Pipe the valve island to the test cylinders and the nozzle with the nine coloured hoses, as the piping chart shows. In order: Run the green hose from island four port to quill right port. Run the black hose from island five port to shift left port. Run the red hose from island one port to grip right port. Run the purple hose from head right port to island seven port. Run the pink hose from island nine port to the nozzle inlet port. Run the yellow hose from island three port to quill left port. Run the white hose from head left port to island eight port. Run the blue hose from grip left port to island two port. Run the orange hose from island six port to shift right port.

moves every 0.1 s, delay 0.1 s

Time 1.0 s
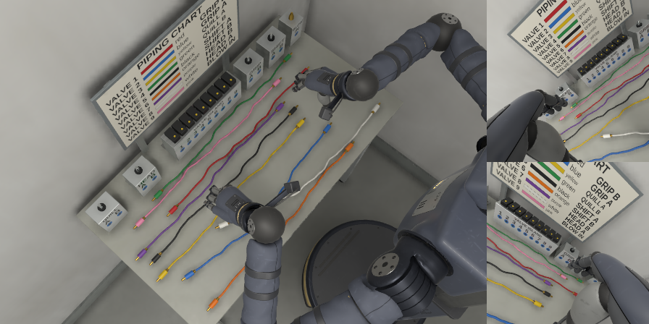C570 R544787399500600500429500570096t515488623i521606624m504606625r487607622l472604602e624756430 L492778322501600500571499430096t515512623i521394624m504394625r487393622l472396602e507772237

hold
Lm500502500
Li498500500m500519499r500511501l500502501
Li496500500m500544485r500542494l502524507
Li495500500m502555462r502564467l506554496
Lm502542456r503552448l507562468
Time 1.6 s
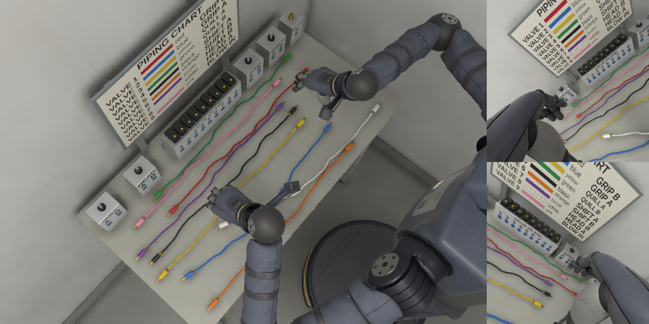C570 R544787399500600500429500570096t515488623i521606624m504606625r487607622l472604602e624756430 L492778322501600500571499430086t515512623i518395624m504427618r487422620l473410608e507772237

Li498500500m502519468r502525456l504538454
Ll502512462
Lm500501494r500500495l500500484
Lt500499500i500501500m500500496r500499495l501500494
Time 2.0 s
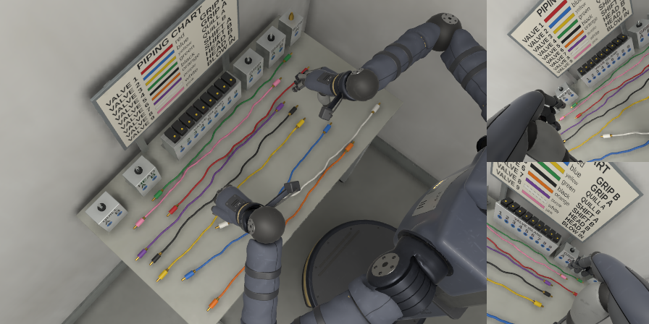C570 R544787399500600500429500570096t515488623i521606624m504606625r487607622l472604602e624756430 L492778322501600500572499430071t515512623i516395624m506457578r490461571l478461563e507772237

L499505507t500491501i500509501
L496512519t500487501i500512501m500500498
L495513520t500485501i500515501
L497507511t500487500i500514500
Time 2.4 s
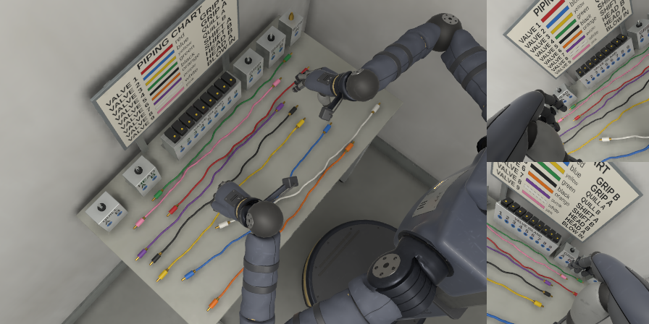C570 R544786399500600500429500570096t515488623i521606624m504606625r487607622l472604602e624756430 L492781327501600500571499430056t515502624i516405625m506457575r490460567l479461559e506774240

Lt500487500i500513500
Lt500486500i500512500
Lt500487500i500512500
Lt500490500i500512500
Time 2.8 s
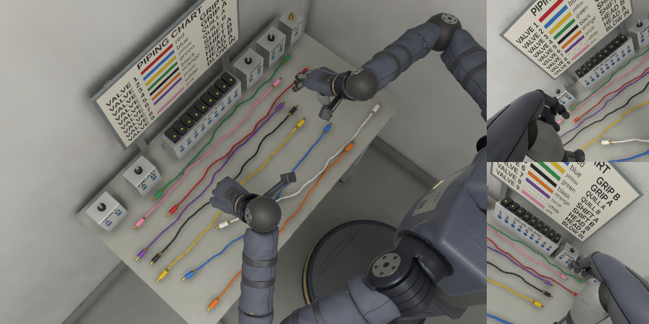C570 R544786399500600500429500570096t515488623i521606624m504606625r487607622l472604602e624756430 L491782328501600500571499430031t515486624i516422625m506457574r490460567l479461559e506775243

Lt500491500i500512500
Lt500492500i499504500
L500501501499501501500t500493500i499505500
L498505503498503504500t501493498i501509498m500500499r500500499
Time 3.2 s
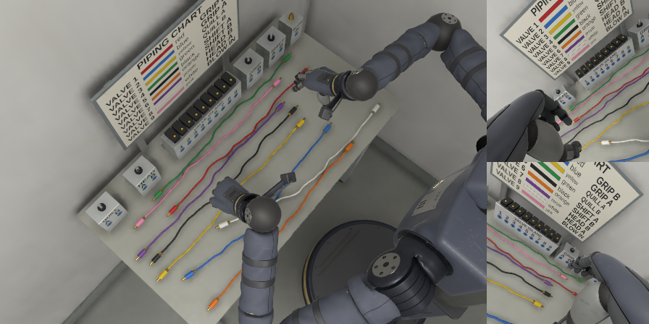C570 R544787399500600500429500570096t515488623i521606624m504606625r487607622l472604602e624756430 L491782328500600500571499430015t515475624i515433625m506457574r490460567l479461559e506775243

L496511508496506509500t500499500i500502500m500499500e501509507
L494516513494510514500t500492498i501508498e503515511
L493520517492513518500t501482495i502516494m500500497r500500497l500499498e504518513
L493521519490515521500t499500500i500501500m500500501r500499500l500500501e505519515
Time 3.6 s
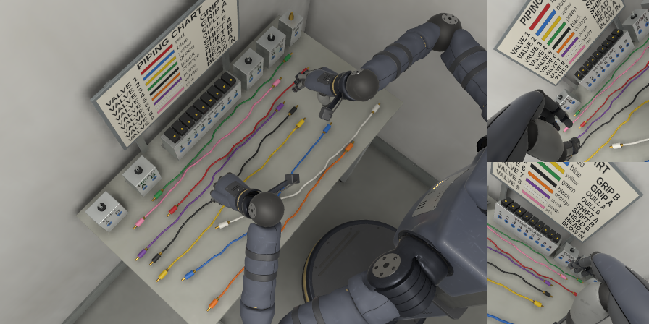C570 R544786399500600500429500570096t515488623i521606624m504606625r487607622l472604602e624756430 L488787332485599494563505422005t515468623i516440624m506456574r490460566l479461559e506779246

L496520521489517524500i499492502r500500501l500500501e507522517
L499517522488518525500t499510503m500500502e507521517
L502513522488517525500e508519516
L504508521489516524500e508517515
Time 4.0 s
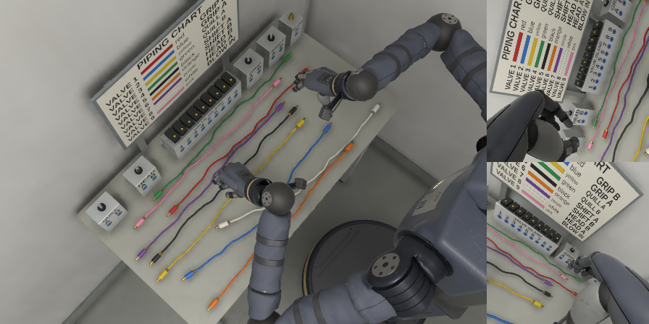C570 R544787399500600500429500570096t515488623i521606624m504606625r487607622l472604602e624756430 L486795341450585486539508408008t515470624i516437625m506456575r490460566l479461560e509787253

L506505518490513520500t500501500e507514513
L507503514493510516500e506511510
L505500509496507511500e505507506
L503500504498503505500
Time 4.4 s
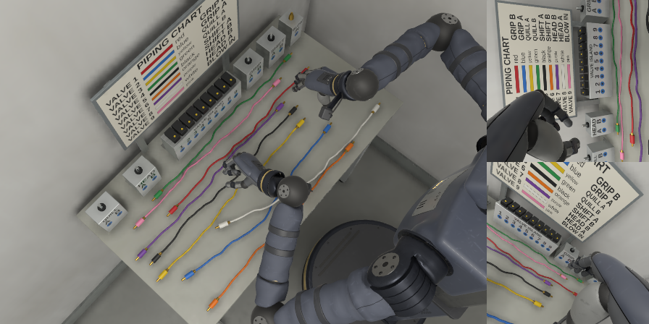C570 R544787399500600500429500570096t515488623i521606624m504606625r487607622l472604602e624756430 L487796348426566488520504402009t515471624i516436625m506456574r490460566l479461560e512793258

hold
hold
hold
B500500503
B500500509
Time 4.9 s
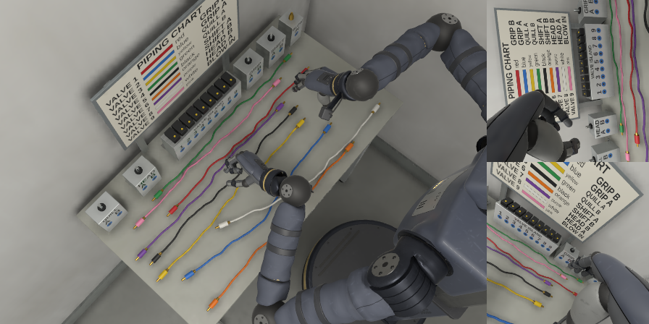C570 R544787399500600500429500570096t515488623i521606624m504606625r487607622l472604602e624756430 L487796349424564488519504402010t515471624i516436625m506456574r490460566l479461560e513795259

B500500519
B500500530
R499500498 L499500498 B500500539
B500500547
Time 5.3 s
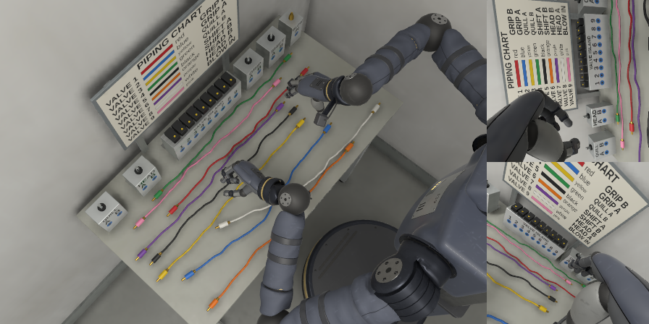C570 R538787393500600500424500565096t515488623i521606624m504606625r487607622l472604602e617756430 L485796340425564483525504403010t515471624i516436625m506456574r490460566l479461560e515795253

L499500498 B500500555
L500500499 B500500562
R500499499 B500500568
B500500573
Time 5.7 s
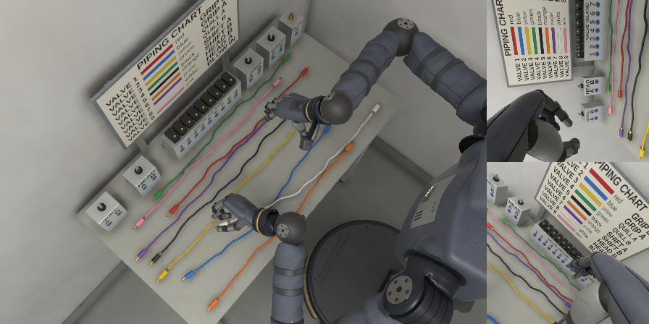C570 R524787377500600500414500552096t515488623i521606624m504606625r487607622l472604602e597756427 L480796315429564471541504409010t515471624i516436625m506456574r490460566l479461560e524794236

L500500499 B500500578
R500500499 B500500581
B500500582
B500500582
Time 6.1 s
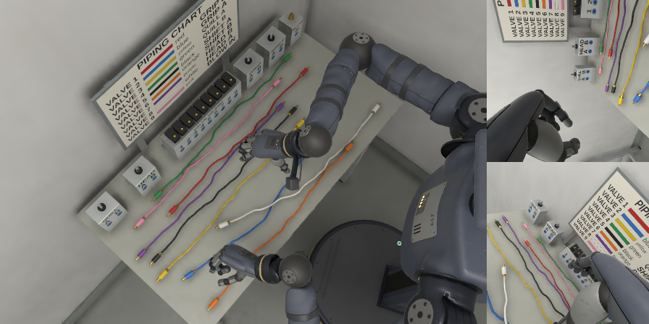C570 R509787351500600500405500530096t515488623i521606624m504606625r487607622l472604602e569756417 L481796280438564455561504421010t515471624i516436625m506456574r490460566l479461560e542794214

B500500582
B500500581
B500500578
B500500574
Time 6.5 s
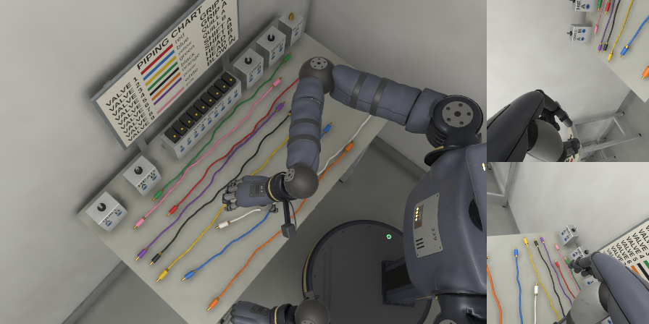C570 R501787321500600500400500507096t515488623i521606624m504606625r487607622l472604602e543756400 L491796246450564442578504438010t515471624i516436625m506456574r490460566l479461560e566794196

B500500568
B500500562
B500500555
B500500547
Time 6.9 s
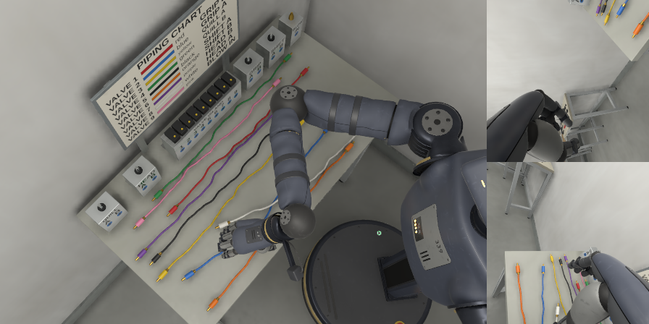C570 R499787296500600500401500487096t515488623i521606624m504606625r487607622l472604602e525756381 L504796220463564433589504454010t515471624i516436625m506456574r490460566l479461560e589794186

R500500501 B500500538
L500500502 B500500530
R500500502 B500500520
L499499502 B500500510
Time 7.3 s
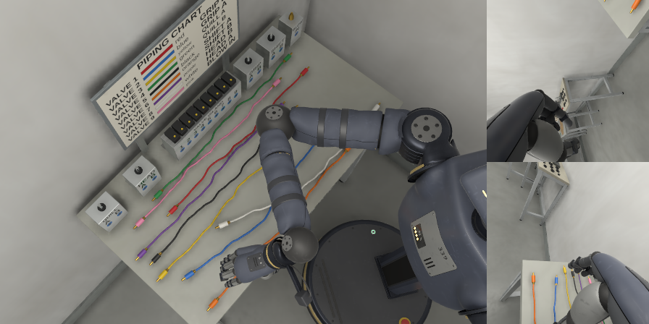C570 R501787282500600500403500476096t515488623i521606624m504606625r487607622l472604602e516756368 L514796208470564430593504464010t515471624i516436625m506456574r490460566l479461560e603794183

R499500502 B505500503
B518500500
L498501500 B533500499
B541500499
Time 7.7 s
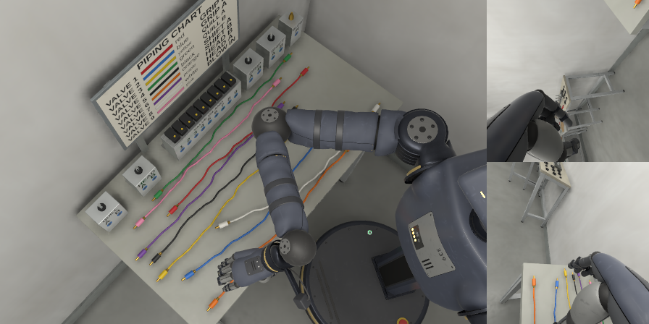C570 R498786281499600500403499475096t515488623i521606624m504606625r487607622l472604602e512756366 L512795207470564429594504465010t515471624i516436625m506456574r490460566l479461560e602794182

B539500500
B528500500
B512500499
B502500493
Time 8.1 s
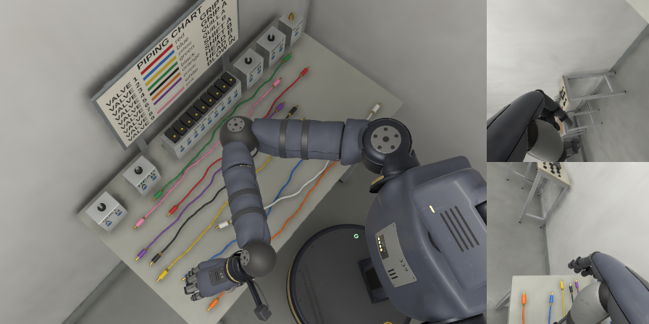C570 R479788276501600500403501475096t515488623i521606624m504606625r487607622l472604602e498756362 L493797202472565429594503465010t515471624i516436625m506456574r490460566l479461560e587794178

B499500484
B499500474
R499500502 L498500502 B499500464
B500500455
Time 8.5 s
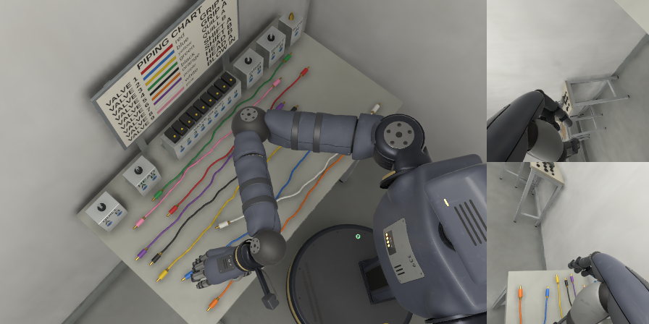C570 R484785284499600500402499480096t515488623i521606624m504606625r487607622l472604602e500756366 L494794209467564431592505460010t515471624i516436625m506456574r490460566l479461560e581794179

R491504500 B501500447
B501500440
B500500433
L505497502 B499500427
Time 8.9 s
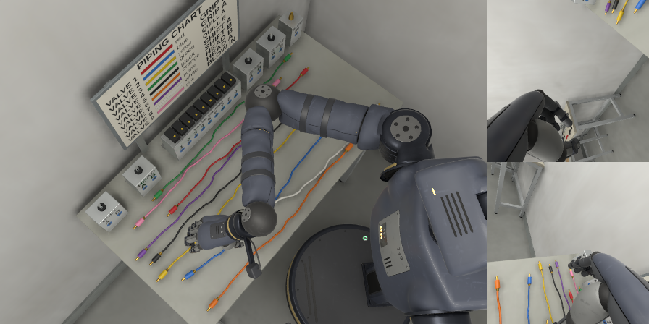C570 R480787305500600500400500497096t515488623i521606624m504606625r487607622l472604602e511756382 L477796229457565437584503446010t515471624i516436625m506456574r490460566l479461560e563795184

L501499502500501500500 B499500423
R498501501 B500500420
B500500418
B500500417
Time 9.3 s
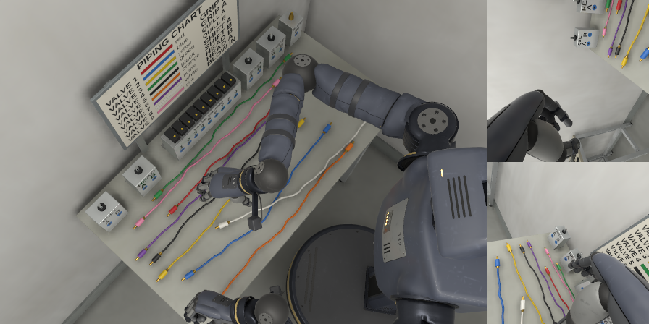C570 R486787334500600500402500520096t515488623i521606624m504606625r487607622l472604602e533756402 L466796261443565449568504427010t515471624i516436625m506456574r490460566l479461560e539795197

B500500418
B500500420
B500500423
L499500499 B500500427
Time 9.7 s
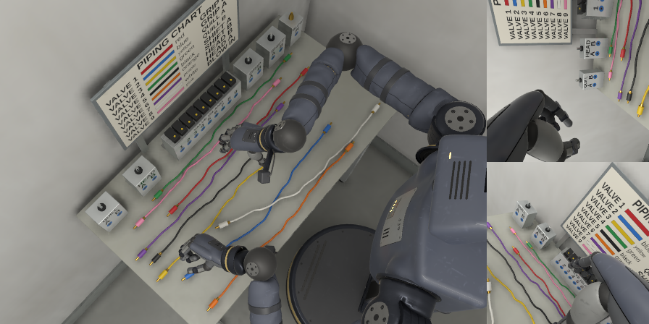C570 R499786362500600500410500543096t515488623i521606624m504606625r487607622l472604602e561756417 L462796297432564464549504413010t515471624i516436625m506456574r490460566l479461560e517795217

B500500433
R500500499 B500500440
B500500447
B500500455
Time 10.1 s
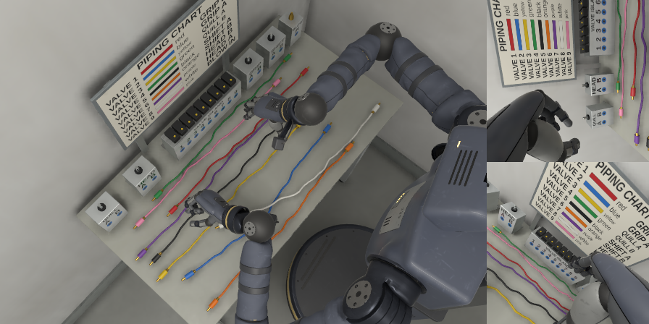C570 R513787382500600500420500559096t515488623i521606624m504606625r487607622l472604602e586756424 L464796325427564478531503405010t515471624i516436625m506456574r490460566l479461560e503794237

L500500498 B500500464
R499500499 B500500474
B500500483
R499500498 L499500498500499500500
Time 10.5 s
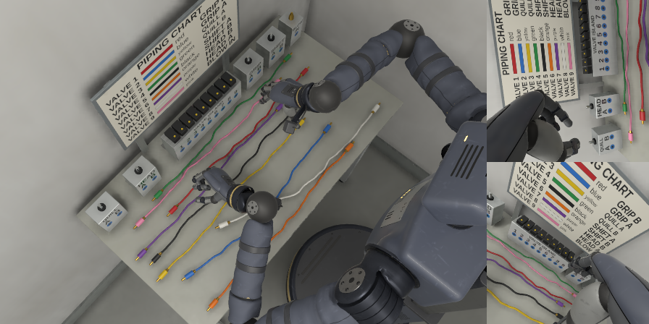C570 R522787391500600500426500567096t515488623i521606624m504606625r487607622l472604602e600756426 L467796339425564485522503402010t515471624i516436625m506456574r490460566l479461560e497794249

hold
L500500499500500500500
hold
hold
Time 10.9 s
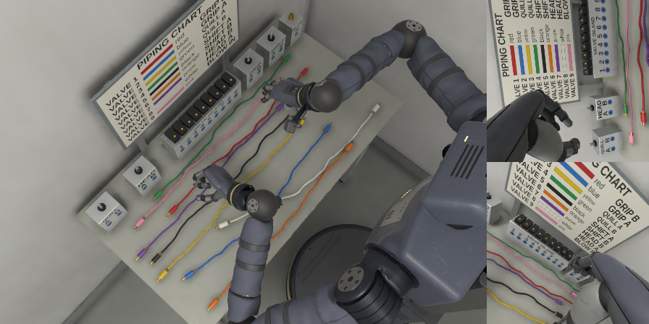C570 R522787391500600500426500568096t515488623i521606624m504606625r487607622l472604602e601756426 L467796339425564485522503402010t515471624i516436625m506456574r490460566l479461560e496794250

hold
hold
Ri499500500m500493500r500499500
Ri497500500m500467494r500480501l501492504
Ri495500500m501444473r501448487l503463506
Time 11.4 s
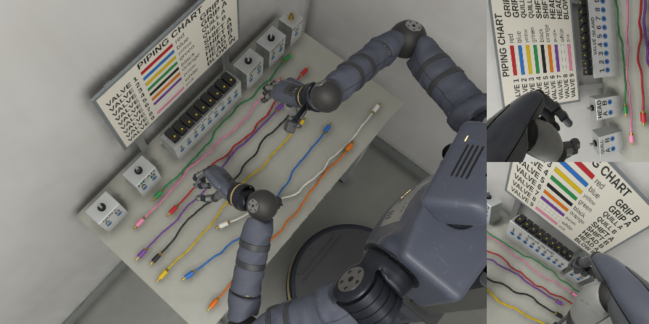C570 R522787391500600500426500567096t515488623i521606624m504602625r487606622l472604602e601756426 L468796339425564485522503402010t515471624i516436625m506456574r490460566l479461560e496794250

Ri495500500m502448457r502437457l507439486
Rm501471460r502457447l506446461
Rr502485460l505472455
Rm501497492r501498486l501496473
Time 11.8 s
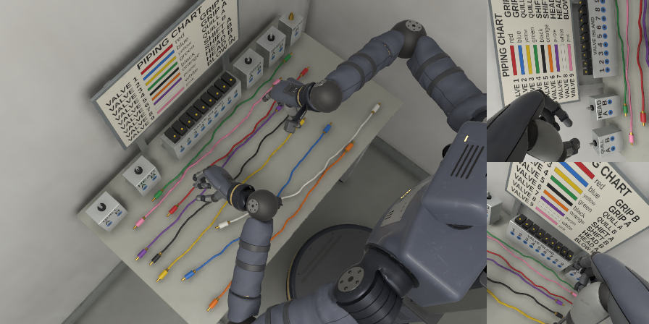C570 R522787391500600500426500567072t515488623i515605624m506544582r489540576l479540580e601756426 L468796339425564485522503402010t515471624i516436625m506456574r490460566l479461560e496794250

Rm501500495r500500498l500500491
Rr500500498
R501500501t500503501i500492502m500501497r500501497l500500496
R508502510t500511502i500483502
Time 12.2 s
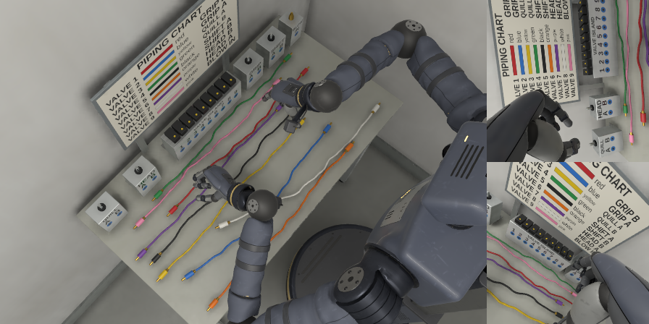C570 R522787391500600500426500567072t515488623i515605624m507544575r490540568l479538563e601756426 L468796339425564485522503402010t515471624i516436625m506456574r490460566l479461560e496794250

R515504520t500511501i500484501
R513503518t500513500i500489500
R506501508t500510500i500490500
Rt500511500i500488500
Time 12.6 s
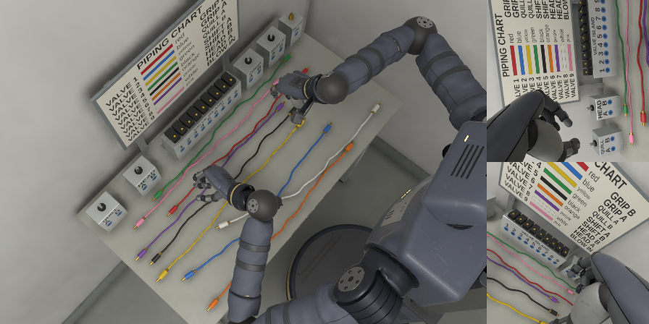C570 R527788397500600500426500567049t515502624i515587625m506544574r490540567l479539560e608757428 L468795339425564485522503402010t515471624i516436625m506456574r490460566l479461560e496794250

Rt500513500i500489500
Rt500511500i500488500
Rt500510500i500488500
Rt500509500i500494500
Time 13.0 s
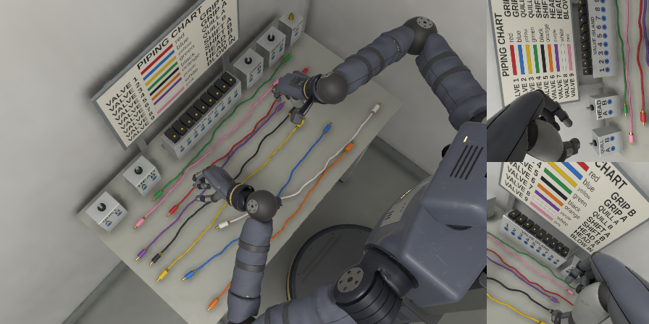C570 R527788397500600500426500567028t515515625i515573626m506544574r490540567l479539560e609757428 L467796339425564485522503402010t515471624i516436625m506456574r490460566l479461560e496794250

R501500500t500509500i500494500
R500501498499500500500t500507500i500498500
R498503495496499501500t500507498i501488497m500500499r500500499l500500499
R498505491493499502500t500501500i500498500m499500500
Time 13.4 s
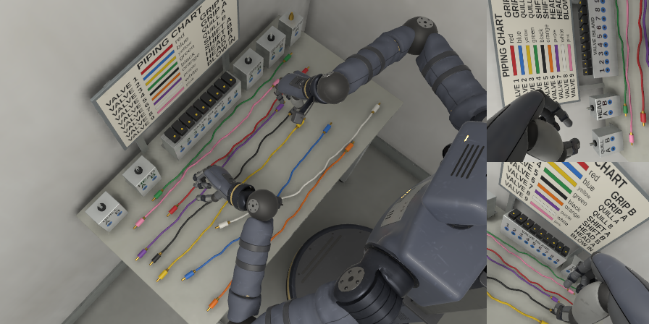C570 R527788397500600499426501567015t515525625i515566626m506544574r490540567l479539560e609757428 L468796339425564485522503402010t515471624i516436625m506456574r490460566l479461560e496794250

R498507487490499502500t500505499i500495499m500500499
R498509483486499502500t501515496i502488496m500500498r500500498l501500498e506506501
R497509479483499503500t499500500i500502500m500500501r500500501l501500501e507506501
R496508475480499504500t500498501i499507501m500500501r500500501e508510500
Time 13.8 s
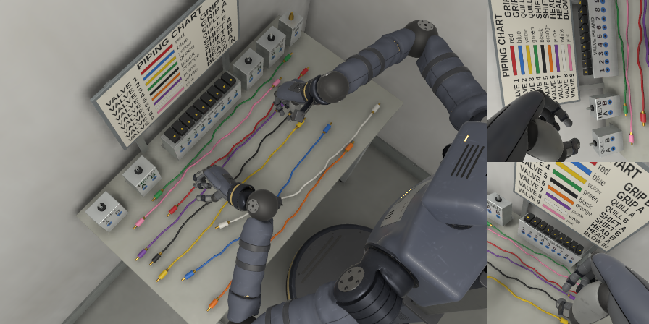C570 R525791390497598482425509565000t516535622i517554623m506544573r490540565l479539558e610760428 L468796339425564485522503402010t515471624i516436625m506456574r490460566l479461560e496794250

R496506470476500505500l500500501e509513499
R497503468472501505500t500498501e511513499
R497499467469502505500e513515499
R497494467466503506500e515517498
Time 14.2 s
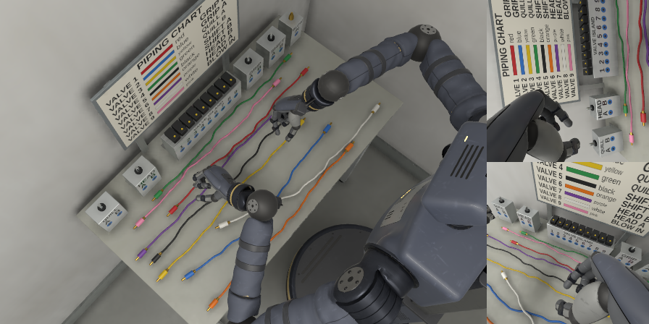C570 R523793375490585448424527559010t515529624i515564625m506544574r490540566l479539559e614764428 L467796339425564485522503402010t515471624i516436625m506456574r490460566l479461560e496794250

R496487468463505506500e516516498
R496480472460508505500e518516498
R495474479457510505500e520517497
R494468486455511505500e520517496
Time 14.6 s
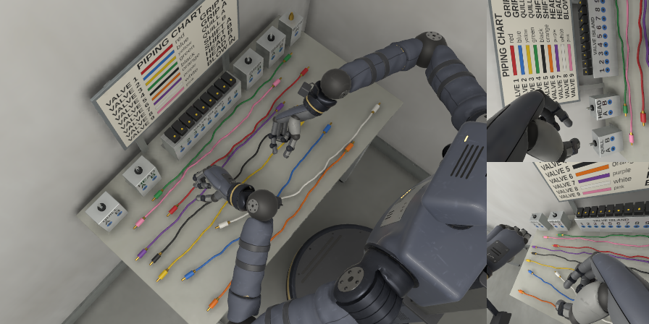C570 R521785361477544413425550544010t515529624i515564625m506544574r490540566l479539559e620771427 L468796339425564485522503402010t515471624i516436625m506456574r490460566l479461560e496794250

R493462496453513504500e519516495
R493457507451515503500e519516494
R493454518449516503500e519515494
R494453529448516503500e517514494
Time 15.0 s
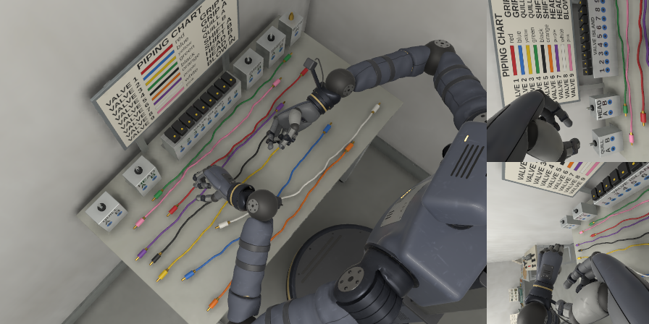C570 R517765361458478412428567517010t515529624i515564625m506544574r490540566l479539559e628778425 L468796339425564485522503402010t515471624i516436625m506456574r490460566l479461560e496794250

R495456541446517502500e516513494
R498462552445517502500e515513493
R501469559445517502500e513513492
R504479564445517501500
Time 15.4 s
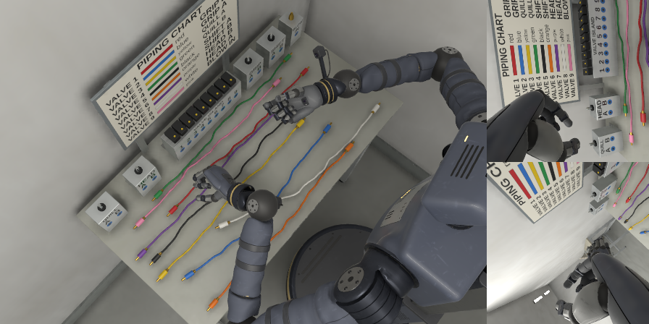C570 R515746382444425466425564482010t515529624i515564625m506544574r490540566l479539559e635782423 L468796339425564485522503402010t515471624i516436625m506456574r490460566l479461560e496794250

R509488565444516502500
R512498564445515503500
R515509559446515503500e505512492
R517519553448515503500e504509494
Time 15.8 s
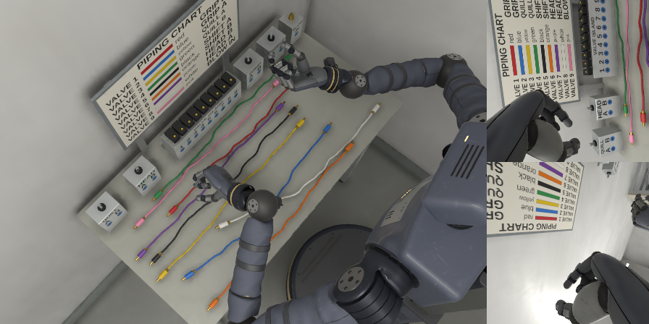C570 R519742412447426542416536458010t515529624i515564625m506544574r490540566l479539559e639787420 L468796339425564485522503402010t515471624i516436625m506456574r490460566l479461560e496794250

R520528547451515503500e504508494
R521535539453514502500e504509493
R523539530456514501500e503508494
R524542521459515500500e503507495
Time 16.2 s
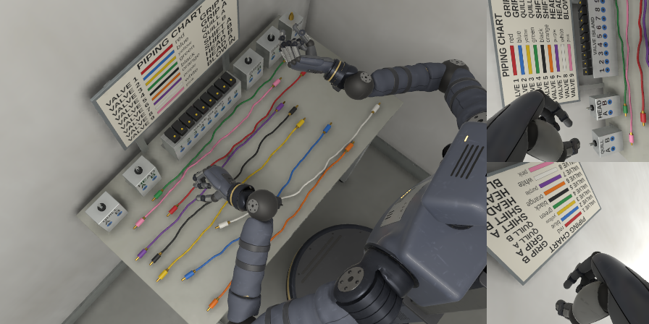C570 R529757433464474589407503463010t515529624i515564625m506544574r490540566l479539559e642790417 L468796339425564485522503402010t515471624i516436625m506456574r490460566l479461560e496794250

R524542514463515499500e502506495
R524541508466514499500e502506495
R524538502470514498500e502506495
R523534498474513497500e501505496
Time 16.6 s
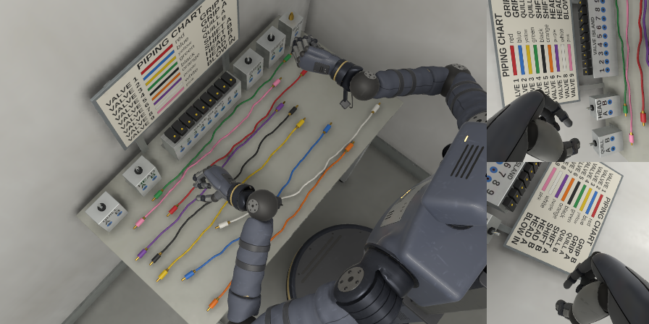C570 R540777439484525596402490486010t515529624i515564625m506544574r490540566l479539559e643792415 L468796339425564485522503402010t515471624i516436625m506456574r490460566l479461560e496794250

R521529495477511497500e501503497
R519526494481510497500e501503497
R517520494484509497500e500503497
R514516494487507497500e500503498
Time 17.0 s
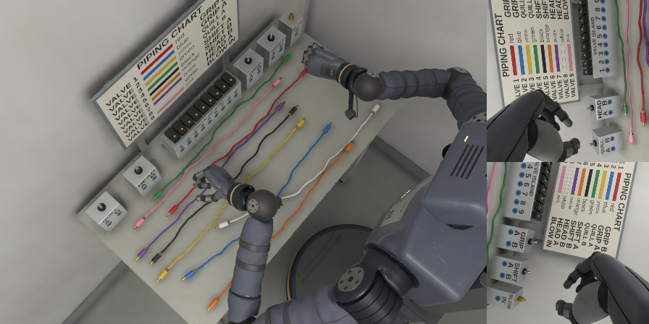C570 R549790436500553584400492505010t515529624i515564625m506544574r490540566l479539559e645794414 L468796339425564485522503402010t515471624i516436625m506456574r490460566l479461560e496794250

R511512495491505497500e500502499
R508509496494504498500e500501499
R504504498496503499500
R501501499
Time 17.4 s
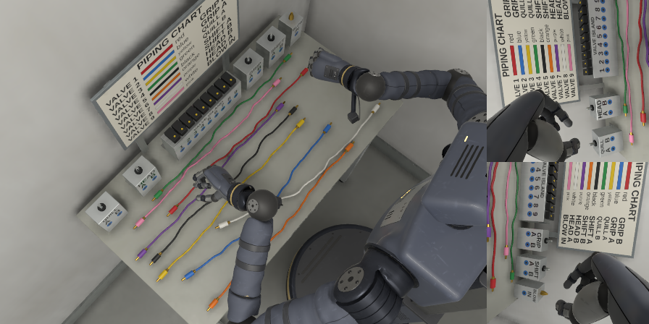C570 R554796434507564577401496513010t515529624i515564625m506544574r490540566l479539559e645795413 L468796339425564485522503402010t515471624i516436625m506456574r490460566l479461560e496794250

hold
hold
R500501500
R500504500e501504500 L500504500e500504500
R500511500e501510500 L500511500e500511500
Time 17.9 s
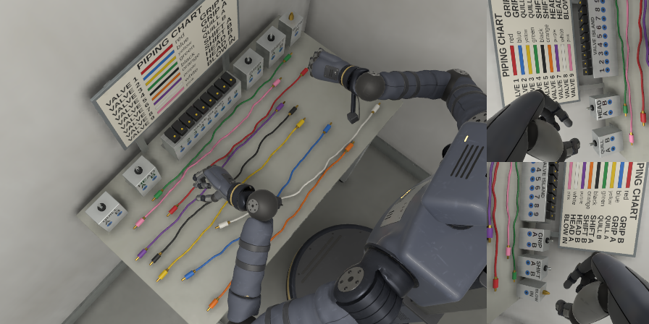C570 R554796434508564576401497513010t515529624i515564625m506544574r490540566l479539559e645795413 L468796339425564485522503402010t515471624i516436625m506456574r490460566l479461560e496794250

R500518500e501517500 L500518500e500518500
R500523500e502521499 L500523500e501521499
R500525500e502522499 L500525500e501522498
R500524500e502522499 L500524500e501522499
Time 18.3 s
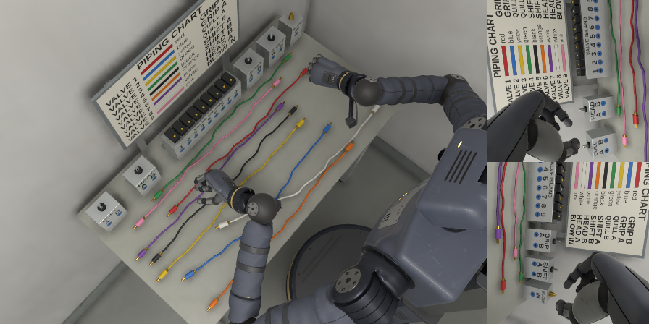C570 R554804434508564576401497513010t515529624i515564625m506544574r490540566l479539559e645802413 L468804339425564485522503402010t515471624i516436625m506456574r490460566l479461560e496801250

R500521500e501521500 L500521500e500521500
R500520500e500521500 L500520500e500520500
R500520500e500521500 L500520500e500520500
R500519500e500521500 L500520500e500521500
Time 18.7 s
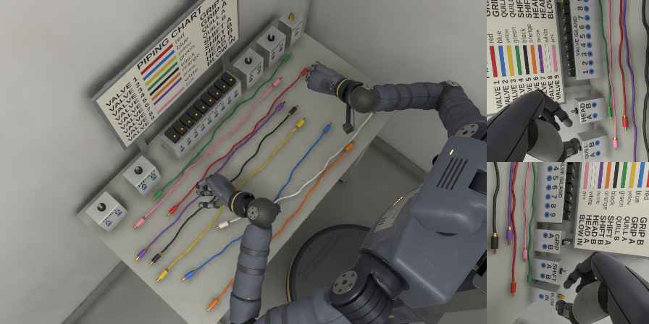C570 R554814434508564576401497513010t515529624i515564625m506544574r490540566l479539559e646811413 L468814339425564485522503402010t515471624i516436625m506456574r490460566l479461560e497810250

R500520500e500521500 L500520500e500521500
R500520500e500520500 L500520500e500521500
R500520500e500520500 L500519500e500520500
R500519500e500520500 L500519500e499519500
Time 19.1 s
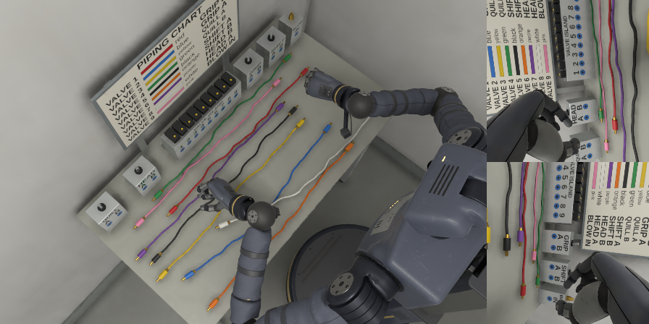C570 R554823434508564576401497513010t515529624i515564625m506544574r490540566l479539559e646820412 L468822339425564485522503402010t515471624i516436625m506456574r490460566l479461560e497819250

R500516500e499519501 L500516500e498519501
R500509499e498514502 L500510500e498515502
hold
hold
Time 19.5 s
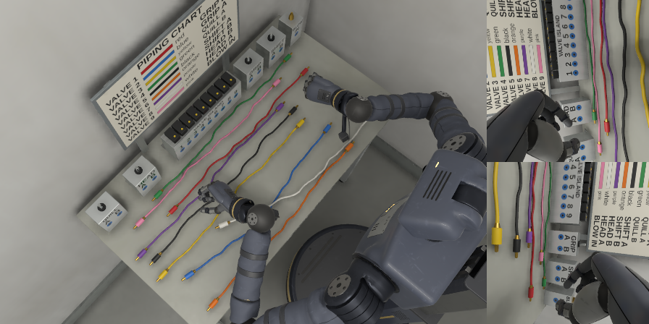C570 R554828434508564576401496513010t515529624i515564625m506544574r490540566l479539559e645827413 L467828339425564485522503402010t515471624i516436625m506456574r490460566l479461560e496827250

hold
hold
hold
R504501494500502500500 L503501491500498500500
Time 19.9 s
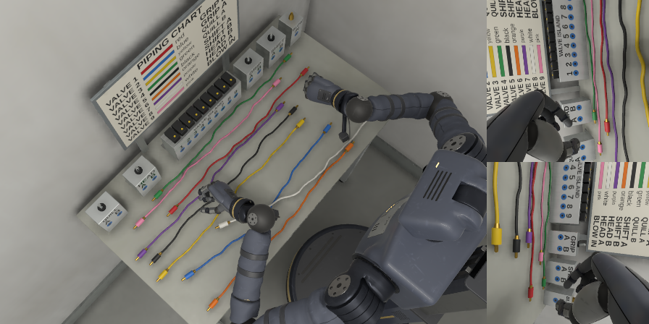C570 R554828434508564576401496513010t515529624i515564625m506544574r490540566l479539559e645827413 L468828339425564486522503402010t515471624i516436625m506456574r490460566l479461560e496827250

R507502486500505500500 L503501480500494500500
R504503480500510500500 L496502469500489500500
R497504478500514500500 L485504462500486500500
R489506478500515500500 L475507459500485500500
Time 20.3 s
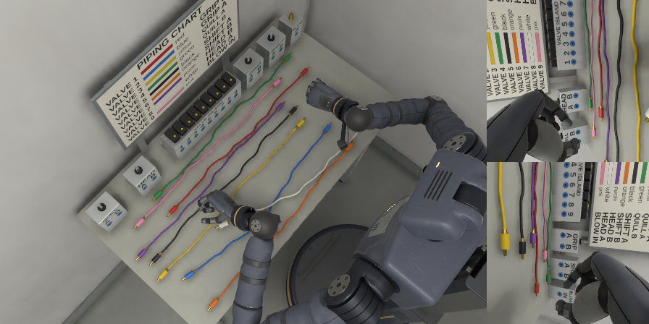C570 R556829428515565575403496523010t515529624i515564625m506544574r490540566l479539559e641830411 L467828329427564477532504405010t515471624i516436625m506456574r490460566l479461560e497826246

R485507480500514499500 L469508459500485500500
R483509482500514499500 L467509460500485500500
R482511484500514500500 L466511462499486500500
R481515486501513500500e466513474 L465515464499486500500
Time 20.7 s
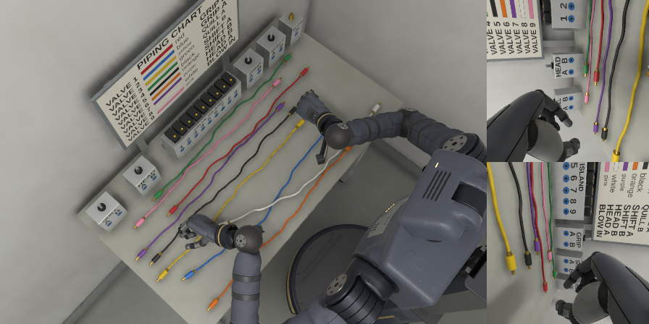C570 R550832419531565570410497543010t515529624i515564625m506544574r490540566l479539559e624836404 L454832311434565462552504415010t515471624i516436625m506456574r490460566l479461560e499821233

R481520488501513500500e470518464 L465520467500485500500e503493487
R483528490500514499500e477519461 L469528473500485500500e504502496
R486533493500514500500 L475533480500486501500e505510504
R491532497500509500500 L486532489500490500500
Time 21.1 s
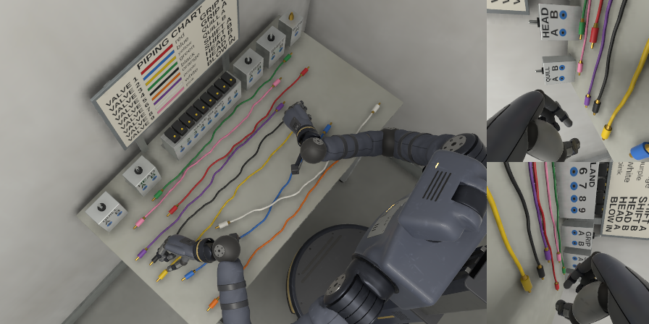C570 R543842414545564562421497561010t515529624i515564625m506544574r490540566l479539559e611843391 L440842298444565448570503428010t515471624i516436625m506456574r490460566l479461560e501819227

R496526499500504500500 L494525496500495500500
R500515500 L499514499
L501505500
R500500500
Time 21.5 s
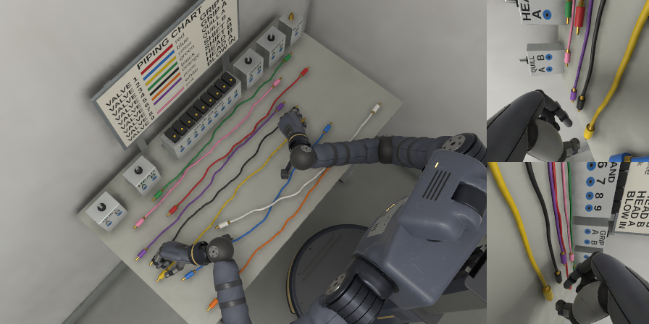C570 R541851414549564559425497566010t515529624i515564625m506544574r490540566l479539559e609846385 L437851296447565445574503433010t515471624i516436625m506456574r490460566l479461560e503823229

hold
R500502500 L500501501
R500508501500501500500 L500508501500499500500
R499515501500502501500 L500515500500498501500
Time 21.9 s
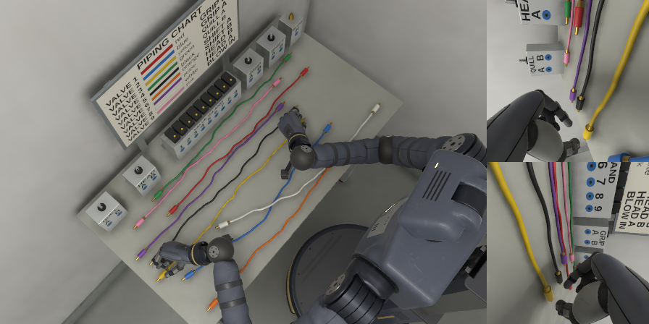C570 R541852414549564559425497566010t515529624i515564625m506544574r490540566l479539559e610846385 L437852296447565445574503433010t515471624i516436625m506456574r490460566l479461560e503823229

R499517501 L500517500
R499515500500501500500 L500516500
R500511500 L500512500
R500508500 L500508500
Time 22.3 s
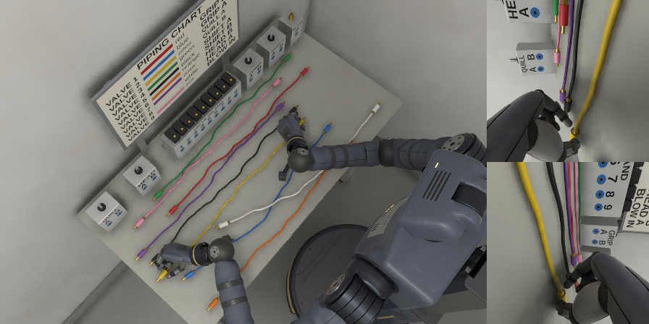C570 R541858414550564558426497567010t515529624i515564625m506544574r490540566l479539559e611847384 L437859296448564444576504435010t515471624i516436625m506456574r490460566l479461560e505826230

hold
R501505500 Lt502500501
Rt503499501i500500501 Lt503501501
Rt504499501
Rt503504500i500498500 Lt503496500i500502500
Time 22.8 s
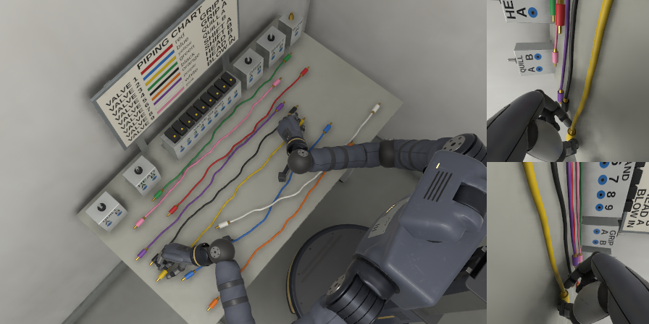C570 R541859414550564558426496567009t512530624i515564625m506544574r490540566l479539559e611847383 L437859296448564444576504435009t513470624i515436625m506456574r490460566l479461560e505827231

R501504501t503506500i501495500 Lt503495500i500503500
R501503501i501494500 Lt502494500
Rt503506500 Lt502494500i500504500
Rt502505500i501492499 Lt502494500i500504500
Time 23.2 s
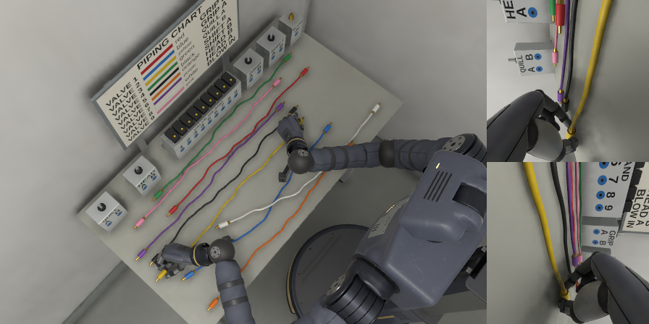C570 R541859414549564559426496567004t513534625i515563626m506544574r490540566l479539559e611847383 L437859296448564444576504435005t513467625i515437625m506456574r490460566l479461560e505827231

R501503501t502500500i501493499 Lt502496500i500505500
Rt502505498i501491497r500500499 Lt503495499i501504499
R501502501t503511496i503486495m500500497r500500497l500500498 L500501500t503490496i502510496m500500498r500499498l500500498
R502493500t504520493i504479492 L501492499t504482493i503517493m500500497r500500497l501500497
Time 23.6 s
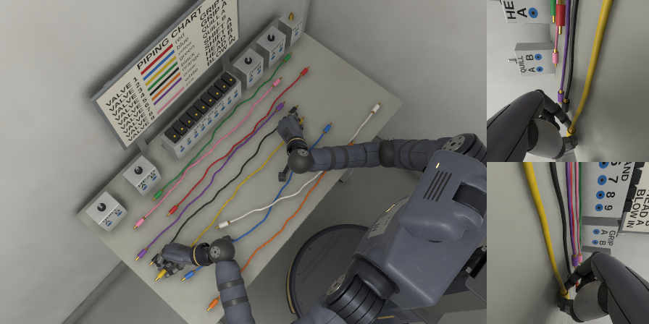C570 R541859414550564559426496567002t513535624i515561626m506544574r490540566l479539559e611847383 L437859296447564444575505435002t513465625i515439626m506456574r490460566l479461560e505827231

R505482500t504523491i505476490m500500497r500500497l501500497 L504481499t504478491i504522491m500500497
R511471499t503520492i503480492m500500497r500500497 L511470499t503481493i503517494m500500497r500500497l501499497
R520467497t502513496i503488496m500500497r500500497l501501497 L520467498t502488496i502511496m500500497r500500497
R533471495t501511497i502490497m500500497r500500497e517502504 L533471496t501491497i500509497m500500497l500500498
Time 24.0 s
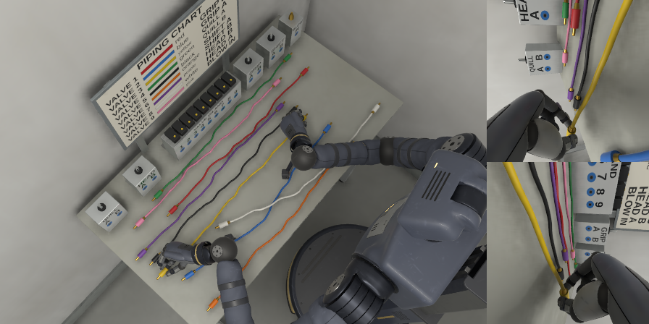C570 R544850413550564558426496567001t514536624i516559626m506544570r490540562l479539556e611846385 L440850296448564444575504434001t514464624i517440625m506456571r490460562l479460556e504824229

R544480494500499500500t501512496i501488496m500500497r500500497l500500498e529511489 L543480494t502489496i501511496m500500497r500500497l500500498
R550494492t502515495i501486495m500500497l500500498e540519473 L549493493t502486495i502514495m500500497l500500498
R551506491t502517494i502483494m500500497r500501497l500500498e547520462 L550506491499500500500t502483494i503516494m500500497r500499497l500499498
R545517492t502519493i503481493m500500497l500501498e550516458 L545517492t503481493i503518493m500500497l500499498
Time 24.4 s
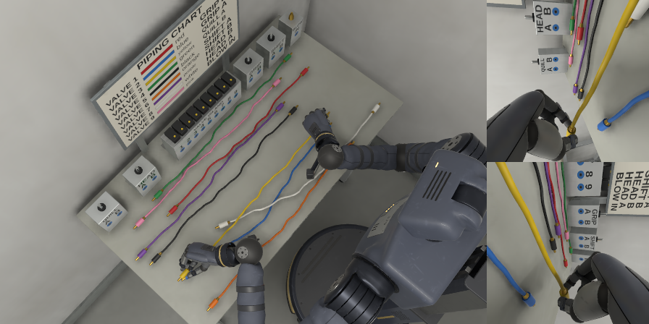C570 R563844410548565558425496566001t514535624i516560626m506544566r490540559l479540553e622851380 L458844293447564444575504434001t514464624i516440625m506456567r490460559l479460553e506823225

R537524493t503521492i504479492m500500497e548510461 L537525493500500499500t503479492i503520492m500500497r500499498
R526526494t503519493i503481493m500501498r499501499l500501499e540505467 L526527494t503478492i503521492r500499498
R516525495t502512496i502488496m500501498l500501499e530500479 L517526495m500499498l500499499
R509521497t502511497i501489497r499501499e520499490 L509521497t503481493i503519493r500499499
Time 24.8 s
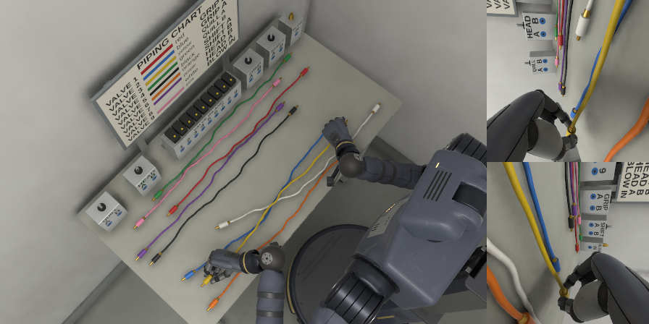C570 R577854407549565558425496566001t514536624i516560626m506545563r490541557l478541552e642855364 L472854290447564444575504434000t514463624i516440625m506456564r490459557l478459552e513825220

R504515498r500502499 L504515499t502488496i501512496r499499499
R501508499i501489496 L502508500t502491497i501509497
Li500509497r500499499
Rt502513495i502486495
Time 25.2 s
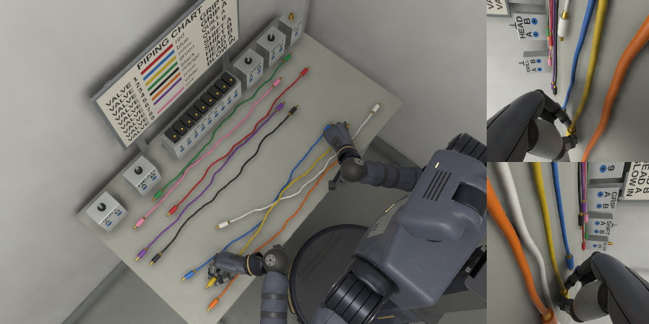C570 R578859406549564559425496567002t514536624i515560626m506545562r490543556l478541551e647855361 L474859289447564444575504434002t514464624i516439625m506455563r490458556l478458551e516827219

Rt503515494i503484494 Lt502489496i501512496r500499500
Rt502512496i502487496 Lt501493498i501508498
Rt501504499i501496499 Lt501498499i501502499
Rt500499500i500501500 Lt500501500i500499500r500501500
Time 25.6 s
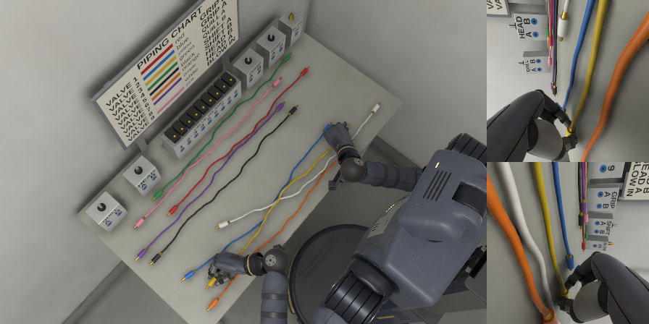C570 R578859406549564559425496567002t514536624i515560626m506545562r490543556l478541551e647855361 L474859289447564444575504434002t513464624i515439625m506455563r490457556l478458551e516827219

Rt500498500i500502500 Lt500502500i500498500
Rt500497500i500504500 Lt500503500i500496500
Rt500496500i499505500 Lt500503500
Rt501495500m500499505r500498504l500500503
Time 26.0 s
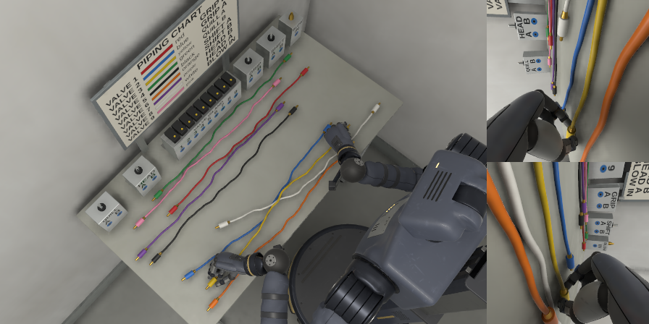C570 R578859406549564559426496567006t513533624i515562626m506545562r490543556l478541551e647855361 L474859289448564444575504434006t513467624i516437625m506455563r490458556l478458551e516827219

Rt502495501i500504500m500499504l500499503 Li500497500
Rt502495500m500499508r500498507l501498506
Rt503496500i500500499m500500504r500500504l500499504 Li500498501
R501499500t503497500m500500502r500500504l500500503 L500498500t501500500
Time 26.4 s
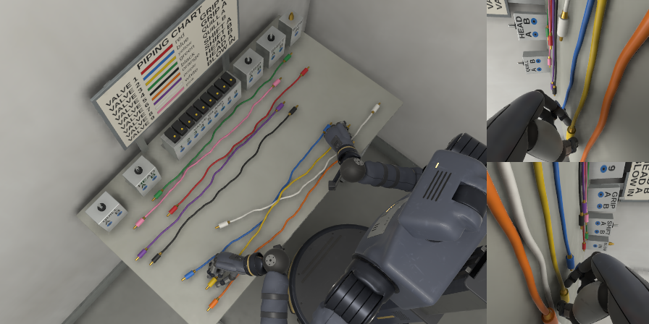C570 R578859406549564559425496567011t513529624i515567626m507543568r490541561l478540556e647855361 L474859289448564444575504434009t513468624i516434625m506455563r490458556l478458551e516827219

R502489499t503499501i500498500m500500505r500499504l500499503e498501494 L501489498i500499501e494494498
R502477498t502506499i501493499m500500504r500499502l501499502e491502493 L501477498t501502500i500501500m500501502r500500502l500501501
R497465501t501515496i502486496m500500501r500500499l501500499e478503501 L497465501i500502499m500501506r500500504l500502504
R491460507t501522493i503480493m500500497r500500497 L491459507m500500507r500501503l501503504
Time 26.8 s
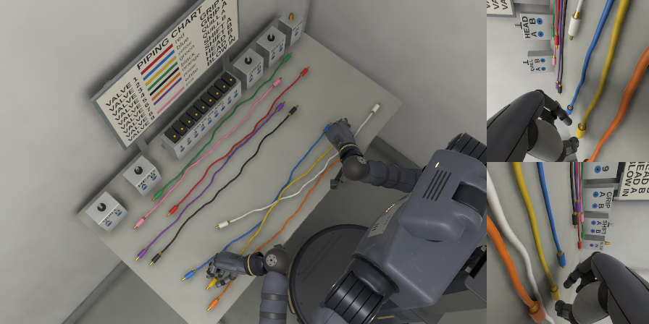C570 R579852406549565559425496566008t516530624i516563625m507543573r490540565l479539559e646855359 L475853289448564444575504434010t514469624i516433626m506456564r490458557l478459552e514825219

R480463516t499499501i499501501m500500501r500500501l500500501 L479462516t501501500m500500507r500501506l501501505
R471470524t499489504i498511504l500500502 L470469524499501500500m500500505
R465478528 L464478529m500501504r500501505l500500503
R462485530m499500502l500500501 L462485531m500500502
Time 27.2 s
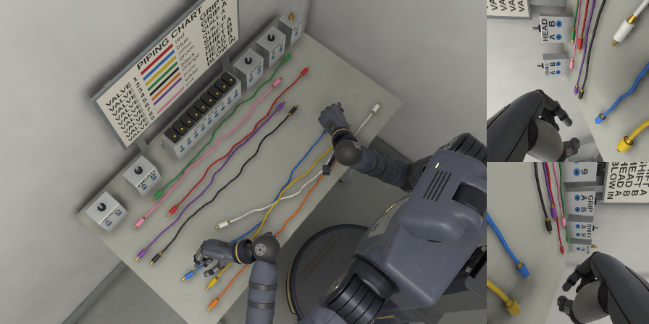C570 R569838414549565558426497567004t515533624i515561625m507543573r490540565l479539559e628855365 L465838296447564444574503433010t515471624i516435625m507456572r490459563l479461557e506825228

R461490531t500498500 L461490531m500500502r500500502l500500502
R461494531e468487520 L461494531r500500501
R461498531 L460498532
R461501532 L460501533
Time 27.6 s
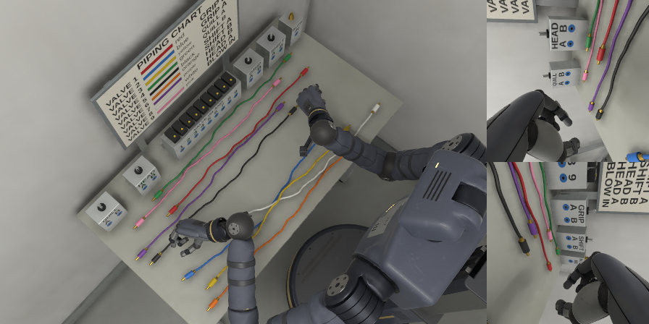C570 R553834427550564558426497567009t515529624i515564625m506543575r490540566l478539560e611850373 L448834310448564444575503433010t515471624i516435625m507457574r490460566l478461559e499828244

R461505532 L460505533
R461508532 L460508532e490496531
R462512531e480482520 L461512531
R463516529e486478530 L463517530501501501500
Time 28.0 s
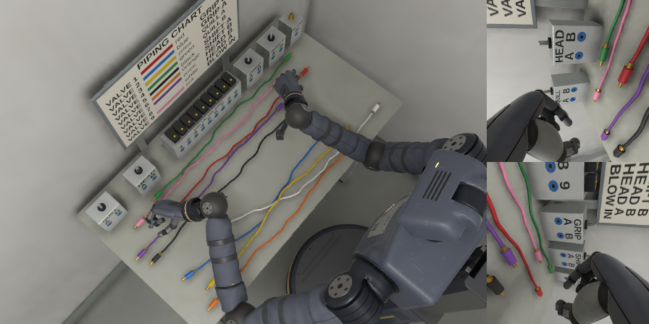C570 R536836441550564558426497567009t515529624i515564625m506543575r490540566l478539560e599844380 L431836324448564444575503433010t515471624i516435625m507457574r490460566l478461559e495827259

R468523527e492478532 L467524527
R475528523e493484520 L473528522
R484528514 L483528514
R492524506 L492525506
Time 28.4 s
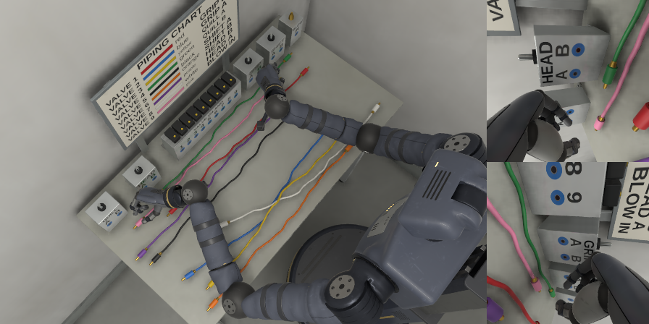C570 R524845451550564558426497567009t515529624i515564625m506543575r490540566l478539560e593835390 L419846335447564444574503433010t515471624i516435625m507456574r490460566l478461559e493826272

R498515501 L498515500
L500506499
hold
hold
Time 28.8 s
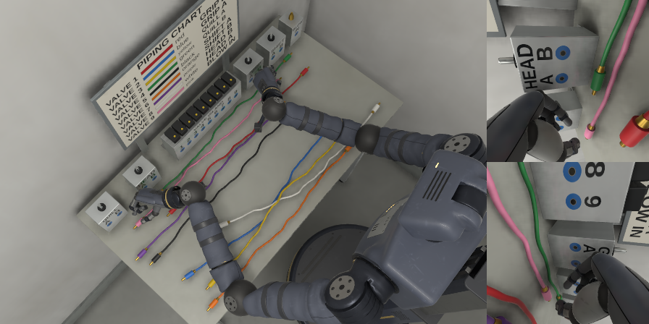C570 R522850452549564558426496567009t515529624i515564625m506543575r490540566l478539560e593835390 L417851336447564445574504433010t515471624i516435625m507457574r490460566l478461559e494827274

hold
hold
R500507501500502500500 L500508499
R499515501 L500516499500499500500
R499516501500502500500 L499519500
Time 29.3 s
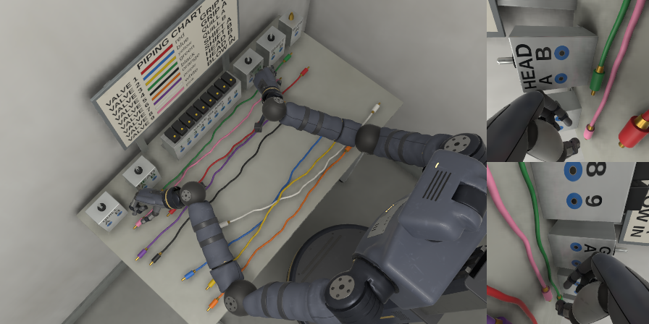C570 R523852452550565558426496567009t515529624i515564625m506543575r490540566l478539560e593835390 L417852336447564445574504433010t515471624i516435625m507457574r490460566l478461559e494828274

R500513500 L499516501500499500500
R501507499 L500512500
R503503497 L501507500
R503500497 L501503499
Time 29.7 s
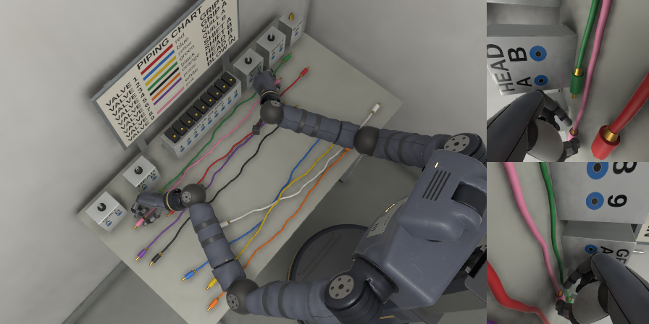C570 R522857452551564557427497569009t515529624i515564625m506543575r490540566l478539560e593836389 L417859336448564444575504434010t515471624i516435625m507457574r490460566l478461559e496829275

R503502498
R501505499 Lt502497500i500503500
R500507500 Lt503491498i501509498m500500497r500500497l501500498
R500505500 Lt503484495i502516495
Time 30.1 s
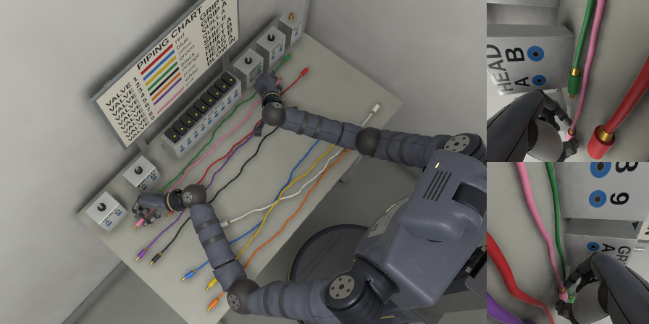C570 R524858451551565557427496569009t515529624i515564625m506543575r490540566l478539560e594837388 L417859336447564444575504434009t513470624i515435625m507456574r490460566l478461559e496830275

L499502500t503488496i502512496m500500497r500500497l501499497
Lt501498500i500502500m500500497r500500497l501499497
Rt503499500 Lt501503501i499497501m500500497r500500497
Rt502504500i500496500 Lt502500501i500499501m500500497r500499498l500500498
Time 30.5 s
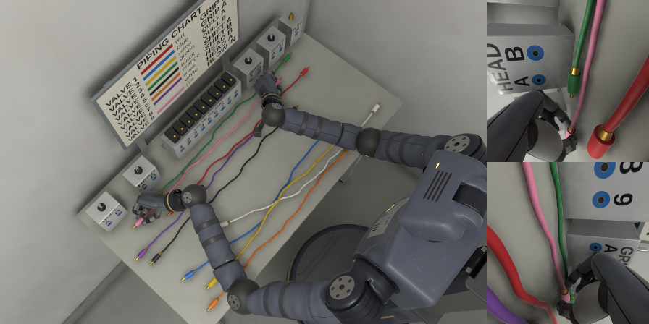C570 R523859451551564557427496569009t513530624i515564625m506543575r490540566l478539560e594837388 L417859335447564444575504434002t514465623i516440624m507456571r490460562l479460556e496830275

Rt502505500i501495500 Lt502495499i501504499
Ri501494500 Lt503489497i502510497m500500497r500499498l500499498
Rt502505500i501493500 Lm500500497r500499498
Rt501504500i501493499 Lt503489497i502512496m500500497r500499497l500499498
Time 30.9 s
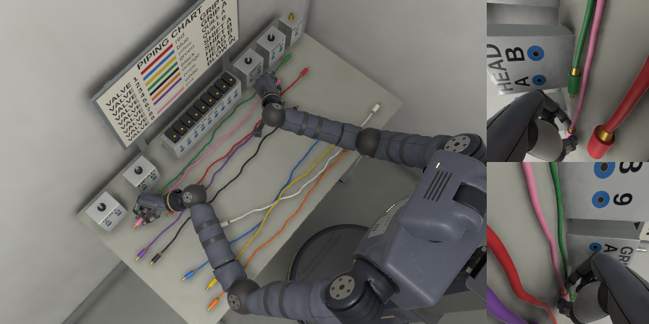C570 R523859451551564557427496569005t514533624i515562626m506543575r490540566l478539560e594837388 L417859335447564444575504434002t514465623i516439625m507456567r490459560l479460554e496830275

Rt502502499i501495498 Lt502490497m500499498l500499498
Rt502507497i502490496m500500498r500500499l501500499 Lm500499498r499499498
Rt503513496i503485495m501500497r500500497l501500497 Lt502490497
Rt503515496i503485495 L500502500500500499500
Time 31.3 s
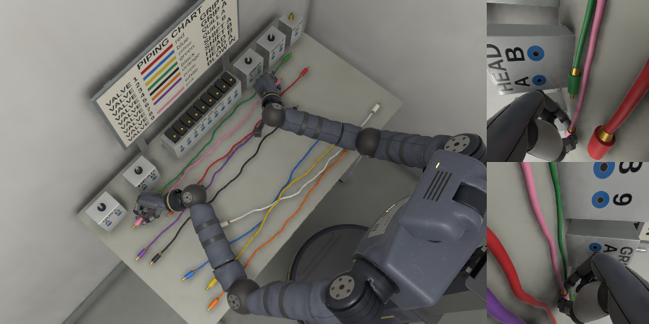C570 R523859451550564557427496569003t514533624i516559626m506543575r490540566l479539559e594837388 L417859335447564444575504434002t514464623i516439625m507455564r490458557l478458552e496830275

Rt502514496m500500497r500500497
Rm500500497r500500497l501500498
Ri502485494m500500497l501500498
Rm500500497r500500497l500500498
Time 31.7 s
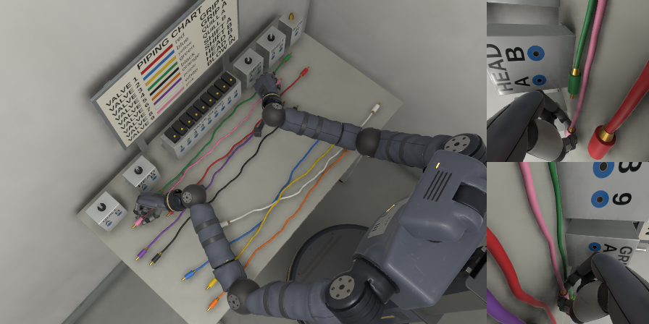C570 R523858451550564558427496569002t514535624i516559626m506544570r490540562l479539556e594837388 L417859335447564444575504434002t514464623i516439625m507455563r490458557l478458551e496829275

R501501500t502516494i503482493m500500497r500500497l500500498 L500501500t502487496i502515495r500499499
R502493499t503520492i504478491m500500497l500500498 L502493499t503482494i503519493
R505482499t503521492i504477491m500500497r500501498l500501498 L505482498t503482493i503520492
R513473498t502514495i501483494m500500497r500501498l500501498e511498514 L513473496t503484494i503517494
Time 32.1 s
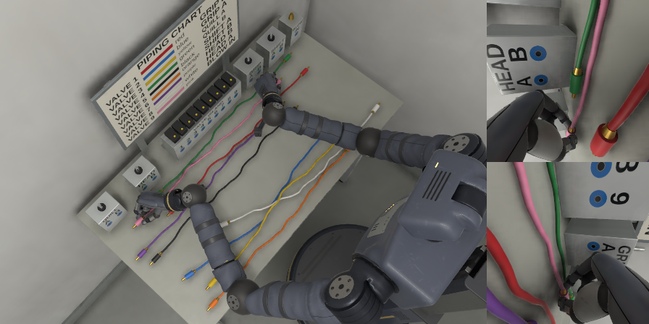C570 R524857451551565557427496569001t514535624i518559626m507544566r490540559l479539553e594837388 L418857335448564444575503434001t514464623i516440625m507455563r490457556l478458551e496829274

R522471496500499500500t502508497i500489496m500500497e519499518 L523470494t502491497i502510497m500500499
R532475494t502510497i502488496m500501498r499501499l500501499e527505514 L535474491t502492498i502509498
R540480492500499499500t502513496i502486495 L543479489t502490497i502512496
R544486491500499499500t502517494i503485494m500501499r499501499l500501499e534515500 L547487488t502487496i502514495
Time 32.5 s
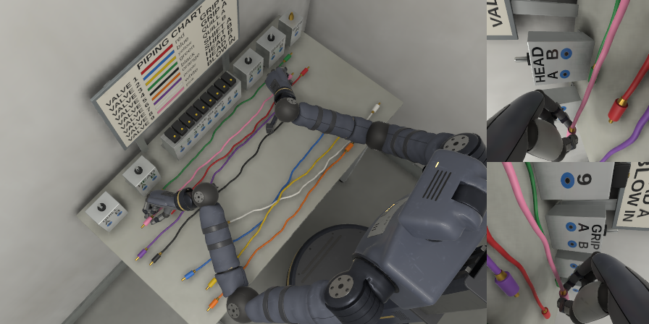C570 R534846449550565558426496568003t514534624i516558626m507544563r490541557l478541552e602837393 L429846332447565445575504434002t515465624i516440625m507455562r490457556l478458551e496829269

R546492490t502519493i503483493r500502499e537516495 L549492486t501484495i502516494
R547499490t503521492i504481492 L551498486t502482493i503517493
R548503490500500499500t503522492i504478491 L551503486499498500500t502480492i503519492e511510487
R547508490500499500500 L550509487e513510487
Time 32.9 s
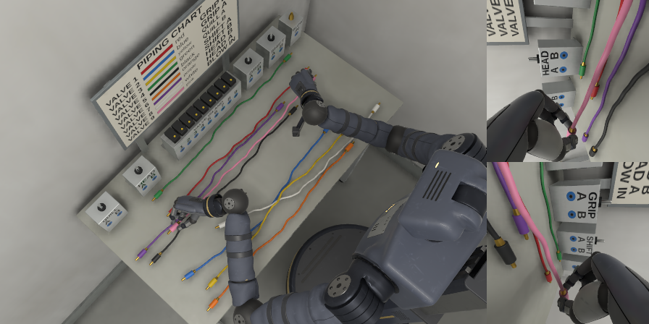C570 R554843444549564559425496567002t514535624i518558626m507545563r490543556l478542551e618844393 L450843327447564445575504434001t514464624i517440625m507455562r490457556l478458551e500834262

R544513490 L548513487e516512488
R540518490500500499500 L543518487e518512488
R534521491500500499500t503515495i503485494 L537522488e517512488
R525522493t502510498i502490497 L527523491
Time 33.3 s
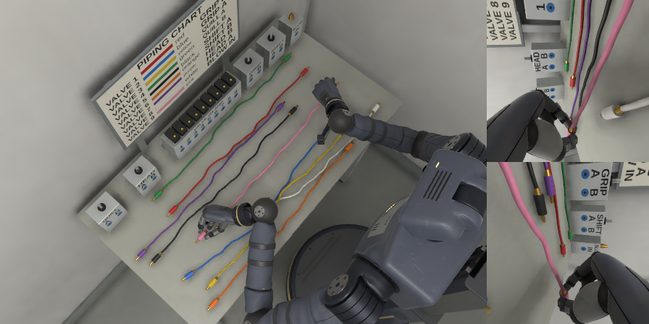C570 R572849440548564559424496565002t514535624i516558626m507545562r490543556l478542551e638847389 L469849321448564444575504434001t514464623i516440625m507455562r490457556l478458551e507838256

R517522495500500500500t502510497 L518522494t502487496i503513495
R510518497 L510518496t501490497i502511496
R505514498 L505514498t501493498i501508498
L502508499
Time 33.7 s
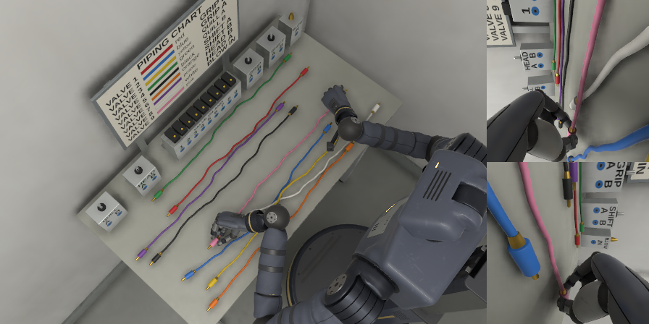C570 R578857438548564560424496565003t515534624i516559626m507545562r490543556l478542551e649848385 L476858318448564443576504435002t514465624i516440625m507455562r490457556l478458551e512842252

R500502499
L500501500500500499500i501509497
hold
Rt501512496i502487495 Lt502491497i502510496
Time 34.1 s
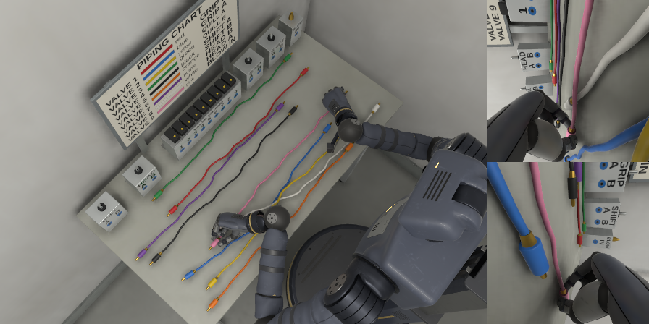C570 R578858438548564560424496565003t515534624i516559626m507545562r490543556l478542551e650848384 L476859318448564443576503435002t514465624i516440625m507455562r490457556l478458551e513842251

Rt501514495i502484494 Lt502489497i502512496
Rt502516494i503482493 Lt502487496i502514495
Rt502515495i503484494 Lt503484494i503516494
Rt502512497i502487496 Lt503482493i503518493
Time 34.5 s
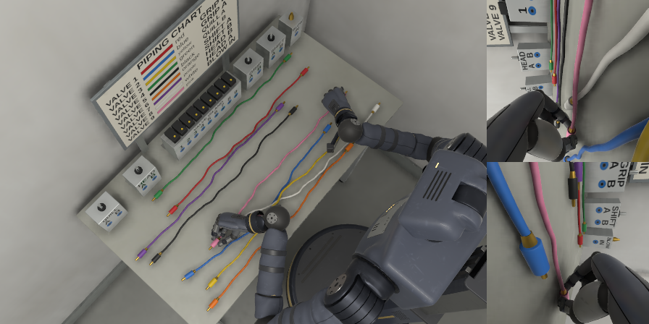C570 R578859438548564560424496565002t514535624i516559626m507545562r490543556l478542551e650848384 L476859318448564443576503435002t513464624i516440625m507455562r490457556l478458551e513842251

Rt502514496i502485495 Lt503480492i503520492
Rt502516494i503483493 Lt503481493i504520492
Rt502511497i502488496
Rt502510497i502489496
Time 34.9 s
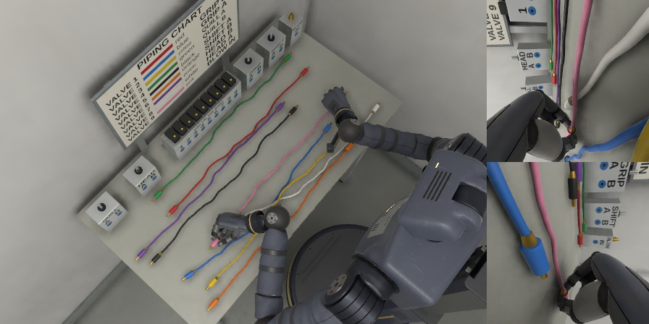C570 R578859438548564560424496565002t514535624i516559626m507545562r490543556l478542551e650848384 L476859318448564443576503435001t513464623i516440625m507455562r490457556l478458551e513842251

Rt502512496i502487495
Rt501510497i501489497
hold
hold
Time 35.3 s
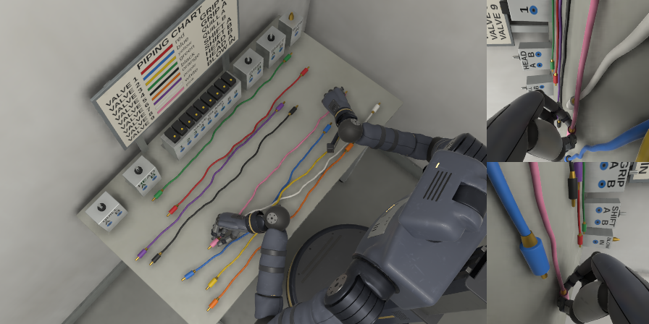C570 R578859437548564560424496565003t514534624i516559626m507545562r490543556l478542551e650848384 L476858318448564443576504435001t513463623i518440625m507455562r490457556l478458551e513842251

Rt502511497i502488496 L500500500500500500500
Lt506482493
hold
hold
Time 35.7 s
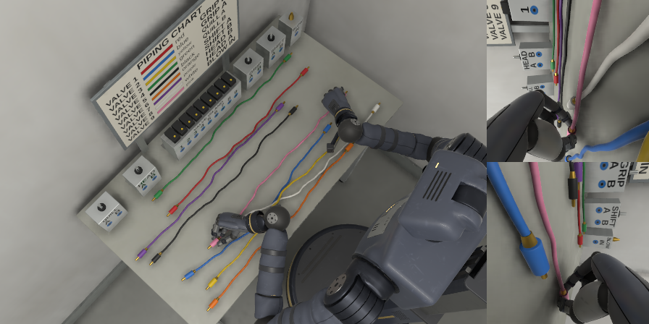C570 R578859438548564560424496565003t514534624i516559626m507545562r490543556l478542551e650848384 L476858318448564443576504435001t513463623i519440625m507455562r490457556l478458551e513842251

L500500500
hold
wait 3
Rt501506498i501494498 Lt503489497i499512496
Rt500501500i500499500 Lt500499500i500501500
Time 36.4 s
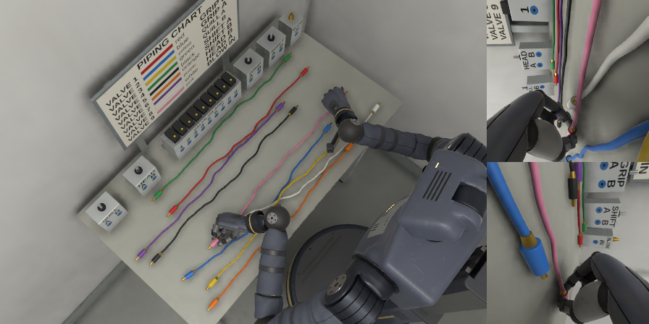C570 R578859438548564560424496565003t514534624i516559626m507545562r490543556l478542551e650848384 L476858318448564443576504435001t514463623i519440625m507455562r490457556l478458551e512842251

Rt500499500i500501500 Lt500501500i500499500
Rt500497500i500503500 Lt500502500i501498500
Rt500496500i499504500 Li501498500
Rt500495500i499506500m500500502r500499502l500499501 Lt500501500
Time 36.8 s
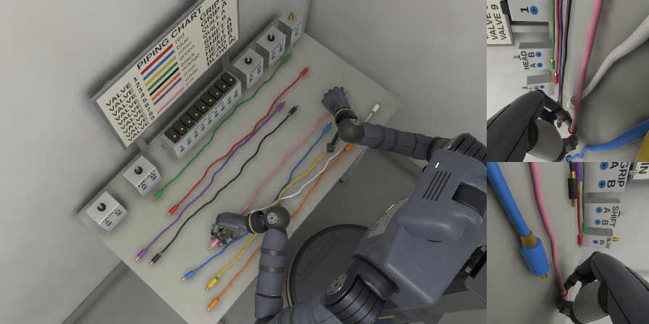C570 R578859438548564560424496565006t514532624i516561626m507545562r490543556l478542551e650848384 L476858318448564443576504435004t513466624i519438625m507455562r490457556l478458551e513842251

Rt501496500i499505499m500499505r500498504l500499504
Ri500502499m500497506r500499503l501498504 Li500499500
Rt502498500m500499507r500499506l500500504
Ri500499500r500499505l500500502 Li500498500
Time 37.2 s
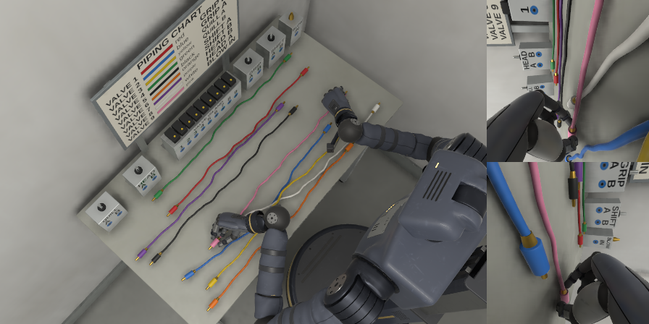C570 R578859438548564560424496565011t514528624i515566625m507543568r490541559l478540554e650848384 L476858318448564443576504435005t513466624i519437625m507455562r490457556l478458551e513842251

Rt502499500m499501504r500500504l500500502
Rt503499500r500500502l500500502
R501495499m500500502r500500502 L501495499
R503483498t503499501m500500502l500500502 L503484498e503503503
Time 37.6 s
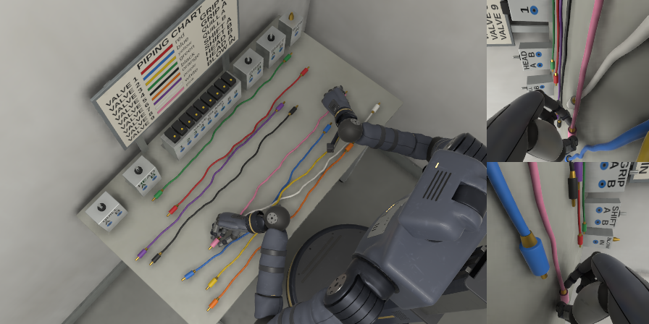C570 R578858438548564560424496565012t514527624i515565625m506543572r490541564l478540557e650848384 L476858318448564443576504435006t513467624i519436625m507455562r490457556l478458551e513842251

R501468500500498501500t500501501 L502471500500502499500t501503500i499501500m500501504r500501502l500501501e509508508
R496457504500494502500t499502500 L496459504501504499500i497501500m500502507r500500504l501502505e512511516
R487455512499491503500 L486455512502505500500t501503500i497500500m500502508r500501504l500501503e510510526
R475463522499490504500l501499501 L473462522502506501500t501502500i497499500m499500506r500503505l500502505e502505533
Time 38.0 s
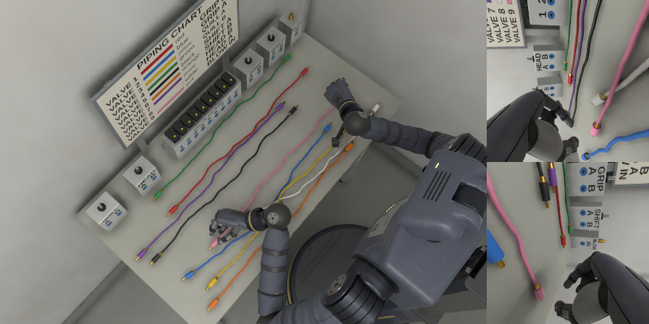C570 R577844438543565562421495561011t516528625i515565625m506543574r490541566l478540559e648847388 L475844319447565446573504432007t514469624i518436625m507457567r490457559l479460554e515845255

R466474529499490504500 L464474529502507500500m499499505r500503504l500501504e490497531
R461484533499490504500 L459484533502507500500m500500502r500502504
R459492535500491504500 L457492535502507501500m500500502r500500502
R459498536500491504500 L456498536502506501500m500500502r500500502l501500501
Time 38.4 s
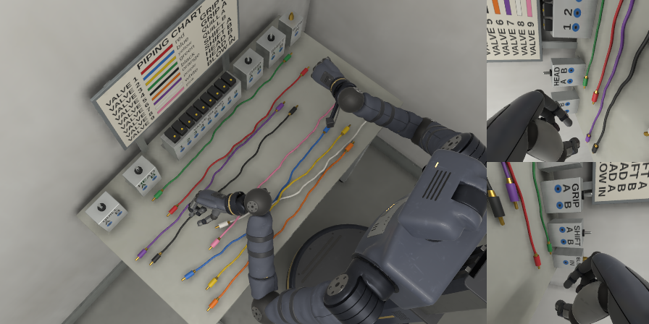C570 R562834451531568566413491549010t516529624i515565625m506543574r490541566l479539560e638842398 L460834332442567453567506426009t515470624i516435625m506457573r490461564l478461558e513844268

R459504535500491504500 L457504535502506500500l501500501
R459511535499490504500 L458511535503507500500m500499501r500499502
R462519533499490504500 L460519533503507500500
R467526529500489505500 L465527529503508500500
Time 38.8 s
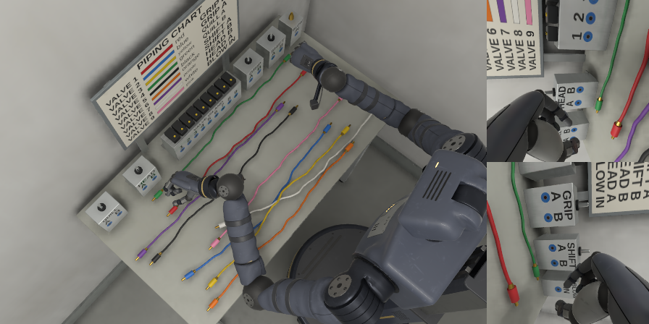C570 R545837467518570569408488537010t516529624i515565625m506543574r490541566l479539560e628838404 L442837348439568460560507420009t515470624i515435625m506457574r490460566l479461559e507839278

R475531521500490504500 L474531522503507501500
R486531512500494503500 L485531512
R495524505500497502500 L494523505502502501500
R499513501 L499513501501502500500
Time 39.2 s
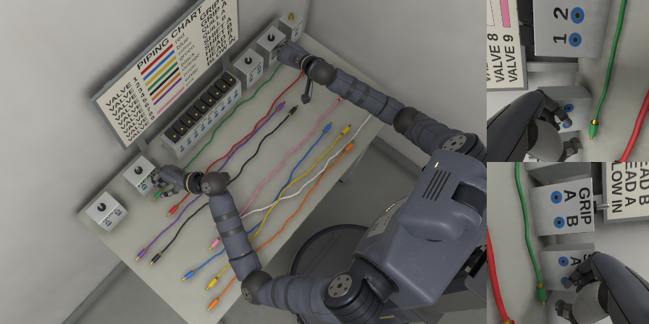C570 R535848475508571570405483527010t516529624i515565625m506543574r490541566l479539560e625836405 L432849356436569466554510416009t515470624i515435625m506456574r490460566l479461559e506837281

R500504499 L500504499
R500501499
hold
R499503501 L499503501500499500500
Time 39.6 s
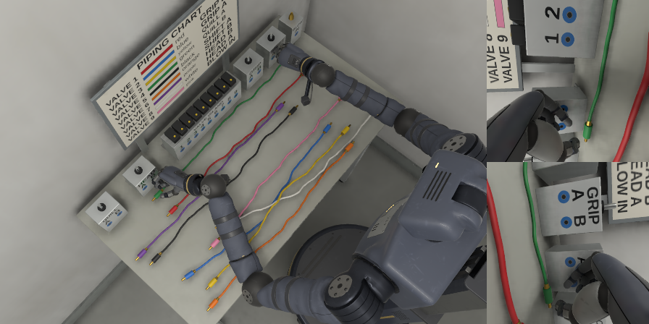C570 R535850475507571570405483527010t516529624i515565625m506543574r490541566l479539560e626837404 L432851356435569468553510416009t515470624i515435625m506456574r490460566l479461559e506838280

R497508502 L497508503500498500500
R496512503500501500500 L495512504500497500500
R497514503 L496514503
R498513501 L498513501501498501500
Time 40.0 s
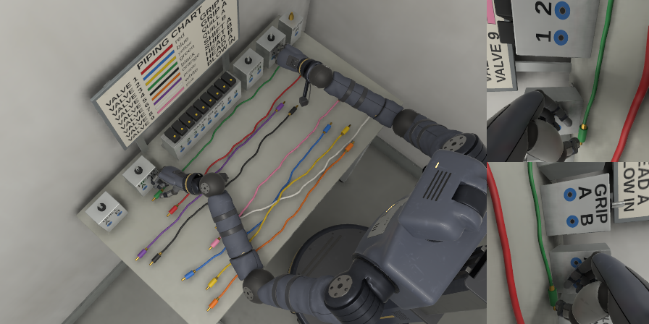C570 R534854476507571570405483527010t516529624i515564625m506543573r490541566l479539560e625838403 L431854357436569466556510417009t515470624i515435625m507457574r490460566l479461559e507838282

R498513501500501500500m500501501 L498513501
R499510501500504499500 L499511501499497500500
R500507500501509496500m500501502 L500507501496492499500
R500505499501514494500 L501504500495487499500t500501501m499499501
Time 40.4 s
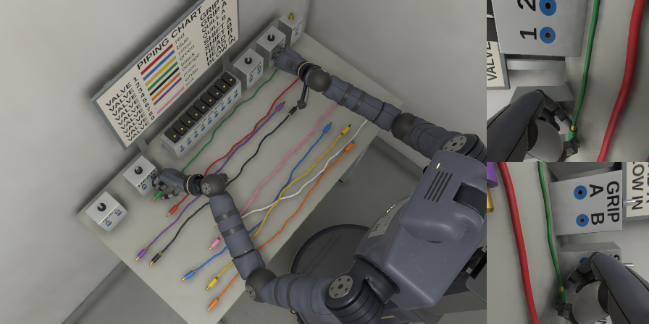C570 R534858476510570570406483531009t515529624i515564625m506543573r490541566l479539560e623839401 L431859357437569463559511420009t514470624i515435625m507457574r490460566l479461559e508839283

R500505498500517493500m500502502 L502504500495485500500
R501505498500518492500 L502504500495486500500t502502501
R501505497500518492500 L502503500495488500500
R501504497500517493500t503498501m499502501e475493497 L501503500496492500500t504503501
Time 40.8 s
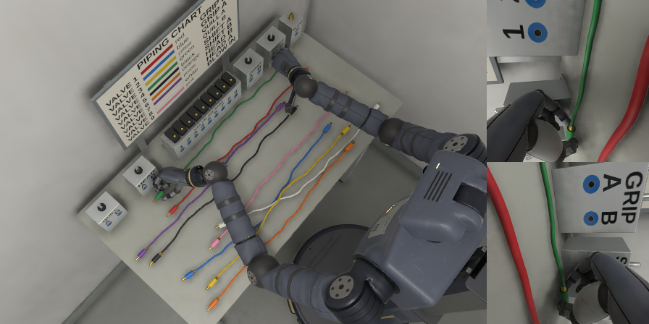C570 R536858474533567566415491552009t513530624i515565625m507544574r490541566l479539560e613840397 L432859356446565447573506432008t513469624i516436625m506456575r490460566l479461559e510837292

R501504498500514494500m499501501e481490503 L501502500498496499500t504503501i499500500
R501503499501510496500t504497501e488491505
R500502499500505498500t505497501 Lt505503501
Rt505497501
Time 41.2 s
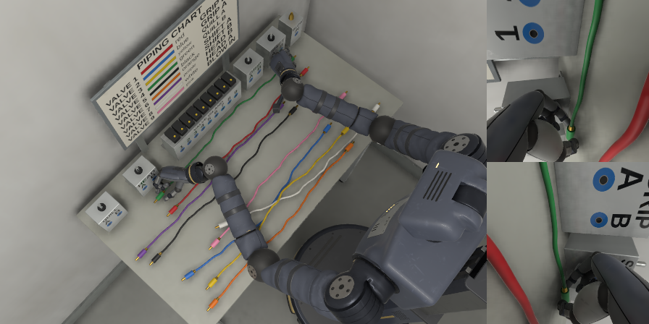C570 R536859473548564560424495565009t513530624i515565625m506544575r490541566l479539560e605836398 L432859356449564443577504436009t513470624i515435625m506456575r490460566l479461559e510836296

Rt505497501m500499500
Rt506496501 Lt505503500
Rt503503501i501495500m500499499 Lt503495500i501505500
Rt502504500 Lt502495500
Rt501505500i500495500 Li501505500
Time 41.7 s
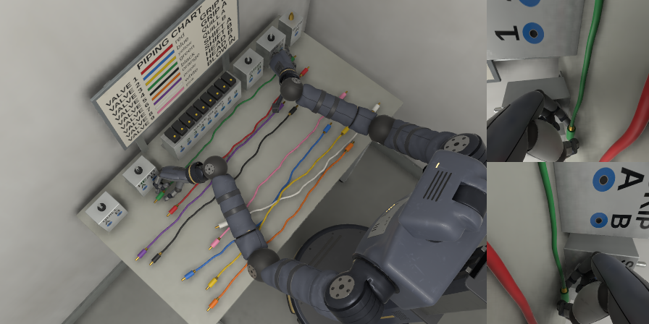C570 R536859473548564560425496566009t514530624i515564625m506543575r490541566l479539560e605836398 L432859356449564442577504436009t513471624i515436625m506456575r490460566l479461559e510836296

Rt501506500i500495500 Lt501494500i500505500
Ri500494500 Lt501497500i500506500
Rt502503499i501496499 Lt502495498i501505498m500501499r500500499
Rt503509497i502491497m500500498r500500498l500500498 Lt503490496i502510496m501500497r500500497l500500498
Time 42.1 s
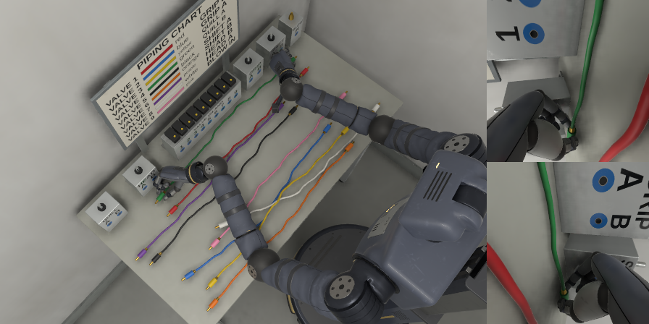C570 R536859473548564560425496566003t513533625i515560626m506543574r490541566l479539560e605836398 L433859356449564443577504436004t513467625i515440626m506456575r490460566l479461559e510836296

Rt503514495i502486494m500500497r500500497 Lt503485495i503514494
Rt503514495l501500497 Lm500500497r500500497l501500497
R501503500t503515495i503485494m500500497r500500497l501501497 Lm500500497r500500497
Rm500500497r500500497 Lm500500497r500500497l501499498
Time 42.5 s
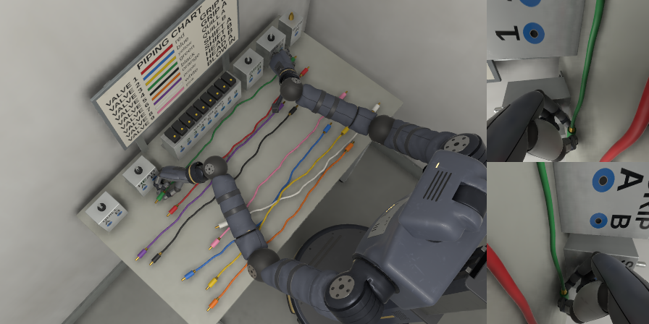C570 R536859473548564560425496566002t514534624i516559625m506543572r490540563l479539557e605836398 L432859356449564443577504436002t514465624i516441625m507456572r490460563l479461557e510836296

Rm500500497l500500498 Lm500500497r500500497l500500498
Ri502485495m500500497r500500497l500500498
R501498500t503523492i503477491m500500497l500500498 L500498500t503479492i503522491m500500497r500500497l500500498
R501487500t505534484i506467483m500500497r500501498l500501498 L500487500t505468485i506533483m500500497l500499498
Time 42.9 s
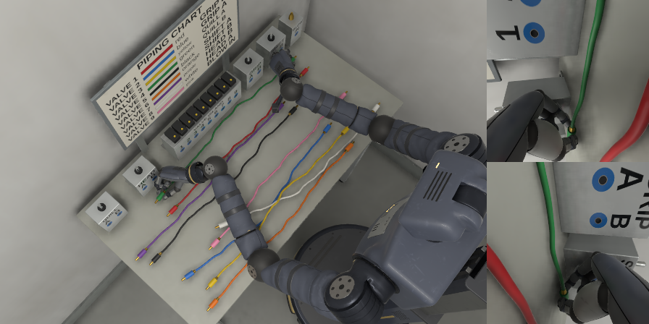C570 R536859473548564560425496566002t514534624i516559625m506544568r490540560l479540554e605836398 L432859356449564443577504436002t514465624i516441625m506456568r490460560l479460555e510836296

R501474499t506536482i505465480m500500497r500501498l500501498 L500472500m500500497r500499498l500499498e488492497
R501463498t509533483i500467481m500500497 L502461499t504475490i505524489m500500497r500499498l500499498e482487494
R501460494500496500500t513525490i502474488r499501498l500501498 L502459495500504500500t503482493i503517493m500500497l500499498e486492491
R500465488500489499500t514518494i502482492m500501498r499501498 L501465490500511500500t503478491i504520491r499499498e493501481
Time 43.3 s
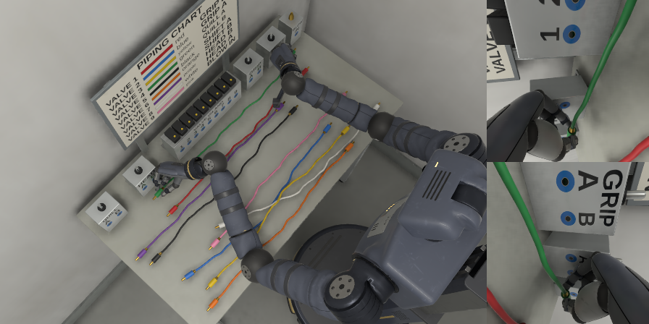C570 R537847473548564560424496565000t507537623i517557625m506544564r490541557l478541552e604834400 L433847356449564443576504436001t514465624i516442625m506456564r490459557l478459552e506833295

R498476482500483499500t514519494l500501499 L499477484500517500500t504474489i505524489m500499498l500499499
R493487475500481500500i502481492r500501499 L496487479500519500500t503478492i502521491r500499499
R487495469500481500500t507524491i502477490 L494495475499519500500t505475489i501524488r500498499
R482499465500481500500i503478491 L492499474499520500500t506475490i505524489
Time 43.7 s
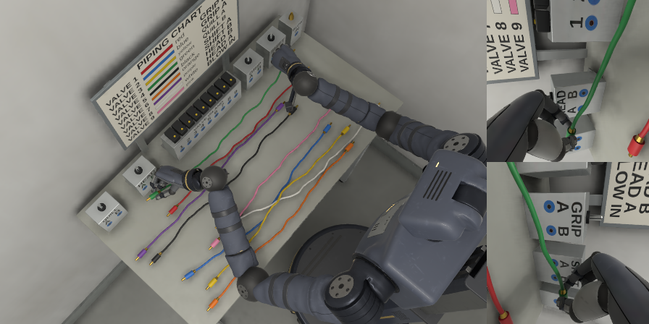C570 R534838464532564570411496545002t517534625i516558625m506545563r490542556l478542551e610836401 L432838349436564457558504419002t512465624i516442625m507455562r490458556l478458551e503834283

R479501462500481500500t502525490r500501500 L490500474500520500500
R477501459500481500500t502528488i505474488 L489500475500519500500t507471487i505527486
R474500457500481500500t501521492i504480492 L489500476500519500500t507468485i506530484m500500501
R471500456500481499500t501520492 L489500477500520499500t507464482i507533481
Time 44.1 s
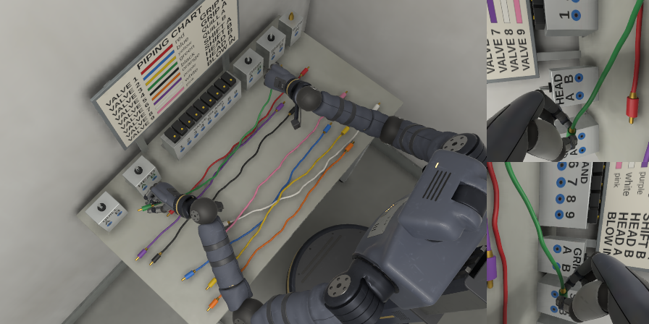C570 R524838448512564576402496518002t517535625i516559626m506545563r490543556l478542551e613839398 L427838339426563476533503406001t513465624i516442625m507455562r490457555l478458551e500833262

R469500456499481499500t501518493i503482493 L489500478500520499500
R468499456499482500500 L489500480500519500500t508465482
R467500457500482500500t503522492i502478491 L490501483500519500500
R466500457500481500500t503518494i501481493e486495499 L490501485500519499500
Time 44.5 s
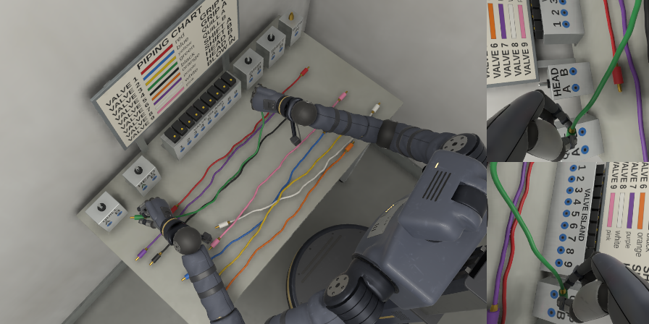C570 R509838429491564577400497491002t515535624i518559626m506545563r490543556l478542551e609839396 L422838331423563498504502400001t512465624i516442625m507455563r490457555l478458551e497825243

R466500459500481500500t503520493i501480492e487488510 L491501486500519499500
R467500460499481500500t505524490i502476489e487486511 L491500488500519499500
R470502463499481500500t505528488i505474488 L493502490500519499500
R471505465499481500500t506531486i506471485 L494505492500519500500
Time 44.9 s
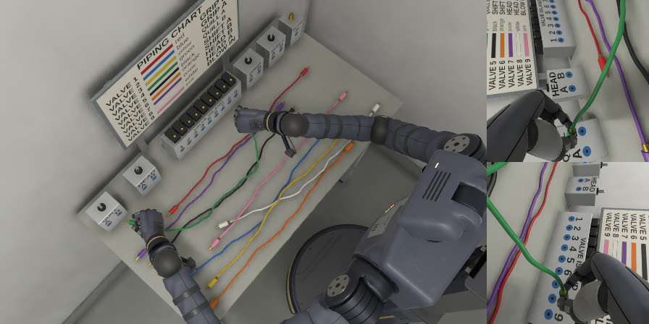C570 R494838411471564571407498464002t514535624i516558626m506545563r490543556l478542551e603835398 L418838327426564519477502403001t513464624i516442625m507455563r490457555l478458551e493812231

R474509469499481500500t506534483i507468482 L494510494500520500500
R476512475500480501500t507537481i508465480 L494513497500520500500t508467484i506531483
R479515481500481500500 L494515500500520500500t508470487i505528486
R482516489499482500500 L494515502500519500500t507478491i504521491m500500499
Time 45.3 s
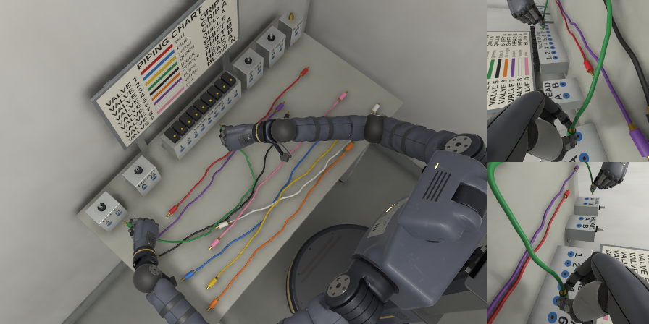C570 R482842398452564560421498439001t515535624i516558625m506545563r490543556l478542551e598832398 L416842325434564539450502413001t513465624i516442625m507455563r490457555l478458551e492811233

R486514495499484500500 L494513504500516500500t506484494i502515494
R490511502499487500500 L493511505499513500500
R491507506500491500500 L492508506499509500500t502483494
R491504509t506535482i507467482 L491504508t500482494i503518493m500500501
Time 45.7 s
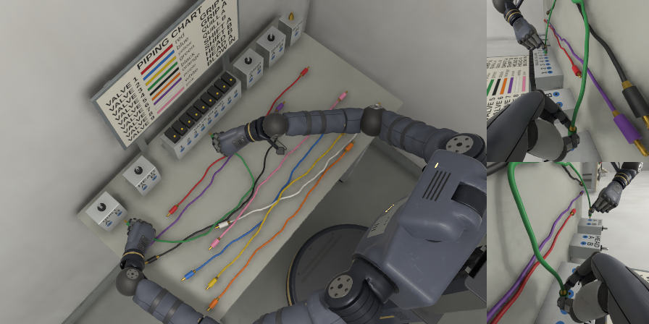C570 R475848396441564549435498424001t515535624i516558625m506545563r490543556l478542551e596827402 L413848327445564553432502427002t517465624i516441625m507455562r490457555l478458551e489814244

R493501508t504528488i505474488m500501499r500500499 L493502507t500484495i503516494
R497500504t503520493i503482493r500501499 L496500504
Rt503518493i503483493
hold
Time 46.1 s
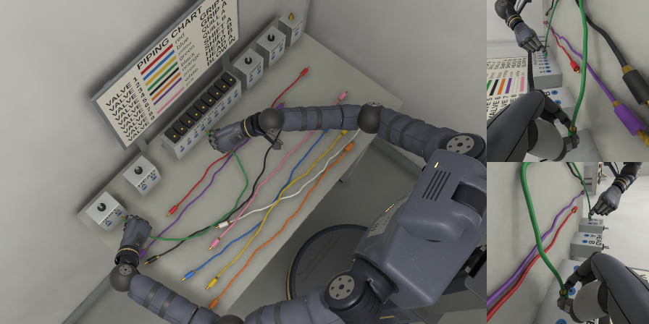C570 R473848399440564548437498422002t514535624i516558626m506546562r490544555l478542550e594825403 L411849330446564554431502428002t516465624i516441625m507455563r490457555l478458551e487814251

Rm500500501
hold
R499500501
R498500501 L499499502t500484494
R497500502 L498498504
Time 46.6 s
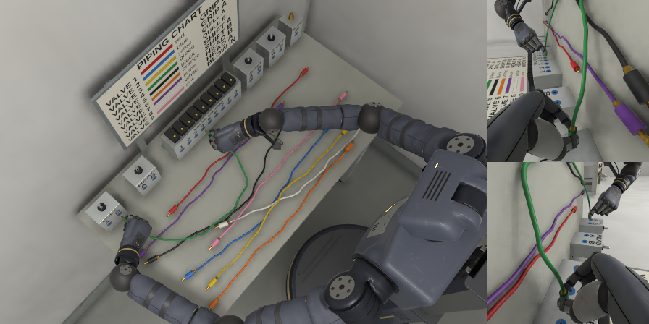C570 R473848399440564548437498423002t514534624i516558625m506546562r490544555l478542550e594825403 L411849330445564554431502428002t516465624i516441625m507455563r490457555l478458551e487814251

R497500502 L497498504
R497500503t503519494r500499501 L497500503
R496500503 L496500504
R496499503 L497499504
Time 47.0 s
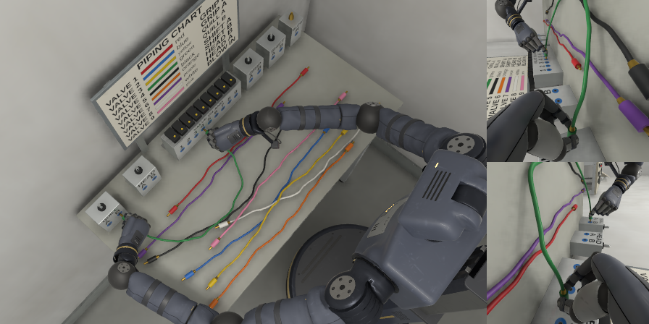C570 R471848400440564548437498423003t514534624i516558625m506546562r490544555l478542550e592824403 L410848331445564554431502428002t515465624i516441625m507455563r490457555l478458551e486813253

R498499502
Rt502521492i503481492 L499500501
Rt503525490i504477490
Rt503524491i504478491 Lt500482494i503519493
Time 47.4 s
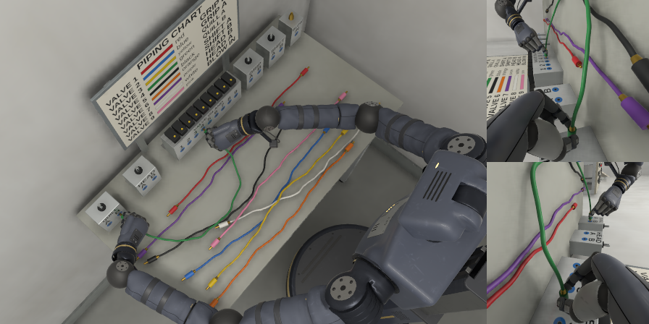C570 R471848401440564548437498422003t515534625i516558625m506546562r490543556l478542551e591823403 L409848332445564554431502428002t515465624i516441625m507455563r490457555l478458551e486813255

Rt503524490i504477490 Lt501479491i504522490
Rt503524491r499500499 Lt501475490i504526488
Lt502472488i506529486
Rt502520493i501480492 Lt502469486i506531484
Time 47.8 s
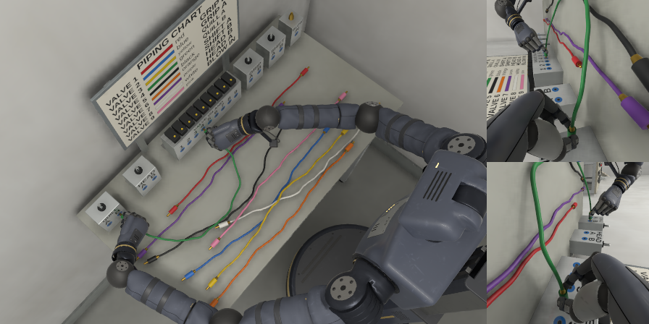C570 R471848401440564548437498423002t515535624i519558626m506546563r490543556l478542551e592823403 L409848332445564554431502428002t515465624i516441625m507455563r490457555l478458551e486813255

Rt503524491i501477490 L499500500500501500500t503465482i507534480
R498500501t504527488i502473487 L497501500500503500500i507534481
R497500503499499500500t504531486i502470484 L496501502500504500500
R496500505t505534484i505467482 L495501504500503500500t504466483
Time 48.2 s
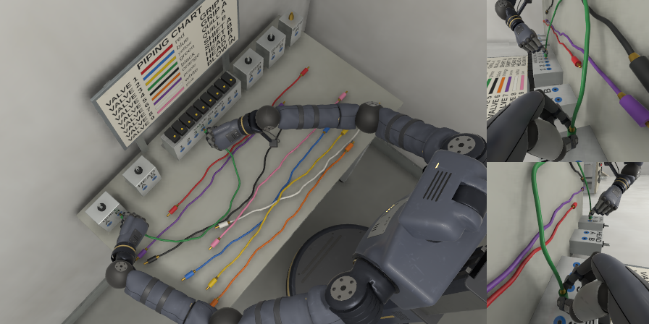C570 R471848401440564548437498423002t515535624i517558626m506546563r489543555l478542551e591823403 L409848332446564555430502429001t515464624i516442625m507455563r490457555l478458551e485813256

R495501508500499500500t505537481i507464479 L494501506500502500500
R493501509 L492502507
R493502508500499500500 L493502506500501500500
R495501507
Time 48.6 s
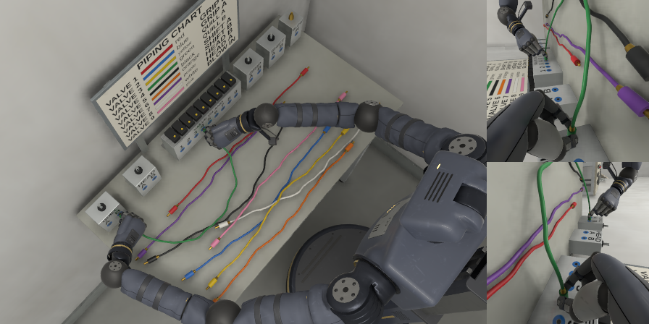C570 R469848402439565546438498422001t516536624i516558626m506546563r489543555l478542551e590822403 L407848332448564556427502431001t515464624i516442625m507455563r490457555l478458551e483810261

hold
hold
hold
R495501508 L495502506
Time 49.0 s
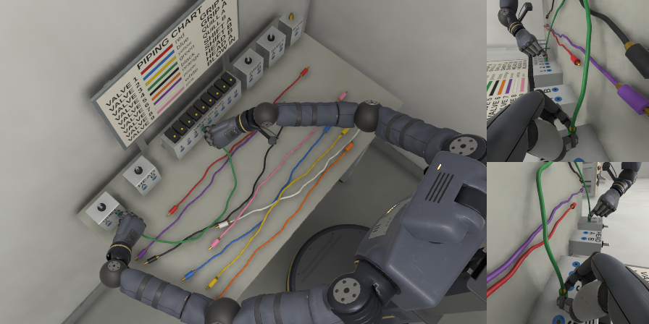C570 R469848402439565546439498421001t516536624i516558626m506546563r489543555l478542551e590821403 L407848332449564557427502432001t515464624i516442625m507455563r490457555l478458551e483810262

R495502509501499501500 L494502508
R494502510501498501500t503536482 L494502509
R493502512 L493502509
R493502512500500500500 L492503510
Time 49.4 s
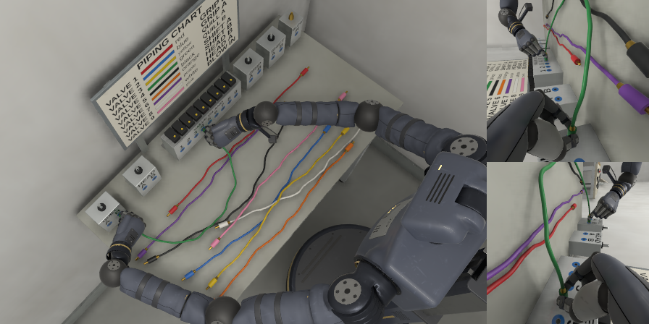C570 R469848402438564544441498420001t516536624i516558626m506546563r489543555l478542551e590821404 L407848333449564557427502432001t516464624i516442625m507455563r490457555l478458551e483810263

R492503512500500500500 L492503510t504466482
R491504513 L491503510
R492503513 L493503508500501500500
R494503511501500500500
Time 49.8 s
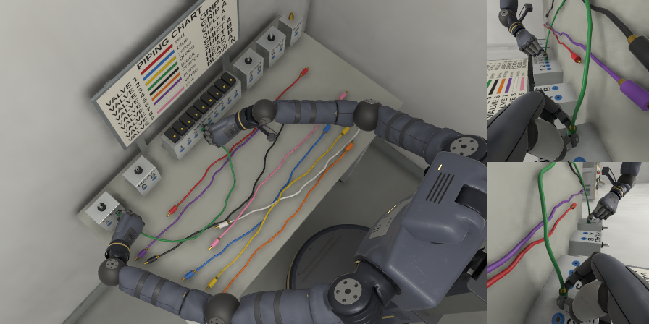C570 R468848403437565544441497419001t516536624i516559626m506546563r489543555l478542551e589820404 L406848334449564557427502432001t516464623i516441625m507455563r490457555l478458551e482809264

L493503509
hold
hold
R496502507500502500500 L496502505500499500500
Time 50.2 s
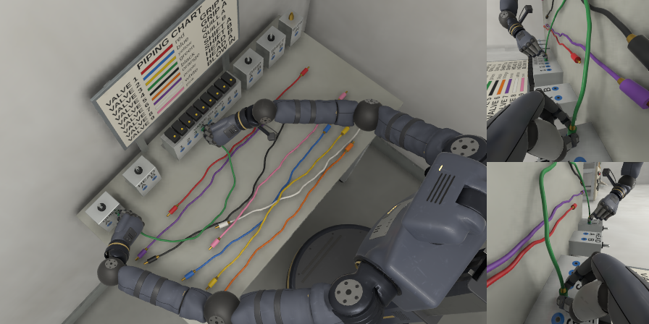C570 R468848403437564543442498419001t516536624i516559626m506546563r489543555l478542551e589820404 L406848334449564557426502433001t517464623i516441625m507455563r490457555l478458551e482808266

R498502503500504500500 L499502502500498500500
R500501500500504500500 L501501499501498500500
R502500498500504500500 L502500498501498500500
Rt505536481 L502500499
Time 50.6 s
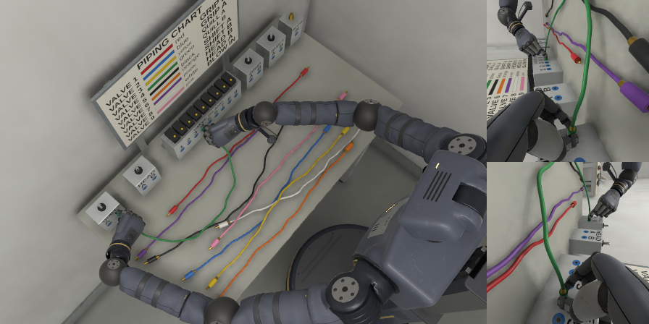C570 R469848403439565546438498421001t515536624i516558626m506546563r489543555l478542551e590821404 L406848333448564557427502431001t516464623i516441625m507455563r490457555l478458551e483810262

Lt504469485i506531484
R501499499 L501499498t503475490i504524489m500500499
Lt503483494i503517493
Rt505529487i505472486 Lt502488496i502512495
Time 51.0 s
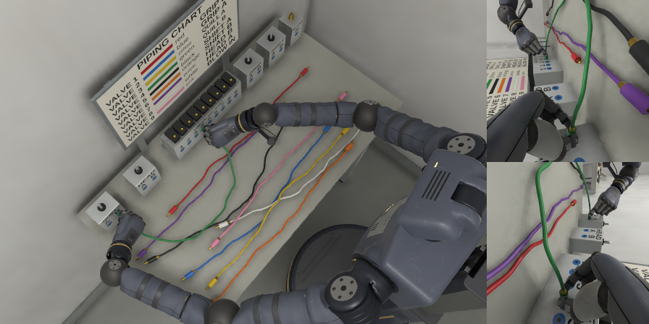C570 R469848403440565547437498422001t514536624i516558626m506546563r489543555l478542551e590821403 L407848333448564556428502431001t515465624i517441625m507455562r490457555l478458551e483811260

Rt501510497i501490497 Lt501495499i500504499
Rt500499500i500501500 Lt500500499i499500500m500500501
Rt500498500i500502500 Lt500502500i499499500
Rt500498500i500503500 L501500499t500503499i500498499
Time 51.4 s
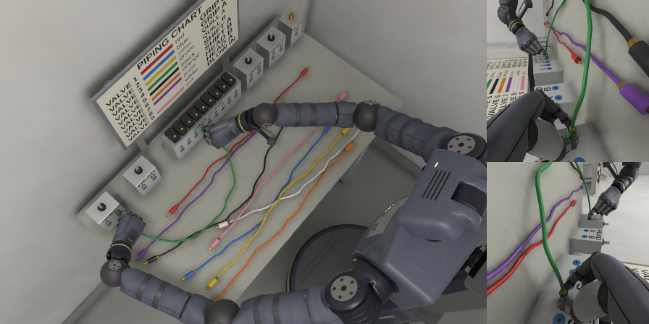C570 R469848403440565547437498422004t514533625i516560626m506546563r489543555l478542551e590822403 L407848333448564556428502431004t515466624i516439626m507455562r490457555l478458551e484811260

R502499500t501497500i500504500 L501500500t500504500i500497499
Rt501495500i499505500m500498504r500498504l500498504
Rt501496500i499503500m500497505r500499504l500499503
Rt500499500m500499505r500498507l501498506 Lt500502500m500502503r500502504l500502504
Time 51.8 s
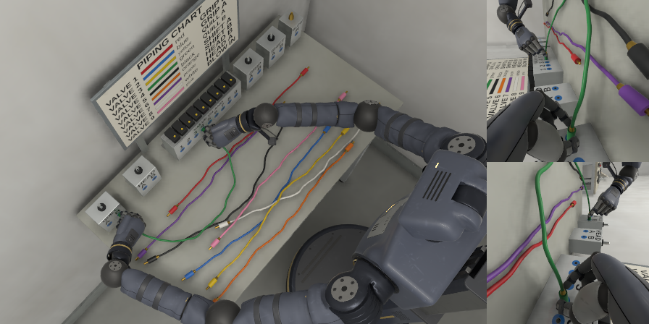C570 R469848402440565547437498422010t515529625i516565626m506544565r490542557l478541552e590822403 L407848333448564556428502430009t515469623i516436625m507455563r490457555l478458551e484811260

Rm500500503r500499504l501499503 Lt500501501m500501504r500501503l500501503
Rt500501500m500500502r500500502l501500502 Lm500501507r500502507l501502506
R500500500m500501504r500500502l500500502 Lm500500504r500501503
R501498500m500501504r501499503 L501498500m500502504r500503504l500500503
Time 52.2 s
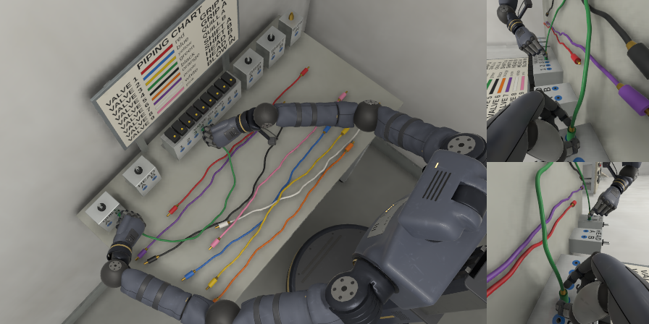C570 R469848402440565547437498422010t515529625i515565626m506543569r490541562l478540556e590822403 L407848333448564556428502431010t515471624i516435625m507456568r490459561l478460555e484811260

R506490498500501501500 L505489496m500501504r500501503l500500502
R513481496500503500500m500500502r500500502l501500502 L509480491500498500500r500501503l500500502
R518479495500508500500m500500502 L512478489500493500500
R520481496501515500500 L513481489500487500500m499499502r500500502
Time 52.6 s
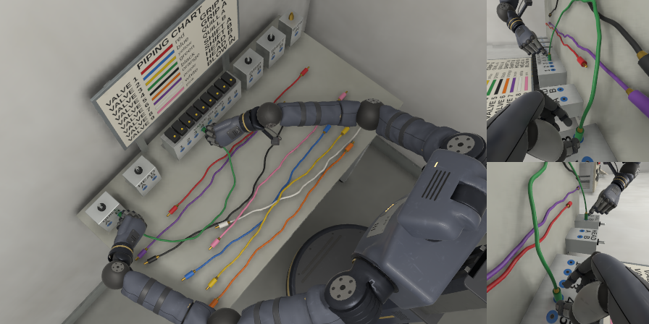C570 R473843401441564549435498424011t515529625i515565626m506544573r490540565l479539559e592822405 L409843330446564555430502429009t515471624i516435625m507458573r490461564l478460558e485811255

R522485500500519500500 L513484489500485500500r500499501l501501501e512497458
R524487503500520500500m500500501 L513486489501485500500r500499501
R527489506500520500500 L513489489501485500500
R529490507500520501500 L513490489501485500500
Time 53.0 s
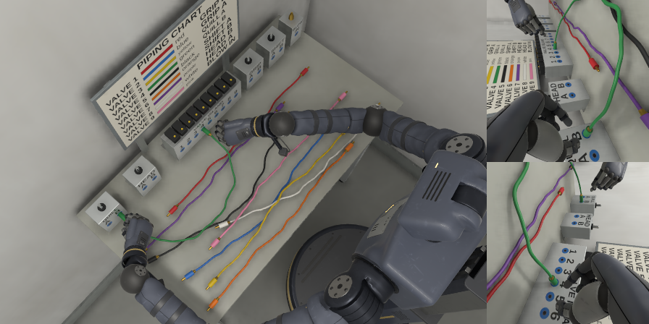C570 R483836402456564563417498444011t515529625i515565626m506544574r490540566l479539559e597828402 L414837325436564541447502415010t515471624i516435625m506457574r490460566l479461560e489811237

R530492509500520500500 L513491489500485500500
R531494510501520500500 L513494489500484500500
R532496511501520500500 L512496489501484500500
R532498513500520499500 L512498489501485500500
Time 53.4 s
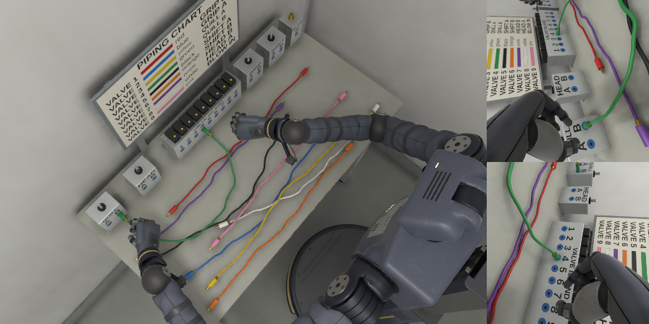C570 R497833406475564573405496470011t515529625i515565626m506544574r490540566l479539559e601833399 L419833319428564525468502405010t515471624i516435625m506457574r490460566l479461560e493804225

R532500514500520499500 L512499489501485499500
R532502514500520499500 L511500490500485499500
R531503515500520500500 L510502490500484500500
R530504515500519500500 L509504491500484500500
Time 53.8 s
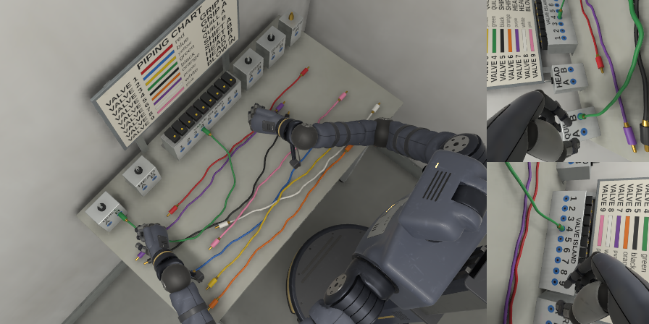C570 R512833412497564576400496499011t515529625i515565626m506544574r490540566l479539559e604837396 L424833314424564509490502401010t515471624i516435625m506457574r490460566l479461560e496799218

R529506515501519499500 L508506491501484500500
R527508515501520499500 L506507491501484500500
R524510514500520499500 L506509492500484500500
R522512513500520499500 L505511494500484500500
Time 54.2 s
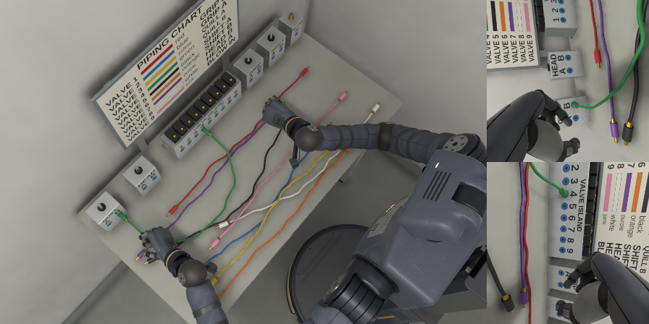C570 R525836419519564574404496528011t515529625i515565626m506544574r490540566l479539559e607840394 L427836310424564492513504401010t515471624i516435625m506457574r490460566l479461560e500806218

R519514512500520500500 L504514495500484500500
R516516511500519500500 L504516496500484500500
R513518510500519500500e496501494 L503518497499485500500
R509519508500517500500 L502519498499486500500
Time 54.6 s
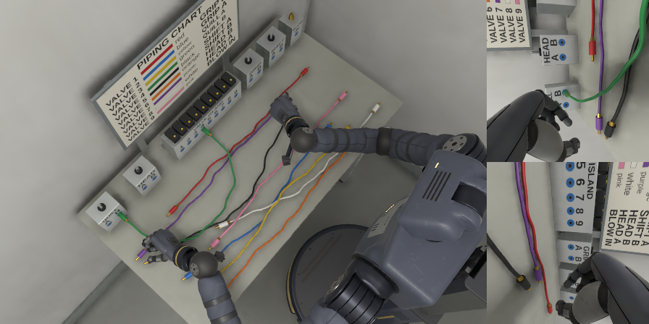C570 R533842423539565566416496554011t515529625i515565626m506544574r490540566l479539559e607842391 L429842307428565475536504407010t515471624i516435625m506457574r490460566l479461560e503818223

R505520505500512500500 L501520499500490500500
R504520503500506500500 L501520500500495501500
R502512501500502500500 L501513499
hold
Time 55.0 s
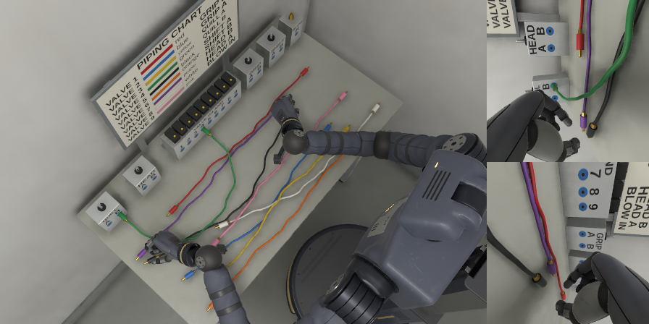C570 R536850425548565559425496566011t515529625i515565626m506544574r490540566l479539559e606843388 L429850306431564466547503412010t515471624i516435625m506457574r490460566l479461560e507827229

L500500500500500500500
R500500500
R500501500 L500501501
R499503497500497500500 L501508501500499499500
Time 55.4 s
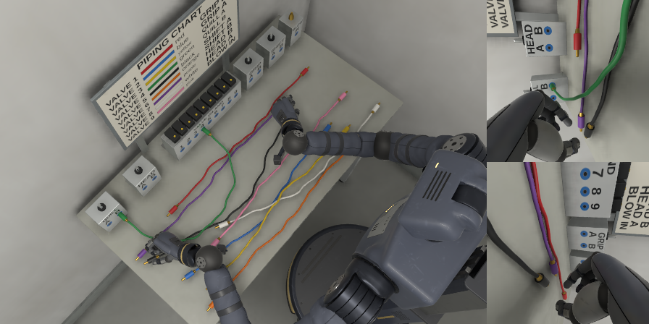C570 R536850425548565559425496566011t515529625i515565626m506544574r490540566l479539559e607843388 L429851306431564466547503412010t515471624i516435625m506457574r490460566l479461560e507827229

R497505494500494500500 L500515501
R495506491500492499500 L500517500500499500500
R494505490500491499500 L500516500
R494505490500490500500 L500512500
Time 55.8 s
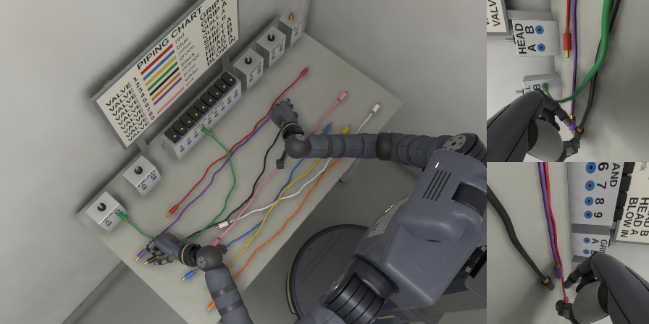C570 R534853422544564563419497559011t515529625i515565626m506544574r490540566l479539559e608844388 L429857306432565465548503412010t515471624i516435625m506457574r490460566l479461560e509830230

R494505490500490500500 L500508500
R495505491500491500500 L501504500
R495505492500492500500
R497509495500495500500 Lt502501500
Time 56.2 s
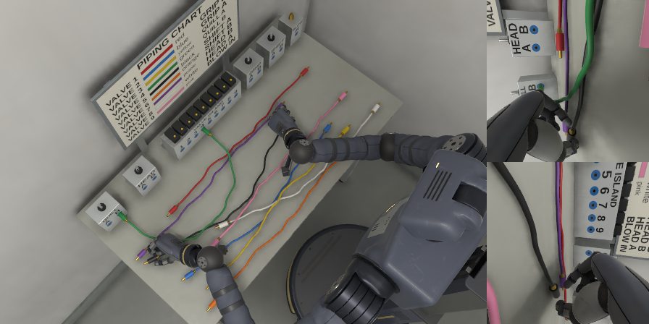C570 R531855418534564569412497547011t515529625i515565626m506544574r490540566l479539559e611845387 L429859306432564465548503413009t513470624i515435625m506457574r490460566l479461560e510831231

R498512497500497500500 Lt503501500
R499511499
R500507500 Lt503497500i500502500
R500504500 Lt503492499i501506499m500500498r500500498l500499498
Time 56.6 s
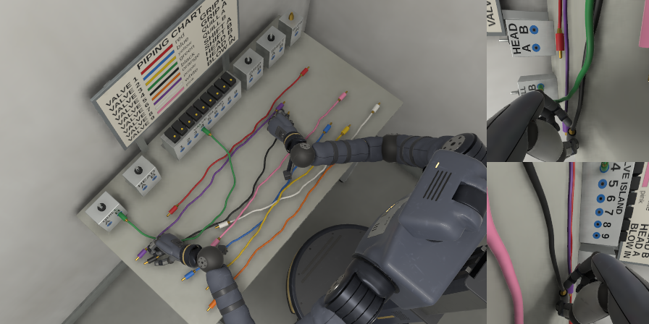C570 R531859417532564570410497544010t514529624i515565626m506544574r490540566l479539559e613846387 L429859306432564465548503412010t513471624i515435625m506457574r490460566l479461560e510831231

Rt502500500 Lt503488497i501510497m500500497r500500497l500500497
Ri500499499 Lm500500497l501500497
Rt503499500 Lt502497499i500502499m500500497r500500497l501500497
Rt503504500i501494500 Lt502501501i500498501m500500497r500500497
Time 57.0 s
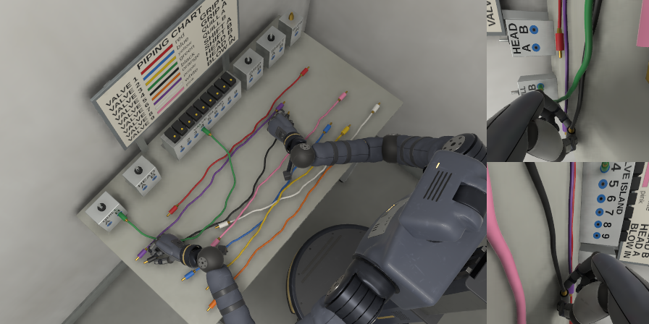C570 R531859417532564570410496544010t513529624i515565625m506544574r490540566l479539559e614846387 L429859306432564465548503413002t514465623i516439624m506457571r490460563l479461557e510831231

R500502501i501495500 Lt502497500i500502500r500499498l500499499
Rt502505500 Lt502492498i501508498m500500497r500499498l500499499
Rt502505500i501492499 Lt503488496i502512496m500500497r500499498l500499498
Rt502505500 Lm500500497r500500497
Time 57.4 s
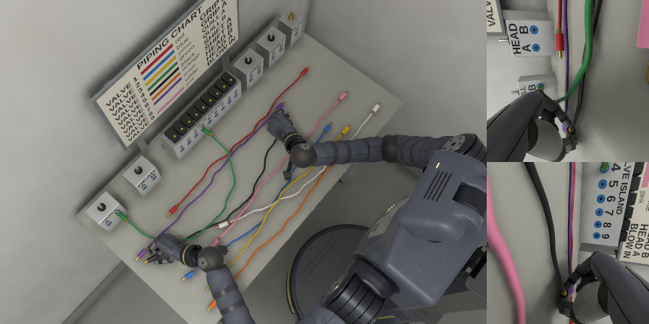C570 R530859417531564570410496544006t513532624i515563626m506544574r490540566l479539559e614846387 L430859306432564465548503412002t514465623i516439624m506457568r490459560l479460555e510831231

Rt502505500 Li502511497m500500497r500499497l500500498
Rt502503499 Lm500499498l500499498
Rt502508497i502490496m500499498r500500498l500500499 Lm500499498r499499498
Rt503513495i503484494m500500497r500500497l500500497 Lr499499499
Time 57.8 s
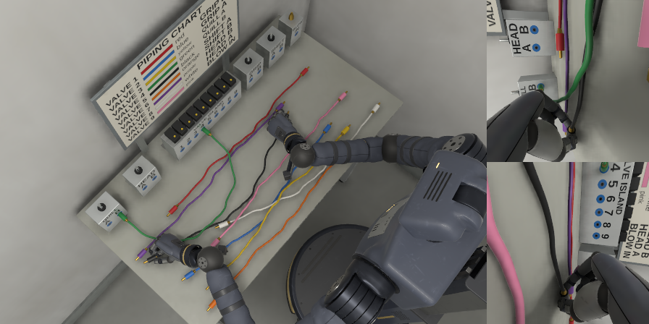C570 R530859417531564570410496544003t514534625i515561626m506544574r490540566l479539559e613846387 L430859306432564465548504412001t514464623i516439625m506456564r491458557l479459552e510831231

Rt503514495i503484494
Rm500500497r500500497
Rt502513496m500500497r500500497l501501498
Rm500500497l501501498
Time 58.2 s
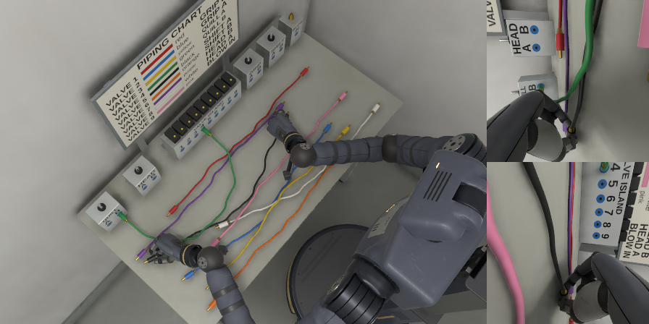C570 R530859417531564570410496544001t514536624i516560626m507544571r490540562l479540556e614846387 L429859306432564465548504412001t514464623i516439625m506456563r490458557l478458552e510831231

Rm500500497r500500497l501501498
Rm500500497l500500498
R501501500t502516494i503481493m500500497r500501497l500500498 L500501500t502485495i502515495
R502492499t504527488i506470486m500500497l500500498 L501492499t504474489i504525489
R504482497t505534483i507464481m500500497l500501498 L504481497t505467484i506532484
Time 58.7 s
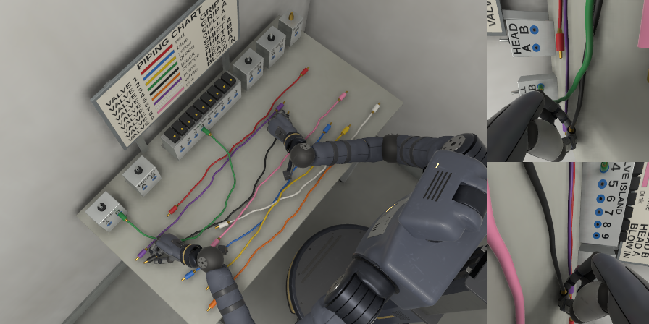C570 R531859417532564570410497544001t514535624i516560625m507544566r490541558l479541553e614846387 L430859306432564465548503412001t514464623i516440625m506456563r490458557l478458552e510831231

R512478488t504528487i505471486m500500497r500501498e501499503 L514476489t505470486i505529486r500499499
R521482478t503520492i504479491l500501498e508502500 L526480481t504478491i501522490m500499499l500499499
R530488470t503518494i502481493m500501498 L536488474t504484494i501516494r500499498
R532490468t505521492i502477490r499501499e517512483 L538490472t505480492i503519492r500499499l500500499e518479463
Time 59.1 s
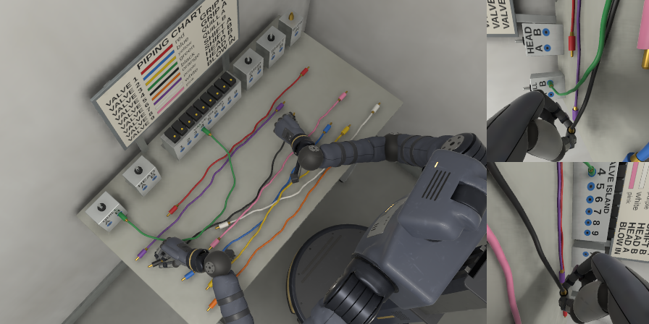C570 R537851411531564570410496543000t512536623i519559626m507544563r490542556l478542551e615846387 L437851300432564465548503412001t512463623i516440625m506455563r490457556l478458551e511827224

R521479478500499500500t507524490i502474488e505509483 L527479482500502500500t505477490i504523490
R505466494500496499500t508529487i506471485r500502500e491500495 L511466498499504500500t505473488i505526488
R489470517500491499500t508532485i506468483r500501500e491492513 L495471521498509500500t506470486i505530485
R481484536500486499500t508530486i505469484 L485483540498513500500t507473487i501528485
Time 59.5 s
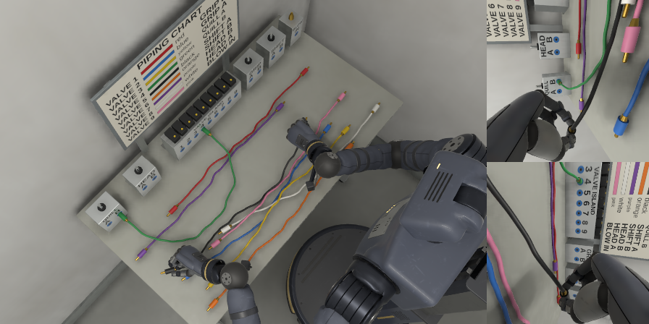C570 R543840404528564572408496539001t512536624i517559625m507545562r490543556l478542550e617849383 L446840295430564468544503410000t510462623i519440625m506455562r490456555l478458550e513817213

R480494546500485500500t507525489i504475488 L483493550498514500500t509479491i502523489
R483497547500485500500t508528487i505472486 L487496553498514500500t510475489i504526488
R486499545500486500500t509532485i506468483 L493499554498514500500t511471486i505529485
R487500543500486501500t509535482i507466480 L497500554498514500500t510469484i503532482
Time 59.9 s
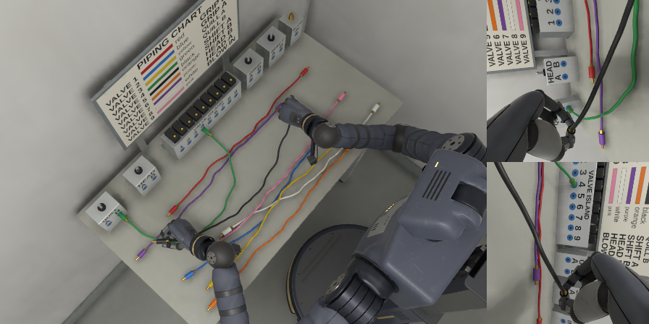C570 R535837423513564576402498519001t512536624i516559625m507545562r490543556l478542550e620844394 L440837317425563481525500403000t511462623i519440625m506455562r490456555l478458550e502819225

R489500541500486501500i507466481 L501500555499514500500
R492500540500486501500m500500501 L505500555499513500500t511468484i506532483
R495501537500486500500l500500501 L510500555499513500500
R497501534500486500500 L514500553499514501500
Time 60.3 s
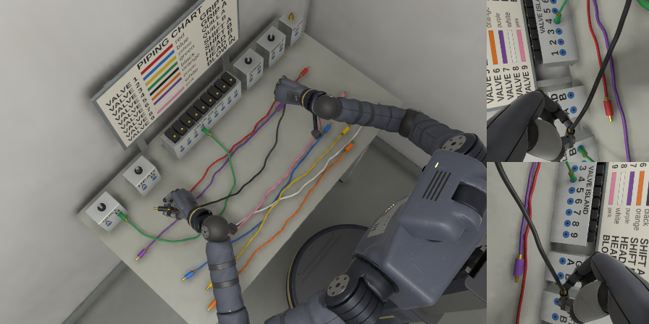C570 R530837440498564577400498499001t513536624i516558625m507545562r490543556l478542550e627837404 L441838340423563493506497400000t511462623i516440625m506455562r490456555l478458550e496824243

R500500530500486501500 L519500550499514501500
R504500525500486500500 L524500548498514500500
R508500520500486500500 L530499545498514500500t510470485i505529485
R511500516499486500500 L534500542499514500500t509478491i504522491
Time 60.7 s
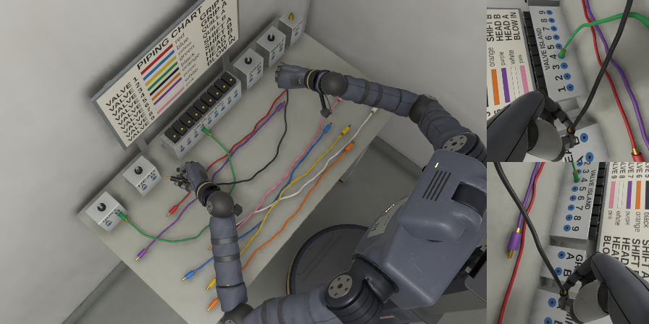C570 R530837452482563575402498479001t513536624i516559625m507545563r490543556l478542551e635830412 L450838362422562507486494401000t512463623i516440625m506455562r490456555l478458550e494826258

R512500513499485500500 L536500541499514500500t508484494i502516494m500500499
R511500511500485500500t508532485i506469484 L536500540498514500500t507486495i500514495
R510502510500484500500t509535482i507466481 L536501540498515500500i498515494m501500500
R509504509499483500500t508532484i506468483 L536503539498516500500i501515494m500500501
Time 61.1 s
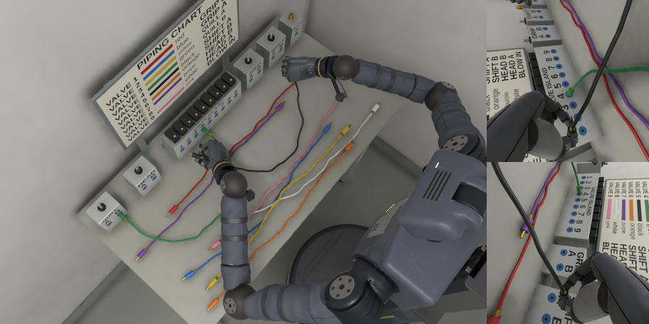C570 R534838457467564570409499458001t514536624i516559625m507545563r490543556l478542551e646821418 L465838380425562521466491406001t516463623i517439625m506455562r490456555l478458550e494827271

R507509509499482500500t508533483 L533509538498517500500
R504515508500482500500t507535482i507466481 L529515535498518500500t500485495
R501517507500482500500 L520518530498518500500t500482493i502518493
R497517507500483500500t505529487i505472486m500500499l500500499 L511518523498517500500t500478491i503521491
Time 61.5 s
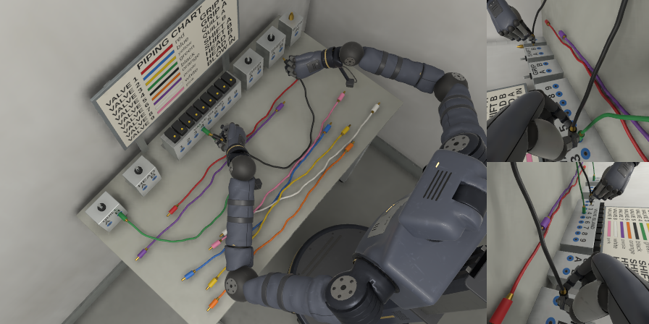C570 R536842460450564559423499436001t515536624i516559625m507545563r490543556l478542551e651814421 L479842396432563537444488418002t517464624i516440625m506455562r490456555l478458550e495826283

R494514507500486500500t504521492i503479491r500501499 L502515516498514500500t502474488i505524489
R492511506500489500500t504516495i502484494 L496511511499510500500t503471486i506527487
R491506507500494500500 L492506509t502473488i505526488
R491502507t502517494 L491503507t501481493i504519493m500500499
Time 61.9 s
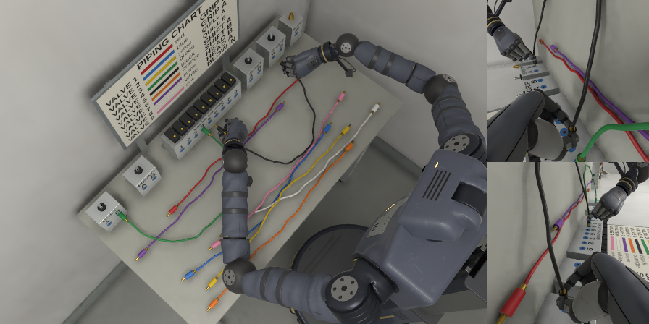C570 R533848463440564548436498423002t517535624i516559625m507545562r490544555l477542550e645816421 L480848404439564547430486430001t516463623i516440625m506455562r490456555l478458550e494823287

R494500505 L494501504t500486495i503514495
hold
L500499500500501500500t500486495i500515494m500500501
hold
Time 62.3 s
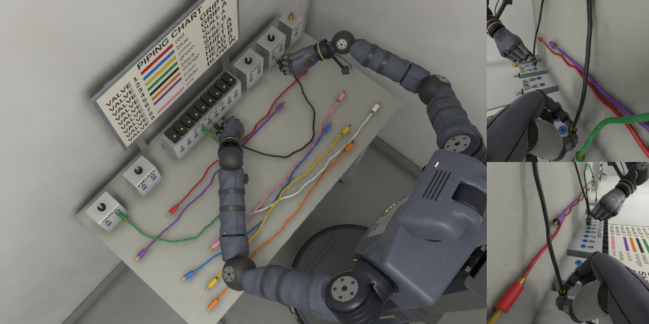C570 R531848465440564548437498423002t517535624i516559625m507545562r490544555l477542550e640817421 L478849405440564548430486430001t515464624i517439625m506455562r490456555l478458550e493822289

Rt500517494m500500501r500499501l501500501
hold
hold
R499499500 L499500498
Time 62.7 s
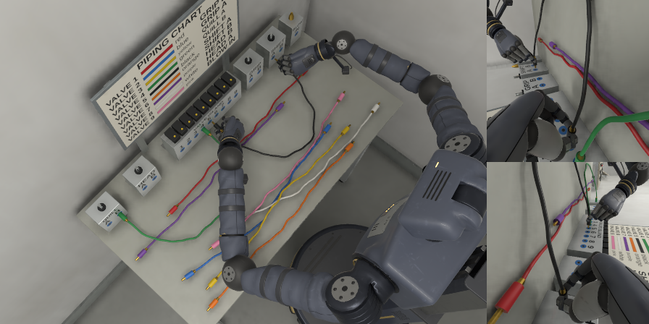C570 R531848465440564548437499423002t517535624i516559625m507545563r490543556l478542551e640817421 L478849405440564548429486431001t514464624i516440625m506455562r490456555l478458550e493822289

R498498500 L497500497
R497498501t499517494 L496500498
R496500502 L496500501
R496500503 L496500503
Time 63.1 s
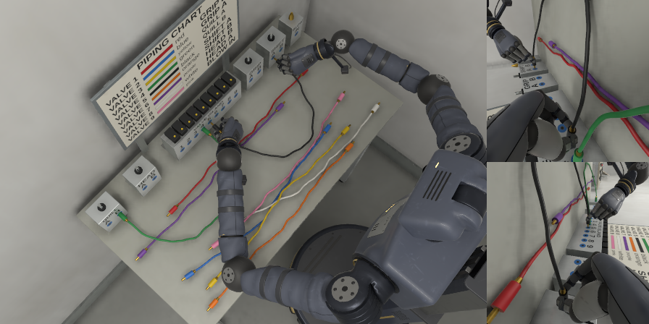C570 R530848465440564548437499423002t516535624i516559626m507545563r490543556l478542551e640817421 L477849405440564548429486431001t514464624i516440625m506455562r490456555l478458550e493822289

R496500503 L497500504
R497499502 L498500502
R498499501 L499500501
Rt501521492i504479491 Lt500485495
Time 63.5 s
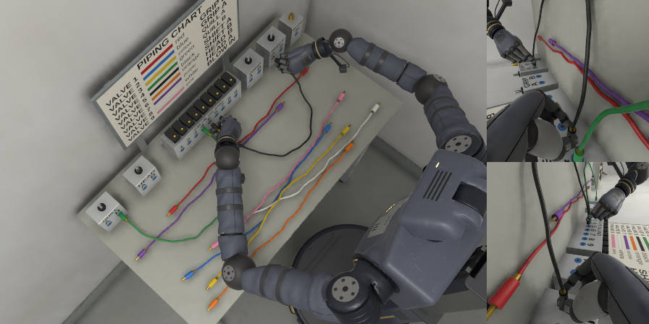C570 R529848466440564548437499423002t515535624i516559626m507545563r490543556l478542551e637817422 L476849406440564548429486431001t514464624i516440625m506455562r490456555l478458550e493821290

Rt501524490i505476489
Rt502529487i506471486 Lt501480492i504520492
R499500501500499500500t502533484i506468483 L499499502500499500500t501476490i504523490
R498500502500498500500t503535482i507466481 L498499503500498500500t502473488i505527488
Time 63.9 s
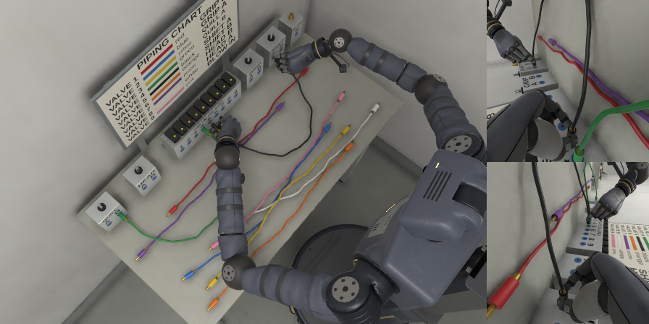C570 R529848466440564548437499423002t515535624i516558625m507545563r490543556l478542551e637817422 L476849406440564548430486430001t514464624i517440625m506455563r490456555l478458550e493821290

R496500504 L497500504t501477490i501523490
R495501505500498500500i507465480 L496501505t501474488i499525488
R493501506 L493501507t504471486i505529485
R492501507500499501500 L491501507t504467483i506532482
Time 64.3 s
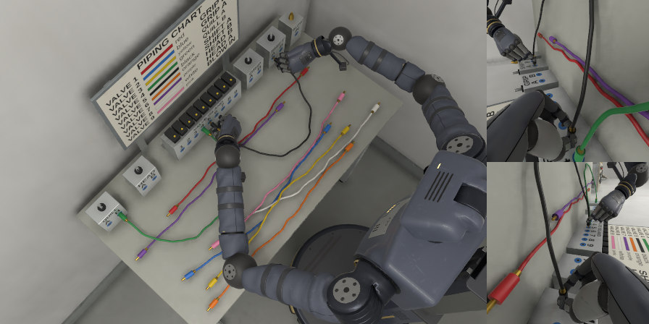C570 R529848467439564546439499421001t516536624i516559625m507545563r490543556l478542551e635816422 L475848407439564547431486429001t513463623i516440625m506455563r490456555l478458550e493821291

R493501505 L493501505500501500500
R495501505 L493500504
R495502505500500500500
hold
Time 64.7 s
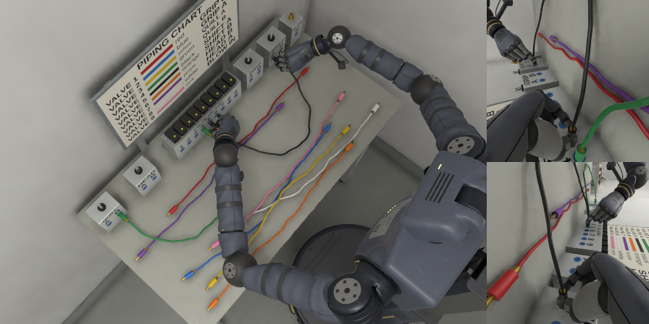C570 R528848468438564546439498421001t516536624i516559625m507545563r490543556l478542551e633816422 L475848407440564547430486430000t514462623i517440625m506455563r490456555l478458550e493820292

hold
R494502505t501534482 L493502505
R493502507500499500500 L492502506
R492502508 L491502506
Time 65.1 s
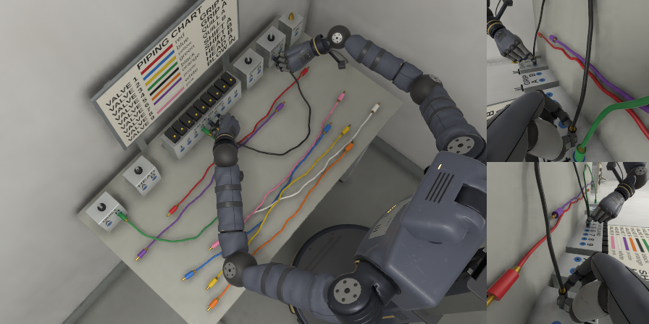C570 R528848468438564545440498420001t516536624i516559625m507545563r490543556l478542551e633816422 L475848407440564547430486430000t514462623i517440625m506455563r490456555l478458550e493820292

R491502508 L490502507
R491502508 L489502507
R490502509501499501500t503534482 L488502508t505468484i505532483
R490503510 L488503508501501500500
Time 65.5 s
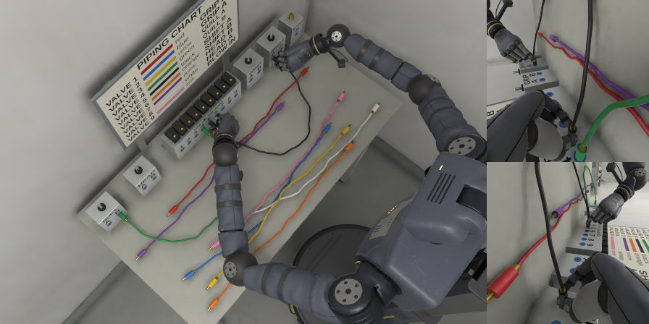C570 R528848468438565544441498419001t517536623i516559625m507545563r490543556l478542551e631816422 L474848408440565547430486430000t515462623i517440625m506455563r490456555l478458550e493820293

R490503510 L488504508
hold
hold
R495503505500502500500 L493503503500499501500
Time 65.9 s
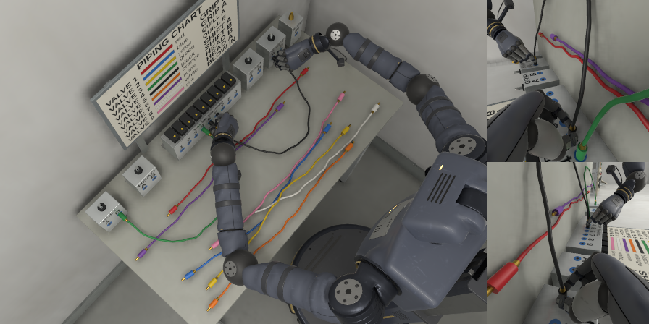C570 R527848469437564544442498419001t518537623i516559625m507545563r490543556l478542551e630816422 L474848408441564548429487431000t516462623i517440625m506455563r490456555l478458550e493819293

R498502502500503500500 L497502501500498501500
R500501500500503500500 L500501500500497500500
R502500498500503500500 L502500498
R502500498 L502500498500499500500
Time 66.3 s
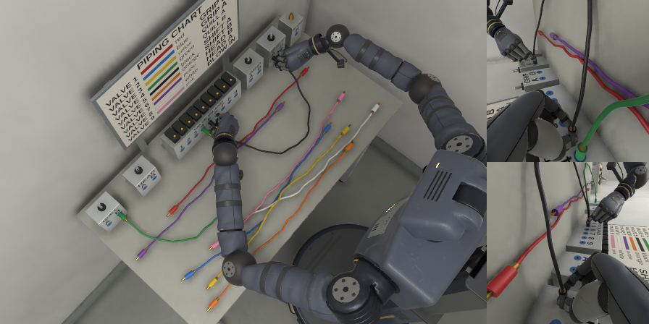C570 R527848469439564546439498421001t516536624i516559625m507545563r490543556l478542551e633816422 L474848408439564547431486429000t515462623i516440625m506455563r490456555l478458550e493820292

Rt503532485i506468483r500500499 Lt504474488i504526488
Rt503524490i505475489m500500499r500501499l500500499 Lt504479491i504522491m500500499
Rt503523490i504476489 Lt504477490i503523490
Rt504527488i506473487 Lt505474488i501527487
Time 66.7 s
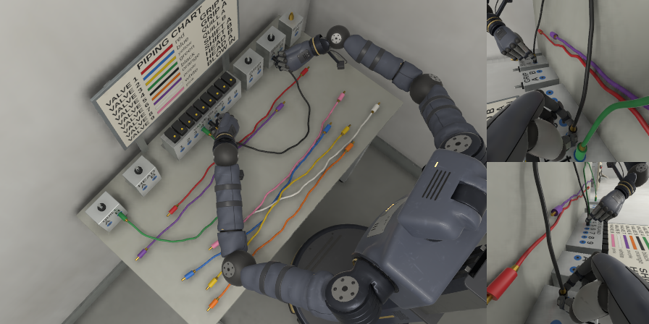C570 R527848468439564547438498421001t516536624i516559625m507545562r490543556l478542550e634817422 L474848408439564547431486429000t515462623i525440625m506455562r490456555l478458550e493820292

Rt503524490i504476489 Lt506471486i493528485
Rt504527488i505473487l501500501 Lt508470484i495524486m500500501
R502500499t505531486i506470485m500500501 Li502528484
Rt505534483i506467482
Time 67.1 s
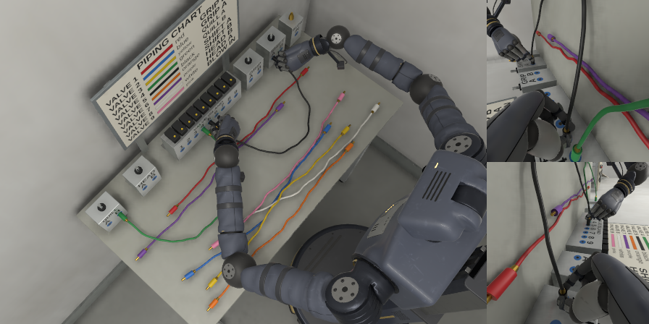C570 R527848468439564547438498421001t516536624i516559625m507545562r490544555l478542550e634817422 L474850406439565546431485429000t505459621i519446623m506455562r490456555l478458550e493821291

R500500501r500499500 L501500500500500500500t514469485
hold
R501499500 L501499502
Lt514469484i503517490
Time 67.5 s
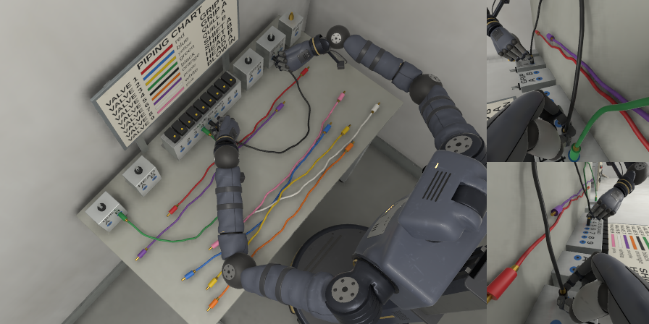C570 R527848468439564547438498421001t516536624i516559625m507545563r490543556l478542551e634816422 L474850406439565545432485428000t505458621i519456619m506455563r490456555l478458550e493821291

R501500501 L501500501500500500500
hold
L501500501
hold
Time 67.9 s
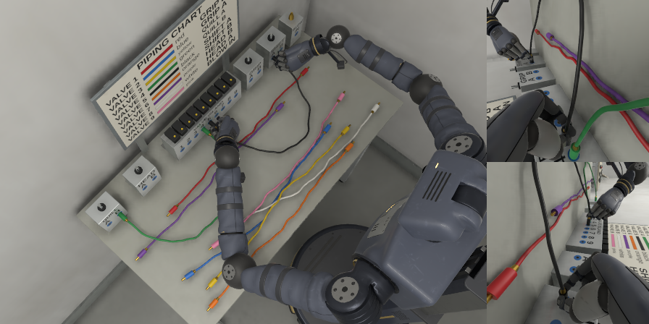C570 R527848468439564547438498421001t516536624i516559625m507545563r490543556l478542551e634816422 L474850406438565545433485428000t505458621i519456619m506455563r490456555l478458550e493821291

hold
L500500501500500500500
hold
hold
R500500500
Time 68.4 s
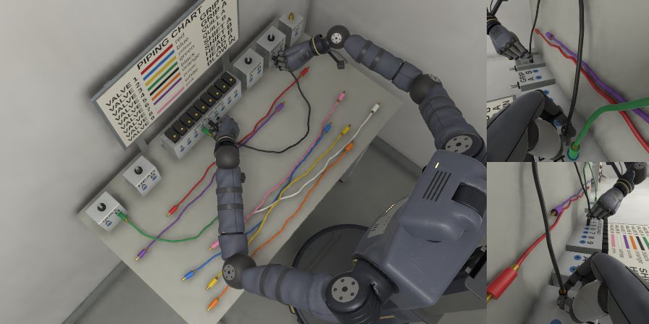C570 R527848468439564547438498421001t516536624i516559625m507545563r490543556l478542551e634816422 L474850406437564544433485427000t505457621i519456619m506455563r490456555l478458550e493821291

Rt506532484i507469483 Lt514470485i503517490
Rt503516494i503484494 Lt513474488i502513493m500501501r500501501l500500501
Rt500499500i500501500 Lt511490497i499499501m500501505r500503503l500501503
Rt500498500i500502500 Lt509508502i497484506m500501508r500503508l501501505
Rt500497500i500502500 Lt509513503i497479506m500499508r500502509l501502505
Rt500497500i499503500 Lt508514502i496479505m500500507
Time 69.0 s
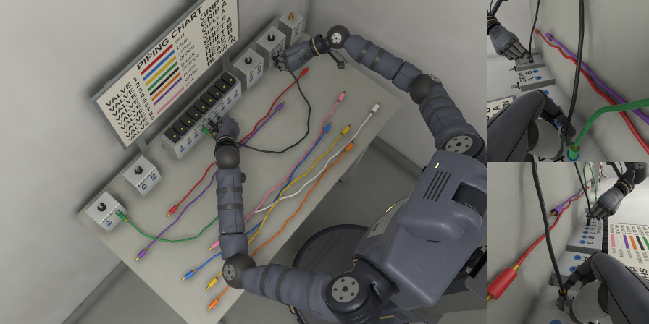C570 R527848468439564547438498421004t516534624i516561626m507545563r490543556l478542551e634816422 L474850405438565544433485427000t508459622i518452621m506456567r490459559l478459553e493822291

Rt499496500i499504500m500499503r500498502l500499502 Lt504511502i497483503m500501504
Rr500499504l500499503 Lt502511502i497489501r500500502l500500502
Ri500501499m499499507r500497505l501497504 L498500498t501510502i500499500r500500501
Rm499500505r500499506l501498505 Lt500510502i501505499
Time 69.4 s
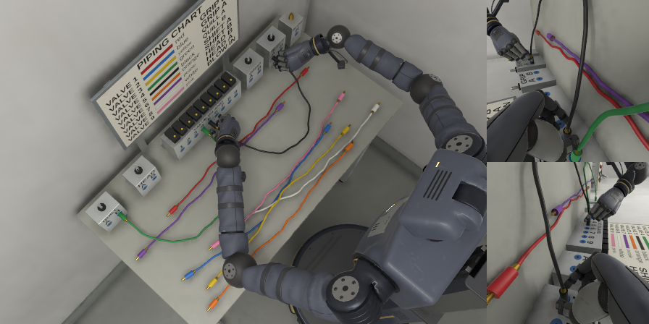C570 R528848469439564547438498421010t515530624i515565626m507544565r490541558l478541552e634816422 L475850406438564545432485428009t517467623i514430626m507456574r490460565l478460557e493821291

Ri500499500m500500503l500500503 Lt499510502l500500501
R503493497m500500502r500500504l500500503 L499493496501501500500t498511502i500504500
R508484493500501500500m500500502 L502479494501500500500t498511502i500502500
R511479490500507500500r500500502l500500502 L502473490502495500500t498511502l501500501
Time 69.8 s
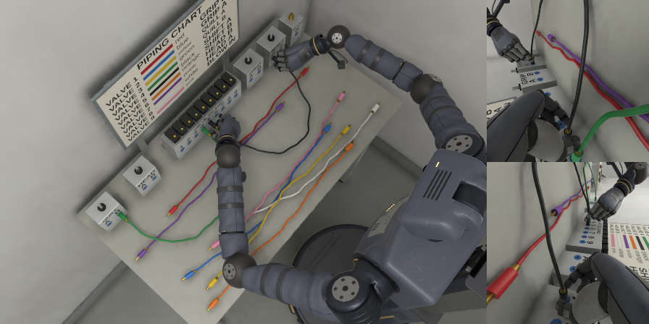C570 R528847468439564547438498421010t515529624i515565625m507544570r490540564l478540557e635816422 L475849406439565545432486428008t517469624i515434625m507457574r490460566l478460558e493821290

R511480490500513500500m500500502l500500502 L501477485502487500500t498508501
R510484491500517500500m500500502 L499483481502482500500t499496499l501501501
R509486493500519500500m500500502 L497485479502481500500t500493499
R508489493500520501500m500500502 L493488476502481500500t500493499
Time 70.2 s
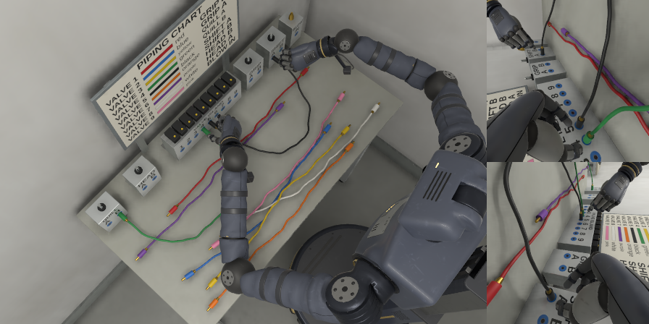C570 R532839465448564556426499433010t515529624i515565626m506544572r490540566l478539559e645813423 L475839400432563537444488418017t515478625i515435625m507457574r490460566l479460559e493822287

R508490493500520501500 L490490473502480501500
R508492493500519500500 L488492472503480501500
R509493496500519500500 L487493471503481500500
R508495497500520501500 L485495470502481500500
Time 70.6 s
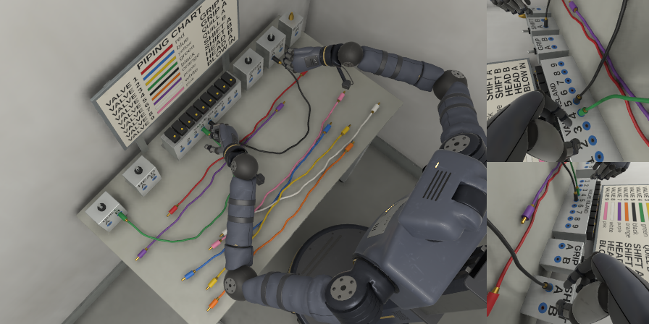C570 R537835462465564569410498456010t515529624i515565626m507544574r490540566l478539560e650813422 L471834388424562519470491405011t515472625i515435625m507457574r490460566l479461560e494826283

R508497497500520501500 L483497470502481501500
R507498498500520500500 L482499470502480501500
R507499499500520500500 L481500469502480500500
R506501499500520500500 L481502470502481500500
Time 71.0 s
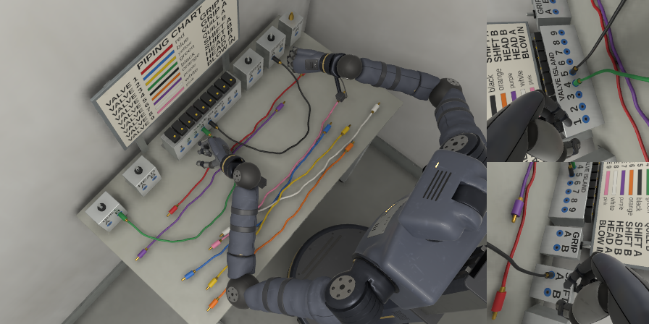C570 R541833461486564576401497484010t515529624i515565626m507544574r490540566l478539560e648819419 L463833375421561499498495400010t515472625i515435625m507457574r490460566l479461560e496829278

R506504499500520500500 L480504471502481500500
R505505500500520500500 L480505472502480500500
R504507500500520500500 L481507473501480500500
R503509501500520500500 L482509476501481501500
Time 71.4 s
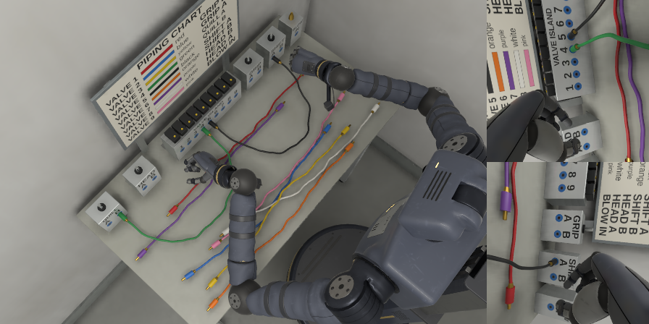C570 R545834461508564576401497513010t515529624i515565626m507544574r490540566l478539560e640826415 L455834361425562479526498403010t515472625i515435625m507457574r490460566l479461560e497831274

R503511501500520499500 L482510478502481501500
R502513501500519499500 L484512480502481500500
R501514501500519500500 L485515483502481500500
R501516502500519500500 L487517487502481501500
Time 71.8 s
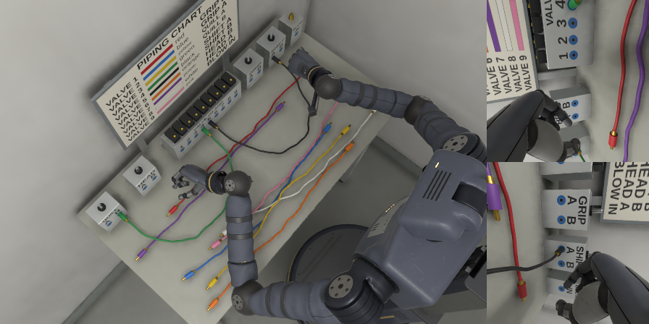C570 R547839462530564570409497541010t515529624i515565626m507544574r490540566l478539560e630831411 L448839351433563460552501415010t515472625i515435625m507457574r490460566l479461560e499833274

R500519502500519500500 L490518489502482501500
R500520502501515500500 L493519493502486500500
R500520501501508500500 L495521496501492500500
R501515500500503500500 L498516498500496500500
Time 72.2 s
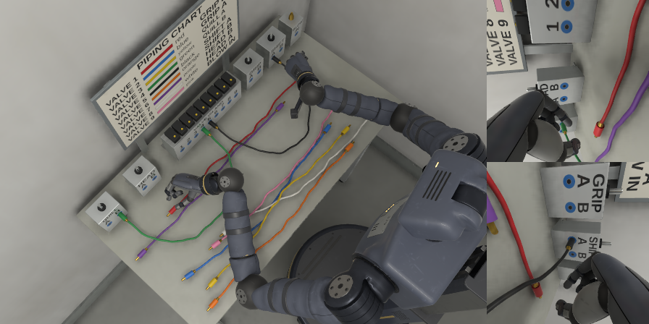C570 R548846462547565560423496563010t515529624i515565626m507544574r490540566l478539560e621834406 L443847345445564446572503431010t515472625i515435625m507457574r490460566l479461560e502835278

R501508499 L500507499
hold
hold
R500501500 L500501500
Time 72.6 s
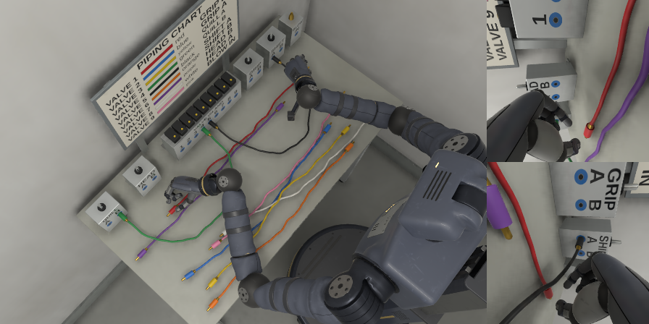C570 R548851462548565559425496566010t515529624i515565626m507544574r490540566l478539560e620835405 L443851345447564445574503433010t515472625i515435625m507457574r490460566l479461560e504836279

R500507500 L500508500
R500514501500500499500 L500515499500499500500
R499517500 L500518499
R499515500 L500515500e501501498
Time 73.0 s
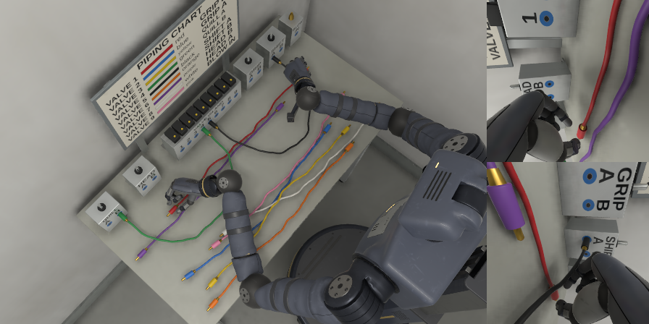C570 R548855462549564559425497566010t515529624i515565626m507544574r490540566l478539560e620836404 L443855344448564444575503434010t515472625i515435625m507457574r490460566l479461560e504837279

R500512500 L500512500
R501509500 L500508500
R500505499500500500500
R500503500
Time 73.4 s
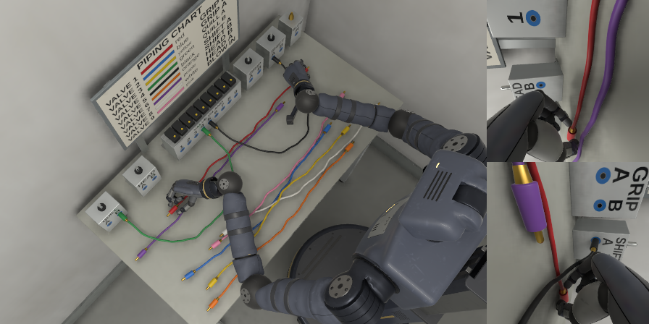C570 R548859462549564559425496566009t514530624i515565626m507544574r490540566l478539560e621837403 L443859345447564444575504434010t513471624i515435625m507457574r490460566l479461560e505837278

Rt501499501 Lt503500500
R500502500 Lt504500500
Rt502503501i501495500 Lt503496500i500504500
Rt501505500i501494500 Li501505500
Rt501506500i501494500 Lt502495500i500505500
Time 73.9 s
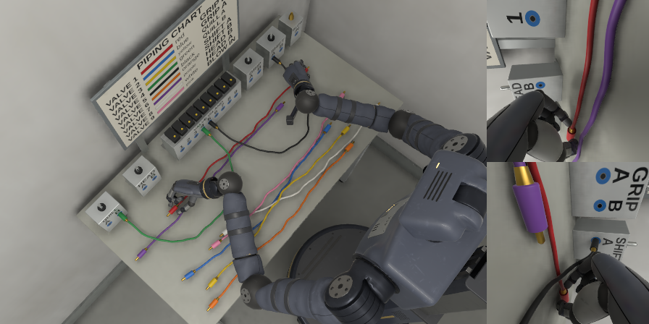C570 R548859462548564559425496566009t514530625i515564626m507544574r490540566l478539560e621837403 L443859345448564444575503434009t513471624i515436626m507457574r490460566l479461560e505837278

Rt501506500i500494500 Lt502494500i500506500
R500501500t501502499i500497499 Li501506500
Rt502509497i501491497m500500499r500500499l501500499 Lt502499500i501503499
Rt503515496i503485495m500500497r500500497l501500497 Lt502494498i501507497m500500499r500500499l500500499
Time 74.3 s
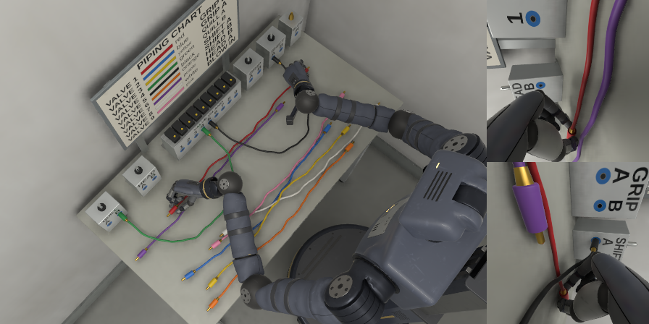C570 R548859462549564559425496566004t514533625i515560626m507544574r490540566l478539560e621837403 L443859345447564444575504434004t513467625i515440626m507457574r490460566l479461560e505837278

Rt503518495i503482494 Lt502489496i502512495m500500497r500500497l500500497
Rm500500497r500500497l501500497 Lt503485495i503515495
Rm500500497r500500497l501500497 Lm500500497r500500497l501500497
Rm500500497 Lm500500497r500500497l501499497
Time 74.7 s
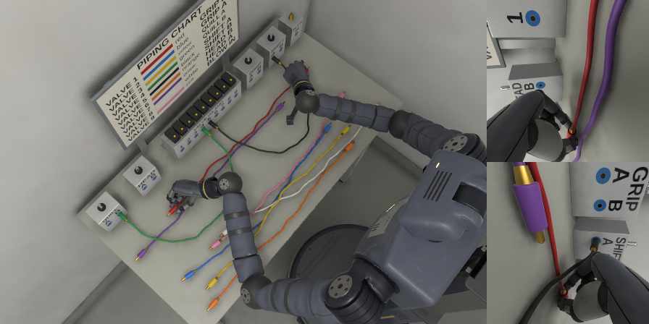C570 R548859462549564559425496566002t514534625i516559626m507544571r490540563l479539557e621837403 L443859345447564444575504434002t514466624i516442625m507457572r490460564l479461557e505837278

Rm500500497r500500497l500500498 Li502514495m500500497r500500497
Rm500500497r500500497l500500498
R500500500t503521493i504479492m500500497 L501501500t502483494i502518493m500500497r500500497l500500498
R502491498t504532486i506469485m500500497r499501498l500501499 L502492498t504472488i505528486m500500497
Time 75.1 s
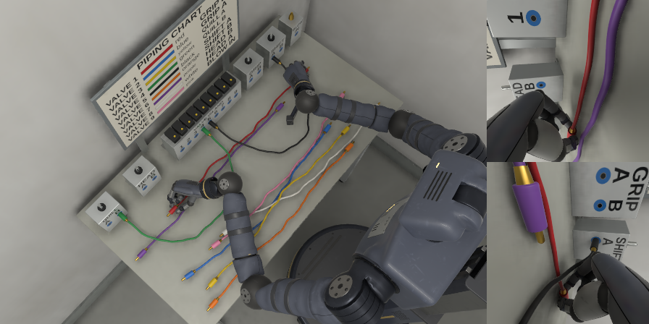C570 R548859462549564559425496566002t514534625i516559626m507544567r491540559l479539554e621837403 L443859345447564444575504434002t514466624i516442626m507457569r490460561l479460554e505837278

R505482495t506538481i507463479m500500497l500501499 L506482495t504468486i506531484m500500497r500499498l500499498
R514479486t506538480i505462478m500501498 L516477487t503476490i504523489m500500497r500499498l500499498
R525482477t506532486i505469484m500501498r500501499l500501499 L527481478t503484495i503516494m500500497
R534489469t506525490i504475489m500501498r500501498l500501499e531505498 L536489471t503482494i502518493m500499498r499499498l500499499
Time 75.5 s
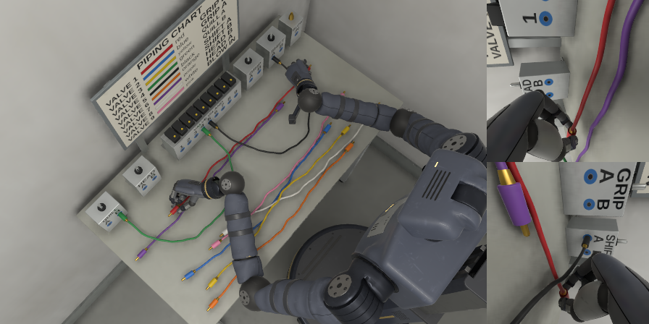C570 R550853459549564559425497566000t512536624i517558626m507544564r490541558l479540552e623837404 L446853342448564444575503434001t513465624i517442625m507456565r490460558l479459552e505837276

R539495464t506528488i504471486l500501499 L541496467t504479492i501522490
R540499462t507532486i506468484r500501499l500501499 L543499465500499500500t505475490i503525488m500499499r499499499
R539496463t507535483i507465481r500502500 L542496466t505471487i503529485r500498499e511505469
R532482469t508538480i507462478 L536482472t507469485i501531482e506502481
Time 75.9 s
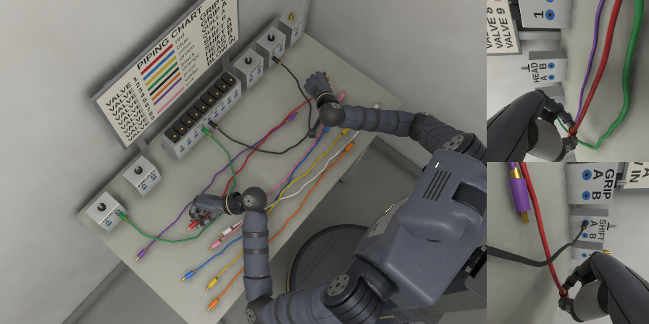C570 R566850445548564560424496565001t512536624i517558626m507545562r490542556l478542551e638840401 L462850329447565445575504434001t513465624i521443626m507455563r490459556l478458551e509841263

R521468479500499499500m500500501 L525468482499502500500t509465482i505534480e507504496
R500470498500492499500 L504470500499508500500e501501504
R481480515500485499500t508537481 L484481518499514500500t509466483
R468490526500482499500 L471490530499518500500t508468485i506531483
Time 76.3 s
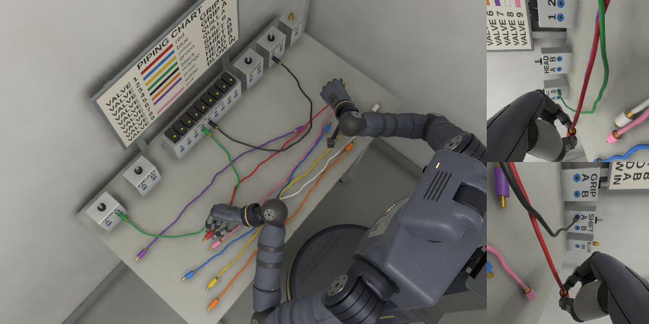C570 R574840436545564562421496561001t512536624i516558626m507545563r490543556l478542551e644839402 L472840322444565448571504430001t513465624i516442625m507455562r490457556l478458551e512842258

R462495531500481500500 L467495535499519500500t508467484i506532482
R461497530500481501500 L468498538500520500500t508465482i507534481
R461499528500481501500 L470499539501520500500
R462499525500480501500 L474500538501520500500
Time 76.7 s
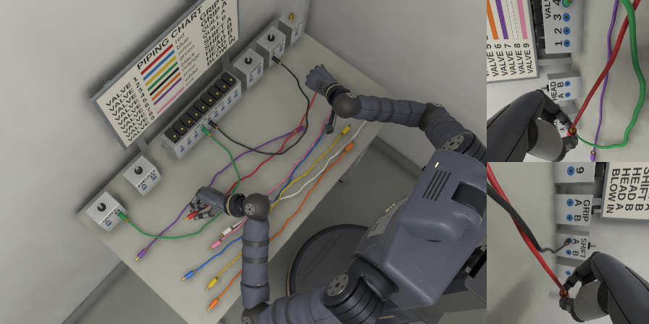C570 R558837448528564572408498538001t511536624i516558626m507545563r490543556l478542551e642834408 L459837337432564463550503413001t514465624i516443625m507455562r490457556l478458551e505838261

R464499521500480500500 L478500536500520500500
R468499516500480500500 L484500533500520500500
R472500510500480501500 L490500530501520500500
R478500503500480501500 L498500526501520500500
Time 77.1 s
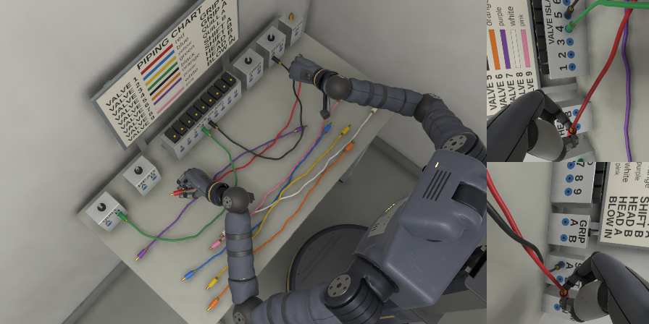C570 R542837457507564577401499511001t511536624i516558626m507545563r490543556l478542551e638829413 L450837353425564483523502403001t515465624i516442625m507455562r490457556l478458551e500833264

R483499497500480501500 L504500522501520500500
R487499492500480501500 L509500518500520500500
R490500489500481500500 L513501515500520500500
R491500488500481500500 L514500514500520500500
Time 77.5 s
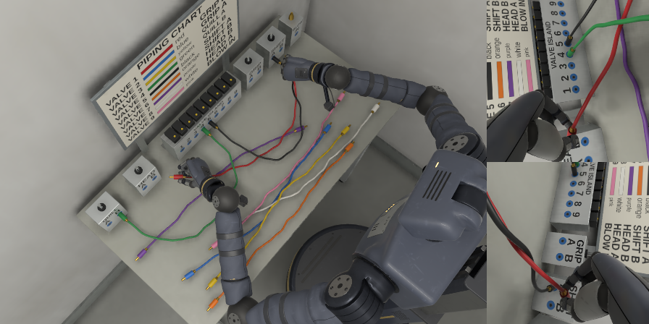C570 R534837457485564576402498482000t510536624i516558626m507545563r490543556l478542551e641824417 L451837364423564505495502400001t515465624i516442625m507455562r490457556l478458551e496829262

R491500488499480500500t512537481 L515501514500520500500
R491503488499480500500 L513504513500519499500
R491508489499481500500 L512508513500519499500
R491513491500481500500 L509513513500520500500
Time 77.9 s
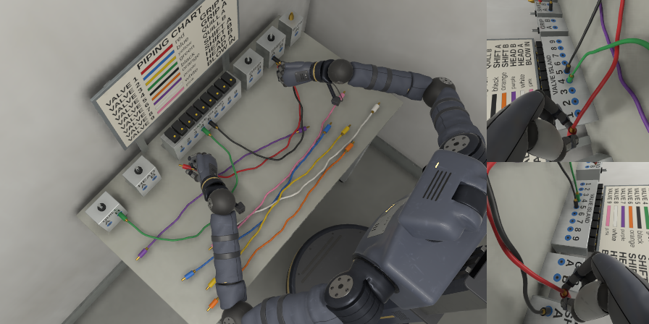C570 R529838451464564568411498455000t509537624i516558626m507545563r490543556l478542551e644818420 L457838370428564527467502406001t515465624i516442625m507455562r490457556l478458551e492825259

R491515494500481500500 L507515512500520500500t505465482
R492515497499482500500 L503516510500518499500
R492514500499483500500 L499515509500517499500
R492512503500486500500t512534483i507465481 L496513507500514500500
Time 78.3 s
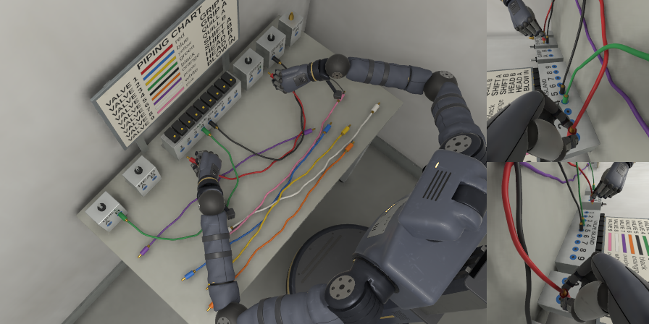C570 R524844448448564556426499433000t509536624i516558626m507545563r490543556l478542551e643813423 L461844376438564545442502419001t515465624i516442625m507455562r490457556l478458551e489819259

R492509505500489500500t512527489i505472487m500500499r500500499 L493509507500510500500
R491504507t511519494i503480492l500500499 L492505508500506500500t505472487i506528486
R490502507500498500500 L492502508t504480492i504521491m500499499r500499499l500499499
Rt507519493 L495501505t503484495i503516494
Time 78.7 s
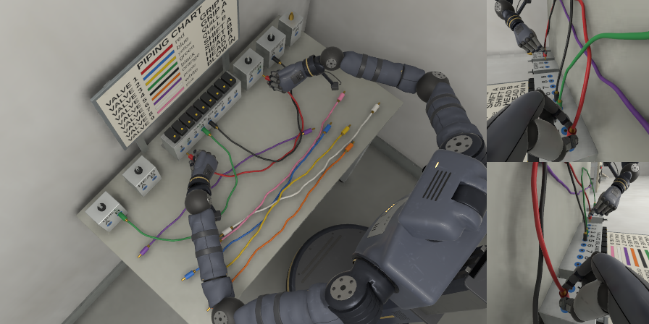C570 R520848450439564547437498422002t512535625i516558626m507545562r490543556l478542551e637815423 L458848380446564554430502428001t515465624i516442625m507455562r490457556l478458551e487817262

R498500501t503521493i504481493
Rt500521492l501500501 Lt502483494m500500501
hold
Rt500520493i500479492
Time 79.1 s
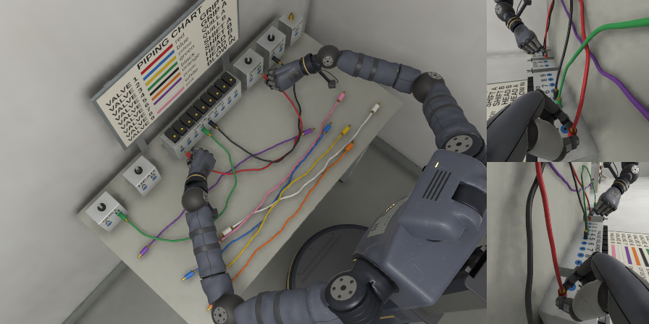C570 R519848451439564547438498422002t516535625i519559627m507545562r490543555l478542550e635815423 L457849381446564555430502429003t515466624i516442626m507454562r490456555l478457550e487817264

hold
Rt505518494i502478491m500500501
hold
hold
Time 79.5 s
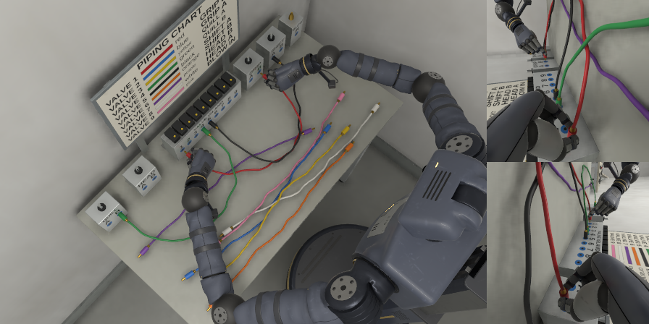C570 R519848451439564547438498422002t514535625i516559627m507545562r490543555l478542551e635815423 L457849381446564555430502429002t515466624i516442626m507454562r490456555l478457550e487817264

Rt503519493
hold
Rt507518494i493480491
Rt510516494i493479490
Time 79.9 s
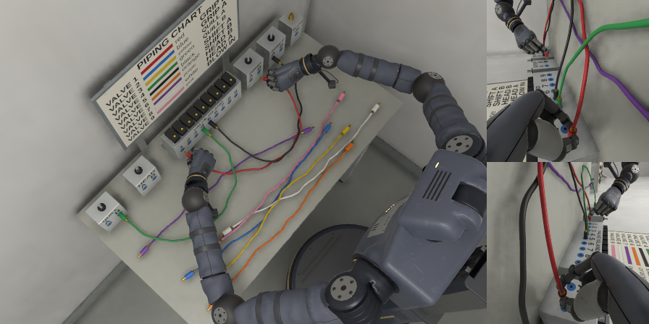C570 R519848451439564547438498422000t511538624i527556626m507545563r490543555l478542551e635815423 L457849381446564555430502429002t515466624i516442626m507454562r490456555l478457550e487817264

Rt512516495 Lt500484494r500500501l500501501
hold
Rt513519493i499480491
hold
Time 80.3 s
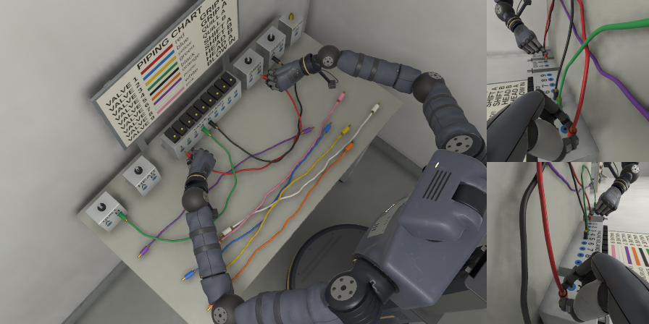C570 R519848451439564547438498422002t513535625i520557626m507545563r490543555l478542551e635815423 L457849381446564554430502429003t515466624i516442626m507454562r490456556l478458551e487817264

Rt506522492i499481492
hold
hold
Rt502521493i502481493
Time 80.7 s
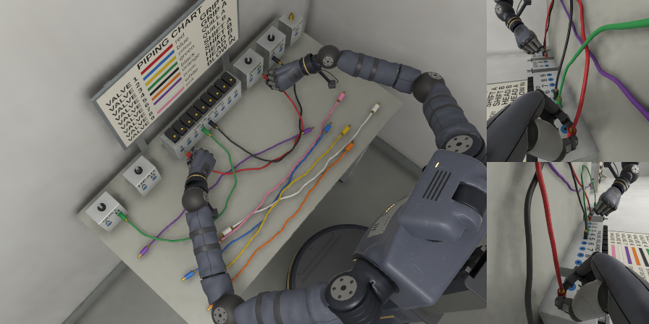C570 R519848451439564547438498422003t519534625i517558626m507545563r490543555l478542551e635815423 L457849381446564554430502429002t514466624i516442626m507454562r490456556l478458551e487817264

hold
Rt499521493i503482493
Lt503484494
Rt498520492i504480492
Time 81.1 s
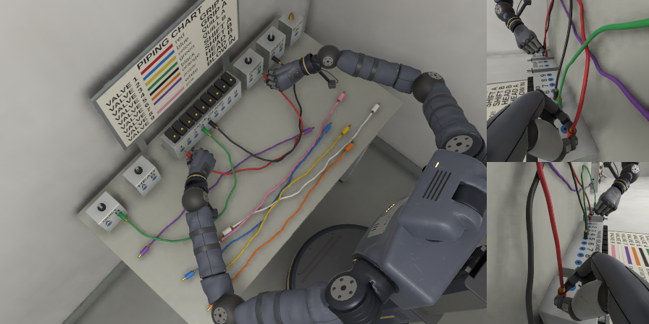C570 R519848451439564547438498422002t520535625i516558626m507545563r490543555l478542551e635815423 L457849381446564554430502429002t514466624i517442626m507454562r490456556l478458551e487817264

hold
Rt497520492
hold
hold
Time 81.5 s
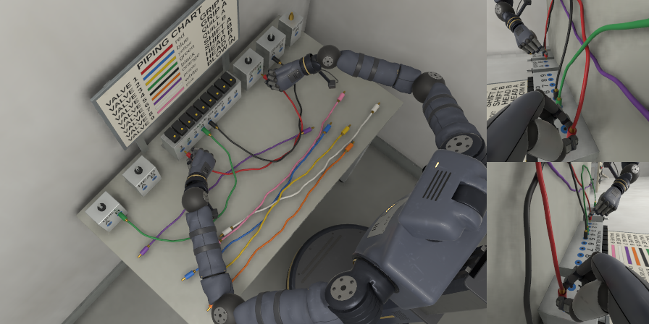C570 R519848451439564547438498422002t515535625i520558627m507545563r490543555l478542551e635815423 L457849381446564554430502429002t514466624i517442626m507454562r490456556l478458551e487817264

Rt505519494i500479491
hold
hold
Rt508517494i492479490
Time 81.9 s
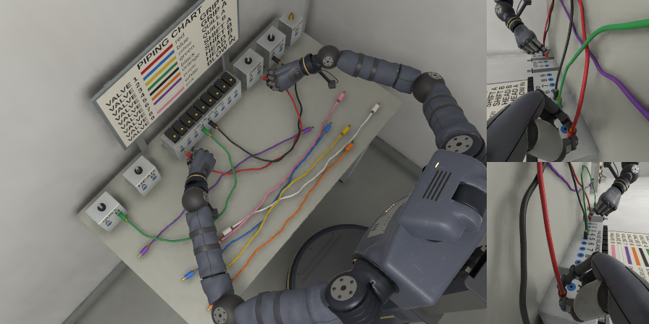C570 R519848451439564547438498422000t512538624i528556626m507545563r490543555l478542551e635815423 L457849381446564554430502429002t514466624i517442626m507454562r490456556l478458551e487817264

Rt511515495
hold
Rt515517494i498479490
Ri500480492
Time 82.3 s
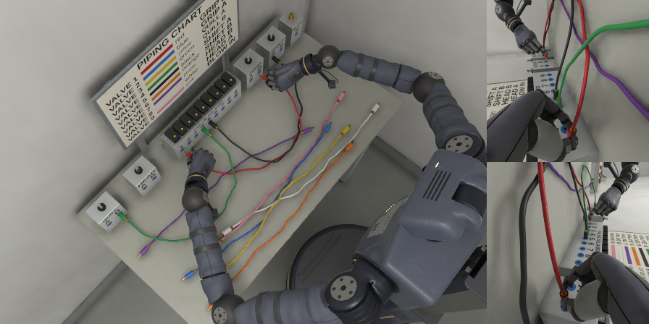C570 R519848451439564547438498422001t510536624i520557626m507545563r490543555l478542551e635815423 L457849381446564554430502429002t514466624i517442626m507454562r490456556l478458551e487817264

Rt510522492i501481492
Rt503523492i501482493
Rt500522492i499480491
Ri502481492
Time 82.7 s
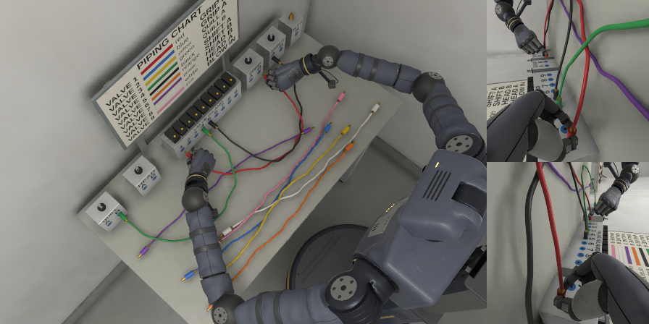C570 R519848451439564547438498422003t520534625i518557626m507545563r490543555l478542551e635815423 L457849381446564554430502429002t514466624i517442626m507454562r490456556l478458551e487817264

hold
Rt499521492
hold
R500499500501503502500
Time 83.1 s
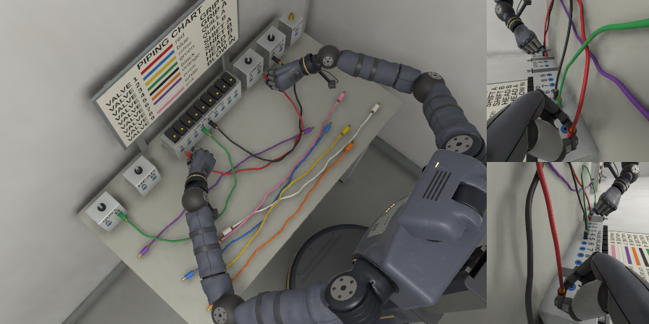C570 R519848451439564547438498422002t519534625i518558626m507545563r490543555l478542551e635815423 L457849381446564554430502429002t514466624i517442626m507454562r490456556l478458551e487817264

R500498500503506503500e507498501
R500498500503507503500
R500498499503506503500
R500499499
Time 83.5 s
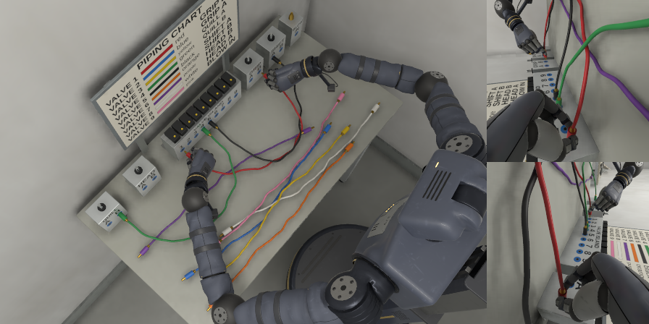C570 R519847452441561553433499426002t517534625i518558626m507545563r490543555l478542551e637814423 L457849381446564555430502429002t514466624i517442626m507454562r490456556l478458551e487817264

Rt501520493i501480492
hold
hold
hold
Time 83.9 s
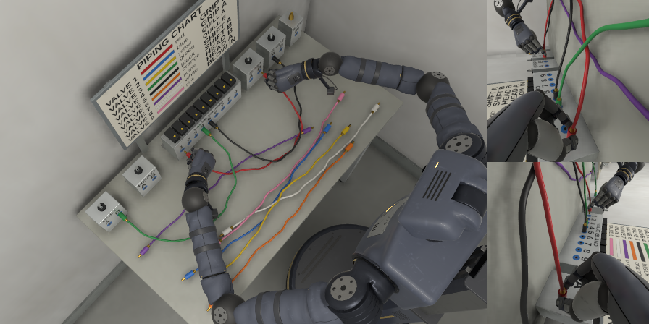C570 R519847451441559555431499428002t516534625i519558626m507545563r490543555l478542551e638815423 L457849381446564554430502429002t514466624i517442626m507454562r490456556l478458551e487817264

hold
hold
hold
hold
R498501499 L499500501
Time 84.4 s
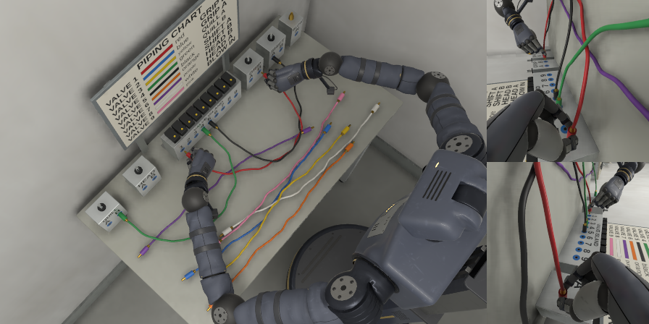C570 R519847451441559555431499428002t515535625i519558626m507545563r490543555l478542551e638815423 L457849381446564554430502429002t514466624i517442626m507454562r490456556l478458551e487817264

R497502500 L497500502
R496501501 L497500502
R496500502 L497500502
R496500502 L497500503
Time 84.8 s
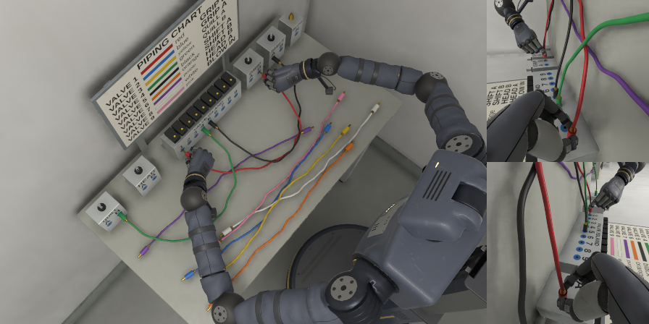C570 R517847452441559555431499428002t515535625i519558626m507545563r490543555l478542551e637815423 L456849382446564554430502429002t514466624i517442626m507454562r490456556l478458551e487817265

R496500503 L496499504
L497500503
R499499501
Rt503524491i502476489 L499500500t503481493i503521491
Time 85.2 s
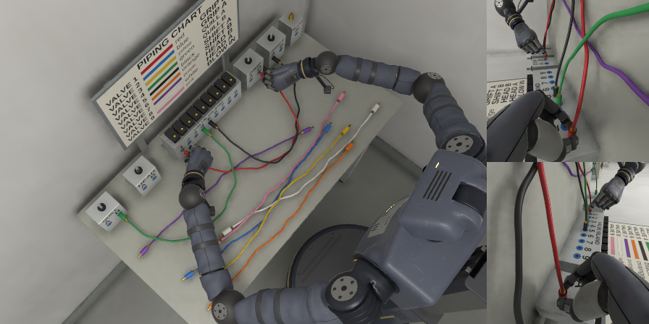C570 R516847453441559555431499428002t515535625i519558626m507545563r490543555l478542551e635815422 L455849383446564555430502429002t515466624i517442626m507454562r490456556l478458551e487817267

Rt502520493i501480492 Lt503477492i504524489
Lt504473489i505527486
Rt503524491i504476490 Lt504470487i506530484
Rt502520493i501480492 Lt504467484i507533481
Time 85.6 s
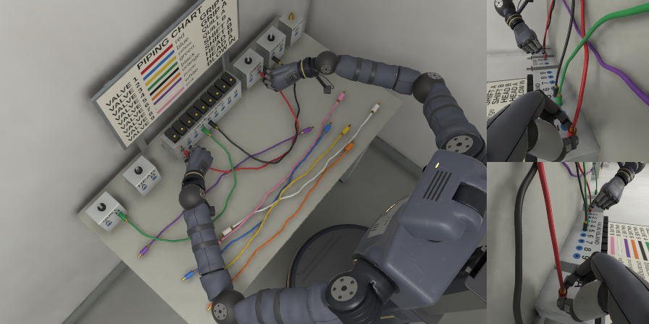C570 R516847453441559555431499428002t515535625i519558626m507545563r490543555l478542551e635815423 L455849383446564555430502429002t515466624i516442625m507454562r490456556l478458551e487817267

Rt503521493i501478491 Lt504465483i507534480
Rt503522492 Lt504470487i506529485
Rt503520493i501479491 Lt503473488i505527486
Rt503524491i505476490 Lt504470486i506530484
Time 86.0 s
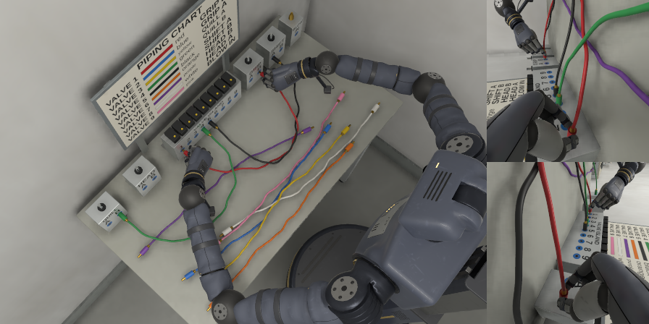C570 R516847452441559555431499428002t514534625i516558626m507545563r490543555l478542551e635815423 L455849383446564555430502429002t515466624i516442625m507454562r490456556l478458551e487817266

Rt502523491i502477490m500500499 Lt504467484i507533482
Rt502521492i498479491 Lt504465483i507534480
Rt504524490i503476489 Lt504466483i507533481
Rt505527489i499473486 Lt504469485i506531483
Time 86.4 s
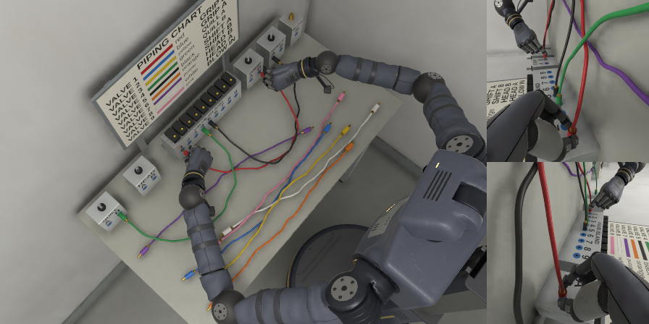C570 R516847453441559556430499428000t513536624i527556626m507545562r490543555l478542551e635815423 L455849383446564555430502429002t515465624i516443625m507454562r490456556l478458551e487817266

Rt508528488i495471484m500500501 Lt504465483i507534480
Rt512530487i502467482 Lt504470486i506530484
R498500501t515536483i506465480 Lt502478491i504523489m500500499r499500499l500499499
R498501502500499501500t515538481i506464479 Lt501485495i502516494
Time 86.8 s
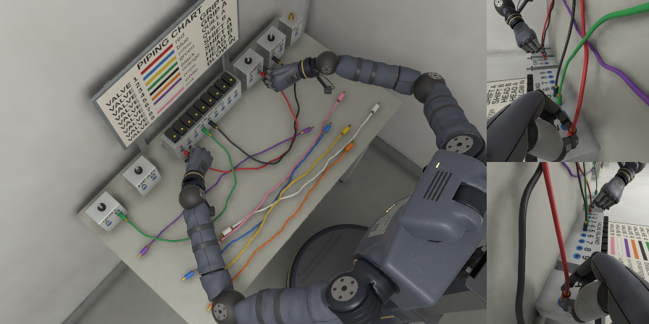C570 R517847452442559556430499428000t508536624i517557626m507545563r490543555l478542551e636815423 L455849383446564555430502429002t515465624i516442625m507454562r490456556l478458551e487817267

R498503502
R498503502t515538481i507464479 Lt501484495l501500500
R497503502500499500500 Li503517493m500500501
hold
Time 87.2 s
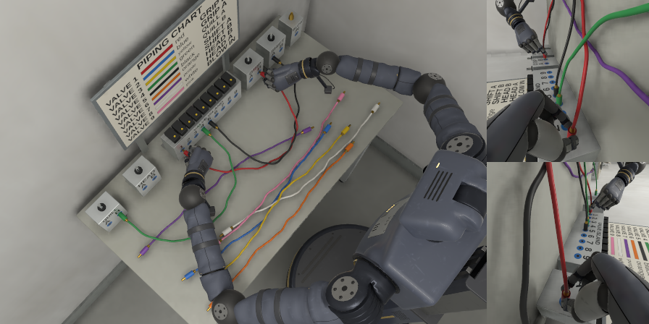C570 R517848453441559555431498428000t508536624i517557626m507545563r490543555l478542551e636816422 L455848383446564555430502429003t515466624i516442625m507454562r489457555l478457550e487817267

hold
R497502501t516538480 L498501501
R496503502 L497501502t501483494
R495503503 L495500504t501481493i503518492
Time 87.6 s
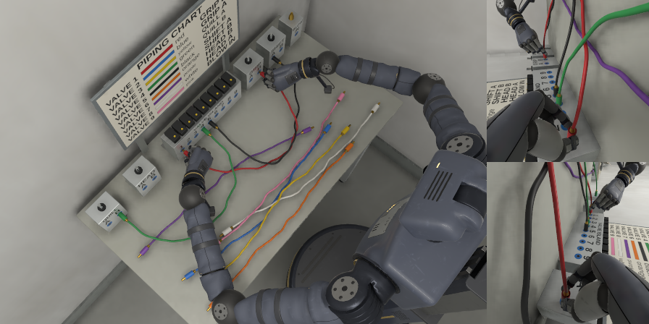C570 R517848453440559555431498427000t509536624i517557626m507545563r490543555l478542551e635816422 L455849383446564555430501429003t515466624i516442625m507454562r489457555l478458550e487817267

R494503505 L494500505t502478491i504522490
R493503506500499500500 L492501506t502474489i505525488
R493503506 L491501507501501500500t502471488i506528486
R494502506500499500500 L493501506t502469485i505532483
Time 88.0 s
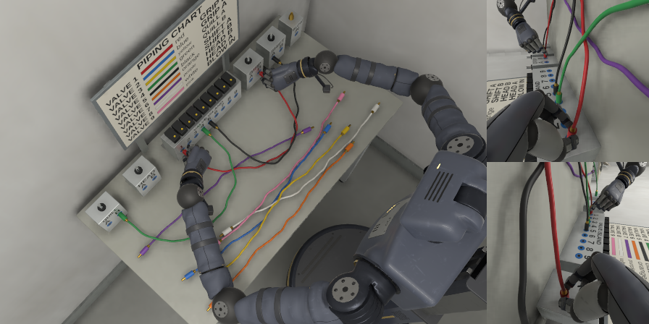C570 R515849453440559554432498426001t513535624i516557626m507545563r490543555l478542551e634816422 L453849384447564555429502429002t515465624i517442625m507454563r489457555l478458550e487817268

Lt503465483i507534481
hold
hold
R495503508500499500500 L493501505
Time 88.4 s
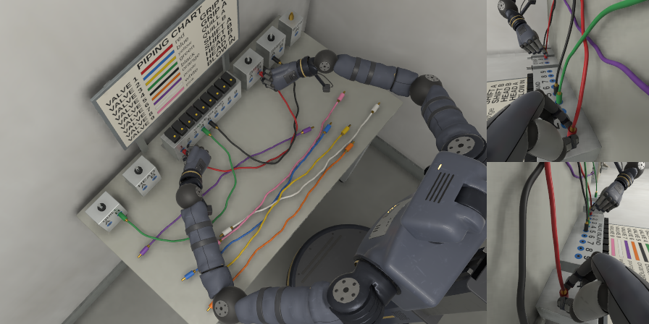C570 R515849453439559554433498426002t514535625i516557626m507545563r490543555l478542551e633816422 L453848384447564555429502430002t516465624i516442625m507454563r489457555l478458550e487817269

R494503509 L492501506500500500500
R494503510500499500500 L491501507
R493503511500499500500 L490501507
R493504512t508539480 L489501507
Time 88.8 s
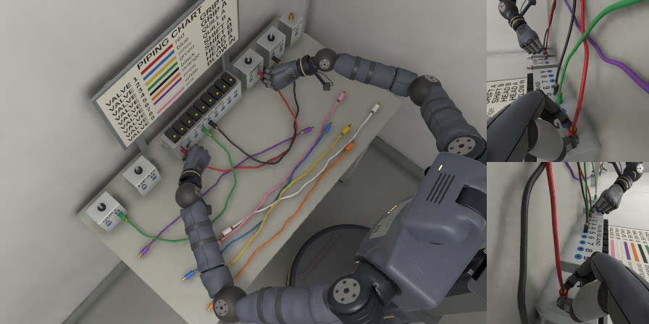C570 R515848454438559552435498424001t516535625i516557626m507545563r490543555l478542551e632817422 L453848384448565555429502430001t516465624i516442625m507454563r489457555l478458550e487817270

R492504512500500500500t504539480 L489501508500500500500
R492504512 L488502508500501500500t504466483
R491504513500500500500 L487502509
L489503508
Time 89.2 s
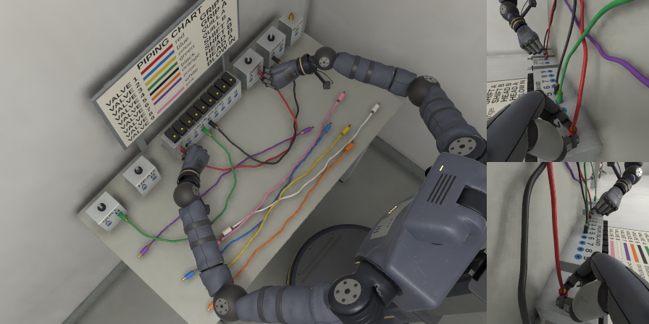C570 R515849454437559551436498423001t517535625i516558626m507545563r490543555l478542551e631817422 L452848385449565556427502431001t517465624i516442625m507454563r489457555l478458550e487817271

hold
R492504512
hold
L491503506
R492504513501501500500 L494502504501498500500
R491504514 L497501502501497500500
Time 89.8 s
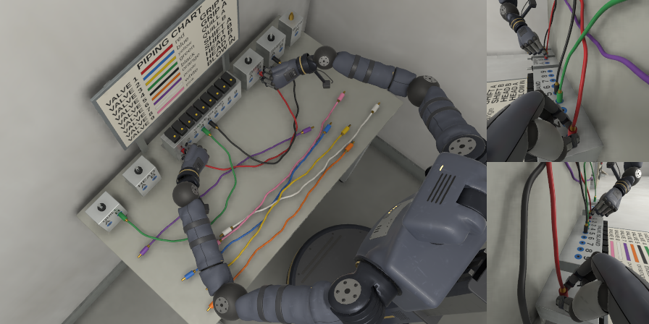C570 R515849454437559550437498423001t517535625i516558626m507545563r490543555l478542551e631817421 L452848385448565556428502431001t517465624i516442625m507454563r489457555l478458550e487817272

R491503514501500500500 L500501500500497500500
R491503513 L502500499500498500500e498497492
R492502512 L503500499e498496493
R495496507t500526485 L502499499500499500500t504468485i507532483
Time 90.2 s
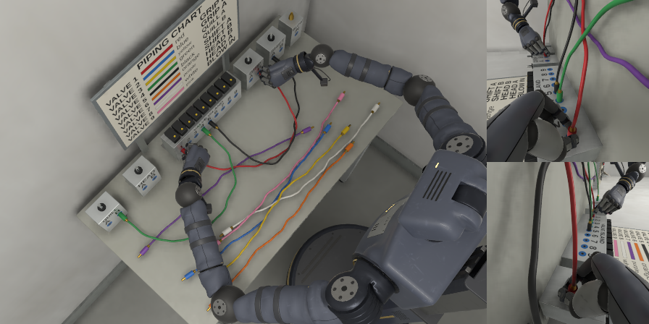C570 R513851457437560550437499422000t522547621i517552624m507545563r490543555l478542551e629817421 L452848385447564555430502429002t516465624i516442625m507454563r489457555l478458550e486817269

R497495506 Lt504472487i506529485
Lt504470486i506530484
Ri507469481 Lt505467484i507533482
Lt505465482i507535480
Rt498520490i505476487 Lt503473488i505527487
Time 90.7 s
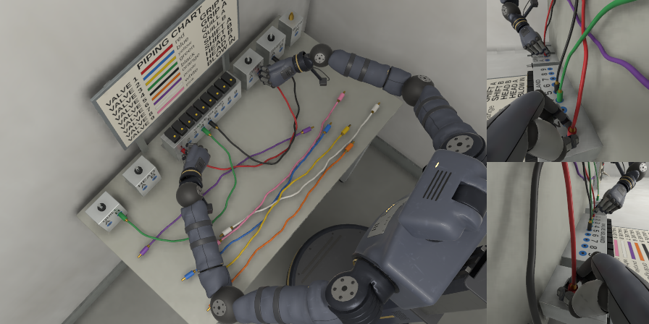C570 R513851457437560550437499422000t522547621i517552624m507545563r490543555l478542551e628817421 L453848385446564554430502428002t516465624i516442625m507454563r489457555l478458550e486816269

R499497503t499507497i502491496 L501500500t501491497i501510497
R500499500t500499500i500501500 L500500500t500501500i500499500
R500500499500500501500t500498500i500502500 Lt500502500i500498500
R500499499500501500500t500497500i499502500 Lt500503500i500497500
R503494496500504500500t500496500i499503500 Lt500504500i499497500
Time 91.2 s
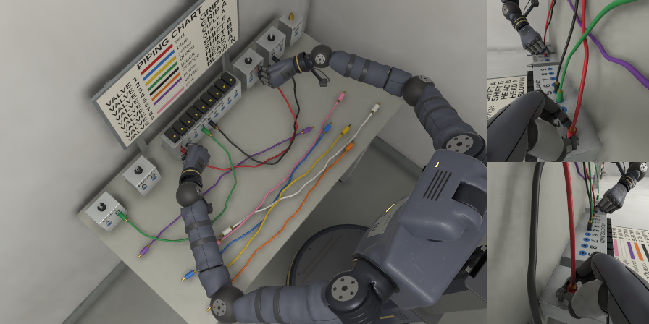C570 R513851457437559550437499422000t523544622i517555625m507545563r490543555l478542551e628817421 L453848385446564554430502428005t516467624i516440626m507454563r489457555l478458550e486816269

R507488492500507500500t497492501i499506500m500498503r500498504l500498504 Li499497500
R512490488500506500500t494490502i499506500m500499503r500499503l500499503e521491506
R515494486t491490502i499505500m499499507r500498507l501498506e521493504 Lm500502504r500502504l500500503
R512498488t491492502i499503500m499500504r500499504l500499503e515498501 Lm500503505r501504505l500501504
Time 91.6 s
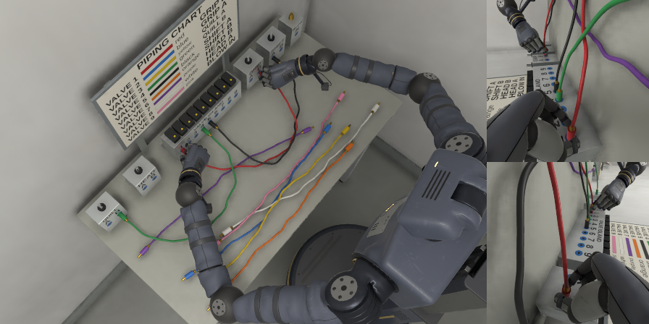C570 R515848454441559555431499427003t521535623i516562625m507544565r490542558l478540553e634815423 L452848385446565554430502428010t515471624i515436626m507454563r489457555l478458550e486816269

R507501493t496496501i500501500l500500503e509500500 Lm500501505r500501505l501503506
Rt500500501i500499500m500500502r500500502l500500502e504500500 Lm500500503r500501503l502504504
Rt502502500m500500502 Lr500500502l501502504
Rm500500502r500500502 Lm499499504r500500502
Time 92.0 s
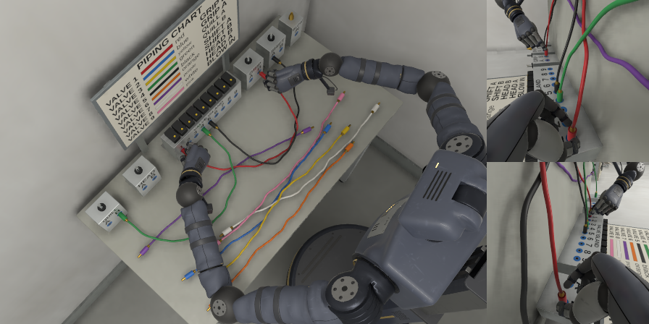C570 R519847451441559555431499428010t513529625i515565625m506544569r490541563l478540557e639814423 L453848385446564554430502428010t515471624i515436626m507456568r490459561l479460556e486816269

Ri500499500m500500502r500500502l500500501 Lr500500502l500500502
Rt500506499i500496500m500500504r500499502l501500501 Lm499499504r500500502l500500502
R500503499i500495500m500500503 Lm500500502r500500502
R499506498t500506500i500495500 Lm500500502r500500502
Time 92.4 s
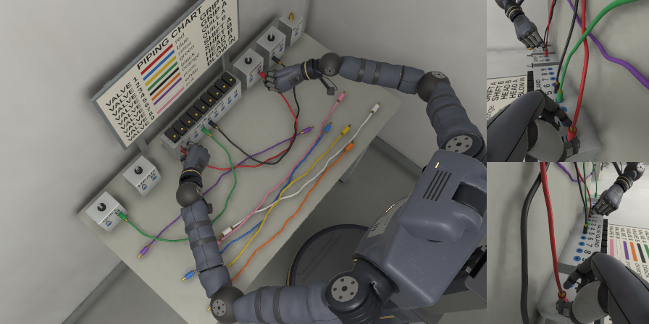C570 R519848451441559555431499427007t515531625i515563626m506543572r490540565l478539559e638814423 L453848385446564554430502428010t515471624i515436626m506456572r490460563l479461559e486816269

Rt500504500i501495500 Lr500500502
R500501499t500503500i501495500 Lm500500501
Ri501495500
Ri500498499
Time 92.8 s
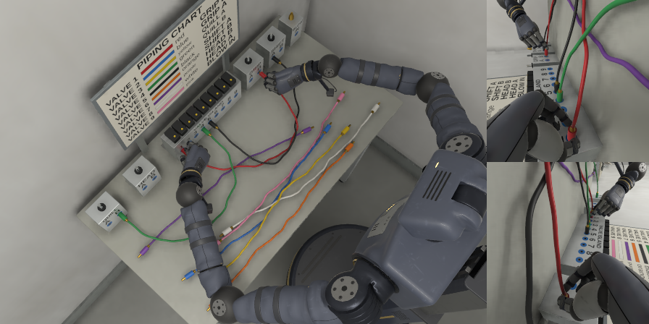C570 R519849451441559555431499427000t515537625i516557626m506543574r490540566l479539559e638815423 L453848385446564554430502428010t515471624i515436626m506456573r490460566l478461560e486816269

R500499501500499500500t501512496i502488495m500500498r500501499l500500499
R499498503500497501500t502518494i503483493m500500497r500500497l500500497
R497498505500497501500t501514495i502486495m500500497
R495498506500498500500t501515495i502485495m500500497r500500497
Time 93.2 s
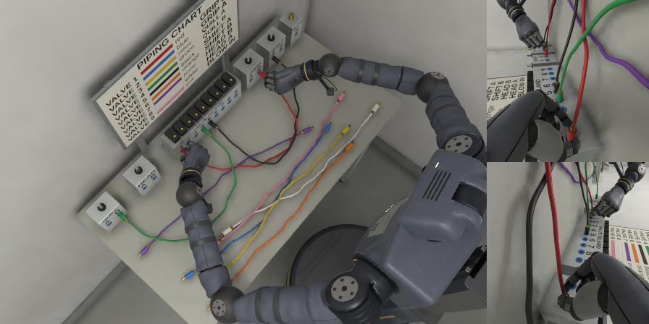C570 R518849451440559554433499426000t516538624i517556625m506543573r490540565l479540558e638815423 L453848385446564554430502428010t515471624i515436626m506456574r490460566l478461560e486816269

R494498507500498500500t501518494i502482493m500500497r500500497l500500498
R492499508t502520492i504480491m500500497l501501498
R492499509500499501500t502523490i504477489m500500497r500500497l501501498
R491498510501499501500t502526489i505475488m500500497r500500497l500501498
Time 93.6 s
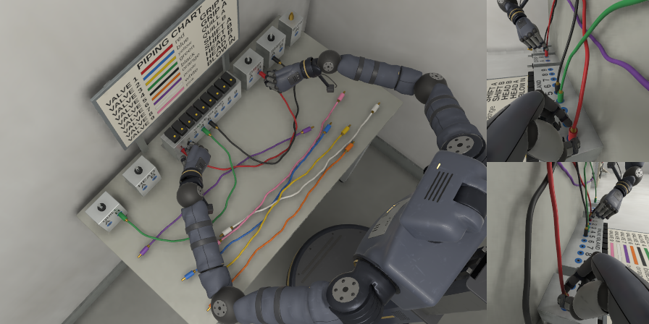C570 R518849451438559551435498424000t516538624i516555626m506544569r491540561l479540555e636815422 L453848385446564554430502428010t515471624i515436626m506456574r490460566l478461560e486816269

R490498511501499501500t503528487i506473486m500500497l500500498
R490499511501499501500m500500497r499501498l500500498
R490498510m500500497l500501498
Rm500501498r499501499
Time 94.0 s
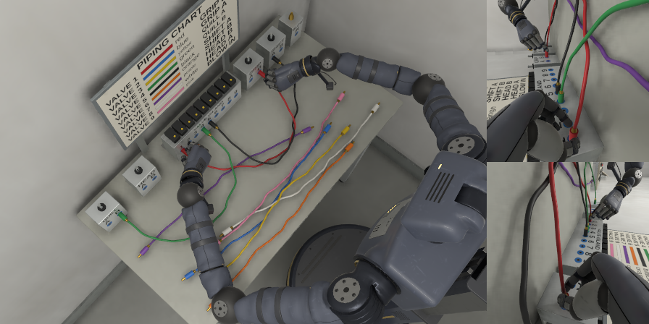C570 R517848453437559550437498422000t516539624i516555625m506544565r490540558l479540553e634816422 L453847384446564554430502428010t515471624i515436626m506456574r490460566l478461560e486816269

hold
Rm500501499r500501499
Rt503532484i506469483
R495500505501503501500t504535482i508466480r500501499
R497500502501505501500t504536481r500502499
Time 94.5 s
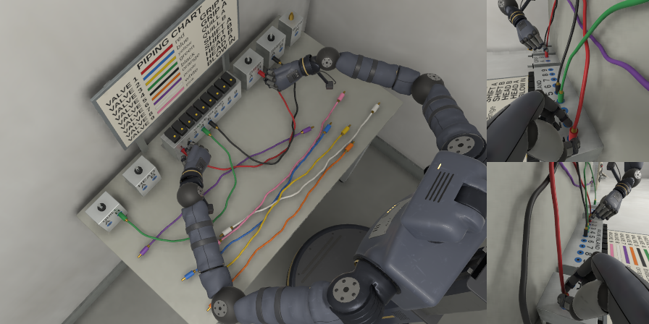C570 R517848453437559550437498422000t516539624i517555625m506545563r490542557l478542551e634816422 L453848384446564554430502428010t515471624i515436626m506456574r490460566l478461560e486816269

R500500499500506500500i507465479
R501500498500505500500
R501500498
hold
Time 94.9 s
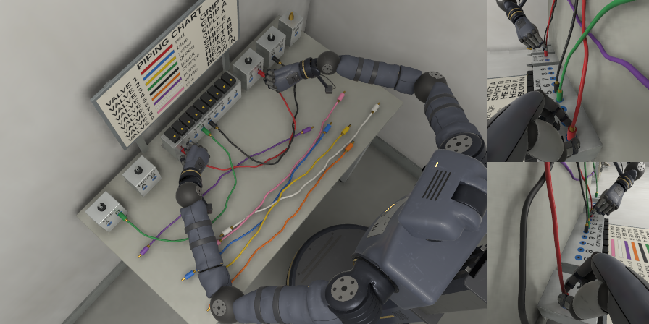C570 R517848452440559554432499427000t516539624i516555625m506545563r490543556l478542551e637815423 L452848385446564554430502428010t515471624i515436626m506456574r490460566l478461560e486816269

R501500499500501500500 L501499501
hold
hold
L500500499
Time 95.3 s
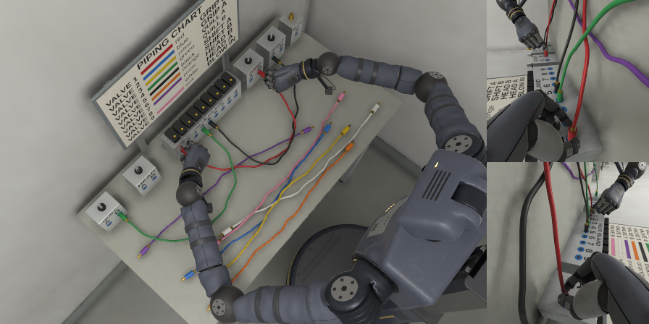C570 R518848452441559555431499428000t516539624i516555625m506545563r490543556l478542551e637815423 L453848385446565554430502428010t515471624i515436626m506456574r490460566l478461560e486816269

R501500499t503526487i505474486m500500502r500499502l500499501
Rt500506497i501493496m500499504r500499504l500499503
Rt499492500i499508500m500497508r500496507l501498507
Rt499489501i498509500m500499509r500498508l501498506
Rt500489501i499510500
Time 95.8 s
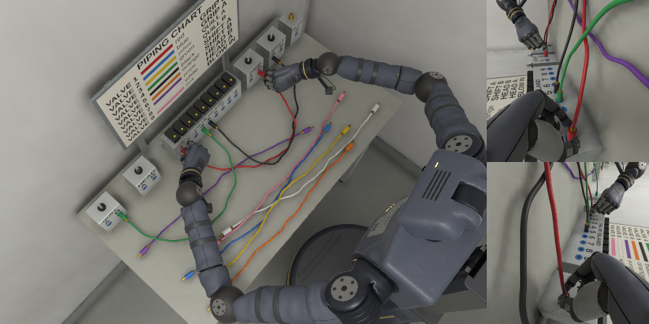C570 R518849452441559555431499428000t515536624i516558625m506543569r490540561l479540556e637815423 L453848385446564554430502428010t515471624i515436626m506456574r490460566l478461560e486816269

Rt500494500i499505500l500500502
Rt500499500i500501500m500500502
Rl500500501
hold
R501498499 L500498498
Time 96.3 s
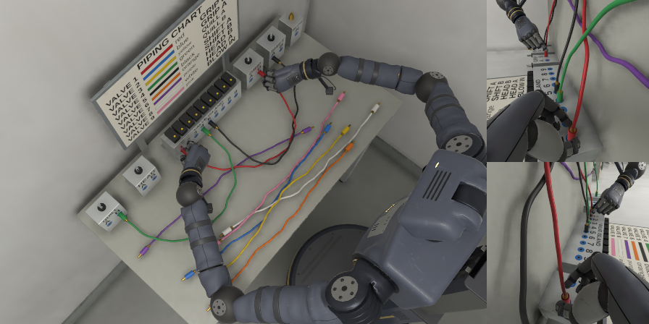C570 R518849452441559555431499428011t515528624i515565625m507543574r490540566l479539559e637815423 L453848385446564554430502428010t515471624i515436626m506456574r490460566l478461560e486816269

R505490495 L503490493
R509481490500501500500 L505481488500498500500
R511479487500507500500 L504479484500492500500
R510482484499514500500 L502482483500487500500
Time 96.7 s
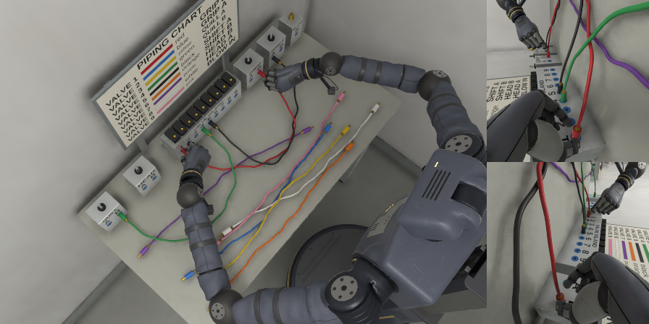C570 R520845450441559555431499428010t515529624i515565625m507543575r490540566l479539559e640813423 L453844382445565553431502427010t515471624i515436626m506456574r490460566l478461560e485815265

R510485482498517500500 L500486480500484500500
R510486482498519501500e505514491 L497487478500482500500
R511488482499519501500 L494488475501481500500
R511489481499519501500 L492490473501481500500
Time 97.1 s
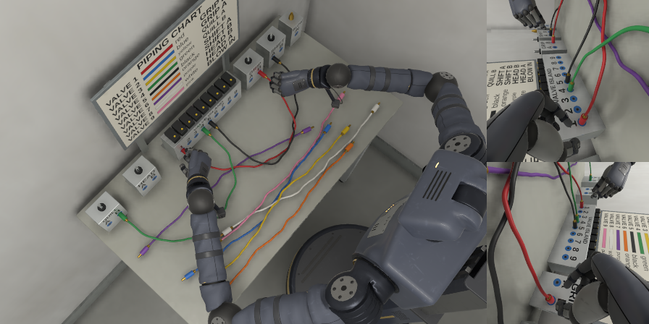C570 R525838443455560566416497446010t515529624i515565625m507543575r490540566l479539559e644815422 L453838373435564540449502414010t515471624i515436626m506456574r490460566l478461560e485814257

R511492480499520500500 L490492470500482500500
R511493480499520500500 L488493470500482500500
R511495480498519500500 L486495469500481500500
R511496479498519500500 L486497468500481500500
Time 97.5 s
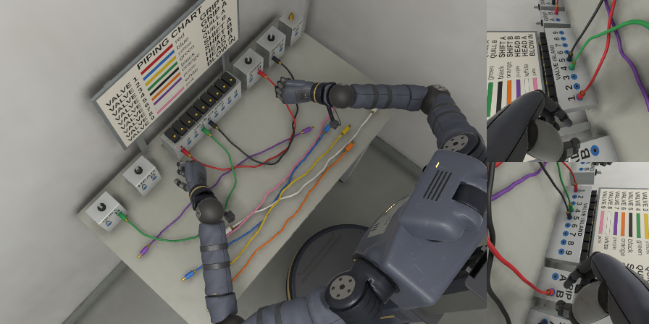C570 R530834435475561575404496471010t515529624i515565625m507543575r490540566l479539559e641825416 L448834360426564522474503404010t515471624i515436626m506456574r490460566l478461560e488815250

R511498479499519500500 L485498468500482500500
R511499479499519500500 L484499467500482500500
R510501480499519499500 L483501468500482500500
R509503480498519499500 L483502468500482500500
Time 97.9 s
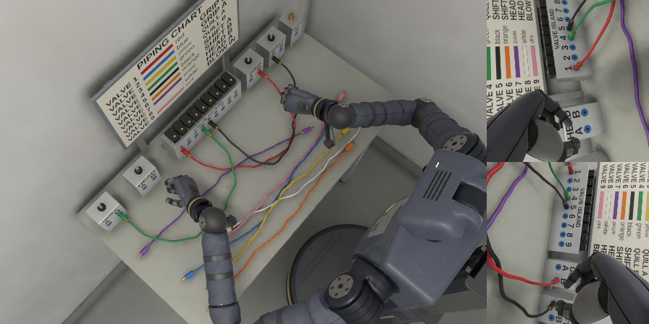C570 R536833427495563578400494499010t515529624i515565625m507543575r490540566l479539559e633833409 L442833346424564502501503400010t515471624i515436626m506456574r490460566l478461560e490817244

R509505481498519499500 L482503469500482500500
R509506481499518499500 L483505471500482501500
R508507483499518499500 L483507472500481501500
R507508484499519499500 L484508474500482500500
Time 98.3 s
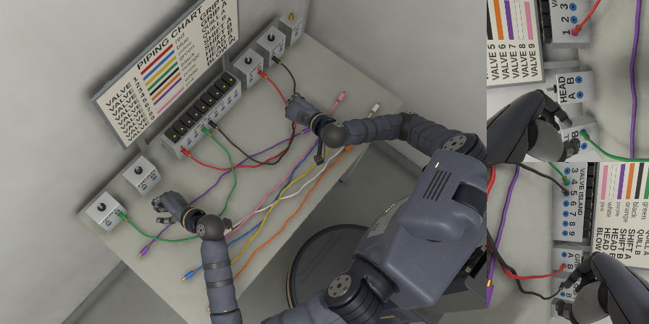C570 R541834418516565574404494526010t515529624i515565625m507543575r490540566l479539559e623839401 L434834332426564482527504404010t515471624i515436626m506456574r490460566l478461560e492818241

R505510486499519499500e477511477 L484510476500482500500
R505511487498519500500e480513472 L485512479500482500500
R504513489498518500500e483511473 L486513481500482500500
R504515491499518500500e485510471 L488514484500482500500
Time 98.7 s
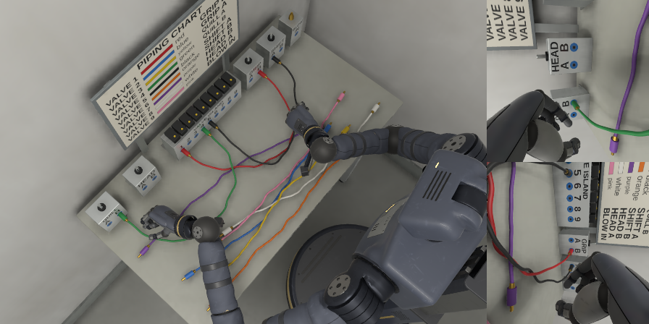C570 R544838412536567565415495552010t515529624i515565625m507543575r490540566l479539559e614844391 L427839321433565463552504414010t515471624i515436626m506456574r490460566l478461560e494821242

R503516494499518500500e486511466 L490516488500482500500
R502518496499516499500e488510466 L492518491499484500500
R501519497499511499500e495507477 L495519494499489500500
R501518498500505500500 L498519497500495500500
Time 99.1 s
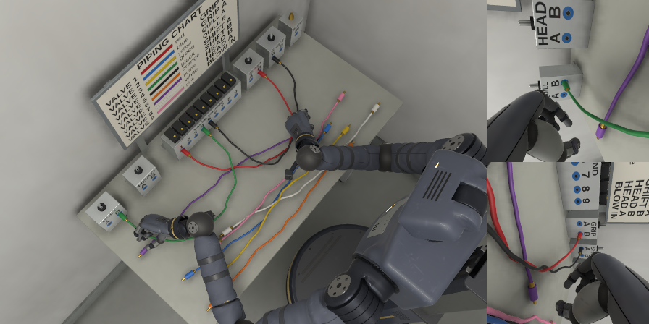C570 R546845409551568553431496572010t515529624i515565625m507543575r490540566l479539559e608848378 L423845314445565447572504430010t515471624i515436626m506456574r490460566l478461560e495825249

R501511499500502500500 L500512499
hold
R500500500 L500500500
hold
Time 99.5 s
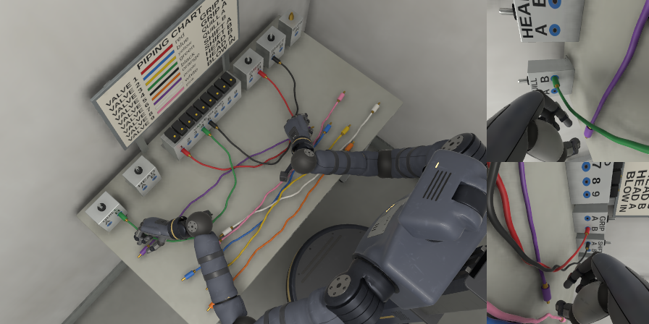C570 R547850408554568549435497576010t515529624i515565625m507543575r490540566l479539559e608849375 L423850313448565445575504434010t515471624i515436626m506456574r490460566l478461560e496827250

R500501500 L500501500500499500500
R500508500500500501500 L500508500499499500500
R500516500500501501500 L499514500
R500518500 L499516499
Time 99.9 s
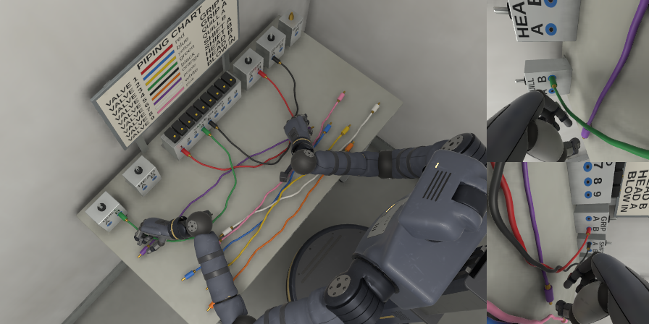C570 R546852408554568549435496576010t515529624i515565625m507543575r490540566l479539559e609850374 L422853313448564444575503434010t515471624i515436626m506456574r490460566l478461560e496827251

R499516500500501500500 L500514499
R500512499 L505508497
R500508499 L508503494
R500504500 L509501492e501497489
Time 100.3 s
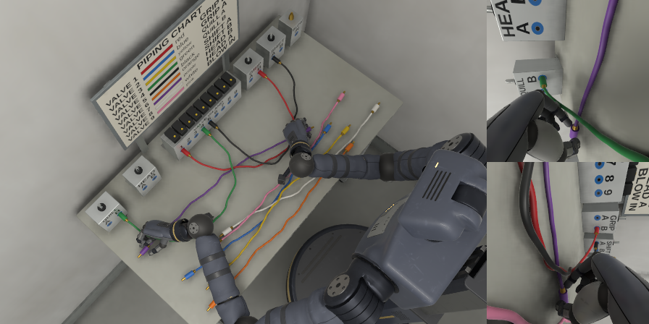C570 R546858408554568549436496577010t514529624i515565625m507543575r490540566l479539559e611851373 L423858312448564444575503434010t515471624i515436626m506456574r490460566l478461560e498829250

Rt502500500 L508502493
Rt503500500 L505505496i500500499
Rt504500500i500499500 L502507499
L501505500
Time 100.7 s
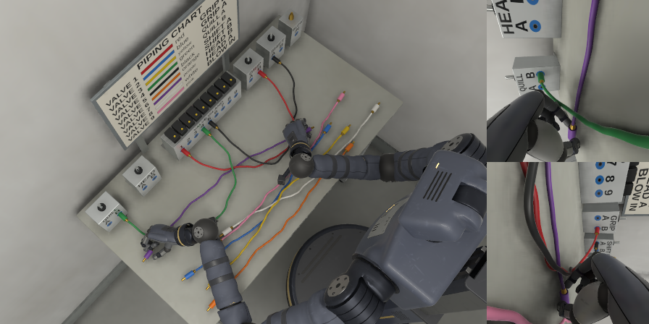C570 R546859408554568549436496577010t513529624i515565625m507543575r490540566l479539559e611851372 L426859310448564444575504434010t515471624i515436625m506456574r490460566l478461560e499828246

Rt505500500
L500503500
Lt502501501
Rt506500501
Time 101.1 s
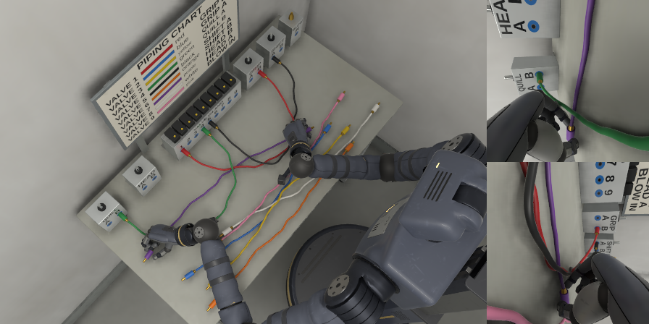C570 R546859408554568549436496577010t513529624i515565625m507543575r490540566l479539559e611851372 L426859310448564444575504434010t513470624i515436625m506456574r490460566l478461560e499829246

Rt504503501i500496500 Lt502498501i500502501
Rt503504500i501495500 Lt502496501
Rt502505500 Lt502495500i500504500
Rt502506500i501494500 Lt502494500i501506500
Lt502493500i501507500
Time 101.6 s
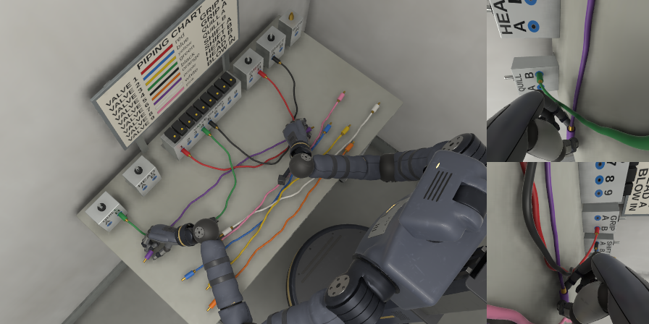C570 R546859408554568549436496577007t513531624i515562626m507543575r490540566l479539559e611851372 L426859310448564444575504434007t513468625i515437626m506456574r490460566l478461560e499829247

Rt502501500
Rt502508498i501492498m500500499 Lt502494498i501507498
Rt503514496i503486495m500500497r500500497l500501498 Lt503487496i503514496m500501498r500500498l501499498
Rt503518495i503482494l501500497 Lt503481494i503519494m500500497r500500497
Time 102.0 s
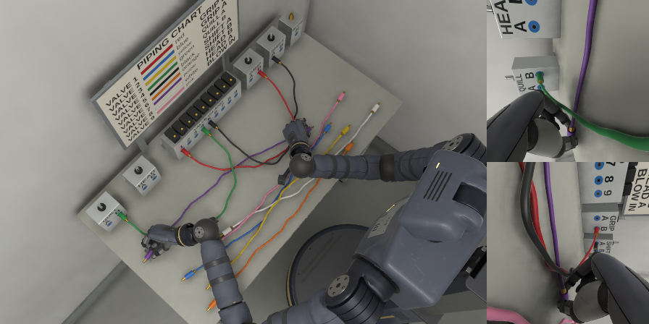C570 R546859408554568549436496577004t513533625i515560626m507543575r490540566l479539559e611851372 L426859310448564444575504434003t513465625i515439627m506456574r490460566l478461560e499829246

Rm500500497r500500497l501500497 L500503499i503519493l501500497
Rm500500497r500500497l501501498 Lt503482494i503519493m500500497r500500497l501500497
Rm500500497r500500497l501500498 Lm500500497r500500497
Ri503482494m500500497l500500498 Lm500500497l500500498
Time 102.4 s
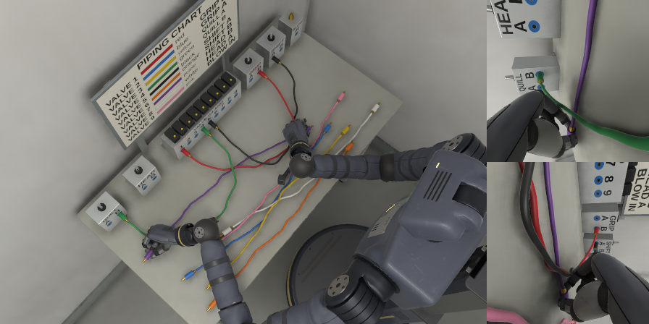C570 R546858408554568549436495577001t513535625i515560626m507544571r490540562l479539556e611851372 L426859310448564444575504434001t513464625i515440626m506456571r490460563l479461557e499829246

Rt503516495m500500497r500500497l500500498 Lm500500497r500500497l500500498
hold
R501501500t503520493i504478492m500500497r500501498l500501498 L500501499t503479492i504523491m500500497r500499497l500499498
R502492500t505531486i506467484m500500497 L502492498t505468485i506533484m500500497
R503482499t506538481i508461478r500501499 L505481495t506461480i508539478l500499498
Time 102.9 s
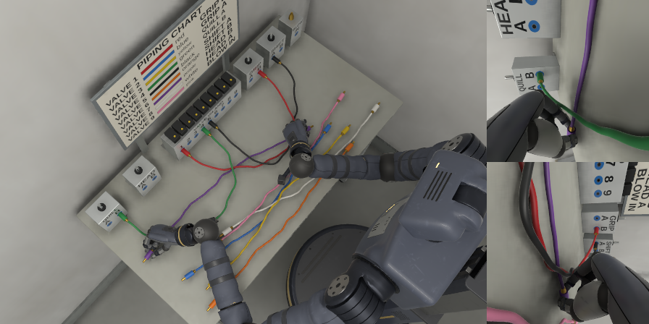C570 R546858408554568549436496577001t513535625i516560627m507544567r490540559l479540553e611851372 L426859310448564444575504434001t513464625i515440626m506456567r490460559l479460553e499829246

R505479495t506536482i506464480m500501498r499501498l500501499 L515477488t505468485i506533484m500500497r500499498
R507483491t505528488i504472486m500501498l500501498 L527482479t504476490i504525489l500499498
R509490488t506520493i503480492m500501498e502502493 L537490471t505478492i503523491m500499498
R510493487r500501499l500501499e504505486 L542494468500499500500t507475490i504527489r499499499
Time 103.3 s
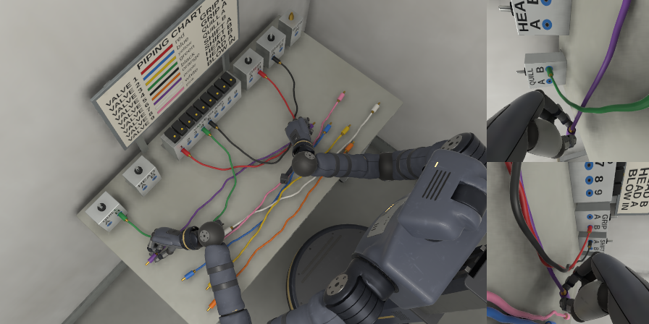C570 R548851406554568549436496577000t510536624i517558626m507545564r490541557l478541551e610850373 L432852305448564444575503434000t511463624i517440626m507456563r490458557l478459551e499826239

R508486489r500502499e499504480 L540486470t507471488i504530486
R502475494500499500500e490501482 L531475477500500500500t508468485i504533483
R490473505500494500500e485495499 L512472494499505500500t508464482i506536480r500499500
R477477517500488499500 L493476510499510500500t509461480i507539478
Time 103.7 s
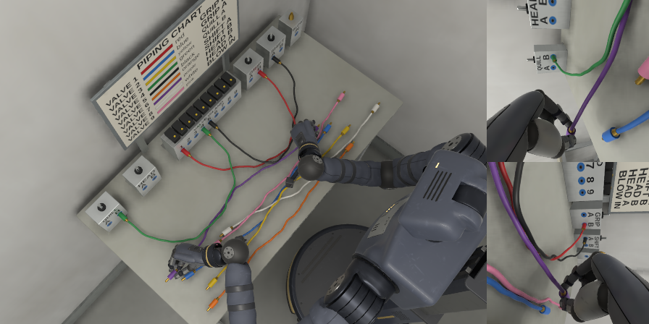C570 R551845401554569549435496576001t510536624i520558626m507545562r490543556l478542550e609852366 L448845292447564444575504434000t511463625i516441626m506455562r490458556l478458551e503819224

R469485524500483499500 L479484523499513500500t510464482i507536480
R467492527500481500500t507522492i500479491 L473492530500515500500t511469486i505530485
R467497526500480500500t508525490i501475488e499492527 L472496533500517500500t513466484i505533483
R467499525500480500500t509529488i502472486e501491528 L473498534500517500500t514463481i506536480
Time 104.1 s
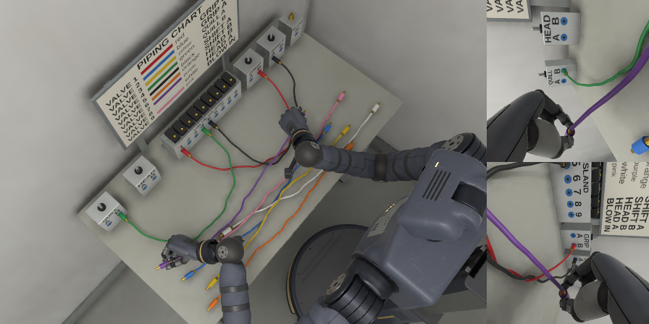C570 R539838411543568560420497560001t510536624i520558626m507545562r490543555l478542550e603848372 L441838301438564454562503422000t507463624i517442626m506455562r490457556l478458551e499815225

R466500524500480501500t510532485i504468483e502490528 L475500535500517500500t515461480i507537479
R466500522500480501500t511536483i506466481e503486534 L477500535501517500500
R468500519500480501500t511539480i508463479e506482540 L480500534501518500500
R470501516500480501500e507480539 L484500533500518500500
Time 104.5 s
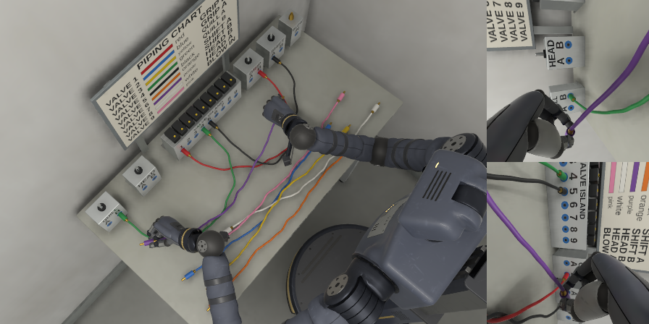C570 R524837421524568570406497535001t510535624i516557626m507545562r490543555l478542550e603843385 L430837316429564470541503409000t507462624i517442626m506455562r490457556l478458551e495816232

R473501511499480500500e507484530 L489500530500517500500
R476501507499480500500 L495500528500517500500
R480501502499480500500 L500500525501517500500
R484501497500480501500 L505500522501517500500t516461480
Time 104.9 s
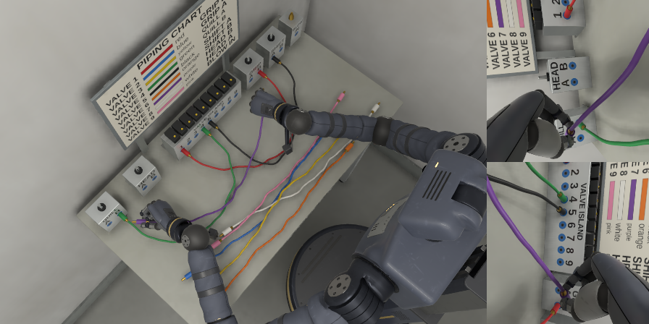C570 R511837427504568573400498507000t509536624i516557626m507545562r490543555l478542550e605836398 L425837330424564488518502402000t507462624i517442626m506455562r490457556l478458551e492815238

R488501492500480501500 L510500518500517500500
R491500489499479500500 L513499515500517500500
R491500488499480500500 L514500514500517500500t517461479
R491500488500480500500 L514501515500517500500
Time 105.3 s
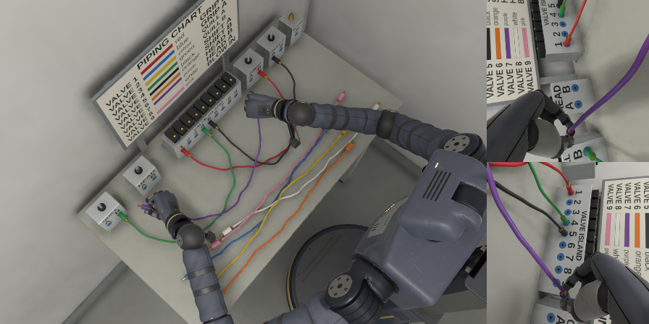C570 R504837424482568571403498478000t509536624i516557626m507545562r490543555l478542550e609834403 L429837339423564507493502400000t507463624i517442626m506455562r490457556l478458551e490811237

R491502487500480500500 L514502515500517499500t517464482i506534482
R492503489499480500500 L514503514500517499500t517463480i507535480
R492506490499480500500 L513506513500517500500t517461479i507537479
R491510491500480500500 L511510512500517500500t515463482i507534482
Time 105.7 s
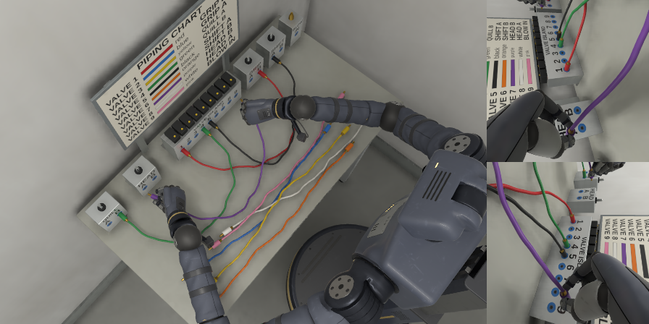C570 R499838418463568563413498451000t509536624i516557626m507545562r490543555l478542550e612830408 L435838346427564526468502405000t509463624i516442626m506455562r490457556l478458551e488807237

R491513493500481500500 L508513512500517500500t511470487i505527488
R491514495499481499500 L505514511500516500500t507476491i504520492r500499499l500499500
R492514498499481499500 L502514510500516500500t502477491i503518493
R492512501500482500500 L500513509500515500500t499478492
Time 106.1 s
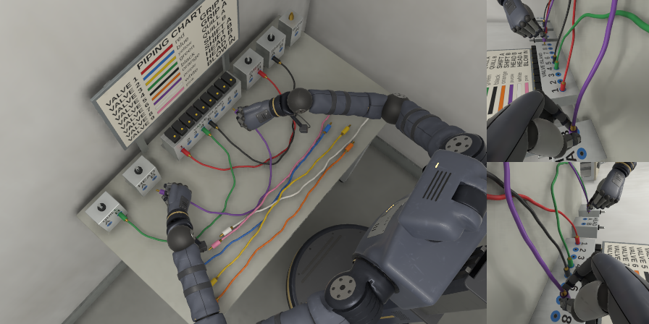C570 R495843414447568550430498428000t509536624i516557626m507545562r490543555l478542550e613826412 L439843351435564542446502416001t520465625i516441626m507455562r490457556l478458550e486805239

R493510504500486501500 L497511508500513500500t498478492i501521492
R493508505499489501500t511532485i506469484 L495508507500510500500
R491505506t510525491i504477490m500501499r500501499 L493505508
R491503507500498499500t510520493i503481493 L491502508
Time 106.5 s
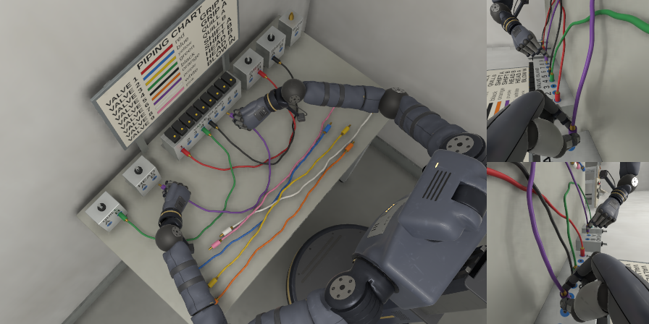C570 R491847415437568537447498415001t509536624i516557626m507545562r490543555l478542550e610822414 L438848355445564554431502427001t518464625i516440627m507455562r490456555l478457550e486810246

R495501505 L494501505t499479492r500501500l501501500
Rt507521493m500499501r500499500 L498500502
hold
Rt503520493
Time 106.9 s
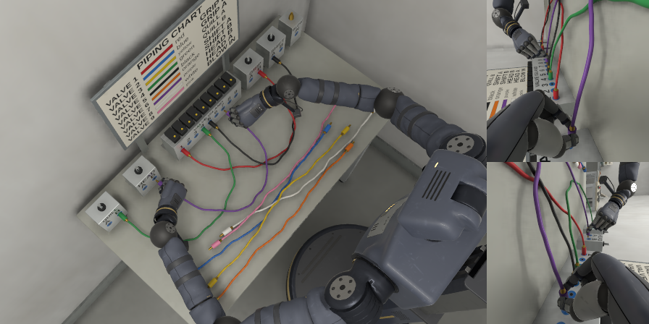C570 R489848417437569536449498414002t514535625i516559627m507546562r490544555l478542550e607821414 L435849358445564554431502428001t515464625i516440627m507455562r490457555l478458550e486811250

R500500500
hold
Rt502521493
hold
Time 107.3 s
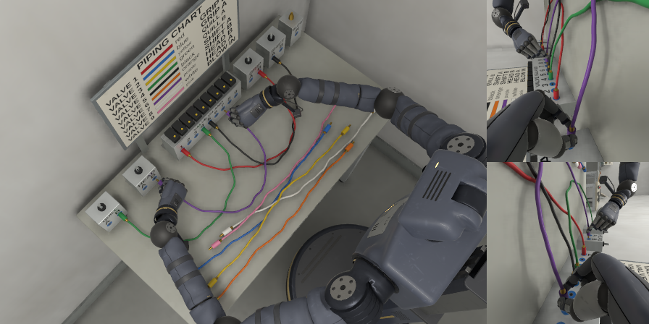C570 R489848417437569536449498414002t514535625i516559626m507545562r490543555l478542550e607821414 L436849358445564554431502428001t513463625i516440627m507455562r490457555l478458550e486811250

Lt502480492
hold
hold
hold
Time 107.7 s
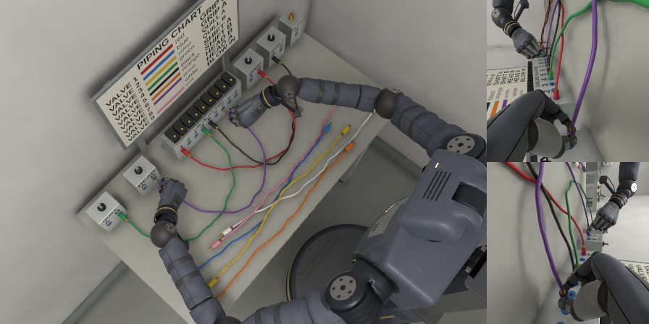C570 R489848417437569536449498414002t512535625i516559626m507545562r490543555l478542550e607821414 L436849358445564554431502428001t512463625i516440627m507455562r490457555l478458550e486811250

Rt503520493i504479492
hold
hold
hold
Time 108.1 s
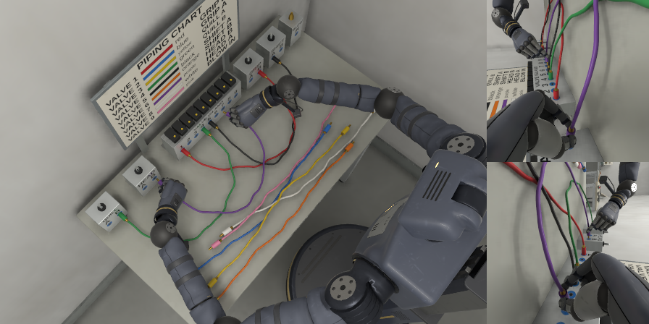C570 R489848417437569536449498414001t511535625i520558627m507545563r490543555l478542550e607821414 L436849358445564554431502428001t511463624i516440627m507455562r490457555l478458550e486811250

hold
Rt508519493
hold
hold
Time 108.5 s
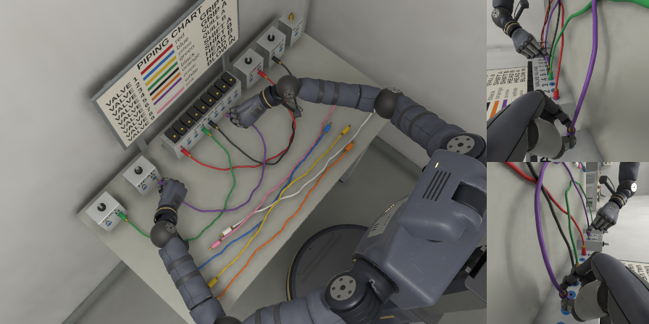C570 R489848417437569536449498414000t508537624i522557627m507545563r490543555l478542550e607821414 L436849358445564554431502428001t511463624i516440627m507455562r490457555l478458550e486811250

Rt510518494
hold
hold
Rt511519493
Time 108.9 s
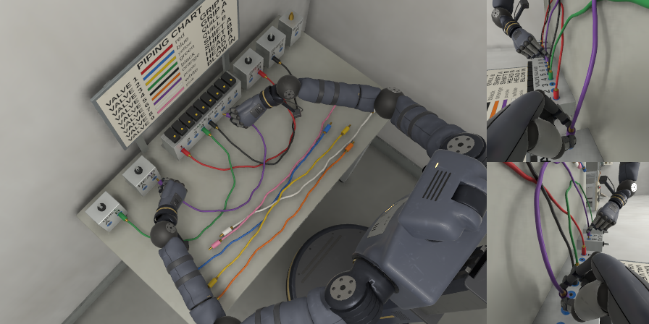C570 R489848417437569536449498414000t509537624i522557627m507545563r490543555l478542550e607821414 L436849358445564554431502428001t511463624i516440627m507455562r490457555l478458550e486811250

hold
hold
R500500501500503501500
R500500501501507501500t512519493i498480491
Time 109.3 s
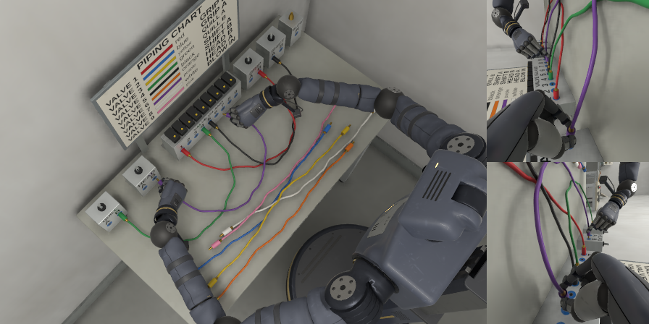C570 R489848417437569536449498414000t510537624i522557627m507545563r490543555l478542550e607821414 L436849358445564554431502428001t511463624i516440627m507455562r490457555l478458550e486811250

R500500500501509501500 Lt503481493i503522491
R500499499501508501500
R500499499501508501500t511519493i494479490
R500499500501508501500
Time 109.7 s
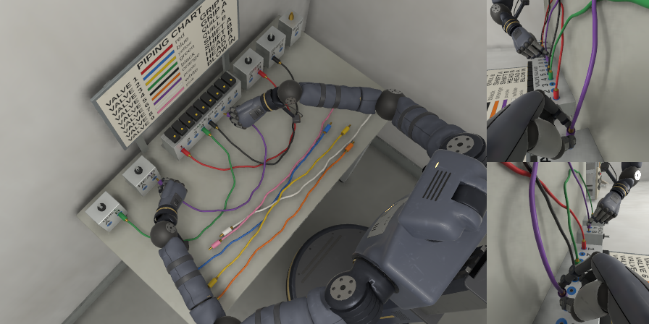C570 R489848418440567544440498420000t511537624i526556626m507545563r490543555l478542550e608823413 L436849358445564554431502428001t510464624i515441626m507455562r490457555l478458550e486811250

R500499500501508501500
R500499500501507501500t513519493i496479490
hold
R501500500 Lt506479493
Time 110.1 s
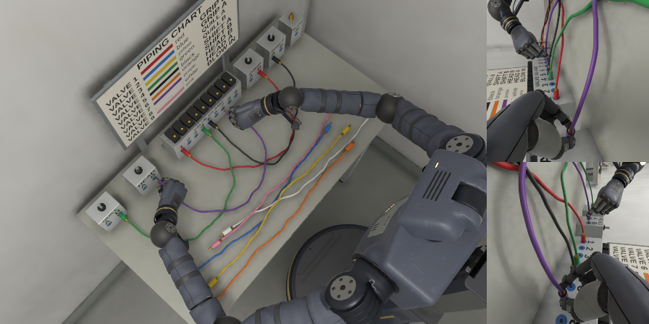C570 R489848418445566551431498428000t511537624i522558627m507545563r490543555l478542550e609825411 L436849358445564554431502428001t509464624i516441626m507455562r490457555l478458550e486811250

Rt508521493i501480492
Rt502522492i502481492
Rt498522492
hold
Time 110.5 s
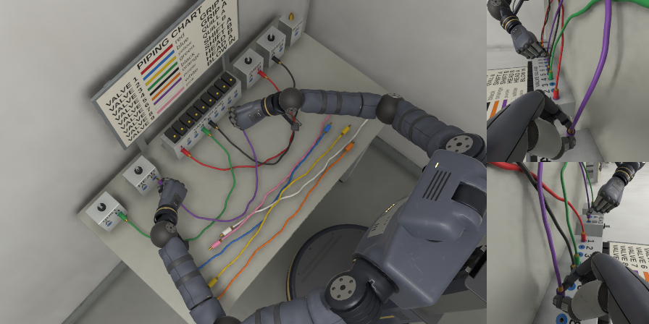C570 R489848418445566552431498428002t522534625i520558626m507545563r490543555l478542550e609826411 L436849358445564554431502428001t510464624i516441626m507455562r490457555l478458550e486811250

hold
R498499499500497500500
R497497499500494500500
R497497499500492500500t501521493i500480492
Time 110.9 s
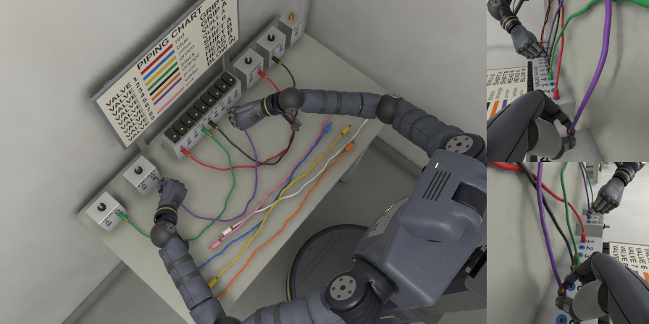C570 R489848418444566551432498427002t517535625i519559626m507545563r490543555l478542550e608825411 L436849358445564554431502428001t510464624i516441626m507455562r490457555l478458550e486811250

R497498499499493500500
R498498500
R500499500500499500500
hold
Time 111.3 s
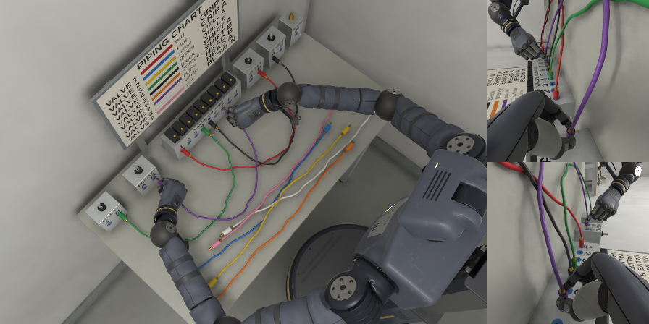C570 R487847417440566545438498421002t516534625i516558626m507545563r490543555l478542550e607823413 L436849358445564554431502428001t510464624i516441626m507455562r490457555l478458550e486811250

hold
Rt501521492
hold
hold
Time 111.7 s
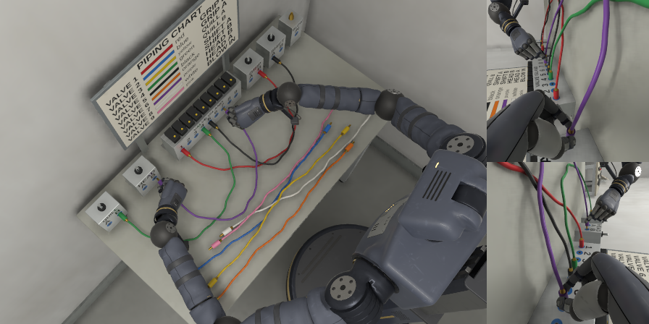C570 R487847417440566545438498421002t515535625i516558626m507545563r490543555l478542550e608823413 L436849358445564554431502428001t510464624i516441626m507455562r490457555l478458550e486811250

hold
Rt501521492
hold
hold
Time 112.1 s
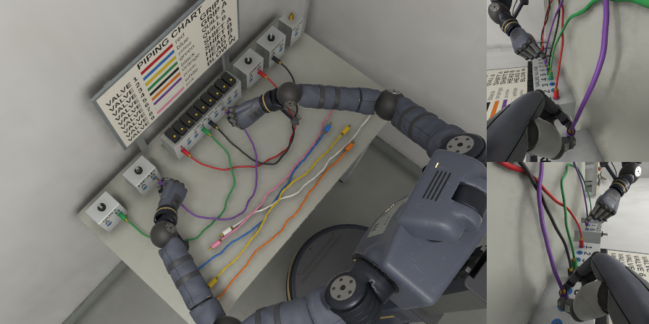C570 R487847417440566545438498421002t513535625i516559626m507545563r490543555l478542550e608823413 L436849358445564554431502428001t510464624i516441626m507455562r490457555l478458550e486811250

hold
hold
hold
hold
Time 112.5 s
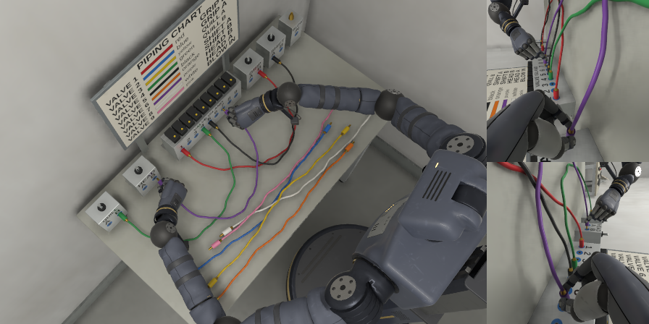C570 R487847417440566545438498421001t511535625i516559626m507545563r490543555l478542550e608823413 L436849358445564554431502428001t510464624i516441626m507455562r490457555l478458550e486811250

hold
Rt503520493i504479492
R501502500 L500500499
R504506501 L498499497
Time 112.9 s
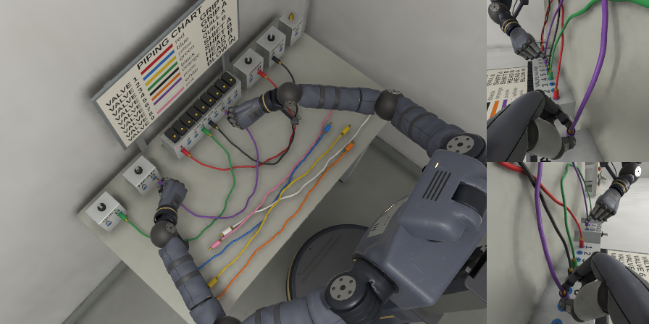C570 R487847417440566545438498421001t510536624i520558626m507545563r490543555l478542550e608823413 L436849358445564554431502428001t510464624i516441626m507455562r490457555l478458550e486811250

R504507502i497482492 L497499497
R501504502t509518494 L497499499
R498501503t512517495 L497500502
R496500504t515518495 L496500504
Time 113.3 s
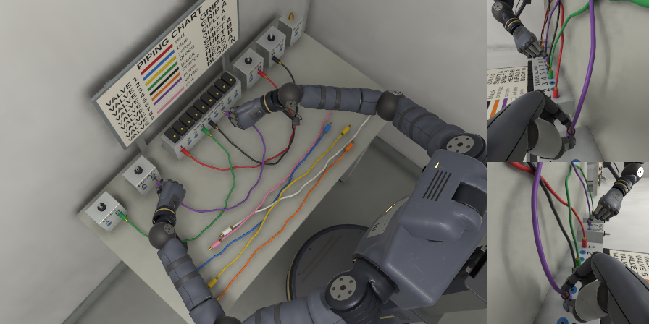C570 R488849418440566546438498421000t504537623i516557626m507545563r490543555l478542550e609823413 L434849357445564554431502428001t510464624i516441626m507455562r490457555l478458550e486811250

R496500503 L496500504
Rt512523492i504480492
Rt510527489i504477490
Rt509531487i503473487 L499500501
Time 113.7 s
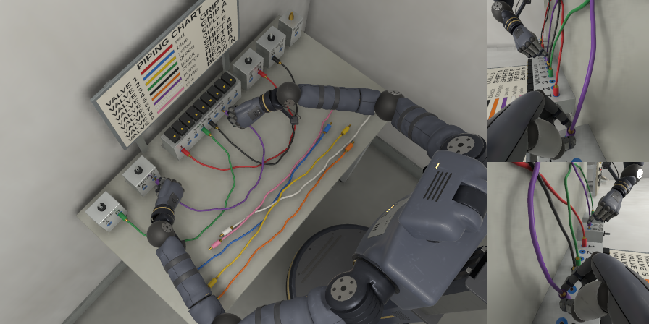C570 R487849419440566545439498421001t511535625i521557626m507545563r490543555l478542550e607823413 L433848358445564554431502428001t510464624i516441626m507455562r490457555l478458550e485812252

Rt507522492i497479491 Lt507478493i503520493
Rt509523491i500477490 Lt507476491i504522491
R499500502t510526489i500474487 Lt506478492i503520492
Rt510520493i497480491 Lt506477492i504523491
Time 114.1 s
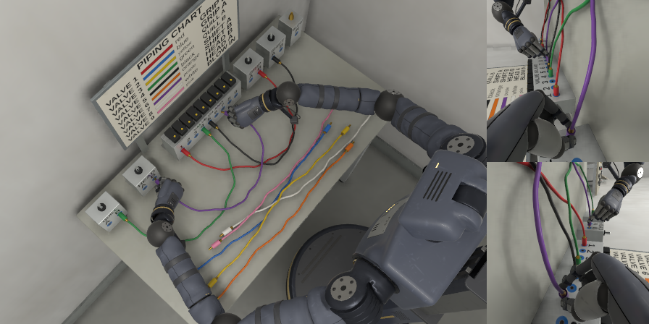C570 R487849419440566545439498421000t509537624i521557626m507545563r490543555l478542550e607823413 L433848358445564554431502428001t511464625i515441626m507455562r490457555l478458550e485812252

Rt512523491i501478490
R500499502t513529488i503474488 Lt506479493i503521492
R501499501t514533485i505471485
R502500500t513536483i505468483
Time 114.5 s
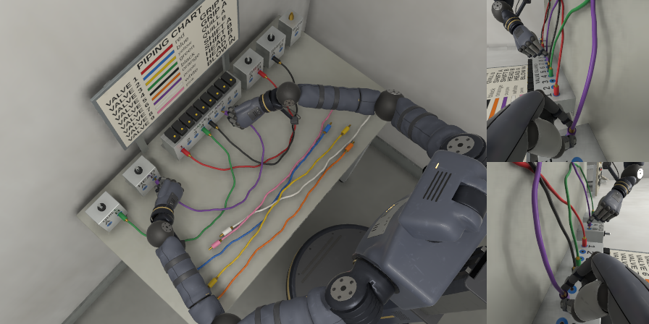C570 R487849419440566545439498421000t509535624i517557626m507545563r490543555l478542550e607823413 L433848358445564554431502428001t511464625i516441626m507455562r490457555l478458550e485812252

R502500499t514538481i506467481 Lt506476491i504523491
R501500498t513531487i504474488m500501499r500501500 Lt506472488i505527488
Rt513523492i503482493 Lt506470487i504529486
Rt512521492i502483493 Lt505473489i499526488
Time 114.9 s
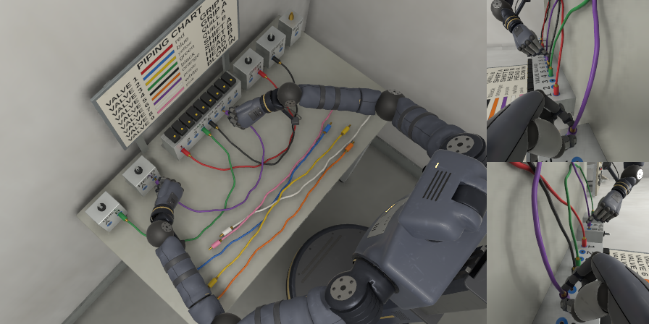C570 R488849418440566546438498421001t509535624i517557626m507545562r490543555l478542550e608823413 L433848358445564554431502428000t511463624i520441627m507455562r490457555l478458550e485811252

Rt511521493i501482493 Lt508470487i503530485
Rt508521493i501480492m500499501 Lt510466484i505534482
Rt504520493 Lt511463481i506537479
Rt500520492i503480492 Lt511461480i506538478
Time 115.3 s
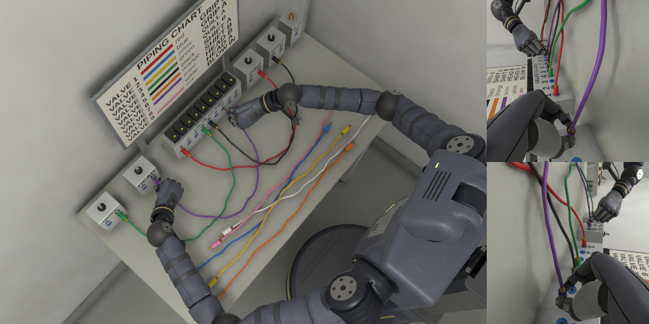C570 R488849418440566545438498421002t518535625i517559627m507545562r490544555l478542550e608823413 L433849358445564554431502428000t509463624i517441626m507455562r490457555l478458550e485812252

Li507538478
hold
hold
hold
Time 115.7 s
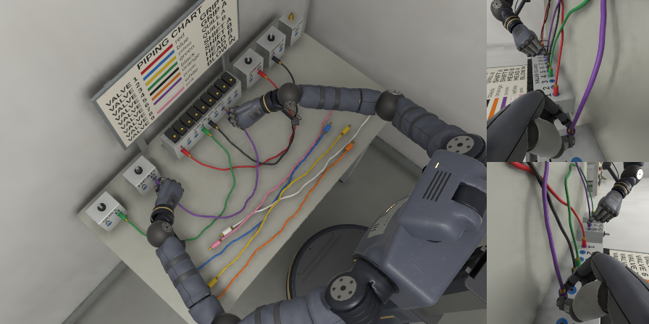C570 R488849418440566545438498421002t516535625i516559626m507545563r490544555l478542550e608823413 L433849358445564554431502428000t509463624i517442626m507455562r490457555l478458550e485812252

Rt501521492
Rt500521493i504480492
R500499499 Lt513461479
R499497498
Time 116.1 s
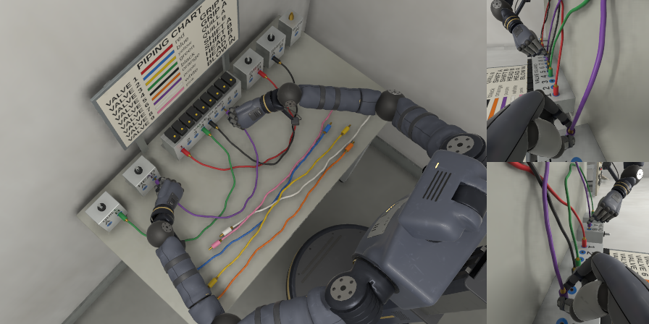C570 R488849418440566545438498421002t514535625i517559626m507545563r490544555l478542550e608823413 L433849358445564554431502428000t509463624i517442626m507455562r490457555l478458550e485812252

hold
R498499501
R497500503
R495500504
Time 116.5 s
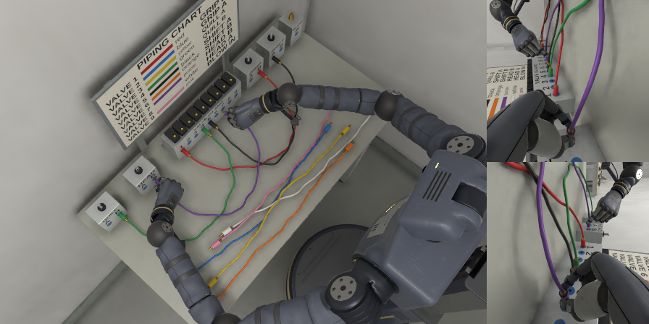C570 R487848418440566545438498421000t510536624i519558626m507545563r490544555l478542550e608823413 L433849358445564554431502428000t509463624i517441626m507455562r490457555l478458550e485812252

R496500504
R498499503t506523491i501477490 L500500501t513463481i507537479
Rt507527489i502473488 Lt512470487i505530486r500499500
Rt507530486i503470485 Lt511478492i503522491m500500499r500499499l500499500
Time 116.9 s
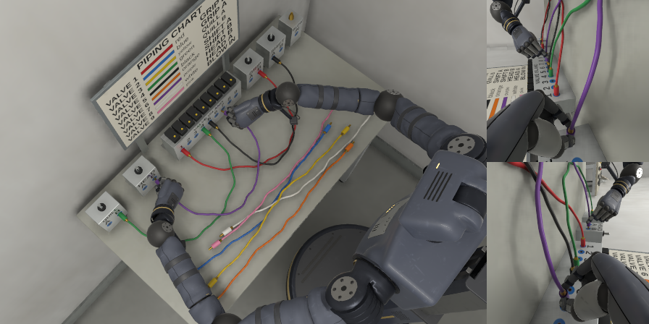C570 R487848418440566545439498421001t510536624i517558626m507545563r490544555l478542550e607822412 L433848358445564554431502428000t510463624i517441626m507455562r490457555l478458550e485812252

Rt508534484i506467483 Lt510480493i502520492
Rt509537481i507464480 Li503520492m500500501r499500500
Rt509538480i507462478 Lt507478492m500500501
hold
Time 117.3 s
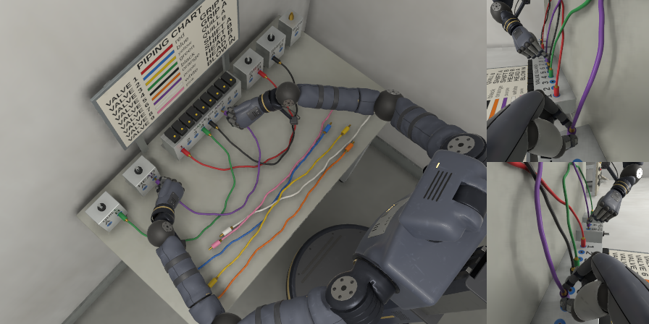C570 R487848418440566545439498421000t510537624i517558626m507545563r490544555l478542550e607823412 L434848358445564554431502428001t513464625i515441626m507455562r490457555l478457550e485812252

hold
R499500501
R501500499 Lt505479492l500501500
R502500498
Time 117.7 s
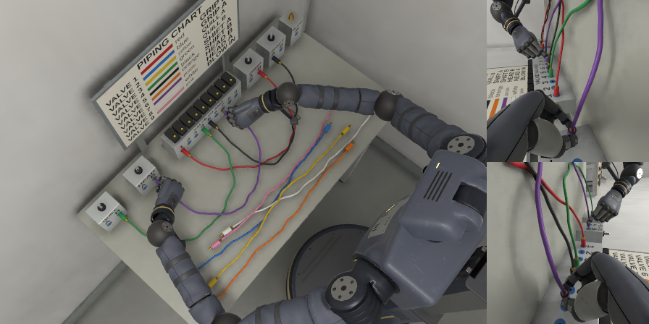C570 R487848418440566545438498421000t507537623i517558626m507545563r490544555l478542550e607823412 L433848358445564554431502428001t514464625i516440626m507455562r489457555l478457550e485812252

R503500498t514534483i506464480 Lt504479492
R503500498t517526490i504473487m500501499 L499500500500500500500t505475490i504524490
R501500499t522518495i502484493 Lt505471488i504528488
Rt518513498 Lt506468485i506531485
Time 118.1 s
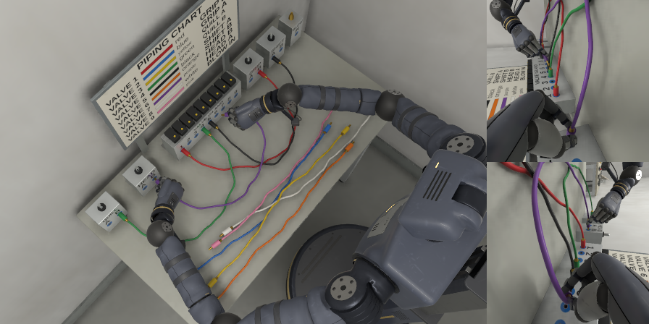C570 R488848417440566545438498421000t497543620i518551624m507545562r490544555l478542550e608823413 L433849358446564554430502428001t513464625i515441626m507455562r489457556l477458550e485812252

Rt518513498 Lt507465483i507534482
Rm500500501 Lt507467484i506533483
Lt508466483i506534482
L500500500t509462481i507537480
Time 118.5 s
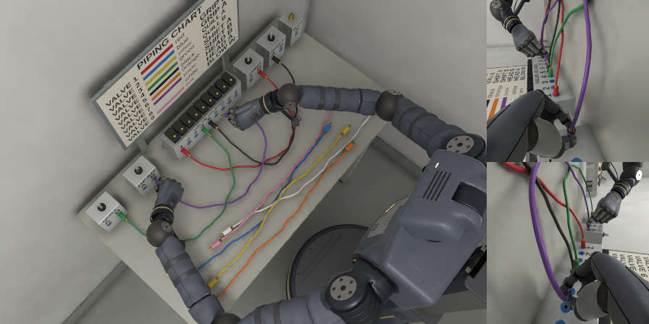C570 R488848417440566545438498421000t499542621i520552625m507546562r490544555l478542550e608823413 L433849358445564554431502428000t511463625i516441626m507455562r489457556l477458550e485812252

Lt509462480i508538479
Lt508465483i506535482
Lt507472488i505528487
Lt506480493i503520492m500500499
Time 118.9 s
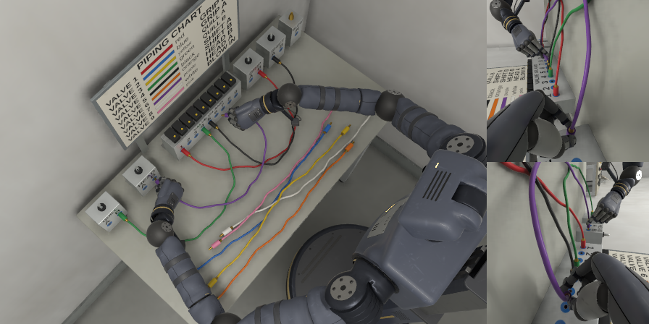C570 R488848417440566545438498421000t499542621i520552625m507546563r490544555l478542550e608823413 L433849358445564554431502428000t511463625i516441626m507455562r489457556l477458550e485812252

hold
hold
Lm500500501
hold
hold
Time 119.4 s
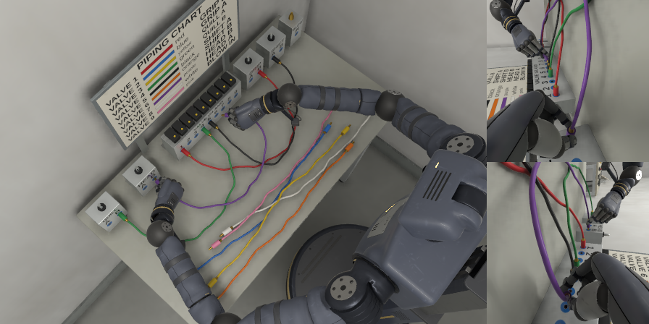C570 R488848417440566545438498421000t499542621i520552625m507546563r490544555l478542550e608823412 L433849358445564554431502428001t511464625i515441626m507455562r489457556l477458550e485812252

hold
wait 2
R501501500501503501500
R501501500502506502500
R501501500502507503500 Lt505477491i504523491
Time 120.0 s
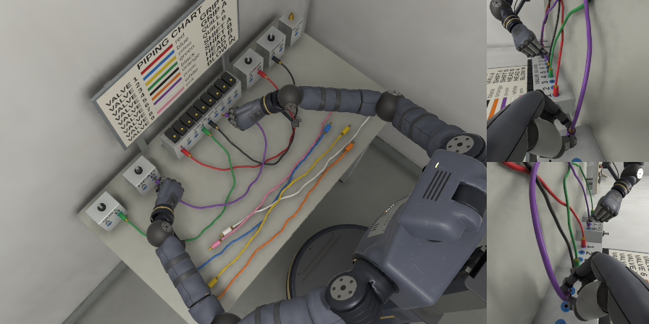C570 R488848417441565548436498423000t499542621i520552625m507546563r490544555l478542550e608824412 L433849358445564554431502428001t511464625i515441626m507455563r489457556l477458550e485812252

R500500499502507503500e503506495 Lt505478492i504521492
R500501499503507503500 Lt504479492
R500501500503507503500 Lt504480493
R501502500503507503500
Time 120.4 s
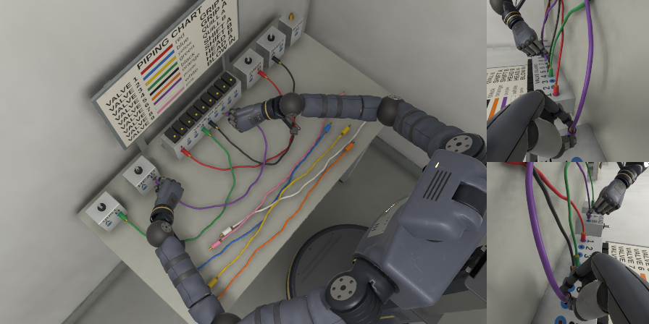C570 R488848417443560556429498430000t499542621i520552625m507546563r490544555l478542550e610827410 L433848358445564554431502428001t511463624i519441627m507455563r489457556l477458550e485811252

R501501500503508503500
R500501499502508503500
R500501499502507503500
R500500500503507503500
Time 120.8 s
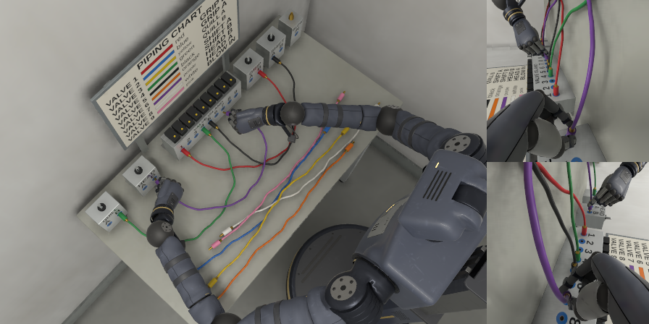C570 R488849418448556564421497438000t499542621i520552625m507546563r490544555l478542550e610832404 L433849358445564554431502428001t511463625i519441627m507455563r489457556l477458550e485811252

R501501500503506502500 Lt506480493
R501500500501504501500
hold
hold
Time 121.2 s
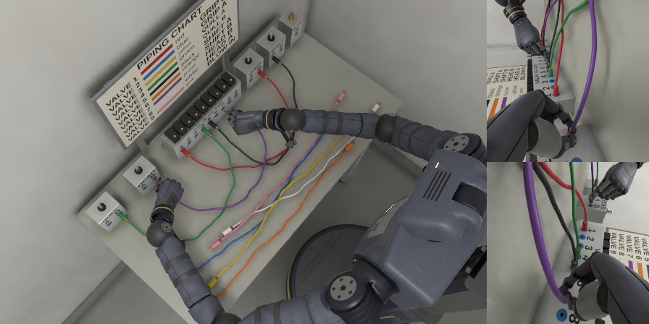C570 R489849418451553569417497444000t499542621i520552625m507546563r490544555l478542550e609836400 L433849358445564554431502428001t511463625i519441627m507455563r489457556l477458550e485811252

hold
R499501499501502501500
R499501499502505502500
R499501498502507502500
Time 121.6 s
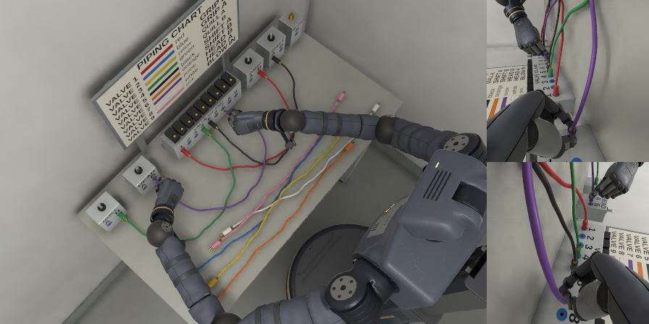C570 R489849418452552571416496446000t499542621i520552625m507546563r490544555l478542550e609837399 L433849358445564554431502428001t512463625i519441627m507455563r489457556l477458550e485811252

R499500498502507502500
R499501498502506502500
R500501499502506502500
R500501500
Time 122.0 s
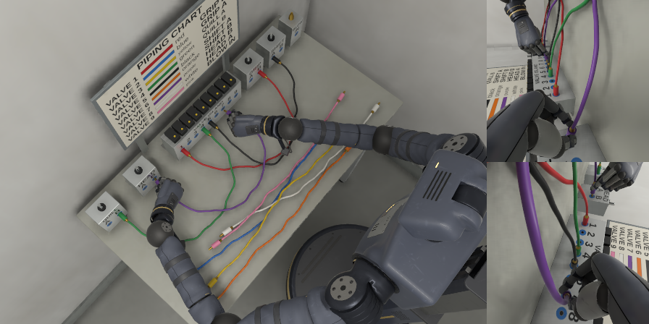C570 R488849417458549576411495454000t499542621i520552625m507546563r490544555l478542550e607841392 L433849358445564554431502428001t512463625i519441627m507455563r489457556l477458550e485811252

hold
hold
Lt507479493
hold
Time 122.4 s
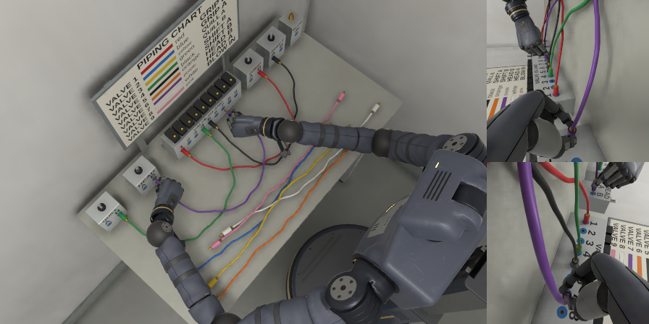C570 R488849417459548578410495456000t499542621i520552625m507546563r490544555l478542550e607842390 L433849358445564554431502428001t512463625i519441627m507455563r489457556l477458550e485811252

R500499501
R500499502
R499499503
R498499503
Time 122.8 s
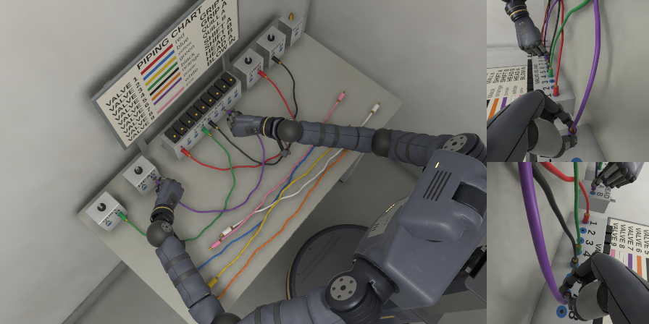C570 R488849418459548578410495456000t499542621i520552625m507546563r490544555l478542550e606842390 L433849358445564554431502428001t512464625i519441627m507455563r489457556l477458550e485811252

R496499503
R495500503
hold
R499500501
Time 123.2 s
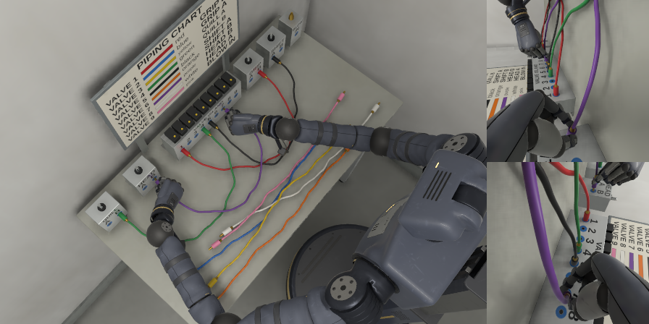C570 R487849419459548578410495456000t499542621i520552625m507546563r490544555l478542550e605841390 L433849358445564554431502428001t513464625i519441627m507455563r489457556l477458550e485811252

Rt517518495i500482492m500499500
Rt517514497i499485494
Rt517520494i501480490
R499499501500503501500t520525492i504477488
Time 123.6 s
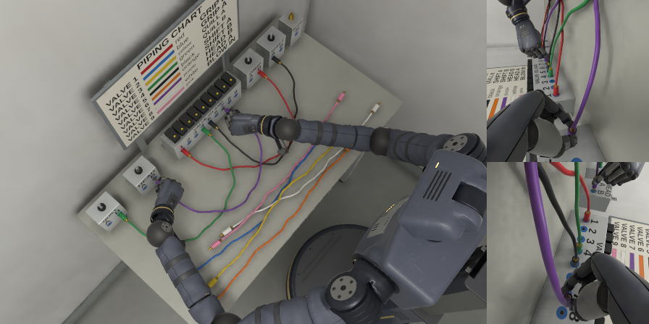C570 R487849419459548578410495456000t497541621i517551625m507545563r490544555l478542550e605841390 L433849358445564554431502428001t513464625i519441627m507455563r489457555l477458550e485811252

R498500500500505501500t521529489i505474485
R497501499501505500500t521531487i505472483
Rt523530486i506472482
R499501500500502500500t510515492i501494496
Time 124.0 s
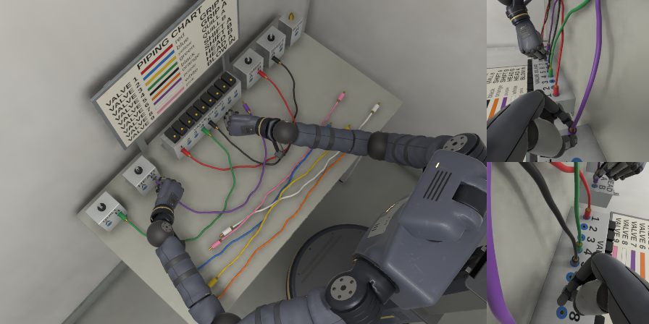C570 R486849419463548580408495461000t508556617i521530614m507546562r490544555l478542550e603842387 L433849358445564554431502428001t513464625i519441627m507455563r489457555l477458550e485811252

Rt510516491i501493495
R500500500 Lt506479492
Ri502493495
hold
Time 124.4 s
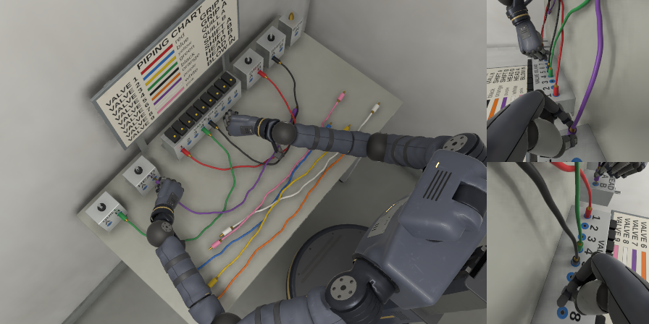C570 R486850419464548580408495462000t510558616i521529614m507547562r490544555l478542550e602842386 L433849358445564554431502428001t513464625i519441627m507455563r489457556l477458550e485811252

R500500500t505479509i496522512m500497506r500498505l501498504
Rt505482509i496521511m500497512r500497511l501497509 Lt506478491i501522491
Rt504483507i497519509r500497510 Lt506479492i501521492
Rt505489504 L500500502500498500500
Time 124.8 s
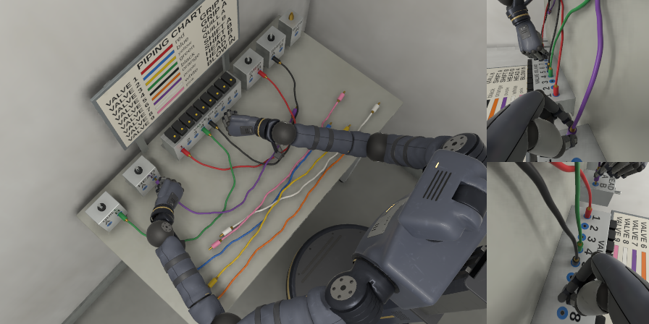C570 R486850419464548580408495462000t509551620i519539621m507543570r490541563l479540556e602842386 L433849358445564554431502428001t513463625i519441627m507455563r489457556l477458550e485811252

Rt505491504i499512505 L500500503500497500500
L498501505500497500500t505477491i500523490
Rt505492502i500509503m500500499r500500499 L496501506t505479492i499521491
Rt505494502i500507503m500500498r500500498l500500499 L494501506t505476490i501525489
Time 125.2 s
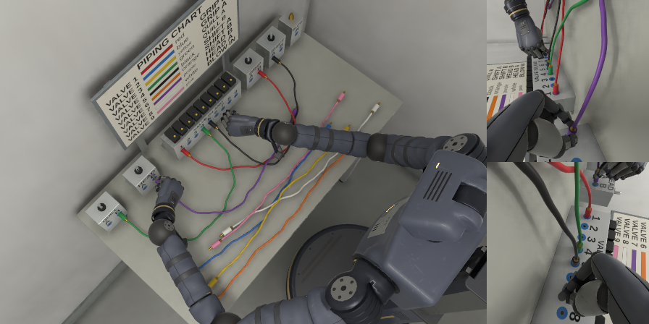C570 R486849419464548580408495462000t508549621i519541622m507544574r490540566l479539559e602842386 L433849359444564552433502426001t514463625i518440627m507455563r489457556l477458550e485811252

Rt505494501i501506503m500500497r500500497l500500497 L492500506t506472488i505528488
Rm500500497r500500497 L494501504500500500500t505468486i506531486
Rt504494502i501507503m500500497 L494500503t505465483i507534483
Ri501507503r500501498l500501499 Lt506462480i508537480
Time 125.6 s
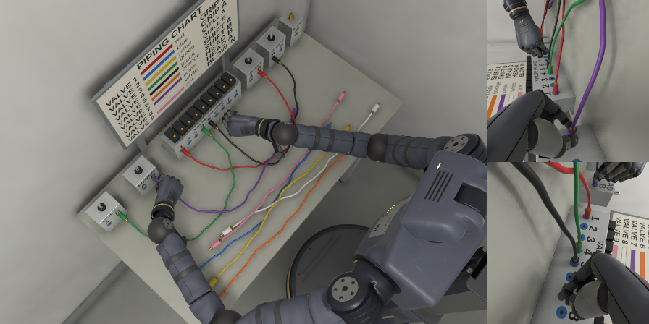C570 R486849418464547580408495462000t509548620i520541622m507544571r490540563l479539557e602842386 L433849360444564553433502426001t514463625i516441626m507455563r489457555l477458550e485812254

Rm500500498l500501499 Lt506461479i508539478
Rt503495502r500501498 Lt505461479
L493501504500500501500
Ri501506502m500500499l501500499 L491500504500501501500
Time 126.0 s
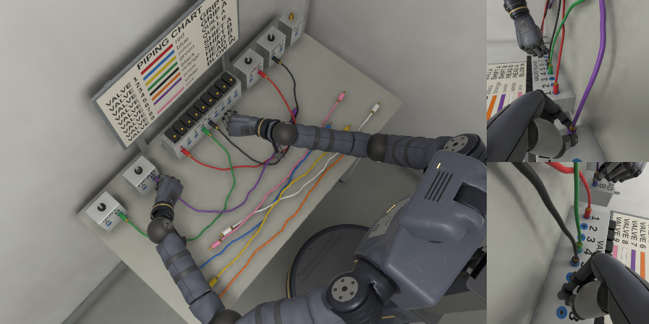C570 R486849419464547580408495462000t509547620i520542623m507544569r490541561l478540556e602842386 L432849360444564553433502426000t515463625i516440626m507455563r489457555l477458550e485812254

L490500505
Rt502496501 L490501506
Ri501505502 L489501506501500501500
L488501507
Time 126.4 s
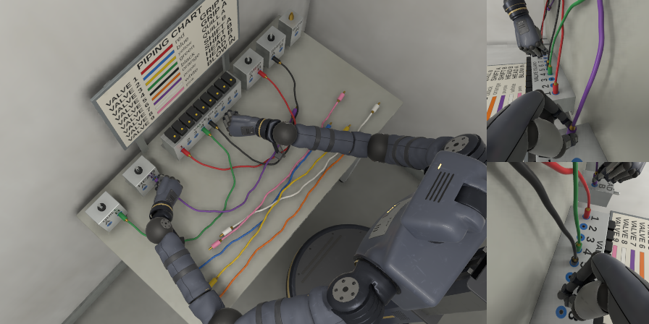C570 R486849418464547580408494462000t509545621i520542623m507544568r490541560l479540555e602842386 L432849360445564553431502427000t515462624i516440626m507455563r489457556l477458550e485812255

L488501507501500500500
L488501508
Rt502497501 L488501508500500501500
Ri501503501
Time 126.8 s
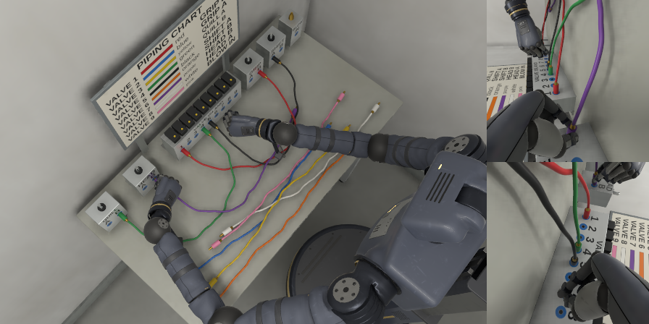C570 R486849418464547580408494462000t509544621i521545624m507544568r490541560l479540555e602842386 L432849360446565554430502428000t516462624i516440626m507455563r489457556l477458550e485812256

L489502507501499501500
hold
hold
L488501507
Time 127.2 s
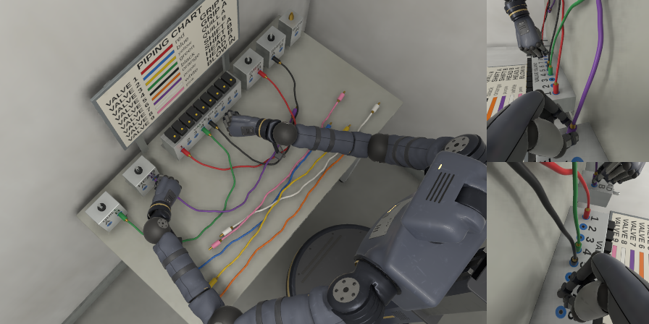C570 R486849418464547580408494462000t509543621i521545624m507544568r490541560l479540555e602842386 L432849360446564554430502429000t517462624i516439627m507455563r489457556l477458550e485812257

L487501508
L487501508501500501500
L486502509
L486502509
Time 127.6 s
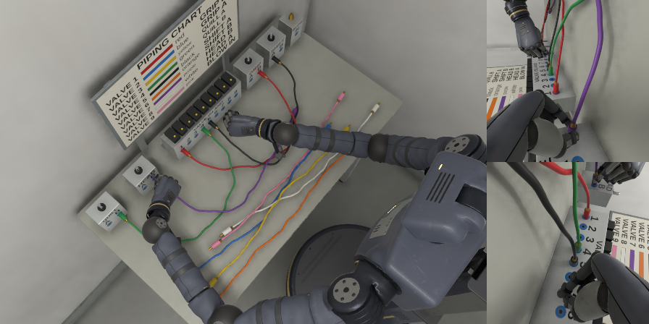C570 R487849418464547581408494462000t509543621i521545624m507544568r490541560l479540555e602842386 L431849361447564555429502430000t518461624i516438627m507455563r489457556l477458550e485812257

L487502509t502465481
Ri500503501 L487502509500499501500
Rt502499501
hold
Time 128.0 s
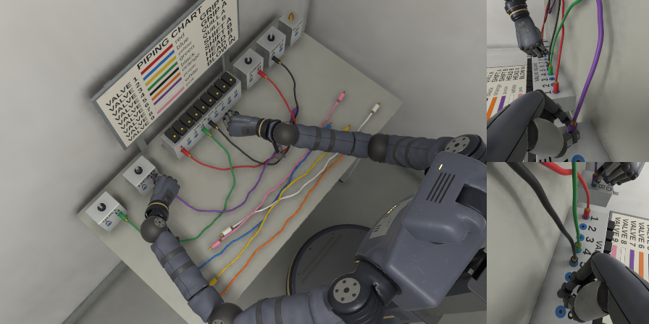C570 R487849418464547581408494462000t509543621i521545624m507544568r490541560l479540555e602842386 L430848361447565555429502430000t520460623i516438627m507455563r489457556l477458550e484812259

hold
L495501503501495501500t499473487i505533485
L501500500501492501500t499490497i501512497
L501501500t500501500i500499500
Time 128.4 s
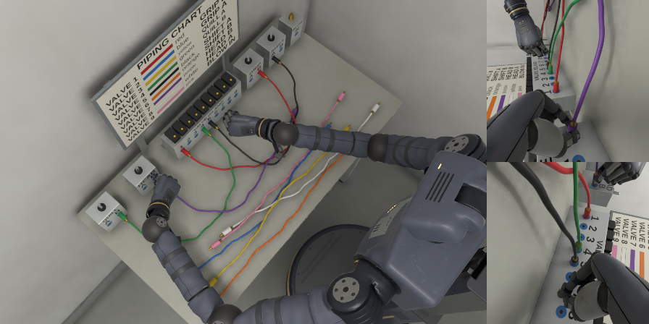C570 R486849419464547580408495462000t509543621i521545624m507544568r490541560l479540555e602842386 L431848361445564553431501427000t520461624i516438627m507455563r489457556l477458550e485812258

L501501500501497500500t501501500i500498500
L503500499t501502499i500497499
R500500500 L506500497t501503499i500496499
L510500495t498505500i499498499m500502503r500502504l501501503
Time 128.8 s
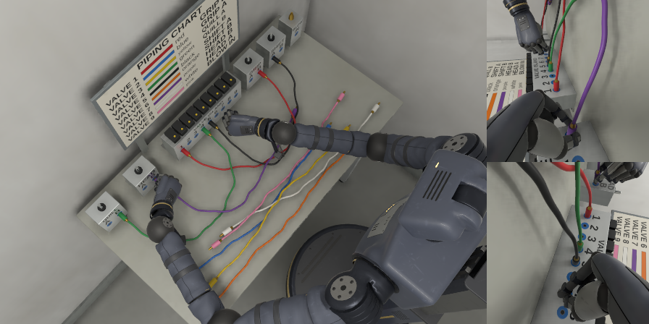C570 R486850419464548580408495462000t509543621i521545624m507544568r490541560l479540555e602842386 L432848361443564552434502425004t520464624i516435626m507455563r489457556l477458550e485812254

L512501494t495506500i499501499m500501506
L510502496t495504501i499503500r501502507l501502506
L506503498i500503500m500500504r500500504l500501503
Lt499500500r500500502l501502503
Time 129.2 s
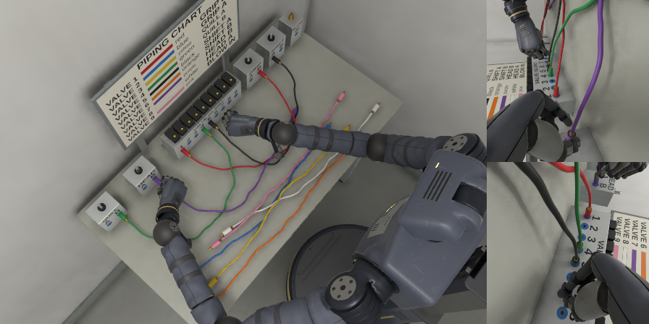C570 R486849419464548580408495462000t509543621i521545624m507544568r490541560l479540555e602842386 L436849358443564552434502425009t516470624i515435626m507456568r490459561l478460555e486812250

Lm500500502r500500502l501501503
L500500500m500500502
Lr500500502
Lt500497500i501506499m499500504r500501502l500499502
L500499500i501507500r500501502
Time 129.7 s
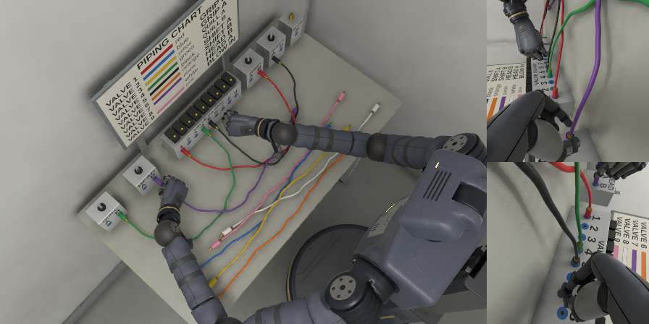C570 R486850419464548580408495462000t509543621i521545624m507544568r490541560l479540555e602842386 L436850358443564552434502425008t516469624i515436626m507456571r490459564l479462559e486812249

L499498500t499496500
Lt499497500i500505500m500500501
L500499500t499497501i500506500
Lt500497500i500506499
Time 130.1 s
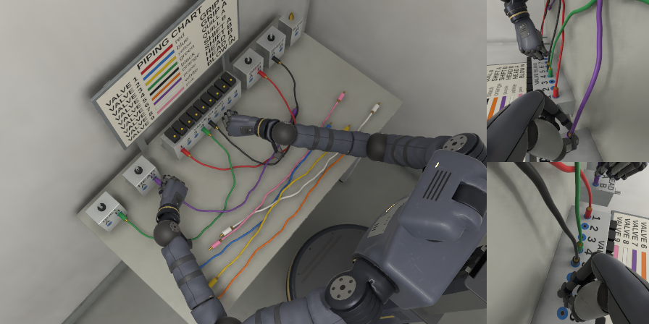C570 R486850419464548580408495462000t509543621i521545624m507544568r490541560l479540555e602842386 L436849358443564552434502425000t515465624i516444626m506456574r490460566l479461560e486812249

Lt500499500i500503499
L498499501t501487496i502514495m500500499r500500499l500500499
L497499502500501500500t502477491i504524490m500500497r500500497l501500497
L496498503500502500500t503470487i506531485
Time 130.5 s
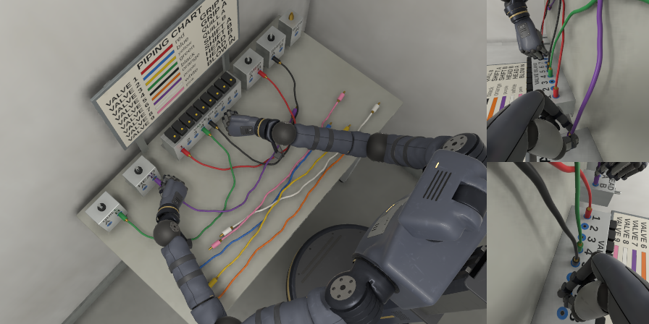C570 R486850419464548580408495462000t509543621i521545624m507544568r490541560l479540555e602842386 L436849358443564552434502425000t515464625i516446626m506456574r490460566l478461559e486812250

R500500501 L494498505m500500497r500500497
L493499506500501501500t503470487m500500497r500500497l501500497
L491498507501502501500m500500497
L490498507m500500497r500500497
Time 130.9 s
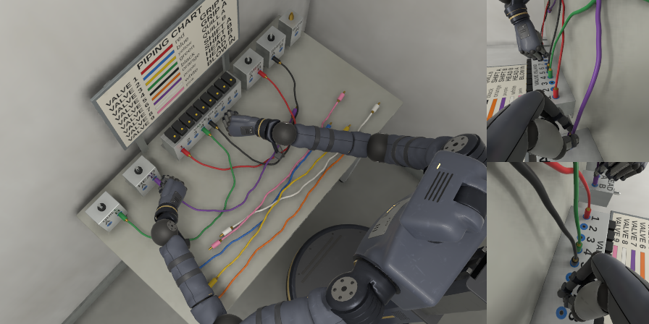C570 R486849418464547580408495462000t509543621i521545624m507544568r490541560l479540555e602842386 L435849359445565553432501427000t516465625i517448626m506456570r490460562l479461556e486812251

L489498508501501501500m500500497r500500497l500500498
R499502502 L489498509501501501500
L490500509m500500497r500499498l500500498
L490499507501501501500
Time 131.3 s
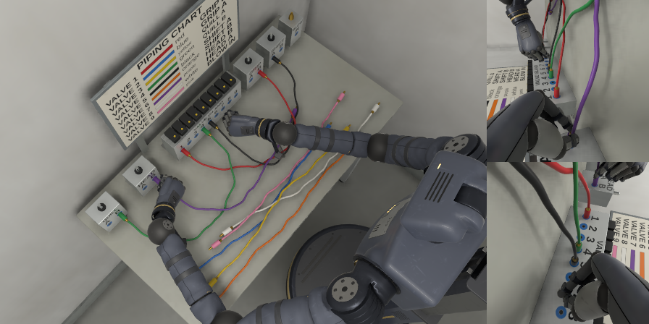C570 R486849418464547580408495462000t509543621i521545624m507544568r490541560l479540555e602842386 L434848360446565554430502428000t516464625i517448626m506456566r490460559l479460553e486812254

Lm500500497r500499498l500499498
R497503502
hold
L491500507m500499499r499498499l500499499
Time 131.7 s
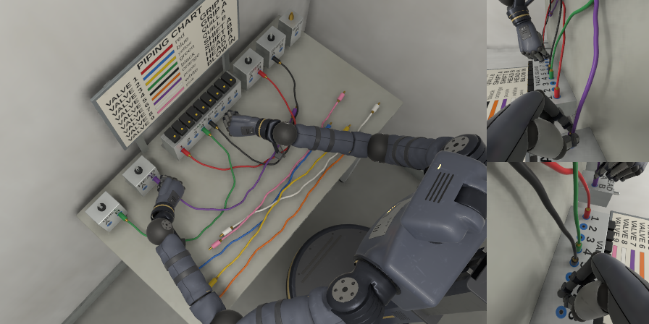C570 R486849418464547580408495462000t509543621i521545624m507544568r490541560l479540555e602842386 L434848360447565555430502429000t517464625i517448626m506456563r490459557l479460551e485812254

L491500507501499501500t503466484i507533481
L494500504500497501500t503463481i507536478l500499500e498496499
L498500502500496501500t504462480i508537477r500499500e499495493
L500500500501496501500i508537477
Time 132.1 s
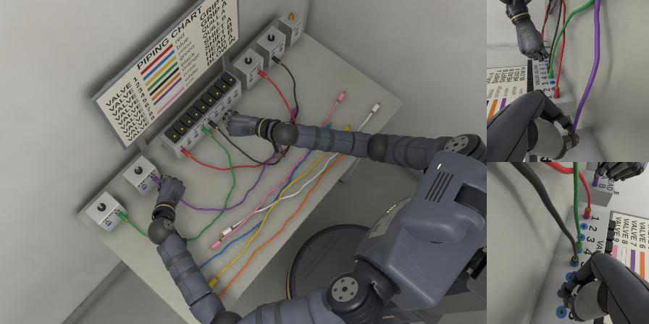C570 R486849419464547580408495462000t509543621i521545624m507544568r490541560l479540555e602842386 L434848359445565553431502427000t516464624i517448626m506455562r490458556l478459551e485812253

L503500499501497501500
L503500499
hold
R500499499 L502499499
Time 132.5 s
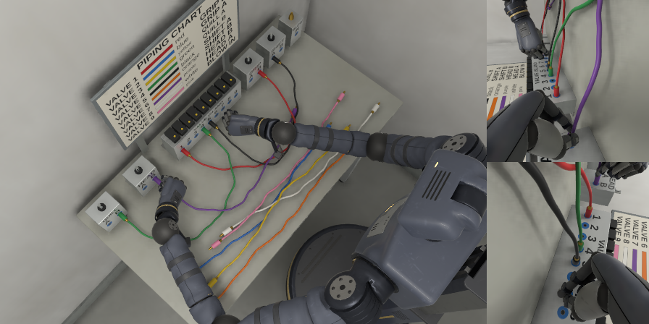C570 R486850419464548580408495462000t509543621i521545624m507544568r490541560l479540555e602842386 L435848359443564552434502425000t516464624i516448626m506455562r490457556l478458551e485811251

L501499498500499500500
hold
L502500498500500500500
R501500500 L502500499
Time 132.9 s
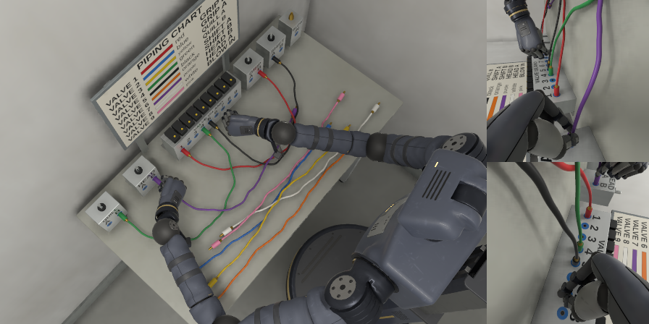C570 R486850419464548580408495462000t509543621i521545624m507544568r490541560l479540555e602842386 L435848359442564551434502425000t516464624i516448626m506455562r490457556l478458551e485811250

hold
L502499499t504463481
R501499500t502495501i500506502m500500502r500500501l500500501 L501499499t503472488i506527486m500500503r500501502l500501501
Rt502489502i500513504m500500504r500500502l500499502 Lt500491496i501506496m500501506r500501504l501502505
Rt502485502i499519503m500500506l500498503 L501500499t499506500i498489500m500501510r500502508
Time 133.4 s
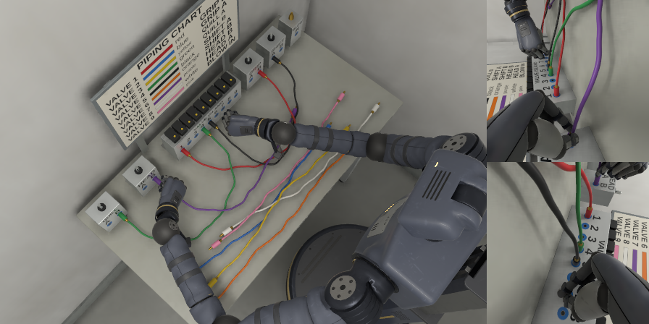C570 R486850419464548580408495462000t509543621i521546624m507544568r490541561l479540555e602842386 L435849359443564552434502425000t516464624i516448626m506455563r490457556l478459551e485811250

R502497499i498517502r500500502l500498503 Lt499508500i499488499m500501508l501501506
R506488496t501494500i497509499r500500502l500500502e504496510 Lt500509500i499488499m500500505r500501505
R512479493499501500500t502498501e506494515 Lt500505500i499494500m500500502l500501502
R518474491495507500500i498500499r499500502l500501501e504494513 Lt500501500i499499500m500500501r500500502l500500502
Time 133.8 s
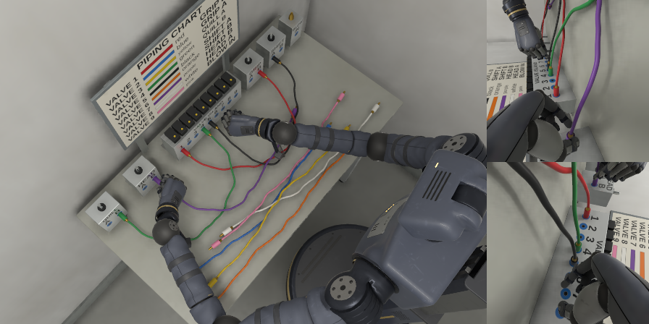C570 R487848418464548580408495462010t511529623i519565627m507544574r490541563l479538558e603842388 L435849359443564551434502425009t515470624i515436625m506456573r490460564l479461558e485811250

R522474489491512500500t502500501e500494511 Li500501501l500500501
R526476489490515500500i498500499e499493511
R530480490490516499500r500499501e500492512 Li500501500
R532485491489516499500i499500500e501492513
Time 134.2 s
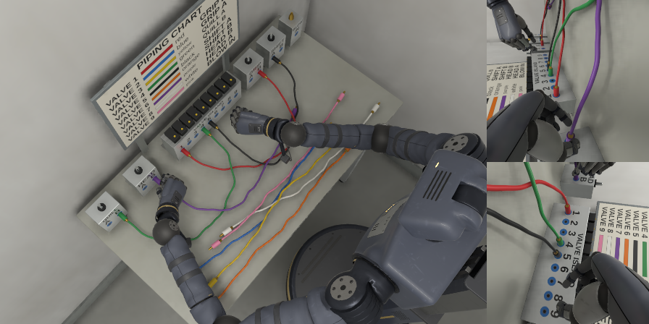C570 R496837414475556579403491476011t514528624i517565626m507544574r490541565l478539559e604839393 L435849359443564551434502425011t515471624i515435626m506457574r490460566l479461559e485811250

R533489492489516500500e502496507
R534495493489516500500t501501500i499500500e503503497
R533498494489516499500e503506492
R532503494489516499500e504503498 L500500500
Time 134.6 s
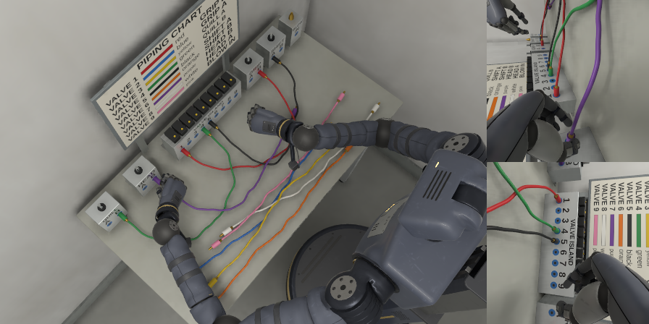C570 R511833410493568573401489500011t514528624i516565626m507544574r490540566l478539559e606838396 L435849359443564551434502425010t515471624i515435625m506457574r490460566l479461559e485811250

R529507496489516500500e505502501
R526513498489516499500e505506495
R523517500488516499500e505509489
R518522500489516499500
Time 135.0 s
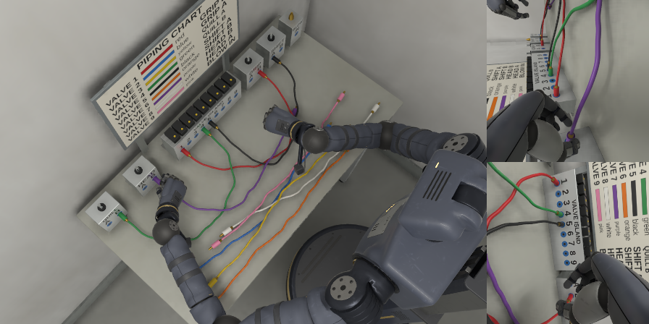C570 R524836408508579561403491524010t515529624i515565625m507544574r490540566l478539559e608840394 L435849359443564551434502425010t515471624i515435625m506457574r490460566l479461559e485811250

R512525500491514499500
R507525500494510500500
R504523500497505500500
R502514500499502500500
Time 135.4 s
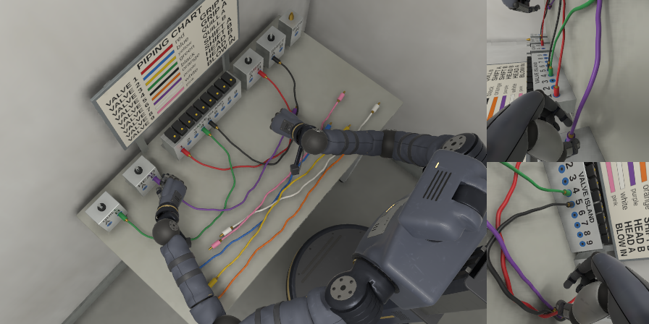C570 R530846407519586547410496544010t515529624i515565625m507544574r490540566l478539559e611844389 L435849359443564551434502425010t515471624i515435625m506457574r490460566l479461559e485811250

hold
hold
R499511499
R499521499
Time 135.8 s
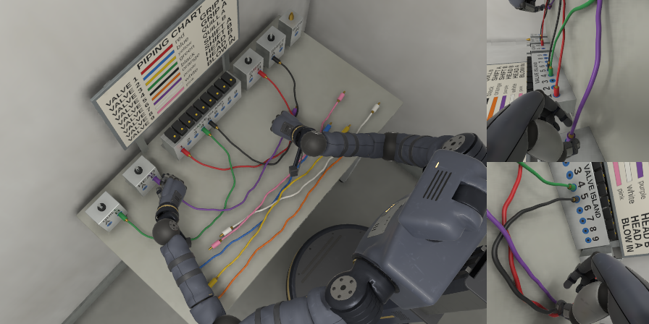C570 R530850407520586546411496545010t515529624i515565625m507544574r490540566l478539559e612845388 L435849359443564551434502425010t515471624i515435625m506457574r490460566l479461559e485811250

R500522500
R500516500499500500500
R500510499
hold
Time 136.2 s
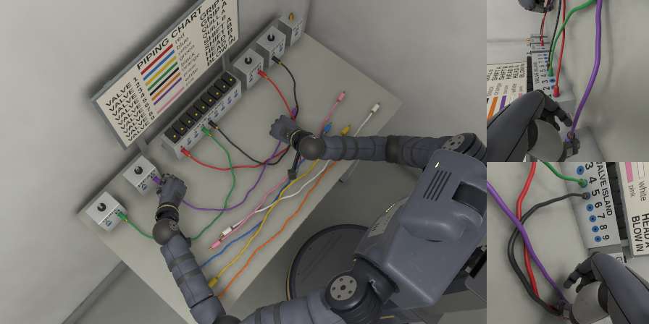C570 R530858407520587546411497545010t514529624i515565625m507544574r490540566l478539559e615847386 L435849359443564551434502425010t515471624i515435625m506457574r490460566l479461559e485811250

Rt503499501
hold
Rt503503501i501496500
Rt503505500i501495500
Ri501495500
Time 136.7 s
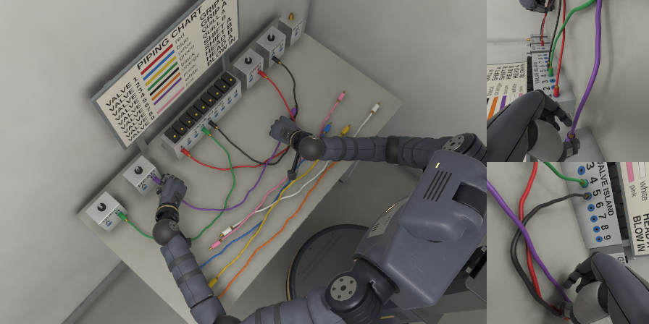C570 R530858406520587546411497545009t512530625i515564626m507544574r490540566l478539559e615847386 L435848359443564552434502425010t515471624i515435625m506457574r490460566l479461559e485811250

Rt503507500i501494500
Ri501493500
Rt502505500i501492499
Rt501506500i501491499
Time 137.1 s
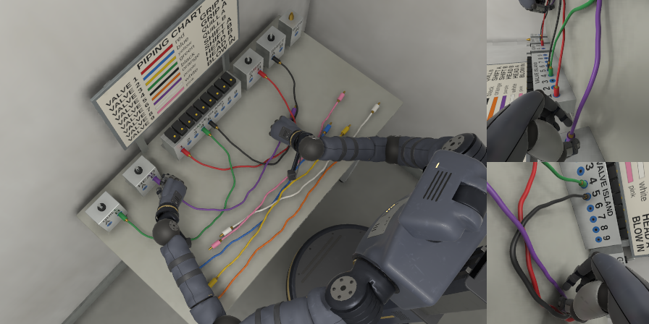C570 R530858406519587546411496545002t513536625i515561627m507544574r490540566l478539559e615847386 L435849359443564552434502425010t515471624i515435625m506457574r490460566l479461559e485811250

Rt501506500i501490499
Rt501506500
Rt502507498i502489497m500500499
Rt503513496i503484495m500500497r500500497l501500498
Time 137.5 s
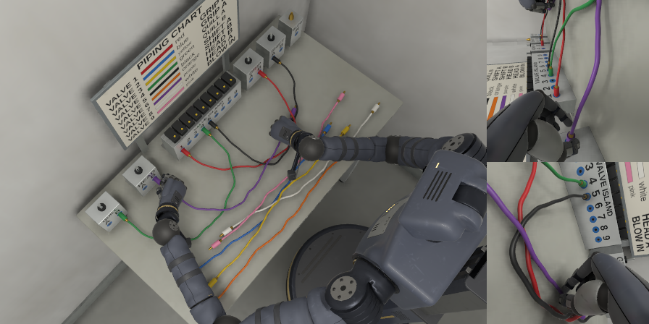C570 R530858406519587546411496545000t514540625i516557627m507544574r490540566l478539559e615847386 L435848359443564552434502425010t515471624i515435625m506457574r490460566l479461559e485811250

Rt503517493i504479492
Rm500500497r500500497l501500497
Rm500500497r500500497
Rm500500497l501500498
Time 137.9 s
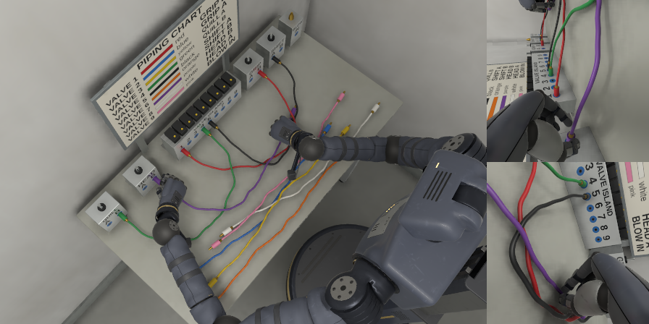C570 R530858407519587546411496545000t514540625i516555627m507544571r490540563l479539557e615847386 L435848359443564552434502425010t515471624i515435625m506457574r490460566l479461559e485811250

Rm500500497r500500497l501500498
Rm500500497l500500498
Rm500500497r500501497l500500498
Rm500500497l500500498
Rm500500497r500501498l500501498
R500503500500499499500r500501498
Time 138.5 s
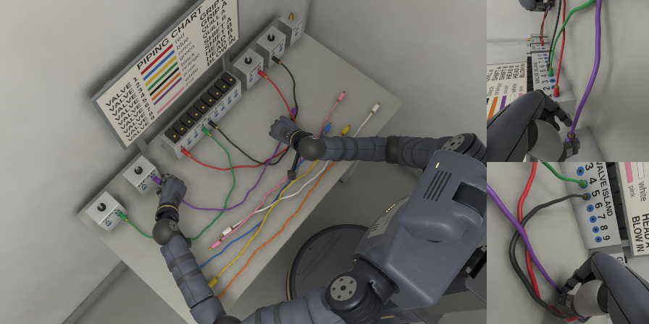C570 R530858407519587546411496545000t514540625i516555627m507544566r490540558l479540553e615847386 L435848359443564552434502425010t515471624i515435625m506457574r490460566l479461559e485811250

R494500496500497499500m500501498l500501499
R486496492499494499500r500501499l500501499
R480495490499493500500r500501499
R477497489500492500500t502513496i502485495l500501499
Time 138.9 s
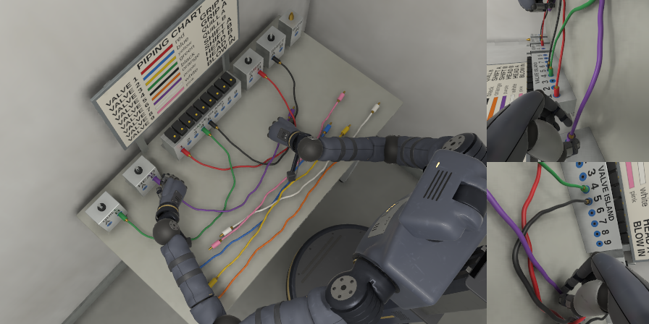C570 R527857405518587546409497541000t514540625i516555627m507545563r490541557l478541552e613846386 L435848359443564551434502425010t515471624i515435625m506457574r490460566l479461559e485811250

R477498487500491500500t502509497i502489496r499501500
R478499488500491500500m500500501l501500500
R481503490500493500500m500500502r500500501l501500501
R486506493500495501500
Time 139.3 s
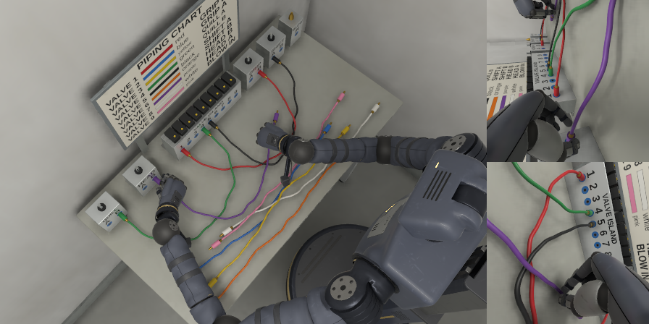C570 R517857400513587548405497530000t514540625i516556627m507545563r490542556l478542551e607844385 L435848359443564551434502425010t515471624i515435625m506457574r490460566l479461559e485811250

R493505496r500500501
R498503499500499500500l500499501
Rt502511497i502487496
R500502500t502512496i502485495m500500499r500500499l500500499
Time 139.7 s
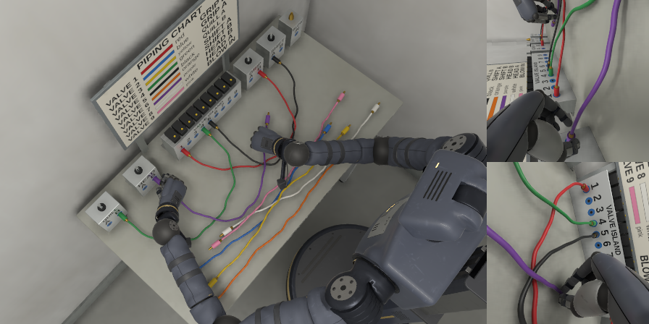C570 R513858398510587549403496526000t514540625i516556627m507545565r490542557l478541552e605844384 L435848359443564551434502425010t515471624i515435625m506457574r490460566l479461559e485811250

R499500500t502514496i503484495
Rr500501499
Rm500500499r500501499
hold
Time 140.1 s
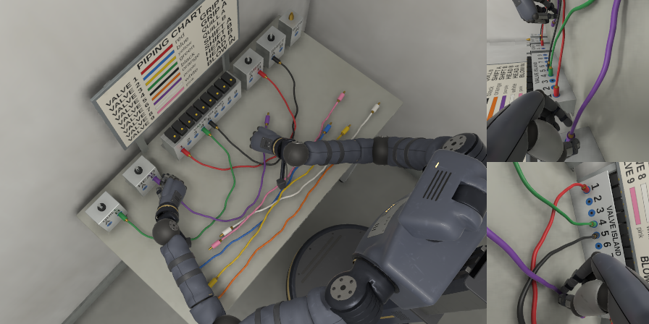C570 R512858398510587549403497525000t515539625i517555627m507545564r490542557l478541551e605844384 L435849359443564551434502425010t515471624i515435625m506457574r490460566l479461559e485811250

R501501500
R500500500
hold
hold
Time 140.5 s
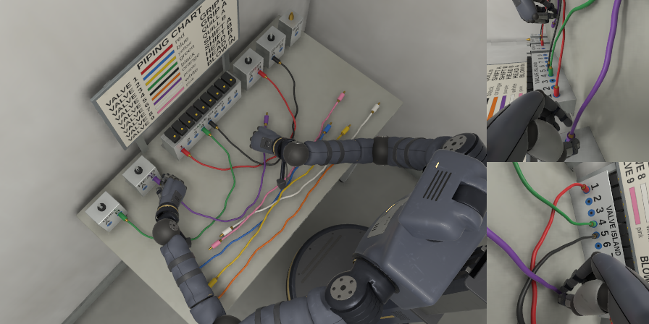C570 R513858398510587549403497525000t515539625i518555627m507545563r490543556l478541551e604844384 L435849359443564551434502425010t515471624i515435625m506457574r490460566l479461559e485811250

hold
hold
Rt500509496i500490496m500499502r500499502l500499501
Rt500498499i499501499m500500506r500496504l501499503
Rt500490499i498511500m500499510r500498508l500499505
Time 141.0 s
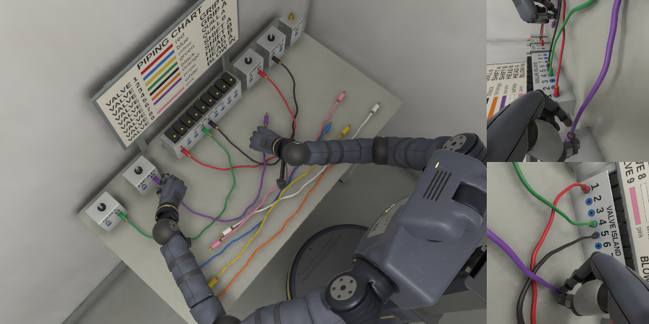C570 R512858398510587549403497525000t515539625i517555627m507544564r490542557l478541552e604844384 L435849359443564551434502425010t515471624i515435625m506457574r490460566l479461559e485811250

Rt500489500i498510499m499499509r500499507l501499504
Rt500491500r500500505
Rt500496500i499502499l500500502
Rt500499500r500500502l500500502
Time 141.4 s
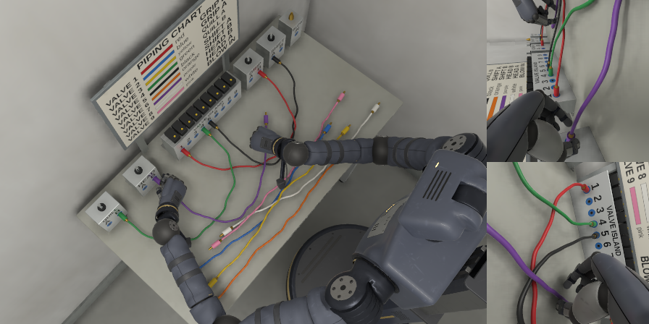C570 R513858398510587549403497525010t515529625i515565626m506543574r490540565l479540556e604844384 L435849359443564551434502425010t515471624i515435625m506457574r490460566l479461559e485811250

Rr500500501
Rl500500502
Rt500501500
hold
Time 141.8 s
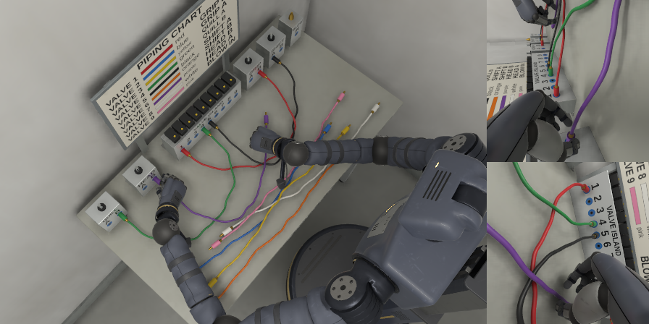C570 R513858398510587549403497525010t515528625i515564625m506543574r490540566l478540559e604844384 L435849359443564551434502425010t515471624i515435625m506457574r490460566l479461559e485811250

R500498501l501499501
R502490504501500500500
R503481508503499500500
R504480518509498498500
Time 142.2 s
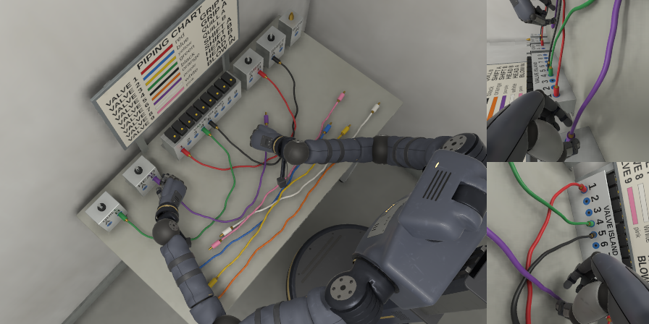C570 R513855400510586550403497525009t515529625i515564625m506543574r490540566l479539560e604844385 L435849359443564551434502425010t515471624i515435625m506457574r490460566l479461559e485811250

R505484527515496497500
R506492532517496496500
R506499530516496496500
R504504521513497497500
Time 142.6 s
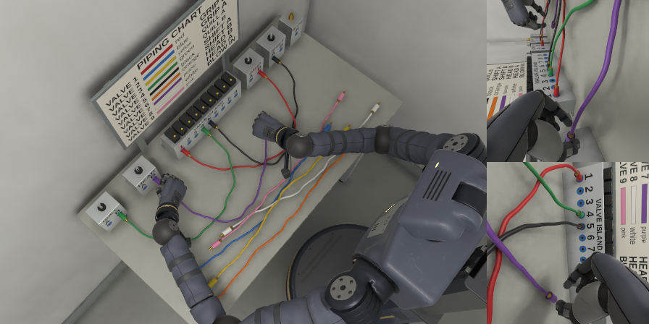C570 R515849412511573567402497520009t515529625i515564625m506543574r490540566l479539560e606840392 L435849359443564551434502425010t515471624i515435625m506457574r490460566l479461559e485811250

R502506511510497499500
R501504504
R501501501502500500500
R500500500
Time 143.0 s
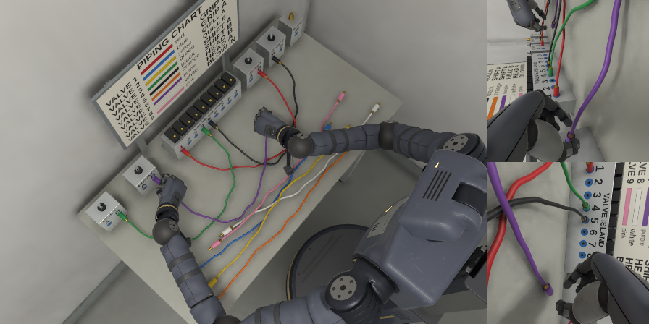C570 R516850416510565576401497516009t515529625i515564625m506543574r490540566l479539560e610840395 L435849359443564551434502425010t515471624i515435625m506457574r490460566l479461559e485811250

hold
R500501500500499500500
R500503500500497500500
R500507500500495500500
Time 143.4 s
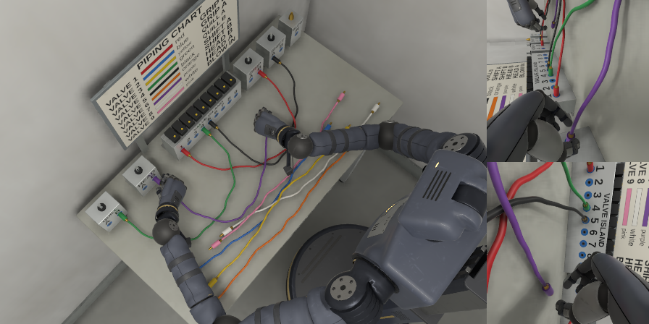C570 R516851416509564576401497515009t515529625i515564625m506543574r490540566l479539560e610840395 L435849359443564551434502425010t515471624i515435625m506457574r490460566l479461559e485811250

R500508500500493500500
R500507500500492500500
R500507499500492500500
R500508499500494500500
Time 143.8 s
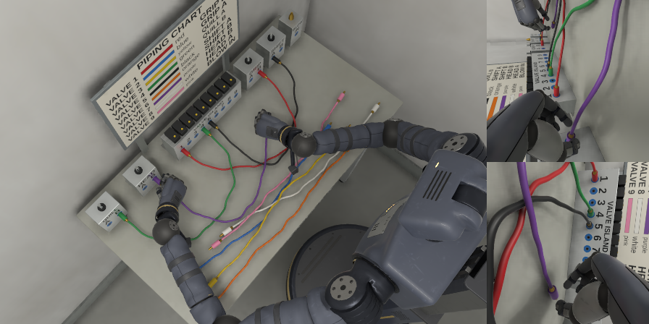C570 R516854416502564577400497505009t515529625i515564625m506543574r490540566l479539560e614840397 L435849359443564551434502425010t515471624i515435625m506457574r490460566l479461559e485811250

R500509499500496500500
R500511500
R500510501
R500507501
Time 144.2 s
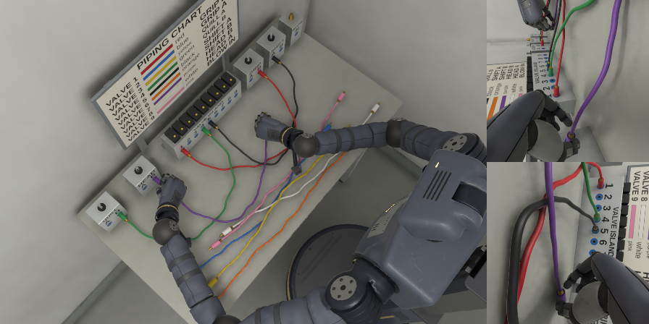C570 R515858416498564577400497500009t515529625i515564625m506543574r490540566l479539560e617840397 L435849359443564551434502425010t515471624i515435625m506457574r490460566l479461559e485811250

R501504500
hold
Rt503499500
hold
Rt503504500i501497500
Rt502505500i500496500
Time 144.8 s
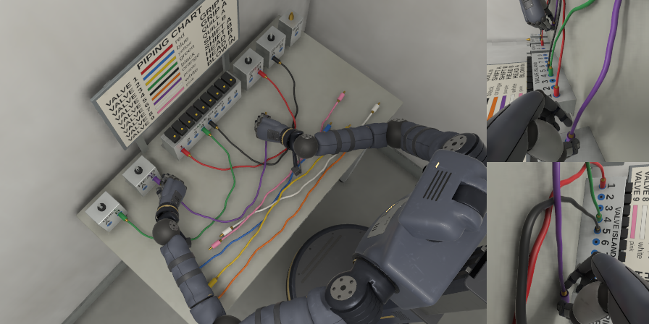C570 R515859416498564577400497500009t513530624i515564625m506543574r490540566l479539560e617841397 L435849359443564551434502425010t515471624i515435625m506457574r490460566l479461559e485811250

Ri500495500
Rt502505500i501494500
Rt502505500i501494500
Rt502500500i501493499
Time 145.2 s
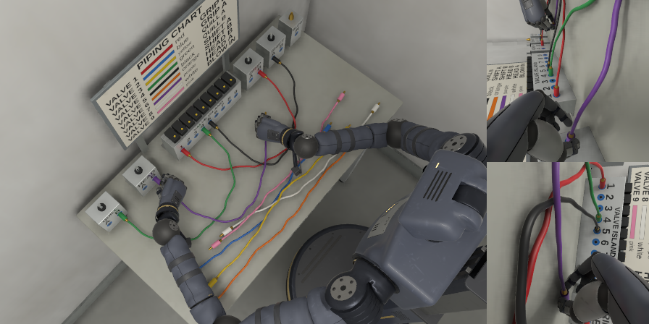C570 R515859416498564577400496500004t514534624i515562626m506543574r490540566l479539560e617841397 L435849359443564551434502425010t515471624i515435625m506457574r490460566l479461559e485811250

Rt502504499i501493498l500500499
Rt502510497i502488496m500500497r500500497l500500498
R501503501t503515495i503484494l501500497
Ri503485495m501500497r500500497
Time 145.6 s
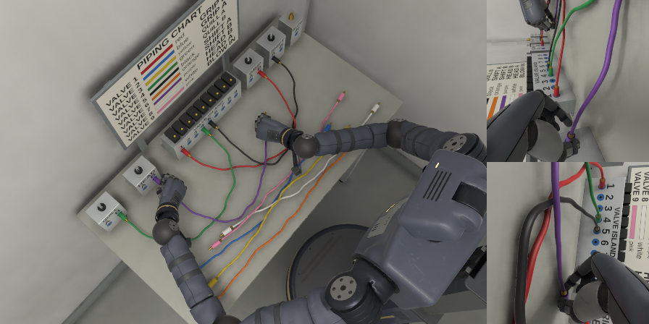C570 R515859416497564577400496500002t514534624i516560626m506543573r490540565l479539558e617841397 L435849359443564551434502425010t515471624i515435625m506457574r490460566l479461559e485811250

Rt503516495i503484495m501500497r500500497l501501497
Rt502515495m500500497r500500497
R501503501499500499500i502484494m500500497r500500497l500500498
Rm500500497r500500497l500500498
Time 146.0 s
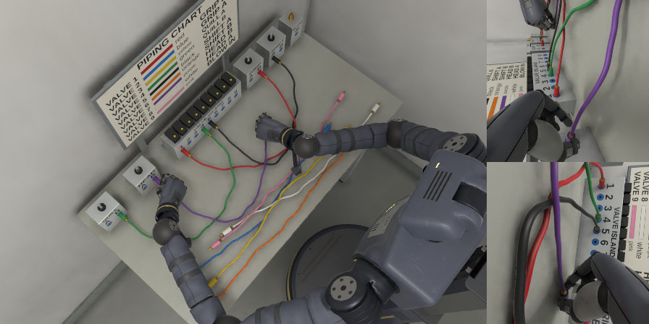C570 R515859416497564577400496500001t514535624i516559626m506544569r490540561l479540555e617841397 L435848359443564552434502425010t515471624i515435625m506457574r490460566l479461559e485811250

R501503501
R501501501t503519493i504481492m500500497r500501498l500501498
R501492501t505530487i506470486m500500497
R501480501t506536482i508464480
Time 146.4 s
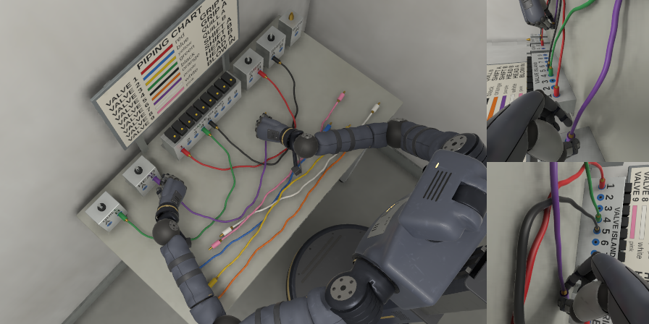C570 R515858416498564576400497500001t514535624i517559626m507544566r491540559l479540553e617841397 L435849359443564551434502425010t515471624i515435625m506457574r490460566l479461559e485811250

R499467501t505533484i505467482m500501498r499501498l500501499e490490510
R496459502500499500500t505526489i505474488m500501498l500501498
R490460505500493500500t504518494i503482493m500501498
R484467507500487500500t505517494r500501499l500501499
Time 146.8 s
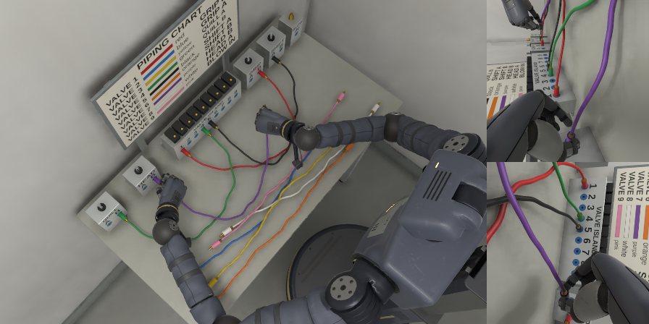C570 R514844417496565576400497498001t513536624i516559626m507545563r490541557l478541551e614837401 L435849359443564551434502425010t515471624i515435625m506457574r490460566l479461559e485811250

R479481507500483500500t505520493i504480492r500502499
R477493504500481499500t505524490i504477490
R477499500500481500500t505527489i505474488
R479500496500481500500t506530486i503470485
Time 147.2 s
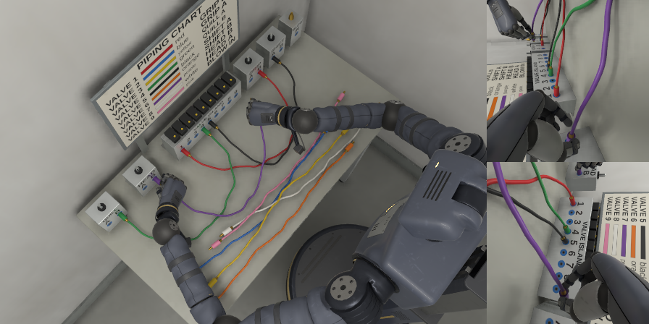C570 R504837419478564573404498473001t513536624i520559626m507545562r490543556l478542551e611830407 L435849359443564551434502425010t515471624i515435625m506457574r490460566l479461559e485811250

R484501493500481500500t508533484i504467482
R488501490500480500500t509536481i508464480
R491504490500480500500
R492509492500481500500
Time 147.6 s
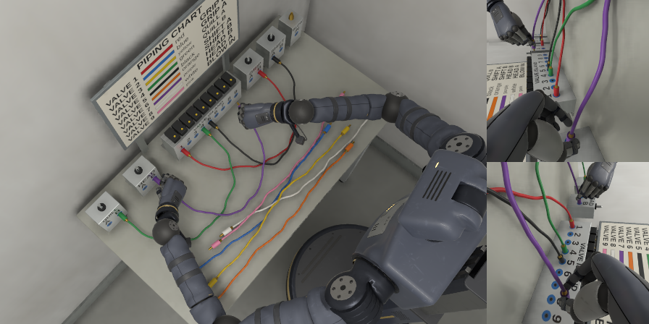C570 R497837415459564565415498447001t512536624i516559626m507545562r490543556l478542551e611825412 L435849359443564551434502425010t515471624i515435625m506457574r490460566l479461559e485811250

R492516495499482500500
R492522500499483499500
R491521505500487500500
R491516508500491500500
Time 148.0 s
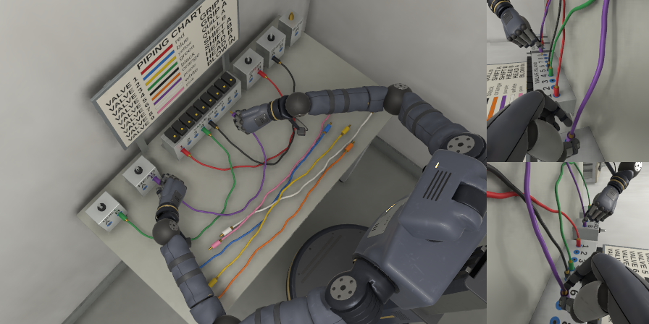C570 R493845414444565552431499427000t512537624i516559626m507545562r490543556l478542551e613820416 L435849359443564551434502425010t515471624i515435625m506457574r490460566l479461559e485811250

R491510508500495500500t509532484i507467482
R491503508t508525489i505474488r500501499
R494501505t507517494i503482493m500501499l500500499
hold
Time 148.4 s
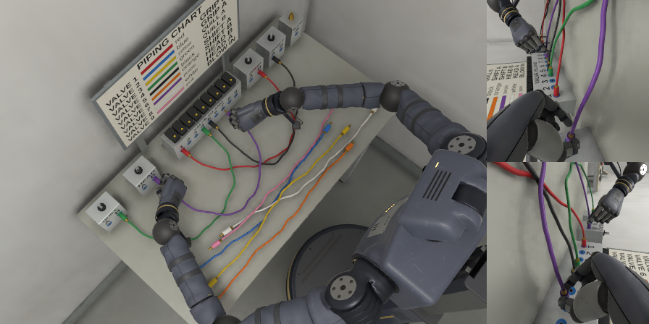C570 R489848417441564549436499423001t514536624i516559626m507545562r490543555l478542551e610818417 L435849359443564551434502425010t515471624i515435625m506457574r490460566l479461559e485811250

Rt504518494m499500500l501500500
Rt502518493m500499501r500500501l500500501
hold
R500499499
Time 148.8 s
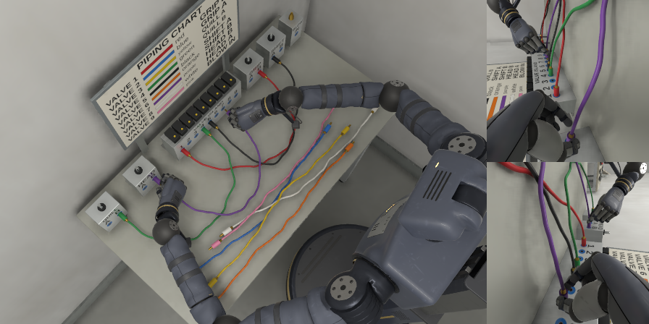C570 R488848417441564549436499423002t517535624i516559626m506545562r490544555l478542550e610817417 L435849359443564551434502425010t515471624i515435625m506457574r490460566l479461559e485811250

R499498499
R497498500t500518493l501500500
R497499502
R496500503
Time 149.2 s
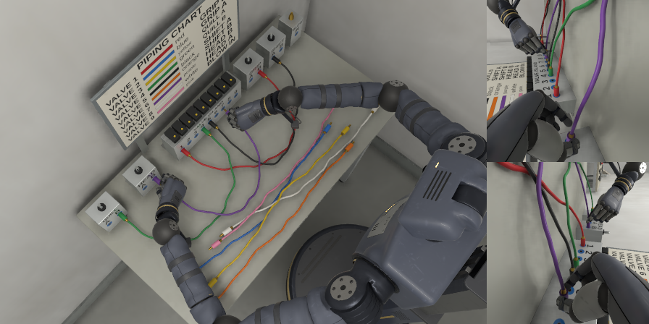C570 R488848417441564549436499423002t516535624i516559626m507545562r490544556l478542551e609817417 L435849359443564551434502425010t515471624i515435625m506457574r490460566l479461559e485811250

R496500504
hold
hold
hold
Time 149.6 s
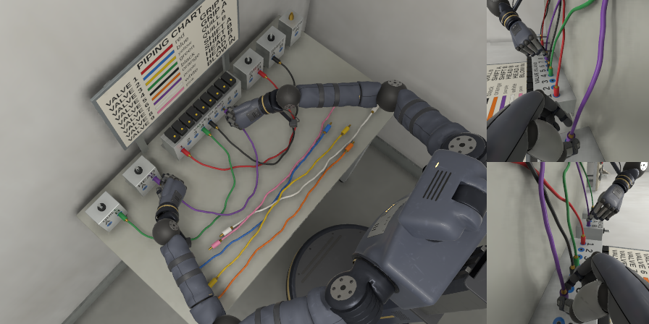C570 R487848418441564549436499424002t515535624i516559626m507545562r490544556l478542551e608816417 L435849359443564551434502425010t515471624i515435625m506457574r490460566l479461559e485811250

R499500502500498500500
R499500504500497500500
R498500505500497500500t501520493i504480492
R496501506500498500500t501523491i504476490
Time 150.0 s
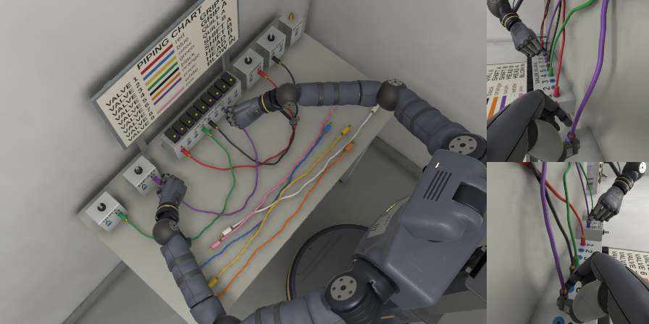C570 R486848419440565547438499422002t516535624i516559626m507545562r490544556l478542551e608816417 L435848359443564552434502425010t515471624i515435625m506457574r490460566l479461559e485811250

R494501507500498500500t501527489i504473487
R494501508t501529487i503469485
R495501505500499500500t502532485i503466482
Rt503535482i505463479
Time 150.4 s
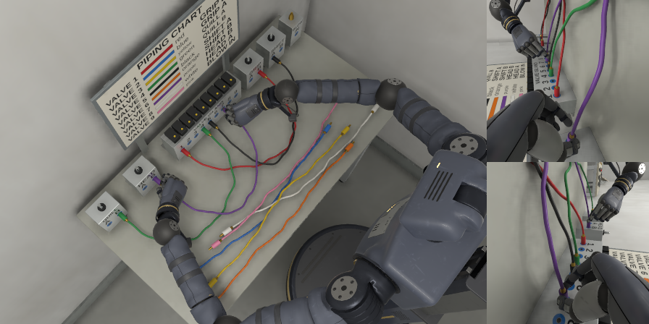C570 R486848420439565545440499420001t516536624i517559626m507545562r490544556l478542551e607815418 L435848359443564552434502425010t515471624i515435625m506457574r490460566l479461559e485811250

hold
hold
R495501506
R495501507500499501500
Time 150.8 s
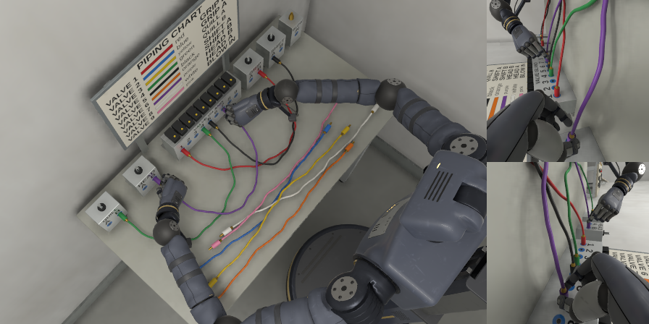C570 R485848420439565545440499420000t516537624i516559626m507545562r490544556l478542551e606815418 L435848359443564552434502425010t515471624i515435625m506457574r490460566l479461559e485811250

R494501509
R494501510501499500500
R493501510
R492501510
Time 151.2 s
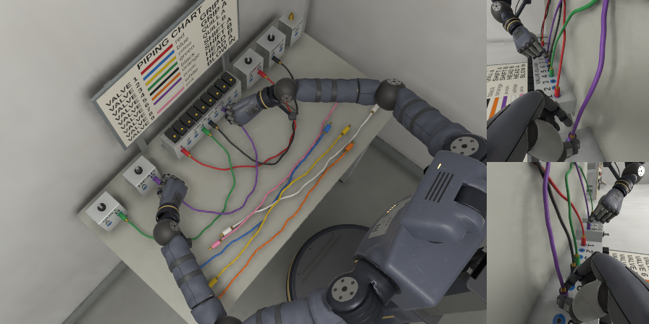C570 R485848421438565543442499419000t517537624i516560626m507545562r490544556l478542551e606814417 L435848359442563552434502425010t515471624i515435625m506457574r490460566l479461559e485811250

R493502510500500501500
R494502510
hold
hold
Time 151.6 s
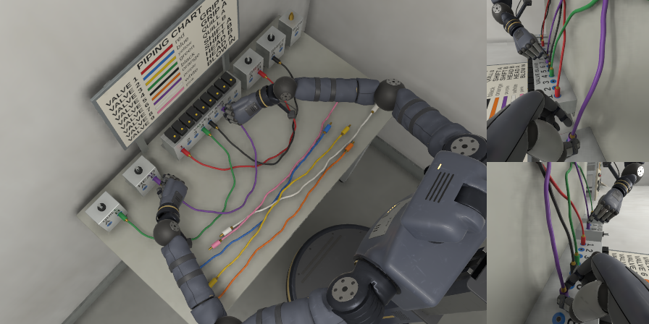C570 R485848421437565543443498418000t517537623i516560626m507545562r490544556l478542551e605814417 L436848358442563552434502425010t515471624i515435625m506457574r490460566l479461559e485811250

hold
R496501506501502500500
R499501502501503500500
R501500499500504500500
R502500497500504500500e504498503
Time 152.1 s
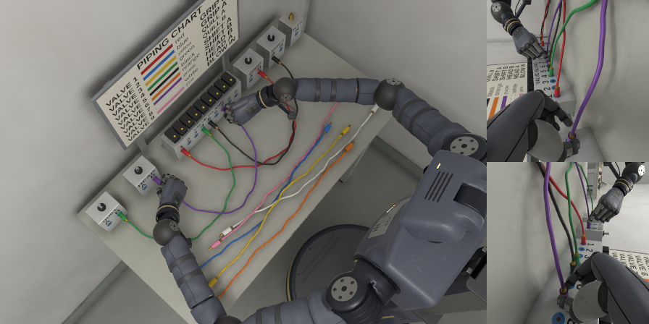C570 R485848421438565544441499419000t516537624i516559626m507545562r490544556l478542551e606814418 L435848359443564552434502425010t515471624i515435625m506457574r490460566l479461559e485811250

R502499497
R502499498t504529487i506469485
Rt505529487
Rt506532484i507466482
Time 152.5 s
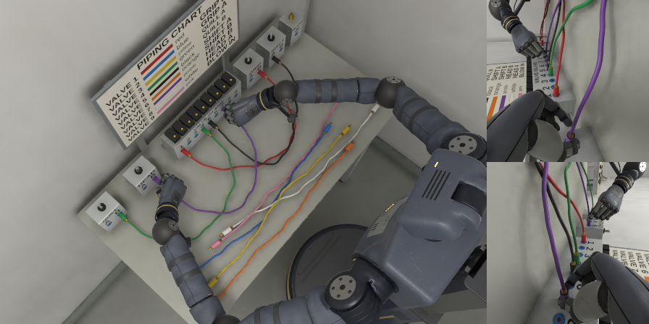C570 R485848421439565546438499421001t515536624i516559626m507545562r490544556l478542551e606814418 L435849359443564551434502425010t515471624i515435625m506457574r490460566l479461559e485811250

Rt504527488i505472487
Rt501509497i501490497
Rt500499500i500501500
Rt500498500i499502500
Rt501497500i500503500
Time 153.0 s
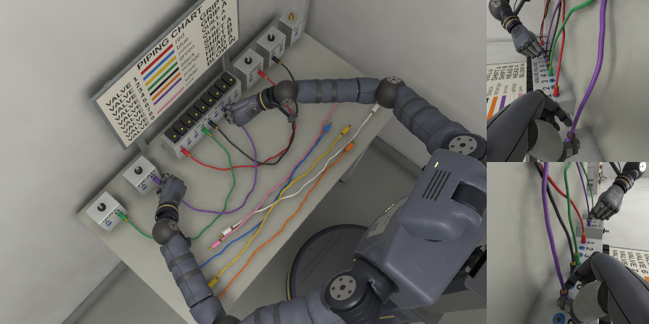C570 R485848421439565546438499421003t514535624i515561626m507545562r490544556l478542551e607814418 L435849359443564551434502425010t515471624i515435625m506457574r490460566l479461559e485811250

Rt500496500i499504500
Rt501495500i500504499m500499505r500498503l500498503
Ri500502499r500499503l500499503
Rt500498500m500499508r500499505l501498506
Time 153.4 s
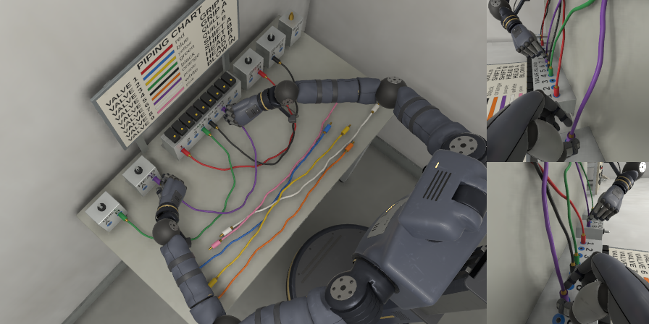C570 R485848420439565546438499421009t515531624i515565626m507544563r490543557l478542551e607814418 L435849359443564551434502425010t515471624i515435625m506457574r490460566l479461559e485811250

Ri500499500r500499503l500499504
Rm499501504r500497504l500500503
Rm499500502r500499504l500500502
R501498500m500500502r500499504 L501498499
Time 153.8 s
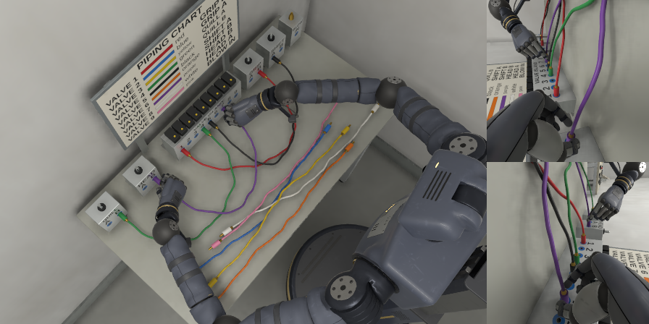C570 R485848420439565546438499421011t515529624i515565625m507543571r490541562l478540557e607814418 L435849359443564551434502425010t515471624i515435625m506457574r490460566l479461559e485811250

R507491498m500500502r500500502 L505490496
R514482496500501500500m500500502r500500502l500500501 L510481491500499500500
R520480495500507500500 L514478488500493500500
R524481496500514500500 L516481487500487500500
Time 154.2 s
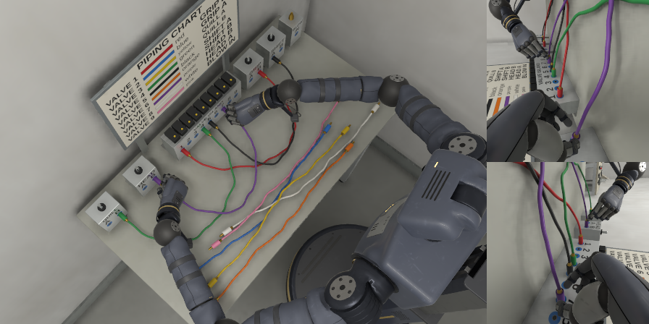C570 R488844420440565547438499421011t515529624i515565625m506543573r490540565l478540558e610813420 L437845357442564551435502424010t515471624i515435625m506457574r490460566l479461559e485809247

R529484498500517500500l501499501 L518484486500485500500
R532486501500518501500 L520487485501484499500
R537489503500519501500 L522489484501484499500
R540491504500519500500 L522490483500483500500
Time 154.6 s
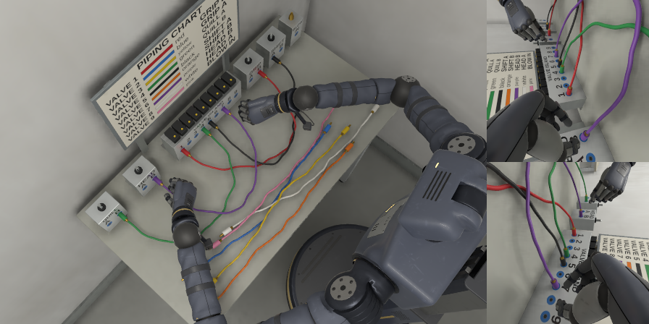C570 R501837419451564559422499437010t515529624i515565625m506543574r490540566l479539560e619817420 L444838351433564538452502412010t515471624i515435625m506457574r490460566l479461559e486802237

R542493506500519500500 L521492481500483500500
R544495508500519500500 L521495481501483500500
R545497509500519500500 L521497481501483500500
R546499510500519500500 L521499481500482500500
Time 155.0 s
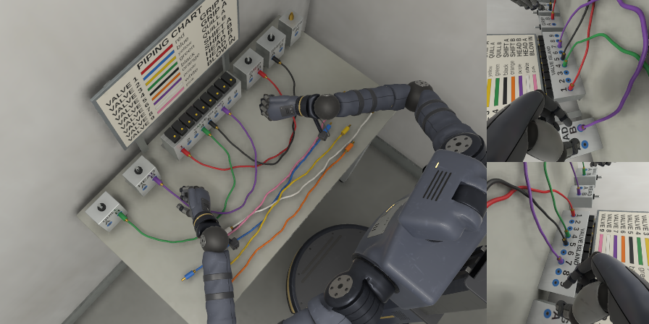C570 R519834422469564570408497461010t515529624i515565625m506543574r490540566l479539560e630821419 L453834342426564521474502403010t515471624i515435625m506457574r490460566l479461559e490805230

R547501511500519500500 L521501481500482500500
R547503511500518499500 L521502481500483500500
R546504512500518499500 L520504482500483500500
R544506512500519499500 L519506482500483500500
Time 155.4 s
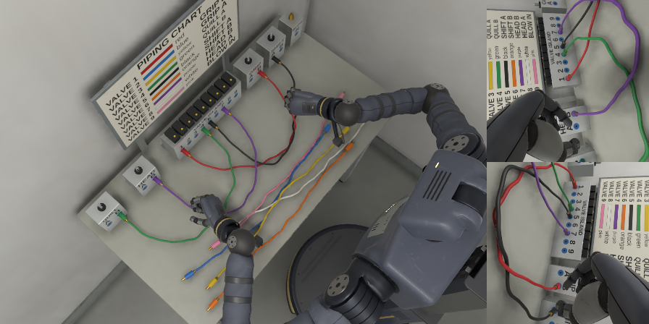C570 R540833426488564576401497487010t515529624i515565625m506543574r490540566l479539560e642823417 L462834333423564503499503400010t515471624i515435625m506457574r490460566l479461559e494810228

R542508512500519499500 L518508484500483500500
R540509512500519499500 L516510485499483499500
R537511512500519500500 L515512486499483499500e508521515
R534513512500519500500 L514513487499483500500e508522516
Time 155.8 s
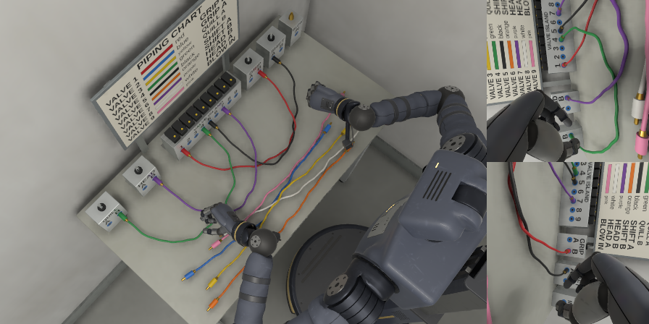C570 R559836431509564576401496514010t515529624i515565625m506543574r490540566l479539560e653823415 L469837325425564484524504403010t515471624i515435625m506457574r490460566l479461559e498818231

R530515510500518499500 L512514489499483500500e510524518
R525516509500518499500 L510516491500483499500e511524519
R519516508500518500500 L508517494500484499500
R514518506500516500500 L506517496499485500500
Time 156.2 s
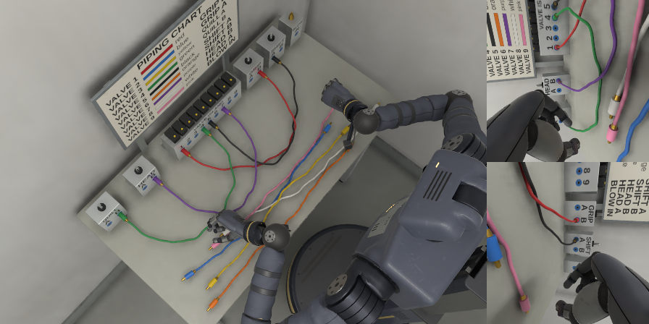C570 R573842435528564571409496540010t515529624i515565625m506543574r490540566l479539560e657825412 L475843319431564466547504412010t515471624i515435625m506457574r490460566l479461559e502827237

R509518504500511499500 L503516497499489500500
R505518502500506499500 L502515499500495500500
R503511501500503500500 L501510499500498500500
hold
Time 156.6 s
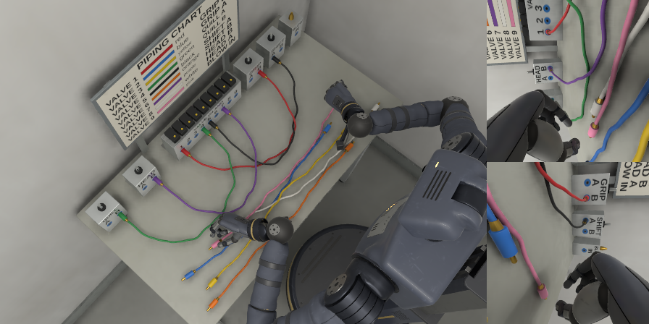C570 R578849437540564565417496555010t515529624i515565625m506543574r490540566l479539560e656829409 L477849317438564456560504420010t515471624i515435625m506457574r490460566l479461559e506833242

L500500500
hold
R499501499 L500501500
R499508499500500499500 L500508500
R499516500500501499500 L499516500500499500500
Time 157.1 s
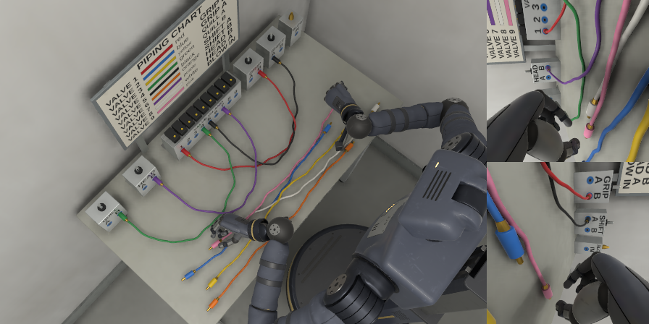C570 R578851437541564565417496556010t515529624i515565625m506543574r490540566l479539560e656829408 L477851317438564455561504421010t515471624i515435625m506457574r490460566l479461559e506834242

R499518500 L499518500
R499515500 L500516500500499500500
R500512500 L501512500
R500508500 L501508500
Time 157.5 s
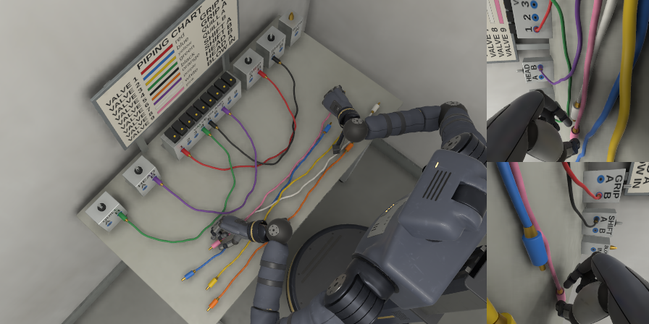C570 R578858437542564564418497557010t515529624i515565625m506543574r490540566l479539560e656831406 L477858317439564454562503422010t515471624i515435625m506457574r490460566l479461559e508835242

R500504500 L500504500
hold
R500502500t502500501 Lt503500501
Rt503500501
Rt502503501i500496500 Lt503497500i500504500
Rt502505500i500495500 Lt502495500
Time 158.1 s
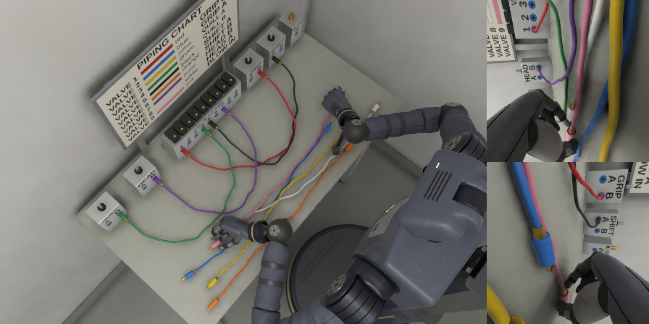C570 R578859437542564564418496557010t513529624i515565625m506543574r490540566l479539560e656832406 L477859317439564454562504422009t513470624i515435625m506457574r490460566l479461559e509836242

Rt502506500i500494500 Lt502494500i500505500
Rt502507500i501493500 Li501506500
Rt502506500i501493500 Lt502495500i501506500
Rt502502499i501494499 Lt502499500i501504500
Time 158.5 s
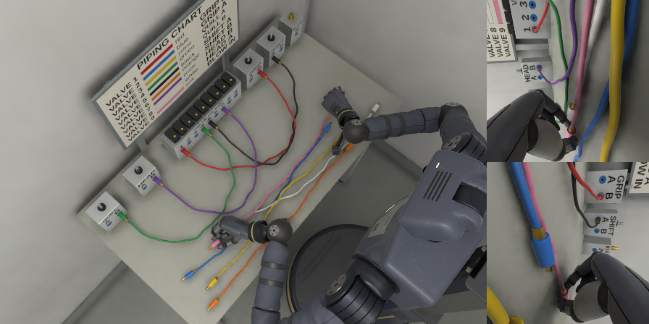C570 R577859437542564565418496557003t513534625i515561627m506543574r490540566l479539560e656832406 L477859317438564454562504422004t513466625i515438626m506456574r490460566l479461559e509836242

Rt502507498i501491497r500500499l500500499 Lt502494498i501508497r500500499
Rt503512496i503486495m500500497r500500497l500500498 Lt503489496i502513495m500500497r500500497l500500497
Rt503516494i503483493l501500497 Lt503485495i503516494l501500497
Rm500500497r500500497 Lm500500497r500500497
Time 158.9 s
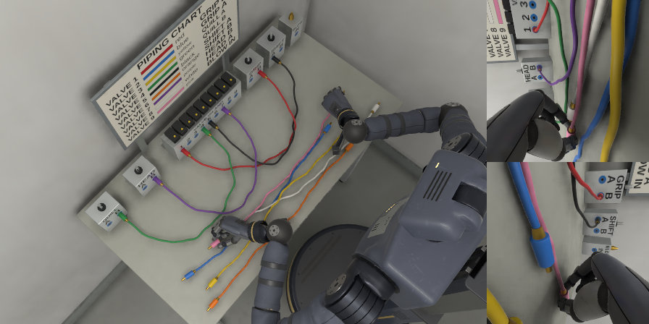C570 R577859437542564565418496557002t514535625i516560626m506543573r490540565l479539558e656832406 L477859317438564454562504422002t514465624i515440626m506456573r490459564l478461558e509836241

Rt502516495i503482494m500500497r500500497l501501497 Lm500500497r500500497l501499498
Rt502515495m500500497r500500497 Lm500500497l501499498
Rm500500497r500500497l500500498 Lm500500497r500500497l500500498
Rm500500497r500500497l500500498 Lm500500497r500500497l500500498
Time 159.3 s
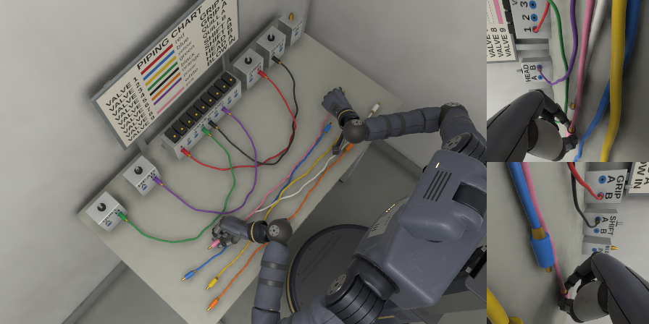C570 R577859437542564565418496557001t514536624i515560626m506544569r490540561l479540555e656832406 L477859317438564455562504422001t514464624i516440626m506456569r490460561l479460555e509836241

Rt502516495i503482493m500500497l500500498 Lt503485495i503516494m500500497l500500498
R501495500t504526489i505472487m500500497r500501498l500501498 L500494499t504475490i505526488m500500497r500499498l500499498
R501483500t506536482i508462479m500500497 L500483500t505465482i507536480m500500497r500499498
R496469503t505533485i506467483r499501498l500501499 L497469504t505469486i506531485l500499499e489494510
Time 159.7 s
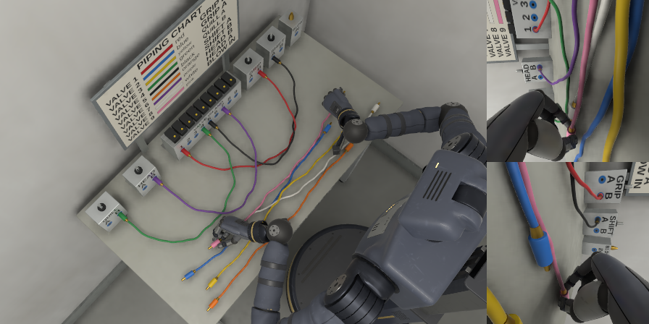C570 R578857437542564564418497557001t514535624i516559626m506544566r491540558l479540553e656832406 L477857317439564454562504422001t514464624i516441625m506456565r490459558l479460553e509836241

R491461507t504525490i504475488m500501498l500501498 L493461508t504477491i504523490m500499497r500499498l500499498
R484462517500495500500t505518494i503481493m500501498r500501498 L485461518500505500500t504484495i503517494
R477468528500488499500r500501499l500501499 L479467530499512500500l500499499
R476478537500483499500t505519493i502481492r500502499e503476519 L479477541499516500500t504483494i502518493r499499499
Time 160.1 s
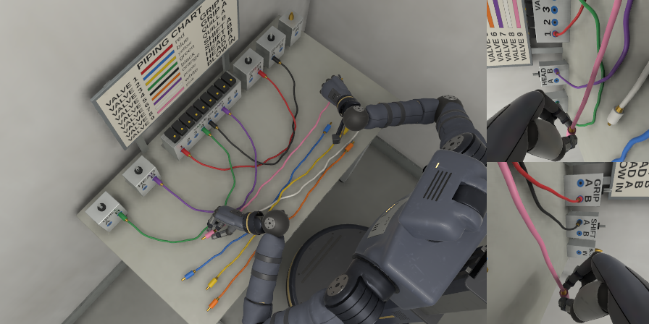C570 R572842442539564566415497553001t513535624i518559626m506545563r490541556l478541551e652828410 L472842323436564458558504419001t513464624i517441626m507455562r490458556l478458551e503833247

R477488542500482500500t505523491i502476489e510475517 L482488548500517500500t504479492i502522491
R480496543500482501500t506527489i503473487 L487496552500517500500t505475489i503526488
R482499542500482501500t506530486i506470485 L491499554500517500500t505472487i505529486
R484501540500483500500t507534484i507467482 L496500555501516500500t506468485i507532484m500500501
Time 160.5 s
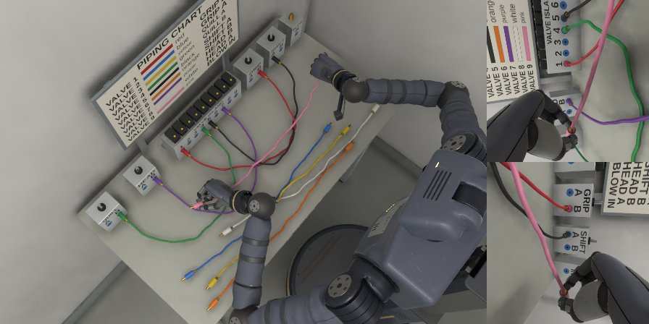C570 R562837460521564574404498530001t513536624i516559626m506545562r490543556l478542551e654819417 L465837344428564473537502407001t514464624i516441626m507455562r490457556l478458551e497830258

R486501537500483500500t507537481i507464479 L500501555501516500500t506466482i507535480
R490501533500483501500t508537481 L505501555500516500500t506465482
R493500530500483501500 L510501554500516500500
R496500526500483500500 L517501553501517500500e499495530
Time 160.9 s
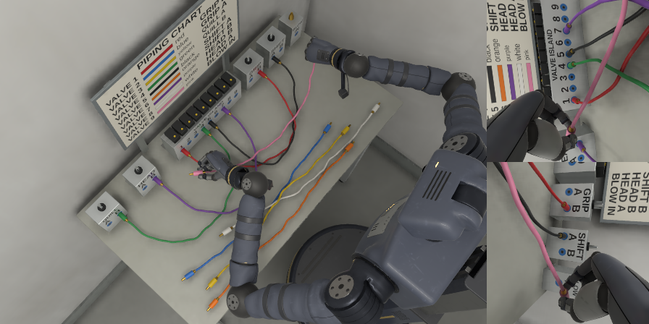C570 R556837475503564577400498506001t513536624i516558626m507545562r490543556l478542551e656812420 L465837368424564490515502401000t513463624i516441626m507455563r490457556l478458551e496829272

R499501521500483500500 L523501551501517500500
R503501514500482500500 L528501547501517500500
R506500509500482500500 L533501544500517500500
R508500506499482501500 L536501542500517500500
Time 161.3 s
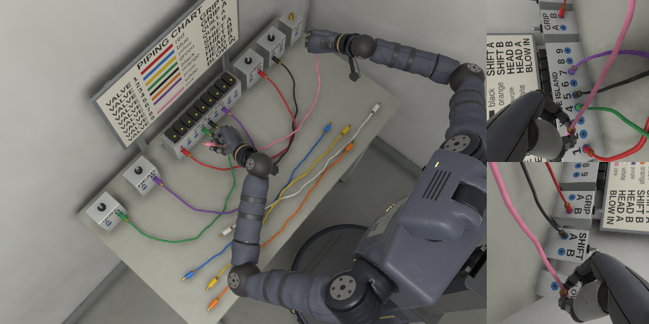C570 R555838483484564575402499480001t513536624i516558626m506545562r490543556l478542551e659804423 L476837390424564508491502400000t512463624i516441625m507455563r490457556l478458551e497828286

R508500505499482500500 L537500542500517500500
R507502504500482500500e503497500 L536502541500518500500
R504504501500481500500t508534483i507467482 L534505540500519500500t509466482
R501510499500480500500t508530487i506471486 L530510537500519499500
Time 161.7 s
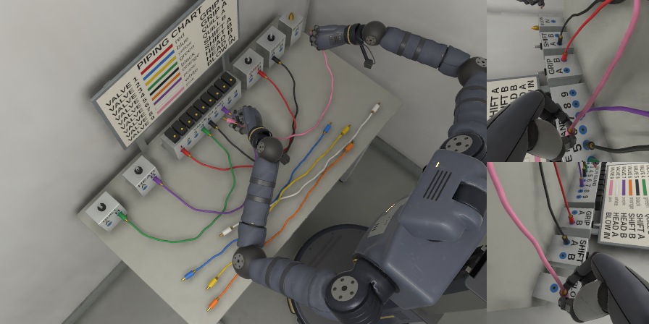C570 R558838485465564568410499456001t513536624i516558626m507545562r490543556l478542551e663798424 L491838408428564527466501406000t511463624i516441625m507455563r490457556l478458551e500826297

R499513501500480500500t507522492i504478491m500501499r500501499l500500499 L526514533500519499500
R497517502500480500500t506521492i504479491 L518517528501519500500
R495516503500481500500t504519493i503482493 L511518522501518500500
R494513504500484500500m500500501l500500501 L502516516500515499500
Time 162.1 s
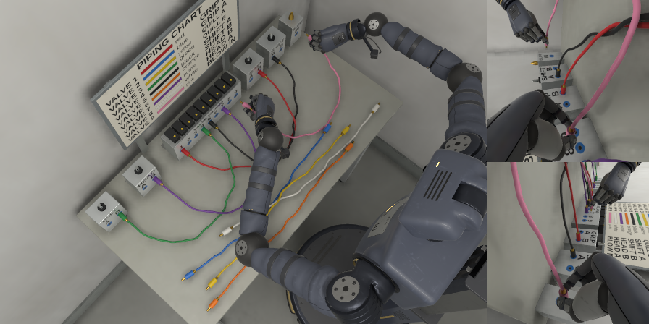C570 R557844485447564555427498432002t516535625i517559626m507546562r490544555l478542550e658805424 L502844423438564545442501419000t512463623i516441625m507455563r490457556l478458551e502823305

R493510506500488500500 L496513510500512499500
R492507507500493500500r500500501 L492508508500507500500
R490504508 L490504508t509470486i506531484m500500499r500499500
R493502506 L493501506t509478491i504524489r500499499l500500499
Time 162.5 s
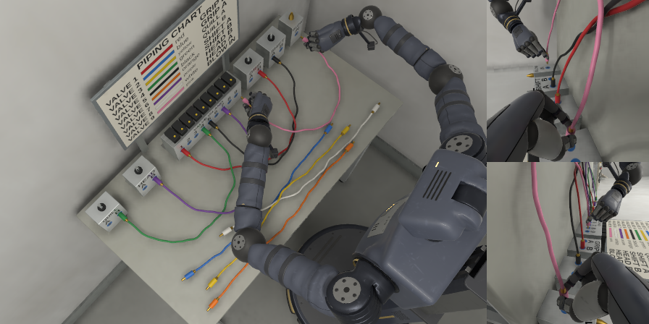C570 R553848487439564547438498422002t516536624i516559626m507546562r490544556l478542551e646808425 L501848428445564554431501428000t512463623i516441625m507455563r490457556l478458551e500818307

Lt508484495i503517494
Li503517494
R500499499t501518494i503480493 Lt502483494l500500501
hold
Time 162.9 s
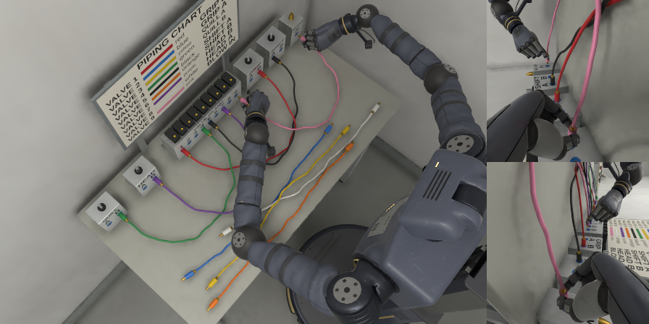C570 R552848488439564547438498422002t516535624i515559626m507546562r490544556l478542551e642808425 L499848429445564554431501428002t518465624i517440626m507455562r490457555l478458550e500817308

hold
hold
hold
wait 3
R499499502 L498499501t500484494i502518493m500500501r500500501
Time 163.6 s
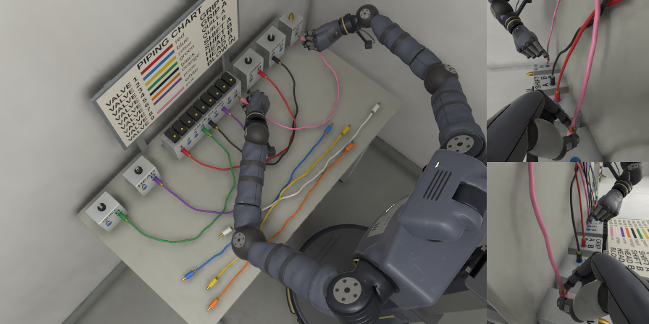C570 R552848488439564547438498422002t515535625i515559626m507546562r490544556l478542551e642808425 L499849429445564554431501428002t517464624i516440626m507455562r490457555l477458551e500817308

R499498503 L496498501
R498499503 L496498502
R497500502 L497500502
R496500502 L497500503
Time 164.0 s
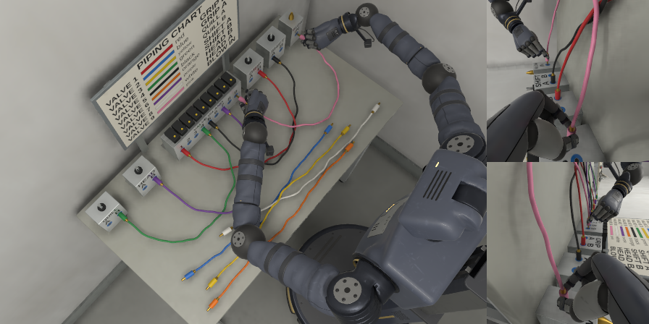C570 R551848489439564547438498422002t515535625i515559626m507546562r490544556l478542551e641808426 L498848430445564554431501428002t515465624i516440626m507455563r490457556l477458551e499816309

R496499503 L496500503
R497499502 L497499502
L498499501
R499500501t501519493i504481492 Lt501480492i504521491l501500500
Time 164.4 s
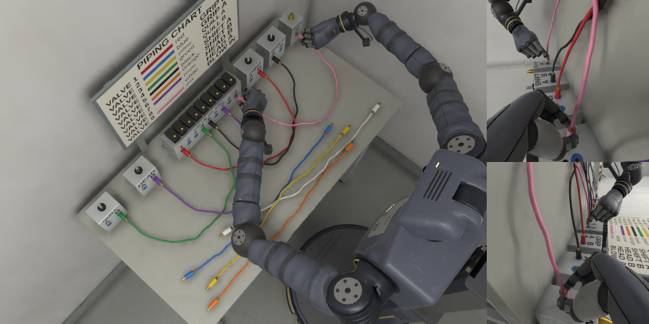C570 R550848490439564547438498422002t515535625i515559626m507546562r490544556l478542551e638808426 L497848431445564554431501428002t516465624i516441626m507455563r490457556l477458551e499815310

Lt501476490i505525489
Rt501521492i504479491 Lt502472488i506528487
Rt501519493i502481492 Lt502469485i506531484
Lt503465482i507535480
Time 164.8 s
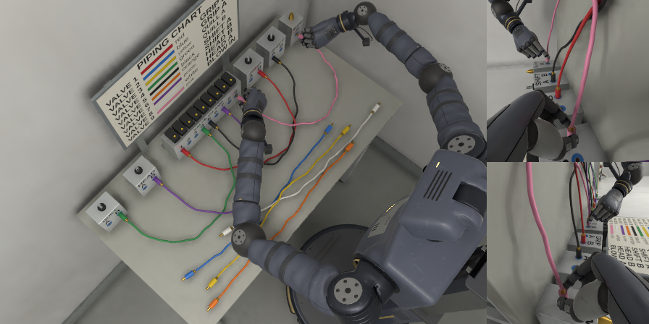C570 R550848491439564547438498422002t515535625i518559626m507546563r490544556l478542551e638808426 L497848431445564554431501428001t516464624i516441625m507455563r490457556l478458551e499815310

R498500500t502523491i502477490 L498501500500501500500
R497500500500501500500t502521492i501479491 L496502501500502500500
R495500502t503524490i503476489 L494502502500502500500
R493500504t503528488i505473487 L493501503
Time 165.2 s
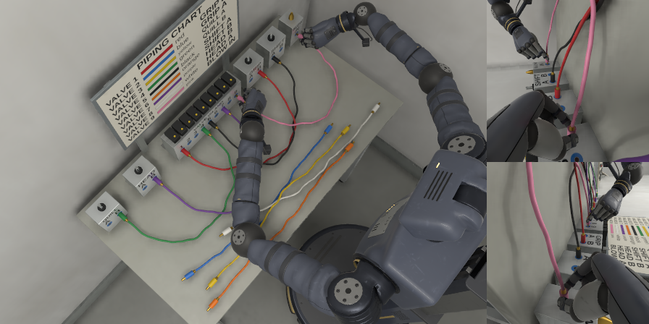C570 R550848490440564548437498422002t514535625i516559626m507546563r490544556l478542551e638808426 L497848431446564555430501429001t516464624i516441625m507455563r490457556l478458551e499815310

R492500506t503531486i506469485 L491502505500501500500
R491501507500499500500t504534484i507466482 L490502506500501500500
R493501505t504537481i507463479 L492502504500501500500
R494501504501500500500
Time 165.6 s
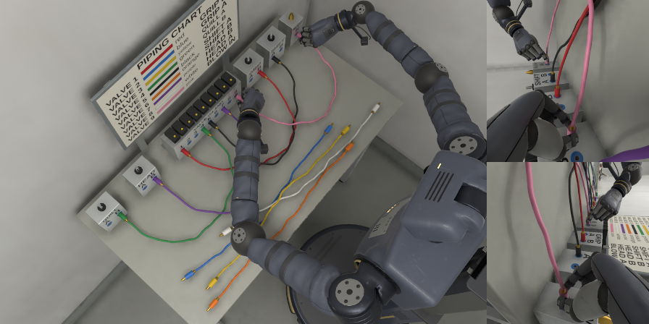C570 R549848492439564547438498422001t515536624i516558626m507546563r490544556l478542551e634807426 L495848432447564555428502430001t516463624i517441626m507455563r490457556l478458551e499813311

R494501504 L493502504
hold
R494501504 L493502504
R493502505 L492503504
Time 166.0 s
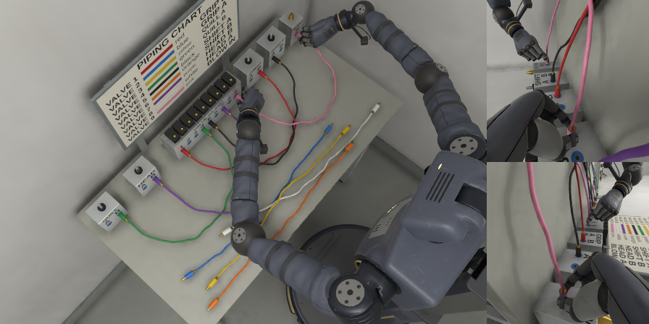C570 R549848492440564547438499422001t515536624i516559626m507546563r490544556l478542551e634807426 L495848432447564556428502430001t516463624i517441626m507455563r490457556l478458551e499813311

R492502506 L491503505
R491502506 L490503506t501466483
R490502507500499500500 L489504506500501500500
R489502508 L488504506
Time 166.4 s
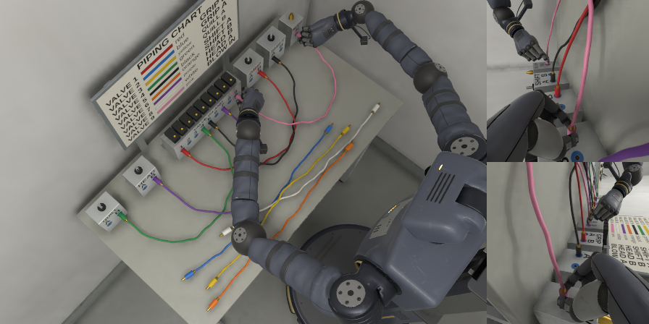C570 R548848492440564547438499422001t516536624i516559626m507546563r490544556l478542551e633807427 L495848432448564556428502431000t516463624i517441626m507455563r490457556l478458551e499813312

R489502508 L487504507
R489503507 L486504507t504466482
R490502507 L488504506500500501500
R490502507500499501500
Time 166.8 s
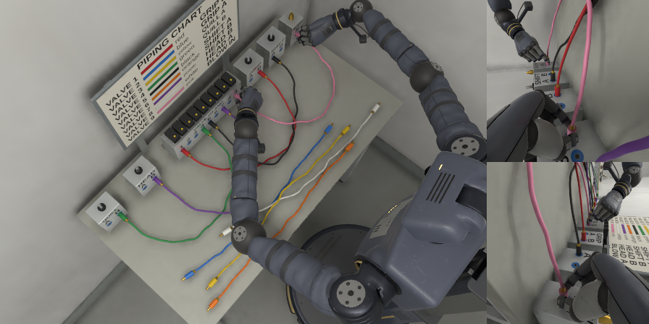C570 R547848493439565546439499421001t516536624i516559626m507546563r490544556l478542551e630806427 L494848433449564557427502432000t517463624i517440626m507455563r490457556l478458551e499812312

L488504505500500500500
hold
hold
R494502504501502500500 L493503503500498500500
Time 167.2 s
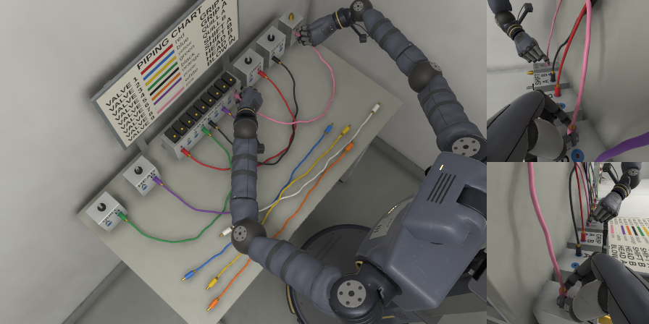C570 R547848493439565545439498420001t516536624i516559626m507546563r490544556l478542551e629806427 L494848433449564557427502432000t517463623i517440626m507455563r490457556l478458551e499811312

R497501502501503500500 L497502501500497500500
R500500500500503501500 L500501500500497500500
R502500498500502501500 L501500498e498501497
Rt505536481 L501500498500498500500e498499498
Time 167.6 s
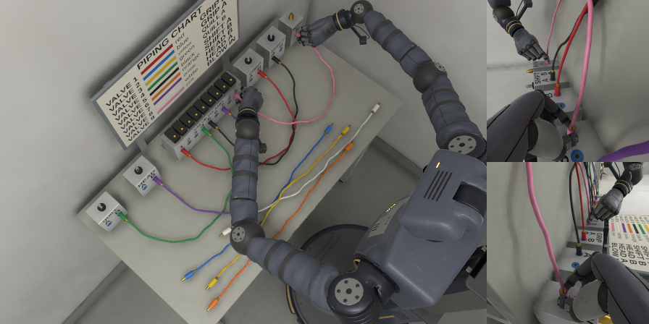C570 R548848492440564548437499422001t515536624i516559626m507546563r490544556l478542551e634807427 L494848432447564555429502430000t516463623i516440626m507455563r490457556l478458551e499813311

R500499499500501500500 Le499500499
R501499499t505530486i506469484r499500499 L501500499
Rt503523491i504476490m500500499l500500499
Rt502514496i502485495r500500499 Lt504473488i505528487
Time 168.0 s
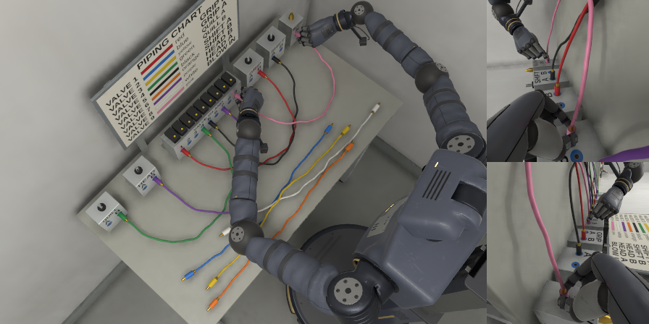C570 R548848492440564548436499423001t515536624i516559626m507546563r490544556l478542551e636808426 L495848432446564555430502429000t515463623i516440626m507455563r490457556l478458551e498812311

Rt501505499i501495499l501500500 Lt501491497i501510497
Rt500500499i500501500m500500501r501500501l500500501 Lt500501500i500499500
Rt500499499i500501499m500500501r500500501 L500499499t501502500i501498500
R500499499t501497499i500502499 Lt501502500i501497500
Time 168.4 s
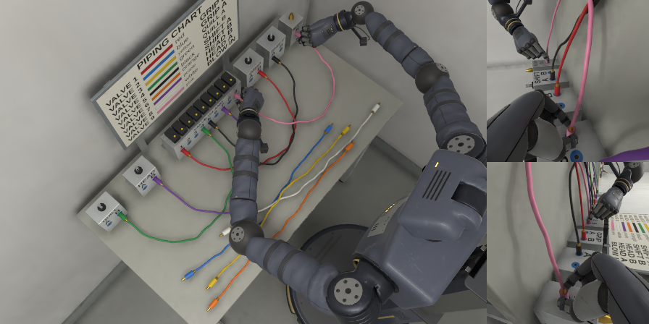C570 R548848492440564548436499423004t514534624i516561627m507546562r490543556l478542551e636808426 L495848432446564555430502429003t514465624i516438626m507455563r490457556l478458551e498813311

Rt501496500i500503499 L500499499t501503500i500496500
Rt500495500i499504499m500498504r500498503l501498503 Lt500506500m500502503r500502503l501502502
R500500500i499502500m500496505r500499503l501498505 Lt500504500i499499499m500502507r500501503l500501503
Rm500499505r500498506l501499503 Lm500501509r500502506l500501504
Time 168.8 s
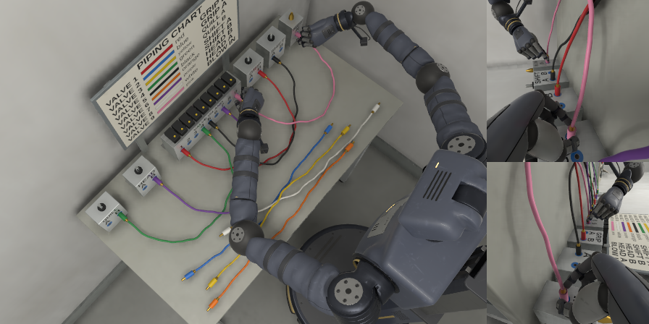C570 R548848492441564549436499423010t515530624i515565625m507544565r490542558l478541553e636808426 L495848432446564555430502429009t515469624i516434626m507456564r490458558l478459552e498812311

Rm500500503r500499503l501498503 Li499501500r500501503l500501503
R500498499m499502505l501499503 L501498498m500499504l501503504
R504490494r500500502l501499503e513495501 L503490492r500500502l501502503
R509483488500501500500r500500503e527493501 L505482484500499500500m499500502l501500504
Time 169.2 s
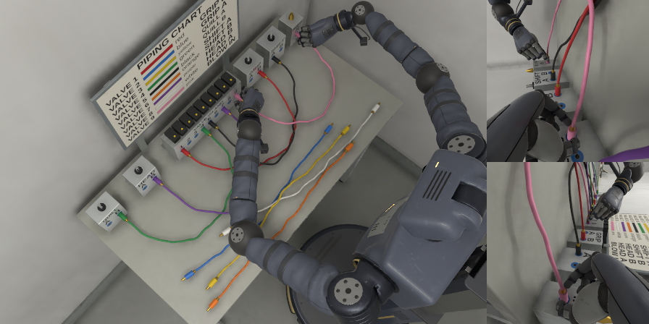C570 R548847492440564548436499423011t515529624i515565626m506544570r490541562l479539557e636808426 L495848431446564555430502429010t515470624i515435626m507456572r490459562l478461557e498813311

R512480482500507500500m500500502r500500502l500500502 L506480474500493500500r500500502l501500502
R513483476500514500500m500500502r500500502 L505483467500486500500r500500502l500500501
R513485472500518500500 L502485460500482500500r500500502
R512488469500518500500m500500502 L499487455501481500500
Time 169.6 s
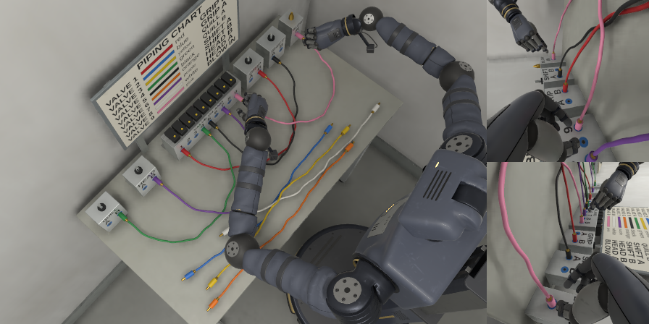C570 R554840484448564557426499433011t515529624i515565626m506544573r490541565l479539559e652805425 L497840420440564547440502420009t515470624i515435626m506457574r490459564l479461559e495816303

R510491468500516501500r500499501 L497491454501482500500r500501501
R509494468499515501500 L496494455500484500500r500501501
R509496469499514501500e522489493 L495496455499485500500
R509497470499513501500e517501491 L495498455499486500500
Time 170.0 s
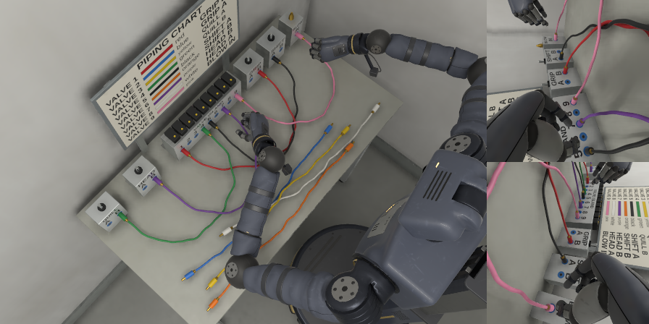C570 R559836471463564567412499453011t515529624i515565626m506544574r490540566l478539559e668795423 L495836400430564532461503408009t515470624i515435626m506457574r490460566l478462559e495823291

R509498470500513500500e514508490 L495499453500486500500
R510499470500514500500e511509491 L494500450500485500500
R510500469500515501500e508512491 L492501447499485500500
R510501469500515500500e504516492 L491502446499485500500
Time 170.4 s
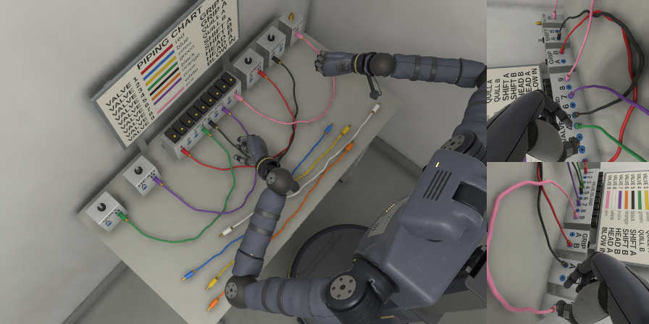C570 R563836458476564573404498470011t515529624i515565626m506544574r490540566l479539559e675797419 L492836378425564517481504402009t515470624i515435626m506457574r490460566l478462559e495827278

R509501469500514500500 L492503447499486500500
R509503469500514500500 L492505447499486500500
R509504469500514500500 L491505447499485501500
R509505469500514500500 L490506447499485501500
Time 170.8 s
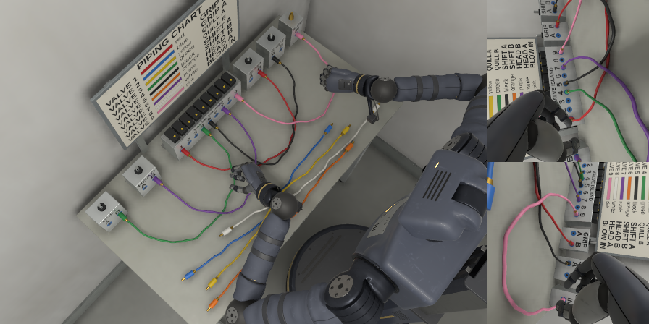C570 R568837445491564576400498491011t515529624i515565626m506544574r490540566l479539559e675804415 L488837355423564502501503400009t515470624i515435626m506457574r490460566l478462559e495829262

R509506469500515500500 L490507448500485500500
R508507469500515500500 L490508448500485500500
R508507469500515499500 L489508448499485500500e504486460
R508509469500515499500 L486509448499484500500
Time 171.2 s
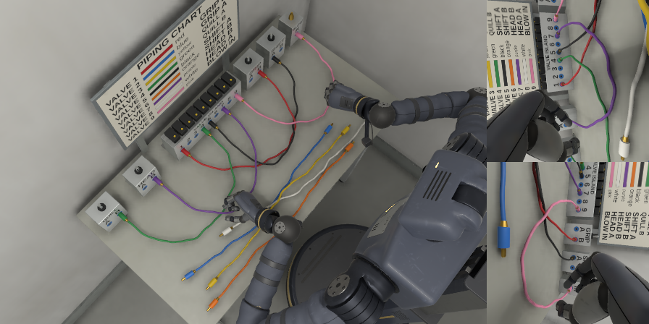C570 R572839432507564576401497512011t515529624i515565626m506544574r490540566l479539559e670818411 L484839332425564485522504403009t515470624i515435626m506457574r490460566l478462559e498827245

R507510469500516499500 L484510449500483500500
R507512469500518499500 L484511451500482500500
R506512470500519499500 L485512452499481500500
R505512473500519499500e468535467 L489512453499481500500
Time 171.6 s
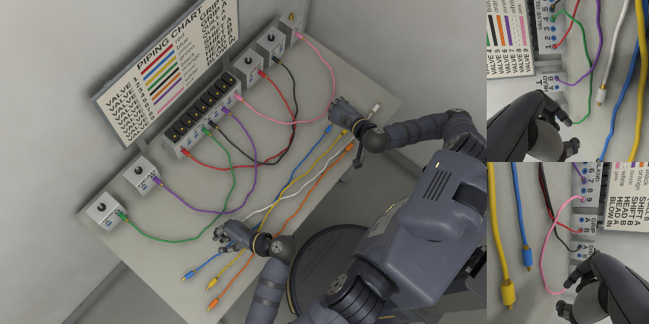C570 R576843418526565572407497536011t515529624i515565626m506544574r490540566l479539559e660834402 L477843310431564467546504411009t515470624i515435626m506457574r490460566l478462559e500819229

R504511477500518499500e471534460 L493511457500481500500
R503511481500518499500e474529458 L496510464500482500500
R502511486500516499500e478522463 L497510473500484500500
R500510491501512499500e486514473 L497510482500488500500
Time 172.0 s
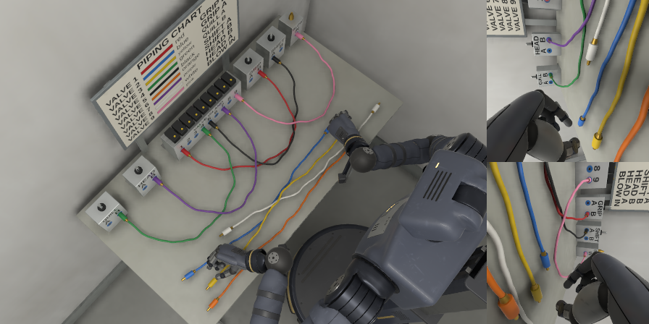C570 R578848409544565562420497560011t515529624i515565626m506544574r490540566l479539559e648847386 L475848292442564450568504427009t515470624i515435626m506457574r490460566l478462559e502813220

R500508495501507499500e493508482 L498508490499492500500
hold
hold
hold
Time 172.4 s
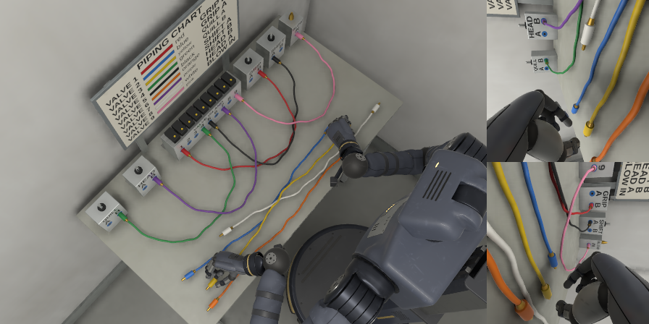C570 R579850407550564558426497567011t515529624i515565626m506544574r490540566l479539559e643851378 L474851288447564444575504434009t515470624i515435626m506457574r490460566l478462559e503814220

R500500500 L500500500
R500503500 L499503500
R500511500499501501500e505504486 L500511501500501499500
R500517499e508507476 L501517502
R500517499500501501500e508506475 L500517501
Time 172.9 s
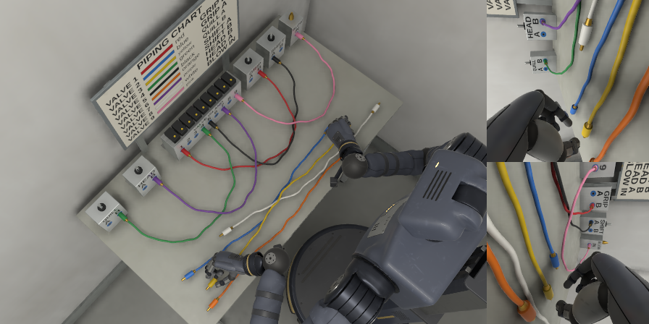C570 R579852407550564558426497567011t515529624i515565626m506544574r490540566l479539559e644852376 L474853288447564445574503433009t515470624i515435626m506457574r490460566l478462559e504815220

R500514500e507504478 L500514501
R500511500e505503483 L500511501
R500508500e503502489 L500507500
Re502500495
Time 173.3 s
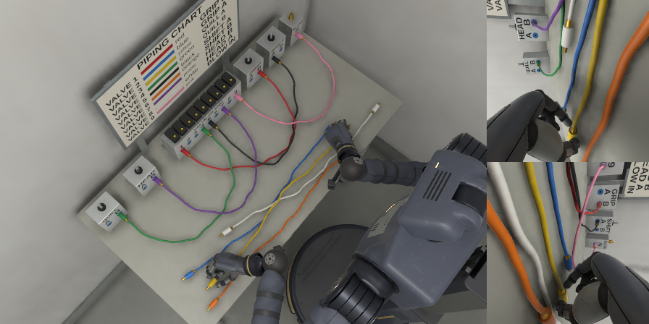C570 R579858406550565557427496568011t515529624i515565626m506544574r490540566l479539559e647854366 L474859289447564445574503433009t514471624i515435626m506457574r490460566l478462559e505817220

Rt502500501 L500503499t502501501
Rt503500501
Lt503501501i500501499
Rt503505501i501494500 Lt503496501i501507500
Re501501494 Lt502496501i501506500
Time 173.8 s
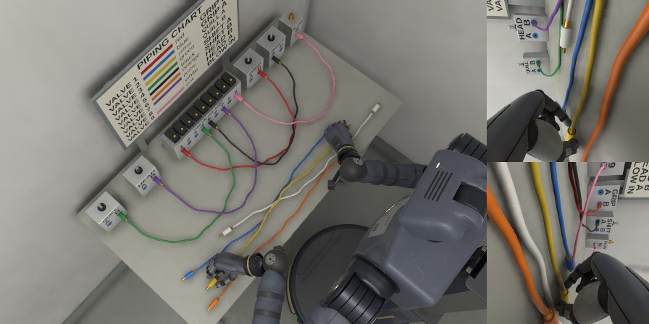C570 R579859406550565558427496568010t513529624i515565626m506544574r490540566l479539559e647854365 L474859289447564445574504433009t513470624i515435626m506457574r490460566l478462559e505817220

Rt502506500i501493500 Lt502495500i501506500
Rt502508499i501492499 Lt502492499i501509499
R501503500t502508499i501491499 L500503499t502493499i501509499
Rt502503500i501493499 Lt502498500i501508499
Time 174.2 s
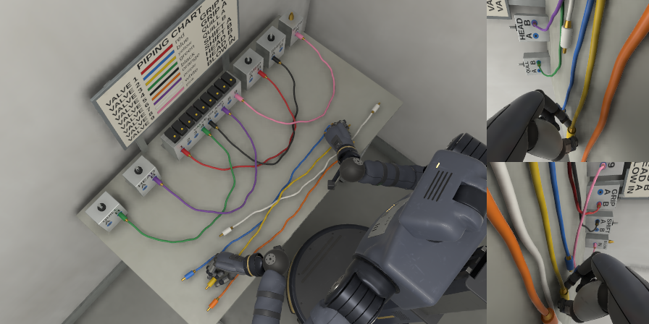C570 R579859407550565558427496568004t513534625i515562627m506544575r490540566l479539559e647854363 L474859289447564445574504433004t513466625i515438627m506457574r490460566l478462559e505817220

R501503500499500499500t502506498i502489497m500500499 L500503499500500499500t502495498i502509497
Rt503511496i503484494m500500497r500500497l501501498 Lt503489497i503514495m500500497r500500497l501499498
Rt503515494i503480492 Lt503484494i503518493
Ri503481493m500500497r500500497l501500497 Lr500500497l501499497
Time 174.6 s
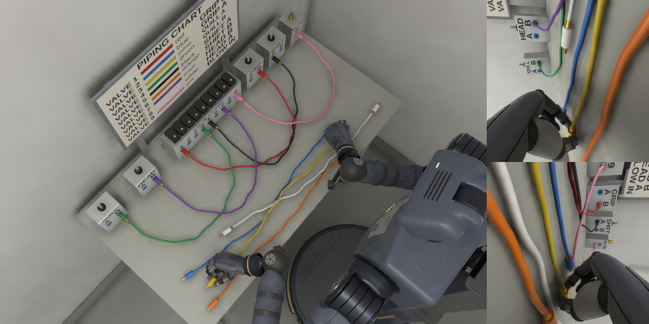C570 R579859407550565558427496568002t514536625i515561627m506544574r490540565l479539559e647854363 L474859289446564446574504433002t513465624i515440627m506456574r490460565l479461559e505817220

Rm500500497r500500497l500500498 Li503518494m501500497r500500497
Rm500500497r500500497l500500498 Lr500500497l500500498
Rm500500497r500500497l500500498 Lm500500497r500500497l500500498
Lm500500497r500500497l500500498
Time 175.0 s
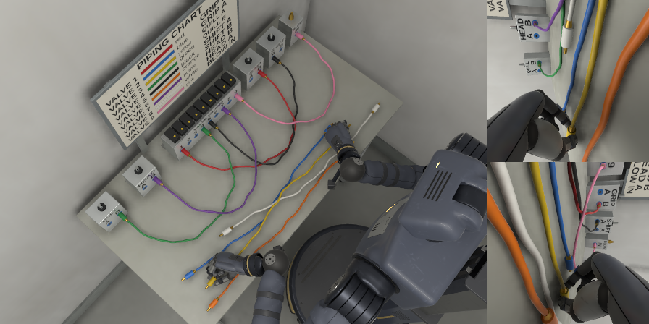C570 R579859407550565558427496568001t514536624i515560626m506544570r490540561l479540556e647854363 L474859289446564446574504433001t514464624i515440626m507456570r490460561l479460556e505817220

Rm500500497r500501497l500501498
R500499499t503521492i505474490m500500497l500501498e498501494 L501499499t503479492i505525489m500500497r500499498l500499498
R500488499t505533485i508464481m500500497e493503491 L501488499t505468485i507536481m500500497
R498475502t505535483i508463480m500500497r499501499l500501498 L498475502t506466483i508537480m500500497r500499498
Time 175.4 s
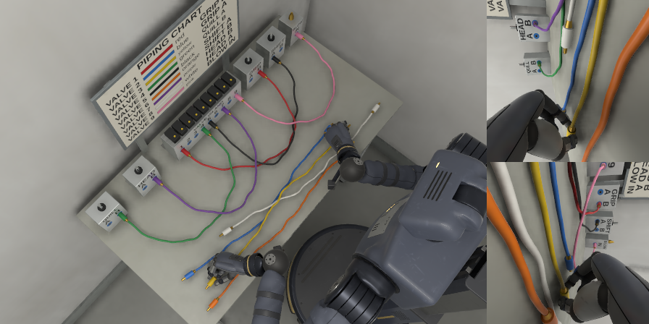C570 R579859406550565558427496568001t514536624i515560626m506545567r491541558l479540553e647855362 L474859289447565445574504433001t514464624i515440626m507456567r490460559l479460553e505817220

R492465507t504528488i506471486m500500497r499501498 L492464507t504472488i506529486m500500497l500499498
R482463513500498500500t503520493i504479492l500501498 L483462514499502500500t503480493i504521492r500499498e485491510
R470467520500493499500t503518493i503480492m500501498r500501499 L472467522499508500500t503482494i504520493m500499498
R461475524500487498500i503480492r500502499 L462474526498513500500i502520492r499499499
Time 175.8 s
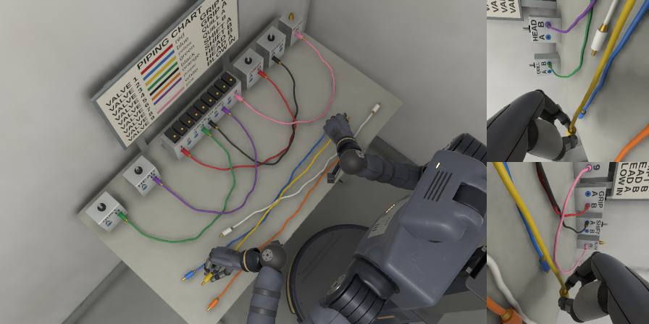C570 R575846409549565558426496567001t513536624i516559626m506545563r490542556l478541551e636855364 L471846292446565446573503432001t513464624i517441626m507456563r490459557l478459551e501814222

R455484523500485498500t504522492i503477490 L456483526498515500500t505479492i499523490m500499500r499498500
R451491520500484498500t505526490i505473488 L454490524498515500500t507475489i501526487
R448496518501484499500t506530487i505470485e474491521 L453496523499515500500t508470487i506529486r500499500
R446499515501484499500t506533485i504467483e479486531 L452499522499516500500t507467484i507532483
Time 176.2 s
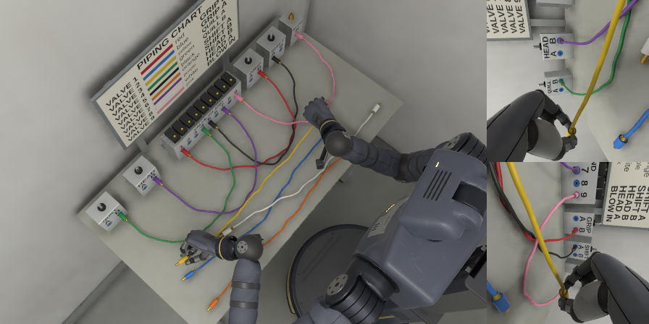C570 R556838419539563567414499551001t513536624i518559626m506546562r490543555l478542551e621852374 L453838303437563455558500419001t513465624i516442626m507455562r490457556l478459551e496809225

R445501511500484499500t507536482i506464480e481479542 L453501521499516501500t507464482i508535481
R446501509500484499500t508537481i507463479e481476540 L455501519499516501500t507462480i508536479
R446502505500483499500e479477531 L457501517498517500500
R445502499499482499500e478477525 L458501515498517500500
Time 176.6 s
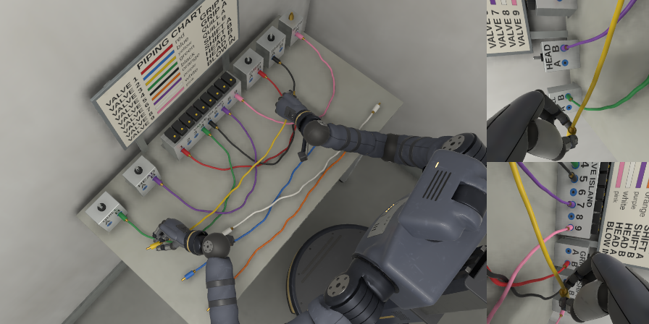C570 R532837425525562575405501531001t512536624i516559626m506546562r490543555l478542551e612844388 L433837313428562469539498408001t514464624i516442626m507455563r490457556l478459551e493806228

R446501493499482498500e478475524 L461501512498518500500
R448501487500481498500e478477517 L467502508498519500500
R453501479500480499500 L474501503498519500500
R459502471499480499500 L481501498498520500500
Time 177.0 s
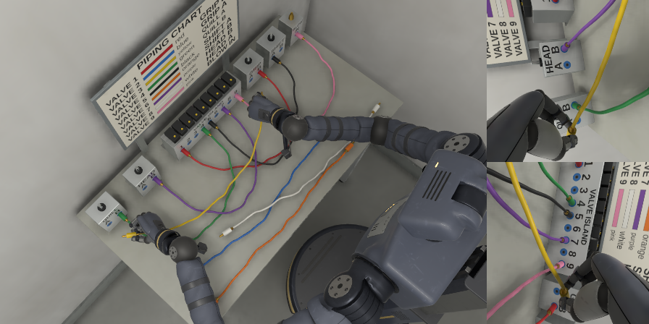C570 R509837423507561579400505505001t512536624i516559626m506546562r490543555l478542551e601834398 L416837320423562485514494401001t513464624i516442626m507455563r490457556l478459551e489803231

R465501465499480498500 L488500493498520500500
R469501463500479498500 L493500491498519500500
R471501463500479498500t510537481 L496501491498519500500
R473503466499480498500 L496502493498519500500
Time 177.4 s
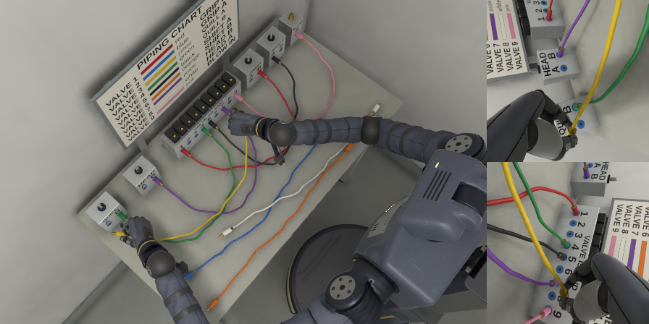C570 R492837410486561578403508476001t512536624i516559626m506546562r490543555l478542551e594831396 L410837319421562506486491401001t513464624i516442626m507455563r490457556l478459551e488795228

R475506468499480498500 L497505495498519499500t507465482i507535480
R477509472500480498500 L498509498497520499500t506472488i506528486m500500499r500499499l500499500
R478513477500480498500 L498513500497520500500t505480493i504521492l500499499
R481516483499480498500 L497515502498519500500t505481494i503519493
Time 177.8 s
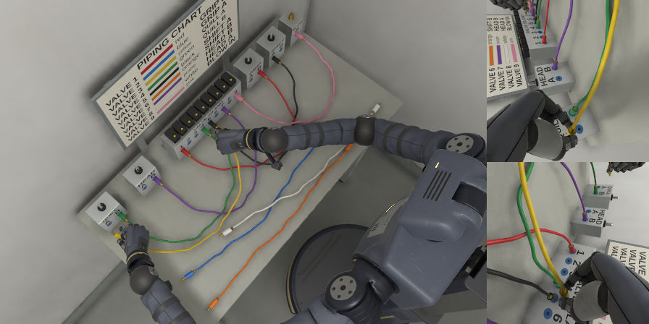C570 R480839396466562571414511449001t513536624i516559626m506546562r490543555l478542551e588828395 L409840317426563525459488409001t514464624i516442626m507455562r490457556l478458551e488795228

R484517489499481498500 L496516503498518500500
R487515495500483499500 L494515504498516500500i497520491m500500501l500500501
R490512501500487499500 L493512505498513500500
R492509506499491499500 L492509507498509500500i504519493r500501500
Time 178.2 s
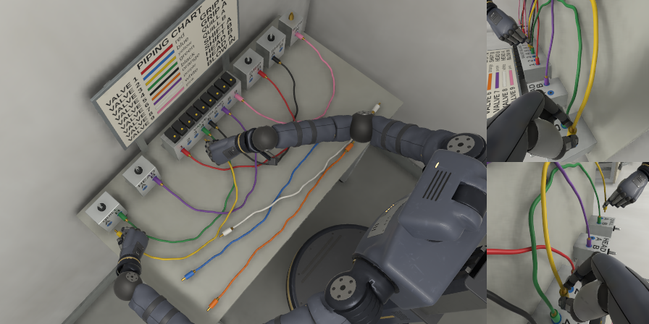C570 R471846390450563560432514428001t513536624i516559626m506546562r490543555l478542551e586824396 L408846319435563542437486423002t515465625i515441626m507455562r490456555l478458550e486801237

R492505509t509536482i507464480 L491504508499505500500
R493502508t508529487i505471486 L492502508
R496501504t507521492i503479491m500500499r500501499l500501499
Rt507519494i503481493l500501500 Lt501481493i501520492
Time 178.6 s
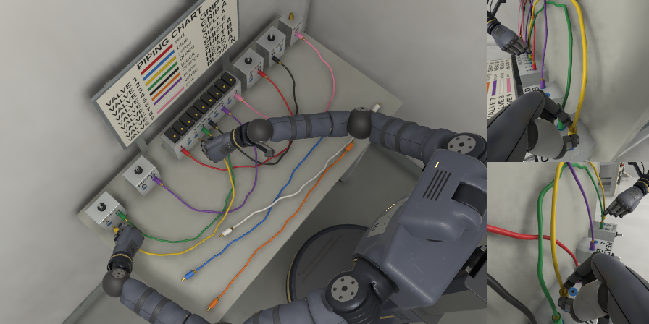C570 R468848393446564555438514423001t514536624i516559626m506546562r490543555l478542551e584821397 L404849322439564547430485430002t516465625i518441627m507455563r490457555l477458551e483803247

Rt504519493m500499500
Rr500499501
hold
R500500500t500519493m500500501l501499500
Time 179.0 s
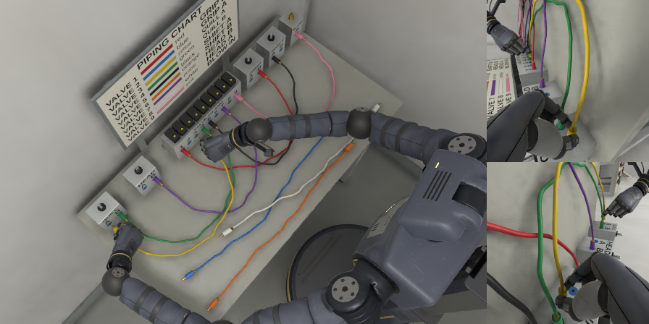C570 R467848393446564555438514423002t518536625i517559626m506545562r490544555l478543550e584821397 L404849322439564547431485430002t515465625i516441626m507455563r490457555l477458551e483803247

hold
hold
hold
hold
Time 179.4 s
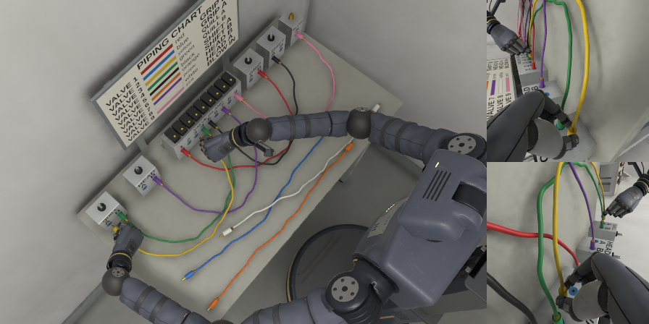C570 R467848393446564555438514423001t517536625i517560627m506545562r490543556l478542550e584821397 L404849322439564546431485430002t515465625i516441626m507455563r490457555l477458551e483803247

Rt500518494i503479492
L500499500
R498498501 L499498500
R495497502 L498498500
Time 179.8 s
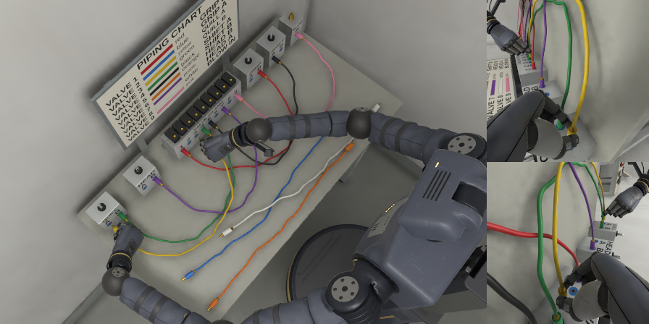C570 R467848393446564555438514423001t516536625i520559627m506545563r490543556l478542550e584821397 L404849322439564546431485430002t515465625i516441626m507455563r490457555l477458551e483803247

R494497502500499500500 L498498502
R496499502 L498499503
R497500504 L497500503t500481493
R496500505t504519493 L496500504
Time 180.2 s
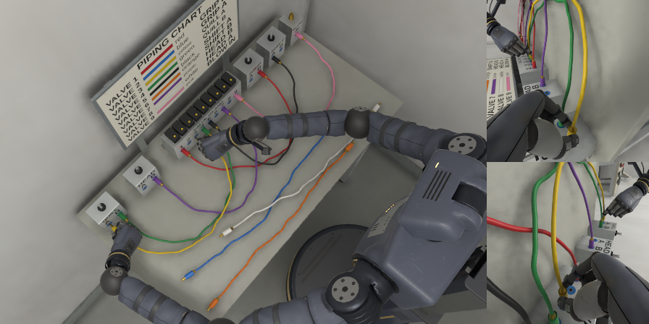C570 R465848394446564554438514423001t514536625i520559627m506545563r490543556l478542550e582820397 L403848323439564546431485430002t515465625i516441626m507455563r490457555l477458551e482803249

L497499503
Rt504522491i499476489
R498500503t505526489i501472487
Rt505529487i501469484
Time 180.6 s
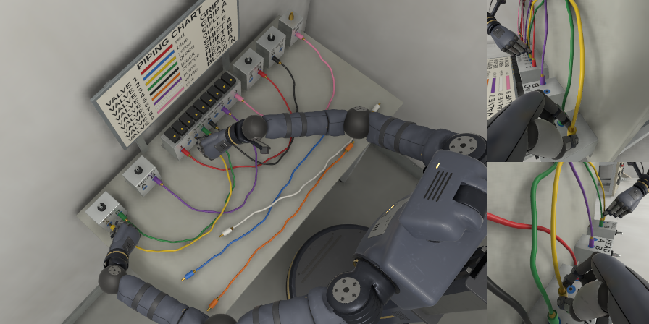C570 R465847395446564554438514422001t515536624i521559627m506545563r490543556l478542550e581819397 L402848323439564546431485429002t515464625i516441626m507455563r490457555l477458551e482803251

Rt506532485i503466482
Rt506536482i507464480
Rt505538480i508463479
R499500504
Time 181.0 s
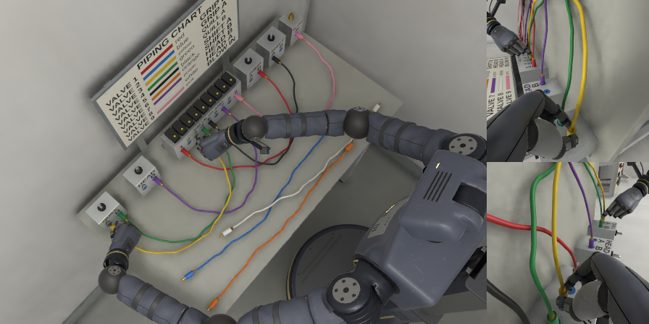C570 R464848394446564554439514422001t517536625i516559626m506545563r490543556l478542550e581819397 L402848323439564546431485429002t514464625i516441626m507455563r490457555l477458551e482803251

R500500501t504537480
R502500499
R503500499
R503500498t503533484i507466482 Lt501478491i504524490
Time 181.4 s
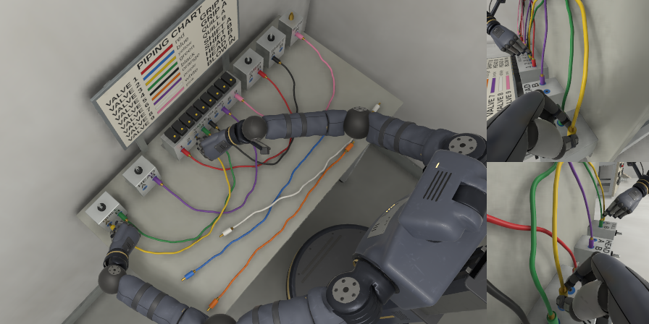C570 R465847394446564554438514422001t517536624i516559626m506545563r490543556l478542550e582819397 L402848324439564546431485430002t515464625i516441626m507455563r490457555l477458551e482803251

Rt502526489i505473487m500501499r500501499 Lt502474489i505527488
Rt501518493i504480492l500501500 Lt502471486i505530485
Lt501479492i502523491m500500499r500499500
Lt502478491i504524490
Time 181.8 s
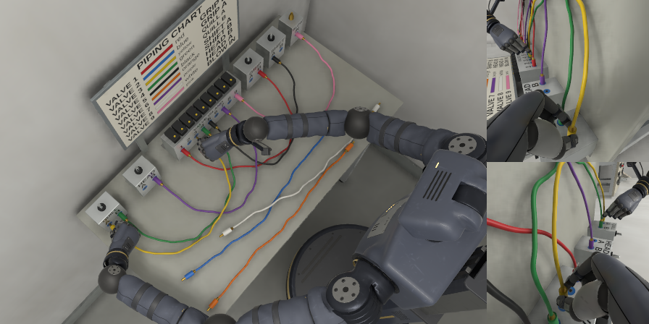C570 R465847394446564555438514423002t516536625i517559626m507546562r490543555l478542550e582820397 L402848324439564546431485429001t514464624i516441626m507455563r490457555l477458551e482803251

Rm500499501 Lt503474489i502528487
Lt504472487i499530485m500500501
Lt507468485i506533483
Lt507465482i507536480
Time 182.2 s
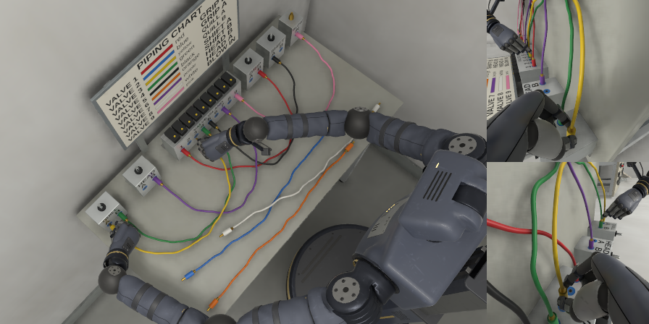C570 R465847393446564555438514423001t515536624i519559627m507545562r490544555l478543550e582820397 L402848323439564546431485429001t512464624i516441626m507455562r490456556l477458551e482803251

Lt508463481i508537479
R501499502
R504499504
R504499505
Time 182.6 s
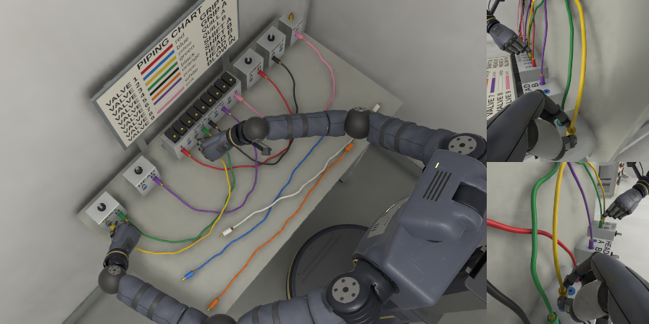C570 R465847394446564554438514423001t515536624i519559627m507545563r490544555l478543550e582820397 L402848323439564546431485429001t512464624i516441626m507455563r490456556l478458551e482803251

R501500504
R497500504
R495500504t504518494r499500500l500499500
R496500503
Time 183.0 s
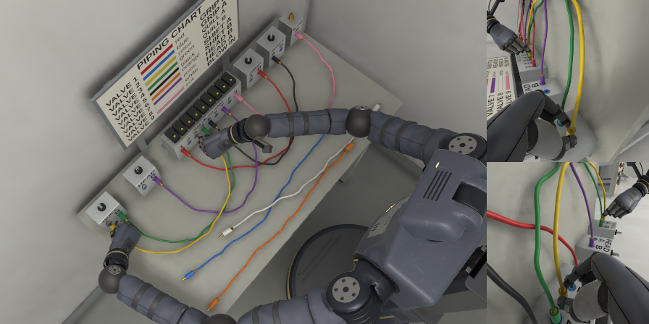C570 R466847396446564555438514423001t515536624i519559627m507545563r490544555l478543550e583819398 L402848323439564546431485429001t512464624i516441626m507455563r490456556l478458551e482803251

R498500502
hold
Rt503521492i500478490
Rt504524490i501474488
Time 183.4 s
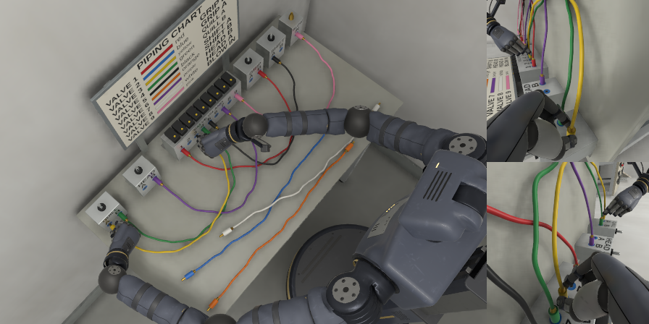C570 R465847396446564554438514423001t516536625i519559626m507545563r489544555l478542550e582819398 L402848323439564546431485429001t512464624i516441626m507455563r490456556l478458551e482803251

R499500502500501500500t505530487i503469485 L499500502
R498500502500503500500t505533484i506467483
R497501503t505536482i507464481 L498500504
R495501505501502500500t505538481i507463479 L496500505
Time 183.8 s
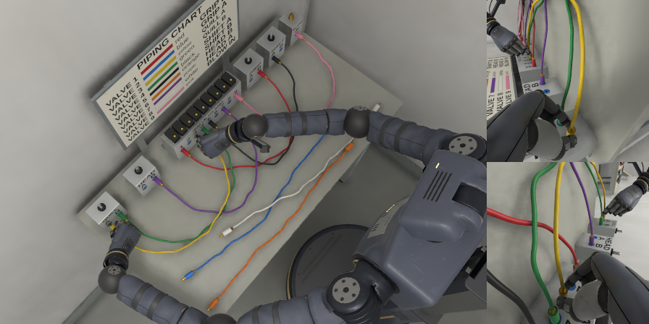C570 R465847396447564555437514423001t516536625i516559626m507545563r489544555l478542550e581819397 L402848323439564546431485429001t512464624i516441626m507455563r490456556l478458551e482803251

R494501508t505537481 L494500506
R494501510500500500500i508462479 L492501507500501501500
R495502509 L493502507t509463481
L495500506
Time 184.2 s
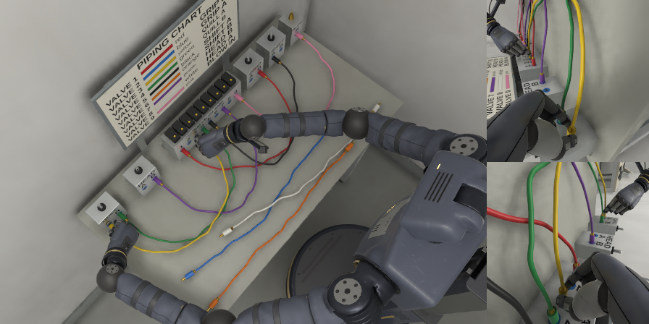C570 R463847396448564556437514424000t518537624i516559626m507545563r489544555l478542550e580818396 L401848324439564547430485430001t513464624i516441626m507455563r490456556l478458551e481803255

L495500505500500500500
R496502509t501536481i508461478 L495501505
hold
R496502509501500501500
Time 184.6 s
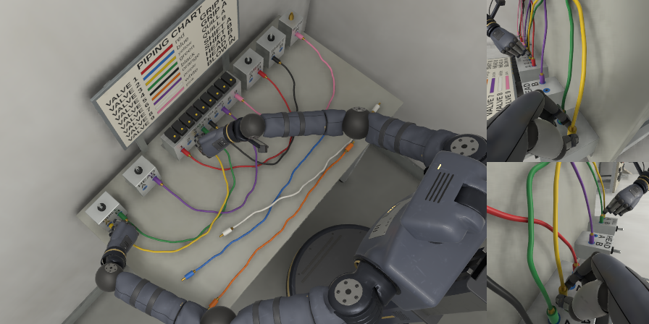C570 R463847396447565555437514424000t519537624i516559626m507545563r489544555l478542550e580818396 L401848325440564547430485431001t516464624i516441626m507455563r490456556l478458551e481802256

R495503511501499501500 L493501505t505463481
R495503513500498500500 L492502506501500500500
R495503514 L492502507
R494504514501499500500t500535482 L491502508500501501500
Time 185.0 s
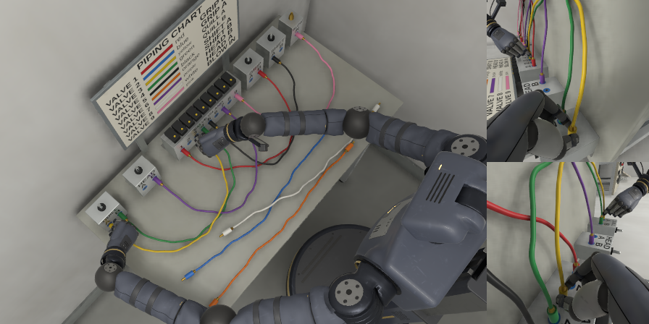C570 R463847397446564554439513422000t518537624i516560626m507545563r489544555l478542550e580817397 L400848325440564548429485431001t516464624i516441626m507455563r490456556l478458551e480802257

R494504514 L490501508
R494503514t502536481i508461478 L490501509
R493503515 L491503508500500500500
R494503513500500500500 L492502507
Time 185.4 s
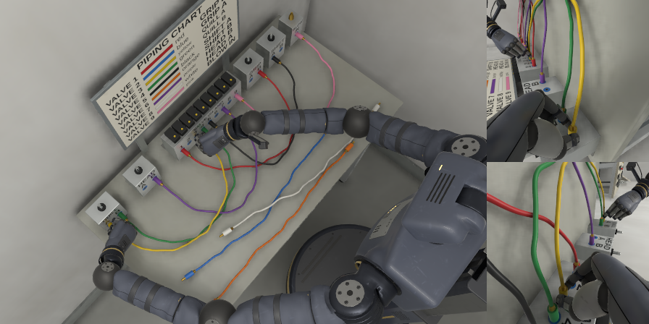C570 R463847398445564553440514421000t518537624i516560626m507545563r489544555l478542550e580817397 L399848326440564548428485432001t517464624i516441626m507455563r490456556l478458551e480801261

R495503512
hold
hold
R497502507501504500500 L495502504501498501500
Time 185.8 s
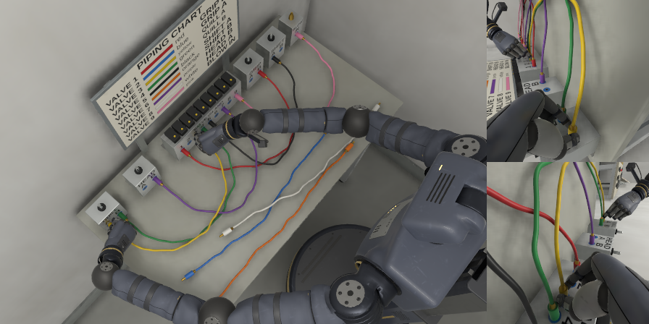C570 R463847398444564552441514420000t518538624i516560626m507545563r489544555l478542550e579816397 L399848326441564549428485433001t518464624i516441626m507455563r490456556l478458551e479801262

R499501503501505500500 L498501502501497501500
R500501500500505500500 L501500500500496500500
R502500499500505500500 L503499498
R502499499 L502499499500498500500
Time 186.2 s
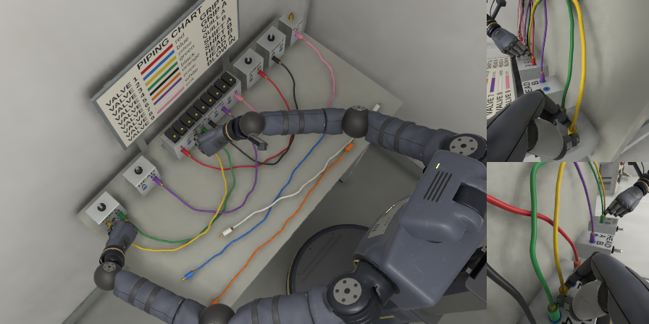C570 R463848398447564555437514423000t517537624i516560626m507545563r489544555l478542550e580817397 L400848326439564547430485430001t517464624i516441626m507455563r490456556l478458551e480802256

Lt503466483i507535481
R502499500 L502499498t502473489i505528487m500500499l501500499
Lt502481493i504520492r499500499
L501499498t503480492i504521491
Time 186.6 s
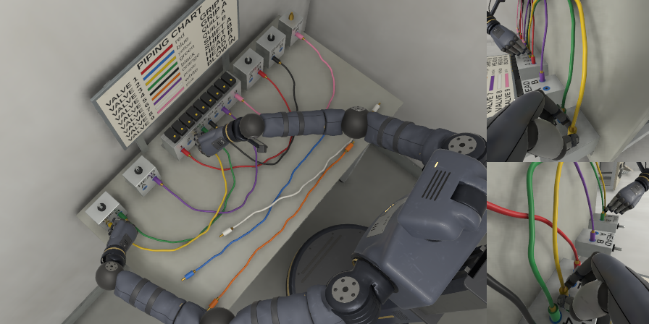C570 R463848398448564556435514425000t516537624i516560626m507545563r489544555l478542550e580818396 L400848326439564546431485429001t516464624i516441626m507455563r490456556l478458551e481803254

Lt503475490i503525489
Lt504472488i500529486r500500501l500500501
L503500499t505469486i500532483
Lt507472487i503530485
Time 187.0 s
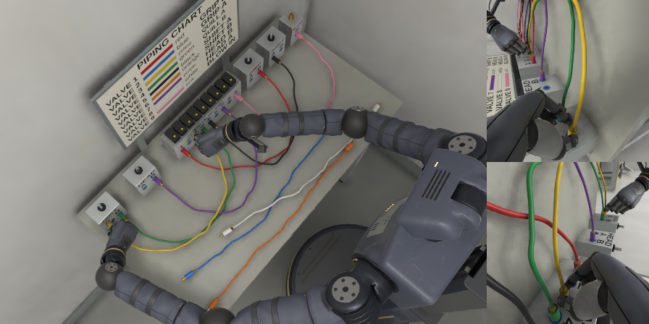C570 R463848397448564557435514425000t516537624i515560626m507545563r489544555l478542550e580818396 L400848325438564546431485429001t514464624i518441627m507455562r489456555l478458550e481803254

R502499500 Lt508470486i505532484
Rt506536481 Lt509467484i507534482m500500501
Rt504526488i506471487 Lt506475490i504526489
Rt501508498i501491498 Lt502493498i501508498m499500500
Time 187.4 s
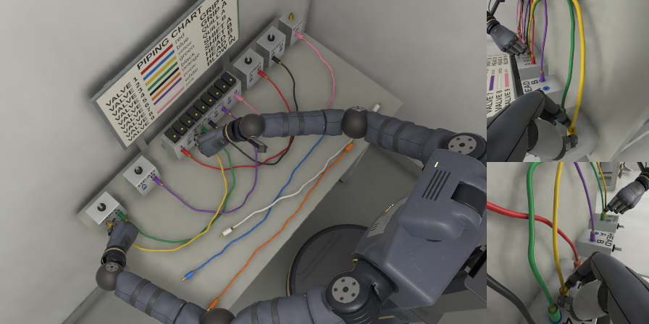C570 R463848397448564556435514425000t516537624i515560626m507545563r489544555l478542550e580818396 L400848325438564546431485429001t514464624i516441626m507455562r490456556l478458551e481803254

Rt500499500i500501500 Lt500501500i501499500m500500499
Rt500498500i500502500 Lt500502500i500498500
Rt500497499i500503499 L501499500t500503499i500497499
Rt500495499i500503499m500500501 Lt500504500i499496499m500500501
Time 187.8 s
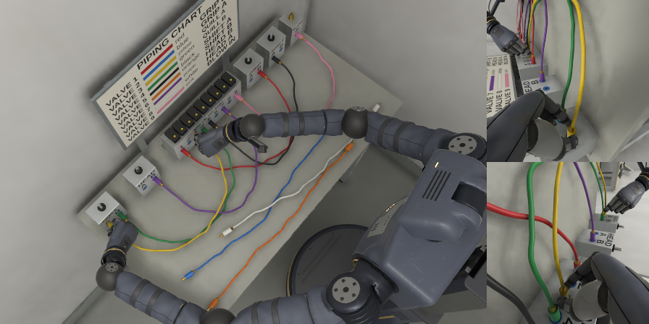C570 R463848397448564557435514425004t516535625i515563627m507545563r489544555l478542550e580818396 L400848325438564546431485429004t514466624i516438627m507455562r490456556l478458551e481803254

Rt500494500i500504499m500500502r500499502l500499501 Lt501505500i499495499m500500504r500500503l500500503
Ri500502500m500499507r500498506l501498505 Li499498499m500501508r500502506l500502504
Rt500495501i500499500m500499504r501498508l501497505 Lt501502500m500501506r500503507l501503506
Rt499495501m500499507r500498506l501499506 Lm500503505r500501504l501502503
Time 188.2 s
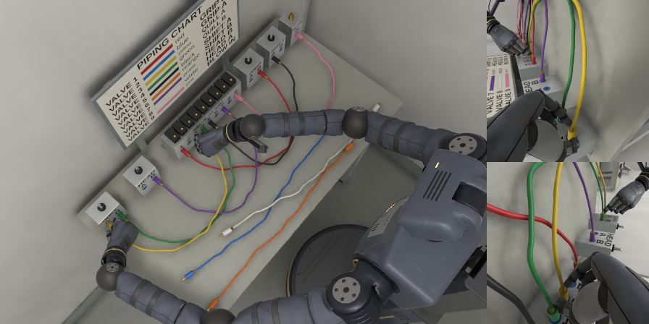C570 R463847397448564557435514425009t516532624i515567626m507544565r490542557l478541552e580818396 L400848325438564546431485429011t514471624i515434626m507455566r490457559l477458553e481803254

Rt499495501m500500505r500501503 Li500501500m500501504r500500502
Rt499495501m500500505r500500502l501500503 Lr500500502l501500502
R503498500t499495501r500500502 L502497500
R510490499t499495501m500500502r500499502l500500502 L507489497m499500502l500500502
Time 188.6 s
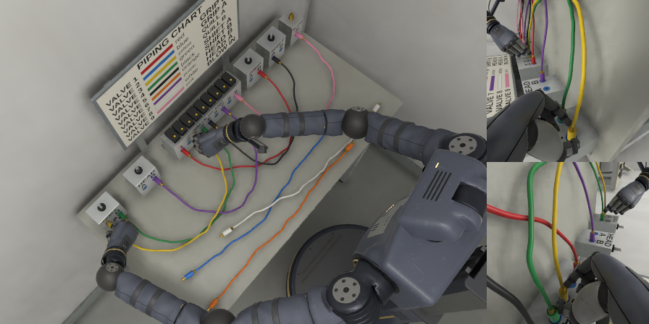C570 R463847397448564557435514425008t515531624i515565626m507543572r490542564l478539558e580818396 L400848325438564546431485429010t515471624i515435625m507457572r490459563l478460557e481803254

R519483497500502500500t500495501l500500501 L513481494500498500500m499500502r500501501e504493472
R527481498500508501500 L520479494501493500500r500501501l500500501e509490459
R533482499500515502500t501501500 L526482496502488500500m500499501
R541485502500518502500t501503500 L530485498503485500500r500500501
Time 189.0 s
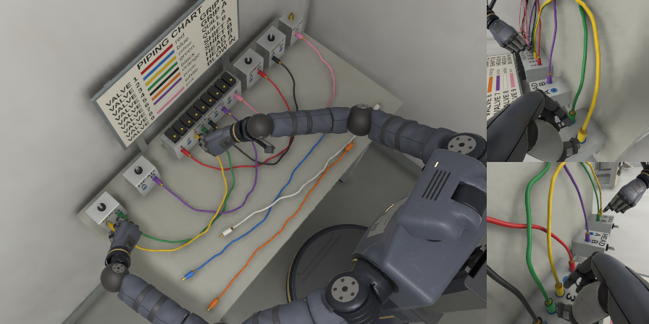C570 R470842396451564559432514428013t514526625i515565626m507543574r490541566l478539559e585820400 L405842323436564543435485426010t515471624i515435625m506457573r490460565l478460559e483800243

R546488504500519502500 L532487499503484500500
R550492507500519502500 L534490501503485500500
R552494509500518502500 L535492502503486500500
R553496510500517502500 L535494502503486499500
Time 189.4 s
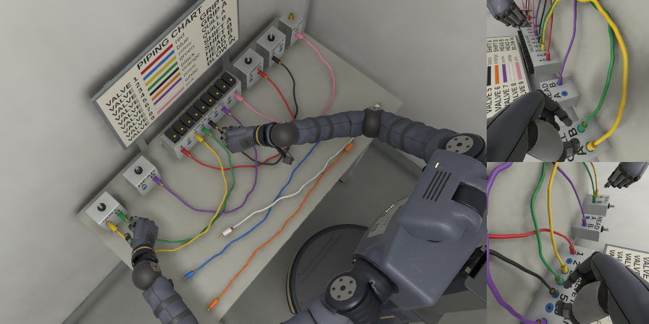C570 R490837398466563570415511449010t515529625i515565626m507543574r490541566l478539559e596828401 L417836322428562529453487412010t515471624i515435625m506457574r490460566l478460559e488793227

R552498510500516501500 L534495503503487499500
R552500511501515501500 L534497503502487499500
R552501511501515501500 L533498503502487500500
R552502512500515501500 L532499503502487500500
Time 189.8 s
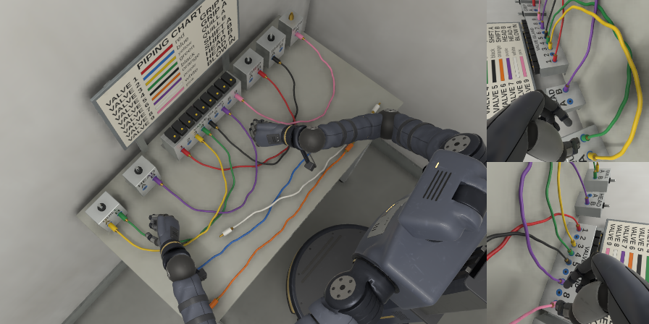C570 R513835403481562576405508470010t515529625i515565626m507543574r490541566l478539559e610835402 L432834322423562517471490405010t515471624i515435625m506457574r490460566l478460559e491788220

R552502512500514501500 L531499503502488500500
R552504513500514501500e537503503 L530500504502488500500
R552505513500514501500 L530501504502487500500
R552506514500515501500 L531502504502487500500
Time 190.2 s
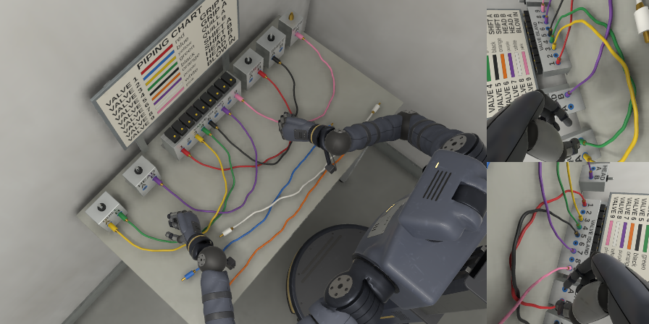C570 R536836407495562579401505490010t515529625i515565626m507543574r490541566l478539559e626838403 L446834323421562505489493401010t515471624i515435625m506457574r490460566l478460559e493790219

R552506514500515500500 L531503504502488500500
R552507514500515500500 L530504504502488500500
R551508515500515501500 L530505504501487500500
R548509520500516501500 L531507505501486500500
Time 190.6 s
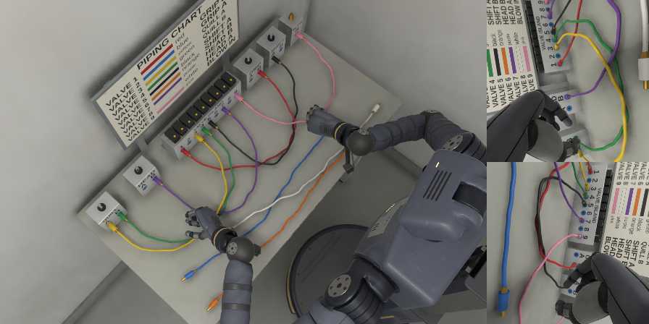C570 R559838413511562578401503511010t515529625i515565626m507543574r490541566l478539559e644838403 L459835324422562492507497400010t515471624i515435625m506457574r490460566l478460559e492800224

R546510524500517501500 L532508506502485500500
R545511524501518501500e538485500 L531510506502484500500
R545512522501519502500 L530512506502483500500
R543511517500519502500 L527514506502483500500e509536540
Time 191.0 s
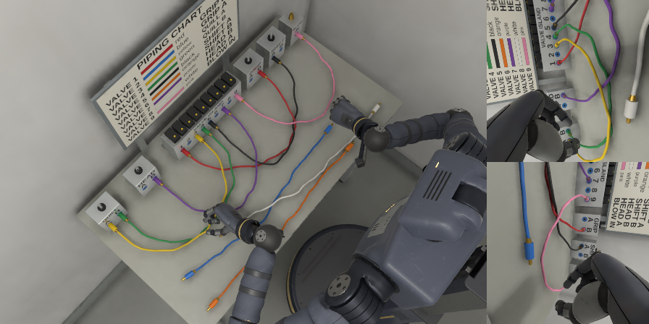C570 R580843422528562573406501535010t515529625i515565626m507543574r490541566l478539559e662832402 L472838325425562478528500404010t515471624i515435625m506457574r490460566l478460559e494816236

R541511512500519502500 L523515505501484500500
R537510506500519502500 L517515505501484500500
R532509501500517501500 L513516504501485499500
R523508499500512500500 L509517502501490500500
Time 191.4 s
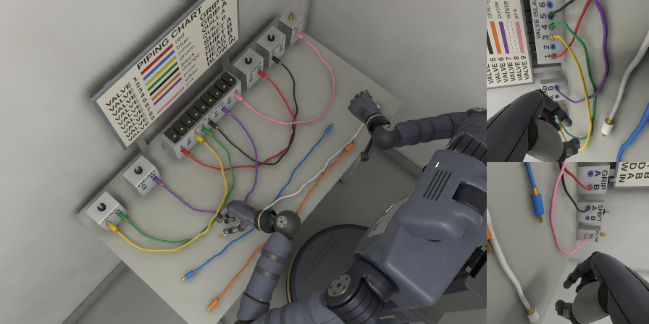C570 R598847427544564563420497559010t515529625i515565626m507543574r490541566l478539559e674828399 L482844327432563462550502414010t515471624i515435625m506457574r490460566l478460559e498830251

R514507498500506500500 L506516501500495500500
R506504499 L503510500500498500500
R501501500501501500500
hold
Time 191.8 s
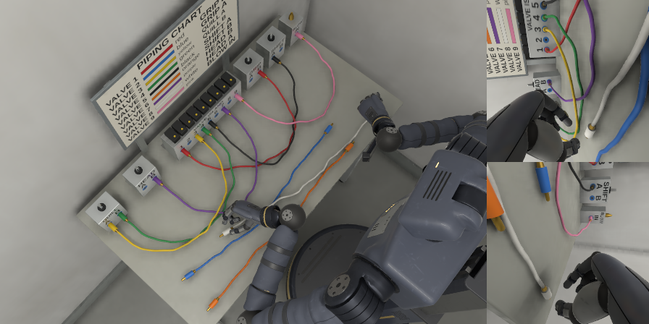C570 R605850426551564558427497568010t515529625i515565626m507543574r490541566l478539559e677827396 L485850327437564456559503419010t515471624i515435625m506457574r490460566l478460559e502834255

hold
R501508499499501500500 L499508499500502500500
R501517499499502500500 L500516498501503499500
R501519499 L500518498
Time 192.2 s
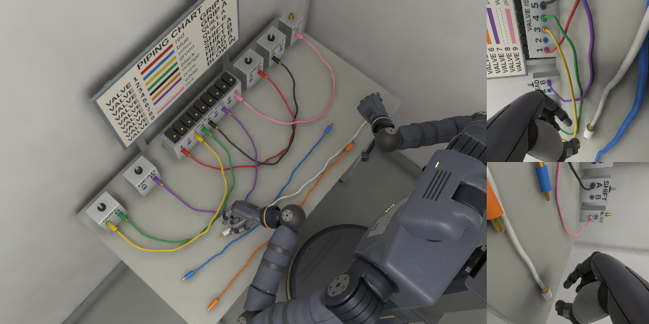C570 R605851426551564557428497569010t515529625i515565626m507543574r490541566l478539559e677828396 L485852327436564457558503419010t515471624i515435625m506457574r490460566l478460559e502834254

R500516499500501500500 L500516499500501500500
R500512500 L500512500
R500508500 L500508500
R500504500 L500504500
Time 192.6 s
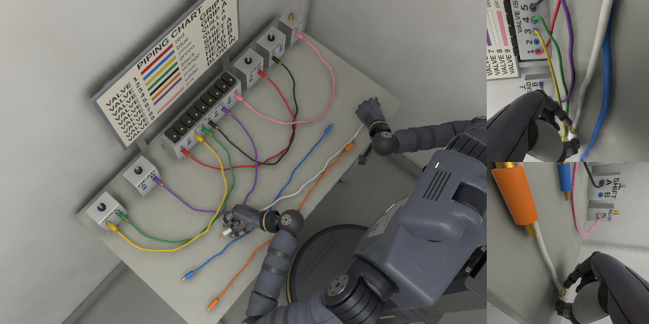C570 R606858426552564556429497570010t515529625i515565626m507543574r490541566l478539559e677830393 L485859326436564458557503418010t515471624i515435625m506457574r490460566l478460559e504835251

Rt502500500
Lt502497500i500503500
Rt503500500 Lt503493498i501507498m500500498r500500498l501500498
Rt503505500i501495500 Lt503489497i502511497m500500497r500500497
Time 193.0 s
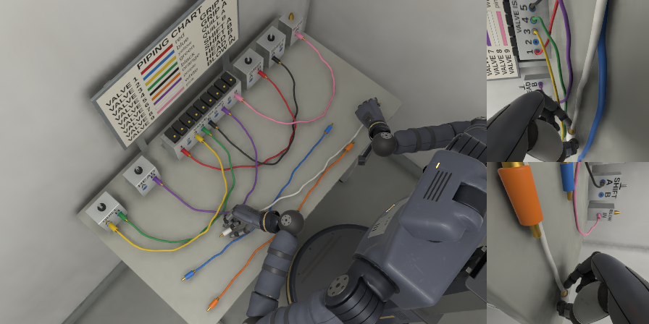C570 R605859426552564556429496570010t513529624i515565626m507543574r490541566l478539559e677830393 L485859326436564458557503418009t513470624i515435625m506457574r490460566l478460559e504835251

Rt502506500i500494500 Lt503487497i502513496m500500497l501500497
Ri501493500 Lm500500497r500500497
Rt502506499i501492499 Li502511497m500500497r500500497l500500498
Rt501506500i501491499 Lm500500497l500500498
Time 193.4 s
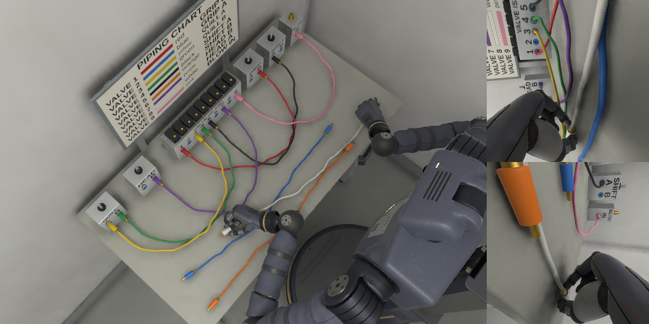C570 R605859426552564556429496570004t513533625i515562627m507543574r490541566l478539559e677830393 L485859327436564459557504418001t514464623i516439624m506456570r490460563l479460556e504835251

Rt502503499i501493498 Lt502491497i502512496m500500497r500500497l500500498
Rt502507497i502488496m500500498r500500499l500500499 Lt502490497m500500497l500499498
Rt503513495i503483494m500500497r500500497l501500497
Rt503515495i503482494 Lm500500497r500499497l500499498
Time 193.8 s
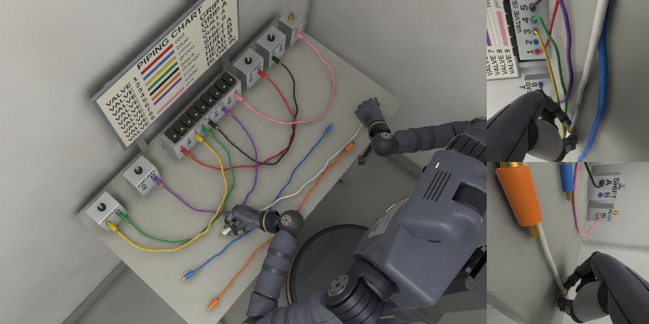C570 R605859426552564556429496570002t514535624i515560626m507544573r490541565l478539559e677830393 L485859327435564459557504418001t514465623i516440624m506456566r490460559l479460554e504835251

Rm500500497r500500497l501501497
Rm500500497r500500497l501501497
Rt502513496m500500497 Lm500499498r500499499l500499499
Rm500500497r500500497l500500498
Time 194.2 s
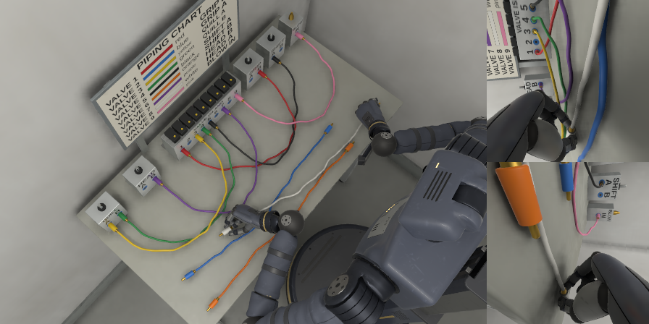C570 R605859426552564556429496570001t514536624i515560626m507544570r490541561l479540555e677830393 L485859327435564459557504418001t514465623i516440624m507456564r490459557l478459552e504835251

R501501499t502517494i504479491m500500497l500500498 L500500499t503486496i503515495m500499500r500498499
R501492499t504528487i506468484m500500497r500501497e500495506 L500491499t504475489i505526488r500499500
R500480500t505535483i508462479m500500497l500501498 L499479501t505469484i506532483
R494468505t505533484i506466482m500500497r500501498 L495467506t504475489i504525488m500500499r499499499
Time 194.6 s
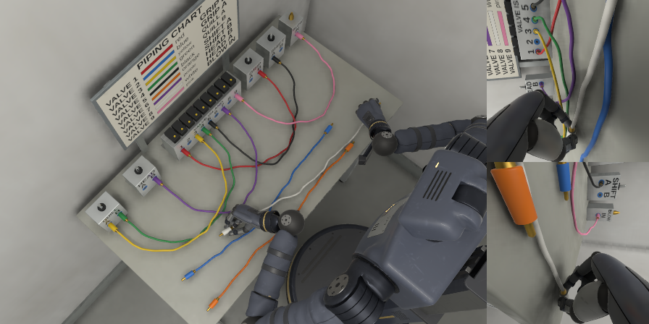C570 R606856426552564556429497570001t514536624i516559626m507544566r490541558l479540553e677829394 L485857326436564458557503418001t514464623i516440624m507455563r490458556l478458551e504835251

R487463510500499500500t504525490i504473488m500500497r500501498 L488462511500501500500t503483494i503518493l500500499e485490517
R475465517500494500500t503517494i503481493l500501499 L477464517500505500500t503488496i502515495e481484514
R465471522500488499500m500501498 L467470523500510500500e480481507
R457480523500485499500r499501499 L460480524500512500500t502485495i501517494e482480498
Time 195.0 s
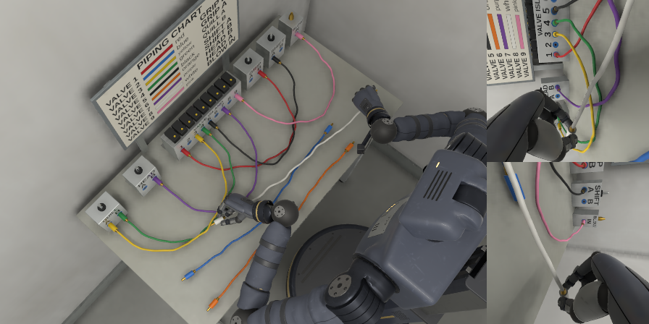C570 R598842431549564559425497566001t514536624i517559626m507544563r490542556l478541551e670829400 L478842332434564462552503415001t514464623i517440625m507455562r490457556l478458551e498831257

R453488521500484500500t503520492i503477490m500501500 L456488523500513500500t503481493i503520492
R450495519500484501500t504524490i504474488 L455495521500514500500t503477490i504523489
R448499516500484501500t505527488i505470485 L456499519500514500500t504473488i505526488
R447501513500483500500t505531486i506468483 L457501518500514500500t505470486i504529485
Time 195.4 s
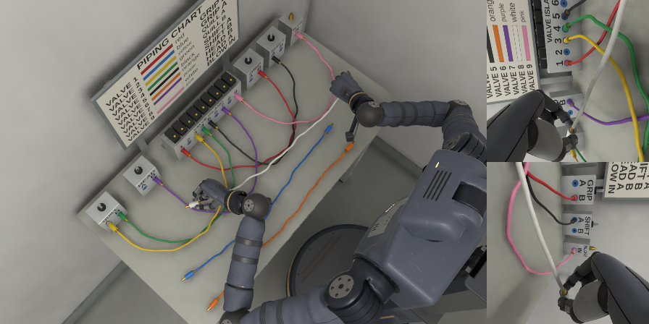C570 R577837441535564568412498547001t514536624i516559626m507545562r489543556l478542551e658830407 L460837343428564474535502406001t514464623i517441625m507455562r489457556l478458550e492823256

R447501510500483500500t506534483i508465480 L458500516501514500500t506467483i507532483
R447501507500483501500t506536482i508464479 L461501514501515500500
R446501503500483501500 L464501511500515500500
R446501498500482501500 L467501508500515500500
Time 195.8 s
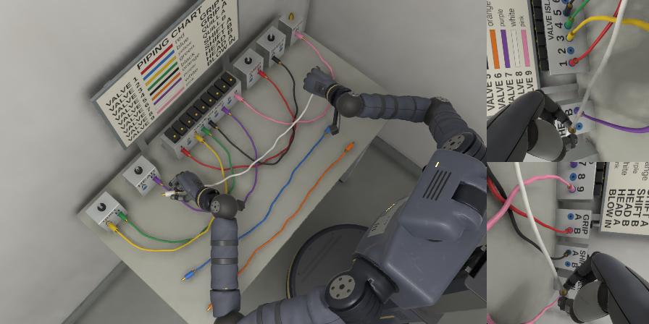C570 R554837445518564575403498525001t514536624i516558626m507545562r489543556l478542551e645831410 L443837350424564489516502401001t514464623i516441625m507455562r489457556l478458550e488817253

R447501493500481500500 L472501505501516500500
R452501486500480500500 L479501499501517500500
R457501479499480501500 L487501493500517500500
R463501474499480501500 L494501489500517500500
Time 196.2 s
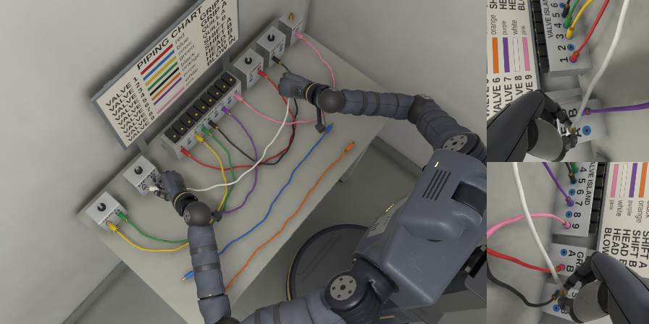C570 R531837442498564577400499498001t514536624i516558626m507545562r489543556l478542551e633830412 L432837353424565507493502400000t514463623i516441625m507455562r489457556l478458550e485810249

R466501472500479500500 L499501487500517500500
R468501472500480500500 L502500488500516500500
R469502473499480500500 L503501489500516500500
R471505476499480500500 L503505491500516500500
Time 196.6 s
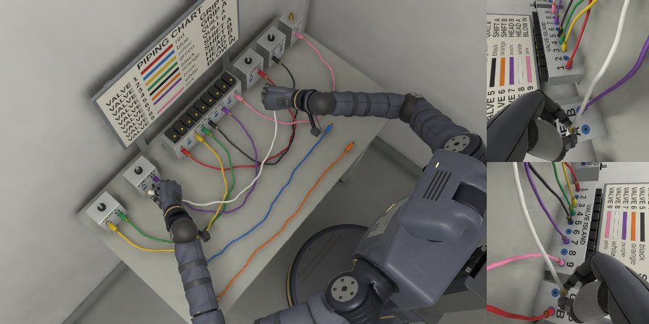C570 R516837430476564573405499470001t514536624i516558626m507545562r489543556l478542551e626828413 L432837348428564525469502405000t514463623i516441625m507455562r489457556l478458550e484801241

R474508480500480501500 L502509492500516499500
R476512483500480501500 L502513494499516499500t505471486i506530485
R478515486499480500500 L500515497500516500500t504476490i505525489
R481516491499481499500 L499516500500516500500t503483494i503518493
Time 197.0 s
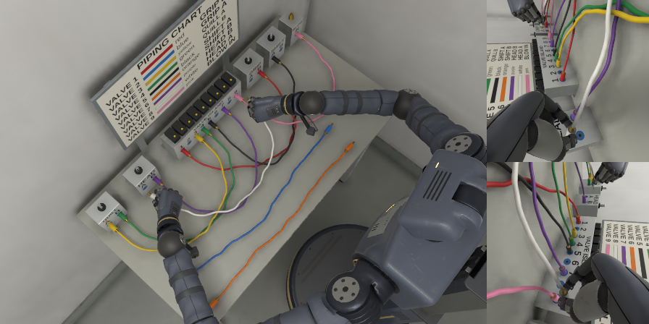C570 R504841422456564563417499444001t514536624i516558626m507545562r489543556l478542551e621825414 L433841346435565541448501415001t514463623i516441625m507455562r489457556l478458550e484797237

R485515497500483500500 L498515502500515500500t503487496i503515495
R489512502500486500500 L496512504500513500500e498511515
R492509506499490500500 L494510506500509500500t502486495
R492505508499494500500e493489506 L491505508500505500500
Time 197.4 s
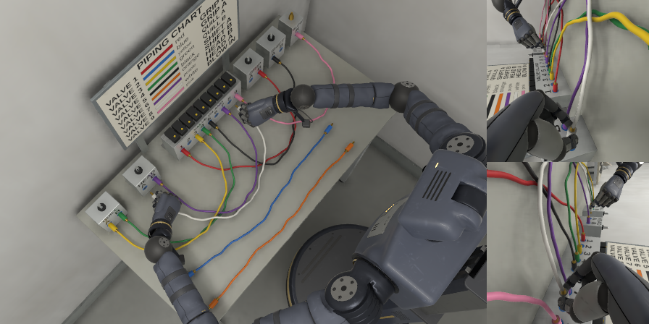C570 R497846420443564551432499426001t514536624i516558626m507545562r489543556l478542551e618820418 L431847347445565553432502427002t515465624i517440625m507455562r489457556l478458550e484803241

R491503508t505530486i506470485e492492503 L491502508
R494501505t504522491i504478490m500500499r500501499l500501499 L494500505
Rt503517494i503482493
hold
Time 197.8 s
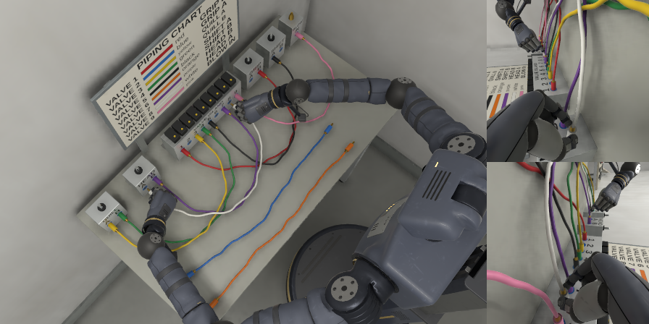C570 R494848423442565549435499424001t514536624i518559626m507545562r490543555l478542550e615817419 L429849350447565554430502429001t515464624i517440625m507455562r489457556l478458550e483805247

Rl500499501 L501499500
hold
hold
hold
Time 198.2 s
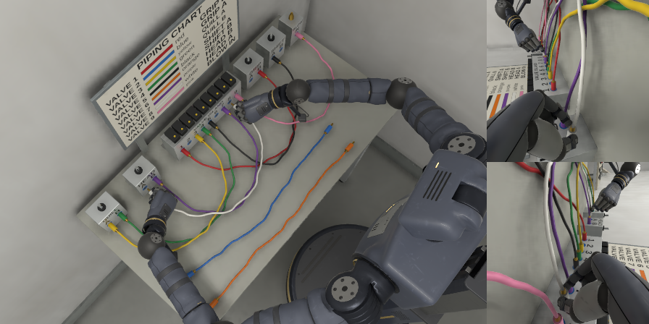C570 R494848423442565549435499424002t515535624i516559626m507545562r490543555l477542551e615817419 L429849350447565554430502429001t515464624i517440625m507455562r489457556l478458550e483805247

hold
hold
hold
hold
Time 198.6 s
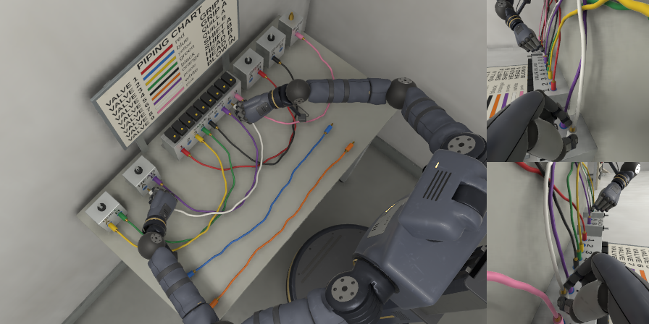C570 R494848423442565549435499424002t515535624i516559626m507545562r490543555l477542551e615817419 L429849350447565554430502429001t515464624i517440625m507455562r489457556l478458550e483805247

hold
hold
hold
hold
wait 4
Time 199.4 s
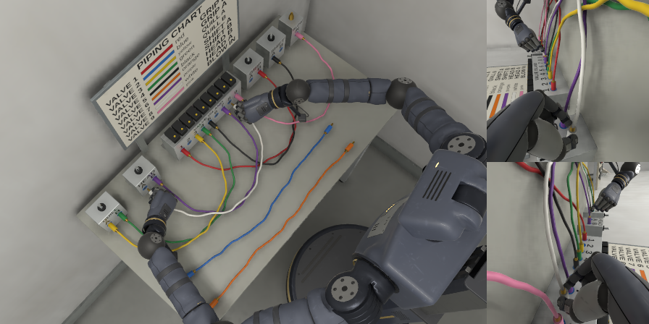C570 R494848423442565549435499424002t515535624i516559626m507545562r490543555l477542551e615817419 L429849350447565554430502429001t515464624i517440625m507455562r489457556l478458550e483805247

hold
hold
hold
R499500502 L498499499
R498501504 L496499499
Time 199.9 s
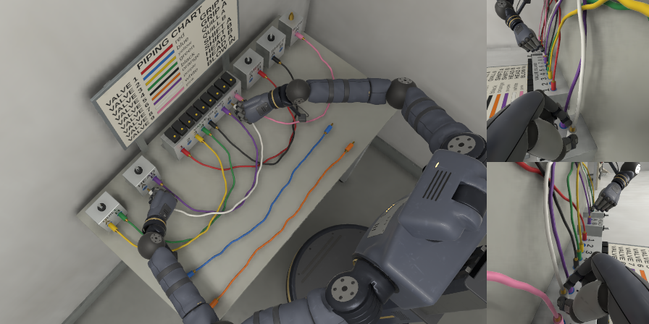C570 R494848423442565549435499424002t515535624i516559626m507545562r490544555l477542551e615817419 L429849350447565554430502429001t515464624i517440625m507455562r489457556l478458550e483805247

R497501503 L496499500
R497501503 L497499502
R497500503t500517494m500500501r500500501l501500500 L497499503
R496499504 L496500504
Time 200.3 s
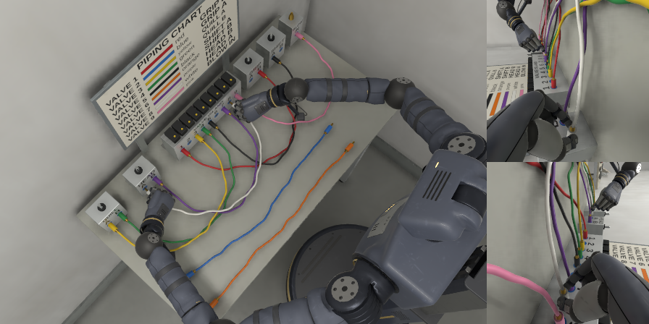C570 R493848425442565549435499424002t515535624i516559626m507545562r490544555l477542551e614816419 L427848350446565554430502429001t515464623i517440625m507455562r489457556l478458550e483805248

hold
R499500502
Rt501521492i504478491 Lt503483494i502519492
Rt501519493i504479492 L499500501t503487495i501515494
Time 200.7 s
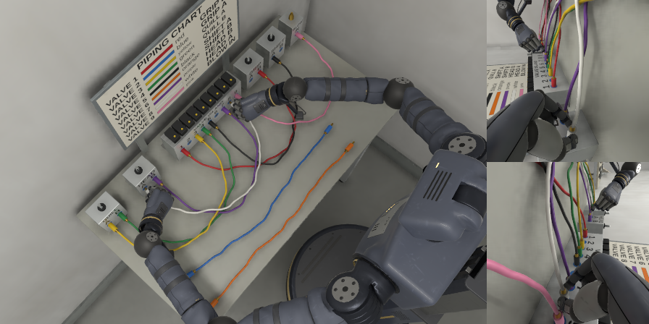C570 R492848425442565549435499424002t514535624i516559626m507545562r490543556l478542551e613816419 L426848351447565554430502429001t515464623i517440625m507455562r489457556l478458550e483805250

Rt502525490i505474488
R499500501t503528488i505471486 L499500501500499500500t503483493i503518492
R497500501500501500500t501521492i502478490r500500499 L498500502t503478492i504521491
R496500503 L496501503t503475490i505524489
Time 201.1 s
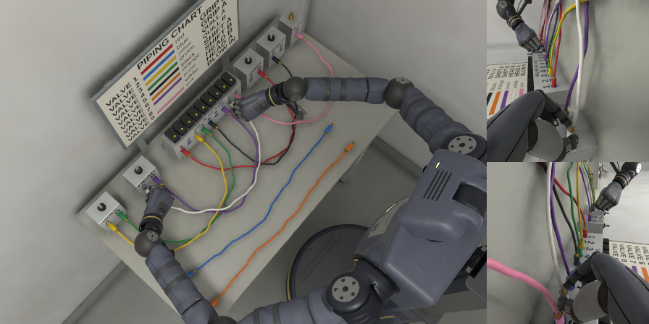C570 R492848425442565549435499424001t514536624i516559626m507545562r490543556l478542551e613816419 L426848351446565554430502428001t516465623i516441625m507455562r489457556l478458550e483805250

R495500505t502524490i503474488 L494501505t503472487i505527486
R493501505500499500500t503528488i499472486 L493501506t503469485i505531484
R493502506500498500500t508530486i500470484 L491501506500500501500t503468484i507532483
R494501505t512534483i505466481 L493501505
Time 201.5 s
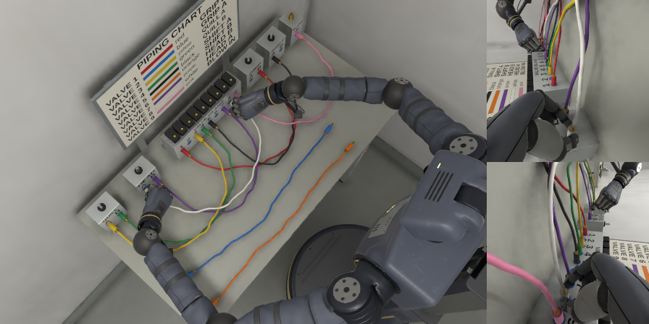C570 R491848426442565549435499424000t509536623i518558626m507545562r490543555l478542551e612816419 L425848352446565554430502428001t516464623i517441625m507455562r489457556l478458550e483805252

Rt511536481i506465480
Rt510535482
Rt511535482
R495501505
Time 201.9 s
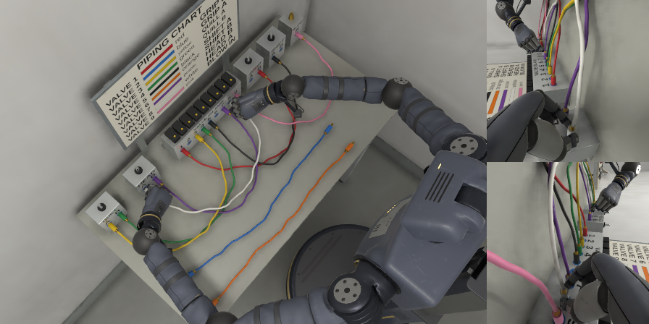C570 R490848427441565548436499424000t511536624i517558625m507545562r490543555l478542551e611815419 L425848353446565554430501429001t516464623i516441624m507455562r489457556l478458550e482806253

R494502505 L493501505
R493502506500501500500 L492501506
R492503507 L491501507
R492503508 L491502507501500500500
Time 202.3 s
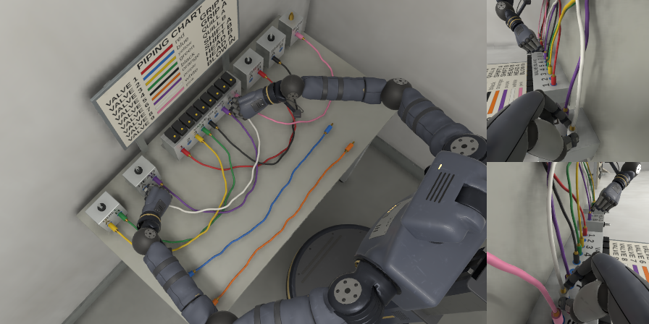C570 R490848426441565548435498424001t514535624i517558625m507545562r490543555l478542551e610815419 L425848353446565554430501429000t517463623i516441624m507455562r489457556l478458550e482806253

R492503509 L490502507t501469484
R492503510 L489503508500500500500
R492503511500500500500 L488503508t502468484
R492504511 L489503508500500500500
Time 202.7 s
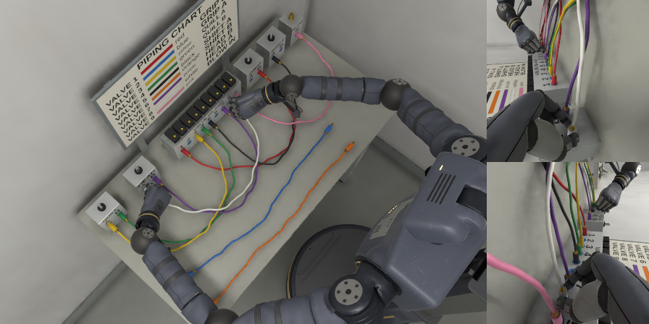C570 R489848427441565548435499424001t516535624i516558625m507545562r490543555l478542551e609815418 L424848354447565555429502430000t517463623i516441624m507455562r489457556l478458550e482806255

R492504511501500501500t503536482i507464480
L491503507500500501500
hold
hold
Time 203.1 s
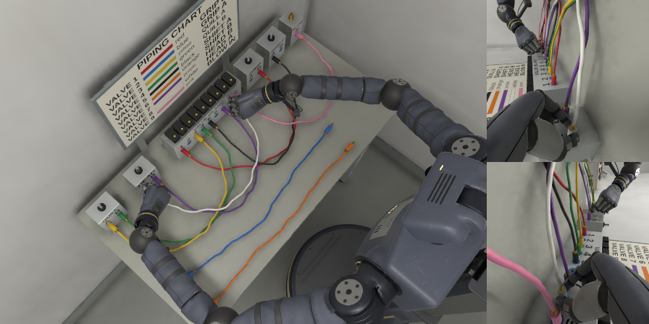C570 R489847427440564548436498423001t518535624i516558625m507545562r490543555l478542551e609815418 L424848354448565555428501430000t518463623i516441624m507455562r489457556l478458550e482806256

R497502504500502500500t501528487i505472486 L494502504501498500500t501469485i506531484
R500500500500503500500t500510497i501490497 L498501502501497500500t501471486i506529485
R500500500t501499500i500501500 L500500500500497500500t501473487i505528486
R501500500t501498500i500502500 L502499498500497500500t501474488i505527487
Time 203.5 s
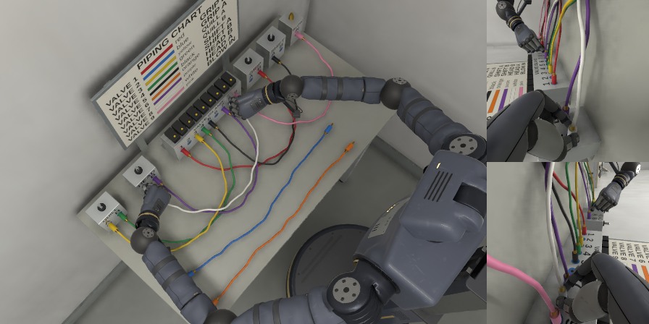C570 R489847427441564549435498424002t517534624i516558626m507545562r490543555l478542551e610815419 L424848353447565554430502429001t517464623i516441624m507455562r489457556l478458550e482806254

R502500499t501497500i500503500 L502499499i505526488
R505501496t500497500i500503500 L502500499t502477490i504523490
R508500493 Lt502480492i504519492
R509501492t500497500 Lt501488496i502512496
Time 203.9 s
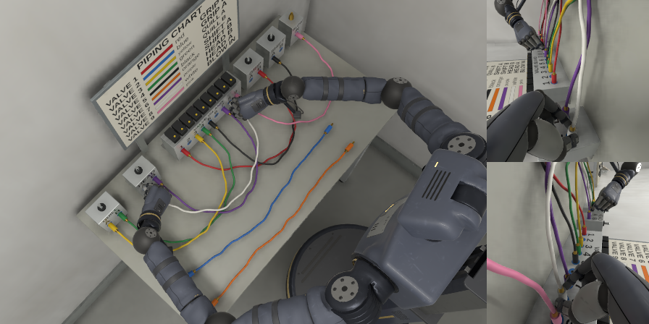C570 R491847426442564550434499425007t518531624i516562626m507545562r490543555l478542551e612816419 L424848353445565553431502427001t516464623i516441625m507455562r489457556l478458550e482806252

R507502493t499499500m500500502r500499502l500499501 Lt501487496i502513496
R505505496t498500500m500497504r500498506l501497503 Lt502484494i502516494
Ri499500500m499500505r500499504l501498505 Lt503481493i503518493
Rt498501500m499498505r500499507 Lt503478491i503521491
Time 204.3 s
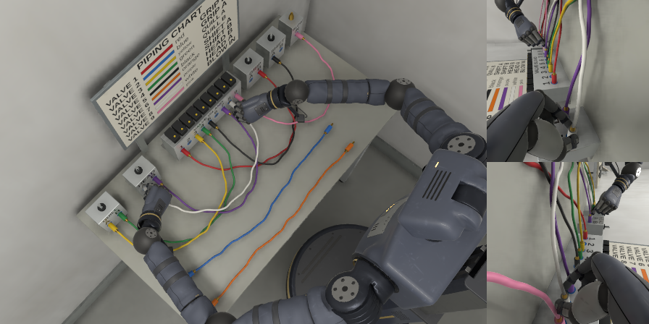C570 R493849423442564550434498425008t517530624i516563626m507543565r490542559l478539553e614817419 L425848353445565553431502427002t516465624i516440625m507455562r489457556l478458550e483806252

Ri499500499m499500507r500499505 Lt503476490i503523490
Rm500500505l500501503 Lt504475489i505524489
Rt500504500i501494500m500501505r500499503l500500504 Lt503481492i503519492
R501499500t500505500i501496500 L501500500t501494498i500507498
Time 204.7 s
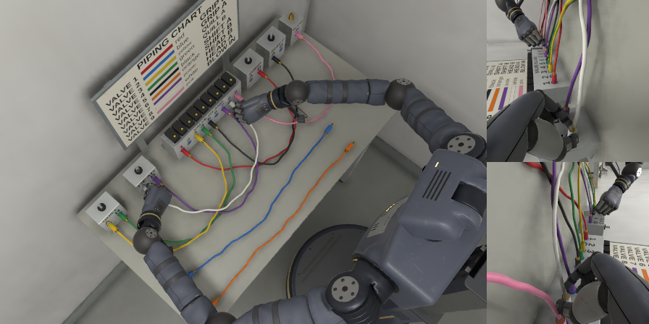C570 R493849423442564550434498425007t515531624i515563625m506543572r490541565l478540557e615817419 L424848353445565553431502427001t516464624i516440625m507455562r489457556l478458550e483806252

R501498500t500505500i501495500 Lt500501500i500499500
Rt499505500i500495500 L500499500t500502500i500498500
Rt500504500l501500500 Lt500503500i500497500
R501500501t500505500i500495500 Lt500502500
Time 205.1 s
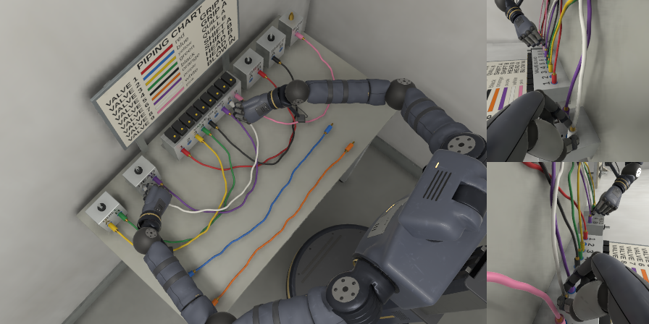C570 R493848423442564550434498425000t515536625i516557626m506544574r490540566l478539560e615817419 L425848353445565553431502427005t516467624i516438625m507455562r489457556l478458550e483806252

R500500501t500506498i501493498
R499500501500501500500t501516495i503483494m500500497r500500497l500500498 Lt500502500m500501503r500502502l501501502
R497500502t503526489i505474488 Lm500501504r500501504l500501503
R496500503t503530486i506470485m500500497r500500497l501500497 Lt499502500i499499500m500501508r500502507l501502506
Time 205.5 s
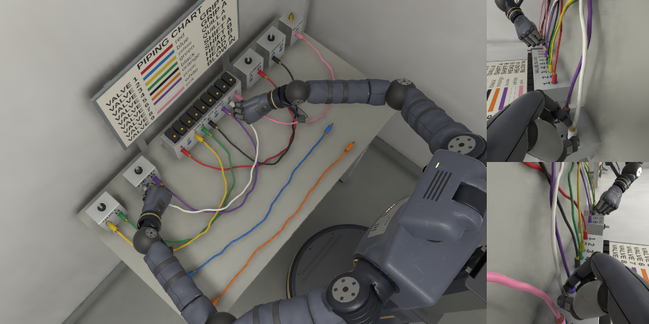C570 R493848423442564550434499425000t515537625i516555626m506544573r490540565l479539558e615817419 L425848353445565553431502427007t516469624i516437625m507456564r490458557l478459551e483806252

R495499505500499500500t503530486m500500497r500500497 Lm500501507l500501503
R494499507m500500497r500500497l501501498 Lm500500503r500501503l501502503
R493499508501499500500m500500497r500500497l500500498 Lm500500502r500500502l501501503
R492499509501499501500m500500497r500500497l500500498 Lt500501501m500500502r500500502
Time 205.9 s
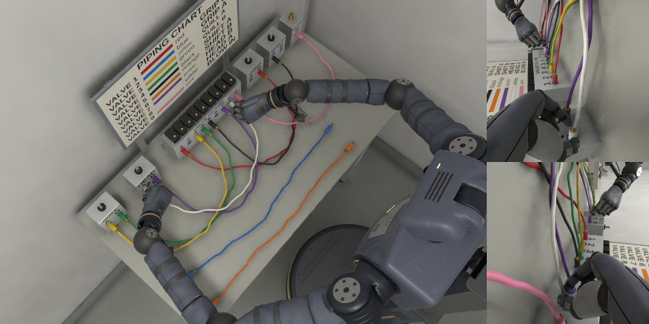C570 R493848424442565549435499424000t516538624i516555626m506544569r490540561l479540556e614817419 L425847353445564553431502427009t515470624i515435625m507457570r490459563l478461556e483806252

R492499510500498501500
R491499512m500500497r500501497l500501498 Lm499500502r500500502l500500502
R490499512501499501500 Lm499500502
Rm500500497l500501498 Lm500499502
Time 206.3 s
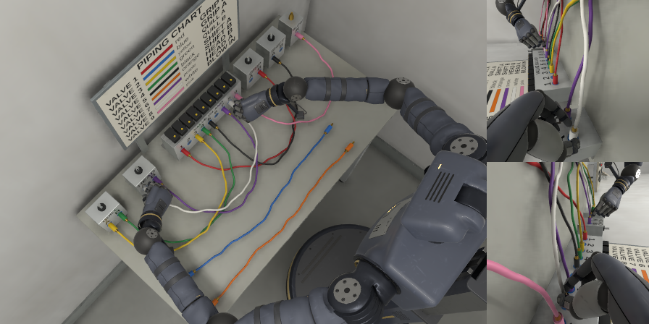C570 R492848425441565547437498423000t517539624i517555626m506544566r490540558l479540553e613816419 L425847353445564553431502427009t515471625i515435625m506457572r490459565l479461559e483806252

hold
Rm500501498r500501499l500501499 Lm500499501
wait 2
Rr499501499
L497503502
L496505503
hold
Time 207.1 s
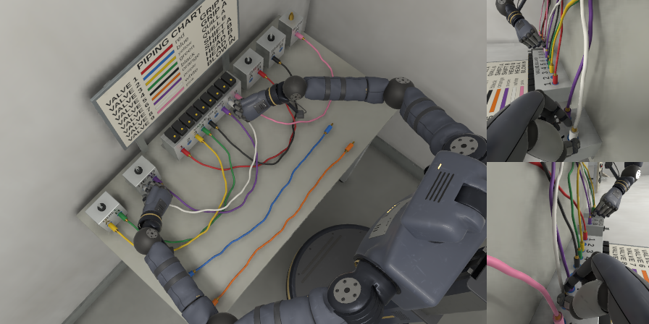C570 R492848425440565547437499422000t517539624i517555626m506545563r490542556l478542551e612815419 L425847353445564553431502427010t515471625i515435625m506456574r490459566l478461560e483806252

hold
hold
R495500505501502501500t502533483i506466481r500501500 L497503502
R498500502501503501500t503536481i507463479
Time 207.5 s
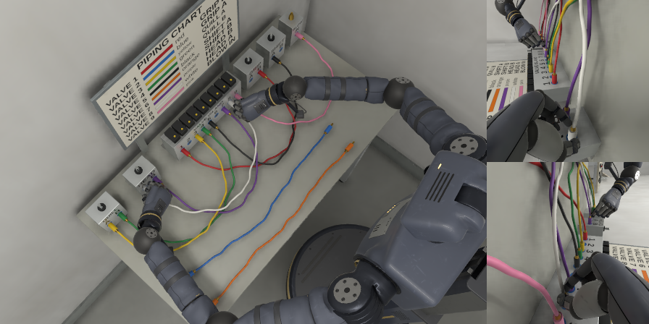C570 R492848425440565547437499422000t517539624i517555626m506545563r490542556l478542551e612815419 L425848353445564553431502427010t515471625i515435625m506456574r490459566l478461560e483806253

R500500500500503501500t503537480i507463478
R502500498i507463477l500500499
R502499498500502500500
R501499499
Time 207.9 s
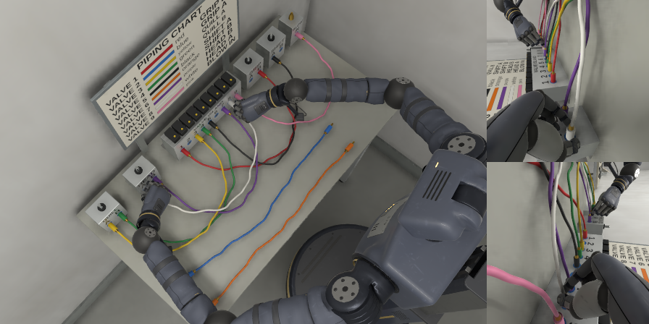C570 R492848424441564549435498424000t517539624i517555626m506545563r490543556l478542551e614816419 L424849354445565553431502427010t515471625i515435625m506456574r490459566l478461560e482806253

hold
hold
hold
Ri508463478
Rt502527487i505473485m500500502r500499502l501499501
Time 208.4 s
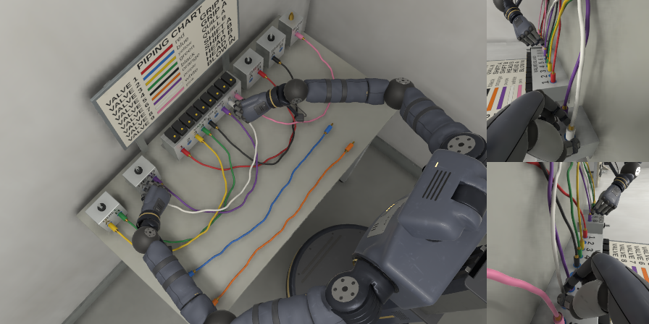C570 R492848424442565550434499425000t516539624i516555626m506545563r490543556l478542551e614817419 L424849354445565553431502427010t515471625i515435625m506456574r490459566l478461560e482806253

Rt500507496i501493495m500500504r501497504l501499503
Rt499492500i499508499m500499509r500498506l501498507
Rt499490500i499509499m500499505l500499505
Rt500489501i499510500m500500503r500500503
Rt500494501i499506501m500500502r500500502l500500502
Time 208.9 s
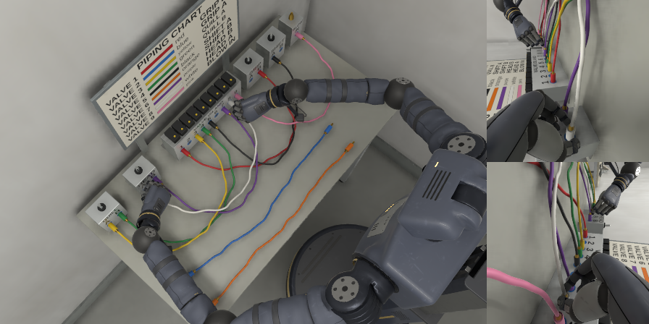C570 R493848424442565550434499425003t515534624i516560625m506544570r490540562l479539556e614817419 L424849354445565553431502427010t515471625i515435625m506456574r490459566l478461560e482806253

Rt500499500i500501500r500500502
Ri500499500m500500502r500500502
Rm500500502r500500502l501500502
R501499499r500500502 L501498499
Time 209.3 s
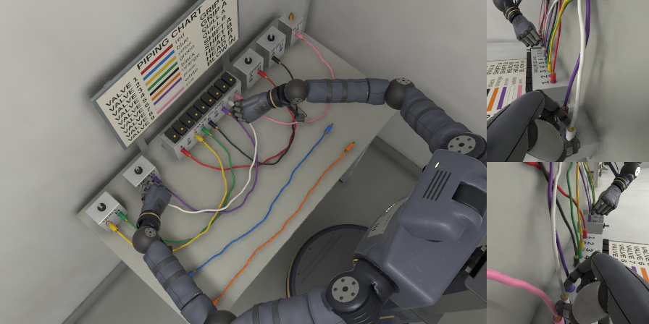C570 R493848424442565550434499425011t515529624i515565625m506544572r490540564l478539558e614817419 L424849354445565553431502427010t515471625i515435625m506456574r490459566l478461560e483806253

R507491496 L505489494
R513482492500501500500m500500501 L509481489500499500500
R517479490500506500500 L513479485500493501500e501482471
R520482489500513500500 L515482484500488500500e503477466
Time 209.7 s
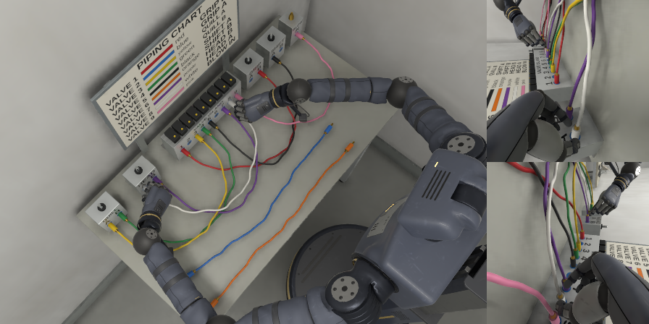C570 R495844423442565550433499426010t515529624i515565625m506544574r490540566l479539560e617816420 L426845352445565553432502427010t515471625i515435625m506456574r490459566l478461560e483804249

R523485489500518500500 L516484481500485500500e504475466
R525487490500519500500e511514493 L516487479500484500500
R528489491500518500500 L517489478501484500500
R530492491500518500500 L518492477501484499500
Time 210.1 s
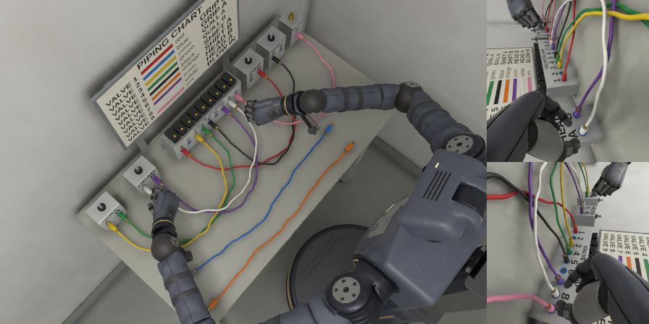C570 R505838418455565562418498442010t515529624i515565625m507544574r490540566l479539560e622821418 L431838343435564540448501414010t515471625i515435625m506456574r490459566l478461560e484793235

R532495491500518500500 L519494475501484499500
R533496491501519500500 L518495473500483500500
R535498492501519500500 L516497472500483500500
R535500492500519500500 L516499472501483500500
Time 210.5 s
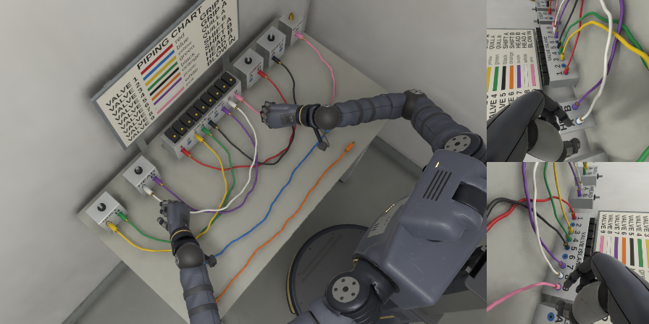C570 R519835415472564572406498466010t515529624i515565625m507544574r490540566l479539560e626827414 L439835332427564524470501405010t515471625i515435625m506456574r490459566l478461560e489788223

R535503492500519500500 L516500472501483500500
R535504492500518499500 L516501472500483500500
R535506493500518499500 L514504472500483500500
R533508494500518499500 L514506473500483500500
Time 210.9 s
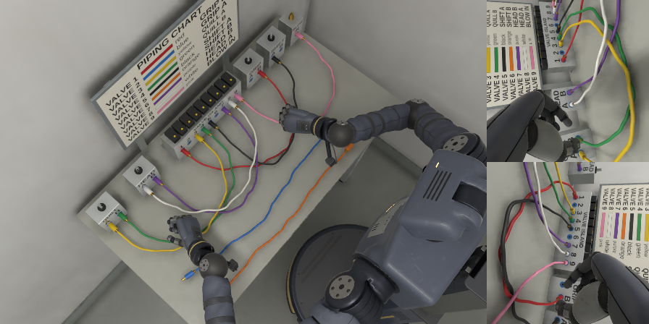C570 R535835412492564576400497492010t515529624i515565625m507544574r490540566l479539560e630833409 L446835319424564506494502400010t515471625i515435625m506456574r490459566l478461560e494784216

R531509494500519499500 L514507475500483500500
R530510495501519499500 L512508476500483500500
R528512495501518499500 L511511478500483500500
R525513496500518499500 L510512480500483500500
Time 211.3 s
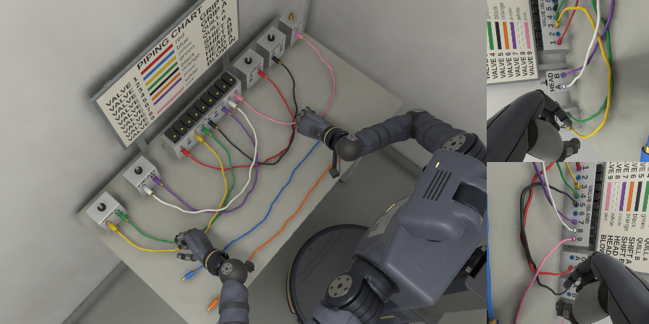C570 R550838409513564576402496520010t515529624i515565625m507544574r490540566l479539560e632838403 L451838307424564487519503402010t515471625i515435625m506456574r490459566l478461560e496782213

R521514497500518499500e498513482 L509513483500483500500
R518514498500518499500e498517476 L507514485500483500500
R515514498500518499500e497518471 L506515488499484500500
R511514499500517499500e496516471 L504516492499485500500
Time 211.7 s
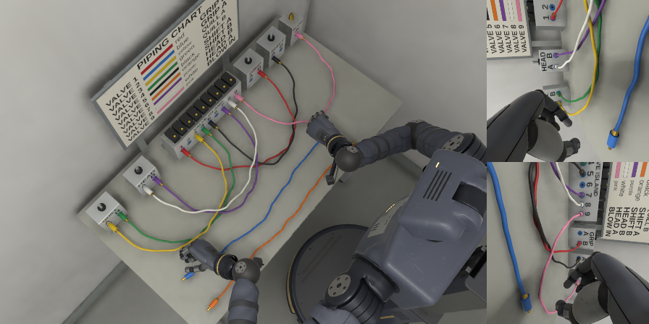C570 R560844408532564570411496545010t515529624i515565625m507544574r490540566l479539560e632844395 L455843298430564469543503410010t515471625i515435625m506456574r490459566l478461560e495786214

R507514500500512499500e499512477 L502517495500489500500
R505514500500507500500e503508483 L501516497500493500500
R503509500e503505491 L501510498
R501503500e501502497
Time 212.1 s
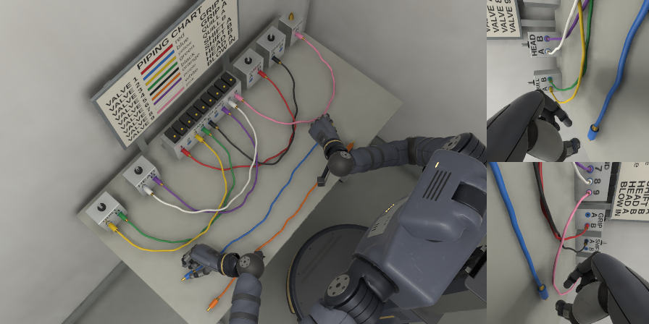C570 R565849407545564562421497561010t515529624i515565625m507544574r490540566l479539560e632849385 L456850295436564458557503418010t515471625i515435625m506456574r490459566l478461560e494795218

hold
hold
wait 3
L502498499
hold
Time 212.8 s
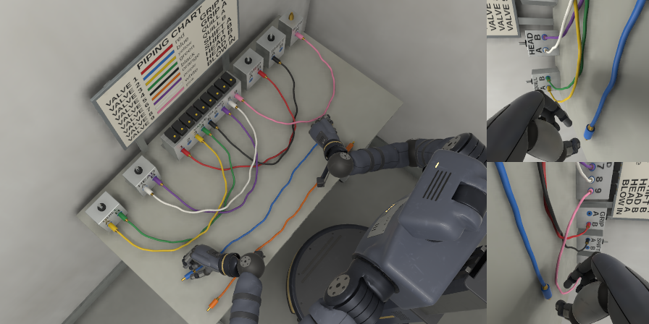C570 R565850407545564562421496561010t515529624i515565625m507544574r490540566l479539560e632850384 L457851295436564457557503418010t515471625i515435625m506456574r490459566l478461560e494795219

hold
L501499500
hold
hold
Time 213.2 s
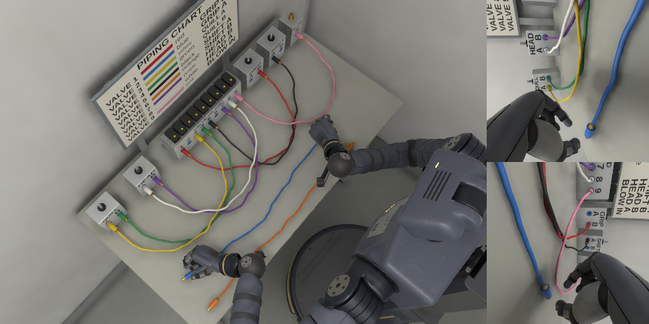C570 R565850407545564562421496561010t515529624i515565625m507544574r490540566l479539560e632850384 L457850294436564457557503418010t515471625i515435625m506456574r490459566l478461560e494795218

R500508500500501500500e503504490 L500508499500499500500
R499516500500502499500e506508480 L500517499501498500500
R499519499e507508477 L500519499
R500516499e508507479 L500516499500499500500
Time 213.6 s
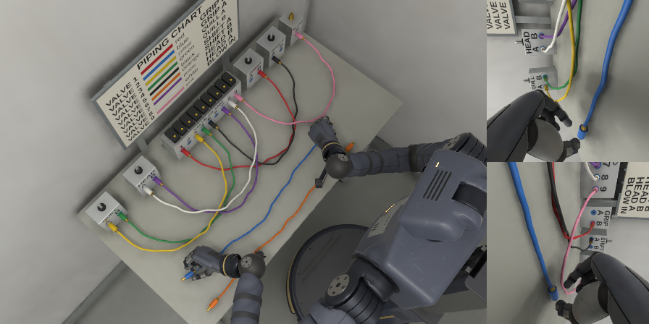C570 R565855407546564561422497562010t515529624i515565625m507544574r490540566l479539560e633851380 L457855294437564457559503419010t515471625i515435625m506456574r490459566l478461560e495797219

R500512500e507506483 L500512500
R500508500e504504487 L501508501
R500504500 L500504500
L500503500
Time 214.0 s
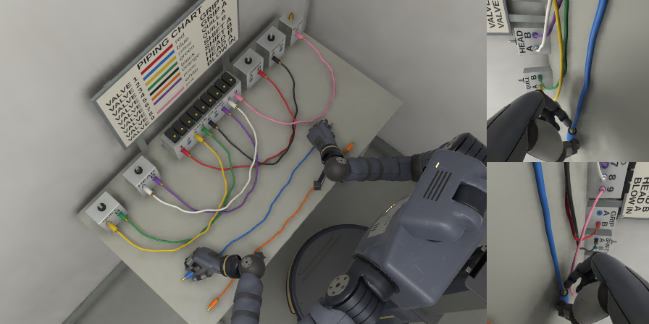C570 R564859407546564561422497562010t513529624i515565625m507544574r490540566l479539560e635854373 L457859294437564456559503420010t513471625i515435625m506456574r490459566l478461560e495800220

Rt502503500i500498500
Rt502507498i501493498m500500498r500500498l500500498 Lt503500500
Rt503512497i502488497m500500497r500500497 Lt503495500i500503500
Rt503513496i502487496m500500497l501500497e502501496 Li501504500
Rm500500497r500500497 Lt502494500
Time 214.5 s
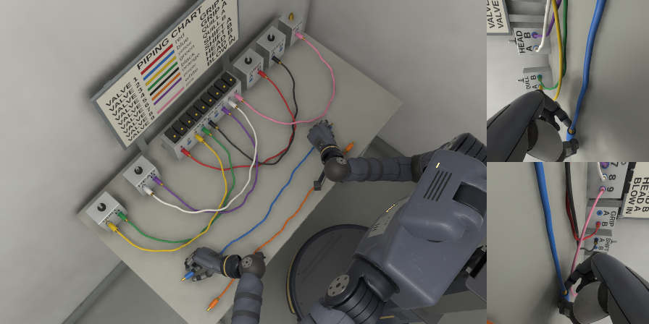C570 R565859407546564562422497562003t514534623i516561624m507544572r490540565l479539558e636854372 L457859294437564456559503420009t513471624i515436625m506456574r490459566l478461560e495800220

R500502500m500500497r500500497l501500498e501502494 Lt502494500i501505500
Rm500500497l500500498 Lt502494500i501506500
Rt502509498m500500497r500500497l500500498 Lt502494500
Ri502490497m500500497l500500498 Lt502496499i501505499
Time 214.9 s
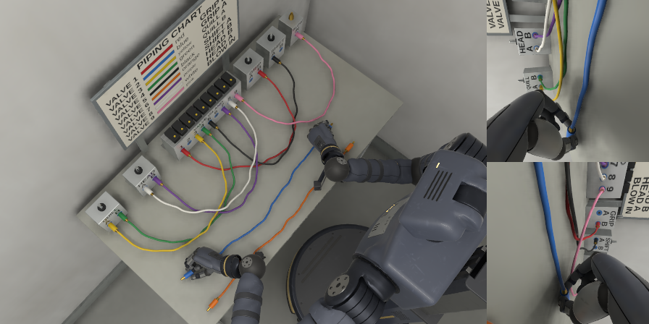C570 R565859407546564562422496562002t514536623i516561624m507544569r490540561l479540556e636854370 L457859294437564456559504419003t513465625i515438626m506456574r490459566l478461560e495800220

Lt502491496i501510496m500500498r500500498l501499498
Ri502489497m500500497r500501497l500501498 Lt503486494i503515494m500500497r500500497
Lt503485494i503516494m500500497l501499497
Lt503486496m500500497r500500497l501500497
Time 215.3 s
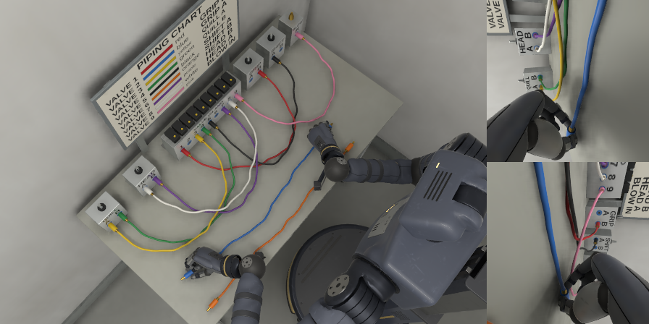C570 R565859407546564562422496562002t514536623i516561624m507544565r490540559l479540553e636854370 L457859294437564456559504419001t514464624i515439626m506456573r490459564l479461558e495800220

Rt502511497m500501498r499501499l500501498 Lt502487496m500500497r500500497
Lm500500497l500500498
Lm500500497r500500497l500500498
Rr500501499
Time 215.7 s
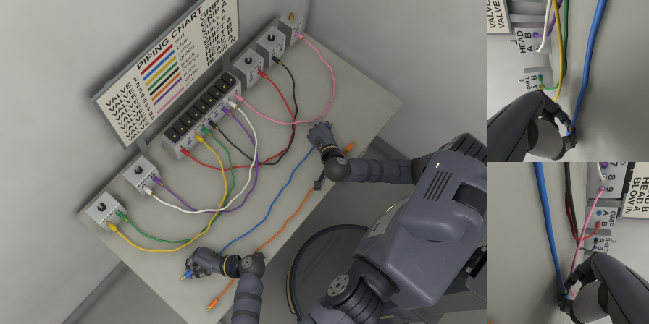C570 R564859407546564562422496562002t514536623i516560624m507545563r490542557l478541551e636854370 L457859294437564457559504419001t514463624i516439626m506456569r490459561l479460555e495800220

R500500500t503514495i503485495m500500501 L500500499t502483494i503520493m500500497r500499497l500499498
R500491500t504525489i505474488r500501500l500500501 L500491499t504472487i505530486m500500497
R499479501t505532484i506468483 L499479501t506465482i508536481m500500497l500499498
R495468504t504525489i504475488r500501500l500501500 L496467505t505472487i506529486m500500497r500499498
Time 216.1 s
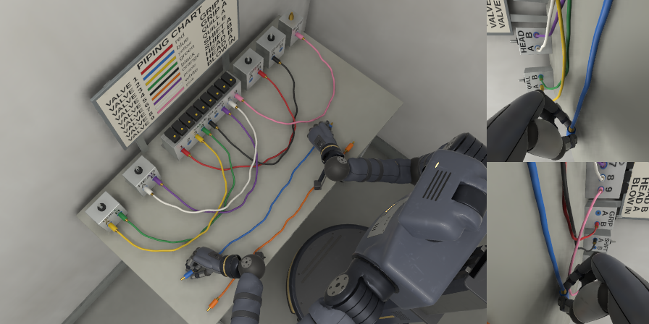C570 R564856407546564561422497562001t514536623i516560624m507545563r490542556l478541551e635855370 L457857294437564456559503420000t513463624i516440626m506456565r490459558l478459553e495799220

R489463509500499500500t503517493i503482493m500500498r500501498l500501499 L491461510500501500500t504480492i503522491r500499498l500499498
R480464518500494500500t502513496i502486495m500500499 L482463520500506500500t504484494i503518493m500499498
R472470528500487500500r500500499 L474470530500511500500r500499499
R468480534500483500500t503516495i503483494e489488530 L471480538500515500500t504482493i503520492
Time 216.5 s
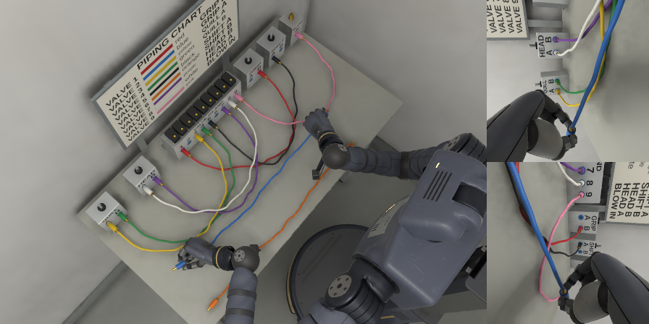C570 R558841413542564564418497557002t514536623i516560624m507545562r490543555l478542550e625853375 L452841301435564460554503416001t514463624i516440626m507455563r490458556l478458551e493795220

R468490538500482500500t503520492i504480492 L473489544500516500500t503478491i504523490
R468496539500481500500t503523490i504477490 L477496548500517500500t504474489i505526488e489512524
R468500537500481501500t504527488i504474488 L480499550500517501500t504471487i504530486e488511527
R469501535500480501500t505529486i503470485 L484500551500517501500t507469485i501532483
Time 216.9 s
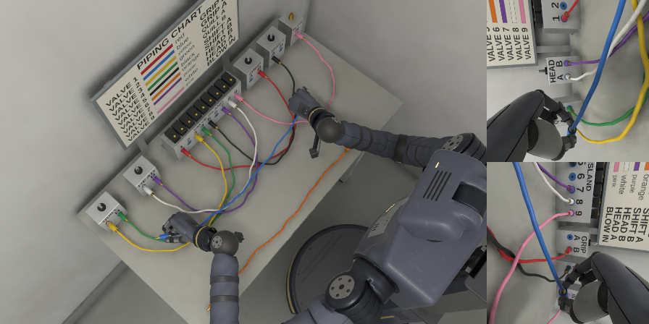C570 R544837429525564573406498534000t514537623i520560625m507545562r490543555l478542550e621848387 L441837320427564476534503406000t511462623i519440626m507455562r490457556l478458551e489798228

R471501532500480500500t507531484i503467482 L490501552500517500500t510466482i505535480
R474500527500480501500 L497501551500518500500
R477501522500480501500 L504501549500518500500t511466482
R482501515500480501500 L512501544501517500500
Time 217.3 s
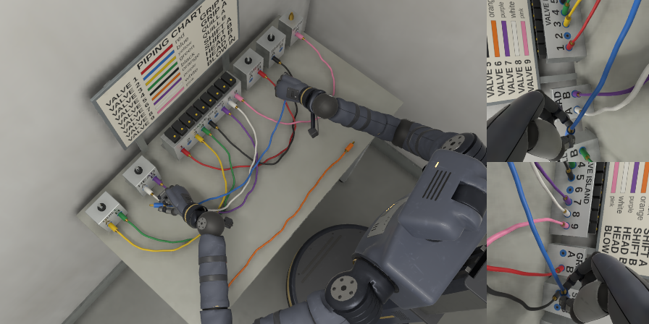C570 R531837442503564577400498506000t513537623i516560625m507545562r490543555l478542550e623842397 L437837343423564494510502400000t510462623i517440625m507455562r490457556l478458551e485803241

R487501508500480500500 L519500540501517500500
R492500501500480500500 L525500535500518500500
R494501497499480500500 L529500532500517500500t511469485i505532483
R495501494499480500500 L531500530500517500500t511472488i504529486
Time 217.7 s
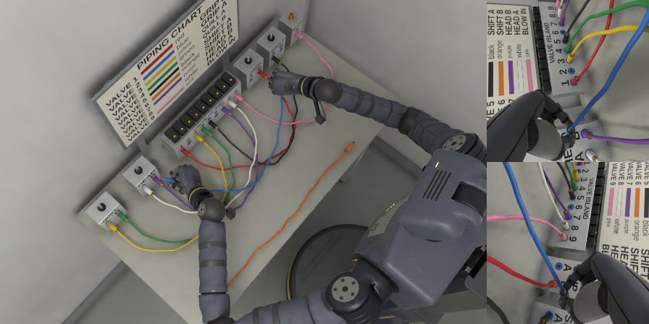C570 R524837445482563575403498478000t513537623i516560625m507545562r490543555l478542550e627836405 L446837360424564513484502401000t510462623i517440625m507455562r490457556l478458551e483805250

R495501494500481500500 L530501530500517500500t511479492i503522491
R494505494500481500500 L527504528500517500500t510482494i502519493
R493509493499480500500 L525507526500517499500t508484494i500517493
R492512495499480500500 L521511523500517500500t506483494i499518493
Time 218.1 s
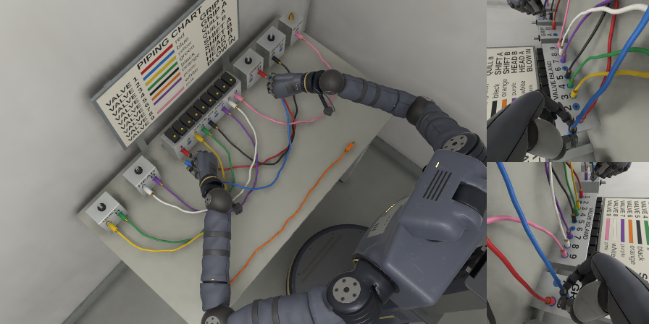C570 R521838442462564567413499451000t513537623i516560625m507545562r490543555l478542550e633831411 L458838373430564532460502408001t516463624i519440626m507455562r490457556l478458551e482805256

R492515496500481500500 L517515521500517500500t504479492i502521491
R492516499500482500500 L511516518500517499500t502476490i504524490
R492516501499483500500t508529486i506470485 L506514515500516499500t501472487i505527487
R492512505499486500500t507523490i504475489 L500512511500512500500t502469485i506530485e492478513
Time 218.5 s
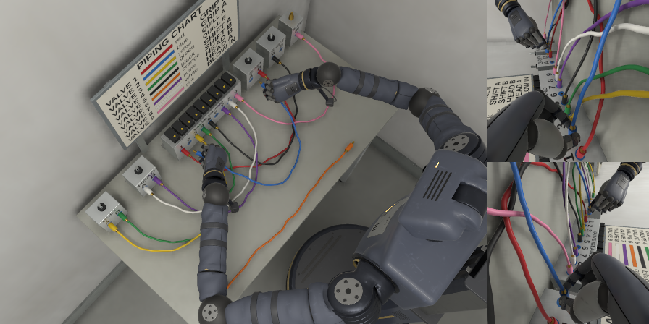C570 R517845440445564554429499429000t513537623i516560625m507545562r490543555l478542550e635826415 L465844382440564548439502421001t519464624i516440625m507455562r490457556l478458551e480802262

R492509506500489500500t506516494i503482493 L495509508500508500500t501470486i506529486e493479513
R491505507t504513496i502486495 L491505507500504500500t500474489i505526489e496488512
R491503506500498500500t502513495i501485494 L491502507t499482493i503518493
R494501504 L494501505t499484494i503517494
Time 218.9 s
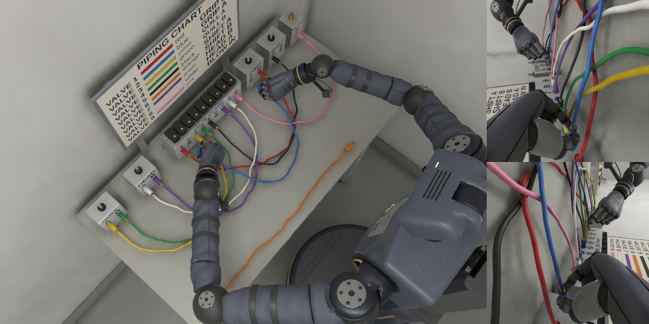C570 R513848443439564546439499421002t517536624i516560625m507545562r490543555l478542550e630824417 L463848386445564554431502427001t518463624i516440625m507455562r490457556l478458551e477795267

hold
Lt499483494i503518493
hold
hold
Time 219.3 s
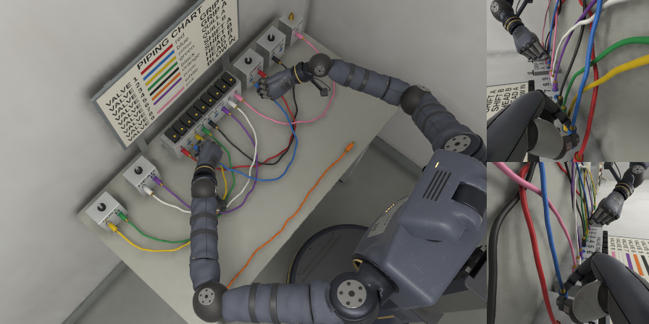C570 R512848443439564546439498421002t517535624i516560625m507545562r490543555l478542550e628824417 L462848387445564554431502427001t517464624i515440626m507455562r490457556l478458551e477795269

hold
Rt500515495
hold
R500499500
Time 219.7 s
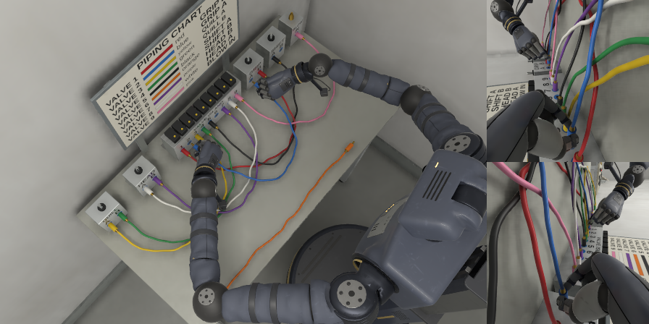C570 R512848443439564546439498421002t516535624i516559625m507545562r490543555l478542550e628824417 L462848387445564553431502427002t516464624i516440625m507455562r490457556l478458551e477795269

R499498501 L498501500
R498498502 L497501501t500483494
R498499502 L497501502
R497500502 L497500502
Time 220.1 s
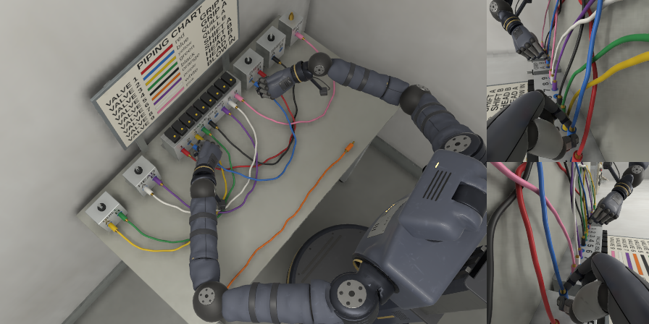C570 R511848444439564546439499421002t516535624i516559625m507545562r490543555l478542550e628824417 L461848388445564554431502427002t515464624i516440625m507455562r490457556l478458551e477795269

R496500503 L496499503
R496500503t500515495 L496499504
hold
R499499501t499515495 Lt500481493i503519493
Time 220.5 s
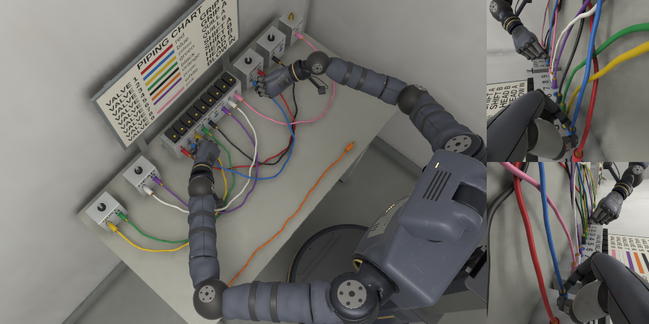C570 R510848445439564546439498421002t516535624i516559625m507545562r490543555l478542550e626823417 L460848389445564553431502427002t515464624i516440625m507455562r490457556l478458551e477795271

Lt501477491i504522491
Rt499516494i503485494 Lt501473488i505526488
Rt500520492i504481492 Lt502470486i506529485
R498500501t501526489i505476489 L499500501500501500500t503466483i507534482
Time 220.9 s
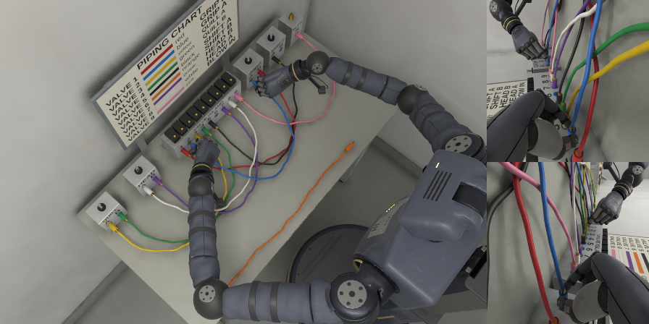C570 R510848445439564546439498421002t516535624i516559625m507545562r490543555l478542550e626823417 L460848389445564553431502427001t514464624i516440625m507455562r490457556l478458551e477795271

Rt501529486i504472486 L498500501t503464481i507535480
R497501502t502531485i505469484 L497500502500502500500
R495501504t503533483i507468482 L496501504
R494501505500499500500 L494501505t504465482
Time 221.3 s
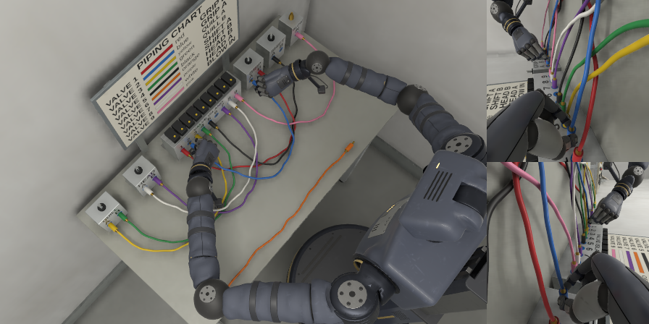C570 R510848445439564546439499421001t515536623i516559624m507545562r490543555l478542550e625823417 L459848389446564554430502429000t514463624i516440625m507455562r490457556l478458551e478796271

R493501507t502532484 L492501506500501500500
R493502507500499500500 L492501507500502500500
R494502506
hold
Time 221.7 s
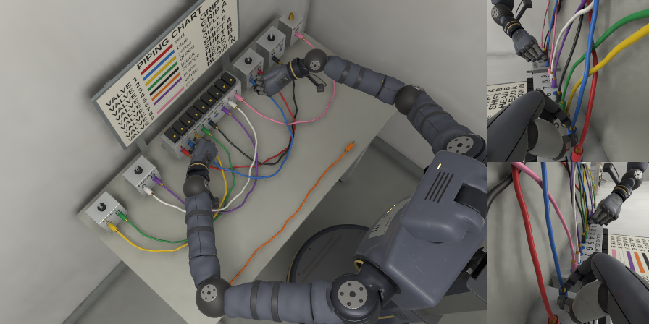C570 R509848446438564545440499420000t516537623i516559624m507545562r490543555l478542550e623823417 L458848390447565555429502430001t515463624i516440625m507455562r490457556l478458551e478797272

hold
R494502507 L494503505
R494502508500499501500 L493503506
R493502509 L492503507
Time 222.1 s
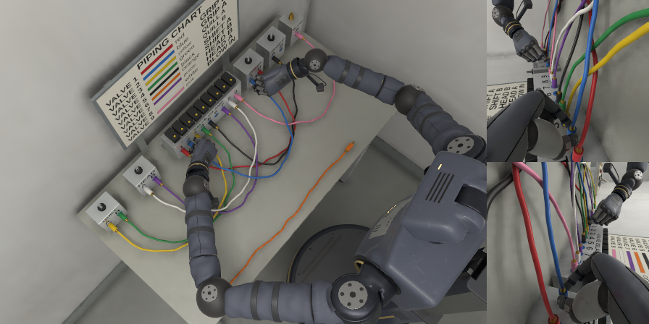C570 R509848446438564545440499420000t516537623i516559624m507545562r490543555l478542550e623823417 L458848390447565555429502430000t515463624i516440625m507455562r490457556l478458551e478798273

R492503510500499500500 L491503508
R491503510 L490503508
R491503511t503532484i507468483 L489502508
R491504511500500500500 L488502509t504465481i506535481
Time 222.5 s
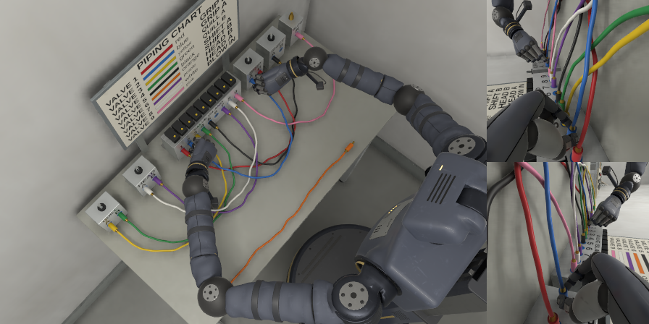C570 R508847447437564544442499419000t517537623i516559624m507545562r490543555l478542550e621822417 L458849390448565555428502430000t516463624i517440625m507455562r490457556l478458551e479799273

R492503509 L488502509501500501500
L488503509
R493504510500500501500 L490504507500500500500
L490504506
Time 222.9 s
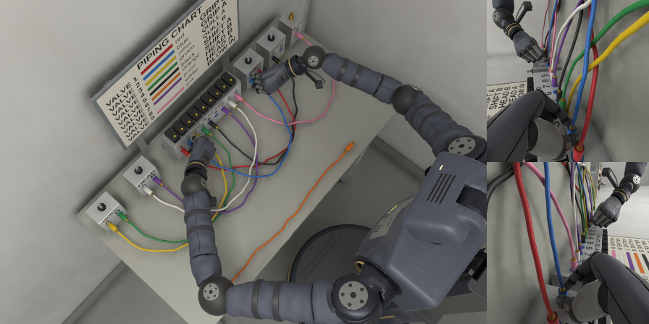C570 R508847448437564543443499418000t518537623i516559624m507545562r490543555l478542550e620822417 L457848391448564556428502431000t517463624i517440625m507455562r490457556l478458551e479799274

hold
R493504509 L491504506
R495503506500503500500 L494503504500498500500
R498502503500504500500 L497502502
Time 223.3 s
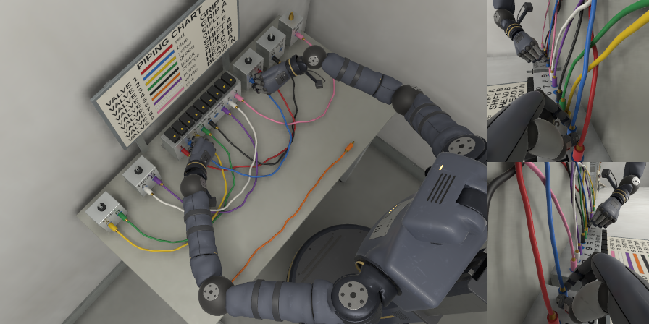C570 R508847448436564543443498418000t518537623i516559624m507545562r490543555l478542550e620822417 L457848391448564556428502431000t517463624i517440625m507455562r490457556l478458551e479800274

R500501500500504500500 L500501500500498500500
R502500499500503500500 L502500498500498500500e497489496
R502500499500502500500 L502500498500498500500
Rt503529485i506471485 Lt504468484i506533483
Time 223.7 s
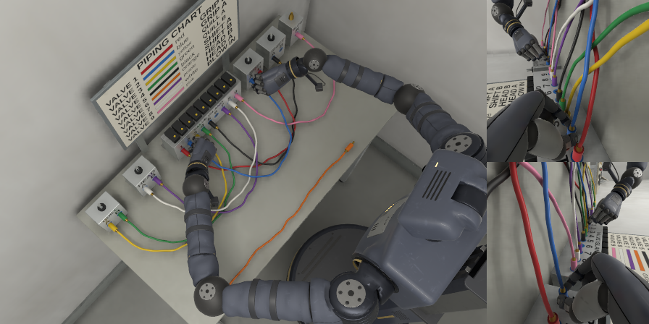C570 R508847447438564546439498421000t517537623i516559625m507545562r490543555l478542550e623823417 L457848390446564555430502429000t515463624i516440626m507455562r490457556l478458551e478797273

Rt502526488i505474488 Lt504471487i505530486
Rt502520491i504479491 Lt505470486i506531485
Rt502517493i503483493 Lt504475490i504525489
Rt501506498i501494498 Lt501491497i501509497
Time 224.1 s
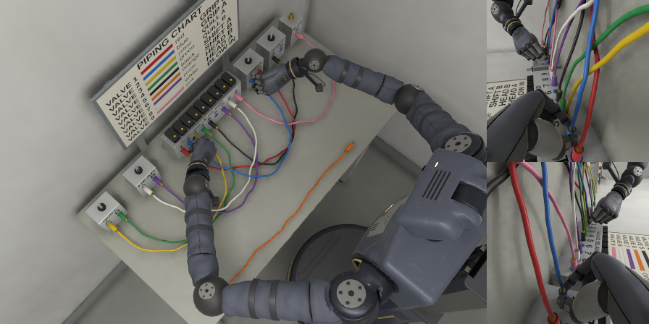C570 R508848447439564546439498421001t517537623i517560625m507545562r490543555l478542550e623823417 L457848390446564554430502428001t515463624i515440626m507455562r490457556l478458551e478795273

Rt500499500i499500500 Lt500501500i500499500
Rt500498500i499502500 Lt500502500i499498500
R501500499t500497500i499502500 Lt500503500i500497500
Lt501504499i500497499
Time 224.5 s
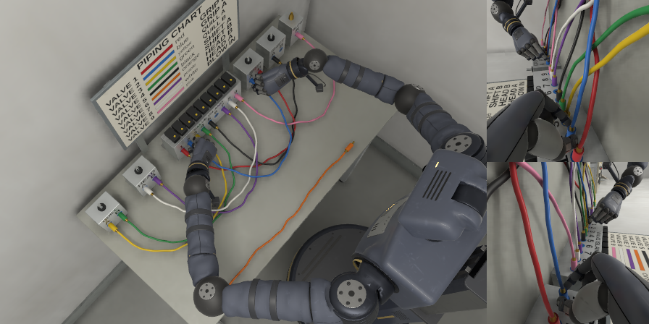C570 R508848447439564546439498421004t516534623i515562625m507545562r490543555l478542550e624823417 L458848390446564554430502428004t514465624i516437626m507455562r490457556l478458551e478795272

Lt501507500i500497500m500501505r500502504l500501504
Lt501507500i499497500m500501504r500501503l500501503
Rt500497500m500500502r500499502l500499502 Lt501508501i499497500m500501508r500502507l501502506
Rl501498503 Lt501508501i499497500m500500504r500501504l500500503
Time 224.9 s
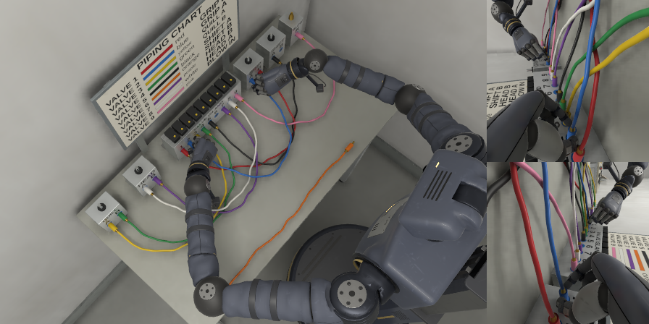C570 R509848447439564546439498421006t516533623i515563625m507545562r490543555l478542550e624823417 L458848390446564554430502428006t514467623i516436625m507456566r490458559l478459553e478795272

Lt501508502i499496500l500500503
Rm500500502r500500502l501499502e502495504 Lt501508502m500500502r500500502l500500502
Re504490508 Lt502509502r500500502
Rt499499501m499501504r500500502l500500502e505488509 Li499496501m500500502r500500502
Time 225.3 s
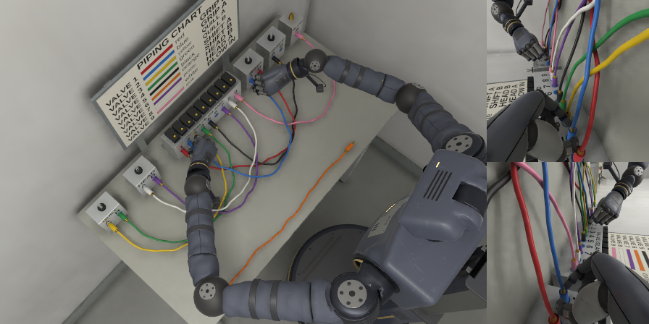C570 R509848447439564546439498421009t516530623i515564625m507545565r490542558l478540553e624822417 L458848390446564554430502429008t515469623i515435625m507456570r490460563l478460557e478795272

R503494496m499499506r500500502 L502495495t502509502m500500502r500500502l501500501
R510485492i500501500 L506485488i499495501m500500502r500500502
R513482488500503500500m500500502r500500502l500500502 L508482483500497500500t501509502m499500502
R513485488500507500500m500500502r500500502 L508484481500493500500i500502500m499500502l500501501e499494480
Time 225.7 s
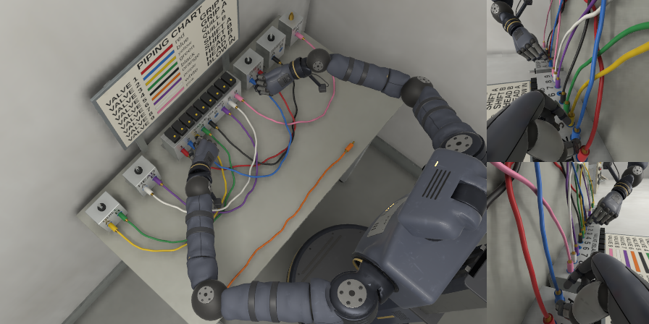C570 R511844445439564547438498421010t515529624i515564625m506544570r490542560l478540555e628818421 L459844387446565554431502428015t517474625i514431626m507457573r490460566l479460559e477793270

R512489488500509500500m500499503 L509488483500490500500t499498500i501505500e503510480
R514491488500510500500r500500502l500500502 L508491481500487499500t499494499m500500501e506518478
R519491484500513500500m500500502r500500502e520507495 L509490474501483499500e508519474
R524490479500515500500 L509489465501481500500t500496499e510518470
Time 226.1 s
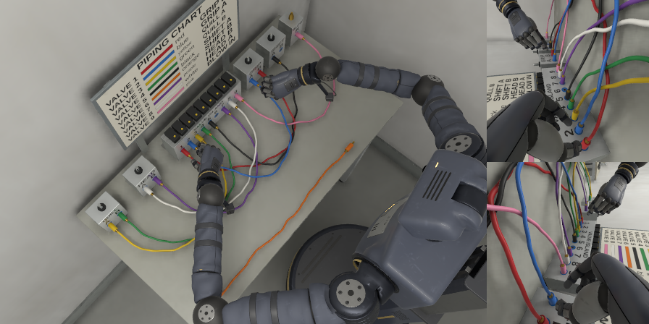C570 R517839440446564555428499431010t515529624i515565625m506543573r490542563l478540557e635817421 L463840378438565544443502418013t515474625i515435626m506457574r490460566l479461559e478795261

R527491476500516501500m500501501r500500502l501500501 L510489459501480500500e510514469
R528493476500517501500r500499501 L510491455501480500500t500499500
R529497476500517500500r500499501l501499501 L509495454500480500500
R530498475500517500500r500499501 L509498452500480500500
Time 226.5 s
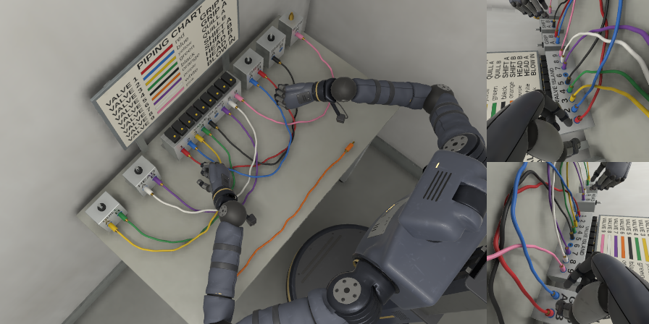C570 R529836430460564566414498450010t515529624i515565625m506544574r490541565l479540559e644823417 L466836359428565526469503405010t516471625i516435626m506457574r490460566l479461559e482801247

R531500474500517500500r500499501 L509501449500481500500
R532501474500516500500 L509502447500481500500
R533503474500516500500 L508503447499480499500
R532505474500517499500 L507506448499480499500
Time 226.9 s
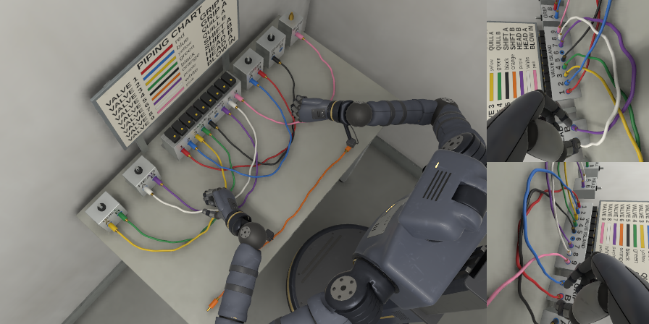C570 R543836419476564573404497471010t515529624i515565625m506544574r490540566l479539559e650831409 L470836337424565505497504400010t516471625i516435626m506457574r490460566l479461559e486800234

R532507475500517499500 L506507448499480499500
R528508478500517499500 L503508450500481499500
R522509483500516499500 L498509455500481499500
R517510487500516499500 L494511460499480499500
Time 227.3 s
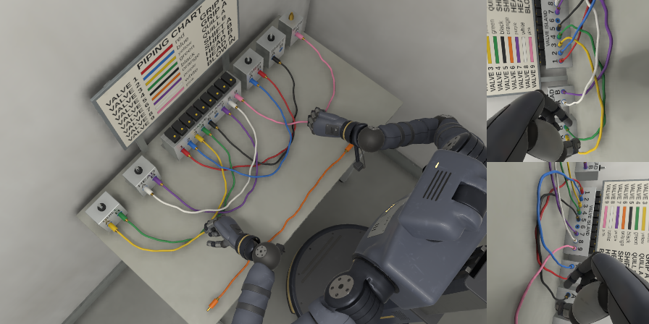C570 R557838409494564577400496495010t515529624i515565625m506544574r490540566l479539559e652839399 L471838314426566484525505403010t516471625i516435626m506457574r490460566l479461559e491795223

R515512489500517499500 L493512463499480499500
R517512487500517499500 L495512464499480499500
R520511484500516500500 L498512463499480499500
R522510481500516500500 L501511463499481500500
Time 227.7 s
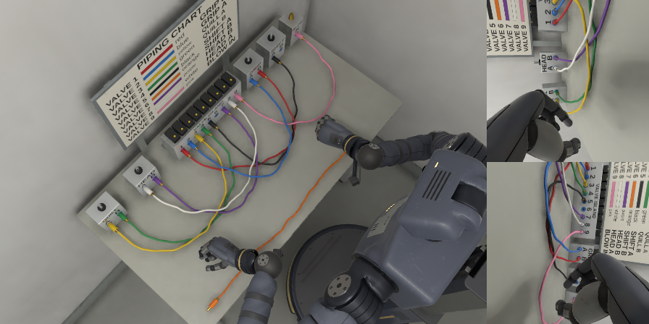C570 R565843404513564576402497520010t515529624i515565625m506544574r490540566l479539559e649846389 L469843298435567463552504415010t516471625i516435626m506457574r490460566l479461559e494792218

R524511480500516500500e502513465 L504511465500481500500
R525511479500516499500e504512464 L507511467500481499500
R524510479500516499500 L509510470500481499500
R519509484500514500500 L510509474499483500500
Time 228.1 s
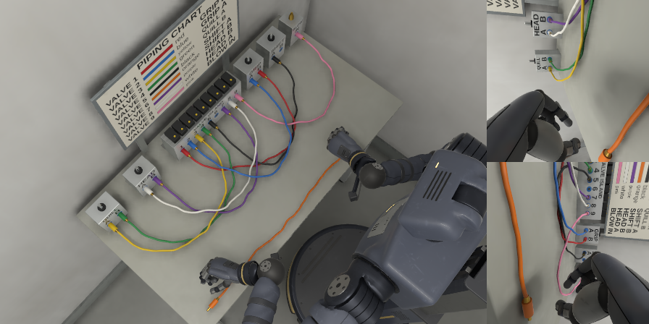C570 R576847395530564570409496542010t515529624i515565625m506544574r490540566l479539559e650851375 L471847282448567447574504433010t516471625i516435626m506457574r490460566l479461559e495791216

R512509491500510500500e503504480 L509509481499488500500
R505507496500505499500e502503484 L507508488500493500500
R502504499500502499500
R500501500
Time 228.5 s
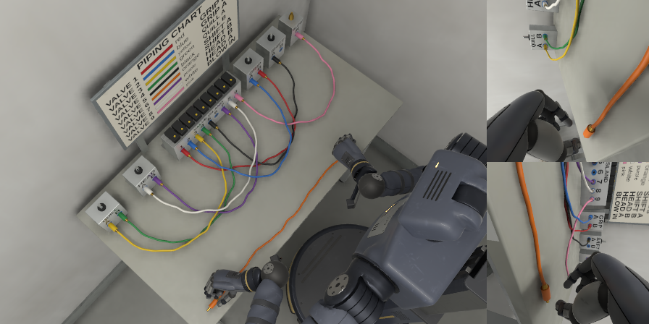C570 R581850391538564566415496553010t515529624i515565625m506544574r490540566l479539559e651853366 L475851274457567440583504445010t516471625i516435626m506457574r490460566l479461559e496793216

hold
hold
R500508500500501500500e506500491 L500508499499499499500
R500516500e511500481 L500516499
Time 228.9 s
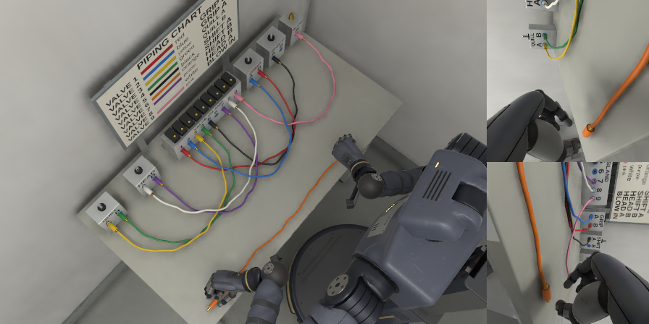C570 R580851391539564566415496553010t515529624i515565625m506544574r490540566l479539559e651853366 L475851274457567440583504445010t516471625i516435626m506457574r490460566l479461559e496793216

R500518499e513500478 L500518499499499500500e498508506
R500516499e511500480 L500515499e498507505
R500512500e508499487 L500511501
R500508500 L501509501
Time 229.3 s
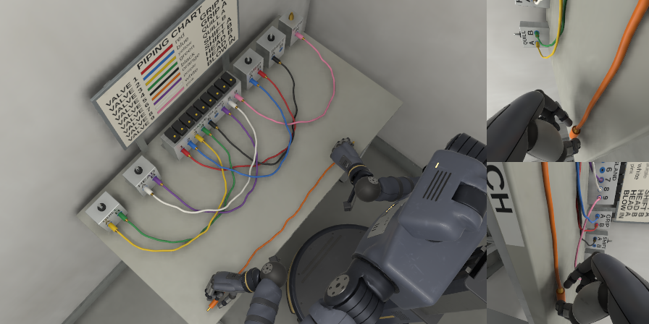C570 R581858391540564566416497554010t515529624i515565625m506544574r490540566l479539559e656853357 L475858274458566438584503446010t516471625i516435626m506457574r490460566l479461559e495796218

R500504500
L500503499t502500500
hold
Rt503499500 L499502499500500499500t503500500
Rt504499500
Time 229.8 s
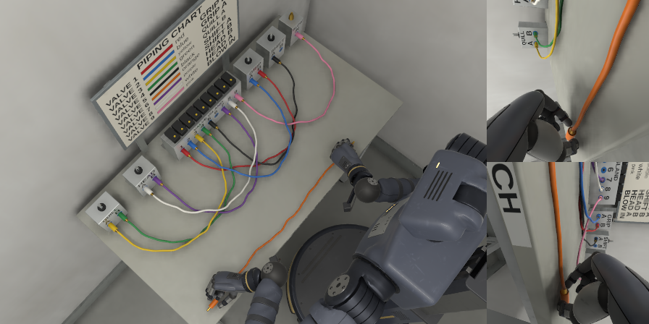C570 R580859391539564566416496554010t513529624i515565625m506544574r490540566l479539559e657853356 L475859274458566438584503446010t513471624i515435626m506457574r490460566l479461559e496798218

Lt504500500
Rt503503501i500497501 Lt503496500i500505500
Lt502495500i500506500
Rt502504500i500495500 Li501506500
Rt502507500i501492500 Lt502495500i501508499
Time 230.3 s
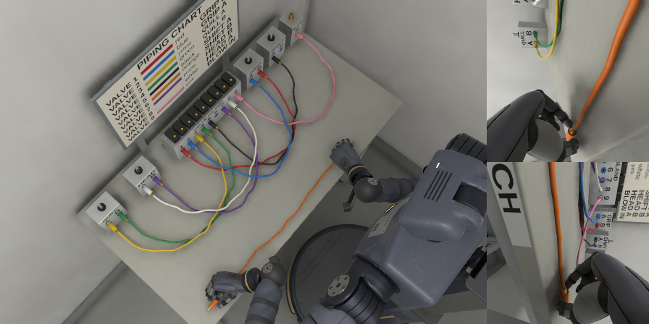C570 R580859391539564566416496554009t513530625i515564626m506544574r490540566l479539559e657853356 L475859274458566438584503446008t513470624i515437626m506457574r490460566l479461559e496798218

Ri501491499 Lt501495500i501509499
Rt502506500i501491499 Lt501497500i501509499
Rt502503499i501492498 L501502499t502496499i501507498
R501501500t503510496i503485495m500500499r500500499l500500499 L501500499t502489496i502514495m500500498r500500498l500499498
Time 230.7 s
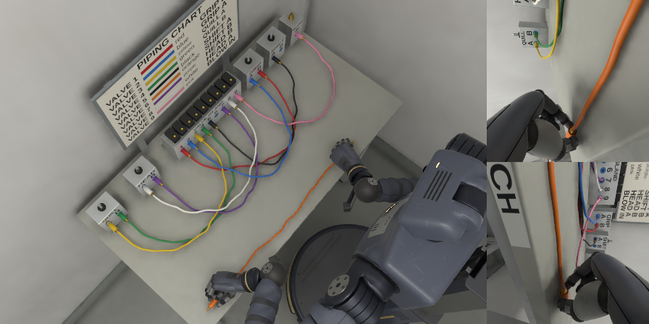C570 R580859391539564566416496554003t513534625i515561627m506544574r490540566l479539559e657853356 L475859274458566438584503446003t513467625i515440627m506457574r490460566l479461559e496798218

R501492500t504522491i505473489m500500497r500500497l500500497 L501491499t504477491i505525489m500500497r500500497l501500497
R499480501t505534483i507464480e489503492 L499479501t505466483i507535480l501500497
R493468505t505535483i507466481m500500497r500500497l501501497 L494468506t504471487i506529485m500500497r500500497l501499498
R486464511t504527489i505473488m500500497r500500497l501501498 L487464513t503480492i504521491m500500497r500500497l501499498
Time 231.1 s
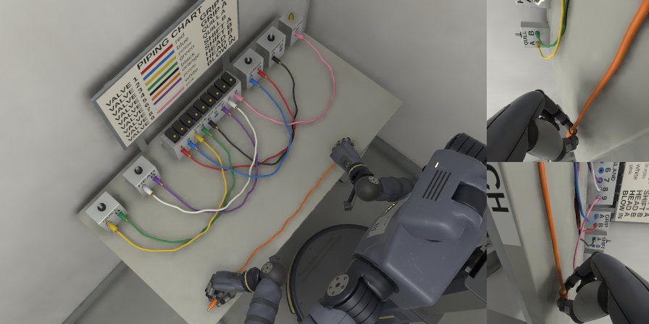C570 R580855391539564566416496554001t514534624i516558626m506544572r490540563l479539557e655854355 L475855274458567438584503446001t514466624i516442626m506456572r490460563l479461557e495795217

R477467522500496500500t504519494i503482493m500500497l501501498 L478467523500504500500t502483494i503517493m500500497l500500498
R471473532500491500500t506519493m500500497r500500497l500500498 L472473532500509500500m500500497r500500497l500500498
R469481538500488500500t506521493i503480492m500500497l500500498 L471480540500513500500t502481493i503519492m500500497l500500498
R470487541500487500500t506524490i503476489m500500497r500501497l500500498 L473486544500514500500t503477491i504523490m500500497r500499497l500499498
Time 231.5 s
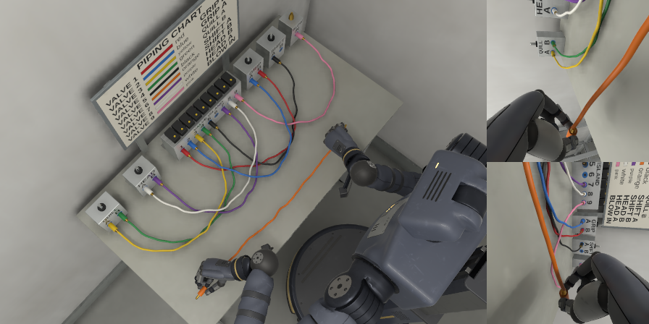C570 R571841400535564568413497549001t512535624i517558626m506544568r490540560l479540554e639856359 L466841283455567441581503441002t514466624i516442626m506456569r490460560l479460554e493793220

R472493543500487500500t506528488i504472487m500500497l500501498e491493538 L476493547500514500500t504474489i505526488m500500497l500499498
R473497545500487500500t507532486i506470485m500500497r500501498e495493531 L478497549500513501500t504470487i506530485m500500497r499499498
R475500545500487500500t507535483i507467482r499501498l500501499e498493526 L480500551500513501500t505467484i507533482r499499498l500499499
R476501544500487501500t508537481i507464479m500501498l500501499 L482501552500514500500t505464482i507536479m500499498l500499499
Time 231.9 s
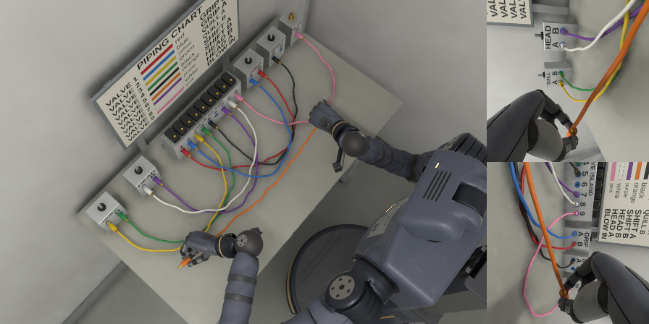C570 R559837418523564573405498532001t513535624i516558626m506544565r490541557l479541552e633854373 L456837304444567450568502427001t514465624i516442626m506456565r490459558l479459552e488799230

R477501543500487501500r499501499 L486501552500514500500r500499499e490511532
R479501543500487501500r500502499 L489500553501513501500r500498499e491509533
R481501542500487501500 L491500554501514501500t506465482
R482501540500487500500 L495501554500514500500
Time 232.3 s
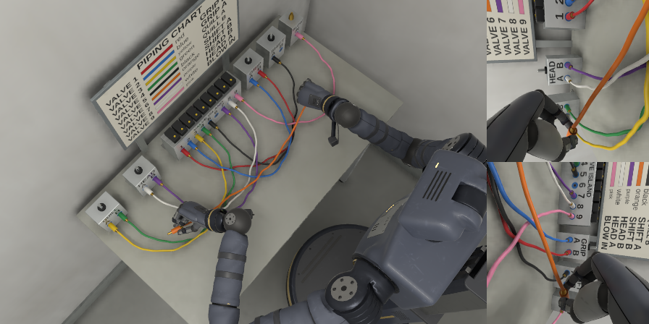C570 R548837437509564576401498514001t512535624i516558626m506545563r490542556l478542551e632849386 L449837326436566462553502415001t514465624i516442626m506455563r490458556l478458551e484805244

R484501538500486500500 L500501554500514500500
R487501536500486501500 L504501554500515500500
R492501533500485501500 L510501553500516500500
R496501529500484500500 L516501551501516500500
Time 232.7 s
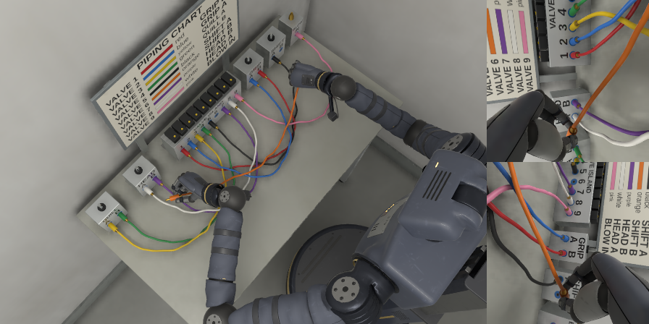C570 R541837453494564576400498494001t512535624i516558626m506545563r490543556l478542551e634842398 L448837350429566475534501406001t514465624i516442626m506455563r490457556l478458551e483808259

R502501523500484500500 L524501548501517500500e500502527
R506501517500484500500t510536481i507464479 L531501544500518500500e500500524
R509501513500483500500 L535500541500518500500e502502523
R509501510500483500500 L537500539500518500500t505468485i506533482e503503522
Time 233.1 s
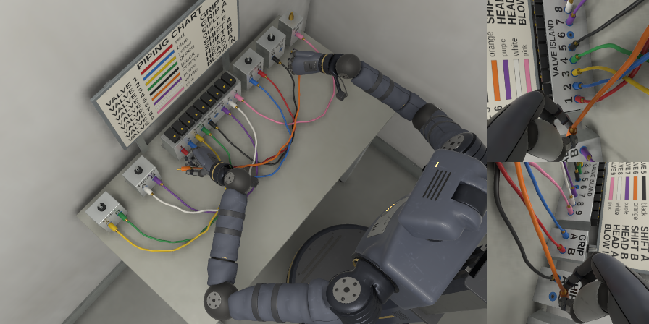C570 R540837463477564573404498471001t512535624i516558626m506545563r490543556l478542551e641834408 L457837371425566493510501401001t514465624i516442626m506455563r490457556l478458551e483809272

R509501508499482500500 L537500539500518500500t504476490i504526488m500500499l500500499e503501522
R507502507499482500500t509534484i506466482 L536501538500519500500t504484494i503518492r500499499e503500522
R506504507500482500500t509535483i507465481 L533505536500519499500t503484495i502518493r500500499e504500520
R504508505500481500500t509534483i506466482 L530508533500519499500t504480493i503522491e504500517
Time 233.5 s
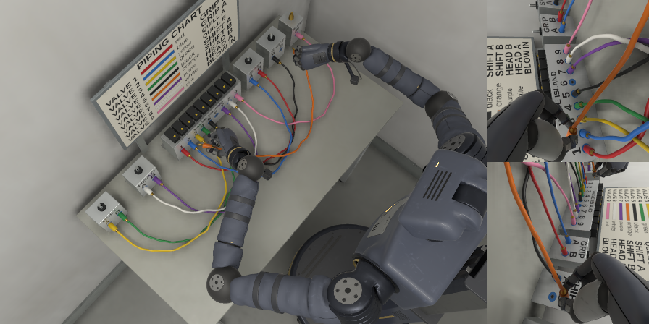C570 R543838467459564565415498448001t513535624i516558626m506545563r490543556l478542551e648826413 L473837389426566513483501401002t514465624i517442626m506455562r490456555l478458550e484810282

R502512505500481500500t508527489i504474488m500500499r500500499l500500499 L525512530501519500500t503476491i504525489e503499514
R499515505500482500500t508519493i503481493 L520515526501520500500t504472488i506528487r500500501l500500501
R497515505500483500500t507518493i502482493 L513515521500519499500t504469486i506531484
R496514505500484500500 L506513517500517499500t504466483i507534481
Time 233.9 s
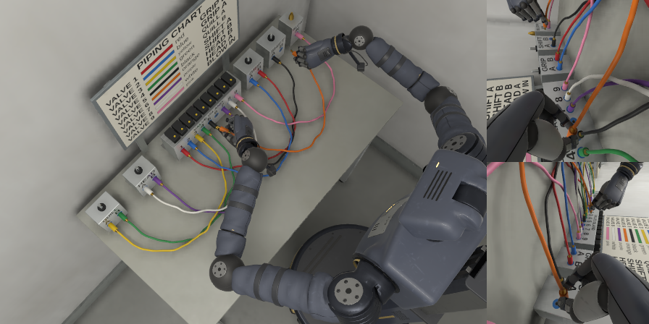C570 R543843469443564552432498427002t514535624i517558626m506545562r490543555l478542550e646824416 L485842403433566533456501410002t515465624i516442626m506455562r490457555l478458550e486809289

R494512506500486499500r500500501 L500512512500514500500t505464482i508535480
R493509507500490499500t501518494m500500501l500500501 L494508508500510500500t505465482l501500500
R491505507500495500500 L491505507500506500500t505468484i507533482
R491502507 L490502507t503475490i505526488r500500499l500500499
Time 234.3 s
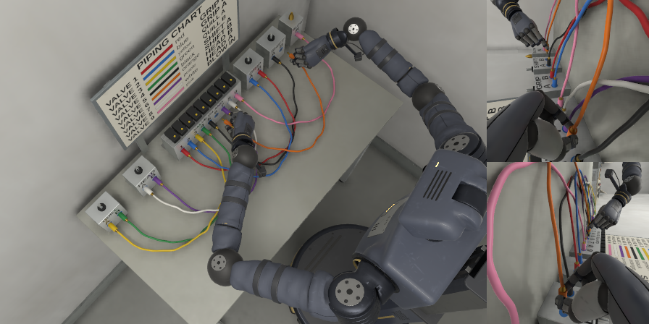C570 R541848471434564539448498415002t519535624i516559626m507545562r490543556l478542550e636822418 L486847409441567546439501421001t515465624i516442626m506455562r490457556l478458551e485805291

R494500505t499519494l501500500 L495501505t502484494i503519492m500499499
Li503518493
Lm500500501l501500500
L500499499
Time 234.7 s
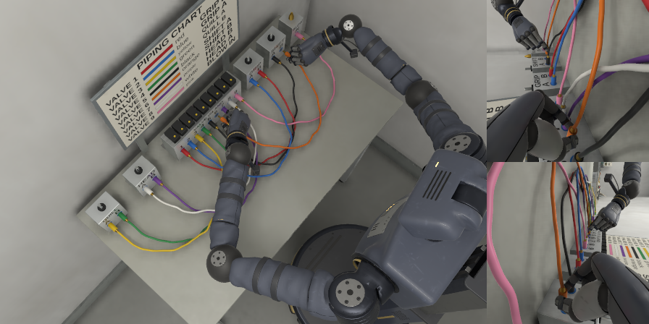C570 R538848473434564538449498414002t518535625i516559626m507545563r490543556l478542551e632821419 L483848412442567547437501422002t515466624i516442626m506454561r490457555l477458550e484804293

Rt499519493
hold
hold
hold
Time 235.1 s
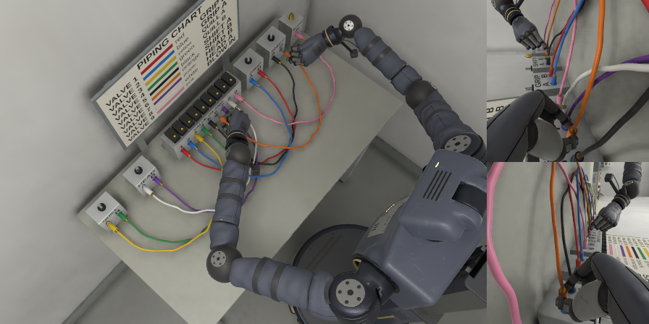C570 R538848473434564538449498414002t517535625i516559626m507545563r490543556l478542551e632821419 L483848411442567547437501422002t515466624i516442626m506455563r490457555l478458550e484804293

Rt499519493i504480493
hold
hold
hold
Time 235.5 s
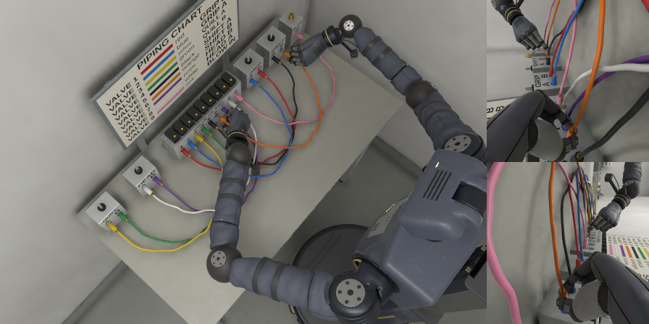C570 R538848473434564538449498414002t515535625i518559627m507545563r490543556l478542551e632821419 L483848411442567547437501422002t515466624i516442626m506455563r490457555l478458550e484804293

hold
Rt506517494i500480492
hold
R500499500500503500500
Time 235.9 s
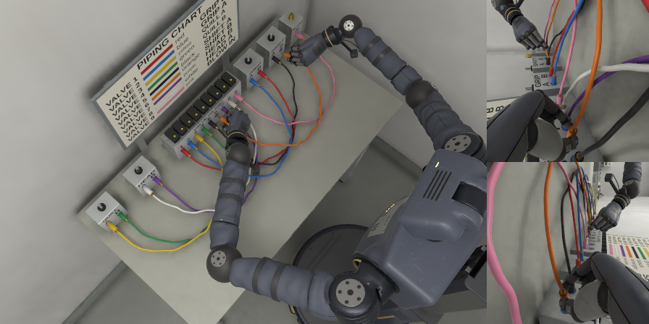C570 R538848473434564538449498414001t511536624i520558627m507545563r490543556l478542551e632821419 L483848411442567547437501422002t515466624i516442626m506455563r490457555l478458550e484804293

R500499500500507500500
R501498500500509500500t507517494i498480491
R501498499500508500500
Rt508518494
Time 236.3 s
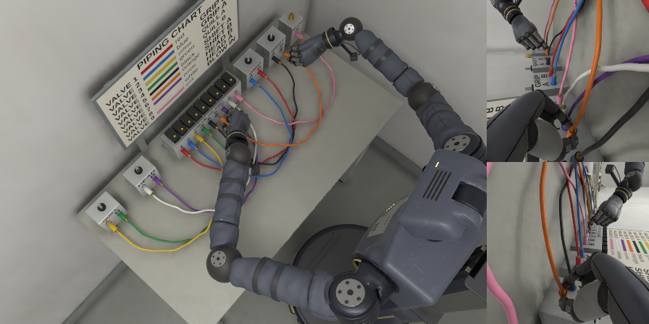C570 R538848473437564544442498419001t512536624i520558627m507545563r490543556l478542551e634822418 L483848411442567547437501422002t515466624i516442626m506455563r490457555l478458550e484804293

Ri503482493
hold
hold
Rt501520492
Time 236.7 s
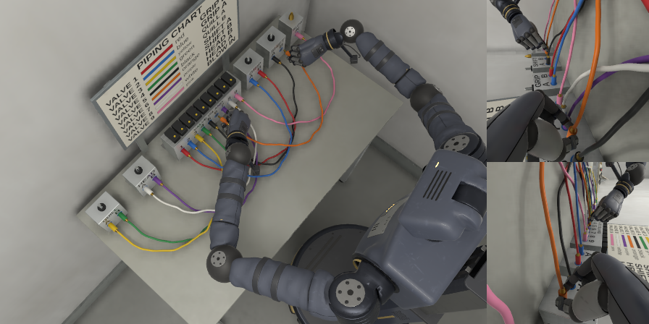C570 R538848473439564546439498421003t518534625i516558626m507545563r490543556l478542551e636823417 L483848411442567547437501422002t515466624i516442626m506455563r490457555l478458550e484804293

hold
hold
hold
hold
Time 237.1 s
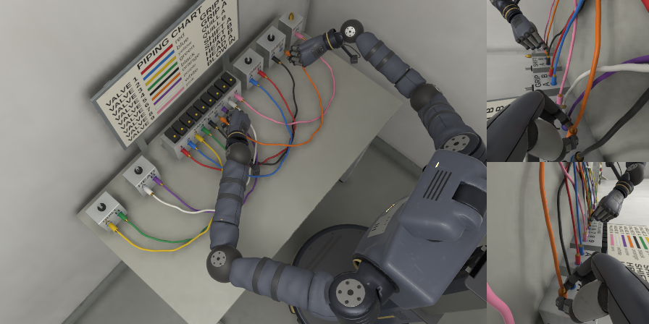C570 R538848473439564546439498421002t517534624i517558626m507545563r490543556l478542551e636823417 L483848411442567547437501422002t515466624i516442626m506455563r490457555l478458550e484804293

hold
R497499499 L499502500
R494498498 L498503501
R494498500 L497502502
R496499501 L496500502
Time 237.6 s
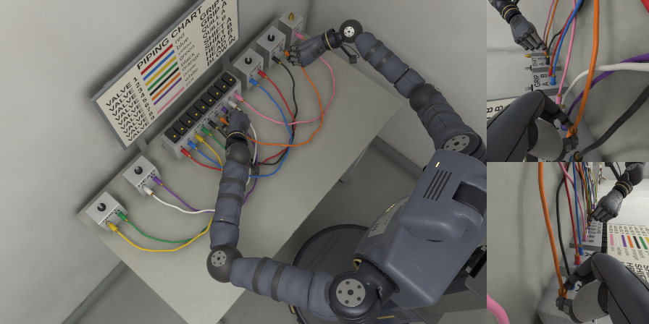C570 R537847473439564546439498421002t517534624i517558626m507545563r490543556l478542551e635823417 L483848412442567547437501422002t515466624i516442626m506455563r490457555l478458550e485804293

R497500503t500519493 L496500503
R496500503 L496500504
hold
hold
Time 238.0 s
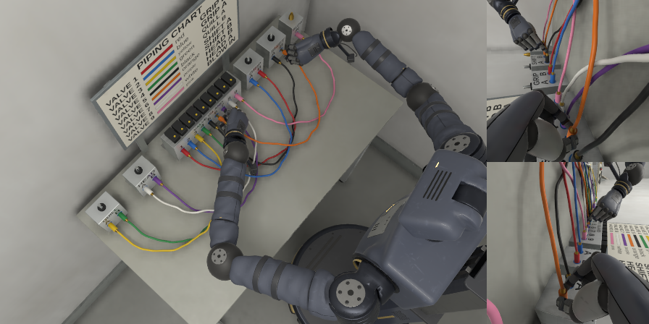C570 R535847474439564546439498421002t516534624i517558626m507545563r490543556l478542551e632822418 L481848413442567547437501422002t515466624i516442626m506455563r490457555l478458550e485803295

R499500501t501523491i503477490 Lt500483495
Rt501519493i502481493
Rt501521492i502479491 Lt500483494
Rt502526489i504474488 Lt501479492i504521491r500500501l500500501
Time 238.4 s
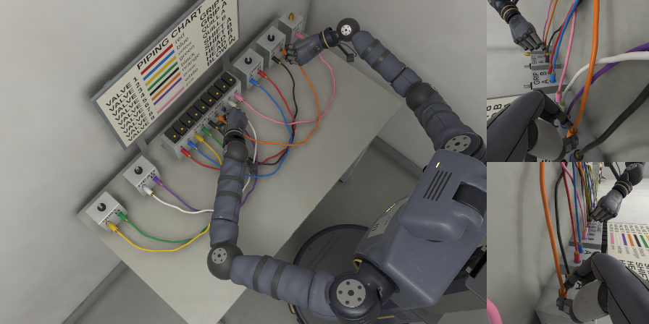C570 R535847474439564546439498421002t516534624i517558626m507545563r490543556l478542551e632822418 L481848413442567547437501422002t515466624i516442626m506455563r490457555l478458550e485803295

R499500502500499501500t503530487i506471486 L498500501t501481493i504520492r499500500
R498500503500498501500t503533485i507468484 L497500502t501483494i503518493
R497500505500498500500t503536482i507465481 L496500503500501500500t501482493i502520491
R495501506501498500500t504537480i508463479 L494500504500502500500t502478491i502524489
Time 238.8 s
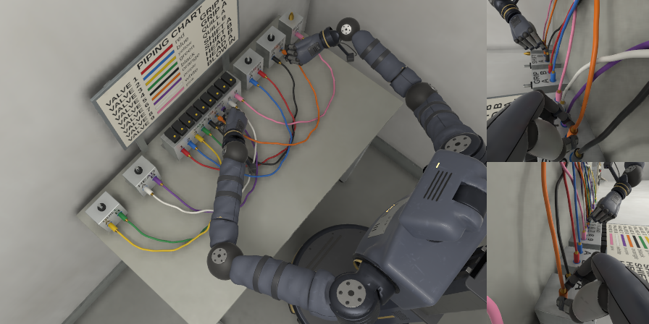C570 R535847474438564545440498420002t516535624i516558626m507545563r490543556l478542551e631822418 L481848413442567547437501422002t515465624i519442626m506455563r490457556l478458551e485803295

R493501507501498500500t503537481 L492501505t502474489i504527487
R492502507 L491502506500501500500t503470487i505529485
R493501506 Lt504467485i507532483
R494501505500500500500 L493501504t503464482i507535480
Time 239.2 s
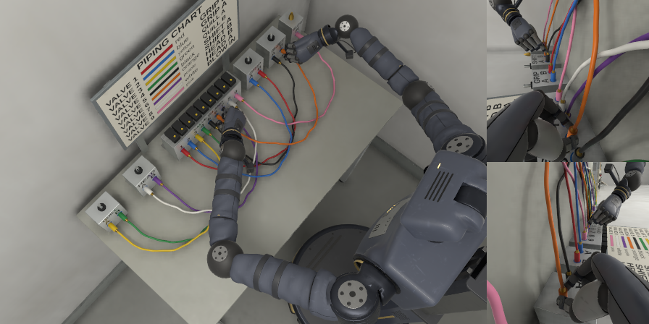C570 R534847476437564543442498418001t517536624i516558626m507545563r490543556l478542551e628820419 L480848414443567548436501423002t515466624i516443625m506455563r489457556l478458551e484801296

Lt503464482
hold
Lt503465482
R494502507500499501500t502536482 L493502504
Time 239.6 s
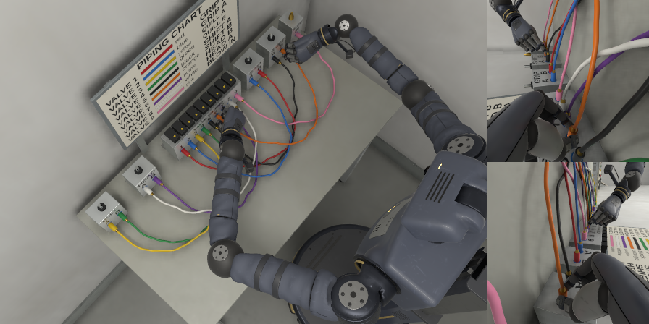C570 R534847476437564543443498418001t517536624i516558626m507545563r490543556l478542551e628820419 L480848414444567548436501424001t515465624i516442625m506455563r489457556l478458551e484800296

R494502508 L492502505
R493502508501499500500 L490502506500501500500
R492502509501499500500 L489503506
R491502509t501535481 L489503506
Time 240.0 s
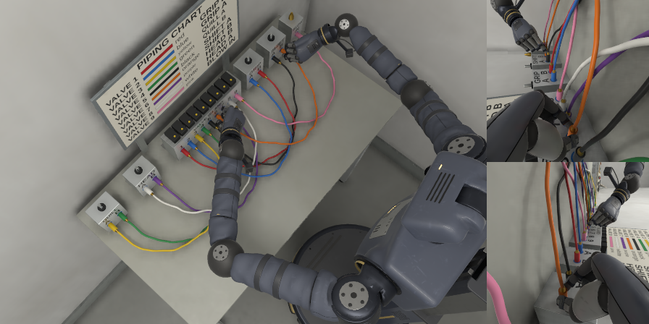C570 R534847476436564542444498417001t517536624i516558626m507545563r490543556l478542551e626819420 L479848414444567549435501424001t516465624i517442626m506455563r489457556l478458551e484800297

R491503510500500501500t503535482i508462478 L488504507
R491503509 L487503507
R492502508500500500500 L487503506500500501500t504466482i507536479
hold
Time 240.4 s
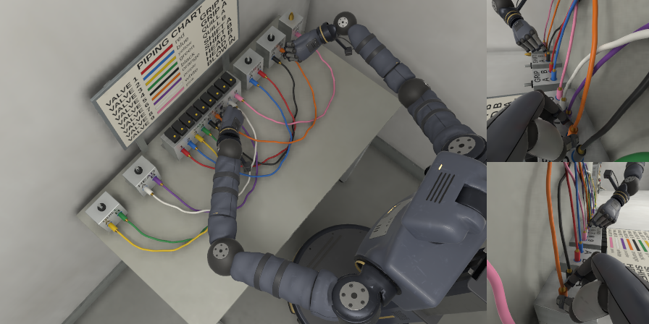C570 R534847477435564541445498416001t517536624i516559626m507545563r490543556l478542551e624818420 L478848415445567549435501424001t516465624i517442626m506455563r489457556l478458551e484799298

hold
L489503505500500500500
hold
hold
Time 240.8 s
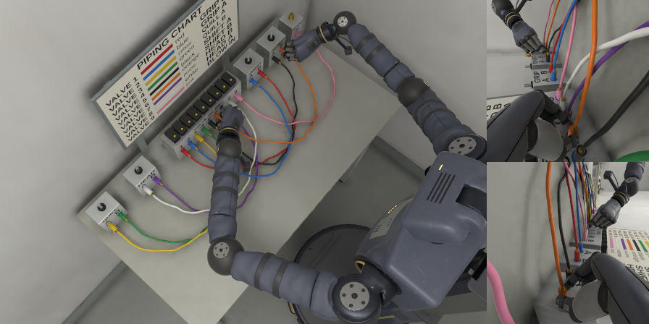C570 R533847477435564541446498416001t518536624i516559626m507545563r490543556l478542551e624818420 L478848415445567550434501425001t517465623i516442625m506455563r489457556l478458551e484798298

R495502505500502501500 L494503503500498500500
R498501502500504501500 L497502501500497500500
R500500500500504500500 L500501499500497500500
R502499498500504500500 L502500498500497501500
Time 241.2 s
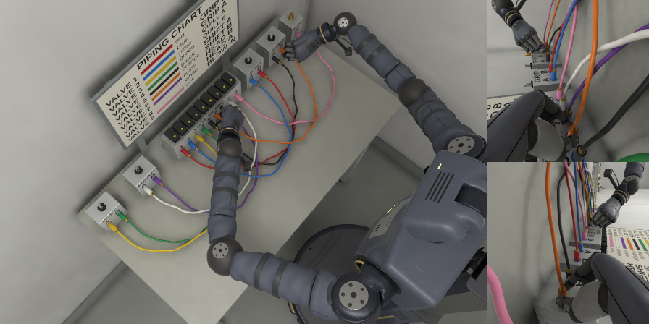C570 R534847477436564542444498417001t517536624i516559626m507545563r490543556l478542551e626819420 L479848415444567549435501424001t516465623i516442625m506455563r489457556l478458551e484799297

L502500498
R501499499 Lt504468485i507533482
Rt503529487i506468484m500500499 Lt504467484i507534481
Rt502521492i505475490r499501499l500500499 Lt505465483i508536479
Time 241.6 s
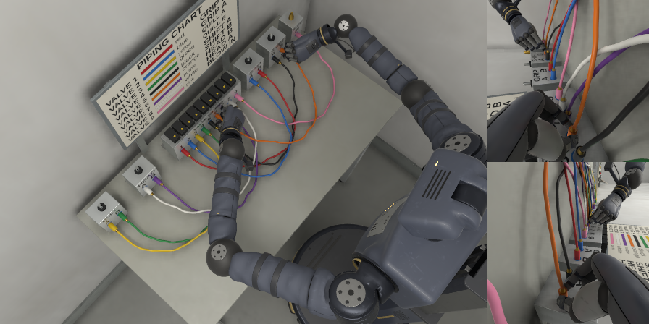C570 R534848477437564544441498419001t516536624i516558626m507545563r490543556l478542551e629821419 L479848415443567548437501423001t515465623i516442626m506455563r489457556l478458551e484801296

Rt501513496i502484495r500500499 Lt504473488i506528486
Rt500505499i501494499l500501500 Lt501490497i502510497
Rt500500499i500501500m500500501r500500501l500500501 Lt500501500i500499500
Rt500499499i500502499r500500501 Lt500502500i500498500
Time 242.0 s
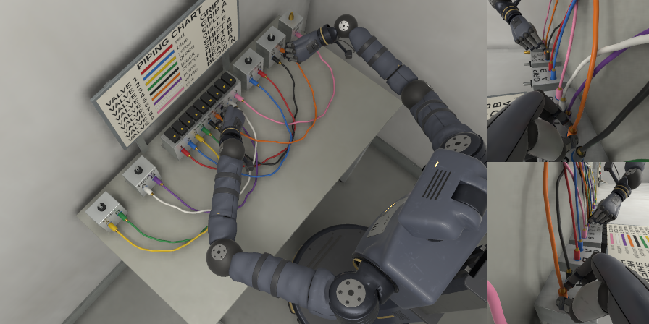C570 R534847476437564544441498419003t516534625i515559627m507545562r490543555l478542550e629821419 L479848415442567548437501423002t515465624i516442626m506455563r489457556l478458551e485801296

Rt500498499i500502499 Lt500503500i499497500
Rt500496500i499503499 Lt500504499i499497499
Rt500490500i500510499m500498503r500498504l500500502 Lt500509500i499490499m500502503r500502504l501502503
Ri500509499m500499503r500499504l501498505 Li500492500m500501503r500501504l500501503
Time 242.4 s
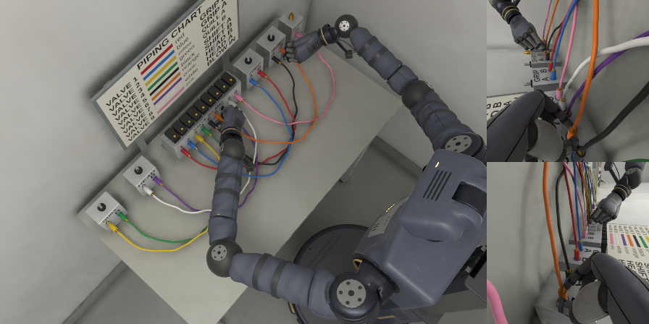C570 R534847476437564544441498419006t516532624i515562626m507545563r490543556l478542551e629821419 L479848414442567547437501422007t515469624i515438626m506455563r489457556l478458551e485801296

Rt499494501i500505500m500499507r500499504l501497506 Lt501507501i500491500m500501507r501502507l500501504
Rm500499507r500497504l501499503 Lt501507502i500491501m500500504r500500504l500501502
Rm500500506r500498504l500500502 Lt501508502i499491501r500500504l501502504
Rt500501500m500500502r500499505l500500502 Lt501509502i499490501m500500502r500500502
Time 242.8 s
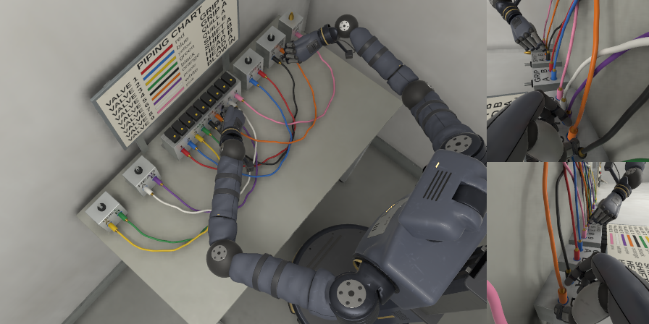C570 R534847476437564544441498419018t515524625i515570626m507543570r490541561l478540556e629821419 L479848414442567548437501423010t515471623i516435624m507456569r490459562l478460555e484801296

R501498499m500500502 L501499500i499490501r500500502l501501503
R504489497m499500502 L504490497t500510501i499490501m500500502
R508478493l501500501 L509479493t500511501i499490501m500500502r500501501l500500502
R517469486 L517469485i499492501m500500502r500501501
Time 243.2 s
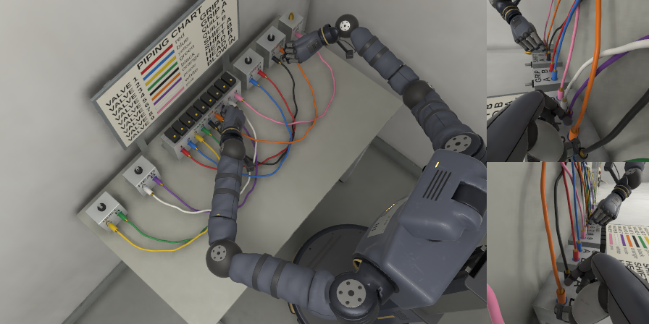C570 R535846476437564544441498419017t515524625i515570626m507543573r490540566l478540558e630821419 L480846414443567547437501423015t516474624i515431625m507457571r490459565l479462558e484800295

R525465479 L523464478t500498500i500503500m500500503
R531468473l500499501e545495499 L530467473t499495500i500506500r500500501
R534474470 L534474471t500494500
R535481469 L536481470
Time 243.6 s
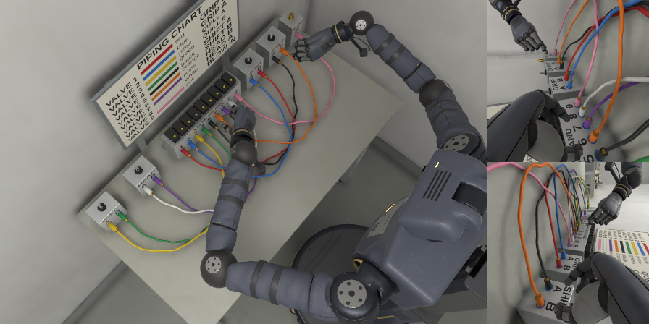C570 R544832468438564545441499419017t515524625i515570626m506543574r490540566l479539559e645819419 L489832406442566548437501423022t515479625i515427625m507457574r490460566l478461560e481798288

R533485471 L534486471i500502500e497499486
R527490476 L527491476e498499490
R519494483 L519494483e499500493
R510498492 L510498491500500499500e500501496
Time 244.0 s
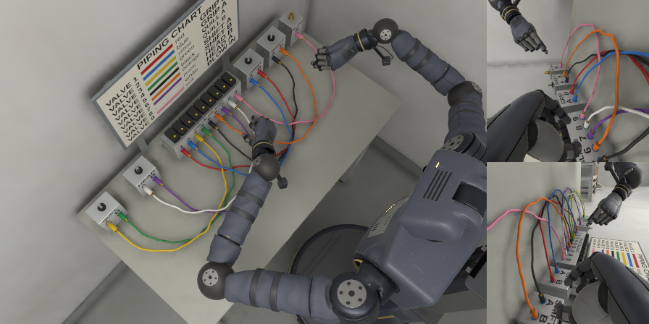C570 R558825455437564545441498419017t515524625i515570626m506543574r490540566l479539560e663816415 L503826394442566548437501423017t515476625i515430625m507457574r490460566l478461560e479798282

R503500498
hold
hold
hold
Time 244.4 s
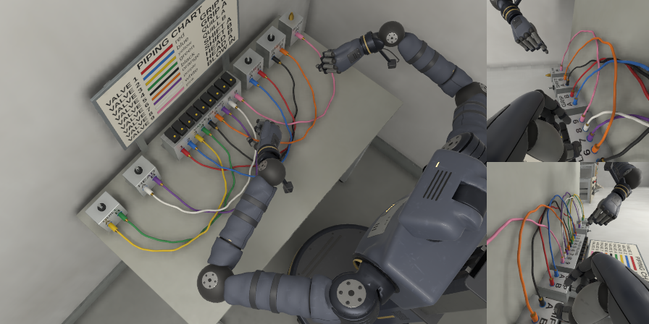C570 R560825453437564544441498419017t515524625i515570626m506543574r490540566l479539560e666815414 L505825391443567548437501423017t515476625i515430625m507457574r490460566l478461560e479798281

hold
hold
hold
hold
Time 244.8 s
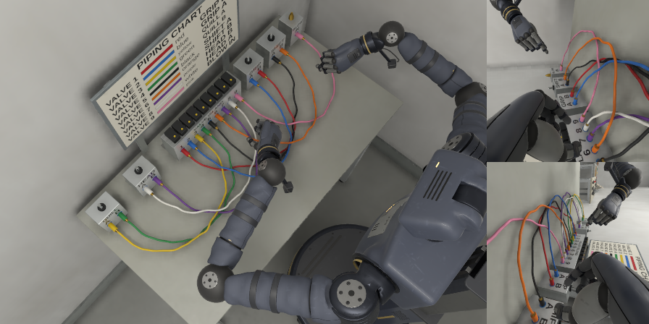C570 R560825453437564544441498419017t515524625i515570626m506543574r490540566l479539560e666815414 L505825391443567548437501423017t515476625i515430625m507457574r490460566l478461560e479798281

hold
hold
hold
hold
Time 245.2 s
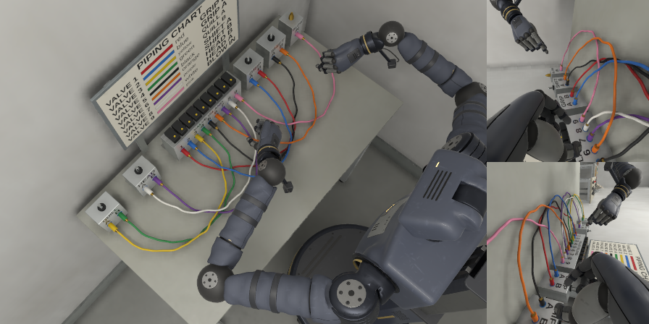C570 R560825453437564544441498419017t515524625i515570626m506543574r490540566l479539560e666815414 L505825391443567548437501423017t515476625i515430625m507457574r490460566l478461560e479798281

hold
hold
hold
hold
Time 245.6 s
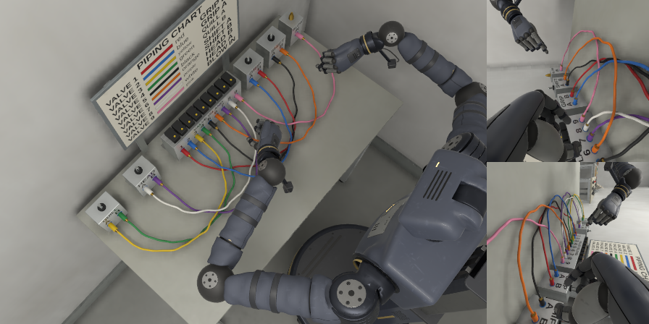C570 R560825453437564544441498419017t515524625i515570626m506543574r490540566l479539560e666815414 L505825391443567548437501423017t515476625i515430625m507457574r490460566l478461560e479798281

done
